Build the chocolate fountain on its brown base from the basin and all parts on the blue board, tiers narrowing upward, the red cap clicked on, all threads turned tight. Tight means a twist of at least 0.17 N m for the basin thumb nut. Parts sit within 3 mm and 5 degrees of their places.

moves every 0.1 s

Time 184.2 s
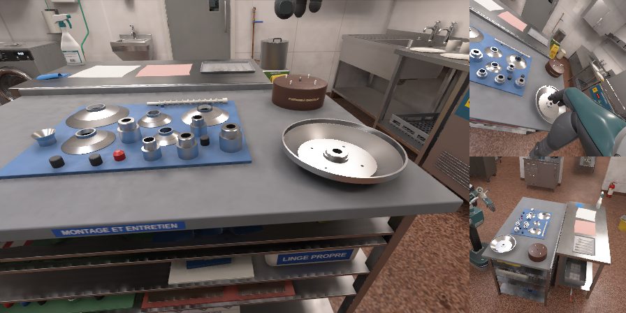C533 R517497320500600500523500597096t515488623i521606624m504606625r487607622l472604602e574485257 E513534

R499500499
hold
Ri501500500r500489501l500498501
Ri502500500m501500500r500458494l502476507
Rm502500500r502436467l506446496
Rm502500500r503447447l507438468
Ri501500500r502475452l504461454
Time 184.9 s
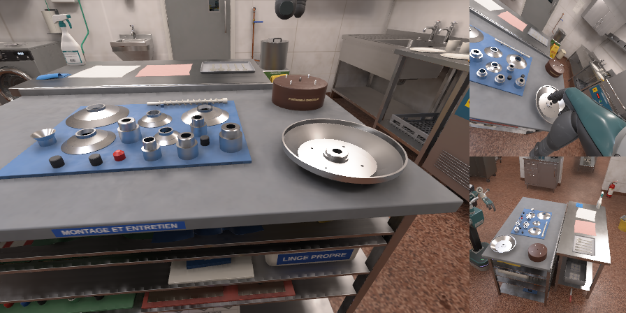C533 R517497320500600500523500597096t515488623i523606624m506606625r489544593l477552599e574485257 E513534

Rl501487464
Rl501500483
Rr500500498l501500495
R498498499l501500496
R498495499l500500498e500495500
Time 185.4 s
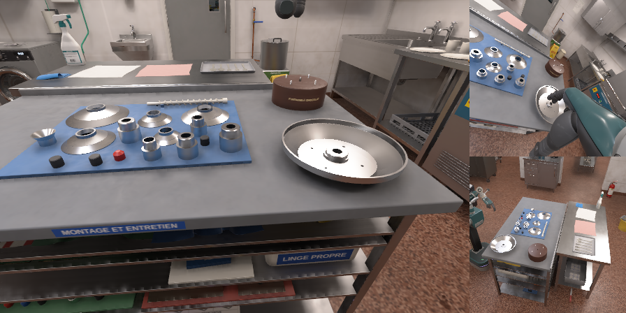C533 R517497320500600500523500597096t515488623i524605624m506606625r490540567l479539561e574485257 E513534

R498490499e500490500
R498485499e501485500
R499481499e501481501
R499477499e500478501
R499473499e498477500
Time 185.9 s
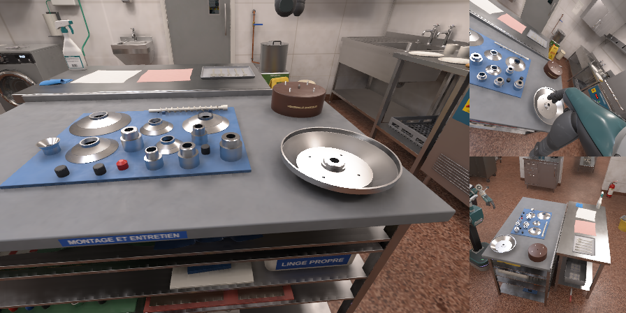C533 R517497320500600500523500597096t515488623i524605624m506606625r490540567l478539560e574485257 E513534

R498474499e498478500
R498477499e499479501
R498479500e500480501
R499479500e500480500
R498480499e501480500
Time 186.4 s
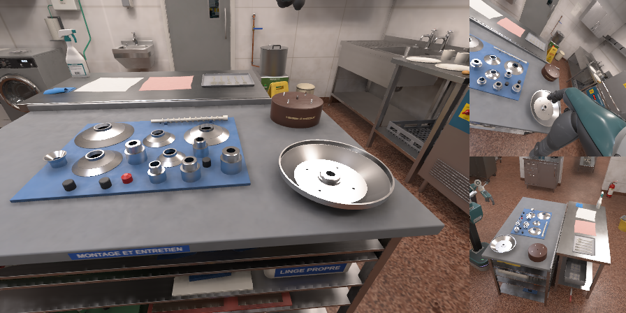C533 R517495320500600500523501597096t515488623i524605624m506606625r490540567l478539560e573485257 E513534

R498479498e501479500
R498479499e501479500
R499478499e501479500
R499479499e501479501
R498479499e501479501
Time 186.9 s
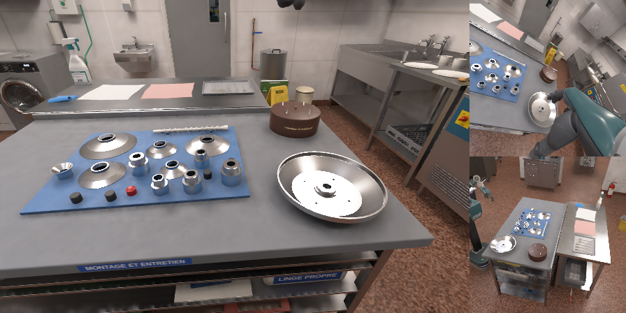C533 R517495320500600500523500597096t515488623i524605624m506606625r490540567l478539560e573485257 E513534

R498478499e500479500
R498479499e500479500
R498479499e501479500
R499478499e501479500
R499478499e500479500
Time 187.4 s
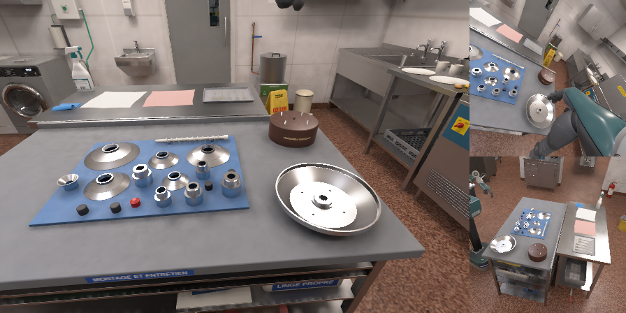C533 R517495320500600500523500597096t515488623i524605624m506606625r490540567l478539560e573485257 E513534

R498479499e501480500
R498480499e501480501
R498479499e501480501
R499479499e501479500
R498480499e501479500
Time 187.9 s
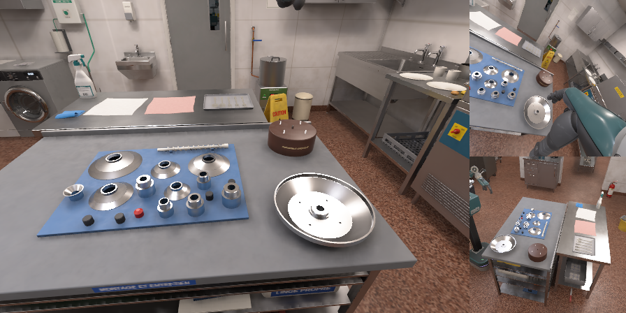C533 R517495320500600500523500597096t515488623i524605624m506606625r490540567l478539560e573485257 E513534

R498482499e502480500
R498486499e503482500
R499491499e503488500
R499496499
hold
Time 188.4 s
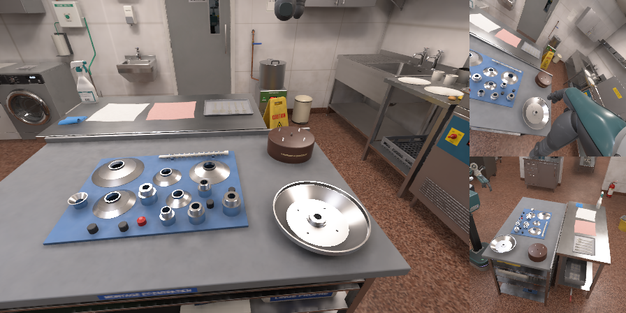C533 R517497320500600500523500597096t515488623i524605624m506606625r490540567l478539560e574485257 E513534

hold
hold
hold
B500498502
B501494505
B503489510
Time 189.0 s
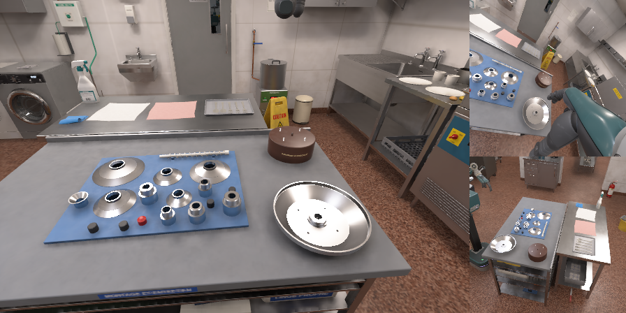C533 R517497320500600500523500597096t515488623i524605624m506606625r490540567l478539560e575485257 E513534

B504484514
B505479518
B506475521
B508471525
B509467529
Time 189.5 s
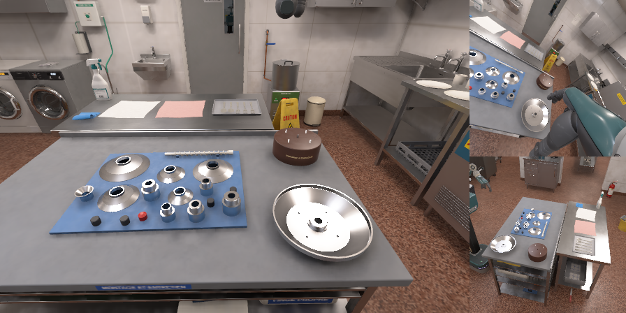C533 R517497320500600500523500597096t515488623i524605624m506606625r490540567l478539560e575485257 E513534

B510463533
B510459535
B511456538
B512453541
B514451544
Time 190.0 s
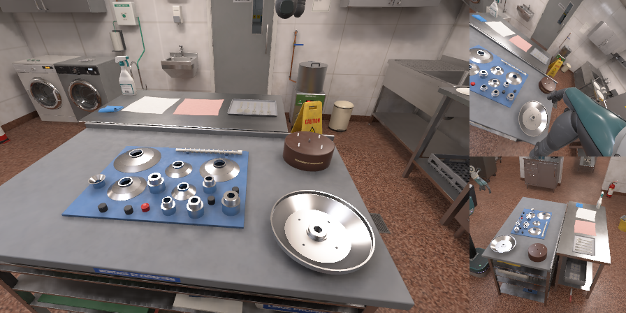C533 R517497320500600500523500597096t515488623i524605624m506606625r490540567l478539560e575485257 E513534

B514448546
B515446547
B515444549
B516443550
B516442551
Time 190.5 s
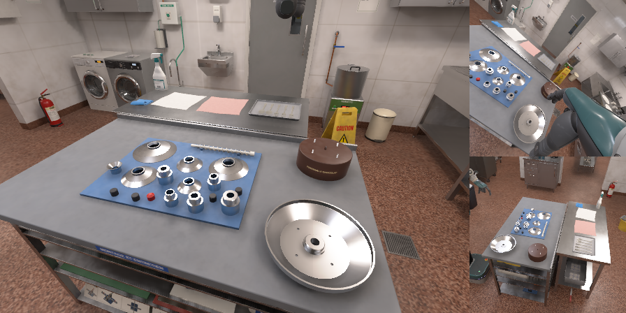C533 R517497320500600500523500597096t515488623i524605624m506606625r490540567l478539560e574485257 E513534

B516442551
B516442552
B516442552
B516442551
B516443550
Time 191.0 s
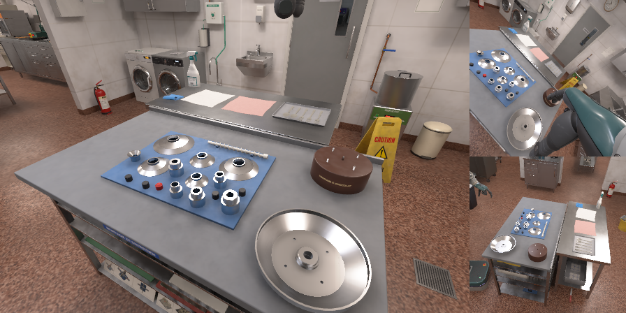C533 R517497320500600500523500597096t515488623i524605624m506606625r490540567l478539560e574485257 E513534

B516444549
B515446548
B514448545
B513451543
B512453541
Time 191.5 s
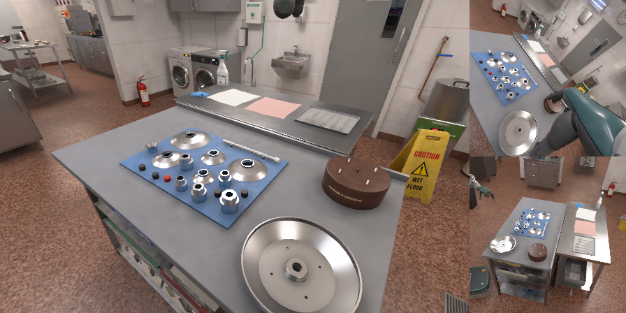C533 R516497320500600500523500597096t515488623i524605624m506606625r490540567l478539560e574485257 E513534

B512456539
B511460535
B509464532
B508467529
B507471525
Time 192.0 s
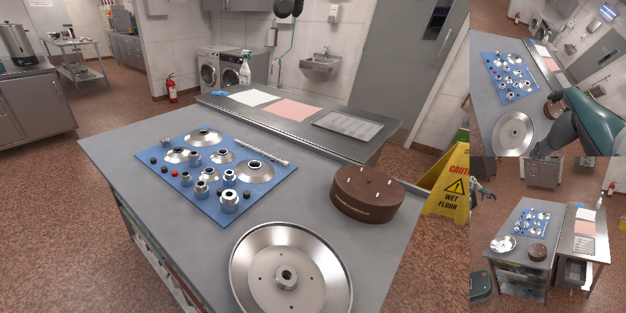C533 R516497320500600500523500597096t515488623i524605624m506606625r490540567l478539560e574485257 E513534

R498499498 B506476521
B505480517
B504484514
B503489509
B501495505
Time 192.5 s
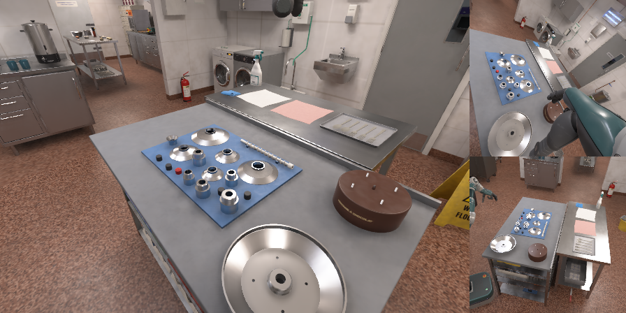C533 R516497320500600500523500597096t515488623i524605624m506606625r490540567l478539560e573485257 E513534

hold
hold
hold
hold
hold
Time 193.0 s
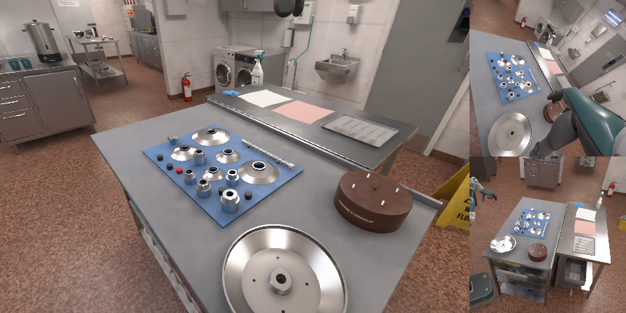C533 R517497320500600500523500597096t515488623i524605624m506606625r490540567l478539560e574485257 E513534

R499500499 E495505
E480518
E465531
E463533
hold
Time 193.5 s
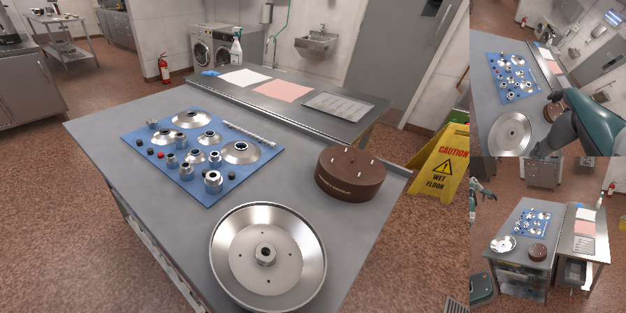C539 R507495322500600500513500599096t515488623i524605624m506606625r490540567l478539560e571484265 E507539

hold
hold
hold
hold
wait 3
R499500501
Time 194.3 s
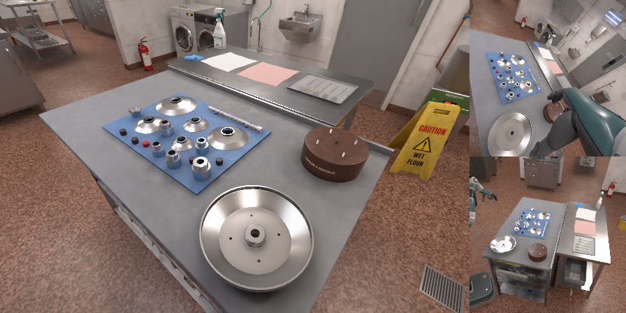C541 R503495322500600500508500600096t515488623i524605624m506606625r490540567l478539560e570483268 E505541

R501500507502499499500
R504501514503499499500
R507502520504498499500
R511503526506498499500
R514503531507497498500
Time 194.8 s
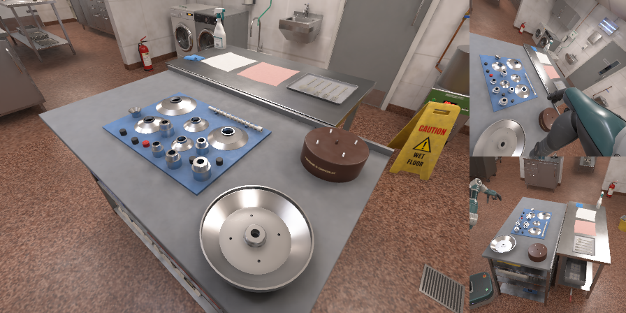C541 R508496333502600507505493600096t515488623i524605624m506606625r490540567l478539560e572485271 E505541

R517505536508497496500
R521506542509497494500
R524508547510496493500
R529510550511495491500
R535513553512495489500
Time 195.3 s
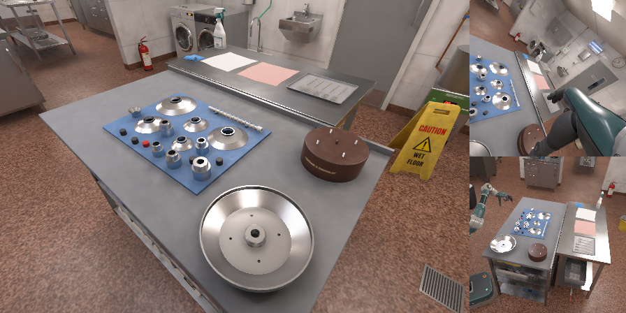C541 R520499356511597522497478598096t515488623i524605624m506606625r490540567l478539560e578492278 E505541

R539516554513495486500
R543519555513495483500e519527518
R546523555513495479500e520530518
R549527554512494476500e520531516
R551530550511494473500e521533514
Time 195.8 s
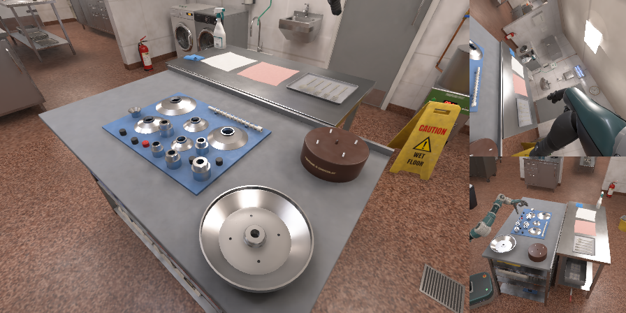C541 R548512389542579545475462589096t515488623i524605624m506606625r490540567l478539560e587506287 E505541

R553534546510493469500e521535512
R552538543509492465500e521537510
R550543538507491461500e521538508
R546545532505490458500e521539505
R539545527504488455500e519538503
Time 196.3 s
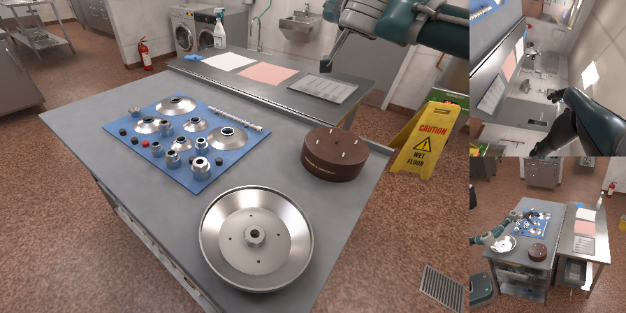C541 R576531411572532562440483578096t515488623i524605624m506606625r490540567l478539560e597524291 E505541

R531542522503486452500e517536501
R520536518503485450500e514533500
R509528515503483447500e510528500
R496519513504482444500e507526500
R485510510505480442500e504520501
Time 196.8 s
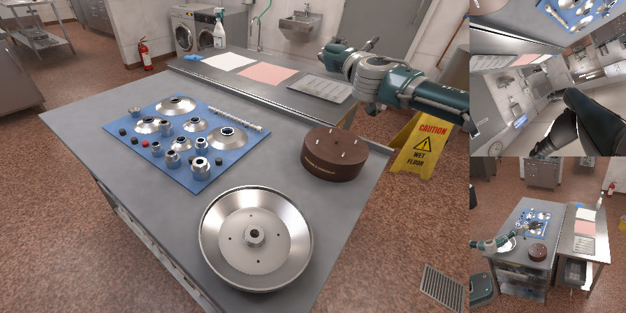C541 R581545421546465581433546558096t515488623i524605624m506606625r490540567l478539560e604540291 E505541

R475503509507480440500e500515503
R468498507509480438500e496510506
R463497505510480437500
R463499503510480437500
R466504501510481438500
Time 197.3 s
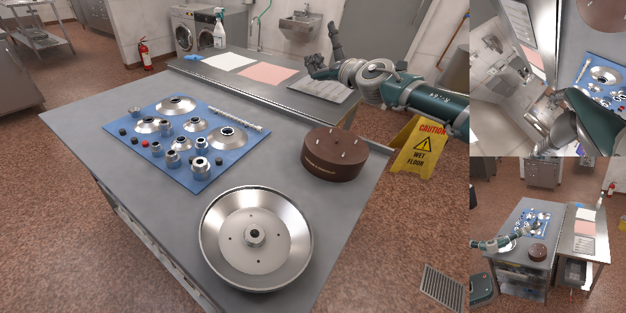C541 R560544424458448574494584555096t515488623i524605624m506606625r490540567l478539560e602543294 E505541

R473510500509482439500
R480516499508482440500
R489522498506483442500
R499527497504484445500e489503510
R508529497501485447500e488504510
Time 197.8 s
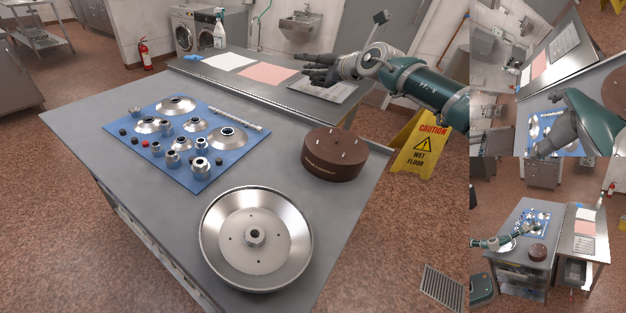C541 R553559423415516549551549571096t515488623i524605624m506606625r490540567l478539560e597544299 E505541

R516530496499487450500e489503508
R522528494497488454500e490501507
R527524493495489458500e489500509
R531521491492490461500e489502507
R532517490491491464500e489502507
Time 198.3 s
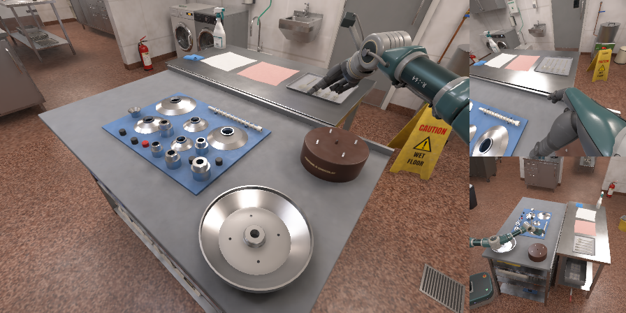C541 R569575420446579528558511580096t515488623i524605624m506606625r490540567l478539560e592544302 E505541

R532514489491492468500e490501508
R530510489491494472500e491500506
R527507488490495476500e490500506
R525505488490496480500e490500506
R521503489491496483500e491502505
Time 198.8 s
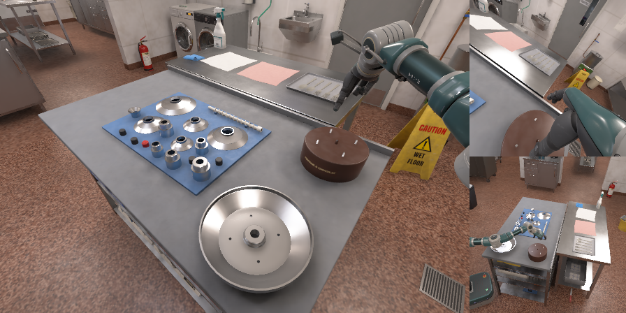C541 R586581414484598509552501585096t515488623i524605624m506606625r490540567l478539560e588543305 E505541

R517501489493497486500e495503504
R513500491494498489500
R510500493496499492500
R505499495497500495500
hold
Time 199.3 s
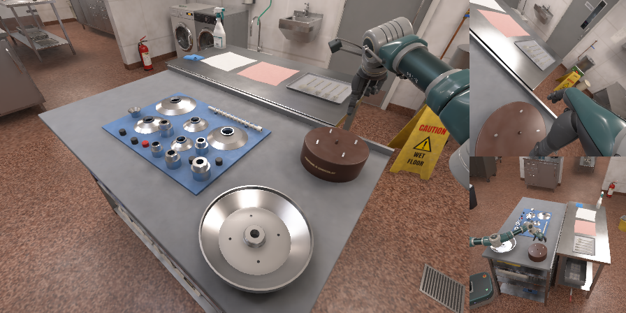C541 R593581410500600500550500587096t515488623i524605624m506606625r490540567l478539560e587543305 E505541

hold
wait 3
R498499497
R497498497
R498498497
hold
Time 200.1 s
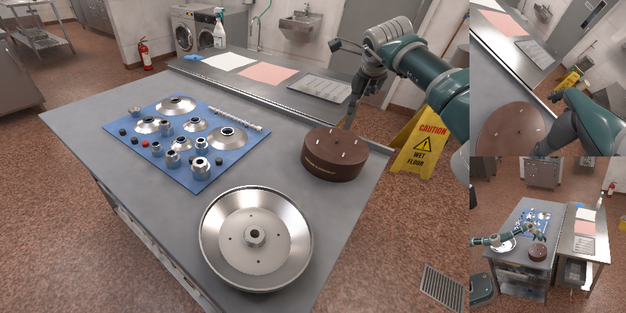C541 R592581410500600500550500587096t515488623i524605624m506606625r490540567l478539560e587543305 E505541

hold
R498490498t500502501i500495501m500498500
R498484498t500507501i500489501m500492500
R498496498t500511501i500493501m500488500
R499516498t500507501i500495500m500489500
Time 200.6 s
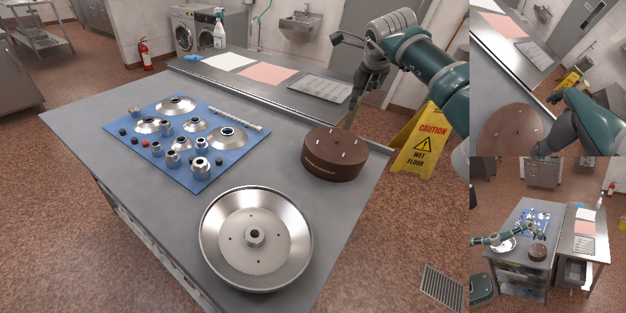C541 R592578410500600500550500587088t515494624i524596626m506599625r490540567l478539560e587542305 E505541

R500534499t500505500i500496500m500495500
R499542499t500504501i500498500
R499542498t500516501i500493501m500494500r500501498l501501498
R498536498t500502500i500499500m500498500r500501500l501500500
R499529498t500508500i500495500m500495500r500500499l501500499
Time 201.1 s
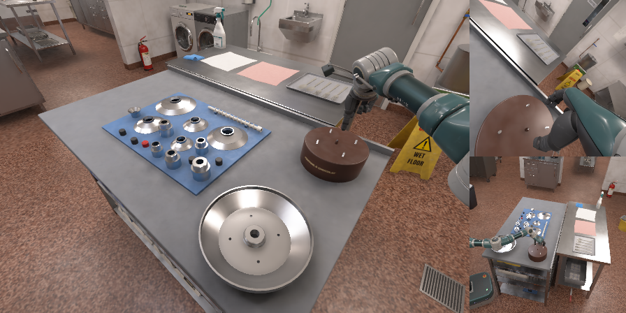C541 R592598410500600500550500587068t515507625i524590626m506590625r490540565l479539559e590550305 E505541

R499521498t500494499i500502499m500502500r500500501l500500501
R499510498
hold
R498499499
hold
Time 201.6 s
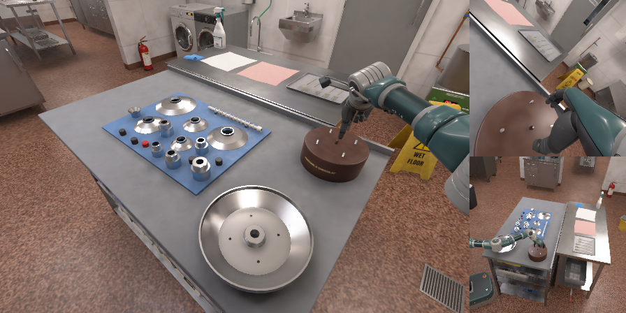C541 R593604410500600500550500587075t515502624i524592625m506592625r490540566l479539560e590553305 E505541

hold
hold
hold
R498488497
R495478494
R485482484500501499500
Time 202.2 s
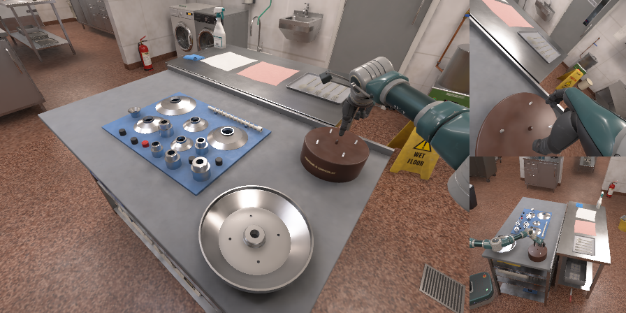C541 R592599409500600500550500587075t515502624i524592625m506592625r490540566l479539560e591551304 E505541

R474495473500502499500
R467505465500503500500
R464510463500503500500
R463511462499503500500
R462511462499503500500
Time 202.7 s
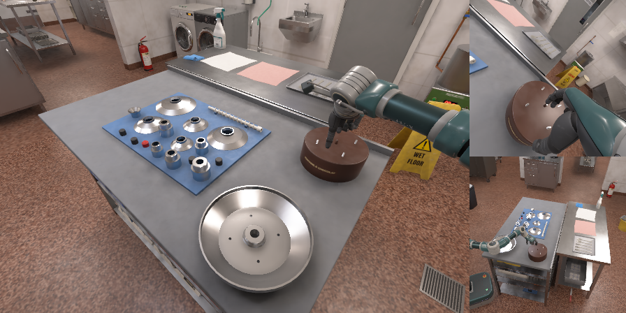C541 R576601393500600501554499584075t515502624i524592625m506592625r490540566l479539560e601549296 E505541

R462511462499503500500
R463511462499503500500
R463511462499503500500
R463511463500503500500
R462512463500503500500
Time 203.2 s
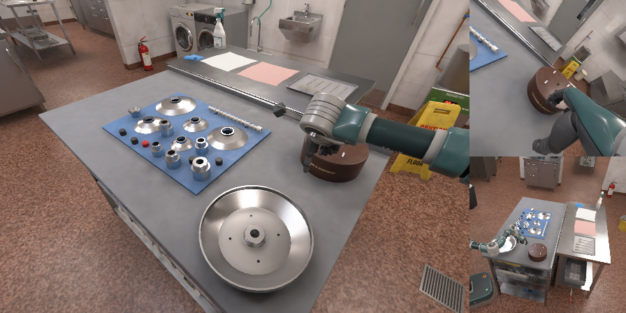C541 R557607373500600501558499581075t515502624i524592625m506592625r490540566l479539560e602550295 E505541

R462512462499503500500
R463511462499503500500
R463511463499503500500
R463511463499503500500
R463511463499503500500
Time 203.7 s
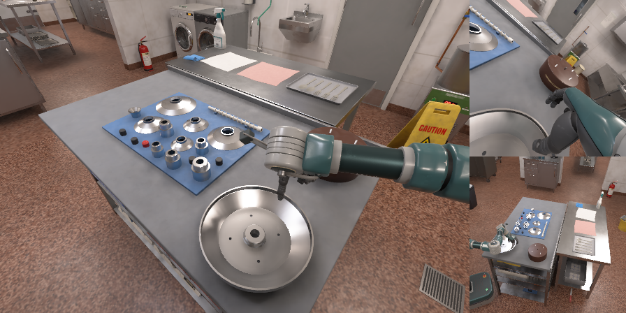C541 R537613354500600501563500578075t515502624i524592625m506592625r490540566l479539560e597553300 E505541

R463511463499503500500
R463511463500503500500e473498518
R466512466500503499500e468487519
R472512472e470483516
R482515483499501500500e479488510
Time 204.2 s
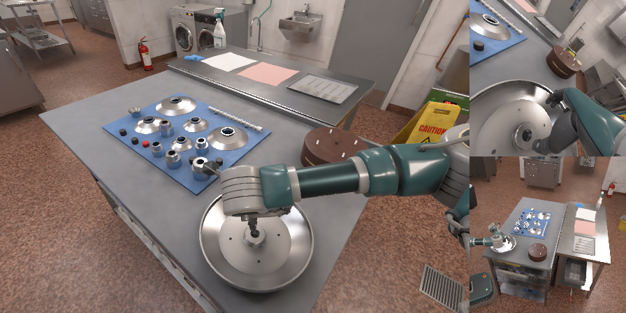C541 R520619336500600501567499574075t515502624i524592625m506592625r490540566l479539560e582551310 E505541

R493516492499501500500e489498505
R498510498e497502502
R499504499
hold
hold
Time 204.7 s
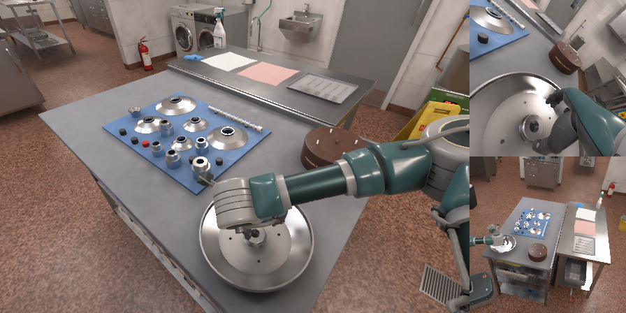C541 R518624334500600500568500574075t515502624i524592625m506592625r490540566l479539560e579550311 E505541

hold
R499499499
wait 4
R499500500
hold
hold
hold
R497509498
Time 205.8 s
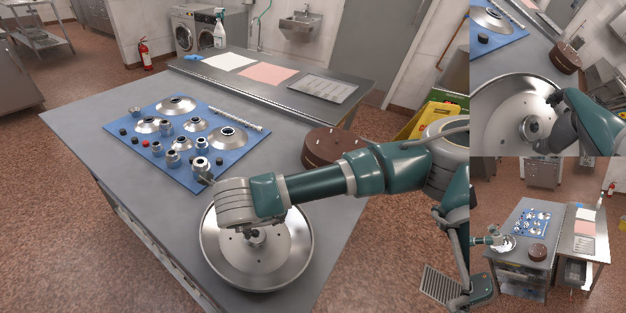C541 R518624335500600500568500574075t515502624i524592625m506592625r490540566l479539560e579550311 E505541

R495519497
R495522498
R497518499
R499516499
R499514498
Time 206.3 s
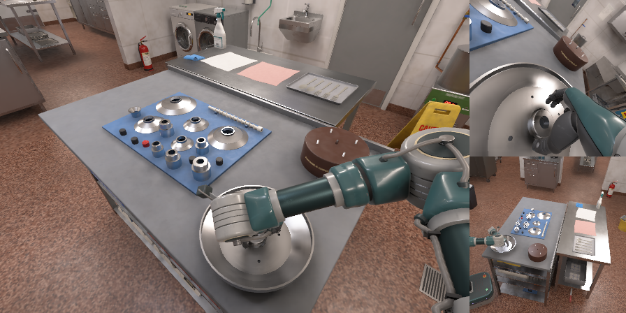C541 R517634334500600500567500574075t515502624i524592625m506592625r490540566l479539560e577556312 E505541

R499509499
hold
R499503499
hold
Rt500503500i500496500m501497500
Rt500505500i500494500m501495500
Ri500494500
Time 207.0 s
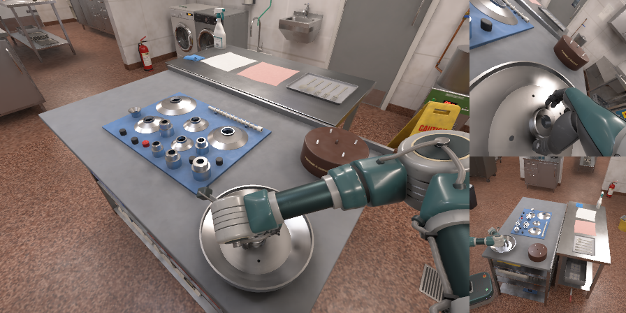C541 R517635334500600500568500574073t515502624i524589625m506591625r490540566l479539560e576557313 E505541

Rt500506500i500494500m500499500
Rt500506500i500499500
Rt500506500
Rt500506500
Rt500506501m500501501
Rt501507501
Rt501508500i500496500m500497500r500500499
Rt501519499i500491500m500491500r500500497l500500498
Rt502529497i499486500m500486499l501500497
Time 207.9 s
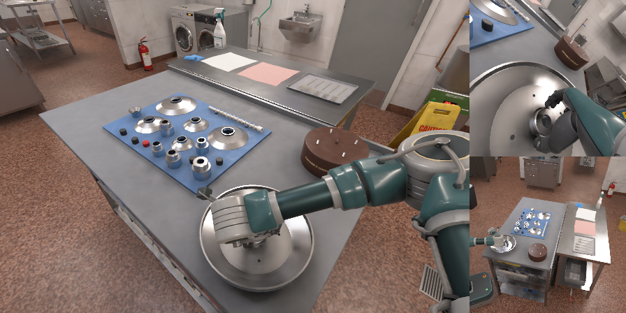C541 R517635334500600500567500574066t515506624i524585625m506589625r490540565l479539559e576557313 E505541

Rt502532496i499486500m500486499r500500497
Rt502532494i499486498m500488498r500500497l501501497
Ri499483498m500488498r500500497
Rr500500497l500500498
Rr500500497l500500498
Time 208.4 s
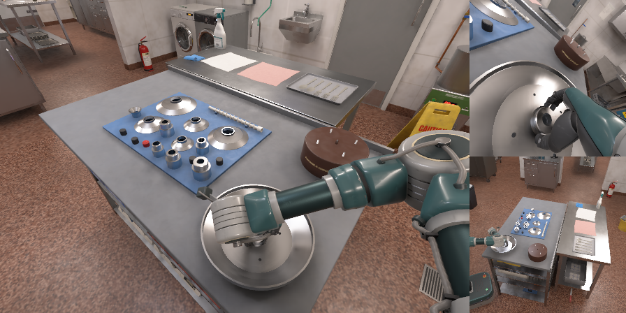C541 R517635334500600500567500574054t515511624i524581625m506581625r490540560l479540555e577557313 E505541

R500501499t502531494l500500498
R500499499r500501497l500501498
R500497499
R501495499
R500492499r500501499l500501498
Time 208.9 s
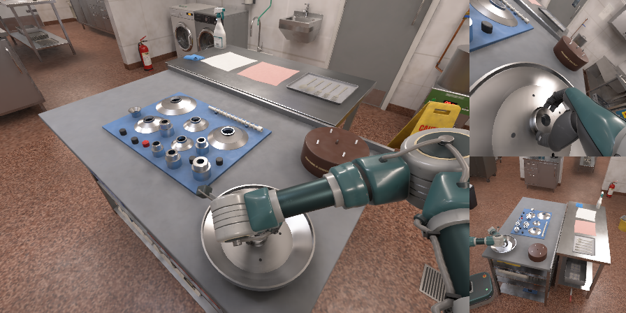C541 R517633334500600500568500574047t515516624i524577625m506579625r490541557l478541552e577556312 E505541

R500494499t502528493i499484497m500487497
R499494500
Rt503529493i498482496m500485496r499501499
hold
hold
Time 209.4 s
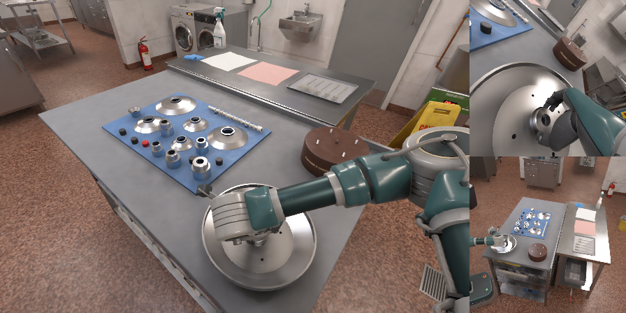C541 R517632334500600500568500574047t514516624i524577625m507579625r489542556l478542551e577555312 E505541

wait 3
Ri498483497m499485496r500501500l501499504
hold
hold
Rl502498502
Rr500500499
Rl502498502
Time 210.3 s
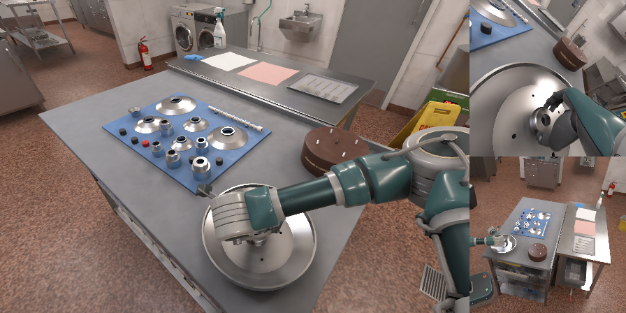C541 R517632334500600500567500574046t514516624i524577626m506579625r490543556l479539555e577555312 E505541

hold
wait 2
R500486500
R503475502
R510474508
R517479514500501500500
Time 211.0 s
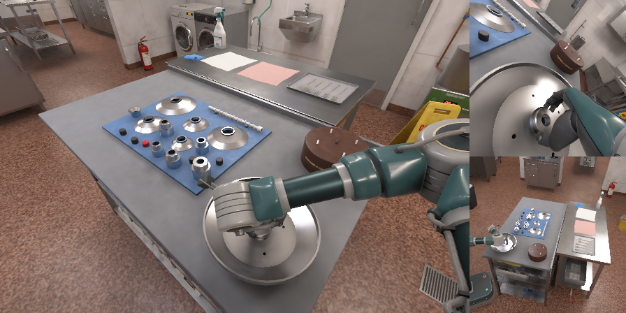C541 R519625335500600500567500574046t514516624i524577626m506579625r490543556l480538556e580551311 E505541

R523483520
R526487522
R526490522
R526489521500501500500
R527488518
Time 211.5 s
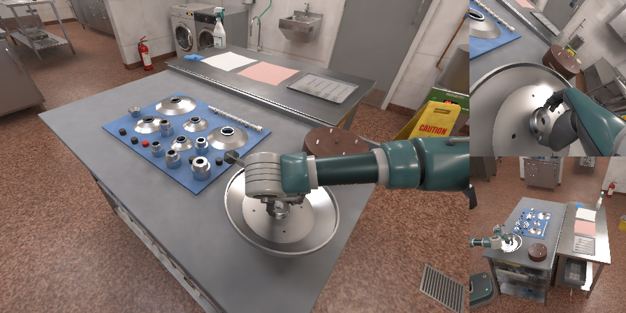C541 R531620346500600500568500573046t514516624i524577626m506579625r490543556l480538556e590546304 E505541

R528489516501501500500
R529489512501501500500
R529488510
R530488506500501500500
R531489503
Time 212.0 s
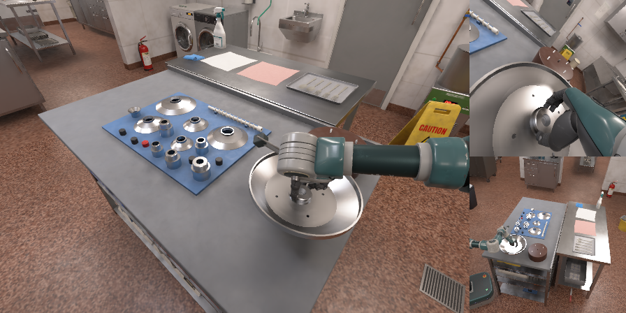C541 R549615354500600500570501572046t514516624i524577626m506579625r490543556l480538556e601544295 E505541

R532488500
R533488497501501499500
R533488495e521497475
R533488494500501500500e520498474
R534488493e518497473
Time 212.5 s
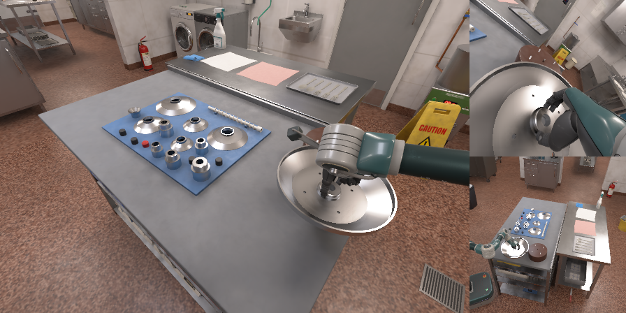C541 R567610353500600500571500571046t514516624i524577626m506579625r490543556l480538556e612544283 E505541

R534489493500501500500
R534488493
R534488493
R534488493500501499500
R534487494
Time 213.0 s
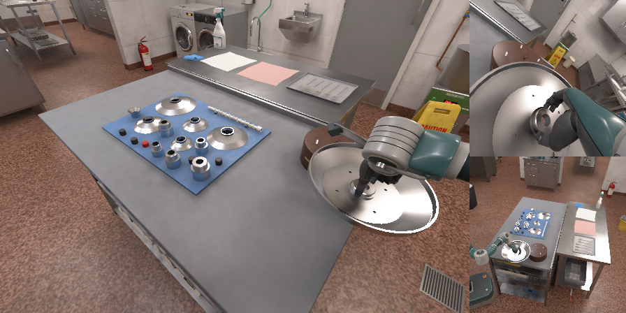C541 R586605350500600500572500570046t514516624i524577626m506579625r490543556l480538556e620544268 E505541

R533488494500501500500
R533488494
R534489494500501500500
R534489495
R534491496
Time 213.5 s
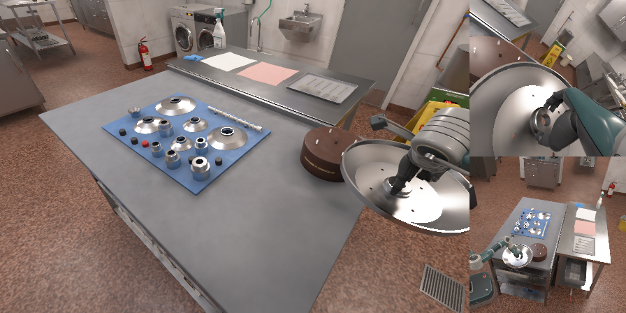C541 R605600348500600500573500569046t514516624i524577626m506579625r490543556l480538556e625547256 E505541

R534491497500501500500
R534492498
R534492499
R535493499e502501490
R535494499501501499500e501500493
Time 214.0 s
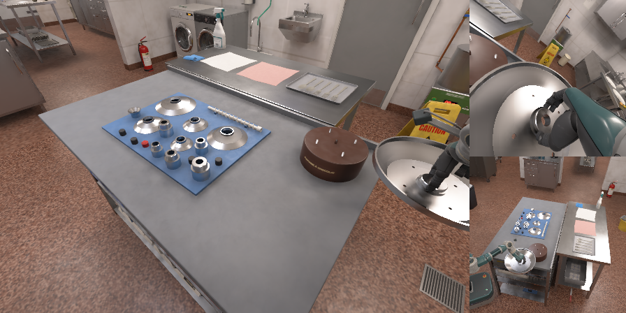C541 R624598347500600499573501568046t514516624i524577626m506579625r490543556l480538556e627549249 E505541

R535495500e501501495
R535496501e501502496
R535496502
R535496503
R534497503500501500500
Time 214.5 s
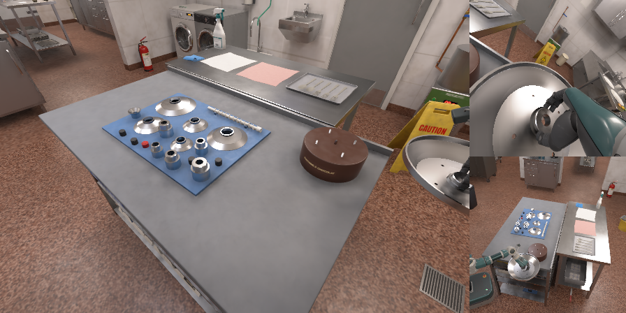C541 R643598348500600500574500567046t514516624i524577626m506579625r490543556l480538556e627550247 E505541

R534496503
R530496503
R524497502
R512497501
R503496499
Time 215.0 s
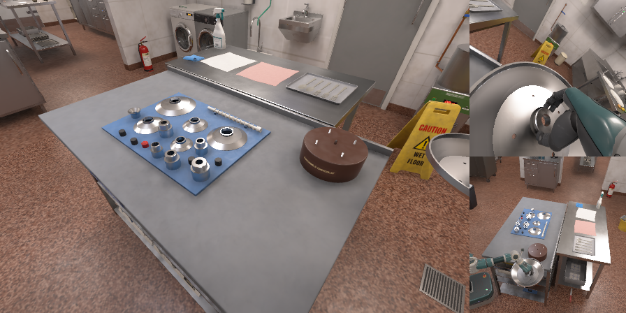C541 R658598350500600499574501567046t514516624i524577626m506579625r490543556l480538556e626550250 E505541

hold
hold
hold
hold
B501502500
B506508500
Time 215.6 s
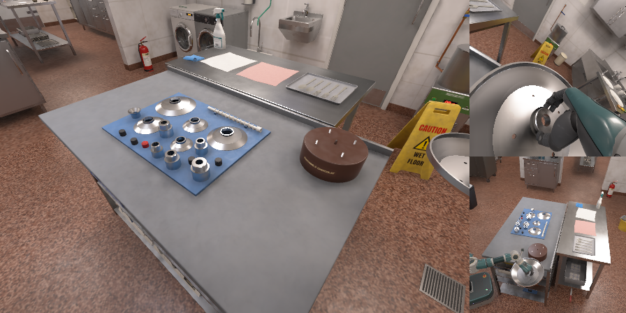C541 R658598350500600500574500567046t514516624i524577626m506579625r490543556l480538556e626550250 E505541

B512517500
B519526500
B525534500
B531540500
B534546500
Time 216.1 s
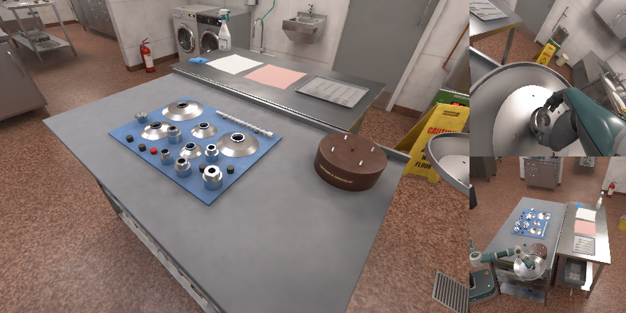C541 R657597351500600500574500567046t514516624i524577626m506579625r490543556l480538556e626550251 E505541

B537550500
B539554500
B541555500
B541555501
B540554501
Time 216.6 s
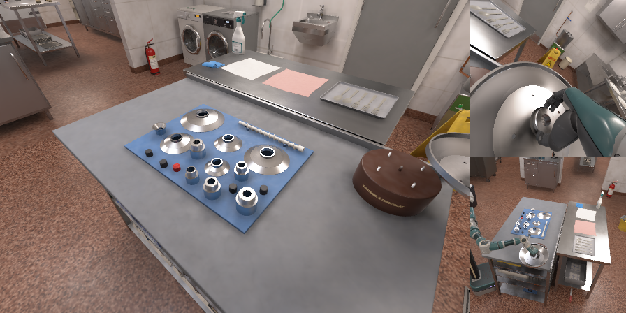C541 R658597350500600500574500567046t514516624i524577626m506579625r490543556l480538556e626550250 E505541

B538551500
B535547499
B531542500
B526535500
B520528500
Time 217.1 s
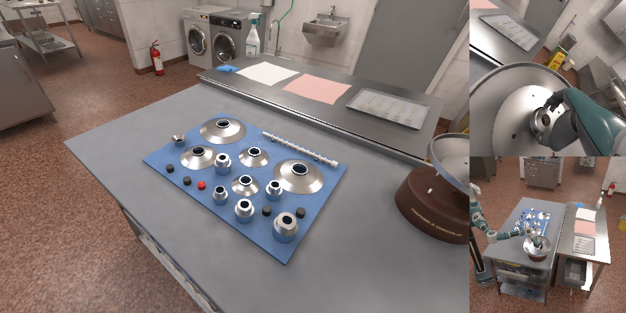C541 R658597350500600500574500567046t514516624i524577626m506579625r490543556l480538556e627550249 E505541

B514519500
B508511500
hold
hold
hold
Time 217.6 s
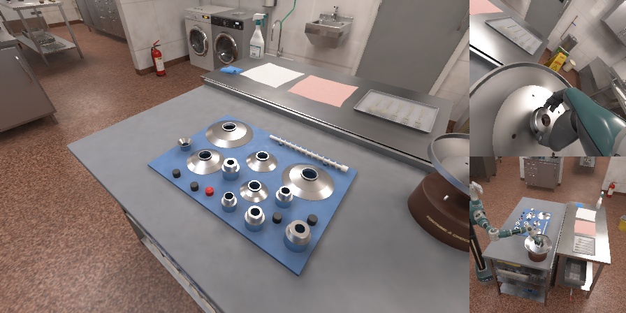C541 R658598350500600500574500567046t514516624i524577626m506579625r490543556l480538556e627550250 E505541

hold
hold
hold
hold
hold
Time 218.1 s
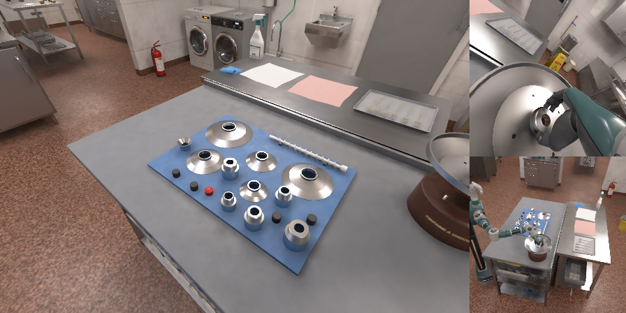C541 R658597350500600500574500567046t514516624i524577626m506579625r490543556l480538556e626550250 E505541

E498500
E483499
E455497
E423494
E399493
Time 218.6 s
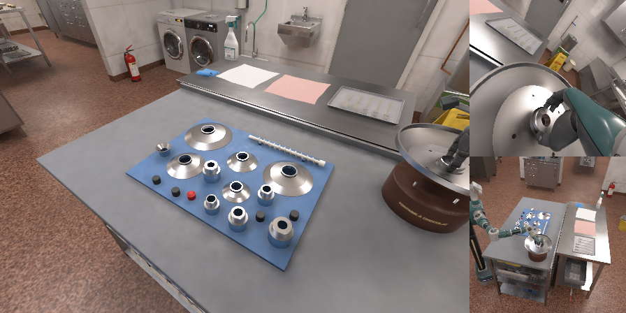C541 R639598371500600500564500577046t514516624i524577626m506579625r490543556l480538556e623550268 E496541

E394493
E410494
E442496
hold
hold
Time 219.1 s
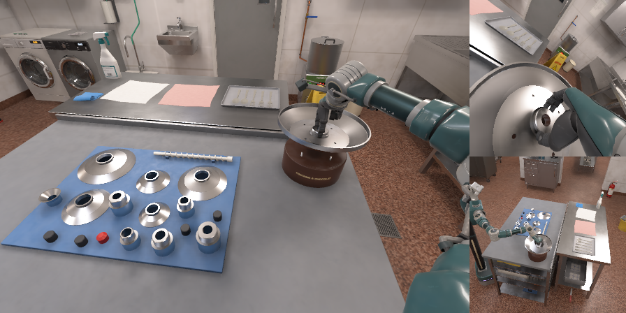C539 R572598415500600500527500596046t514516624i524577626m506579625r490543556l480538556e599550313 E472539

hold
hold
hold
hold
R499487498
R499481498
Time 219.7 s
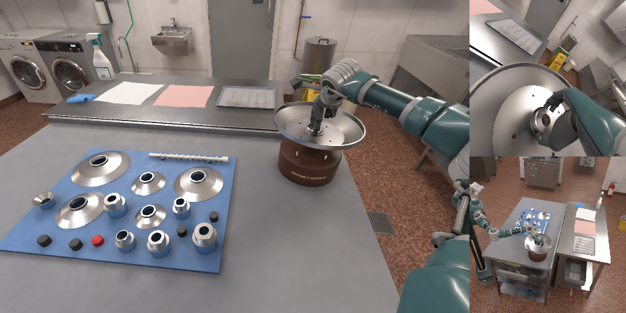C539 R569596415500600500526500597046t514516624i524577626m506579625r490543556l480538556e598550315 E471539

R498487498
R498502498
R498515498
R499522498
R499521498
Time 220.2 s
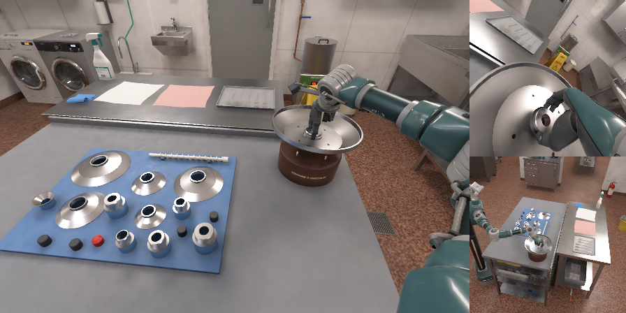C539 R569602415500600500525500597046t514516624i524577626m506579625r490543556l480538556e598551315 E471539

R499515498
R499511498
R499509498
R500505498
hold
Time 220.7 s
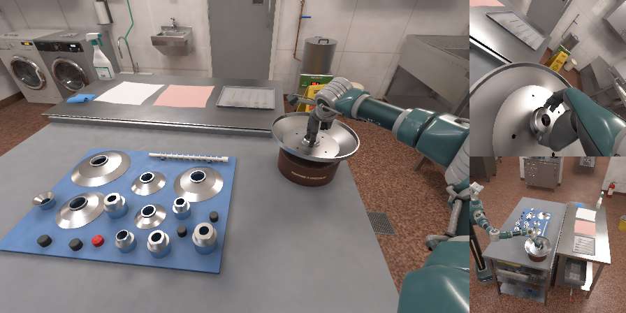C539 R569608415500600500525500597046t514516624i524577626m506579625r490543556l480538556e598552315 E471539

hold
hold
hold
R499497498
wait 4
R499496498
hold
hold
hold
R499497497
R498497496501501498500
R498497496
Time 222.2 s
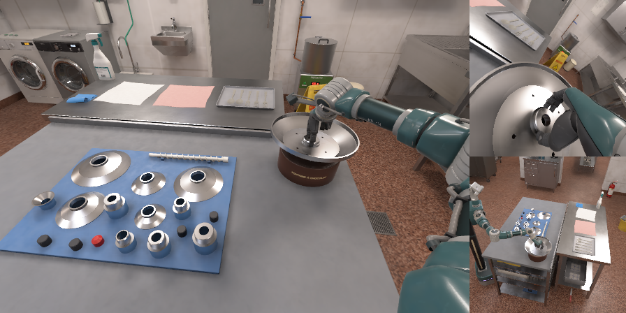C539 R569608415501600500526499597046t514516624i524577626m506579625r490543556l480538556e598552315 E471539

R497497496500501497500
R498497497500502497500
R498497497
hold
R499497497
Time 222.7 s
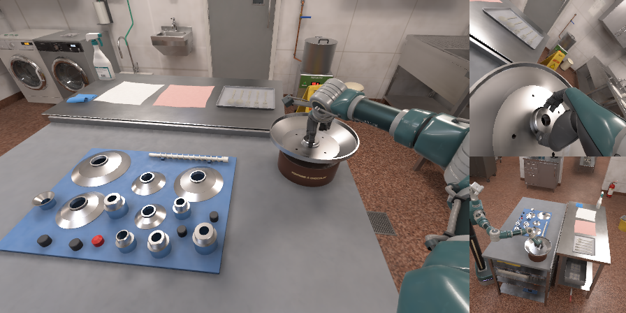C539 R568608414504600500528498596046t514516624i524577626m506579625r490543556l480538556e597552315 E471539

hold
hold
hold
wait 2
R500499499501500499500
R500501499
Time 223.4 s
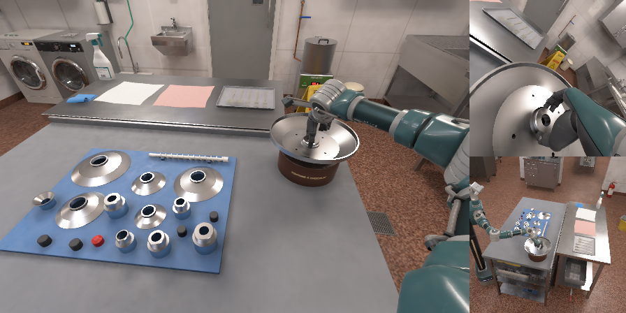C539 R568609415505600501528498596046t514516624i524577626m506579625r490543556l480538556e597552315 E471539

R499503498
R499502498
R499503498
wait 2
R500502499
hold
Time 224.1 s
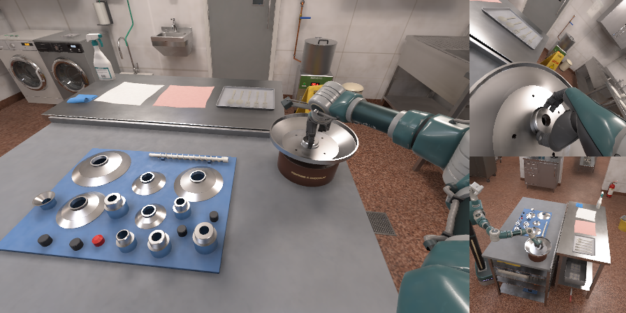C539 R568609415505600502528497596046t514516624i524576626m506579625r490543556l480538556e597553317 E471539

R499502499
R498502498
R498502497
R499502496
R500502496
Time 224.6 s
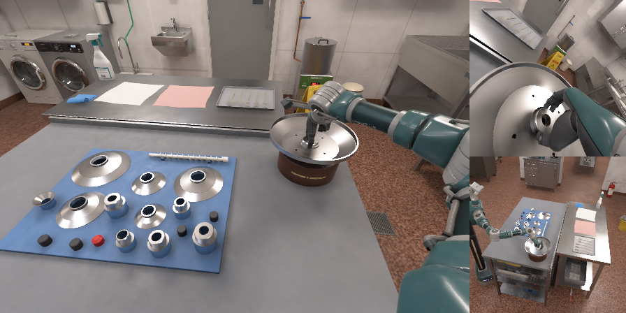C539 R568609415505600502528497596046t514516624i524577626m506579625r490543556l480538556e597553316 E471539

R501502497
R501502498
R500502499
hold
R499503498
hold
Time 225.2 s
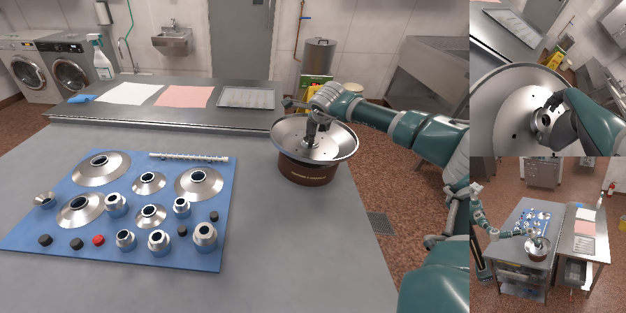C539 R568609415505600502528497596046t514516624i524576626m506579625r490543556l480538556e597553317 E471539

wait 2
R500502499
hold
R500502500
R499502500
R498502499
R498502497
R497502496
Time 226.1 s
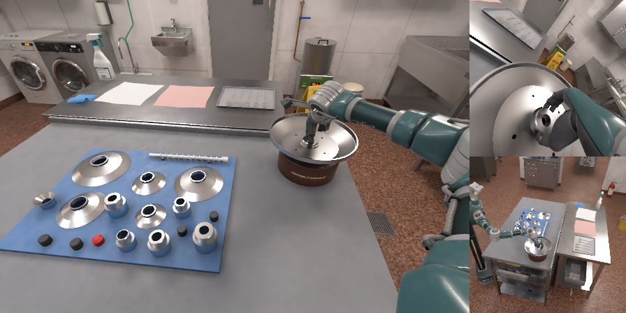C539 R568609416505600502528497596046t514516624i524576626m506579625r490543556l480538556e597553317 E471539

hold
R498502495
R500502495
R501502495
R502502496
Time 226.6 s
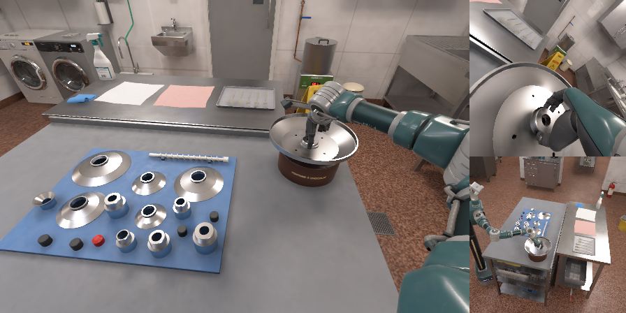C539 R568609415505600502528497596046t514516624i524577626m506579625r490543556l480538556e597553316 E471539

R503502497
hold
R503502498
R503502499
R502502500
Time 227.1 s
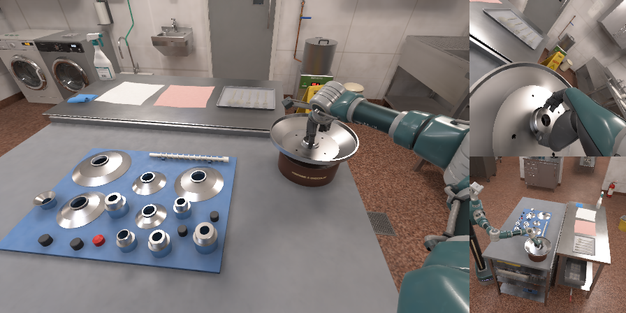C539 R568609415505600502528497596046t514516624i524576626m506579625r490543556l480538556e598553316 E471539

R500502500
R500502499
R500503497
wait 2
Rl500498502
Ri499489498
hold
Rl501499502
R500502498l502499502
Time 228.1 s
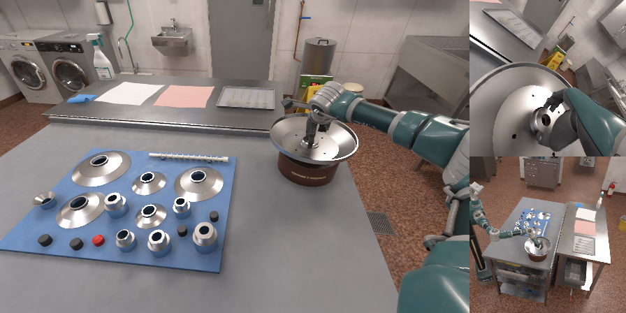C539 R568609415505600502528497596047t514516624i524577625m506579625r490543556l479536558e597553316 E471539

R500498498
R500495497
R500494497
hold
hold
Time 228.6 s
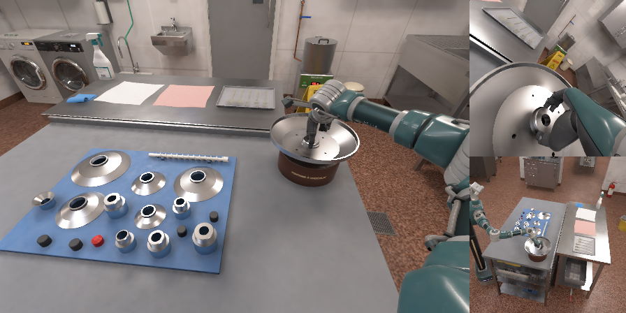C539 R568608414505600501528498596047t514517624i524577626m506579626r490543556l481535560e597553315 E471539

hold
hold
R499497499
hold
hold
hold
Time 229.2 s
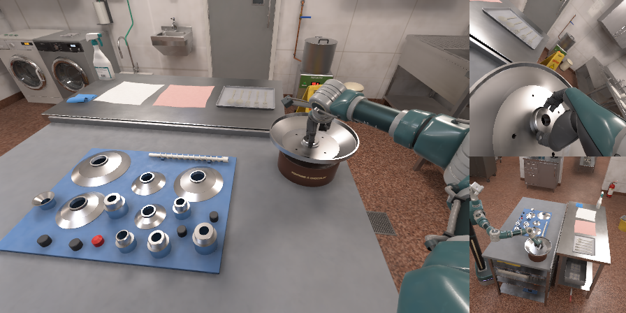C539 R568608414505600501528498596047t514517624i524577626m506579626r490543556l481535560e597553315 E471539

R499499498
R499501498500501499500
R499502498
R500502497
R500503497
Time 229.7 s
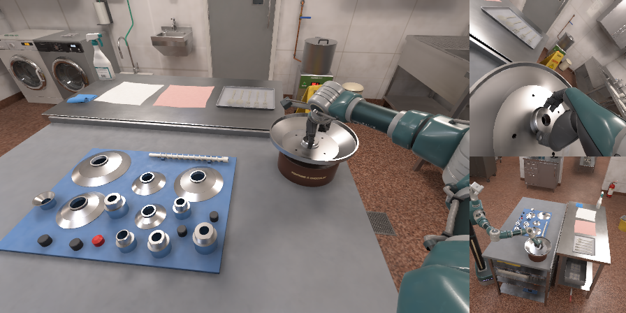C539 R568609415506600502529497596047t514517624i524577625m506580625r490543556l481535560e597553316 E471539

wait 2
R500502499
hold
R499502499
R499502498
R499502497
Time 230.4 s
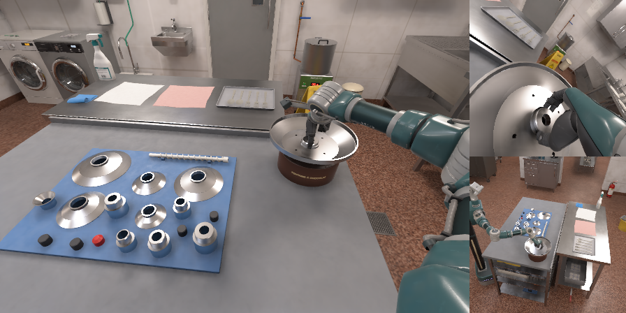C539 R568609415506600502529497596046t514517624i524577625m506580625r490543556l481535560e597553317 E471539

hold
R500502497
R501502497
R501502498
R501502499
R500502498
R500503498
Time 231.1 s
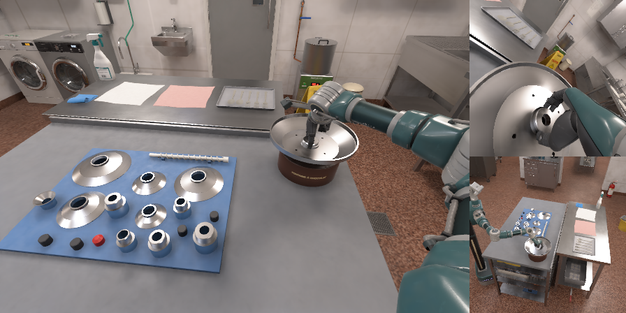C539 R568609415506600502529497596046t514517624i524577625m506580625r490543556l481535560e597553317 E471539

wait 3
R500502499
R501502500
R500502500
hold
R498502498
hold
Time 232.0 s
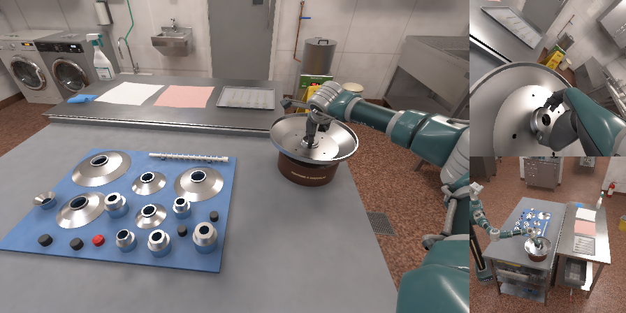C539 R568609416506600501529497596046t514517624i524577625m506579625r490543556l481535560e597553317 E471539

R498502497
R498502496
R498502495
R499502495
R501502495
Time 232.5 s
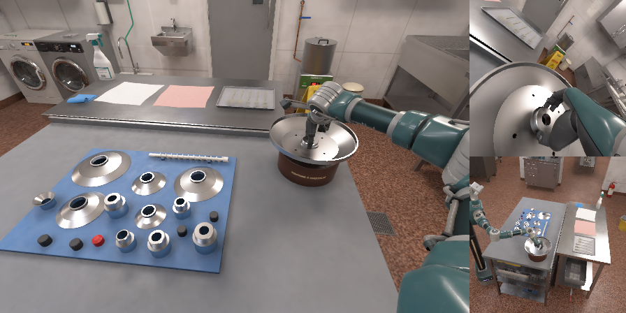C539 R568609415506600502529497596046t514517624i524578625m506580625r490543556l481535560e597553316 E471539

R502502496
R502502497
R503502498
R503502499
R502502500
R501502500
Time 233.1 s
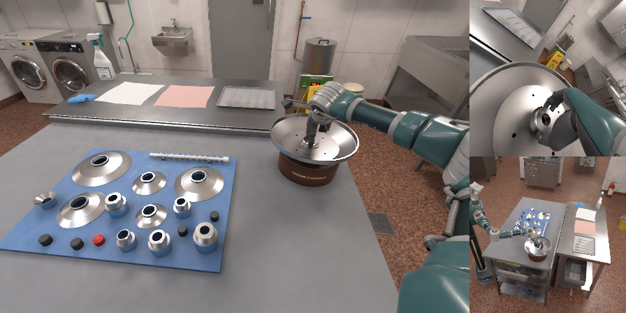C539 R568609415506600501528497596046t515517624i525578625m506580625r490543556l481535560e597553316 E471539

R500502500
R500502499
R500503497
R500503497
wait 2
R500498497
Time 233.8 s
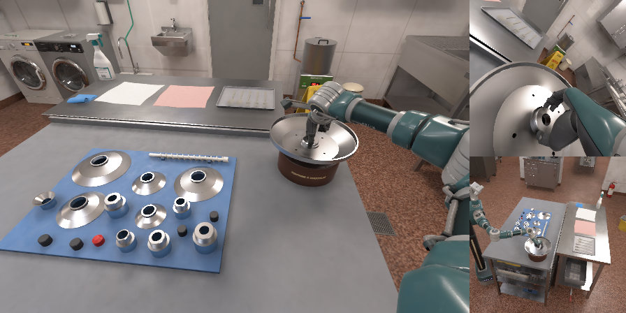C539 R568609415506600502529497596046t515517624i525578625m506580625r490543556l481535560e597553317 E471539

R500495497
R500494497
hold
hold
hold
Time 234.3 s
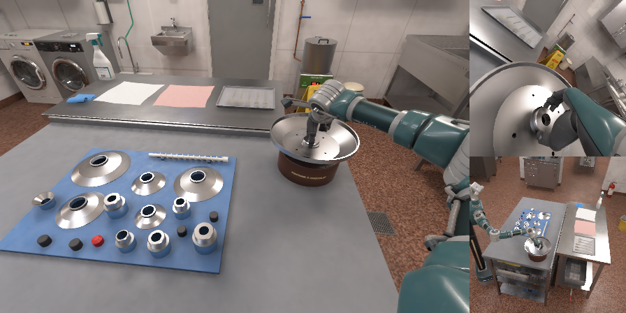C539 R568608414506600501529498596046t515517624i525578625m506580626r490543556l481535560e597553315 E471539

R499496499
hold
hold
hold
R498499498e498496501
R498501497500499500500
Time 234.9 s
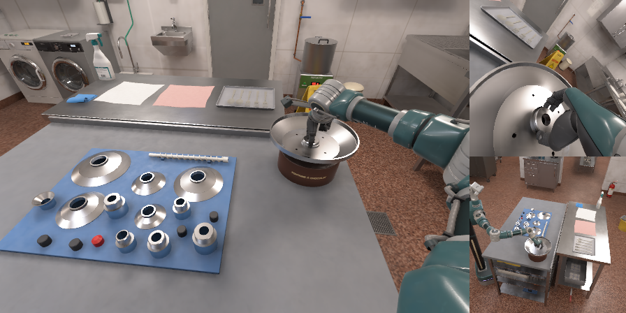C539 R568609414506600501529498596046t515517624i525578625m506580626r490543556l481535560e597552316 E471539

R498502498
R500503498
R500503498
hold
hold
hold
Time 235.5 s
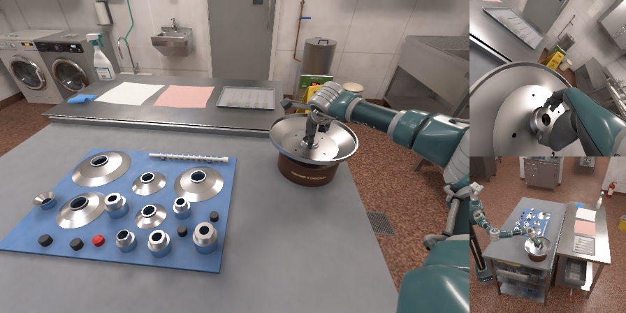C539 R568609415506600502528497596046t515517624i524578625m506580625r490543556l481535560e597552316 E471539

R500502499
R499502499
R499502498
R499502497
hold
R500502496
R501502497
R501502498
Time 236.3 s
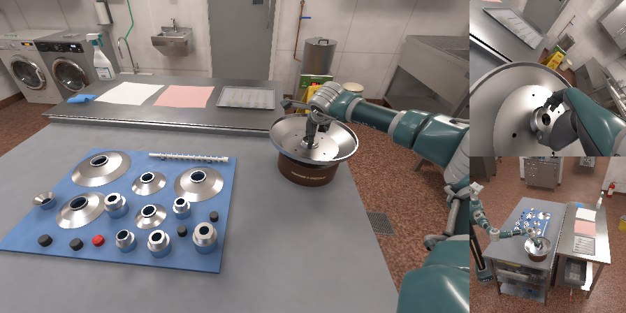C539 R568609415506600502528497596046t515517624i524578625m506580625r490543556l481535560e597552316 E471539

hold
hold
R500503498
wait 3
R500503499
R500502500
hold
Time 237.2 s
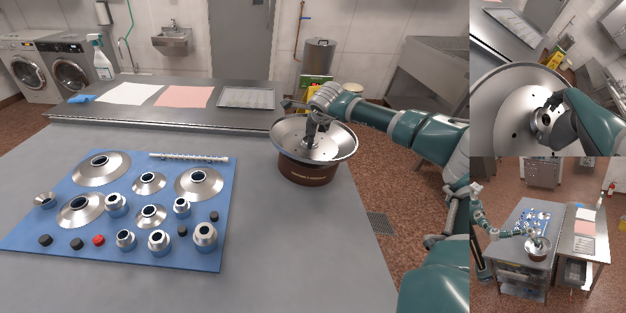C539 R568609415506600501528497596046t515517624i524578625m506580625r490543556l481535560e597552317 E471539

hold
R499502498
R498502498
R498502497
R498502496
R498502495
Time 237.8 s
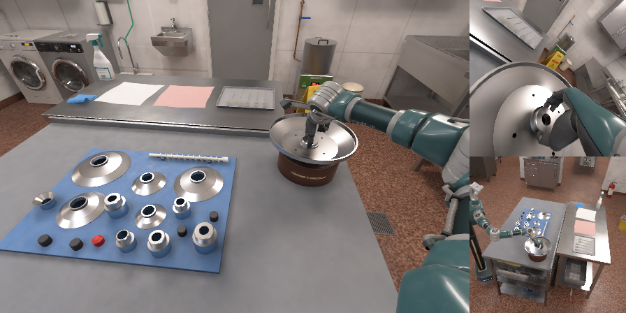C539 R567609415506600502528497596046t514517624i524578625m506580625r490543556l481535560e597552317 E471539

R499502494
R501502495
R502502496
R503502497
R503502498
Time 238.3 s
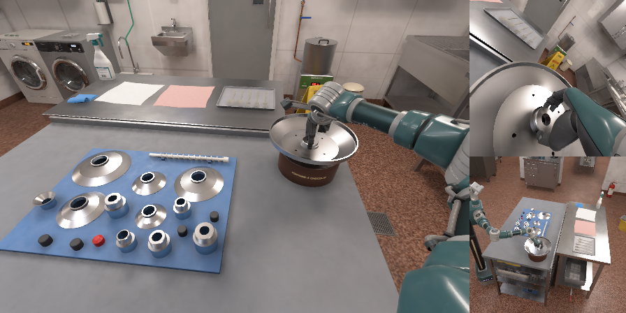C539 R568609414506600502528497596047t515517624i525578625m506580625r490543556l481535560e598552316 E471539

R503502499
R502502500
R501502500
R500502500
R500502499
R499503497
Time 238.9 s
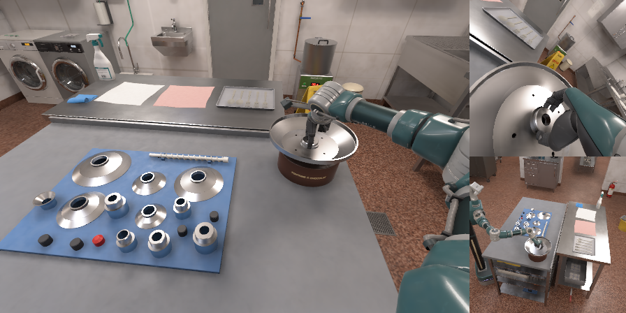C539 R568609415506600501528497596046t515517624i525578625m506580625r490543556l481535560e597552317 E471539

hold
hold
hold
R500498497
R500494497
hold
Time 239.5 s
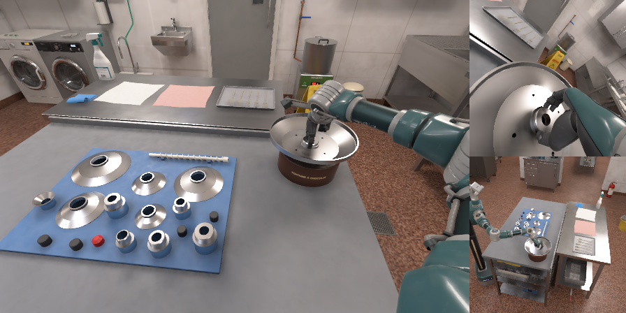C539 R568609414506600501528498596046t515517624i525578625m506580626r490543556l481535560e597552316 E471539

R499494497
hold
hold
hold
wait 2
R500499499
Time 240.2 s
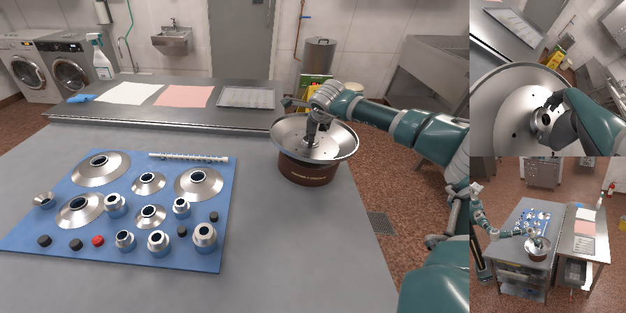C539 R568608414506600501528498596046t515517624i525578625m506580626r490543556l481535560e597552315 E471539

R500502499500500499500
R500503498
R499503498
R499503498500500500500
hold
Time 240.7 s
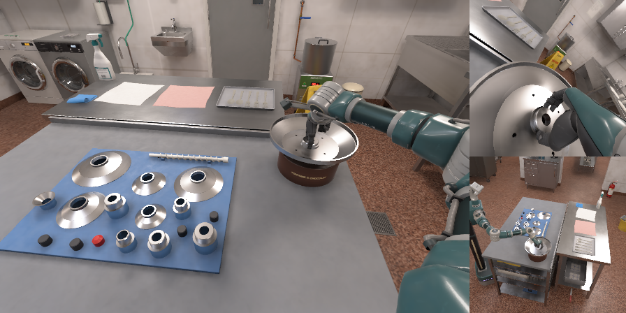C539 R568609415507600502528497596046t515517624i524578625m506580625r490543556l481535560e597552316 E471539

hold
R500503499
hold
R499502499
R498502498
R499502497
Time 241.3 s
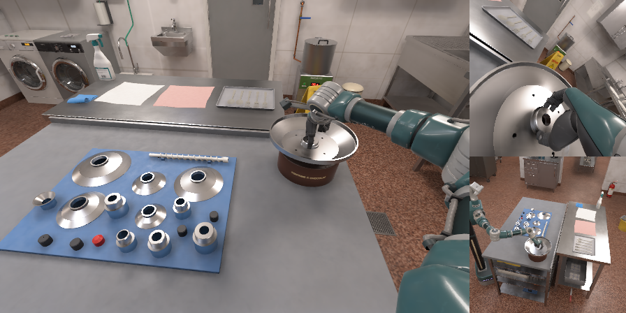C539 R568609415507600501528497596046t514517624i524578625m506580625r490543556l481535560e597552317 E471539

hold
R500502497
R501502497
R501502498
R500502499
R500503498
R499503498
hold
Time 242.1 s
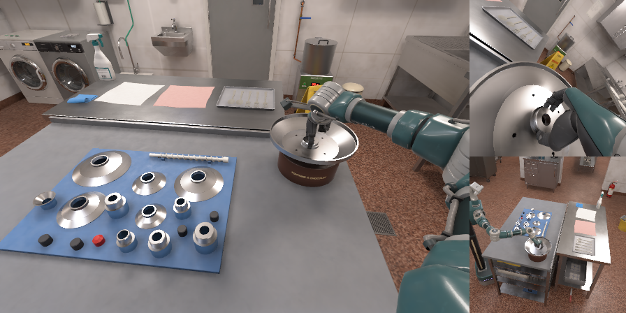C539 R568609415507600502528497596046t515517624i524578625m506580625r490543556l481535560e597552317 E471539

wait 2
R500503499
hold
R500502500
R499502500
R498502499
R498502497
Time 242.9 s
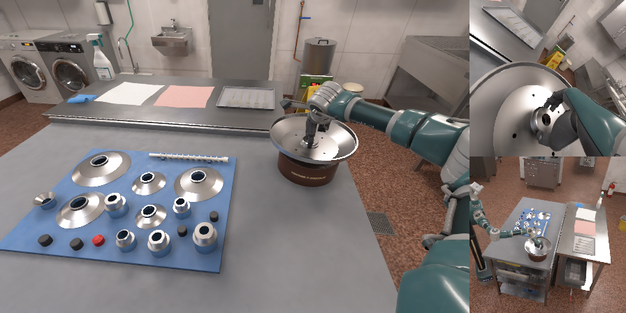C539 R568609416507600501528497596046t514517624i524578625m506580625r490543556l481535560e596552317 E471539

R497502496
hold
R498502495
R500502494
R501502495
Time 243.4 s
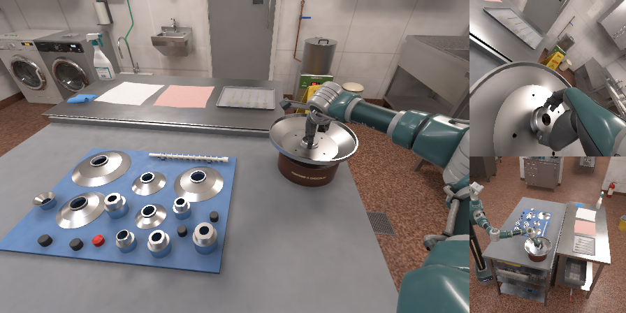C539 R567609414507600502528497596046t514518624i524578625m506580625r490543556l481535560e597552316 E471539

R502502496
R503502497
R503502498
R503502499
R503502500
R502502500
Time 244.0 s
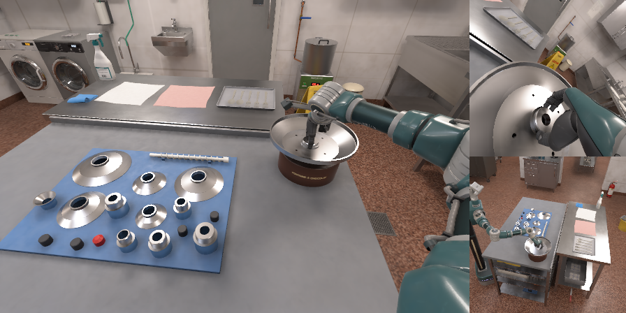C539 R568609415506600501528497596046t515517624i525578625m506580625r490543556l481535560e598553316 E471539

R500502500
R499503498
hold
R499503497
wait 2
R500498497
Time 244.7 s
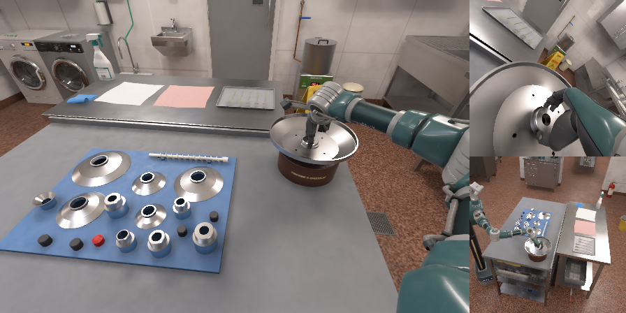C539 R568609415507600502528497596046t514518624i525578625m506580625r490543556l481535560e597553317 E471539

R500494497
hold
R499494498
hold
hold
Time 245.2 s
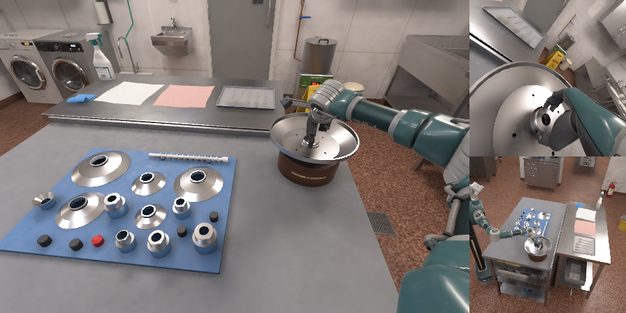C539 R568608414507600501528497596046t515517624i525578625m506580626r490543556l481535560e597552316 E471539

R499496498
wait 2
R502498497
R504499496500501500500
R503501496
R500502497
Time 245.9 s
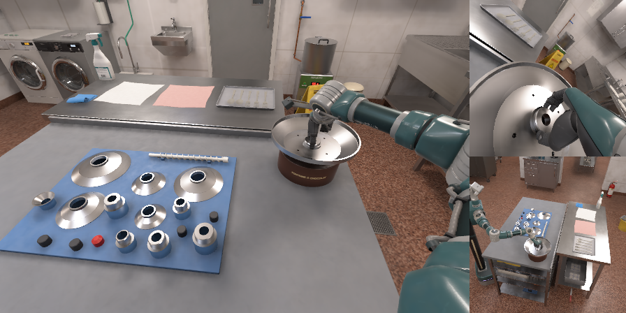C539 R569609414507600501529498596046t515517624i525578625m506580626r490543556l481535560e598553315 E471539

R499501498
hold
hold
R499500498
R499503498
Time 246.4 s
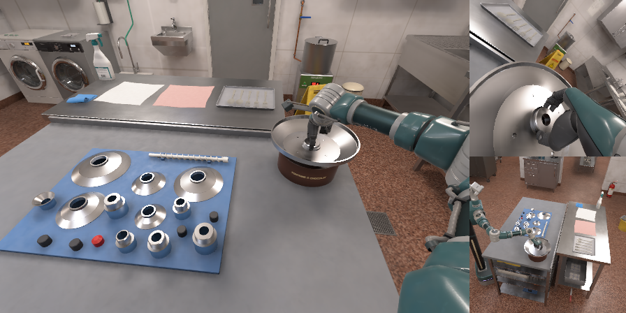C539 R569611413507600500529498596046t515517624i525578625m506580626r490543556l481535560e598553315 E471539

R499505498
R500504499
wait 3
R499498498
R499500498t502522496i499491499m500488497l500499501
Rt501507499i500497500m500496499l500500501
Rt500499500i500501500m500501500l500501500
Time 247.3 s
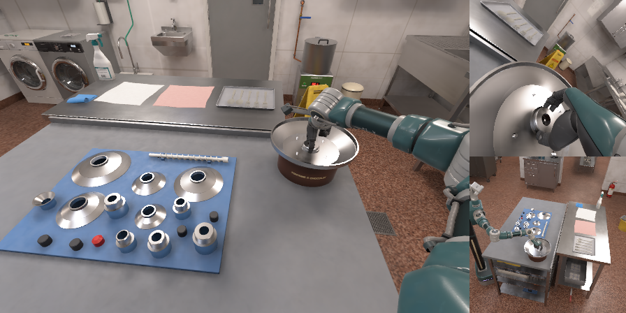C539 R569613414507600501529497596047t515517624i525578626m506580625r490543556l480535560e598554316 E471539

Rt500499500i500501500l500501499
R500500498t500498500i500502500m500502500
Rt500498500i500502500m500503500l501500500
Rt501493500i500506500m500506500r500499502l501500500
Rt501487500i499512500m500510500l500502500
Rr500498506
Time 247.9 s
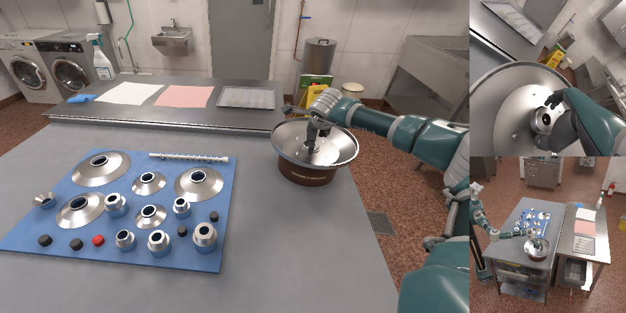C539 R569613414507600501529498596067t515506625i524589626m506589626r490542557l479536560e598554316 E471539

Rt500494500i499504500m500504500r500499504l500502499
R499496498m500499500r500499507l500501500
R499485498t500501500r500499505l500501500
R497474497l500501500
R488470493501499500500l500501500
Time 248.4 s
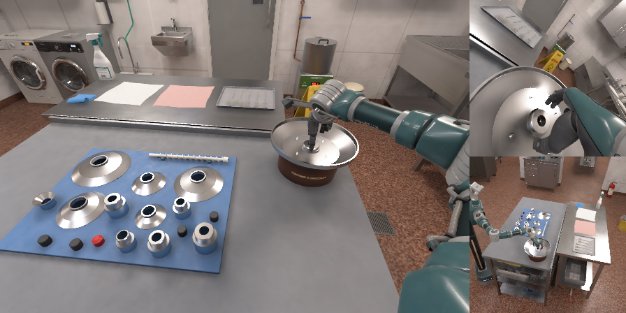C539 R568606413506600501529497596071t515503625i524590626m506590626r490540565l479538559e598553315 E471539

R478473488500497500500r500500501
R465483483500495500500
R456493479500494500500e496493503
R451498476500494500500
R451499475499494500500
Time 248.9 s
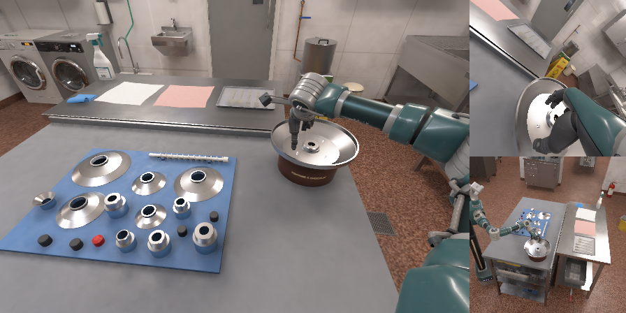C539 R548600404506600502520497598071t515503625i524590626m506590626r490540566l479539559e597550316 E471539

R451501475499493501500
R451502476500493501500
R451502476500493501500
R451503476500492500500
R451504476499491500500
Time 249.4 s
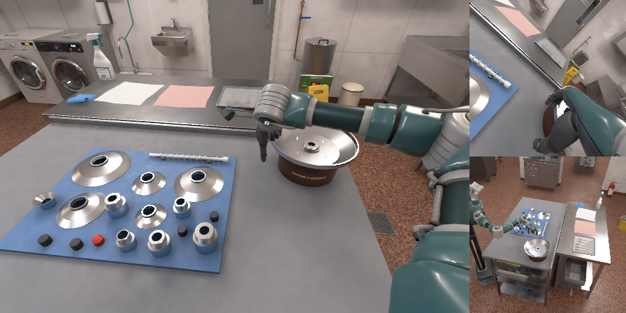C539 R522602392506600502506497600071t515503625i524590626m506590626r490540566l479539559e591548322 E471539

R451505475499491501500e480494514
R451504475500491501500e478492514
R451504476500491501500
R452506476500491501500
R452506476500490501500
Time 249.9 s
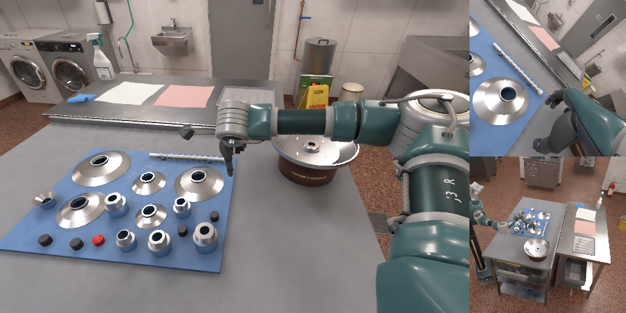C539 R496605379504600503489498599071t515503625i524590626m506590626r490540566l479539559e578545330 E471539

R452506476500490501500
R451506476499491501500
R451506476500491501500e464497513
R451506476500490500500
R452505476500490500500
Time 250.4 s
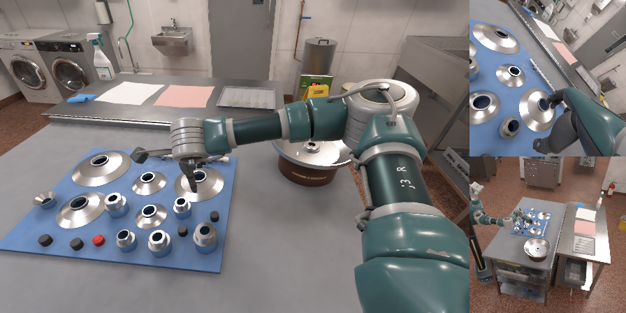C539 R470609367503600503472498596071t515503625i524590626m506590626r490540566l479539559e560544337 E471539

R452505476500491501500
R452506476500491501500
R451506477500490501500
R451505476500490501500
R452506476500491501500e458501500
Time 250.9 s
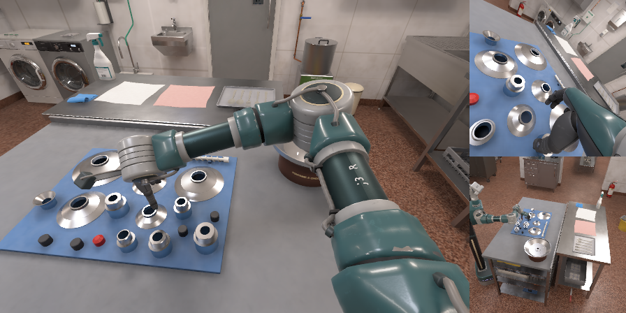C539 R445612355501600502456498590071t515503625i524590626m506590626r490540566l479539559e539546340 E471539

R452506476500491501500e458502498
R451506476500491501500
R451506476500490501500
R452506476500490501500
R452505476500491501500
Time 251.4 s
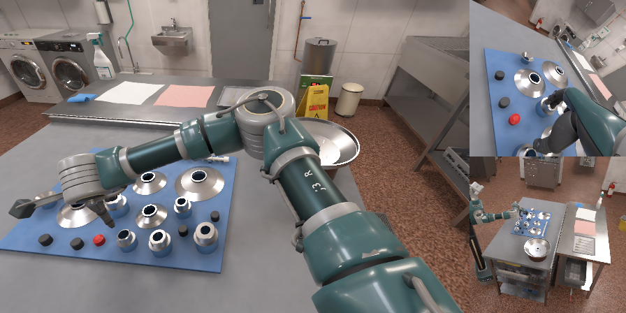C539 R419615343500600502441498581071t515503625i524590626m506590626r490540566l479539559e517548337 E471539

R452506476500491501500
R455507478500491501500
R462509481500493501500
R477513488500496501500
R490515495
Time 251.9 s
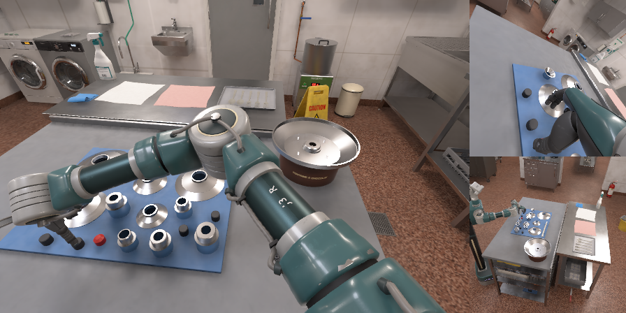C539 R401621334499600501432498573071t515503625i524590626m506590626r490540566l479539559e499553331 E472539

R499511499501499501500
hold
hold
hold
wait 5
R501501499
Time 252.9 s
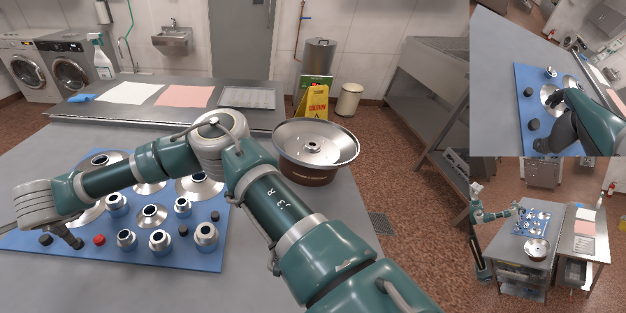C539 R401623334498600502431497572071t515503625i524590626m506590626r490540566l479539559e499555331 E471539

hold
hold
hold
R498510497t500505500i500496500m500495500
R496520496t500511500i500491500m500489500
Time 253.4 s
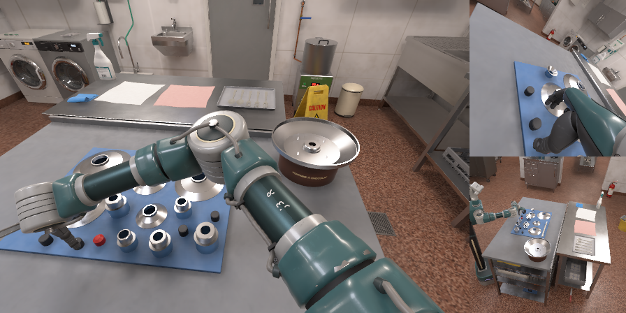C539 R400626334498600502431497572067t515506625i524588626m506587626r490540566l479539559e498556331 E471539

R497525496t500511500i500490500m500488500
R499521499t500511500i500490500m501489500
R501513499t500503500i500496500m501494500
R500504499t500502500i500495500
Rt500503500
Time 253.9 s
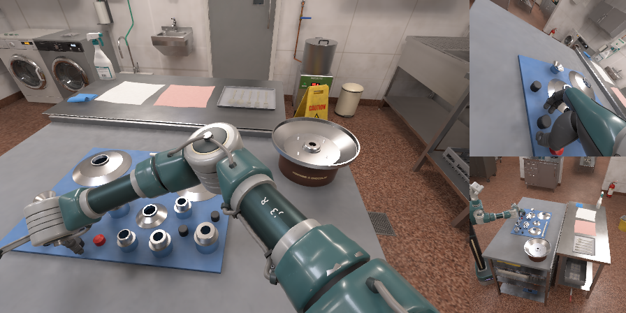C539 R400633333498600502431497572044t515516625i524577626m507575626r490540566l479539559e497561330 E471539

Rt500506499i500495499m499496499
Rt500502500m500496500
Rt500504500i500494500m500494500
Rt500504500i500496500m500495500
Ri500496500m500495500
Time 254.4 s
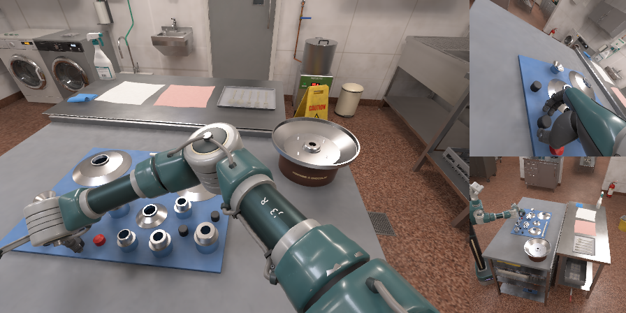C539 R400633333498600502431497572031t515523624i524570625m506568625r490540566l479539559e497561330 E471539

Rt500504500i500495500m500495500
Rt500504500m500495500
Rt500504500i500496500m500495500
Rt500504500i500495500m500495500
Rt500505500i500495500m500495500
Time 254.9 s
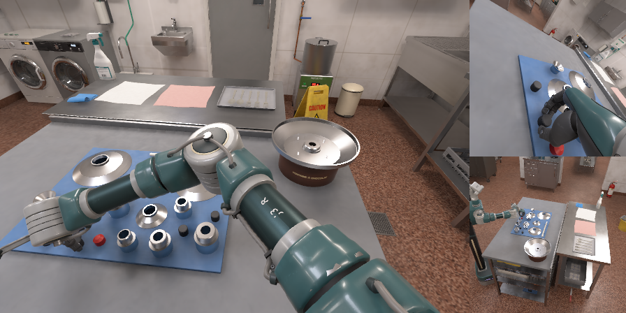C539 R400633333498600502431497572021t515527625i524563625m507562626r490540566l479539559e497561330 E471539

Rt500499500i500495500m500500499
Ri500495500m500500499
Rt500504499i500499500m500497499
Rt501517496i499495498m499491497r500500499l500501499
Rt502526492i498491496m499488495r500500497l501500497
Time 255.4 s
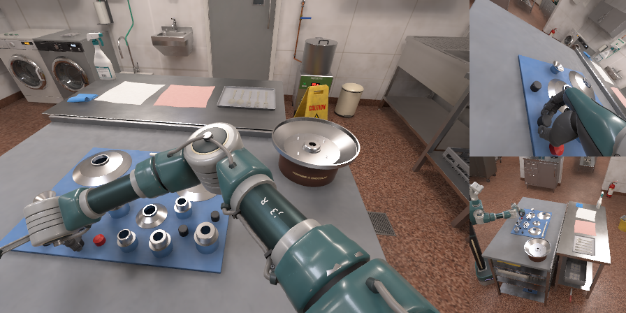C539 R400633333498600502431497572018t515527624i524560626m506561625r490540566l479539559e497561330 E471539

R500498499i498490496
R501486499m500488495r500500497l501501497
R503474500500501500500r500500497l501501497
R510468505500502500500
R520470510500503500500r500500497l500500498
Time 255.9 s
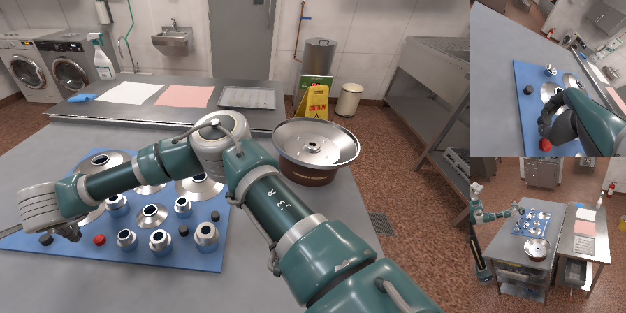C539 R403623335498600502433497574016t516529624i524560625m507561626r490540561l479540555e499555331 E471539

R532477518500505500500
R541486523500507500500r500501497l500500498
R546491526500508500500t501524492i498489496m499487494l500501498
R546491526500508499500t501525491m499486493r500501498
R546492525499508499500i498488496r500501498l500501499
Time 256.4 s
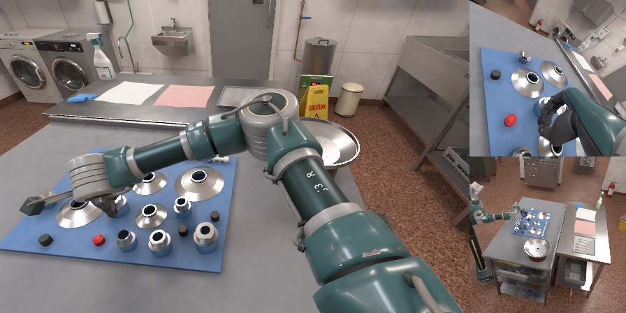C539 R425616348498600502443497582016t516529624i524560625m507560625r490541557l479541552e519549338 E471539

R545491525500507500500t502528489i498487495m498485492l500501499
R545491525500507500500t502529489m498484493r499501499
R545492525500508499500i497487495r499501499
R545492525500508499500t502529489m500484493r499502499
R545491525500508499500
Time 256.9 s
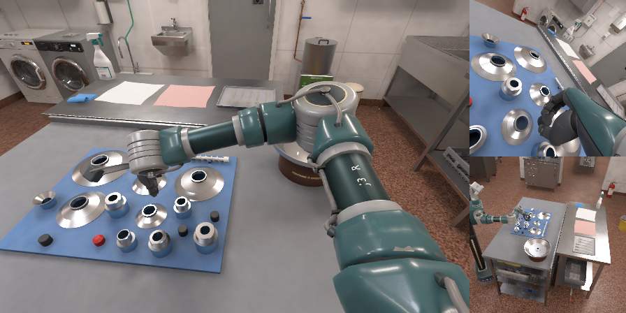C539 R449612362498600502455497589015t516529624i523560625m505560626r489543556l478542551e541547340 E471539

R545491525500508500500r500501500
R545491526500508500500
R545491526500508499500e535497493
R545491525500508499500e535496491
R545491525500507500500e534499490
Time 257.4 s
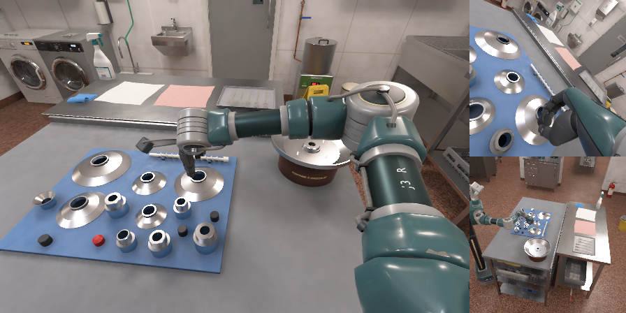C539 R473607377499600502469498595016t516529624i523560625m506560626r490543556l478542551e561545337 E471539

R545491525500508500500e533501489
R545491525500508500500e529501489
R545491525500508499500
R545491526501508499500
R545491525501508500500
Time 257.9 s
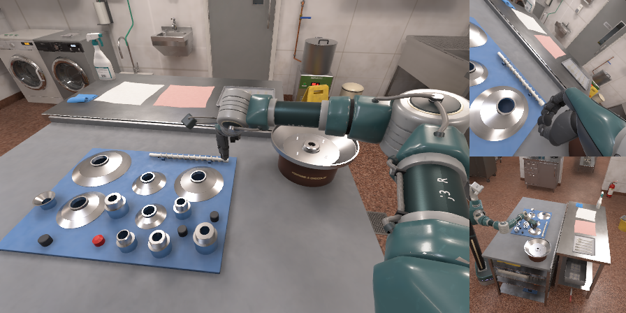C539 R497603391500600503483497598016t516529624i523560625m506560626r490543556l478542551e576546331 E471539

R545490525500508500500
R545490525500508500500
R545491526500508499500
R545491525500508500500e512499492
R545491525501508500500
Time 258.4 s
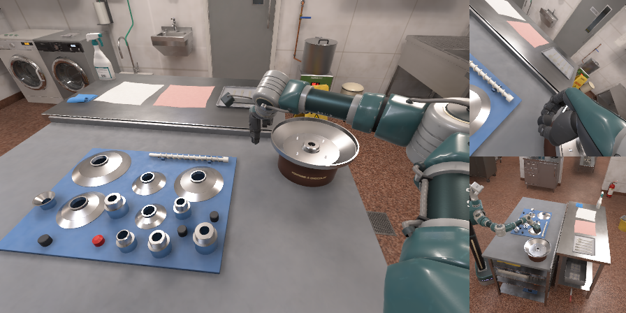C539 R522599406500600502497498600016t516529624i523560625m506560626r490543556l478542551e585547325 E471539

R545490525501507500500
R545492526500507500500t501530488i498486494m500484491
R545493526500507499500
R545495525501506499500
R544496525501505500500
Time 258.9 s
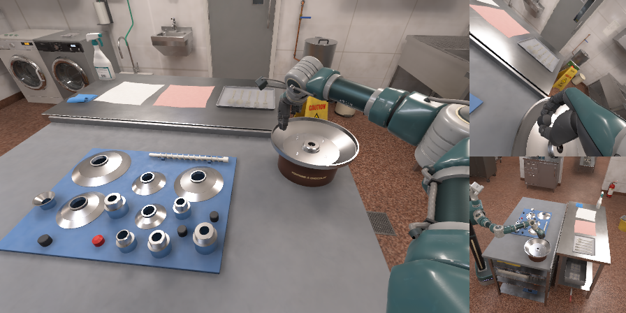C539 R546595420500600502509498600016t514529624i524559625m508560625r490543556l478542551e588548323 E471539

R542499524501504500500
R538502521500503500500t504531488i497488496m497483491
R526508514
R515513507501501500500
R506517502
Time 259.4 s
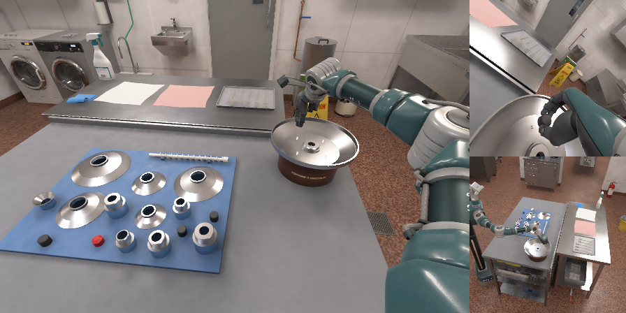C539 R561600429500600502513498599016t514529624i524559625m507560625r490543556l478542551e587550324 E471539

R502517499e498502502
R499512498
hold
hold
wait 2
Rt505531488i497487495m498482491
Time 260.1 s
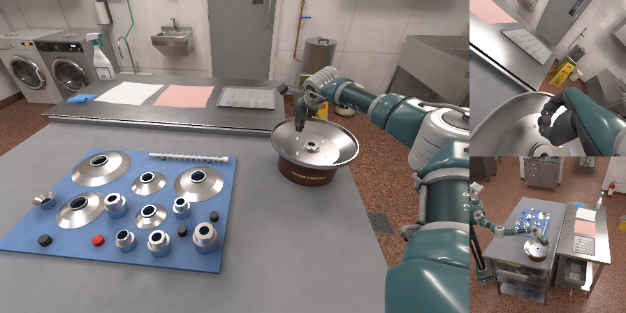C539 R561604429500600503513497599016t514529624i524559625m507560625r490543556l478542551e587550325 E471539

hold
hold
hold
hold
R499498498
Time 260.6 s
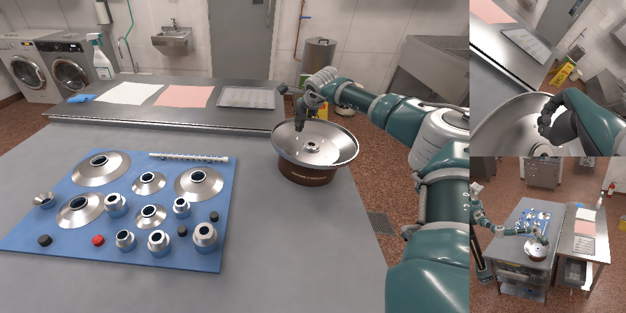C539 R561604429500600503513497599016t516529624i524559625m509560625r490543556l478542551e587550325 E471539

hold
hold
hold
R500506497
R500513496
R501514496
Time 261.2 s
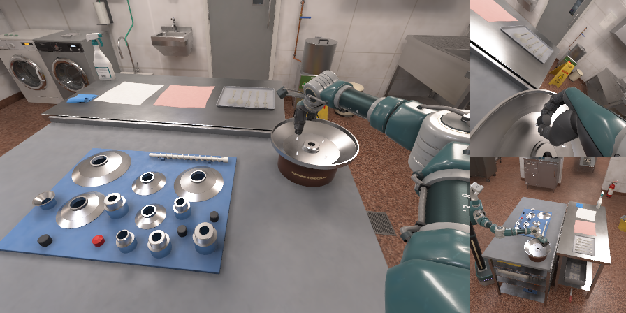C539 R561608428500600502513498599016t516529624i524559625m509560625r490543556l478542551e587551324 E471539

R500511497
R500509497
R499508497
R499506498
R499505498
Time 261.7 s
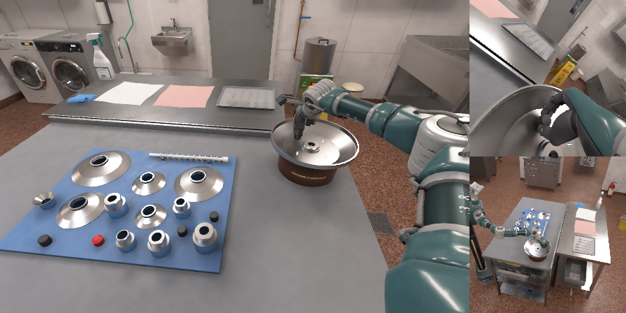C539 R561612428500600503513497599016t516528625i524559625m509560625r490543556l478542551e587553324 E471539

R500503498t504531488i497488495m496482490
hold
hold
Ri498487495m501486493
Rt500531488i499486495
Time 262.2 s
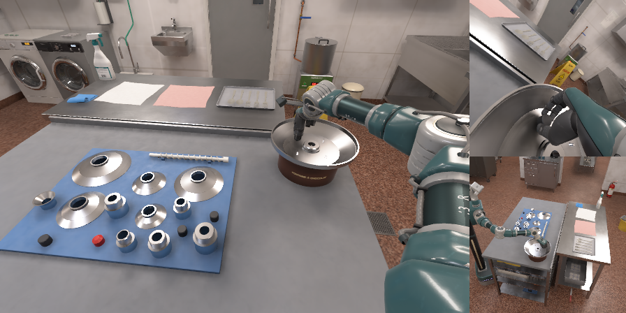C539 R561613428500600503513497599014t519529625i523560625m503557624r490543556l478542551e587553325 E471539

hold
Rt498528489i499487495m502489494
Rt498531487i497486494m502487493
R499499499500502500500i497486495
R499499499500509500500t497531488i497487495
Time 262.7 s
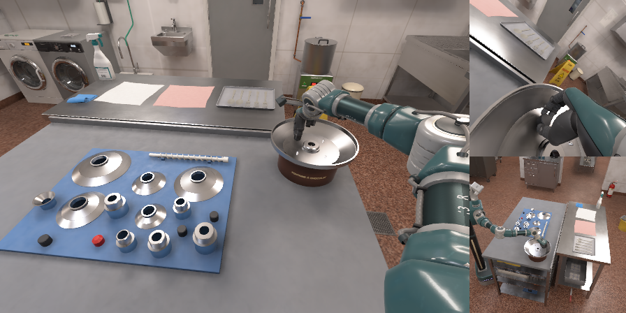C539 R561613428500600502516498599015t519529625i524560625m506558624r490543556l478542551e587553325 E471539

R499499499500518500500
R498500499500527499500
R499499499500532499500
R499499499501523499500
hold
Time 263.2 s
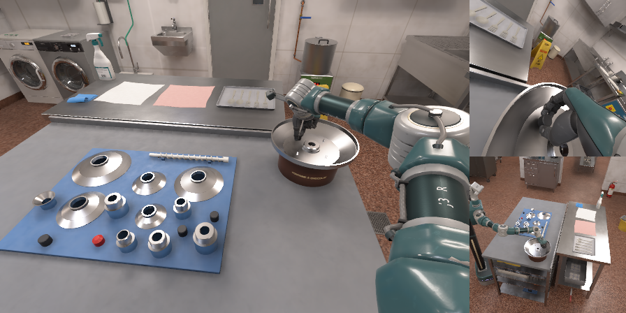C539 R561613428502600502554497584015t513529624i524558625m506560625r490543556l478542551e580552329 E471539

R500499498
Rt504531488i498489496m499483492
Rt503524492i498491497m499487494
Rt501508498i499497499m500495498
Rt500499500i500501500m501500500
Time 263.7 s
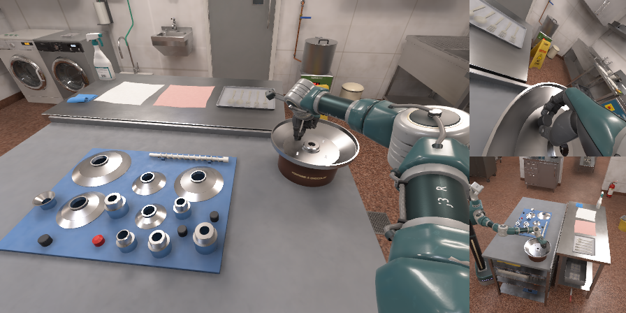C539 R561613428502600502554497584017t514528625i524559625m506560625r490543556l478542551e580552329 E471539

Rt499499500i500501500m501501500
Rt499499500i500502500m500502500
Rt499499500i500502500m500503500
Rt500496500i500506500m500506500r500499501l500499501
Rt501497499i500507500m500506500r500500503l500500503
Rt502499499r500499504l500499503
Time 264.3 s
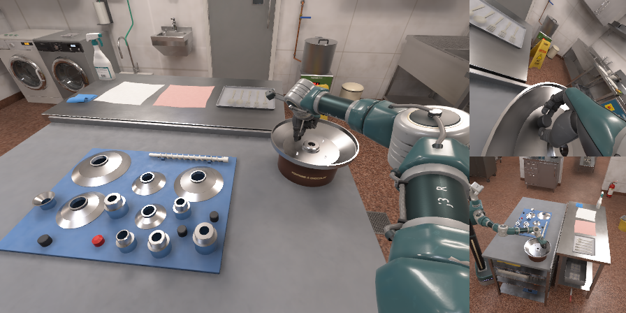C539 R561613428502600502554497584028t513523625i524565625m506566625r490543557l478541552e580552329 E471539

Rt502501500r500497505l501498506
R498499500t501502500r500498506
R495500508r500500504l500500503
R490500515r500501503l500500502
R488499508500500500500r500500502
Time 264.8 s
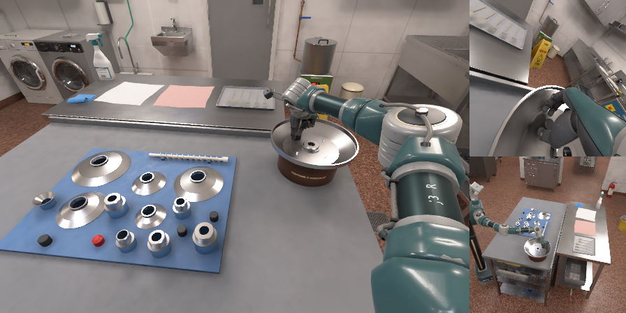C539 R560613431502600502554497584030t515523624i524568625m506568625r490541564l478540558e575552332 E471539

R488499495t500503500
R494500485t500501500l501500501
R501500481i501502501
R511499482
R516499485
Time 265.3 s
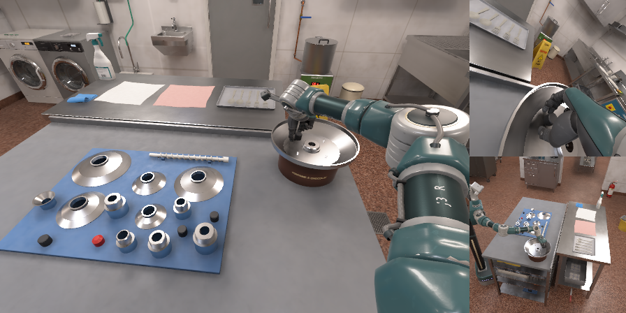C539 R558613426502600503554497584030t515526624i524569626m507573626r490541566l479539559e581552329 E471539

R520499490m499494499
R518499497i499498499m500494498
R513499505i498496499m500498499
R506499512m500501500
R496499515
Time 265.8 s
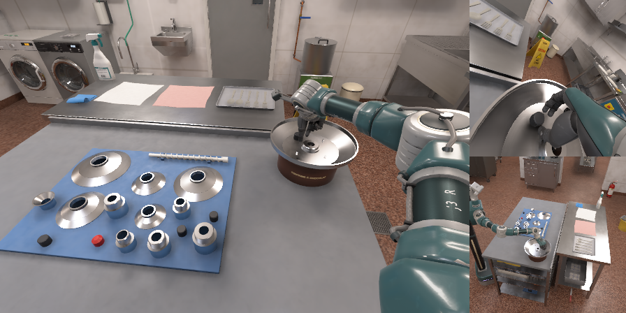C539 R565613428502600502554497584027t515526624i523568625m506567625r490541566l479539560e582552328 E471539

R489499515
R482499511t504503500i501501500
R478499507t509507500
R477499501t515510500
R483499494t514514499
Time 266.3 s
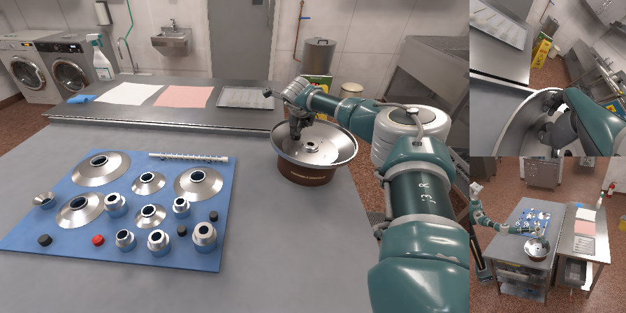C539 R558613433502600502554497584030t514523625i523567625m506569625r490541566l479539560e574553333 E471539

R493500485t504505500e509496496
R502500481t498500500e516496491
R511499481t496497501i500501501e518499491
R516499484t497498500m500499500e517499490
R519499490m499494499e512501493
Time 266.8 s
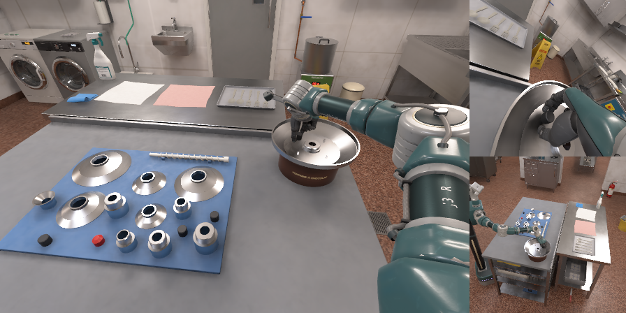C539 R560613425502600503554497584030t515526625i524570626m507573626r490541566l479539560e582551327 E471539

R518499497
R514500505i499496499
R506500512m501500500
R495499515m500501500
R489498515m500501500
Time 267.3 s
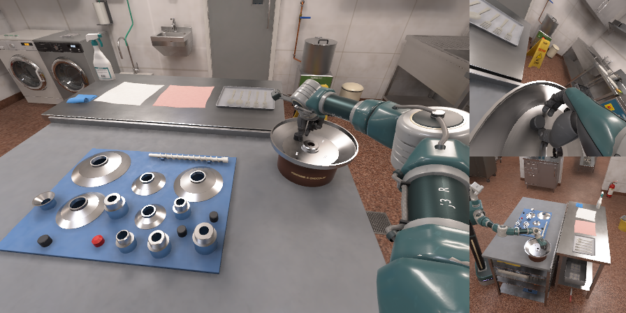C539 R565614429502600502554498584030t512522624i524568625m506568625r490541566l479539560e580552329 E471539

R483498511
R478498508t509507500
R476498501t514510500
R481499494t516515500
R493500485t505506500
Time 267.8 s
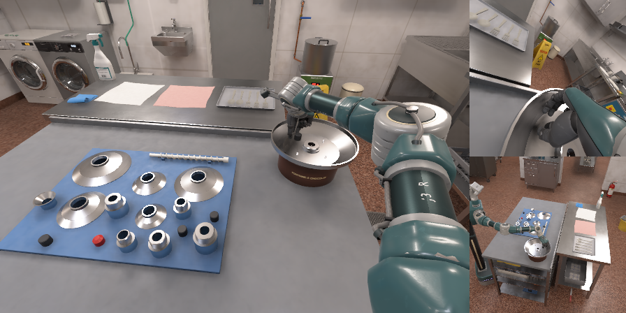C539 R557613432502600502554497584026t517526624i523566625m506568625r490541566l479539560e575552332 E472539

R502500481t499500500i501503501
R511499481t496497500
R516499484i500501500
R519499490m500494499
R518499497m500494498
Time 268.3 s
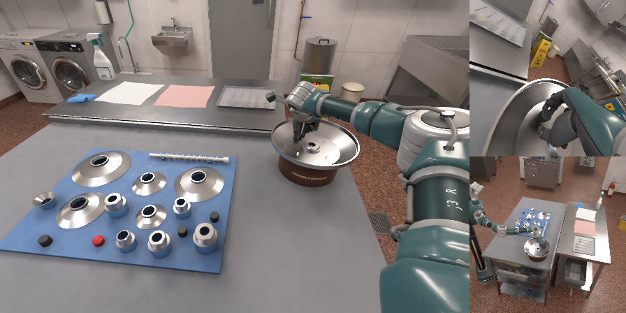C539 R562613425502600503554497584030t515526624i525572626m506569626r490541566l479539560e584551327 E471539

R514499505i499496499m500498499
R506499512m500501500
R495499516
R489499515
R483499511
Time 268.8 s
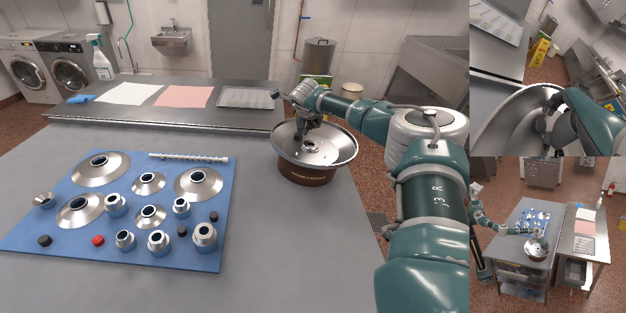C539 R565614430502600502554498584032t509521624i524568625m506568625r490541566l479539560e578552330 E471539

R478499507t509507500
R477499501t514510500
R482499494t516514499
R493499485t505506499i501502501
R501500481t499500500i501503501
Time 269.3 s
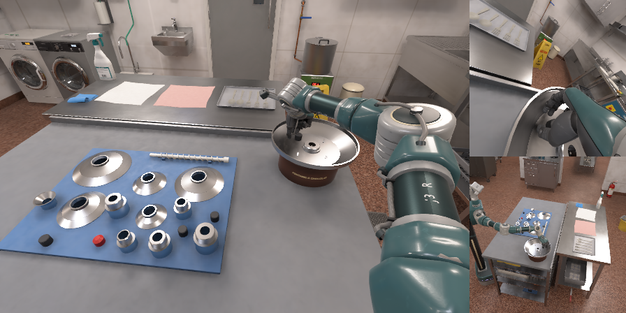C539 R557614430502600502554497584025t519528624i523567625m506569625r490541566l479539560e576552331 E472539

R511499481t496497501
R516499484m500499500
R520499490m499494498
R518499497i499498500m499494499
R513499505i499496500m500498500
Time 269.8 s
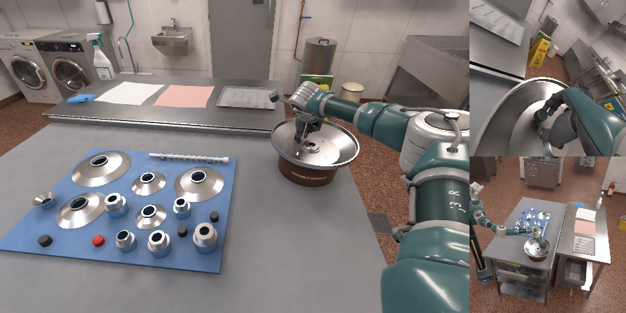C539 R564613425502600502554497584029t515525625i524570626m506568625r490541566l479539560e584552326 E471539

R505499512m500501500
R496499516m500501500
R489499515e476498513
R483499511t503504499e477499513
R478498508t509507499
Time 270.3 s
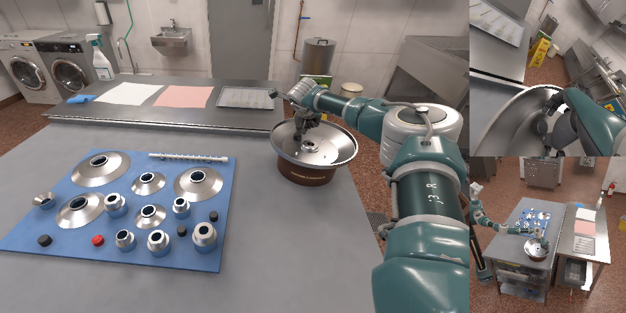C539 R563613432502600501554498584036t504517624i524568626m506568625r490541566l479539560e576552332 E471539

R477499501t514511500
R482499494t514515499
R493500485t503506500i501503500
R502500481t498500500
R511499481t497497501
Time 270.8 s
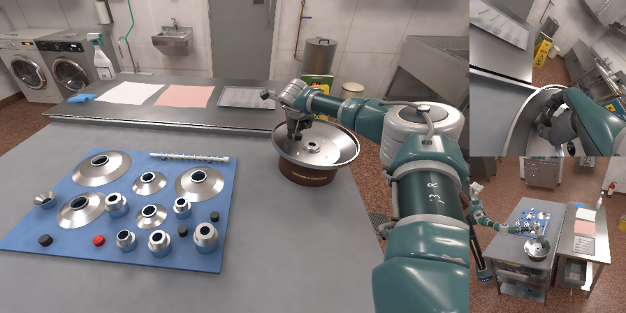C539 R557613428502600502554497584025t518528624i524568625m506569626r490541566l479539560e578551330 E472539

R516499484
R520500489t499498500
R518499497i499498500m499495499
R514499505
R506499512m500499500
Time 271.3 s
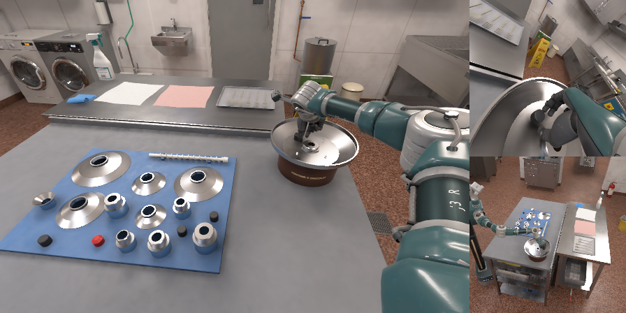C539 R565613426502600502554497584028t515525624i524568626m506568625r490541566l479539560e583551327 E471539

R496500515m500501500
R490499514
R490498509
Rt508507500
R495499502t512510500
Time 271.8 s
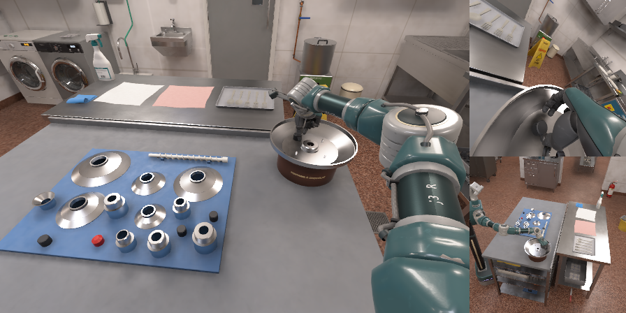C539 R564614432502600501554498584035t506518624i523568626m506569625r490541566l479539560e577552331 E471539

Rt514511500
R494499502t516513499
R487498504t517514499
R479498505t519516499
R475498502t521517498
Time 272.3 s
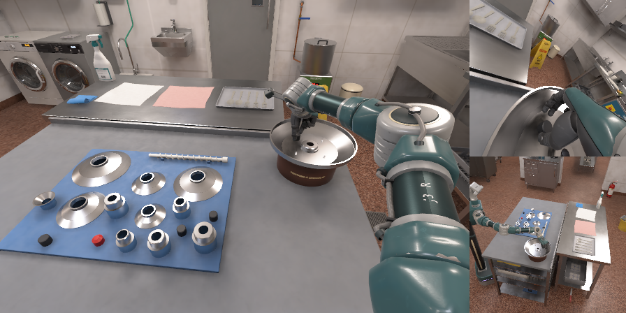C539 R559613433501600502553497585030t517523625i523568626m506569625r490541566l479539560e575552333 E471539

R481499496t518521497
R493501485t498501499
R502501480t491493502i501504501
R511499481t490491502i501502500
R516498484t494494501
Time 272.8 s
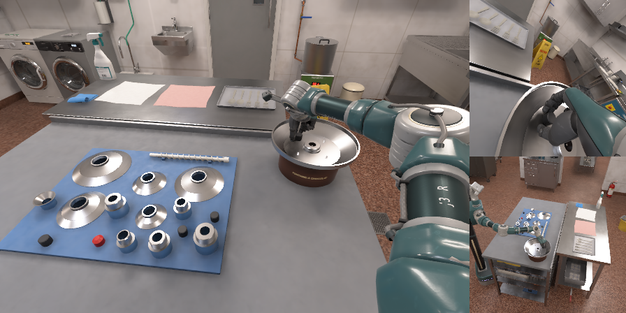C539 R559613426502600503554497584029t517527624i524569626m506573626r490541566l479539560e580551328 E471539

R519499490t497497500m500494499
R518499497i499498500m500494499
R514499505i499496500m500498500
R506499512
R496499515m500501500
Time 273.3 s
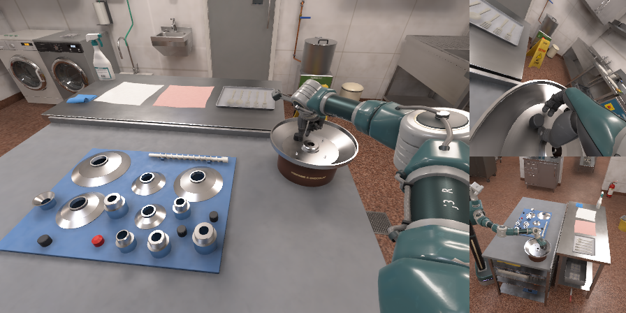C539 R565614429502600502554497584029t514524624i524568626m506567626r490541566l479539560e582552328 E471539

R489499515
R482499511
R478498507t509507500
R477498501t514510500e489497505
R483499494t514515499e498496501
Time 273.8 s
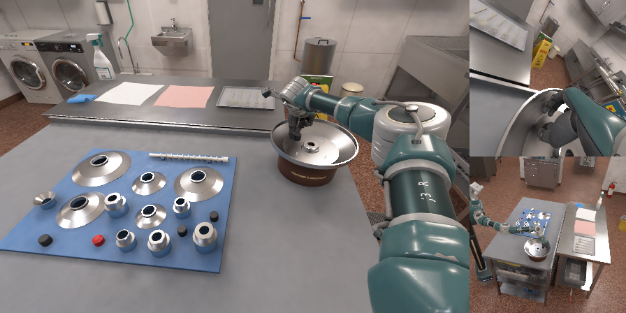C539 R558613432502600502554497584027t516525624i523566625m506568625r490541566l479539560e574552332 E471539

R493500485t504505499i501502500e510498495
R502501480t499500500i501503500e517499491
R511499481t496497501
R516498484
R520499490
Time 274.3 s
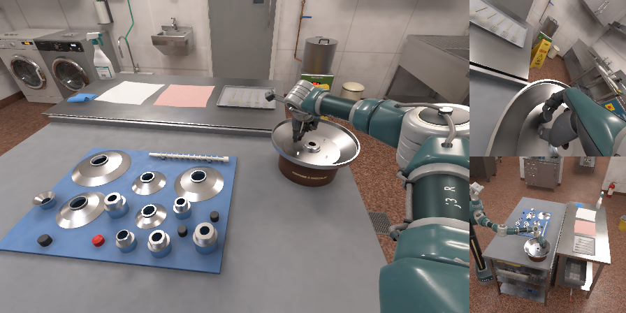C539 R561613425501600503554497584030t515525625i525571626m506570626r490541566l479539560e582550327 E471539

R518499497i499498500m500495498
R513500505
R506500512m500500499
R496499515m500501501
R489499514m500501501
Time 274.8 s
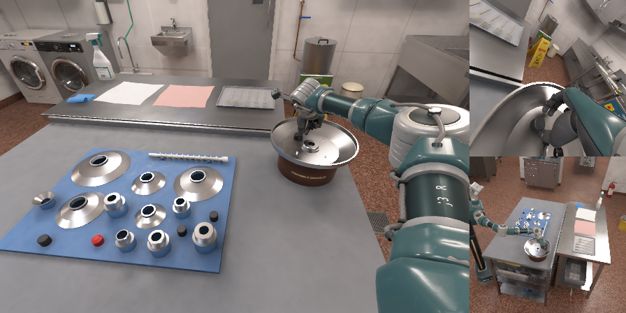C539 R565613430502600502554498584032t510521625i524568625m506568625r490541566l479539560e580551329 E471539

R482498511
R478498508t509506499
R477498501t514509500
R482499494t516514499
R493500485t505506499
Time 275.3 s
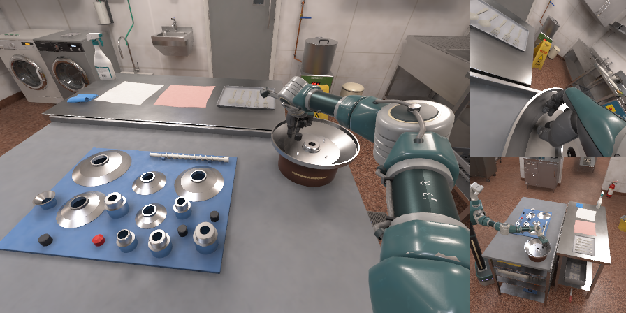C539 R557613431502600502554497584025t518527624i523567625m506568625r490541566l479539560e575551332 E472539

R502500480t499500500
R511499481t496498500
R516499484
R519499490m499494498
R518499497m499494498
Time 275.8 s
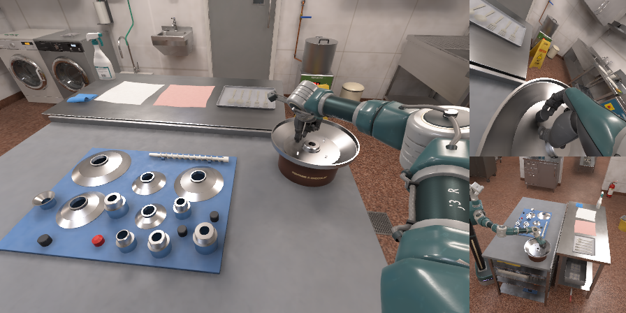C539 R563613425502600502554497584028t515526624i524570626m506568625r490541566l479539560e584551327 E471539

R513499505i499496499m500499499
R506499512
R496499516m500501501
R490500514500499500500
R490499508500496500500t504503500i500501500
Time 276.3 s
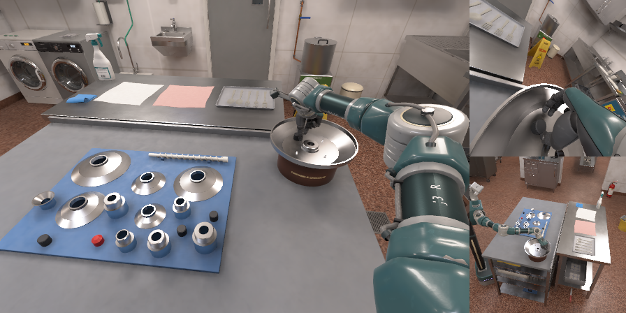C539 R564613431502600501553498585033t506520624i523568625m506568625r490541566l479539560e578552331 E471539

R493499503500491501500t509506501
R494499499501488501500t512507501
R494499498501486501500t514509500
R494499497500485501500t515510500
R494499497500485500500t516510499
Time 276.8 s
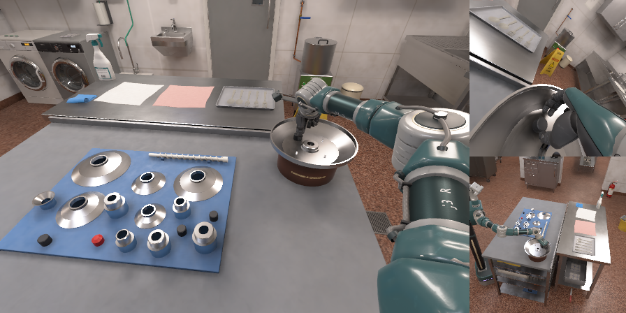C539 R563613431501600501532499595033t511520625i524569625m506568626r490541566l479539560e581552329 E471539

R494499497500485500500t514511499e506498496
R494499497500485501500t512512498e506500496
R496499497500485501500t508513497e506502496
R497499496500485501500t504513497
R498498496500488501500
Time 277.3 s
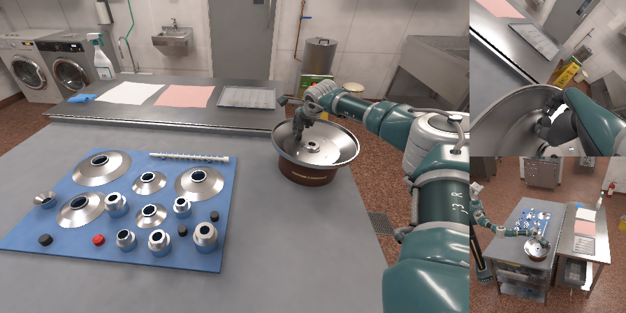C539 R561613429500600500505500600027t524526624i524569625m506568626r490541566l479539560e585552326 E471539

R499498497500491501500t499509498
R499498498500495500500t498508498
Rt496507499
Rt495506499
R501498499501500500500t493505499
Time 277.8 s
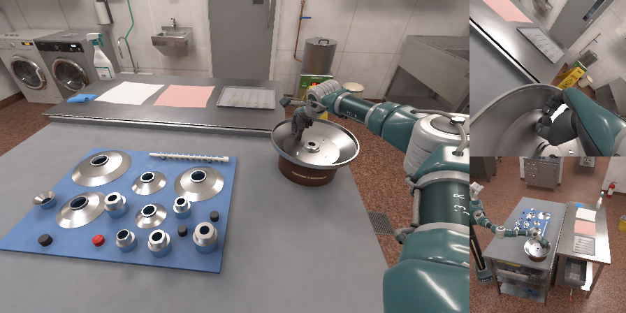C539 R561613429500600500499500600025t522528624i524569625m506568626r490541566l479539560e586553326 E471539

R501498499t492505499
Rt491505499
Rt491505499
Rt491505498
Rt493502499i499499500m499500500
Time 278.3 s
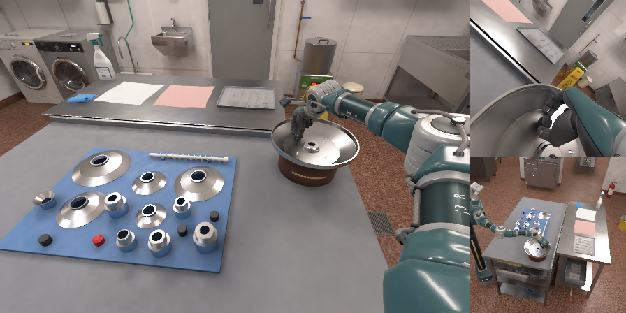C539 R561613429500600500499500600028t515525625i524569625m506568626r490541566l479539560e586553326 E471539

Ri498493500m498490499
Rt497507499i498486495m498486494
Rt500519498i499486496m499486494
Ri499486495m500487493
Ri499487494m501487492
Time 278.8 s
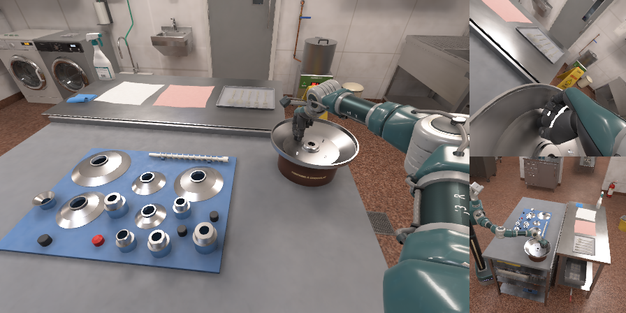C539 R561613429500600500499500600016t512526626i522558623m504556622r490541566l479539560e586553325 E471539

Ri498486494
R500499498t500519496m501489493
Ri499489495
Rt501520496
hold
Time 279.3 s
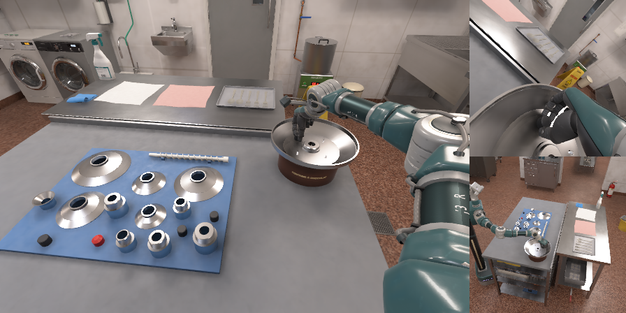C539 R561613429500600500499500600016t512525626i522557623m503555621r490541566l479539560e586553325 E471539

hold
R500499498500508500500
R500499498500518500500
R500499497501527500500
R500499497501534499500
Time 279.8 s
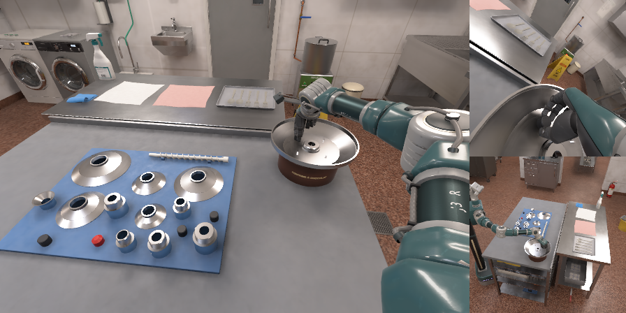C539 R561613429500600500528500596016t511526626i523557622m503556621r490541566l479539560e584552326 E471539

R499499498500537499500
R499499498500537499500
R499499498500537500500
R498499498500538500500
R498499498500538499500t504519496
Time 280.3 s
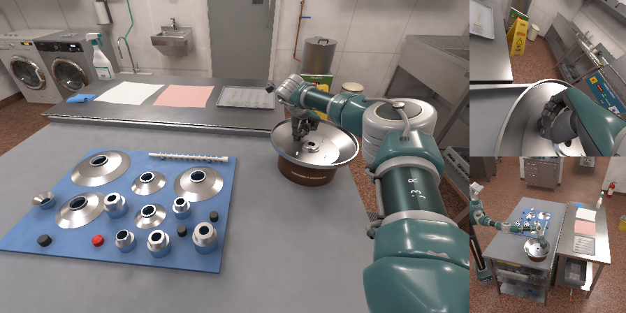C539 R562613429499600500583501556016t509525626i523556622m503556621r490541566l479539560e570551334 E471539

R497499498500535499500
R497499498500522499500
R497499498501508500500
hold
hold
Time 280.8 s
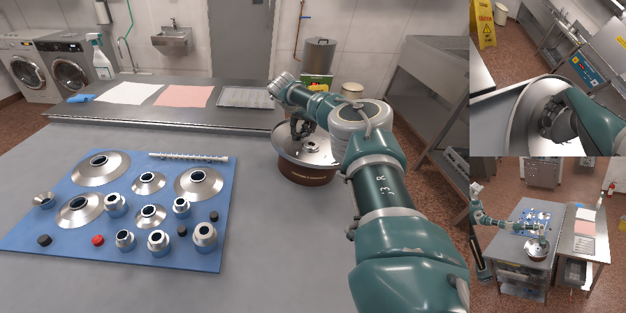C539 R562613428500600500595500532015t508526626i523556622m503556621r490541566l479539560e557553338 E471539

Rt504514497i499492496m501491495
R496499499t501505500i500497499m500497499
Rt500499500i500501500m500501500
Rt500499500i500502500
Rt501498500i500502500m500502500
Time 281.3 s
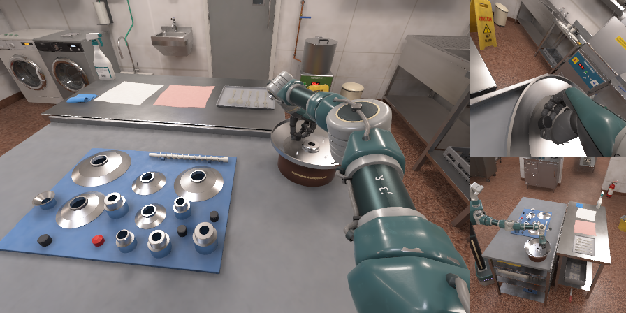C539 R562613429500600500595500532019t507524626i523558622m503559622r490541566l479539560e557553338 E471539

Rt501497500i500502500m500501500
Rt502495499i500506501m500506500
Rt504494499i500512502m501513502
Rt505498499i500512503m504516503
Rt505501499i500508502m503510503
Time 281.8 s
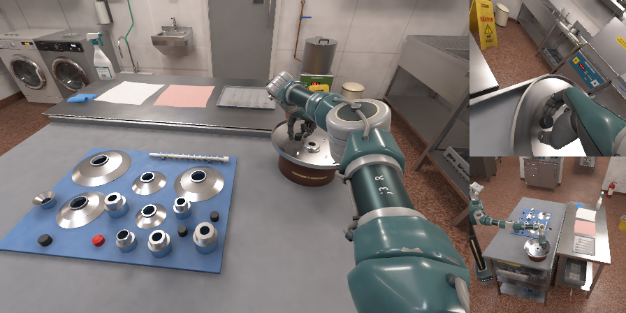C539 R561613429500600500594500533038t512519625i523571625m504574625r490541566l479539560e557553338 E471539

Rt503503499i500502501m503501501
R500498497500497500500i501499500m501496500
R500499497500493500500t501502500
R500499497500489500500
R500499497500486500500
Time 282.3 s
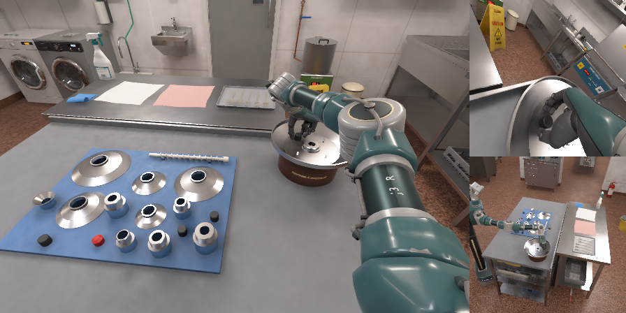C539 R561613428500600500590500544033t515523624i524571625m506571625r490541566l479539560e561552337 E471539

R500498498500484500500
R500499498500483500500
R499499498500482500500
R499499498500481500500
R500499498501481501500e517496493
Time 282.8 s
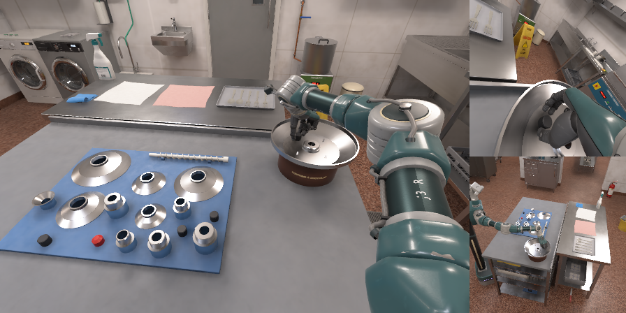C539 R561613429501600500571500571033t515523624i524571625m506571625r490541566l479539560e572551333 E471539

R500499498501482501500
R500498498500482500500
R499499498500482500500
R499499498500482501500
R500499498500482501500
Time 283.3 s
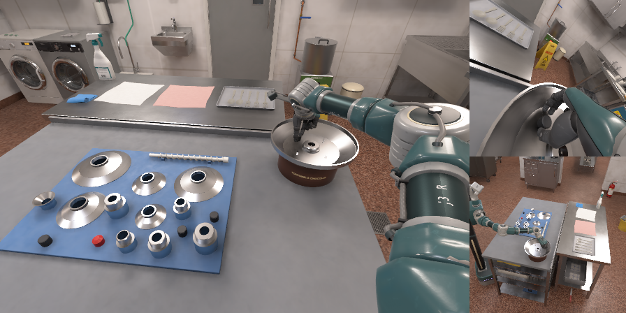C539 R561614429500600500544500590033t515523624i524571625m506571625r490541566l479539560e580551329 E471539

R500499498500481500500
R500499498501481500500
R499499498501482501500
R499499498500483501500
R499499498500485500500
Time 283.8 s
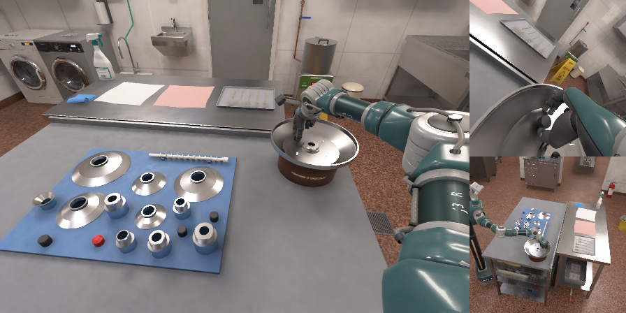C539 R561614429500600500512500599033t515523625i524571625m506571625r490541566l479539560e585552326 E471539

R500499498500487500500
R500499498500490500500
R499499498500494500500
R499499498500497500500
hold
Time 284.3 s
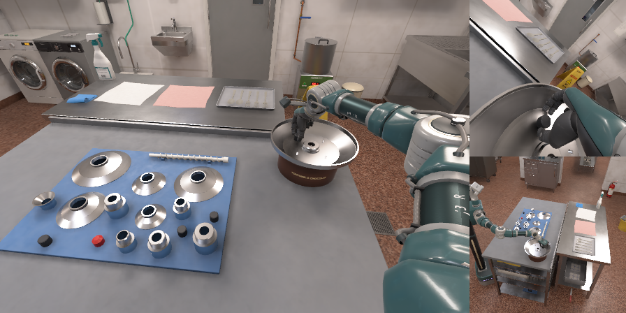C539 R561614429500600500499500600033t515523625i524571625m506571625r490541566l479539560e586553325 E471539

hold
Rt501507500i497493500m498492500
Rt502521498i498489498m498488497
Rt503526494i498486496m499486494
Rt504531490i499486495m500486494
Rt503532489i499486495m500487493
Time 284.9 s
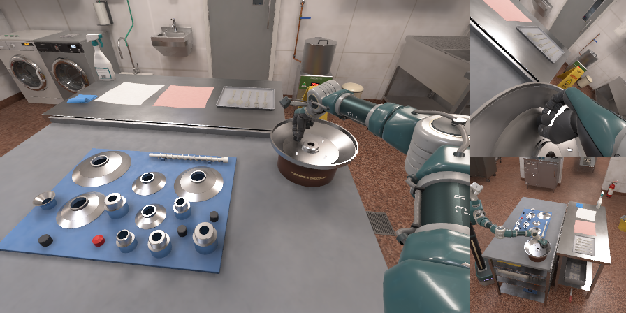C539 R561614429500600499499501600017t516529625i522562624m504559621r490541566l479539560e586553326 E471539

Rt503531489i499486495m500487493
hold
Ri498488495
hold
hold
R499499500501508500500
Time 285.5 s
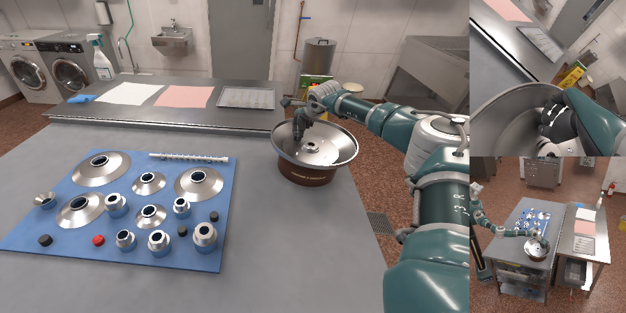C539 R561614429500600499500501600015t516528626i522561624m503556620r490541566l479539560e586553326 E471539

R499499500501518500500
R499499500501528500500
R499499500501534500500
R499499500501537499500
R498499501500538499500
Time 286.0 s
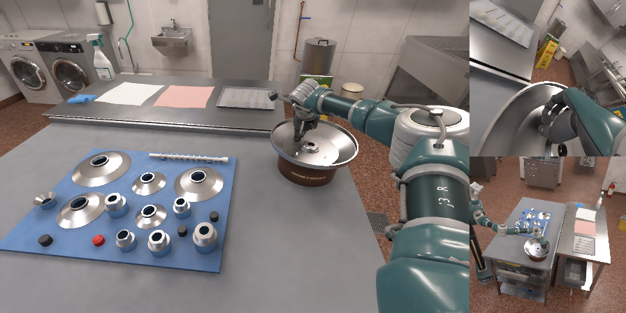C539 R561614429500600499553501585015t515528626i522561623m503557620r490541566l479539560e580552329 E471539

R498499501500538499500
R499499501501538499500
R499498501501538499500
R499498501501535499500t507532489
R498499500501523499500t509531489i499490496m502488493
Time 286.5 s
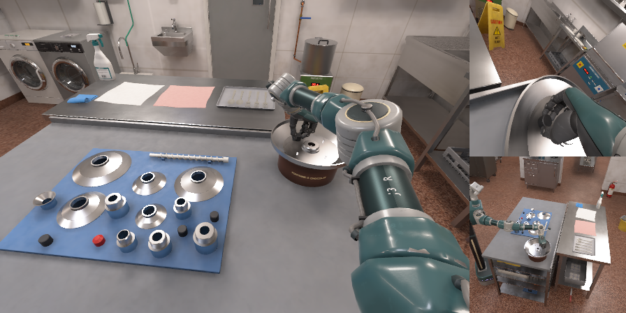C539 R562614429500600499593500536015t509529625i522560623m503559621r490541566l479539560e560553338 E471539

Rt512531489
R499498500t513530490m502486492
hold
hold
Rt506516496i499495498m501493496
Rt499500500i500499500m501500500
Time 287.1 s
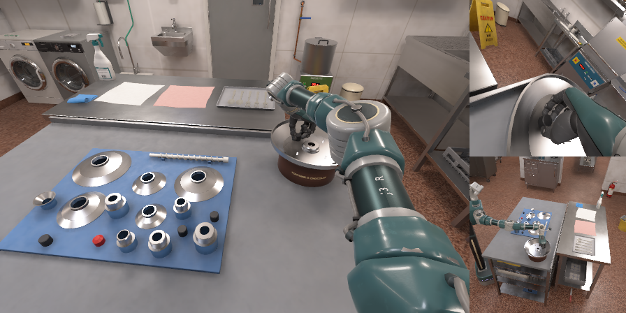C539 R561614429500600499594500533015t509529625i522560623m501558620r490541566l479539560e557554339 E471539

Rt500499500i500501500m501501501
Rt501499500i500502500m501502500
Rt502499500i500503500m500502500
Rt502498500i500503500m500503500
Rt504490499i501510501m500512502
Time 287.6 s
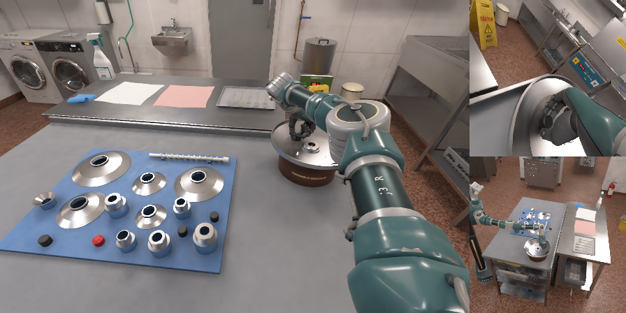C539 R561614429500600500594500533023t509525625i522563623m502563622r490541566l479539560e557554338 E471539

Rt506489499i501513502m502519503
Rt505493499m503516503
Rt503499500i501505501m503506502
Rt501502500m502498501
Rm501496500
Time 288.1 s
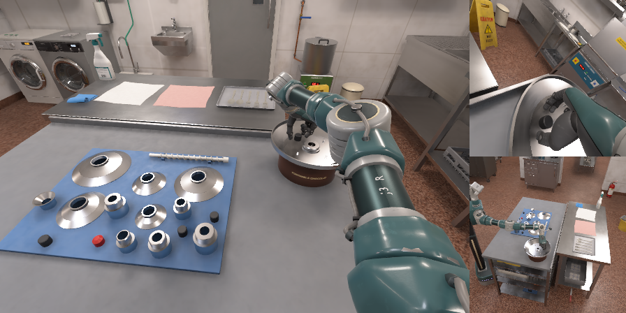C539 R561614429500600500594500533044t515517624i524575625m505577625r490541566l479539560e557554338 E471539

R499491497m501497500
R500477497
R498465495
R493459492500499500500
R486463486500498500500
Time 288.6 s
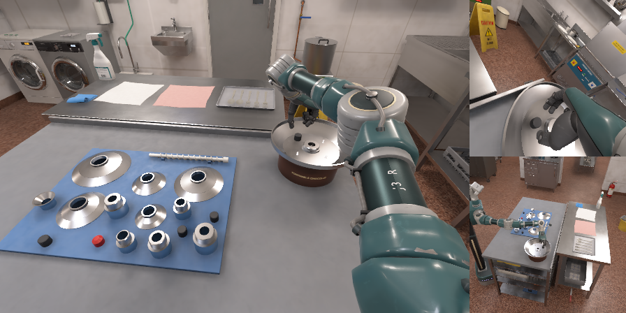C539 R559599427500600500594500534042t515518624i524575625m506575625r490541566l479539560e559548337 E471539

R478473477500496500500e516480493
R469485469500494500500
R463495464500493500500
R459502462500492500500
R458506461499491500500
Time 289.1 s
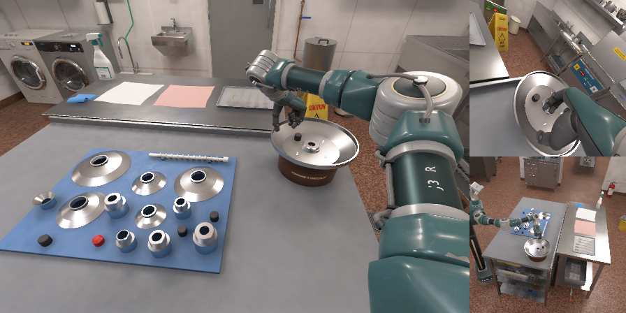C539 R541595411501600501589499545042t515518624i524575625m506575625r490541566l479539560e569540333 E471539

R458509461499490500500
R458512461500490500500
R458513461500489500500
R458514462499489500500
R458514462499489500500
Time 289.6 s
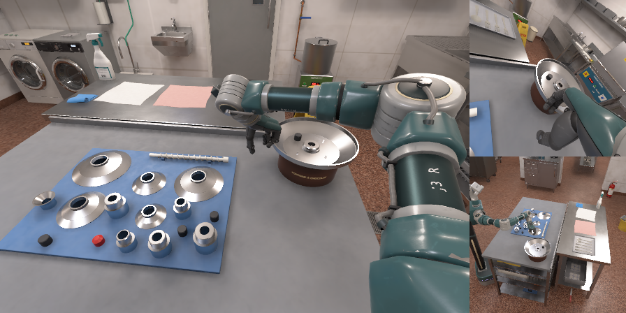C539 R522600393501600501580499560042t515518624i524575625m506575625r490541566l479539560e571541332 E471539

R458514462500489500500e487499505
R459513462500489500500
R459512462500489500500
R459513462499489500500
R459513462500489500500
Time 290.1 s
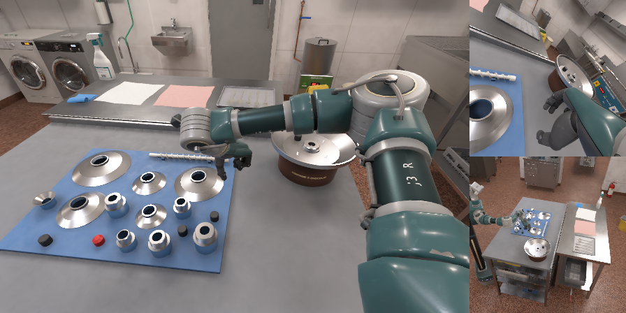C539 R498608371501600502565498576042t515518624i524575625m506575625r490541566l479539560e561541336 E471539

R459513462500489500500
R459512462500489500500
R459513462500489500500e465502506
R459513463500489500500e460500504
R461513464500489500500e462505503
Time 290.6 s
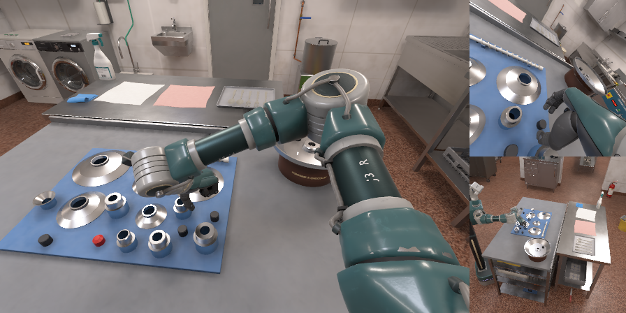C539 R476615352501600502548497588042t515518624i524575625m506575625r490541566l479539560e543541339 E471539

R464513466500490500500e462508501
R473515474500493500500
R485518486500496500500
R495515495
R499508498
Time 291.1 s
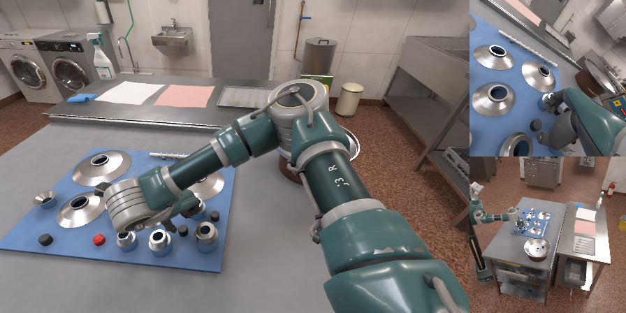C539 R467623343501600503540497592042t515518624i524575625m506575625r490541566l479539560e530546340 E471539

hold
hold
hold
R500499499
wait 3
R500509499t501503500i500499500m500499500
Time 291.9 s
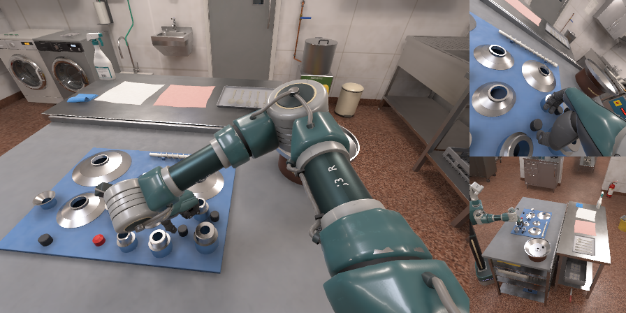C539 R467623343501600503540497592042t515518624i524575625m506575625r490541566l479539560e530546340 E471539

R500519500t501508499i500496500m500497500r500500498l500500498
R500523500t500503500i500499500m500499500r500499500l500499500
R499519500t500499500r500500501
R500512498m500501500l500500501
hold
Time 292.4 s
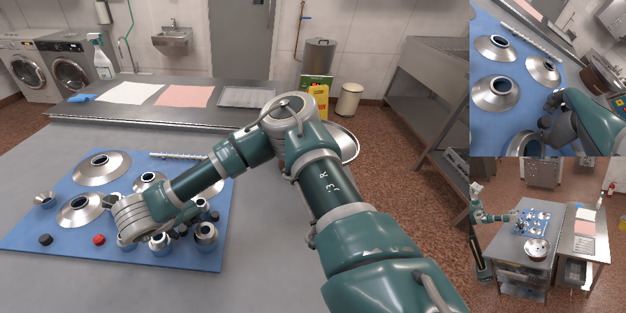C539 R467632344501600503540497592038t515521624i524574625m506573625r490540566l479539559e529551340 E471539

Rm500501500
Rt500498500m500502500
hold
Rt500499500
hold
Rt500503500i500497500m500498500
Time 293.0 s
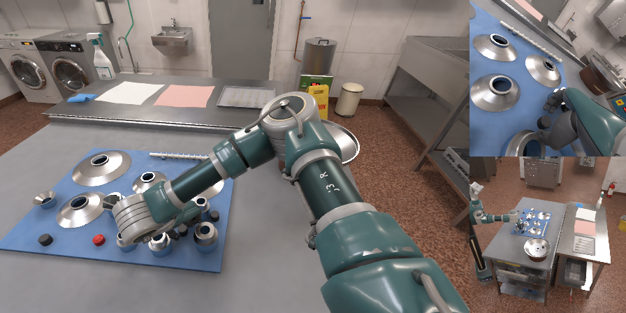C539 R467633344501600503540497592040t515519624i524574625m506575625r490541566l478539560e529551340 E471539

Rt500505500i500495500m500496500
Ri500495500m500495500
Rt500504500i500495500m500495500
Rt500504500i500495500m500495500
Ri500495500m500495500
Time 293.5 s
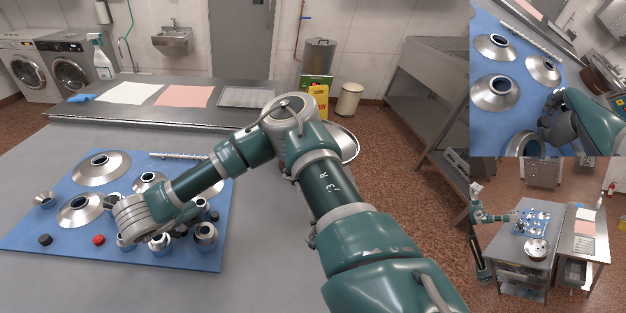C539 R467633344501600503540497592028t515525624i524567625m506568625r490541566l478539560e529551340 E471539

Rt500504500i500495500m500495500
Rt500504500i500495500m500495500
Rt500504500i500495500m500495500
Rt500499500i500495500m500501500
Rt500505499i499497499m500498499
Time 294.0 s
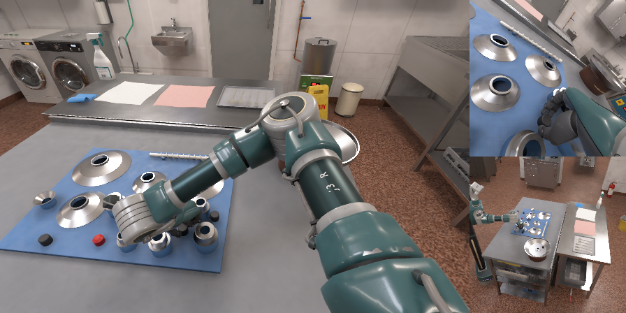C539 R467633344501600503540497591020t515527625i524561626m506563626r490541566l478539560e529551340 E471539

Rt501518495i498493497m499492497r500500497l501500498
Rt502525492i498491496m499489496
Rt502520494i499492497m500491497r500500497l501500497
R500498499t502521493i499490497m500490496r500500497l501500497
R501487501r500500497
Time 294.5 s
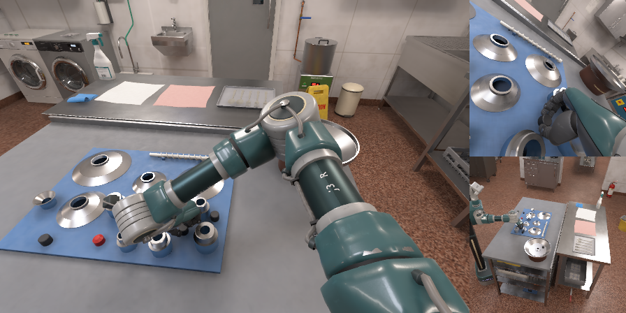C539 R467632344501600503540497592016t515530624i524560625m506563625r490540563l479539556e529551340 E471539

R503476504i498490496m499489495r500500497l500500498
R513472515500499500500t503522492i498489496r500500497l500500498
R523476526l500500498
R529479534500498500500t503523491m500489495r500501497l500501498
R531480537i497489496l500501498
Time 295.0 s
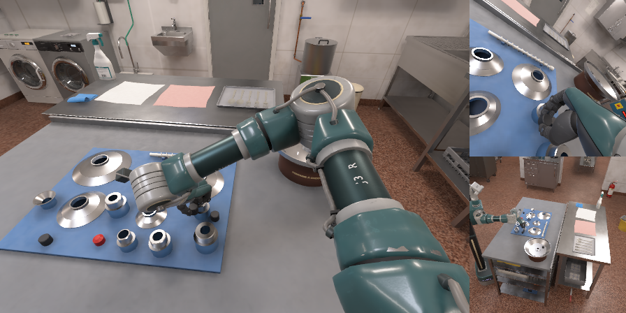C539 R475620354501600502538498592016t516530624i525560625m506562625r490540559l479539553e542544340 E471539

R534481536500498500500r500501498
R535481533500498500500
R537481529500498500500t502523492r500501499l500501499
R539481526500498500500t502526490i498487495m500487494
R542481523501498500500e543496484
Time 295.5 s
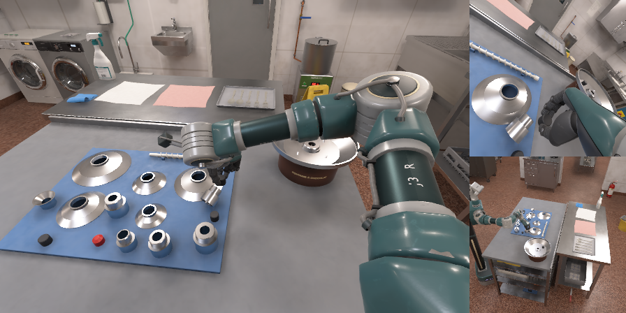C539 R495611372501600502535498594016t515530624i524560625m506563625r490542557l478541551e565541335 E471539

R544480521501498500500t503527490r499501499l500501500
R545480519500498500500t503529489i497486495m499486494
R546482519500498500500
R545483520501498500500
R545484520501498499500
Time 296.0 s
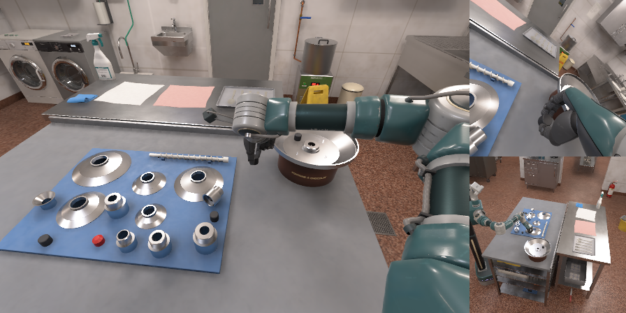C539 R519601384500600502531498595016t515531624i523560625m507563625r490543556l478542551e586543324 E471539

R545486521
R545489523500499500500
R544491525500498500500
R544493525e514504487
R544495526
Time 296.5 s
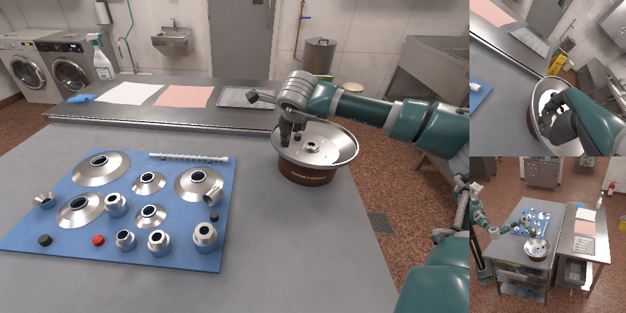C539 R543596397501600502529498596016t515531624i523560625m507563625r490543556l478542551e597547315 E471539

R544496528501499500500
R544499528
R544499529
R543499529501499500500
R543499529
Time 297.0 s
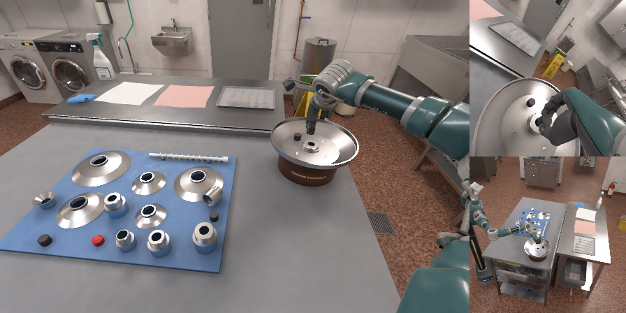C539 R567595413501600502527498596016t515531624i523560625m507563625r490543556l478542551e599548314 E471539

R541500527
R536502524501500500500
R525507516
R513513508
R505517502500500500500e495500505
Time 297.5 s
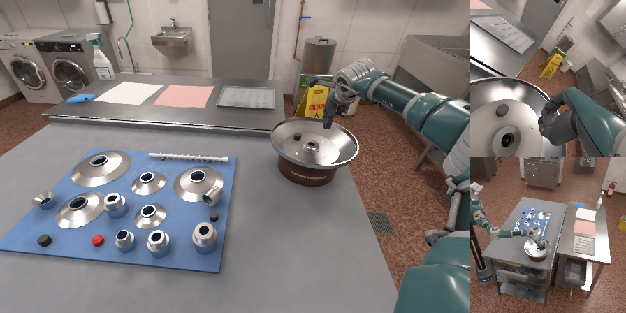C539 R583599424501600503527497596016t515531624i523560625m507563625r490543556l478542551e596549317 E471539

R501517500
R499510499
R499504498
hold
hold
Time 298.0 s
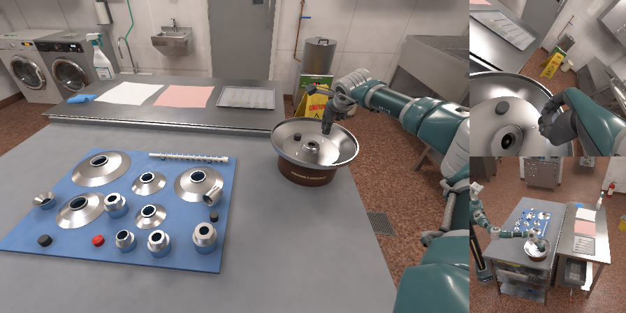C539 R583604424501600502526498596016t515531624i523560625m507563625r490543556l478542551e595549318 E471539

hold
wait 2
R499506496
R498512495
R499514496
R499511497t503528489m499485493
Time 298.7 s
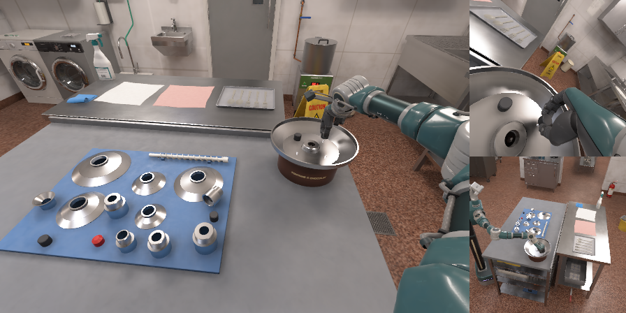C539 R583609424501600502526498596016t515531624i523560625m507563625r490543556l478542551e595550317 E471539

R499509497
R499506498
R500507498
R500509498
R500509498
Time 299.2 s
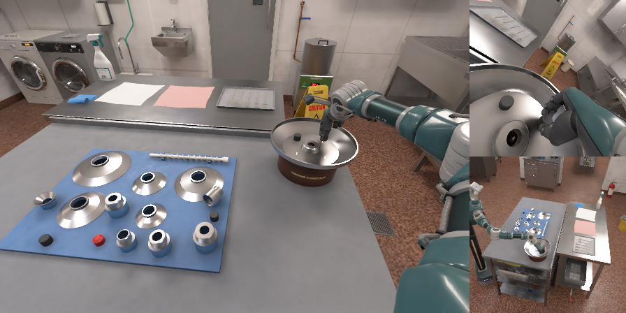C539 R583611425500600503526497596015t515531624i523560625m506562624r490543556l478542551e595551319 E471539

R500509498
hold
hold
hold
R501508498
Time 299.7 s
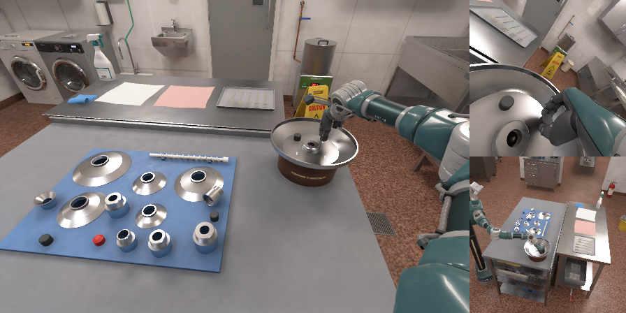C539 R583611425500600503526497596015t515531624i523560625m506562624r490543556l478542551e595551319 E471539

R501507498
R501506499
R500505499
hold
R499504499
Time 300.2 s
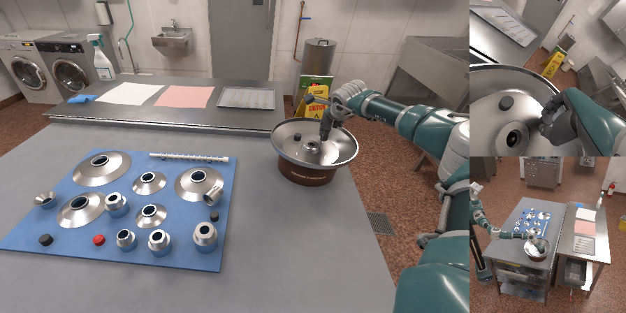C539 R583611425500600503526497596016t515530624i523560625m506562624r490543556l478542551e595551319 E471539

R499504498
R499504497
hold
R500504496
hold
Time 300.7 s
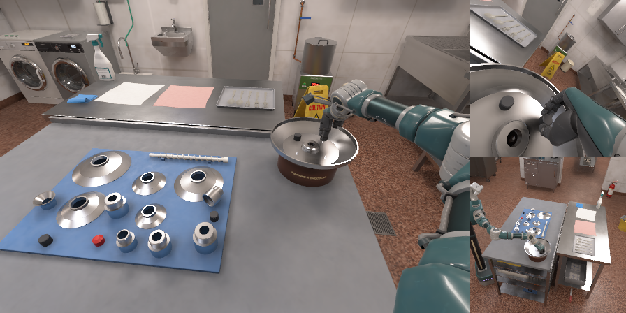C539 R583611424500600503526497596015t515531624i523560625m506562624r490543556l478542551e595551318 E471539

R501504496
R502504497
R501505498
R500505499
hold
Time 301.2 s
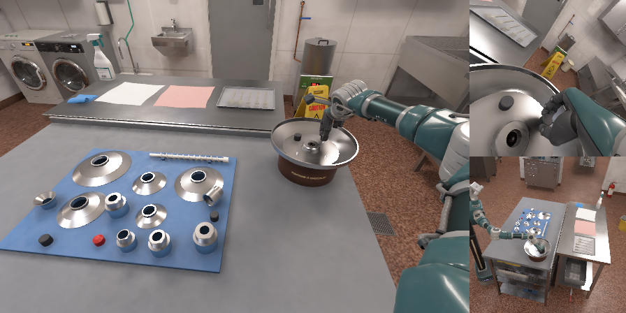C539 R583611425500600503526497596016t515530624i523560625m506562624r490543556l478542551e595551319 E471539

R500507498
R500508497
hold
hold
hold
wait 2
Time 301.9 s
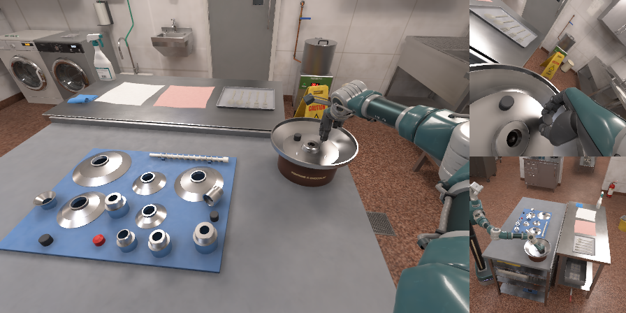C539 R583611425500600503526497596015t515531624i523560625m506562624r490543556l478542551e595551319 E471539

R501507498
R501506499
R501505499
R501505500
R500504500
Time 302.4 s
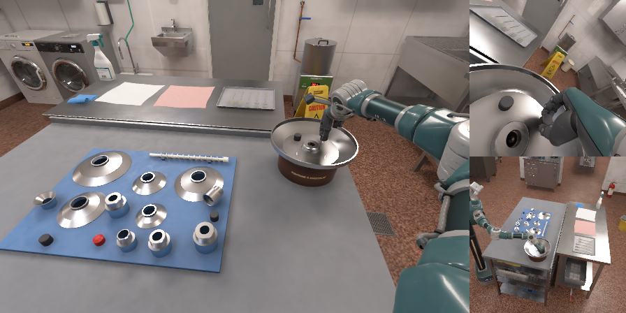C539 R583611425500600503526497596016t515530624i523559625m506562624r490543556l478542551e595551319 E471539

hold
R499504499
R498504499
R498504498
R498504497
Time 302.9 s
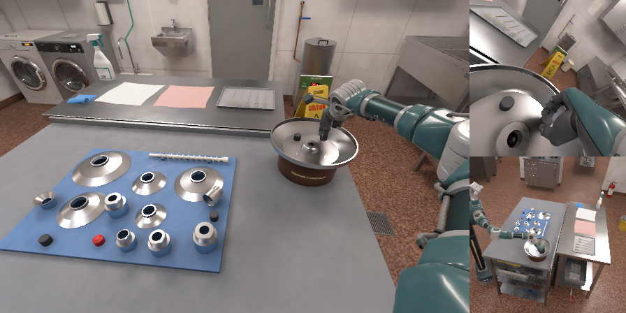C539 R583611425501600503526497596016t514530624i523559625m506562624r490543556l478542551e595551319 E471539

R499504496
R499504495
R500504495
R500504495
R501504495
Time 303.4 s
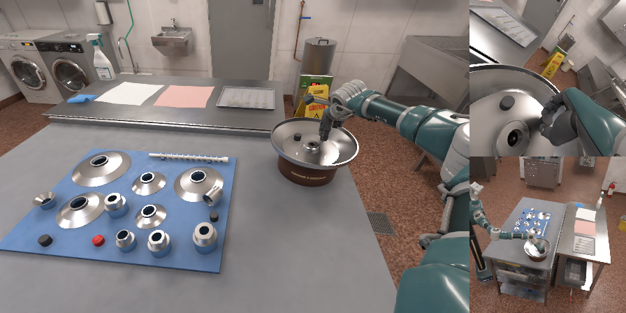C539 R583611424501600503526497596015t514531624i523560625m506563624r490543556l478542551e596551318 E471539

R502504495
R503504496
R503504497
R502504498
R502504499
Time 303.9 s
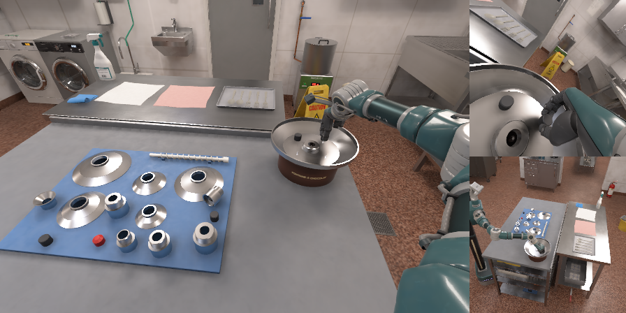C539 R583611424500600503526497596016t515530624i523560625m506562624r490543556l478542551e596551318 E471539

R502504499
R501504500
R500505500
R500505499i498486494m499487494
R500507498
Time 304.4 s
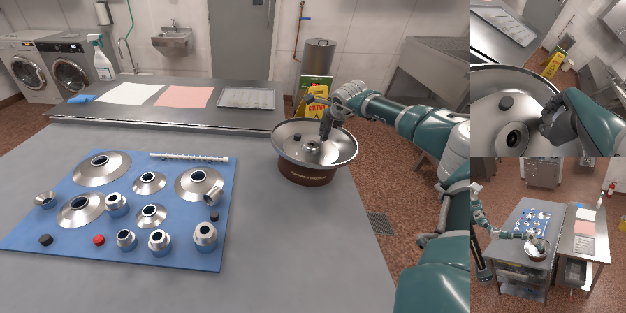C539 R583611425500600503526497596016t515530624i523559625m506562624r490543556l478542551e595551319 E471539

R500508497
hold
hold
hold
hold
hold
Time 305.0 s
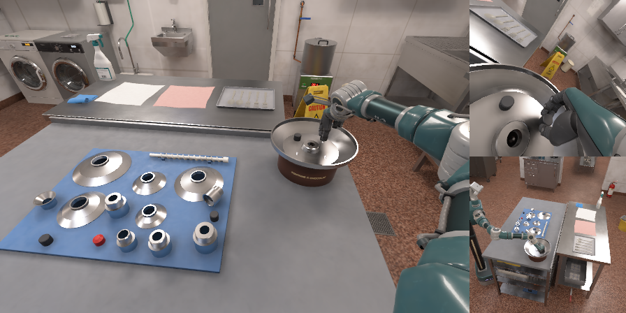C539 R583611425500600503526497596015t515530624i524559625m506562624r490543556l478542551e595551319 E471539

R501501497
R501495497
R500490498
R499485497
R498483496
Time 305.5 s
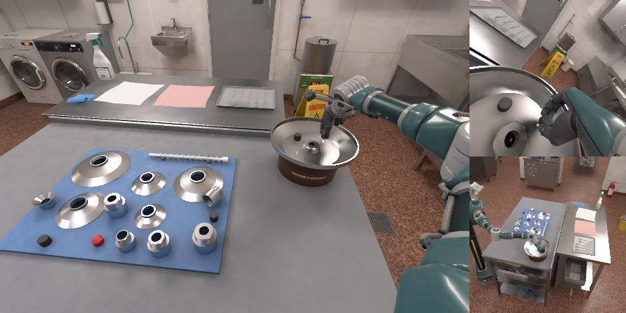C539 R583608423501600502526498596015t515530624i524559625m506562624r490543556l478542551e596551317 E471539

R499485497
R500491498
hold
hold
hold
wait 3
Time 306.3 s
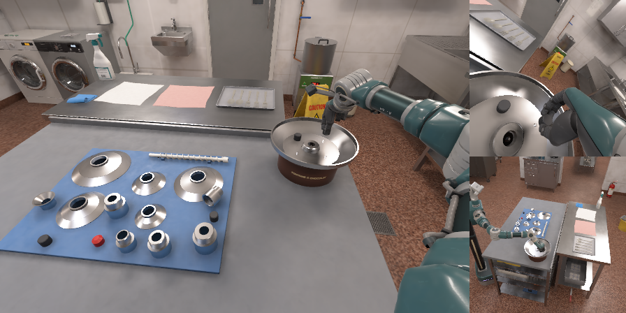C539 R583604423501600502526498596015t515530624i524559625m506562624r490543556l478542551e596550317 E471539

R499506499
R498513499
R498514499
R499511498
R499508498
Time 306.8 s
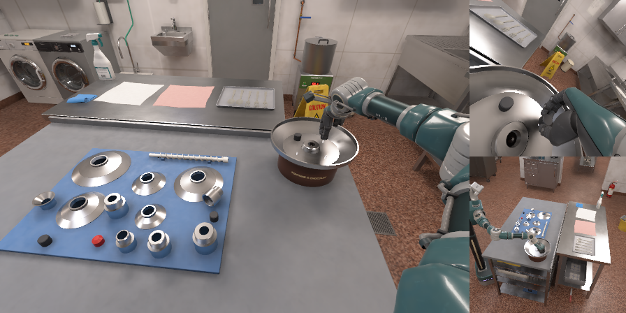C539 R583610424501600502526498596015t515530624i524559625m506562624r490543556l478542551e595551317 E471539

R500507498
R499506498
R499508498
R500509498
hold
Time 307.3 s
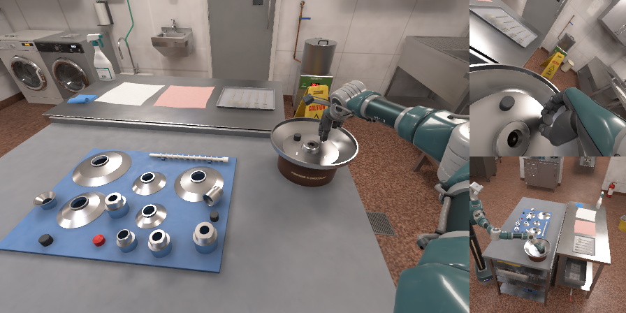C539 R583611425500600503526497596015t515530624i524559625m506562624r490543556l478542551e595552319 E471539

Rt505529489m500487496
hold
hold
R500507498
R500506499
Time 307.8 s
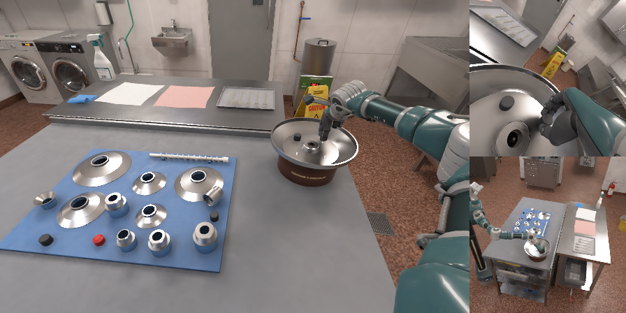C539 R583611425500600503526497596015t515531624i524559625m506562625r490543556l478542551e595552319 E471539

R500505499
R500504499
hold
R499504499
R498504498
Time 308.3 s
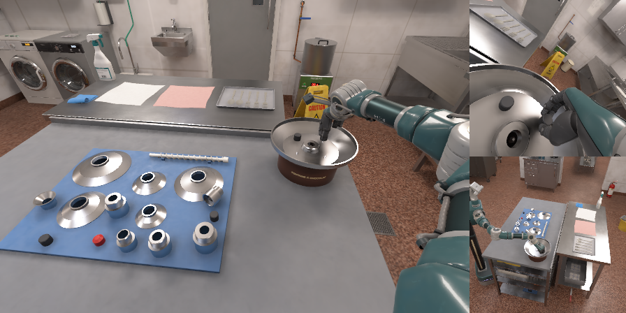C539 R583611425501600503526497596015t515530624i524559625m506562625r490543556l478542551e595552319 E471539

hold
R499504497
R499504496
R500504496
R501504497
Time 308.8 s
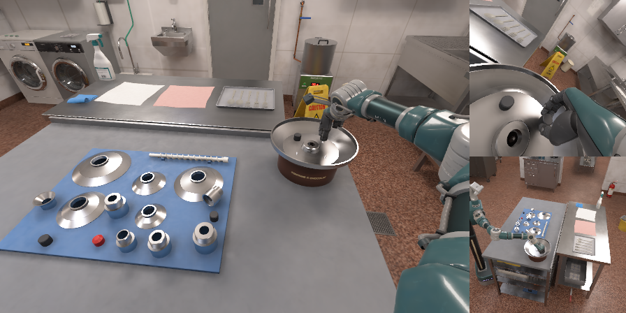C539 R583611424501600503526497596015t515531624i524560625m506563625r490543556l478542551e595552318 E471539

Rt504528489m499486494
R500504499
hold
R500505499
R499506499
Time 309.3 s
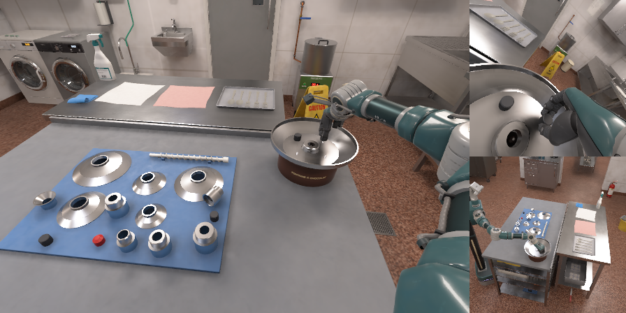C539 R583611425500600503526497596015t516531624i524559625m505562625r490543556l478542551e595552319 E471539

R499507498
hold
hold
Rt502528489
hold
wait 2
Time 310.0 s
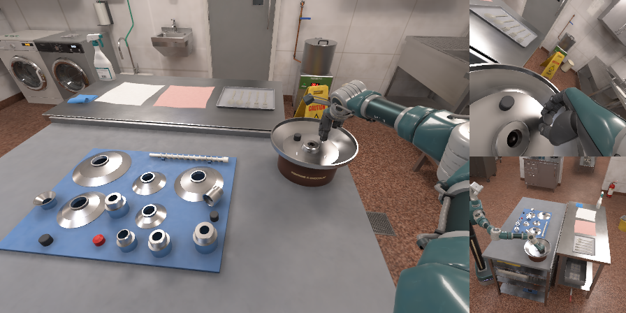C539 R583611425500600503526497596015t516531624i524559625m505562625r490543556l478542551e595552319 E471539

R500505499
R501504500
hold
R500504500
R499503500t501528489
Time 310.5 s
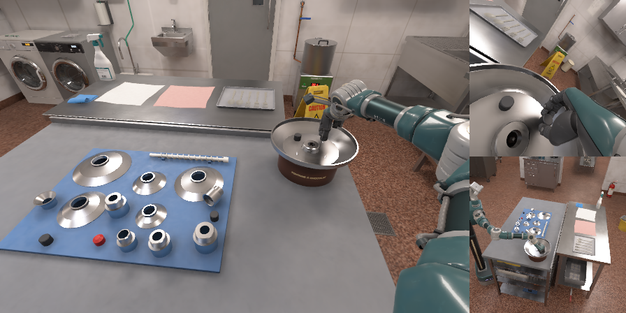C539 R583611425500600502526498596015t516531624i524559625m505562625r490543556l478542551e595552319 E471539

R498503500
R497503499e498497502
hold
R497503498
R498503496
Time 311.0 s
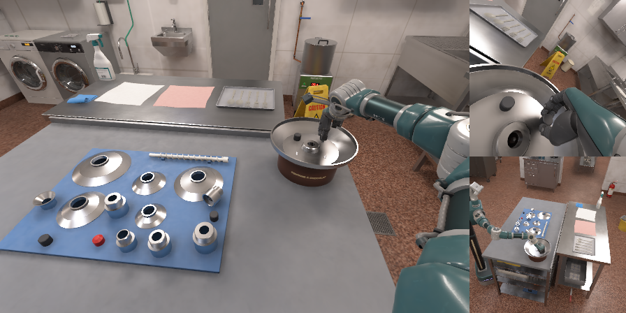C539 R582611425501600502526497596015t515531624i524559625m505562625r490543556l478542551e594551319 E471539

R499503496
R499503496
R500503495
R501503495
R502503496
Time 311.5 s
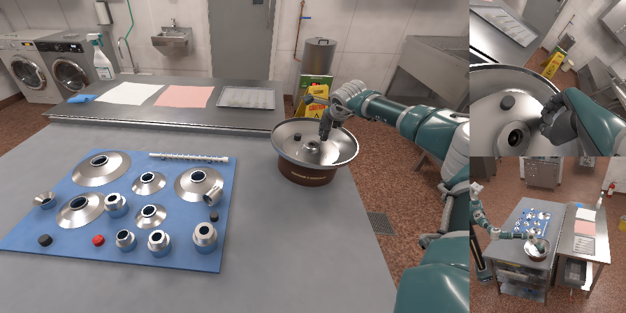C539 R583611424501600503526497596014t514531624i524559625m505563625r490543556l478542551e596551318 E471539

R502503497
R502504498
R502504498
R502503499
R502504500
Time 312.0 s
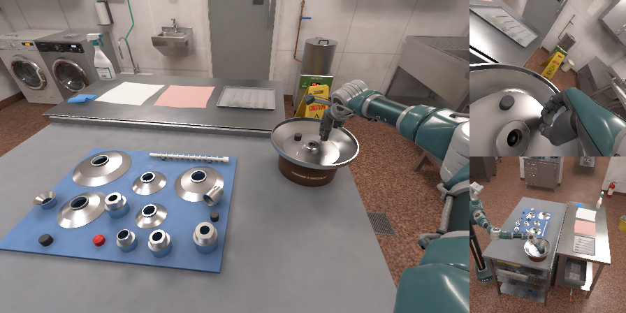C539 R583611424500600503526497596015t515531624i524559625m505563625r490543556l478542551e595551318 E471539

R501504500
R500504500
hold
R500506498
R500507497
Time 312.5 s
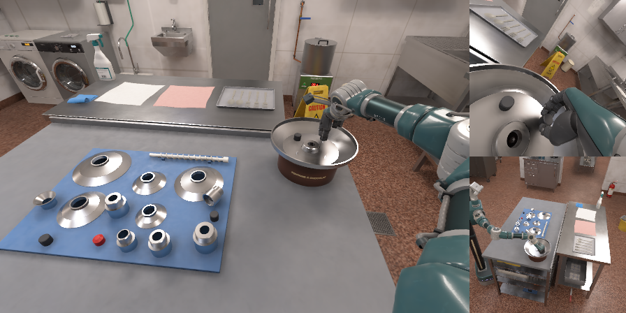C539 R583611425500600503526497596014t515531624i524559625m505562625r490543556l478542551e595551319 E471539

Rt502527489i497486494m501485493
hold
hold
hold
hold
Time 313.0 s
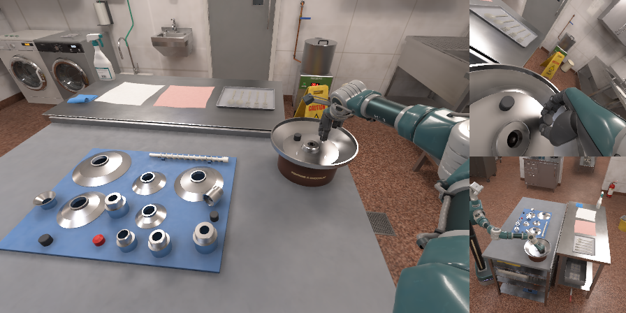C539 R583611425500600503526497596015t514531624i524558624m506563625r490543556l478542551e595551319 E471539

R500501497
R500495497
R500490498
R499484498
R498482497
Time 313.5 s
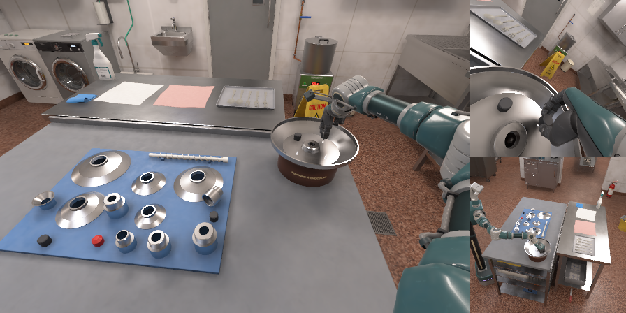C539 R583608424501600502526498596015t514531624i524558624m506563625r490543556l478542551e595550317 E471539

R499485497
R500491498
hold
R499499498t504528489m499485493
hold
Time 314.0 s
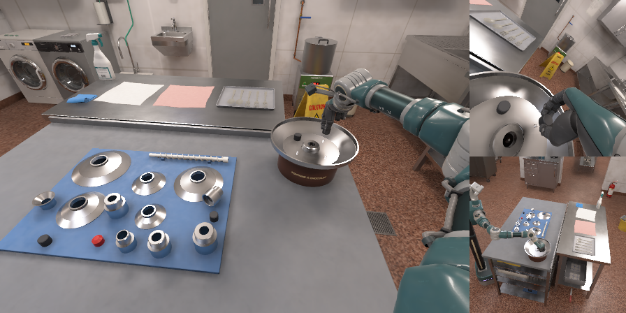C539 R583604424501600502527498596015t514531624i524558624m506563625r490543556l478542551e596549317 E471539

hold
hold
hold
R499507498
R499513497
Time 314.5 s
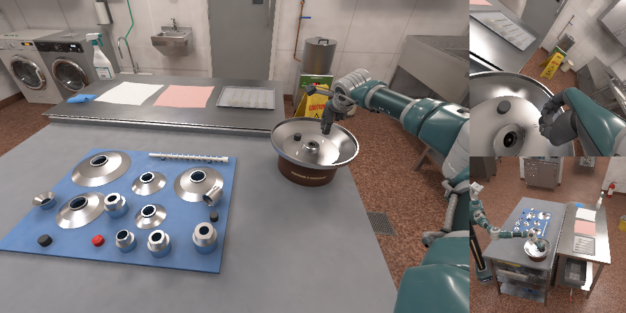C539 R583604424501600502526497596015t514531624i524558624m506563625r490543556l478542551e596550317 E471539

R499514497
R499511497
R500509498
R500507498
R499507498
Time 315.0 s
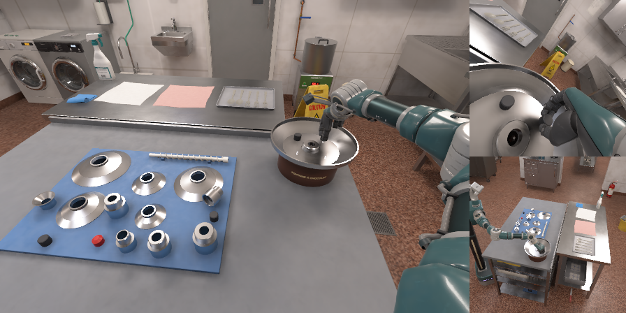C539 R583611424501600502526497596015t514531624i524558624m506563625r490543556l478542551e595551318 E471539

R499508498
R500507499
hold
Rt504529489i497488496
hold
hold
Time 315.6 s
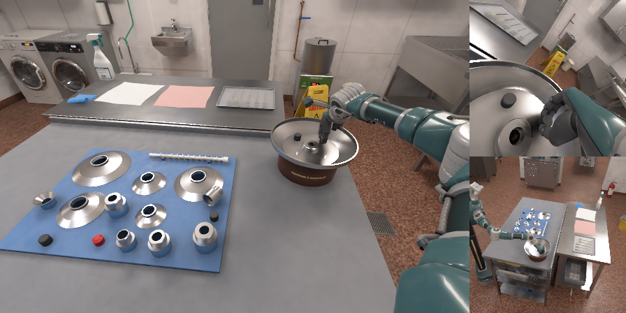C539 R583613424501600502526498596015t515529624i524558624m506562624r490543556l478542551e595552318 E471539

R500500499500508500500t504530488i497488495
R499500500500518500500
R499501500500528499500
R499500500500532499500e477493519
R499500500500523499500
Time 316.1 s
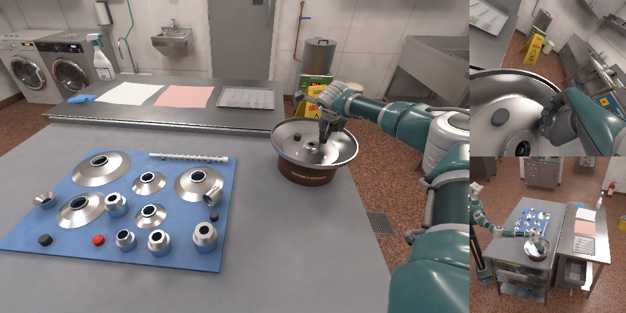C539 R583613424502600502561498579015t514529624i523557624m506562624r490543556l478542551e590550323 E471539

hold
hold
hold
Rt503516495i499494498m500493497
Rt499500500i500499500m500499500
Rt500499500i500501500m500501500
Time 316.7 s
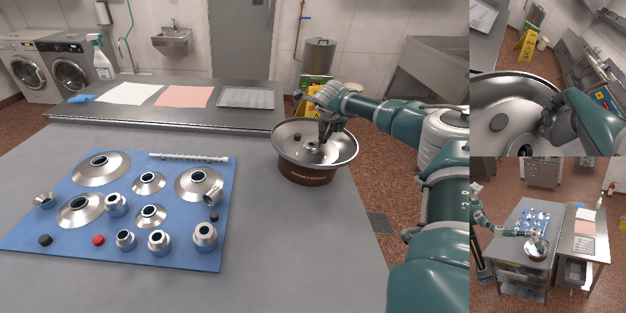C539 R583613424502600502564497576018t513527624i523558625m505562624r490543556l478542551e588549324 E471539

Rt500499500i500502500m500502500
Rt501499500i500503500m500502500
Rt501499500i500503500m500503500
Rt501497499i500507500m500505500r500500503l501498502
Rt501498500i500507501r500499504l500499503
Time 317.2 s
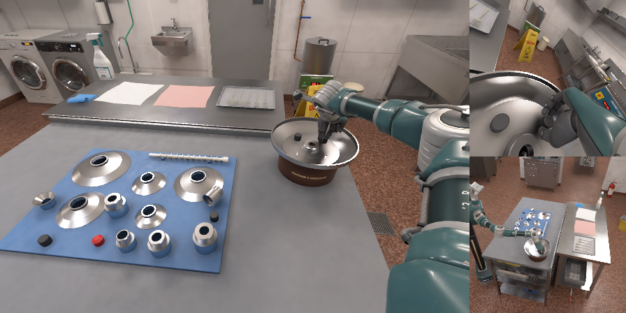C539 R583613424502600502564497577026t514525624i523563624m506567625r490542557l478541552e588549324 E471539

Rt501500500m501502501r500498507l501498505
Ri500503501
R499499503r500500503l500500502
R497499511r500500502l500500502
R493500512r500500502
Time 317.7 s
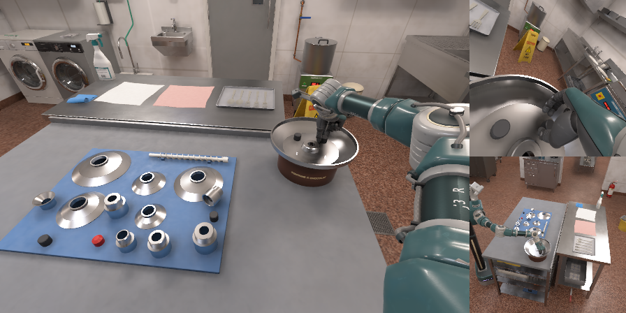C539 R582613427502600502564498577029t515524624i523568626m506568626r490541564l478540557e585549326 E471539

R489500502
R491499490r500500502l501500502
R497498481
R504498480
R511500481l500499501
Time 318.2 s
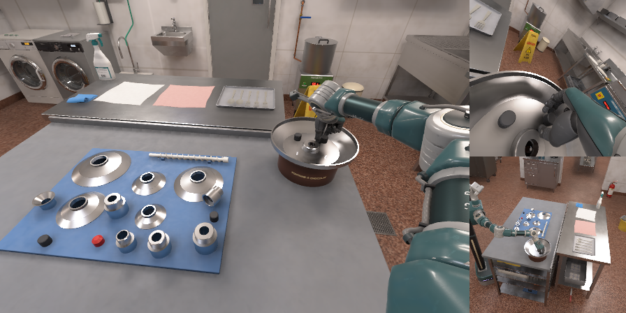C539 R580613422502600502564497577027t516528624i523568626m507573627r490541566l479540559e588549323 E471539

R516501485
R518500491m499495498
R516500499
R511499508i500497499
R503499514i500500499
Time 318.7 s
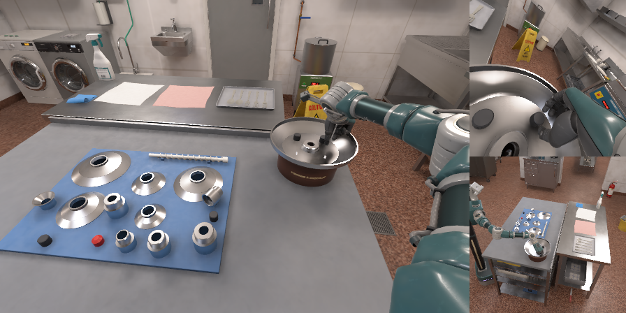C539 R588613422502600502564498577027t515525624i524568625m506567624r490541566l478539560e591550321 E471539

R495499516m500501501
R488499515i500501500
R482500513t506505500
R478500507t512509500m500504501
R478499501t516513500
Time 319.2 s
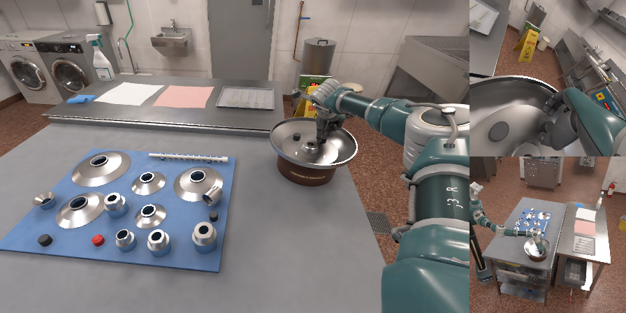C539 R581613428502600502564498577032t513522625i524569625m506569626r490541566l478539560e584550327 E471539

R486499492t512514499m500501500
R496498482t501502500m500499500
R505497478t497498500
R512498480
R516500485t496495501
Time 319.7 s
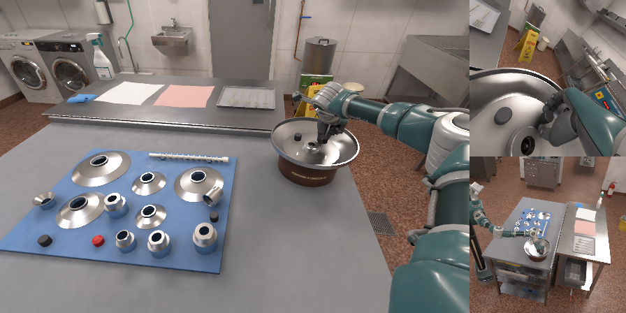C539 R582613420502600502564497577029t516527624i524571625m506572626r490541566l478539560e590549321 E471539

R518500492m500494498
R516500499t499499500i499496500
R511499508m500499500
R502499514i500499500m500501500
R494499516
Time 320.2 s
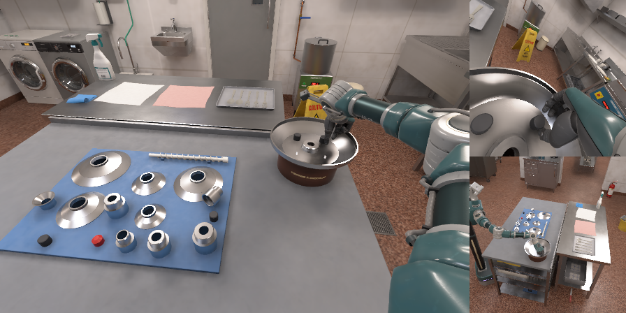C539 R588613424502600501564498577029t511523624i524568625m506566624r490541566l478539560e590550322 E471539

R488500515t502501500m500503501
R482500513t507504500
R478500507t512508500m500504501
R478499501t517512500m500502501
R487499492t512513499
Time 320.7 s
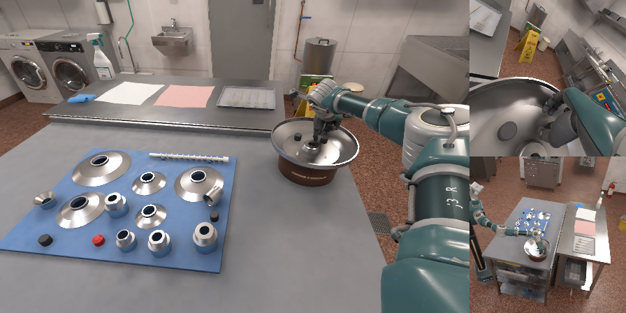C539 R580614427502600502564497577027t518526624i524568625m506570626r490541566l478539560e584550326 E471539

R496498482t501502500m500499500
R505497478t497498500
R512498480t495497500
R516500485t496495501
R518500491m499494498
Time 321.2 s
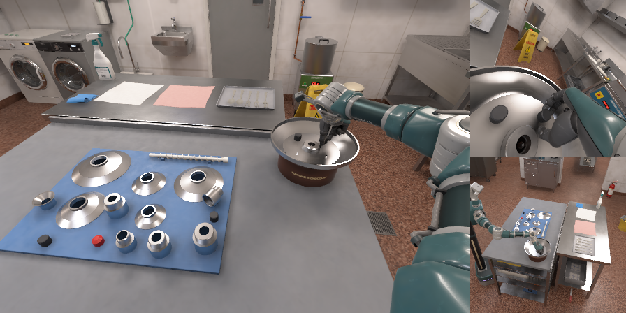C539 R583613420502600502564497577029t516526624i525571626m506570626r490541566l478539560e592550320 E471539

R516500499t499499500
R511500508m500499500
R503499514m500501500
R495499516
R488499515
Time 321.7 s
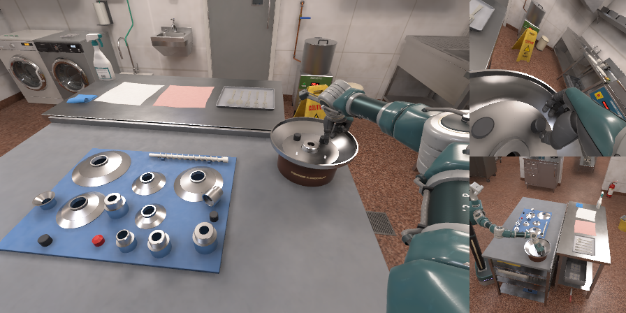C539 R587613426502600501564498576031t507520624i524568625m506566624r490541566l478539560e588551324 E472539

R481500513t506504500
R478500507t512508501m501504502
R478499500t516512500
R487499491t512513499m500500501
R496498482t501502499
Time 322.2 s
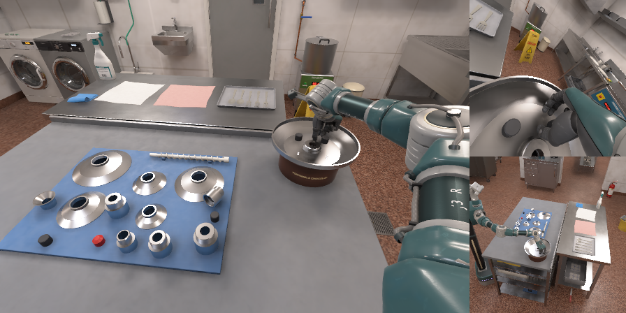C539 R579614425502600502564497577025t519529624i524568625m506569626r490541566l478539560e585550325 E472539

R505497479t497498500m500499499
R512498481
R516500485t496495501
R518500491m499494498
R517500499t499499500
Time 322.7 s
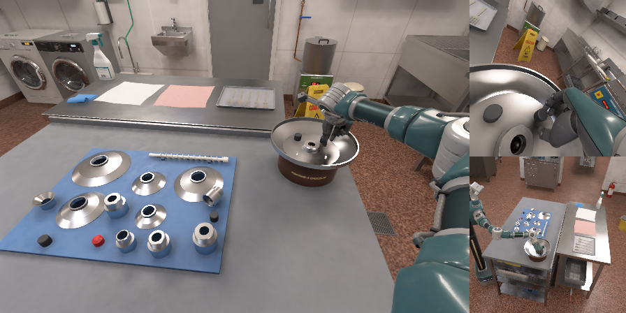C539 R586613420502600502564497577028t515525624i524569625m506568625r490541566l478539560e593551320 E472539

R511500508m500499500
R502500514
R494499516m500501501
R488499515
R482499513t506504500m500504501
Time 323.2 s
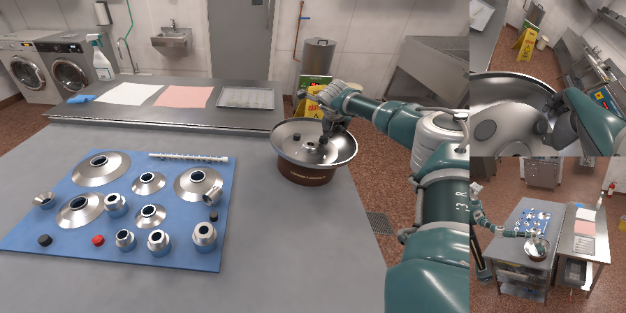C539 R586613427502600501564498576034t504518624i524568625m506566625r490541566l478539560e586551326 E471539

R478499508t512507500m500505501
R479499500t516512500m500503501
R487499491t510512499m500500501
R497498482t500502500m500499500e513496490
R505498478t497499500
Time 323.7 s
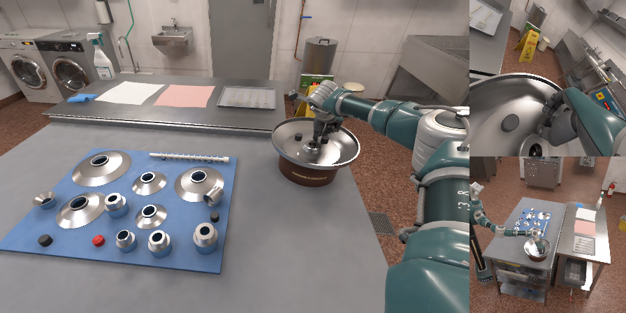C539 R580613423502600502564497577025t518529624i524568625m506570626r490541566l478539560e587550324 E472539

R512498480m500499499
R516500485t497495501
R518500492m500494498
R516500499t499499500
R511499507m500499500
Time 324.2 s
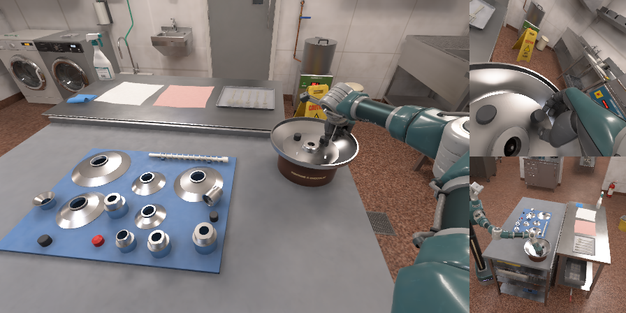C539 R588613421502600502564497576028t515525624i524568625m507567625r490541566l478539560e593551320 E471539

R502499514m500501501
R494499517
R492500513
R494500508t506504500m500504501
Rt511507500
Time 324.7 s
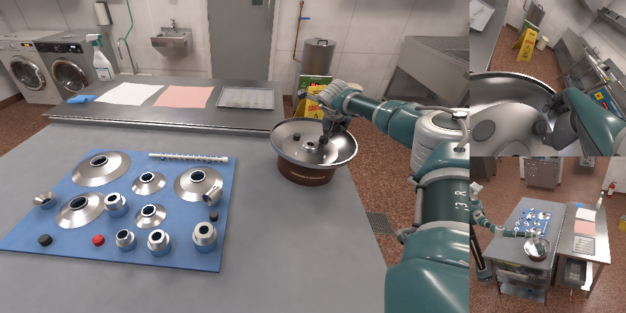C539 R587613427503600501564497577032t505519624i524567625m506565624r490541566l478539560e586551326 E471539

Rt514509500i500501500m500506501
Rt516510500m500506502
R492500504t517511500m500507502
R484500508t519513500m500507503
R478500507t520514499m500507502
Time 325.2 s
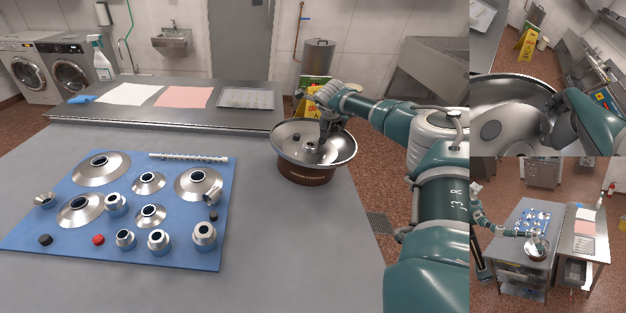C539 R583613428502600502564498577037t514518626i524568625m506571626r490541566l478539560e585551327 E471539

R478500502t520519498m500503501
R487500491t503507498m500498499
R497497481t493496500m500496499
R506496478t490493501
R512498481t492494501
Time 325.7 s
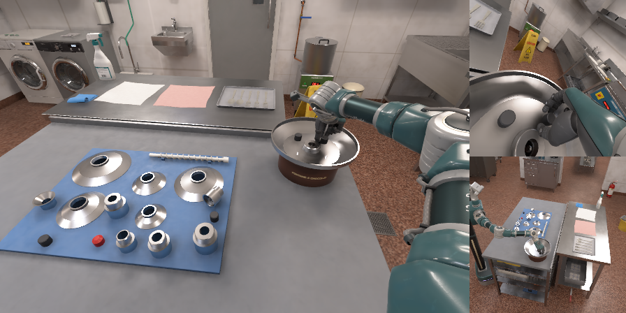C539 R581613422502600502564497577027t518529624i524568625m507573627r490541566l478539560e589550323 E471539

R515500486t495496501m500496499
R517500492m500495498
R516500499t499499500i499496500m500498499
R511499507
R503499514i500499500
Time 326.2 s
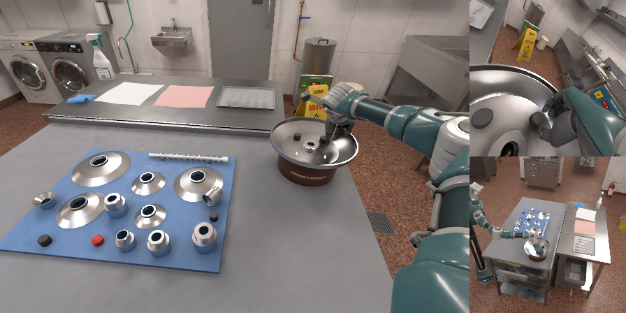C539 R588613422502600502564497577027t515525624i524568626m506567624r490541566l478539560e592551321 E471539

R494499517m500501501
R487500515
R482500512t506504500m500504502e480497513
R479499507t512507500
R479499501t516511500m500503501
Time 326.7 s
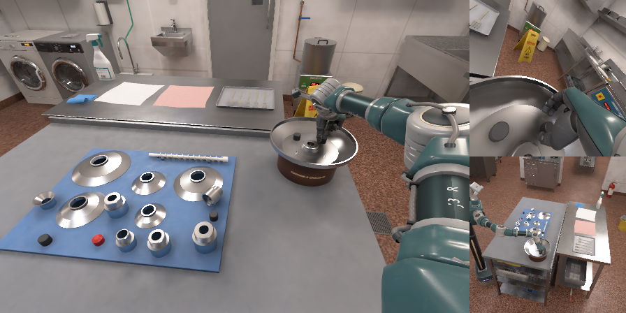C539 R582613428502600502564498577036t510518625i524568625m506569626r490541566l478539560e584550327 E471539

R487500491t512513499m500500499
R496498482t501502500m500499499
R505497479t497499500
R512498480t495497500
R516500485t496495501
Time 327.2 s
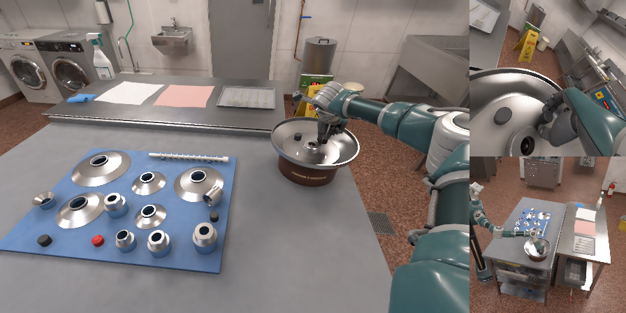C539 R582613420502600502564497577029t516527624i525571626m506571626r490541566l478539560e591549321 E471539

R518500491m500494499
R516500499t499499500m500498499
R511499508m500499500
R502499514m500501500
R494499516
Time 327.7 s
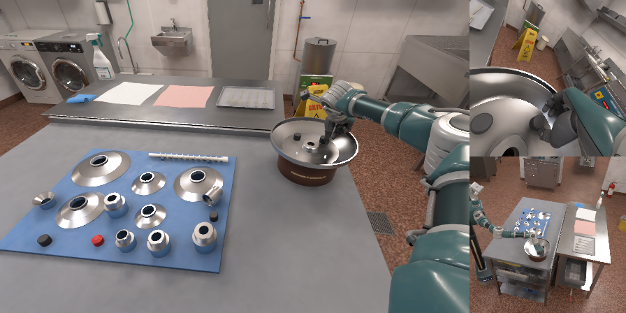C539 R588613424502600501564498577029t512523624i524568625m506566624r490541566l478539560e590550322 E471539

R488499515t501501500m500503501
R482500513t506504500
R478500507t512508501m500504502
R478499500t517511500
R487499492t513513499m500501500
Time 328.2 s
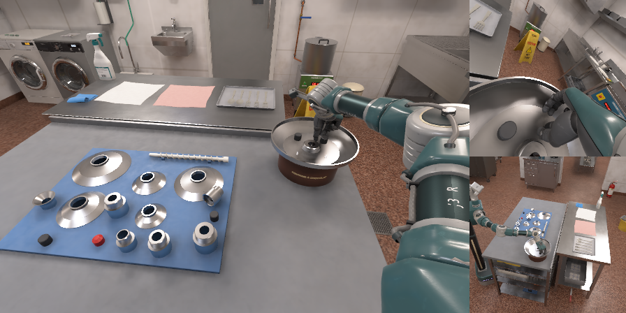C539 R580613427502600502564497577028t517526624i524568625m506570626r490541566l478539560e584550326 E471539

R497498482t501502499m500499499
R505498478t497499500
R512498480t495497501m500499500
R516500485t496495501
R518499492m499494499
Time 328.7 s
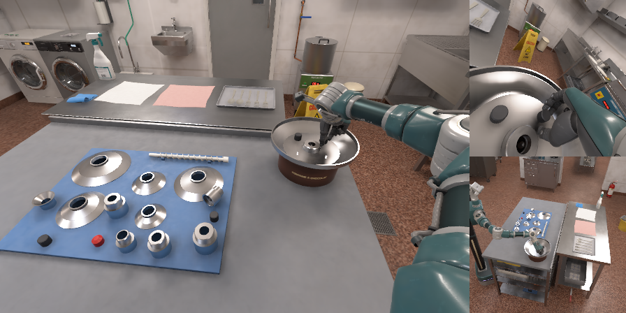C539 R584613420502600502564497577030t515526625i525571626m506569626r490541566l478539560e592550320 E471539

R517500499
R511499507t501500500m500499500
R502499514t501500500m500501500
R494499517
R492500513500498500500
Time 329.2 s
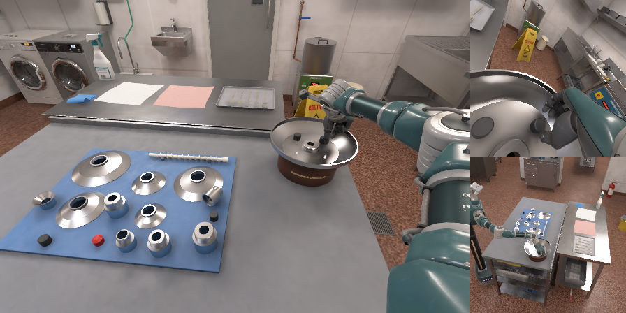C539 R587613426502600501564498577031t508520624i524568625m506565624r490541566l478539560e588550324 E471539

R493500507501493501500t506504500m501504501e494497504
R494500501501489501500t510507500m501505501e504499498
R494500499500487501500t513509500m501505502
R495500498500486501500t514510499m500504501
R494500498500485501500t514510499m500504502
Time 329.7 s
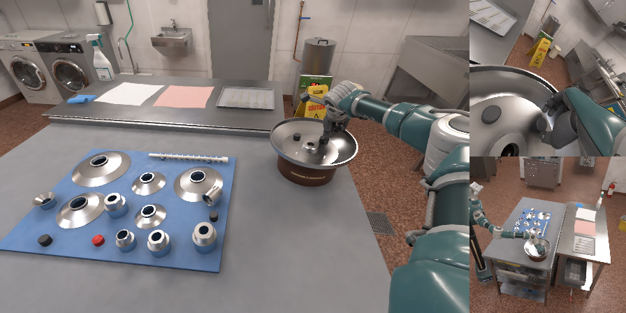C539 R586613426501600501546498589031t509522624i524568625m506568625r490541566l478539560e590551323 E471539

R494500498500485501500t514510499
R493500498500485501500t514510499
R492499498500485501500
R492499498500484501500t513508498
R492499499500486501500
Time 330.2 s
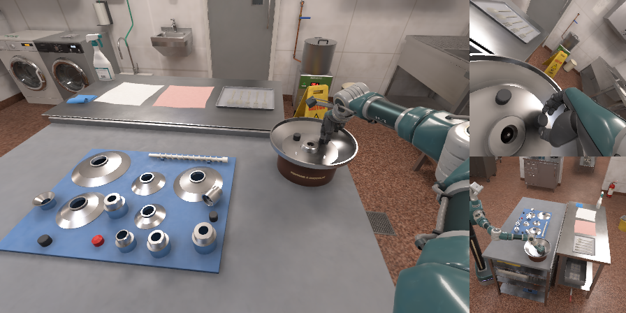C539 R585614424501600500521500598027t515527624i524568625m506571626r490541566l478539560e594552319 E471539

R492499499500489501500
R492499499500493501500t511506499m500499499
Rm500498499
Rt506506499m500498499
hold
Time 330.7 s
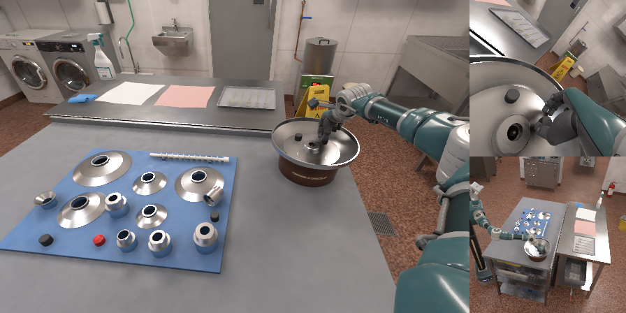C539 R584614424500600500513500599024t526529624i524568625m506569625r490541566l478539560e595553318 E472539

Rt500502500m500499500
Rt495501500
Rt494498501i497493500m498493500
Rt494498501i498486496m498486494
Rt495508501i498486495m498486494
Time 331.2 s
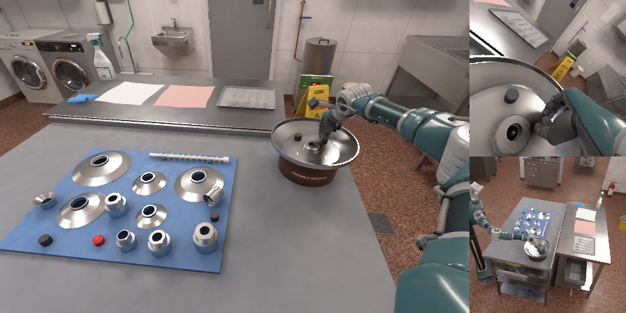C539 R584614424500600500513500599017t524527625i522558624m505559623r490541566l478539560e595553318 E471539

Rt498526493i499486494m500487493
Ri499487494m500487492
hold
Rt497524492i498487494m501487492
Rt496522493i498488494m503489493
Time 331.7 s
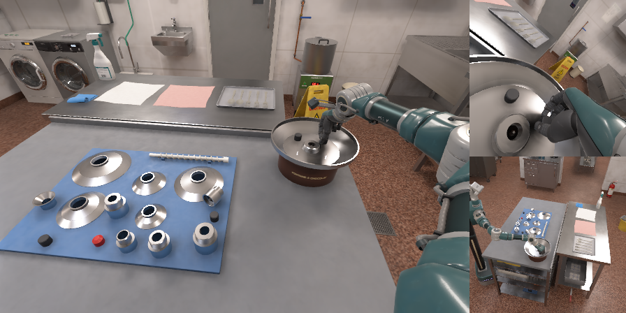C539 R583614424500600500512500599011t525530625i522556622m502556620r490541566l478539560e595553318 E471539

Rm503490494
hold
R501498497
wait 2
R501498497501508500500
R501498497500518500500
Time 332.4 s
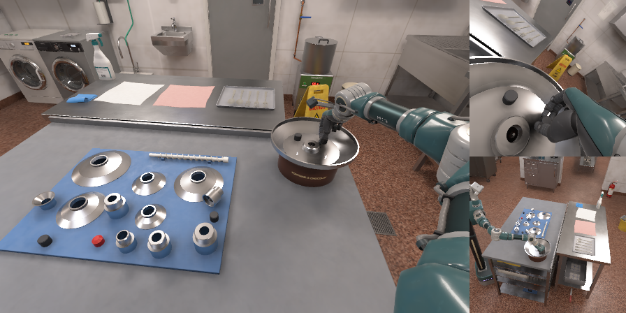C539 R583614424500600500520500598011t525530625i522556622m504557621r490541566l478539560e595552318 E471539

R502499497500528499500
R502499497500534499500
R502498496500537499500e478494518
R502498496500539499500e471493522
R502498496500539499500
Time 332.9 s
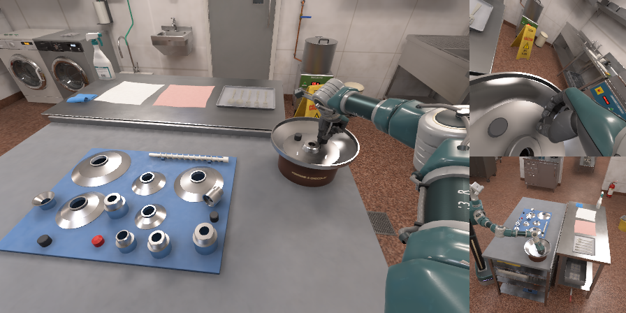C539 R583614424499600500573500568012t520530625i522555621m504559621r490541566l478539560e587549324 E471539

R501498496500539499500
R502498496500539499500
R501498494499536499500
R499498493499523499500t497514495
R498497492t497511496i499494497
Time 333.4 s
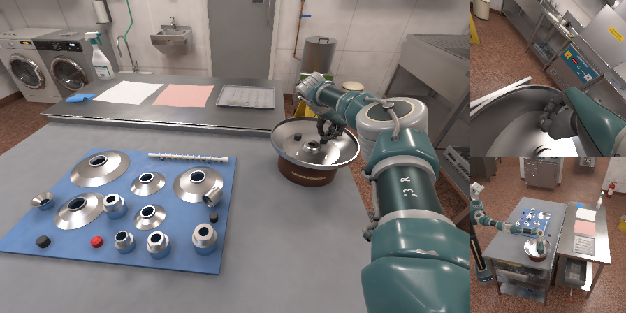C539 R584614424500600500598500521000t524544622i521550619m505557620r490541566l478539560e568551333 E472539

R497498492500502500500i499493496
hold
R497498493499501500500
Ri500492496
Rt496509496
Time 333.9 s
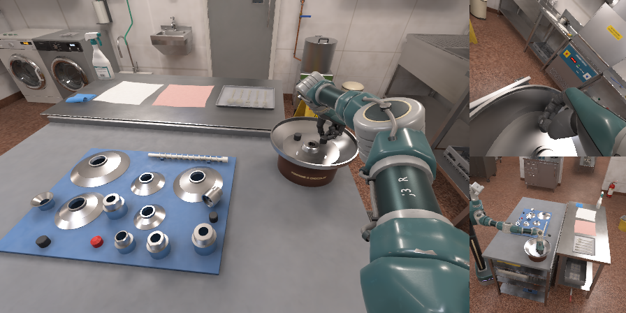C539 R584614424500600500598500520000t525543622i520551619m505556620r490541566l478539560e567551334 E471539

Rt491488502i502511505m502509505
Rt491482502i502518506m501515506
Rt490482502m502517506
R498499499t488478503i502510502m501508502
R499499505t487477504m500500499
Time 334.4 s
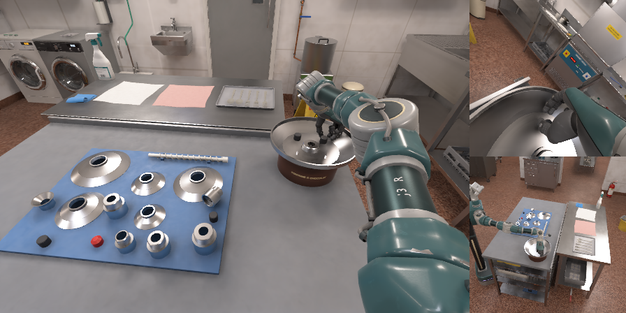C539 R584613425500600500598500520024t521531623i523568625m507572626r490541566l478539560e565552335 E471539

R499499509t485477503m500496499
R499500507t493493500i500499500
R492501501t500504500
R489501497t504508500i501501501e499500500
R490499491i501502501e527485495
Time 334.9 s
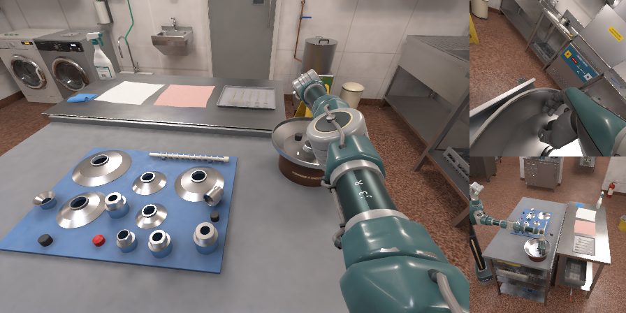C539 R582613429500600500598500520030t514523625i524568625m507568626r490541566l478539560e551559339 E471539

R492498485
R495498481
R498499478
R503499476i500499500m499497499
R508498479m499494498
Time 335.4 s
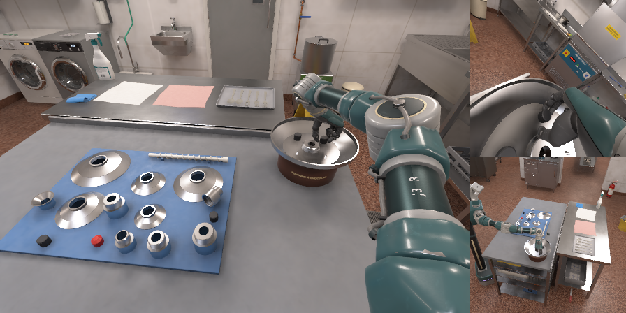C539 R581613421500600500598500520030t516526624i525571626m507571626r490541566l478539560e571549333 E471539

R512499487i499497499m499496498
R513499497i498497499m500499500
R512500507i499499499
R507500515
R502499517i500501500
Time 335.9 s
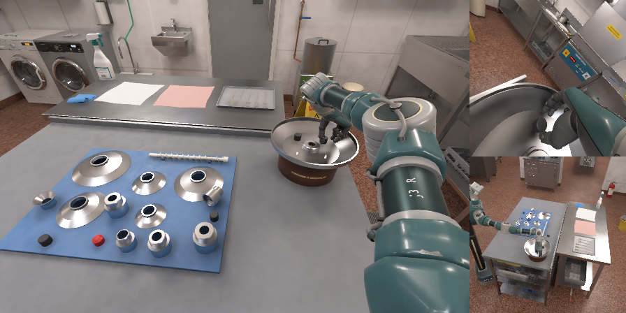C539 R587613423500600499598500520034t507519624i523568625m506568625r490541566l478539560e571551334 E471539

R497499516t506506500
R494498516t513509500
R492499512t517513500
R488501504t511513498i501502501
R486499498t501502500e494500502
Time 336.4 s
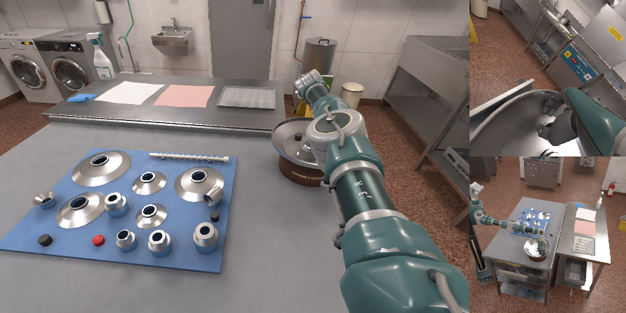C539 R584613429500600499598500520023t520529624i523566625m506568625r490541566l478539560e551559339 E471539

R488499492t497498500i502504501e523486495
R492499485t495496501e537481491
R495498481i500500499e535483489
R499498477i499499500
R503498476i499499500m499497499
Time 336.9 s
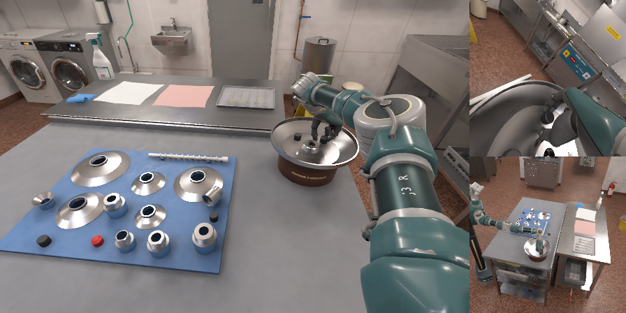C539 R581613422500600500598500520031t515525625i524570626m507572627r490541566l478539560e567550334 E471539

R507499480m499494498
R511499487
R513499497i499497499m500499500e503508499
R513499507i500499500m500501501
R508500515
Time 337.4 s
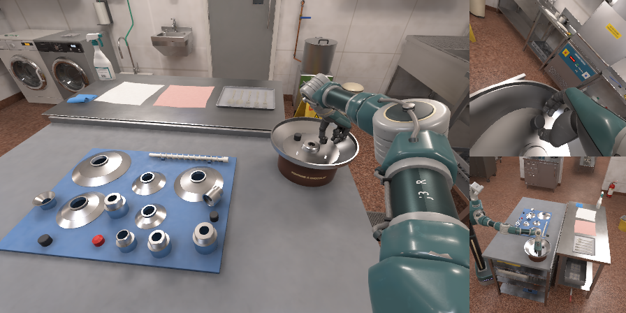C539 R587613421500600499598500520031t512522625i523568625m506568626r490541566l478539560e574550332 E471539

R502499515500498500500m500501500
R499500509501493500500
R500499503502488500500t512508500
R500499500501486500500t515510499
R499499500501485500500t516512499i500501500
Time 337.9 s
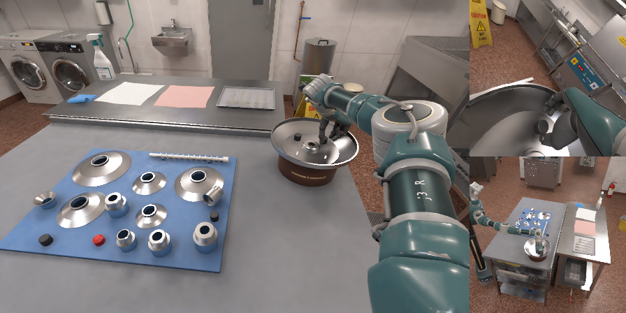C539 R587613424500600499593501537036t508517625i524568626m506568625r490541566l478539560e574551333 E471539

R498499500501484500500t515515498
R498499500501483500500t515516498
R498499501501483500500t514517497
R498499501501484500500t513518497
R498499501501484500500t511518496
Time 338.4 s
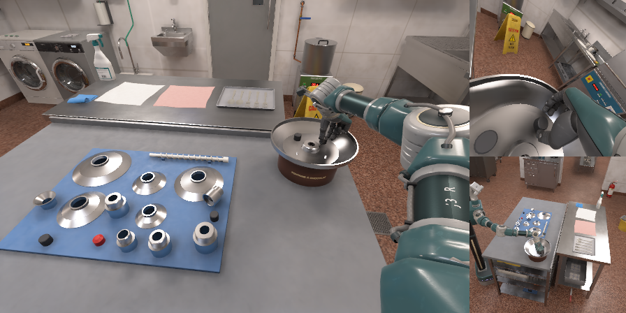C539 R586614424500600499578500563033t516520625i524569626m506568625r490541566l478539560e583550328 E471539

R497499501501484500500t510519496
R498499501501484501500t509519496
R498499501501484501500t507519496
R498498501501483500500t506519496
R498498501501483500500t504519496
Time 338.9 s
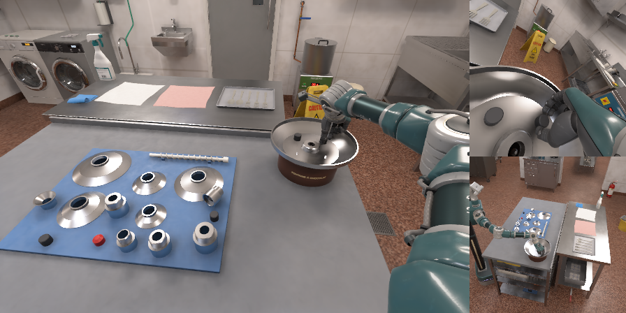C539 R585614424501600499555500583029t520524625i524569626m506568625r490541566l478539560e590551323 E471539

R498499501501484501500
R497499501501484501500t502518496
R498499501501483500500
R498498501501483500500t501516496
R498498500501484500500t500515496
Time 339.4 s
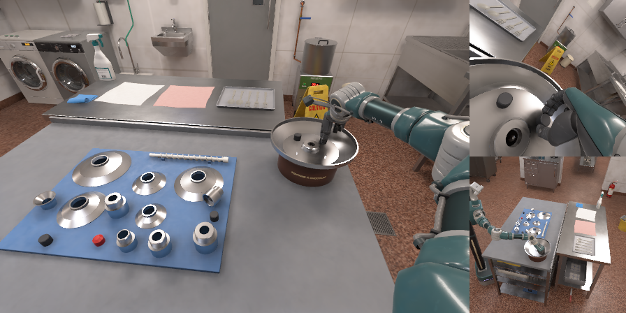C539 R584614424501600499528501596026t520527625i524569626m506568625r490541566l478539560e594553320 E471539

R498499500501485501500t499515496
R498498500501488501500t498514496
R499498500501492500500t498513496
R499498500501496500500t497512496
Rt496511496
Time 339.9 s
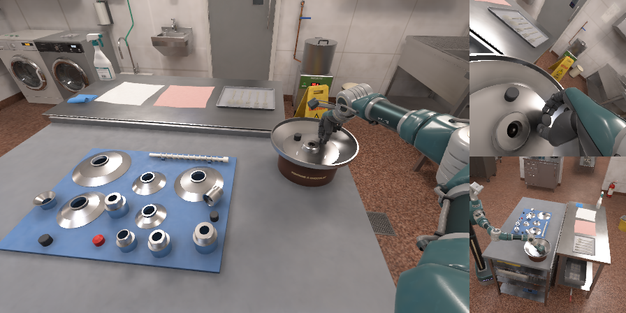C539 R584614424500600500513500599025t518528624i524569626m506568625r490541566l478539560e596553318 E471539

Rt496511497
Rt496510497
R501498500t494498500i498493500m497493501
Rt494499500i498486496m498486494
Rt497516499i498486496m499486494
Rt498518499i499486495m500486493
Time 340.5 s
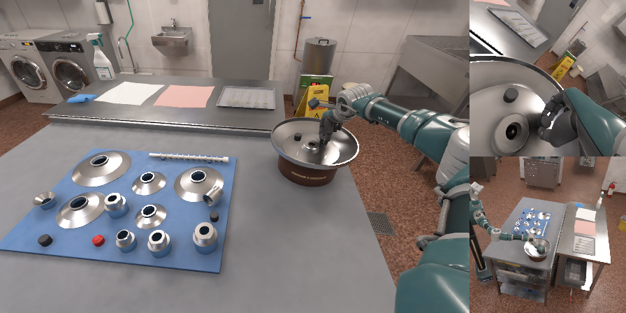C539 R584614424500600500513500599018t514525625i522559623m504557621r490541566l478539560e595553318 E471539

Rt499517499i499486494m501487492
hold
hold
Rt498518496i498488494
Rm499489493
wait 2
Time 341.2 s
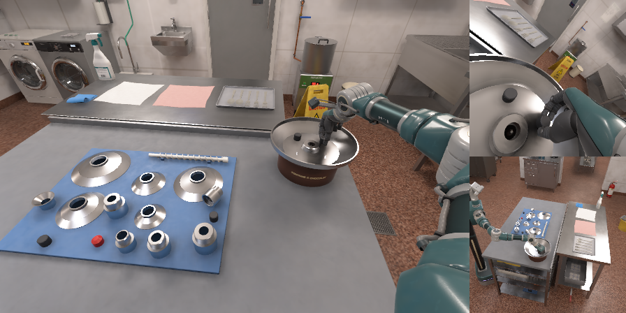C539 R584614424500600500513500599017t514524627i523557623m506556621r490541566l478539560e595553318 E471539

R499498497500508500500
R499498497500517500500
R499499497501527499500
R499499497501534499500e484494513
R499498497500537500500
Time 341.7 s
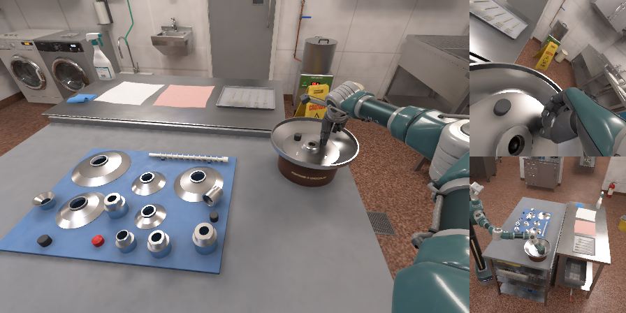C539 R584614424500600500546500589016t508525626i523556622m506557621r490541566l478539560e592552320 E471539

R500498497500538500500
R500498496500538499500
R499498496500538499500
R498498496500539499500
R498497496500536499500
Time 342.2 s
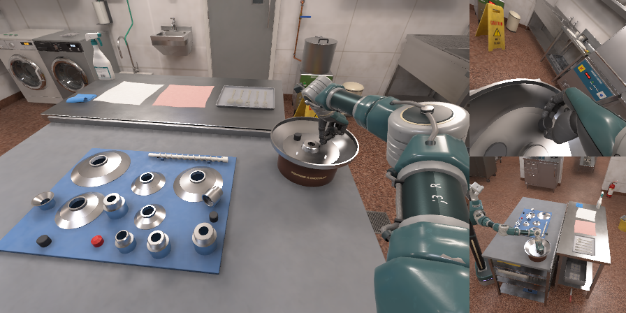C539 R584614424500600500592500540012t500528624i522553621m506557621r490541566l478539560e576551330 E471539

R497497496500523499500
R497497496500510500500
hold
hold
Rt511510500i499495498m499490495
Rt504504500i500498499m500496498
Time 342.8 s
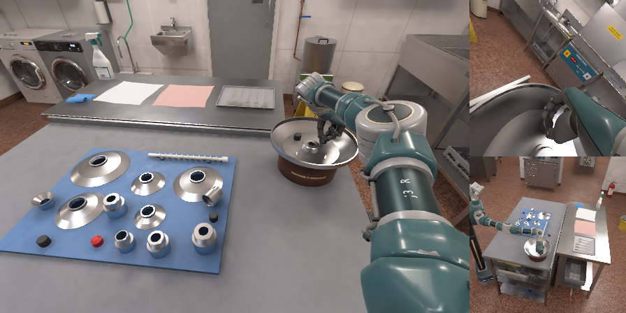C539 R584614423500600500598500521011t498529624i522552621m506558621r490541566l478539560e568552334 E471539

Rt500499500i500501500m500501500
Ri500501500
Rt501497500i500502500m500501500
Rt500497500i500501500
Rt503494500i500506501m500504500
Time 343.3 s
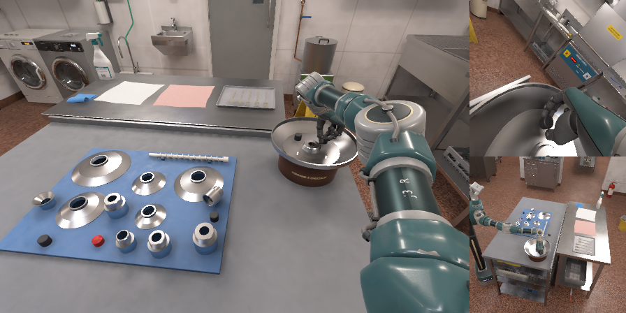C539 R584614424500600500598500520017t498527624i523555622m507563623r490541566l478539560e568552334 E471539

Rt510490500i501518502m500513501
Rt513491501i501526503m499519502
Rt512495500i500520502m499513502
Rt508499500i500506501m500504501
Ri500498500m500497501
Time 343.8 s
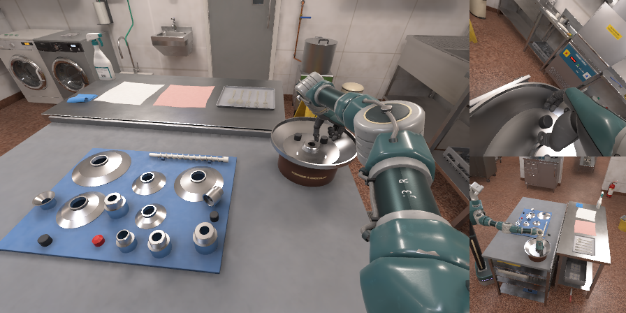C539 R584613424500600500598500520047t512517624i524579625m506580625r490541566l478539560e568553335 E471539

R500497497m500496500
R499485497i500498500m500497500
R499470497t501501500i500498500
R494460495500499500500
R488459492500497500500
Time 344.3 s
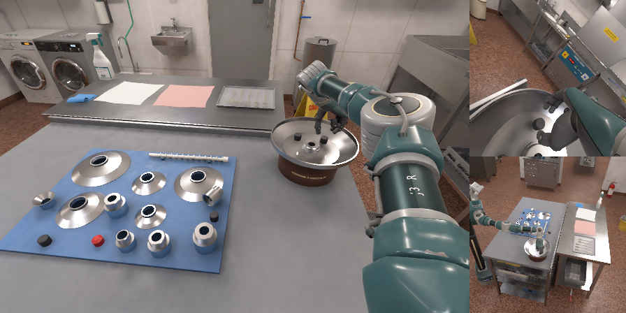C539 R583603423500600500598500520042t515518624i524575625m506575625r490541566l478539560e569548334 E471539

R477467488500495500500e509480492
R467479483500493500500
R457490480500490500500
R451498477500488500500
R448502476500486500500
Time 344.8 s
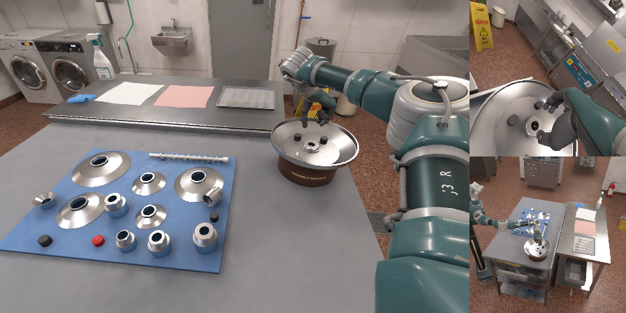C539 R565594415500600500594500535042t515518624i524575625m506575625r490541566l478539560e576541330 E471539

R448503476500485500500
R448504477500484500500
R448506477500483500500
R448507477500483501500e494496502
R448507476499483501500
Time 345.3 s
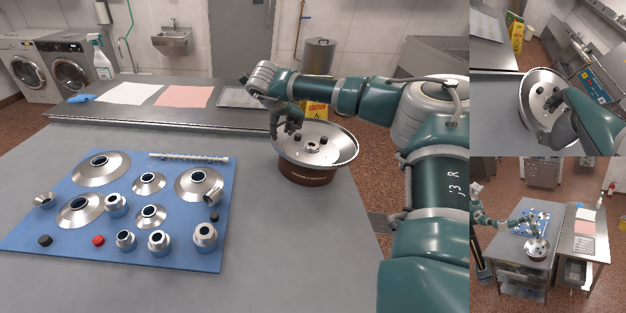C539 R537597404501600501579499561042t515518624i524575625m506575625r490541566l478539560e576539329 E471539

R448506476499483500500
R448506477500483500500
R448506478500483501500
R449507477500483501500
R449506477500483500500
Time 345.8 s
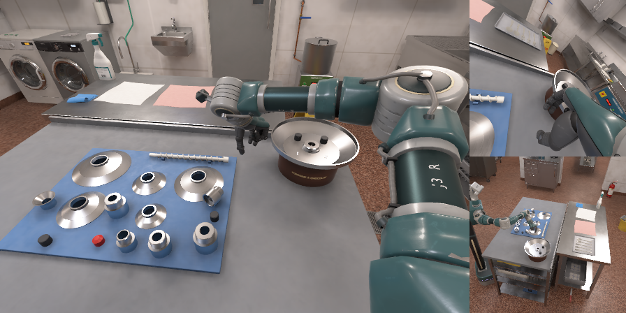C539 R510601392500600501557499582042t515518624i524575625m506575625r490541566l478539560e569538332 E471539

R448506477500483500500
R448506477500483500500e474495507
R448506477500483500500
R449505477500483501500
R449507477500483501500
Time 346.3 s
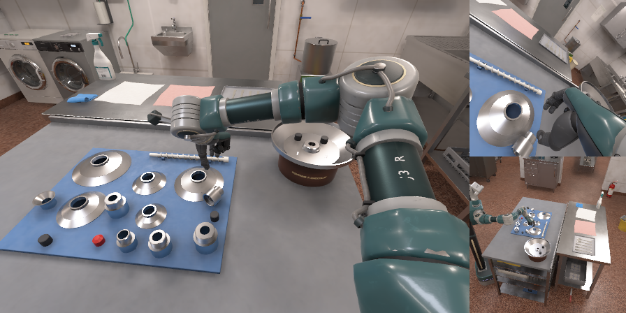C539 R483604380500600501529499596042t515518624i524575625m506575625r490541566l478539560e555536336 E471539

R449506477501483501500
R448507477501483500500
R448506477500483500500
R448506477500483500500
R449506477500483501500
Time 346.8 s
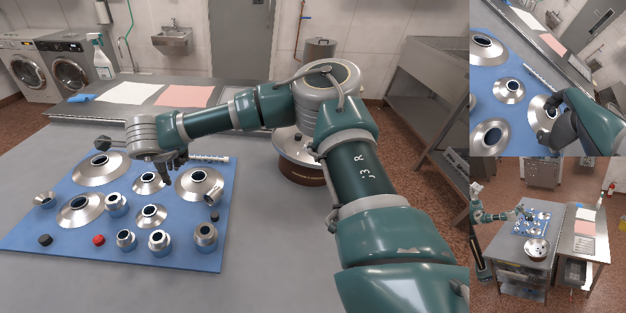C539 R455608369500600501497499600042t515518624i524575625m506575625r490541566l478539560e537538338 E471539

R449507477500483501500e464502498
R449506477500484500500e464505497
R448506477501483500500e464508496
R448507477500483501500e464509494
R449506477500483501500
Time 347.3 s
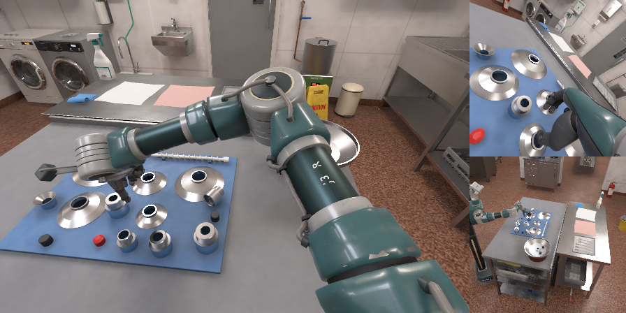C539 R428612357499600501467499594042t515518624i524575625m506575625r490541566l478539560e517540336 E471539

R449506477500483501500
R448506477501483501500
R448507477501483500500
R449507477501483500500
R448506477500483501500
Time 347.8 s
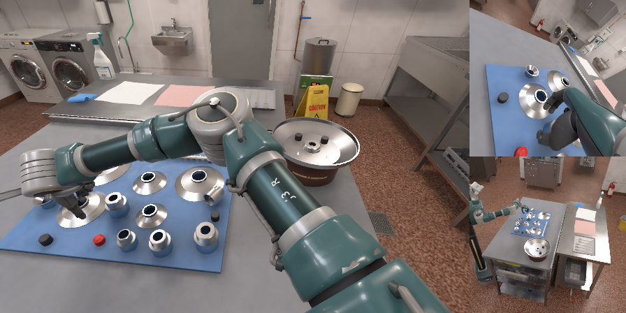C539 R401615345499600502439498579042t515518624i524575625m506575625r490541566l478539560e498546329 E471539

R449506478500483501500e463527480
R452507479500484501500
R459510482501487501500
R474513488501492501500
R489516494500496501500
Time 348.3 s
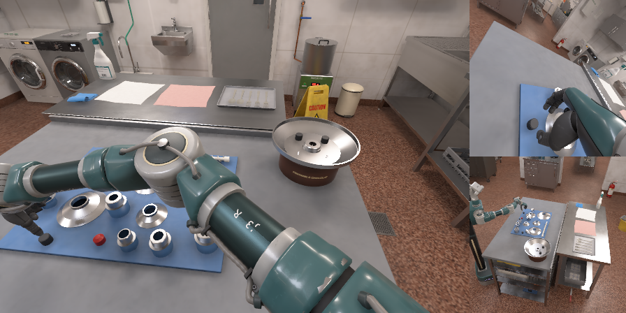C539 R379620336499600501421498562042t515518624i524575625m506575625r490541566l478539560e482557318 E471539

R498511499e502538498
hold
R503502502
hold
hold
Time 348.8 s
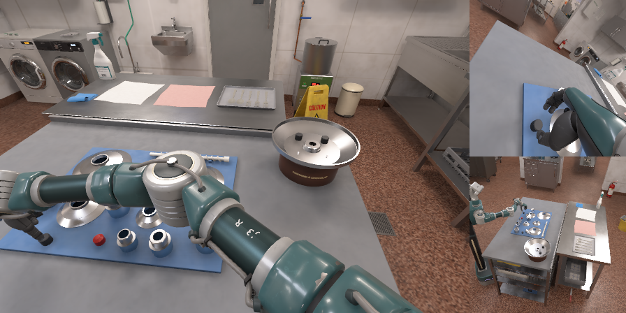C539 R378623336498600501421498561042t515518624i524575625m506575625r490541566l478539560e482566318 E471539

hold
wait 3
R502500500
hold
hold
hold
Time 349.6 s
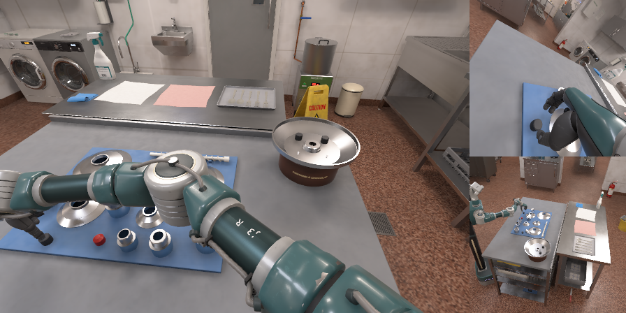C539 R378623336498600501421498561042t515518624i524575625m506575625r490541566l478539560e482566318 E471539

R501509499t500501500
R501518500t501507500i499497500m500497500r500500499l501501498
R501522500t500502500i499500500m500499500r500499500l501500500
R501519499t500508499i499496500m500496500r500500498l500500499
R501511498t500497500i500501500m500501500r500500501l500500501
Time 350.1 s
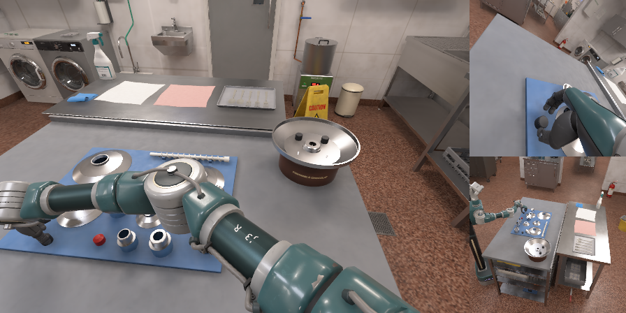C539 R378631336498600501421498561036t515523624i523574625m506573625r490540566l479539559e482570317 E471539

R501504499
Rr500500501
hold
Rt500502500i501498500m500498500
Rt500505500i500496500m500496500
hold
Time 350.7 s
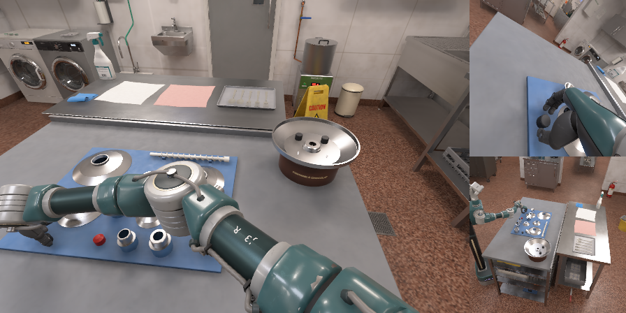C539 R378632336498600501421498561034t515523624i524572625m506572625r490541566l479539560e482571317 E471539

Rt500504500i500496500m500496500
Rt500503500i500496500m500496500
Rt500503500m500496500
Rt500503500i500496500m500496500
Rt499503500i500496500m500496500
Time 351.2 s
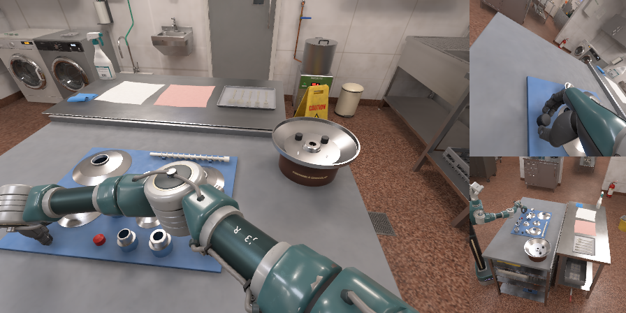C539 R378632336498600501421498561025t516527624i523567625m506567625r490541566l479539560e482571317 E471539

Rt499504500m500496500
Ri500496500m500496500
Rt500499500i500496500m500496500
Rt501505499i500499500m500498500
Rt502517495i499494498m500494497r500500497l500500498
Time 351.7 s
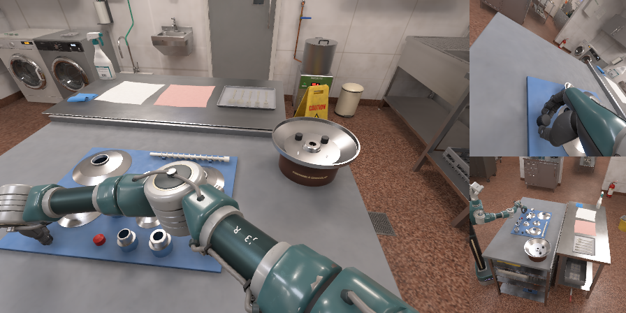C539 R378632336498600501421498561020t515528624i524563625m506563625r490541566l479539560e482571317 E471539

Rt503529489i498490496m499490495l501500497
R501497499t503530488i498486495m499487494r500500497
R501486499i498485495m499486494r500500497l501501497
R503473500r500500497
R513468503500502500500t503524491i498487495m500487494l500500498
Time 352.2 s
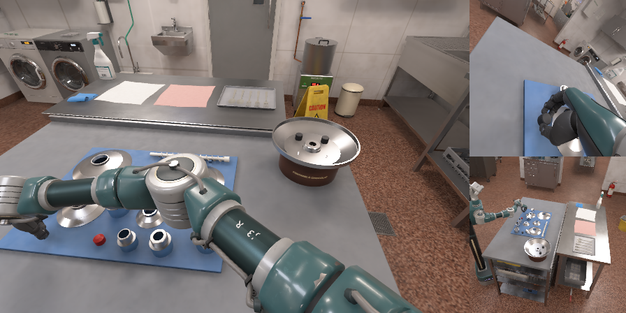C539 R379625337498600501421497561016t514532623i524563625m506563625r490540561l479540555e483568318 E471539

R524469508500505500500t503519494i498490497m500490496r500500497l500500498
R537478514500507500500t503521493i498489496m500489495l500500498
R547486517500508499500t503524491i497488496m499488495r500501497l500501498
R552490519500509499500t504527489i497487495m499486494r500501497l500501498e542497525
R552490519500510500500t504529488i497486495l500501498e542496522
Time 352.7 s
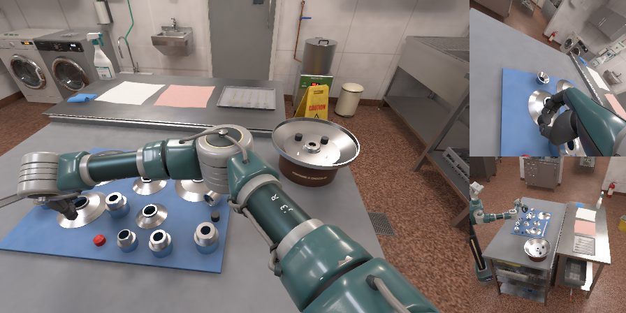C539 R401616345498600502430497572016t514531624i523563625m506562625r490541557l478541552e500562331 E471539

R551491518500510500500r500501498e544494519
R551492518500510499500l500501499e543495515
R551491518499510499500
R550491518499510499500
R550492518500509499500
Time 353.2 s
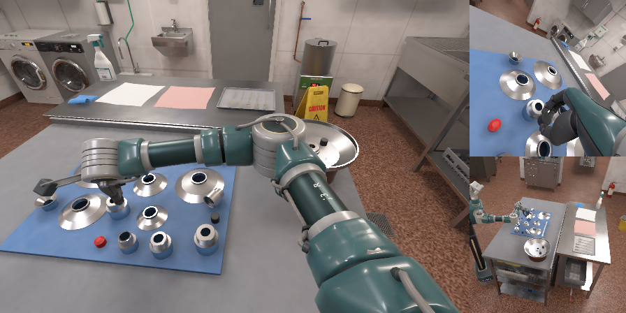C539 R427613355498600502445497583016t514531624i523563625m506562625r490542556l478542551e523561339 E471539

R550490519500509499500
R550491518500510499500
R550491518500510499500
R550490518500510500500t504525490i498487495m500487494r500501499
R550490518500509500500t504523492i498488496m500488495
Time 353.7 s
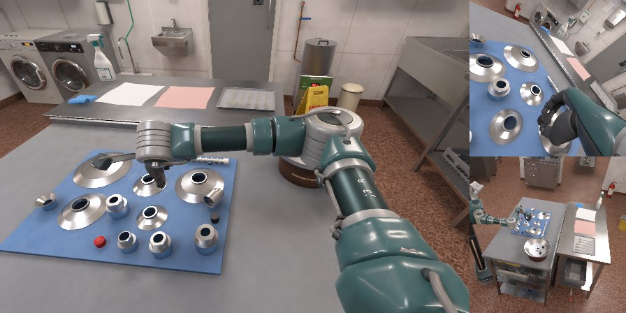C539 R454608366498600502460497592016t514531624i523563625m506562625r490542556l478542551e546558340 E471539

R550490518500509499500t503519494i499490497m500490496
R549490518500510499500
R549490518500510499500
R550491518500509500500t503520493
R550490518500509500500
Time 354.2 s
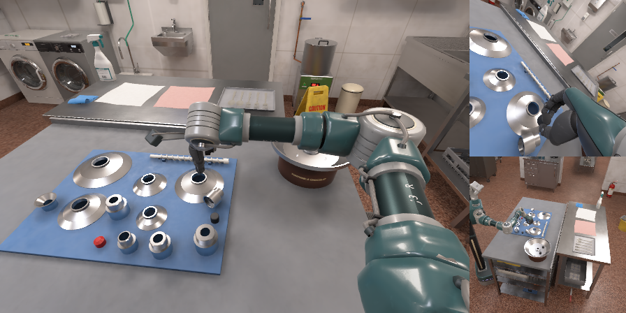C539 R481604377499600502477497597016t515531624i524563625m506562625r490543555l478542551e567556335 E472539

R550490518500510500500
R549490518500510499500
R549491518500509499500
R549491518500509500500
R550492518500509500500
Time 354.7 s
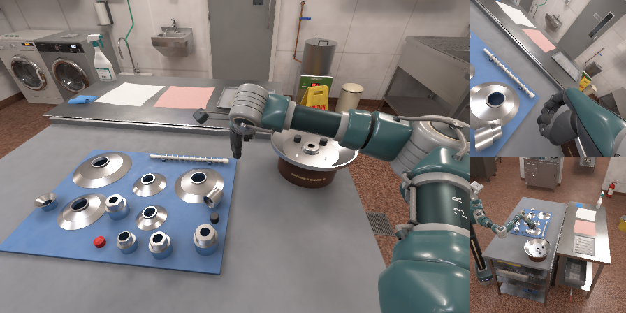C539 R507599387499600502494498600016t515531624i524563625m506562625r490543555l478542551e584555327 E471539

R550493518500508499500
R550494518500507499500
R550495518500506500500
R550497518501506500500
R550498518501505500500
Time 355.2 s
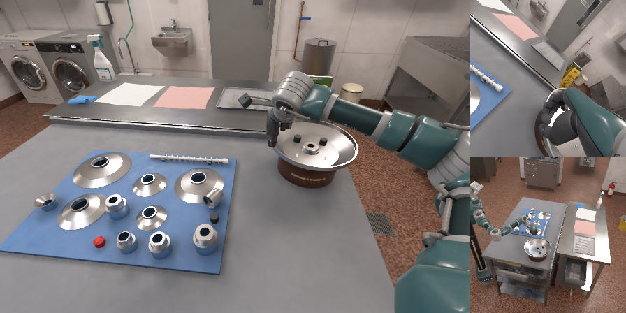C539 R534597398500600503506497600016t515531624i524563625m506562625r490543555l478542551e595556318 E471539

R549499518500504500500
R547500518500504500500
R543502516501504499500t503523492i497488496m499489495
R531508510501503499500t503526490i497487495m499487494
R517514505t504529488i497485494m499486493
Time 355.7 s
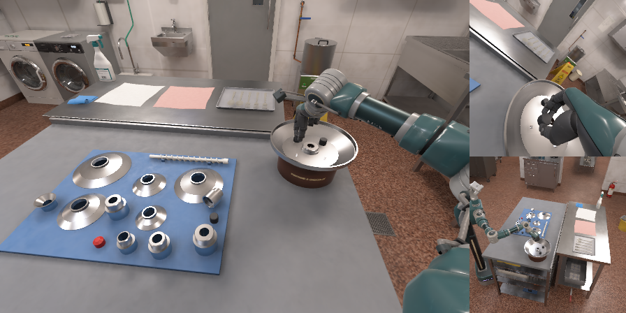C539 R555599406501600502512497599016t515531624i523563625m506562625r490543555l478542551e601557312 E471539

R507518501500501500500t503521492i498489496m500489495
R502518500t503520493i499490497m500490496
R500511499
R499503498
hold
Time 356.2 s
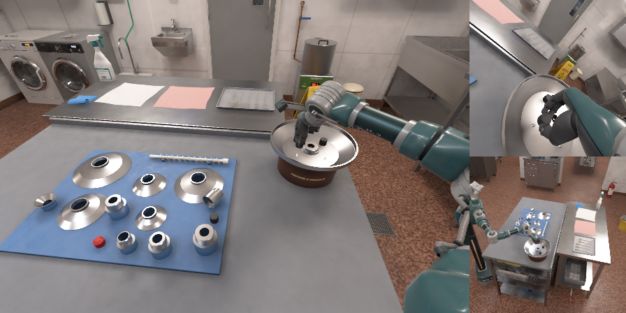C539 R557606406501600502513498599016t515531624i524563625m506562625r490543555l478542551e601558312 E471539

hold
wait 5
R498498498t502520494
hold
hold
hold
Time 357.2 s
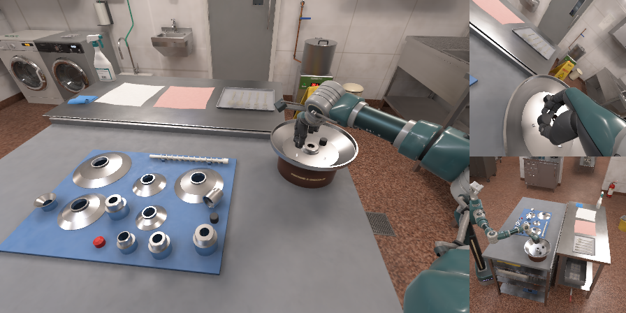C539 R556605406501600502513497599016t515531624i524563625m506562625r490543555l478542551e601558312 E471539

R499507497e500508500
R499514496
R499515496
R499511497
R500510497
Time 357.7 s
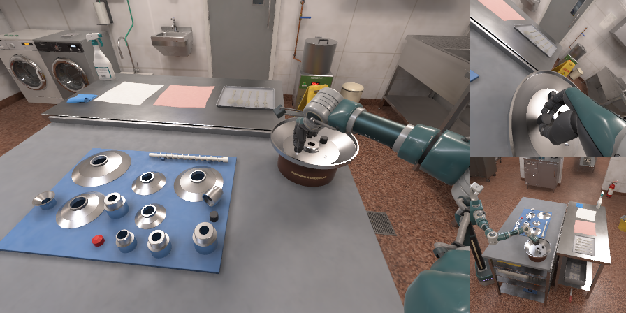C539 R556610405501600502513498599016t515531624i524563625m506562625r490543555l478542551e602558312 E471539

R500508498
R500507499
R500508499t502523491i498488496m500489495
R500505500t502521492i498489496m500490495
R500501499t502523492m500491496
Rt502525491i498488496m499490496
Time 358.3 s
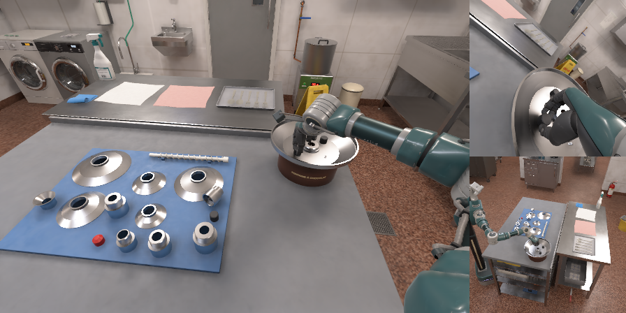C539 R556613406501600502513497599016t515530624i524562625m506561624r490543555l478542551e602559312 E471539

Rt503528489i498487496m499488495
Rt503530488i497487495
Rm500488494
Ri497486495
hold
R500501499500501500500
R500501499500509500500
R499501499500518500500
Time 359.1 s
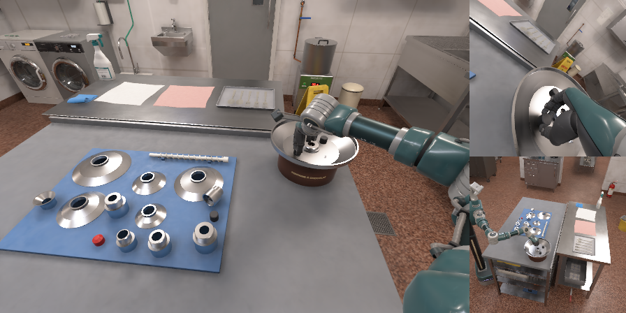C539 R556613406501600502517498598016t514531624i523562625m506561624r490543555l478542551e601559313 E471539

R499501499500527500500
R499501499500532499500
R499501499500523499500
hold
R500500498500502500500
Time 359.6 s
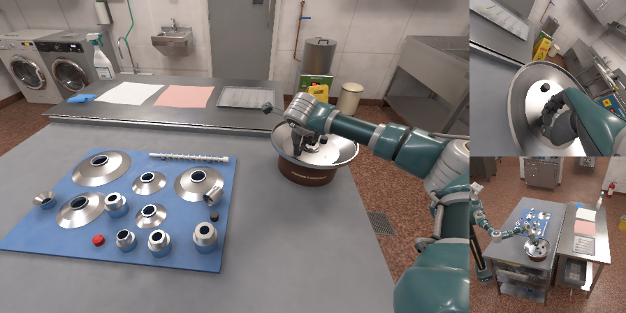C539 R556613406502600502553497585016t511531624i523561625m506562624r490543555l478542551e595560318 E472539

Rt508529488i498488495m499486494
Rt506522493i499490497m500490496
Rt502508498i500497499m500496499
R500501499t499499500i499500500m500501500
Rt499499500i499501500m500501500
Rt499499500i499502500m500502500
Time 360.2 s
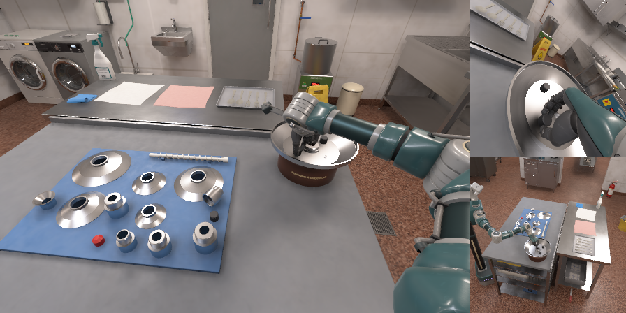C539 R556613406502600502553497585019t511528624i523562625m506563625r490543555l478542551e595560319 E471539

Rt500499500i500502500m500503500
Rt500497500i500504500m500504500
Rt500497499
Ri500501500m500501500
Rt502499500i501501500r500499504l501498504
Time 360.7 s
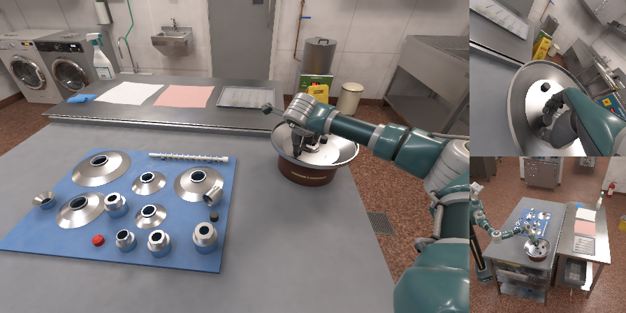C539 R556613405502600502553497585027t511525623i523566625m506567625r490543555l478542551e595560318 E471539

R499498500i501501500m500501500l500499503
R495499509t503500501r500498507l501498506
R491500516i500501500r500499503l500499503
R488500509l500500503
R489499496t501502500r500500502l500500502
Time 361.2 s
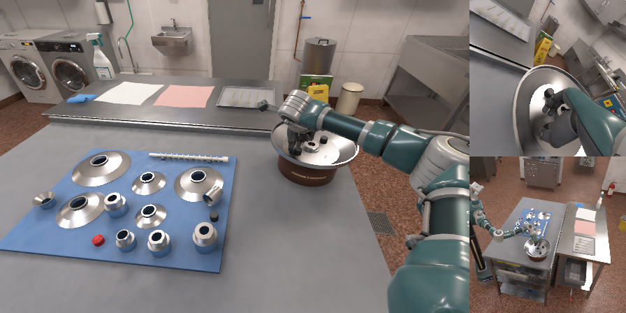C539 R553613410502600502553498585028t514524624i524567625m506568625r490541562l478540557e591561322 E471539

R495498485
R502498481i500501500
R510499482r500500502l501500501
R516500486m500498500r500500502
R519500491m499494499
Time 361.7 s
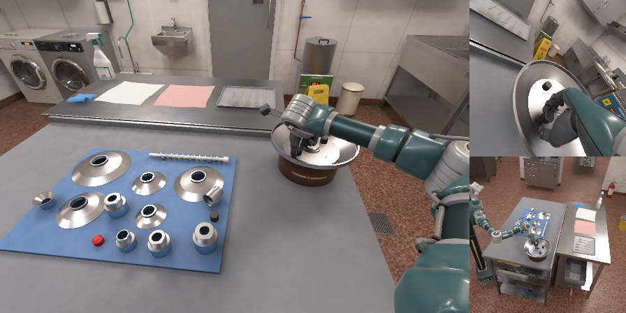C539 R555613403502600503553497585031t515525624i524570625m506572626r490541565l479540559e596560317 E471539

R519500497m500494499l500499501
R514500506i499496500m500498500
R506500513m500501500
R496501516
R489501517m501509503
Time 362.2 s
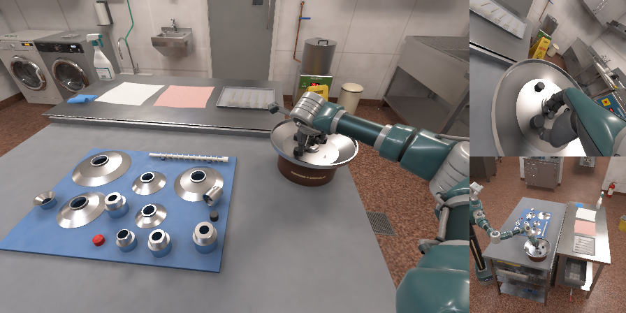C539 R560613407502600502553497584025t513524625i523568625m506560622r490541565l479539560e596560318 E471539

R483502514m501511504
R479502509t508505500m501513505
R479502502t513510500m501512504e491498508
R484501495t511513499m500504501
R493498485t503504499m500497499
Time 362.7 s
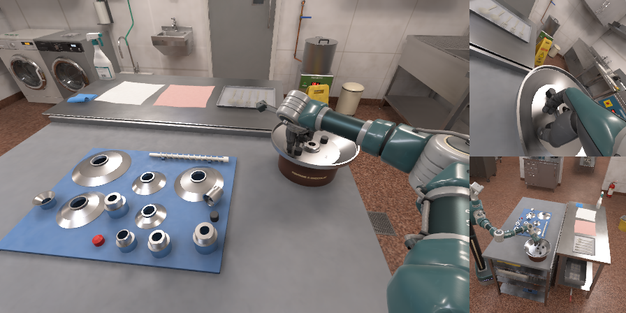C539 R552614409502600502553498585029t517526624i523568625m507573627r490541565l479539560e591560321 E471539

R502497479t499500500r500500501
R511498481t497497500
R516500486m499497499
R518500492
R518500498m499494498
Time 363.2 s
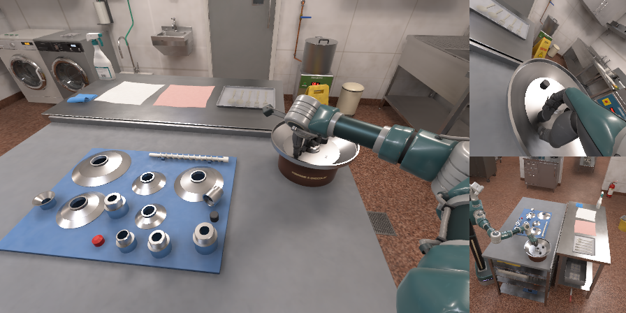C539 R557613402502600502553497585030t515525624i524572626m506569625r490541566l479539560e598559316 E471539

R513500506m500499500
R506500512
R497500516m500504502
R490501517m501509503
R483502514t502502500m501511504
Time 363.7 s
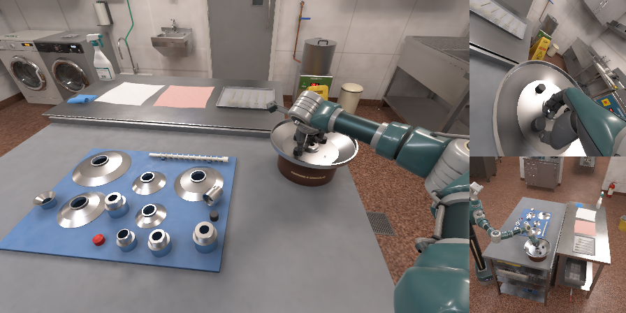C539 R559613409502600502554497584028t509520624i523568625m506560622r490541566l479539560e595560320 E471539

R479502510t507506501m501514505
R479502503t511510500m501513504
R484501494t509513500m500504501
R493499484t502504499m500497499
R502497480t499499500m500495499
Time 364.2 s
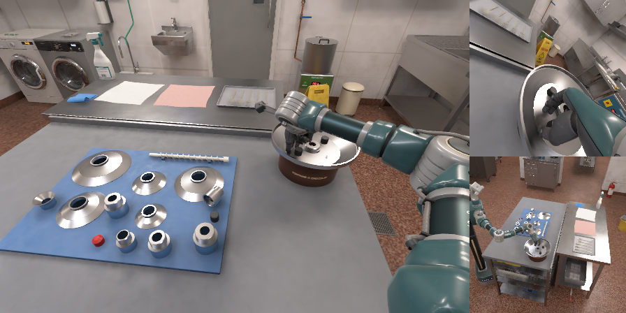C539 R552614407502600502553497585027t517529624i523568625m507573627r490541566l479539560e592560320 E472539

R511498482m500495499
R516499486
R518500492t499499500m499494498
R518500498m499495498
R513500506m499499499
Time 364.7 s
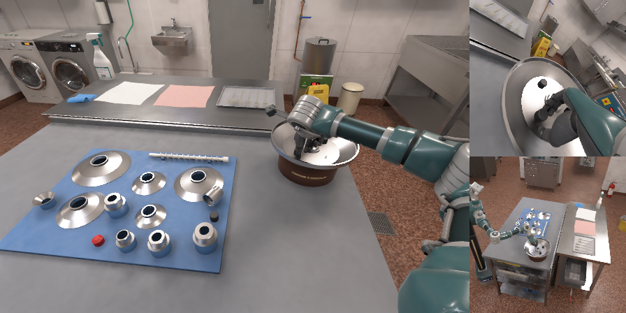C539 R559613403502600502553497585027t515525624i524569626m506567625r490541566l479539560e598560315 E471539

R506500512m500501500
R497501516
R490501517m501508503
R483502514m501511505
R478502510t507506500m501513505
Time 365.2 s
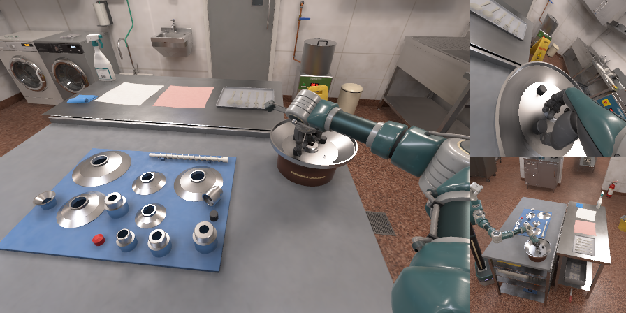C539 R558613410502600502553497585033t506517624i523568625m506562623r490541566l479539560e593561321 E471539

R479502503t512510500m501513505
R484501494t510513499m500504501
R493499484t503504499m500497499
R502497480t499500500m499495498
R511498481t497497501
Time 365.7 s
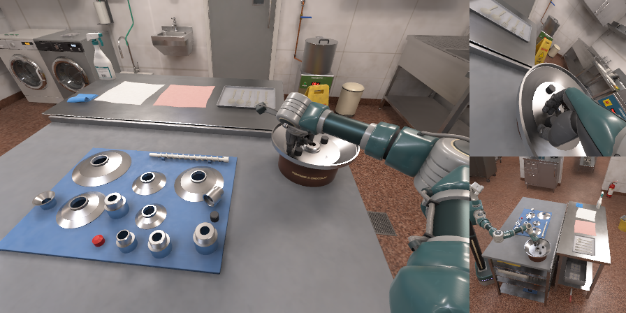C539 R552613405502600502553497585027t517528624i523568625m507571626r490541566l479539560e594561320 E472539

R516499486
R518499492t499499500m499493498
R518499498
R513500506m500499500
R506500513
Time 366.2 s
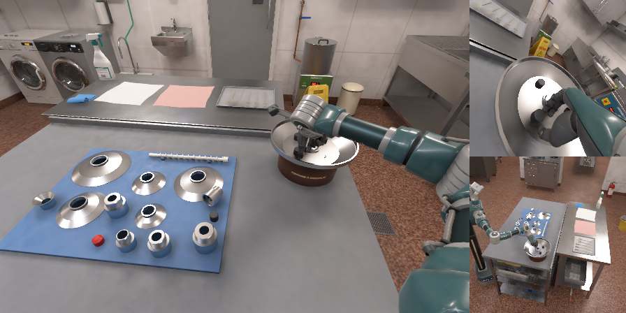C539 R560613404502600502553497585026t515526624i524568626m506565624r490541566l479539560e598560316 E471539

R496501516
R489502517m501508503e486498514
R483502514i500501500m501511504
R479502510t508505500m501513505
R479502503t512509500m501513504
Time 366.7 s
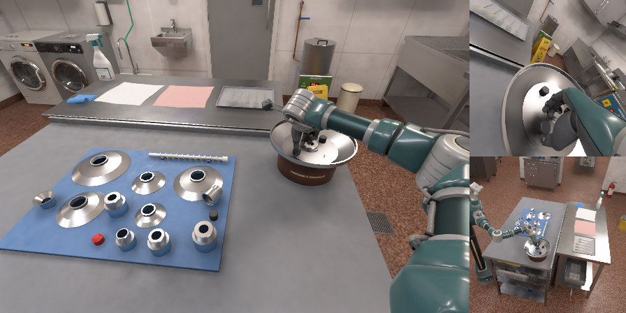C539 R555612410502600502553498585037t508516625i523568625m506568626r490541566l479539560e592559322 E471539

R484501495t511513499m500504501
R493499485t503504499m500498499
R502497480t499500500m500495498
R510498481t497497501
R515499486
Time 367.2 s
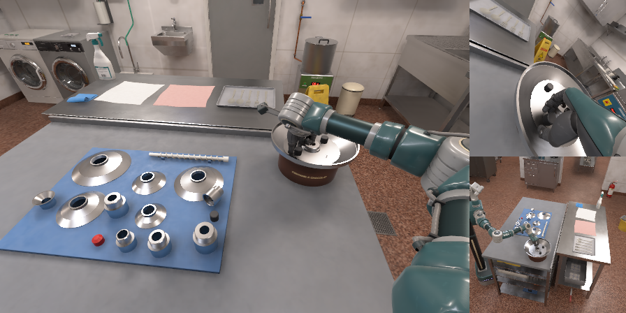C539 R553613404502600503553497585030t516526624i523569625m507574626r490541566l479539560e595559318 E471539

R518500492t499499500m499494499
R518499498m499494499
R514499506i499496499m499498500
R506500512m500501500
R496501516
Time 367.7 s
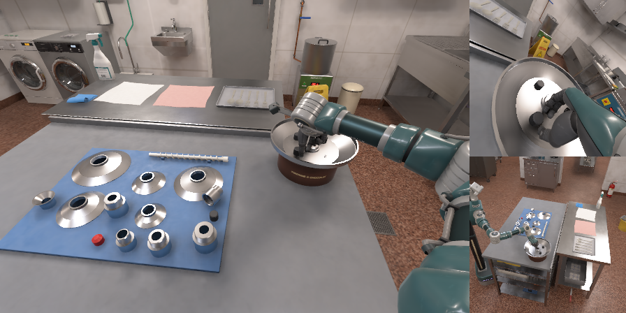C539 R561612406502600502553497584024t515525624i523568625m506561623r490541566l479539560e597559317 E471539

R491502516m501508503
R492502512m501511504
Rt507506500m501513505
Rt510509500m501515505
Rt512511499m501516505
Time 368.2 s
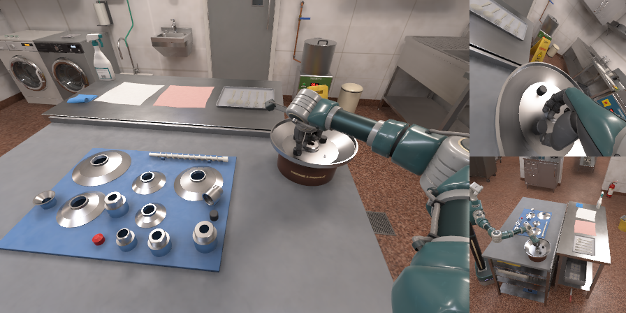C539 R559612410502600502553497585032t507518624i523568625m506561622r490541566l479539560e594560321 E471539

Rt514513499m501517505
R498503504t515514499m501518506
Rt515516498m501519505
R494503506t515518497m501519505
R488503508t512520497m500517504
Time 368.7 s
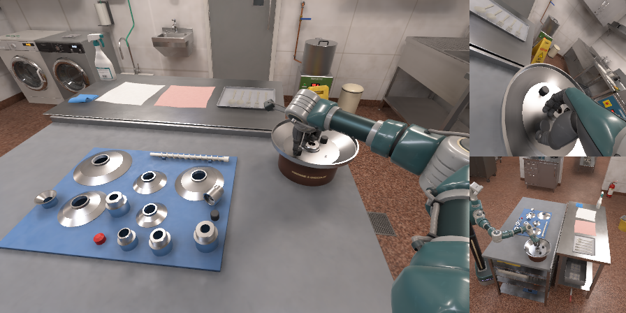C539 R557612410502600502553497585035t519520625i523568625m507571626r490541566l479539560e594560321 E471539

R486503504t506519496
R485500494t497502500m499503501
R489497485t492492502m500492498
R496497481t491490502m500488497
R506499482t494492501m500489497
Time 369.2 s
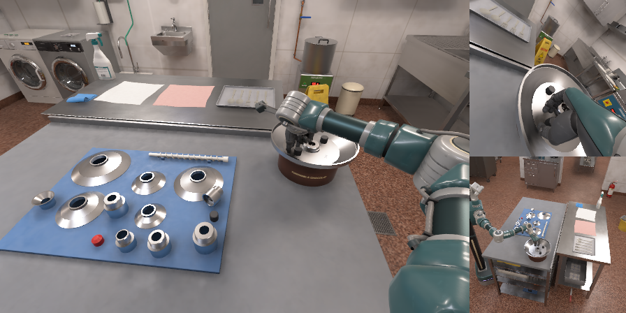C539 R552613406502600502553497585027t518529624i523568625m507575627r490541566l479539560e593560320 E471539

R513500484
R518500489m499495499
R519500494i500499500m499494498
R516500501m500497499
R510499510m500499500
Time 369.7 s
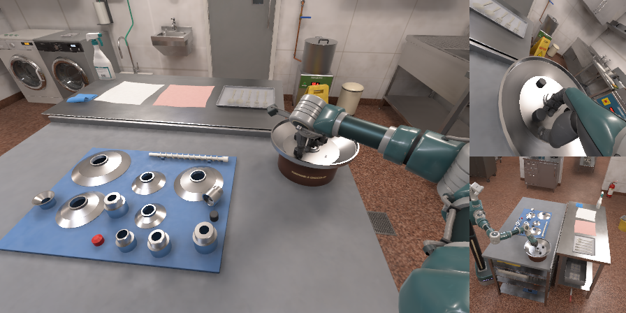C539 R560613403502600502553497585027t515525624i524569625m506567624r490541566l479539560e598559315 E471539

R501500515m500502501
R493501517
R486502516m501510503
R481502512m501512504
R478503507t510507500m501514505
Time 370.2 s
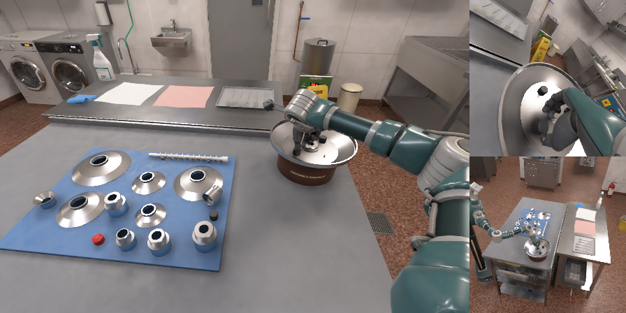C539 R556612410502600502553498585035t506516624i524568625m506565624r490541566l479539560e592560322 E471539

R481502499t512512500m501510503
R488499489m500499500
R497497481t500502500m500495499
R507497480t498498500
R514499483
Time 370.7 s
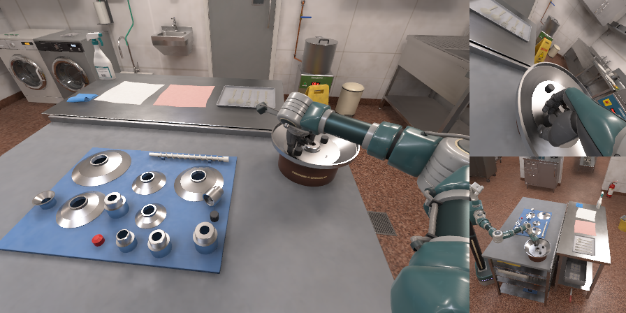C539 R553612405502600503553497585028t517527624i524568625m507573627r490541566l479539560e594560319 E471539

R518500489m499495498
R519500495m499493498
R516500502m499497499
R510499509m499500500
R501500514m500502500
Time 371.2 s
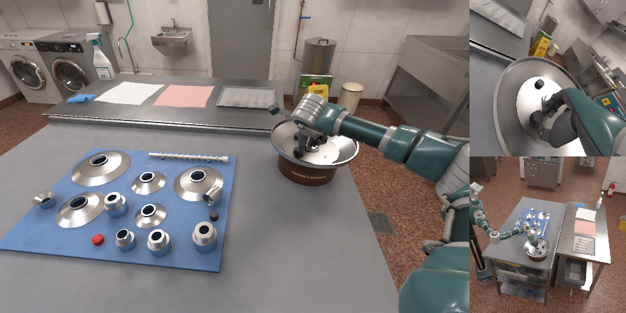C539 R561612405502600502553497585025t516525624i524568625m506563624r490541566l479539560e598560316 E471539

R493501517m501506502e487498513
R486502516m501509503
R480502512t504504500m501512505
R478503506t509508500m501513505
R481502499t512512500
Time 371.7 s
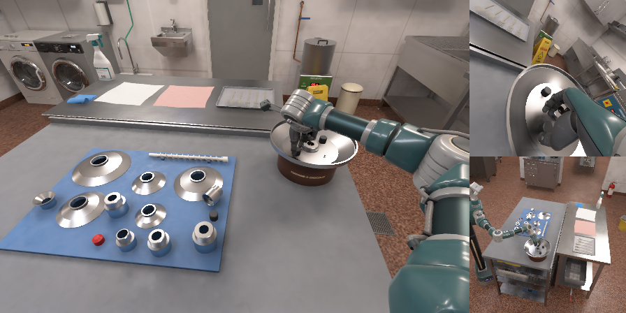C539 R555613410502600502553498585037t509517625i524568625m506569626r490541566l479539560e591560323 E471539

R489499489m500499499
R498497481t500501500m500496498
R507498480
R513499484t497498500m500498500
R517500489m499495499
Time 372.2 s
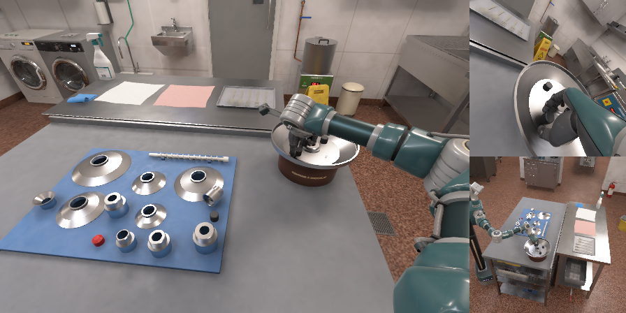C539 R554613403502600503553497585030t516526624i524569625m507573626r490541566l479539560e596559318 E471539

R519500494m499493499
R516500501m499497499
R510499510i499497500m500499500
R501500515i500499500m500502500
R493501517m500506502
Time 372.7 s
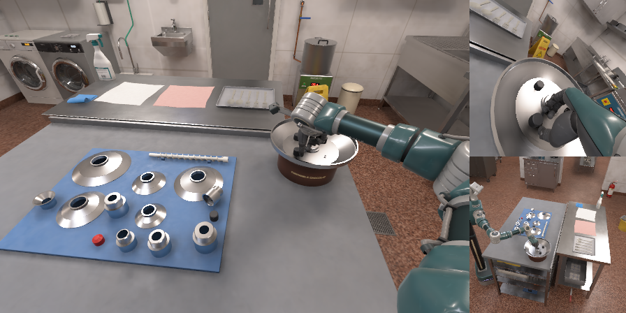C539 R561612406502600502553497585024t515525624i523568625m506561622r490541566l479539560e597559317 E471539

R490502514500497500500i500501500m501510503
R493503508500493501500t505503500m501512505
R495503503500489501500t510506500m501514505
R496503500500487501500t512508500m501515505
R496503499499485501500t513509500m501515505
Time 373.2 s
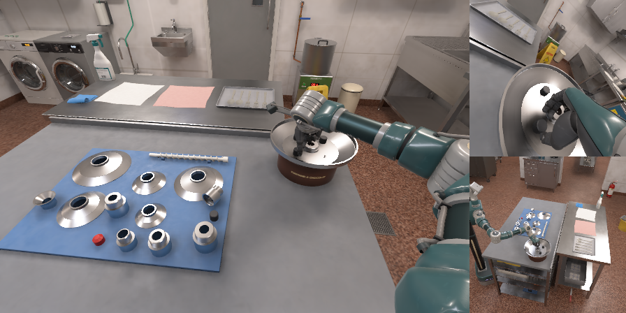C539 R558612409501600502541498591032t508520624i523568625m506564624r490541566l479539560e597560318 E471539

R496503499499485501500t513510499m500514504
R497502499500485500500t511511499m500511503
R497502499500485500500t509512498
R497502499499485501500t507513498m500506502
R497501498499485501500t505512498m500500501
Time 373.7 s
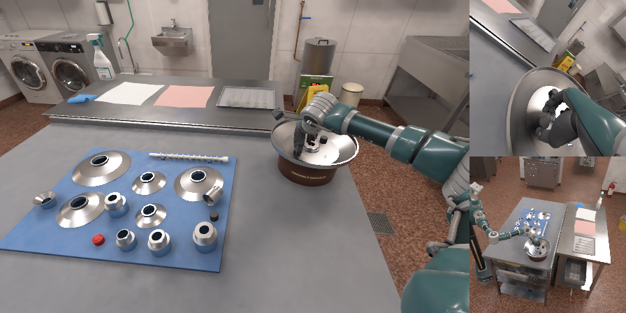C539 R557613407501600500515500599036t519522625i523568625m507578628r490541566l479539560e600559314 E471539

R496500497500486501500t503512498m500493498
R497499498500489501500t501511498m500491498
R498499499501493500500t500510498m500493498
R498499500501497500500t499508498
Rt498508498m500499499
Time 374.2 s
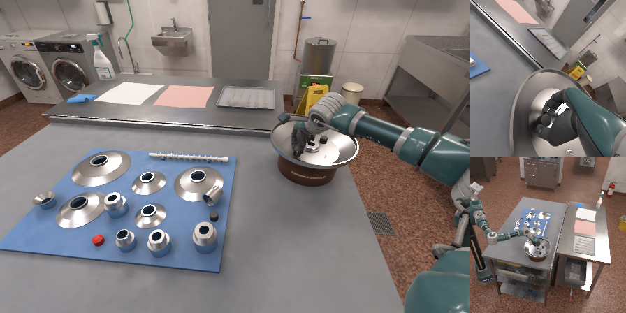C539 R556613406501600500498500600027t520527624i523568625m507569626r490541566l479539560e602559312 E471539

R499499500t497507498
Rt497507498
Rt495499500i498493500m497493501
Rt496501500i498486495m498486494
Rt498516499i498486495m498486494
Rt499517499i499486495m500486493
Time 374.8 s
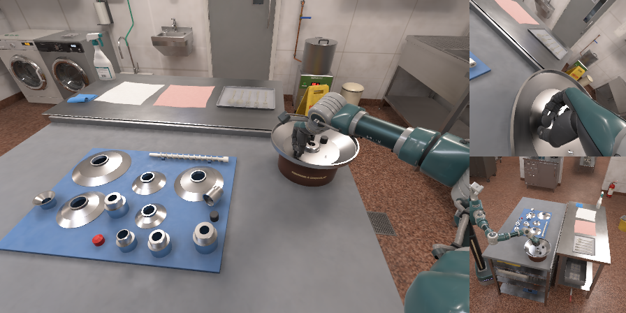C539 R556613406500600500498500600018t516525625i522559623m504558622r490541566l479539560e602559312 E471539

Ri499487494m501487492
hold
hold
hold
hold
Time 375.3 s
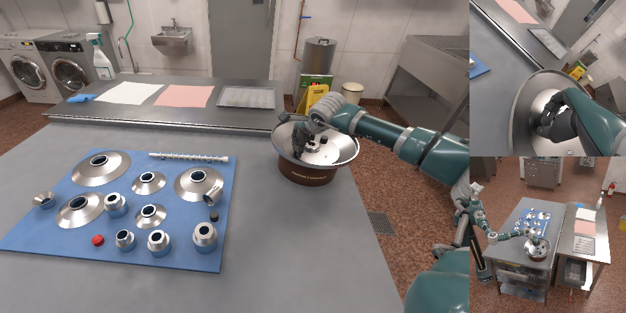C539 R556613406500600500498501600017t516525627i522557622m506556621r490541566l479539560e602559311 E471539

hold
R499499498501507500500
R499499498501516500500
R499499497500525500500
R499499497500531500500
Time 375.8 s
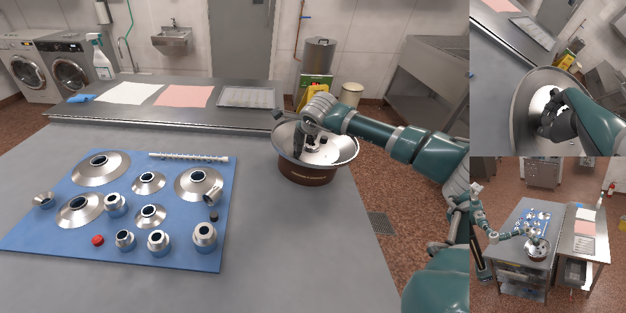C539 R556613406500600499525501597017t515525627i522557622m506557621r490541566l479539560e600560313 E471539

R499499498501534499500
R499498498501534499500e480498520
R499498498501535499500
R499498498501535500500
R498498498501535500500
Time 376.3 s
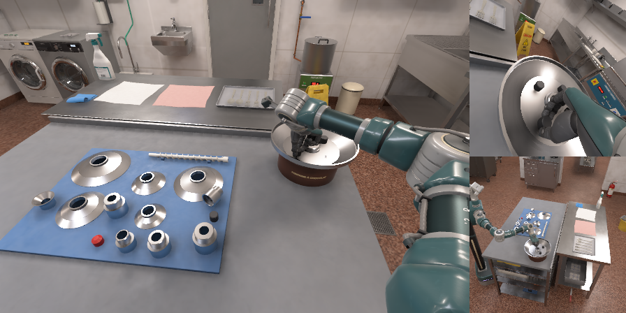C539 R556614406500600500577500564017t511525626i522556622m506558621r490541566l479539560e590560322 E471539

R498498498500534499500
R498498498500534499500
R497498498500533499500
R497498498501521499500
R497498498501508500500
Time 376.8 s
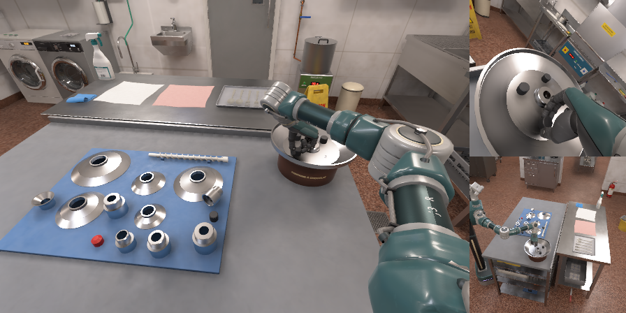C539 R557614406500600500598500520016t508526626i522555622m506558622r490541566l479539560e577561330 E471539

hold
hold
Rt504508499i499495498m500493496
Rt500501500i500501500m500499500
Rt500499500m500501500
Rt500498500i500501500m500501500
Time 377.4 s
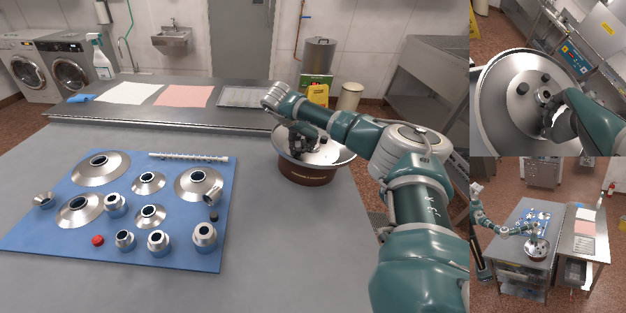C539 R557614406500600500598500519019t507525626i522558622m506561622r490541566l479539560e577561331 E471539

Rt501497500i500501500m500501500
Rt501496500i500501500m500501500
Rt503492499i500512502m500509501
Rt505496499i501517502m500513502
Rt505500499i501516502m500513502
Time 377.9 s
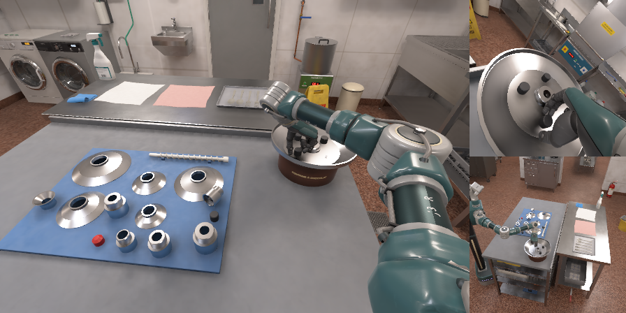C539 R556613406500600500598500520036t510518625i523569624m507570624r490541566l479539560e577561331 E471539

Rt504503499i501506501m500504501
R500499499500498500500i500500501m500498501
R500499499500495500500t502502500m500495501
R500499498500491500500
R500499498500488500500t501501500i501500500m500498500
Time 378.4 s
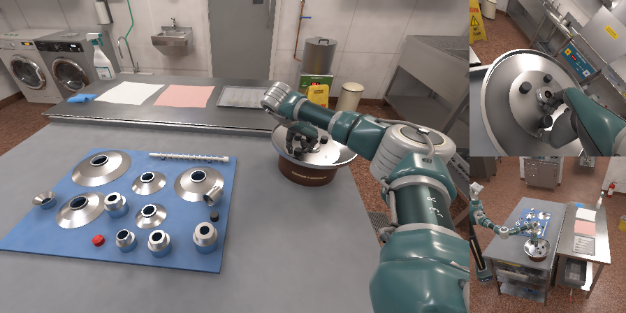C539 R556613406500600500596500527036t515522625i523574626m507571626r490541566l479539560e579561330 E471539

R500499498500485500500
R500499498500483500500
R500499498500482500500i500499500
R500500499500482500500i500498500
R500500499500481501500i499497500m500502500
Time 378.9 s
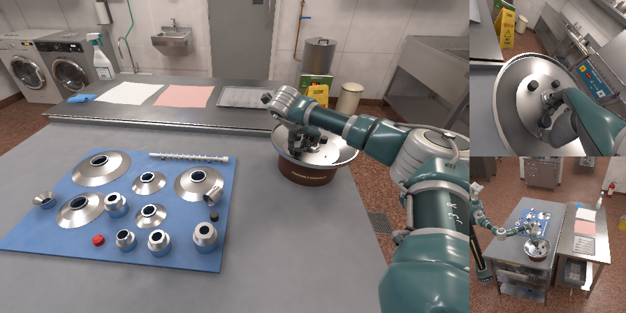C539 R556613406501600500584500554033t515523625i524573626m506569625r490541566l479539560e586560326 E471539

R500501499500481501500
R500501499500481501500i500499500
R499501499500481500500m500504501
R500501499500482500500
R500501499500482501500
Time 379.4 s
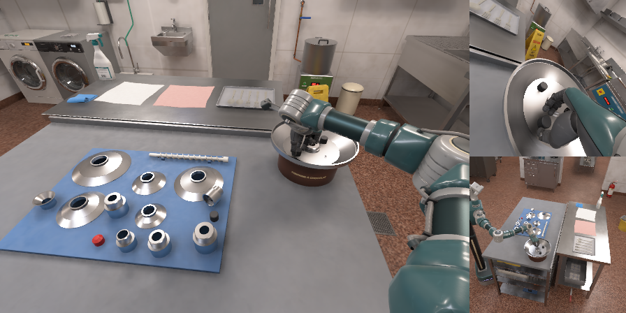C539 R556613407501600500561499580033t515523625i524571626m506570625r490541566l479539560e593560321 E471539

R500501499500481501500m501503501
R500501498500481501500
R500501498500481501500
R499499498500482501500
R499498498500482501500m500499500
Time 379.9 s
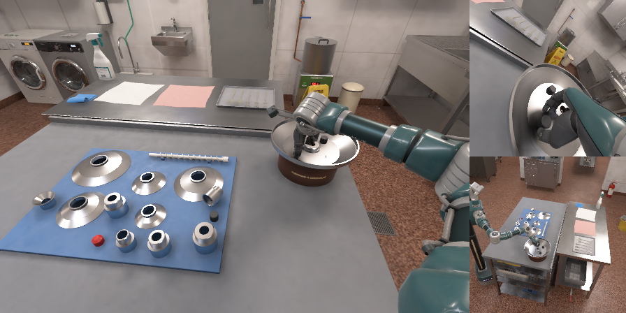C539 R556613406500600500530500595034t515523625i524571626m507573626r490541566l479539560e598560315 E471539

R499499498500482500500
R500499499500483500500m499498500
R500499499500486501500
R500499499500489501500
R500499498500492500500
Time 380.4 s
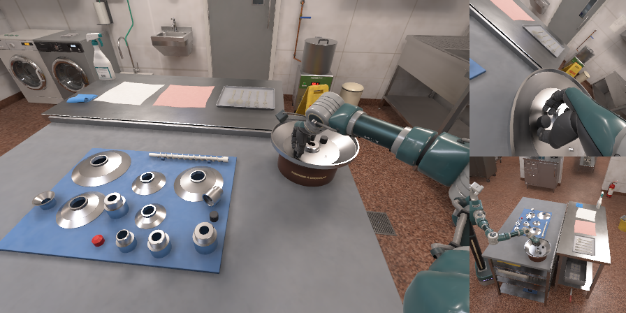C539 R556613406500600500503500600033t515523625i524571626m506571626r490541566l479539560e601559312 E471539

R499499498500495500500
hold
hold
hold
Rt501515500i498493500m498493501
Rt503525495i498486496m498486495
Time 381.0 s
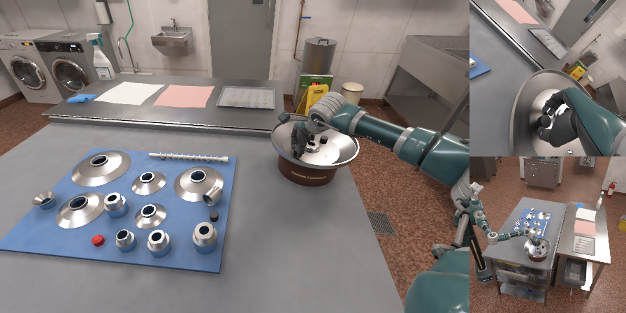C539 R556613406500600499498501600027t515526625i523567626m505568626r490541566l479539560e602559312 E471539

Rt503528493i498486496m499486494
Rt504532489i499486495m500486494
Rt503532488i498486495m501487493
Rt502533487m501487493
hold
Ri499488495
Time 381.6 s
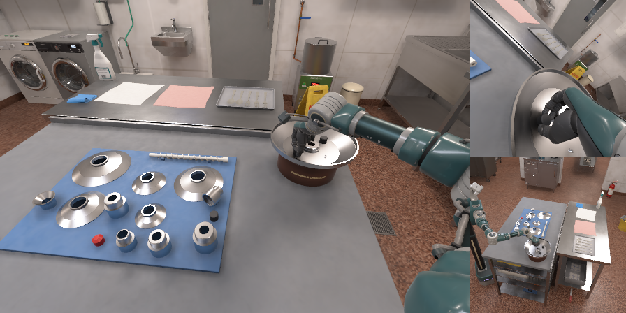C539 R556614406500600499498501600016t516529625i522561624m504559622r490541566l479539560e602559312 E471539

hold
hold
R499498501501507500500
R499498501501516500500
R499499501501525500500
R499499501501531499500
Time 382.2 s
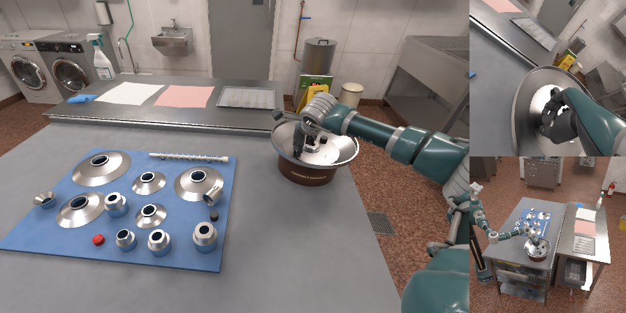C539 R556614406500600499524501597016t511529625i523560623m505560622r490541566l479539560e600560314 E471539

R500499501501535499500e483499518
R501498501501536499500
R501498500501535499500
R501498500501535499500
R501498500500536500500
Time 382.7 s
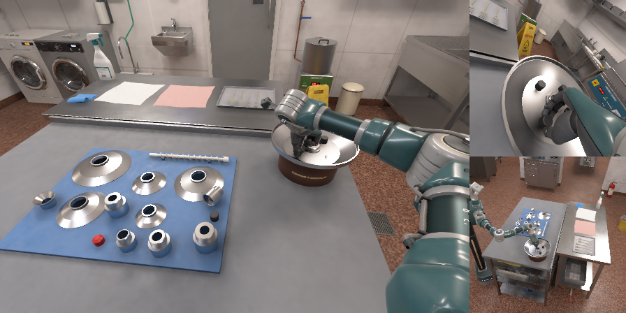C539 R556614406500600500576500565013t503531624i523558622m505561623r490541566l479539560e590560323 E471539

R500497500500536500500
R500497499500536499500
R500497499500533499500
R500497498501521499500
R500497498501509499500
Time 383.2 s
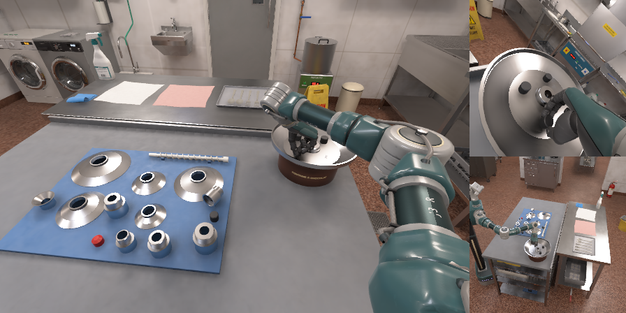C539 R556614406500600500598500521010t499533622i523556622m505561623r490541566l479539560e578561330 E472539

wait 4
R500496498
R500495498
hold
hold
Rt510515497i499497499m500492497
Rt499500500i500499500m500499500
Rt500499500i500501500m500501500
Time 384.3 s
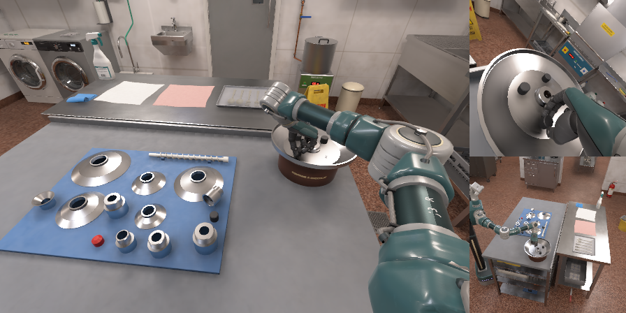C539 R556614406501600500598499520013t497532623i523557622m505562623r490541566l479539560e577561330 E471539

Rt501499500i500502500m500501500
Rt501499500i500502500m500502500
Rt501498500i500502500m500503500
Rt508488501i500512502m500510501
Rt512484500i500520502m500514501
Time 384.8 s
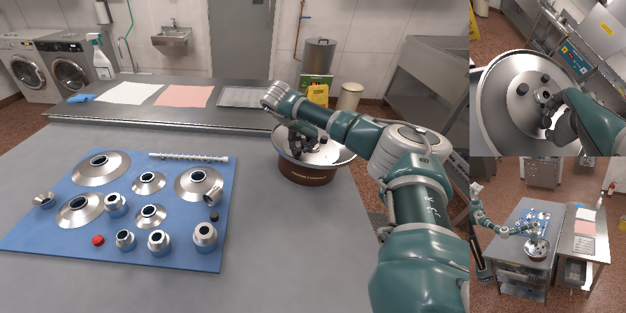C539 R556613406500600500598499520027t502525623i523565624m505569624r490541566l479539560e577561331 E471539

Rt514488501i501516502m501511501
Rt509496501i501507501m501504501
Rt505501501
Rt503502501i501502501
R500492498i501503500
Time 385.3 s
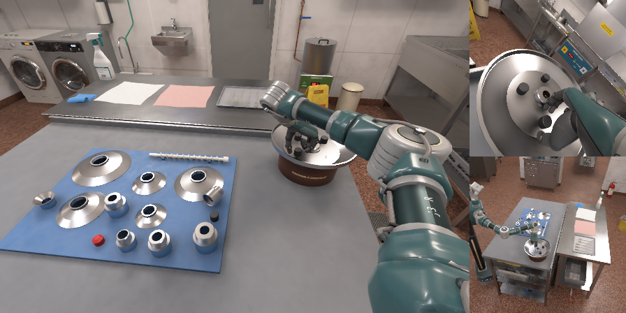C539 R556613406501600500598499520042t514518624i524575625m506576625r490541566l479539560e577561331 E471539

R500479498i501504500
R494470494500497500500i500503500
R485470488500493500500i500498500
R475478480500488500500
R467490473500484500500
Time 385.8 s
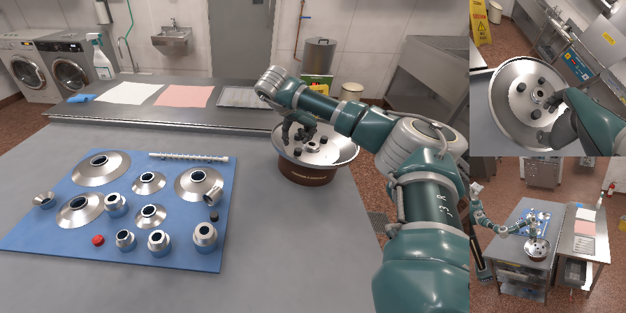C539 R549601401501600500595499532043t515518625i524576625m506576625r490541566l479539560e579557330 E471539

R463498471500482500500
R464502471500481500500
R467504473500480500500
R470505476500480500500
R472507478500481500500
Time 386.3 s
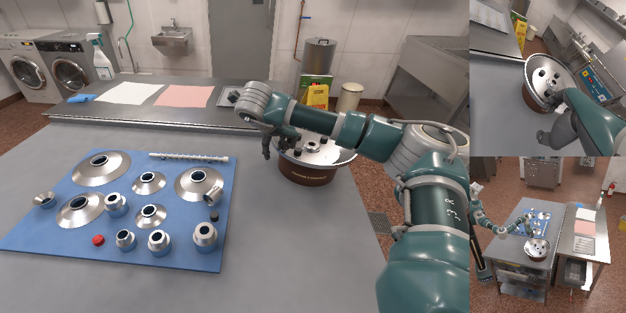C539 R533602388501600501580499560042t515518625i524575625m506576625r490541566l479539560e583558328 E471539

R474508479499481500500
R474508480499481500500
R475508480500481500500
R475509479500480500500e504499498
R475509480500480501500
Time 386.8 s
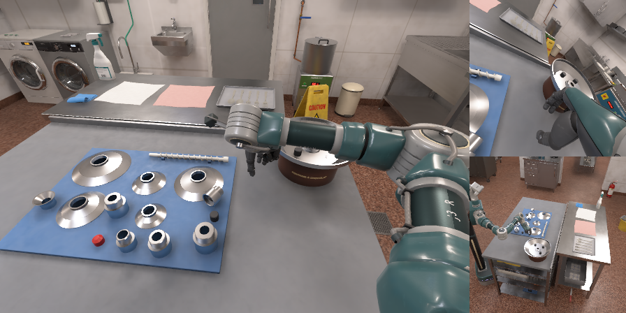C539 R518607377501600501550498586042t515518625i524575625m506576625r490541566l479539560e583559327 E471539

R475508480500481501500
R475508480500481500500
R474508480500480500500
R474508480500480500500
R475508480500481500500
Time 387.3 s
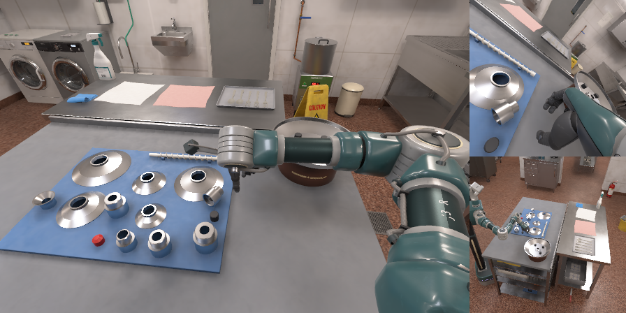C539 R504612367501600502517498599042t515518625i524575625m506576625r490541566l479539560e583560328 E471539

R475508480501481500500
R475509480500481501500
R475509480500481501500
R476509481500481500500
R478509482500482500500
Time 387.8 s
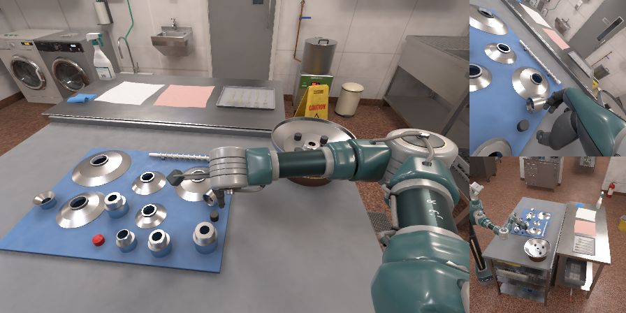C539 R492617357500600502482498598042t515518625i524575625m506576625r490541566l479539560e580563330 E471539

R483512486500487500500
R491516491500493501500
R496514496
R500508498
hold
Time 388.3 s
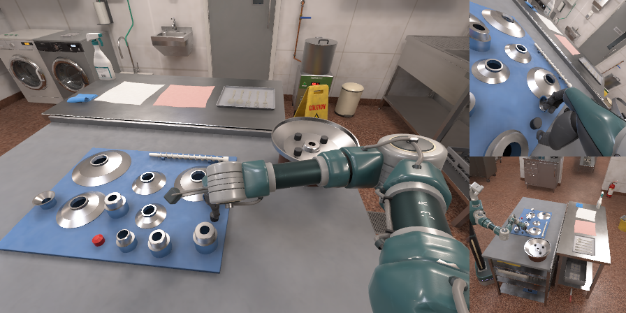C539 R488623354499600502472498596042t515518625i524575625m506576625r490541566l479539560e578565330 E471539

R500499499
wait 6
R499501499
R499502499
hold
R500500499
hold
R500500499t500501500i499499500m500499500
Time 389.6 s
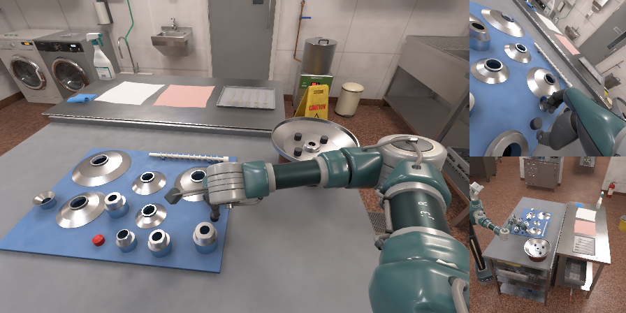C539 R488623355499600502473498596042t515518625i524575625m506576625r490541566l479539560e578566330 E471539

R499507500t500505499r500500499
R497517501t500501500r499500500
R497522501
R498523499m500502501e496505501
R499524498e498506500
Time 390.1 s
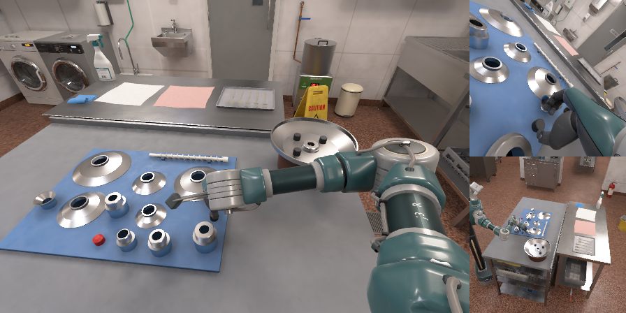C539 R487627358498600506473493596038t515519625i523575625m506570623r490540566l479539560e577568332 E471539

R500523498m501505503r501500500e498505500
Rm501506504
Rm502507505
R500522498t500503499i500499500m501506504
Rt500506500i500496500m501501503
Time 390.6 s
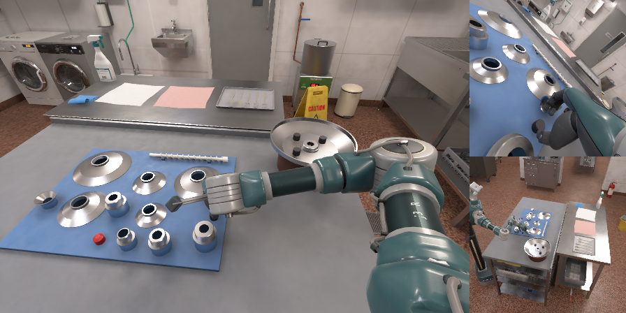C538 R487627358497600509474491596037t515520624i523574625m506569623r491540566l479539560e576568333 E471539

Rm501500503
Rt500504500i500496500
Rt500505500i500496500m501501503
Rt500505500i500496500m501502503
Ri500496500m501503504
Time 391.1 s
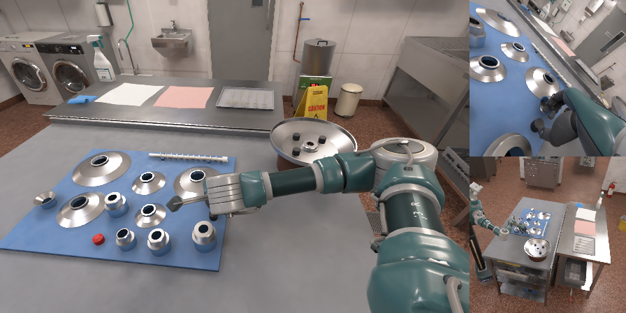C539 R487628358498600508474491596021t515528624i523568625m505559621r491540566l479539560e576568333 E471539

R496519497493498498500t500504500i500496500m502504504
Rt500504500i500497500m502505505
Rt501500500i500501500m501498501
Rt501504499i500499500m500501500
Rt502516495i499494498m500496498r499500498l500501498
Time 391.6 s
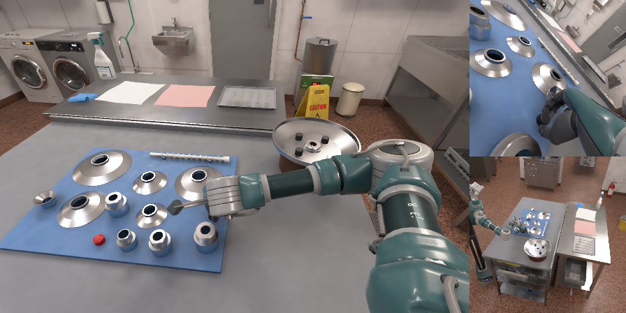C539 R487633356500600503473497596019t515529625i523566625m507561625r491540566l479539560e577568331 E472539

Rt502524492i499489497m499492496r500500497l501500497
Ri499488496m499491496
Ri498487496m499491496r500500497l501501497
R500490499t503521493i498486496r500500497l501501497
R502478501500501500500t504521492
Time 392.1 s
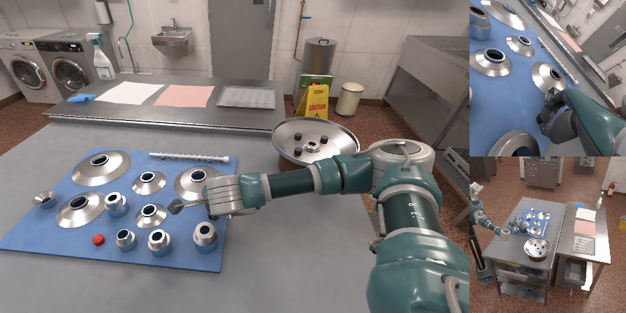C539 R488631356499600502473498596014t514533624i524566625m506560624r490540562l479540555e577568331 E471539

R510472511500503500500t504522492r500500497l500500498
R519473523500505500500t504522491i497485495m500491496l500500498
R527475530500507500500t504523491r500500497l500500498
R531477531500508500500i497484495l500501498
R535477527501509500500t504524491r499501498
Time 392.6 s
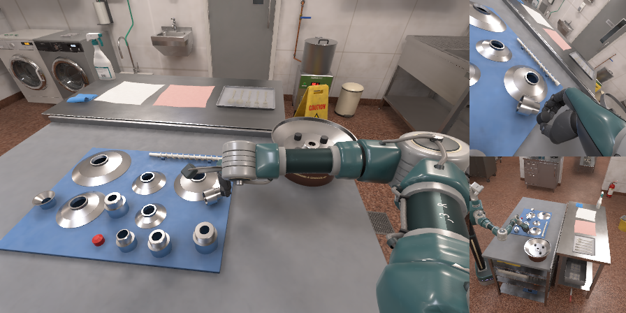C539 R498618368499600502482498598014t514534624i524566625m506560624r491540558l479540552e585562326 E471539

R538477522501509500500t504524490m500490496
R541475516500510499500t504525490l500501499
R544475512500510499500t504525489i497483494r500501499
R545476511500510500500t504526489i497482494m500490495
R545477511500509500500m500489495r500501499
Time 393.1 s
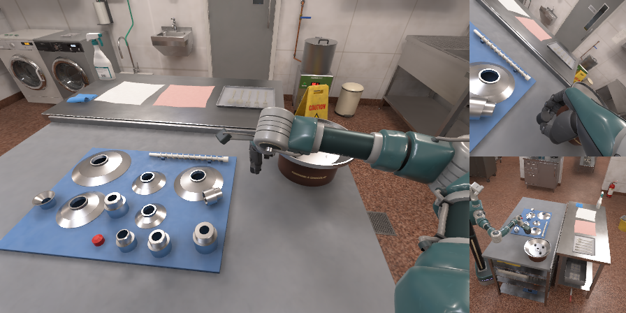C539 R521605377500600502500498600014t514534624i524566626m506560624r490542557l478542551e597558317 E471539

R544479512500509500500t504527489r500502499
R544481514500508499500
R545484515500508499500
R546487516501507500500
R546491518501506500500
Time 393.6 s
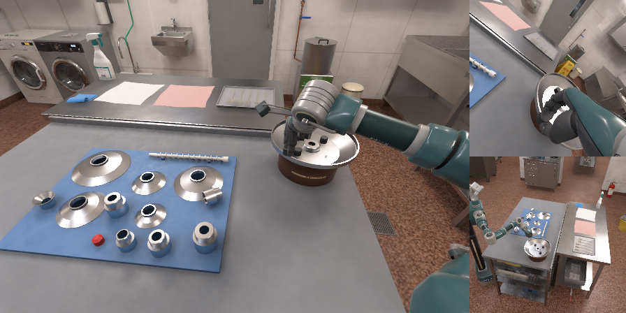C539 R545596386500600502515498599014t514534624i524566626m506560624r490543556l478542551e606557307 E471539

R546493520500505500500
R546496521500505500500
R546499521500504500500
R543500521501504499500
R539502519501504499500
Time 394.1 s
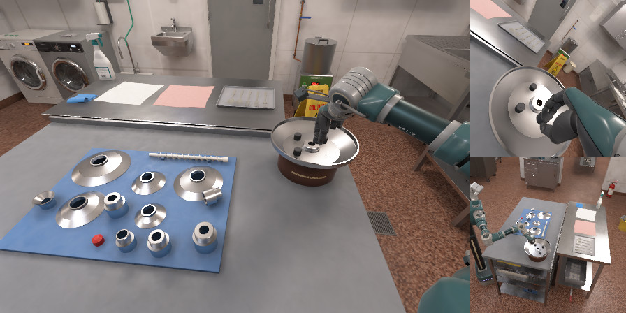C539 R569595398501600502523498597014t514534624i524566626m506560624r490543556l478542551e609557302 E471539

R528507513
R517513507501501500500
R507517502
R502518500
R500512499
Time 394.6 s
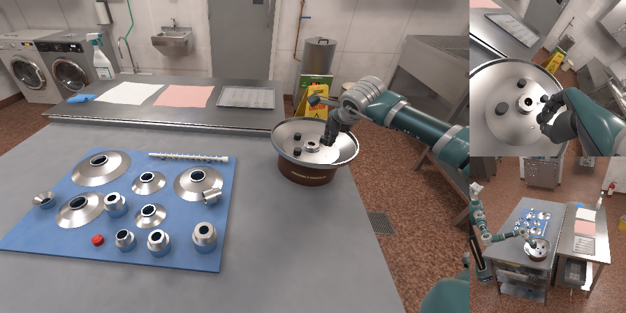C539 R578602402501600503525497597014t514534624i524566626m506560624r490543556l478542551e609557302 E471539

R500505498500501500500
hold
R499499498
hold
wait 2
R501505495t505526489i497481493m499489494
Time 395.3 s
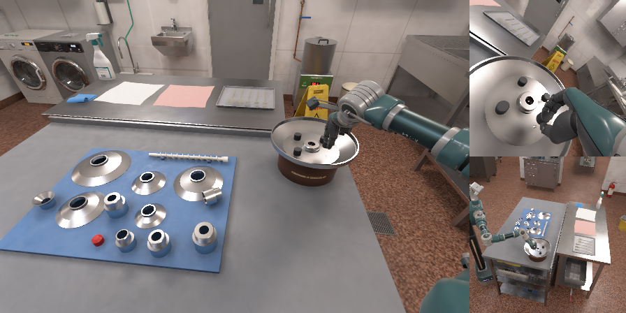C539 R578604402501600502526497596014t514534624i524566626m506560624r490543556l478542551e609557302 E471539

R502512491
R502514492
R501511495
R500509498
R500508498
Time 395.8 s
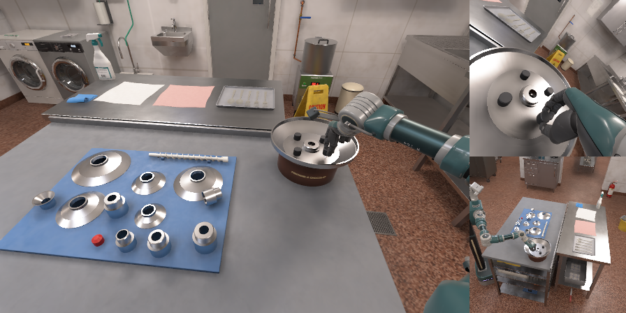C539 R579610400501600502526497597014t515534624i523566625m506559624r490543556l478542551e610557300 E471539

R499507499
R499506499
hold
R499501499
Rt503527488m500491496
hold
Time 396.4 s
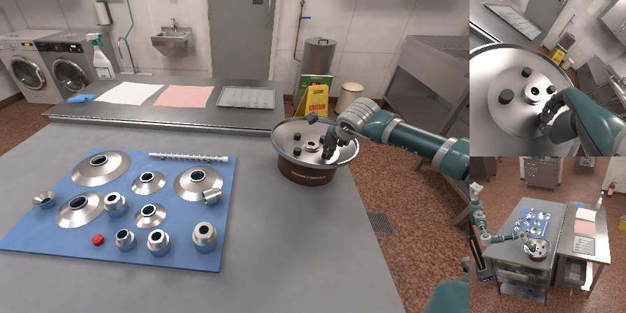C539 R579613400501600503526497597014t515533624i523565625m506558623r490543556l478542551e610557300 E471539

hold
R499499499500508500500
R498499498500518500500
R497499498500528500500
R497499498500532500500
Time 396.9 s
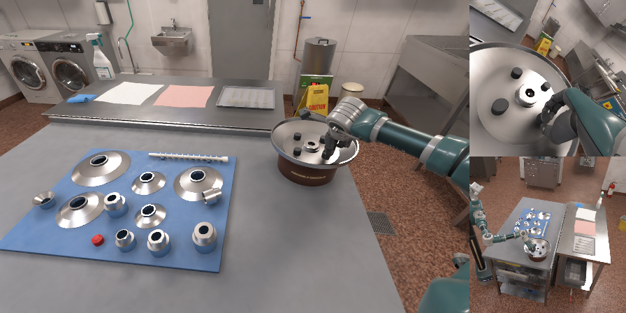C539 R579613400501600502553497585014t513533624i523565625m506559624r490543556l478542551e608558303 E471539

R497499499500522500500
R498499499500509500500
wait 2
Rt505521493i498487496m500493497
Rt502507498i499495499m500497499
Rt500499500i500501500m500501500
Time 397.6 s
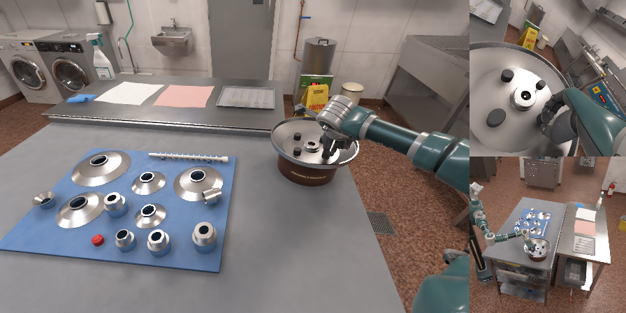C539 R579613400502600502564497577015t512532624i523565625m505560624r490543556l478542551e605559307 E471539

Rt500499500i500501500m500501500
Rt500499500i500502500m500502500
Rt500498500i500502500m500502500
Rt501494500i500504500m500505500r500499501l500499501
Rt502494500i500504500m501507500r500499502
Rt502496500i500502500m501507501r500498506l500498505
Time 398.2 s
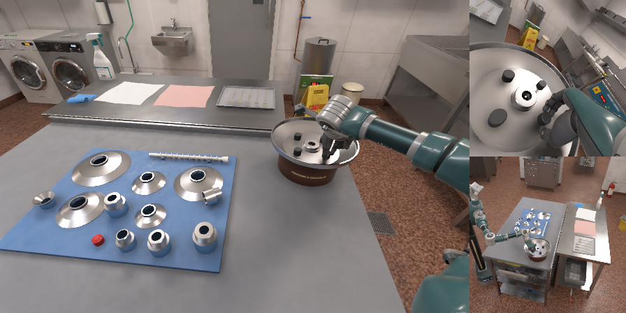C539 R578613400501600502564497577028t513526624i523570625m506567624r490542557l478541552e605559307 E471539

R500499498t502499500i500499500m501503501r500499504l500499504
R499499500i500498500r500498507l501498504
R496500511i500498500l501499504
R492500521r500499504l501500504
R488500513r500500502
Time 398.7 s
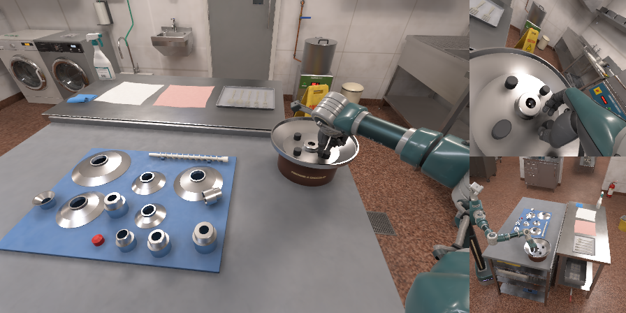C539 R577613404501600502564498577029t515525624i523568625m507569625r490540565l479539558e602560311 E471539

R488499498500500499500
R492498485
R498499481
R506499481
R514500483
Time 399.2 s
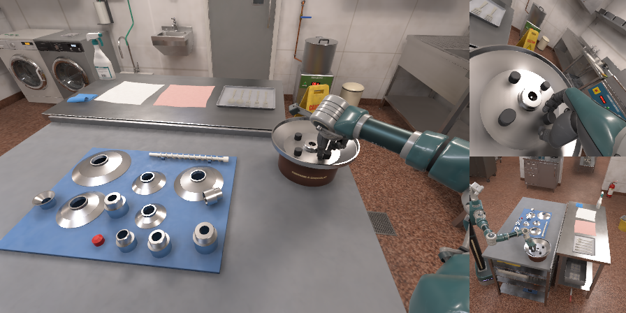C539 R576613399502600502564497577031t515525624i523569625m507575627r490540566l479539559e604559308 E472539

R519500487m499493498
R519500494m499492498
R515500503i499496499m499497499
R508499511i500498500m500500501
R499500516
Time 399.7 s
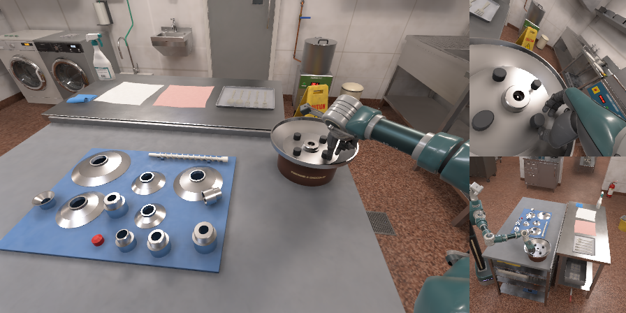C539 R583613401502600502564497577028t514524624i524568625m506567625r490540566l479539559e606559306 E471539

R491499516m500502500
R484499513m500501500
R480499510t509506501i500501500
R479499504t514510500
R484499496t511512500
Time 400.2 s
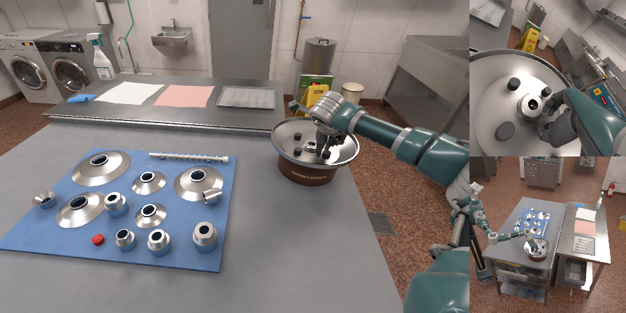C539 R576613405503600502564497577029t516525625i523569626m506569626r490540566l479539559e601560312 E472539

R492499486t502504500
R497499481t498499500i501497500
R506499480i501496499
R514499483t498498500i500499500
R519500488m499493498
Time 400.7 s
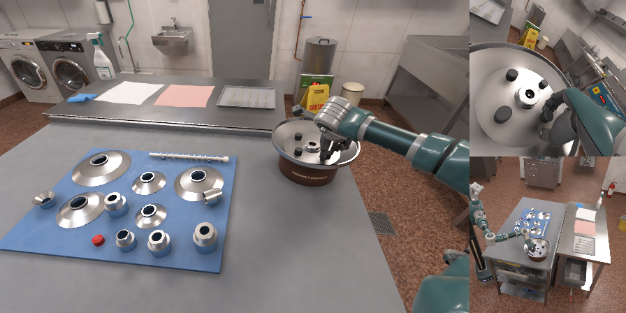C539 R578613398502600502564497577031t516526625i525571626m507572626r490540566l479539559e606559307 E471539

R519499494m499493498
R515499503i498496499
R507499511m500501500
R498500516
R491499516i501500500
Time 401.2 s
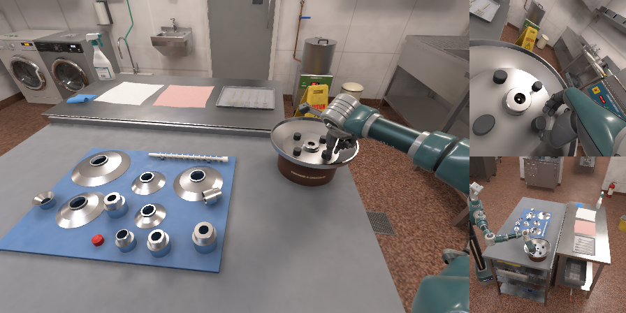C539 R582613402502600501564498577032t510521625i523568625m506568625r490540566l479539559e605559308 E471539

R485499514
R480499511t508507499
R480499504t512511499
R485499495t509512498
R492499485t502502500
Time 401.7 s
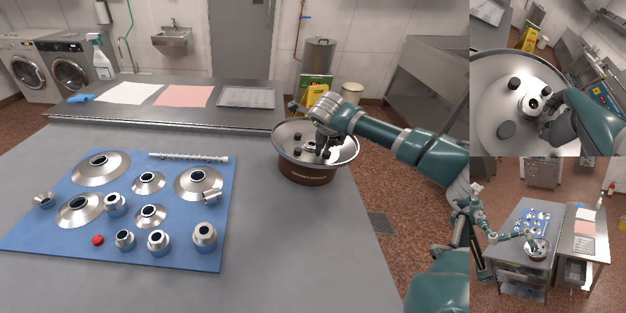C539 R575613404502600502564497576027t518528623i524571626m506569625r490540566l479539559e601561312 E472539

R496499481t498499501
R505499481
R514499483m500497500
R519500487m499493499
R519499494i499499500m499492499
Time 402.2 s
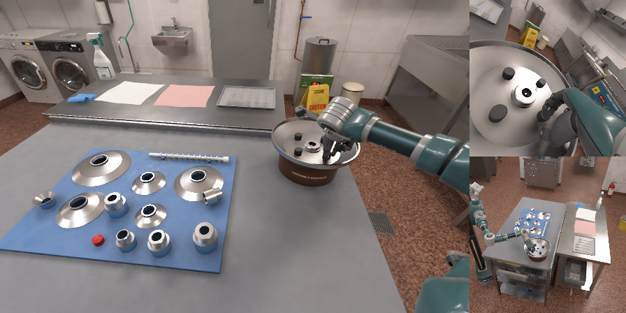C539 R580613397502600502564497577029t515526625i525571626m506568626r490540566l479539559e606559305 E471539

R515499503i498496499m500498499
R508499511i499498500
R499500516m500502500
R491499517
R484498514e488501516
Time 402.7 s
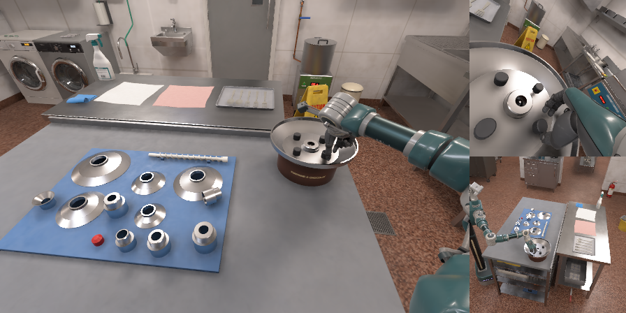C539 R581613404502600501564498577034t505519625i523568626m506568625r490540566l479539559e604560309 E471539

R480499510t509506499i500501500e489499514
R479499504t513510499
R484500496t511512498
R492499486t502503500
R497499480t498499501
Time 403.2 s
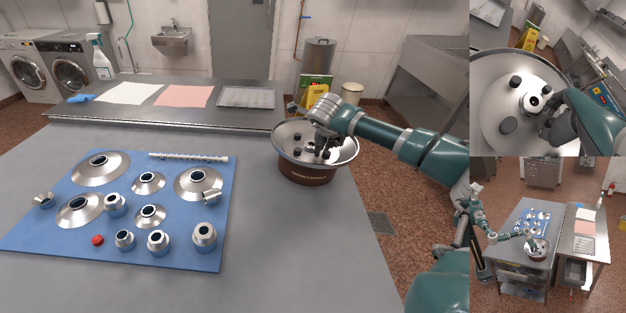C539 R574613402502600502564497577027t518527624i523570626m506569625r490540566l479539559e601560311 E471539

R506499480i501496499
R514499483
R519500488i500499500m500493498
R519500494m500493498
R515500502
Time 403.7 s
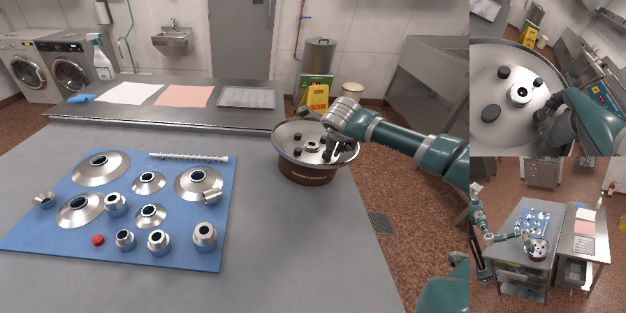C539 R582613398502600502564497577028t515525625i524568626m506567625r490540566l479539559e607558305 E471539

R508499511m500500501
R499500516m500501501
R491499516
R485499513
R480499510t509506500
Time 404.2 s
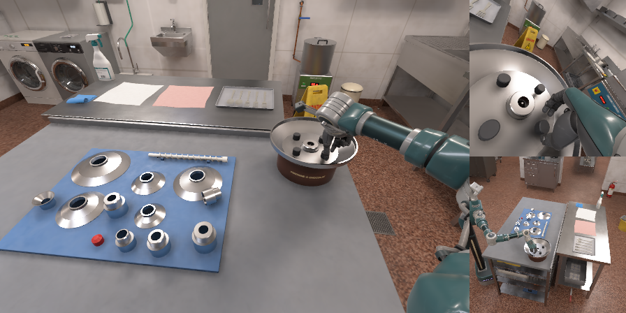C539 R579613405502600501564498577036t506516625i524568625m506568626r490540566l479539559e603560311 E471539

R479499504t513510500
R484499497t511512499
R492499486t502503499
R497499480t498499500
R506499480
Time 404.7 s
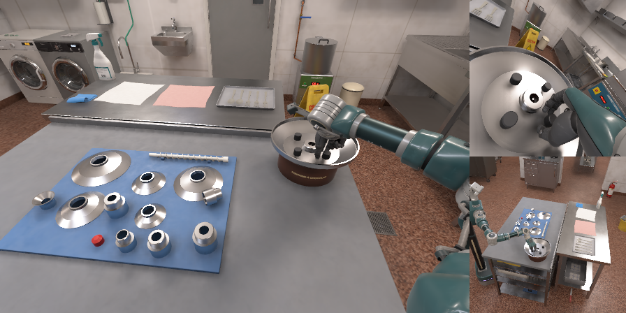C539 R574613401502600502564497577027t517527624i523568626m507570626r490540566l479539559e603560310 E471539

R514499483
R518500488t499499500m499493498
R519499494m499493498
R515499502m500498499
R508499511m500501500
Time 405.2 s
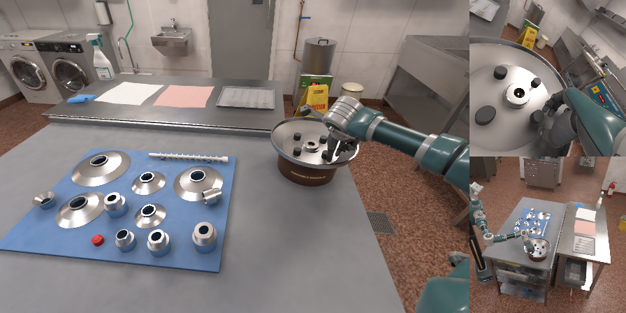C539 R583613399502600502564497577027t515525624i524568626m506567625r490540566l479539559e607559305 E471539

R499500516
R492500516
R493499510t503503500
R495499505t508507500
Rt512509500
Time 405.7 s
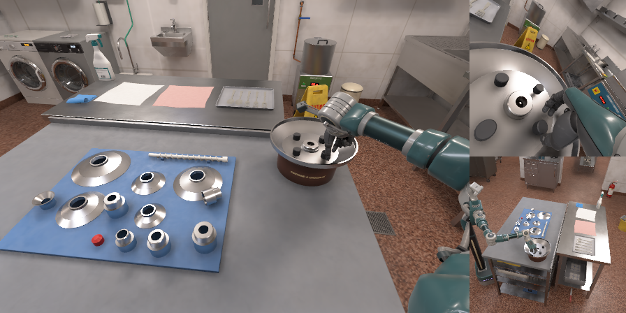C539 R581613404502600501564498577035t506518624i524568626m506568625r490540566l479539559e603560310 E471539

Rt513511499
R495499503t515513499
R489499506t517514499
R481499508t518515498
R479499505t519518498
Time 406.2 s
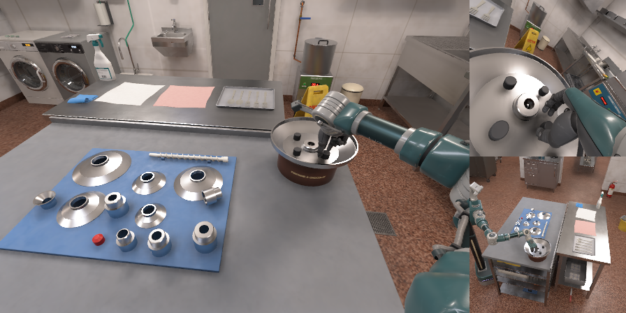C539 R577613406502600502564497577026t521527624i524568625m506568625r490540566l479539559e602560312 E471539

R485500496t507512498
R491499486t495497501i501500500
R496499480t491493501
R505499480t492492501i501497499
R514499483
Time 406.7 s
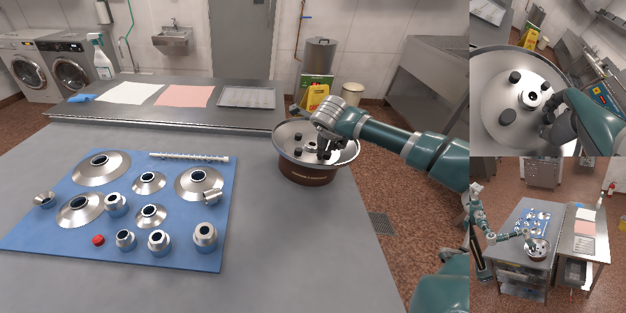C539 R576613399502600502564497577030t516527624i524568625m507575627r490540566l479539559e604560308 E472539

R519500488m499493499
R519499494i499499500m499492498
R515499502i498496500m500497499
R508499511m500500499
R499500516i500499500m500502500
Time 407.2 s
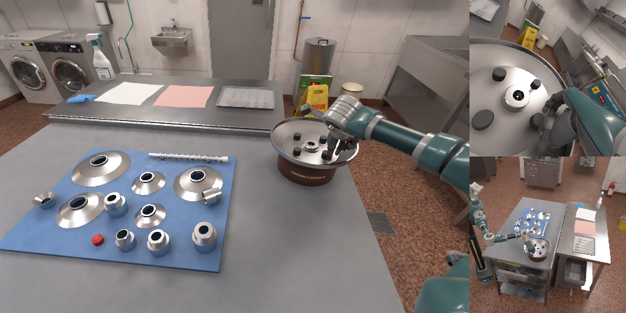C539 R583613401502600502564497577028t515524624i523568626m506567625r490540566l479539559e606559306 E471539

R491499517
R485498514t503503500i500501500m500501501
R480499510t508507500i500501500
R479499504t512512500
R484499496t510513499
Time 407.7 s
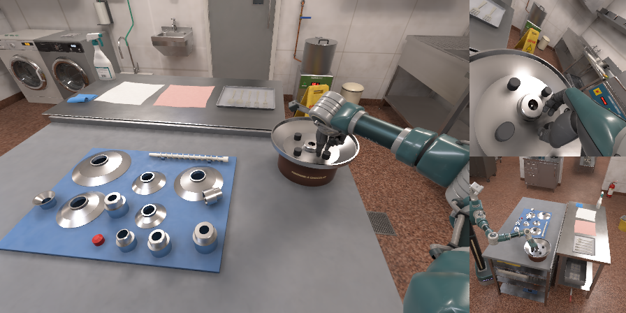C539 R576613405503600502564497577028t516526624i523569626m506569626r490540566l479539559e601561312 E472539

R492499485t502503500
R497499480t498499500
R506499480t497497500i501496499
R514499483i500499500
R519500488m499493498
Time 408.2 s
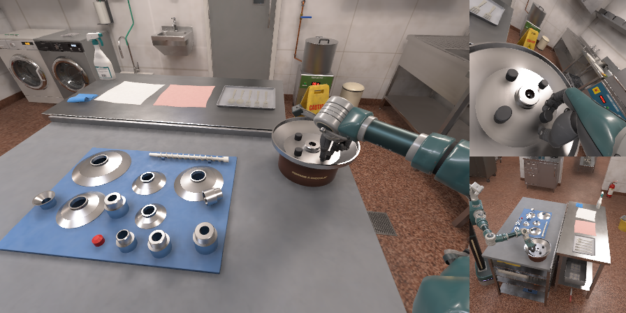C539 R578613398502600502564497577031t515526624i525571626m506572626r490540566l479539559e606559306 E471539

R519500494m500493498
R515499502i499496499
R508499511m501500500
R499499516m500501500
R491499517
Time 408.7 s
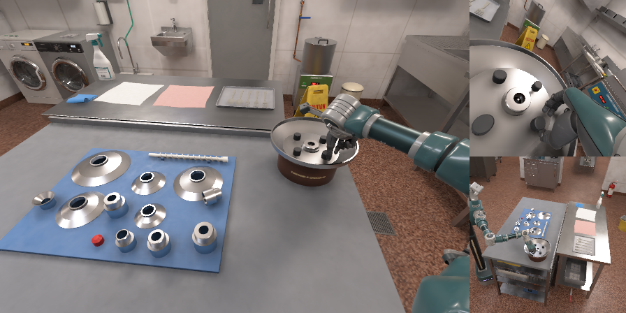C539 R582613402502600501564498577031t510521624i524568625m507568625r490540566l479539559e605560307 E471539

R484499514
R480499510t508506500e489500514
R479499504t513510500
R484499496t511513499
R492500485t502504500
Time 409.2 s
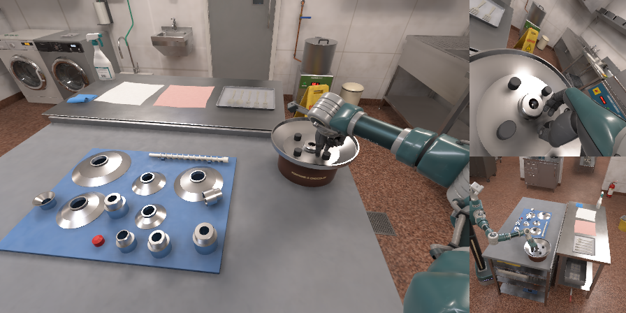C539 R575613404503600502564497576027t518527624i523571626m506568625r490540566l479539559e601560312 E472539

R497499480t498499500
R506499480
R514499483
R519500488
R519500494m499493498
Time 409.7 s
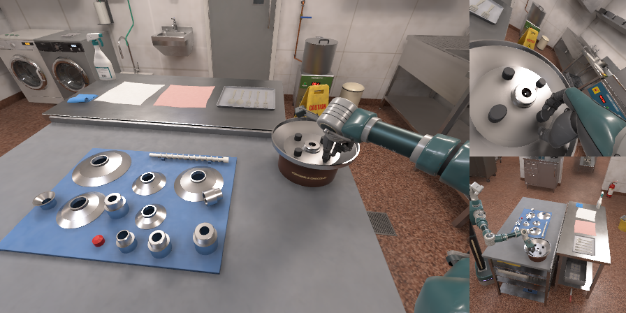C539 R580613397502600502564497577029t515525624i525570625m506569625r490540566l479539559e606559305 E471539

R515499502m500498500
R508499511
R499499516
R492499516m500501500
R492499510501496500500
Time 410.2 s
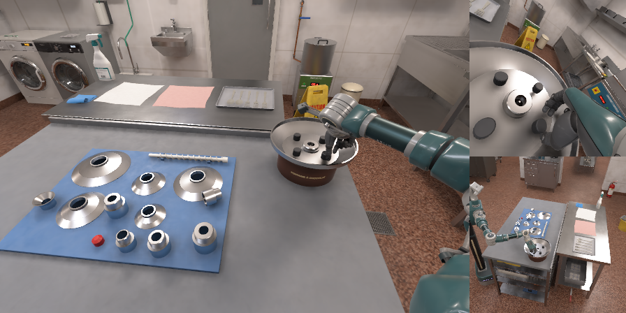C539 R582613403502600501564498577032t508520624i524568625m507568625r490540566l479539559e604560309 E471539

R494499504501491501500t508506500
R495499500500488501500t512508500
R495499499500486501500t514510500
R494499498500485501500t514511500
R494499498500485501500t514511499
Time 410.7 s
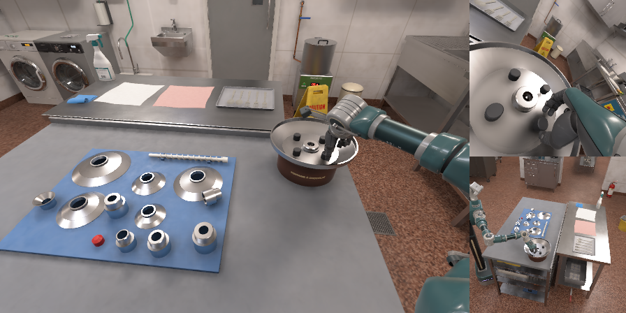C539 R580613403501600501544499590033t512521625i524568625m506569625r490540566l479539559e606559306 E471539

R494499498500485500500t513512499
R495500498500485500500t511512498
R496500498500485501500t508513498
R497499498500486501500t504512498
R498499497500489501500t501510498
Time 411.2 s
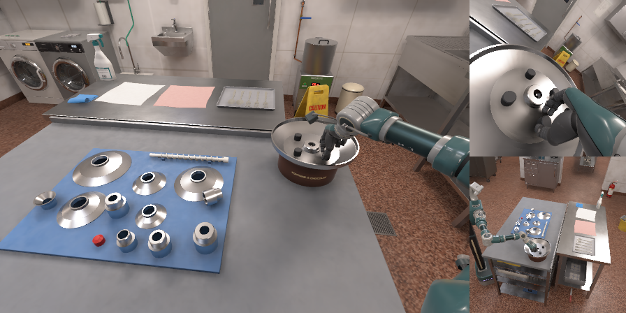C539 R579614402501600500519500598026t523527625i524568625m506569625r490540566l479539559e609558302 E471539

R499499497500492500500t499508498
R499499498500495500500t497507498
R500498499t496505498
Rt494504499
Rt493504499
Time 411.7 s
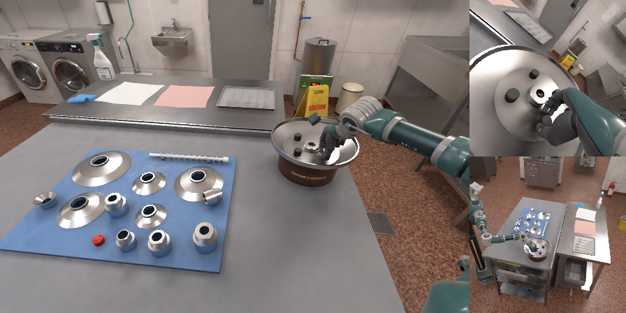C539 R578614401500600499513501599025t521528624i524568625m506569625r490540566l479539559e610558301 E471539

R501498499501500500500t492498500i497493500m498492500
Ri497486495m498486494
R502499498t495510500i498486495m498486494
Rt498520498i499486495m500487493
Ri499487494m500487493
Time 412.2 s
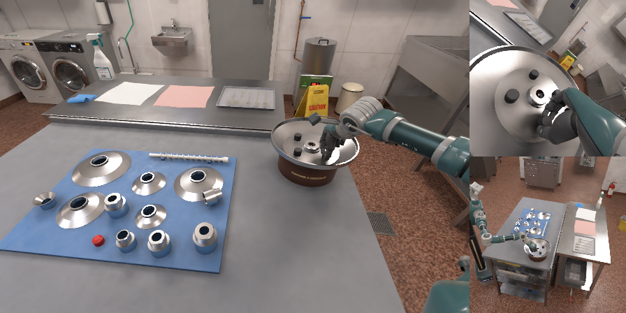C539 R578614401500600500513500599016t517527626i522557623m504558622r490540566l479539559e610558301 E471539

Rm501487492
Rt498518496i499487494
hold
Rm501489493
hold
hold
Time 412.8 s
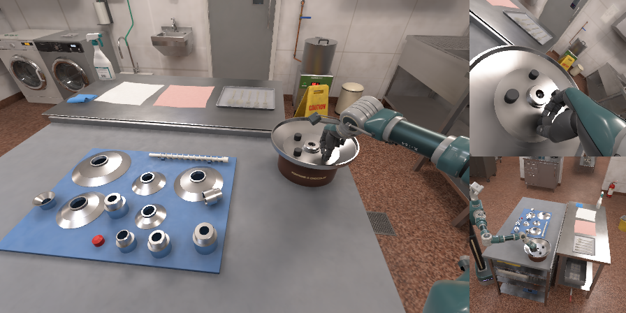C539 R578614401500600500513500599016t517526627i522556622m504557621r490540566l479539559e610558301 E471539

R501499497500508500500
R501499497500517499500
R501499497501525499500
R501499497501531499500
R501499497500534499500
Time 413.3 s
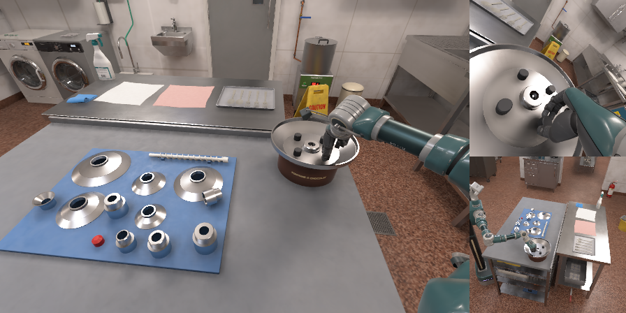C539 R578614401500600500544500590016t516526627i522556622m505558622r490540566l479539559e607559305 E471539

R501499497500535499500
R501499496500535499500e482504523
R500499496500535499500e480503523
R499499497500535499500e478503523
R499498497500535498500
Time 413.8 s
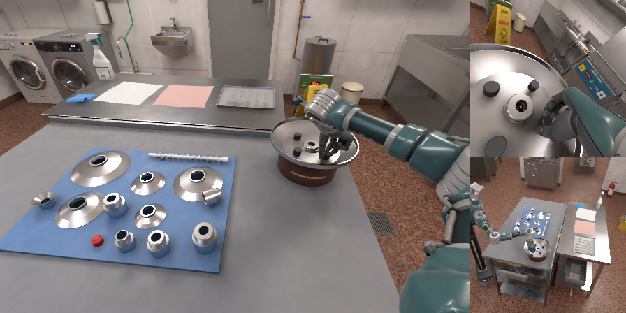C539 R579613401499600500588501547016t515526627i522556622m505558621r490540566l479539559e597560315 E471539

R498498497500535498500
R498498497500533499500
R498498497500521499500
R497498497500508499500
hold
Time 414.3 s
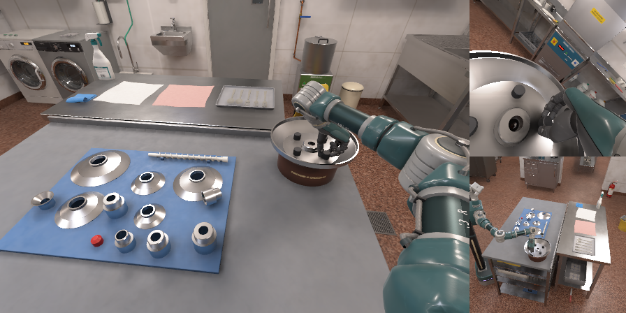C539 R579613401500600500600500505016t514527626i522556622m505559622r490540566l479539559e588562323 E471539

hold
Rt500509499i499494498m500493497
Rt499500500i500499500m500499500
Rt500499500i500501500m500501500
Rt500498499i500501499m500501499
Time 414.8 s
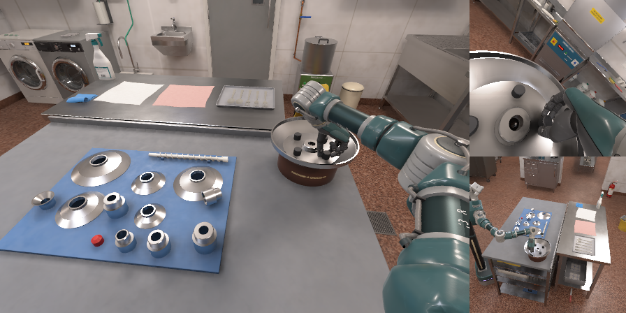C539 R579613401500600500600500505020t514526627i522559623m504562623r490540566l479539559e588562324 E471539

Rt500497500i500501499m500501499
Rt500496500i500501499m500501499
R499499498t501492499i500510501m501509501
Rt501496498i501514502m501512502
Rt501499498i501514502m502511502
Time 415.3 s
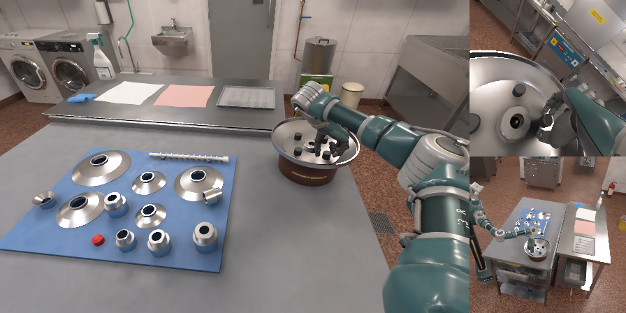C539 R578613401500600500600500505038t515520625i523571624m505573624r490540566l479539559e588562324 E471539

Rt500502499i501505502m501504502
R500499498500498500500t500502500i501499501m501498501
R500499498500495500500t500502500i500495500m500495500
R500499498501492500500m500496500
R500499499501488500500i500498500
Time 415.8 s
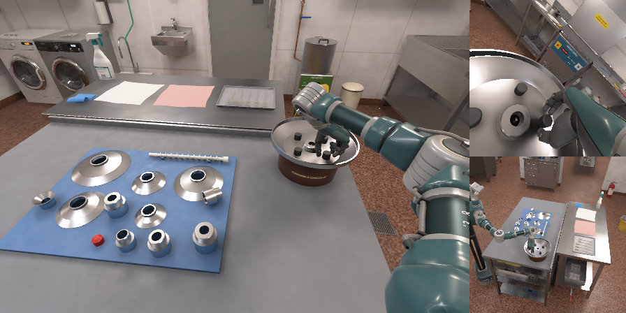C539 R579613401500600500599500512034t515522625i523571625m506572625r490540566l479539559e590562323 E471539

R500499498500485500500
R499499498500483500500
R500499498500482500500
R500499499500481500500
R499499499500481501500
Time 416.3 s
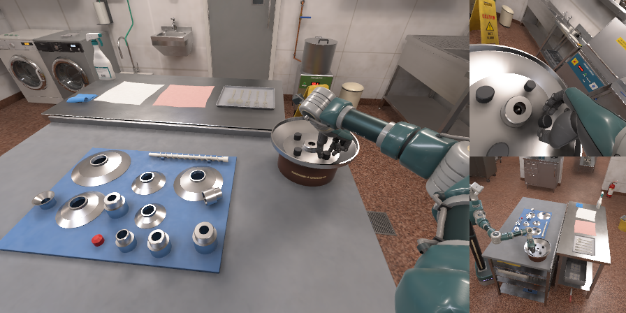C539 R579613401501600499589500545033t515522625i524571626m506571625r490540566l479539559e596561317 E471539

R499499498500482501500
R500499498501482500500
R500499499501481500500
R500499499500481500500
R499499498500482501500
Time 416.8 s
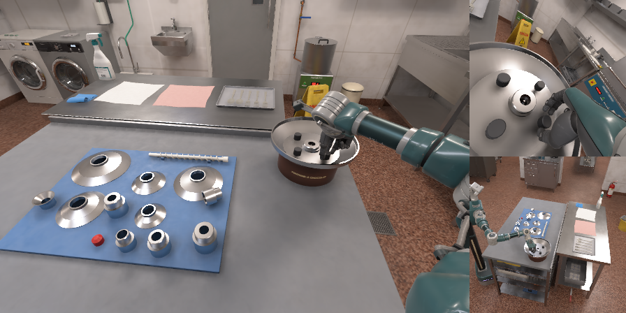C539 R578613401501600500569500572033t515522625i524571626m506571625r490540566l479539559e602560311 E471539

R499499498500482501500
R500499498500482500500
R500499499501481500500
R499499499501481501500
R500499498500482501500
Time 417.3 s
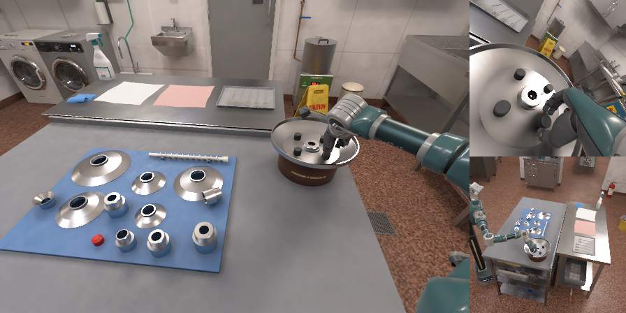C539 R578613401500600500541500591033t515522625i524571626m506571625r490540566l479539559e607559305 E471539

R499500498500482500500
R500500499500483500500
R499499499500486500500
R500498499500489501500
R500499498501492501500
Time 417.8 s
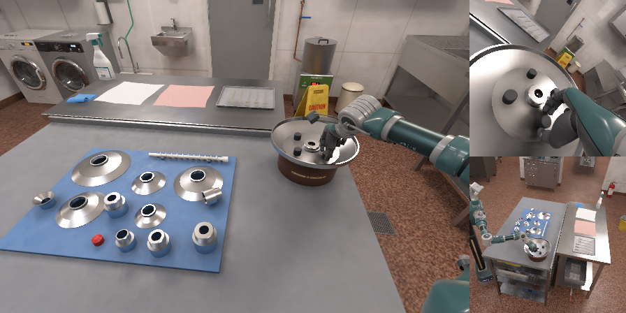C539 R579613401500600500516500599033t515522625i524571626m506571625r490540566l479539559e609558301 E471539

R500499498501495500500
hold
hold
hold
Rt501515500i498493500m497493501
Rt503525495i498486496m498486494
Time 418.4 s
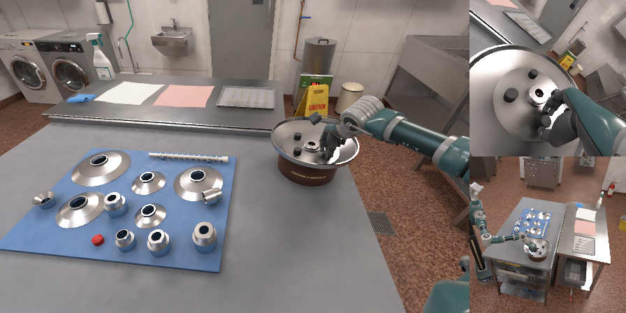C539 R578613401500600500513500599027t515526625i523568626m505568626r490540566l479539559e610558301 E471539

Rt504527494i498486496m499486495
Rt504532489i499486495m501486494
Rt503532488i499486495m501487493
Rt503533487
hold
Ri498488495
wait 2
R499499501500508500500
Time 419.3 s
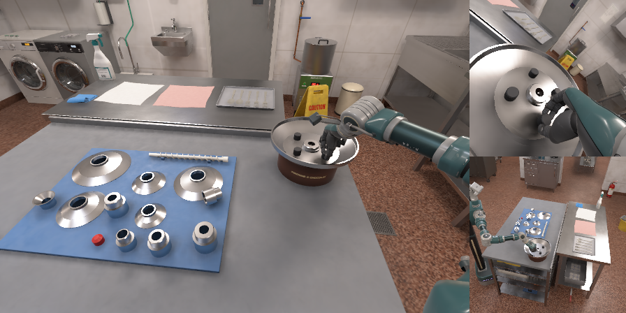C539 R579613401500600500513500599016t516530625i522561624m505559622r490540566l479539559e610558301 E471539

R499499501500516500500
R499499501501525500500
R499499501501531499500
R499498501501534499500
R499498501501535499500
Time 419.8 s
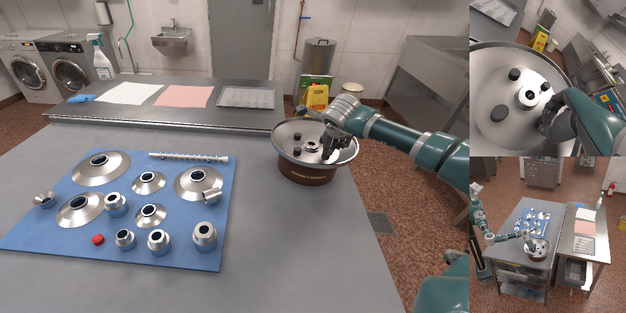C539 R578613401500600500560500580016t515530625i522561623m505560622r490540566l479539559e606559307 E471539

R500498501501535500500e482502524
R500498501500535500500
R500498501500535499500
R499498501501535499500
R499498501501535499500
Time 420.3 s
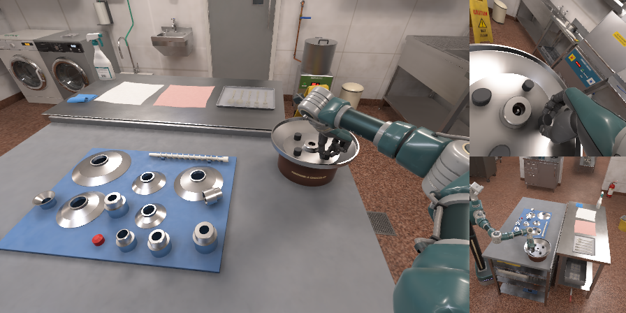C539 R579613401500600500595500530016t512530625i522561623m504561622r490540566l479539559e595561319 E471539

R500498501501533499500
R500498500500522499500
hold
hold
Rt507525492i499491497m500489495
R500498500501500500500t502509498i500497499m500496498
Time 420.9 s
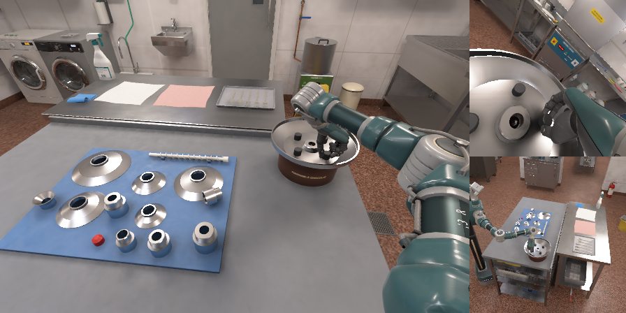C539 R579613401500600499600500505016t510531625i522561623m505562622r490540566l479539559e588562324 E471539

R500498500501497500500t500499500i500501500m500501500
R500498499501493500500t500499500i500501500m500501500
R500498499500490500500t501498500i500502500m500502500
R500498499500487500500t501498500i500502500m500502500
R499499498500484500500t502494500i500507501m500506501
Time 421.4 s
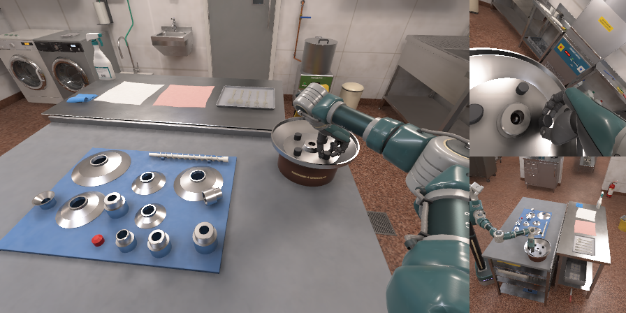C539 R579613401500600500598500519022t510527625i523563623m504564623r490540566l479539559e591562321 E471539

R500499497500482500500t504493499i500508501m501508501
R500499498500481500500t504495499i501506501m502507502
R500499499501481500500t503499500i501502501m502503502
R499499499501482500500t502501500m501499501
R499499498500482500500
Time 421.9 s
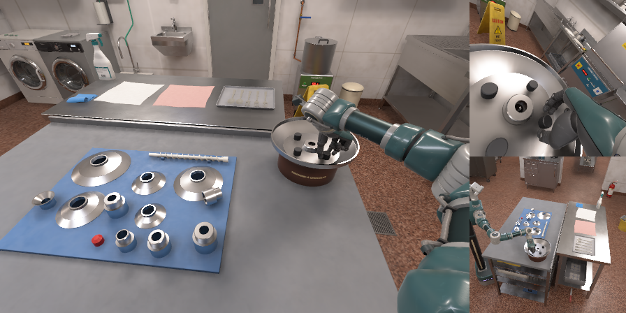C539 R579613401500600500586500551034t514522625i523570625m506572625r490540566l479539559e598561315 E471539

R499499498500481500500i500501500m500499500
R500499498500481501500i500501500
R500499498500482501500
R500499499500482500500
R499499499501482500500
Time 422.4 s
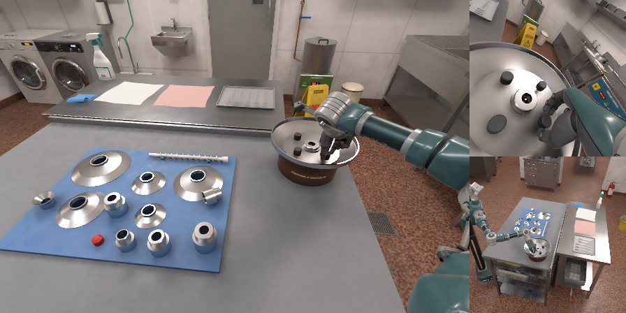C539 R579613401501600499564500577033t515522624i524571625m506571625r490540566l479539559e604559309 E471539

R499499498501481501500
R500499498500481501500
R500499498500482500500
R499499499500482500500
R499499499500482500500
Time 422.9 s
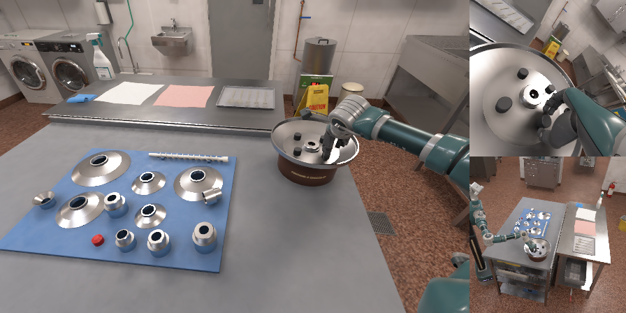C539 R578613401501600499535500594033t515522624i524571625m506571625r490540566l479539559e608558304 E471539

R500499499501484501500
R500499498501487501500
R500499498500491500500
R499499499500494500500
hold
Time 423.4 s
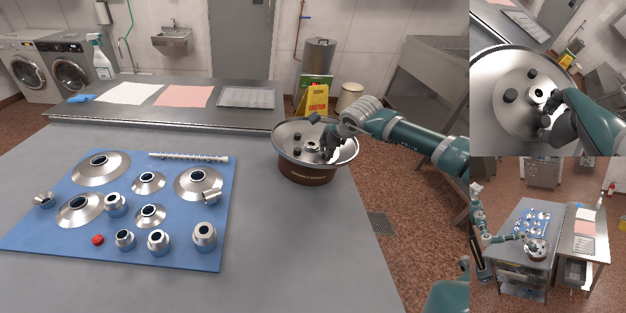C539 R578613402500600500514500599033t515522624i524571625m506571625r490540566l479539559e609558301 E471539

R500499498500499500500
hold
R499499498
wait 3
R499499498
hold
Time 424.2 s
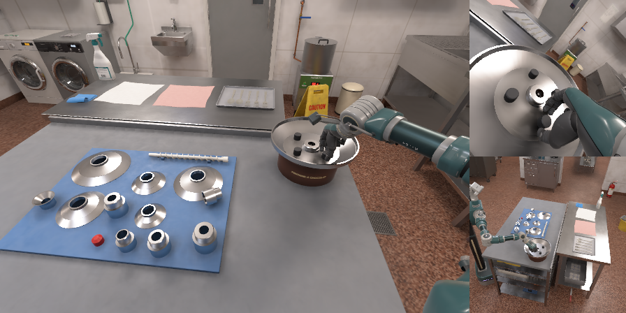C539 R578613401500600500513500599033t515522624i524571625m506571625r490540566l479539559e610558301 E471539

hold
hold
Rt501515500i498493500m497493501
Rt503525495i498486496m498486494
Rt504526494i498486496m499486494
Rt504532489i499486495m501486494
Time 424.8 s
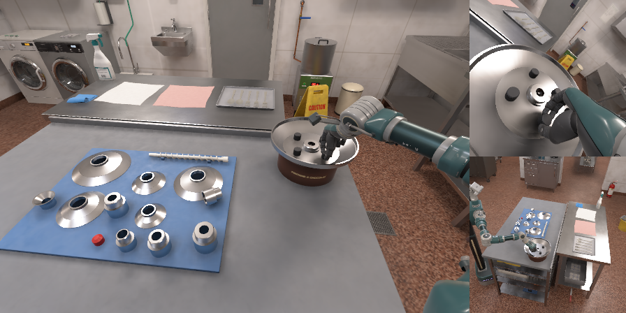C539 R578613401500600500513500599017t516530625i522562623m504561622r490540566l479539559e610558301 E471539

Rt504532488i499486495m501487493
R499499501t503532487
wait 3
R499499501501507500500
R499499501501516500500
R499499501500525500500
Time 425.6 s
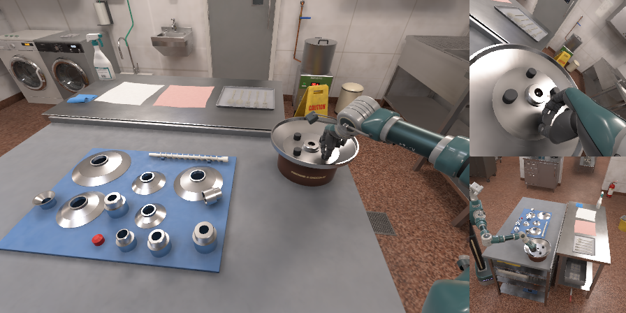C539 R578613401500600500523500597016t515530625i522561623m505561622r490540566l479539559e609558302 E471539

R500499501500532500500
R500499501501535499500
R500498500501535499500
R500498500500535499500e482503523
R500498500500535499500
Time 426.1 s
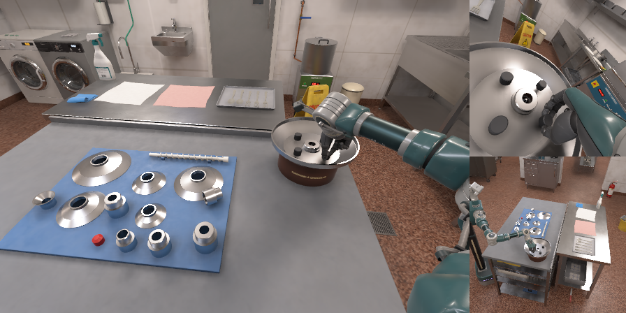C539 R578613401500600499574501568015t508531624i523559623m505562622r490540566l479539559e602560312 E471539

R501498499501536499500
R501498499501536499500
R500498498500535499500
R500497498500533499500
R500497497500521500500t517529489i498493497
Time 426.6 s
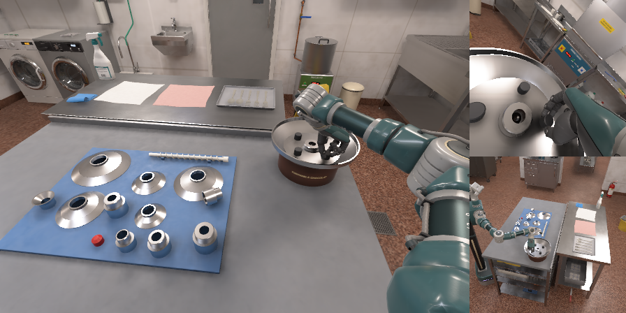C539 R578613401500600500599500512013t502533623i523557622m505563622r490540566l479539559e590562322 E471539

R499497497500508500500
R499497497500502500500t519527490
Rt519527491
Rt519526491
hold
Rt514520495i498494498m500489495
Rt505507499i499498499m500496498
Rt500499500i500501500m500501500
Rt500499500m500501500
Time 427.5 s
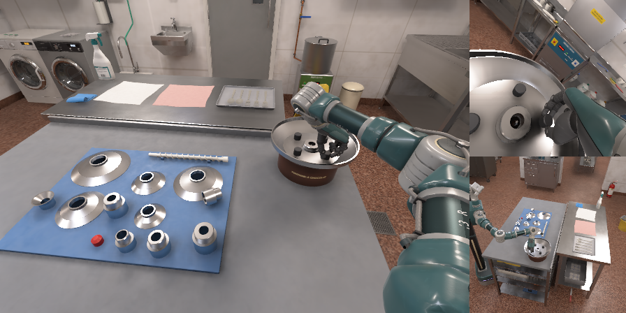C539 R578613401500600500600500505015t501532623i523560623m505564623r490540566l479539559e588562323 E471539

Rt501498500i500502500m500502500
Rt501498500i500502500m500502500
Rt503493500i500506500m500506500
Rt507490501i500512502m500510502
Rt509492501i500513502m501508502
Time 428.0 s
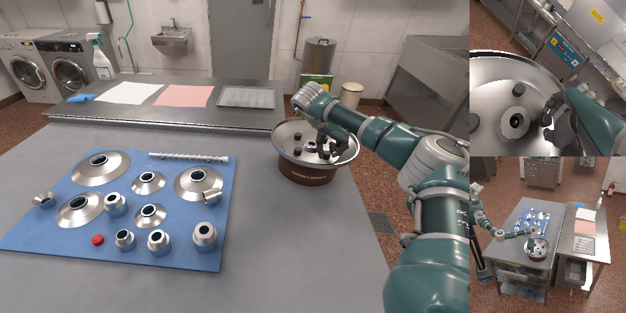C539 R578613401500600500600500505028t504525623i523567624m505570623r490540566l479539559e588562324 E471539

Rt509495501i500507502m501504502
R500497499t506499501i501500501m501499501
R500488499t504500500m500497500
R499479500500499500500m500498500
R496480503500495500500
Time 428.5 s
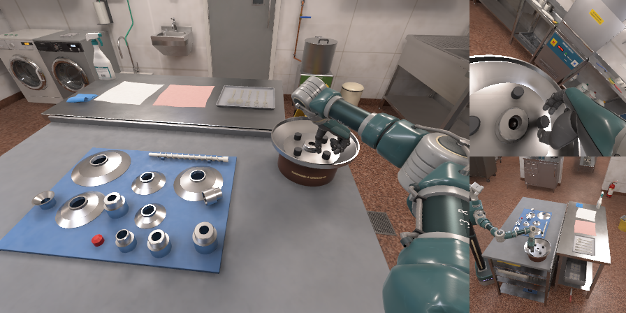C539 R578609401500600500600500505036t514521624i524573626m506572625r490540566l479539559e588561324 E471539

R494487506500491500500
R492495510500487500500
R491498512500485500500
R491499512501485500500
R491499512501485500500
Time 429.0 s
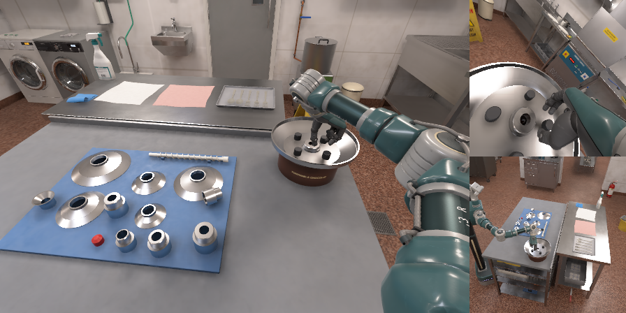C539 R574606407500600499596500528036t514521624i524573626m506572625r490540566l479539559e587560325 E471539

R491500512501485500500
R490500512500485500500
R490500512500485500500
R490499512501485500500
R491499512501485500500
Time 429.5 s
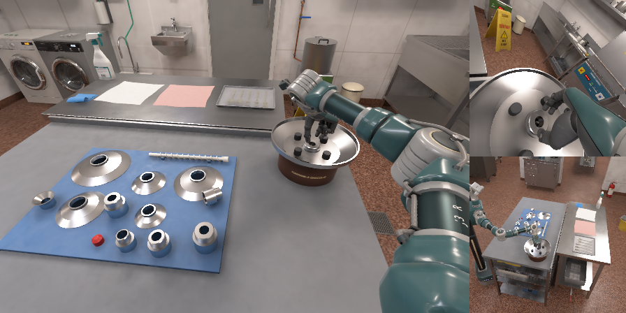C539 R570606415500600500585500553036t515521624i524573626m506572625r490540566l479539559e586560326 E471539

R491499512500485500500
R491499512500484501500
R491499513501484501500
R491499512501485500500
R490499512501485500500
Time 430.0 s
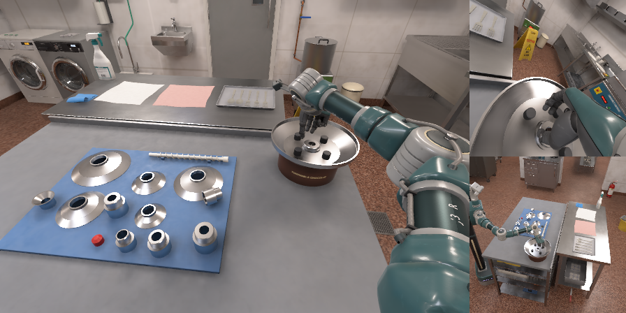C539 R565606422500600499566500575036t515521624i524573626m506572625r490540566l479539559e584560327 E471539

R490499512501485500500
R491500512500486500500
R493500509500488500500
R494499506501491500500
R497499502501495500500
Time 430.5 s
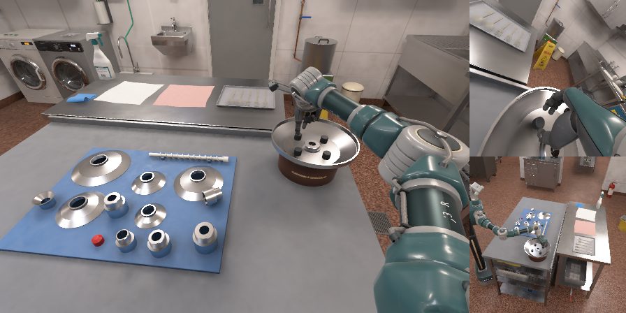C539 R561606428501600500547500588036t515521624i524573626m506572625r490540566l479539559e582561328 E471539

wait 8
R499498498
hold
hold
hold
R500500498500497500500t501501500i499497499
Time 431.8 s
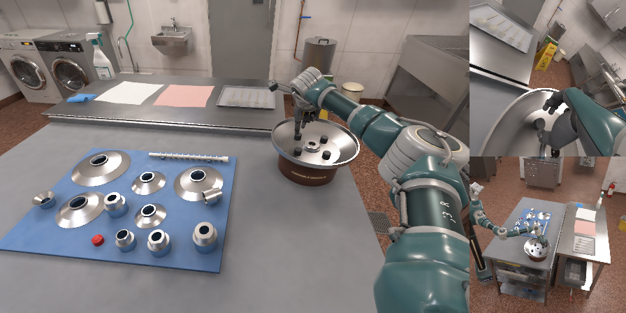C539 R561606428501600500546500589036t515521624i524573626m506572625r490540566l479539559e582561328 E471539

R500502498500494500500t501506499i499495499m500497499r500500499l500500499
R500503498500493500500t500501500i500498499m500499500r499500500l500499500
R500503498500492501500t500506499i500497499m500497499r500500499l500500499
R500502498500492501500t500498501i500502501m500500501r500500501l500500501
R500502498500493500500i500502501e502498499
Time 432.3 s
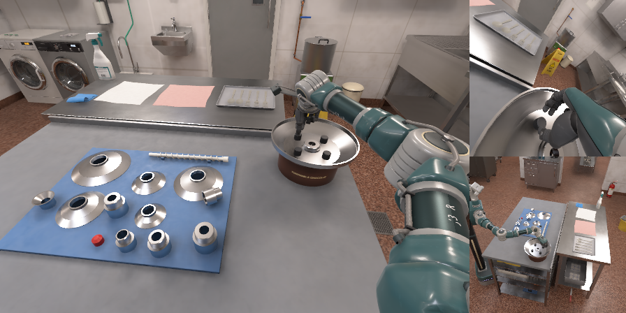C539 R561608428500600500533500594030t515525624i524570625m506570625r490540566l479539559e584561327 E471539

R499503498500493500500
R499502499501492500500
R500503499501492500500
R500503498500493500500
R500503498500493500500
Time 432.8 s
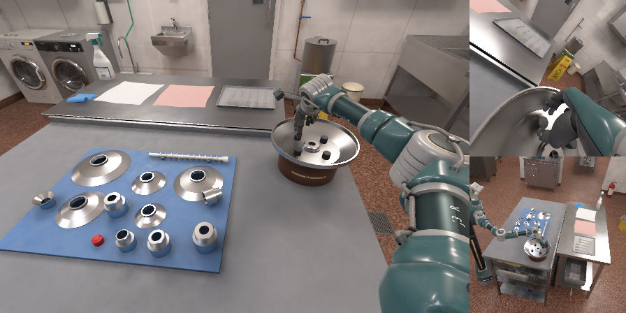C539 R561610428500600500520500598033t515523625i524571626m506571626r490540566l479539560e585561326 E471539

R499502498500493500500
R499502498500492500500
R500502498500492500500
R500502498500493500500
R500503498500493500500
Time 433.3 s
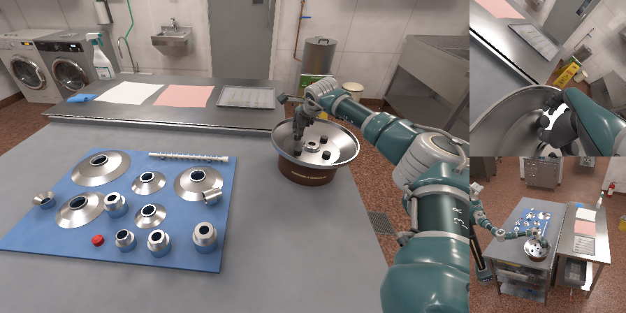C539 R561612428501600500506500600033t515523625i524571626m506571626r490540566l479539560e587562325 E471539

R500503498501493500500
R500502498500494501500
R499500498500496501500
hold
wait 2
Rt501515500i498493500m498493501
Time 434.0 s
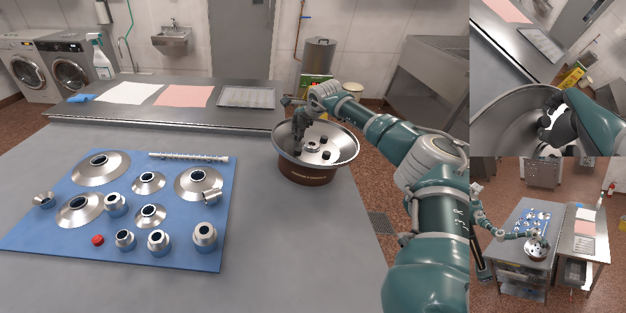C539 R561613428500600500499500600033t515523625i524571626m506571626r490540566l479539560e587563324 E471539

Rt503525495i498486496m498486494
Rt503527493i498486496m499486494
Rt504533488i499486495m500486493
Rt503533487i499486495m501487493
hold
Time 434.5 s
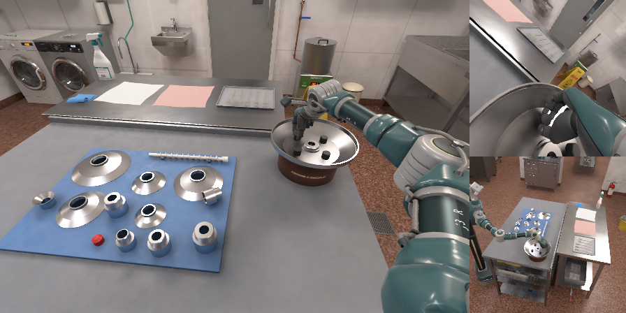C539 R561613428500600499499501600016t516530625i522562624m504559622r490540566l479539560e587563325 E471539

Rt503533486
hold
hold
R498499501501509500500m500488493
R498499501501518499500
R499499500501527499500
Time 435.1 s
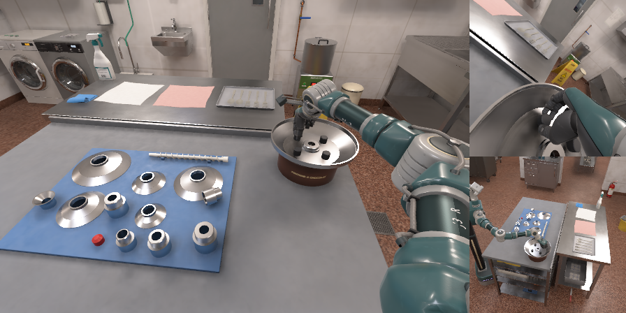C539 R561613428500600500516500599016t515529625i523562624m504559622r490540566l479539560e586563326 E471539

R499499501500534500500
R499498501500538500500
R499498501501539499500
R499498501501539499500
R499498501501539499500
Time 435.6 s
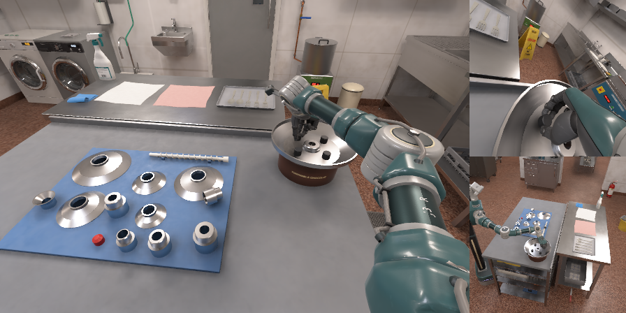C539 R561613428500600499574501567016t510529625i523560623m504561622r490540566l479539560e575562332 E471539

R500498500501539499500
R500498500501537499500
R500498499500524499500
hold
R500497498
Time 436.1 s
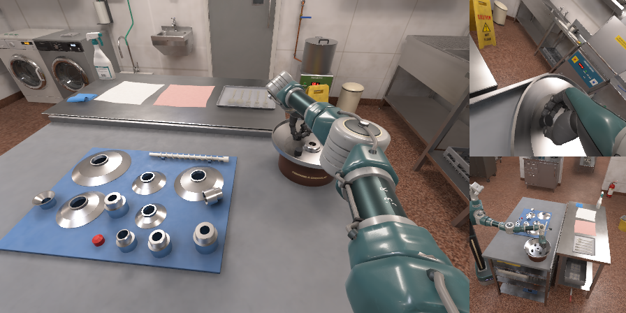C539 R561613428500600499595500531014t505531624i523558623m504562622r490540566l479539560e557562338 E472539

hold
hold
Rt507517496i499495498m500493497
R500497498501500500500t500499500i500499500m500499500
R500497498501497500500i500501500m500501500
R500498498500493500500t501499500i500502500m500501500
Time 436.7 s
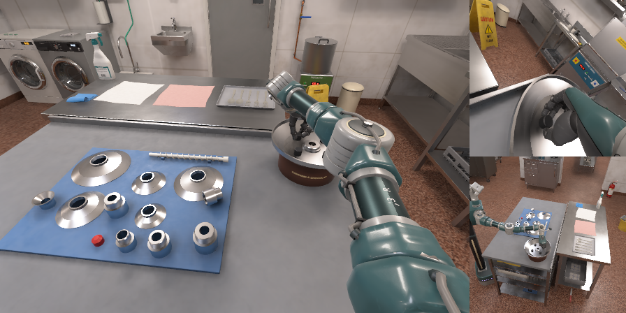C539 R561613428500600500594500535018t504528624i523559623m504563623r490540566l479539560e559562338 E471539

R500498497500488500500t501499500i500503500m500502500
R499499497500485500500t501499500i500503500m500503500
R500499497500482500500t505492500i500508501m501508501
R500499498500480500500t509493500i501508502m501508502
R500499498500480501500t508496500m502505502
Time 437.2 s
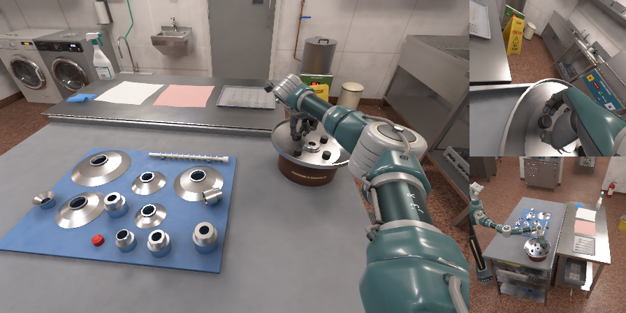C539 R561613428501600500579500562033t511521624i523568625m505571624r490540566l479539560e570562334 E471539

R499499498500480501500t505500500i501503501
R499499498501480500500t502502500i500502500m501499501
R500499498501480500500
R500499498500480501500t501501500i500501500
R500499499500480501500
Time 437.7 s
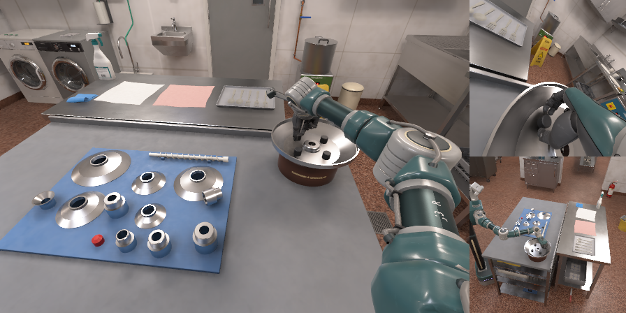C539 R561613428500600500551500586033t514523624i524571625m506571625r490540566l479539560e580562329 E471539

R499499499500480500500
R499499498500480500500
R499499498500480501500
R500499498501481501500
R500499498501483500500
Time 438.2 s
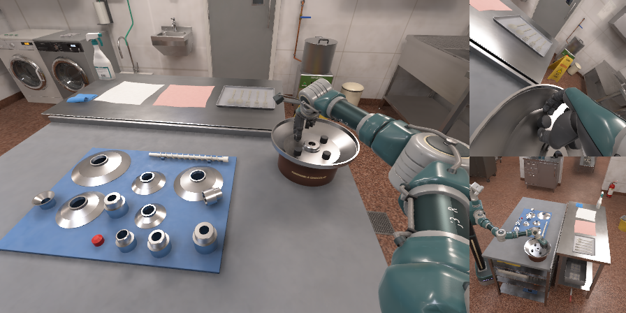C539 R561613428500600500518500598033t515523624i524571625m506571625r490540566l479539560e585563326 E471539

R500498498500485500500
R499498498500489500500
R499499499500492500500
hold
hold
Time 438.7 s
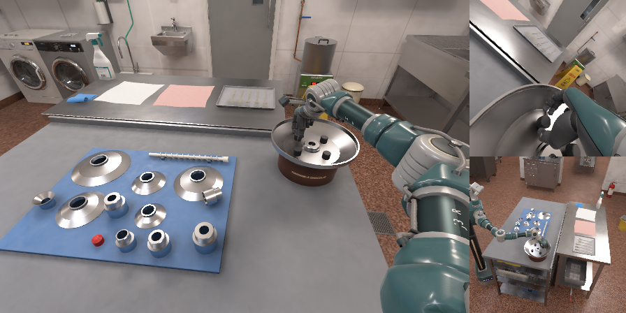C539 R561613429501600500502500600033t515523624i524571625m506571625r490540566l479539560e587563325 E471539

hold
Rt502514500i498493500m497493501
Rt503524496i498486496m498486495
Rt504526495i498486496m499486495
Rt504532489i499486495m501486493
Rt503532488i499486495m501487493
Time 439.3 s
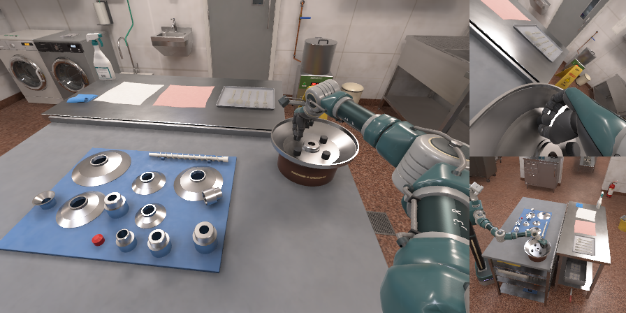C539 R561613428501600499502501600017t516529625i522562623m504560622r490540566l479539560e587563325 E471539

hold
hold
Ri498488495
Rt503533487
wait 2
R499499500501508500500
R499499500501518500500
R499499500501527500500
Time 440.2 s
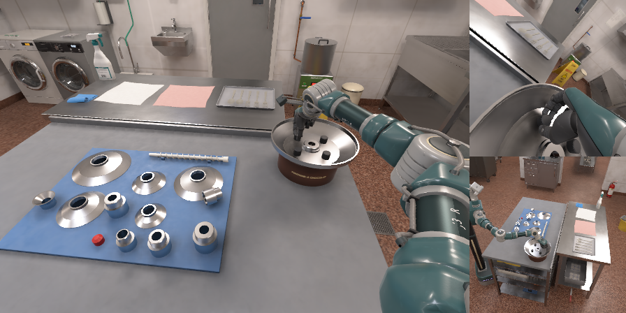C539 R561613429501600499514501599016t513529625i522560623m505560622r490540566l479539560e586563326 E471539

R500499500501534500500
R500499500501537500500
R500499500500538499500
R500498500500539499500
R500498499501539499500
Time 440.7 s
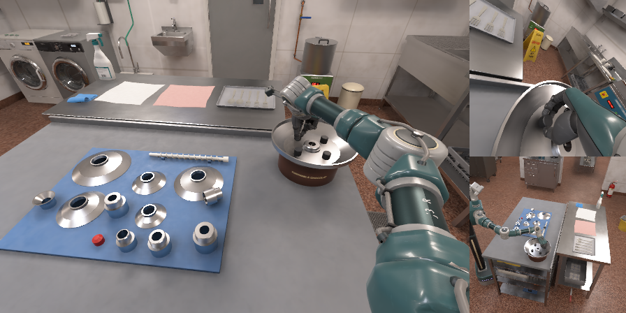C539 R561613429500600499570501571014t504531624i522558622m505561623r490540566l479539560e574563332 E471539

R501497499501539499500
R501497498500536499500
R500497498500523499500
R500497497
R500497496501502500500
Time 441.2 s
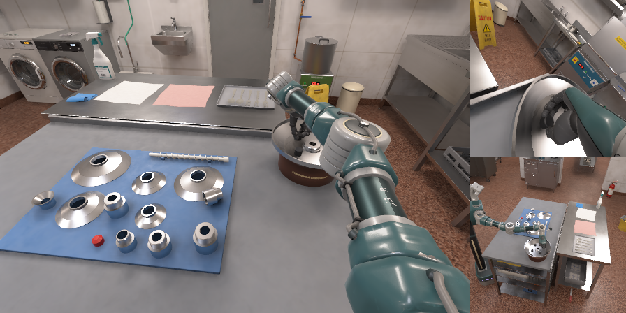C539 R561614428500600500595500532012t499532623i522555621m505562623r490540566l479539560e557562338 E472539

Rt520529490i499494497
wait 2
Rt511515497i499497499m500492497
Rt500499500i499500500m500499500
Ri500501500m500501500
Rt501498500i500502500m500501500
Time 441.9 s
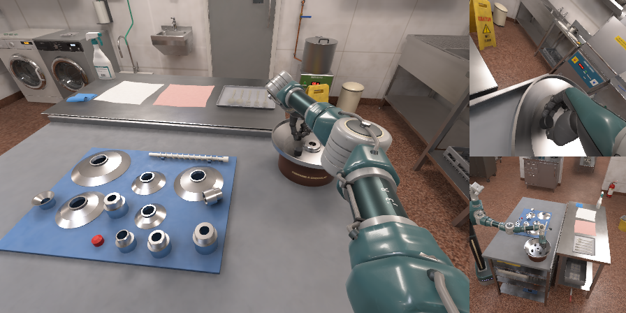C539 R561613428500600500595500531015t498530623i522557622m506564623r490540566l479539560e558562337 E471539

Rt501498500i500502500m500502500
Rt501498500i500502500m500502500
Rt507489501i500512502m500510501
Rt511485502i501523503m500516502
Rt512482501i501528502m500520501
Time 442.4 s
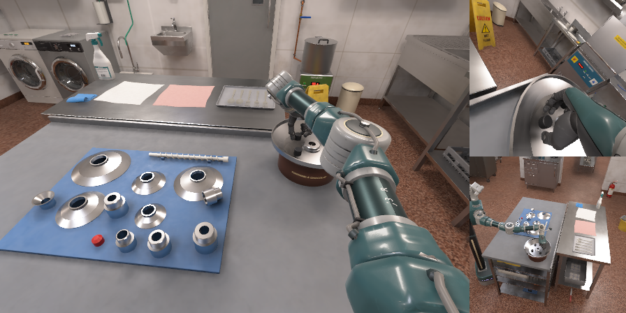C539 R561613428500600500595500531042t507518624i523575625m506576625r490540566l479539560e557562338 E471539

Rt509486501i501520501m500516501
Ri500508500m501509500
Rt503496500i500500501m501502500
Rm500498500
Rt501500500i500498500
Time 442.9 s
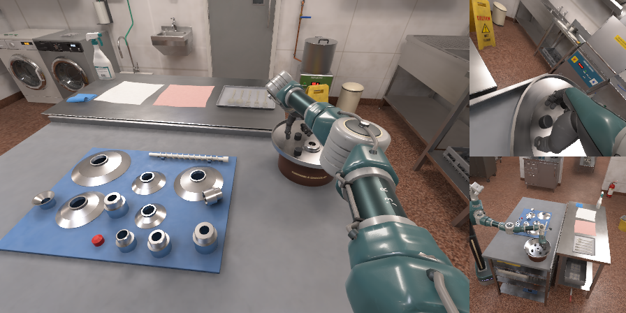C539 R561613428500600500595500531065t514507624i523587626m506587625r490540566l479539560e557562338 E471539

R500491498
R500478498
R498466495
R495460491500499500500
R490463486500497500500
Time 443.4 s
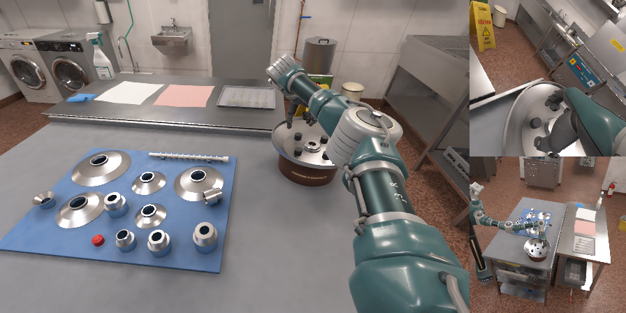C539 R560599427500600500595500532064t515507625i523586625m506586625r490540566l479539560e559557338 E471539

R483472478500494500500
R476483470500491500500
R471492462499489500500
R467499458499487500500
R465503457499485500500
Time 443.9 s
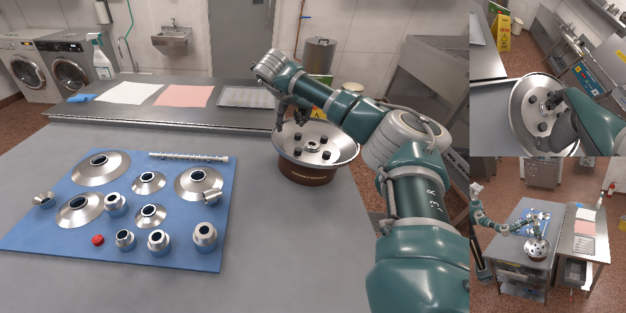C539 R546593410501600501587499549064t515507625i523586625m506586625r490540566l479539560e574556332 E471539

R465505457499483500500
R465507457499482501500
R465509458499482501500
R465509458499482500500
R465509458499481500500
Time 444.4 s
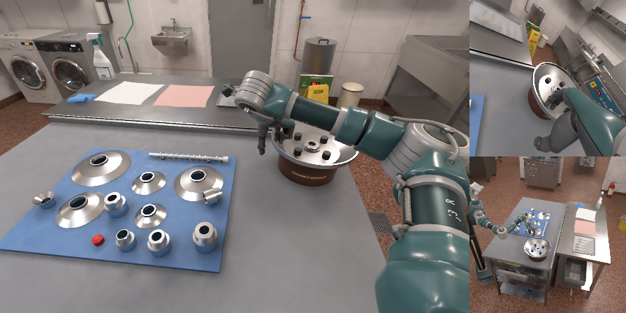C539 R528597388501600501567499575064t515507625i523586625m506586625r490540566l479539560e582558328 E471539

R465508458499481500500e506500497
R465508458499481501500
R465508458499481501500
R465508458499481500500
R465508458499481500500
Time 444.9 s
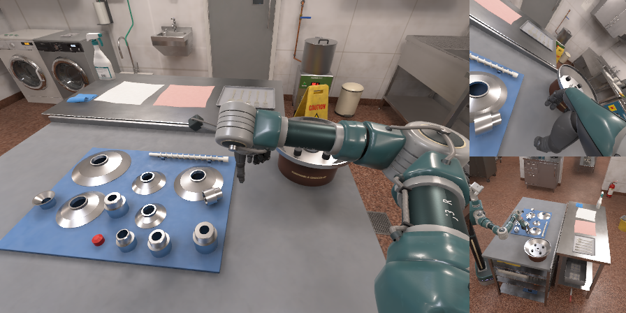C539 R509601367501600500537499593064t515507625i523586625m506586625r490540566l479539560e582559328 E471539

R466508458499482500500
R466508458500482500500
R466507459500481500500
R466508459499481501500
R468509460499482500500
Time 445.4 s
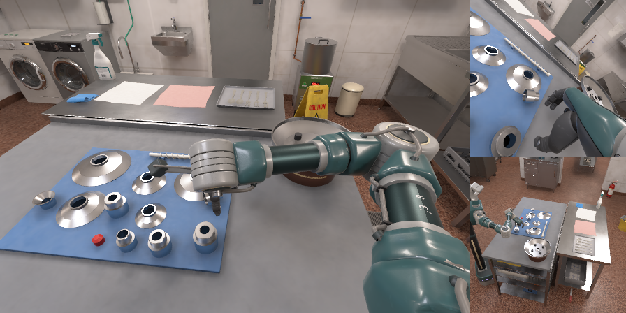C539 R492606345500600500504500600064t515507625i523586625m506586625r490540566l479539560e573561333 E471539

R470510464500484500500
R478512473500488500500
R488515485
R496514494499498501500e499503499
R499507498
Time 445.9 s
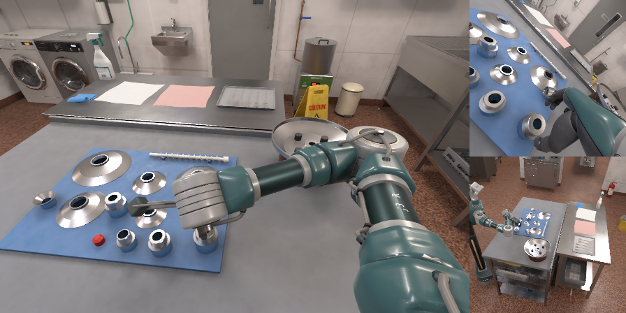C539 R484613336500600500489500599064t515507625i523586625m506586625r490540566l479539560e566565336 E471539

R500501499500500500500
hold
hold
hold
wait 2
R499510499
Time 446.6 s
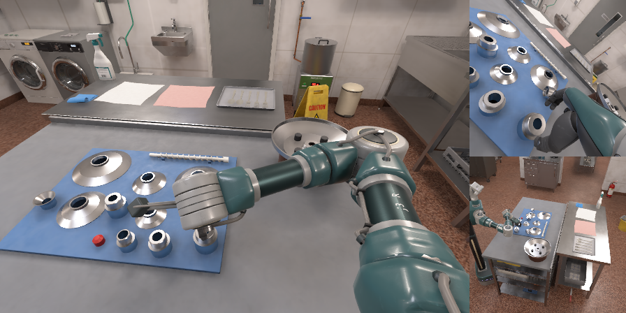C539 R484613336500600500489500599064t515507625i523586625m506586625r490540566l479539560e566565336 E471539

R499522499t501508500i500496500m500496500r500500499l500500499
R499526499t500501500i500498500m500498500r499500500
R499522500t501505500i500497500m500497500r500500499
R499513499t500499500i500499500m501500500r500500501l501500500
hold
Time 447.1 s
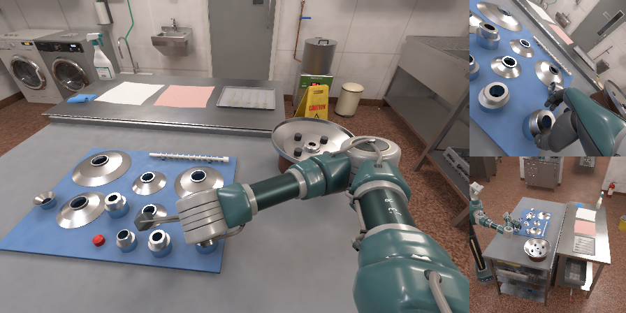C539 R484624336501600500489500599057t515511625i523583625m506583625r490540566l478539559e565570335 E471539

hold
hold
R500500499t500504500i500495500m500495500
hold
Rt500504500i500495500
Rt500499500i500495500m500495500
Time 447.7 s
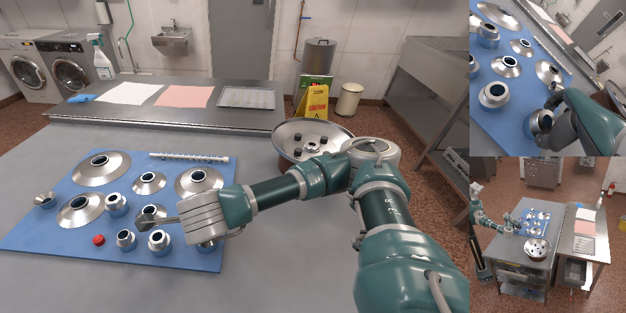C539 R484624336500600500489500599051t515512625i523578625m507579625r490540567l479539559e566570335 E471539

Ri500495500m500495500
Ri500495500m500495500
Ri500495500m500495500
Ri500495500m500495500
Ri500495500m500495500
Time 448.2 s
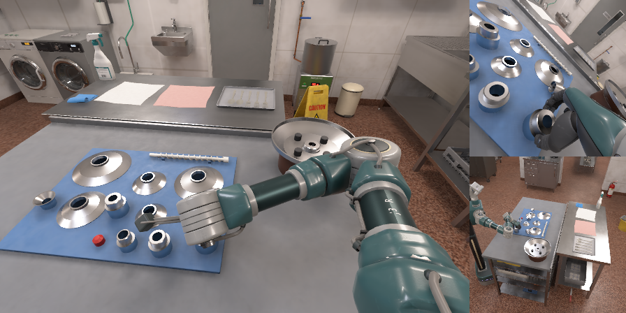C539 R484624336500600500490500599046t515510625i524571626m507572625r490540567l479539559e566570335 E471539

Rt500506499i500498499m499498499r500500499
Rt501519497i499493498m499493497r500500497l500500498
Rt502531494i499488496m499488495
R500492499t502532493i498485496m500486495r500500497l500500497
R501480501t502533493i498482496m500483495r500500497
R508472507500502500500r500500497l501501498
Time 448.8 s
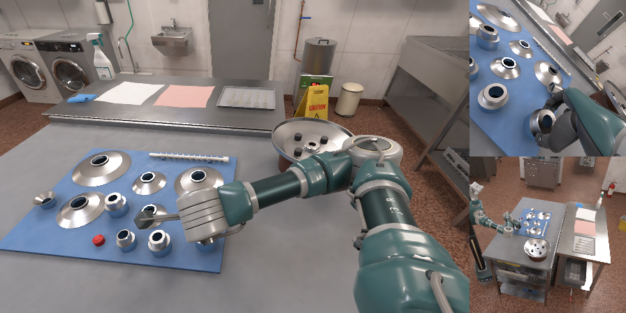C539 R484621337500600500489500599042t515514624i524570625m507571625r490540563l479539556e566569335 E471539

R520470517500505500500r500500497l501501498
R530472526500507500500t502533492i498484495r500500497l501501498
R534475530501508500500
R535477531501509499500r500501497l500500498
R534477531500509499500
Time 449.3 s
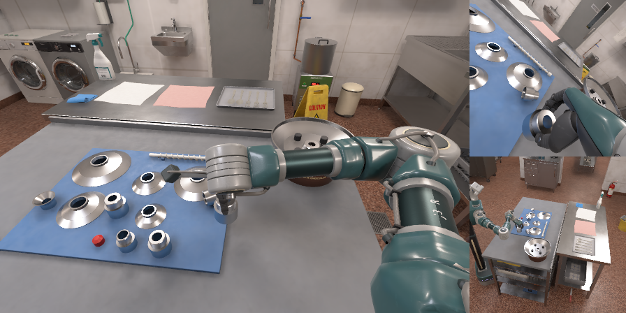C539 R499607350501600500502500600041t515513624i524569625m507570626r490540559l479541554e581561329 E471539

R534476531500508500500l500500498
R535476531500508500500
R536476532501509500500r499501499l500501499
R536477532501509499500
R535477531500508499500
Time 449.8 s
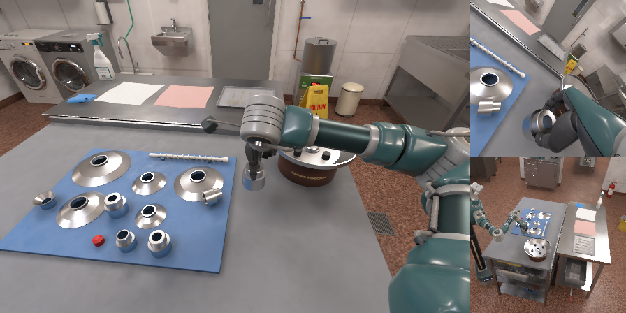C539 R518596368501600500518500598041t515513624i524569625m507570626r490541557l478541552e593557321 E471539

R535477531500508500500t503534492r500501499l500501499
R535479532501508500500
R536481532501508499500
R536484532501507499500
R536487533501506500500
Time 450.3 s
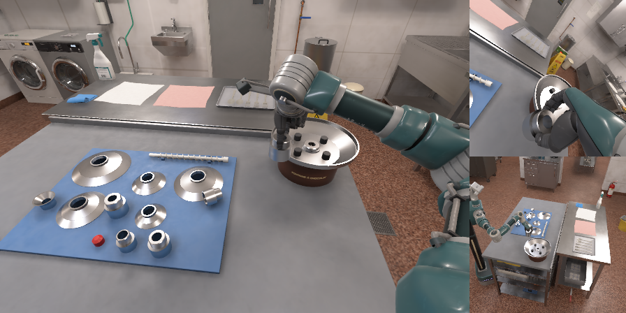C539 R537586386501600500531500595041t515513624i524569625m507570626r490542556l478542551e597556317 E471539

R537490533501505500500
R538492533500505500500
R538494534501505500500
R538496535501504500500
R535500532501503499500
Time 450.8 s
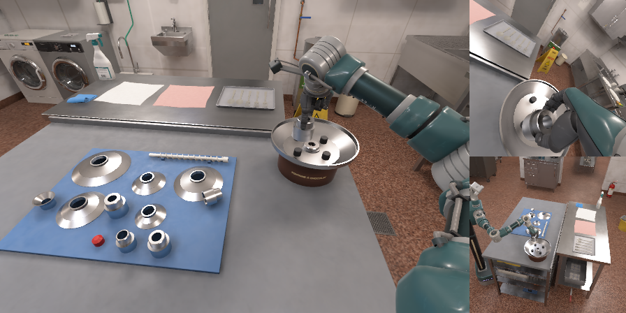C539 R558583405501600499539500592041t515513624i524569625m507570626r490542556l478542551e596556317 E471539

R530505527501503499500e494498504
R523509520e496497503
R515511512501501500500e499501501
R507515506501501500500
R503519502
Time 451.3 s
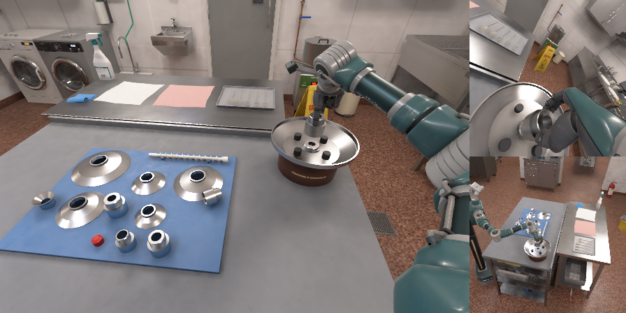C539 R569589415501600500543500591041t515513624i524569625m507570626r490542556l478542551e595555318 E471539

R501521500
R500520499
R500515498
R500506498
hold
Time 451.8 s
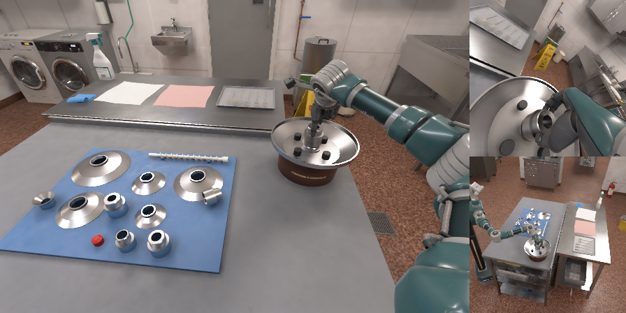C539 R570598415502600500543499590041t515513624i524569625m507570626r490542556l478542551e596557317 E471539

hold
hold
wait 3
R499502498
R500506498499500499500
R501508498
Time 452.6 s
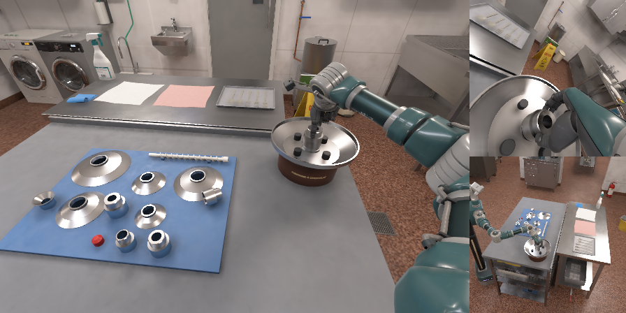C539 R570600415502600499543500590041t515513624i524569625m507570626r490542556l478542551e595558318 E471539

R500507498t504534492m499484493r500501500
R499504498
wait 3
R499499498t503526495i499488497m499488496
Rt501509499i499496499m500496499
Rt500499500i500501500m500501500
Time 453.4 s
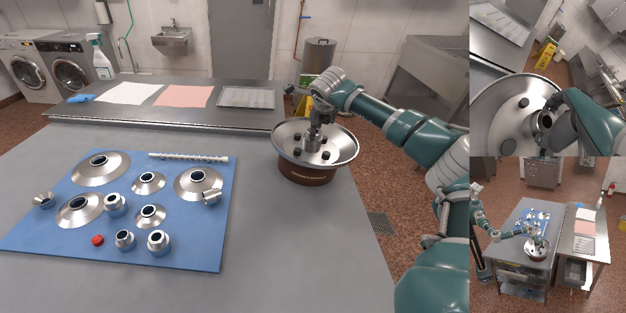C539 R570602415503600499543500590043t516512624i524570625m506570625r490543556l478542551e595558318 E471539

Rt500499500i500501500
Rt500498500i500502500m500501500
Rt500498500i500502500m500502500
Rt500496500i500507500m500507500r500499501l500499501
Rt500493500i500513500m500515500r500500503
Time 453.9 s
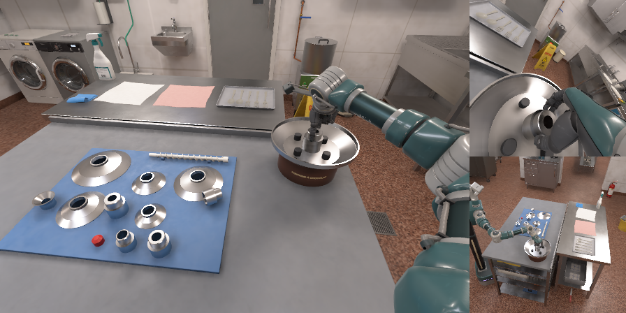C539 R570602415502600499543500590052t515508624i524575626m506576626r490542557l478542551e595558318 E471539

Rt500490500i500517500m500517500r500499504l501498505
Rt500494500r500500505l500499503
Rt500499500m500505500r500498506l501498506
Rr500500503
R500497499r500500502l501499504
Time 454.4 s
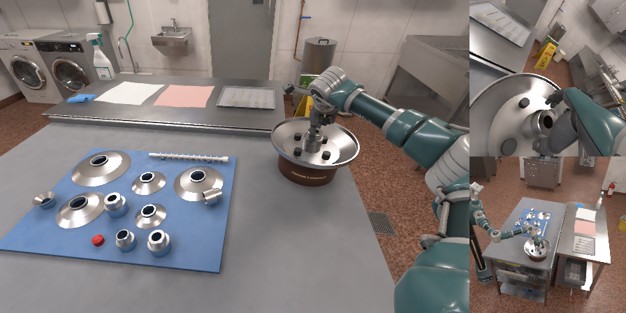C539 R570602415502600499543500590073t515502625i524590626m506590626r490541564l479539558e595558318 E471539

R498488498r500500502
R493478498
R477480496500497500500l500500501
R461487495500495500500r500499501
R451495495500494500500
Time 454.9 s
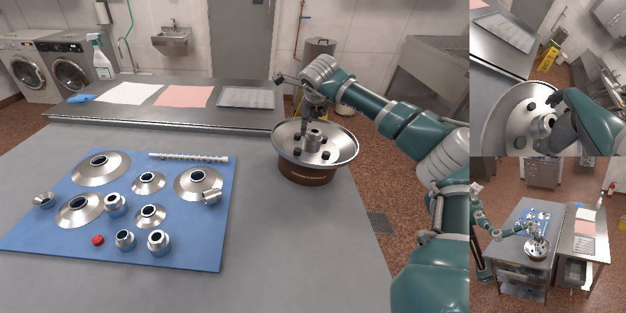C539 R558594415502600499538500592072t515503625i524590626m506590626r490541566l479539560e593557320 E471539

R448499495500493500500
R447502494500492500500
R447503494500491500500
R446505494500490501500e480500514
R446506494500490501500e479499514
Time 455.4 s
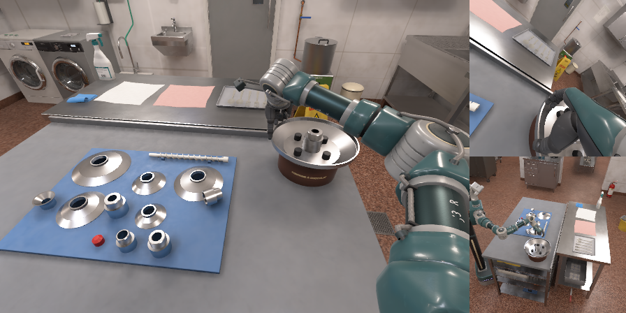C539 R530597412502600499523500597072t515503625i524590626m506590626r490540566l479539560e583558327 E471539

R447506494500490500500
R447506494500490500500
R447506494500490501500
R447507494500490501500
R447507494500490501500
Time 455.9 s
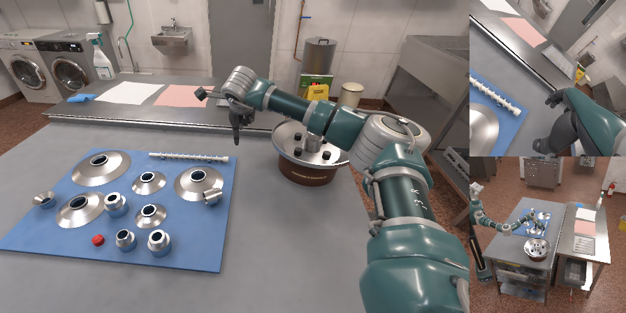C539 R502600410502600499505501600072t515503625i524590626m506590626r490540566l479539560e569558335 E471539

R447506494500490500500
R447506494501489500500
R447506494501490501500
R448506494500490501500
R447506495500490500500
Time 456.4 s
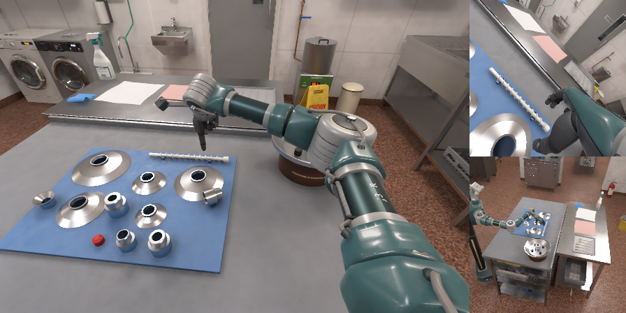C539 R475604407501600499486501599072t515503625i524590626m506590626r490540566l479539560e551560339 E471539

R447507495500490500500
R447507494500490501500
R447506494501490501500
R447506494501490501500
R448506494501490501500
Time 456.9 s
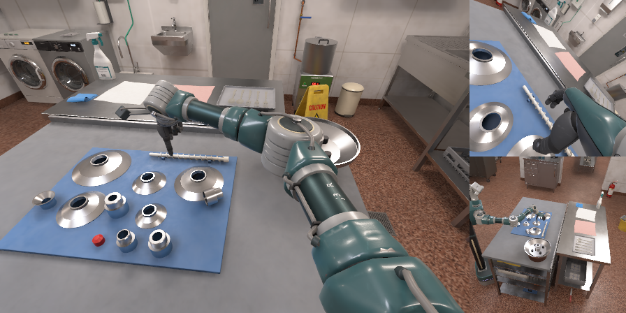C539 R446608405501600499468501595072t515503625i524590626m506590626r490540566l479539560e529561340 E471539

R452506494500490501500
R462504495500492500500
R473503496501495500500
R486501497
hold
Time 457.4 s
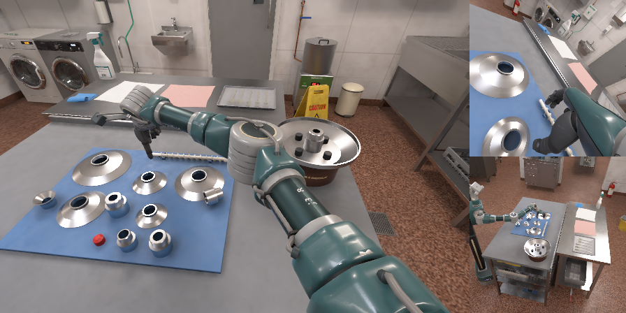C539 R432610404501600500459501591072t515503625i524590626m506590626r490540566l479539560e513562336 E472539

hold
hold
hold
B504506500
B512516501
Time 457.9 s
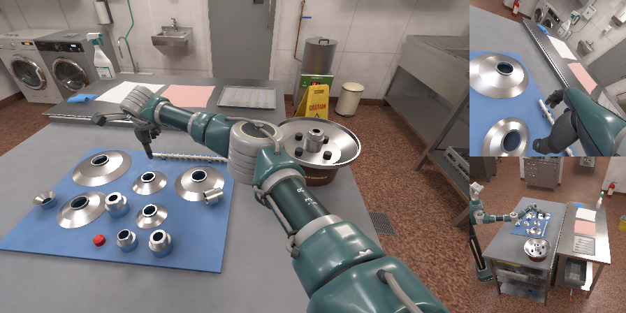C539 R431610404500600500459500591072t515503625i524590626m506590626r490540566l479539560e512562336 E471539

B521529501
B528539501
B533547501
B536550501
B536551501
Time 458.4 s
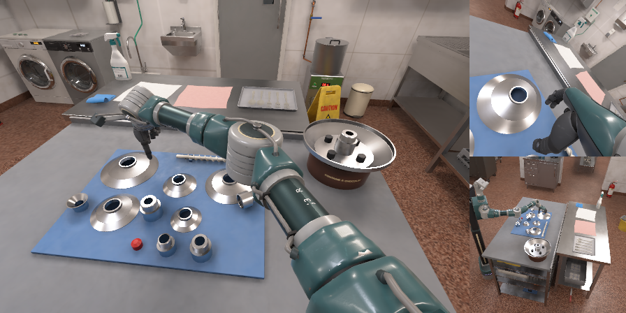C539 R431610404501600500459500591072t515503625i524590626m506590626r490540566l479539560e515562336 E471539

B534548500
R502498498 B530542500
B524534500
B517524501
B509513500
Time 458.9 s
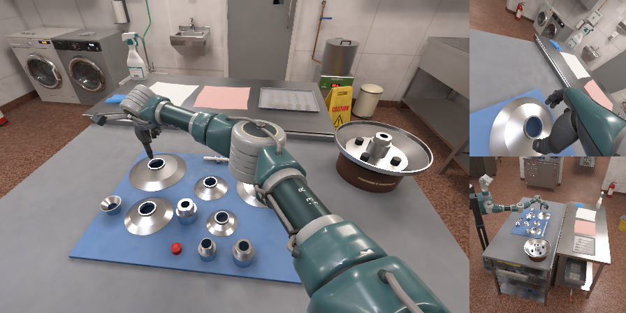C539 R433610404501600500459500591072t515503625i524590626m506590626r490540566l479539560e515562336 E472539

hold
hold
hold
hold
hold
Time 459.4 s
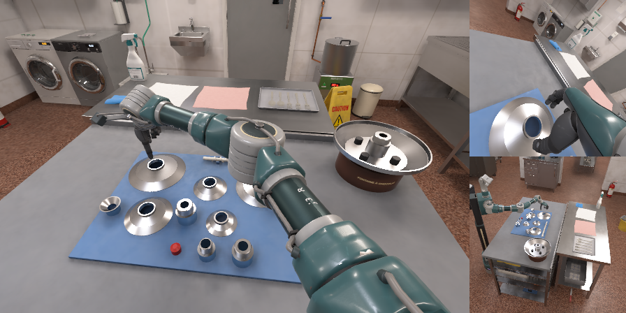C539 R432610404500600500459500591072t515503625i524590626m506590626r490540566l479539560e512562336 E471539

hold
hold
hold
hold
hold
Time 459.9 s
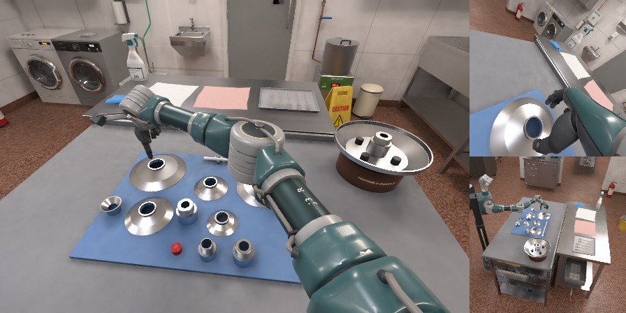C539 R432610404500600500459500591072t515503625i524590626m506590626r490540566l479539560e513562336 E471539

R500491498
R500484498
R501492500
R501509501
R501523502
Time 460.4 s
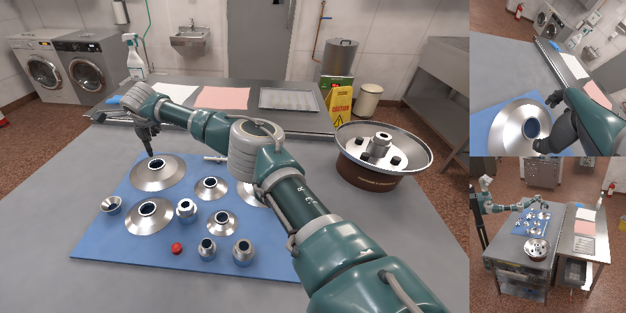C539 R432609405500600500459500591072t515503625i524590626m506590626r490540566l479539560e512561336 E471539

R501528501
R502525500
R501519498
R500510498
hold
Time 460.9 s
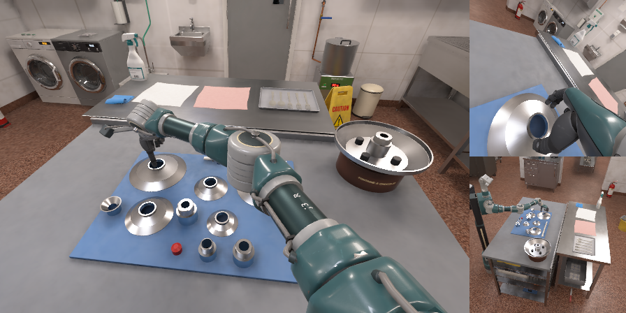C539 R433620405501600500459500591072t515503625i524590626m506590626r490540566l479539560e512567336 E471539

hold
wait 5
R502509499t500502500i500498500m500497500
R504518500t500504500i500499500m500498499
R503523500t500514500i499494500m500493499r500500498l500501498
R501519499t500501500i500500499m500499500r499500500l501500500
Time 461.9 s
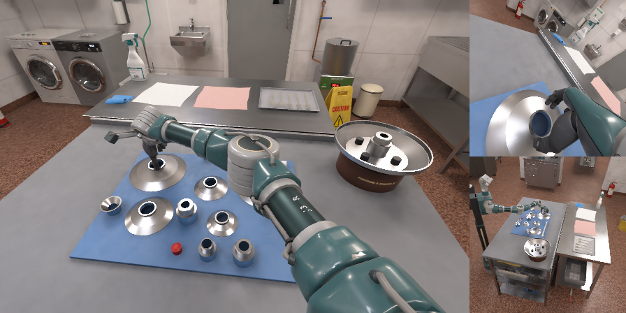C539 R434626406501600500459500591065t515507625i524588626m506587625r490540566l479539559e512570335 E471539

R500511497t500510500i500494500m500495500r500500499l500500499
R500504498t500497500i500501500m500502500r500500501l500500501
hold
Rm500503501
Rt500501500i500497500m500498501
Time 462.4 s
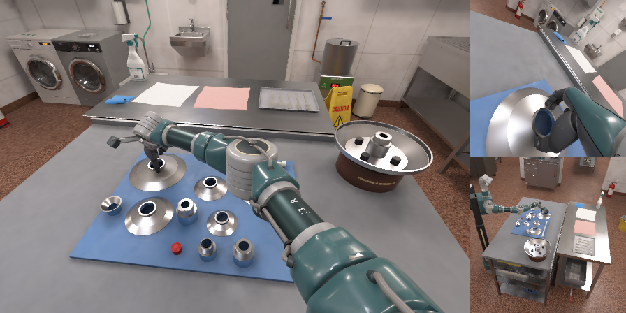C539 R433628406500600500459500591065t515506625i523587625m506586625r490540566l478539559e511571335 E471539

R500502498t500504500i500495500m500495501
hold
Ri500495500
Rt500499500i500495500m500495500
Ri500495500
R501503497499500500500i500495500m500495500
Rm500495500
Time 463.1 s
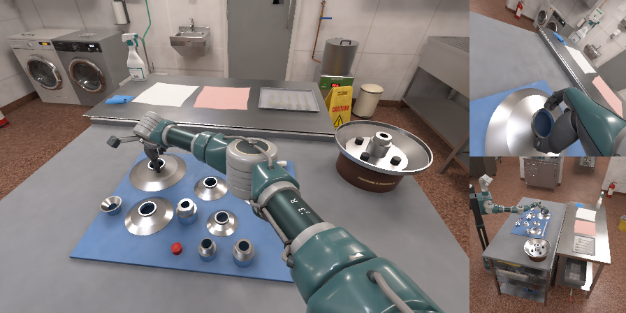C539 R433628406500600501459499591062t515505625i523580626m506584625r490540566l478539559e511571335 E471539

Ri500495500m500495500
Ri500495500m500495500
Ri500495500m500495500
Ri500494500m500495500
R500503496m500495500
Ri500494500m500495500
Ri500493500m500495500
Rm500494500
Ri500492499
Ri499491499m500494500
R501504496i499491499
Ri499495499m500494499
Ri499497499m500494499
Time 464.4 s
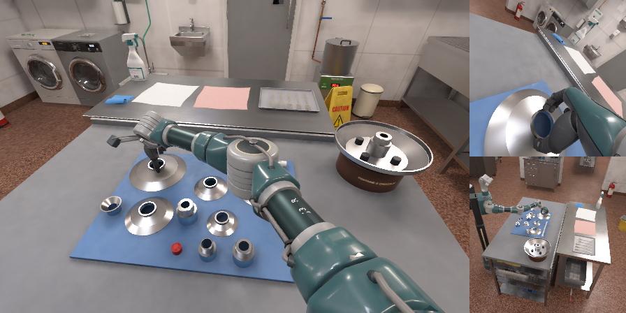C539 R433628407499600501459499591056t515504624i524574626m507577626r490540566l478539559e512571335 E471539

Rt500501500
Rm500495500
Ri500499500
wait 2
Rt501506500i499496499m500497499
Rt501518499i499490498m499491498r500500498l501500498
Rt502530497i498484497m499486496r500500497
Rt502533496i498482496m499485496l501500497
R501502497t502533495i498480495m500485496r500500497
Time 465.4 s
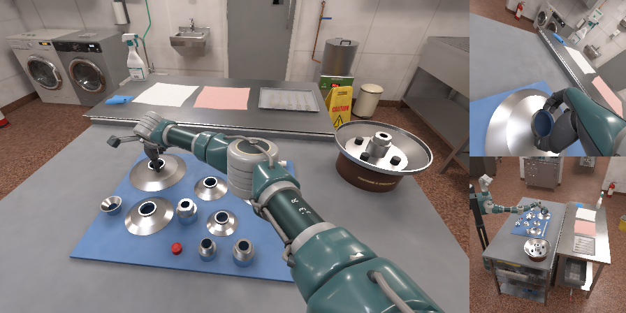C539 R433628407499600501459499591051t514508625i524574626m506574624r490540563l479539557e512571335 E471539

R503492497i498479495m500485496r500500497l500500498
R507481497499501499500l500500498
R521474499500504500500t503533494r500500497l500500498
R536475499500507500500
R548480501500508500500i497481495r500501497l500501498
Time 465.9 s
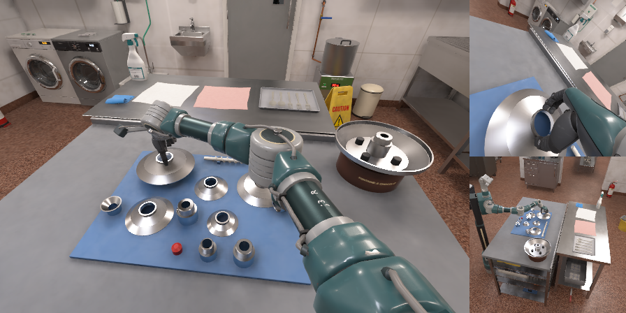C539 R444619406500600501465499594050t514508625i525573626m506574625r490540559l479539554e522567338 E472539

R550483501500509500500
R551485501499509499500
R550485501499509499500r500501498l500501498
R551485502500510500500
R551485502500510500500
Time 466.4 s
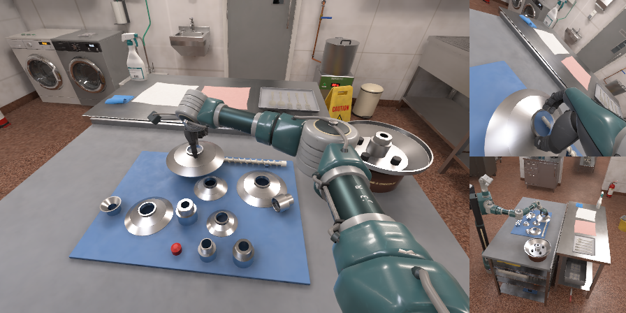C539 R471612408500600501482499598050t514508625i525573626m506574625r490541556l478541551e546563340 E472539

R551485502500509499500r499501499l500501499
R551485501499509499500
R551486501499509500500
R551486502500509500500
R551486502500510499500
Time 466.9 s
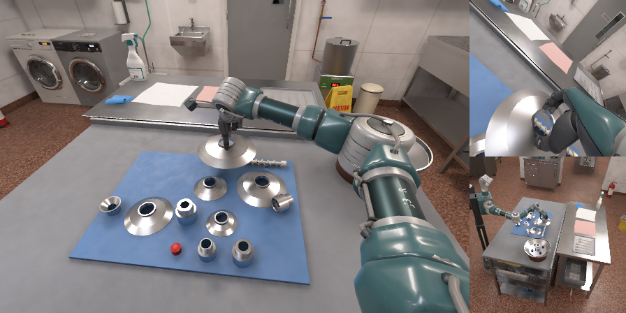C539 R499605410500600500499500600050t514508625i525573626m506574625r490542556l478542551e565560336 E471539

R550485501500510499500
R550485501500509500500
R551485502500509500500
R551485502500509499500
R550486502500509499500
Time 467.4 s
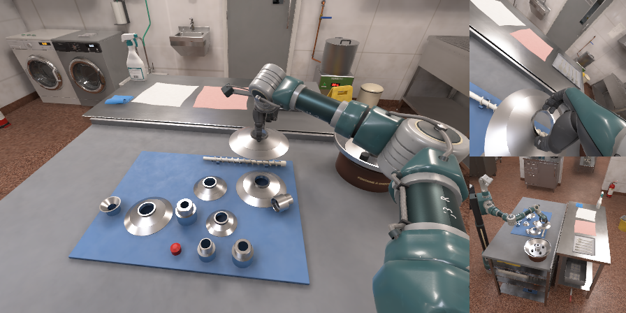C539 R526598412501600500516499599050t514508625i525573626m506574625r490542556l478542551e580557329 E471539

R550486501500510500500
R551485501500510500500
R551484502500509499500
R551485502500509499500
R550486502500509500500
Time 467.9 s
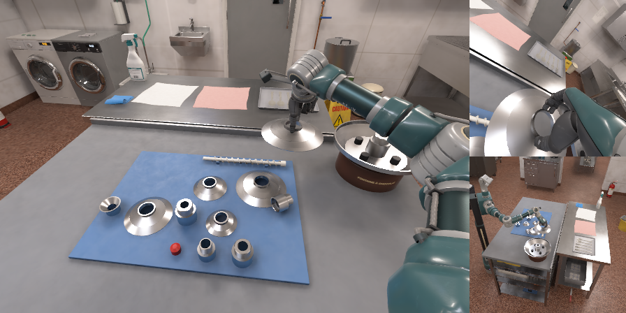C539 R553591414501600500533500594050t514508625i525573626m506574625r490542556l478542551e591556322 E471539

R550486501500510500500
R549485501500509500500t504533494m500486496r500501500
R546486501500508499500
R536489501500507499500
R525492500500505500500
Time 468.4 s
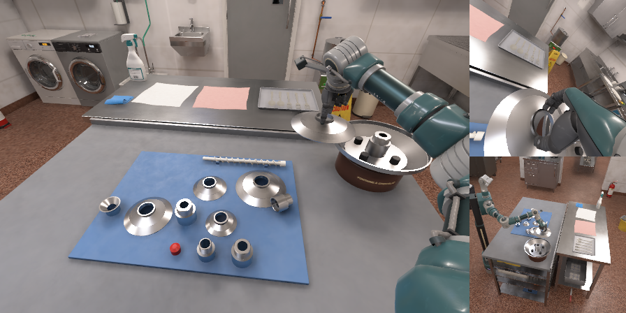C539 R575585415501600500546500589050t515508624i525573626m507574625r490543556l478542551e596555317 E471539

R512494499
R504497498501501499500
hold
hold
B500499500
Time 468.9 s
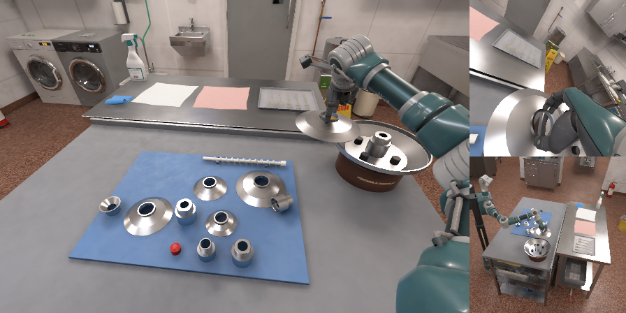C539 R578585415502600500548499588050t516508624i525573626m507574625r490543556l478542551e596555317 E471539

B497495500
B491488500
B484478500
R503498497500500501500 B478470500
B473464500
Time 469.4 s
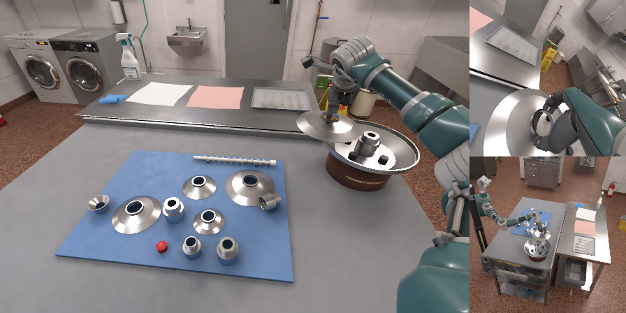C539 R579585415501600500548499588050t516508624i525573626m507573625r490543556l478542551e595555317 E472539

B471460500
B470459500
B471460500
R497498499t502533494i496480494m500487496 B473463500
B477468500
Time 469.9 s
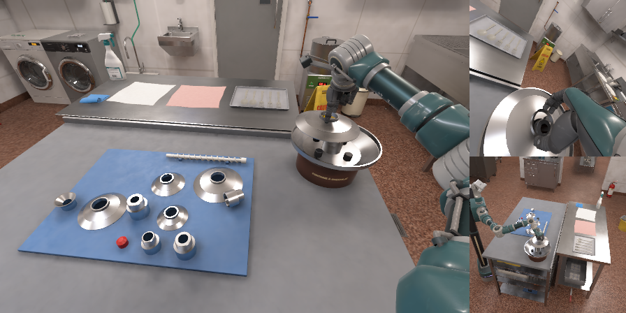C539 R578585415501600500548499588050t516508624i524573626m507573625r490543556l478542551e594555317 E471539

B482475500
B488483500
B495492500
hold
hold
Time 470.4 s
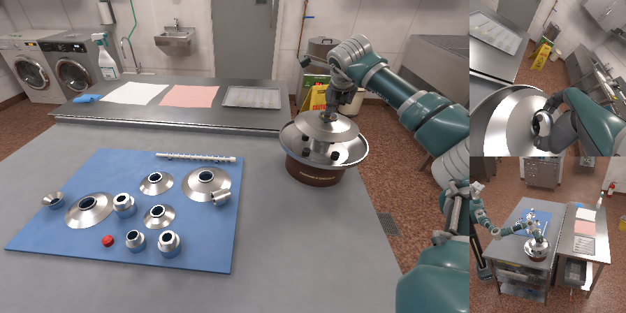C539 R578584415501600500548499588051t516508624i523573626m507573625r490543556l478542551e596555317 E471539

hold
hold
Rt501534494
hold
hold
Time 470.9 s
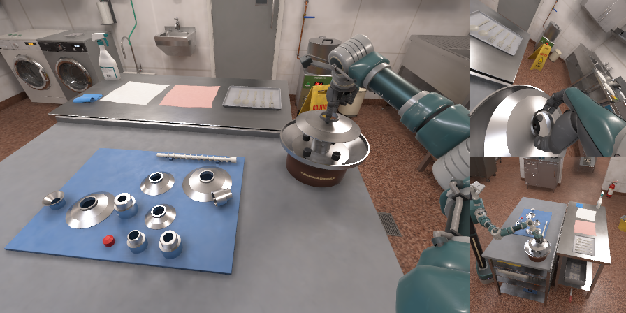C539 R578585415501600500548500588051t514508624i523573626m507574625r490543556l478542551e596555317 E471539

hold
R499489498
R499483498
R498493498
R496511498
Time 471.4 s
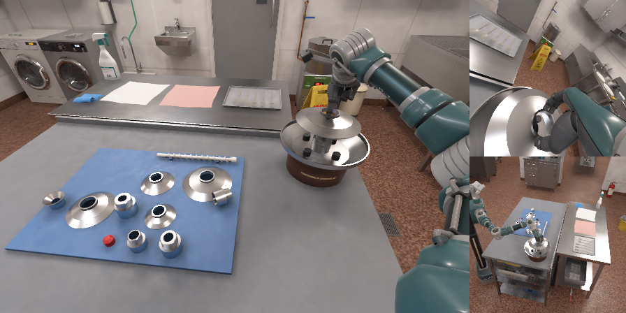C539 R578581415501600500548499588051t514508624i523573626m507574625r490543556l478542551e596554317 E471539

R496523499
R496526499
R497523498
R498517498
R499509498
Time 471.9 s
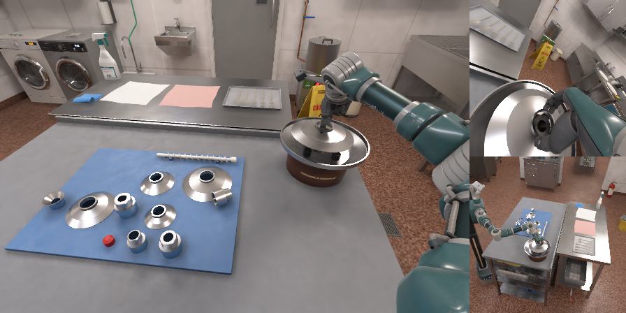C539 R576594415501600500548499588051t514508624i523573626m507574625r490543556l478542551e597557316 E471539

R500502498
hold
hold
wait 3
R502499497500500499500
R505500496500500497500
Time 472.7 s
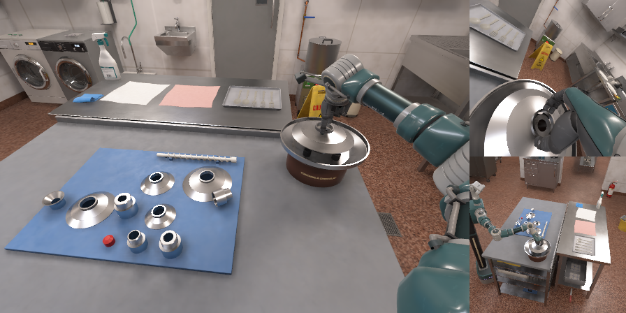C539 R577595415502600500548499588051t514508624i523573626m507574625r490543556l478542551e597557316 E471539

R504503497
R501505498
hold
hold
hold
hold
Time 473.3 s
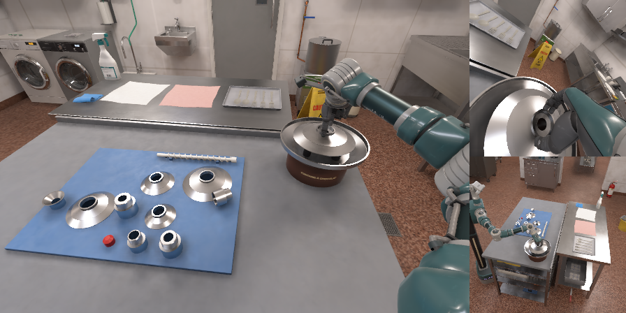C539 R578597415504600500548498588051t514507624i523573626m507573625r490543556l478542551e598557316 E471539

R500503498
R500508498
R499510498
R499508498
R499504498
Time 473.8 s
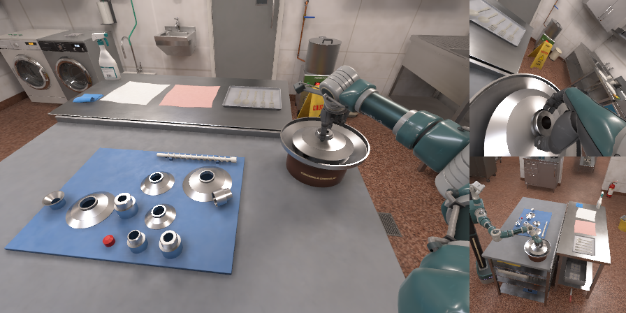C539 R578601415504600500548498588051t514507624i523573626m507574625r490543556l478542551e598558315 E471539

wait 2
R499499499t501517499i499490498m500493499
Rt500501500i500499500m500499500
Rt500499500i500501500m500501500
Rt500499500i500502500m500502500
Rt500499500i500502500m500503500
R500499498t500498500i500503500m500503500
Rt501494500i500512500m500511500r500499504l500498503
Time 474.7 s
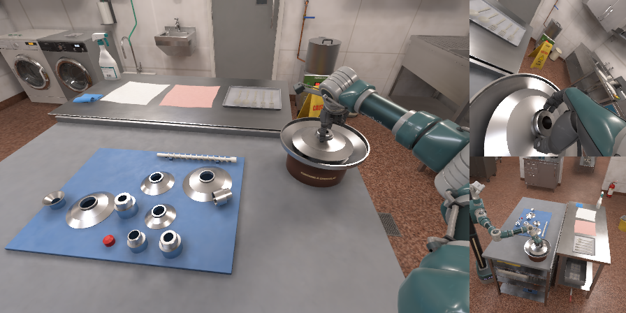C539 R578601415504600500547498588057t514504624i524576626m507577625r490543556l478542551e598558316 E471539

Rt501492500i500516500m500515500l500499503
Rt501496500m500512500r500498507l501498506
Rt500501500l501499503
R498493498t500505500r500500503
R496481497r500500502l500500502
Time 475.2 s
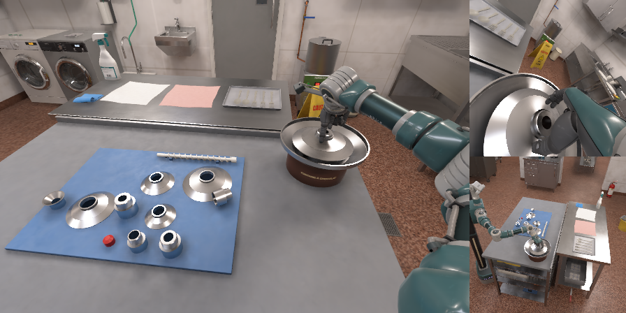C539 R578601415504600500548498588076t515500624i524591626m507591625r490541563l478540556e598558315 E471539

R485478493501497500500r500500502
R469486488501494500500r500499503
R456496484500492500500l500500502
R449501482499490500500
R447504481499490500500
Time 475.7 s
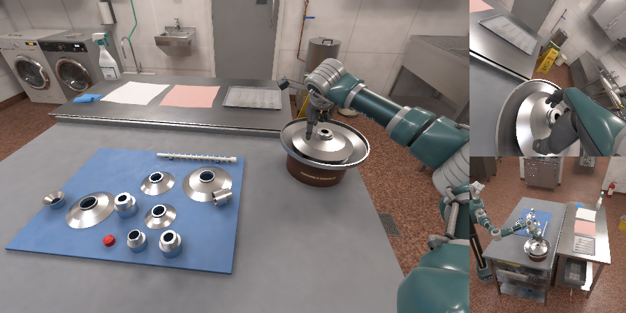C539 R561595409504600501537498593074t515502624i524592626m507591625r490540566l478540559e597558317 E471539

R447504480499490501500l501499501
R447504481500490501500e491499509
R447504481500490501500
R447504481500490500500
R448505481499490500500
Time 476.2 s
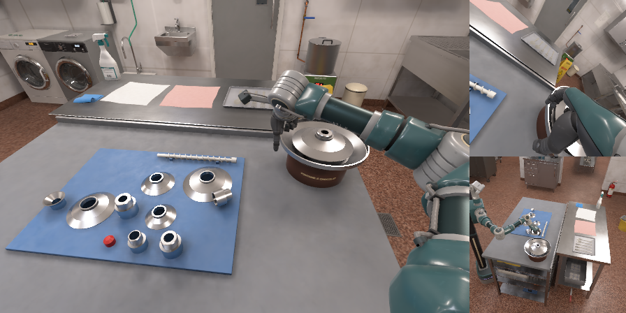C539 R533598400503600501520498598074t515502624i524592626m507591625r490540566l479539560e591559322 E471539

R447504481499490501500
R447503481500490501500
R447503480500490500500
R447504480500490500500e474500516
R448505481499490501500
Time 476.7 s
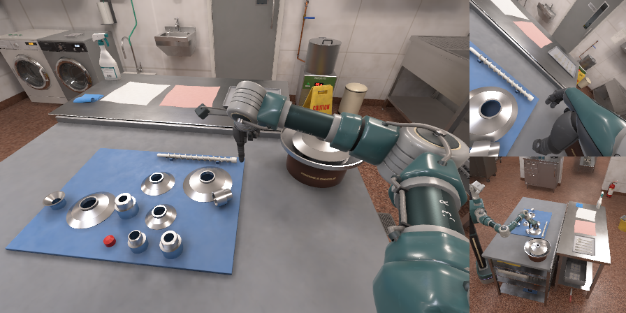C539 R505601390503600501502499600074t515502624i524592626m507591625r490540566l479539560e580560330 E471539

R448503482500490501500
R448504481500490500500
R447504481500490500500
R447504481500490501500
R447504481500490501500
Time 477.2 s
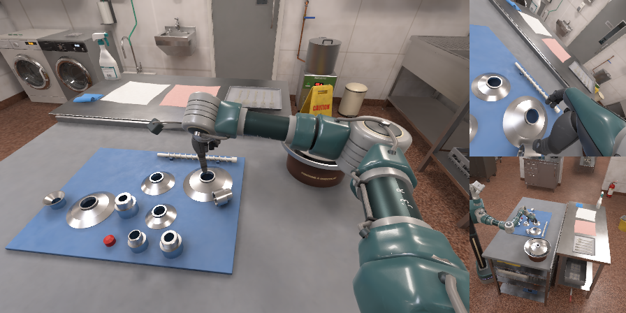C539 R478603381502600501483500599074t515502624i524592626m507591625r490540566l479539560e563561337 E471539

R448504481500490501500
R447504481500490501500
R447504481500490500500
R447504481500490500500
R448503481500490501500
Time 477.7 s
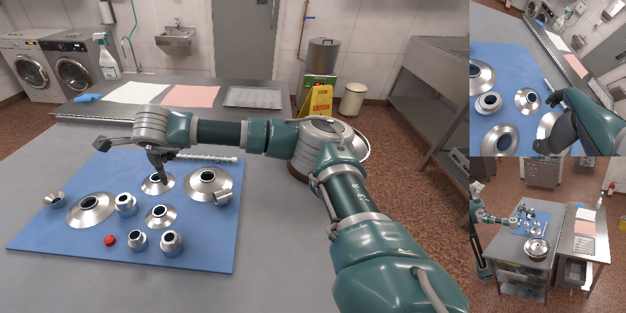C539 R450605371501600500465500594074t515502624i524592626m507591625r490540566l479539560e541562340 E471539

R448504481500490501500
R450505482500490501500
R453506483500491501500
R465509487500494501500
R481514492500497500500
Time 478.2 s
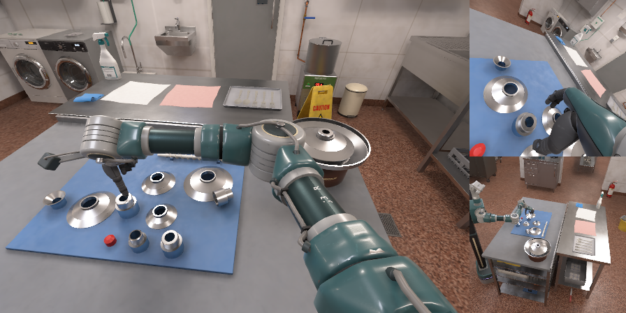C539 R425609363500600500451500587074t515502624i524592626m507591625r490540566l479539560e522564339 E471539

R495514497
R499507498
hold
R499499498
hold
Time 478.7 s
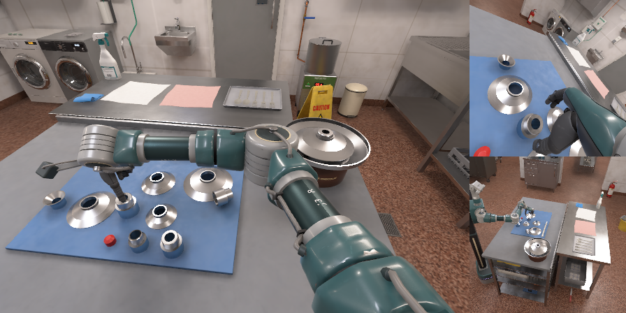C539 R424613362500600500450500587074t515502624i524592626m507591625r490540566l479539560e520565338 E471539

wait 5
R500500499
hold
hold
hold
R498507498t500506500i500496500m500494500
R497515497t500510500i500491500m500490500
R497520497t500505500i500490500m500495500
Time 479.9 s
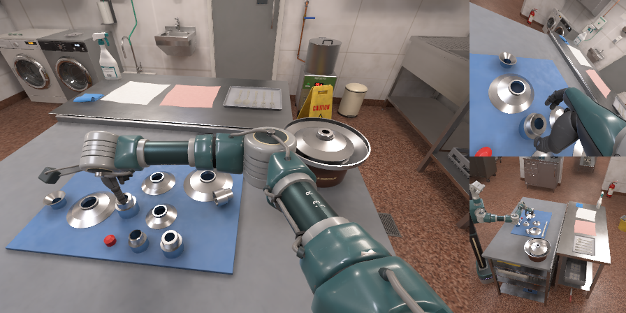C539 R423617362501600500450501587061t515509624i524586626m507584625r490540566l479539560e519567338 E471539

R499520498t500504500i500497500m500495500
R500518499t500499500m500499500
R500515499t500508499i500498499m500495499r500500499l500500499
Rt500501500i500499500m500499500r500501500
R499502498t500506500i500497500m500496500r500500499
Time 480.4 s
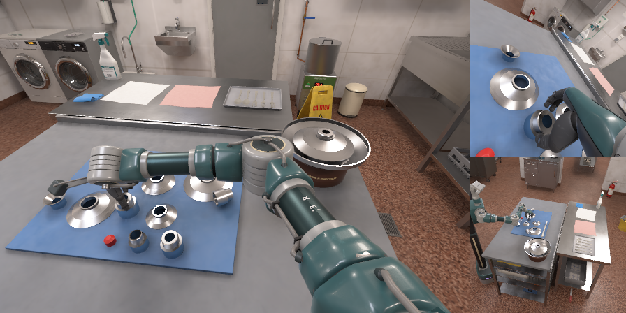C539 R423624362501600500450500587054t515512624i524582626m507580625r490540566l479539559e519571337 E471539

Rt500499500m500501500r500500501
Rl500500501
Rt500499500i500498500m500497500
Ri500495500m500495500
hold
Ri500495500m500495500r500500499
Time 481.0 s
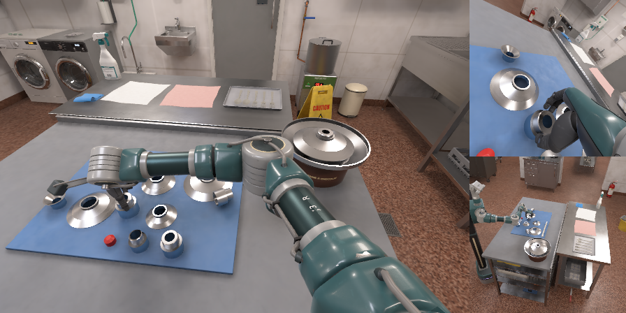C539 R423624362500600500450500587049t515512624i524577626m506576625r490540567l478539560e519571337 E471539

Ri500494500m500495500
Ri500494500m500495500
Ri500494500m500495500
Ri500494500m500495500
Ri500494500m500495500
Rt500506500i500497499m500498499
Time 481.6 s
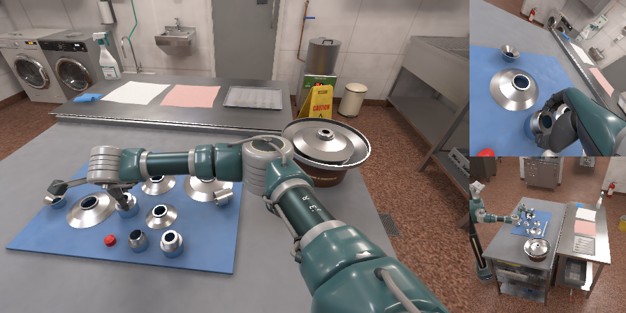C539 R423624362500600500450500587041t515512624i524568626m506568626r490540566l478539560e519571337 E471539

Rt501519497i499492497m500494497r500500498l501501498
Rt502531494i498488496m499489495r500500497
R500498499t503533492i498485495m499486494l501500497
R502487500t503533492i498483495m499484494r500500497l501500497
R506476501r500500497
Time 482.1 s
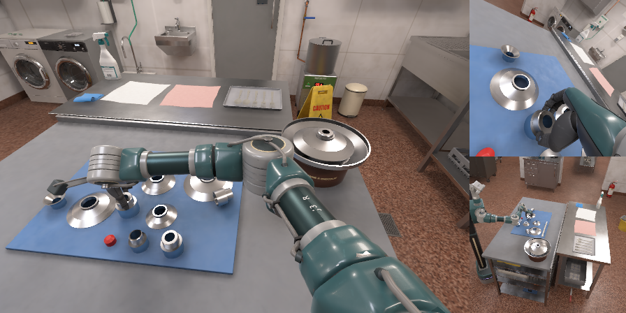C539 R423623362501600500450501587037t515516624i524567625m506568625r490540563l479539557e520570337 E471539

R520472505501504501500r500500497l500500498
R536477510500508500500r500500497l500500498
R546481514500509500500
R548484515500510500500t503533491r500501497l500501498
R549485515500510499500
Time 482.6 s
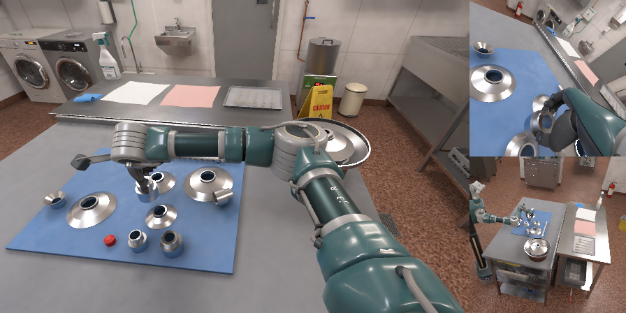C539 R442612368500600500462500592037t515515624i525567625m506567625r490540559l479540554e535564340 E471539

R548485515500510499500
R548485515500510499500r499501498l500501498
R549485515500510499500
R549485515500510500500
R549485515500511500500i497483495r500502499l500501499
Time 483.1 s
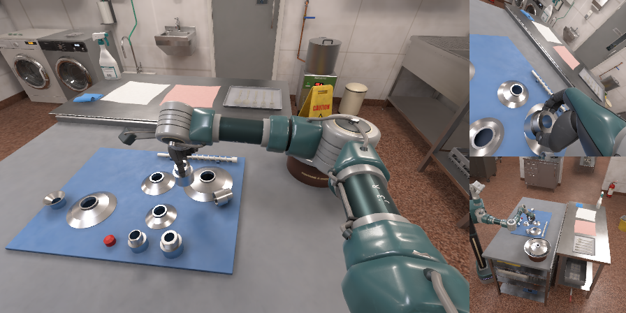C539 R468604377500600500479500598037t515515624i525567625m506567625r490541556l478541551e556561339 E471539

R549485515500511499500
R549485515500510499500
R549485515500510499500
R549485515500510500500
R549485515500510500500
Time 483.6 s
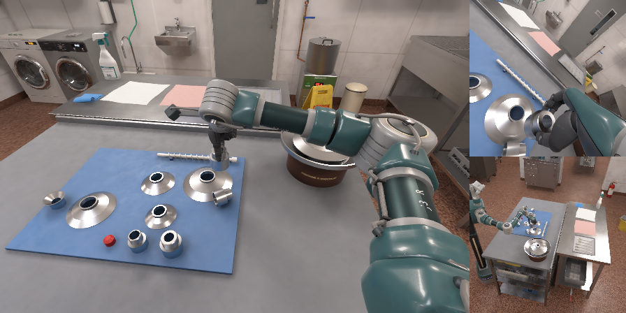C539 R494597386500600500498500600037t515515624i524567626m506567625r490543556l478542551e573558333 E471539

R549485515500510499500
R548485515500510499500
R548484515500511500500
R549484515500511500500
R549485515500510499500
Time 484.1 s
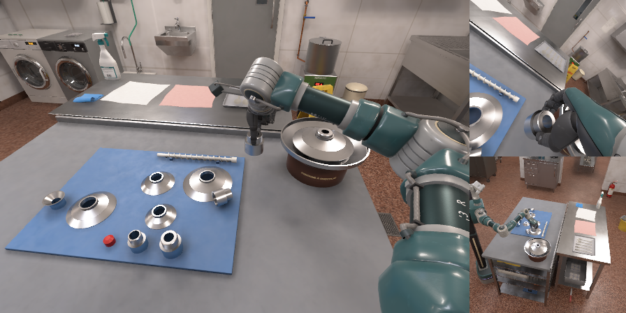C539 R520590395500600500518500598037t515515624i524567626m506567625r490543556l478542551e585556326 E471539

R549485515501510499500
R548485515501510500500
R549485515500510500500
R549486515500510499500
R549488515500509499500
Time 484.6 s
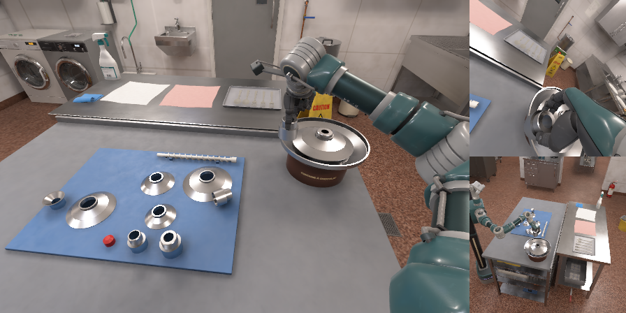C539 R547583404501600500535500594037t515515624i524567626m506567625r490543556l478542551e592555321 E471539

R549490515501508500500
R550493516501507500500
R549496515501506500500
R543499513500504499500
R535503510500503499500
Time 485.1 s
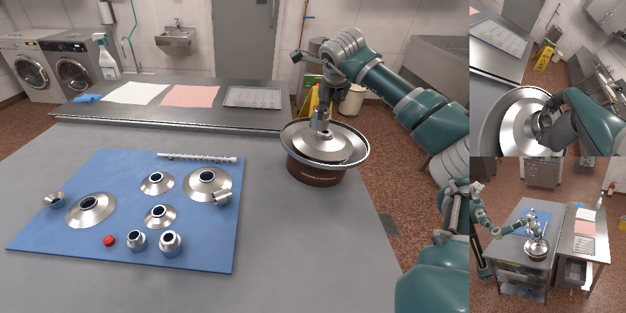C539 R572581413501600499546500589037t515515624i524567626m506567625r490543556l478542551e595554318 E471539

R520509506501502500500
R508512501
R501509498
Rt502533491m500485494
hold
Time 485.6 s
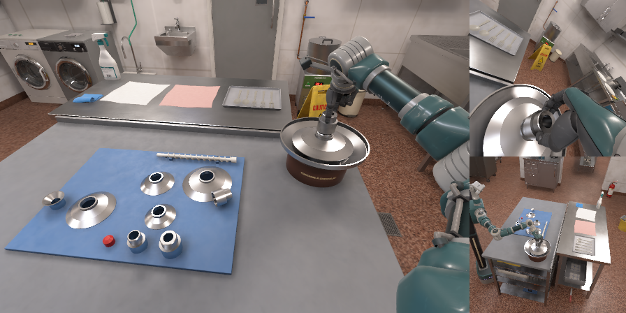C539 R578585415501600500547499588037t515516624i524567626m506567625r490543556l478542551e597556316 E471539

hold
R500498499
hold
hold
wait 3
R499498497
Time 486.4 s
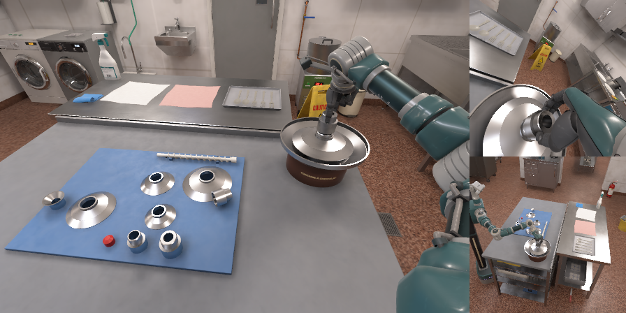C539 R578585415501600500547499588037t515516624i524567626m506568625r490543556l478542551e597556317 E471539

hold
hold
hold
R500501498
R500505497499501501500
R500508497
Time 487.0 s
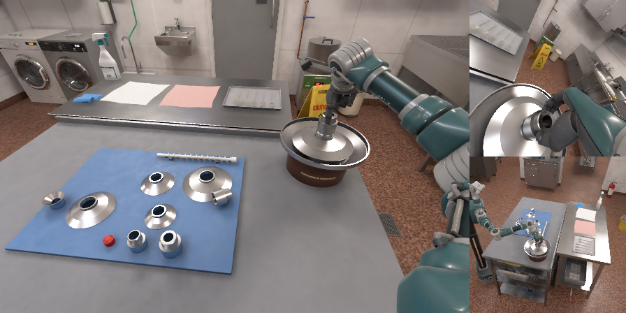C539 R578586414501600500548500588037t515516624i524567626m506568625r490543556l478542551e597556316 E471539

R500508498500500501500
R500504498
R500500498
hold
hold
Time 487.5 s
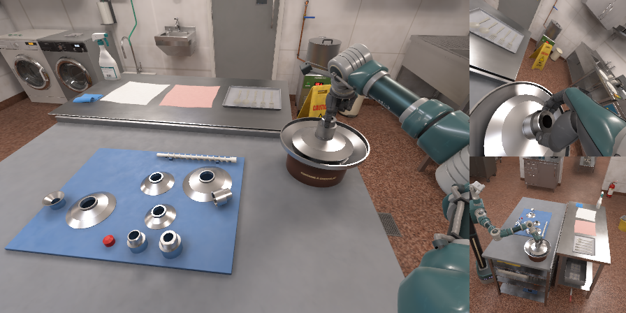C539 R578589414500600500548501588037t515516624i524567626m506568625r490543556l478542551e598556316 E471539

hold
hold
R499499498t501517498i498491498m500493498
Rt499500500i500499500m500499500
Rt500499500i500501500m500501500
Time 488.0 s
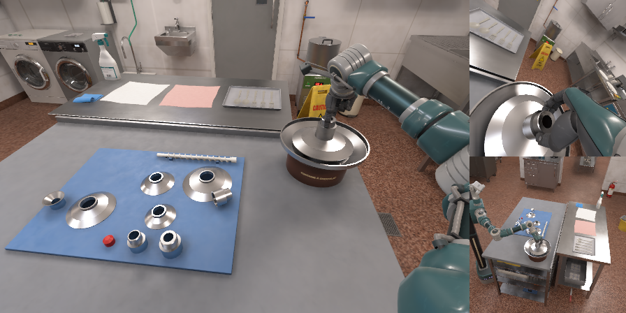C539 R578589414500600500548500588039t514514625i524568626m506568625r490543556l478542551e598556316 E471539

Rt500499500i500502500m500502500
Rt500499500i500502500m500502500
Rt500498500i500503500m500503500
Rt500495500i500511500m500510500r500499504l500498503
Rt500491500i499515500m500515500r500499503l500499503
Rt500491500i499516500m500515500r500498507l500499503
Rt500496500r500499504l501498504
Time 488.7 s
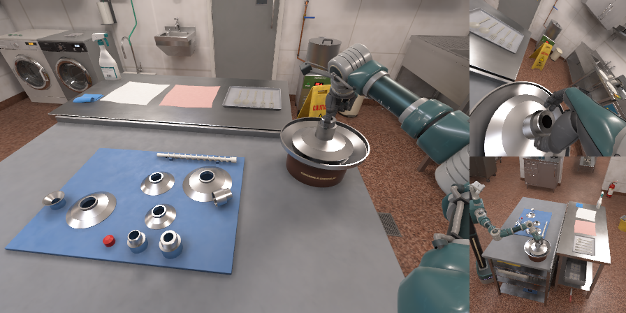C539 R578589414500600500548501588064t514505625i524584626m507584626r490542559l478541554e598556316 E471539

Rt501500500r500500504
Rr500500502l501499503
R499492499r500500502l501499502
R499478498t500501500r500500502l500500502
R492470497500499500500r500500502l500500502
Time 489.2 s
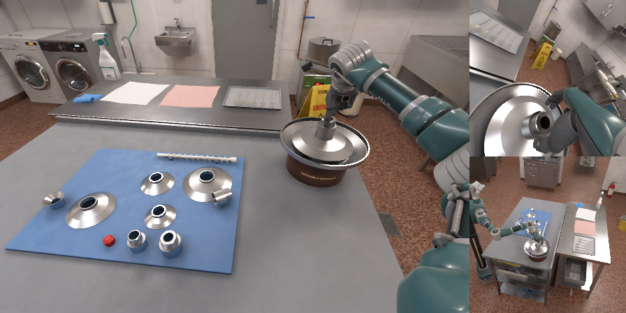C539 R578585414500600500548501588068t515505625i524589626m507588625r490541564l479538558e597556316 E471539

R481470494500498500500
R467479491500496500500r500499501e492492507
R455490488500494499500
R449500487500493499500
R447507487500492500500
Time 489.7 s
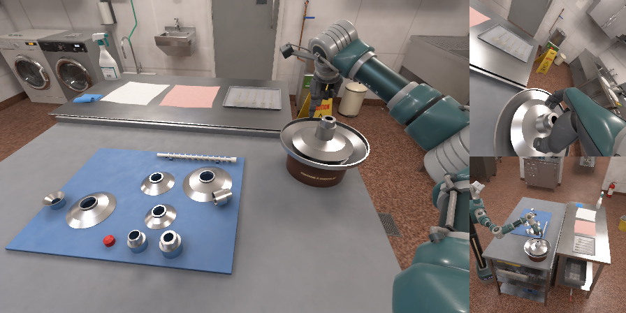C539 R560577410500600500540500591068t515505625i524589626m507588625r490540566l478539559e593553320 E471539

R449513487500492501500
R450517487500492500500
R451521487500491500500
R451523487500490500500
R452524487500490500500
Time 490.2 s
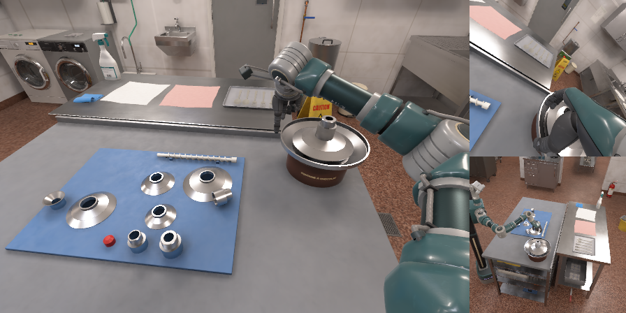C539 R534587404501600500525500597068t515505625i524589626m507588625r490540566l478539559e588556324 E471539

R451524488500491501500
R451524488500491501500
R452524488500491500500e481504512
R452523488500490500500e479504512
R452523488500490500500
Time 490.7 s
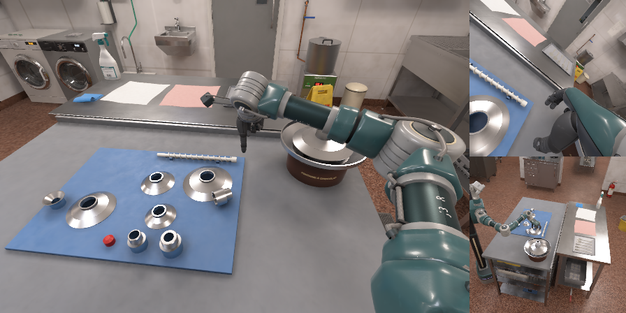C539 R508600398500600500508500600068t515505625i524589626m507588625r490540566l478539559e578558331 E471539

R452524487500491500500
R452524488500491501500
R454524488500491501500
R458523489501492500500
R468522491501494500500
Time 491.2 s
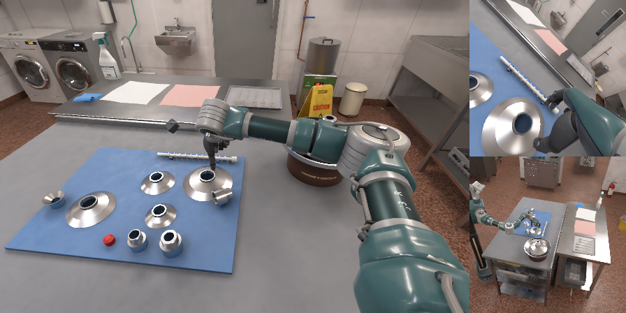C539 R484613393500600500492500600068t515505625i524589626m507588625r490540566l478539559e564564336 E471539

R482521495
R494516497500499501500
R499507498
R500501498500499500500
hold
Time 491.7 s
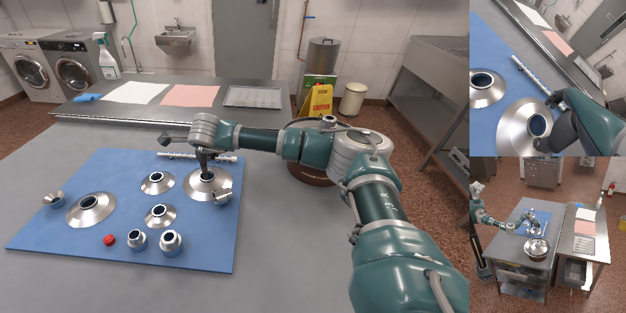C539 R479619391500600500488500599068t515505625i524589626m507588625r490540566l478539559e561567337 E471539

R500499499
hold
hold
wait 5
R500510499t500503500i500498500m500497500
R500519500
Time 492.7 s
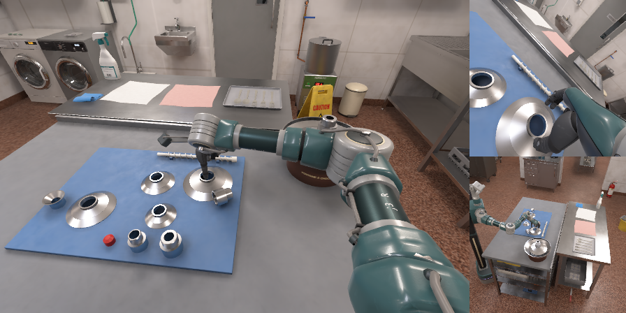C539 R479621392500600500488500599067t515506625i524588626m507588626r490540566l478539559e561567337 E471539

R500523500
R500519499i500498500
R500512498t500503500i500501500m500498500
Rt500509499i500498499m500495499r500500498l501501499
Rt501516499i500495500m500492499r500500497l501500497
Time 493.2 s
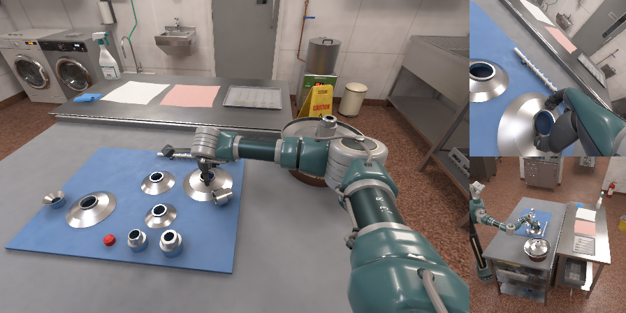C539 R480628392500600500488500599062t515508624i524587626m506585625r490540566l479539559e560570337 E471539

Rt501517499i500494500m500491499
Ri500495500r500500497l501500497
Rt501525496i499492499m499490498r500500497l500500498
R499502501t502530494i499491499m499488497l500500498
R498501504t502534492i499488498m499485497r500500497l500500498
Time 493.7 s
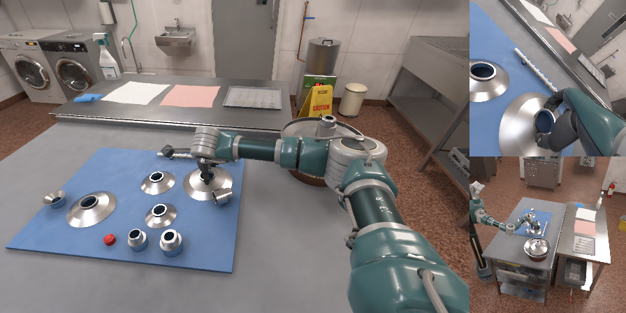C539 R479628393500600500488500599048t515515624i523579625m506578624r490540561l479539555e560570337 E471539

R497500506t502532492i499486498m500483497l501501498
R496496508r500501497l501501498
R496492507i499487498m500482496l500501498
R496486504t501532492
R497480502
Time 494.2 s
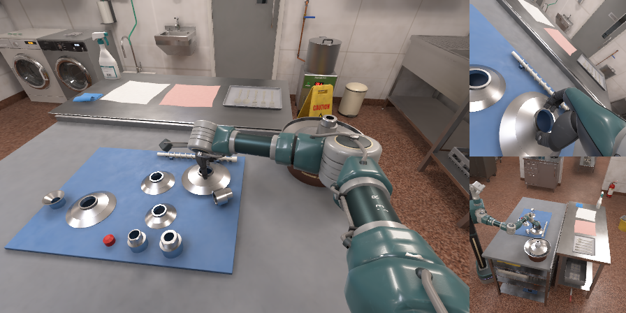C539 R478626395500600500488500599046t516516624i523577625m506577625r490541558l479540552e558569337 E471539

R500473500500501500500r499501499l500501499
R505469500
R517466502500504500500
R531466504500507500500r500501499
R541466506500510500500
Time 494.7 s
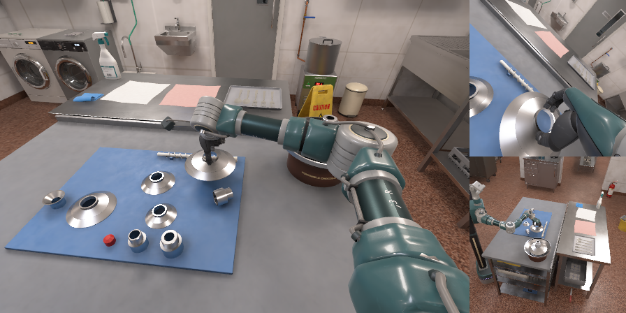C539 R485610397500600500494500600046t516516624i523577625m505577625r490542557l478541551e563563337 E472539

R543467506500510499500
R543468506500510499500
R542467506500510499500
R543467506500511500500
R544468506500511500500
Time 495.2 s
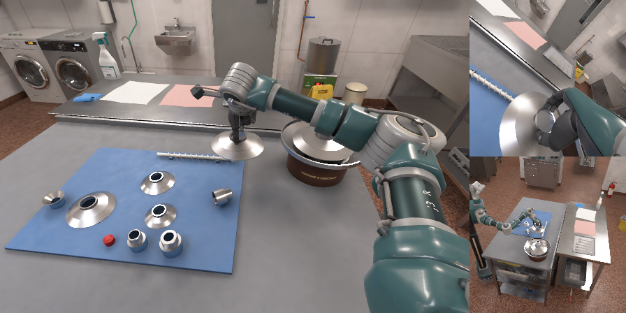C539 R507593402500600500513500599046t515516624i523577625m505577625r490542556l478541551e574556332 E471539

R544468507500510499500
R543469507500510499500
R543471506500509499500
R545474506501509499500
R547479507501508500500
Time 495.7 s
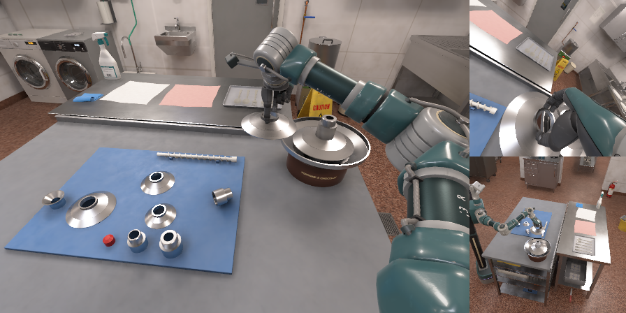C539 R531578406501600500531500595046t515516624i523577625m505577625r490542556l478541551e583552327 E471539

R548483507500508500500
R549487507500507499500
R550490508500506499500
R551495508500505500500
R551498508501505500500
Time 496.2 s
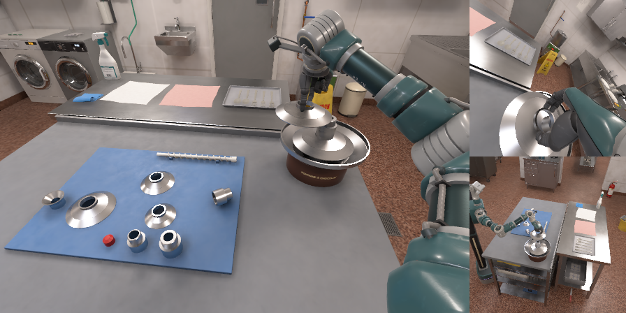C539 R558573411501600499542500591046t515516624i523577625m505577625r490542556l478541551e590551322 E471539

R549500507501504500500t500532492r500501499
R544502506500504499500
R531507504500503499500
R517513502
R507517499
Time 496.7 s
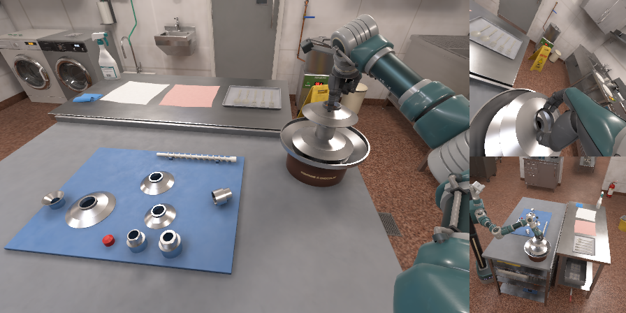C539 R577576415502600499547500588046t514516624i523577625m505578625r490543556l478541551e595553318 E471539

R502517498
R500511498
hold
hold
hold
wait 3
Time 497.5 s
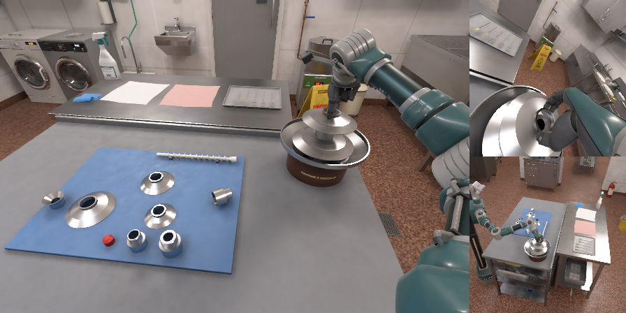C539 R578582415502600500547499588046t514516624i523577625m505578625r490543556l478541551e596554317 E471539

R497500496501501499500t502532492m501481494
R496502494
R497505494501500499500
R499505496e502498498
hold
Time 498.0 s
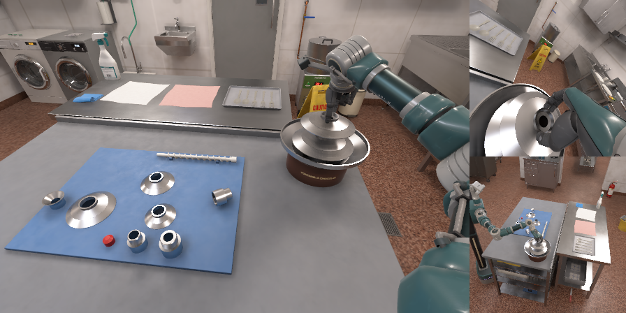C539 R577584413503600501548498588046t514516624i524576625m507578625r490543556l478541551e597555316 E471539

hold
Rt503532492
hold
hold
R499503499
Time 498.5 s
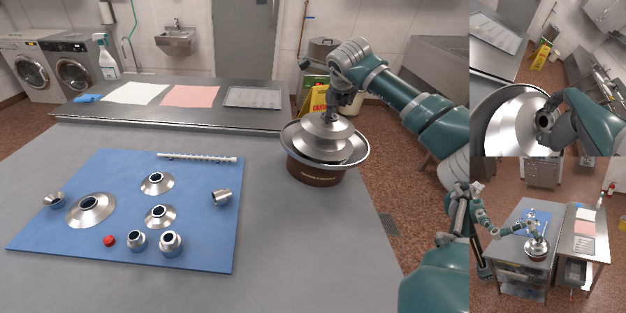C539 R577585413503600501548498588046t515516624i524576625m507578625r490543556l478541551e597555316 E471539

R499508499
R500510498
R500509498
R499505498
hold
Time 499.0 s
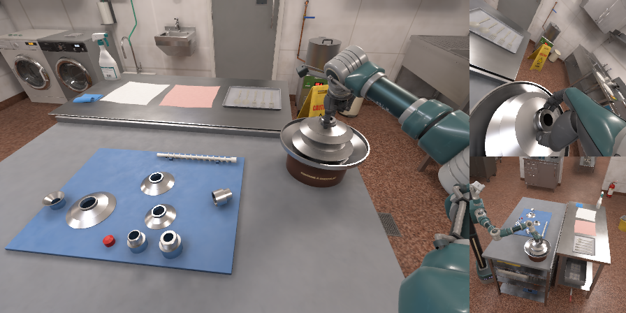C539 R577589413503600501547498588046t515516624i524576625m507578625r490543556l478541551e598556315 E471539

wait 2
Rt502517497i499494499m499490497
Rt500501500i500499500m500499500
Rt500499500i500501500m500501500
Rt499499500i500502500m501502500
Rt500499500i500502500m500502500
R500500498t500498500i500503500m500503500
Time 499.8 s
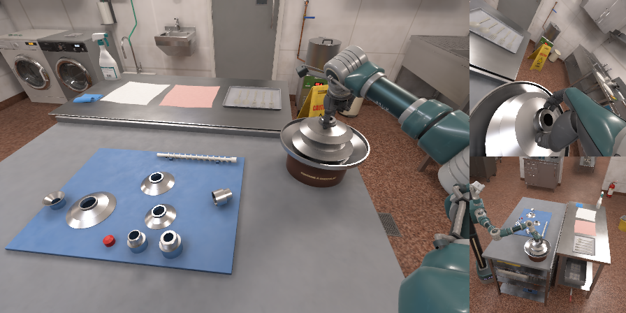C539 R577589413503600501547498588051t515513625i524579625m507580625r490543556l478541551e598556315 E471539

Rt500491499i500508500m500508500r500499504l500500502
Rt500490499i500510500m500510500l500499503
Rt500492500m500507500r500498507l501498506
Rt500497500
Rr500500504l500500503
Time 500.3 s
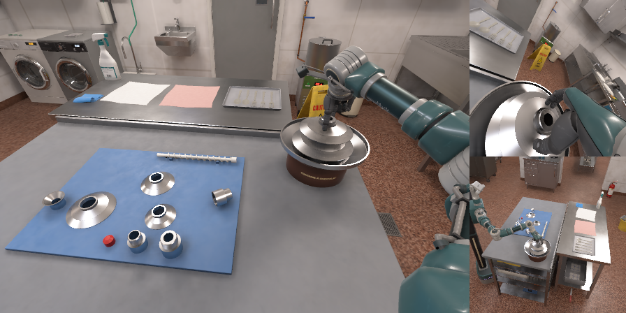C539 R577589413503600501547498588071t515503624i524589625m507589625r490541562l479539556e598556315 E471539

Rt500501500r500500502l500500502
R498492498r500500502l500500502
R496481497
R486480494500497500500r500500502
R470490487500493500500m499500500r500499501l500500501
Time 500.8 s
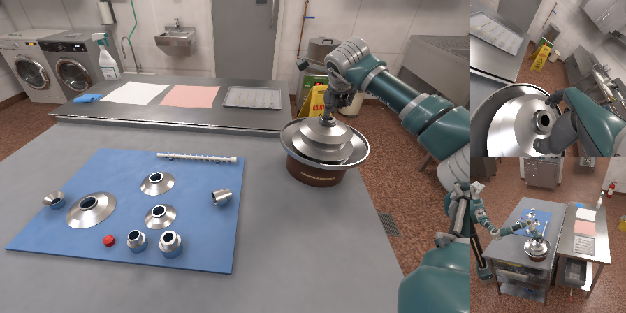C539 R575584413503600501546498589070t515504624i524589625m507589625r490541565l479539559e597555316 E471539

R456501482500490500500
R451507480499489500500
R449510480499489500500
R449511479499489500500
R449510479500489501500
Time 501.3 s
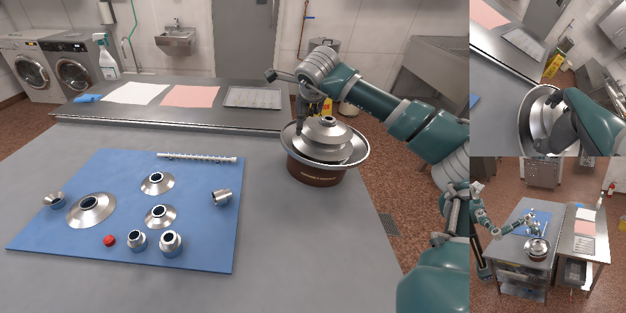C539 R550588403503600501528498596070t515504624i524589625m506589625r490540566l478539560e596556317 E471539

R448509479500489501500
R448510480499489501500
R449510480499489500500
R449510480500489500500
R449510479500489501500e484499513
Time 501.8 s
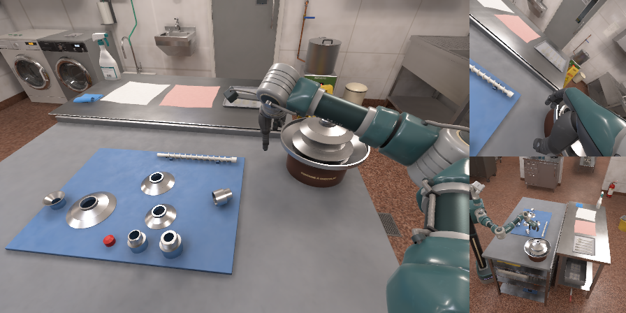C539 R523593393502600501508499600070t515504624i524589625m506589625r490540566l478539560e590558323 E471539

R449510479500489501500e482499514
R450509478500489501500e480500514
R452510475499489500500
R455509473499489500500
R458509469500489500500
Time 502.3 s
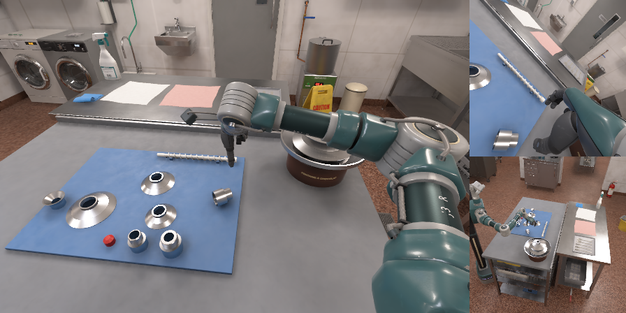C539 R497599381502600500488500599070t515504624i524589625m506589625r490540566l478539560e579558330 E471539

R461509466500490501500
R463509463500490501500
R466509461500491500500
R469509457500491500500
R471509453499491500500
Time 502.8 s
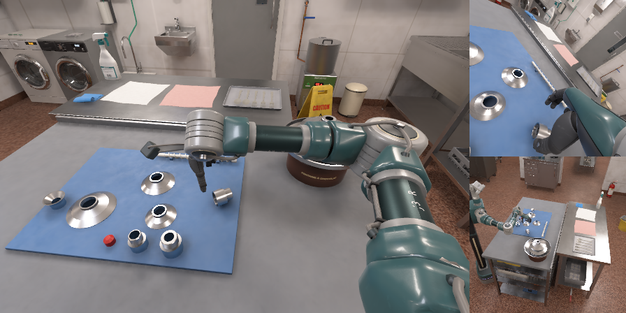C539 R478604362501600501471499596070t515504624i524589625m506589625r490540566l478539560e569560335 E471539

R473508451499491501500
R474508451500491501500
R476508453500491500500
R478509456500492500500e475503506
R483512467499494500500
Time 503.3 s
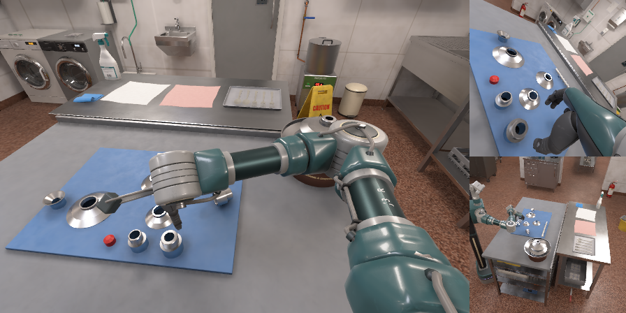C539 R465609337500600501456500590070t515504624i524589625m506589625r490540566l478539560e556563339 E471539

R491516482
R497515492
R499508497
hold
hold
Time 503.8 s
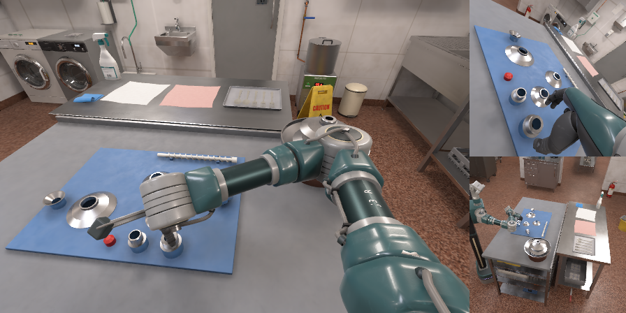C539 R463614332500600500454500589070t515504624i524589625m506589625r490540566l478539560e553566339 E471539

hold
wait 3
R499511498t500506500i500494500m500494500
R498522498i500490500m500489500
R498526497t500506500i500495500m500495500
R498522498t500505500i500495500m500495500
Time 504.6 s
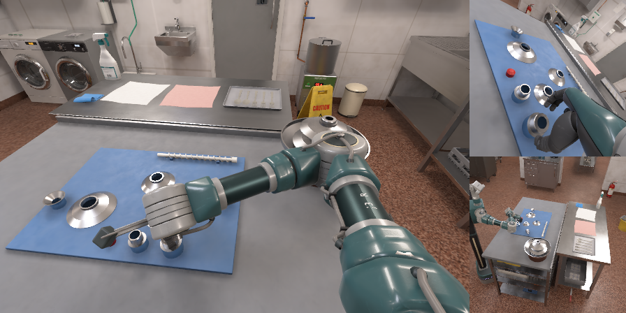C539 R462621332500600500454500589057t515509624i524581625m506581625r490540566l478539560e552570339 E471539

R499514498t500505500i500497500
Rm500497500
Rt500507500i500497500m500497500
Rt500501500i500499500m500499500
Rt500505500i500497500m500498500
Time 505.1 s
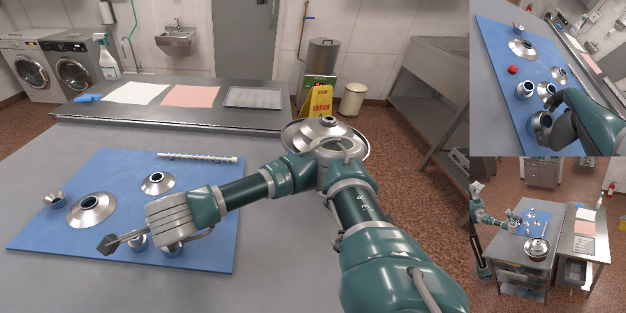C539 R462625332500600500454500589047t515516624i524578625m506578625r490540566l478539560e552572339 E471539

Rt501514498i499492499m500493499r500501498l501500498
Rt502526494i499486498m500487497r500500497
Rt502529492i499486497m500486496r500500497l501500497
Ri499488497r500500497
Rt502526492i498484496m500485496r500500497l500500498
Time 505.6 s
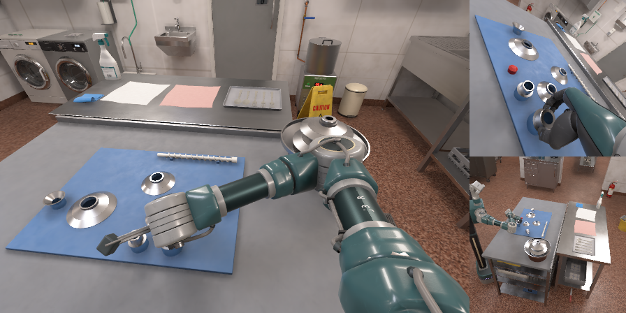C539 R462625332500600500454500589033t515525623i524572625m506573624r490540562l479540556e552572339 E471539

R500497499i498483496r500500497l500500498
R500487501t503527492r500500497l500500498
R502475505501501500500t503528491i498485497l500501498
R507472520501503500500r500501497l500501498
R513475535500506500500
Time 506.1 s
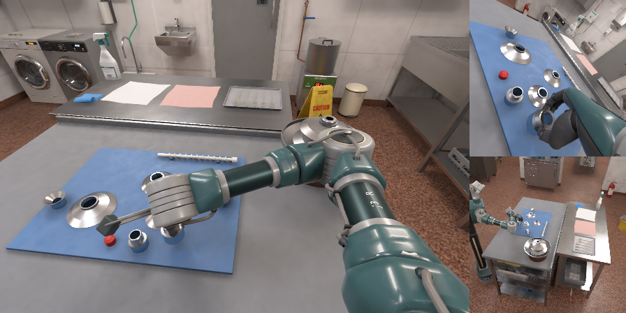C539 R464616338500600500456500590032t515524624i524571625m506572625r490540558l479541553e554567339 E471539

R517479545500508500500i498485496l500501498
R518481548500509500500
R519482547500509500500r499501499
R521482545501509500500
R524481541501510500500
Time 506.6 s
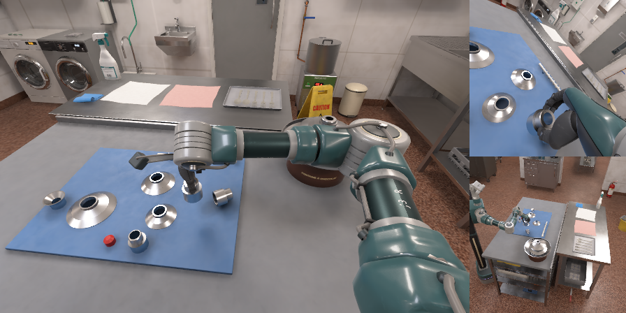C539 R475607363500600500472500596032t515524624i524571625m506572625r490542557l478541552e565562336 E471539

R528480537500510499500r500502499l500501499
R532479533500510500500
R536479529501510500500
R540479524501510500500
R542479520501511499500
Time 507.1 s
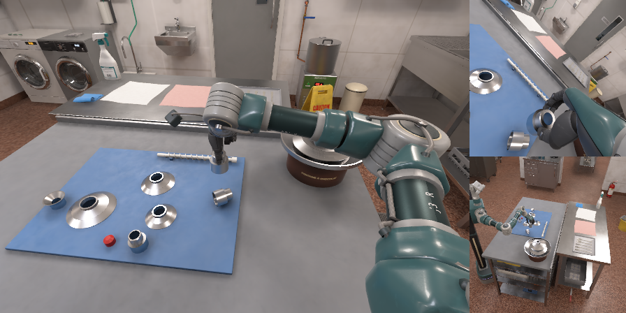C539 R494596380500600500490500599032t515524624i524571625m506572625r490543556l478542551e575558332 E471539

R545479516501511499500
R548478514500511500500
R549477514500511500500
R549477514500512499500
R548477513501511499500
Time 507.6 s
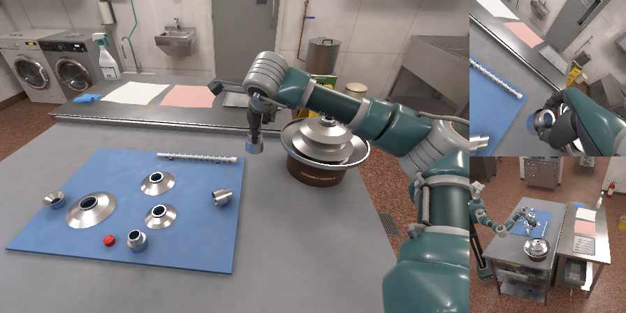C539 R519585389501600500511500599032t515524624i524571625m506572625r490543556l478542551e587555325 E471539

R548478513501511500500
R549478513500511500500
R549477513500511499500
R549477513500511499500
R548478514500511499500
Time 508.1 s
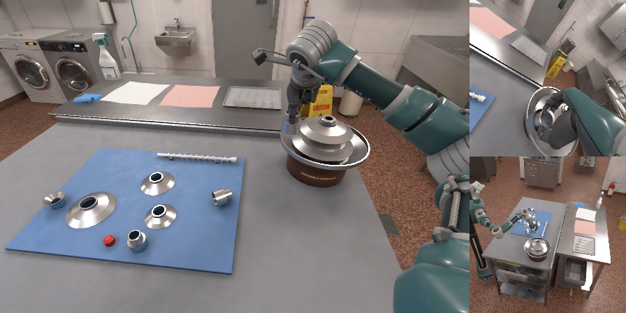C539 R546574396501600500531500595032t515524624i524571625m506572625r490543556l478542551e595553319 E471539

R548482517501510500500
R547485520501509500500e503495497
R547490524501508499500e501494498
R544494526500507499500
R539499525500506500500
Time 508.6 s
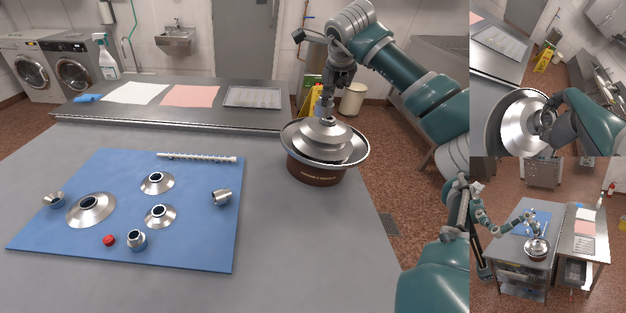C539 R571568409501600499545500589032t515524624i524571625m506572625r490543556l478542551e595550318 E471539

R532502522501504500500
R519509513501502499500
R507513504501501499500
R501510500
hold
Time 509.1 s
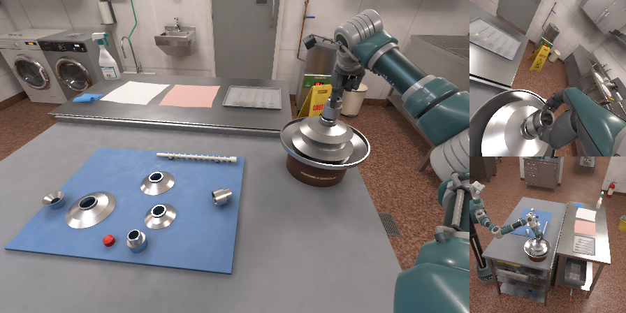C539 R578573415501600500548500588032t515524624i524571625m506572625r490543556l478542551e594551318 E471539

hold
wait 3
Rt504528491
hold
hold
R498501494501500501500
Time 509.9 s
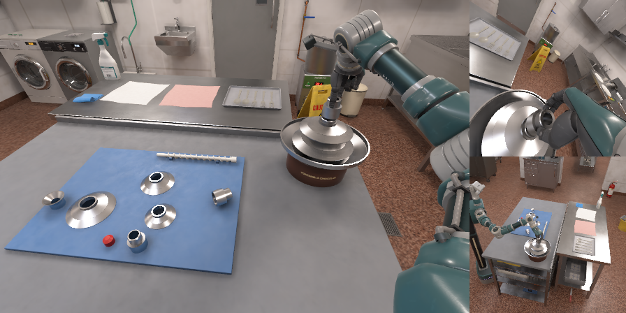C539 R578573415502600500548499588032t517524624i524571625m506571625r490543556l478542551e595551318 E471539

R497504492
R498507493
R499508496500500501500
R499506498
hold
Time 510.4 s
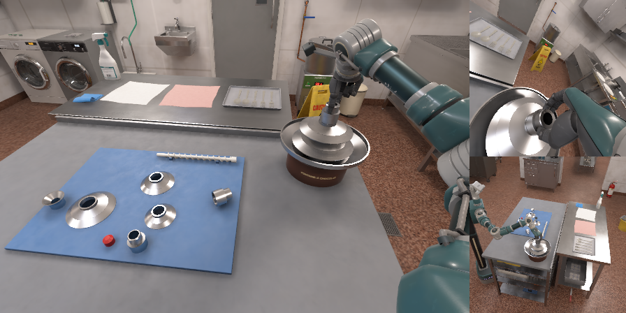C539 R577577413500600501548500588032t517524624i524571625m506571625r490543556l478542551e597553316 E471539

hold
Rt501522494i499488497m500490497
Rt500508498i500496499m500497499
Rt500499500i500501500m500501500
Rt500499500m500501500
Rt500498500i499502500m500502500
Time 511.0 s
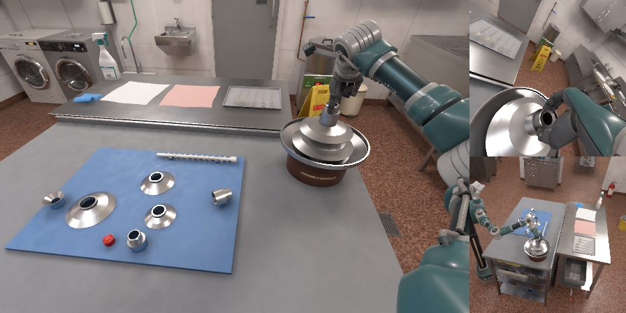C539 R577577413500600501548500588037t516521624i524573625m506573625r490543556l478542551e597553316 E471539

Rt500498500i500502500m500502500
Rt500494500i500506500m500506500r500499501l500499501
Rt499489500i500510500m500511500r500499502l501498504
Rt499488500i500511500m500511500r500498506l500498503
Rm500507500r500499504l501498505
Rr500499507l500500503
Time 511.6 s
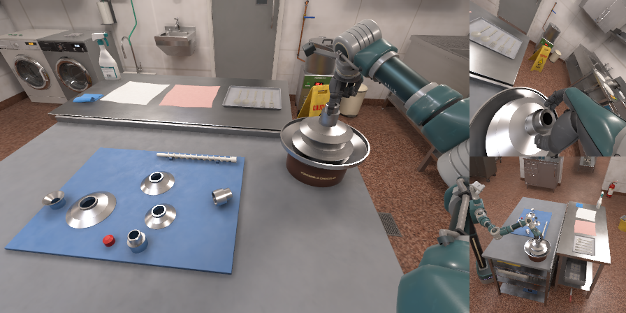C539 R577577413500600501548500588061t515509624i524585625m506585625r490541561l478540554e597553316 E471539

Rr500499505l500500503
R500497498l500500502
R499485498
R496473498r500500501l501500501
R486473495500498500500l501500501
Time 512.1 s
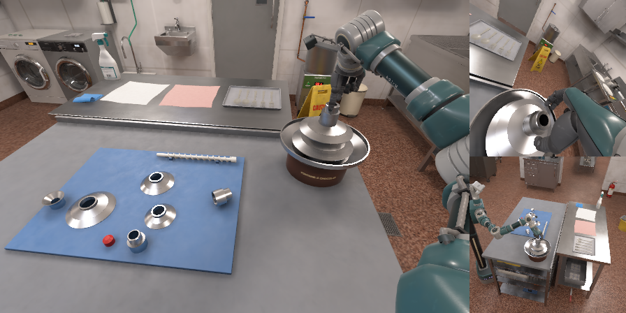C539 R577571413500600501547500588063t515507624i524586625m506586625r490540566l478540558e595551317 E471539

R475481492500496499500
R461495488500493499500
R451507486500491500500l500499501
R448513484500491500500
R448514484500491500500
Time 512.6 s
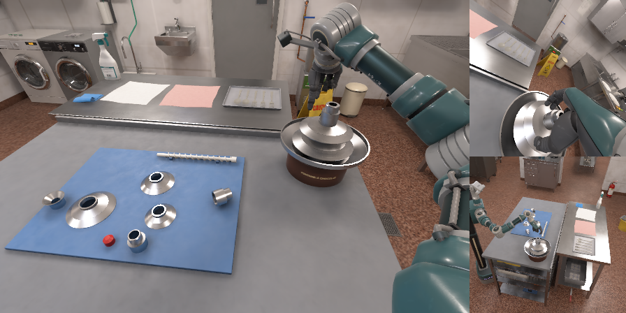C539 R557570407500600501536499593063t515507624i524586625m506586625r490540566l479539559e593551320 E471539

R447514484500491500500
R447513484500490501500
R447513484499490501500
R447513485499491500500e485499511
R447514485500491500500
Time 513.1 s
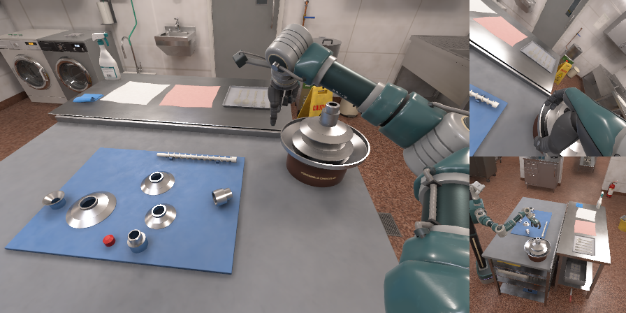C539 R529578400500600500520500598063t515507624i524586625m506586625r490540566l479539559e587552325 E471539

R447514485500491500500
R448514484500491500500
R448514484500490500500
R448513485500490500500
R447514485500491500500
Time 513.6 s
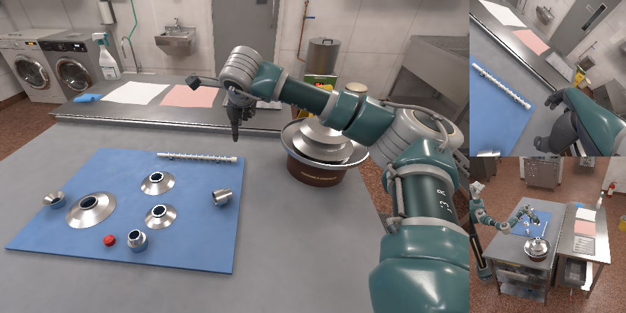C539 R501586392500600500502500600063t515507624i524586625m506586625r490540566l479539559e575554332 E471539

R447514485500491501500
R447513484500491501500
R448513484500491500500
R447513485500491500500
R447514485500490500500
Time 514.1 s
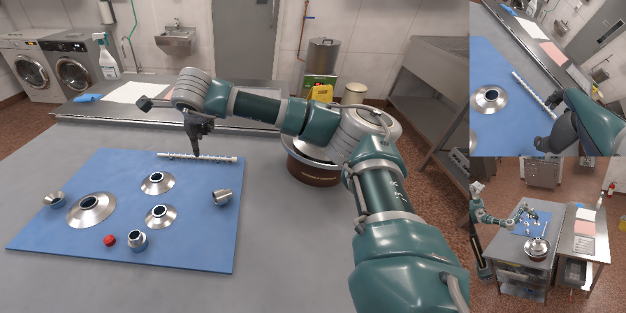C539 R473593385500600500486500599063t515507624i524586625m506586625r490540566l479539559e557556339 E471539

R447514484500490500500
R448514484500491500500
R448513485501491501500
R448513485501491501500
R447514485500491500500
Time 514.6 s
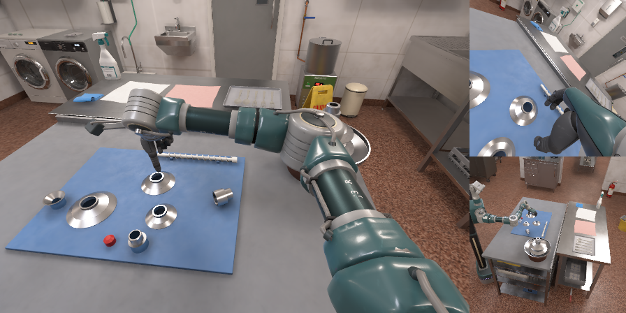C539 R445601377500600500469500595063t515507624i524586625m506586625r490540566l479539559e536559341 E471539

R447514485500491500500
R447514484500491501500
R448513484501491501500
R448513485501490500500
R447514485500490500500
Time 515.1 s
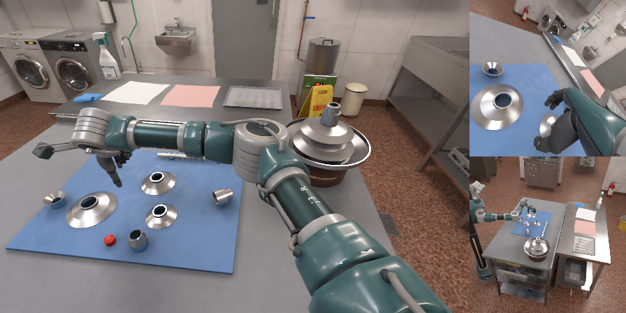C539 R418609370501600500453500588063t515507624i524586625m506586625r490540566l479539559e512562336 E471539

R448514485500491501500
R451514486501492501500
R458514488501493501500
R473517491500495501500
R489518496
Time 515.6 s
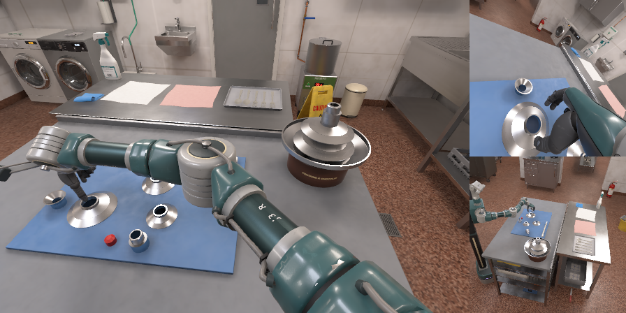C539 R395617364500600499441501581063t515507624i524586625m506586625r490540566l479539559e492566326 E471539

R498512499
hold
R501500499501500500500
hold
R501499499
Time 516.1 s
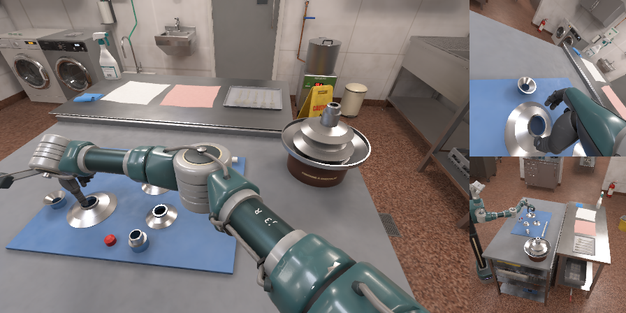C539 R394620364500600500441500581063t515507624i524586625m506586625r490540566l479539559e491567325 E471539

hold
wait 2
R501510499t500504500i500499500m500499500
R501520499t500511500i499495500m500496500r500500498l500501499
R501524499t500504500i500499500m500499500r499500500l500501500
R500519500t500510500i500495500m500495500r500500498l500500499
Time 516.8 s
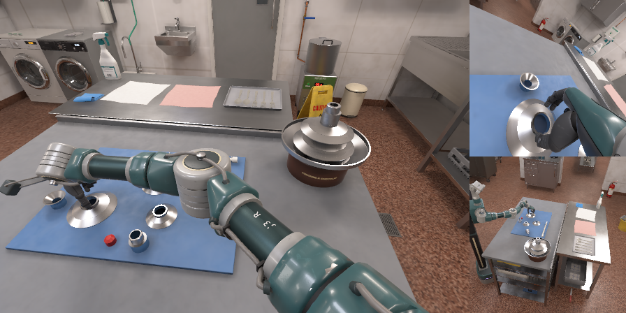C539 R394627364500600500441500581054t515514624i523583625m506583625r490540565l478539559e491570324 E471539

R501512499t500496500i501500500m500499500r500500501l500500501
Rt499497500
Ri500501500m500501500
Rt499497500
Rt500502500i499497500m500498501
Rt500506500i500495500m500496501
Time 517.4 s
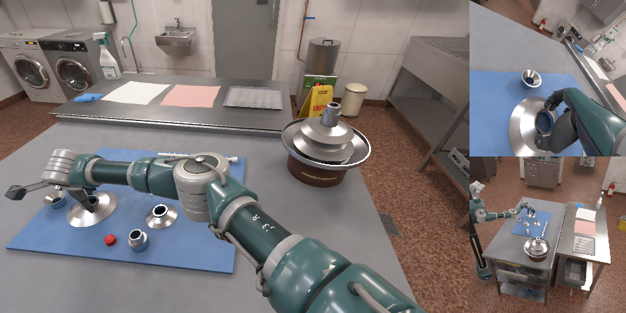C539 R394630364500600500441500581057t515510624i524582625m506582625r490540566l478539560e490572324 E471539

Ri500495500
Rt500505500i500495500m500495500
Rt500500501i500495500
Ri500495500m500494500
Ri500495500
Rt500499500i500494500m500494500
Rt500499499i500494499
Ri500493499m500494499
Rm500494499
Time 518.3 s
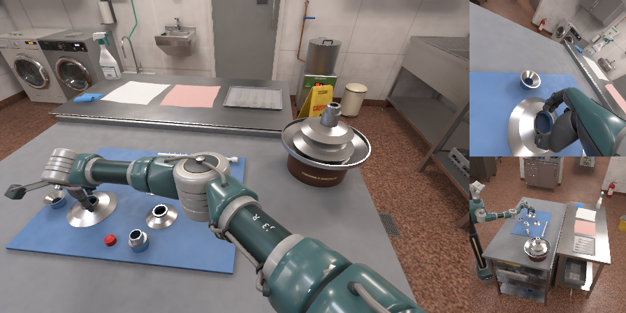C539 R394629364499600501441499581049t515510624i525572625m506576625r490540566l478539560e490572324 E471539

Rm500494499
Ri499494500m500495500
Rm500495500
Ri499494500m500495500
Ri499498499m500494499
hold
Rm500494499
hold
Ri500499500
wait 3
Rt500504500m500499500
Rt501515499i499493498m500494498r500500498l501500499
Rt502527496i498487497m499488496r500500497l501500497
R501501497t502533493i498483495m499483494
R503490498i498482495m499486496r500500497
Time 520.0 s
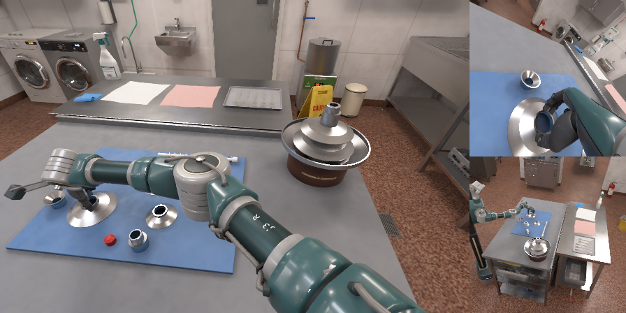C539 R394629364499600501441499581043t515514624i524571625m506572624r490540564l479539557e490571324 E471539

R508478500499501499500t502532493i498481495m500485496r500500497l501500498
R522471505500504500500l501501498
R537473508500507500500t503532492r500500497l501501498
R548476511500509500500t503533492r500500497l500500498e541494522
R551479512500509499500e544495519
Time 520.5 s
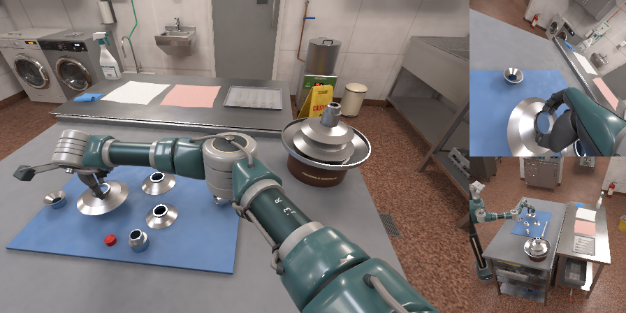C539 R408617368500600501448499586042t515514624i524570625m506571625r490540560l479540554e504566333 E471539

R551480513499509499500r500501497l500500498e543493516
R550480513499510499500e541491513
R550479512500510500500e540489511
R550480512500510500500r499501499l500501499e542491508
R551479512500510499500
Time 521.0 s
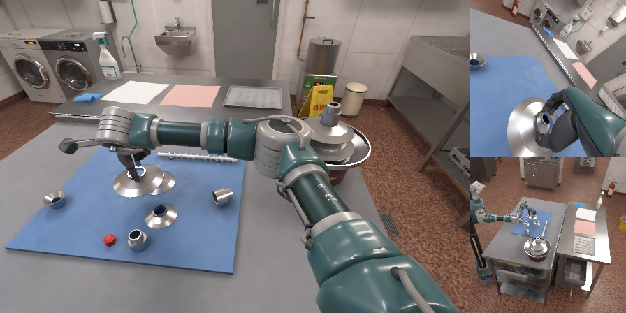C539 R435607375499600501464499593042t515514624i524570625m506571625r490541557l479540552e527561340 E471539

R551480512500510499500
R550480512500509499500r500501499l500501499
R550479513500509499500
R550480512499509499500
R550480512499510500500
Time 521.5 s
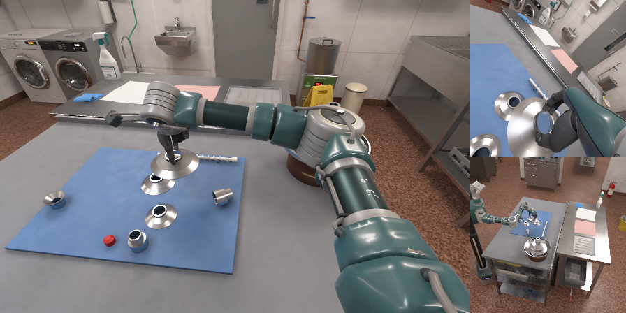C539 R461597382500600500481500598042t515514624i524570625m506571625r490542556l478542551e548557340 E471539

R550480512500510500500
R549480512500510499500
R549479512500509499500
R549480512500509499500
R550480512500509500500
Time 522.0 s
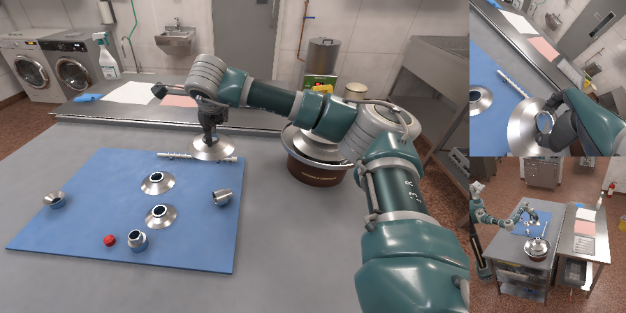C539 R488587390501600500498500600042t515514624i524570625m506571625r490542556l478542551e566553336 E471539

R549480512500510500500
R549480512500510499500
R549480512500509499500
R549480512500509500500
R550480512500510500500
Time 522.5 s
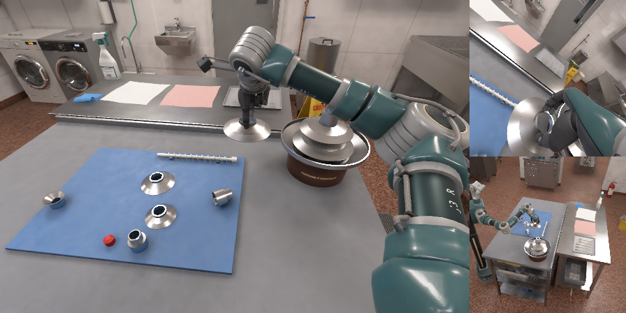C539 R514577397500600500516500599042t515514624i524570625m506571625r490542556l478542551e579551330 E471539

R550479512501510499500
R549479512501510499500
R549479512500509500500
R549481512500509500500
R550482512500509499500
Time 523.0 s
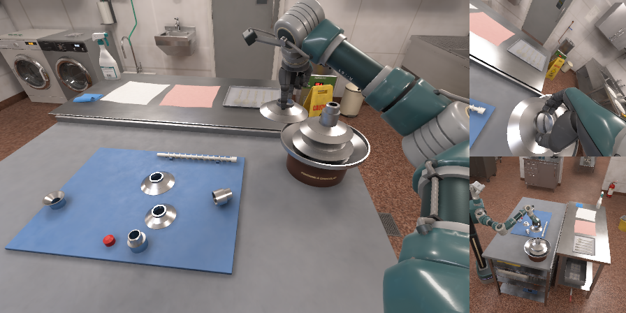C539 R541566404501600500533500594042t515514624i524570625m506571625r490542556l478542551e587549325 E471539

R550484512501509499500
R551488512501508500500
R551492512501506500500
R549497512500505500500
R545501511500504499500
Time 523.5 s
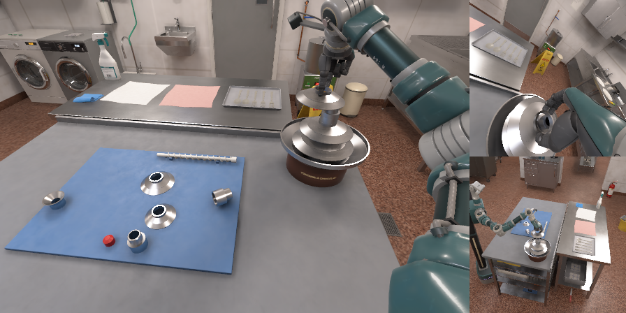C539 R568562412501600500545500589042t515514624i524570625m506571625r490542556l478542551e590548321 E471539

R532507507501503499500
R518512503501502499500
R507517501
R502518499
R499512498
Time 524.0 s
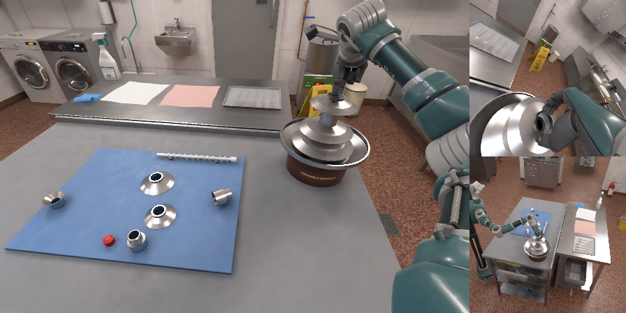C539 R578569415502600500548499588042t515514624i524570625m506571625r490542556l478542551e593551319 E471539

Rt504533492m499487496r500501500
hold
hold
hold
hold
hold
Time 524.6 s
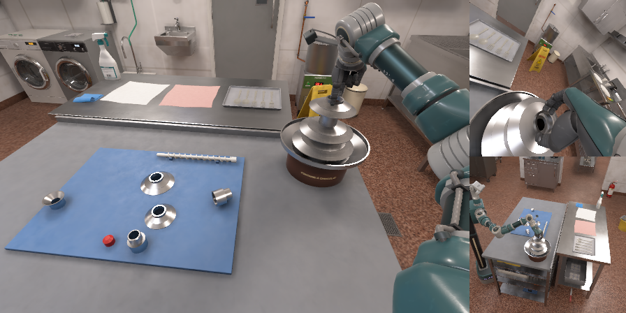C539 R578570414502600500548499588042t515514624i524570626m506571625r490543556l478542551e594551319 E471539

R499500498500500499500
R498501498500500498500
R498504498
R499505498500500499500
R500504498
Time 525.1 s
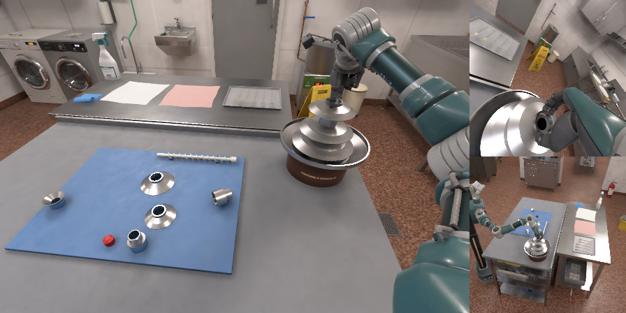C539 R578572414504600500548498588042t515514624i524570626m506571625r490543556l478542551e594551319 E471539

hold
hold
hold
R500504499
R500509499
R500510499t502533492m500487496
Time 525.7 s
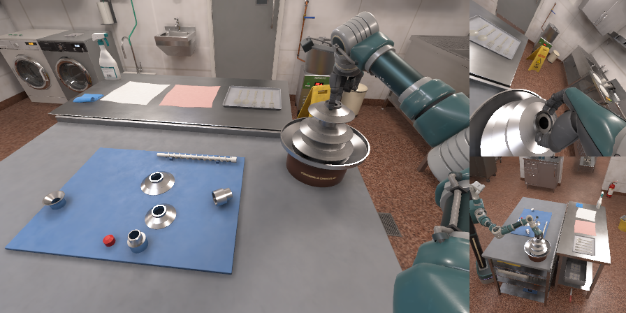C539 R578575415504600500548498588042t516514624i524570626m506571625r490543556l478542551e594552319 E471539

R499508498500500500500
R499505498
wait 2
Rt502525495i498486496m500490497
Rt500509499i499495499m500497499
Rt500499500i500501500m500501500
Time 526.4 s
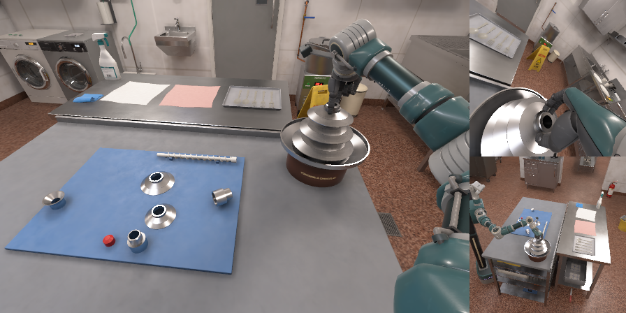C539 R578577415504600500548498588042t515513624i524570626m506571625r490543556l478542551e595553318 E471539

Rt500499500i500501500
Rt500499500i500502500m500502500
Rt500499500i500502500m500502500
Rt500496500i500507500m500507500r500499501l500499501
Rt500492500i500513500m500512500r500500503l500500503
Ri500513500m500512500r500499504l500499504
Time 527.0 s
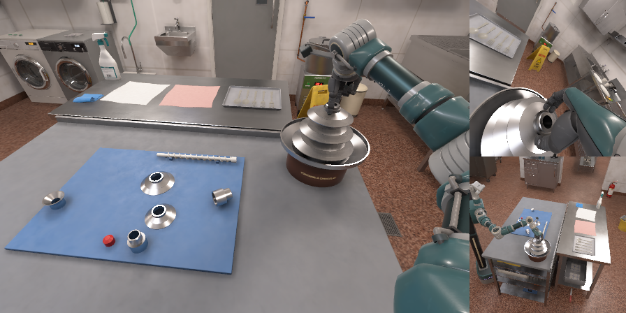C539 R578577415504600500548499588056t515508625i524578626m506579625r490542557l478541552e595553318 E471539

Rt500498500r500500505l501497504
Rr500498506l501498505
Rr500500504l500500503
R499497498t500502500r500500502l500500503
R497487497r500500502
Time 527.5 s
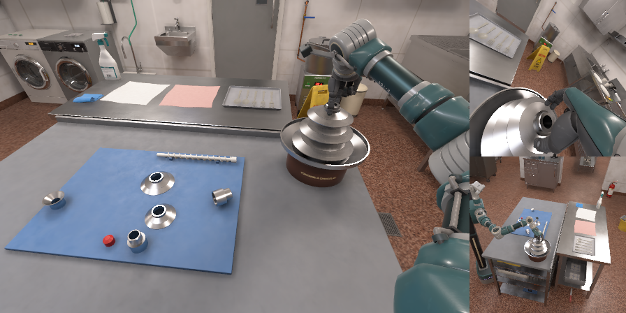C539 R578577415504600499548499588066t515506624i524587626m506587625r490542564l478540558e595553318 E471539

R493477495500499501500
R478480487500495504500e501493498
R464489479500492507500r500499501
R457498474500490509500
R454504474500489510500
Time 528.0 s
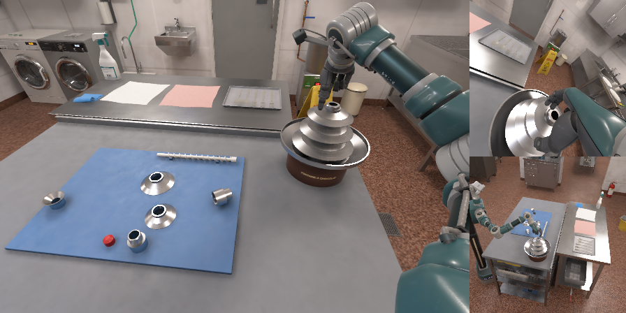C539 R565570408495600500539502592065t515506624i524587626m506587625r490540566l478539559e596551317 E471539

R454511474500488511500
R455518475500487512500
R457523475500486513500
R458527476500485514500
R458528476499485514500
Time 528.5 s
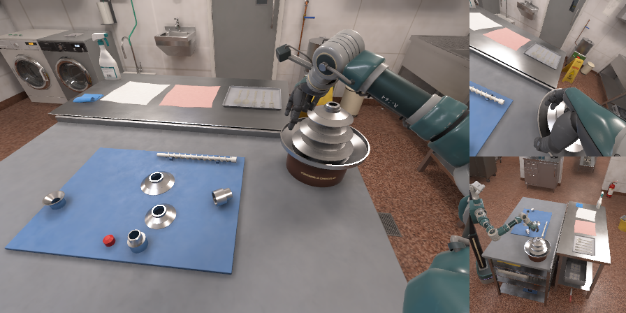C539 R540580395475597497514507599065t515506624i524587626m506587625r490540566l478539559e602555311 E471539

R457529477499486514500
R457529477500486514500
R458529477500485514500
R458529477500485514500
R458530477500486514500
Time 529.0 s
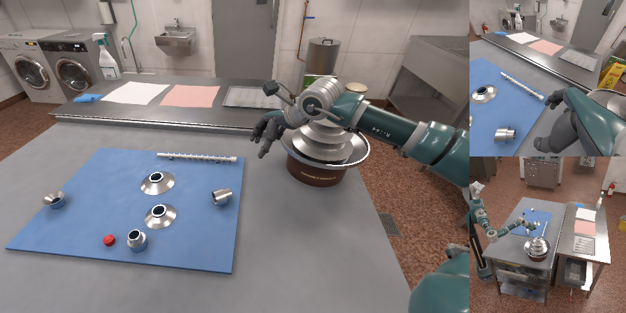C539 R517595383455588486485508599065t515506624i524587626m506587625r490540566l478539559e604558309 E471539

R457530477500486514500
R457529478500486514500
R460529479501486513500e491506511
R466528482501488511500
R478524488500493507500
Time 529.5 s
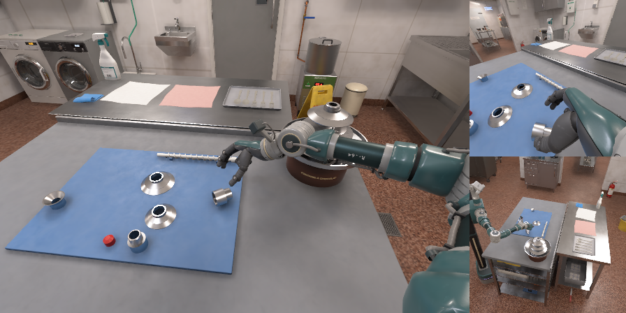C539 R496609372441576474460501592065t515506624i524587626m506587625r490540566l478539559e600562313 E471539

R490523493500497504500
R497513497
hold
hold
hold
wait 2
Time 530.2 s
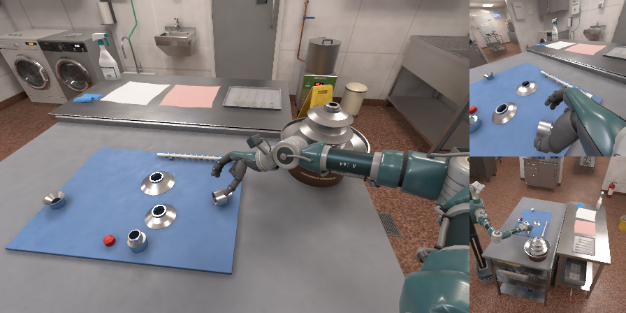C539 R494616371439574472458500591065t515506624i524587626m506587625r490540566l478539559e599564314 E471539

hold
R498506499
R498513499500499500500t501508500i500497500m500496500r500500499
R498517499t500502500i500499500m500498500r499500500
R498517499500499500500t500506500i500497500m500497500
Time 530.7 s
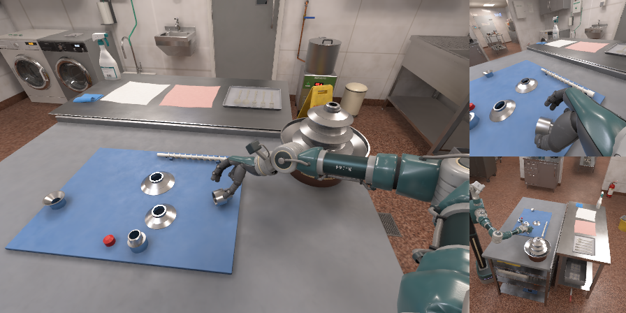C539 R493621371439574471457500590059t515510625i524585626m506584625r490540566l478539559e598565315 E471539

R498516499500499500500t500499500i500499500m501500500r500500501
R498516499500498499500t500499500
R498515499
R498514499500499500500
R499509499
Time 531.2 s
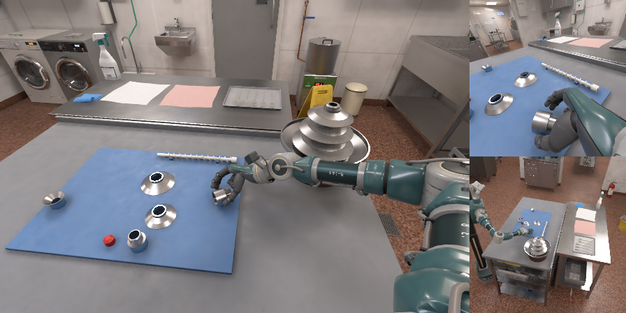C539 R493630372440574469455500589059t515510625i524584626m507584625r490540566l478539559e595568317 E471539

Rm499500500
R499499498
hold
hold
hold
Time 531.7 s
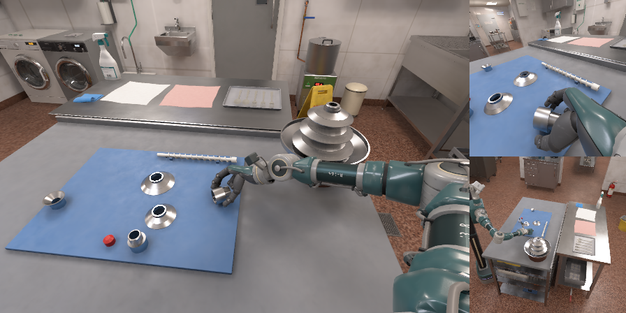C539 R493630372440574469455500589060t515510625i524584626m506584625r490540566l478539559e595569317 E471539

hold
Rt500504500i500496500m500495500
hold
Rt500505500i500496500m500495500
Rt500504500i500495500m500495500
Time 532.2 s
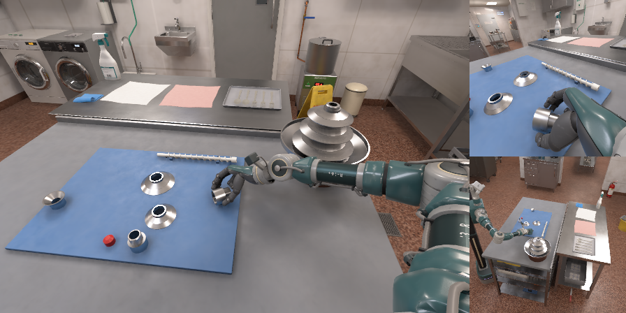C539 R493630372440574469455500589051t515514625i524580626m506579625r490540566l478539559e595569317 E471539

Rt500504500i500495500m500495500
Rt500504500i500495500m500495500
Rt500499500i500494500m500495500
Ri500494500m501500500
Rt500502500i500499500m500499500
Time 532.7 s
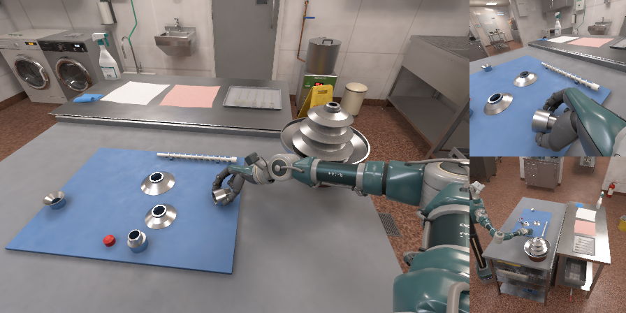C539 R493630372440574470455500589046t515513625i524573626m506575626r490540566l478539559e595569317 E471539

Rt501517497i499495498m500495498r500500498l501500499
Rt502529494i499490497m499488496r500500497l501500497
Rt503533491i498485496m500485495
R499493499m500485495r500500497
R499484499t502532491i498483496m500483494r500500497l501501498
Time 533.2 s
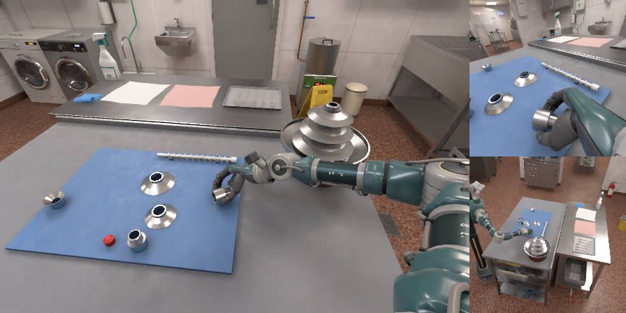C539 R493628372440574469455500589041t515518624i523574625m506575625r490540563l479539556e595569317 E471539

R499478498501500499500m499483495l501501498
R499479498501500498500t502531491r500500497l501501498
R499484498502500496500r500500497l500500498
R498488498504500493500
R497492498505501489500r500501497l500500498
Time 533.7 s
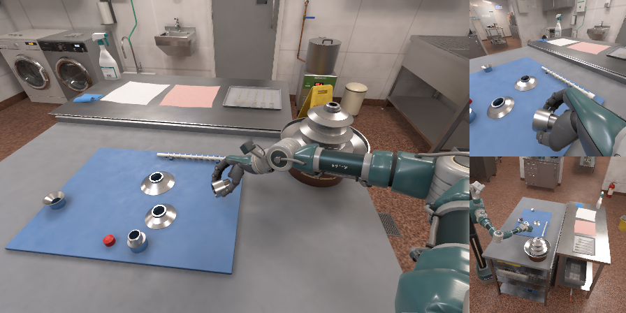C539 R492620371446580473455500589041t515518624i523573625m505574625r490540559l479540553e596565317 E471539

R497495498506501486500
R497498498507501485500
R497499498507501485500r499501499l500501499
R496499498507501485500
R496499498507501485500
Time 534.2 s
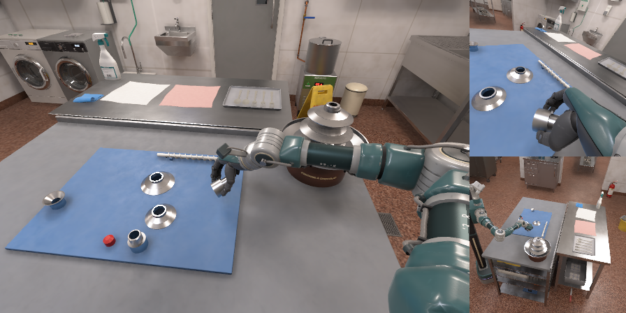C539 R492620372469594484457501590041t515518624i523573625m505574625r490541557l479541551e592563321 E471539

R496499498507500485500r500501499l500501499e485495512
R496499498507500485500
R496499498507501485500
R496499498507501484500
R497499498507501484500
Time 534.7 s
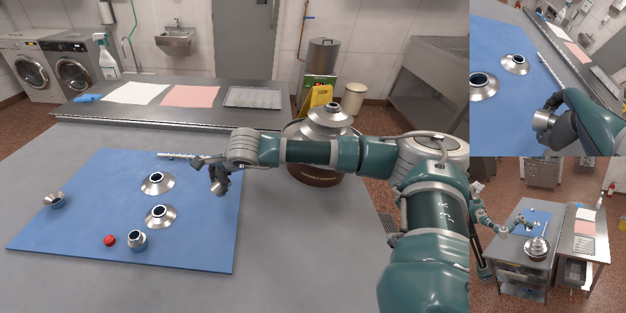C539 R491621372497600496459502591041t515518624i523573625m505574625r490542556l478542551e584562327 E471539

R496500498506501485500
R496500498506501485500
R496500498507500485500
R496500498507500485500
R497500498507501485500
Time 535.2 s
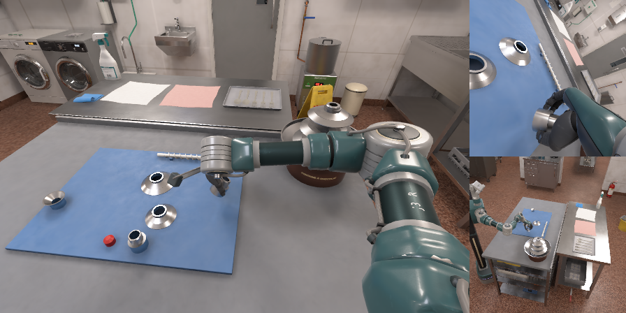C539 R491621372523597508460502592041t515518624i523573625m505574625r490542556l478542551e572561333 E471539

R497500498507501484500
R496501498507501484500
R496500498507501485500
R496500498507501485500
R497501498507501485500t501531491r500501500
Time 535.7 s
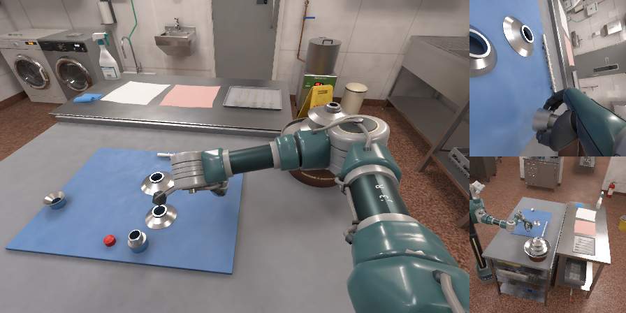C539 R490621372549585519463501593041t515518624i523573625m505574625r490542556l478542551e558561338 E471539

R496501498507500485500
R496501498506500485500e471494505
R497502498506501485500e469488505
R498504498505501489500
R498508499503500493500e482497502
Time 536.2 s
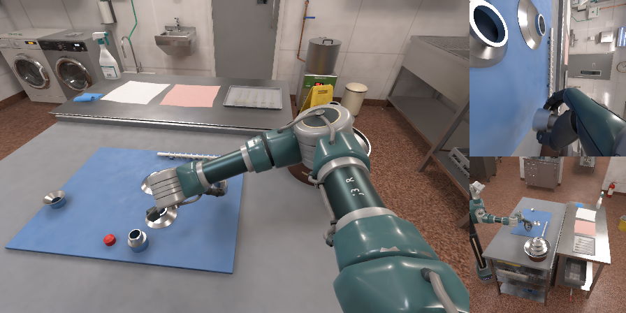C539 R490622372568569526464500593041t515518624i523573625m505574625r490543556l478542551e544557340 E472539

R499512499502500497500e487497501
R500514499e490499501
R500512498500500499500e494503500
Re498503500
hold
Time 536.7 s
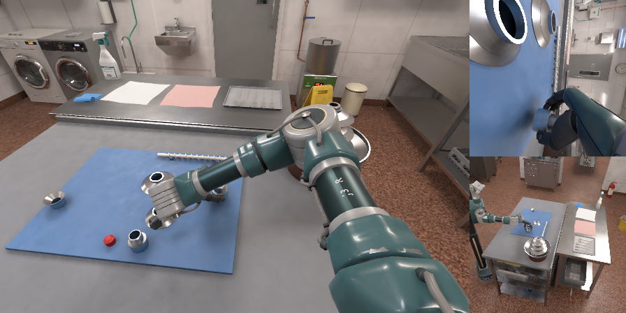C539 R490628372570567527464500593041t515518624i523573625m505574625r490543556l478542551e540558341 E471539

hold
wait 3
R500502499500500501500
R500506499499500501500
R500507499
R499506499
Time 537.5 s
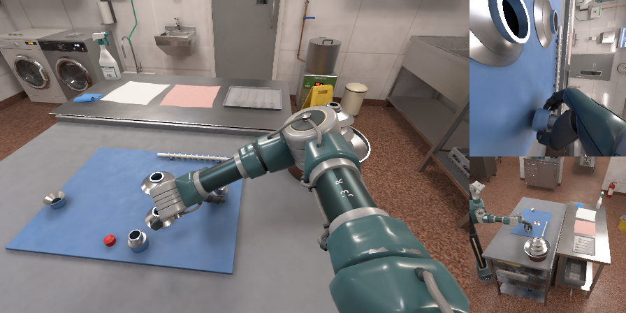C539 R490630372569568526464501593041t515518624i523573625m505574625r490543556l478542551e540559341 E471539

R499505498
R499504498
hold
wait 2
R500500499
R500501499
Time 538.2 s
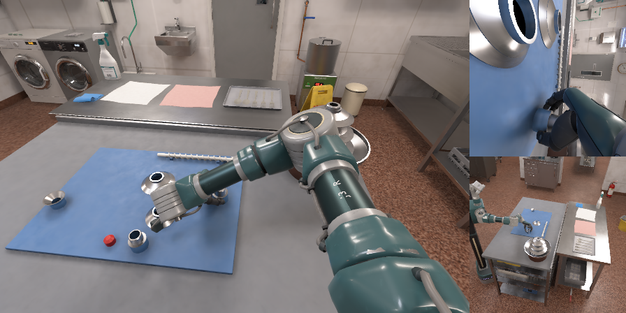C539 R490632372569568526464501593041t515518624i523573625m505574625r490543556l478542551e539560341 E471539

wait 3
R500501499t500516497i499492499m501491498
Rt501500500i500500501m500499500
Rt500499500i500501500m500501500
Rt500499500i500502500m500502500
Rt500499500i500502500m500502500
Rt500498500i500503500m500503500
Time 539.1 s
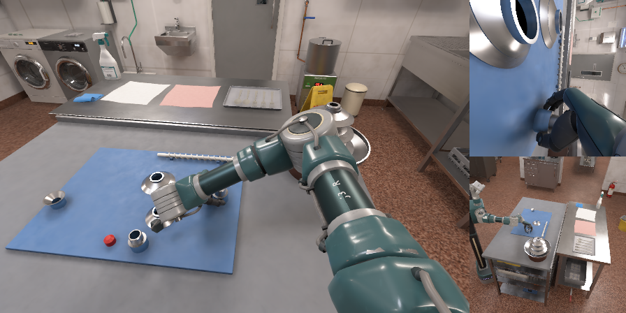C539 R490633372569568526464501593046t514515624i523576626m506577626r490543556l478542551e539560341 E471539

Rt501493500i500508500m500508500r500499502l500499503
Rt501489500i500512500m500512500r500498506
Rt501492500m501509500r500499505l501498506
Rr500499503l500499504
Rr500500502l500500503
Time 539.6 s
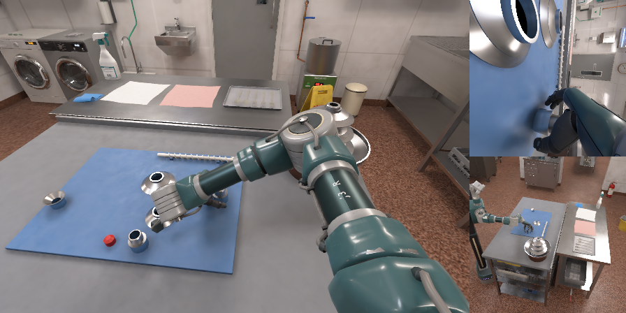C539 R490633372569568526464501593068t515505624i523588626m506588626r490541561l479540556e539560341 E471539

Rr500500502l500500502
R498495498r500500502
R496487497r500500502
R495482497500500501500r500500502l500500501
R495482497499501502500
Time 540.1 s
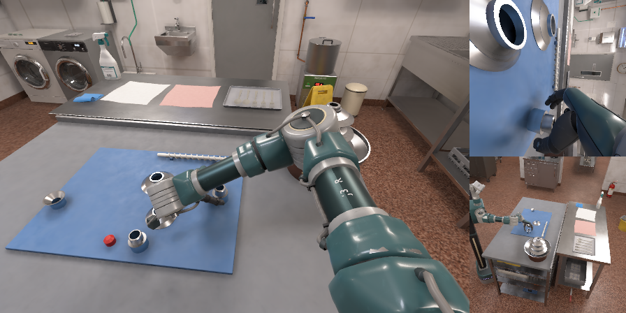C539 R488628372568568526464501593068t515505624i523588626m507588626r490541565l478540558e539558341 E471539

R498485498499502505500
R501489499498503509500r500499501
R503491500497504513500l501499501
R503492501497504514500
R503492501497504514500
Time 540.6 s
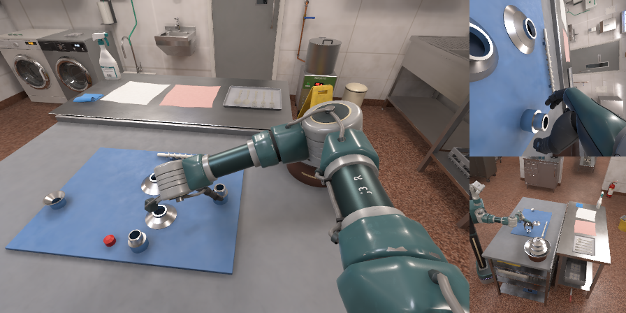C539 R488623372555581519470499595068t515505624i523588626m507588626r490540566l479539559e547555340 E471539

R503492501496504514500
R503492501496504514500
R503492501497504514500
R504492500497504515500
R504492501497504515500
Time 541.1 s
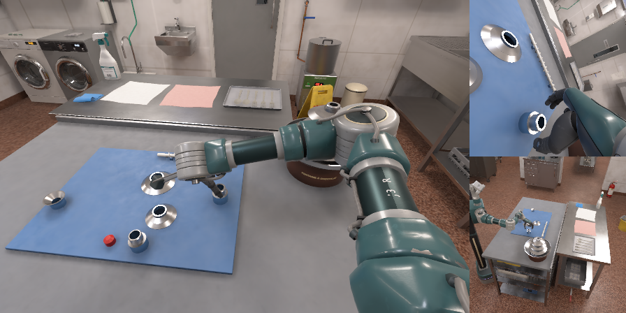C539 R489620373535593510476498597068t515505624i523588626m507588626r490540566l479539560e560555338 E471539

R504492501497504514500
R503493500497504514500
R503493500497504514500
R504493500496504514500
R504494501497503512500
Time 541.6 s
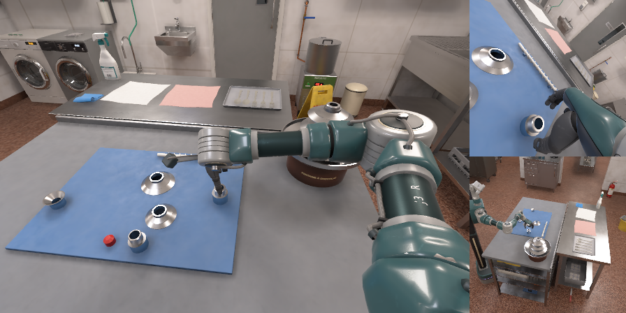C539 R490616374508600502485499599068t515505624i523588626m507588626r490540566l479539560e571556334 E471539

R502495500498503510500
R501497499498502506500
R500498499
R499499499500500501500
hold
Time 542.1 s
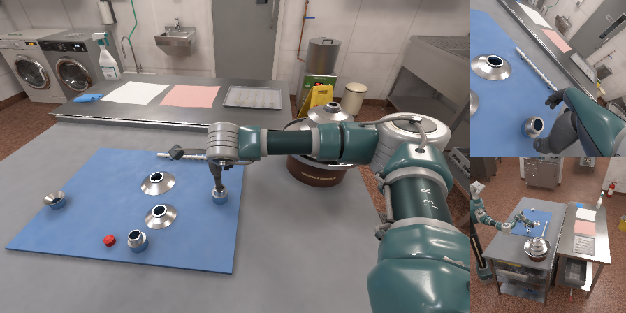C539 R491615374500600500487500599068t515505624i523588626m507588626r490540566l479539560e575556332 E471539

hold
hold
R500499499
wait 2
R500511498t500506500i500496500m500494500
R500522498t500512500i500490500m500489500
R500526499i500489500
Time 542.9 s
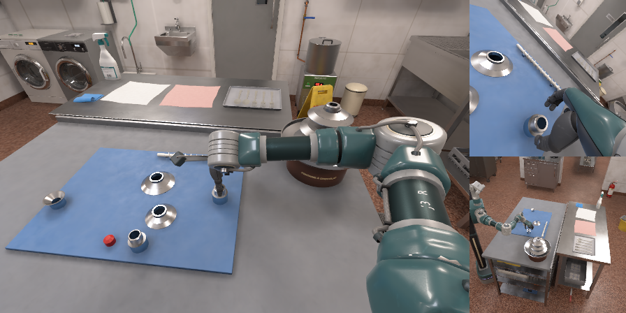C539 R491621374500600500487500599054t515512624i523582626m506581626r490540566l479539560e575558332 E471539

R500522499i500498500m500497499
R500513498t500499500i500499500m500498500
R500504498t500501500i500497500m500498500
Rt501512499i500490499m500492499r500500498l500500498
Rt500501500i500498500m500499500r499500500l500500501
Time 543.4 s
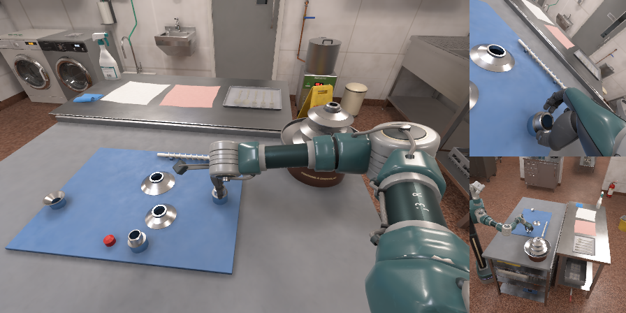C539 R491626374500600500487500599039t515520624i523574625m506574625r490540565l479539559e575561332 E471539

Rt500501500i500498500m500498500r500500501l500500501
Rt499497500i500496500m500496500r500500501l500500501
Rt500499500m500495500
Ri500494500m500495500
Ri500495500m500495500
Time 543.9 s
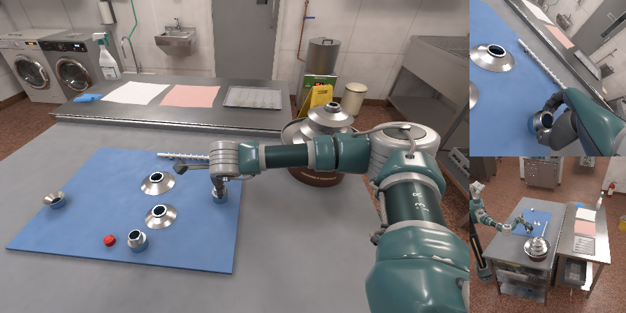C539 R491626374500600500487500599036t515518624i523569625m506569625r490540566l479539560e575561332 E471539

Ri500495500m500495500
Rt500501500i500499500m500499500
Rt500509499i500497499m500498499r500500499l500500499
Rt501521496i499492498m499493497r500500497l501500497
Rt503530491i498486495m499487494
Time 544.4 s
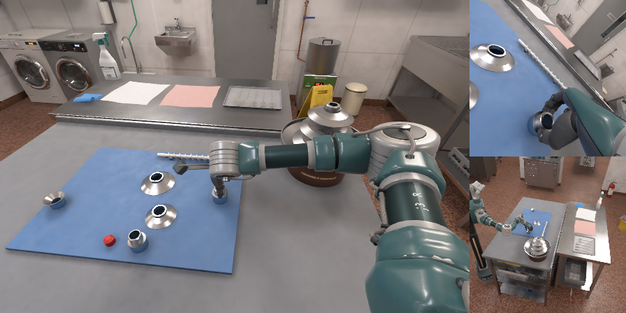C539 R491626374500600500487500599030t515522624i523566625m506567625r490540564l479539558e575561332 E471539

R500497499t503529491i498486495m499486494r500500497
R501487500t503530491i498483495m500484494r500500497l501501497
R504474501500501500500
R514466505500504500500r500500497
R525463510500506500500t502530490i498485495r500500497l500500498
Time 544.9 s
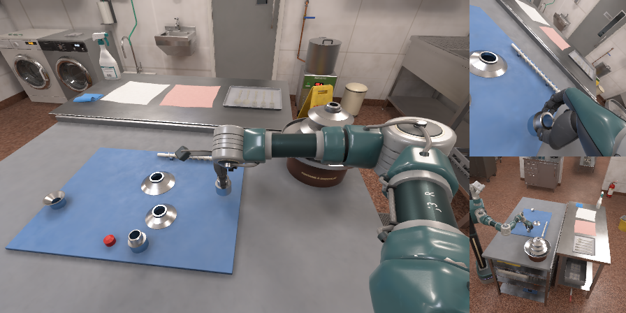C539 R495615376500600500490500600028t515522624i524565625m507566625r490540560l479540554e578558331 E471539

R532463514500508500500
R535464515500508499500r500501497l500500498e518486488
R535465515500509499500
R535465515501509499500
R535465515501509500500t503530490r499501499l500501499
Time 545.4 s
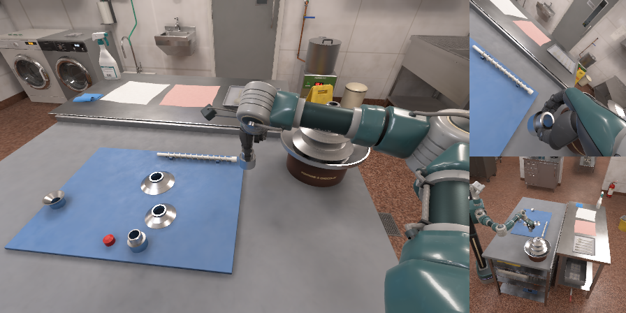C539 R514596385500600500506500600028t515522624i524565625m507566625r490541557l479540552e587551325 E471539

R536465515500509500500
R536465515500509499500
R536465515500508499500r500502499l500501499
R535465515500508499500
R535465516500509500500
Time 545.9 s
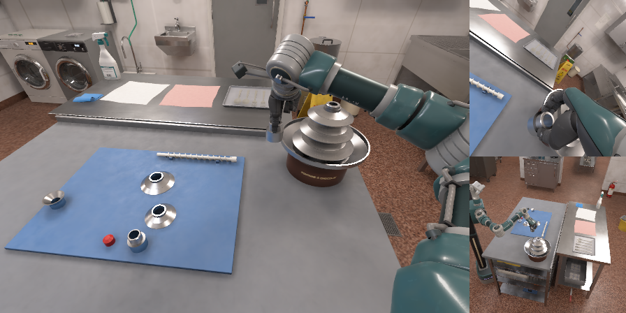C539 R533578394501600500522500598028t515522624i524565625m507566625r490543556l478542551e592549320 E471539

R535465515501509500500
R535465515501509499500
R536466515500509499500
R536468516500508499500
R538474517501508499500e499490499
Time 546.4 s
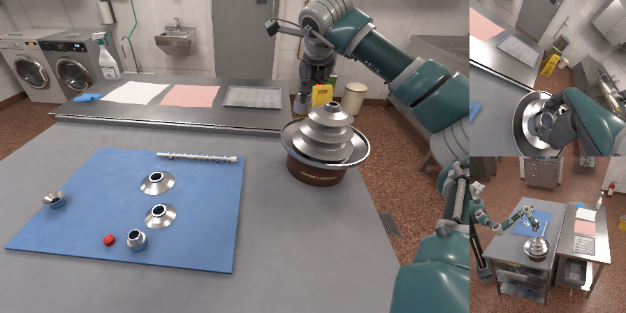C539 R553561403501600500537500593028t515522624i524565625m507566625r490543556l478542551e592545320 E471539

R541480517501507500500
R544487518501506500500
R544494519500505499500
R539499517500505499500
R530504513501504499500
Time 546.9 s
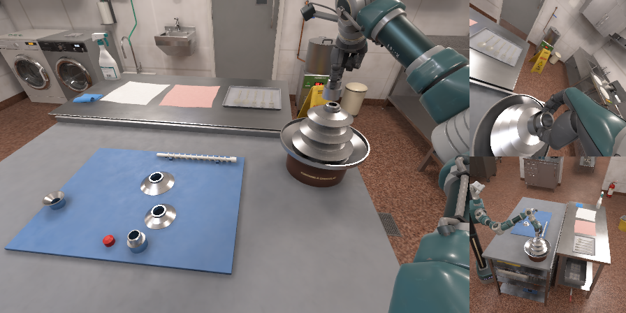C539 R575558413501600499547500589028t515522624i524565625m507566625r490543556l478542551e591543320 E471539

R517509507
R507513502
R501509499
R500503498
hold
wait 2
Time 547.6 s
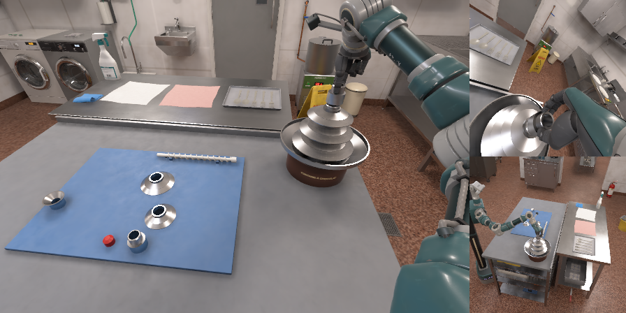C539 R578562415502600500547499588028t515522624i524565625m507566625r490543556l478542551e593545319 E471539

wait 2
R499502497500500501500
R499506496500500502500
R499508496
R499508497500500501500t504530490
R498505498
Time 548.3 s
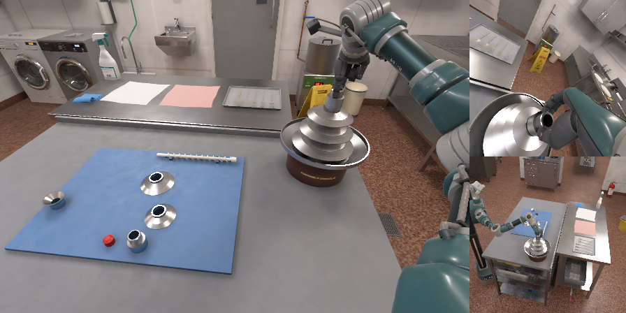C539 R578566414500600500547500588028t515522624i524565625m507566625r490543556l478542551e594546318 E471539

R499501498
hold
hold
hold
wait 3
R500499497t501516496i498492497m499492497
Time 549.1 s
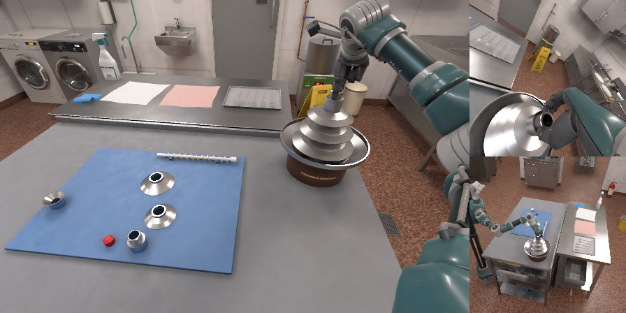C539 R578566414500600500547500588028t516522624i524565625m507566625r490543556l478542551e594546318 E471539

Rt500499500i500499500m500499500
Ri500501500m500501500
Rt500499500i500501500m501502500
Rt500499500i500502500m500502500
Rt500498500i500502500m500503500
Rt499493500i500511500m500509500r500499504l500499503
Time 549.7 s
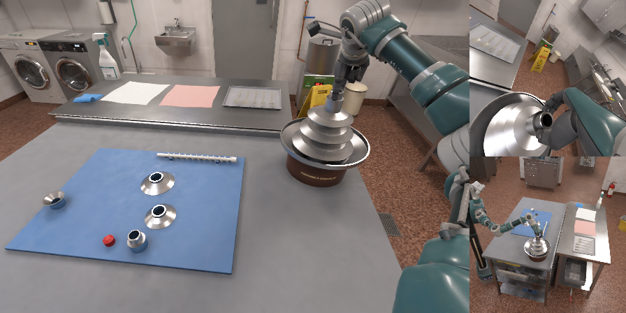C539 R578566414500600500547500588035t516518624i524568626m507569625r490543556l478542551e594546318 E471539

Rt499489500i500515500m500514500
R499499499t499491500i500514500m500513500r500498507l501498506
Rt500496500l500499504
Rr500500503l500500503
Rr500500502l500500502
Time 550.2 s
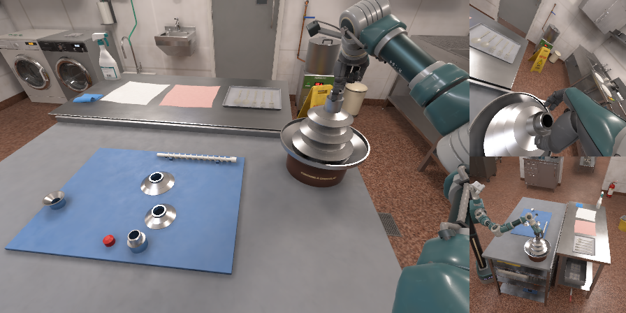C539 R578566414500600500547500588059t515509624i524584626m507584625r490541563l478540557e594546318 E471539

R499492498r500500502
R499479498r500499503
R493473497500499500500r500500502l501500501
R482478495500497500500r500499501
R470491493500495500500
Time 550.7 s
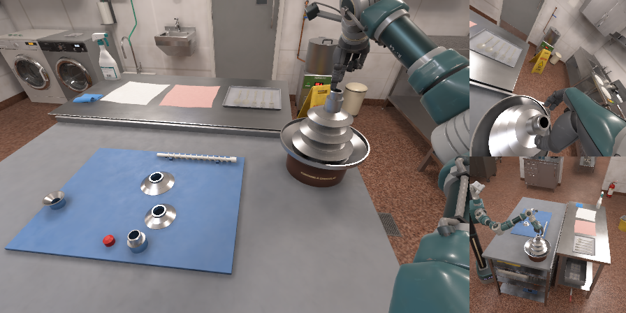C539 R573557413499600500545500589059t515510624i524584626m507584625r490540566l479540559e591543320 E471539

R459506492500493499500l500499501
R453517491500492499500
R450521490500492500500
R450521490500491501500
R450521490500491501500e493502506
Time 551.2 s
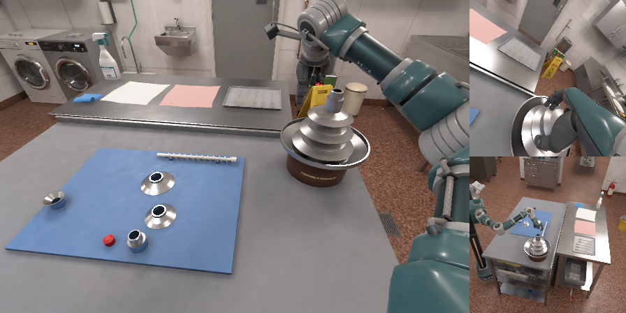C539 R551566409500600500533500595059t515510624i524584626m507584625r490540566l479539559e589545322 E471539

R450521490500492500500e490499507
R450521490500492500500e488502509
R451520491500491500500e485503511
R451520491500491500500
R450521490500491500500
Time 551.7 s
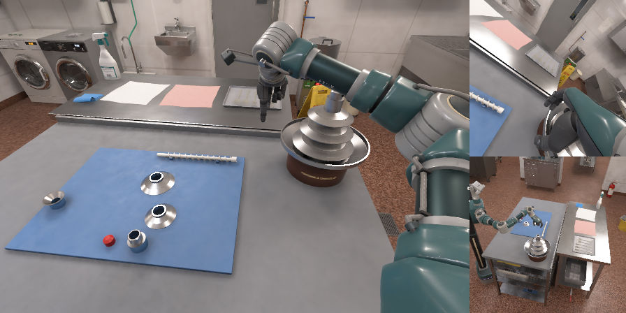C539 R522578405501600500516500599059t515510624i524584626m507584625r490540566l479539560e582546327 E471539

R450521490500492501500
R450521490500492501500
R451520491500491500500
R451521491500491500500
R451521491500492500500
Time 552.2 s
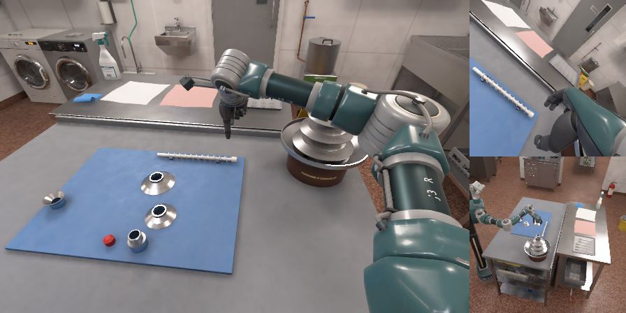C539 R498589401500600500501500600059t515510624i524584626m507584625r490540566l479539560e570548334 E471539

R450521490501492500500
R450520490501491501500
R451520490500491501500
R451521491500492500500
R450521491501492500500
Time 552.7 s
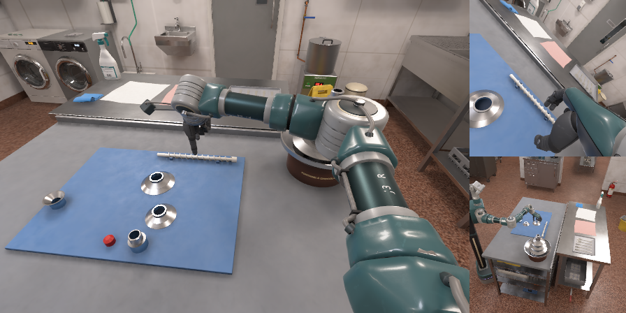C539 R469601396500600500485500599059t515510624i524584626m507584625r490540566l479539560e553552339 E471539

R450521490501492500500
R450520490500491501500
R450520491500491501500
R453520491501492500500
R457520492501493500500
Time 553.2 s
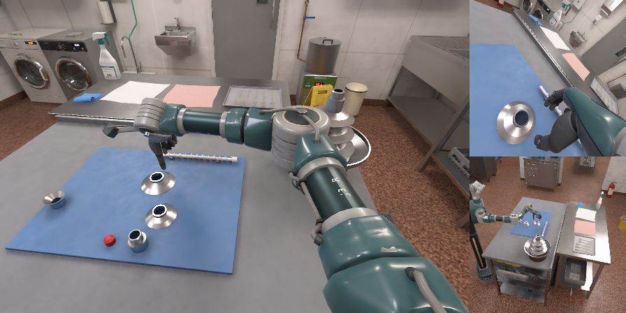C539 R444612392500600500469500595059t515510624i524584626m507584625r490540566l479539560e533557340 E471539

R468521493501495500500
R483521496500497501500
R495516498
hold
R500500498501500500500
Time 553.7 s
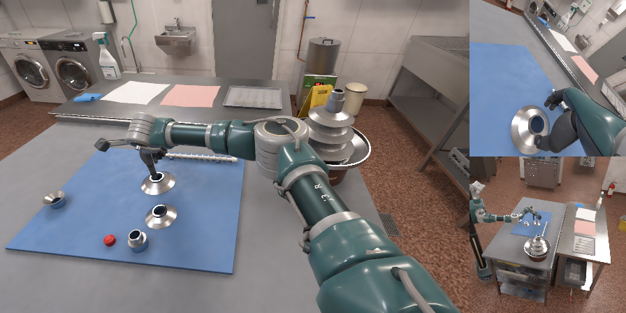C539 R437620391500600500466500594059t515510624i524584626m507584625r490540566l479539560e525562339 E471539

hold
hold
hold
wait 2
R500510499t500502500i499500500m500499500
R500520500t500509500i499496500m499496500r500501499l500500499
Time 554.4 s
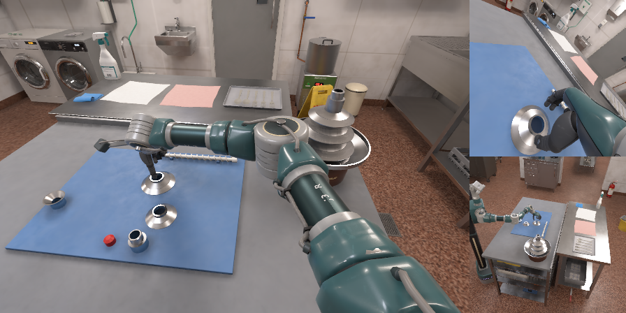C539 R437621391500600500466500594059t515510624i524584626m507584625r490540566l479539560e525563339 E471539

R500525500t500502500i500498500m500498500r500501500l501500500
R500520500t500506500i500497500m500497500
R500512499t499498500i500499500m500499500l500500501
R500504499
hold
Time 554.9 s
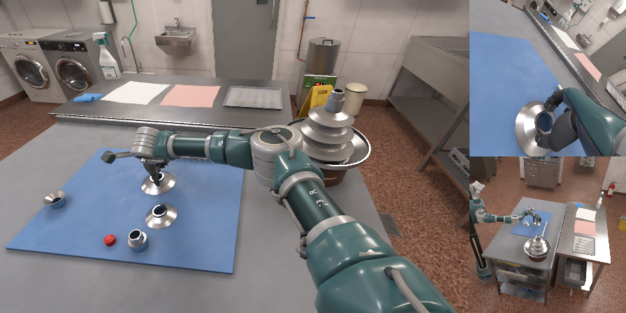C539 R437630391500600500466500594052t515513624i524581626m506580625r490541566l478539560e524567339 E471539

hold
Rt500502500i500497500m500497500
Rt500505500i500495500m500495500
Ri500495500m500495500
Ri500494500m500495500
Rt499500500i500494500m500494500
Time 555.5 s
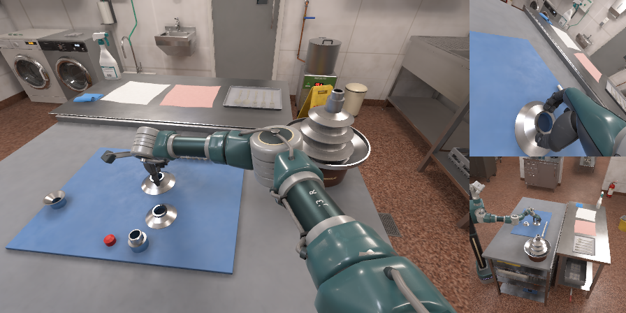C539 R437630392500600500466500594047t515513625i524574626m506577626r490541566l478539560e523567339 E471539

Ri500494500
Ri500494500m500494500
Ri500493499m500493499
Rt500501500i500493499m500493499
Ri500492499m500493499
hold
Ri499493500m500494500
R500503496i499492500m500494500
Ri499492499m500493499
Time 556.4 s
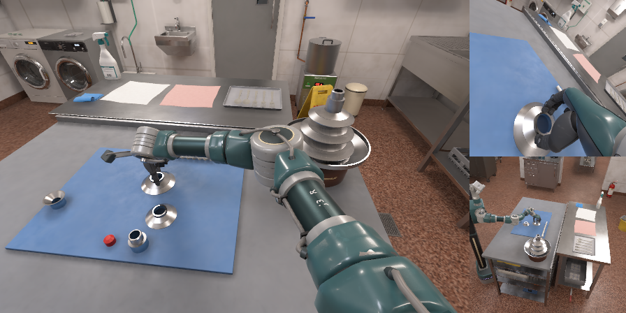C539 R437629392499600501466499594043t515511625i524567627m506571626r490541566l478539560e524567339 E471539

Ri499489499m500492499
Ri499494499m500493499
Ri499495498m500493499
Rm500493499
Rm500493499
hold
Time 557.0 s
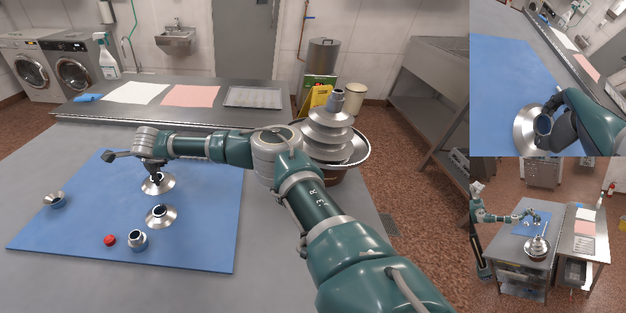C539 R437629392499600502466498594041t515509625i525564626m507567626r490541566l478539560e524566339 E471539

Ri500497499
Rm500493499
hold
Ri499498500
Rm499492499
hold
hold
Rm500491498
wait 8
Rt500505500i500496499m500495498
Rt500517498i499490497m499490496r500500498l501500498
Rt501529495i498485495m499485493r500500497
Rt502536492i497482493m499480491l501500497
R501502496i497482493m499482492r500500497l501500497
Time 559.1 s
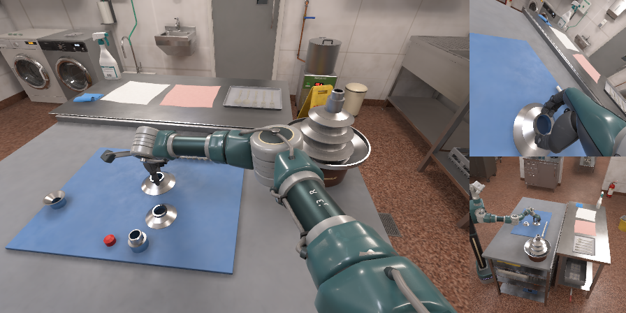C539 R437629392499600502466498594038t515511624i524563626m506565625r490541564l479539558e524566339 E471539

R502491496t502535492i496480493m499482493r500500497
R506478497499501499500l501500497
R519468501499504500500m499483494r500500497
R533466504500506500500
R543467506500508500500t503536492r500500497l500501498
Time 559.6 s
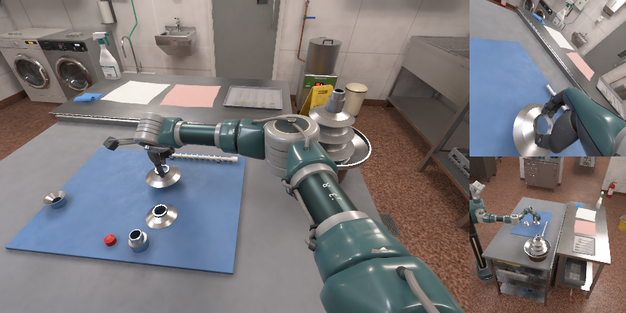C539 R445619392500600501471499596037t515511625i523563626m505564626r491540560l480539554e532561340 E472539

R545469506500508500500
R545471505499508499500
R545471506500509499500r499501498l500501499
R545471506500509500500
R545471506500509500500
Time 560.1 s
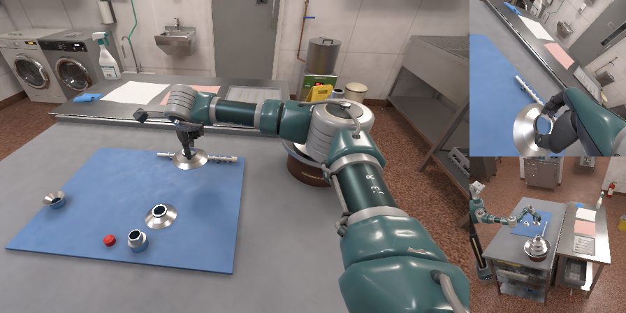C539 R469603396500600501486499599037t515511625i523563626m505564626r490541557l479541552e551553339 E471539

R546470506500509499500r500501499l500501499e530485493
R546470505500509499500
R545470505499508499500
R545471506499508500500r500502499
R545471507500509500500
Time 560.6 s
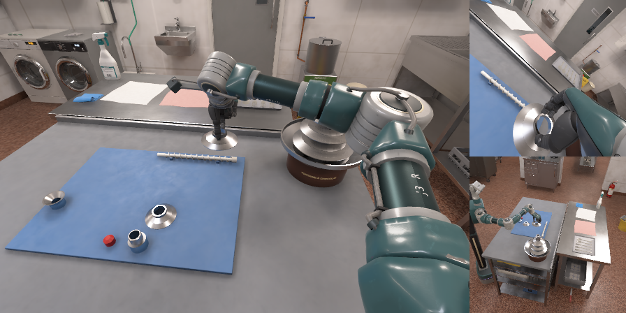C539 R494588400500600500502500600037t515511625i523563626m505564626r490542556l478541551e566547335 E471539

R545471506500509499500
R545471505500509499500
R545470506500509500500
R545470506500509500500
R545470506500508499500
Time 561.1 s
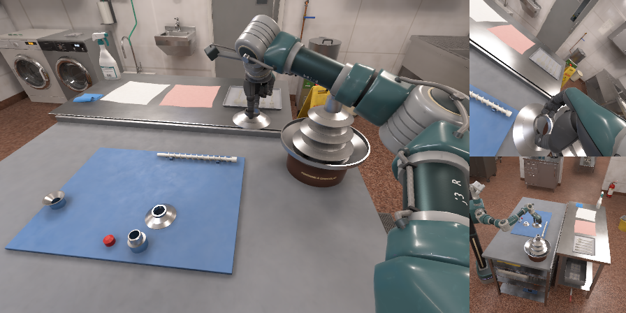C539 R518573405500600500519500598037t515511625i523563626m505564626r490543556l478542551e577544330 E471539

R546471506500508499500
R545471506500509499500
R545471506501509500500t502536492m501485494
R545470506501509500500
R547473505500508499500
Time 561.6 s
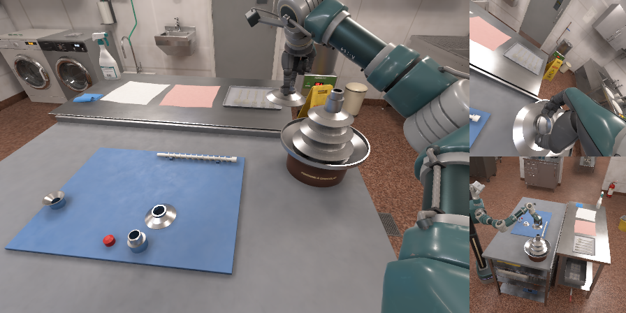C539 R543558409500600500534499594037t514511625i523563626m507564626r490543556l478542551e583541325 E472539

R547478506500508499500
R549485506500507500500
R550490507501506500500
R549495507501505499500
R544500506500504499500e507499494
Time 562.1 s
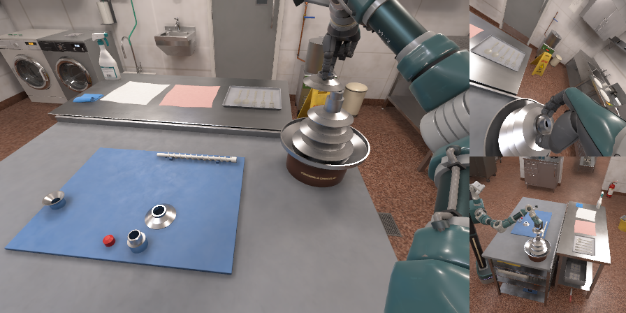C539 R569551413501600500545499589037t513511625i523562626m507564626r490543556l478542551e587540322 E471539

R531507503500503500500
R517513501
R507518499
R502518499t505536492m498484493
R500512498
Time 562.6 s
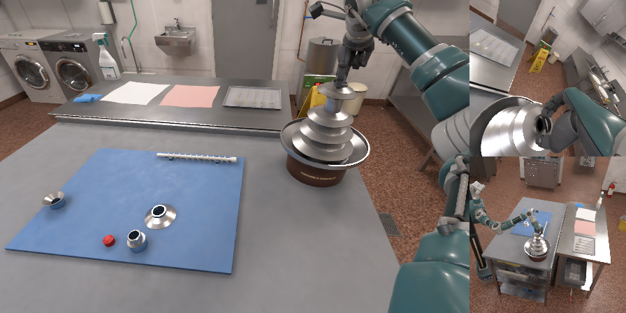C539 R578558415501600500547500588037t513511625i523562626m507564626r490543556l478542551e591542320 E471539

hold
hold
hold
hold
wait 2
R499499499501500498500
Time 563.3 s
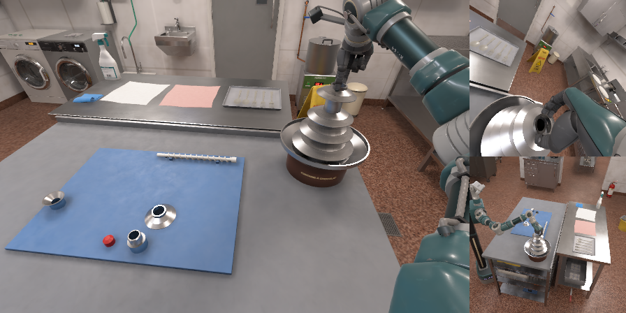C539 R578559415501600500547499588037t515511625i523563626m506564626r490543556l478542551e592543319 E471539

R499499500501500497500
R499500500501500496500
R499501500
R499503499500500498500
R499504498
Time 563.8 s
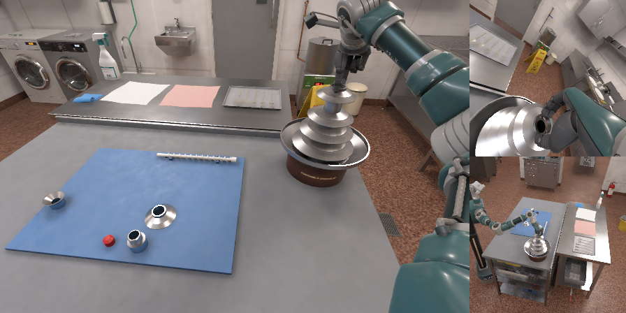C539 R578561416506600501547496588037t515511625i523563626m506564626r490543556l478542551e591543320 E471539

R499503498
hold
hold
hold
R500503498
R500508498
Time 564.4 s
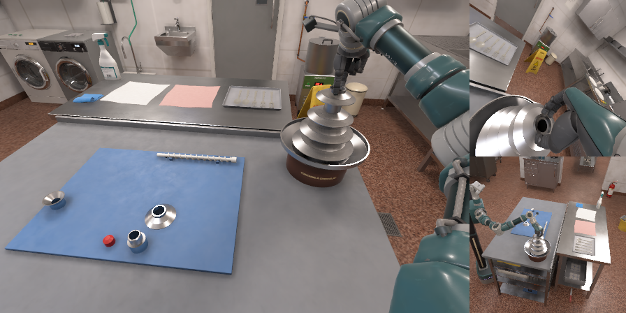C539 R578562416506600501547496588037t515511625i523563626m506564626r490543556l478542551e592544320 E471539

R500510498
R499509498
R499505498
hold
hold
Rt502527495i498485495m500489496
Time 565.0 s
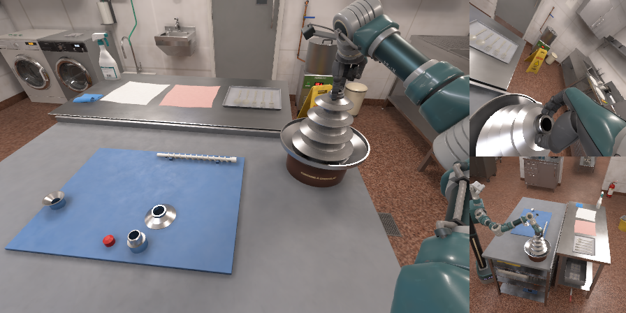C539 R578566416506600501547496588037t515511625i523563626m506564626r490543556l478542551e593545319 E471539

Rt500509500i500495499m500496499
Rt500499500i500501500m500501500
Rt500499500i500501500m500501500
Rt500499500i499502500m500502500
Rt500499500i499502500m500502500
Rt500497499i499507499m500507499r500499501l500499501
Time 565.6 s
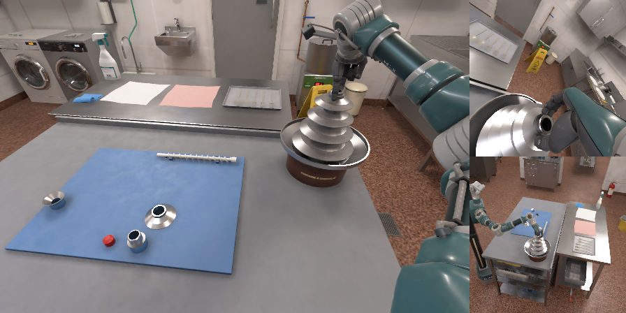C539 R578566416506600501547496588043t515508625i523565627m506566627r490543556l478542551e593545319 E471539

Rt501494499i500516499m500515499r500499502l501497503
Rt500493500i501519499m500518499r500498506l500498505
Rt500497500m500513499r500499504
Rt500501500r500498506l500500503
Rt500505500i500501500m500501500r500499505
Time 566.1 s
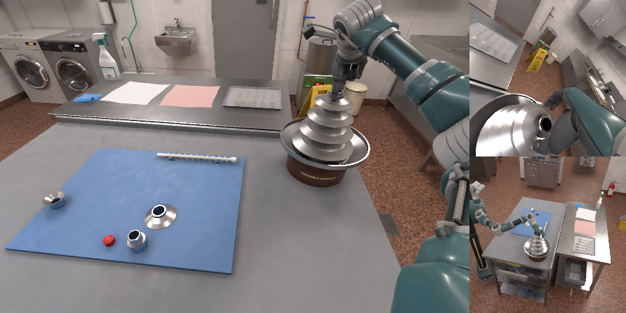C539 R578566416506600501547496588067t515503624i523585625m506585625r490541561l478539556e593545319 E471539

Rt500505500l501500502
Rt500505500
R499498498r500500501l500500502
R498488497l500500502
R494480495500499500500
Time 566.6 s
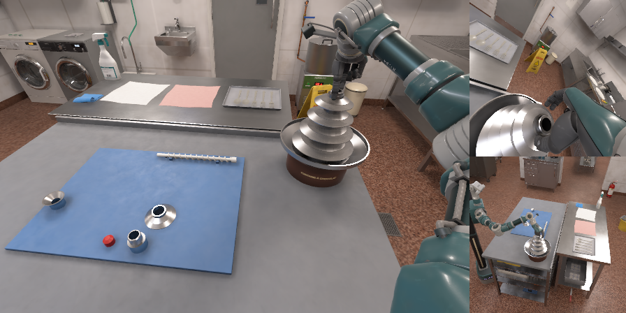C539 R578564415506600501547496588061t515508624i523585626m506585626r490540566l479539558e592545319 E471539

R480486489500496500500
R465500483500493500500
R456510479500491500500
R454515478499490501500
R453516478499490501500
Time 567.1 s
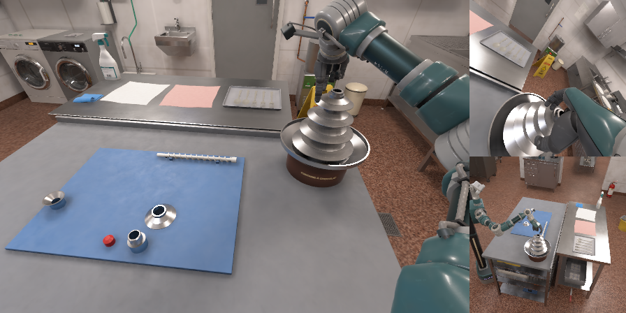C539 R561565408506600502536496593061t515509624i523585626m506585626r490540566l479539559e594546319 E471539

R452516478499490501500
R452515477499490501500
R452516477499490501500e496498503
R452516477500490501500e495498504
R452515478500490501500
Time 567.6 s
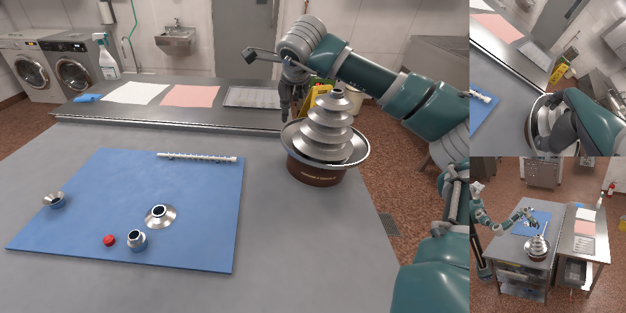C539 R535573397505600502518497598061t515509624i523585626m506585626r490540566l479539559e592546320 E471539

R453516478499490501500
R453516478499489500500
R453516478499489500500
R452515477500490501500
R452515477500490501500
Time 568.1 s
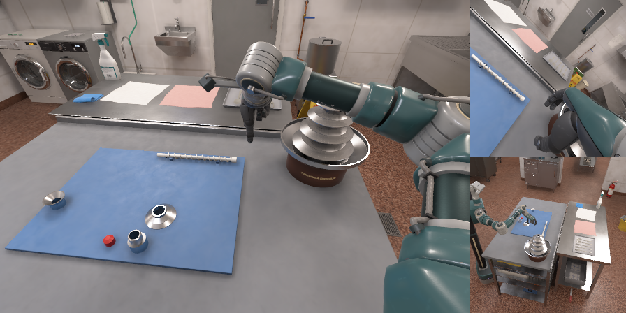C539 R510582385504600502499498600061t515509624i523585626m506585626r490540566l479539559e584547326 E471539

R452515478499490501500
R453516478499490501500e476498513
R454516476500490501500
R455515474500490501500
R456516473500490500500
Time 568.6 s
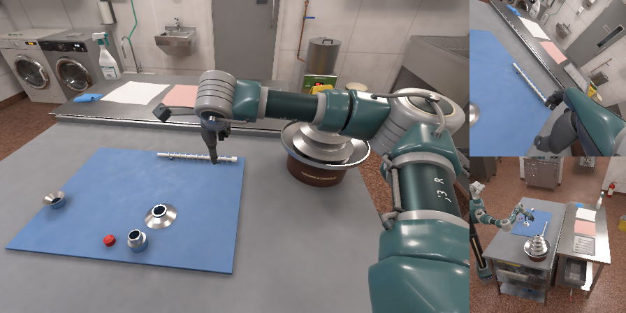C539 R486591373502600501481499598061t515509624i523585626m506585626r490540566l479539559e572547333 E471539

R456516472500490500500
R458516470499490501500
R460515468499490501500
R461515466500490501500
R461516464500490501500
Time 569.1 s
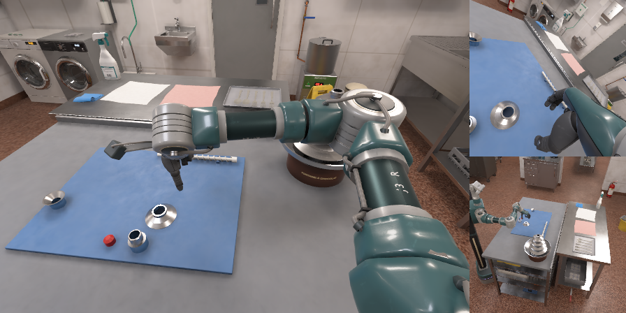C539 R464599358501600501463500593061t515509624i523585626m506585626r490540566l479539559e556549338 E471539

R462516463500490501500e469505506
R463516462500490500500e468504505
R464516463500490500500e465504503
R467517465499491501500e467508501
R472516470499492501500e472509500
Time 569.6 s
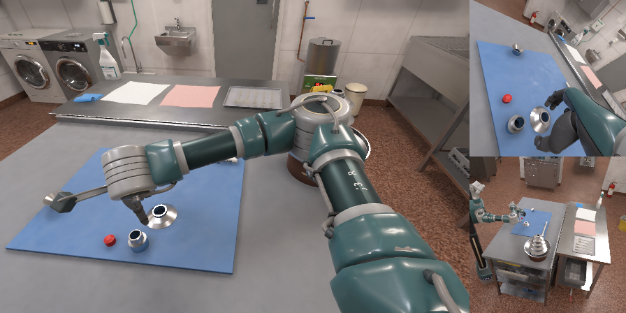C539 R445608339501600501447500585061t515509624i523585626m506585626r490540566l479539559e538551341 E471539

R482517481500495501500e482512500
R492517491
R498512497500499500500
R500504498
hold
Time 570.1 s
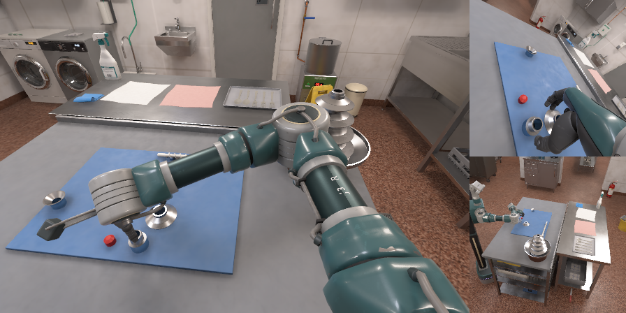C539 R440615334500600500443500582061t515509624i523585626m506585626r490540566l479539559e532556340 E471539

hold
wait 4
R499500499
R499500500
hold
hold
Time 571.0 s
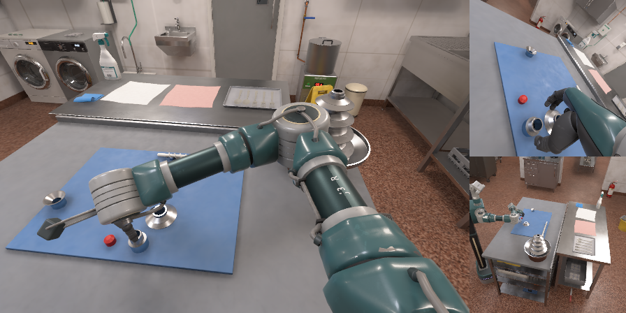C539 R440615334500600500443500582061t515509624i523585626m506585626r490540566l479539559e533556341 E471539

hold
R500511499t500506500i500495500m500494500
R499523499i500490500m500490500
R499527499m500495500
R499523499t500504501i500495500m500495500
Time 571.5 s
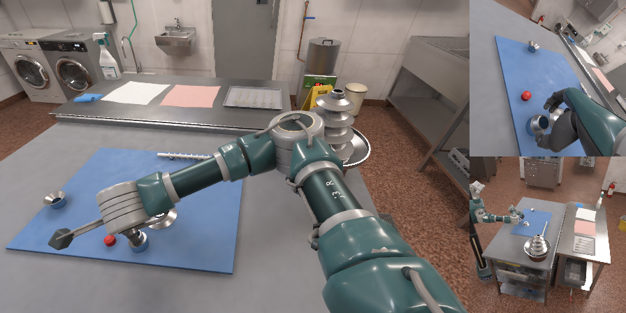C539 R440624334500600500443500582047t515514624i523576626m506577626r490540566l479539559e532560340 E471539

R499513498t500504501i500498500m500497500
R500505498t500504500
Rt500502500i500498500
Rt500508498i500495499m500496498r500500499l500500499
Rt500503500i500497500m500497500r500500501l500500501
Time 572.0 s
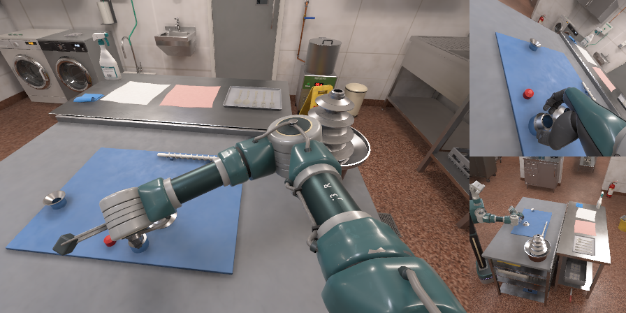C539 R440627334500600500443500582037t515520624i523572625m506573625r490540565l479539559e532562340 E471539

Rt500505500i500495500m500495500
Rt500498501i500496501r500500501l500500501
Rt500498500i500495500m500495500
Ri500494500m500495500
Ri500493500m500495500
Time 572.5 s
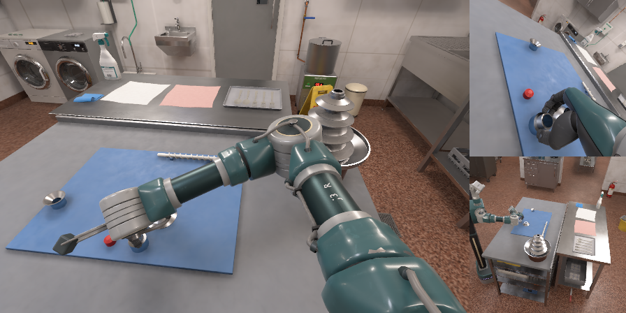C539 R440627334500600500443500582031t515520624i523565626m506566625r490540567l478539560e532562340 E471539

Rm500495500
Rm500495500
Ri500500499m500495500
Rt500507499i500495499m500498499r500500499
Rt501520496i499490497m500494497r500500497l501500498
Rt502531492i498485495m500489494
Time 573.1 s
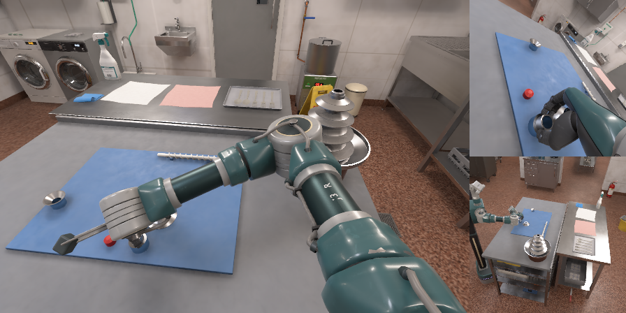C539 R440627334500600500443500582026t515520624i524560626m506562625r490540566l479539560e532562340 E471539

R500497499m500488494r500500497l501500497
R501487500500501500500t503522495i498489496m499490496r500500497l501500497
R503475503m499490495
R512469514500504500500r500500497l500500498
R522470524500507500500t503523493i497488495r500500497l500500498
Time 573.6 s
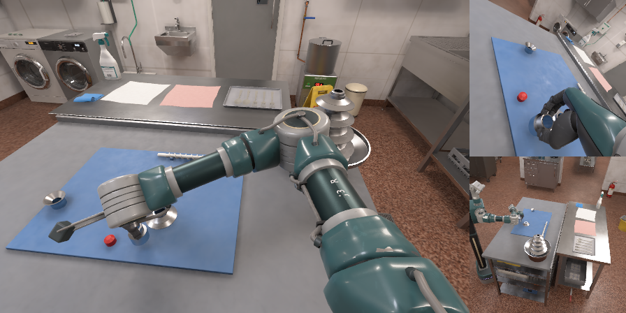C539 R442618337500600500445500583024t515522625i524560625m506562625r491540561l479539556e535557341 E471539

R529472532500509500500t503526492i497487495m500489495l500500498
R531473534500510500500t503529490i497485494m500488494r500501497l500501498
R532475534500511500500t503531490m500487494l500501498
R532475532500510499500t503530490l500501498
R534474530501510499500r499501499
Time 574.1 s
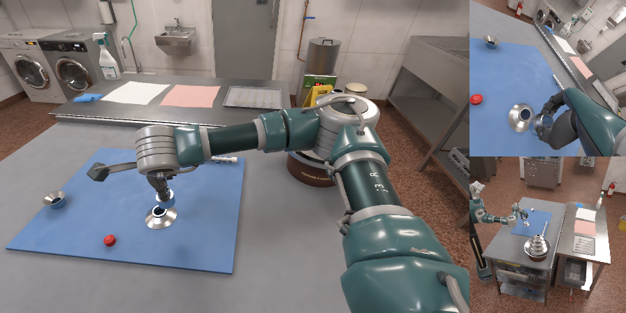C539 R458604355500600500461500592023t515522624i525560625m507562625r491541557l479540552e551551339 E471539

R535474528501510499500
R537474526500510500500
R538474525500510500500i496484494r500501499l500501499
R540474523500510500500
R542475520500510499500
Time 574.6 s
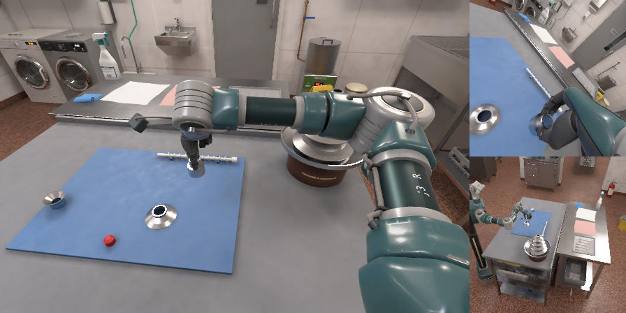C539 R478591370500600500479500598023t515522624i524560626m507562625r490542556l478541551e567547335 E471539

R543474518501510499500
R543475516501511499500e526493487
R543474516500511500500e525492486
R543474516500510500500
R544474517500510499500
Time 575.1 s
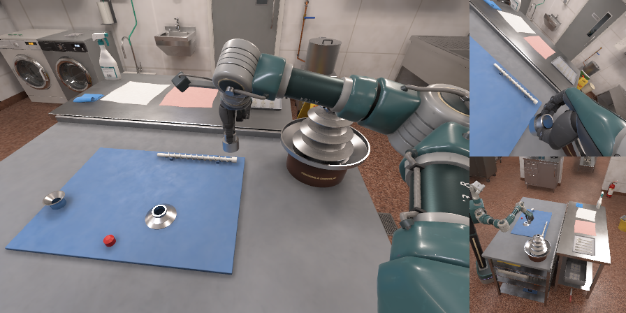C539 R502578380500600500498500600023t515522624i523560626m507562625r490542556l478541551e581544328 E471539

R544474517500510499500
R544475516500510499500
R544474516501510500500
R543474516501510500500
R544474517500510499500
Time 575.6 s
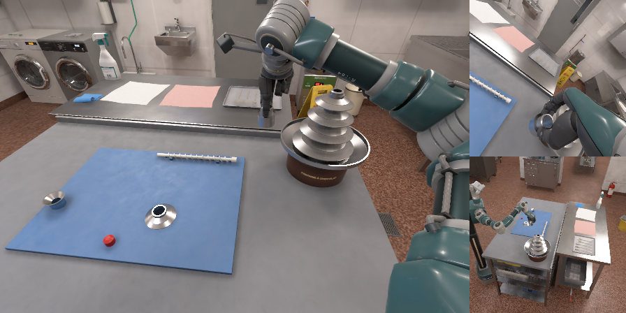C539 R525565389500600500516499599023t515522624i523560626m507562625r490542556l478541551e588543323 E471539

R544474517500511499500
R543474516501511500500
R543475516501510500500
R544476517500509499500
R544479518500509499500
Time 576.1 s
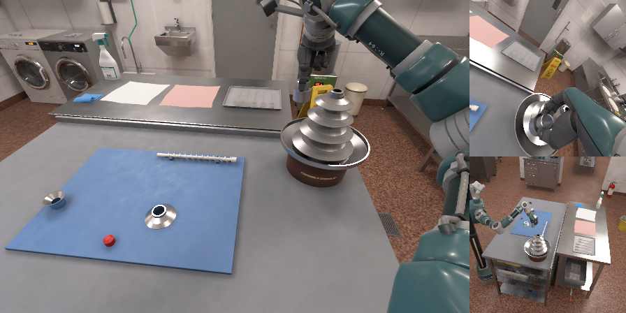C539 R549552399501600500534500594023t516522624i523560626m507562625r490542556l478541551e590541321 E471539

R544484520501509499500e499492499
R545490522501507499500
R544494523501506500500
R539499521501505500500
R532504518501504499500
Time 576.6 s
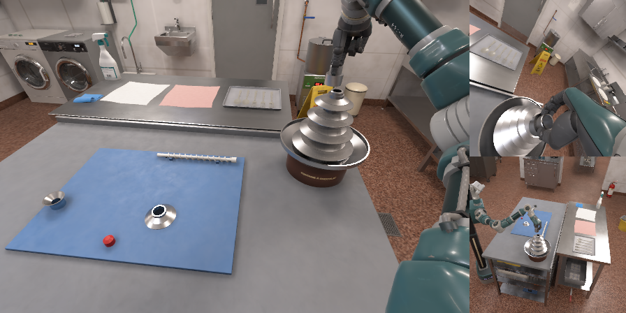C539 R573548411501600500546500589023t516522624i523560626m507562625r490542556l478541551e589538321 E471539

R519510510
R507513503
R501509499
hold
hold
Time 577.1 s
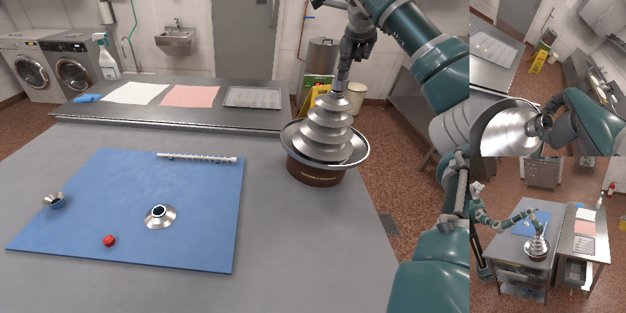C539 R578552415502600500547499588023t516522624i523560626m507562625r490542556l478541551e589540321 E471539

R499499498
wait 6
R499498497
hold
hold
hold
R500502498501501501500
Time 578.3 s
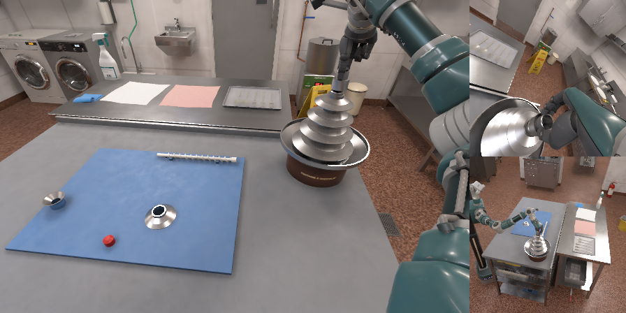C539 R578552414502600500547499588023t516522624i523560626m507562625r490542556l478541551e590540321 E471539

R500506498502501501500
R500509498502500500500
R500509498
R499506498
hold
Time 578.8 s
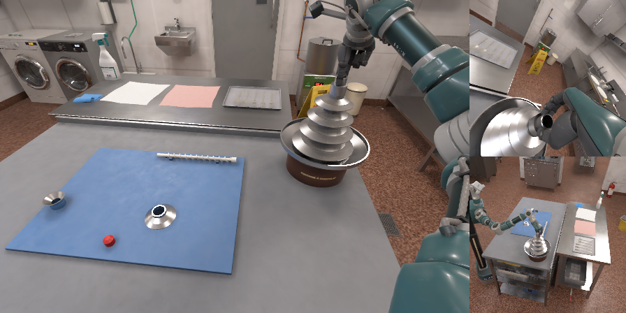C539 R578556414501600502548497588023t516522624i523560626m507562625r490542556l478541551e592542319 E471539

hold
hold
Rt501516497i499491497m499493498
Rt499500500i500499500m500499500
Rt500499500i500501500m500501500
Rt500499500i499502500m501502500
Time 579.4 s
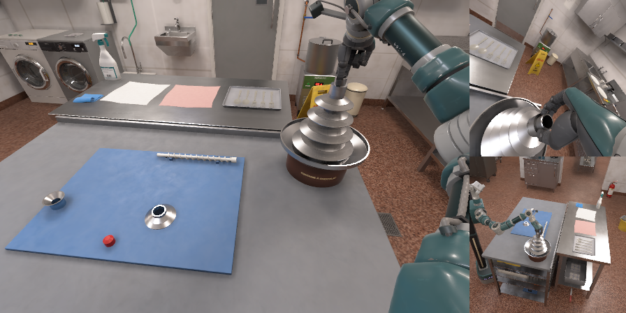C539 R578556414501600502548497588027t515520624i524561626m507563626r490542556l478541551e592542319 E471539

Rt501499500i499502500
Rt501498500i500503500m500503500
Rt500494499i500513499m500510499r500500503l500500502
Rt500490500i500517500m499515500r500499504l500499503
Ri500516500m499514500r500497505l501498506
Rt500496500r500499506
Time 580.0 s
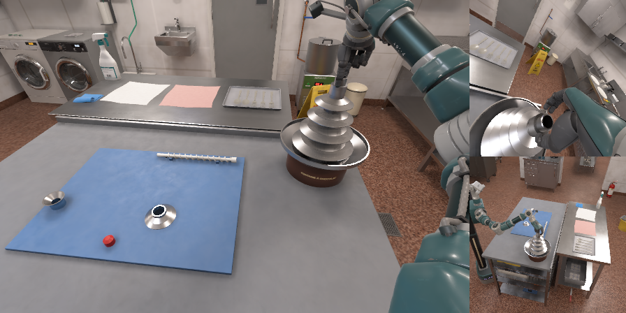C539 R578556414501600502548497588052t515511624i523578626m507578625r490541560l478540554e592542319 E471539

Rt500501500m500504500l500500503
Rr500501503l500500502
R499492498r500500502l500500502
R499480498
R493471495500499500500
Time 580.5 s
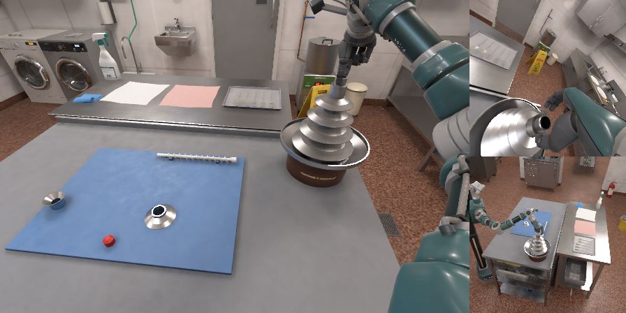C539 R578553414501600502548497588054t515512624i523581626m506582625r490540565l479539559e590541320 E471539

R484471491500497500500r500500501l500500501
R472478486500495500500
R461489481500494500500
R454499478500493500500
R453507478500492500500
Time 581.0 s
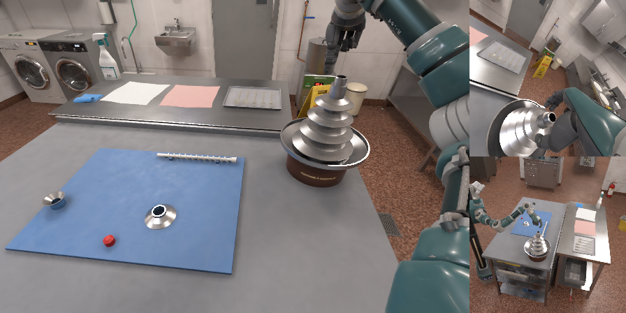C539 R562544407501600503540497592054t515512624i523582626m506582625r490540566l478539560e589538321 E471539

R454513479500491500500
R456520479499491500500e503506499
R457524479499490500500e503505499
R458526480499490500500
R458527480499490501500
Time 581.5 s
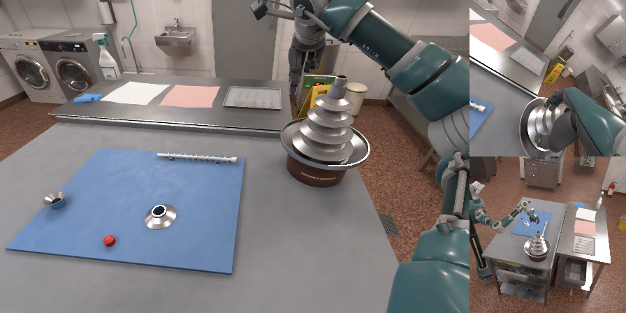C539 R539555397501600503523497597054t515512624i523582626m506582625r490540566l478539560e590541321 E471539

R458528480499490501500
R459527481500490500500
R458527481500490500500
R458527480499490500500
R458527480499490501500
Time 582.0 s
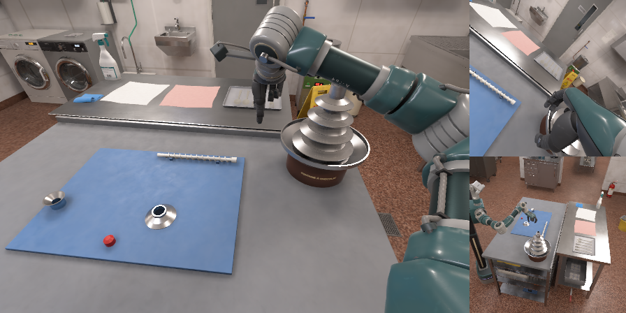C539 R517570388501600502505498600054t515512624i523582626m506582625r490540566l478539560e586544324 E471539

R459527480500490501500e489504508
R459528481500489500500e486502509
R458527481500489500500
R458527481500490500500
R458527480500490500500
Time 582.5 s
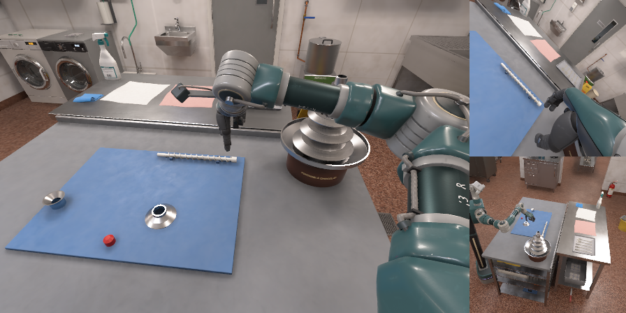C539 R495585378501600502486498599054t515512624i523582626m506582625r490540566l478539560e578546330 E471539

R459527480499490500500
R459527481499490501500
R458528481500490501500
R458528481500490500500
R458527480500490500500e471506510
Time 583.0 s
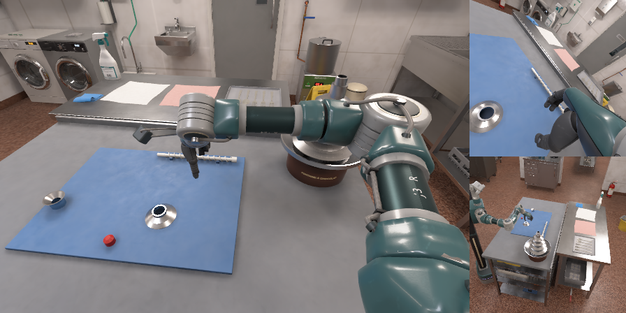C539 R473600368500600501468500595054t515512624i523582626m506582625r490540566l478539560e564550336 E471539

R459527480500490500500
R459527481500490500500
R461527482500491501500
R464526483500492501500
R474524487500494500500
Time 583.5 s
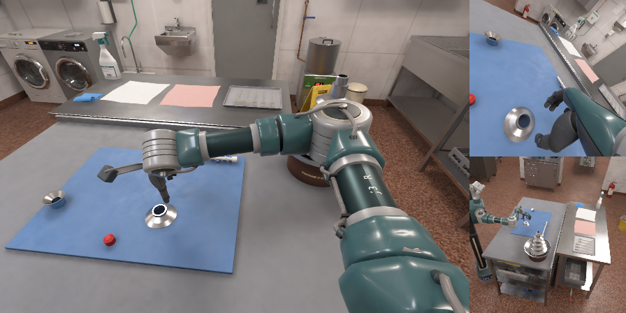C539 R452614359500600500452500588054t515512624i523582626m506582625r490540566l478539560e547555340 E471539

R486522493500496500500
R495516497
R499507498
R500501499
hold
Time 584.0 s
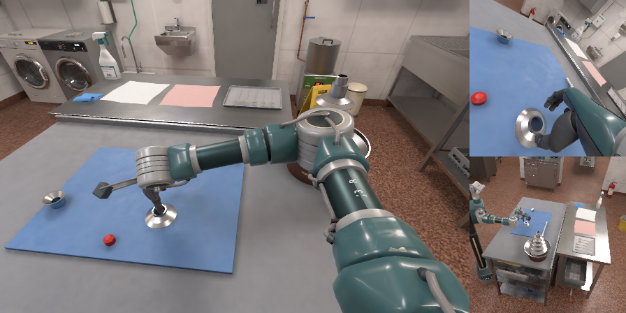C539 R449621357500600500449500586054t515512624i523582626m506582625r490540566l478539560e544559341 E471539

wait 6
R500500499
hold
hold
hold
R499510499t500502500i500499500m500499500
R498520499t500509499i500496499m500496499r500500499l501500499
R498523498t500502500i500498500m500498500r499500500l501500500
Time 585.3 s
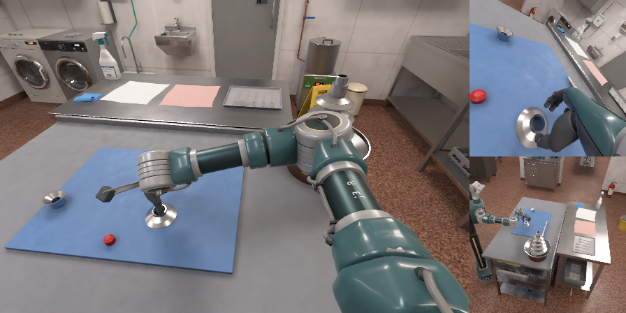C539 R448625358500600500449500586051t516514624i523580626m506581625r490540566l479539559e543561341 E471539

R498519498t500506500i500497500m500497500
R499512498t499498500i501500500m500500501
R499505499t500499500
Rt500498500r501500500
hold
Rt500502500i499497500m500496499
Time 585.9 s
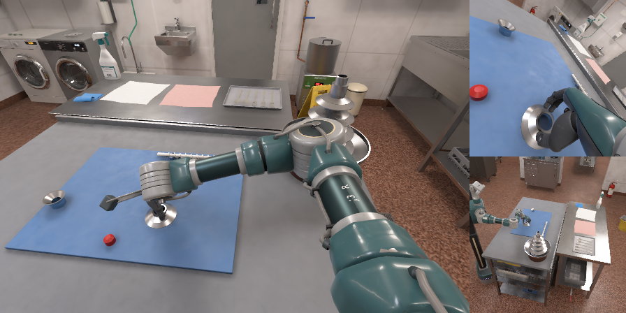C539 R448630358500600500449500586049t515515624i524579625m506579626r490540566l479539560e542564340 E471539

Rt500505500i499495500m500494499
hold
Ri500495500m500495500
Ri500495500
Rt501500500m500495500
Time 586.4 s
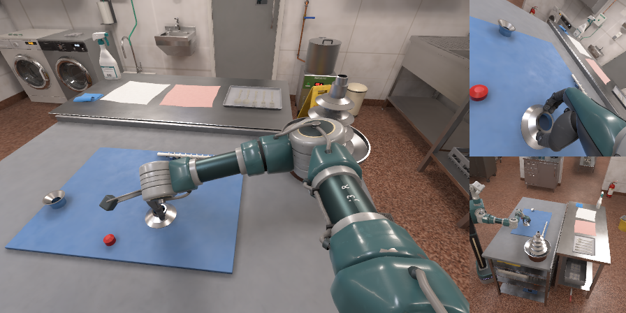C539 R448630358500600500449500586042t515516624i524571625m506575626r490540566l479539560e542564341 E471539

Ri500495500m500495500
Ri500495500m500494500
Rt500501500i500495500
Ri500494500m500493499
Ri500493499
R501502497i500492499m500493499
Ri500492499m500493499
Ri499492499
Ri499492499m499493499
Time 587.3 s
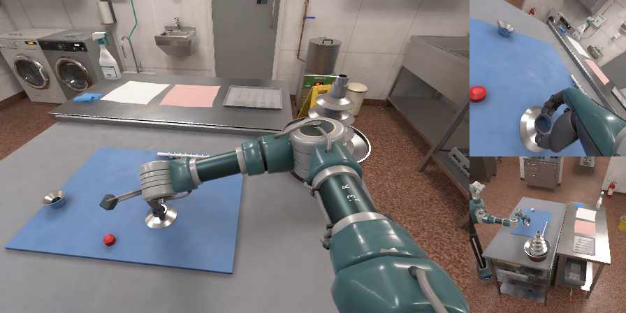C539 R448630358499600501449499586039t515512624i524565627m507568626r490540566l479539560e542563340 E471539

Ri499492499
Ri499491499m499493499
Ri499490499
Ri499489498m500493499
Ri499488498
Rm500494499
R501504496499500499500t500504500i498493498m500493499
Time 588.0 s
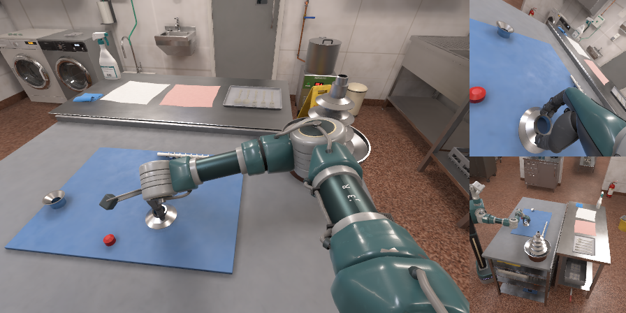C539 R447629358499600501449499586036t515511625i526560628m506564626r490540566l479539560e542563340 E471539

hold
Rm500494499
Rm500493499
hold
hold
Rm500493499
hold
Rm500492499
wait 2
Rm500491499
Rm500491498
hold
Rm500490498
Rt501518498i498490496m499489495r500500499l500500499
Rt501530495i497485494m499484492r500500497l500500497
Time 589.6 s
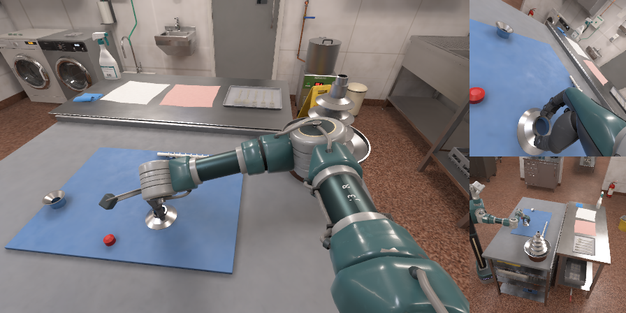C539 R447629359499600502450498586036t515508625i524558626m507560628r490540566l479539559e542563340 E471539

R501504495t502540491i496481492m498480489
R503492497t503539491r500500497
R507478499499501499500m498483492r500500497l501500498
R518467505499505500500l501501498
R530464511500508500500r499500497l501501498
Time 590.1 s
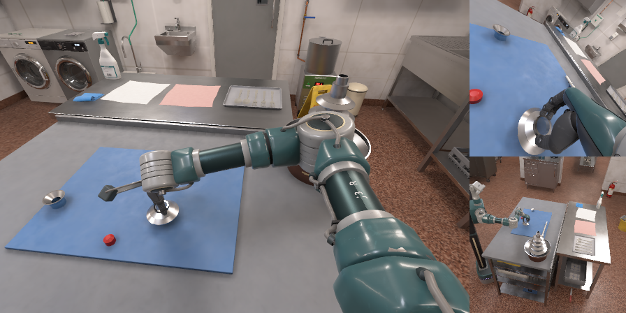C539 R452622359500600501452499588032t514511624i526557626m507558626r491540561l479540555e546559340 E471539

R539465515500509500500r499500497l500500498
R541465517500510500500
R541466517500511499500t505537492i494481492r500501497l500500498
R541467516500511499500
R541467516500510499500
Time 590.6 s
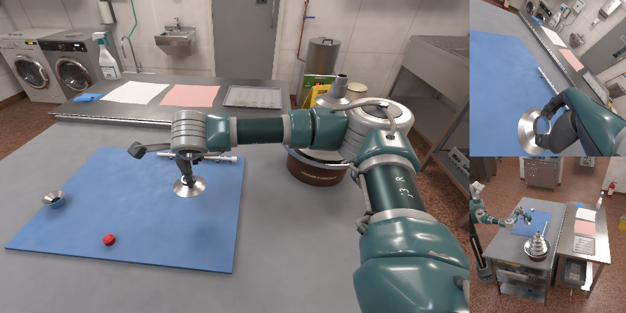C539 R473604368500600501469499595033t515510625i522558627m507558626r490541558l479540553e564551336 E471539

R541467517500510499500i498479491m498484493r500501499l500501499e530486488
R541467517500510500500
R541467517500511500500t500537491m499485493r500501499l500501499
R541467516500511499500
R541466516500510499500
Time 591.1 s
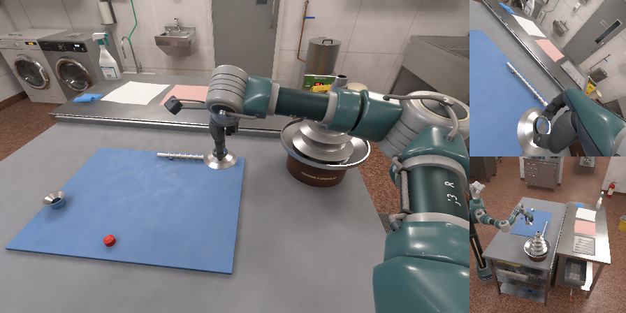C539 R495587378500600501488499599033t518510625i519559626m506557626r490542556l478541551e578546330 E471539

R541467517500510499500t498537491i500478491m499486493r499501499
R541467517500511500500
R541467517500511500500t497537491
R541466516500510499500
R541466516500510499500
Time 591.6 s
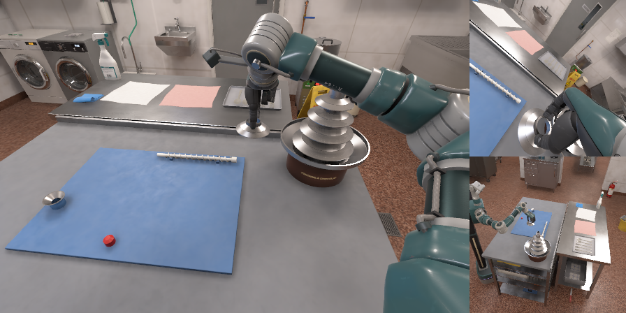C539 R517570388501600500507500600033t515510624i517558626m505557626r490543556l478542551e586544325 E471539

R541466517501511500500t498538491i502477490
R541467517501511500500e505490494
R541467516500510499500i501479491
R541466516500510499500t505537492i495487494m500484492
R541467516501511499500t510536492i493491496m500482491
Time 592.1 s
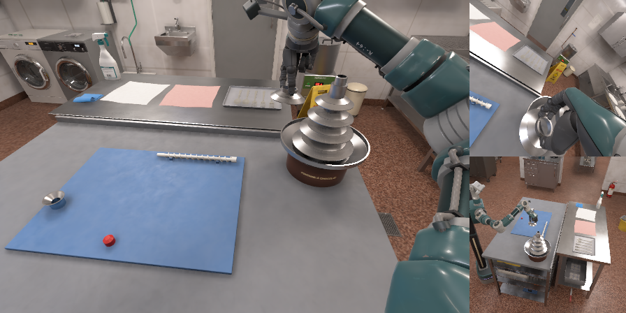C539 R540552398501600500526500597029t505512623i529552625m506559627r490543556l478542551e588539322 E471539

R541470517501510499500t513536493
R543473517501509499500i494486494
R545480518500509500500t511536492i495483493m496481490
R546487519500508500500
R546494519501507499500
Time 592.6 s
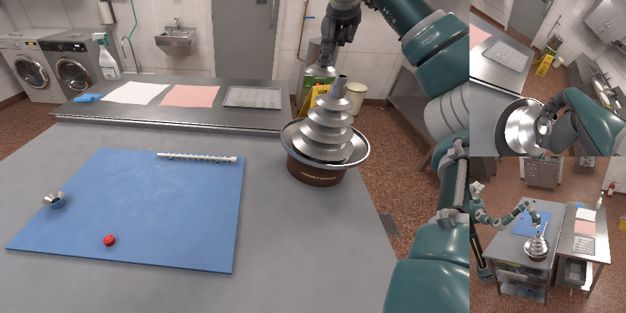C539 R563540408500600499542500591032t514511624i525557626m504558626r490543556l478542551e585535322 E471539

R544500518501505499500i495482492m502485493
R532508512501503499500t503537492m503487494
R518514507501502499500
R507518502m499485492
R502519499501501500500
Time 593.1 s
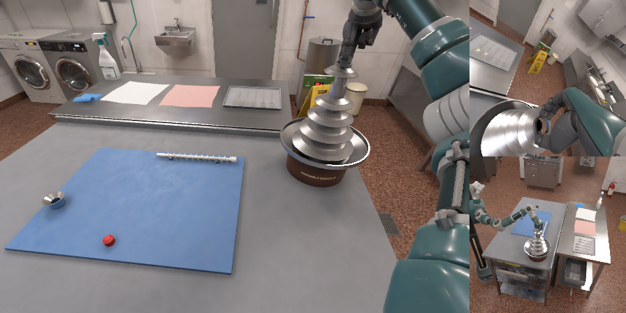C539 R578545414501600500547499588032t515511624i527557626m507558627r490543556l478542551e586536322 E471539

R499512498
R499504498
hold
R499499498
hold
Rt505537492i493481492
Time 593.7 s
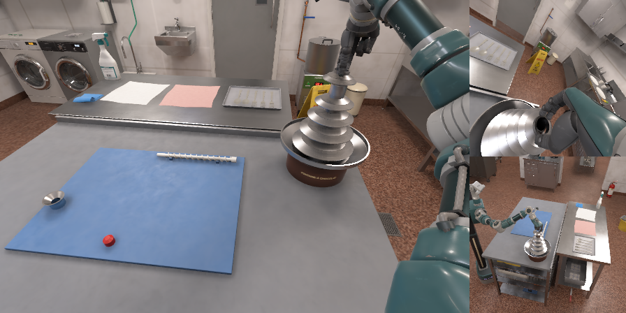C539 R578549415501600500548499588032t515511624i527556626m507558627r490543556l478542551e588538321 E471539

hold
hold
hold
hold
R499498497
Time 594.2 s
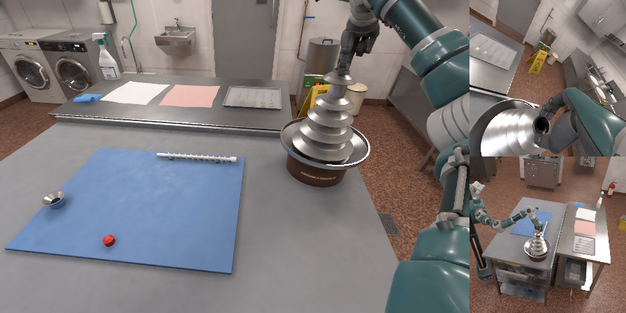C539 R578549415501600500548499588032t516510624i526557626m507558627r490543556l478542551e588538321 E471539

hold
hold
hold
R501500499501500499500
R502500500502500497500i493480491m498485493
R503500500502500497500
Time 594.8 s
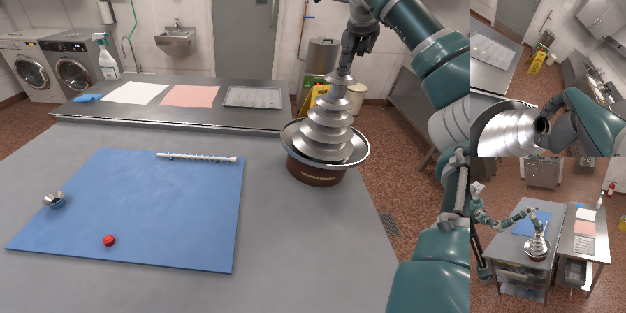C539 R579549415504600502548496588032t517510624i522558627m506558627r490543556l478542551e589539321 E471539

R502501500502500497500
R502504500
R500505499t499537492m500488494
R500503498
Rt497537491
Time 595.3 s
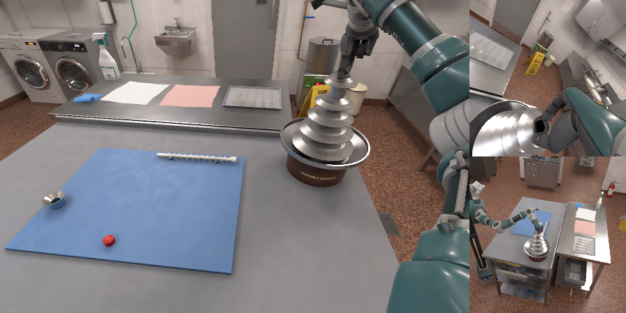C539 R580551416506600503547494588033t520510624i518558626m506557626r490543556l478542551e589540321 E471539

Rt496538491
Rt495534493i502480492m500490495
Rt494528495i503482493m500492496
hold
R499500498t499527496i499484494m499489496
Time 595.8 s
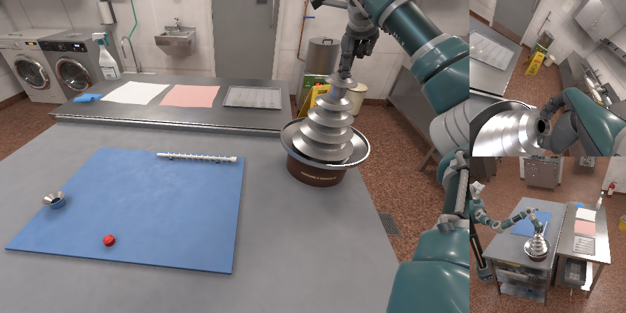C539 R580551416506600503548494588032t509511624i525557626m507560627r490543556l478542551e590540321 E471539

R499504498t504527496i496486495m498487495
R500509498t507527496i496487495m498487494
R500511498t508528495i496486494m499486493
R500509498t507530494i496484493
R500505498t506531495
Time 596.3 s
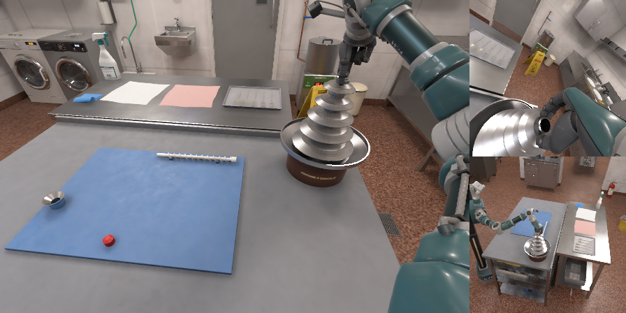C539 R580555416506600503547494588033t513510624i524557626m507559627r490543556l478542551e591542320 E471539

hold
Rt504528496i497485494m498489495
hold
hold
Rt502514499i498493498m500495498
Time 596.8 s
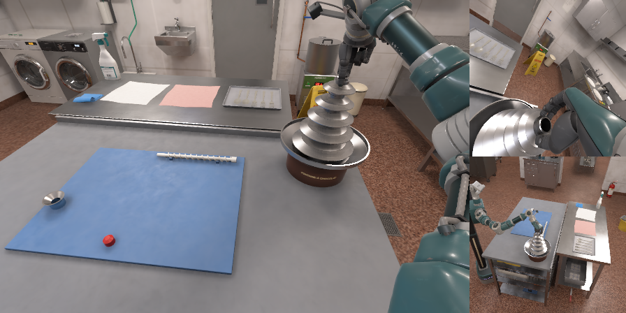C539 R580555416506600503547494588033t513510624i525557626m506559627r490543556l478542551e591542320 E471539

Rt499500500i499500500m501500500
Rt500499500i499501500m501501500
Rt500499500i500501500m501502500
Rt500499500i500502500m500502500
Rt500498500i500503500m500503500
Rt500495499i501514499m500511499r500500503l500499502
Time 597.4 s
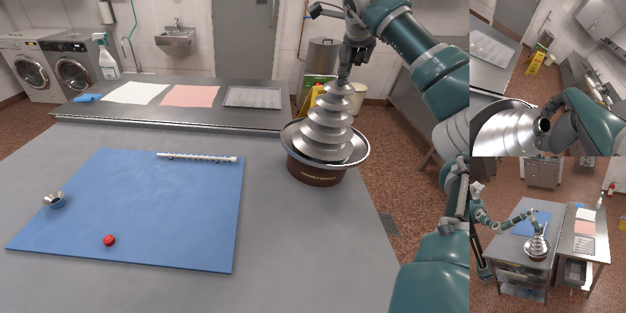C539 R580555416506600503548494588039t514507624i524560627m507562627r490543556l478542551e591542320 E471539

R499499498t501493499i499520498m500520498r500499504l501498505
Rt501490500i499520499m499521499r500498507l500499504
Rt501489500i499520499m499521499
Rt501494501i500513500r500501503l500500502
Rt500499501m500507500r500500502
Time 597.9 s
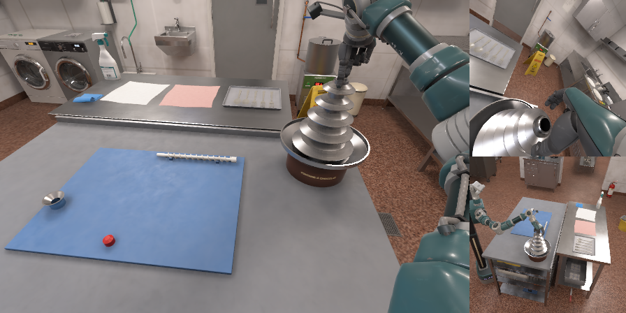C539 R580555416506600503547494588080t515494624i523588625m506589625r490541563l478540556e591542320 E471539

R498493497t500503500m500502500r500500502
R496482497501499500500t500505500l501500502
R486482494501497500500t500505500r500500502
R470495489500495500500t500504500
R457507485499493500500t500504500r500499501l500500501e502501498
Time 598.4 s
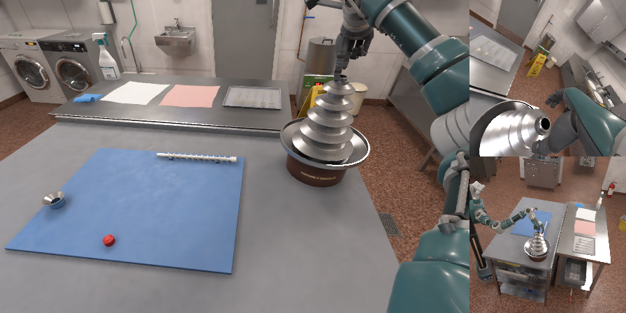C539 R573551414505600504544494590076t515499625i524591625m506591625r490541566l479540558e590541320 E471539

R451514484499491500500l500499501
R449516483499491500500
R449518483499491501500
R449517483499491501500
R450517483500491501500
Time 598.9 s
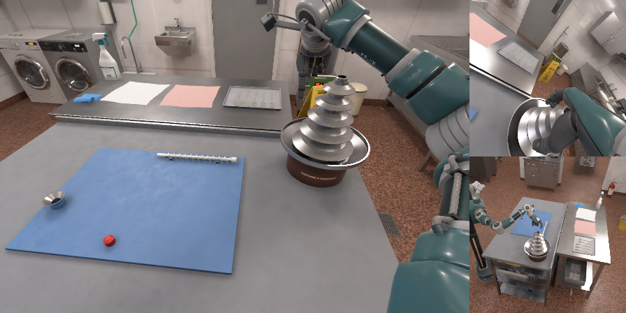C539 R547560406505600504529495596073t515502625i524591625m506591625r490540566l478539559e589542321 E471539

R449517483500491501500
R449517484499491500500
R449516484499490500500
R449517483499490501500e486498509
R450517483499491501500
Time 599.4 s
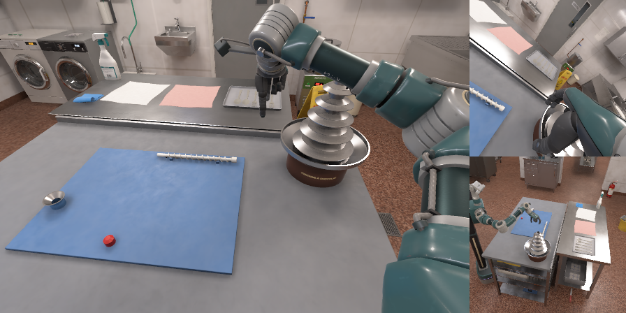C539 R520569398504600503512496599073t515503625i524591625m506591625r490540566l478539559e583543326 E471539

R450516483500491500500
R449517484500491500500
R449517484499491501500
R450517483499491501500
R450517483500491500500
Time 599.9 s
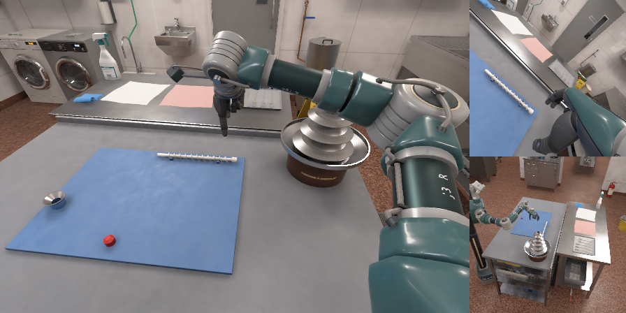C539 R493579389503600503496497600073t515503625i524591625m506591625r490540566l478539559e571543333 E471539

R450517483500491500500
R449517484499491501500
R449517484499491501500
R450517484500491500500e465502508
R450517483500491501500
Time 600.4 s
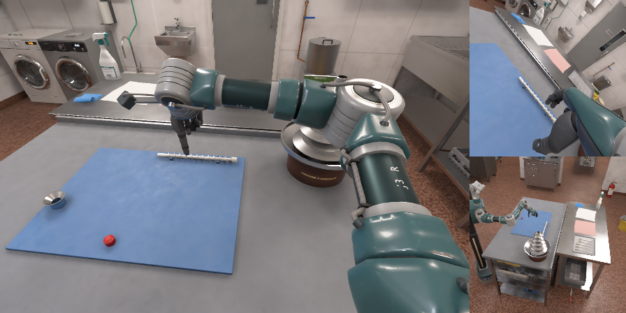C539 R467588381502600502479498598073t515502625i524591625m506591625r490540566l478539559e553544338 E471539

R449516483500491501500
R449517484500491501500
R449517484500491501500
R450518483500491500500
R450517483500491500500
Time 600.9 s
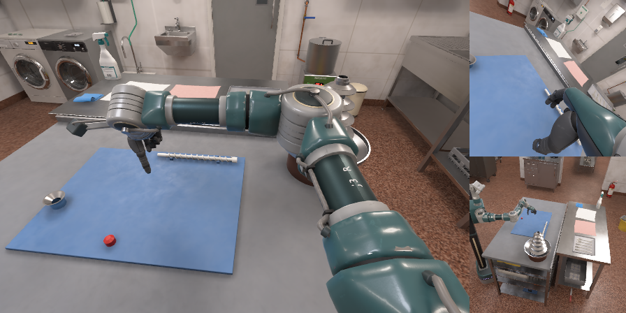C539 R440597373501600502463499593073t515502625i524591625m506591625r490540566l478539559e532548340 E471539

R449517484500491501500
R449517484500491501500
R450517484500491501500
R451516484500491501500
R458514486500492501500
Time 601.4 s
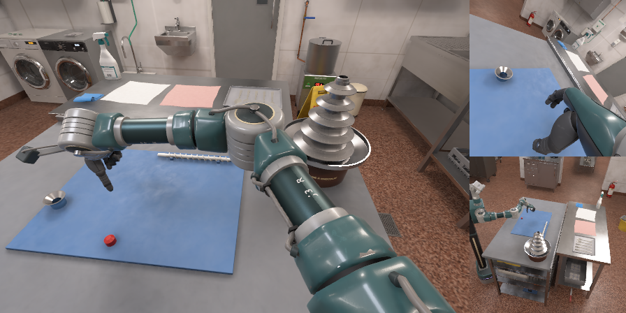C539 R413607365501600501448500585073t515502625i524591625m506591625r490540566l478539559e510554335 E471539

R468510489500494501500
R481506493500497501500
R492502496
hold
R500499499500500500500
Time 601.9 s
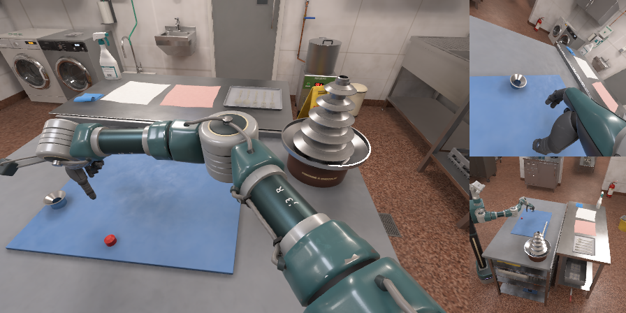C539 R404610362500600500443500582073t515502625i524591625m506591625r490540566l478539559e502556332 E471539

hold
hold
B502503500
B509512500
B518525500
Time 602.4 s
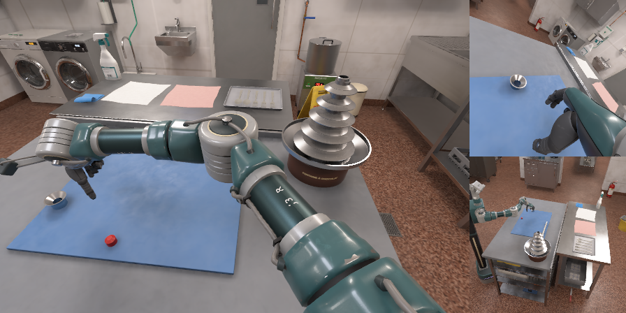C539 R403610362500600500443500582073t515502625i524591625m506591625r490540566l478539559e500556332 E471539

B527537500
B532545500
B534547500
B532544500
B526536500
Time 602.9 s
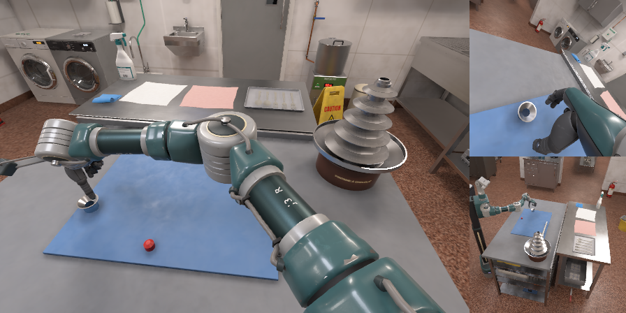C539 R404610362500600500443500582073t515502625i524591625m506591625r490540566l478539559e502556332 E472539

B518525500
B509512500
hold
hold
hold
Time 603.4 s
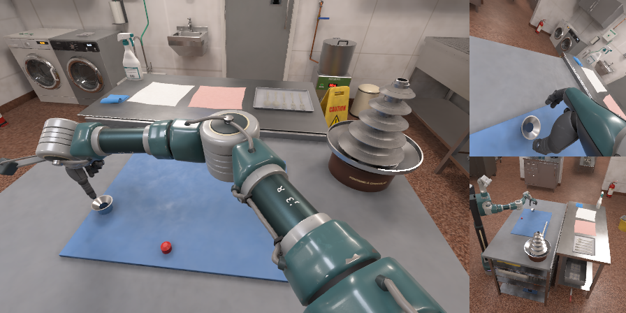C539 R405610362500600500443500582073t515502625i524591625m506591625r490540566l478539559e503556332 E472539

hold
hold
hold
hold
hold
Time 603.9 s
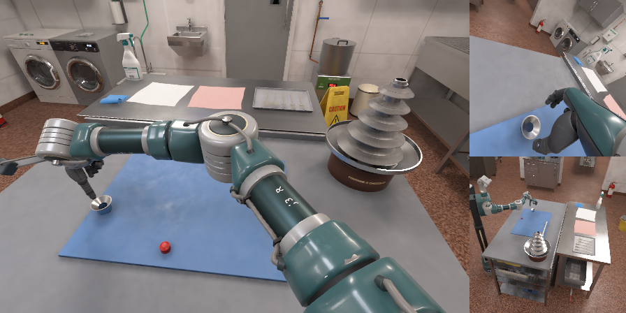C539 R404610362500600500443500582073t515502625i524591625m506591625r490540566l478539559e502556332 E472539

R500491498
R500485498
R500493499
R501510500
R501523500
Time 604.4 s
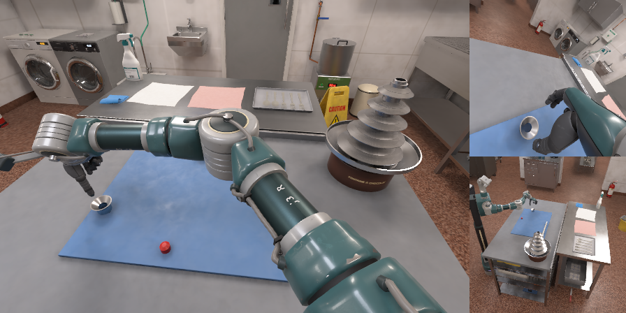C539 R404608363500600500443500582073t515502625i524591625m506591625r490540566l478539559e502555332 E471539

R501528499
R500525499
R500519498
R500510498
hold
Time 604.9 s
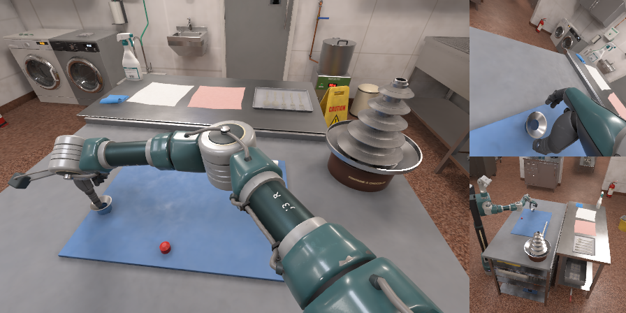C539 R404620363500600500443500582073t515502625i524591625m506591625r490540566l478539559e501561332 E471539

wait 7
R500500499
hold
hold
hold
R500509499t500504500i500497500m500496500
R500518499t500507500i500496500r500500499
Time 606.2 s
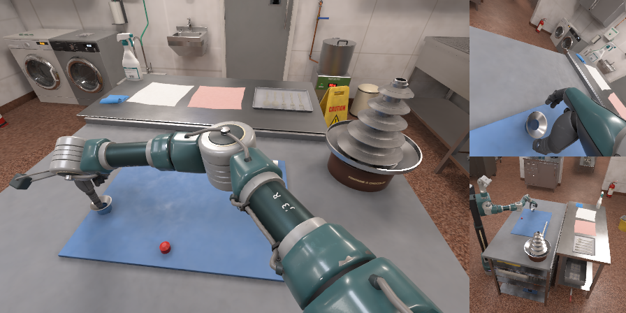C539 R404621363500600500443500582072t515503625i524590625m506591625r490540566l478539559e501562332 E471539

R499523499t500501500i500498500m500498500r501500500
R499522499t500504500i500497500m500497500
R499521499t500499500i500499500m500499500
R499517499
R500510499i500501500m500501500r499500500
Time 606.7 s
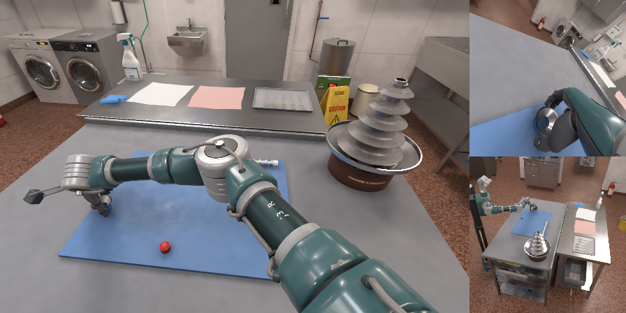C539 R404633363500600500443500582064t515507625i524587625m506587625r491540566l478539559e500567330 E471539

hold
hold
hold
Rt500504500i500495500m500495500
hold
Ri500495500m500495500
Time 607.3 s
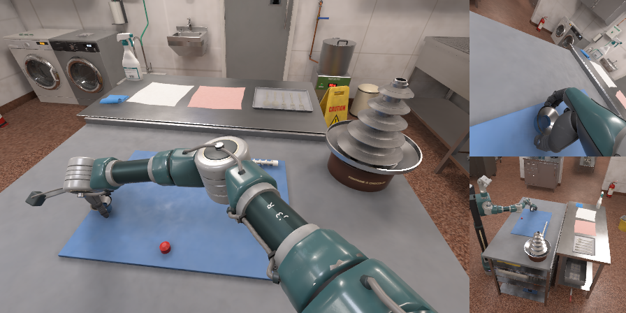C539 R404633363500600500443500582059t515509625i524583625m506583625r490540566l478539559e500568330 E471539

Rt500504500i500495500m500495500
Rt500504500i500495500m500495500
Ri500495500m500495500
Rt500499500i500495500m500495500
Ri500495500m500495500
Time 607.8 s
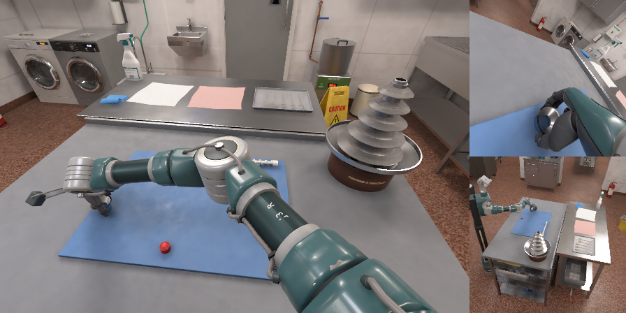C539 R404633363500600500443500582049t515512625i524576625m506576625r490540566l478539559e500568330 E471539

Ri500495500m500495500
Ri500495500m500495500
Ri500495500m500495500
Ri500495500m500495500
Ri500495500m500495500
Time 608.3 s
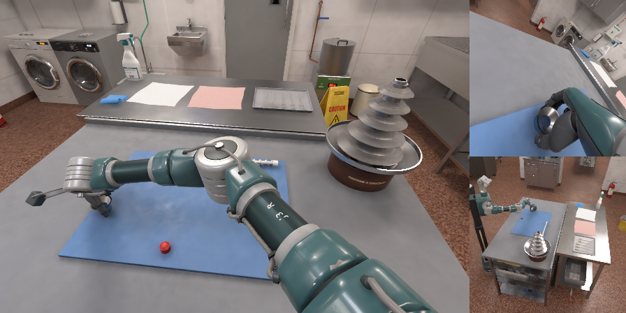C539 R404633363500600500443500582042t515511625i524568625m506568626r490540566l478539559e500568330 E471539

Ri500495500m500495500
Ri500495500m500495500
Ri500500499m500497500
Rt500510499i500497499m500498499
R500500498t501517498i499495498m500496497r500500497l501501498
Rt501521497i499492498m500493496
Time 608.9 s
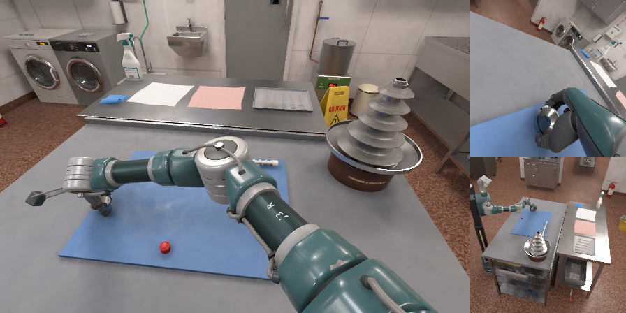C539 R404633363500600500443500582036t515514624i524566625m506565625r490540566l479539559e500568330 E471539

Rt501516498i499491498m500491496r500500497l501501497
R501493499t501515498i499488497m500489496r500500497l501500498
R503481499r500500497l500500498
R513472502500502500500t501516498m499490497r500500497l500500498
R529471505500505500500
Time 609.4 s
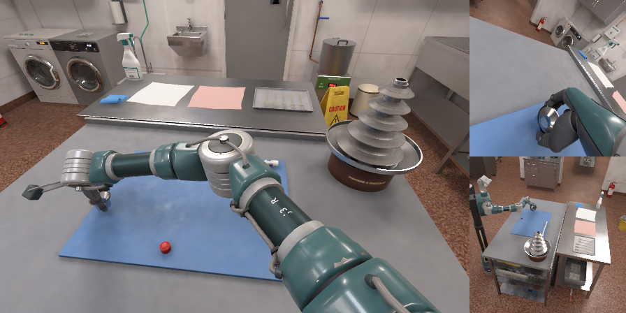C539 R407627363500600500444500583033t515516624i525564625m506564625r490540561l479540555e503564332 E471539

R543475508500508500500r500501497l500501498
R550478510500509500500
R551480510500509500500
R551480509499509499500m500491496r500501498l500501498
R550480509499509499500
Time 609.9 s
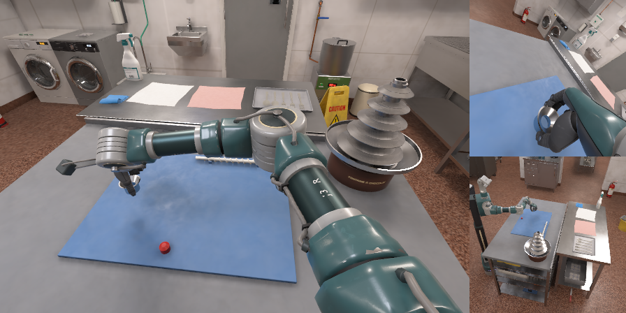C539 R431615369500600500458500591033t515516624i525564625m506564625r490541558l478541553e525556339 E471539

R550480510500509499500
R551480510500509499500r500501499l500500499
R551479509500510500500
R550480509500510500500
R550480510500509499500
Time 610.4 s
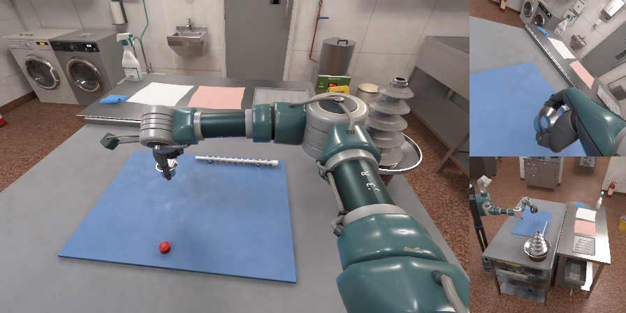C539 R458605375499600501474499597033t515516624i525564625m506564625r490542556l478542551e548551340 E471539

R550480510499509499500
R550479509499509500500
R550480509500509500500
R550480509500509499500
R550480509500509499500
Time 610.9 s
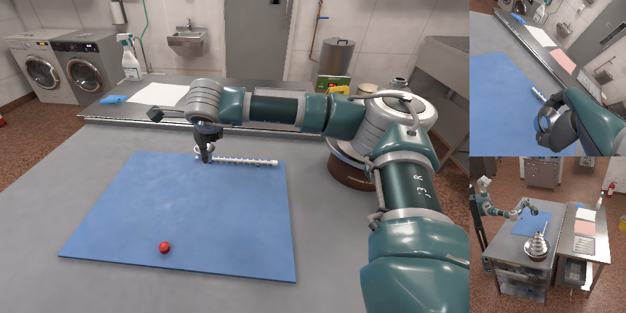C539 R485595381500600500490500600033t515516624i525564625m506564625r490542556l478542551e569548334 E471539

R549479510500509499500
R550480510500509499500
R550480510500509500500
R550480509500509500500
R549479509500509500500
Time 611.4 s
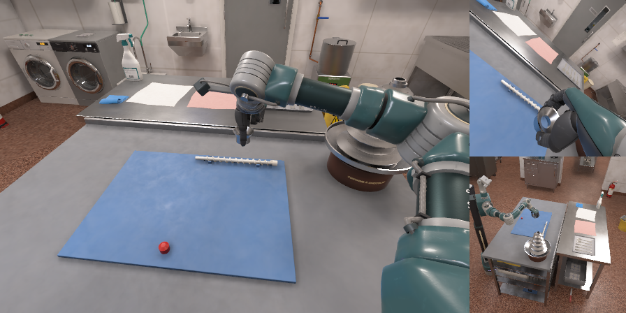C539 R512584387500600500507500600033t515516624i525564625m506564625r490542556l478542551e585547326 E471539

R549479509500509499500
R550480509500509499500
R550479510500509500500
R550479509500509500500
R549479509500509500500
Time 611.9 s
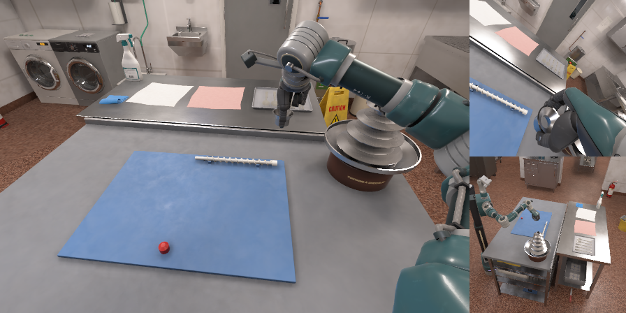C539 R536575392499600500522500598033t515516624i525564625m506564625r490542556l478542551e595548318 E471539

R549480509500509499500
R550480510500509499500
R550479510501509499500
R550479509501509500500e506496493
R549479509500509500500
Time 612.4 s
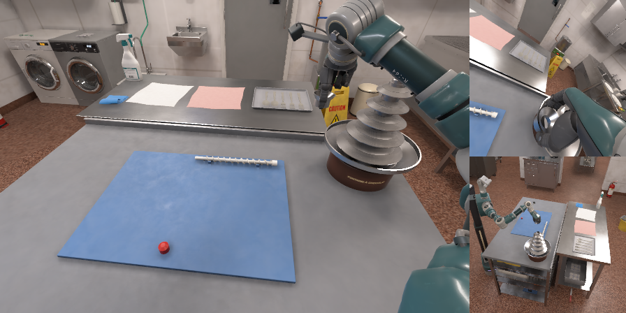C539 R565563399500600500539500592033t515516624i525564625m506564625r490542556l478542551e600548313 E471539

R549479509500509500500
R549480509500509499500
R550480509501510499500
R549479509501510499500
R549478509501509499500
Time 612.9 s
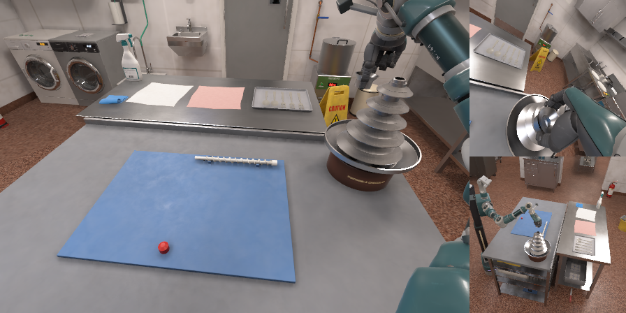C539 R592553404499600500554501584033t515516624i525564625m506564625r490542556l478542551e599545313 E471539

R549479510500509499500
R546482509501508500500t502516498i497489497r499501499
R540485508501507499500
R529494505501506499500
R514506502
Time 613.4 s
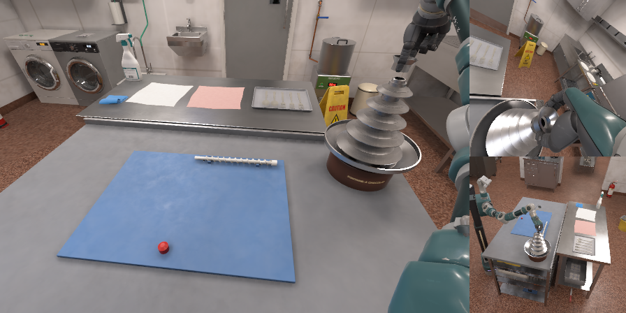C539 R615545409499600499565501576033t516516624i523565625m506564625r489543556l478542551e592537318 E471539

R504510499
R500506498
hold
hold
hold
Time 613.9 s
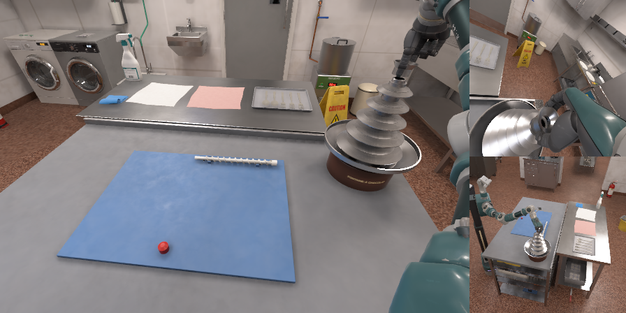C539 R616548410500600500566500575033t516516624i523565625m506564625r489543556l478542551e593539317 E471539

hold
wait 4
R498498497t500516498
hold
hold
hold
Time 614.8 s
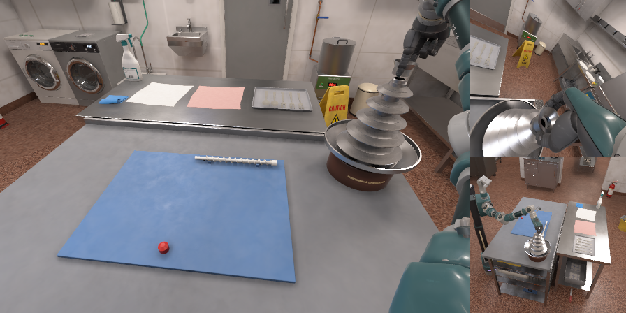C539 R616548409500600500566500575033t516516624i523565625m506564625r489543556l478542551e593539317 E471539

R500500497501500498500
R500501497502500497500
R500502497502500497500
R499502497502500497500
R499503497502500497500
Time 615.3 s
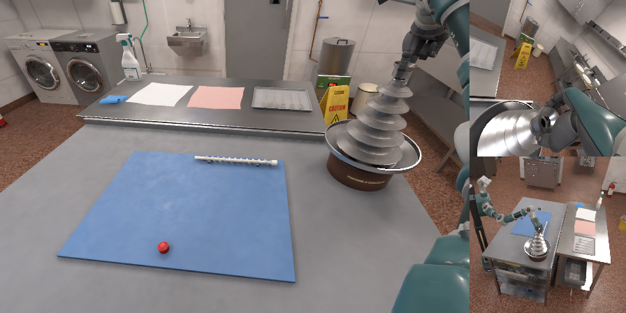C539 R616549409505600503566494575033t516516624i523565625m506564625r489543556l478542551e596542316 E471539

R500504497501500497500
R500507498
R499509498
R499506498
hold
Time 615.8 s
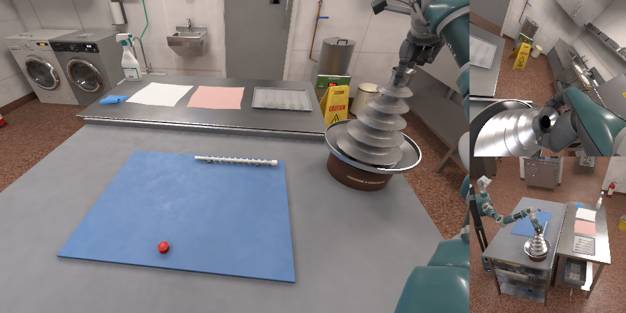C539 R616553409507600504566493575033t516516624i523565625m506564625r489543556l478542551e598544314 E471539

hold
Rt500508499i499494499m500495498
Rt500499500i500499500m500499500
Ri500501500m500501500
Rt500499500i500502500m500502500
Rt500499500i500502500m500502500
Rt500498500i500503500m500503500
Rt500492500i500513499m500513499r500499504l501498502
Rt500488501i500518500m500520500r500499503l501498503
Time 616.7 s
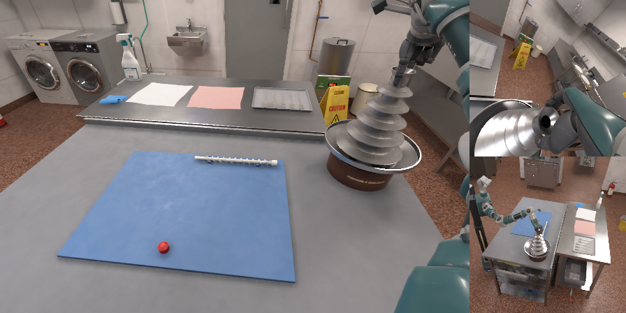C539 R616553409507600503566493575049t515509624i524574625m506573625r490542557l478540552e598544314 E471539

Rt500484501i500521500m500522500r501498507l501498505
Rt500485500i500518500m500519500r500499504
Rt500492500
Rt500498500i500506500r500500502l500500502
R499492498t500503500m500502500r500500502
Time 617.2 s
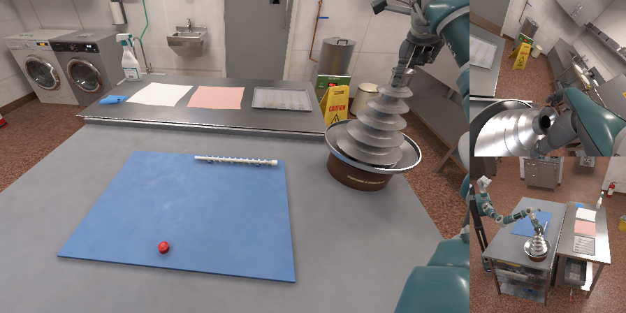C539 R616553409507600503566493575087t515493625i524596625m506596625r490541563l478539557e598544314 E471539

R499479498t500504500r500500502
R492470498r500500502l501500502
R480470499500499499500r500500502
R467478501499497498500e486486509
R455490503499496498500l500500501e489491507
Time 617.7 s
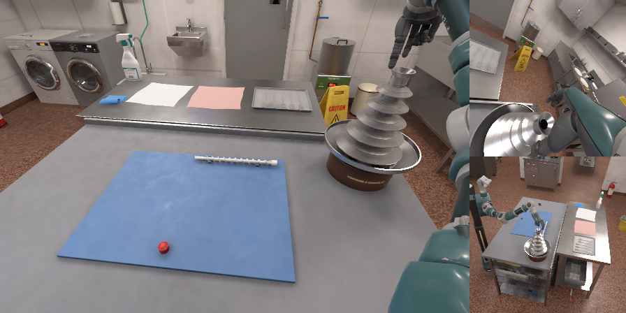C539 R606541410508600503563493577084t515497625i524596626m506596625r490541566l479539559e592538318 E471539

R448501503499496498500
R447509503498495498500
R449515503498494498500
R451521503498494498500
R453525503498495498500
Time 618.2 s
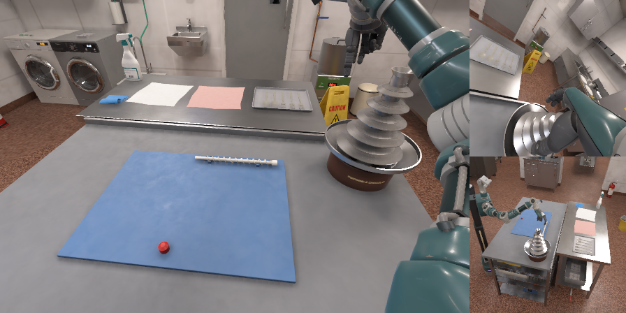C539 R580548413512599501555492583084t515497625i524596626m506596625r490541566l478539560e588538321 E471539

R453527503498495498500
R453528502498494498500
R453528502498494498500
R453528503498494498500
R453529503498494498500
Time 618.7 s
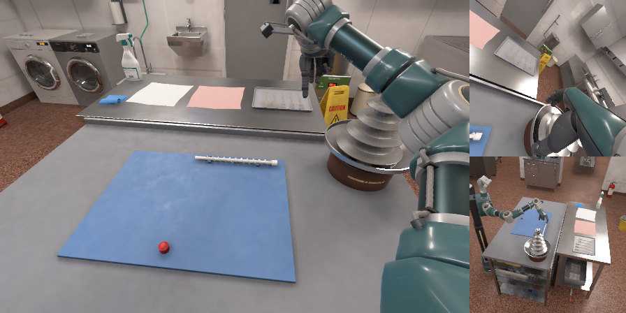C539 R555563415517599499546493588084t515497625i524596626m506596625r490541566l478539560e582542327 E471539

R453529503499494498500
R454528503499494498500
R454528503498494498500
R453528503498494498500
R453528503498494498500
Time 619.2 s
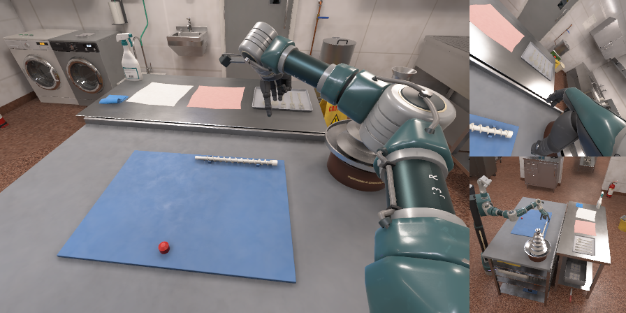C539 R531579417521598497536495593084t515497625i524596626m506596625r490541566l478539560e570545333 E471539

R454528502499494498500
R454529502499494498500
R454529503498494498500
R453528503498494498500
R453528503499494497500
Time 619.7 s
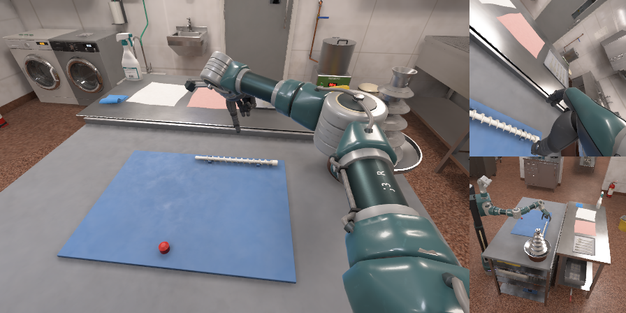C539 R506595419525597496525497597084t515497625i524596626m506596625r490541566l478539560e552550339 E471539

R453528503499494497500
R453528503499494498500
R453528503499494498500
R453529503499494498500
R457527502499494498500
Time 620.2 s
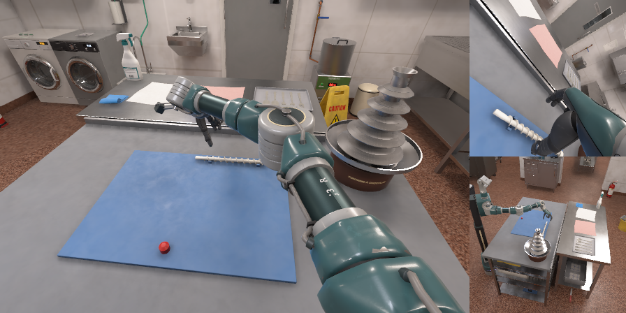C539 R482611422530595496515499599084t515497625i524596626m506596625r490541566l478539560e526557339 E471539

R463524502499495498500
R470521501500496499500
R481521499
R493518498
R500511498500500500500
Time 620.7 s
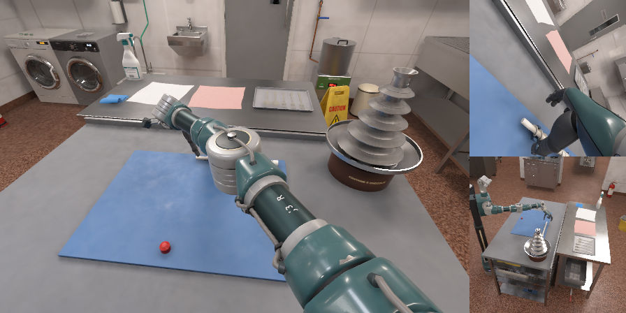C539 R472622423532595497510500600084t515497625i524596626m506596625r490541566l478539560e504564333 E472539

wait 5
R501499496
hold
hold
hold
R501500495
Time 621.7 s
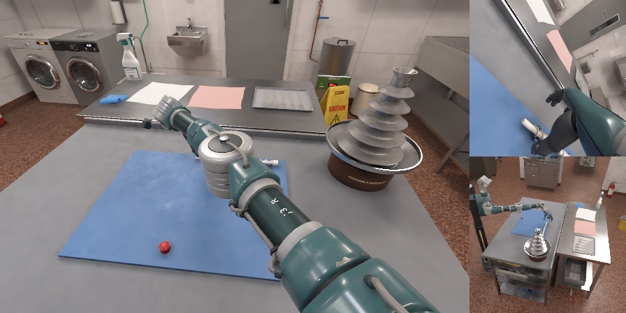C539 R471622423532595496510500600084t515497625i524596626m506596625r490541566l478539560e501565331 E471539

R500507493t500506500i500495500m500494500
R499515491t500511500i500489500m500488500
R498518491t500511500i500489500m500488500
R499516493t500510500i500489500m500488500
R499514495t500510500i500489500m500488500
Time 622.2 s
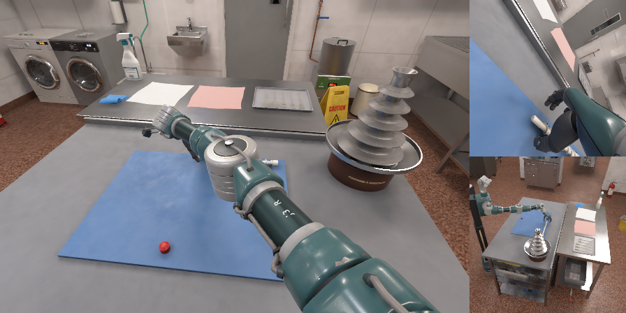C539 R470629421532595496510500599061t515508625i524585626m506583625r490541566l478539560e503569332 E471539

R500513496t500510500i500489500m500488500
R500507496t500510500i500488500m500488500
Rt500510500i500489500m500495500
R502500496t500510500i500494500m500495500
Rt500504500i500494500
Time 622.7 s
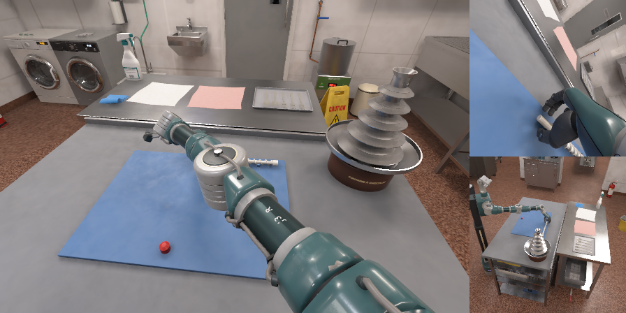C539 R470633421532595497510500600032t515523625i524570626m506569626r490541566l478539560e499571329 E471539

Rt500504500
Rt500506499i500492499m500496499l501500499
Rt501516496i499487497m500492497r500500497l501500498
Rt502526491i498483495m500486495l501500497
Rt503528489i498484495m500486495r500500497
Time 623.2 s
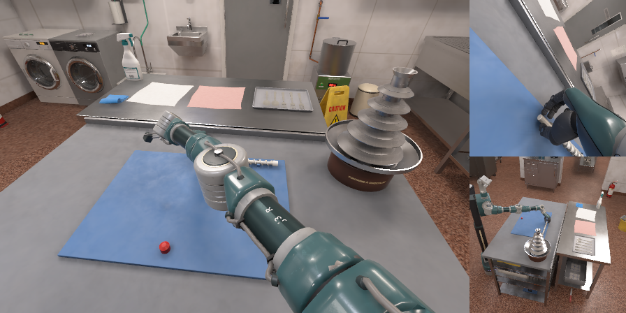C539 R470633421532595497510500599015t515531624i523561625m506562624r490541564l479539558e499571329 E471539

Rt503526489i499489496r500500497l501500497
Rm499489496r500500497
Ri498490496m499489495l501501498
Rr500500497l500500498
Rl500500498
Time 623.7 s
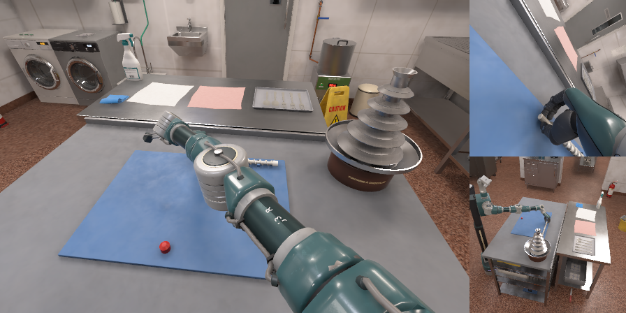C539 R470633421532595496510501600008t515535623i523557624m506559624r490541560l479539554e499571329 E471539

Rr500501497l500500498
hold
Rt504524490m499488494l501499504
Rl501499504
hold
Rl502498502
Rl502498502
hold
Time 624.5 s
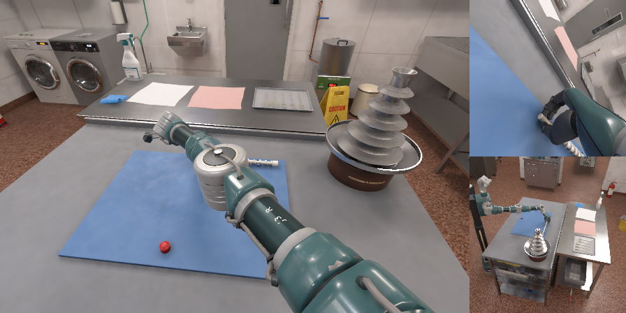C539 R470633421532595496510501600008t515535623i523557624m506559624r490541558l481536558e499571330 E471539

hold
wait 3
R502491498501501503500
R503484498501501506500
R505479498501500507500
R504470497501500511500
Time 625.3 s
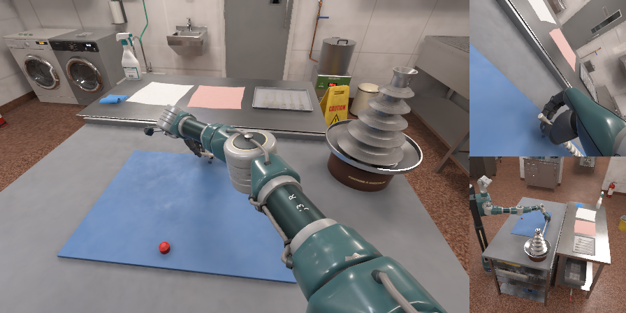C539 R471627421524597497510500600008t515535623i523557624m507559624r490541558l481536558e511567335 E471539

R503458496502500516500
R504451496502500519500
R504451497502500520500
R502453498502500520500
R502455498502500520500
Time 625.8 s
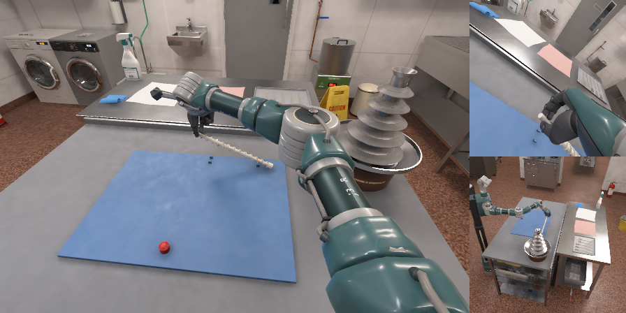C539 R471603420490599502510499600007t515536623i523558624m506559624r490541558l481536558e536557340 E471539

R502457498501500520500
R503459498501500519500
R503462498502500519500
R503465498502500520500
R503468498502500520500
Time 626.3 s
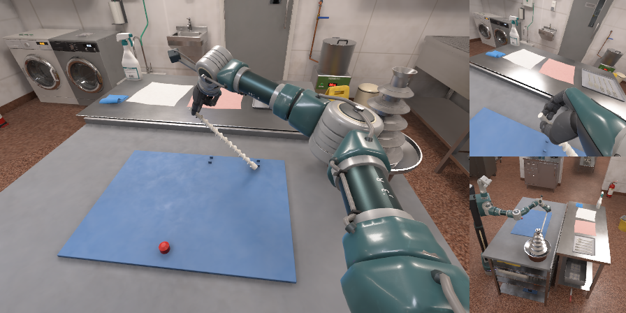C539 R471583420455589505510500600007t516536623i523558624m506558624r490541558l481536558e552555339 E471539

R503469498502500519500
R507468497502502517500
R513467496503504515500
R523465495503506511500
R533464494503509507500
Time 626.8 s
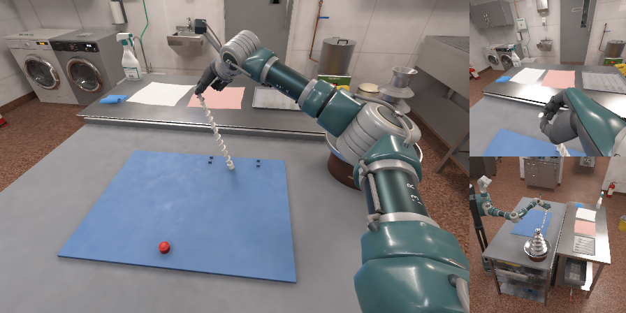C539 R478565420434574513517498599007t516536623i523558624m506558624r490541558l481536558e564555336 E471539

R539463493504511505500l500498503
R541463492504512504500
R541463493503512504500
R541463493503512503500l501500501
R540463493503512503500
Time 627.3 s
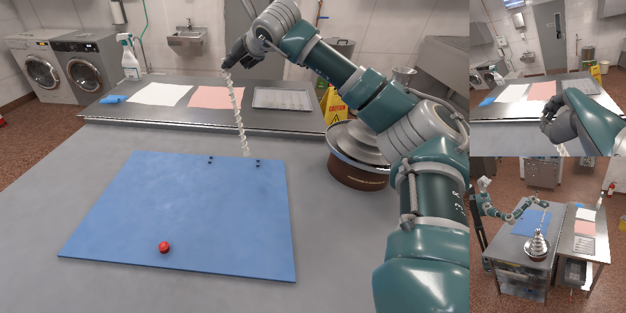C539 R500545418434568532539494592007t516536623i523558624m506558624r490542557l480534560e578551330 E471539

R540463493503512503500
R540463493504512503500
R541463493504512503500
R541463493504512504500
R540463493503512504500
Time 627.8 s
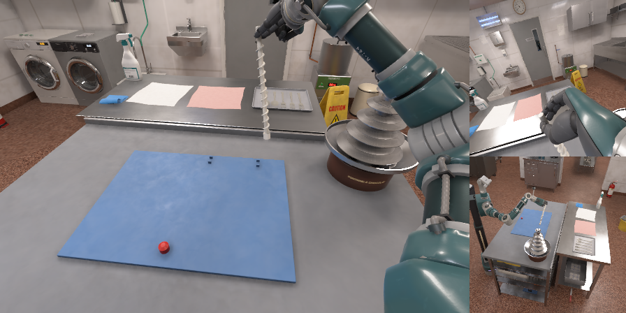C539 R520528416438561549557492582007t516536623i523558624m506557624r490542557l480534560e587547324 E471539

R540463493503512503500
R539463493504512503500
R540463493504512503500
R540462493504512504500
R540463493504512504500e503489496
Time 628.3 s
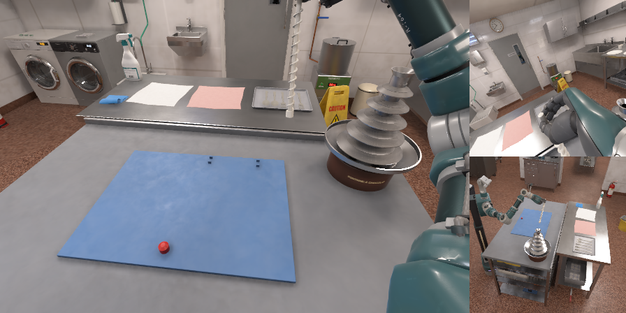C539 R544506414448553567575492565007t516536623i523558624m506557623r490542557l480534560e590543321 E471539

R539463493504512503500e502487496
R539463493503512503500
R539463493503512504500
R540463493504512504500
R540464493504512503500
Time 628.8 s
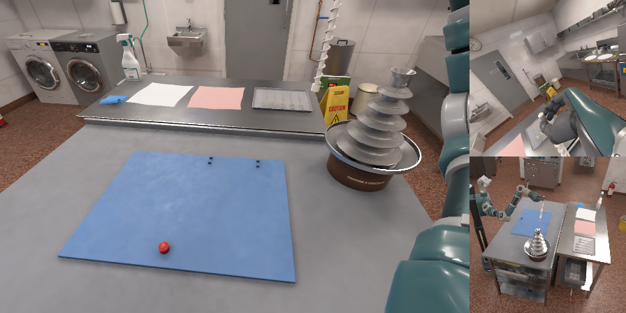C539 R566487412460545580588494547007t516536623i523558624m506557623r490542557l480534560e589536320 E471539

R541466493504511503500
R542470493503511503500
R542476493503509502500
R541481494503508502500
R542486494503507502500
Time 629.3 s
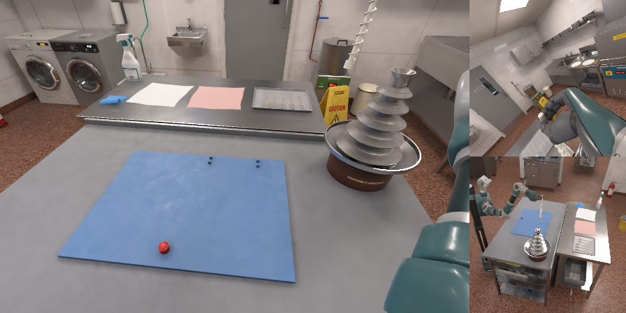C539 R589474410472540587595496532007t516536623i523558624m506557623r490542557l480534560e587529319 E471539

R542488494502505502500
R543490493502505501500
R543491493502505501500
R540493494501504501500
R534496495501504501500
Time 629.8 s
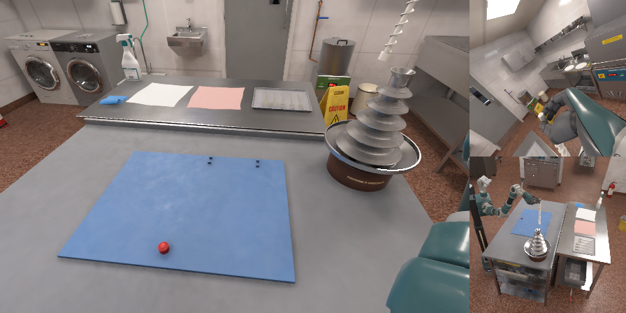C539 R610470408477538590597498525007t516536623i523558624m506557623r490542557l480534560e588525316 E471539

R522501495
R510508496
R503508497501501500500
hold
hold
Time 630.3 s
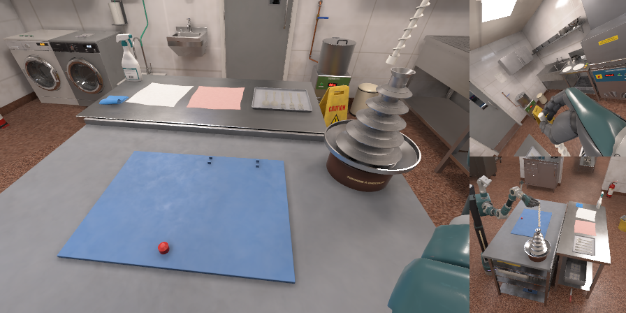C539 R617473407480536591598498522007t516536623i523558624m506557623r490542557l480534560e591528315 E471539

hold
hold
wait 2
R499500499501500498500
R498502499502500495500
R498503499502500494500
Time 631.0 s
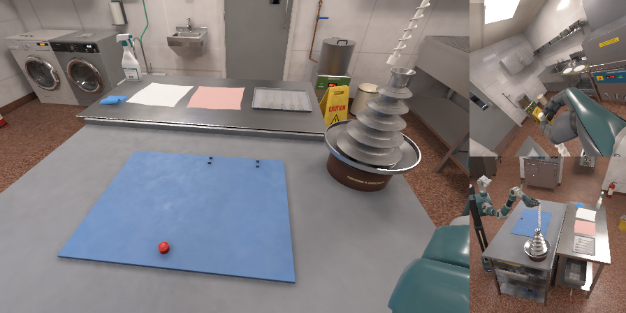C539 R617473408481536591597494522007t516536623i523558624m506557623r490542557l480534560e592529315 E471539

R499503499502500494500
R498502499502500493500
R498502499502499493500
R498503499502499494500
R499505499502500495500
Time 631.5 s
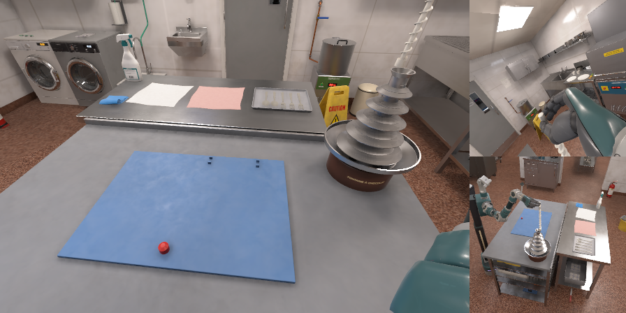C539 R616475408485535593596482522007t516536623i523559624m506557623r490542557l480534560e595534314 E471539

R499506499502500497500
R499508498
hold
R499502498
hold
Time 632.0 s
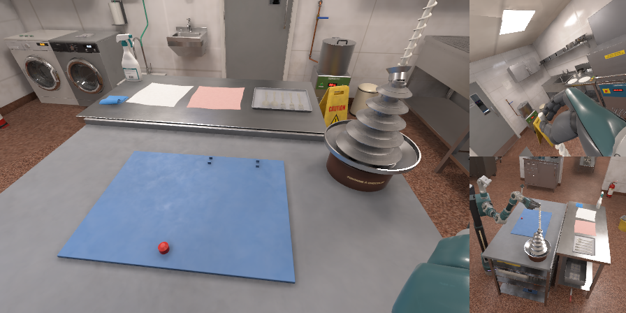C539 R616478408486534593595479522007t517536623i523559624m506557623r490542557l480534560e597538313 E471539

hold
R500499497
R500499497
hold
hold
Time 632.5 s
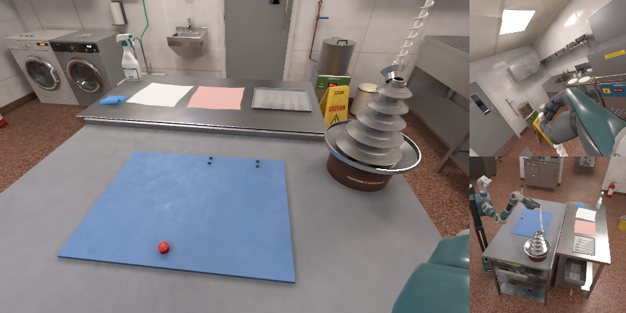C539 R616478408486534593595479522007t517536623i523559624m506557623r490542557l480534560e598538312 E471539

R499498498498500499500
R499498498497500499500
R498498497497500500500
R499498497497500500500
R499498497497500499500
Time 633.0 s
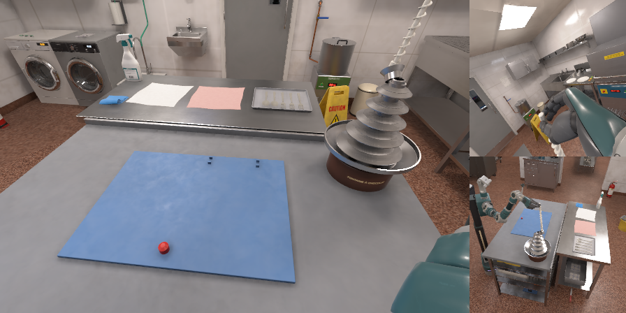C539 R616478408486538591595480523006t517536623i523559624m506556623r490542557l480534560e596536313 E471539

R499498497497500499500
hold
hold
R499499498
hold
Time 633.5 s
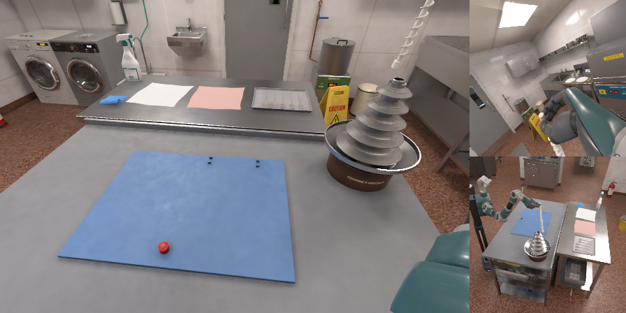C539 R616478408486541590595480523005t516537622i523559625m506556623r490542557l480534560e595535314 E471539

hold
hold
hold
R499498497499500500500
R499498497498500500500
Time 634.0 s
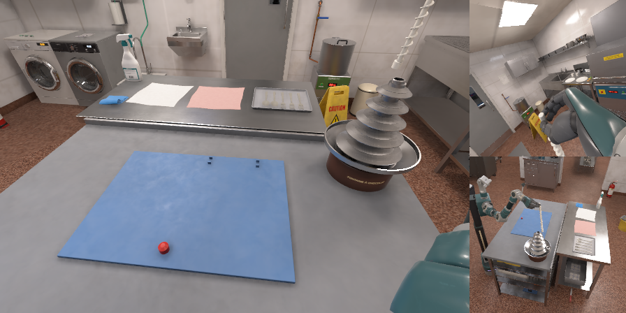C539 R616478408486542590595480524005t516537622i523559625m506556623r490542557l480534560e595534314 E471539

R499497497498500500500
R499497497498500499500
R500498497498500499500
R500498497498500500500
R499498497497500500500
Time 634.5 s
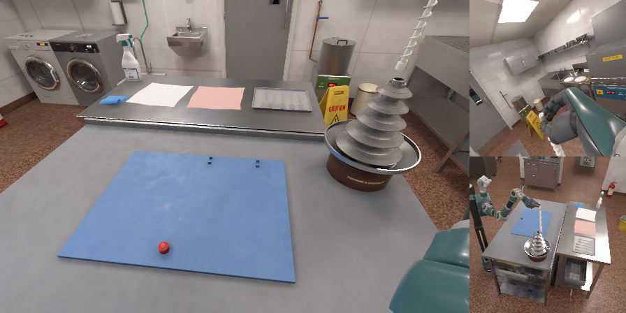C539 R616477408487545588595481525005t516537622i523559625m506556623r490542557l480534560e593532314 E471539

hold
R499498498499500499500
hold
hold
hold
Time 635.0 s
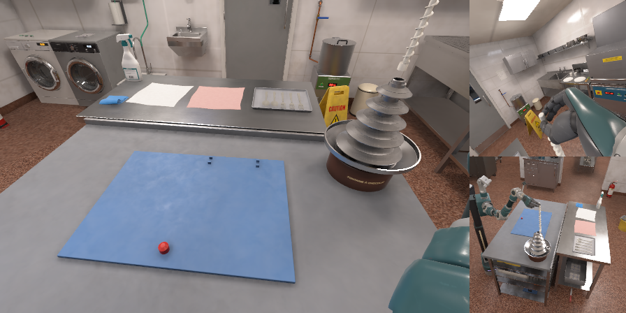C539 R616477408487547587595480525005t516537622i523559625m506556623r490542557l480534560e592530315 E471539

R499499497
hold
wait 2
R499499498499500501500
R499500498498500501500
R499499498498500501500
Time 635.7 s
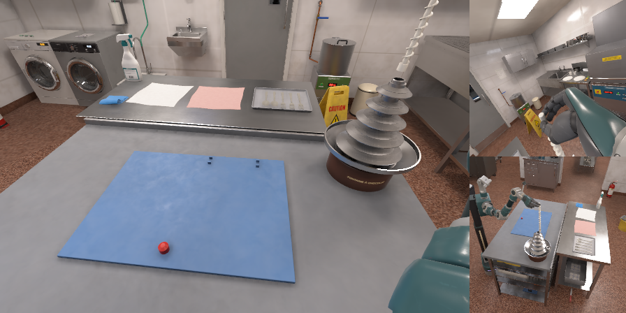C539 R616477408486548587595481525005t516537622i523559625m506556623r490542557l480534560e592530315 E471539

R499499498498500501500
R499499498498500501500
R500500498498501501500
hold
hold
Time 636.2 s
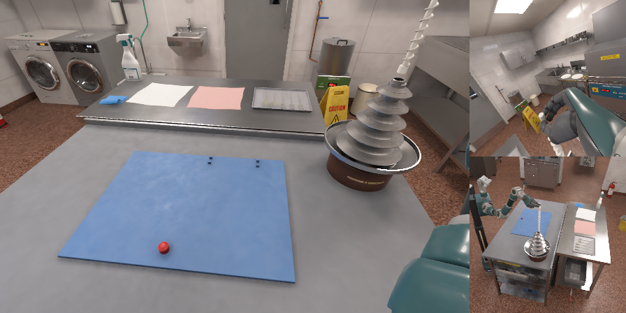C539 R616478408486551585595484525005t516537622i523559625m506556623r490542557l480534560e590528315 E471539

hold
hold
hold
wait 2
R497500496
R496501493
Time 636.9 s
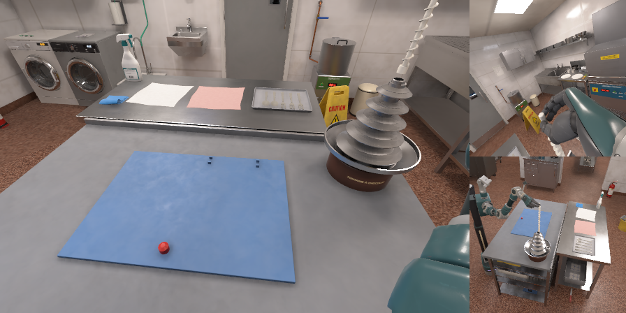C539 R616478407486551585595484525005t516537622i523559625m506556623r490542557l480534560e591528315 E471539

R497501492
R497501492
R496501493
R496502493500499500500
R498505495
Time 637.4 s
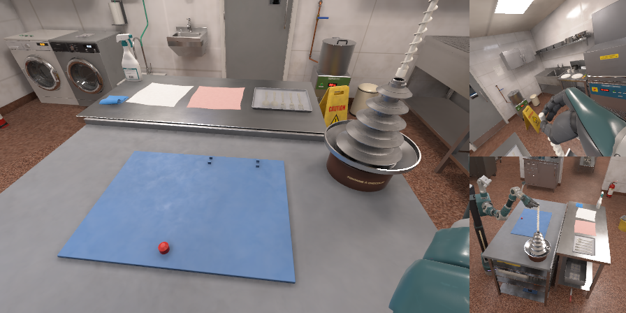C539 R614479405486551585595484526005t516537622i523559625m506556623r490542557l480534560e593531314 E471539

R499508497
R501509500
R502508503
R504507506
R505509508m499493497
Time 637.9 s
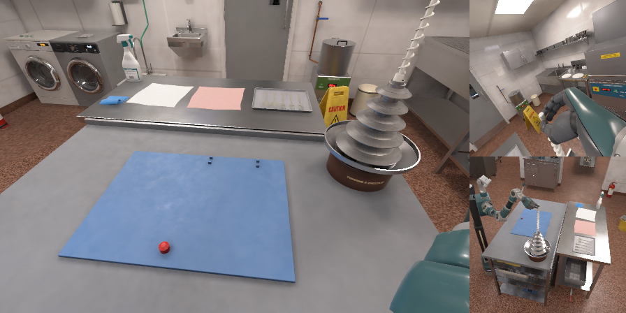C539 R615482407486550585595483526005t516537622i523559625m506556622r490542557l480534560e595534315 E471539

R504510506
R503509504
hold
hold
Rm500495499
hold
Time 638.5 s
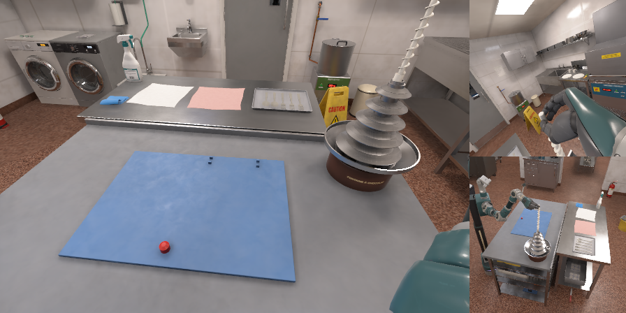C539 R616482408485550586595483526005t516538622i523560625m507557622r490542557l480534560e595533315 E471539

R501509503498501501500
R500508502498506501500
R499507502498510500500
R497506503498514500500
R497505503498516501500e492493503
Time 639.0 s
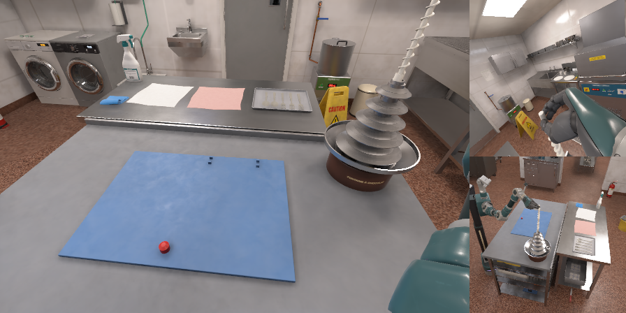C539 R616482408498550587598483511005t516540622i523562625m508558623r490542557l480534560e593532316 E471539

R497504502498515501500e493491501
R499504500499511501500
R500504500499506500500t503518492
hold
Rm499494498
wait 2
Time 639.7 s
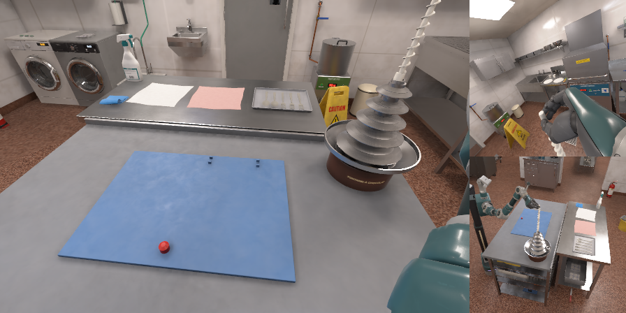C539 R616482408509551586599484499005t516540621i523562625m508559624r490542557l480534560e590529317 E471539

R501503500499497501500
R502503500499492501500e508502493
R503504499500488500500
R503504498500486500500
R503504499500485500500
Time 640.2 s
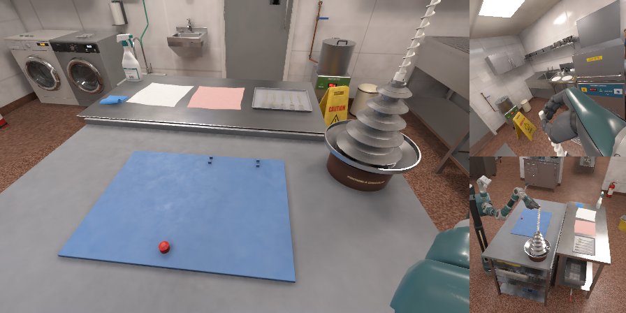C539 R616482408496551586598483514005t516540621i523562625m508559624r490542557l480534560e594530314 E471539

R503504500499485501500
R503503500499485501500
R502503501499485500500
R502504500500488500500
R501504499500492500500
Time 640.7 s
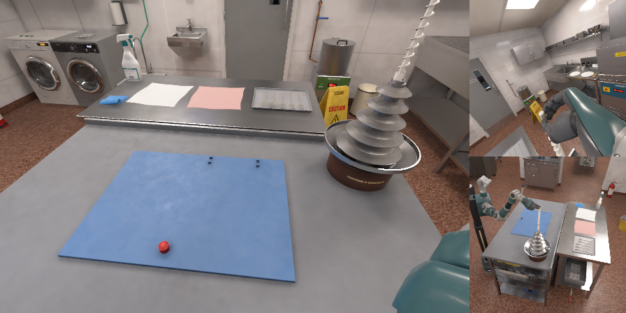C539 R616482408474551582591484538005t516540621i523562625m508559624r490542557l480534560e596531312 E471539

hold
hold
R500503501499499500500
hold
hold
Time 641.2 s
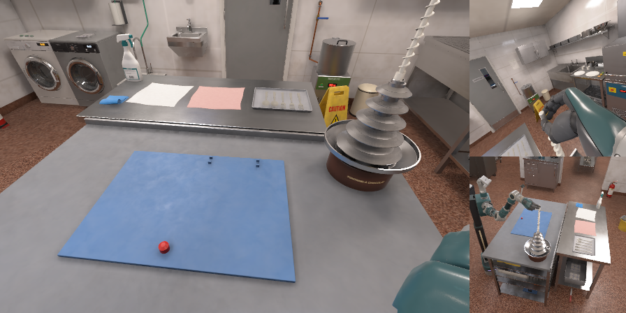C539 R616482408471551581589483542005t516540621i523562625m508559624r490542557l480534560e596531312 E471539

hold
R499504499499505500500
R498504499499511500500
R497504499499515500500
R496504500499516501500
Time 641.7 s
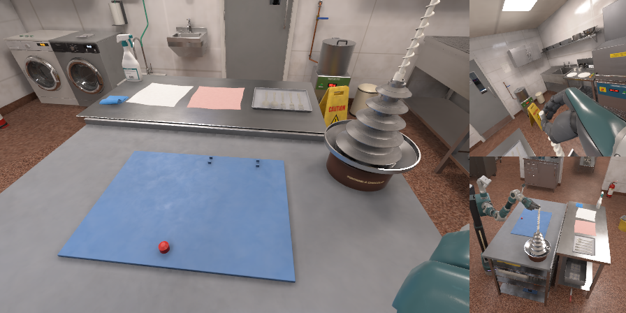C539 R616482408482551584594483530005t516540621i523562625m508559624r490542557l480534560e596531313 E471539

R497504501499517501500
R497504500499518500500
R497504500499518500500
R497504500499517500500e492492504
R498504501499514500500e493491502
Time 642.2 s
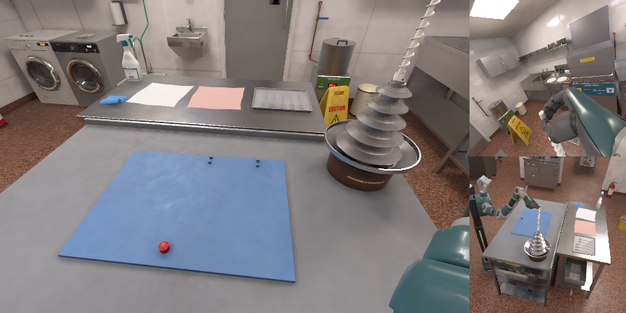C539 R615482408507550586599484501005t516541621i524562626m508559624r490542557l480534560e592529315 E471539

R500504500499511501500e494493501
R501504500499506501500
hold
R501504500499501500500
hold
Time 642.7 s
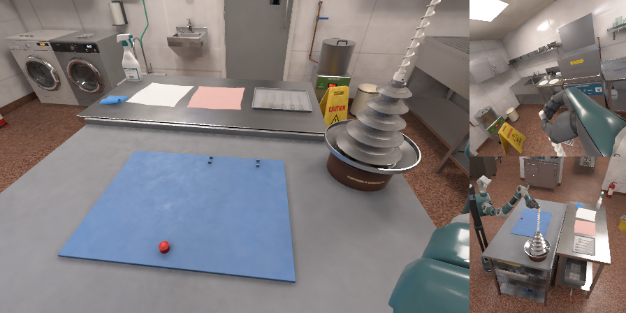C539 R616482408515551585598484492005t516541621i524562626m508559624r490542557l480534560e590526316 E471539

hold
R501504499500495500500
R502504499500490500500
R504504499499486501500
R504504500499483501500
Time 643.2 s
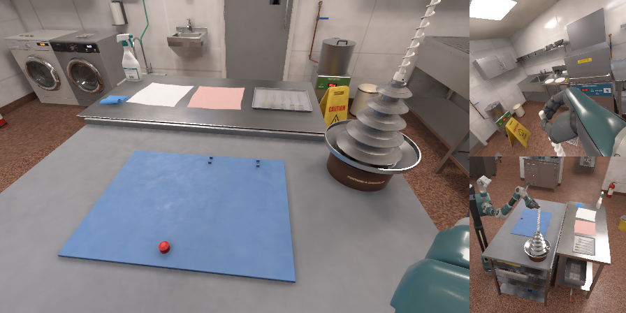C539 R616482408505551586599484504005t516541621i524562626m508559624r490542557l480534560e593528314 E471539

R504504500499481500500
R504504500499481500500
R504504500499482500500
R503504501500483500500
R502504501500485500500
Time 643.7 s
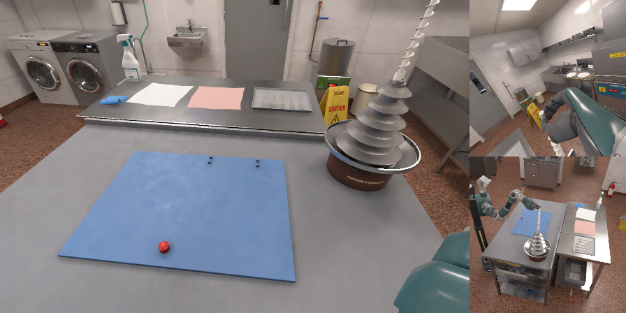C539 R616482408477551583592483536005t516541621i524562626m508559624r490542557l480534560e596530311 E471539

R502504500499489500500
R501504500499494501500
hold
hold
hold
hold
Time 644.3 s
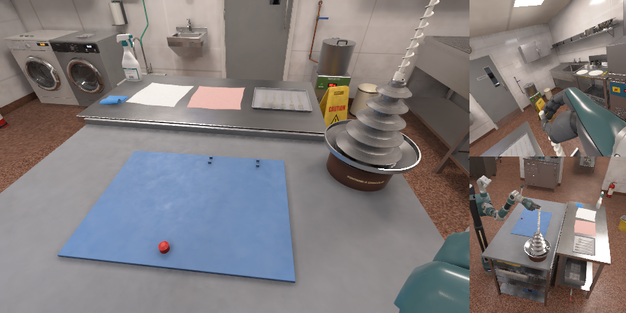C539 R616482408468550580588484545005t516541621i523562626m508559624r490542557l480534560e597530311 E471539

R499504500499505500500
R498504499499510500500
R497504499499514500500
R497504500499516500500
R497504500499517500500
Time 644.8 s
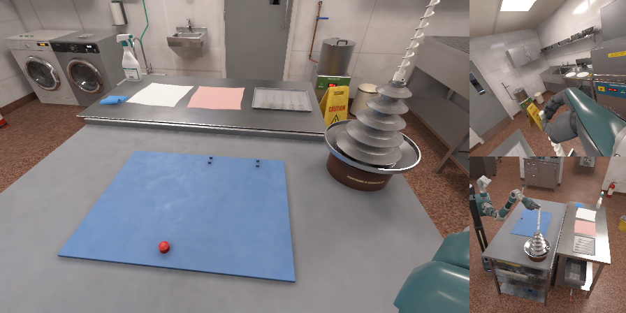C539 R616482408483550585594484529005t516541621i523562626m508559624r490542557l480534560e596530312 E471539

R497504500499517500500
R497504500499517500500
R497504501499518500500
R496504501499518500500
R497504500499517500500e490490504
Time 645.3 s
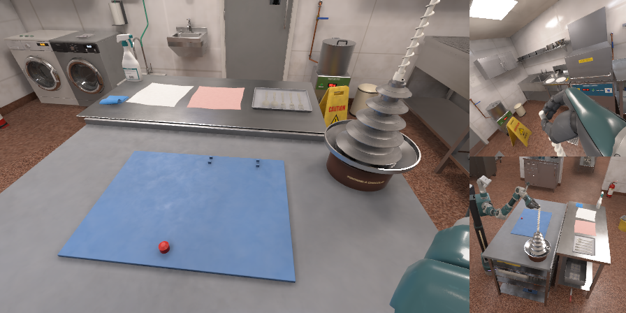C539 R616482408507550586599484502005t516541621i523562626m508559624r490542557l480534560e591528315 E471539

R498504500499513501500e492490502
R500504499499510501500e493493502
Re496497502
hold
hold
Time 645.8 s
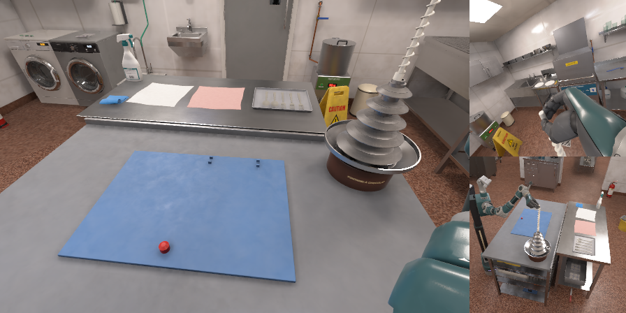C539 R615482408521551584598484485005t516541621i523562626m508559624r490542557l480534560e589524316 E471539

R502504500499496500500
R502504500499491500500e512505491
R504504499499486501500e516507489
R505504498499484501500e516510490
R504504499500482501500
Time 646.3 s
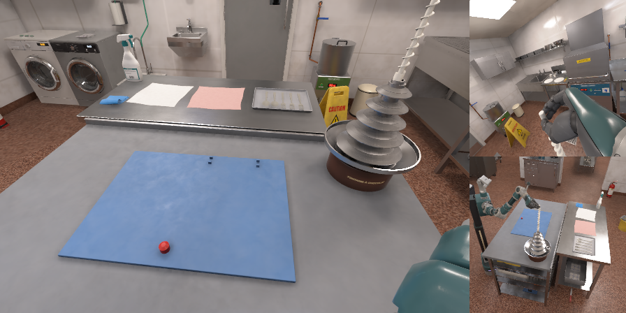C539 R616482408508551586599484500005t516541621i523562626m508559624r490542557l480534560e594526312 E472539

R503504500500482500500
R503504500499482500500
R503504500499482500500
R503504500500483500500
R503504500500483500500
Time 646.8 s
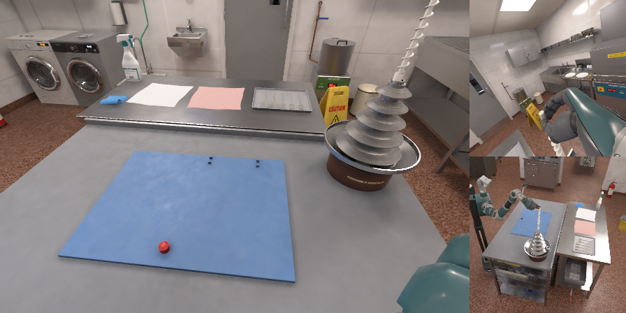C539 R616482408479551583593483534005t516541621i523562626m508559624r490542557l480534560e598529310 E471539

R503504500499486501500
R502504500499490501500
R500504500499495500500
R500504500
hold
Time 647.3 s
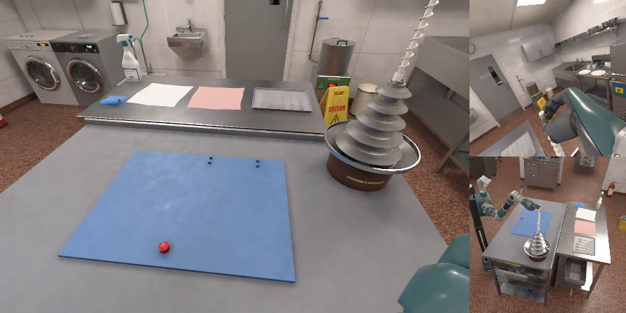C539 R616482408466551579586484548005t516541621i523562626m508559624r490542557l480534560e598529309 E471539

hold
R499504500499504500500
R499504500499509500500
R498504500500513500500
R497504500500516500500
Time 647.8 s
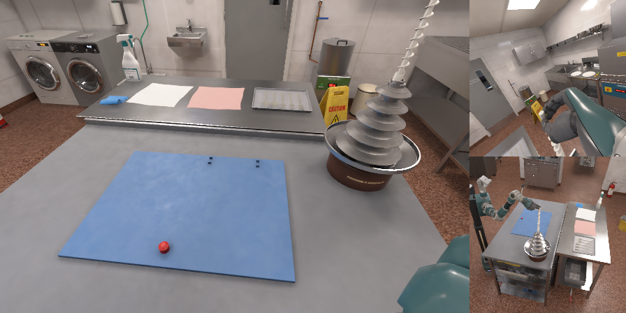C539 R616482408477550583592483535005t516541621i523562626m508559624r490542557l480534560e598530309 E471539

R497504499499517500500
R497504500499517500500
R497504500499517501500
R498504500499517501500
R498504501499517500500
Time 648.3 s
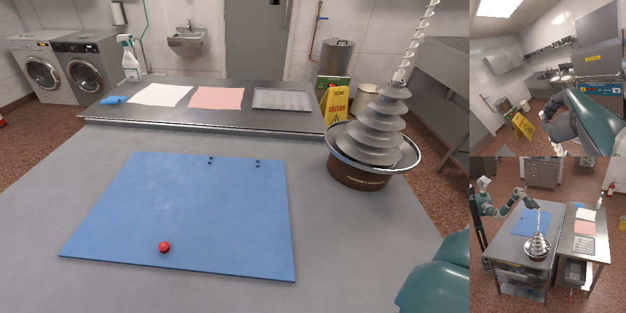C539 R616482408502550587598484507005t516541621i523562626m508559624r490542557l480534560e595528312 E471539

R498504501499517500500
R497504501499517500500
R497504500499516500500e487487505
R498504500499514500500e488487503
R501504499499510501500e491491502
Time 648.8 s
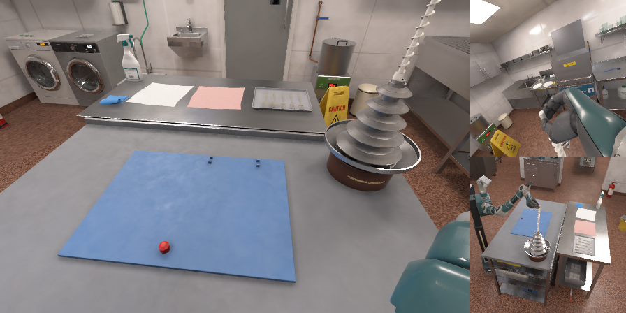C539 R615482408525550583597483481005t516541621i523562626m508559624r490542557l480534560e589522314 E471539

R501504500499505501500
hold
hold
hold
R502504499499496500500
R502504499499491500500
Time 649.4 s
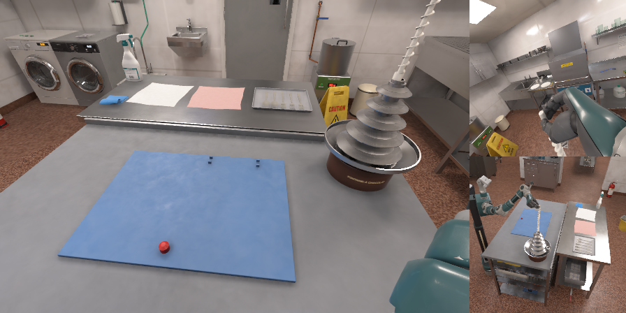C539 R615482408525551582597483481005t516541621i523562626m508559624r490542557l480534560e588521314 E471539

R504504499499487501500
R504504499500484501500
R504504499500483500500
R504504499499483500500
R503504500499483500500
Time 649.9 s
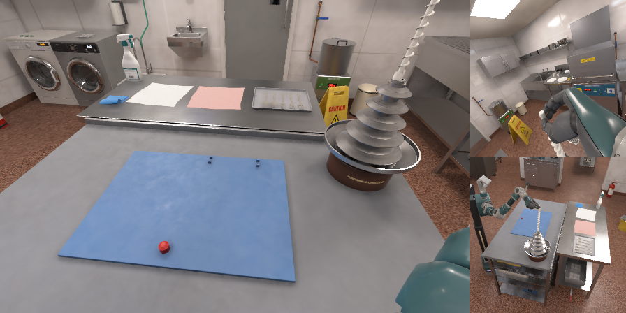C539 R616482408502551586598484508005t516541621i523562626m508559624r490542557l480534560e595526311 E471539

R502504500499483501500
R503504500500482501500
R503504500500482500500
R503504500500483500500
R502504500499484500500
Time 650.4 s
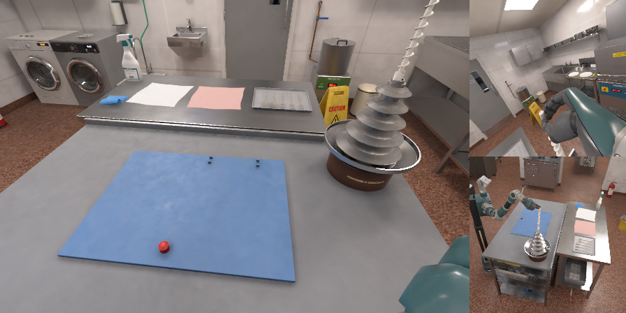C539 R616482408475551583591484538005t516541621i523562626m508559624r490542557l480534560e598528309 E471539

R502504500499487500500
R501503501500490500500
hold
R500503500
hold
hold
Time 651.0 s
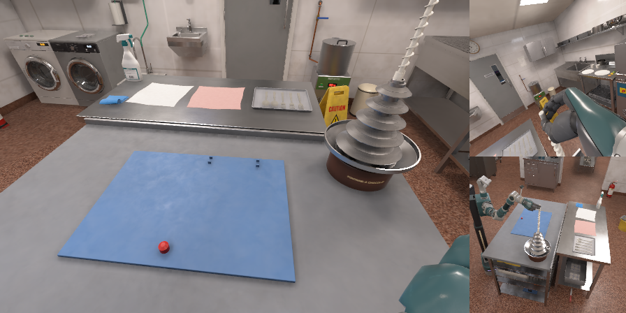C539 R616482408463550578585483551005t516541621i523562625m508559624r490542557l480534560e598528308 E471539

R499504499499504500500
R499504499499509500500
R498504499499513500500
R497504499499515500500
R497504500499516500500
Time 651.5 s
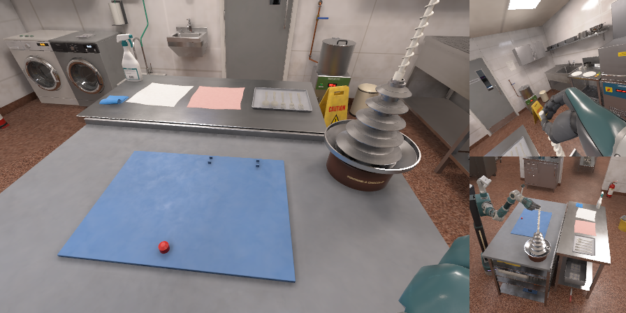C539 R616482408476550583592483536005t516541621i523562626m508559624r490542557l480534560e598529309 E471539

R498504500499517500500
R498504500499517501500
R497504500499517501500
R497504500499517500500
R497504500499517500500
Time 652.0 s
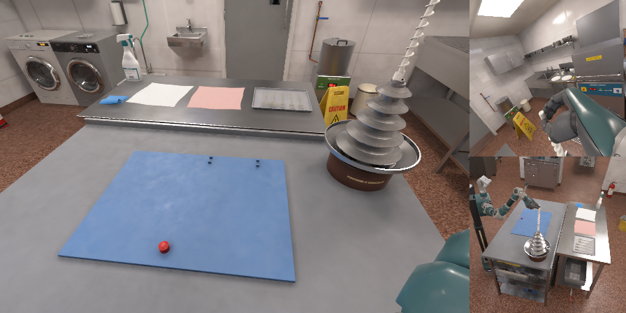C539 R616482408501550586598484508005t516541621i523562626m508559624r490542557l480534560e595526311 E471539

R498504500499517500500e489490505
R498504500499517500500
R499504500499517501500
R498504501499516501500
R498504501499513500500e487489505
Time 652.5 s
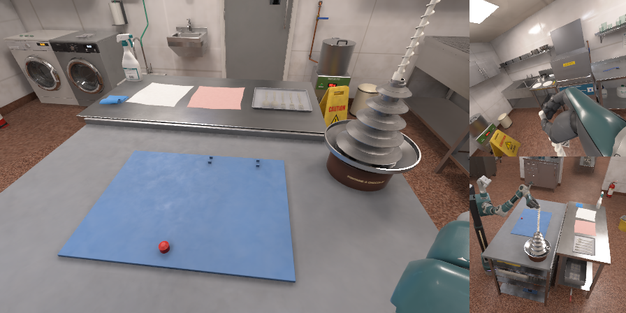C539 R615482408526551582597484479005t516541621i523562626m508559624r490542557l480534560e587520315 E471539

R499504500499509500500e492492502
R501504498499505501500e496496501
hold
hold
hold
hold
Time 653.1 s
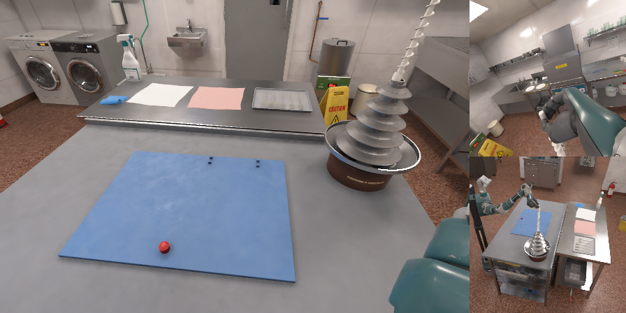C539 R615482408532551580595484472005t516541621i523562626m508559624r490542557l480534560e585518315 E471539

R501502500
R502500500
R501498500e497495498
R500496498e497493497
hold
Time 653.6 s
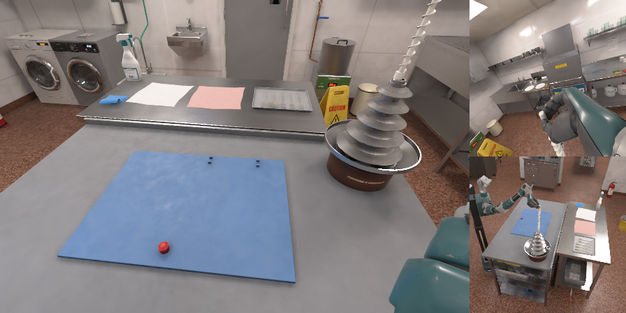C539 R616481408532552579595484472005t515541621i523562625m507559624r490542557l480534560e583515314 E471539

R499496496
hold
hold
Rm499494498
hold
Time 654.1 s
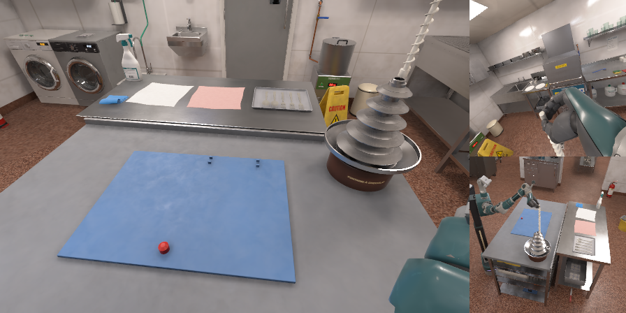C539 R615481408532552579595484472005t515541621i523562625m507559624r490542557l480534560e583515314 E471539

hold
hold
R499499498499500501500
R499498498499500502500
R499498498499500502500
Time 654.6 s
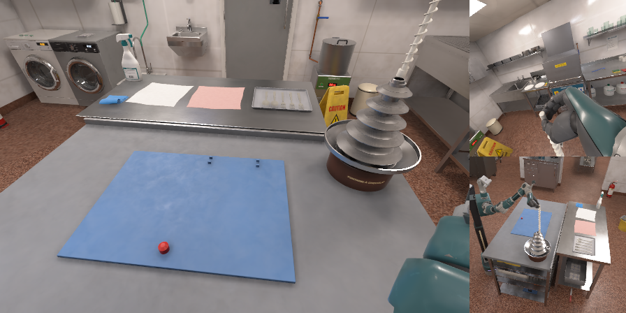C539 R615480408531553579595486472004t515541621i523562625m507559624r490542557l480534560e582514314 E471539

R500498498498500501500
R500498498498500501500
R499498498499500502500
R499498498499500502500e493493499
hold
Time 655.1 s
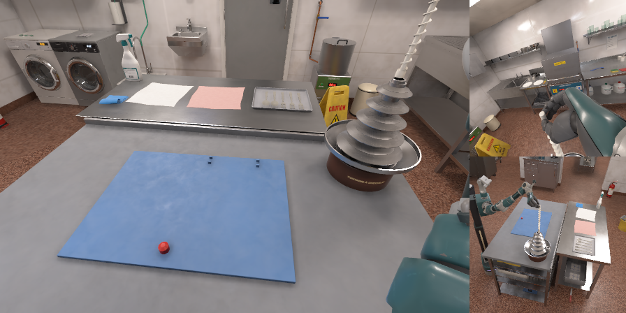C539 R616480408530556577595488472004t515541621i523562625m507559624r490542557l480534560e579511314 E471539

hold
hold
hold
hold
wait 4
R499500496
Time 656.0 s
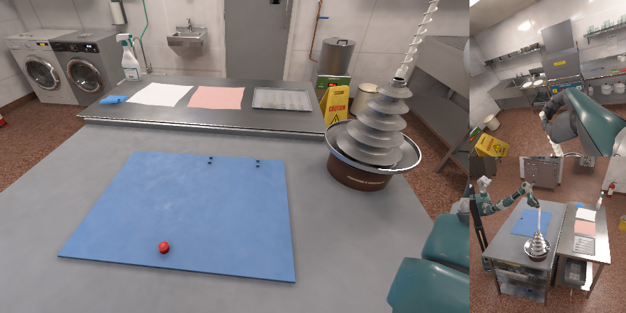C539 R616480408530556577595488472004t515541621i523562625m507559624r490542557l480534560e579511314 E471539

R499500494
R499500494
R498500494
hold
hold
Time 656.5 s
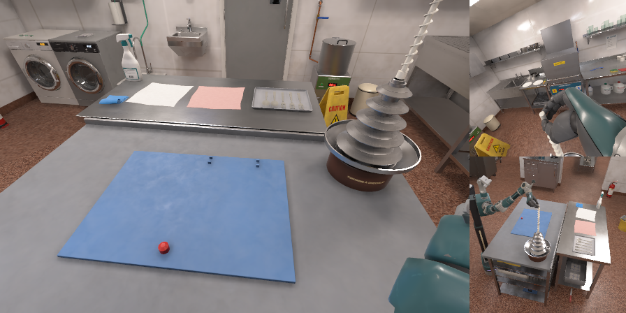C539 R615481407530556577595488472004t515541621i523562625m507559624r490542557l480534560e581512313 E471539

hold
hold
hold
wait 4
R499499497
R499500497
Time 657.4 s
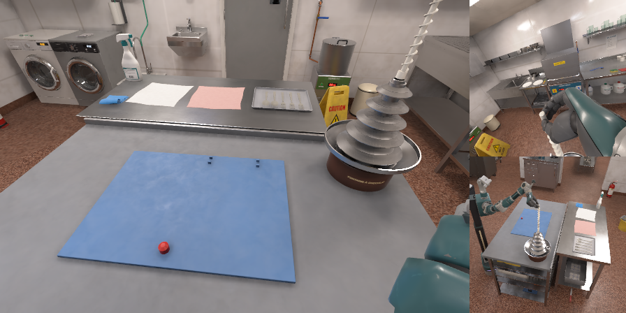C539 R615481407530556577595488472004t515541621i523562625m507559624r490542557l480534560e581512313 E471539

R499501497
R499502497
R499502497
R499502497
R499502498
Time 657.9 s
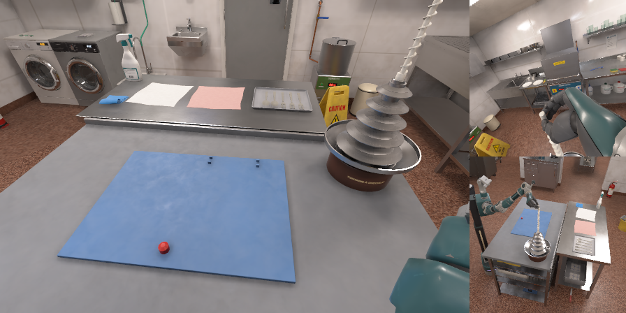C539 R615482406530556577595488472004t515541621i523562625m507559624r490542557l480534560e582513313 E471539

R499502498
hold
hold
hold
hold
hold
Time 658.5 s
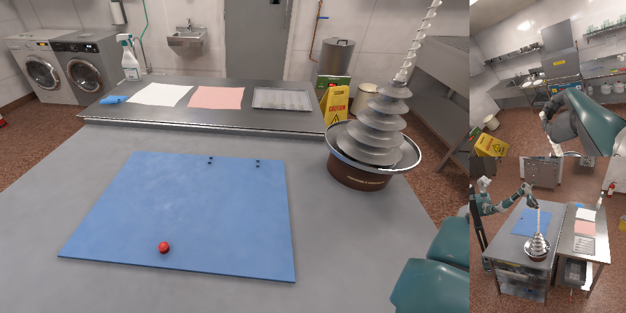C539 R615483407530556577595488472004t515541621i523562625m507559624r490542557l480534560e583513313 E471539

R500499498500496500500
R501500498500493500500
R502500497500491500500
R501500498500490500500
R500500498500490500500
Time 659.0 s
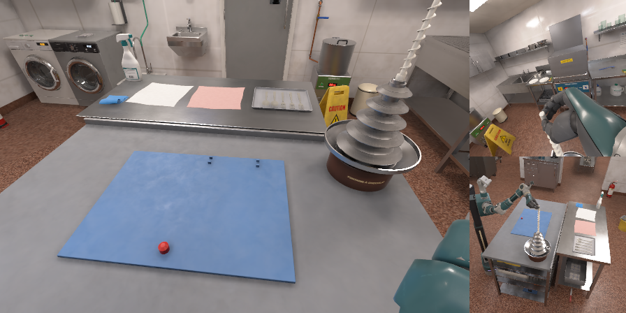C539 R615483407520557580598488484004t515541621i523562625m507559624r490542557l480534560e587516311 E471539

R500500499499490500500
R501500498499490500500
R501500498500490500500
R501500498500490500500
R501500499500490500500
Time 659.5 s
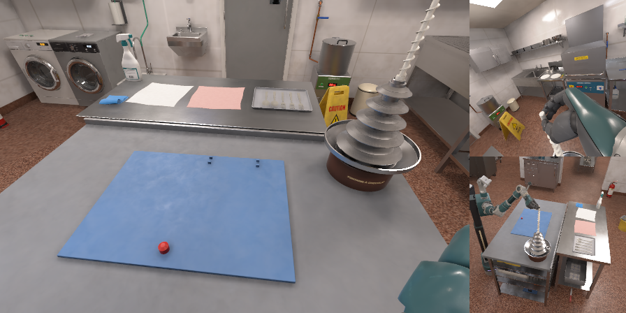C539 R615484407506558582599488502004t515541621i523562625m507559624r490542557l480534560e592519309 E471539

R501500499500491500500
R500499498500492500500
R500499498500495500500
hold
hold
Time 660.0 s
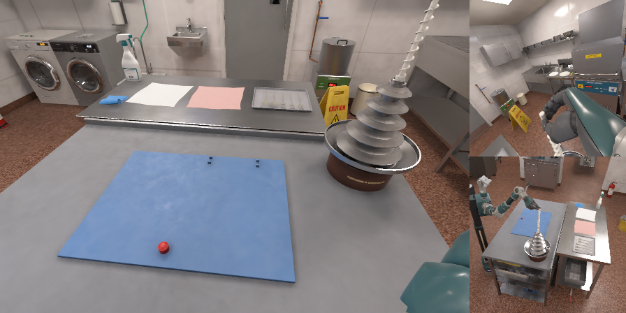C539 R616484408496558581598488513004t515541621i523562625m507559624r490542557l480534560e594521308 E471539

hold
R499507497
R499513497
R500511498
hold
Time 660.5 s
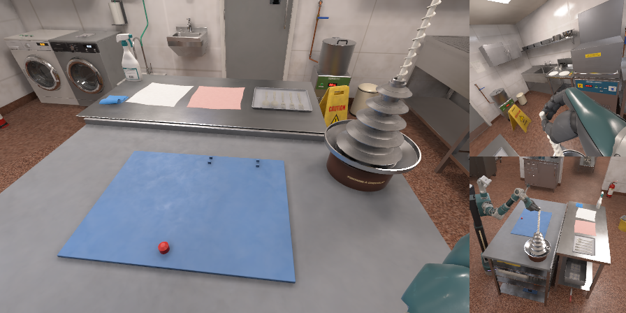C539 R616488408497558581598488513004t515541621i523562625m507559624r490542557l480534560e596524307 E471539

hold
hold
R499505497
R500512498
R501514498
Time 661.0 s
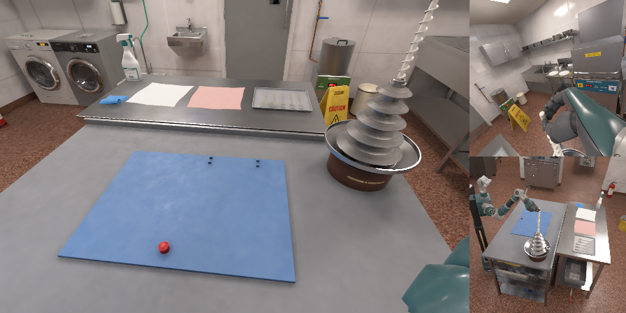C539 R616490408496558582598488513004t515541621i523562625m507559624r490542557l480534560e598526307 E472539

R500511498
R498505497
R498501497
hold
R500499498
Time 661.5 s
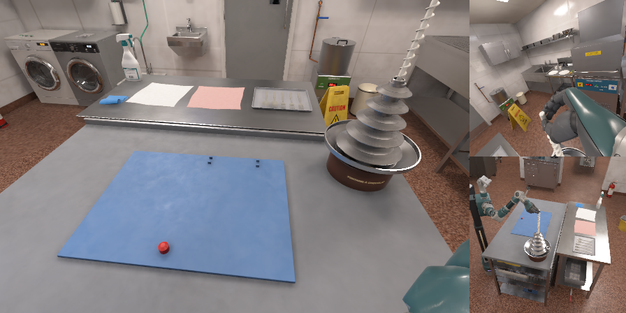C539 R615494408496558582598488513004t515541621i523562625m507559624r490542557l480534560e599529307 E471539

R500500498
R499508498
R499514498
R500511498
hold
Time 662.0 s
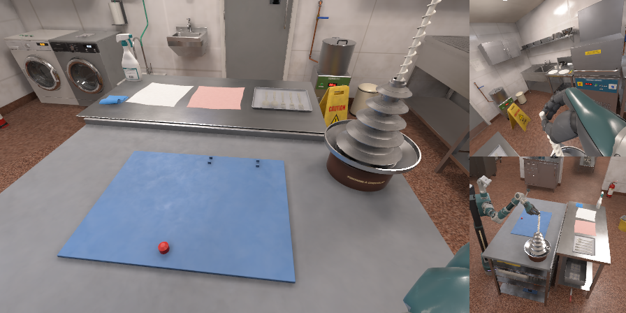C539 R616498408497558581598488513004t515541621i523562625m507559624r490542557l480534560e601533306 E471539

hold
hold
R499499498
hold
hold
hold
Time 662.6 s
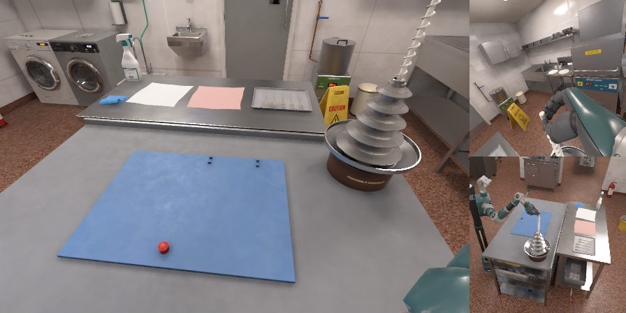C539 R616498408496558581598488513004t515541621i523562625m507559624r490542557l480534560e601533306 E471539

R499507498
R499513498
R500516498
R500512498
R499507498
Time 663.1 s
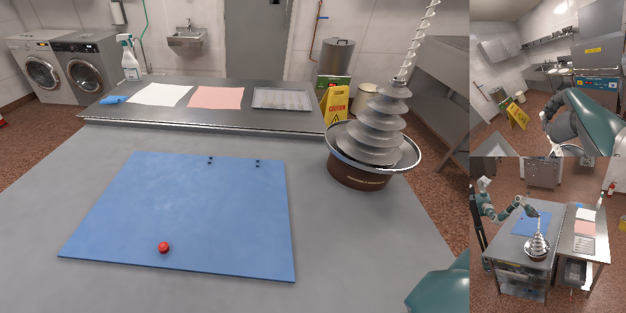C539 R616505408496558581598488513004t515541621i523562625m507559624r490542557l480534560e603537305 E471539

hold
hold
hold
R500508498
R500515498
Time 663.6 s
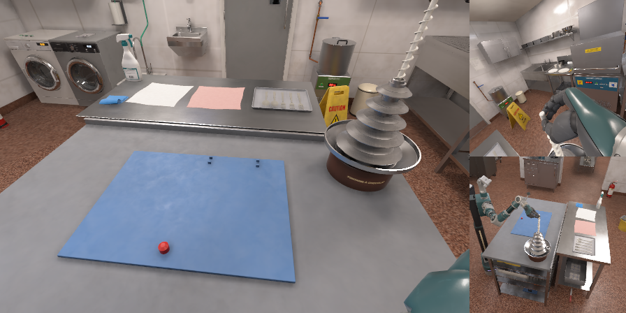C539 R616507408496558581598488513004t515541621i523562625m507559624r490542557l480534560e604539305 E471539

R500512498
R499503498
hold
hold
hold
R500507498
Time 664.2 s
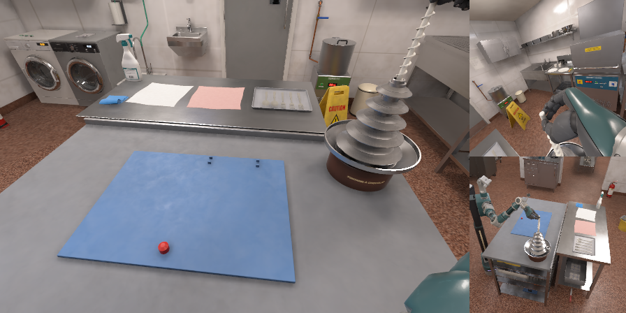C539 R616509408496558581598488513004t515541621i523562625m507559624r490542557l480534560e605541305 E471539

R499514498
R500517498
R500514498
R499508498
hold
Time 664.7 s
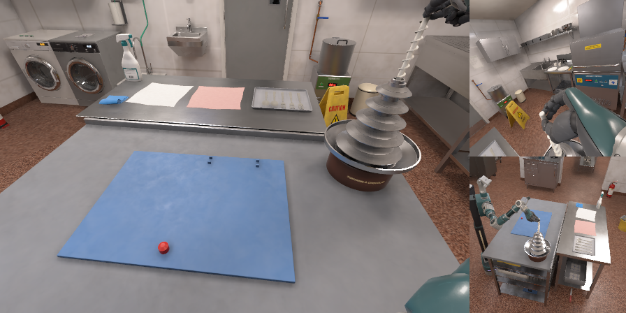C539 R616517408496558582598488513004t515541621i523562625m507558624r490542557l480534560e607546303 E471539

hold
hold
hold
R500508498
R499515498
R500512498
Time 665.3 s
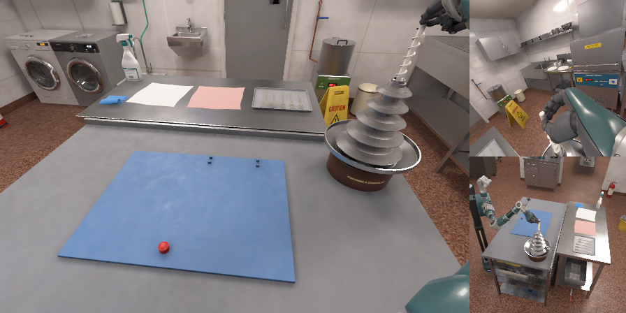C539 R616521408496558581598488513004t515541621i523562625m507558624r490542557l480534560e608549302 E471539

hold
hold
hold
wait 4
R499507498
R499515498
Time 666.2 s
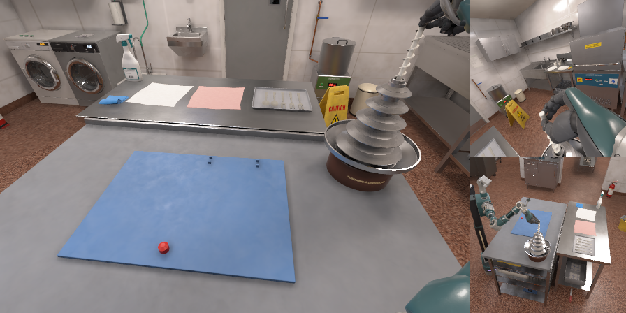C539 R616522408496558582598488513004t515541621i523562625m507559624r490542557l480534560e609550302 E471539

R500519498
R500516498
R499509498
Rm499496498
hold
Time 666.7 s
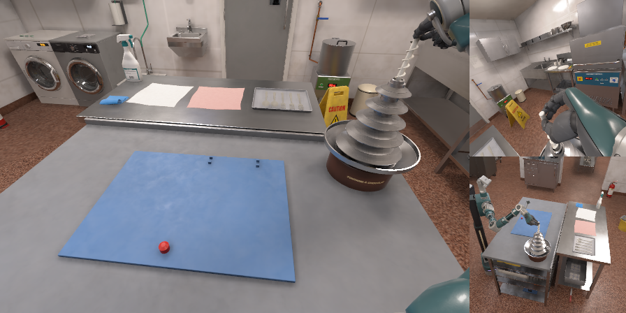C539 R615527408496557582598487513004t515541621i523562625m508559624r490542557l480534560e610554301 E471539

hold
R500506500499505500500
R499505500499510500500m499495499
R498504501498515500500
R498504501498517501500
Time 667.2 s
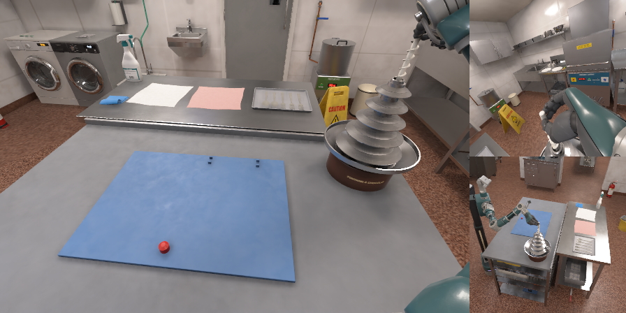C539 R616527408506557582599487501004t515541621i523562625m508559624r490542557l480534560e608551303 E471539

R498504501499514501500
R499504500499510500500
R500504499499506500500
hold
hold
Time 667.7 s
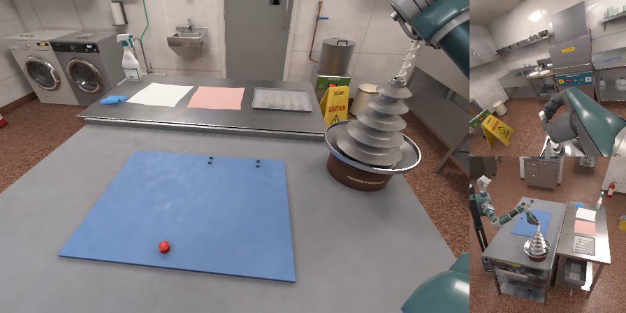C539 R615527408519557580598487486004t515541621i523562625m508559625r490542557l480534560e606546306 E471539

R501503499499497501500
R502503499499492500500
R503503498499488500500
R503503498499486500500
R502503498499485501500
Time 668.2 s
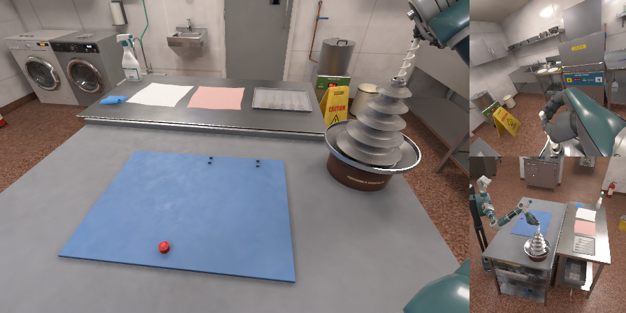C539 R616527408509557581599487499004t515541621i523562625m508559624r490542557l480534560e608550303 E471539

R502503499500485501500
R502504499500485500500
R502504499500485500500
R501503499499488500500
R501503499499492500500
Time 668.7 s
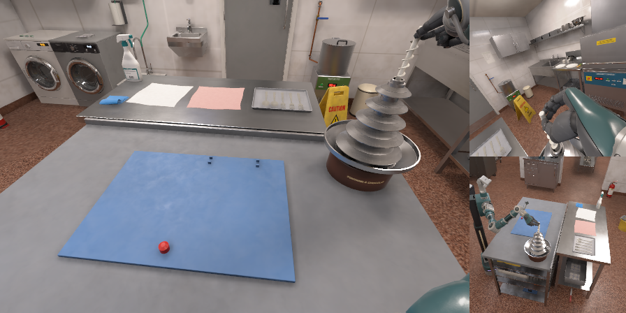C539 R616527408486557581596487526004t515541621i523562625m507559624r490542557l480534560e611556299 E471539

R500503500499495500500
hold
hold
hold
R499504499500505501500
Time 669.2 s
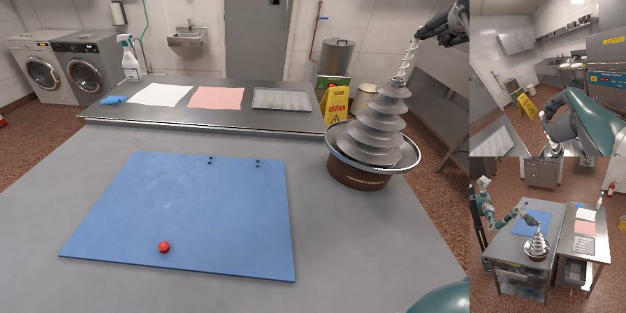C539 R616527408483558580594487530004t515541621i523562625m507559624r490542557l480534560e611557299 E471539

R498504499500510501500
R497504500499514500500
R497504500498517500500
R497504500499518500500
R497504500499518500500
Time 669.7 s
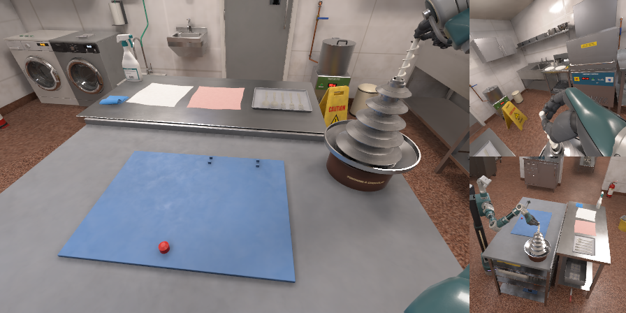C539 R616527408502557582599487506004t515542621i523562625m508559625r490542557l480534560e609552302 E471539

R498504500499518500500
R498504501499517500500
R498503501499514501500
R499503500499510501500
R499503499499506500500
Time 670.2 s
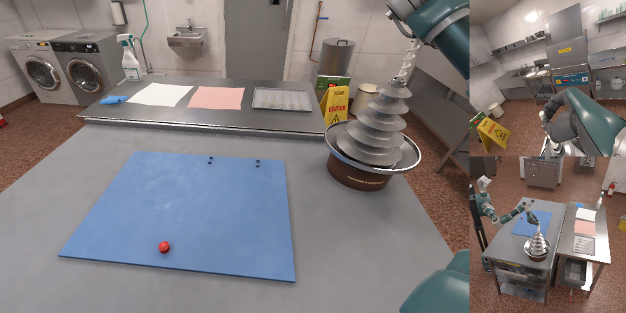C539 R615527408523557579597488481003t514542621i523562626m508559625r490542557l480534560e604545308 E471539

hold
R500503499
hold
Rm499496499
hold
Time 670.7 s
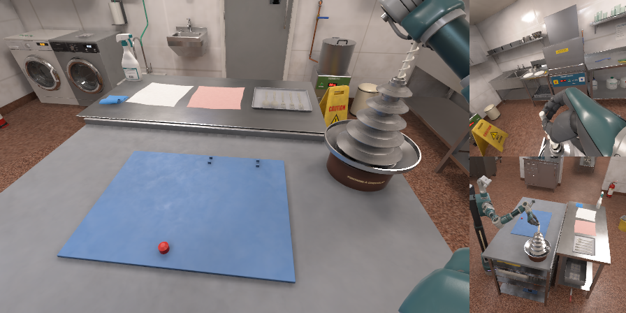C539 R615528408525558578597487479003t514542621i523562625m507559625r490542557l480534560e604545308 E471539

hold
hold
hold
R500508498
R500516498
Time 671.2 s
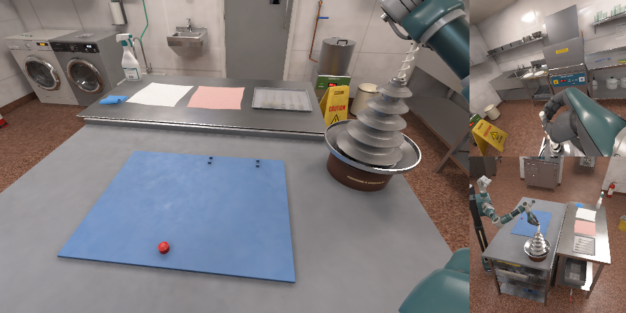C539 R615529408525558578597487479003t514542621i523562625m507559625r490542557l480534560e604545307 E471539

R500513498
hold
R499500499
hold
hold
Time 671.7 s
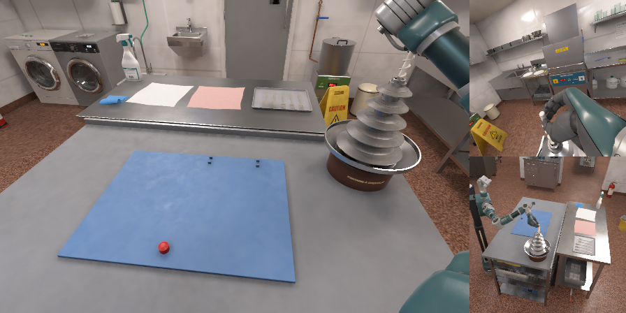C539 R615533408525558578597487479003t514542621i523562625m507559625r490542557l480534560e605547307 E471539

hold
R500508498
R500517498
R500521498
R500518498
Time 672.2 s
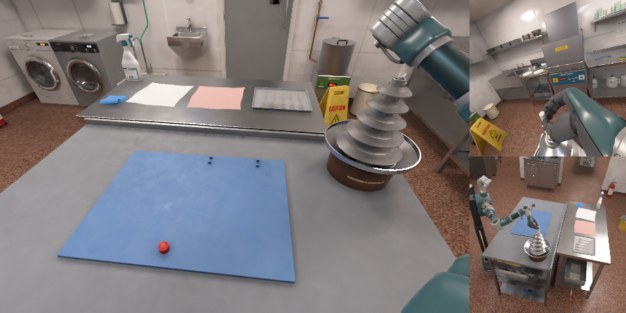C539 R615540408525558578597487479003t514542621i523562625m507559625r490542557l480534560e606549306 E471539

R499510498
hold
R501506500m499497499
hold
hold
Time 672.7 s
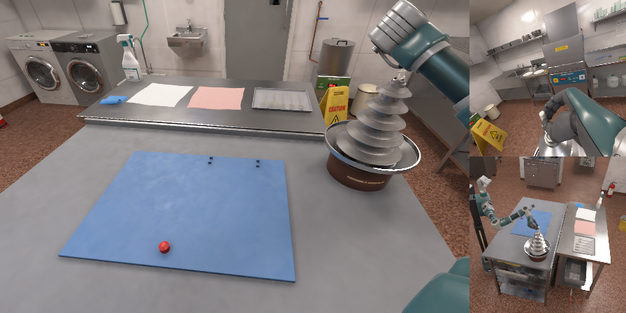C539 R615540408525557578597487479003t514542621i523562626m507559625r490542557l480534560e607550306 E471539

R501505499499496501500
R502505499499491501500
R503505499499487500500
R503505499499484500500
R502504499499483501500
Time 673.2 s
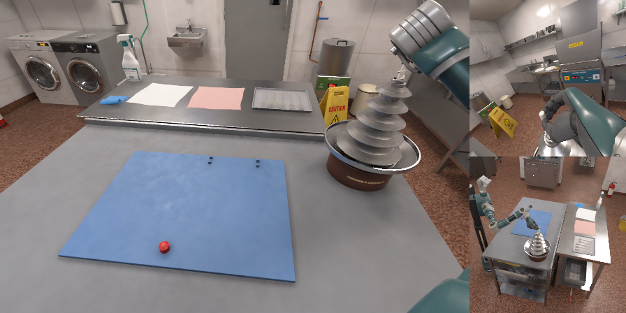C539 R616540408509557582599487499004t515542621i523562625m507559624r490542557l480534560e610555301 E471539

R503504499499483501500
R502504500499483500500
R502504500499483500500e504517490
R501499499501486500500e502516494
R500497498501490500500
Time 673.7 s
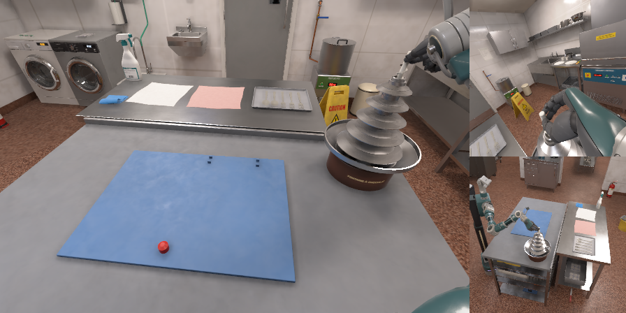C539 R616541408486558580596488526003t514542621i523562625m507559625r490542557l480534560e613563295 E471539

hold
hold
R499499498
hold
hold
hold
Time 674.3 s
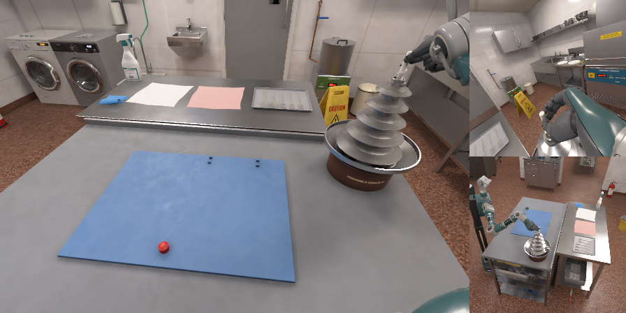C539 R616541408484558580595487528003t514542621i523562625m507559625r490542557l480534560e613564294 E471539

R499508499
R499515499
R500513498
hold
hold
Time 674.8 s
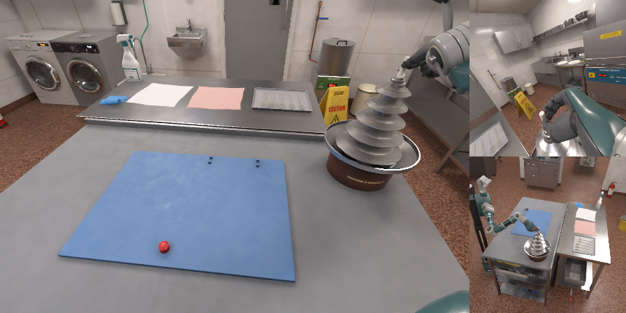C539 R616544408484557581595487528003t514542621i523562625m507559625r490542557l480534560e614566293 E471539

R500505501
hold
R499505500499504501500
R499505500499508501500
R498505501499512500500
R497505501499514500500
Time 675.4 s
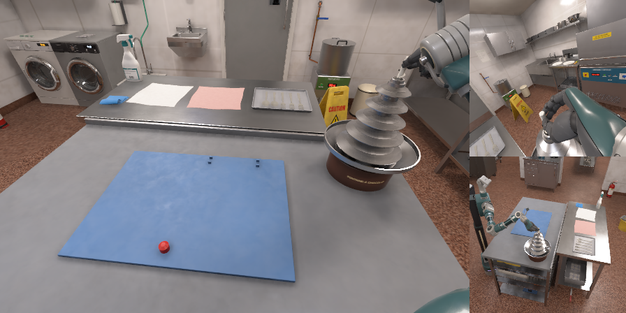C539 R616544408492557582597487519003t514543620i523562626m507559625r490542557l480534560e613564295 E471539

R497505500499515500500
R498505500499515500500
R498505501498515500500
R498505501498515501500
R499505501499512501500
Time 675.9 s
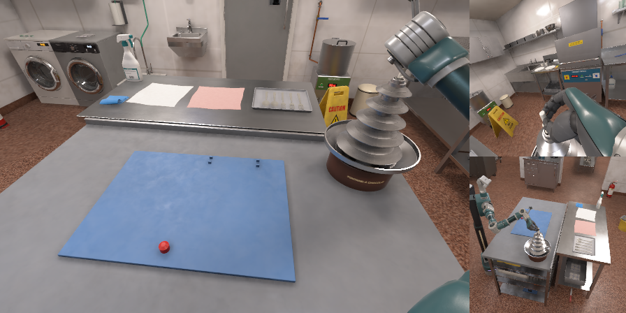C539 R615544408513557581599487493002t513544620i524563626m507560625r490542557l480534560e610556301 E471539

R499505500499509500500
hold
hold
hold
R501505500499497501500
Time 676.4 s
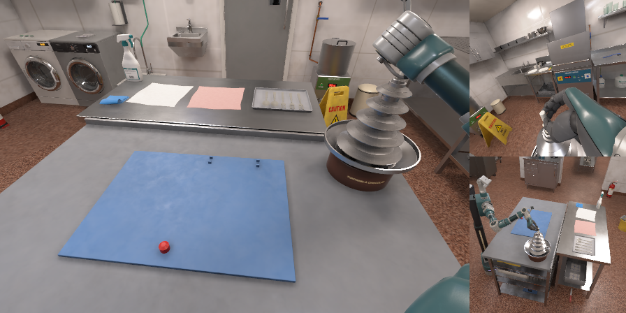C539 R615544408519557580598487486002t513544619i524563626m507561625r490542557l480534560e609554303 E471539

R502505500499492501500
R503505499499488501500m499496499
R503505499500486500500
R503505499500485500500
R502505500499485500500m499498500
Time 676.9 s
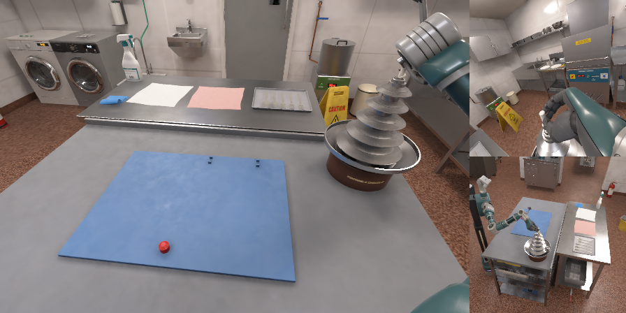C539 R616544408502557582599487507002t514544620i524563626m507560625r490542557l480534560e612560297 E471539

R502504500499485501500
R501504500499486501500
R501505500500488500500e502514493
R501505500500491500500
hold
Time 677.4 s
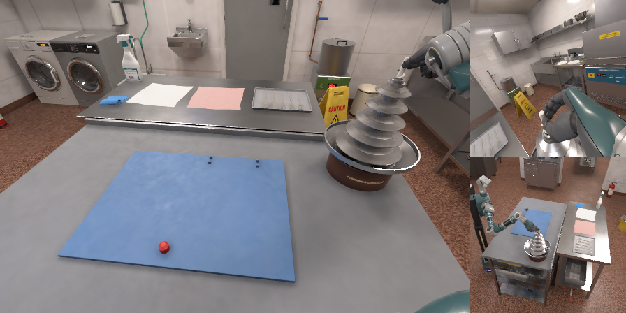C539 R616544408484557581595487529002t515544620i523563626m507559624r490542557l480534560e614566293 E471539

hold
hold
R499505501499504500500
R498505501499510500500
R497505501498514501500
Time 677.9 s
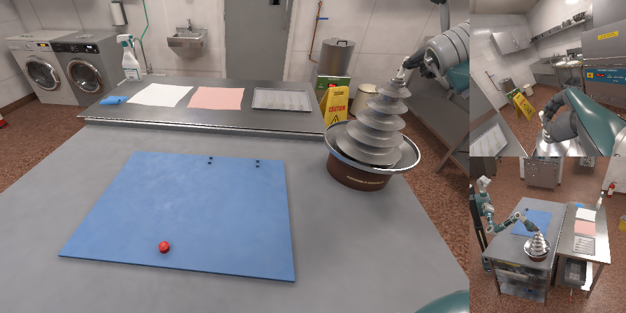C539 R616544408488557581596487523002t515544620i523563626m507559625r490542557l480534560e614565294 E471539

R497505501498516501500
R497505501499518500500
R497505501499518500500
R497505501499518500500
R498505501499517500500
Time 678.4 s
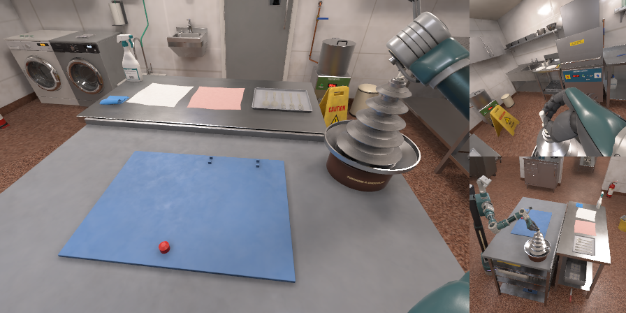C539 R615544408512557581599487494001t514546619i524563626m507561625r490542557l480534560e611556300 E471539

R499505500499514501500
R499505500499511501500
R500505500
R500505500499503500500
hold
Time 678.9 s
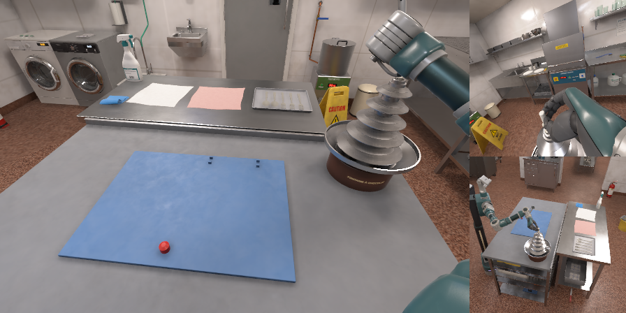C539 R615544408524557578597488479001t514546619i524563626m507561625r490542557l480534560e608551304 E471539

hold
R501505500
R501505500499499500500
R501505500499495500500
R502505499499490501500
R503505499499486501500
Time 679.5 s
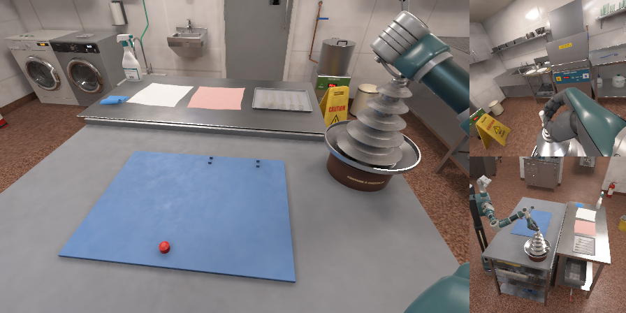C539 R615544408519557580598487486001t514546619i524563626m507560625r490542557l480534560e609554302 E471539

R504505499499483500500
R503505500499482500500
R502505500499482501500
R502505500500482501500e506520486
R502505500500482500500e504519490
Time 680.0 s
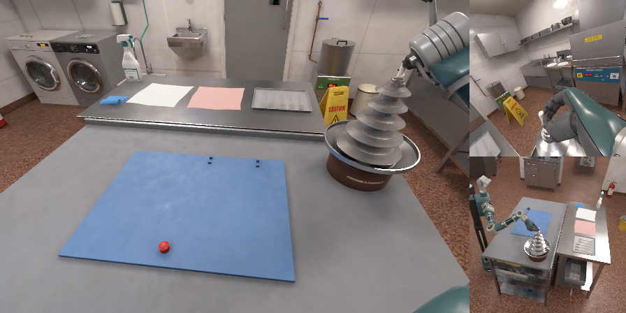C539 R616544408493558582598487517000t515546619i523563626m507559624r490542557l480534560e613563295 E471539

R502505501499485500500
R501505501499489500500
R500505501500494500500
hold
R498500499500499500500
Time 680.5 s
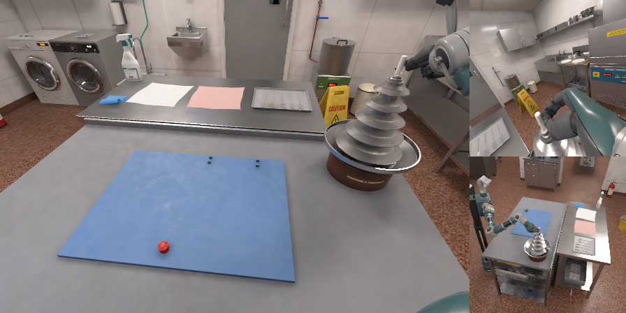C539 R616546408480558579594487533000t517551617i523557624m506558625r490542557l480534560e614567292 E471539

hold
hold
hold
hold
hold
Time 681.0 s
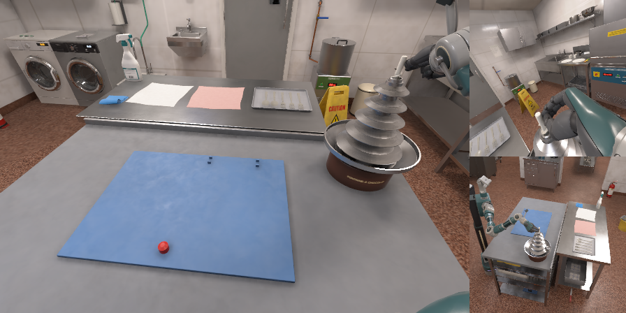C539 R616546408480558579593487534000t516551617i523556624m506558625r490542557l480534560e614567292 E471539

hold
hold
R499499497
R500498495
R500498494
R500498494
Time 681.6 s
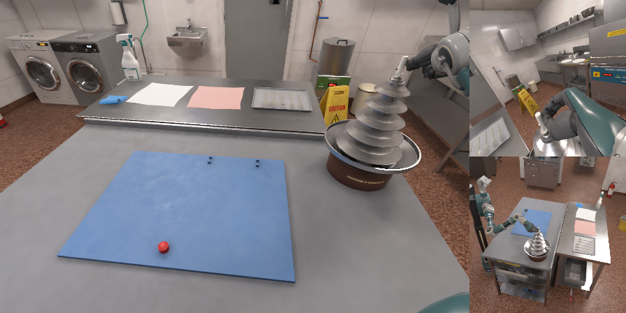C539 R616545407479558579593487534000t517551617i523557624m506558625r490542557l480534560e614567291 E471539

R501499494
R501499494
R501499494
R500499494
hold
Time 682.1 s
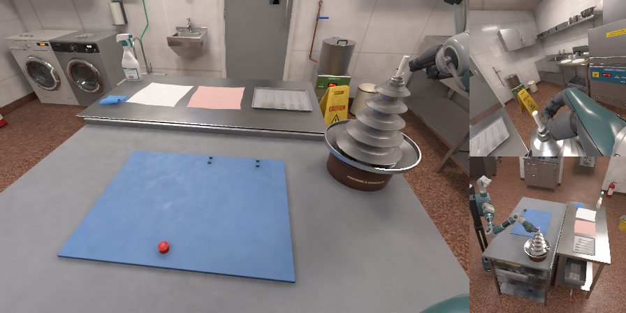C539 R617545404480558579593487534000t517551617i523556624m506558625r490542557l480534560e614569290 E471539

hold
hold
Rt498478507i501509501m500507500r500499504l499503500
Rt498473507i501513502m500511500r500497506
Rr500498505
Rr500500502l500501500
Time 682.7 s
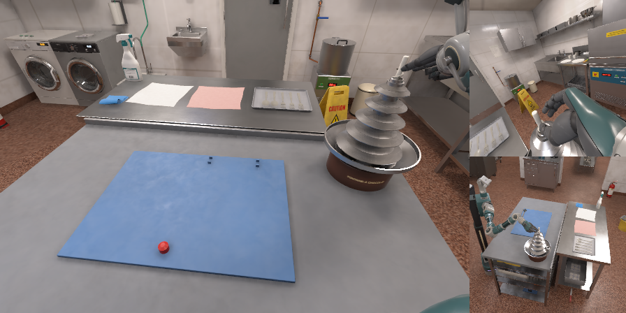C539 R617545404480558579593487534024t515528624i524567625m506567625r490539562l479537560e614569290 E471539

Rr500500502l500501500
Rt500499500l500501500
Rr500500502
Rl500501499
Rr500501501
Rr500501501
R500499498
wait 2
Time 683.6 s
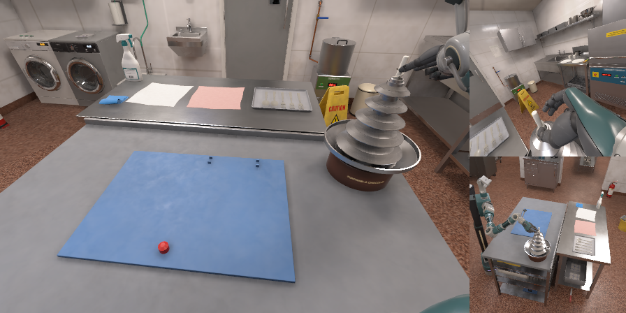C539 R617545404480558579593487534030t515524624i524569626m506569625r491540566l479539560e614569290 E471539

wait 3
R499497498
R499491498e499494501
R499483499e499485501
R498477499e500477500
R499473498e500474501
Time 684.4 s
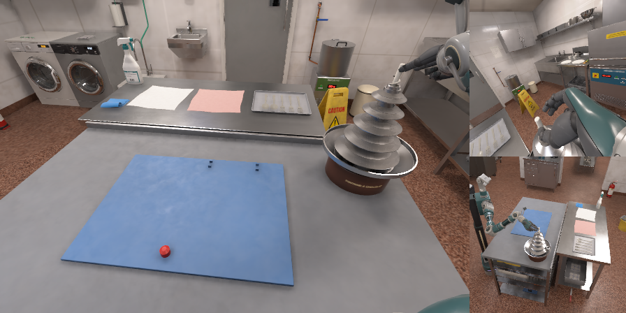C539 R617545404480558579593487533030t515524624i524569626m506569625r491540566l479539560e614569290 E471539

R499470498e500474502
R500475498e500478501
R499481498e500481500
R500481498e500481500
R499481498e500481500
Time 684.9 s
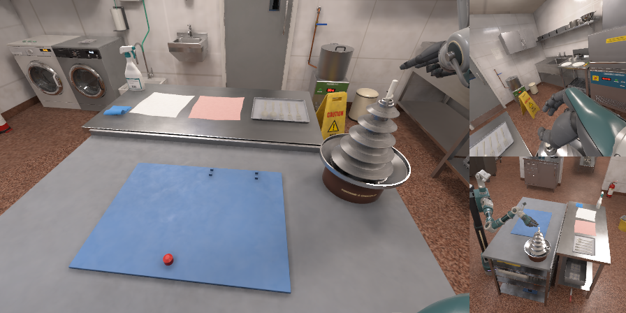C539 R617543404480558579593487534030t515524624i524569626m506569625r491540566l479539560e614568291 E471539

R499480499e500480500
R499481499e500480500
R499485498e500483498
hold
hold
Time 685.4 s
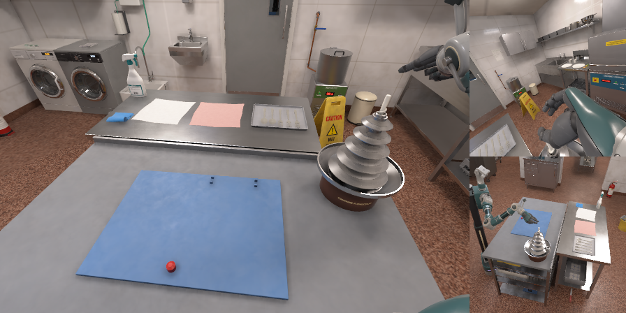C539 R617546404480558579593487534030t515524624i524569626m506569625r491540566l479539560e614570290 E471539

hold
hold
hold
R499499499497498498500
R499500500493495496500
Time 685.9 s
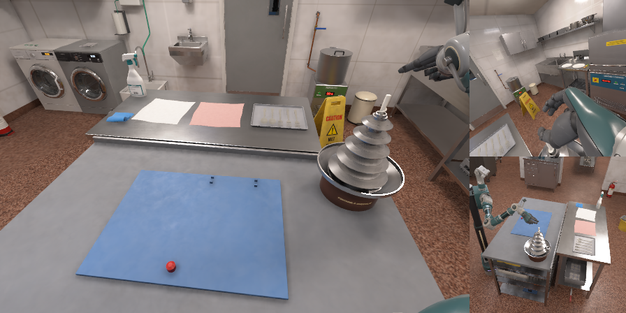C539 R617546404479560578593487535030t515524624i524569626m506569625r491540566l479539560e614569290 E471539

R499501501490494494500
R499502501488493493500
R498502502488492493500
R499502501488492493500
R499502501488493493500
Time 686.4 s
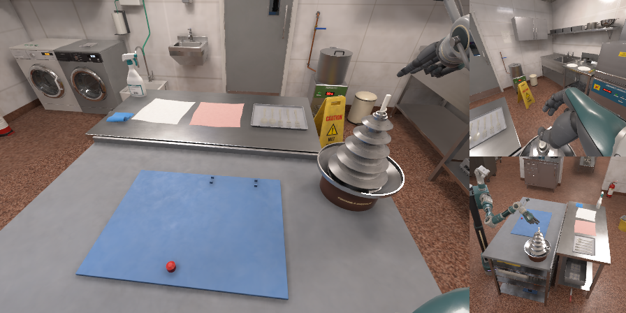C539 R617548405478576561586485549030t515524624i524569626m506569625r491540566l479539560e613563294 E471539

R499502501488493493500
R498502502488493493500
R498502502488493492500
R498502502488492492500
R498503501488492493500
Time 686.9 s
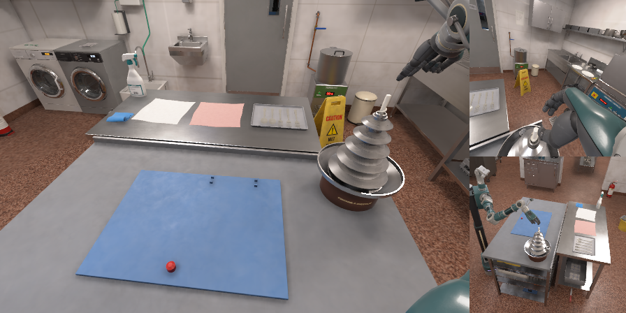C539 R616550406483590539576487564030t515524624i524569626m506569625r491540566l479539560e610554300 E471539

R499503501488493493500
R499502501488493493500
R498502501488493493500
R498503501488492493500
R498503502488492493500
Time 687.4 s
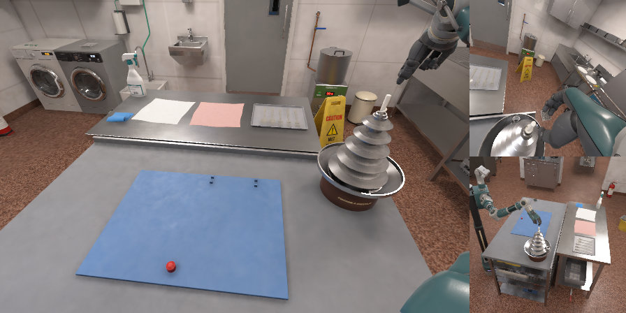C539 R616552407491598516565494576030t515524624i524569626m506569625r491540566l479539560e605546306 E471539

R498504502489493493500
R498505502491495494500
R498508502493496496500
R498512504496497497500
R498513505
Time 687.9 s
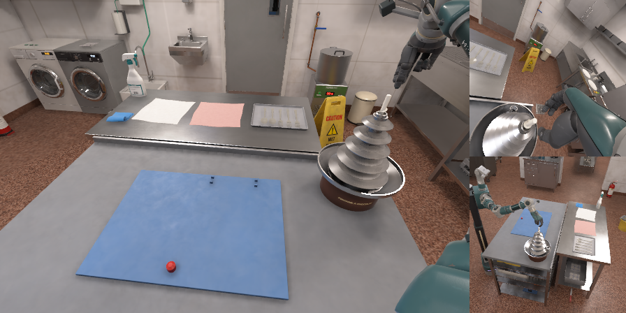C539 R616557409500600500557500582030t515524624i524569626m506569625r491540566l479539560e599541311 E471539

R498508502
hold
hold
hold
hold
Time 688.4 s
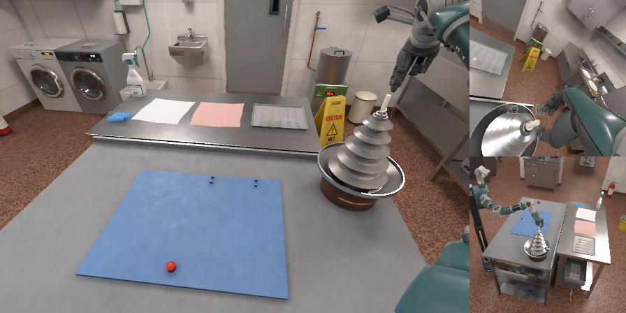C539 R616559410500600500557500582030t515524624i524569626m506569625r491540566l479539560e599542312 E471539

R499500498
hold
hold
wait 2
R498506499t500502501i500497500m500498501
R497513499t501503500m500499500
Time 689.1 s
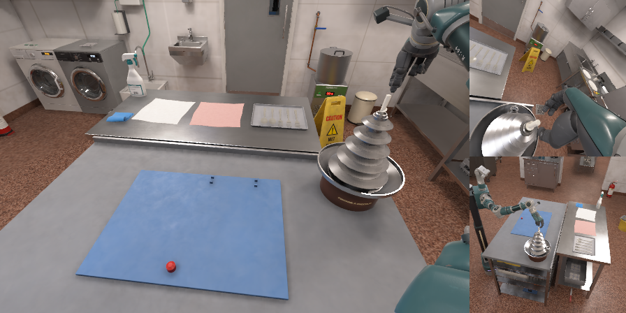C539 R615560410500600500557500582030t515524624i524569626m506569625r491540566l479539560e600542312 E471539

R497517499t501513497i499492498m500494498r499500498l500500498
R498516499t500504499i500498499m500498499r499500500l501500500
R498515499t500499500i500501500m500499500r500500501
R499512498l500500501
R499507497t500496501m500501501
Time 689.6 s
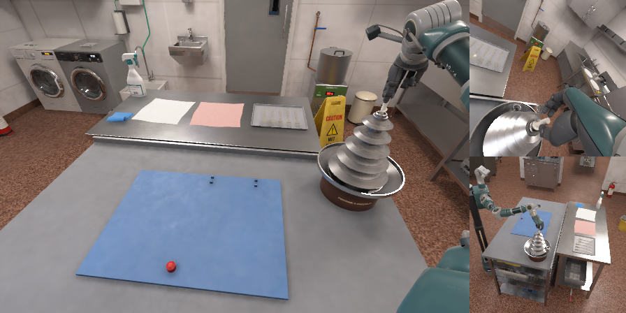C539 R615569411500600500557500582022t515528624i523566625m506566625r490540566l479539560e601546310 E471539

Rt500499501
hold
hold
Rt500504500i500498500m500497500
R499499498t500506500i500496500m500495500
Rt500506500i500496500m500495500
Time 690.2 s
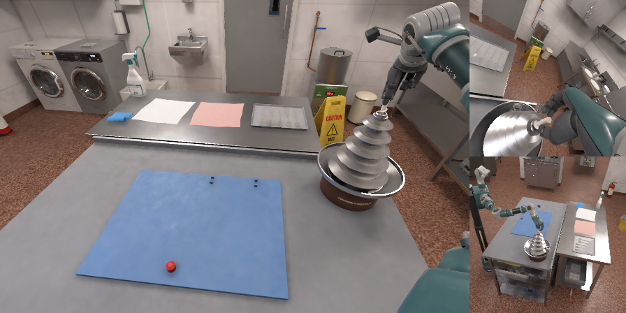C539 R615569411500600500557500582019t515530625i523565625m506564625r490540566l478539560e602546310 E471539

Rt500506500i500495500m500495500
Rt500505500i500495500m500495500
Rt500500499i500495500m500495500
Ri500495500m500495500
Ri500495500m500500499
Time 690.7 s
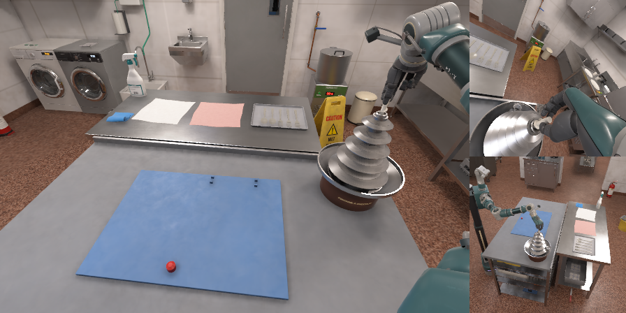C539 R615569411500600500557500582010t515533625i524558625m506557626r490540566l478539560e602546310 E471539

Ri500495500m500501500
Ri500495500
Rt500504499i500499499m500497499
Rt501512497i499496498m499493497r500500498l501501498
Rt502519493i498493496m499489495r500500497
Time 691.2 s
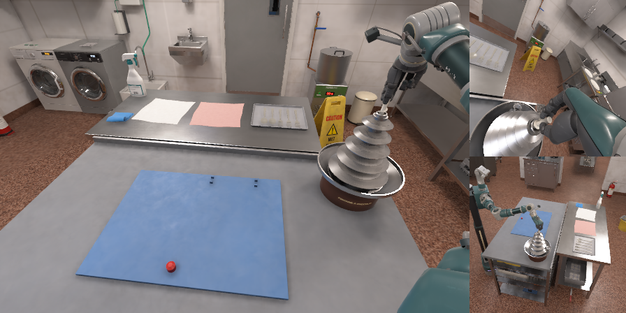C539 R615570411500600500557500582005t515534624i523552625m506557625r490540566l479539559e602546310 E471539

Rt502520493i498492497m499489495l501500497
Rr500500497l500500497
R500498497t501517494i499495498r500500497
R502498496t500514495i499497499l500500498
R502498495500501500500t499511496i500499499m500491496r500500497l501501498
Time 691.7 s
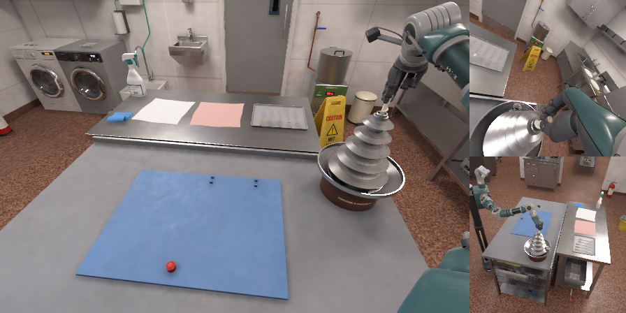C539 R615569410500600500557500582001t516537623i523549624m506557625r491540561l479540555e602546310 E471539

R501498495500503500500l501501498
R500499496500506500500r500500497l500501498
R500500497500508500500l500500498e496494504
R499500498500509500500
R499499498500509500500r499501498l500501498
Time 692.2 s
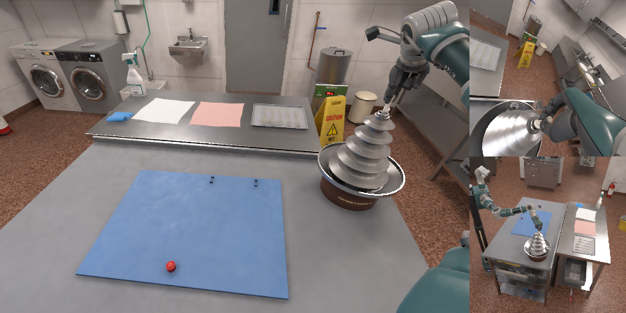C539 R616569409500600500565500576002t516537623i523550623m506557625r491540558l479540552e601545310 E471539

R499500498500509500500
R499501497500509500500
R499500497500510500500t499512496m499490496r500502499
R499501498500510500500t499513496
R499501498500511500500t499514495i499497499m499489495
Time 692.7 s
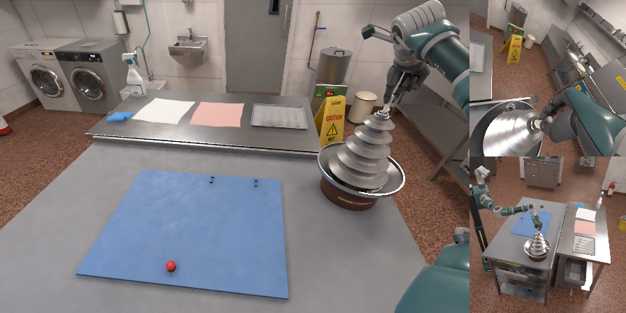C539 R615569410500600500578500563002t516537623i523550623m506557626r490542556l478542551e599543312 E471539

R500501498500511500500m500488494
R500500498499512500500t499515494
R499501498500512500500t499516494i499497499
R499501498500511500500t500517493m498487494
R499501497500511500500t500518493i499497499
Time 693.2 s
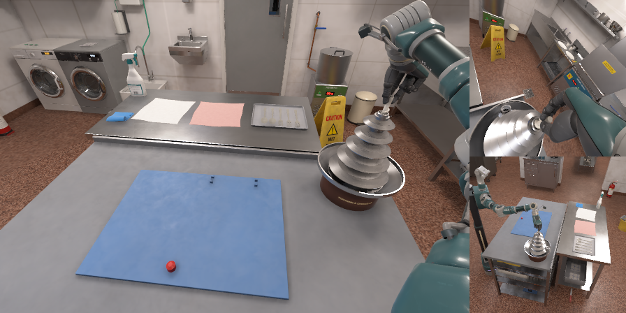C539 R616570410500600500589500545001t515537623i523548623m507557625r490543556l478542551e595541316 E471539

R500502497500512500500m498486493
R499502498500512500500
R500502498499512500500
R500502498499511500500
R500503497500510500500
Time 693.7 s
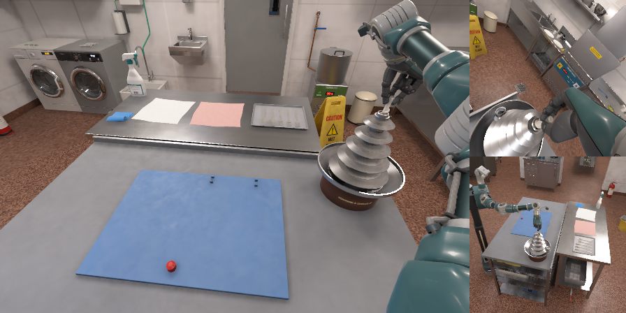C539 R616570410500600500597500525000t512537623i522547623m505558625r490543556l478542551e589539321 E471539

R500503497500509500500
Rt504518494i500499500m500485493
hold
hold
hold
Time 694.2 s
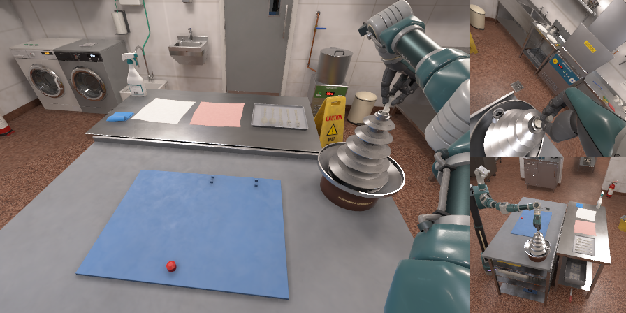C539 R616570410500600500598500518000t513539623i523548624m504558626r490543556l478542551e587538322 E471539

Rt504516494i499498499m502484492
hold
Rm501485493
hold
Rt502512496i499499500m497488495
Rt501504499i500499500m499496499
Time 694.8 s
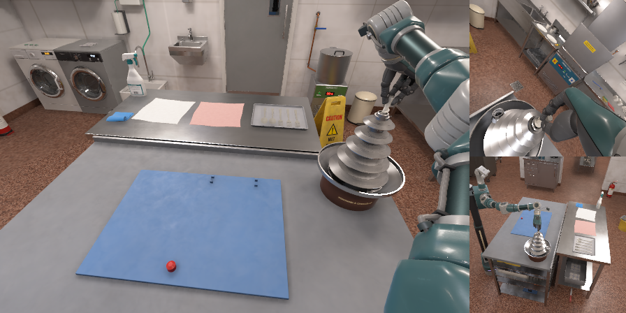C539 R616570410500600500598500517000t514538623i523548624m508559626r490543556l478542551e587538322 E471539

Rt500499500i500501500m501500500
Rt500499500m501501500
Rt500498500i500503500m501501499
Rt501498500i500504500m501502499
Rt501494500i501510501m501505499r500499501l500499501
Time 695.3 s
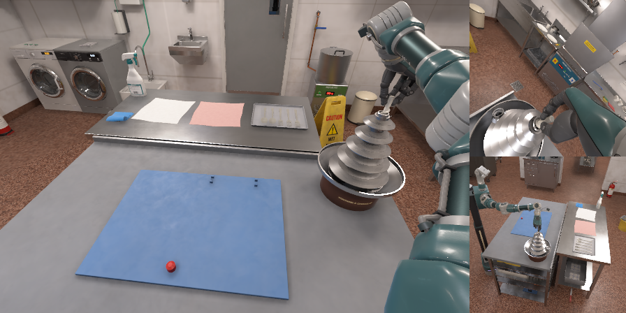C539 R616571410500600500598500517006t514535624i523550623m509562626r490543556l478542551e587538322 E471539

Rt501488500i501517501m499510499r500497503
Rt501488501i501519502m498509500r500498506l500499504
Rl500499503
Rm498502500r500500503l501499506
Rt500499500r500500502
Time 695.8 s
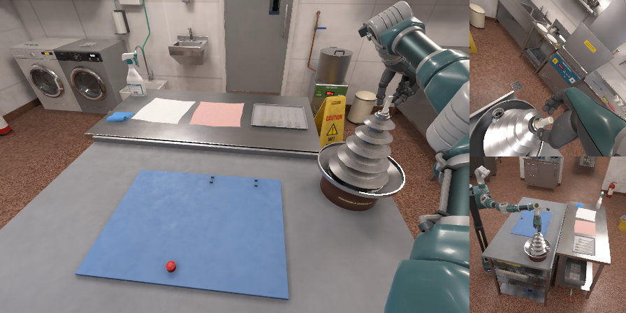C539 R616571409500600500598500518034t515522625i524571625m507572626r490540562l479540556e587538322 E471539

Rr500500502l501499504
Rr500500502l500500502
R499498497r500500502
R499491497r500500502l500500501
R499483497r500500502
R499481497500499500500
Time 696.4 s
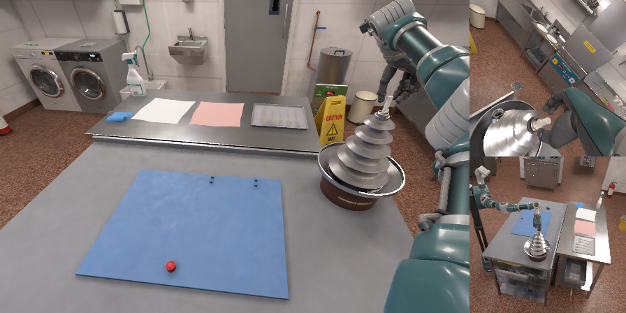C539 R616568409500600500598500518034t515522624i524571625m506572625r490540565l479539559e586537322 E471539

R499483498500497500500
R499486498501493500500
R499489497501489500500
R500491496500487500500
R499492497500486500500
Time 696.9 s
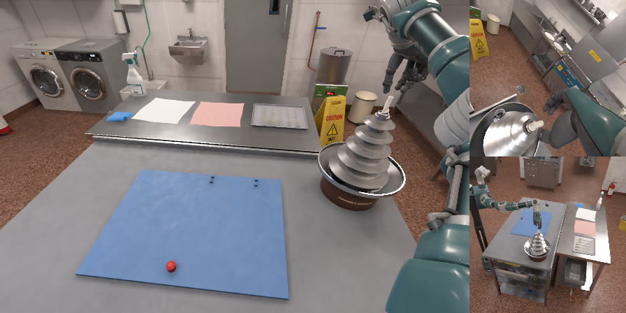C539 R616561409500600500595500532034t515522624i524571625m506572625r490540566l479539560e588535320 E471539

R498492498500485500500
R498491498500486500500
R499492497500489500500
R499495497501492500500
R500497497501495500500
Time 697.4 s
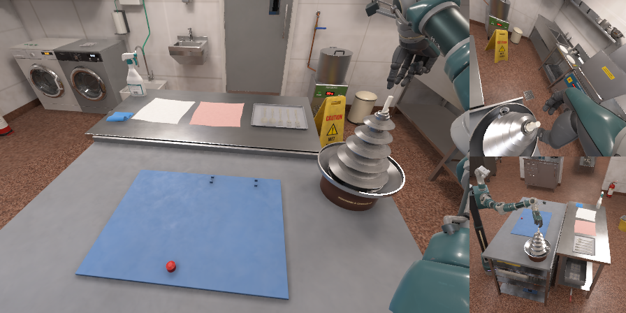C539 R615557410500600500586500552034t515522624i524571625m506572625r490540566l479539560e593536317 E471539

hold
R499499498
hold
hold
hold
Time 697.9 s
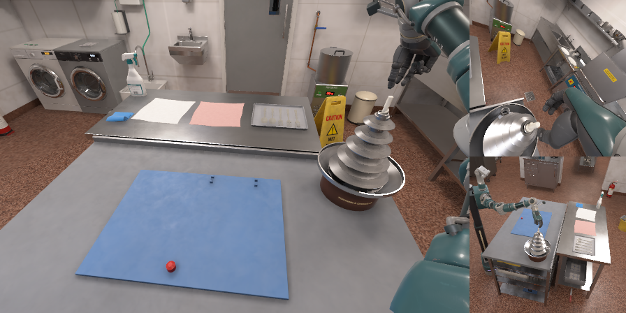C539 R616557410500600500585500553034t515522624i524571625m506572625r490540566l479539560e593536316 E471539

hold
hold
hold
R499500497
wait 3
B499499500
B497497500
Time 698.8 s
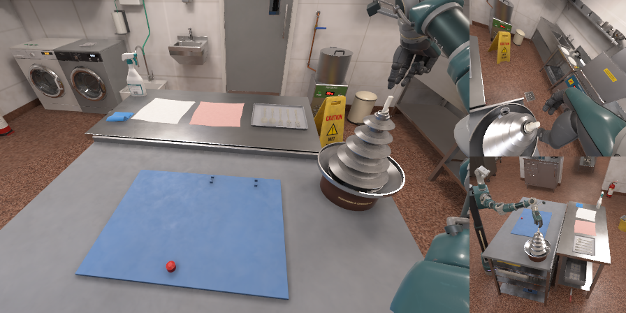C539 R616557409500600500585500553034t515522624i524571625m506572625r490540566l479539560e594536316 E471539

B494493500
B491489500
B488485500
B486482500
B483478500
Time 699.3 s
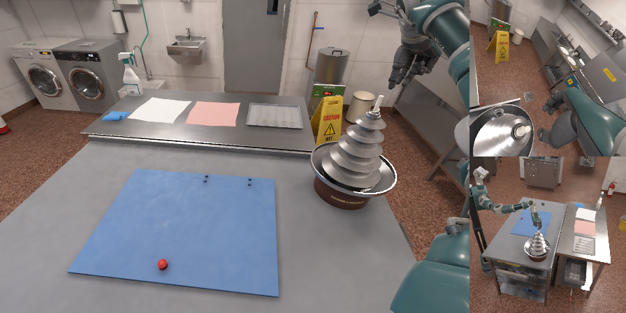C539 R616557409500600500585500553034t515522624i524571625m506572625r490540566l479539560e594537316 E472539

B480475500
B477472500
B475470500
B473467500
B471464500
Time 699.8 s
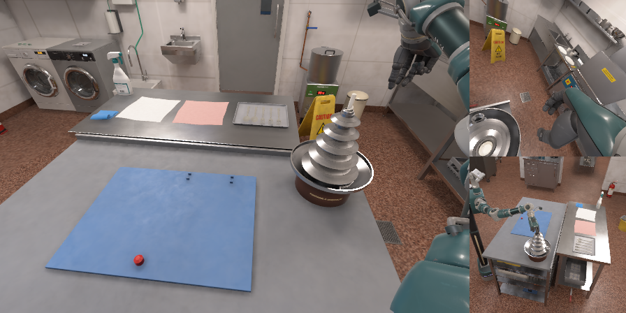C539 R616557409500600500585500553034t515522624i524571625m506572625r490540566l479539560e594537316 E472539

B469462500
B468460500
B466458500
B465456500
B464455500
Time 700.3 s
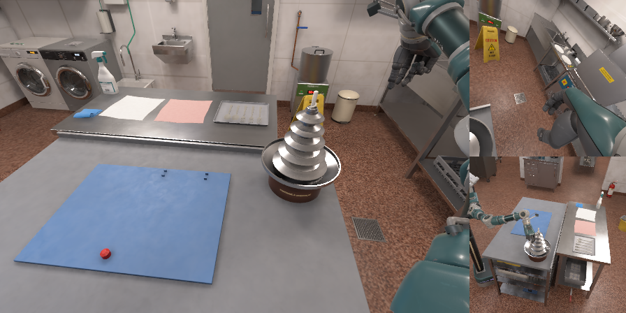C539 R616557409500600500585500553034t515522624i524571625m506572625r490540566l479539560e594536316 E472539

R499499497 B463454500
B463454500
B463454501
B463454500
B462454500
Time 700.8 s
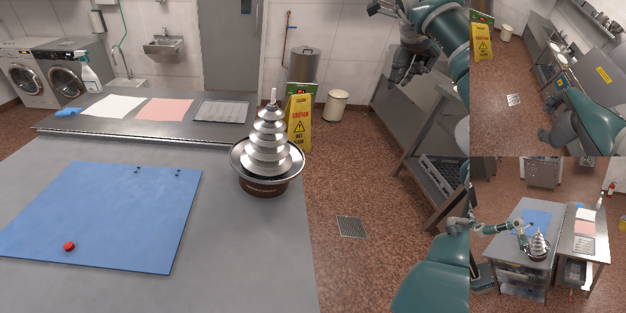C539 R616557409500600500585500553034t515522624i524571625m506572625r490540566l479539560e593537316 E471539

B463454500
B464455500
B465456500
B466458500
B467459500
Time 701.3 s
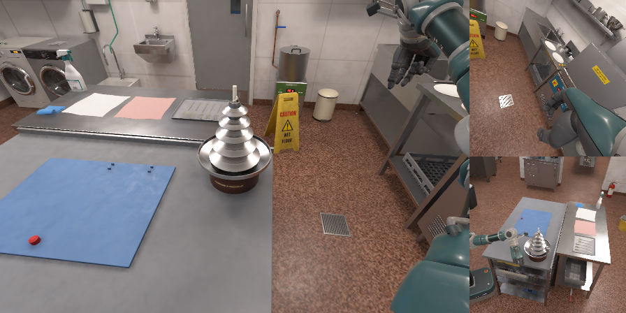C539 R615557409500600500585500553034t515522624i524571625m506572625r490540566l479539560e593536316 E471539

B469462500
B471464500
B473466500
B475469500
B477472501
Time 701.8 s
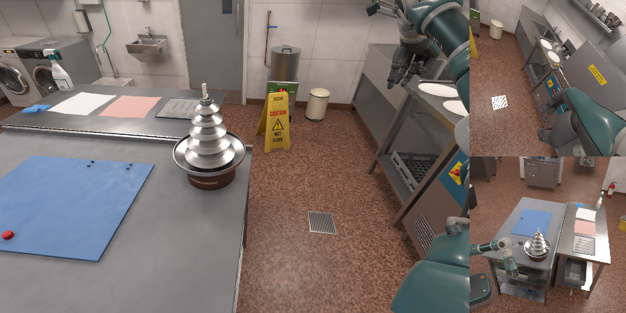C539 R615557409500600500585500553034t515522624i524571625m506572625r490540566l479539560e593536316 E471539

B479475500
B482478500
B485482500
B488485500
B491489500
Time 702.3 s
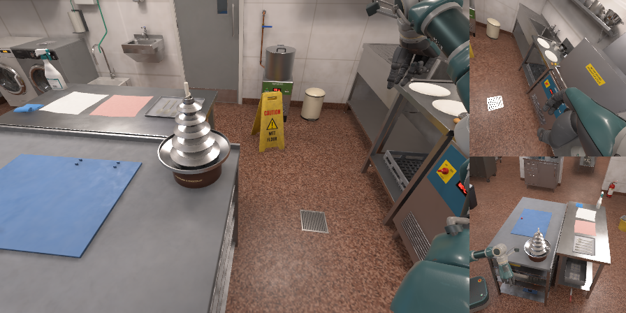C539 R615557409500600500585500553034t515522624i524571625m506572625r490540566l479539560e594536316 E471539

B494492500
hold
B500498501
B501496502
B502490504
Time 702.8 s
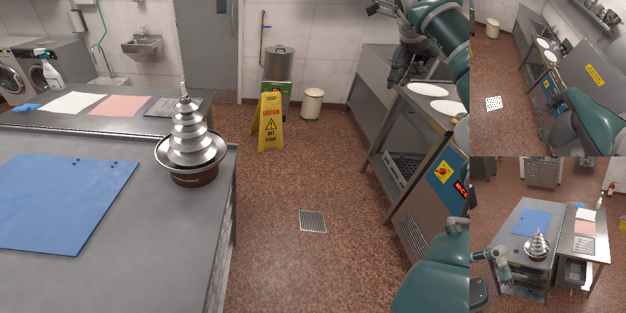C539 R615557409500600500585500553034t515522624i524571625m506572625r490540566l479539560e594536316 E471539

B503484505
B504479507
B505475509
B506471510
B507468511
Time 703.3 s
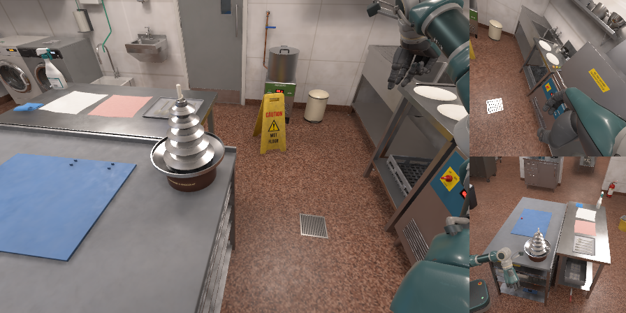C539 R616558410500600500585500553034t515522624i524571625m506572625r490540566l479539560e593537316 E471539

B507465513
B508462514
B509459515
B510457515
B509456516
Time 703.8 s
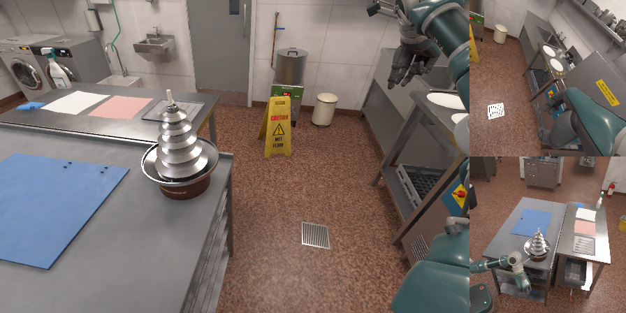C539 R616557410500600500585500553034t515522624i524571625m506572625r490540566l479539560e593537316 E471539

B509456516
B510456516
B510456516
B509457516
B509459515
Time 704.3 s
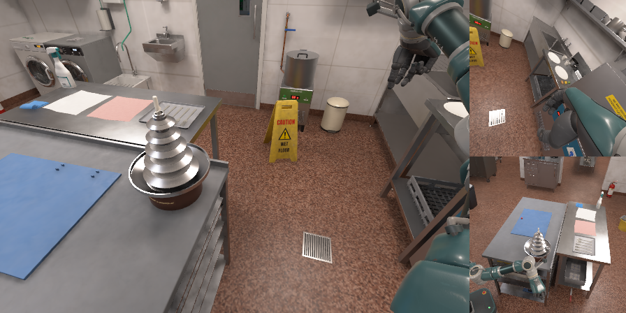C539 R615557409500600500585500553034t515522624i524571625m506572625r490540566l479539560e593536316 E471539

B509461514
B508464513
B507467512
B506471510
B505475509
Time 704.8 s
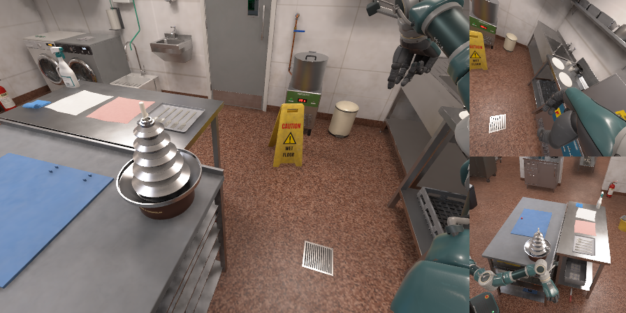C539 R615557409500600500585500553034t515522624i524571625m506572625r490540566l479539560e593536316 E471539

B504479508
B503484506
B502489504
B501494502
B501497501
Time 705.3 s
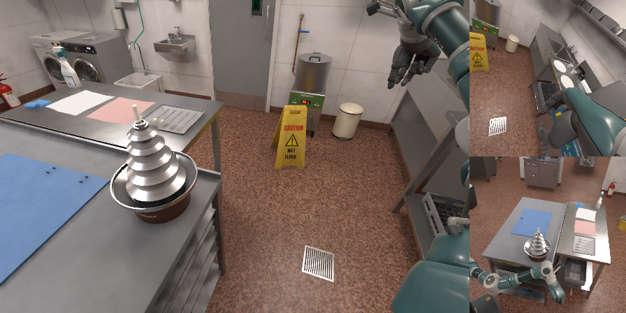C539 R615557409500600500585500553034t515522624i524571625m506572625r490540566l479539560e593536315 E471539

B503497501
B506493502
B509489503
B512484504
B515480505
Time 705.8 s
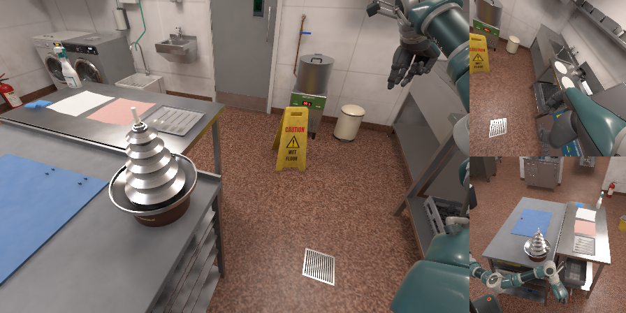C539 R616557410500600500585500553034t515522624i524571625m506572625r490540566l479539560e593536317 E472539

B518477507
B521474508
B523471508
B526467509
B528465510
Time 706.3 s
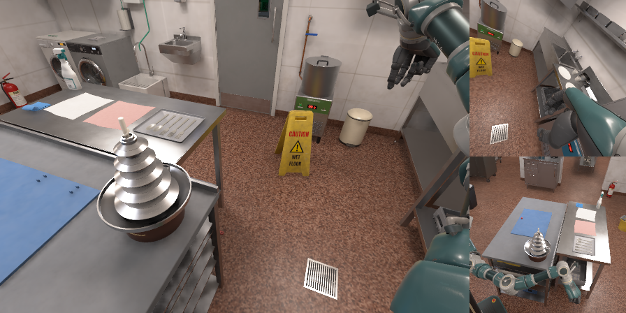C539 R616557410500600500585500553034t515522624i524571625m506572625r490540566l479539560e594536319 E472539

B530462510
B531460511
B533458512
B534457512
B535456512
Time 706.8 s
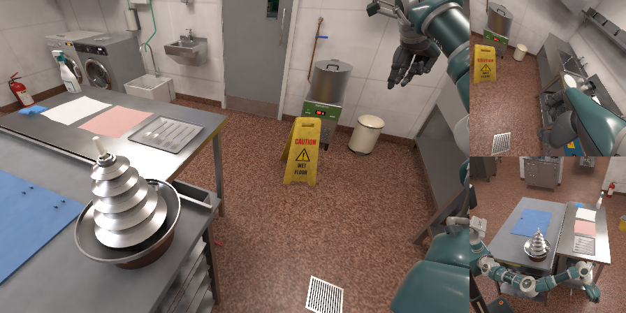C539 R616557410500600500585500553034t515522624i524571625m506572625r490540566l479539560e593536316 E471539

B536455513
B537455513
B537454513
B536455512
B535455512
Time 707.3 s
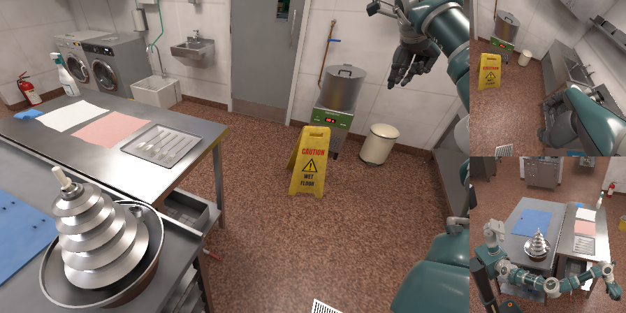C539 R615557409500600500585500553034t515522624i524571625m506572625r490540566l479539560e593536316 E471539

B535456512
B534458512
B532460512
B530462511
B529463510
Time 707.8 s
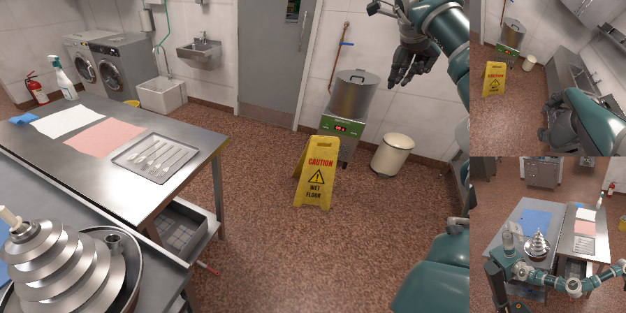C539 R615557409500600500585500553034t515522624i524571625m506572625r490540566l479539560e593536315 E471539

B527466509
B524469508
B522473508
B519476507
B516479506
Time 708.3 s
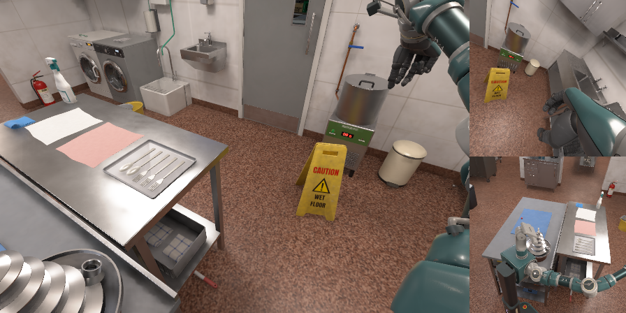C539 R615557409500600500585500553034t515522624i524571625m506572625r490540566l479539560e593537315 E471539

B513483505
B510487503
B507491502
B504495501
hold
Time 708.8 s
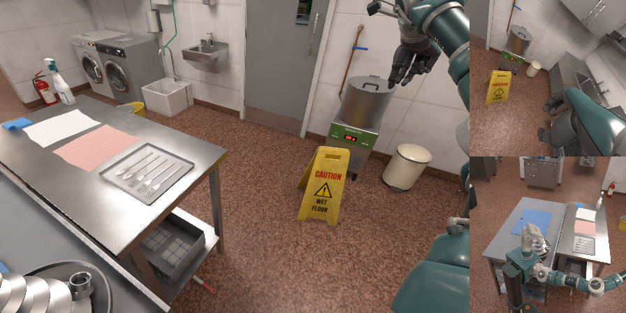C539 R615557409500600500585500553034t515522624i524571625m506572625r490540566l479539560e593537315 E471539

hold
hold
hold
hold
E507500
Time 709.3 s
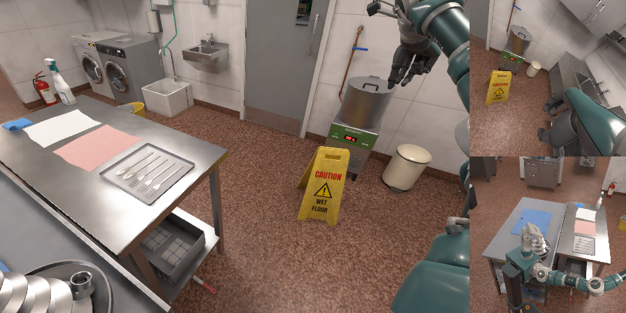C539 R616557409500600500585500553034t515522624i524571625m506572625r490540566l479539560e593536316 E471539

E528502
E560505
E594508
E619510
E630511
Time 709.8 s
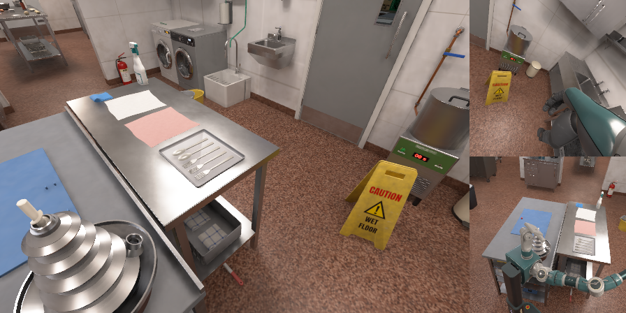C540 R666557364500600500597500523034t515522624i524571625m506572625r490540566l479539560e615536283 E490541

E622510
E599508
E563505
hold
hold
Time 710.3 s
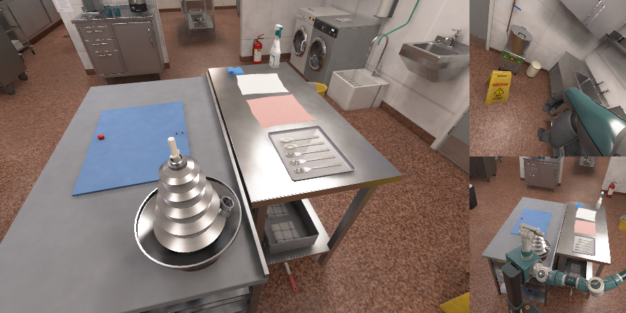C542 R707556274500600500597500475034t515522624i524571625m506572625r490540566l479539560e624536226 E518543

hold
hold
hold
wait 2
R497502499e500504503
R497509499e500510503
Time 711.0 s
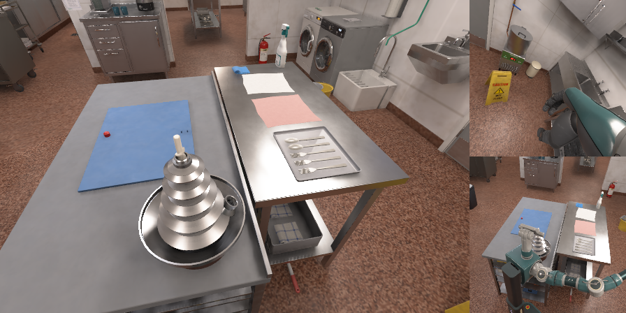C542 R708556271500600500596500474034t515522624i524571625m506572625r490540566l479539560e624535224 E519543

R498518498e500518502
R498524499e500523501
R498527499e501525501
R498525499e501524501
R498519499e500520502
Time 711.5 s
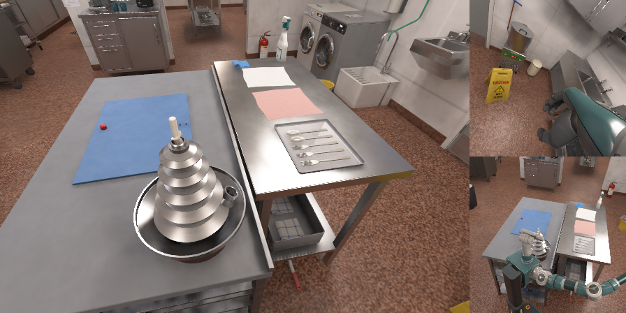C543 R708559271500600500596500474034t515522624i524571625m506572625r490540566l479539560e624536223 E519543

R497516499e500518503
R497517499e500518503
R498518499e500519503
R498517499e500518503
R498516499e499517503
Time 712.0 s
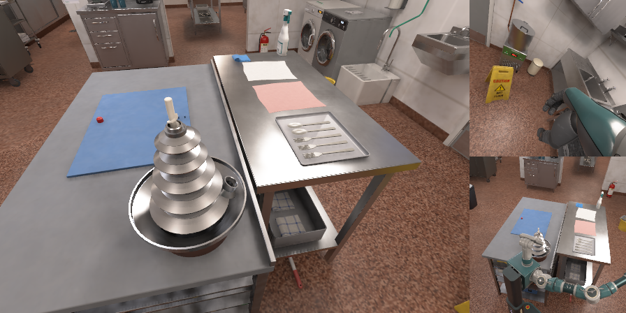C543 R708558271500600500596500474034t515522624i524571625m506572625r490540566l479539560e625536224 E519543

R497511499e499515505
R498504499
hold
hold
hold
hold
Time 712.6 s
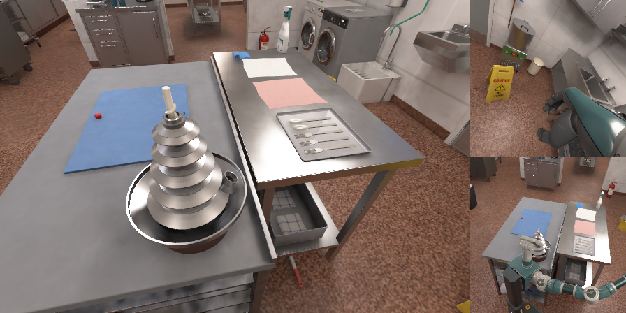C543 R708556271500600500596500474034t515522624i524571625m506572625r490540566l479539560e624536224 E519543

R485501504502496502500t500497500i500504500m500503500
R470503510504492503500t500491500i500509500m500508500
R458504515506489505500t500491500i500509500m500509500
R452504518507487507500
R449505521507486507500
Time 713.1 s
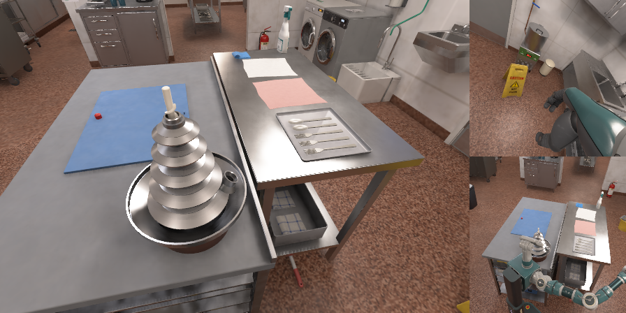C542 R693558278493599507599508488051t515514624i524580625m506580625r490540566l479539560e625541215 E519543

R448505522507486507500i500501500
R448506521507486508500
R448506521508485508500
R448506521508485508500
R448505521507485508500
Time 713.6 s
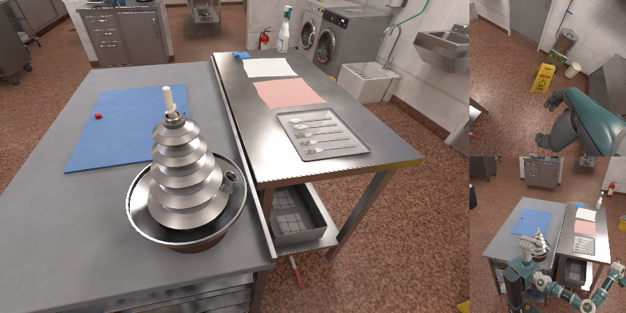C542 R666562289478596516597520516053t515513624i524581625m506581625r490540566l479539560e625548208 E519543

R448505522507486508500
R448506522508486508500
R449506522508485508500
R449506521508485508500
R448505522508485508500
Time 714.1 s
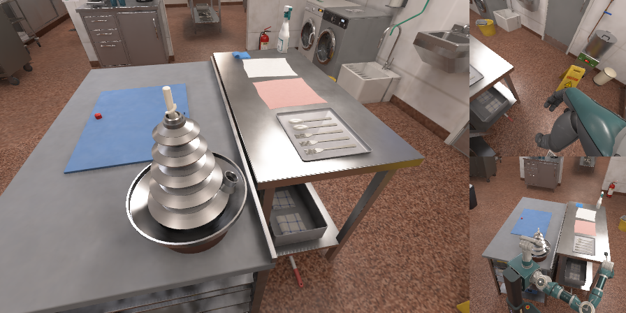C542 R639565301461590520586528543053t515513624i524581625m506581625r490540566l479539560e625550206 E519543

R448505523508486508500
R448506523507486508500
R448506523507485507500
R448506523508485507500e500495506
R448506522508486508500e500492507
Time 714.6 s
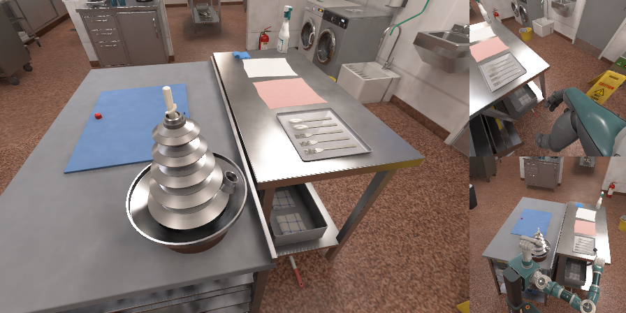C543 R612568313445581519567530567053t515513624i524581625m506581625r490540566l479539560e625549209 E519543

R449505522508486508500
R449506523508486508500
R448506524508486507500
R448506523508486507500
R448506523508486508500
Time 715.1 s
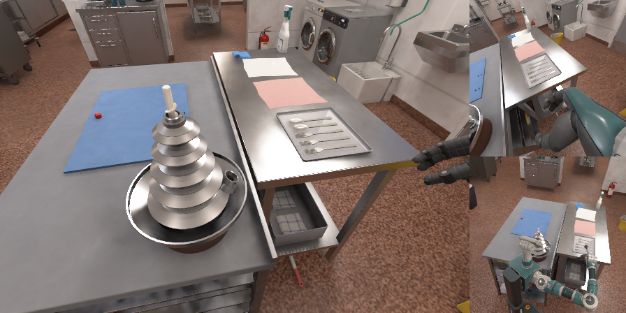C543 R588570324432572514546528584053t515513624i524581625m506581625r490540566l479539560e626544218 E519543

R448506523508486508500
R448506524508486507500e499493533
R448506524508486507500e498496536
R448506524508486508500e496498539
R448507523508486508500
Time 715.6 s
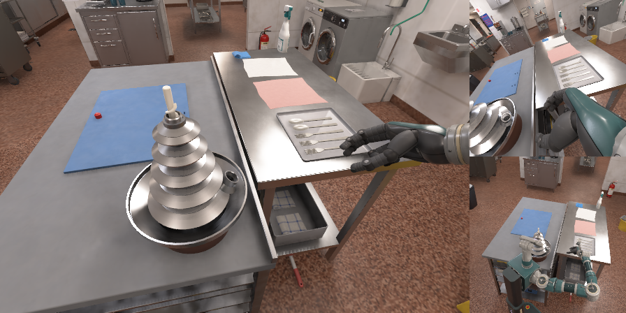C543 R558573337420560502516519597053t515513624i524581625m506581625r490540566l479539560e625542236 E519543

R448507524508486507500
R448506524508486507500
R448506524508486508500
R449507523507487508500
R456509518506489506500e484523538
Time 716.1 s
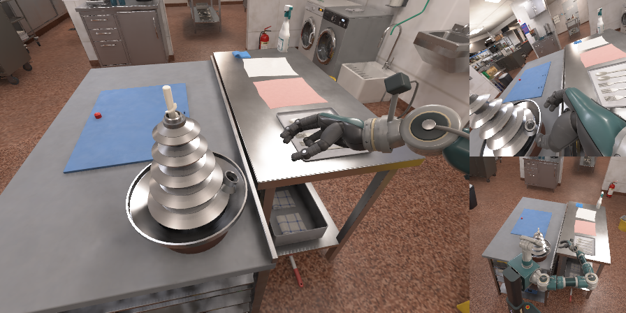C543 R531577349414550487489506599053t515513624i524581625m506581625r490540566l479539560e619550261 E519543

R464511512505492504500
R474512507503495503500
R481514503502498502500
R486516501501499501500e495520507
R486518499e495521506
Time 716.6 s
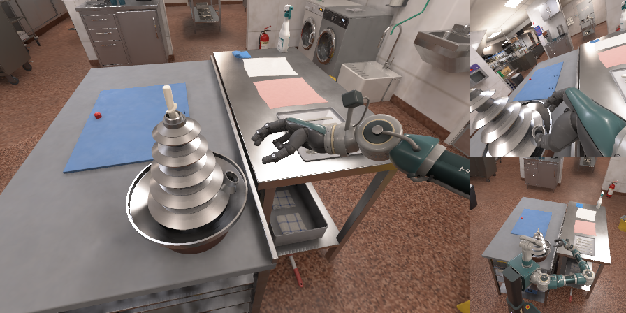C543 R519583352414547482479500598053t515513624i524581625m506581625r490540566l479539560e614559271 E519543

R487519498e495520505
R487519497501500500500e496518503
R489520497
R490518497
R493510498
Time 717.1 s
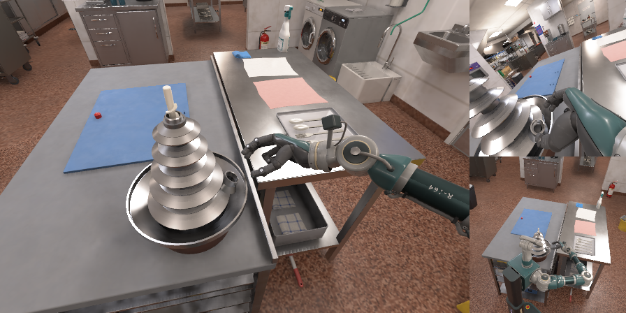C543 R513594352413546482479500598053t515513624i524581625m506581625r490540566l479539560e611567272 E519543

hold
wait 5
R499500499
hold
R500501500
hold
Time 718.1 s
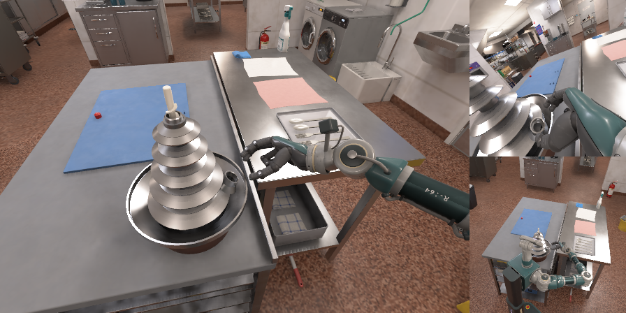C543 R513595352413547482479500598053t515513624i524581625m506581625r490540566l479539560e611568273 E519543

hold
R498499499
hold
R497500499
R492504498
R487509496
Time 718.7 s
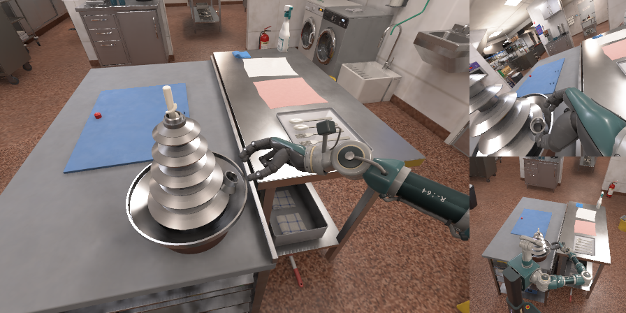C543 R512595352413547482479500598053t515513624i524581625m506581625r490540566l479539560e611568273 E519543

R484511495
R483511496
R485509496
R487509497
R489508497
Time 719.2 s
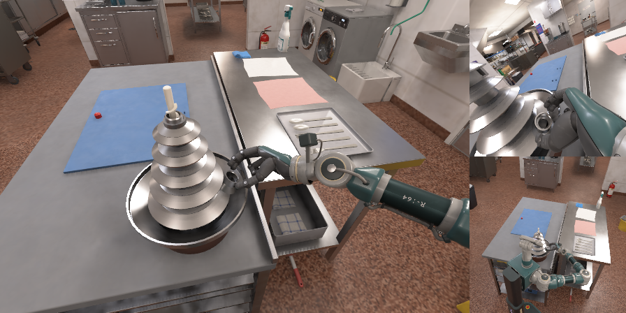C543 R504601350413547482479500598053t515513624i524581625m506581625r490540566l479539560e609569276 E519543

R490507497
R493504498
hold
hold
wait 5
R498501499
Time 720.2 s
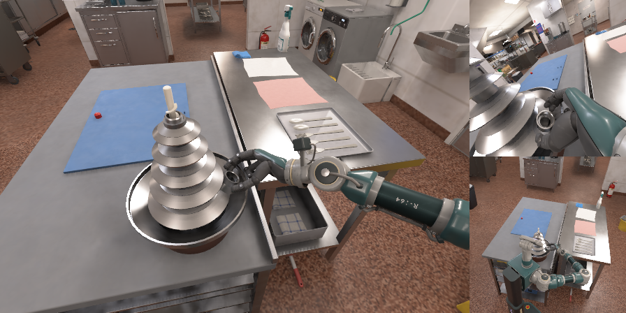C543 R502603349413547482479500598053t515513624i524581625m506581625r490540566l479539560e607569277 E519543

hold
hold
hold
Rt500505500i500495500m500495500
hold
Rt500505500i500495500m500495500
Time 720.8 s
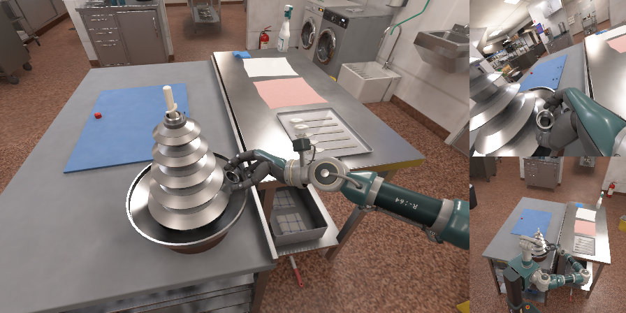C543 R502603349413547482479500598045t515517624i524576625m506577625r490540566l479539560e607570277 E519543

Rt500504500i500495500m500495500
Rt500504500i500495500m500495500
Rt500504500i500495500m500495500
Rt500504500i500495500m500495500
Rt500499500i500494500m500499500
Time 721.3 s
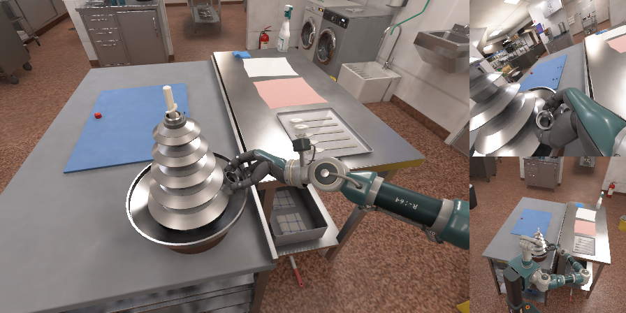C543 R502603349413547482479500598036t515520625i524570626m506571626r490540566l479539560e607570277 E519543

Rt500504499i500498499m500498499
Rt501512498i499496499m500496498r500500498l500500498
Rt502519496i499494498m500492497r500500497l501500497
Rt501518496
Rt501518496i499491498m500491497r500500497l501501497
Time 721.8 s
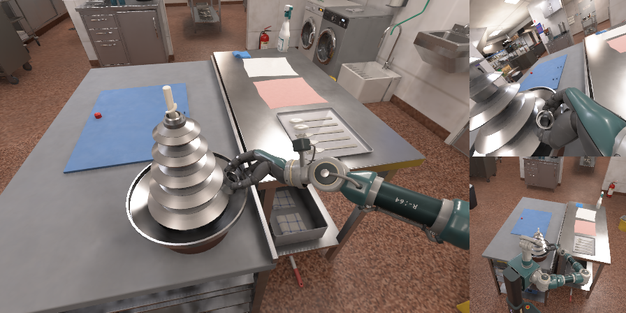C543 R502603349413547482479500598033t515522624i524570625m506571625r490540563l479539557e607570277 E519543

Rr500500497
Rl500500498
Rr500500497l500500498
hold
Rr500501497l500501498
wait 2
R501496500t502517496r499501499l500501498
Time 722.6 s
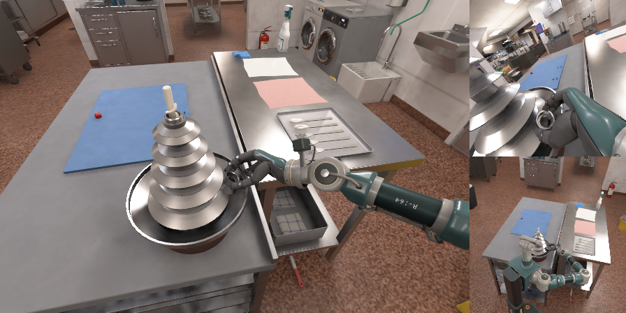C543 R502603349413547482479500598033t515522624i524569625m507571625r491541558l479541553e607570277 E519543

R503493500
R505490500
R506489501m499491498r500501499
R508488502
R510486502
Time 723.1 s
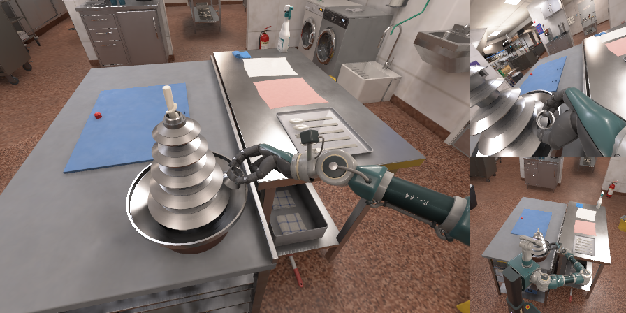C543 R506599350413547482479500598033t515522624i524569625m506570625r490542556l478541551e609568276 E519543

R514482503
R519478504
R521476504499501499500e508489491
R523475504499502497500e507480493
R526471505498505493500
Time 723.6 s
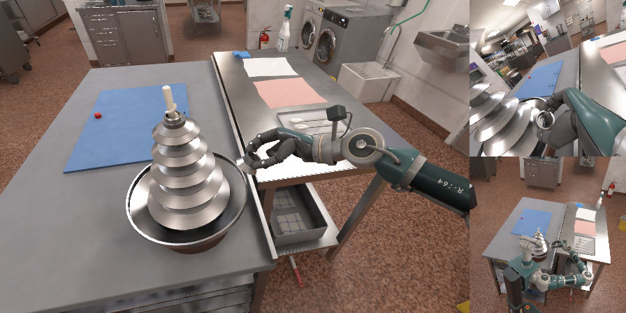C543 R516588352414548483481501598033t515522624i524569625m506570625r490542556l478541551e613563271 E519543

R531467506498507490500
R534466505497509487500
R535470502497510486500
R535475497497510486500
R536481493496510486500
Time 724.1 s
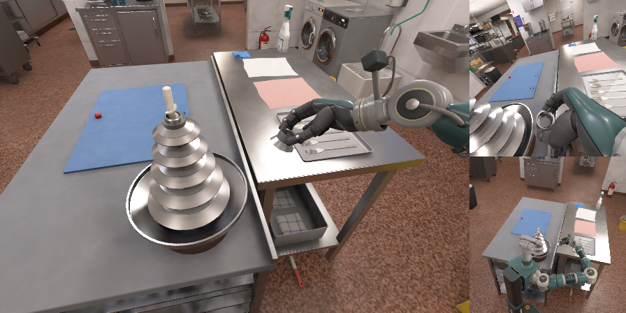C543 R535573355424565493498508600033t515522624i524569625m506570625r490542556l478541551e617542263 E519543

R537486489496510486500e505473476
R538490485497510485500
R538492483497510485500
R537492483496510485500
R537493483496510485500
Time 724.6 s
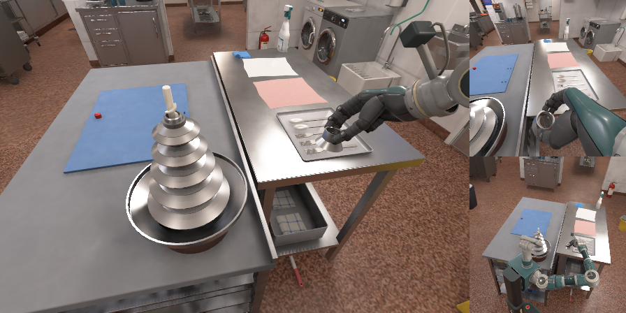C543 R557567348443582501520513597033t515522624i524569625m506570625r490542556l478541551e619531250 E519543

R536493484496510485500
R537493484496510486500e502490481
R537493483496510486500e501490482
R537493483496510485500
R536494484496510485500
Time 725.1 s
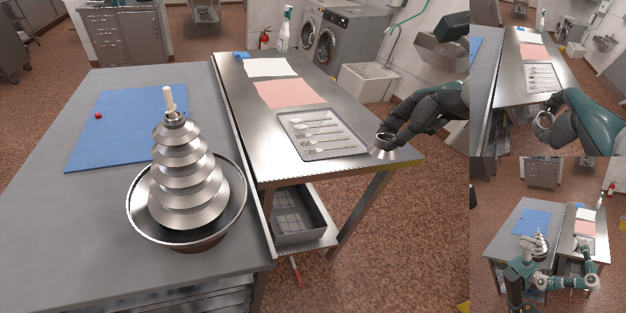C543 R578565340466594504541511590033t515522624i524569625m506570625r490542556l478541551e620526240 E519543

R536493484496510485500
R536494484496510485500
R536494484496510485500e500495488
R535494485497510486500
R528495488497508488500
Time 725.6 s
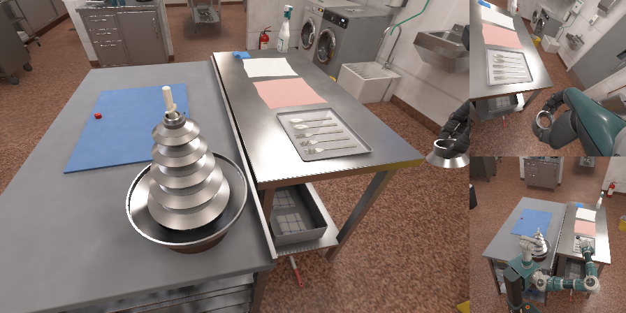C543 R600562332491600502560503580033t515522624i524569625m506570625r490542556l478541551e621524234 E519543

R520497491497506491500
R510498495
R502499498499501498500t500517496r500501499
hold
hold
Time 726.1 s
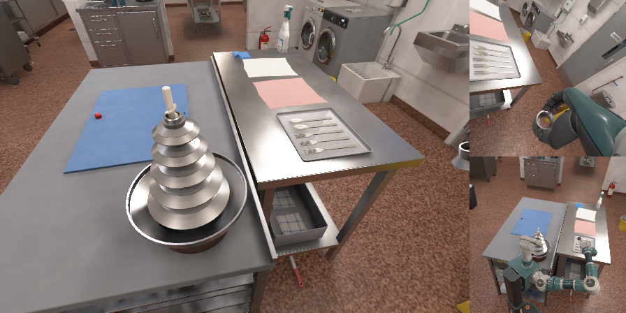C543 R606561329500600500564501577033t515522624i524569625m506570625r490543556l478541551e620524233 E519543

hold
hold
R498499499
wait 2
R498499500 B499502500
B496506498
B491512496
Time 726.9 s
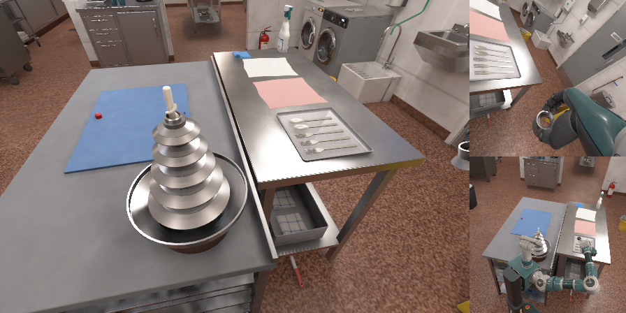C543 R605561329499600499564501577033t515522624i524569625m506570626r490543556l478541551e620524233 E519543

R496498498 B486518494
B481525493
B477531491
B473537490
B470542488
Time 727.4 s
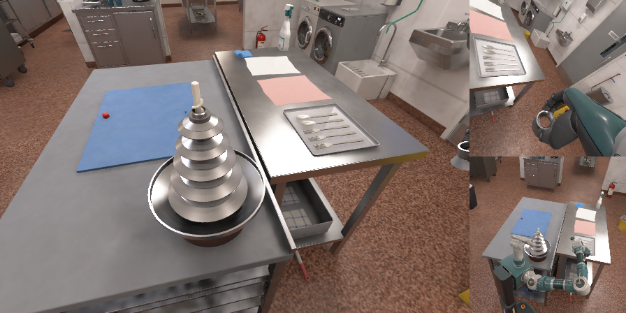C543 R605561329500600500564501577033t515522624i524569625m506570626r490543556l478541551e620524233 E519543

B467546487
B465549485
B462553485
B460556484
B458558484
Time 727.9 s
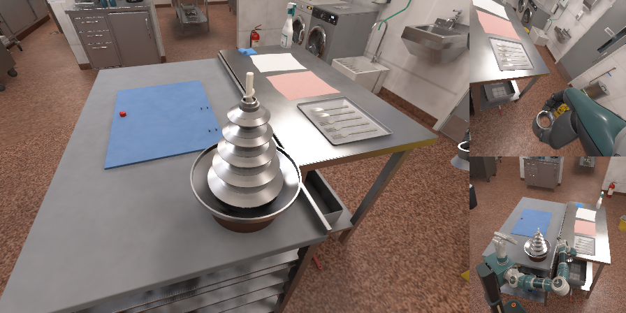C543 R605561329500600499564501577033t515522624i524569625m506570626r490543556l478541551e620524233 E519543

B458558483
B457559483
B458559482
B458559483
B459557483
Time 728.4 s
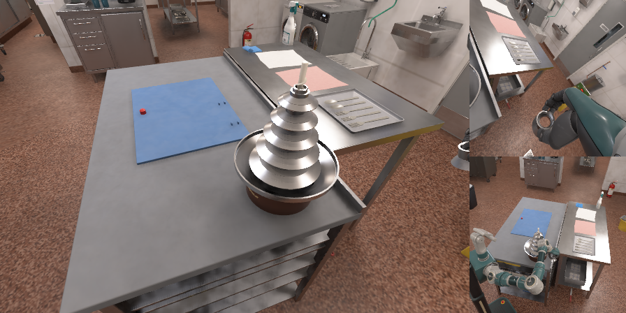C543 R605561329500600500564501577033t515522624i524569625m506570626r490543556l478541551e620524233 E519543

B461554485
B463551485
B466547486
B469543487
B472538489
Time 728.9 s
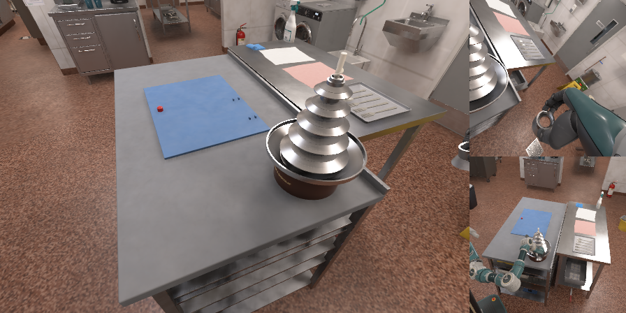C543 R606561329500600500564501577033t515522624i524569625m506570626r490543556l478541551e621524234 E519543

R499499500 B476533491
B480527492
Rt502517497i498491498m501491497 B485521494
B489515496
B494509498
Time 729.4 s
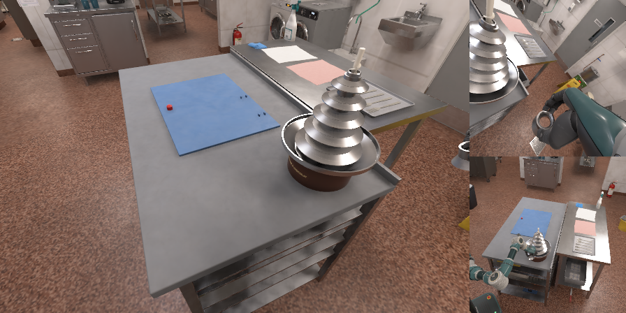C543 R606561329500600500564501577033t515522625i523569625m507570625r490543556l478541551e621524234 E519543

B497505498
B498508497
B496517493
B494530489
B491541486
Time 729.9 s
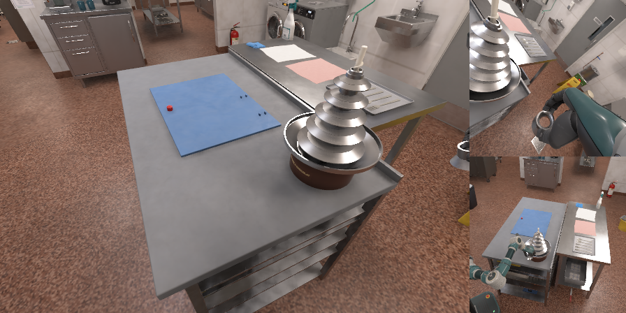C543 R605561329499600500564501577033t515522625i523569625m507570625r490543556l478541551e618524234 E519543

B489550483
B488557480
B488562477
B487565476
B486567476
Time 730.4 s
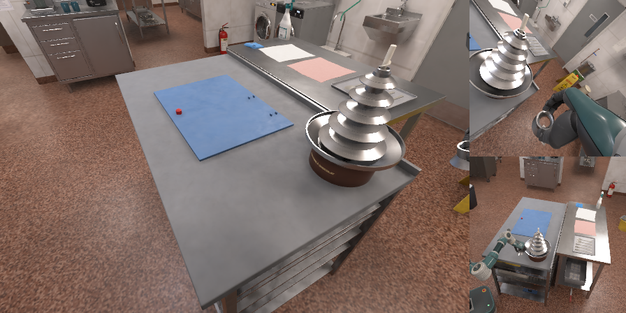C543 R605561329500600499564501577033t515522625i523569625m507570625r490543556l478541551e620524234 E519543

B486567476
B487565477
B488560478
B489555480
B490547483
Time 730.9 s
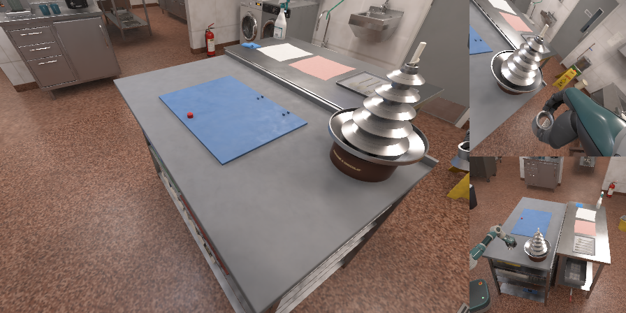C543 R606561329500600499564501577033t515522625i523569625m507570625r490543556l478541551e621524233 E519543

B492539486
B494529490
B496518493
B499507497
B502504499
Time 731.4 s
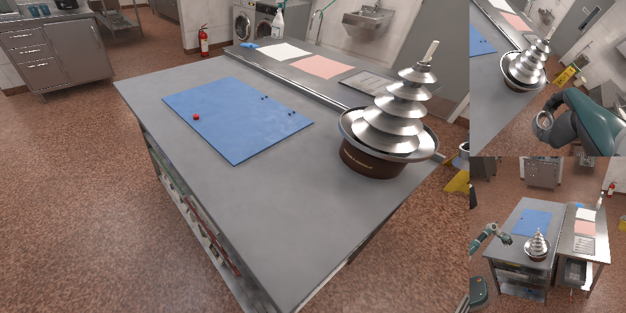C543 R606561329500600499564501577033t515522625i523569625m507570625r490543556l478541551e622524233 E519543

B507507500
B511514500
B516521500
B520528500
B524533500
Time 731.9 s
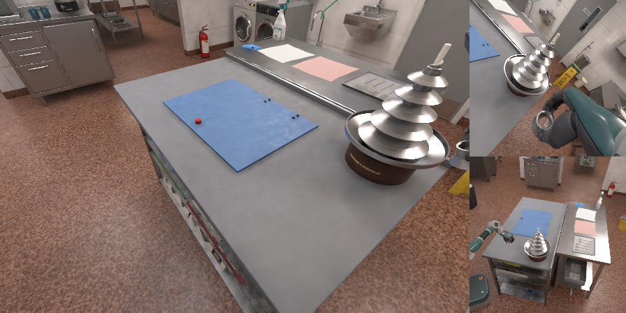C542 R605561330500600500564501577033t515522625i523569625m507570625r490543556l478541551e620523234 E519543

B528537500
B532541500
B535545499
B537549499
B540552500
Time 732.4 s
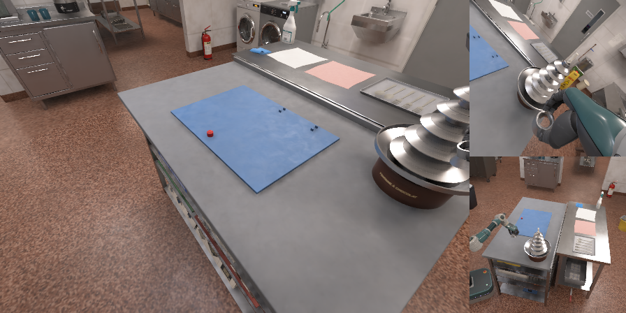C543 R605561330500600499564501577033t515522625i523569625m507570625r490543556l478541551e620524234 E519543

B542554500
B544556500
B544558500
B545559500
B545558499
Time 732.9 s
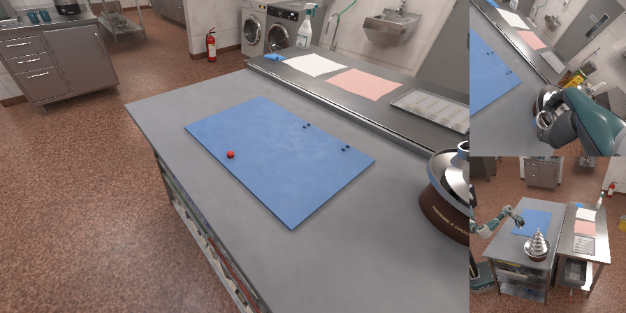C543 R605561329500600499564501577033t515522625i523569625m507570625r490543556l478541551e620524233 E519543

B545557499
B543556499
Rt502518495i499492498m499491496 B542555500
B540553500
B538550500
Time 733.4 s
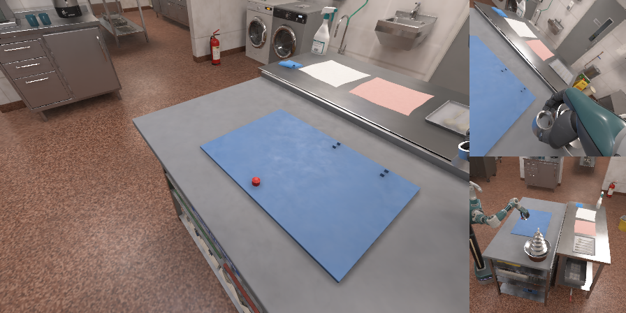C543 R606561329500600499564501577033t516522624i523569625m506570625r490543556l478541551e621524233 E519543

B535546499
B532541499
B528536500
B525532500
B521527500
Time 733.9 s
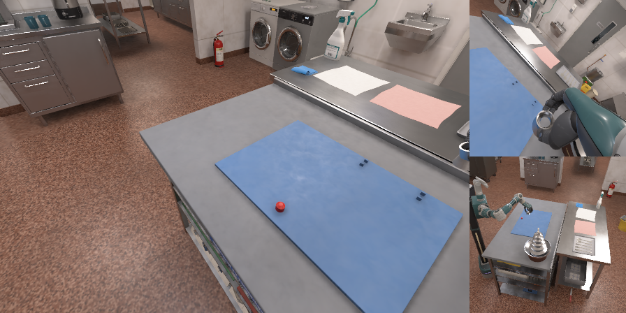C543 R606561329500600499564501577033t516522624i523569625m506570625r490543556l478541551e621524232 E519543

B516521500
B511515500
B507509500
Rt500518496i500492498m500492498
hold
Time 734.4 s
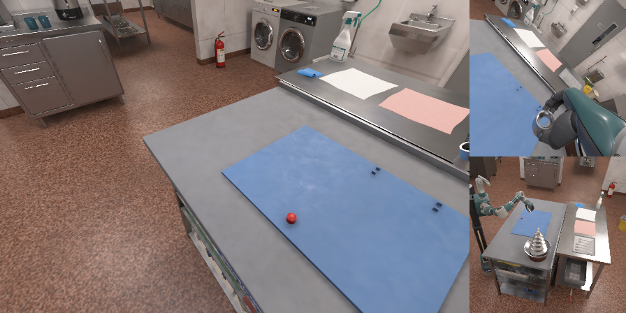C543 R606561329500600499564501577033t516522624i524569625m506570625r490543556l478541551e621524232 E519543

hold
hold
hold
E497500
E480499
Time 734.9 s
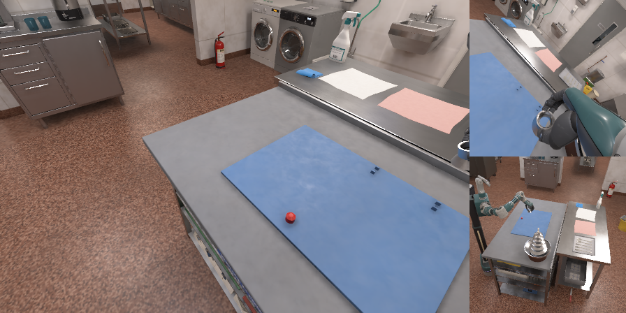C543 R605561330500600499564501577033t515522624i525569625m506570625r490543556l478541551e620524234 E519543

E451497
E416494
E387491
E370489
E369489
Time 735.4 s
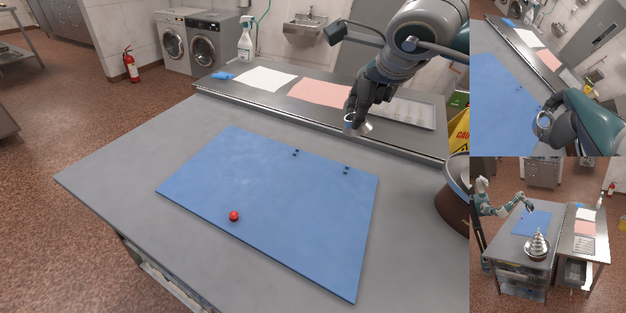C541 R557561363500600499526501596033t515522624i525569625m506570625r490543556l478541551e611524282 E494541

E384491
E413493
E449496
hold
hold
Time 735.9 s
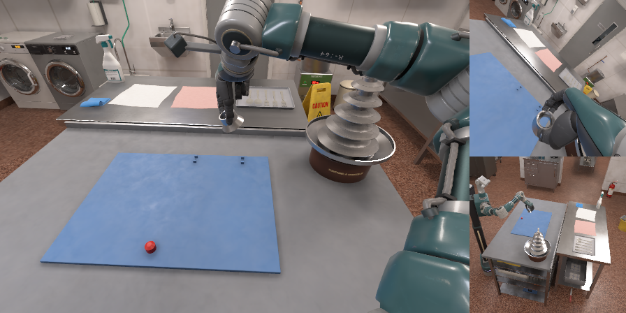C539 R497562373500600499483501598033t515522624i525569625m506570625r490543556l478541551e580525323 E469539

Rt503517496i498492498m499491497
hold
hold
hold
R499507499501500495500
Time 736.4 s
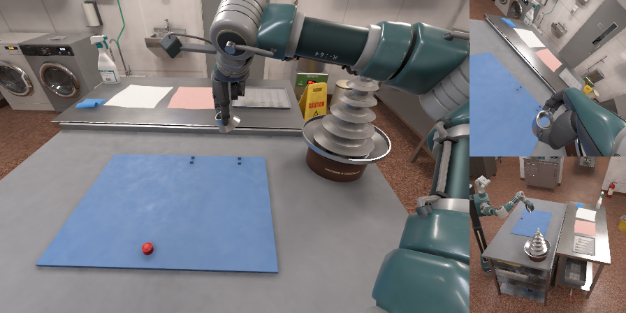C539 R496562373500600499482501598033t516522624i524569625m505570625r490543556l478541551e580525323 E469539

R498516500502501490500
R496524500502501486500t500518496
R495528501502501483500
R495531501503501482500
R495532501503501482500
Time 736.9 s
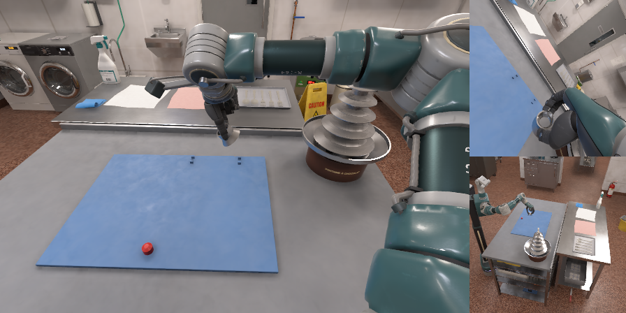C539 R496575374526597503484501599033t516522624i524569625m505570625r490543556l478541551e569522328 E469539

R495532501503502482500e464495511
R496532501503502481500
R495532501503501481500
R496533501503501481500
R496532502503501482500
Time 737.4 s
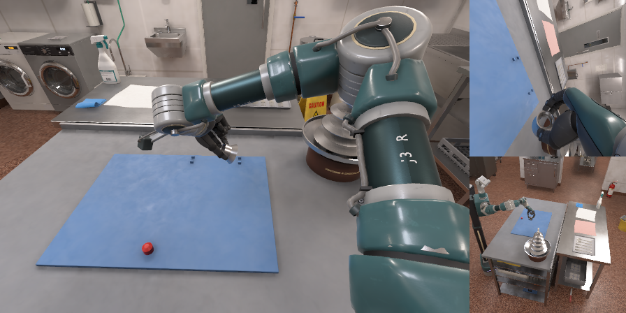C539 R495592376557582506487502599033t516522624i524569625m505570625r490543556l478541551e548522334 E469539

R496532501503501482500
R496533501503501482500t499517496m501492497
R496533501503501482500
R496532501503501483500
R496531501502501485500
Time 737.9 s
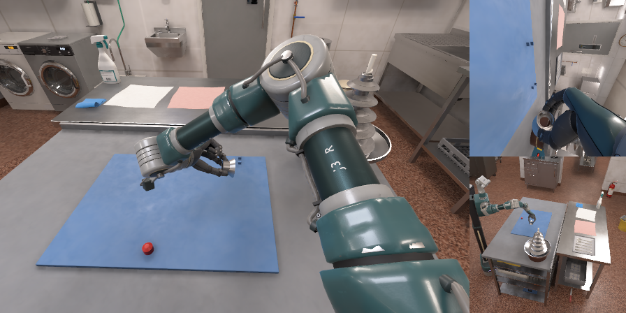C539 R494609377580559508489501599033t514522624i524569625m507570625r490543556l478541551e526531337 E469539

R498527500502501489500
R499522499501500493500
R500520499501500497500
R499520499501500499500t502517496m499491497
R499520499
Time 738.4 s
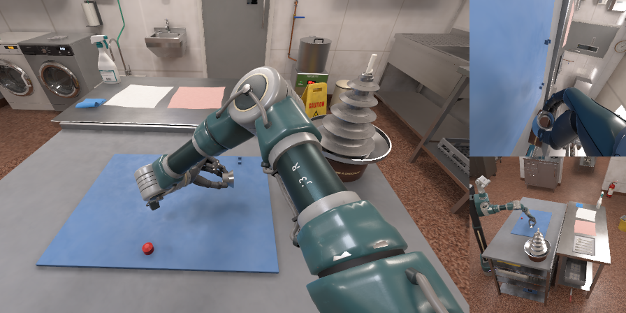C539 R494621378587549508490500600033t514522624i524569625m506570625r490543556l478541551e516541338 E469539

R500517499e497516502
R500510498e500512502
hold
hold
hold
hold
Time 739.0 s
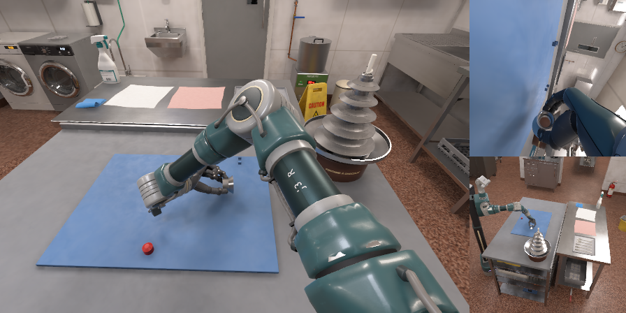C539 R494626378587549509490500600033t514522624i524569625m506570625r490543556l478541551e515546339 E469539

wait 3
R500499499
hold
R501499499
hold
R500499499
hold
R499500498500500499500
R499503498
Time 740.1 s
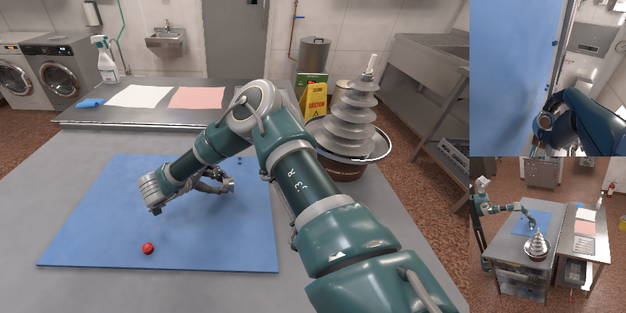C539 R494626378587549508490500600033t514522624i524569625m506570625r490543556l478541551e515546339 E469539

R500506498500500498500
R500507499
R500506499500500498500
R499505499
R499504498
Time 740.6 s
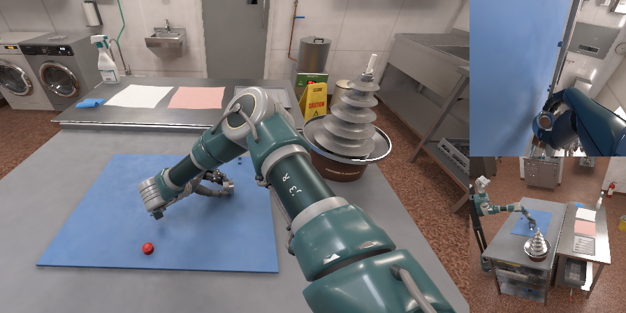C539 R494630378588546508491501600033t514522624i524569625m506570625r490543556l478541551e513549338 E469539

R500503498
R500502499
hold
hold
Rt503517496
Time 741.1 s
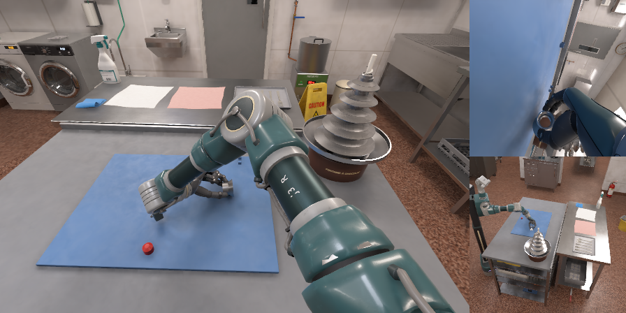C539 R494631378588546508490500600033t514522624i524569625m506570625r490543556l478541551e513550338 E469539

hold
hold
R500500499
R500501499
hold
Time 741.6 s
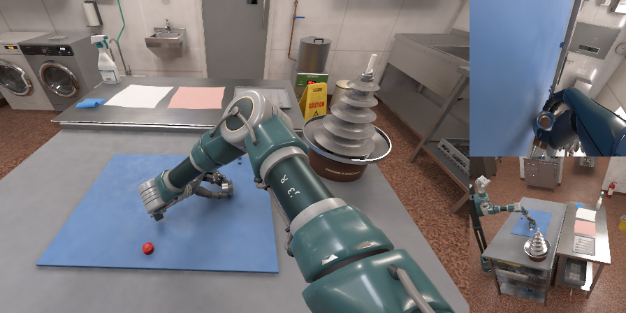C539 R494631378588546508491500600033t516522624i524569625m506570625r490543556l478541551e513550338 E469539

R500501498
R501501498t500518496
hold
hold
Rt501509498i500496499m500496499
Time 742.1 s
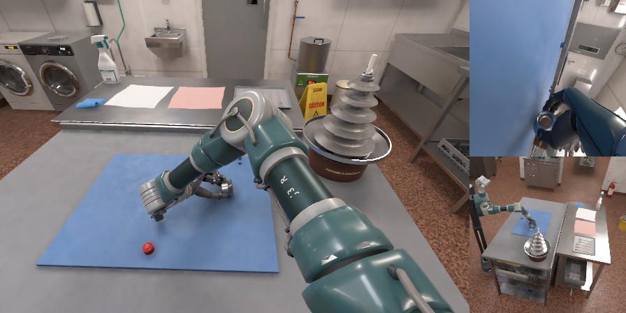C539 R494632378588546508490500600033t515522624i523569625m506570625r490543556l478541551e513550338 E469539

Rt501500500i500501500m500499500
Rt501499500m500501500
R500500499t500499500i500502500m500502500
Rt500498500i500502500m500502500
Rt500498500i500503500m500503500
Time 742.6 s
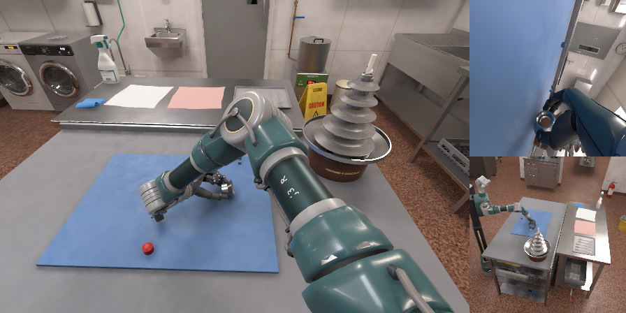C539 R494632378588546508491500600038t516519624i524572625m506572625r490543556l478541551e513550338 E469539

Rt500492500i500509500m500508500r500499504l500500502
Ri500509500m500509500l500499503
Rr500498507l501498506
Ri500503500l500499504
Rm501501500r500500504
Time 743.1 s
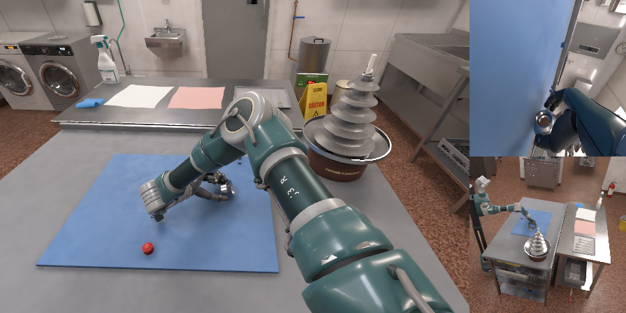C539 R494632378588546508490500600055t516512624i524581625m506582625r490541562l479540556e513550338 E469539

Ri500501500r500500502l500500502
Rt499500500r500500502
hold
Rr500500502l500500502
Rr500499501
hold
Rl501499501
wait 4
R497491498t500495500i500505500m500506500
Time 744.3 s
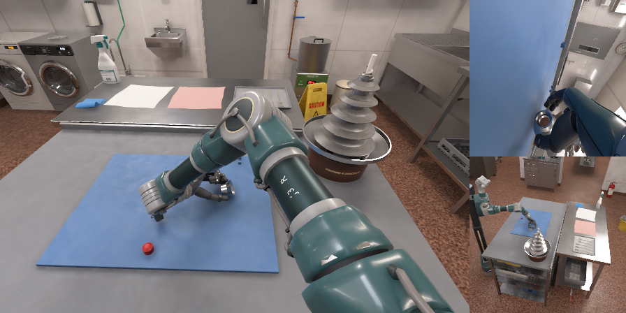C539 R494632378588546508490500600056t515511624i524582625m507582625r490540566l479539560e513550338 E469539

R493483498t500493500i500507500m500508500
R493480498500500502500
R495482498500500504500
R500485499500500509500
R503487499499500514500
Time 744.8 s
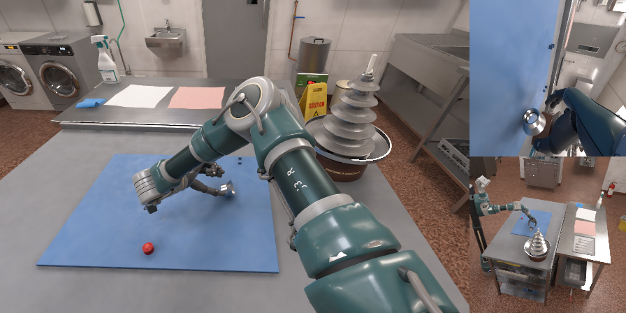C539 R491624378585552508490500600069t515505624i524589625m507589625r490540566l479539560e516544338 E469539

R506488499498500517500
R506488499498500519500e543492505
R506488499499500520500e550501505
R507488500499501520500e548500502
R507489500498501520500
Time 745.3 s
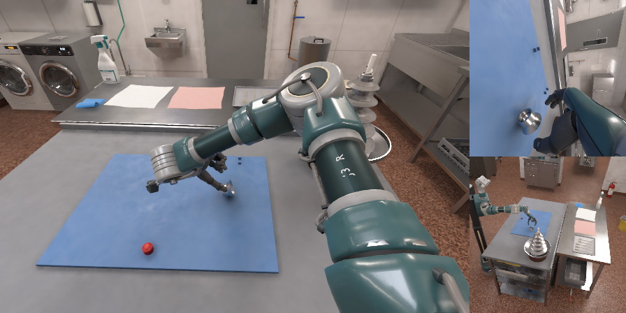C539 R494619378562578506491500600070t515505624i524589625m507590625r490540566l479539560e538539340 E469539

R507489499498500520500
R507489499498500520500
R507489499498500520500
R507490500498501520500
R507492499498501520500
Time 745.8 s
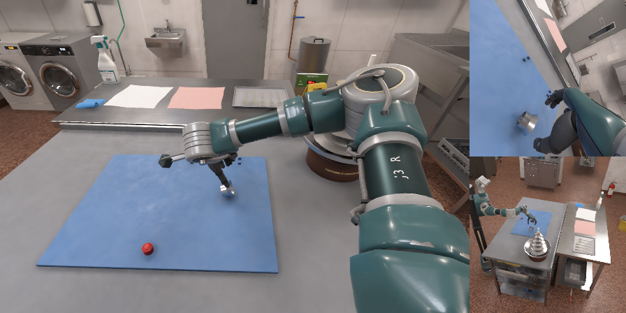C539 R496614378530595503491500600070t515505624i524589625m507590625r490540566l479539560e561539337 E469539

R505495499498500520500
R504499499499500520500
R503502499499500520500
R503504499498500520500
R503504499498500520500
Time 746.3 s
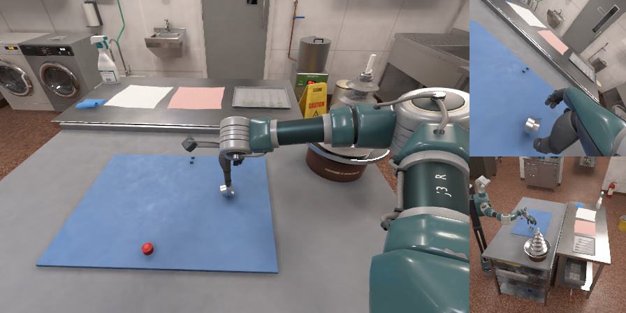C539 R497614378494600499491500600070t515505624i524589625m507590625r490540566l479539560e580546330 E469539

R503504499498500520500
R503505499499500520500
R502505499499500520500
R502505498498500520500
R502505499498501520500
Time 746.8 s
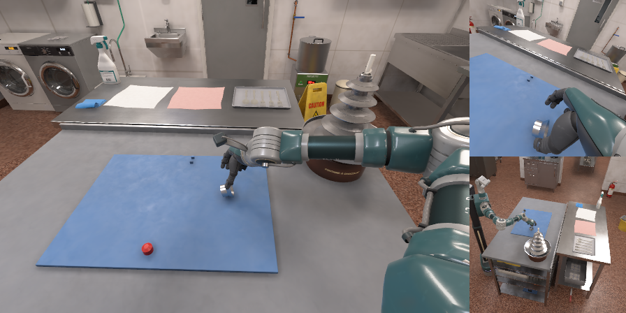C539 R497616379462593497491500600070t515505624i524589625m507590625r490540566l479539560e593553321 E469539

R503505499499501520500
R502505499499500518500
R502504499499500514500
R501503499499500510500
R500501499500500506500
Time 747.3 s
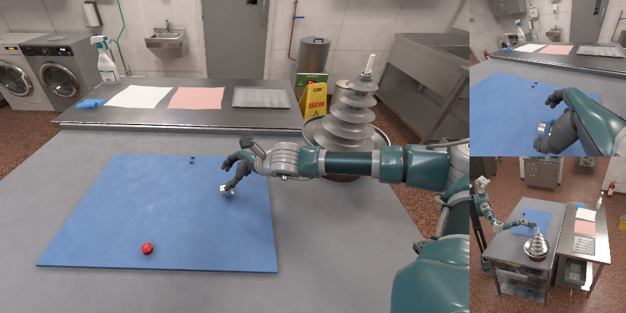C539 R497618379436577494491500600070t515505624i524589625m507590625r490540566l479539560e598557316 E469539

hold
hold
hold
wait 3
R499508498t500503500i500499500m500499500
R498516498t501508500i500497500m500497500l500500499
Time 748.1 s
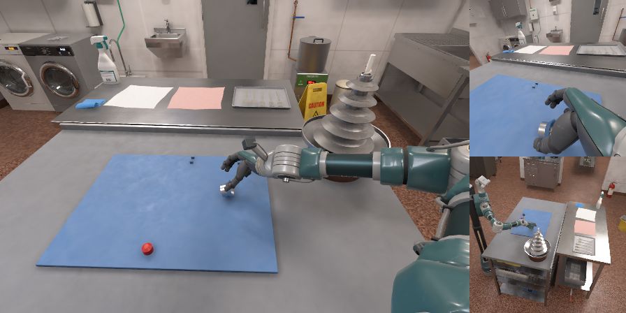C539 R497619379433574494491500600069t515505624i524589625m507589625r490540566l479539560e598558316 E469539

R498519498t500502500m500498500
R498516498t500505500i500497500m500498500
R499514498t500498500i500499500
R499513498t500498500
R499512498
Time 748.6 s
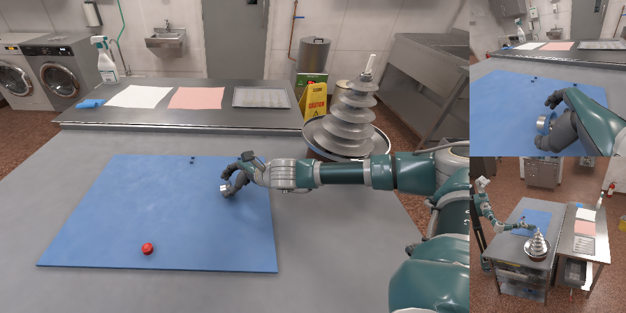C539 R496628378433574494491500600062t515509624i524586625m507587625r490540566l479539559e596560318 E469539

R500511498
R500506499
hold
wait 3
Rt500505500i500495500m500495500
hold
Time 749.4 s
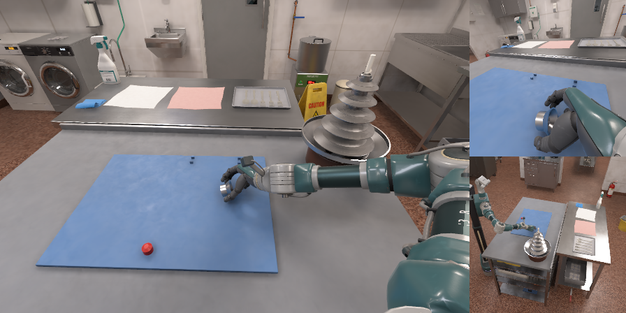C539 R496631378433574494491500600062t515508624i524585625m507586625r490540566l479539559e595561319 E469539

Rt500505500i500495500m500495500
Rt500504500i500495500m500495500
Rt500504500i500495500m500495500
Rt500504500i500495500m500495500
Rt500504500i500495500m500495500
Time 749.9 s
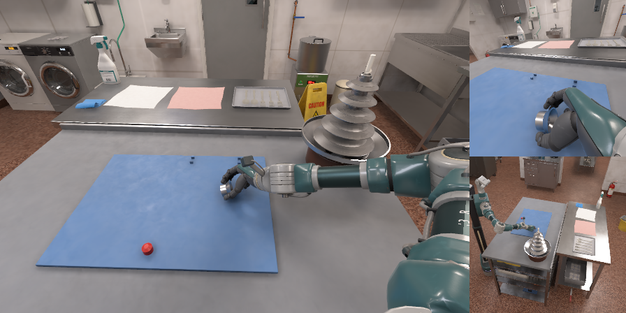C539 R496631378433574494491500600047t515515624i524577625m507578625r490540566l479539559e595561319 E469539

Rt500504500i500495500m500495500
Rt500504500i500495500m500496500
Rt500504500i500495500m500496500
Rt500504500i500495500m500496500
Rt500499500i500499500m500496500
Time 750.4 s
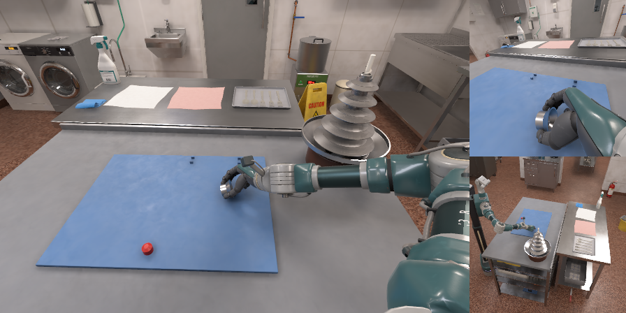C539 R496631378433574494491500600036t515519624i524570626m506571625r490540566l479539559e595561319 E469539

Rm500498500
Rt500507499i499496499
Rt501515497i499493498m500496498r500500498l500501498
Rt501520496i499491498m499494498r500500497l501500497
Rm499493497l501500497
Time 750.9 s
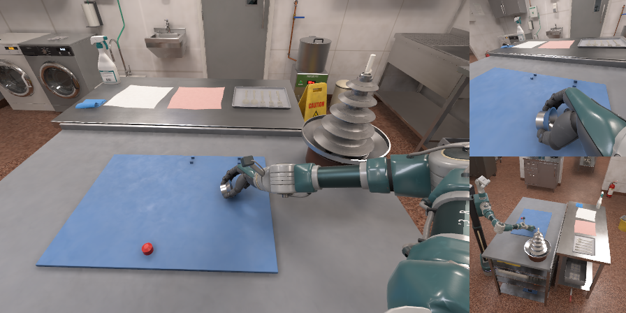C539 R496631378433574494491500600034t515521624i524569625m506570625r490540564l479539558e595561319 E469539

Ri499490498m500492498r500500497l501501497
Rr500500497l500500498
Rt502514497i499491498m500493498l500500498
Rt502512498i499493498m500495498r500500497l500500498
Rl500501498
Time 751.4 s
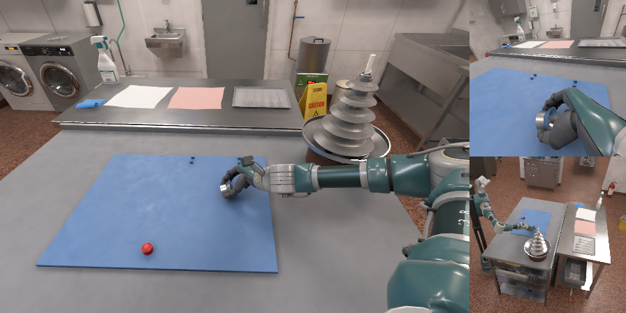C539 R496631378433574494491500600033t515521624i524569625m506570625r491540560l479539554e595561319 E469539

Rt501512498r500501497l500501498
Ri499493499l500501498
hold
R499495498r499501499l500501499
R499487498
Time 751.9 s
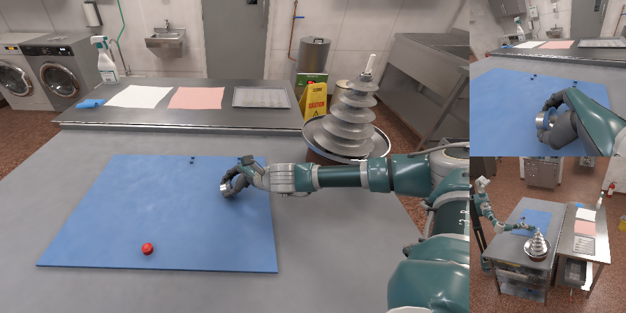C539 R496630378433574494491500600034t515521624i524569626m507570625r490541557l478541551e596561319 E469539

R500482499500500499500
R500483499500500497500r500502499e502490500
R498488498501500493500
R495493498501500488500
R495497498501500484500
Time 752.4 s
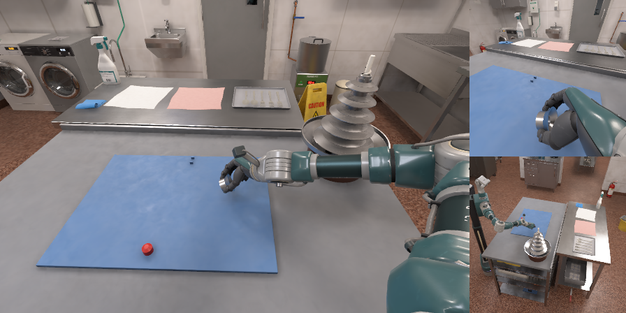C539 R496625378443582495491500600034t515521624i524569626m507570625r490543556l478541551e595558319 E469539

R495498498502500481500m499494498
R495498497502500480500t502512498
R495499497502500480500t502514497i499492498e479488516
R495499498502500481500t502512498i499493498e476486517
R495499499502500481500t502514497i499492498
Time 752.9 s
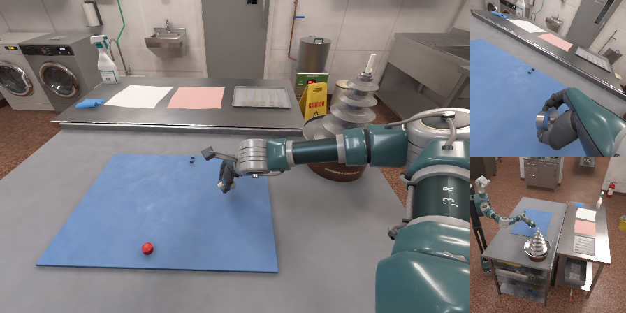C539 R495625378475597498492500600034t515521624i524569625m506570625r490543556l478541551e585552327 E469539

R494499499502500480500t502515497i499491498m500493498
R494500498502500480500
R494500498502500480500t502516497
R495500498502500480500t502517497i498490498m500493498
R495500498502500480500
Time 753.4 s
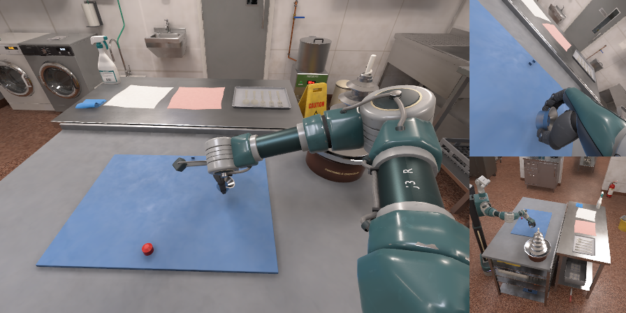C539 R494625378511599502491499600033t515521624i524569626m506570625r490543556l478541551e569546336 E469539

R495500498503500480500
R495501498503500481500
R495501498502500481500
R495501498502500481500e466504507
R495501498502500482500e467508506
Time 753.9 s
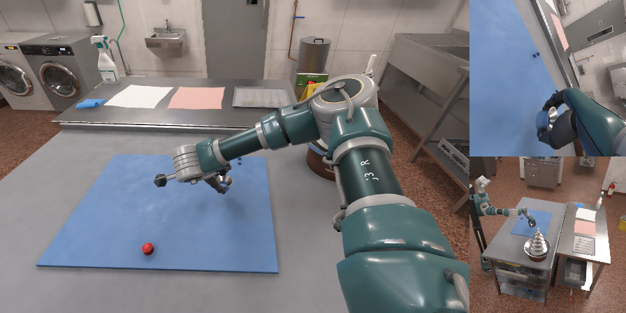C539 R493626378544589506491498600033t515521624i524569626m506570625r490543556l478541551e550544340 E469539

R496504498501500486500e472507504
R497506499501500492500
R499509499501500496500
R500511498
R500510498
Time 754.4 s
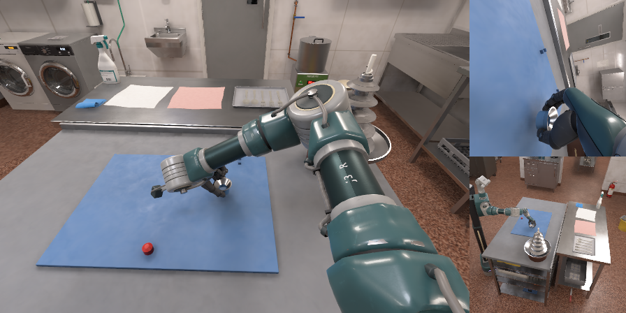C539 R492630378554584507491498600033t515521624i524569626m506570625r490543556l478541551e541547342 E469539

hold
hold
hold
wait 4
R500503499501500500500t501517496i499490497m500492497
R500506498503500500500
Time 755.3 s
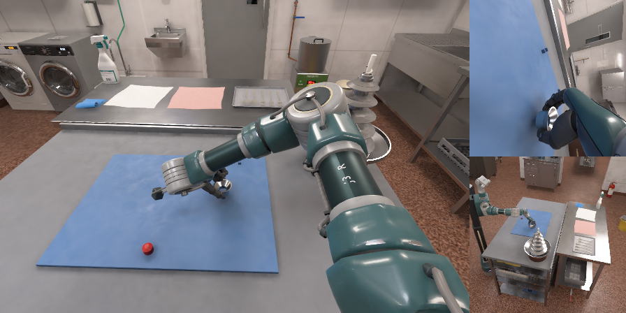C539 R492632378554584507491497600033t515521624i524569626m506570625r490543556l478541551e540548342 E469539

R500508498503500500500
R499507498502500500500
R499506498
R500505498
hold
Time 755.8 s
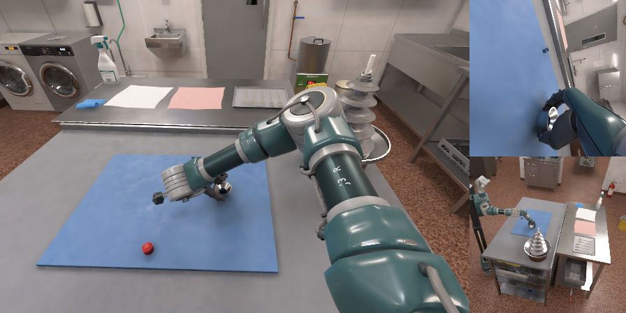C539 R492634378554584510491493599033t514521624i523569625m506570625r490543556l478541551e539550343 E469539

hold
hold
Rt501509498i500496499m500496499
R500504498499500499500t500501500i500501500m500500501
Rt500499500m500501500
Rt500499500i500502501m500502500
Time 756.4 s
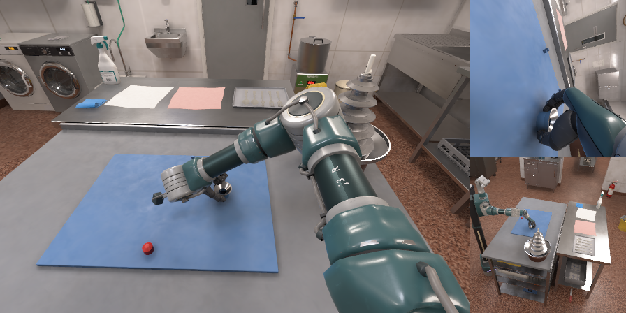C539 R492634378554583510491493599036t514518624i522568624m506570625r490543556l478541551e538550343 E469539

Rt501499500i501503501m500503500
Rt501498500i501505501m500503500
Rt501493500i502513501m500509500r500500503l500499501
Rt501486500i502522500m500514500r500499504l501498505
Rt502479499i503532499m500518500r500498507l500499504
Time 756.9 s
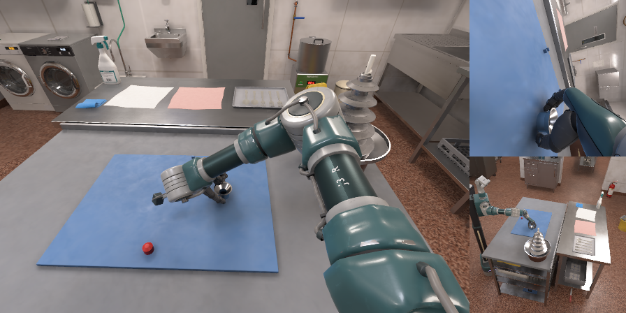C539 R492634378554583510491494599055t514510625i522577625m506582625r490542559l479540554e538550343 E469539

Rt502479498i503533498m500514500l500499503
Rt503483498i503526496r500501503l500500502
Rt504487498i500504500r500500502
R500497496t506491499i499492502r500500502l500500502
R498488496t506495499i499487503
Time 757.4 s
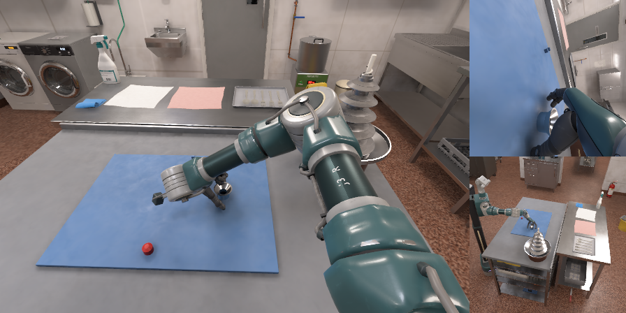C539 R492634377554583509491495599091t516490623i524599624m506593625r490541564l478540557e538550342 E469539

R497481498501500501500t503502501i499491502r500500502l500500502
R497480498500500502500t499509502r500499501
R499484498499500506500t497510502
R500488499498499511500l501500501
R503491500497499514500
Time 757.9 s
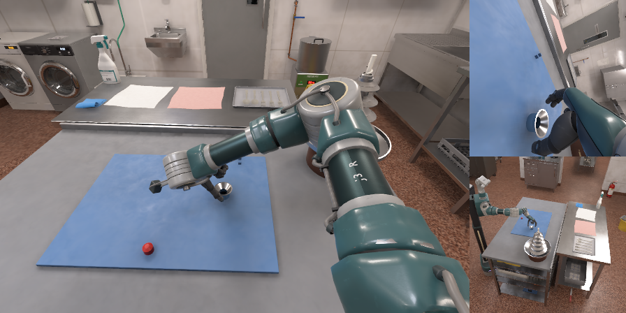C539 R491626377544589508491495599079t515499624i524593626m506593625r490540566l479540559e545546341 E469539

R504492500497499516500
R504492500497499517500t500501500
R504492499496499517500
R503492499497499517500
R503493499497499517500
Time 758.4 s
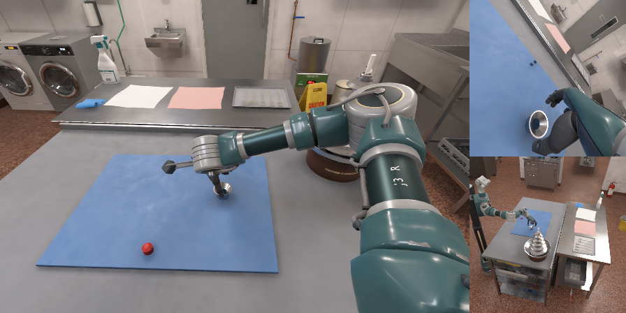C539 R492623378515599503490498599078t515500624i524593626m506593625r490540566l479540559e563546338 E469539

R503494500497499515500
R503495500498499512500
R501497499499500508500
R500498498
hold
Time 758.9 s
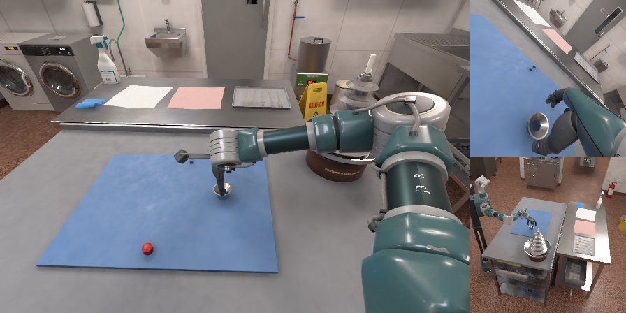C539 R492621378500600500489500599078t515500624i524593626m506593625r490540566l479540559e573548334 E469539

hold
hold
hold
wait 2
R501508499t500505500i500496500m500495500
R503516499
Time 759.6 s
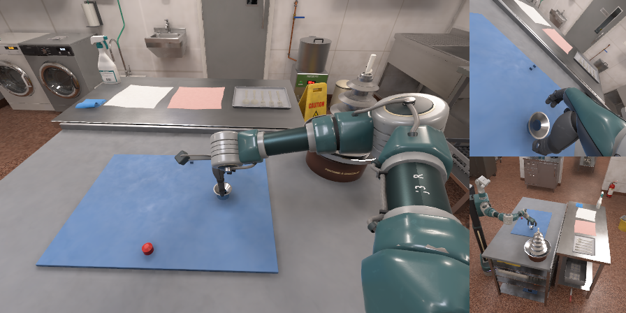C539 R493623378500600500489500599074t515502625i524591626m506591625r490540566l479540559e573549334 E469539

R502522499i500496500
R501522498t500503500i500499500
R500520498t500509500i500496500m500496500r500501498l500500499e497505502
R500516499t500501500i500499500m500499500r499500500l500499500
R500509499500500500500t500498500m500501500r500500501
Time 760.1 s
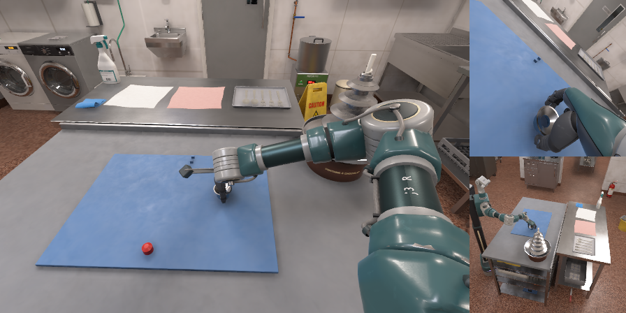C539 R493633378500600500489500599063t515509625i524587626m506587625r490540565l479539559e571552335 E469539

Rm500502500
hold
hold
Rt500502500i500498500m500497500
Rt500505500i500496500m500495500
Rm500495500
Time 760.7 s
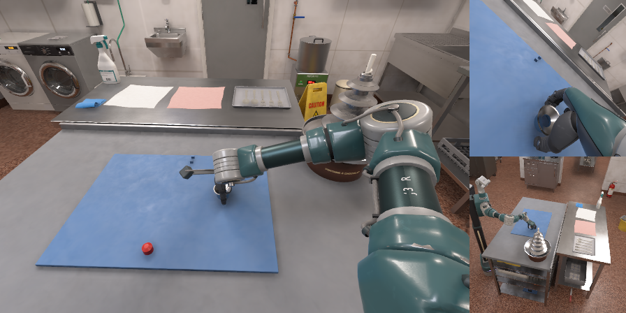C539 R493633378500600500489500599062t515508625i524585626m506585625r490540566l479539559e571552335 E469539

Rt500504500i500496500m500495500
Rt500504500i500496500m500495500
Rt500504500i500496500m500495500
Rt500504500i500495500m500495500
Rt500504500i500495500m500495500
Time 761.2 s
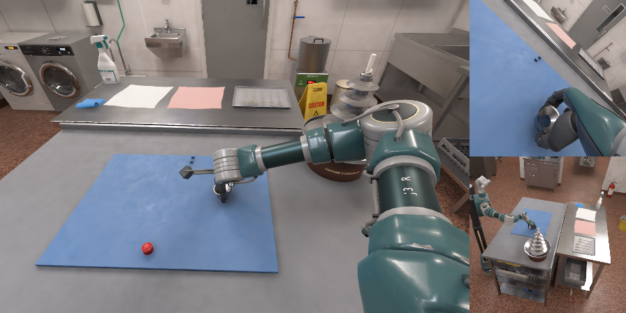C539 R493633378500600500489500599050t515514625i524579626m506578625r490540566l479539559e571552335 E469539

Rt500504500i500495500m500495500
Rt500504500i500495500m500495500
Rt500499500i500494500m500495500
Ri500494500m500495500
Ri500494500m500495500
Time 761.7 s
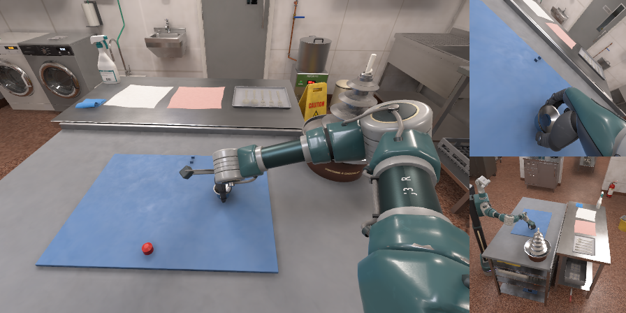C539 R493633378500600500489500599041t515515625i524571626m506570625r490540566l479539559e571552335 E469539

Ri500494500m500495500
Ri500494500m500498500
Rt500505499i500498499
Rt501513499i500497499m500497499r500500498l500501499
Rt501519497i499494498m500494497r500500497l501500497
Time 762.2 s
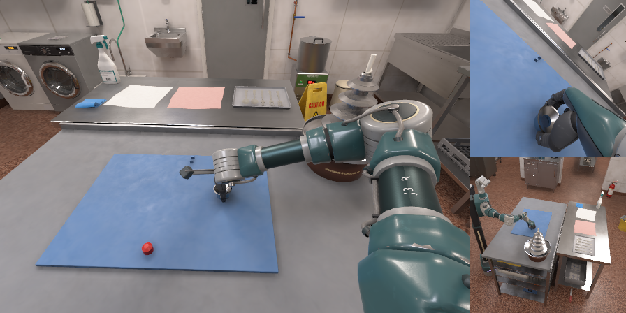C539 R493633378500600500489500599036t515517624i524568625m506568626r490540565l479539559e571552335 E469539

Rt501513499m500494498
Ri499491498m500493498r500500497l501501497
Rm500492498r500500497l501501497
Rt501512498r500500497
Rr500500497l500500498
Rt501513498r500500497l500500498
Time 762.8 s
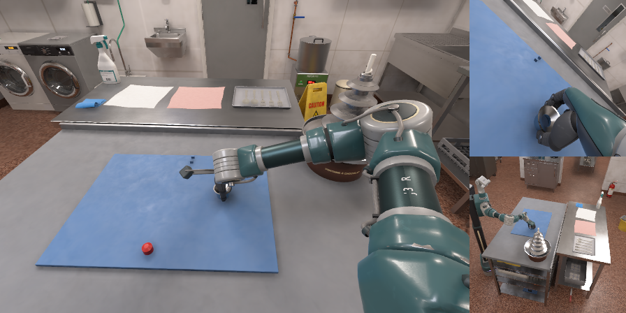C539 R493633378500600500489500599034t515518624i524567625m507567625r491540560l479540554e571552335 E469539

R499495498t501513498m499492497l500500498e500496500
R499488498i498491498r500501498l500501498e500489500
R499480499t501514498e501482500
R500474499r499501498e501477500
R500471499r499501499l500501499e502475499
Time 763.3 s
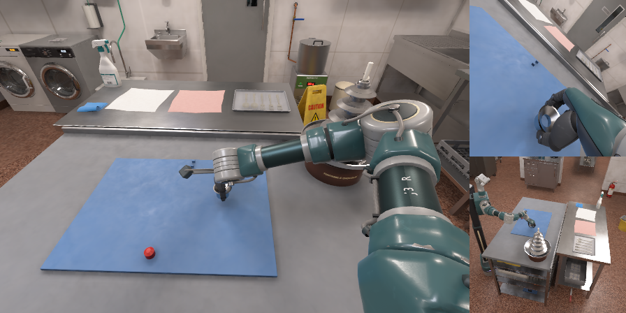C539 R493633378500600500489500599034t515518624i524567626m506567625r490541557l479541552e571552335 E469539

R500476498t501515498e501478500
R500478498e501479500
R500477499i499490498r500502499e500478500
R499476499m500491497e500478500
R499478499i499489497e500479500
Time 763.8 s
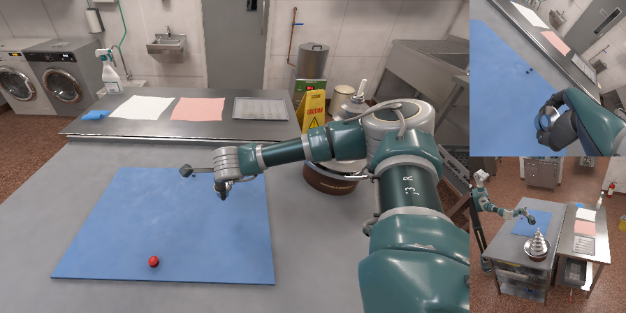C539 R493632378500600500489500599034t515519624i524567626m506567625r490543556l478542551e571552335 E469539

R499480499t501516497e500481500
R500484498e500484500
R500491498e499488501
hold
Re500500500
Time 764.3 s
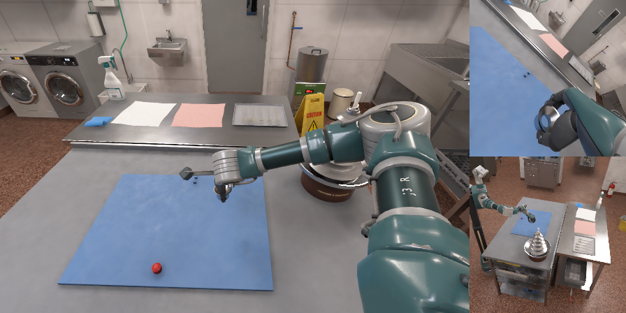C539 R493635378500600500489500599033t515518624i524567625m506567625r490543556l478542551e571553335 E469539

hold
hold
R500484499
R502471499
R510462502500502500500
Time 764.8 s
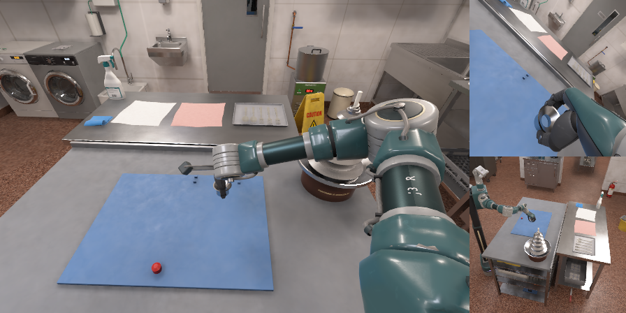C539 R493628378500600500489500599033t515518624i524567625m506567625r490543556l478542551e573551334 E469539

R520462506500504500500
R531465511500506500500
R538469514500508500500
R543471516500509500500
R543472516500508500500
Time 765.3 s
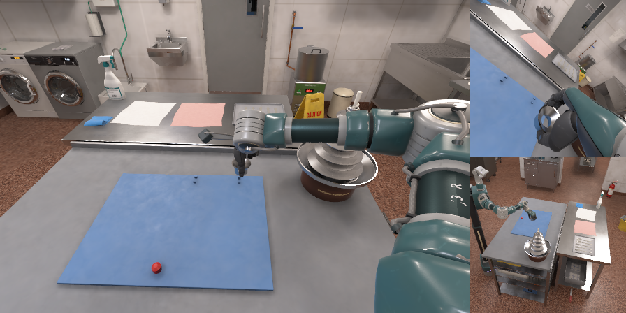C539 R510611385500600500501500600033t515518624i524567625m506567625r490543556l478542551e586548326 E469539

R543472516500508500500
R543472516500509499500
R543472516500509499500
R543472515500508500500
R543471516500508500500
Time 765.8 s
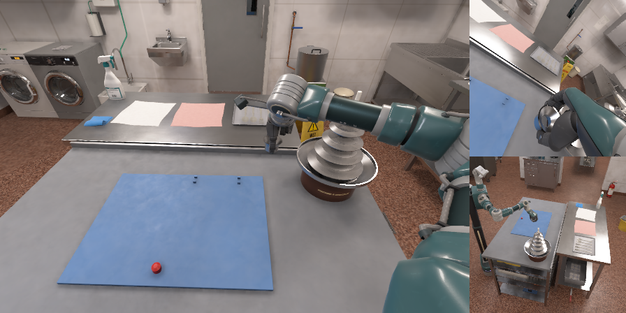C539 R531598393500600500515500599033t515518624i524567625m506567625r490543556l478542551e596550318 E469539

R543472516500509500500e508498491
R543472516500509499500
R543471516500509499500
R543472515500509499500
R543472516501508500500
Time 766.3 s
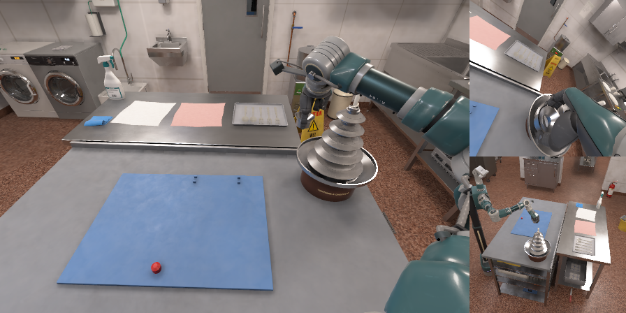C539 R557582403500600499532501595033t515518624i524567625m506567625r490543556l478542551e599549314 E469539

R543472516501508500500
R543471516501509499500
R542471515500509499500
R542472515500509500500
R543472516501508500500e489484508
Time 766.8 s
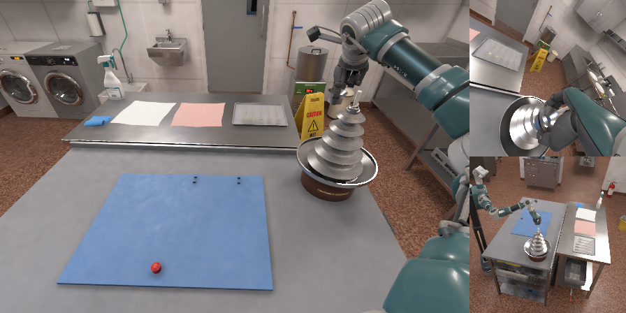C539 R580567413499600499547501588033t515518624i524567625m506567625r490543556l478542551e596545316 E469539

R543472516501508499500
R537476513501508499500
R529484510501506499500
R518498506501504499500
R508508501t502516498m500491496
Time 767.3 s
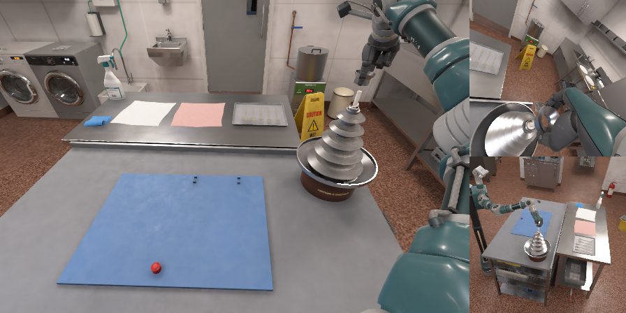C539 R598558420499600500557501582033t515518624i524567625m506567625r490543556l478542551e590538320 E469539

R502509498
hold
R498499498
hold
hold
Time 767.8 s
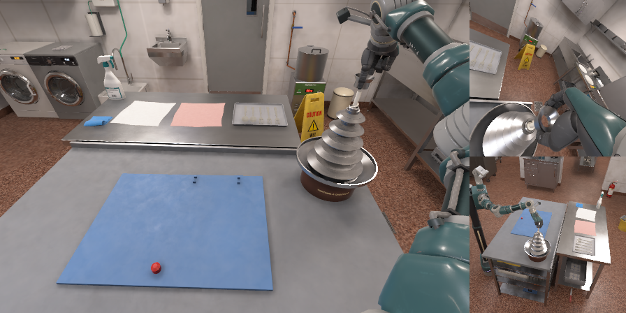C539 R598561420500600500557500582033t516518624i524567625m506566625r490543556l478542551e591540320 E469539

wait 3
R499499497
R499499496
hold
R499499497
hold
hold
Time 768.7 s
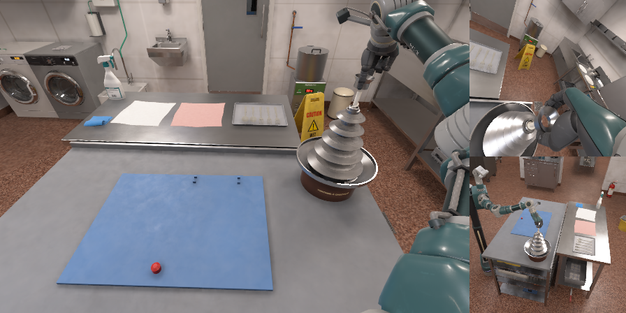C539 R598561420500600500557500582033t516518624i524567625m506566625r490543556l478542551e591540320 E469539

R500501498500500499500
R500504499501500497500
R500507499501500497500
R500508499501500498500
R500511499
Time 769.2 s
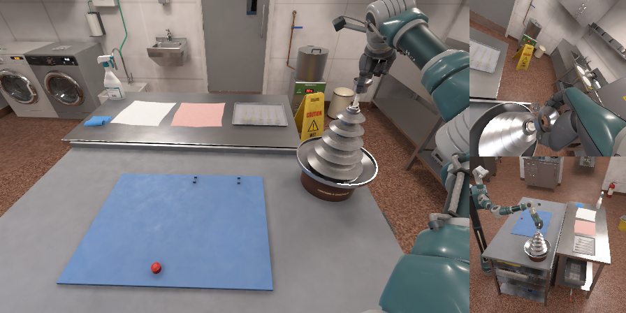C539 R599564421504600501557497582033t516518624i524567625m506566625r490543556l478542551e592541319 E469539

R500514498
R499516498
R499516497
R499515497
R500513498
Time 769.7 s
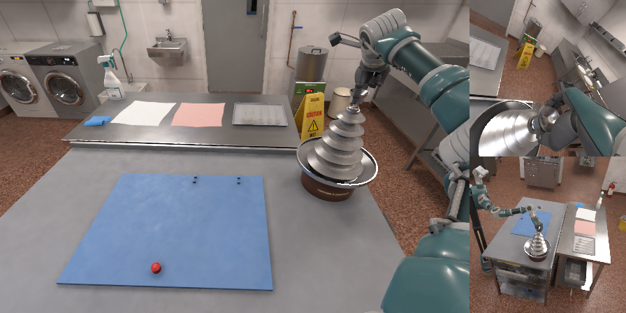C539 R598572421504600501557497582033t516518624i524567625m506566625r490543556l478542551e594545318 E469539

R500507498
hold
hold
hold
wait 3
R499503498
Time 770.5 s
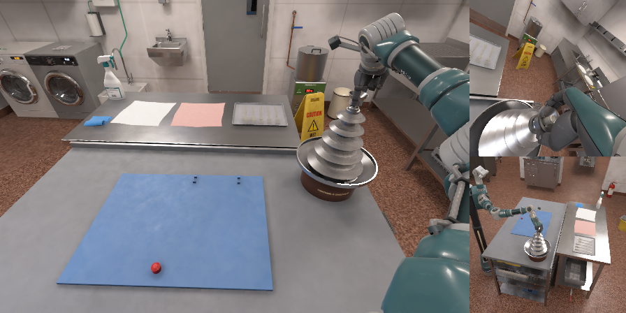C539 R599575421504600501557497582033t516518624i524567625m506566625r490543556l478542551e595546318 E469539

R499506498501500499500
R500508498
R500507498
R499507498
R499506497
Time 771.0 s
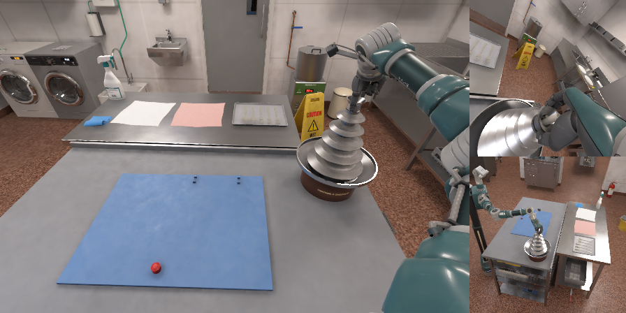C539 R599579421504600502557496582033t516518624i524567625m506566625r490543556l478542551e595547317 E469539

R499504497
hold
Rt501516498i498489497
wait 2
Rt500508499i499494498m500495498
Rt500501500i501500500m500499500
Rt500499500i500501500m500501500
Rt500499500i500502500m500502500
Rt500498500i500502500m500502500
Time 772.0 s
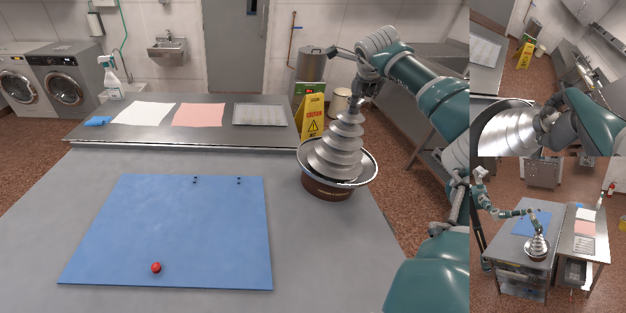C539 R599580421504600502557496582037t515516624i524568625m506568625r490543556l478542551e596547317 E469539

Rt500498500i500503500m500503500
Rt500491500i500512500m500512500r500498503l500499503
Rt500487500i500517500m500517500r500497504
Rt500484500i500520500m500520500r500498506l500498506
Rt500487500i499515500m500515500
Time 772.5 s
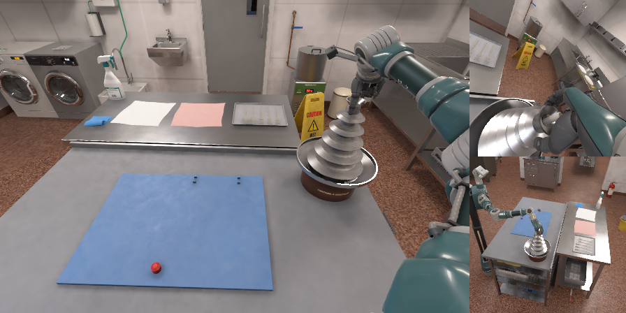C539 R599580421504600502557496582067t515504624i524586626m506585625r490540560l478540554e596548317 E469539

Rt500494500m500509500r500500502l500500503
Rt500499500r500500502l500500502
R499492498t500502500i500501500r500500502
R499480498t500502500
R499470498500500500500r500500502l501500501
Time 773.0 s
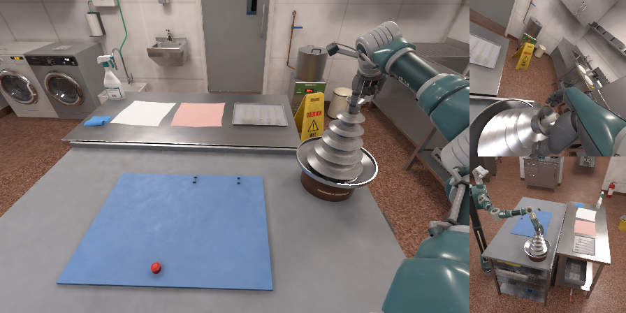C539 R599577421504600502557496582080t515498624i523594626m506594625r490540564l478540558e595547317 E469539

R499466498r500500502l501500501
R499467498
R499471498e490485505
R499480497
R500490497
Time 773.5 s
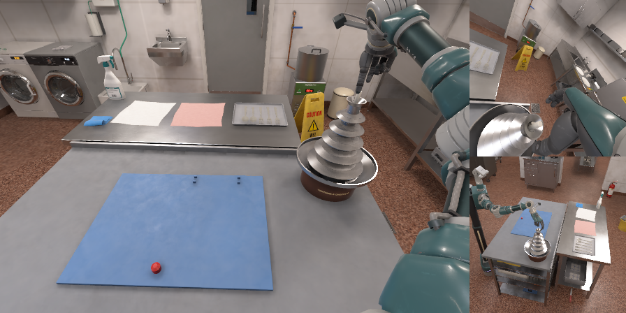C539 R599561421504600502557496582080t515499624i524594626m506594625r490540566l479540559e591540320 E469539

hold
hold
R499499498
R498492497t500507500i500495500m500495500
R496481496t500512500i500490500m500489500
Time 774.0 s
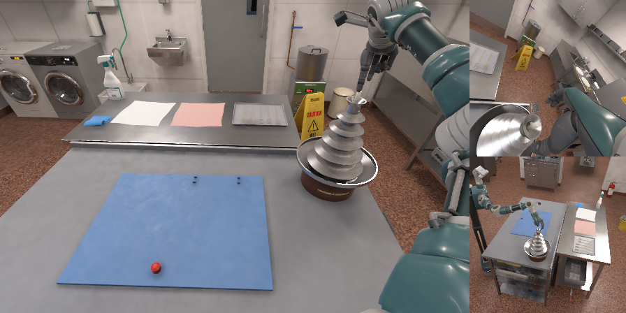C539 R599560421504600502557496582078t515500624i524593626m506593625r490540566l479540559e591539320 E469539

R486477490500498500500t500513500i500489500m500488500
R471484481500496500500t500512500i500489500m500488500
R460494474500494500500t500510500i500489500m500490500
R455500472500493500500t500503500i500495500m500495500
R453507474499492500500t500502500i500495500m500496500
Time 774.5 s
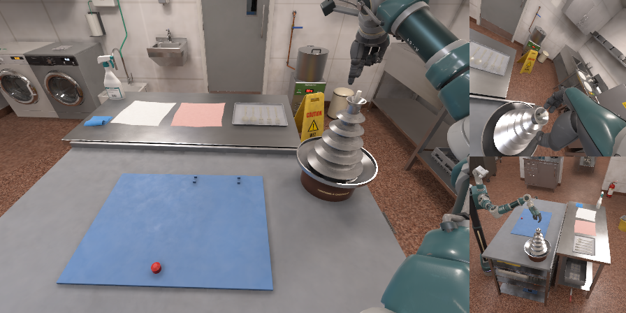C539 R583554412504600503551495586044t515517624i524577626m506576625r490540566l479540559e595541317 E469539

R452513477499492501500t500498500i500499500m500499500
R452520480499492501500t500506499i500495499m500496499r500500499
R453525482499492501500t500501500i500499500m500499500r500500501
R454527483499491501500t500505500i500497500m500497500r499500500
R454527483499491501500t500500501i500501500m500501500r500500501e500501500
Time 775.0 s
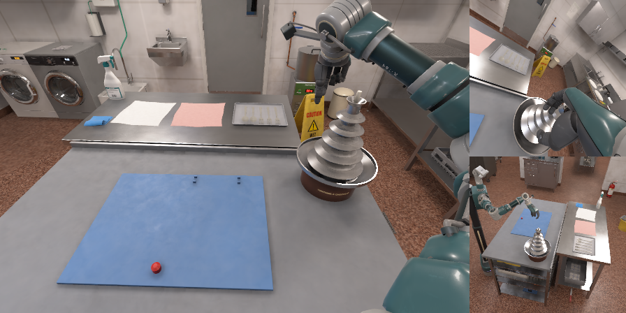C539 R559565402503600503537496593039t515519624i524574625m506573625r490540566l479540559e597545316 E469539

R454527483500491500500m500501500
R454526483500491500500t500499500
R454528484499491501500
R454527484500491501500
R455527484500491501500
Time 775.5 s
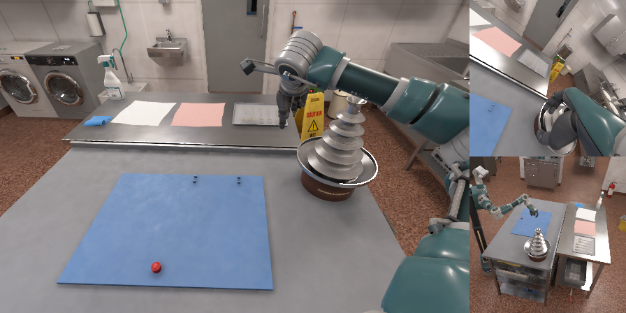C539 R534579395503600503521497598040t515519624i524574625m506574625r490540566l479540559e594544319 E469539

R455527484500491501500
R454527484500492501500
R454527484500492500500e482495514
R454526484500491500500e479495515
R454526484500491500500e476497516
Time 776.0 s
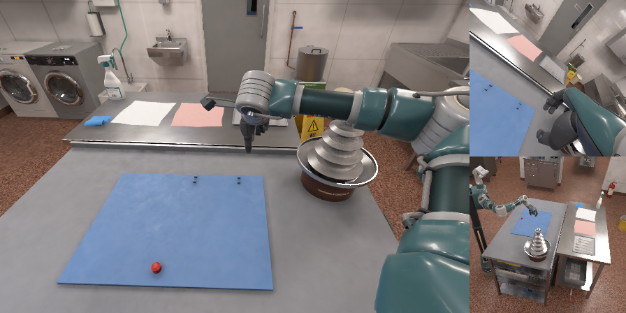C539 R510594387502600503506497600040t515519624i524574625m506574625r490540566l479540559e585543326 E469539

R455527484500491501500e474499516
R455527484500491501500
R456526482500491501500
R457526480500491501500
R460526477500492500500
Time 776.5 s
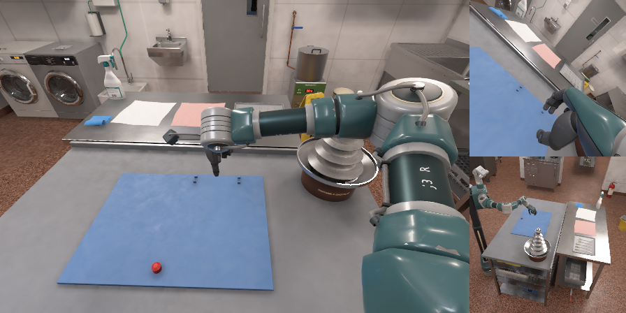C539 R487609378501600503489497599040t515519624i524574625m506574625r490540566l479540559e569543335 E469539

R462526475500492500500
R463526472500491501500
R465526470500491501500e471507509
R468526467500492500500
R470525464500492500500
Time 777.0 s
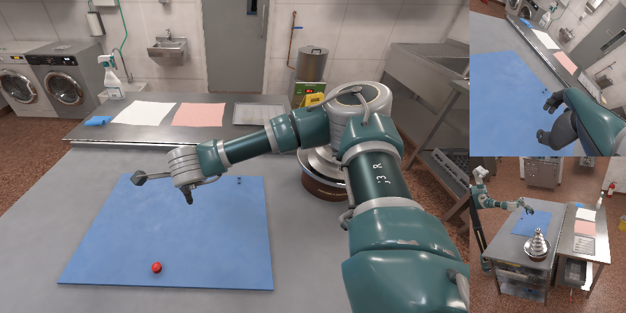C539 R468623364500600503474498597040t515519624i524574625m506574625r490540566l479540559e553547340 E469539

R472525461500492501500
R473525459500492501500
R474525457500492500500
R475525457500491500500
R476525459500492500500
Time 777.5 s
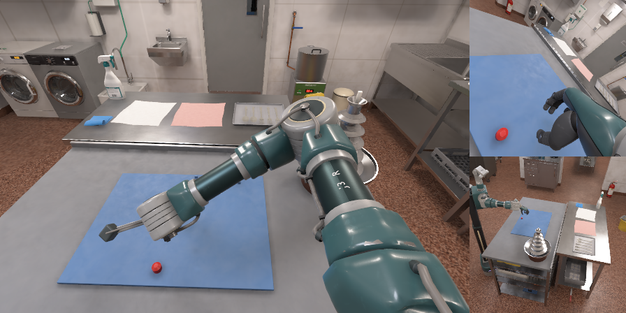C539 R454637342499600502460498592040t515519624i524574625m506574625r490540566l479540559e537555342 E469539

R478525462500493501500
R483524471500495501500
R492523484500497500500
R498517494
hold
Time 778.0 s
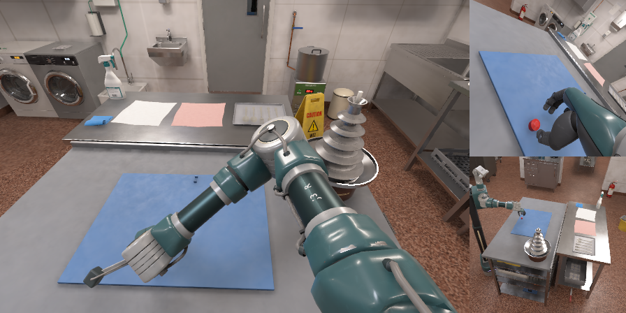C539 R447649331499600502453498588040t515519624i524574625m506574625r490540566l479540559e526564341 E469539

hold
R499499499
hold
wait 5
R500500500
hold
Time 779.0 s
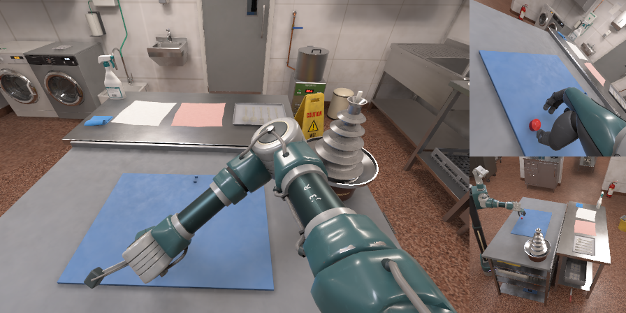C539 R447649331499600502453498588040t515519624i524574625m506574625r490540566l479540559e526565341 E469539

hold
hold
R499511499t500501500
R499522499t500508499i500497500m500496499r500500499
R499526499t500502500i500498500m500498500r500500499e493515497
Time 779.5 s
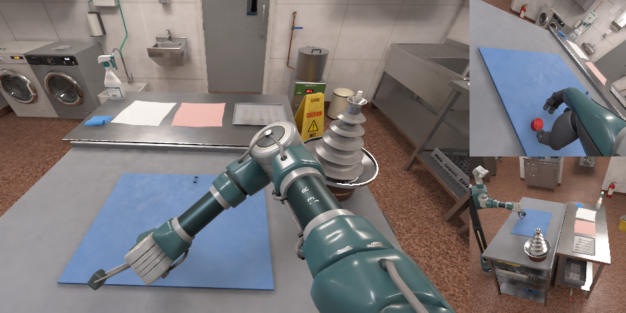C539 R447654331499600502453498588038t515521624i524574625m506574625r490540566l479540559e525568341 E469539

R499522499t500506500i500498500m500497500e493512497
R499513498t501514497i499493499m500493498r500500498l500500498
R500505498t500502500i500499500m500499500r500500501l500499500
Rt500496500r500500501
Rt499490502m500504502
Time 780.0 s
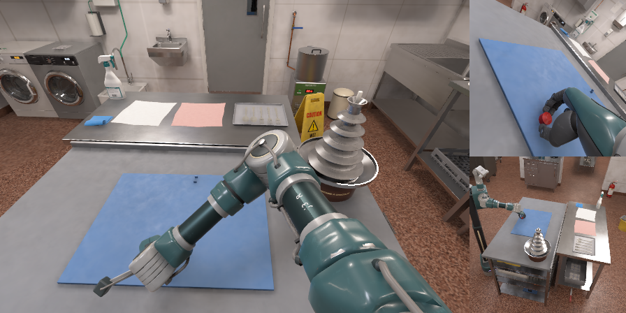C539 R447660331499600502453498588027t515528623i523570625m506570625r490540566l479539559e524571340 E469539

Rt500494501m500502501l500500501
Rt500501500i500498500m500498500
Rt500506500i500496500m500494500
hold
Ri500496500m500495500
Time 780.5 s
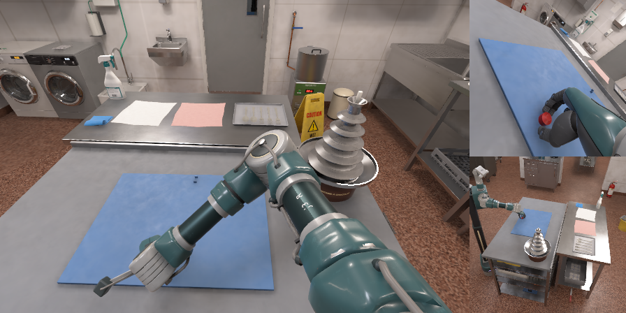C539 R447660331499600502453498588025t515527624i523568625m506567626r490540566l478539560e524571340 E469539

Rt500504500i500496500m500494500
Rt500504500i500496500m500494500
Rt500499500i500496500m500499499
Rt500506498i500498499m500496498
R500500499t501518494i499494498m500491496r500500498l501501498
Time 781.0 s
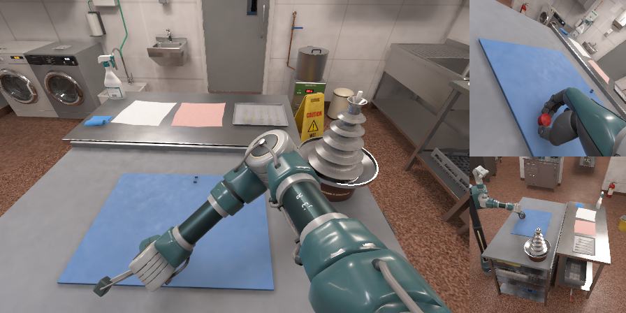C539 R447660331499600502453498588021t515527625i524564625m506564625r490540566l478539560e524571340 E469539

Rt503530489i498489496m499486494r500500497
R500497499t503531487i498486495m499485493l501501497
R501486500t503529488m499485493r500500497l501500497
R504475504500501500500t502528489r500500497
R512470515500503500500m500484493r500500497l500500498
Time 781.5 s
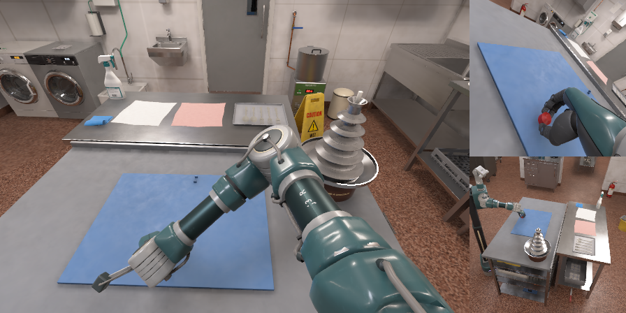C539 R448655332499600502453498588017t516531624i524564625m506563625r490540562l479540556e526567341 E469539

R521470527500506500500r500500497l500500498
R526472535500507500500
R528474538500508500500m499485493r500501497l500501498
R529474538500508500500
R529474537500508500500
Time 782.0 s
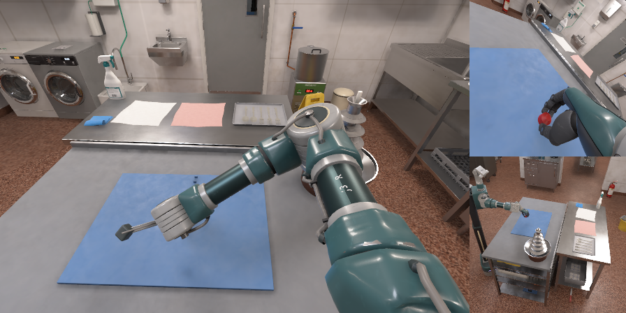C539 R461640350499600502465498594017t516531624i524564625m506563625r490541558l479541553e544557342 E469539

R529474536500508499500r499501498l500501498
R530474536501508499500e530482494
R532474534501508500500
R533474531500508500500r500502499
R535473529500508500500
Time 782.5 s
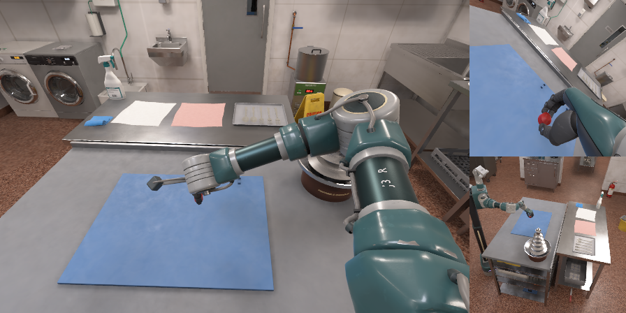C539 R477627369499600502479498598017t516531624i524564625m506563625r490542556l478542551e561549338 E469539

R536472527500509500500
R538473525500509499500
R538473523500508499500
R540473521500508500500
R542472519501509500500
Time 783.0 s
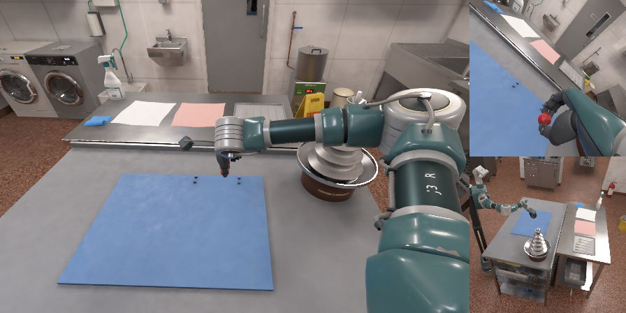C539 R498613383499600502494498600017t516531624i524564625m506563625r490543556l478542551e577546331 E469539

R543472516501509500500e527498483
R543472514500508499500e525498483
R544472514500508499500e523499483
R544472514500509500500
R544472514500509500500
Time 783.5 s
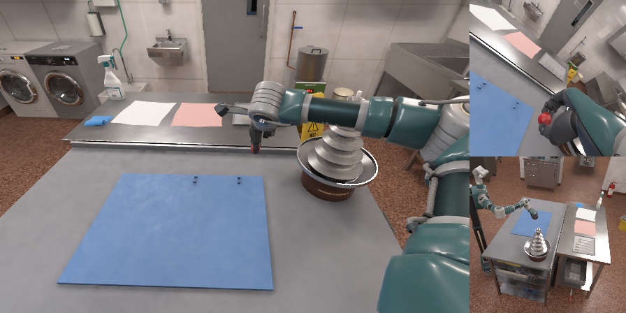C539 R521598393500600503510497599017t516531624i524564625m506563625r490543556l478542551e590545322 E469539

R545471514500509499500
R545472514500509499500
R544472514500509500500
R544472514500508500500
R544471514501508499500
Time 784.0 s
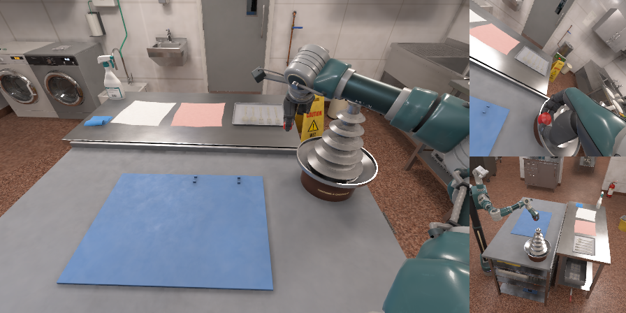C539 R545583401500600502526498597017t516531624i524564625m506563625r490543556l478542551e597547316 E469539

R545472514500509499500
R544471514500509500500
R544471514500509500500
R544471514501509499500
R544471514501508499500e496489502
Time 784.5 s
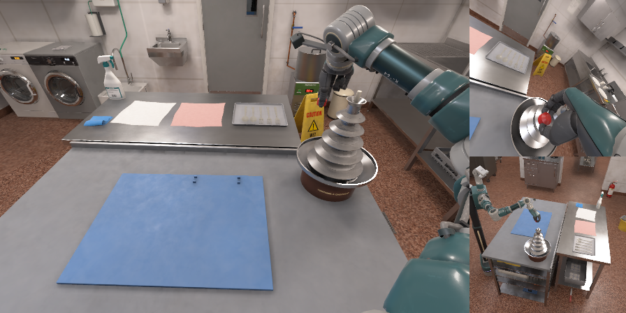C539 R569569409501600502541498591017t516531624i524564625m506563625r490543556l478542551e597546316 E469539

R544472514501508499500
R545471514501509500500
R544473513500509499500
R539477512500508499500
R531483509501506499500
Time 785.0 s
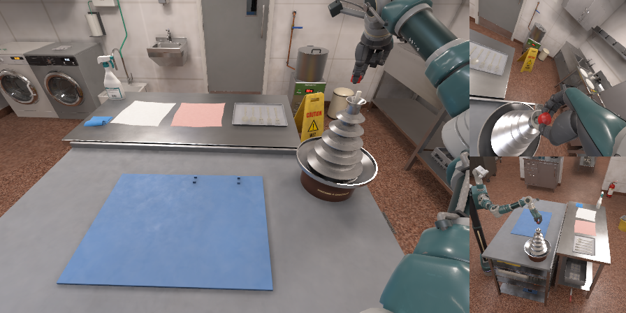C539 R593555417501600501555498584017t516531624i524564625m506563625r490543556l478542551e592539319 E469539

R519497505501504499500
R508508501
R502509499t501528489i497485495
hold
hold
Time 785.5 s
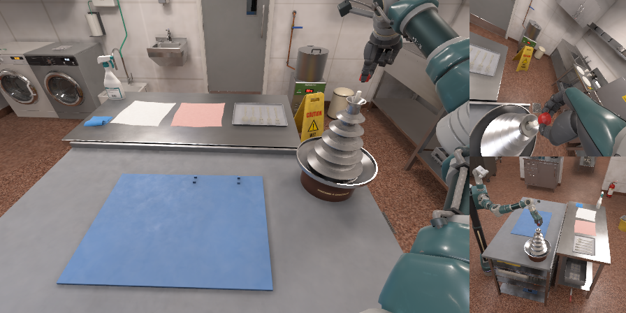C539 R598556419502600502557497582017t516531624i523564625m506563625r490543556l478542551e591538320 E469539

Rt499521493i499489497m499489496
Rt499519494
Ri499490497
Rt501520493
hold
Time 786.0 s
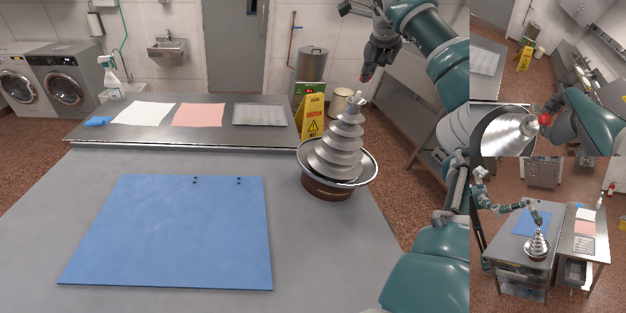C539 R598556419502600502557497582017t514530624i524563625m505563626r490543556l478542551e591538320 E469539

hold
hold
Rt502522493i498490497m500488495
R499499496t502522492i498489496
Rt503523492
R499499497
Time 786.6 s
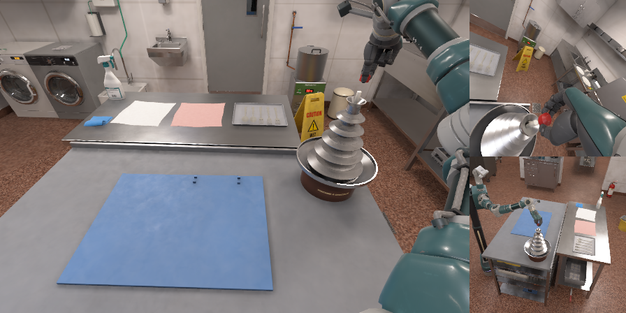C539 R598556419502600502557497582017t514530624i524563625m505563626r490543556l478542551e591539319 E469539

Rt503524491m500487494
hold
R499501498
R499510498
R499519499
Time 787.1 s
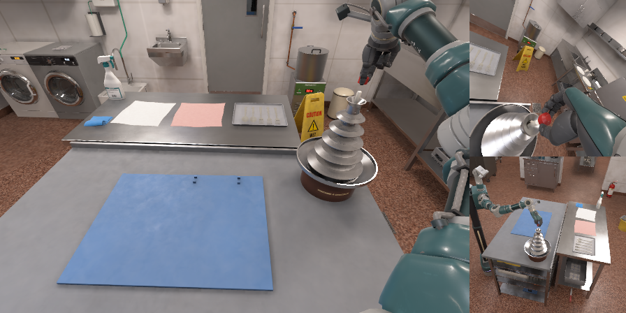C539 R598559419502600502557497582017t515531624i524563625m505562625r490543556l478542551e592539319 E469539

R500520499
R500515499
R499510498i498488496
R499507497t501524491i498487495
R500504497t501525491
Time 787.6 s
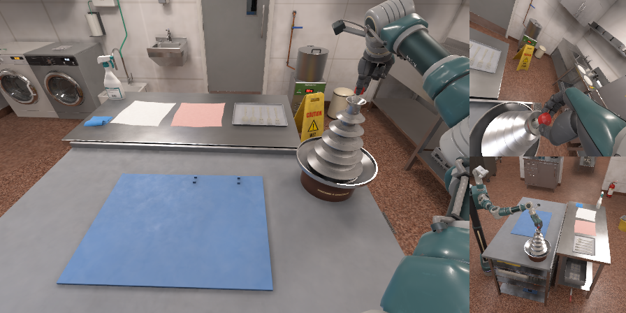C539 R598566420502600502557497582017t515531624i524563625m505562625r490543556l478542551e594543318 E469539

hold
hold
hold
R499503498
R499507498
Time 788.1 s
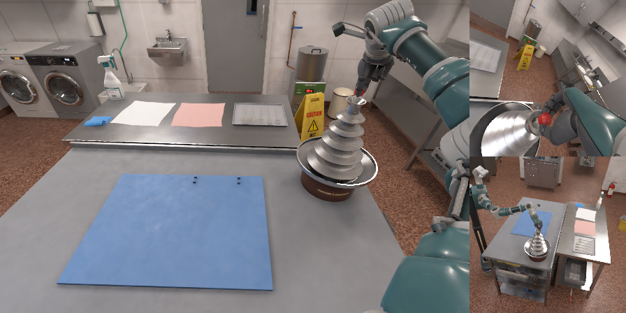C539 R598568420502600502557497582017t514531624i524563624m505562625r490543556l478542551e594543318 E469539

R499509497t503526490m500487494
R500510497t503528489i497486495m500486494
hold
hold
hold
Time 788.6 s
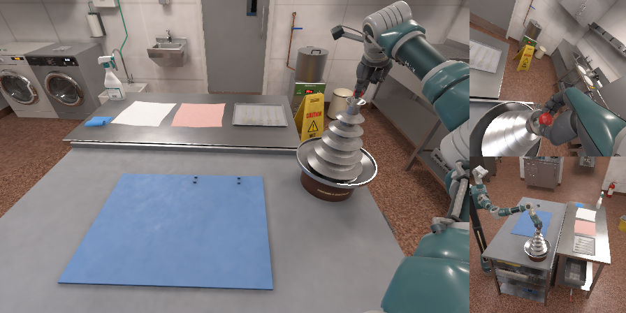C539 R598568420502600503557496582017t514531624i523563624m505562625r490543556l478542551e595544319 E469539

R501503499
R501499498
R500499498
hold
R499499497
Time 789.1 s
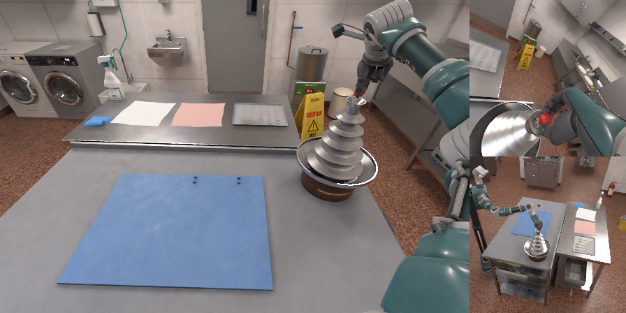C539 R598568420502600502557497582017t514531624i523563624m506562625r490543556l478542551e594544318 E469539

hold
Rt503522492i498489496m500489495
Rt501508498i499496499m500496499
Rt500499500i500501500m500501500
Ri500501500
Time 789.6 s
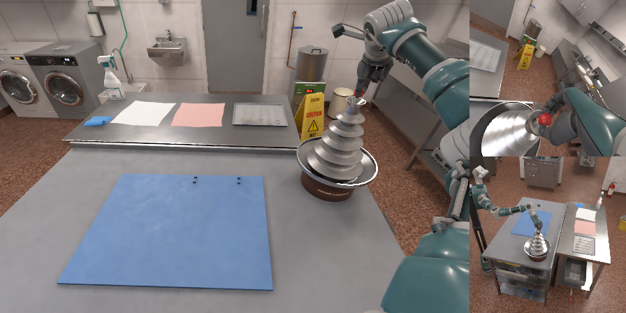C539 R598568420502600502557497582020t515528624i523564625m505563625r490543556l478542551e594544318 E469539

Rt499499500i500502500m500502500
Rt500498500i500502500m500502500
Rt500494500i500506500m500507500r500499501l500499501
Rt500488500i500512501m500512500r500499502l501497503
Rt500487500i500515501m500514500r500498506l500498505
Ri500510501m501510500r500499504
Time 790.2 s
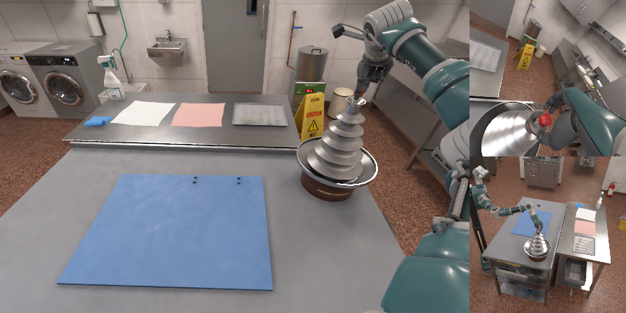C539 R598568420502600502557497582047t514516624i523578626m506577625r490541560l478539554e594544318 E469539

Rt501495500i500504500r500497504l500500503
Rr500499505l500501503
hold
Rl501500502
R500497498
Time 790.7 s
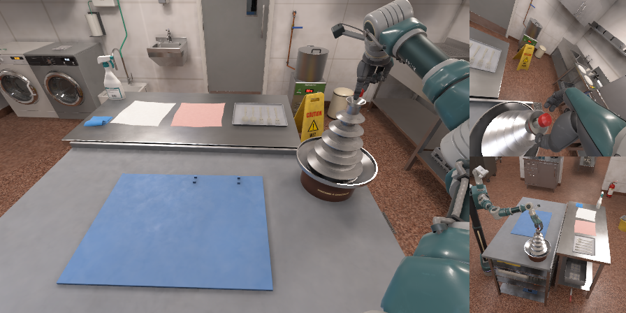C539 R598568420502600502557497582052t515513624i523580626m506580625r490540565l478540558e594544318 E469539

R500486498r500500501
R499475496l500500501
R496472492500500499500e495487500
R494475485
R490482471
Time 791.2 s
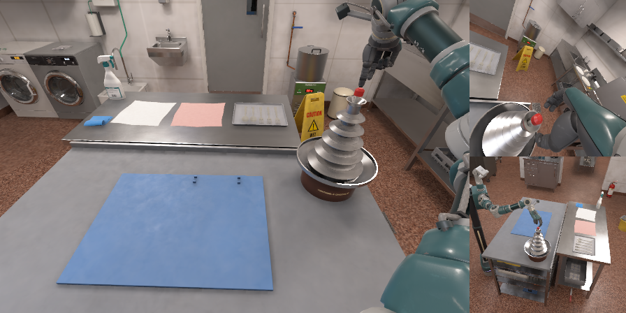C539 R596556416503600502557497582052t515513624i523580626m506580625r490540566l478539559e593539318 E469539

R486491458
R483497449
R480499446
R479500446
R480500449
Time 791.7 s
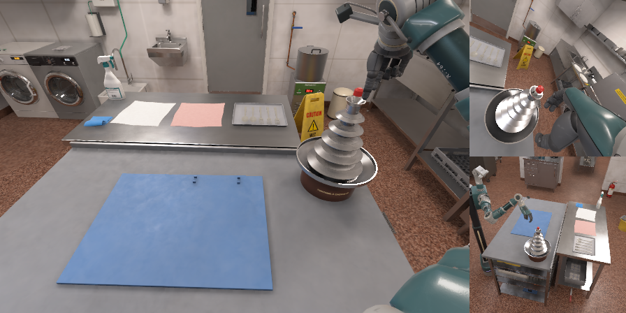C539 R587555390503600503558496582052t515513624i523580626m506580625r490540566l478539559e605551308 E469539

R484500458
R489500469
R494500483
hold
hold
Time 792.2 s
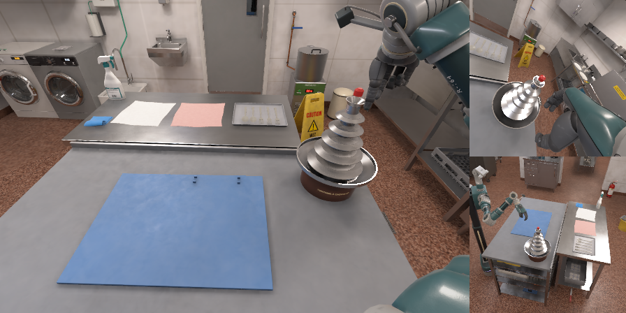C539 R583555380502600502558497582052t515513624i523580626m506580625r490540566l478539559e607556304 E469539

hold
hold
hold
hold
hold
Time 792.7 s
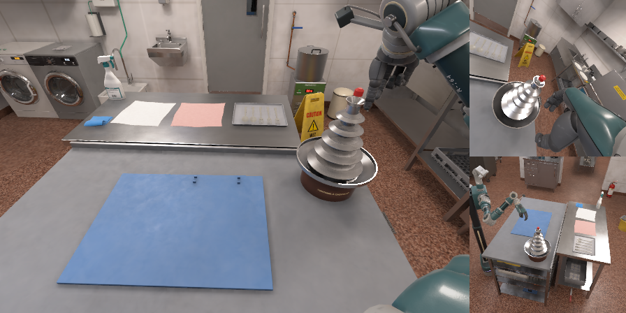C539 R583555380502600502558497582052t515513624i523580626m506580625r490540566l478539559e607556304 E469539

hold
hold
hold
hold
hold
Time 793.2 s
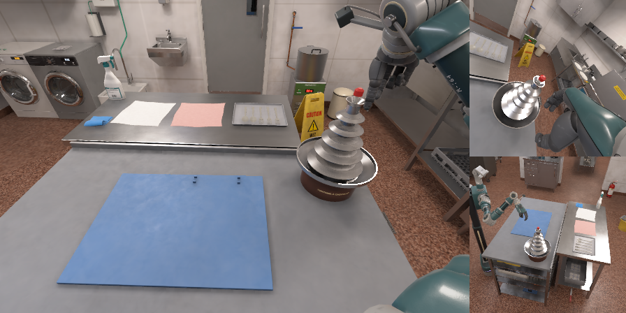C539 R583555380502600502558497582052t515513624i523580626m506580625r490540566l478539559e607556304 E469539

done
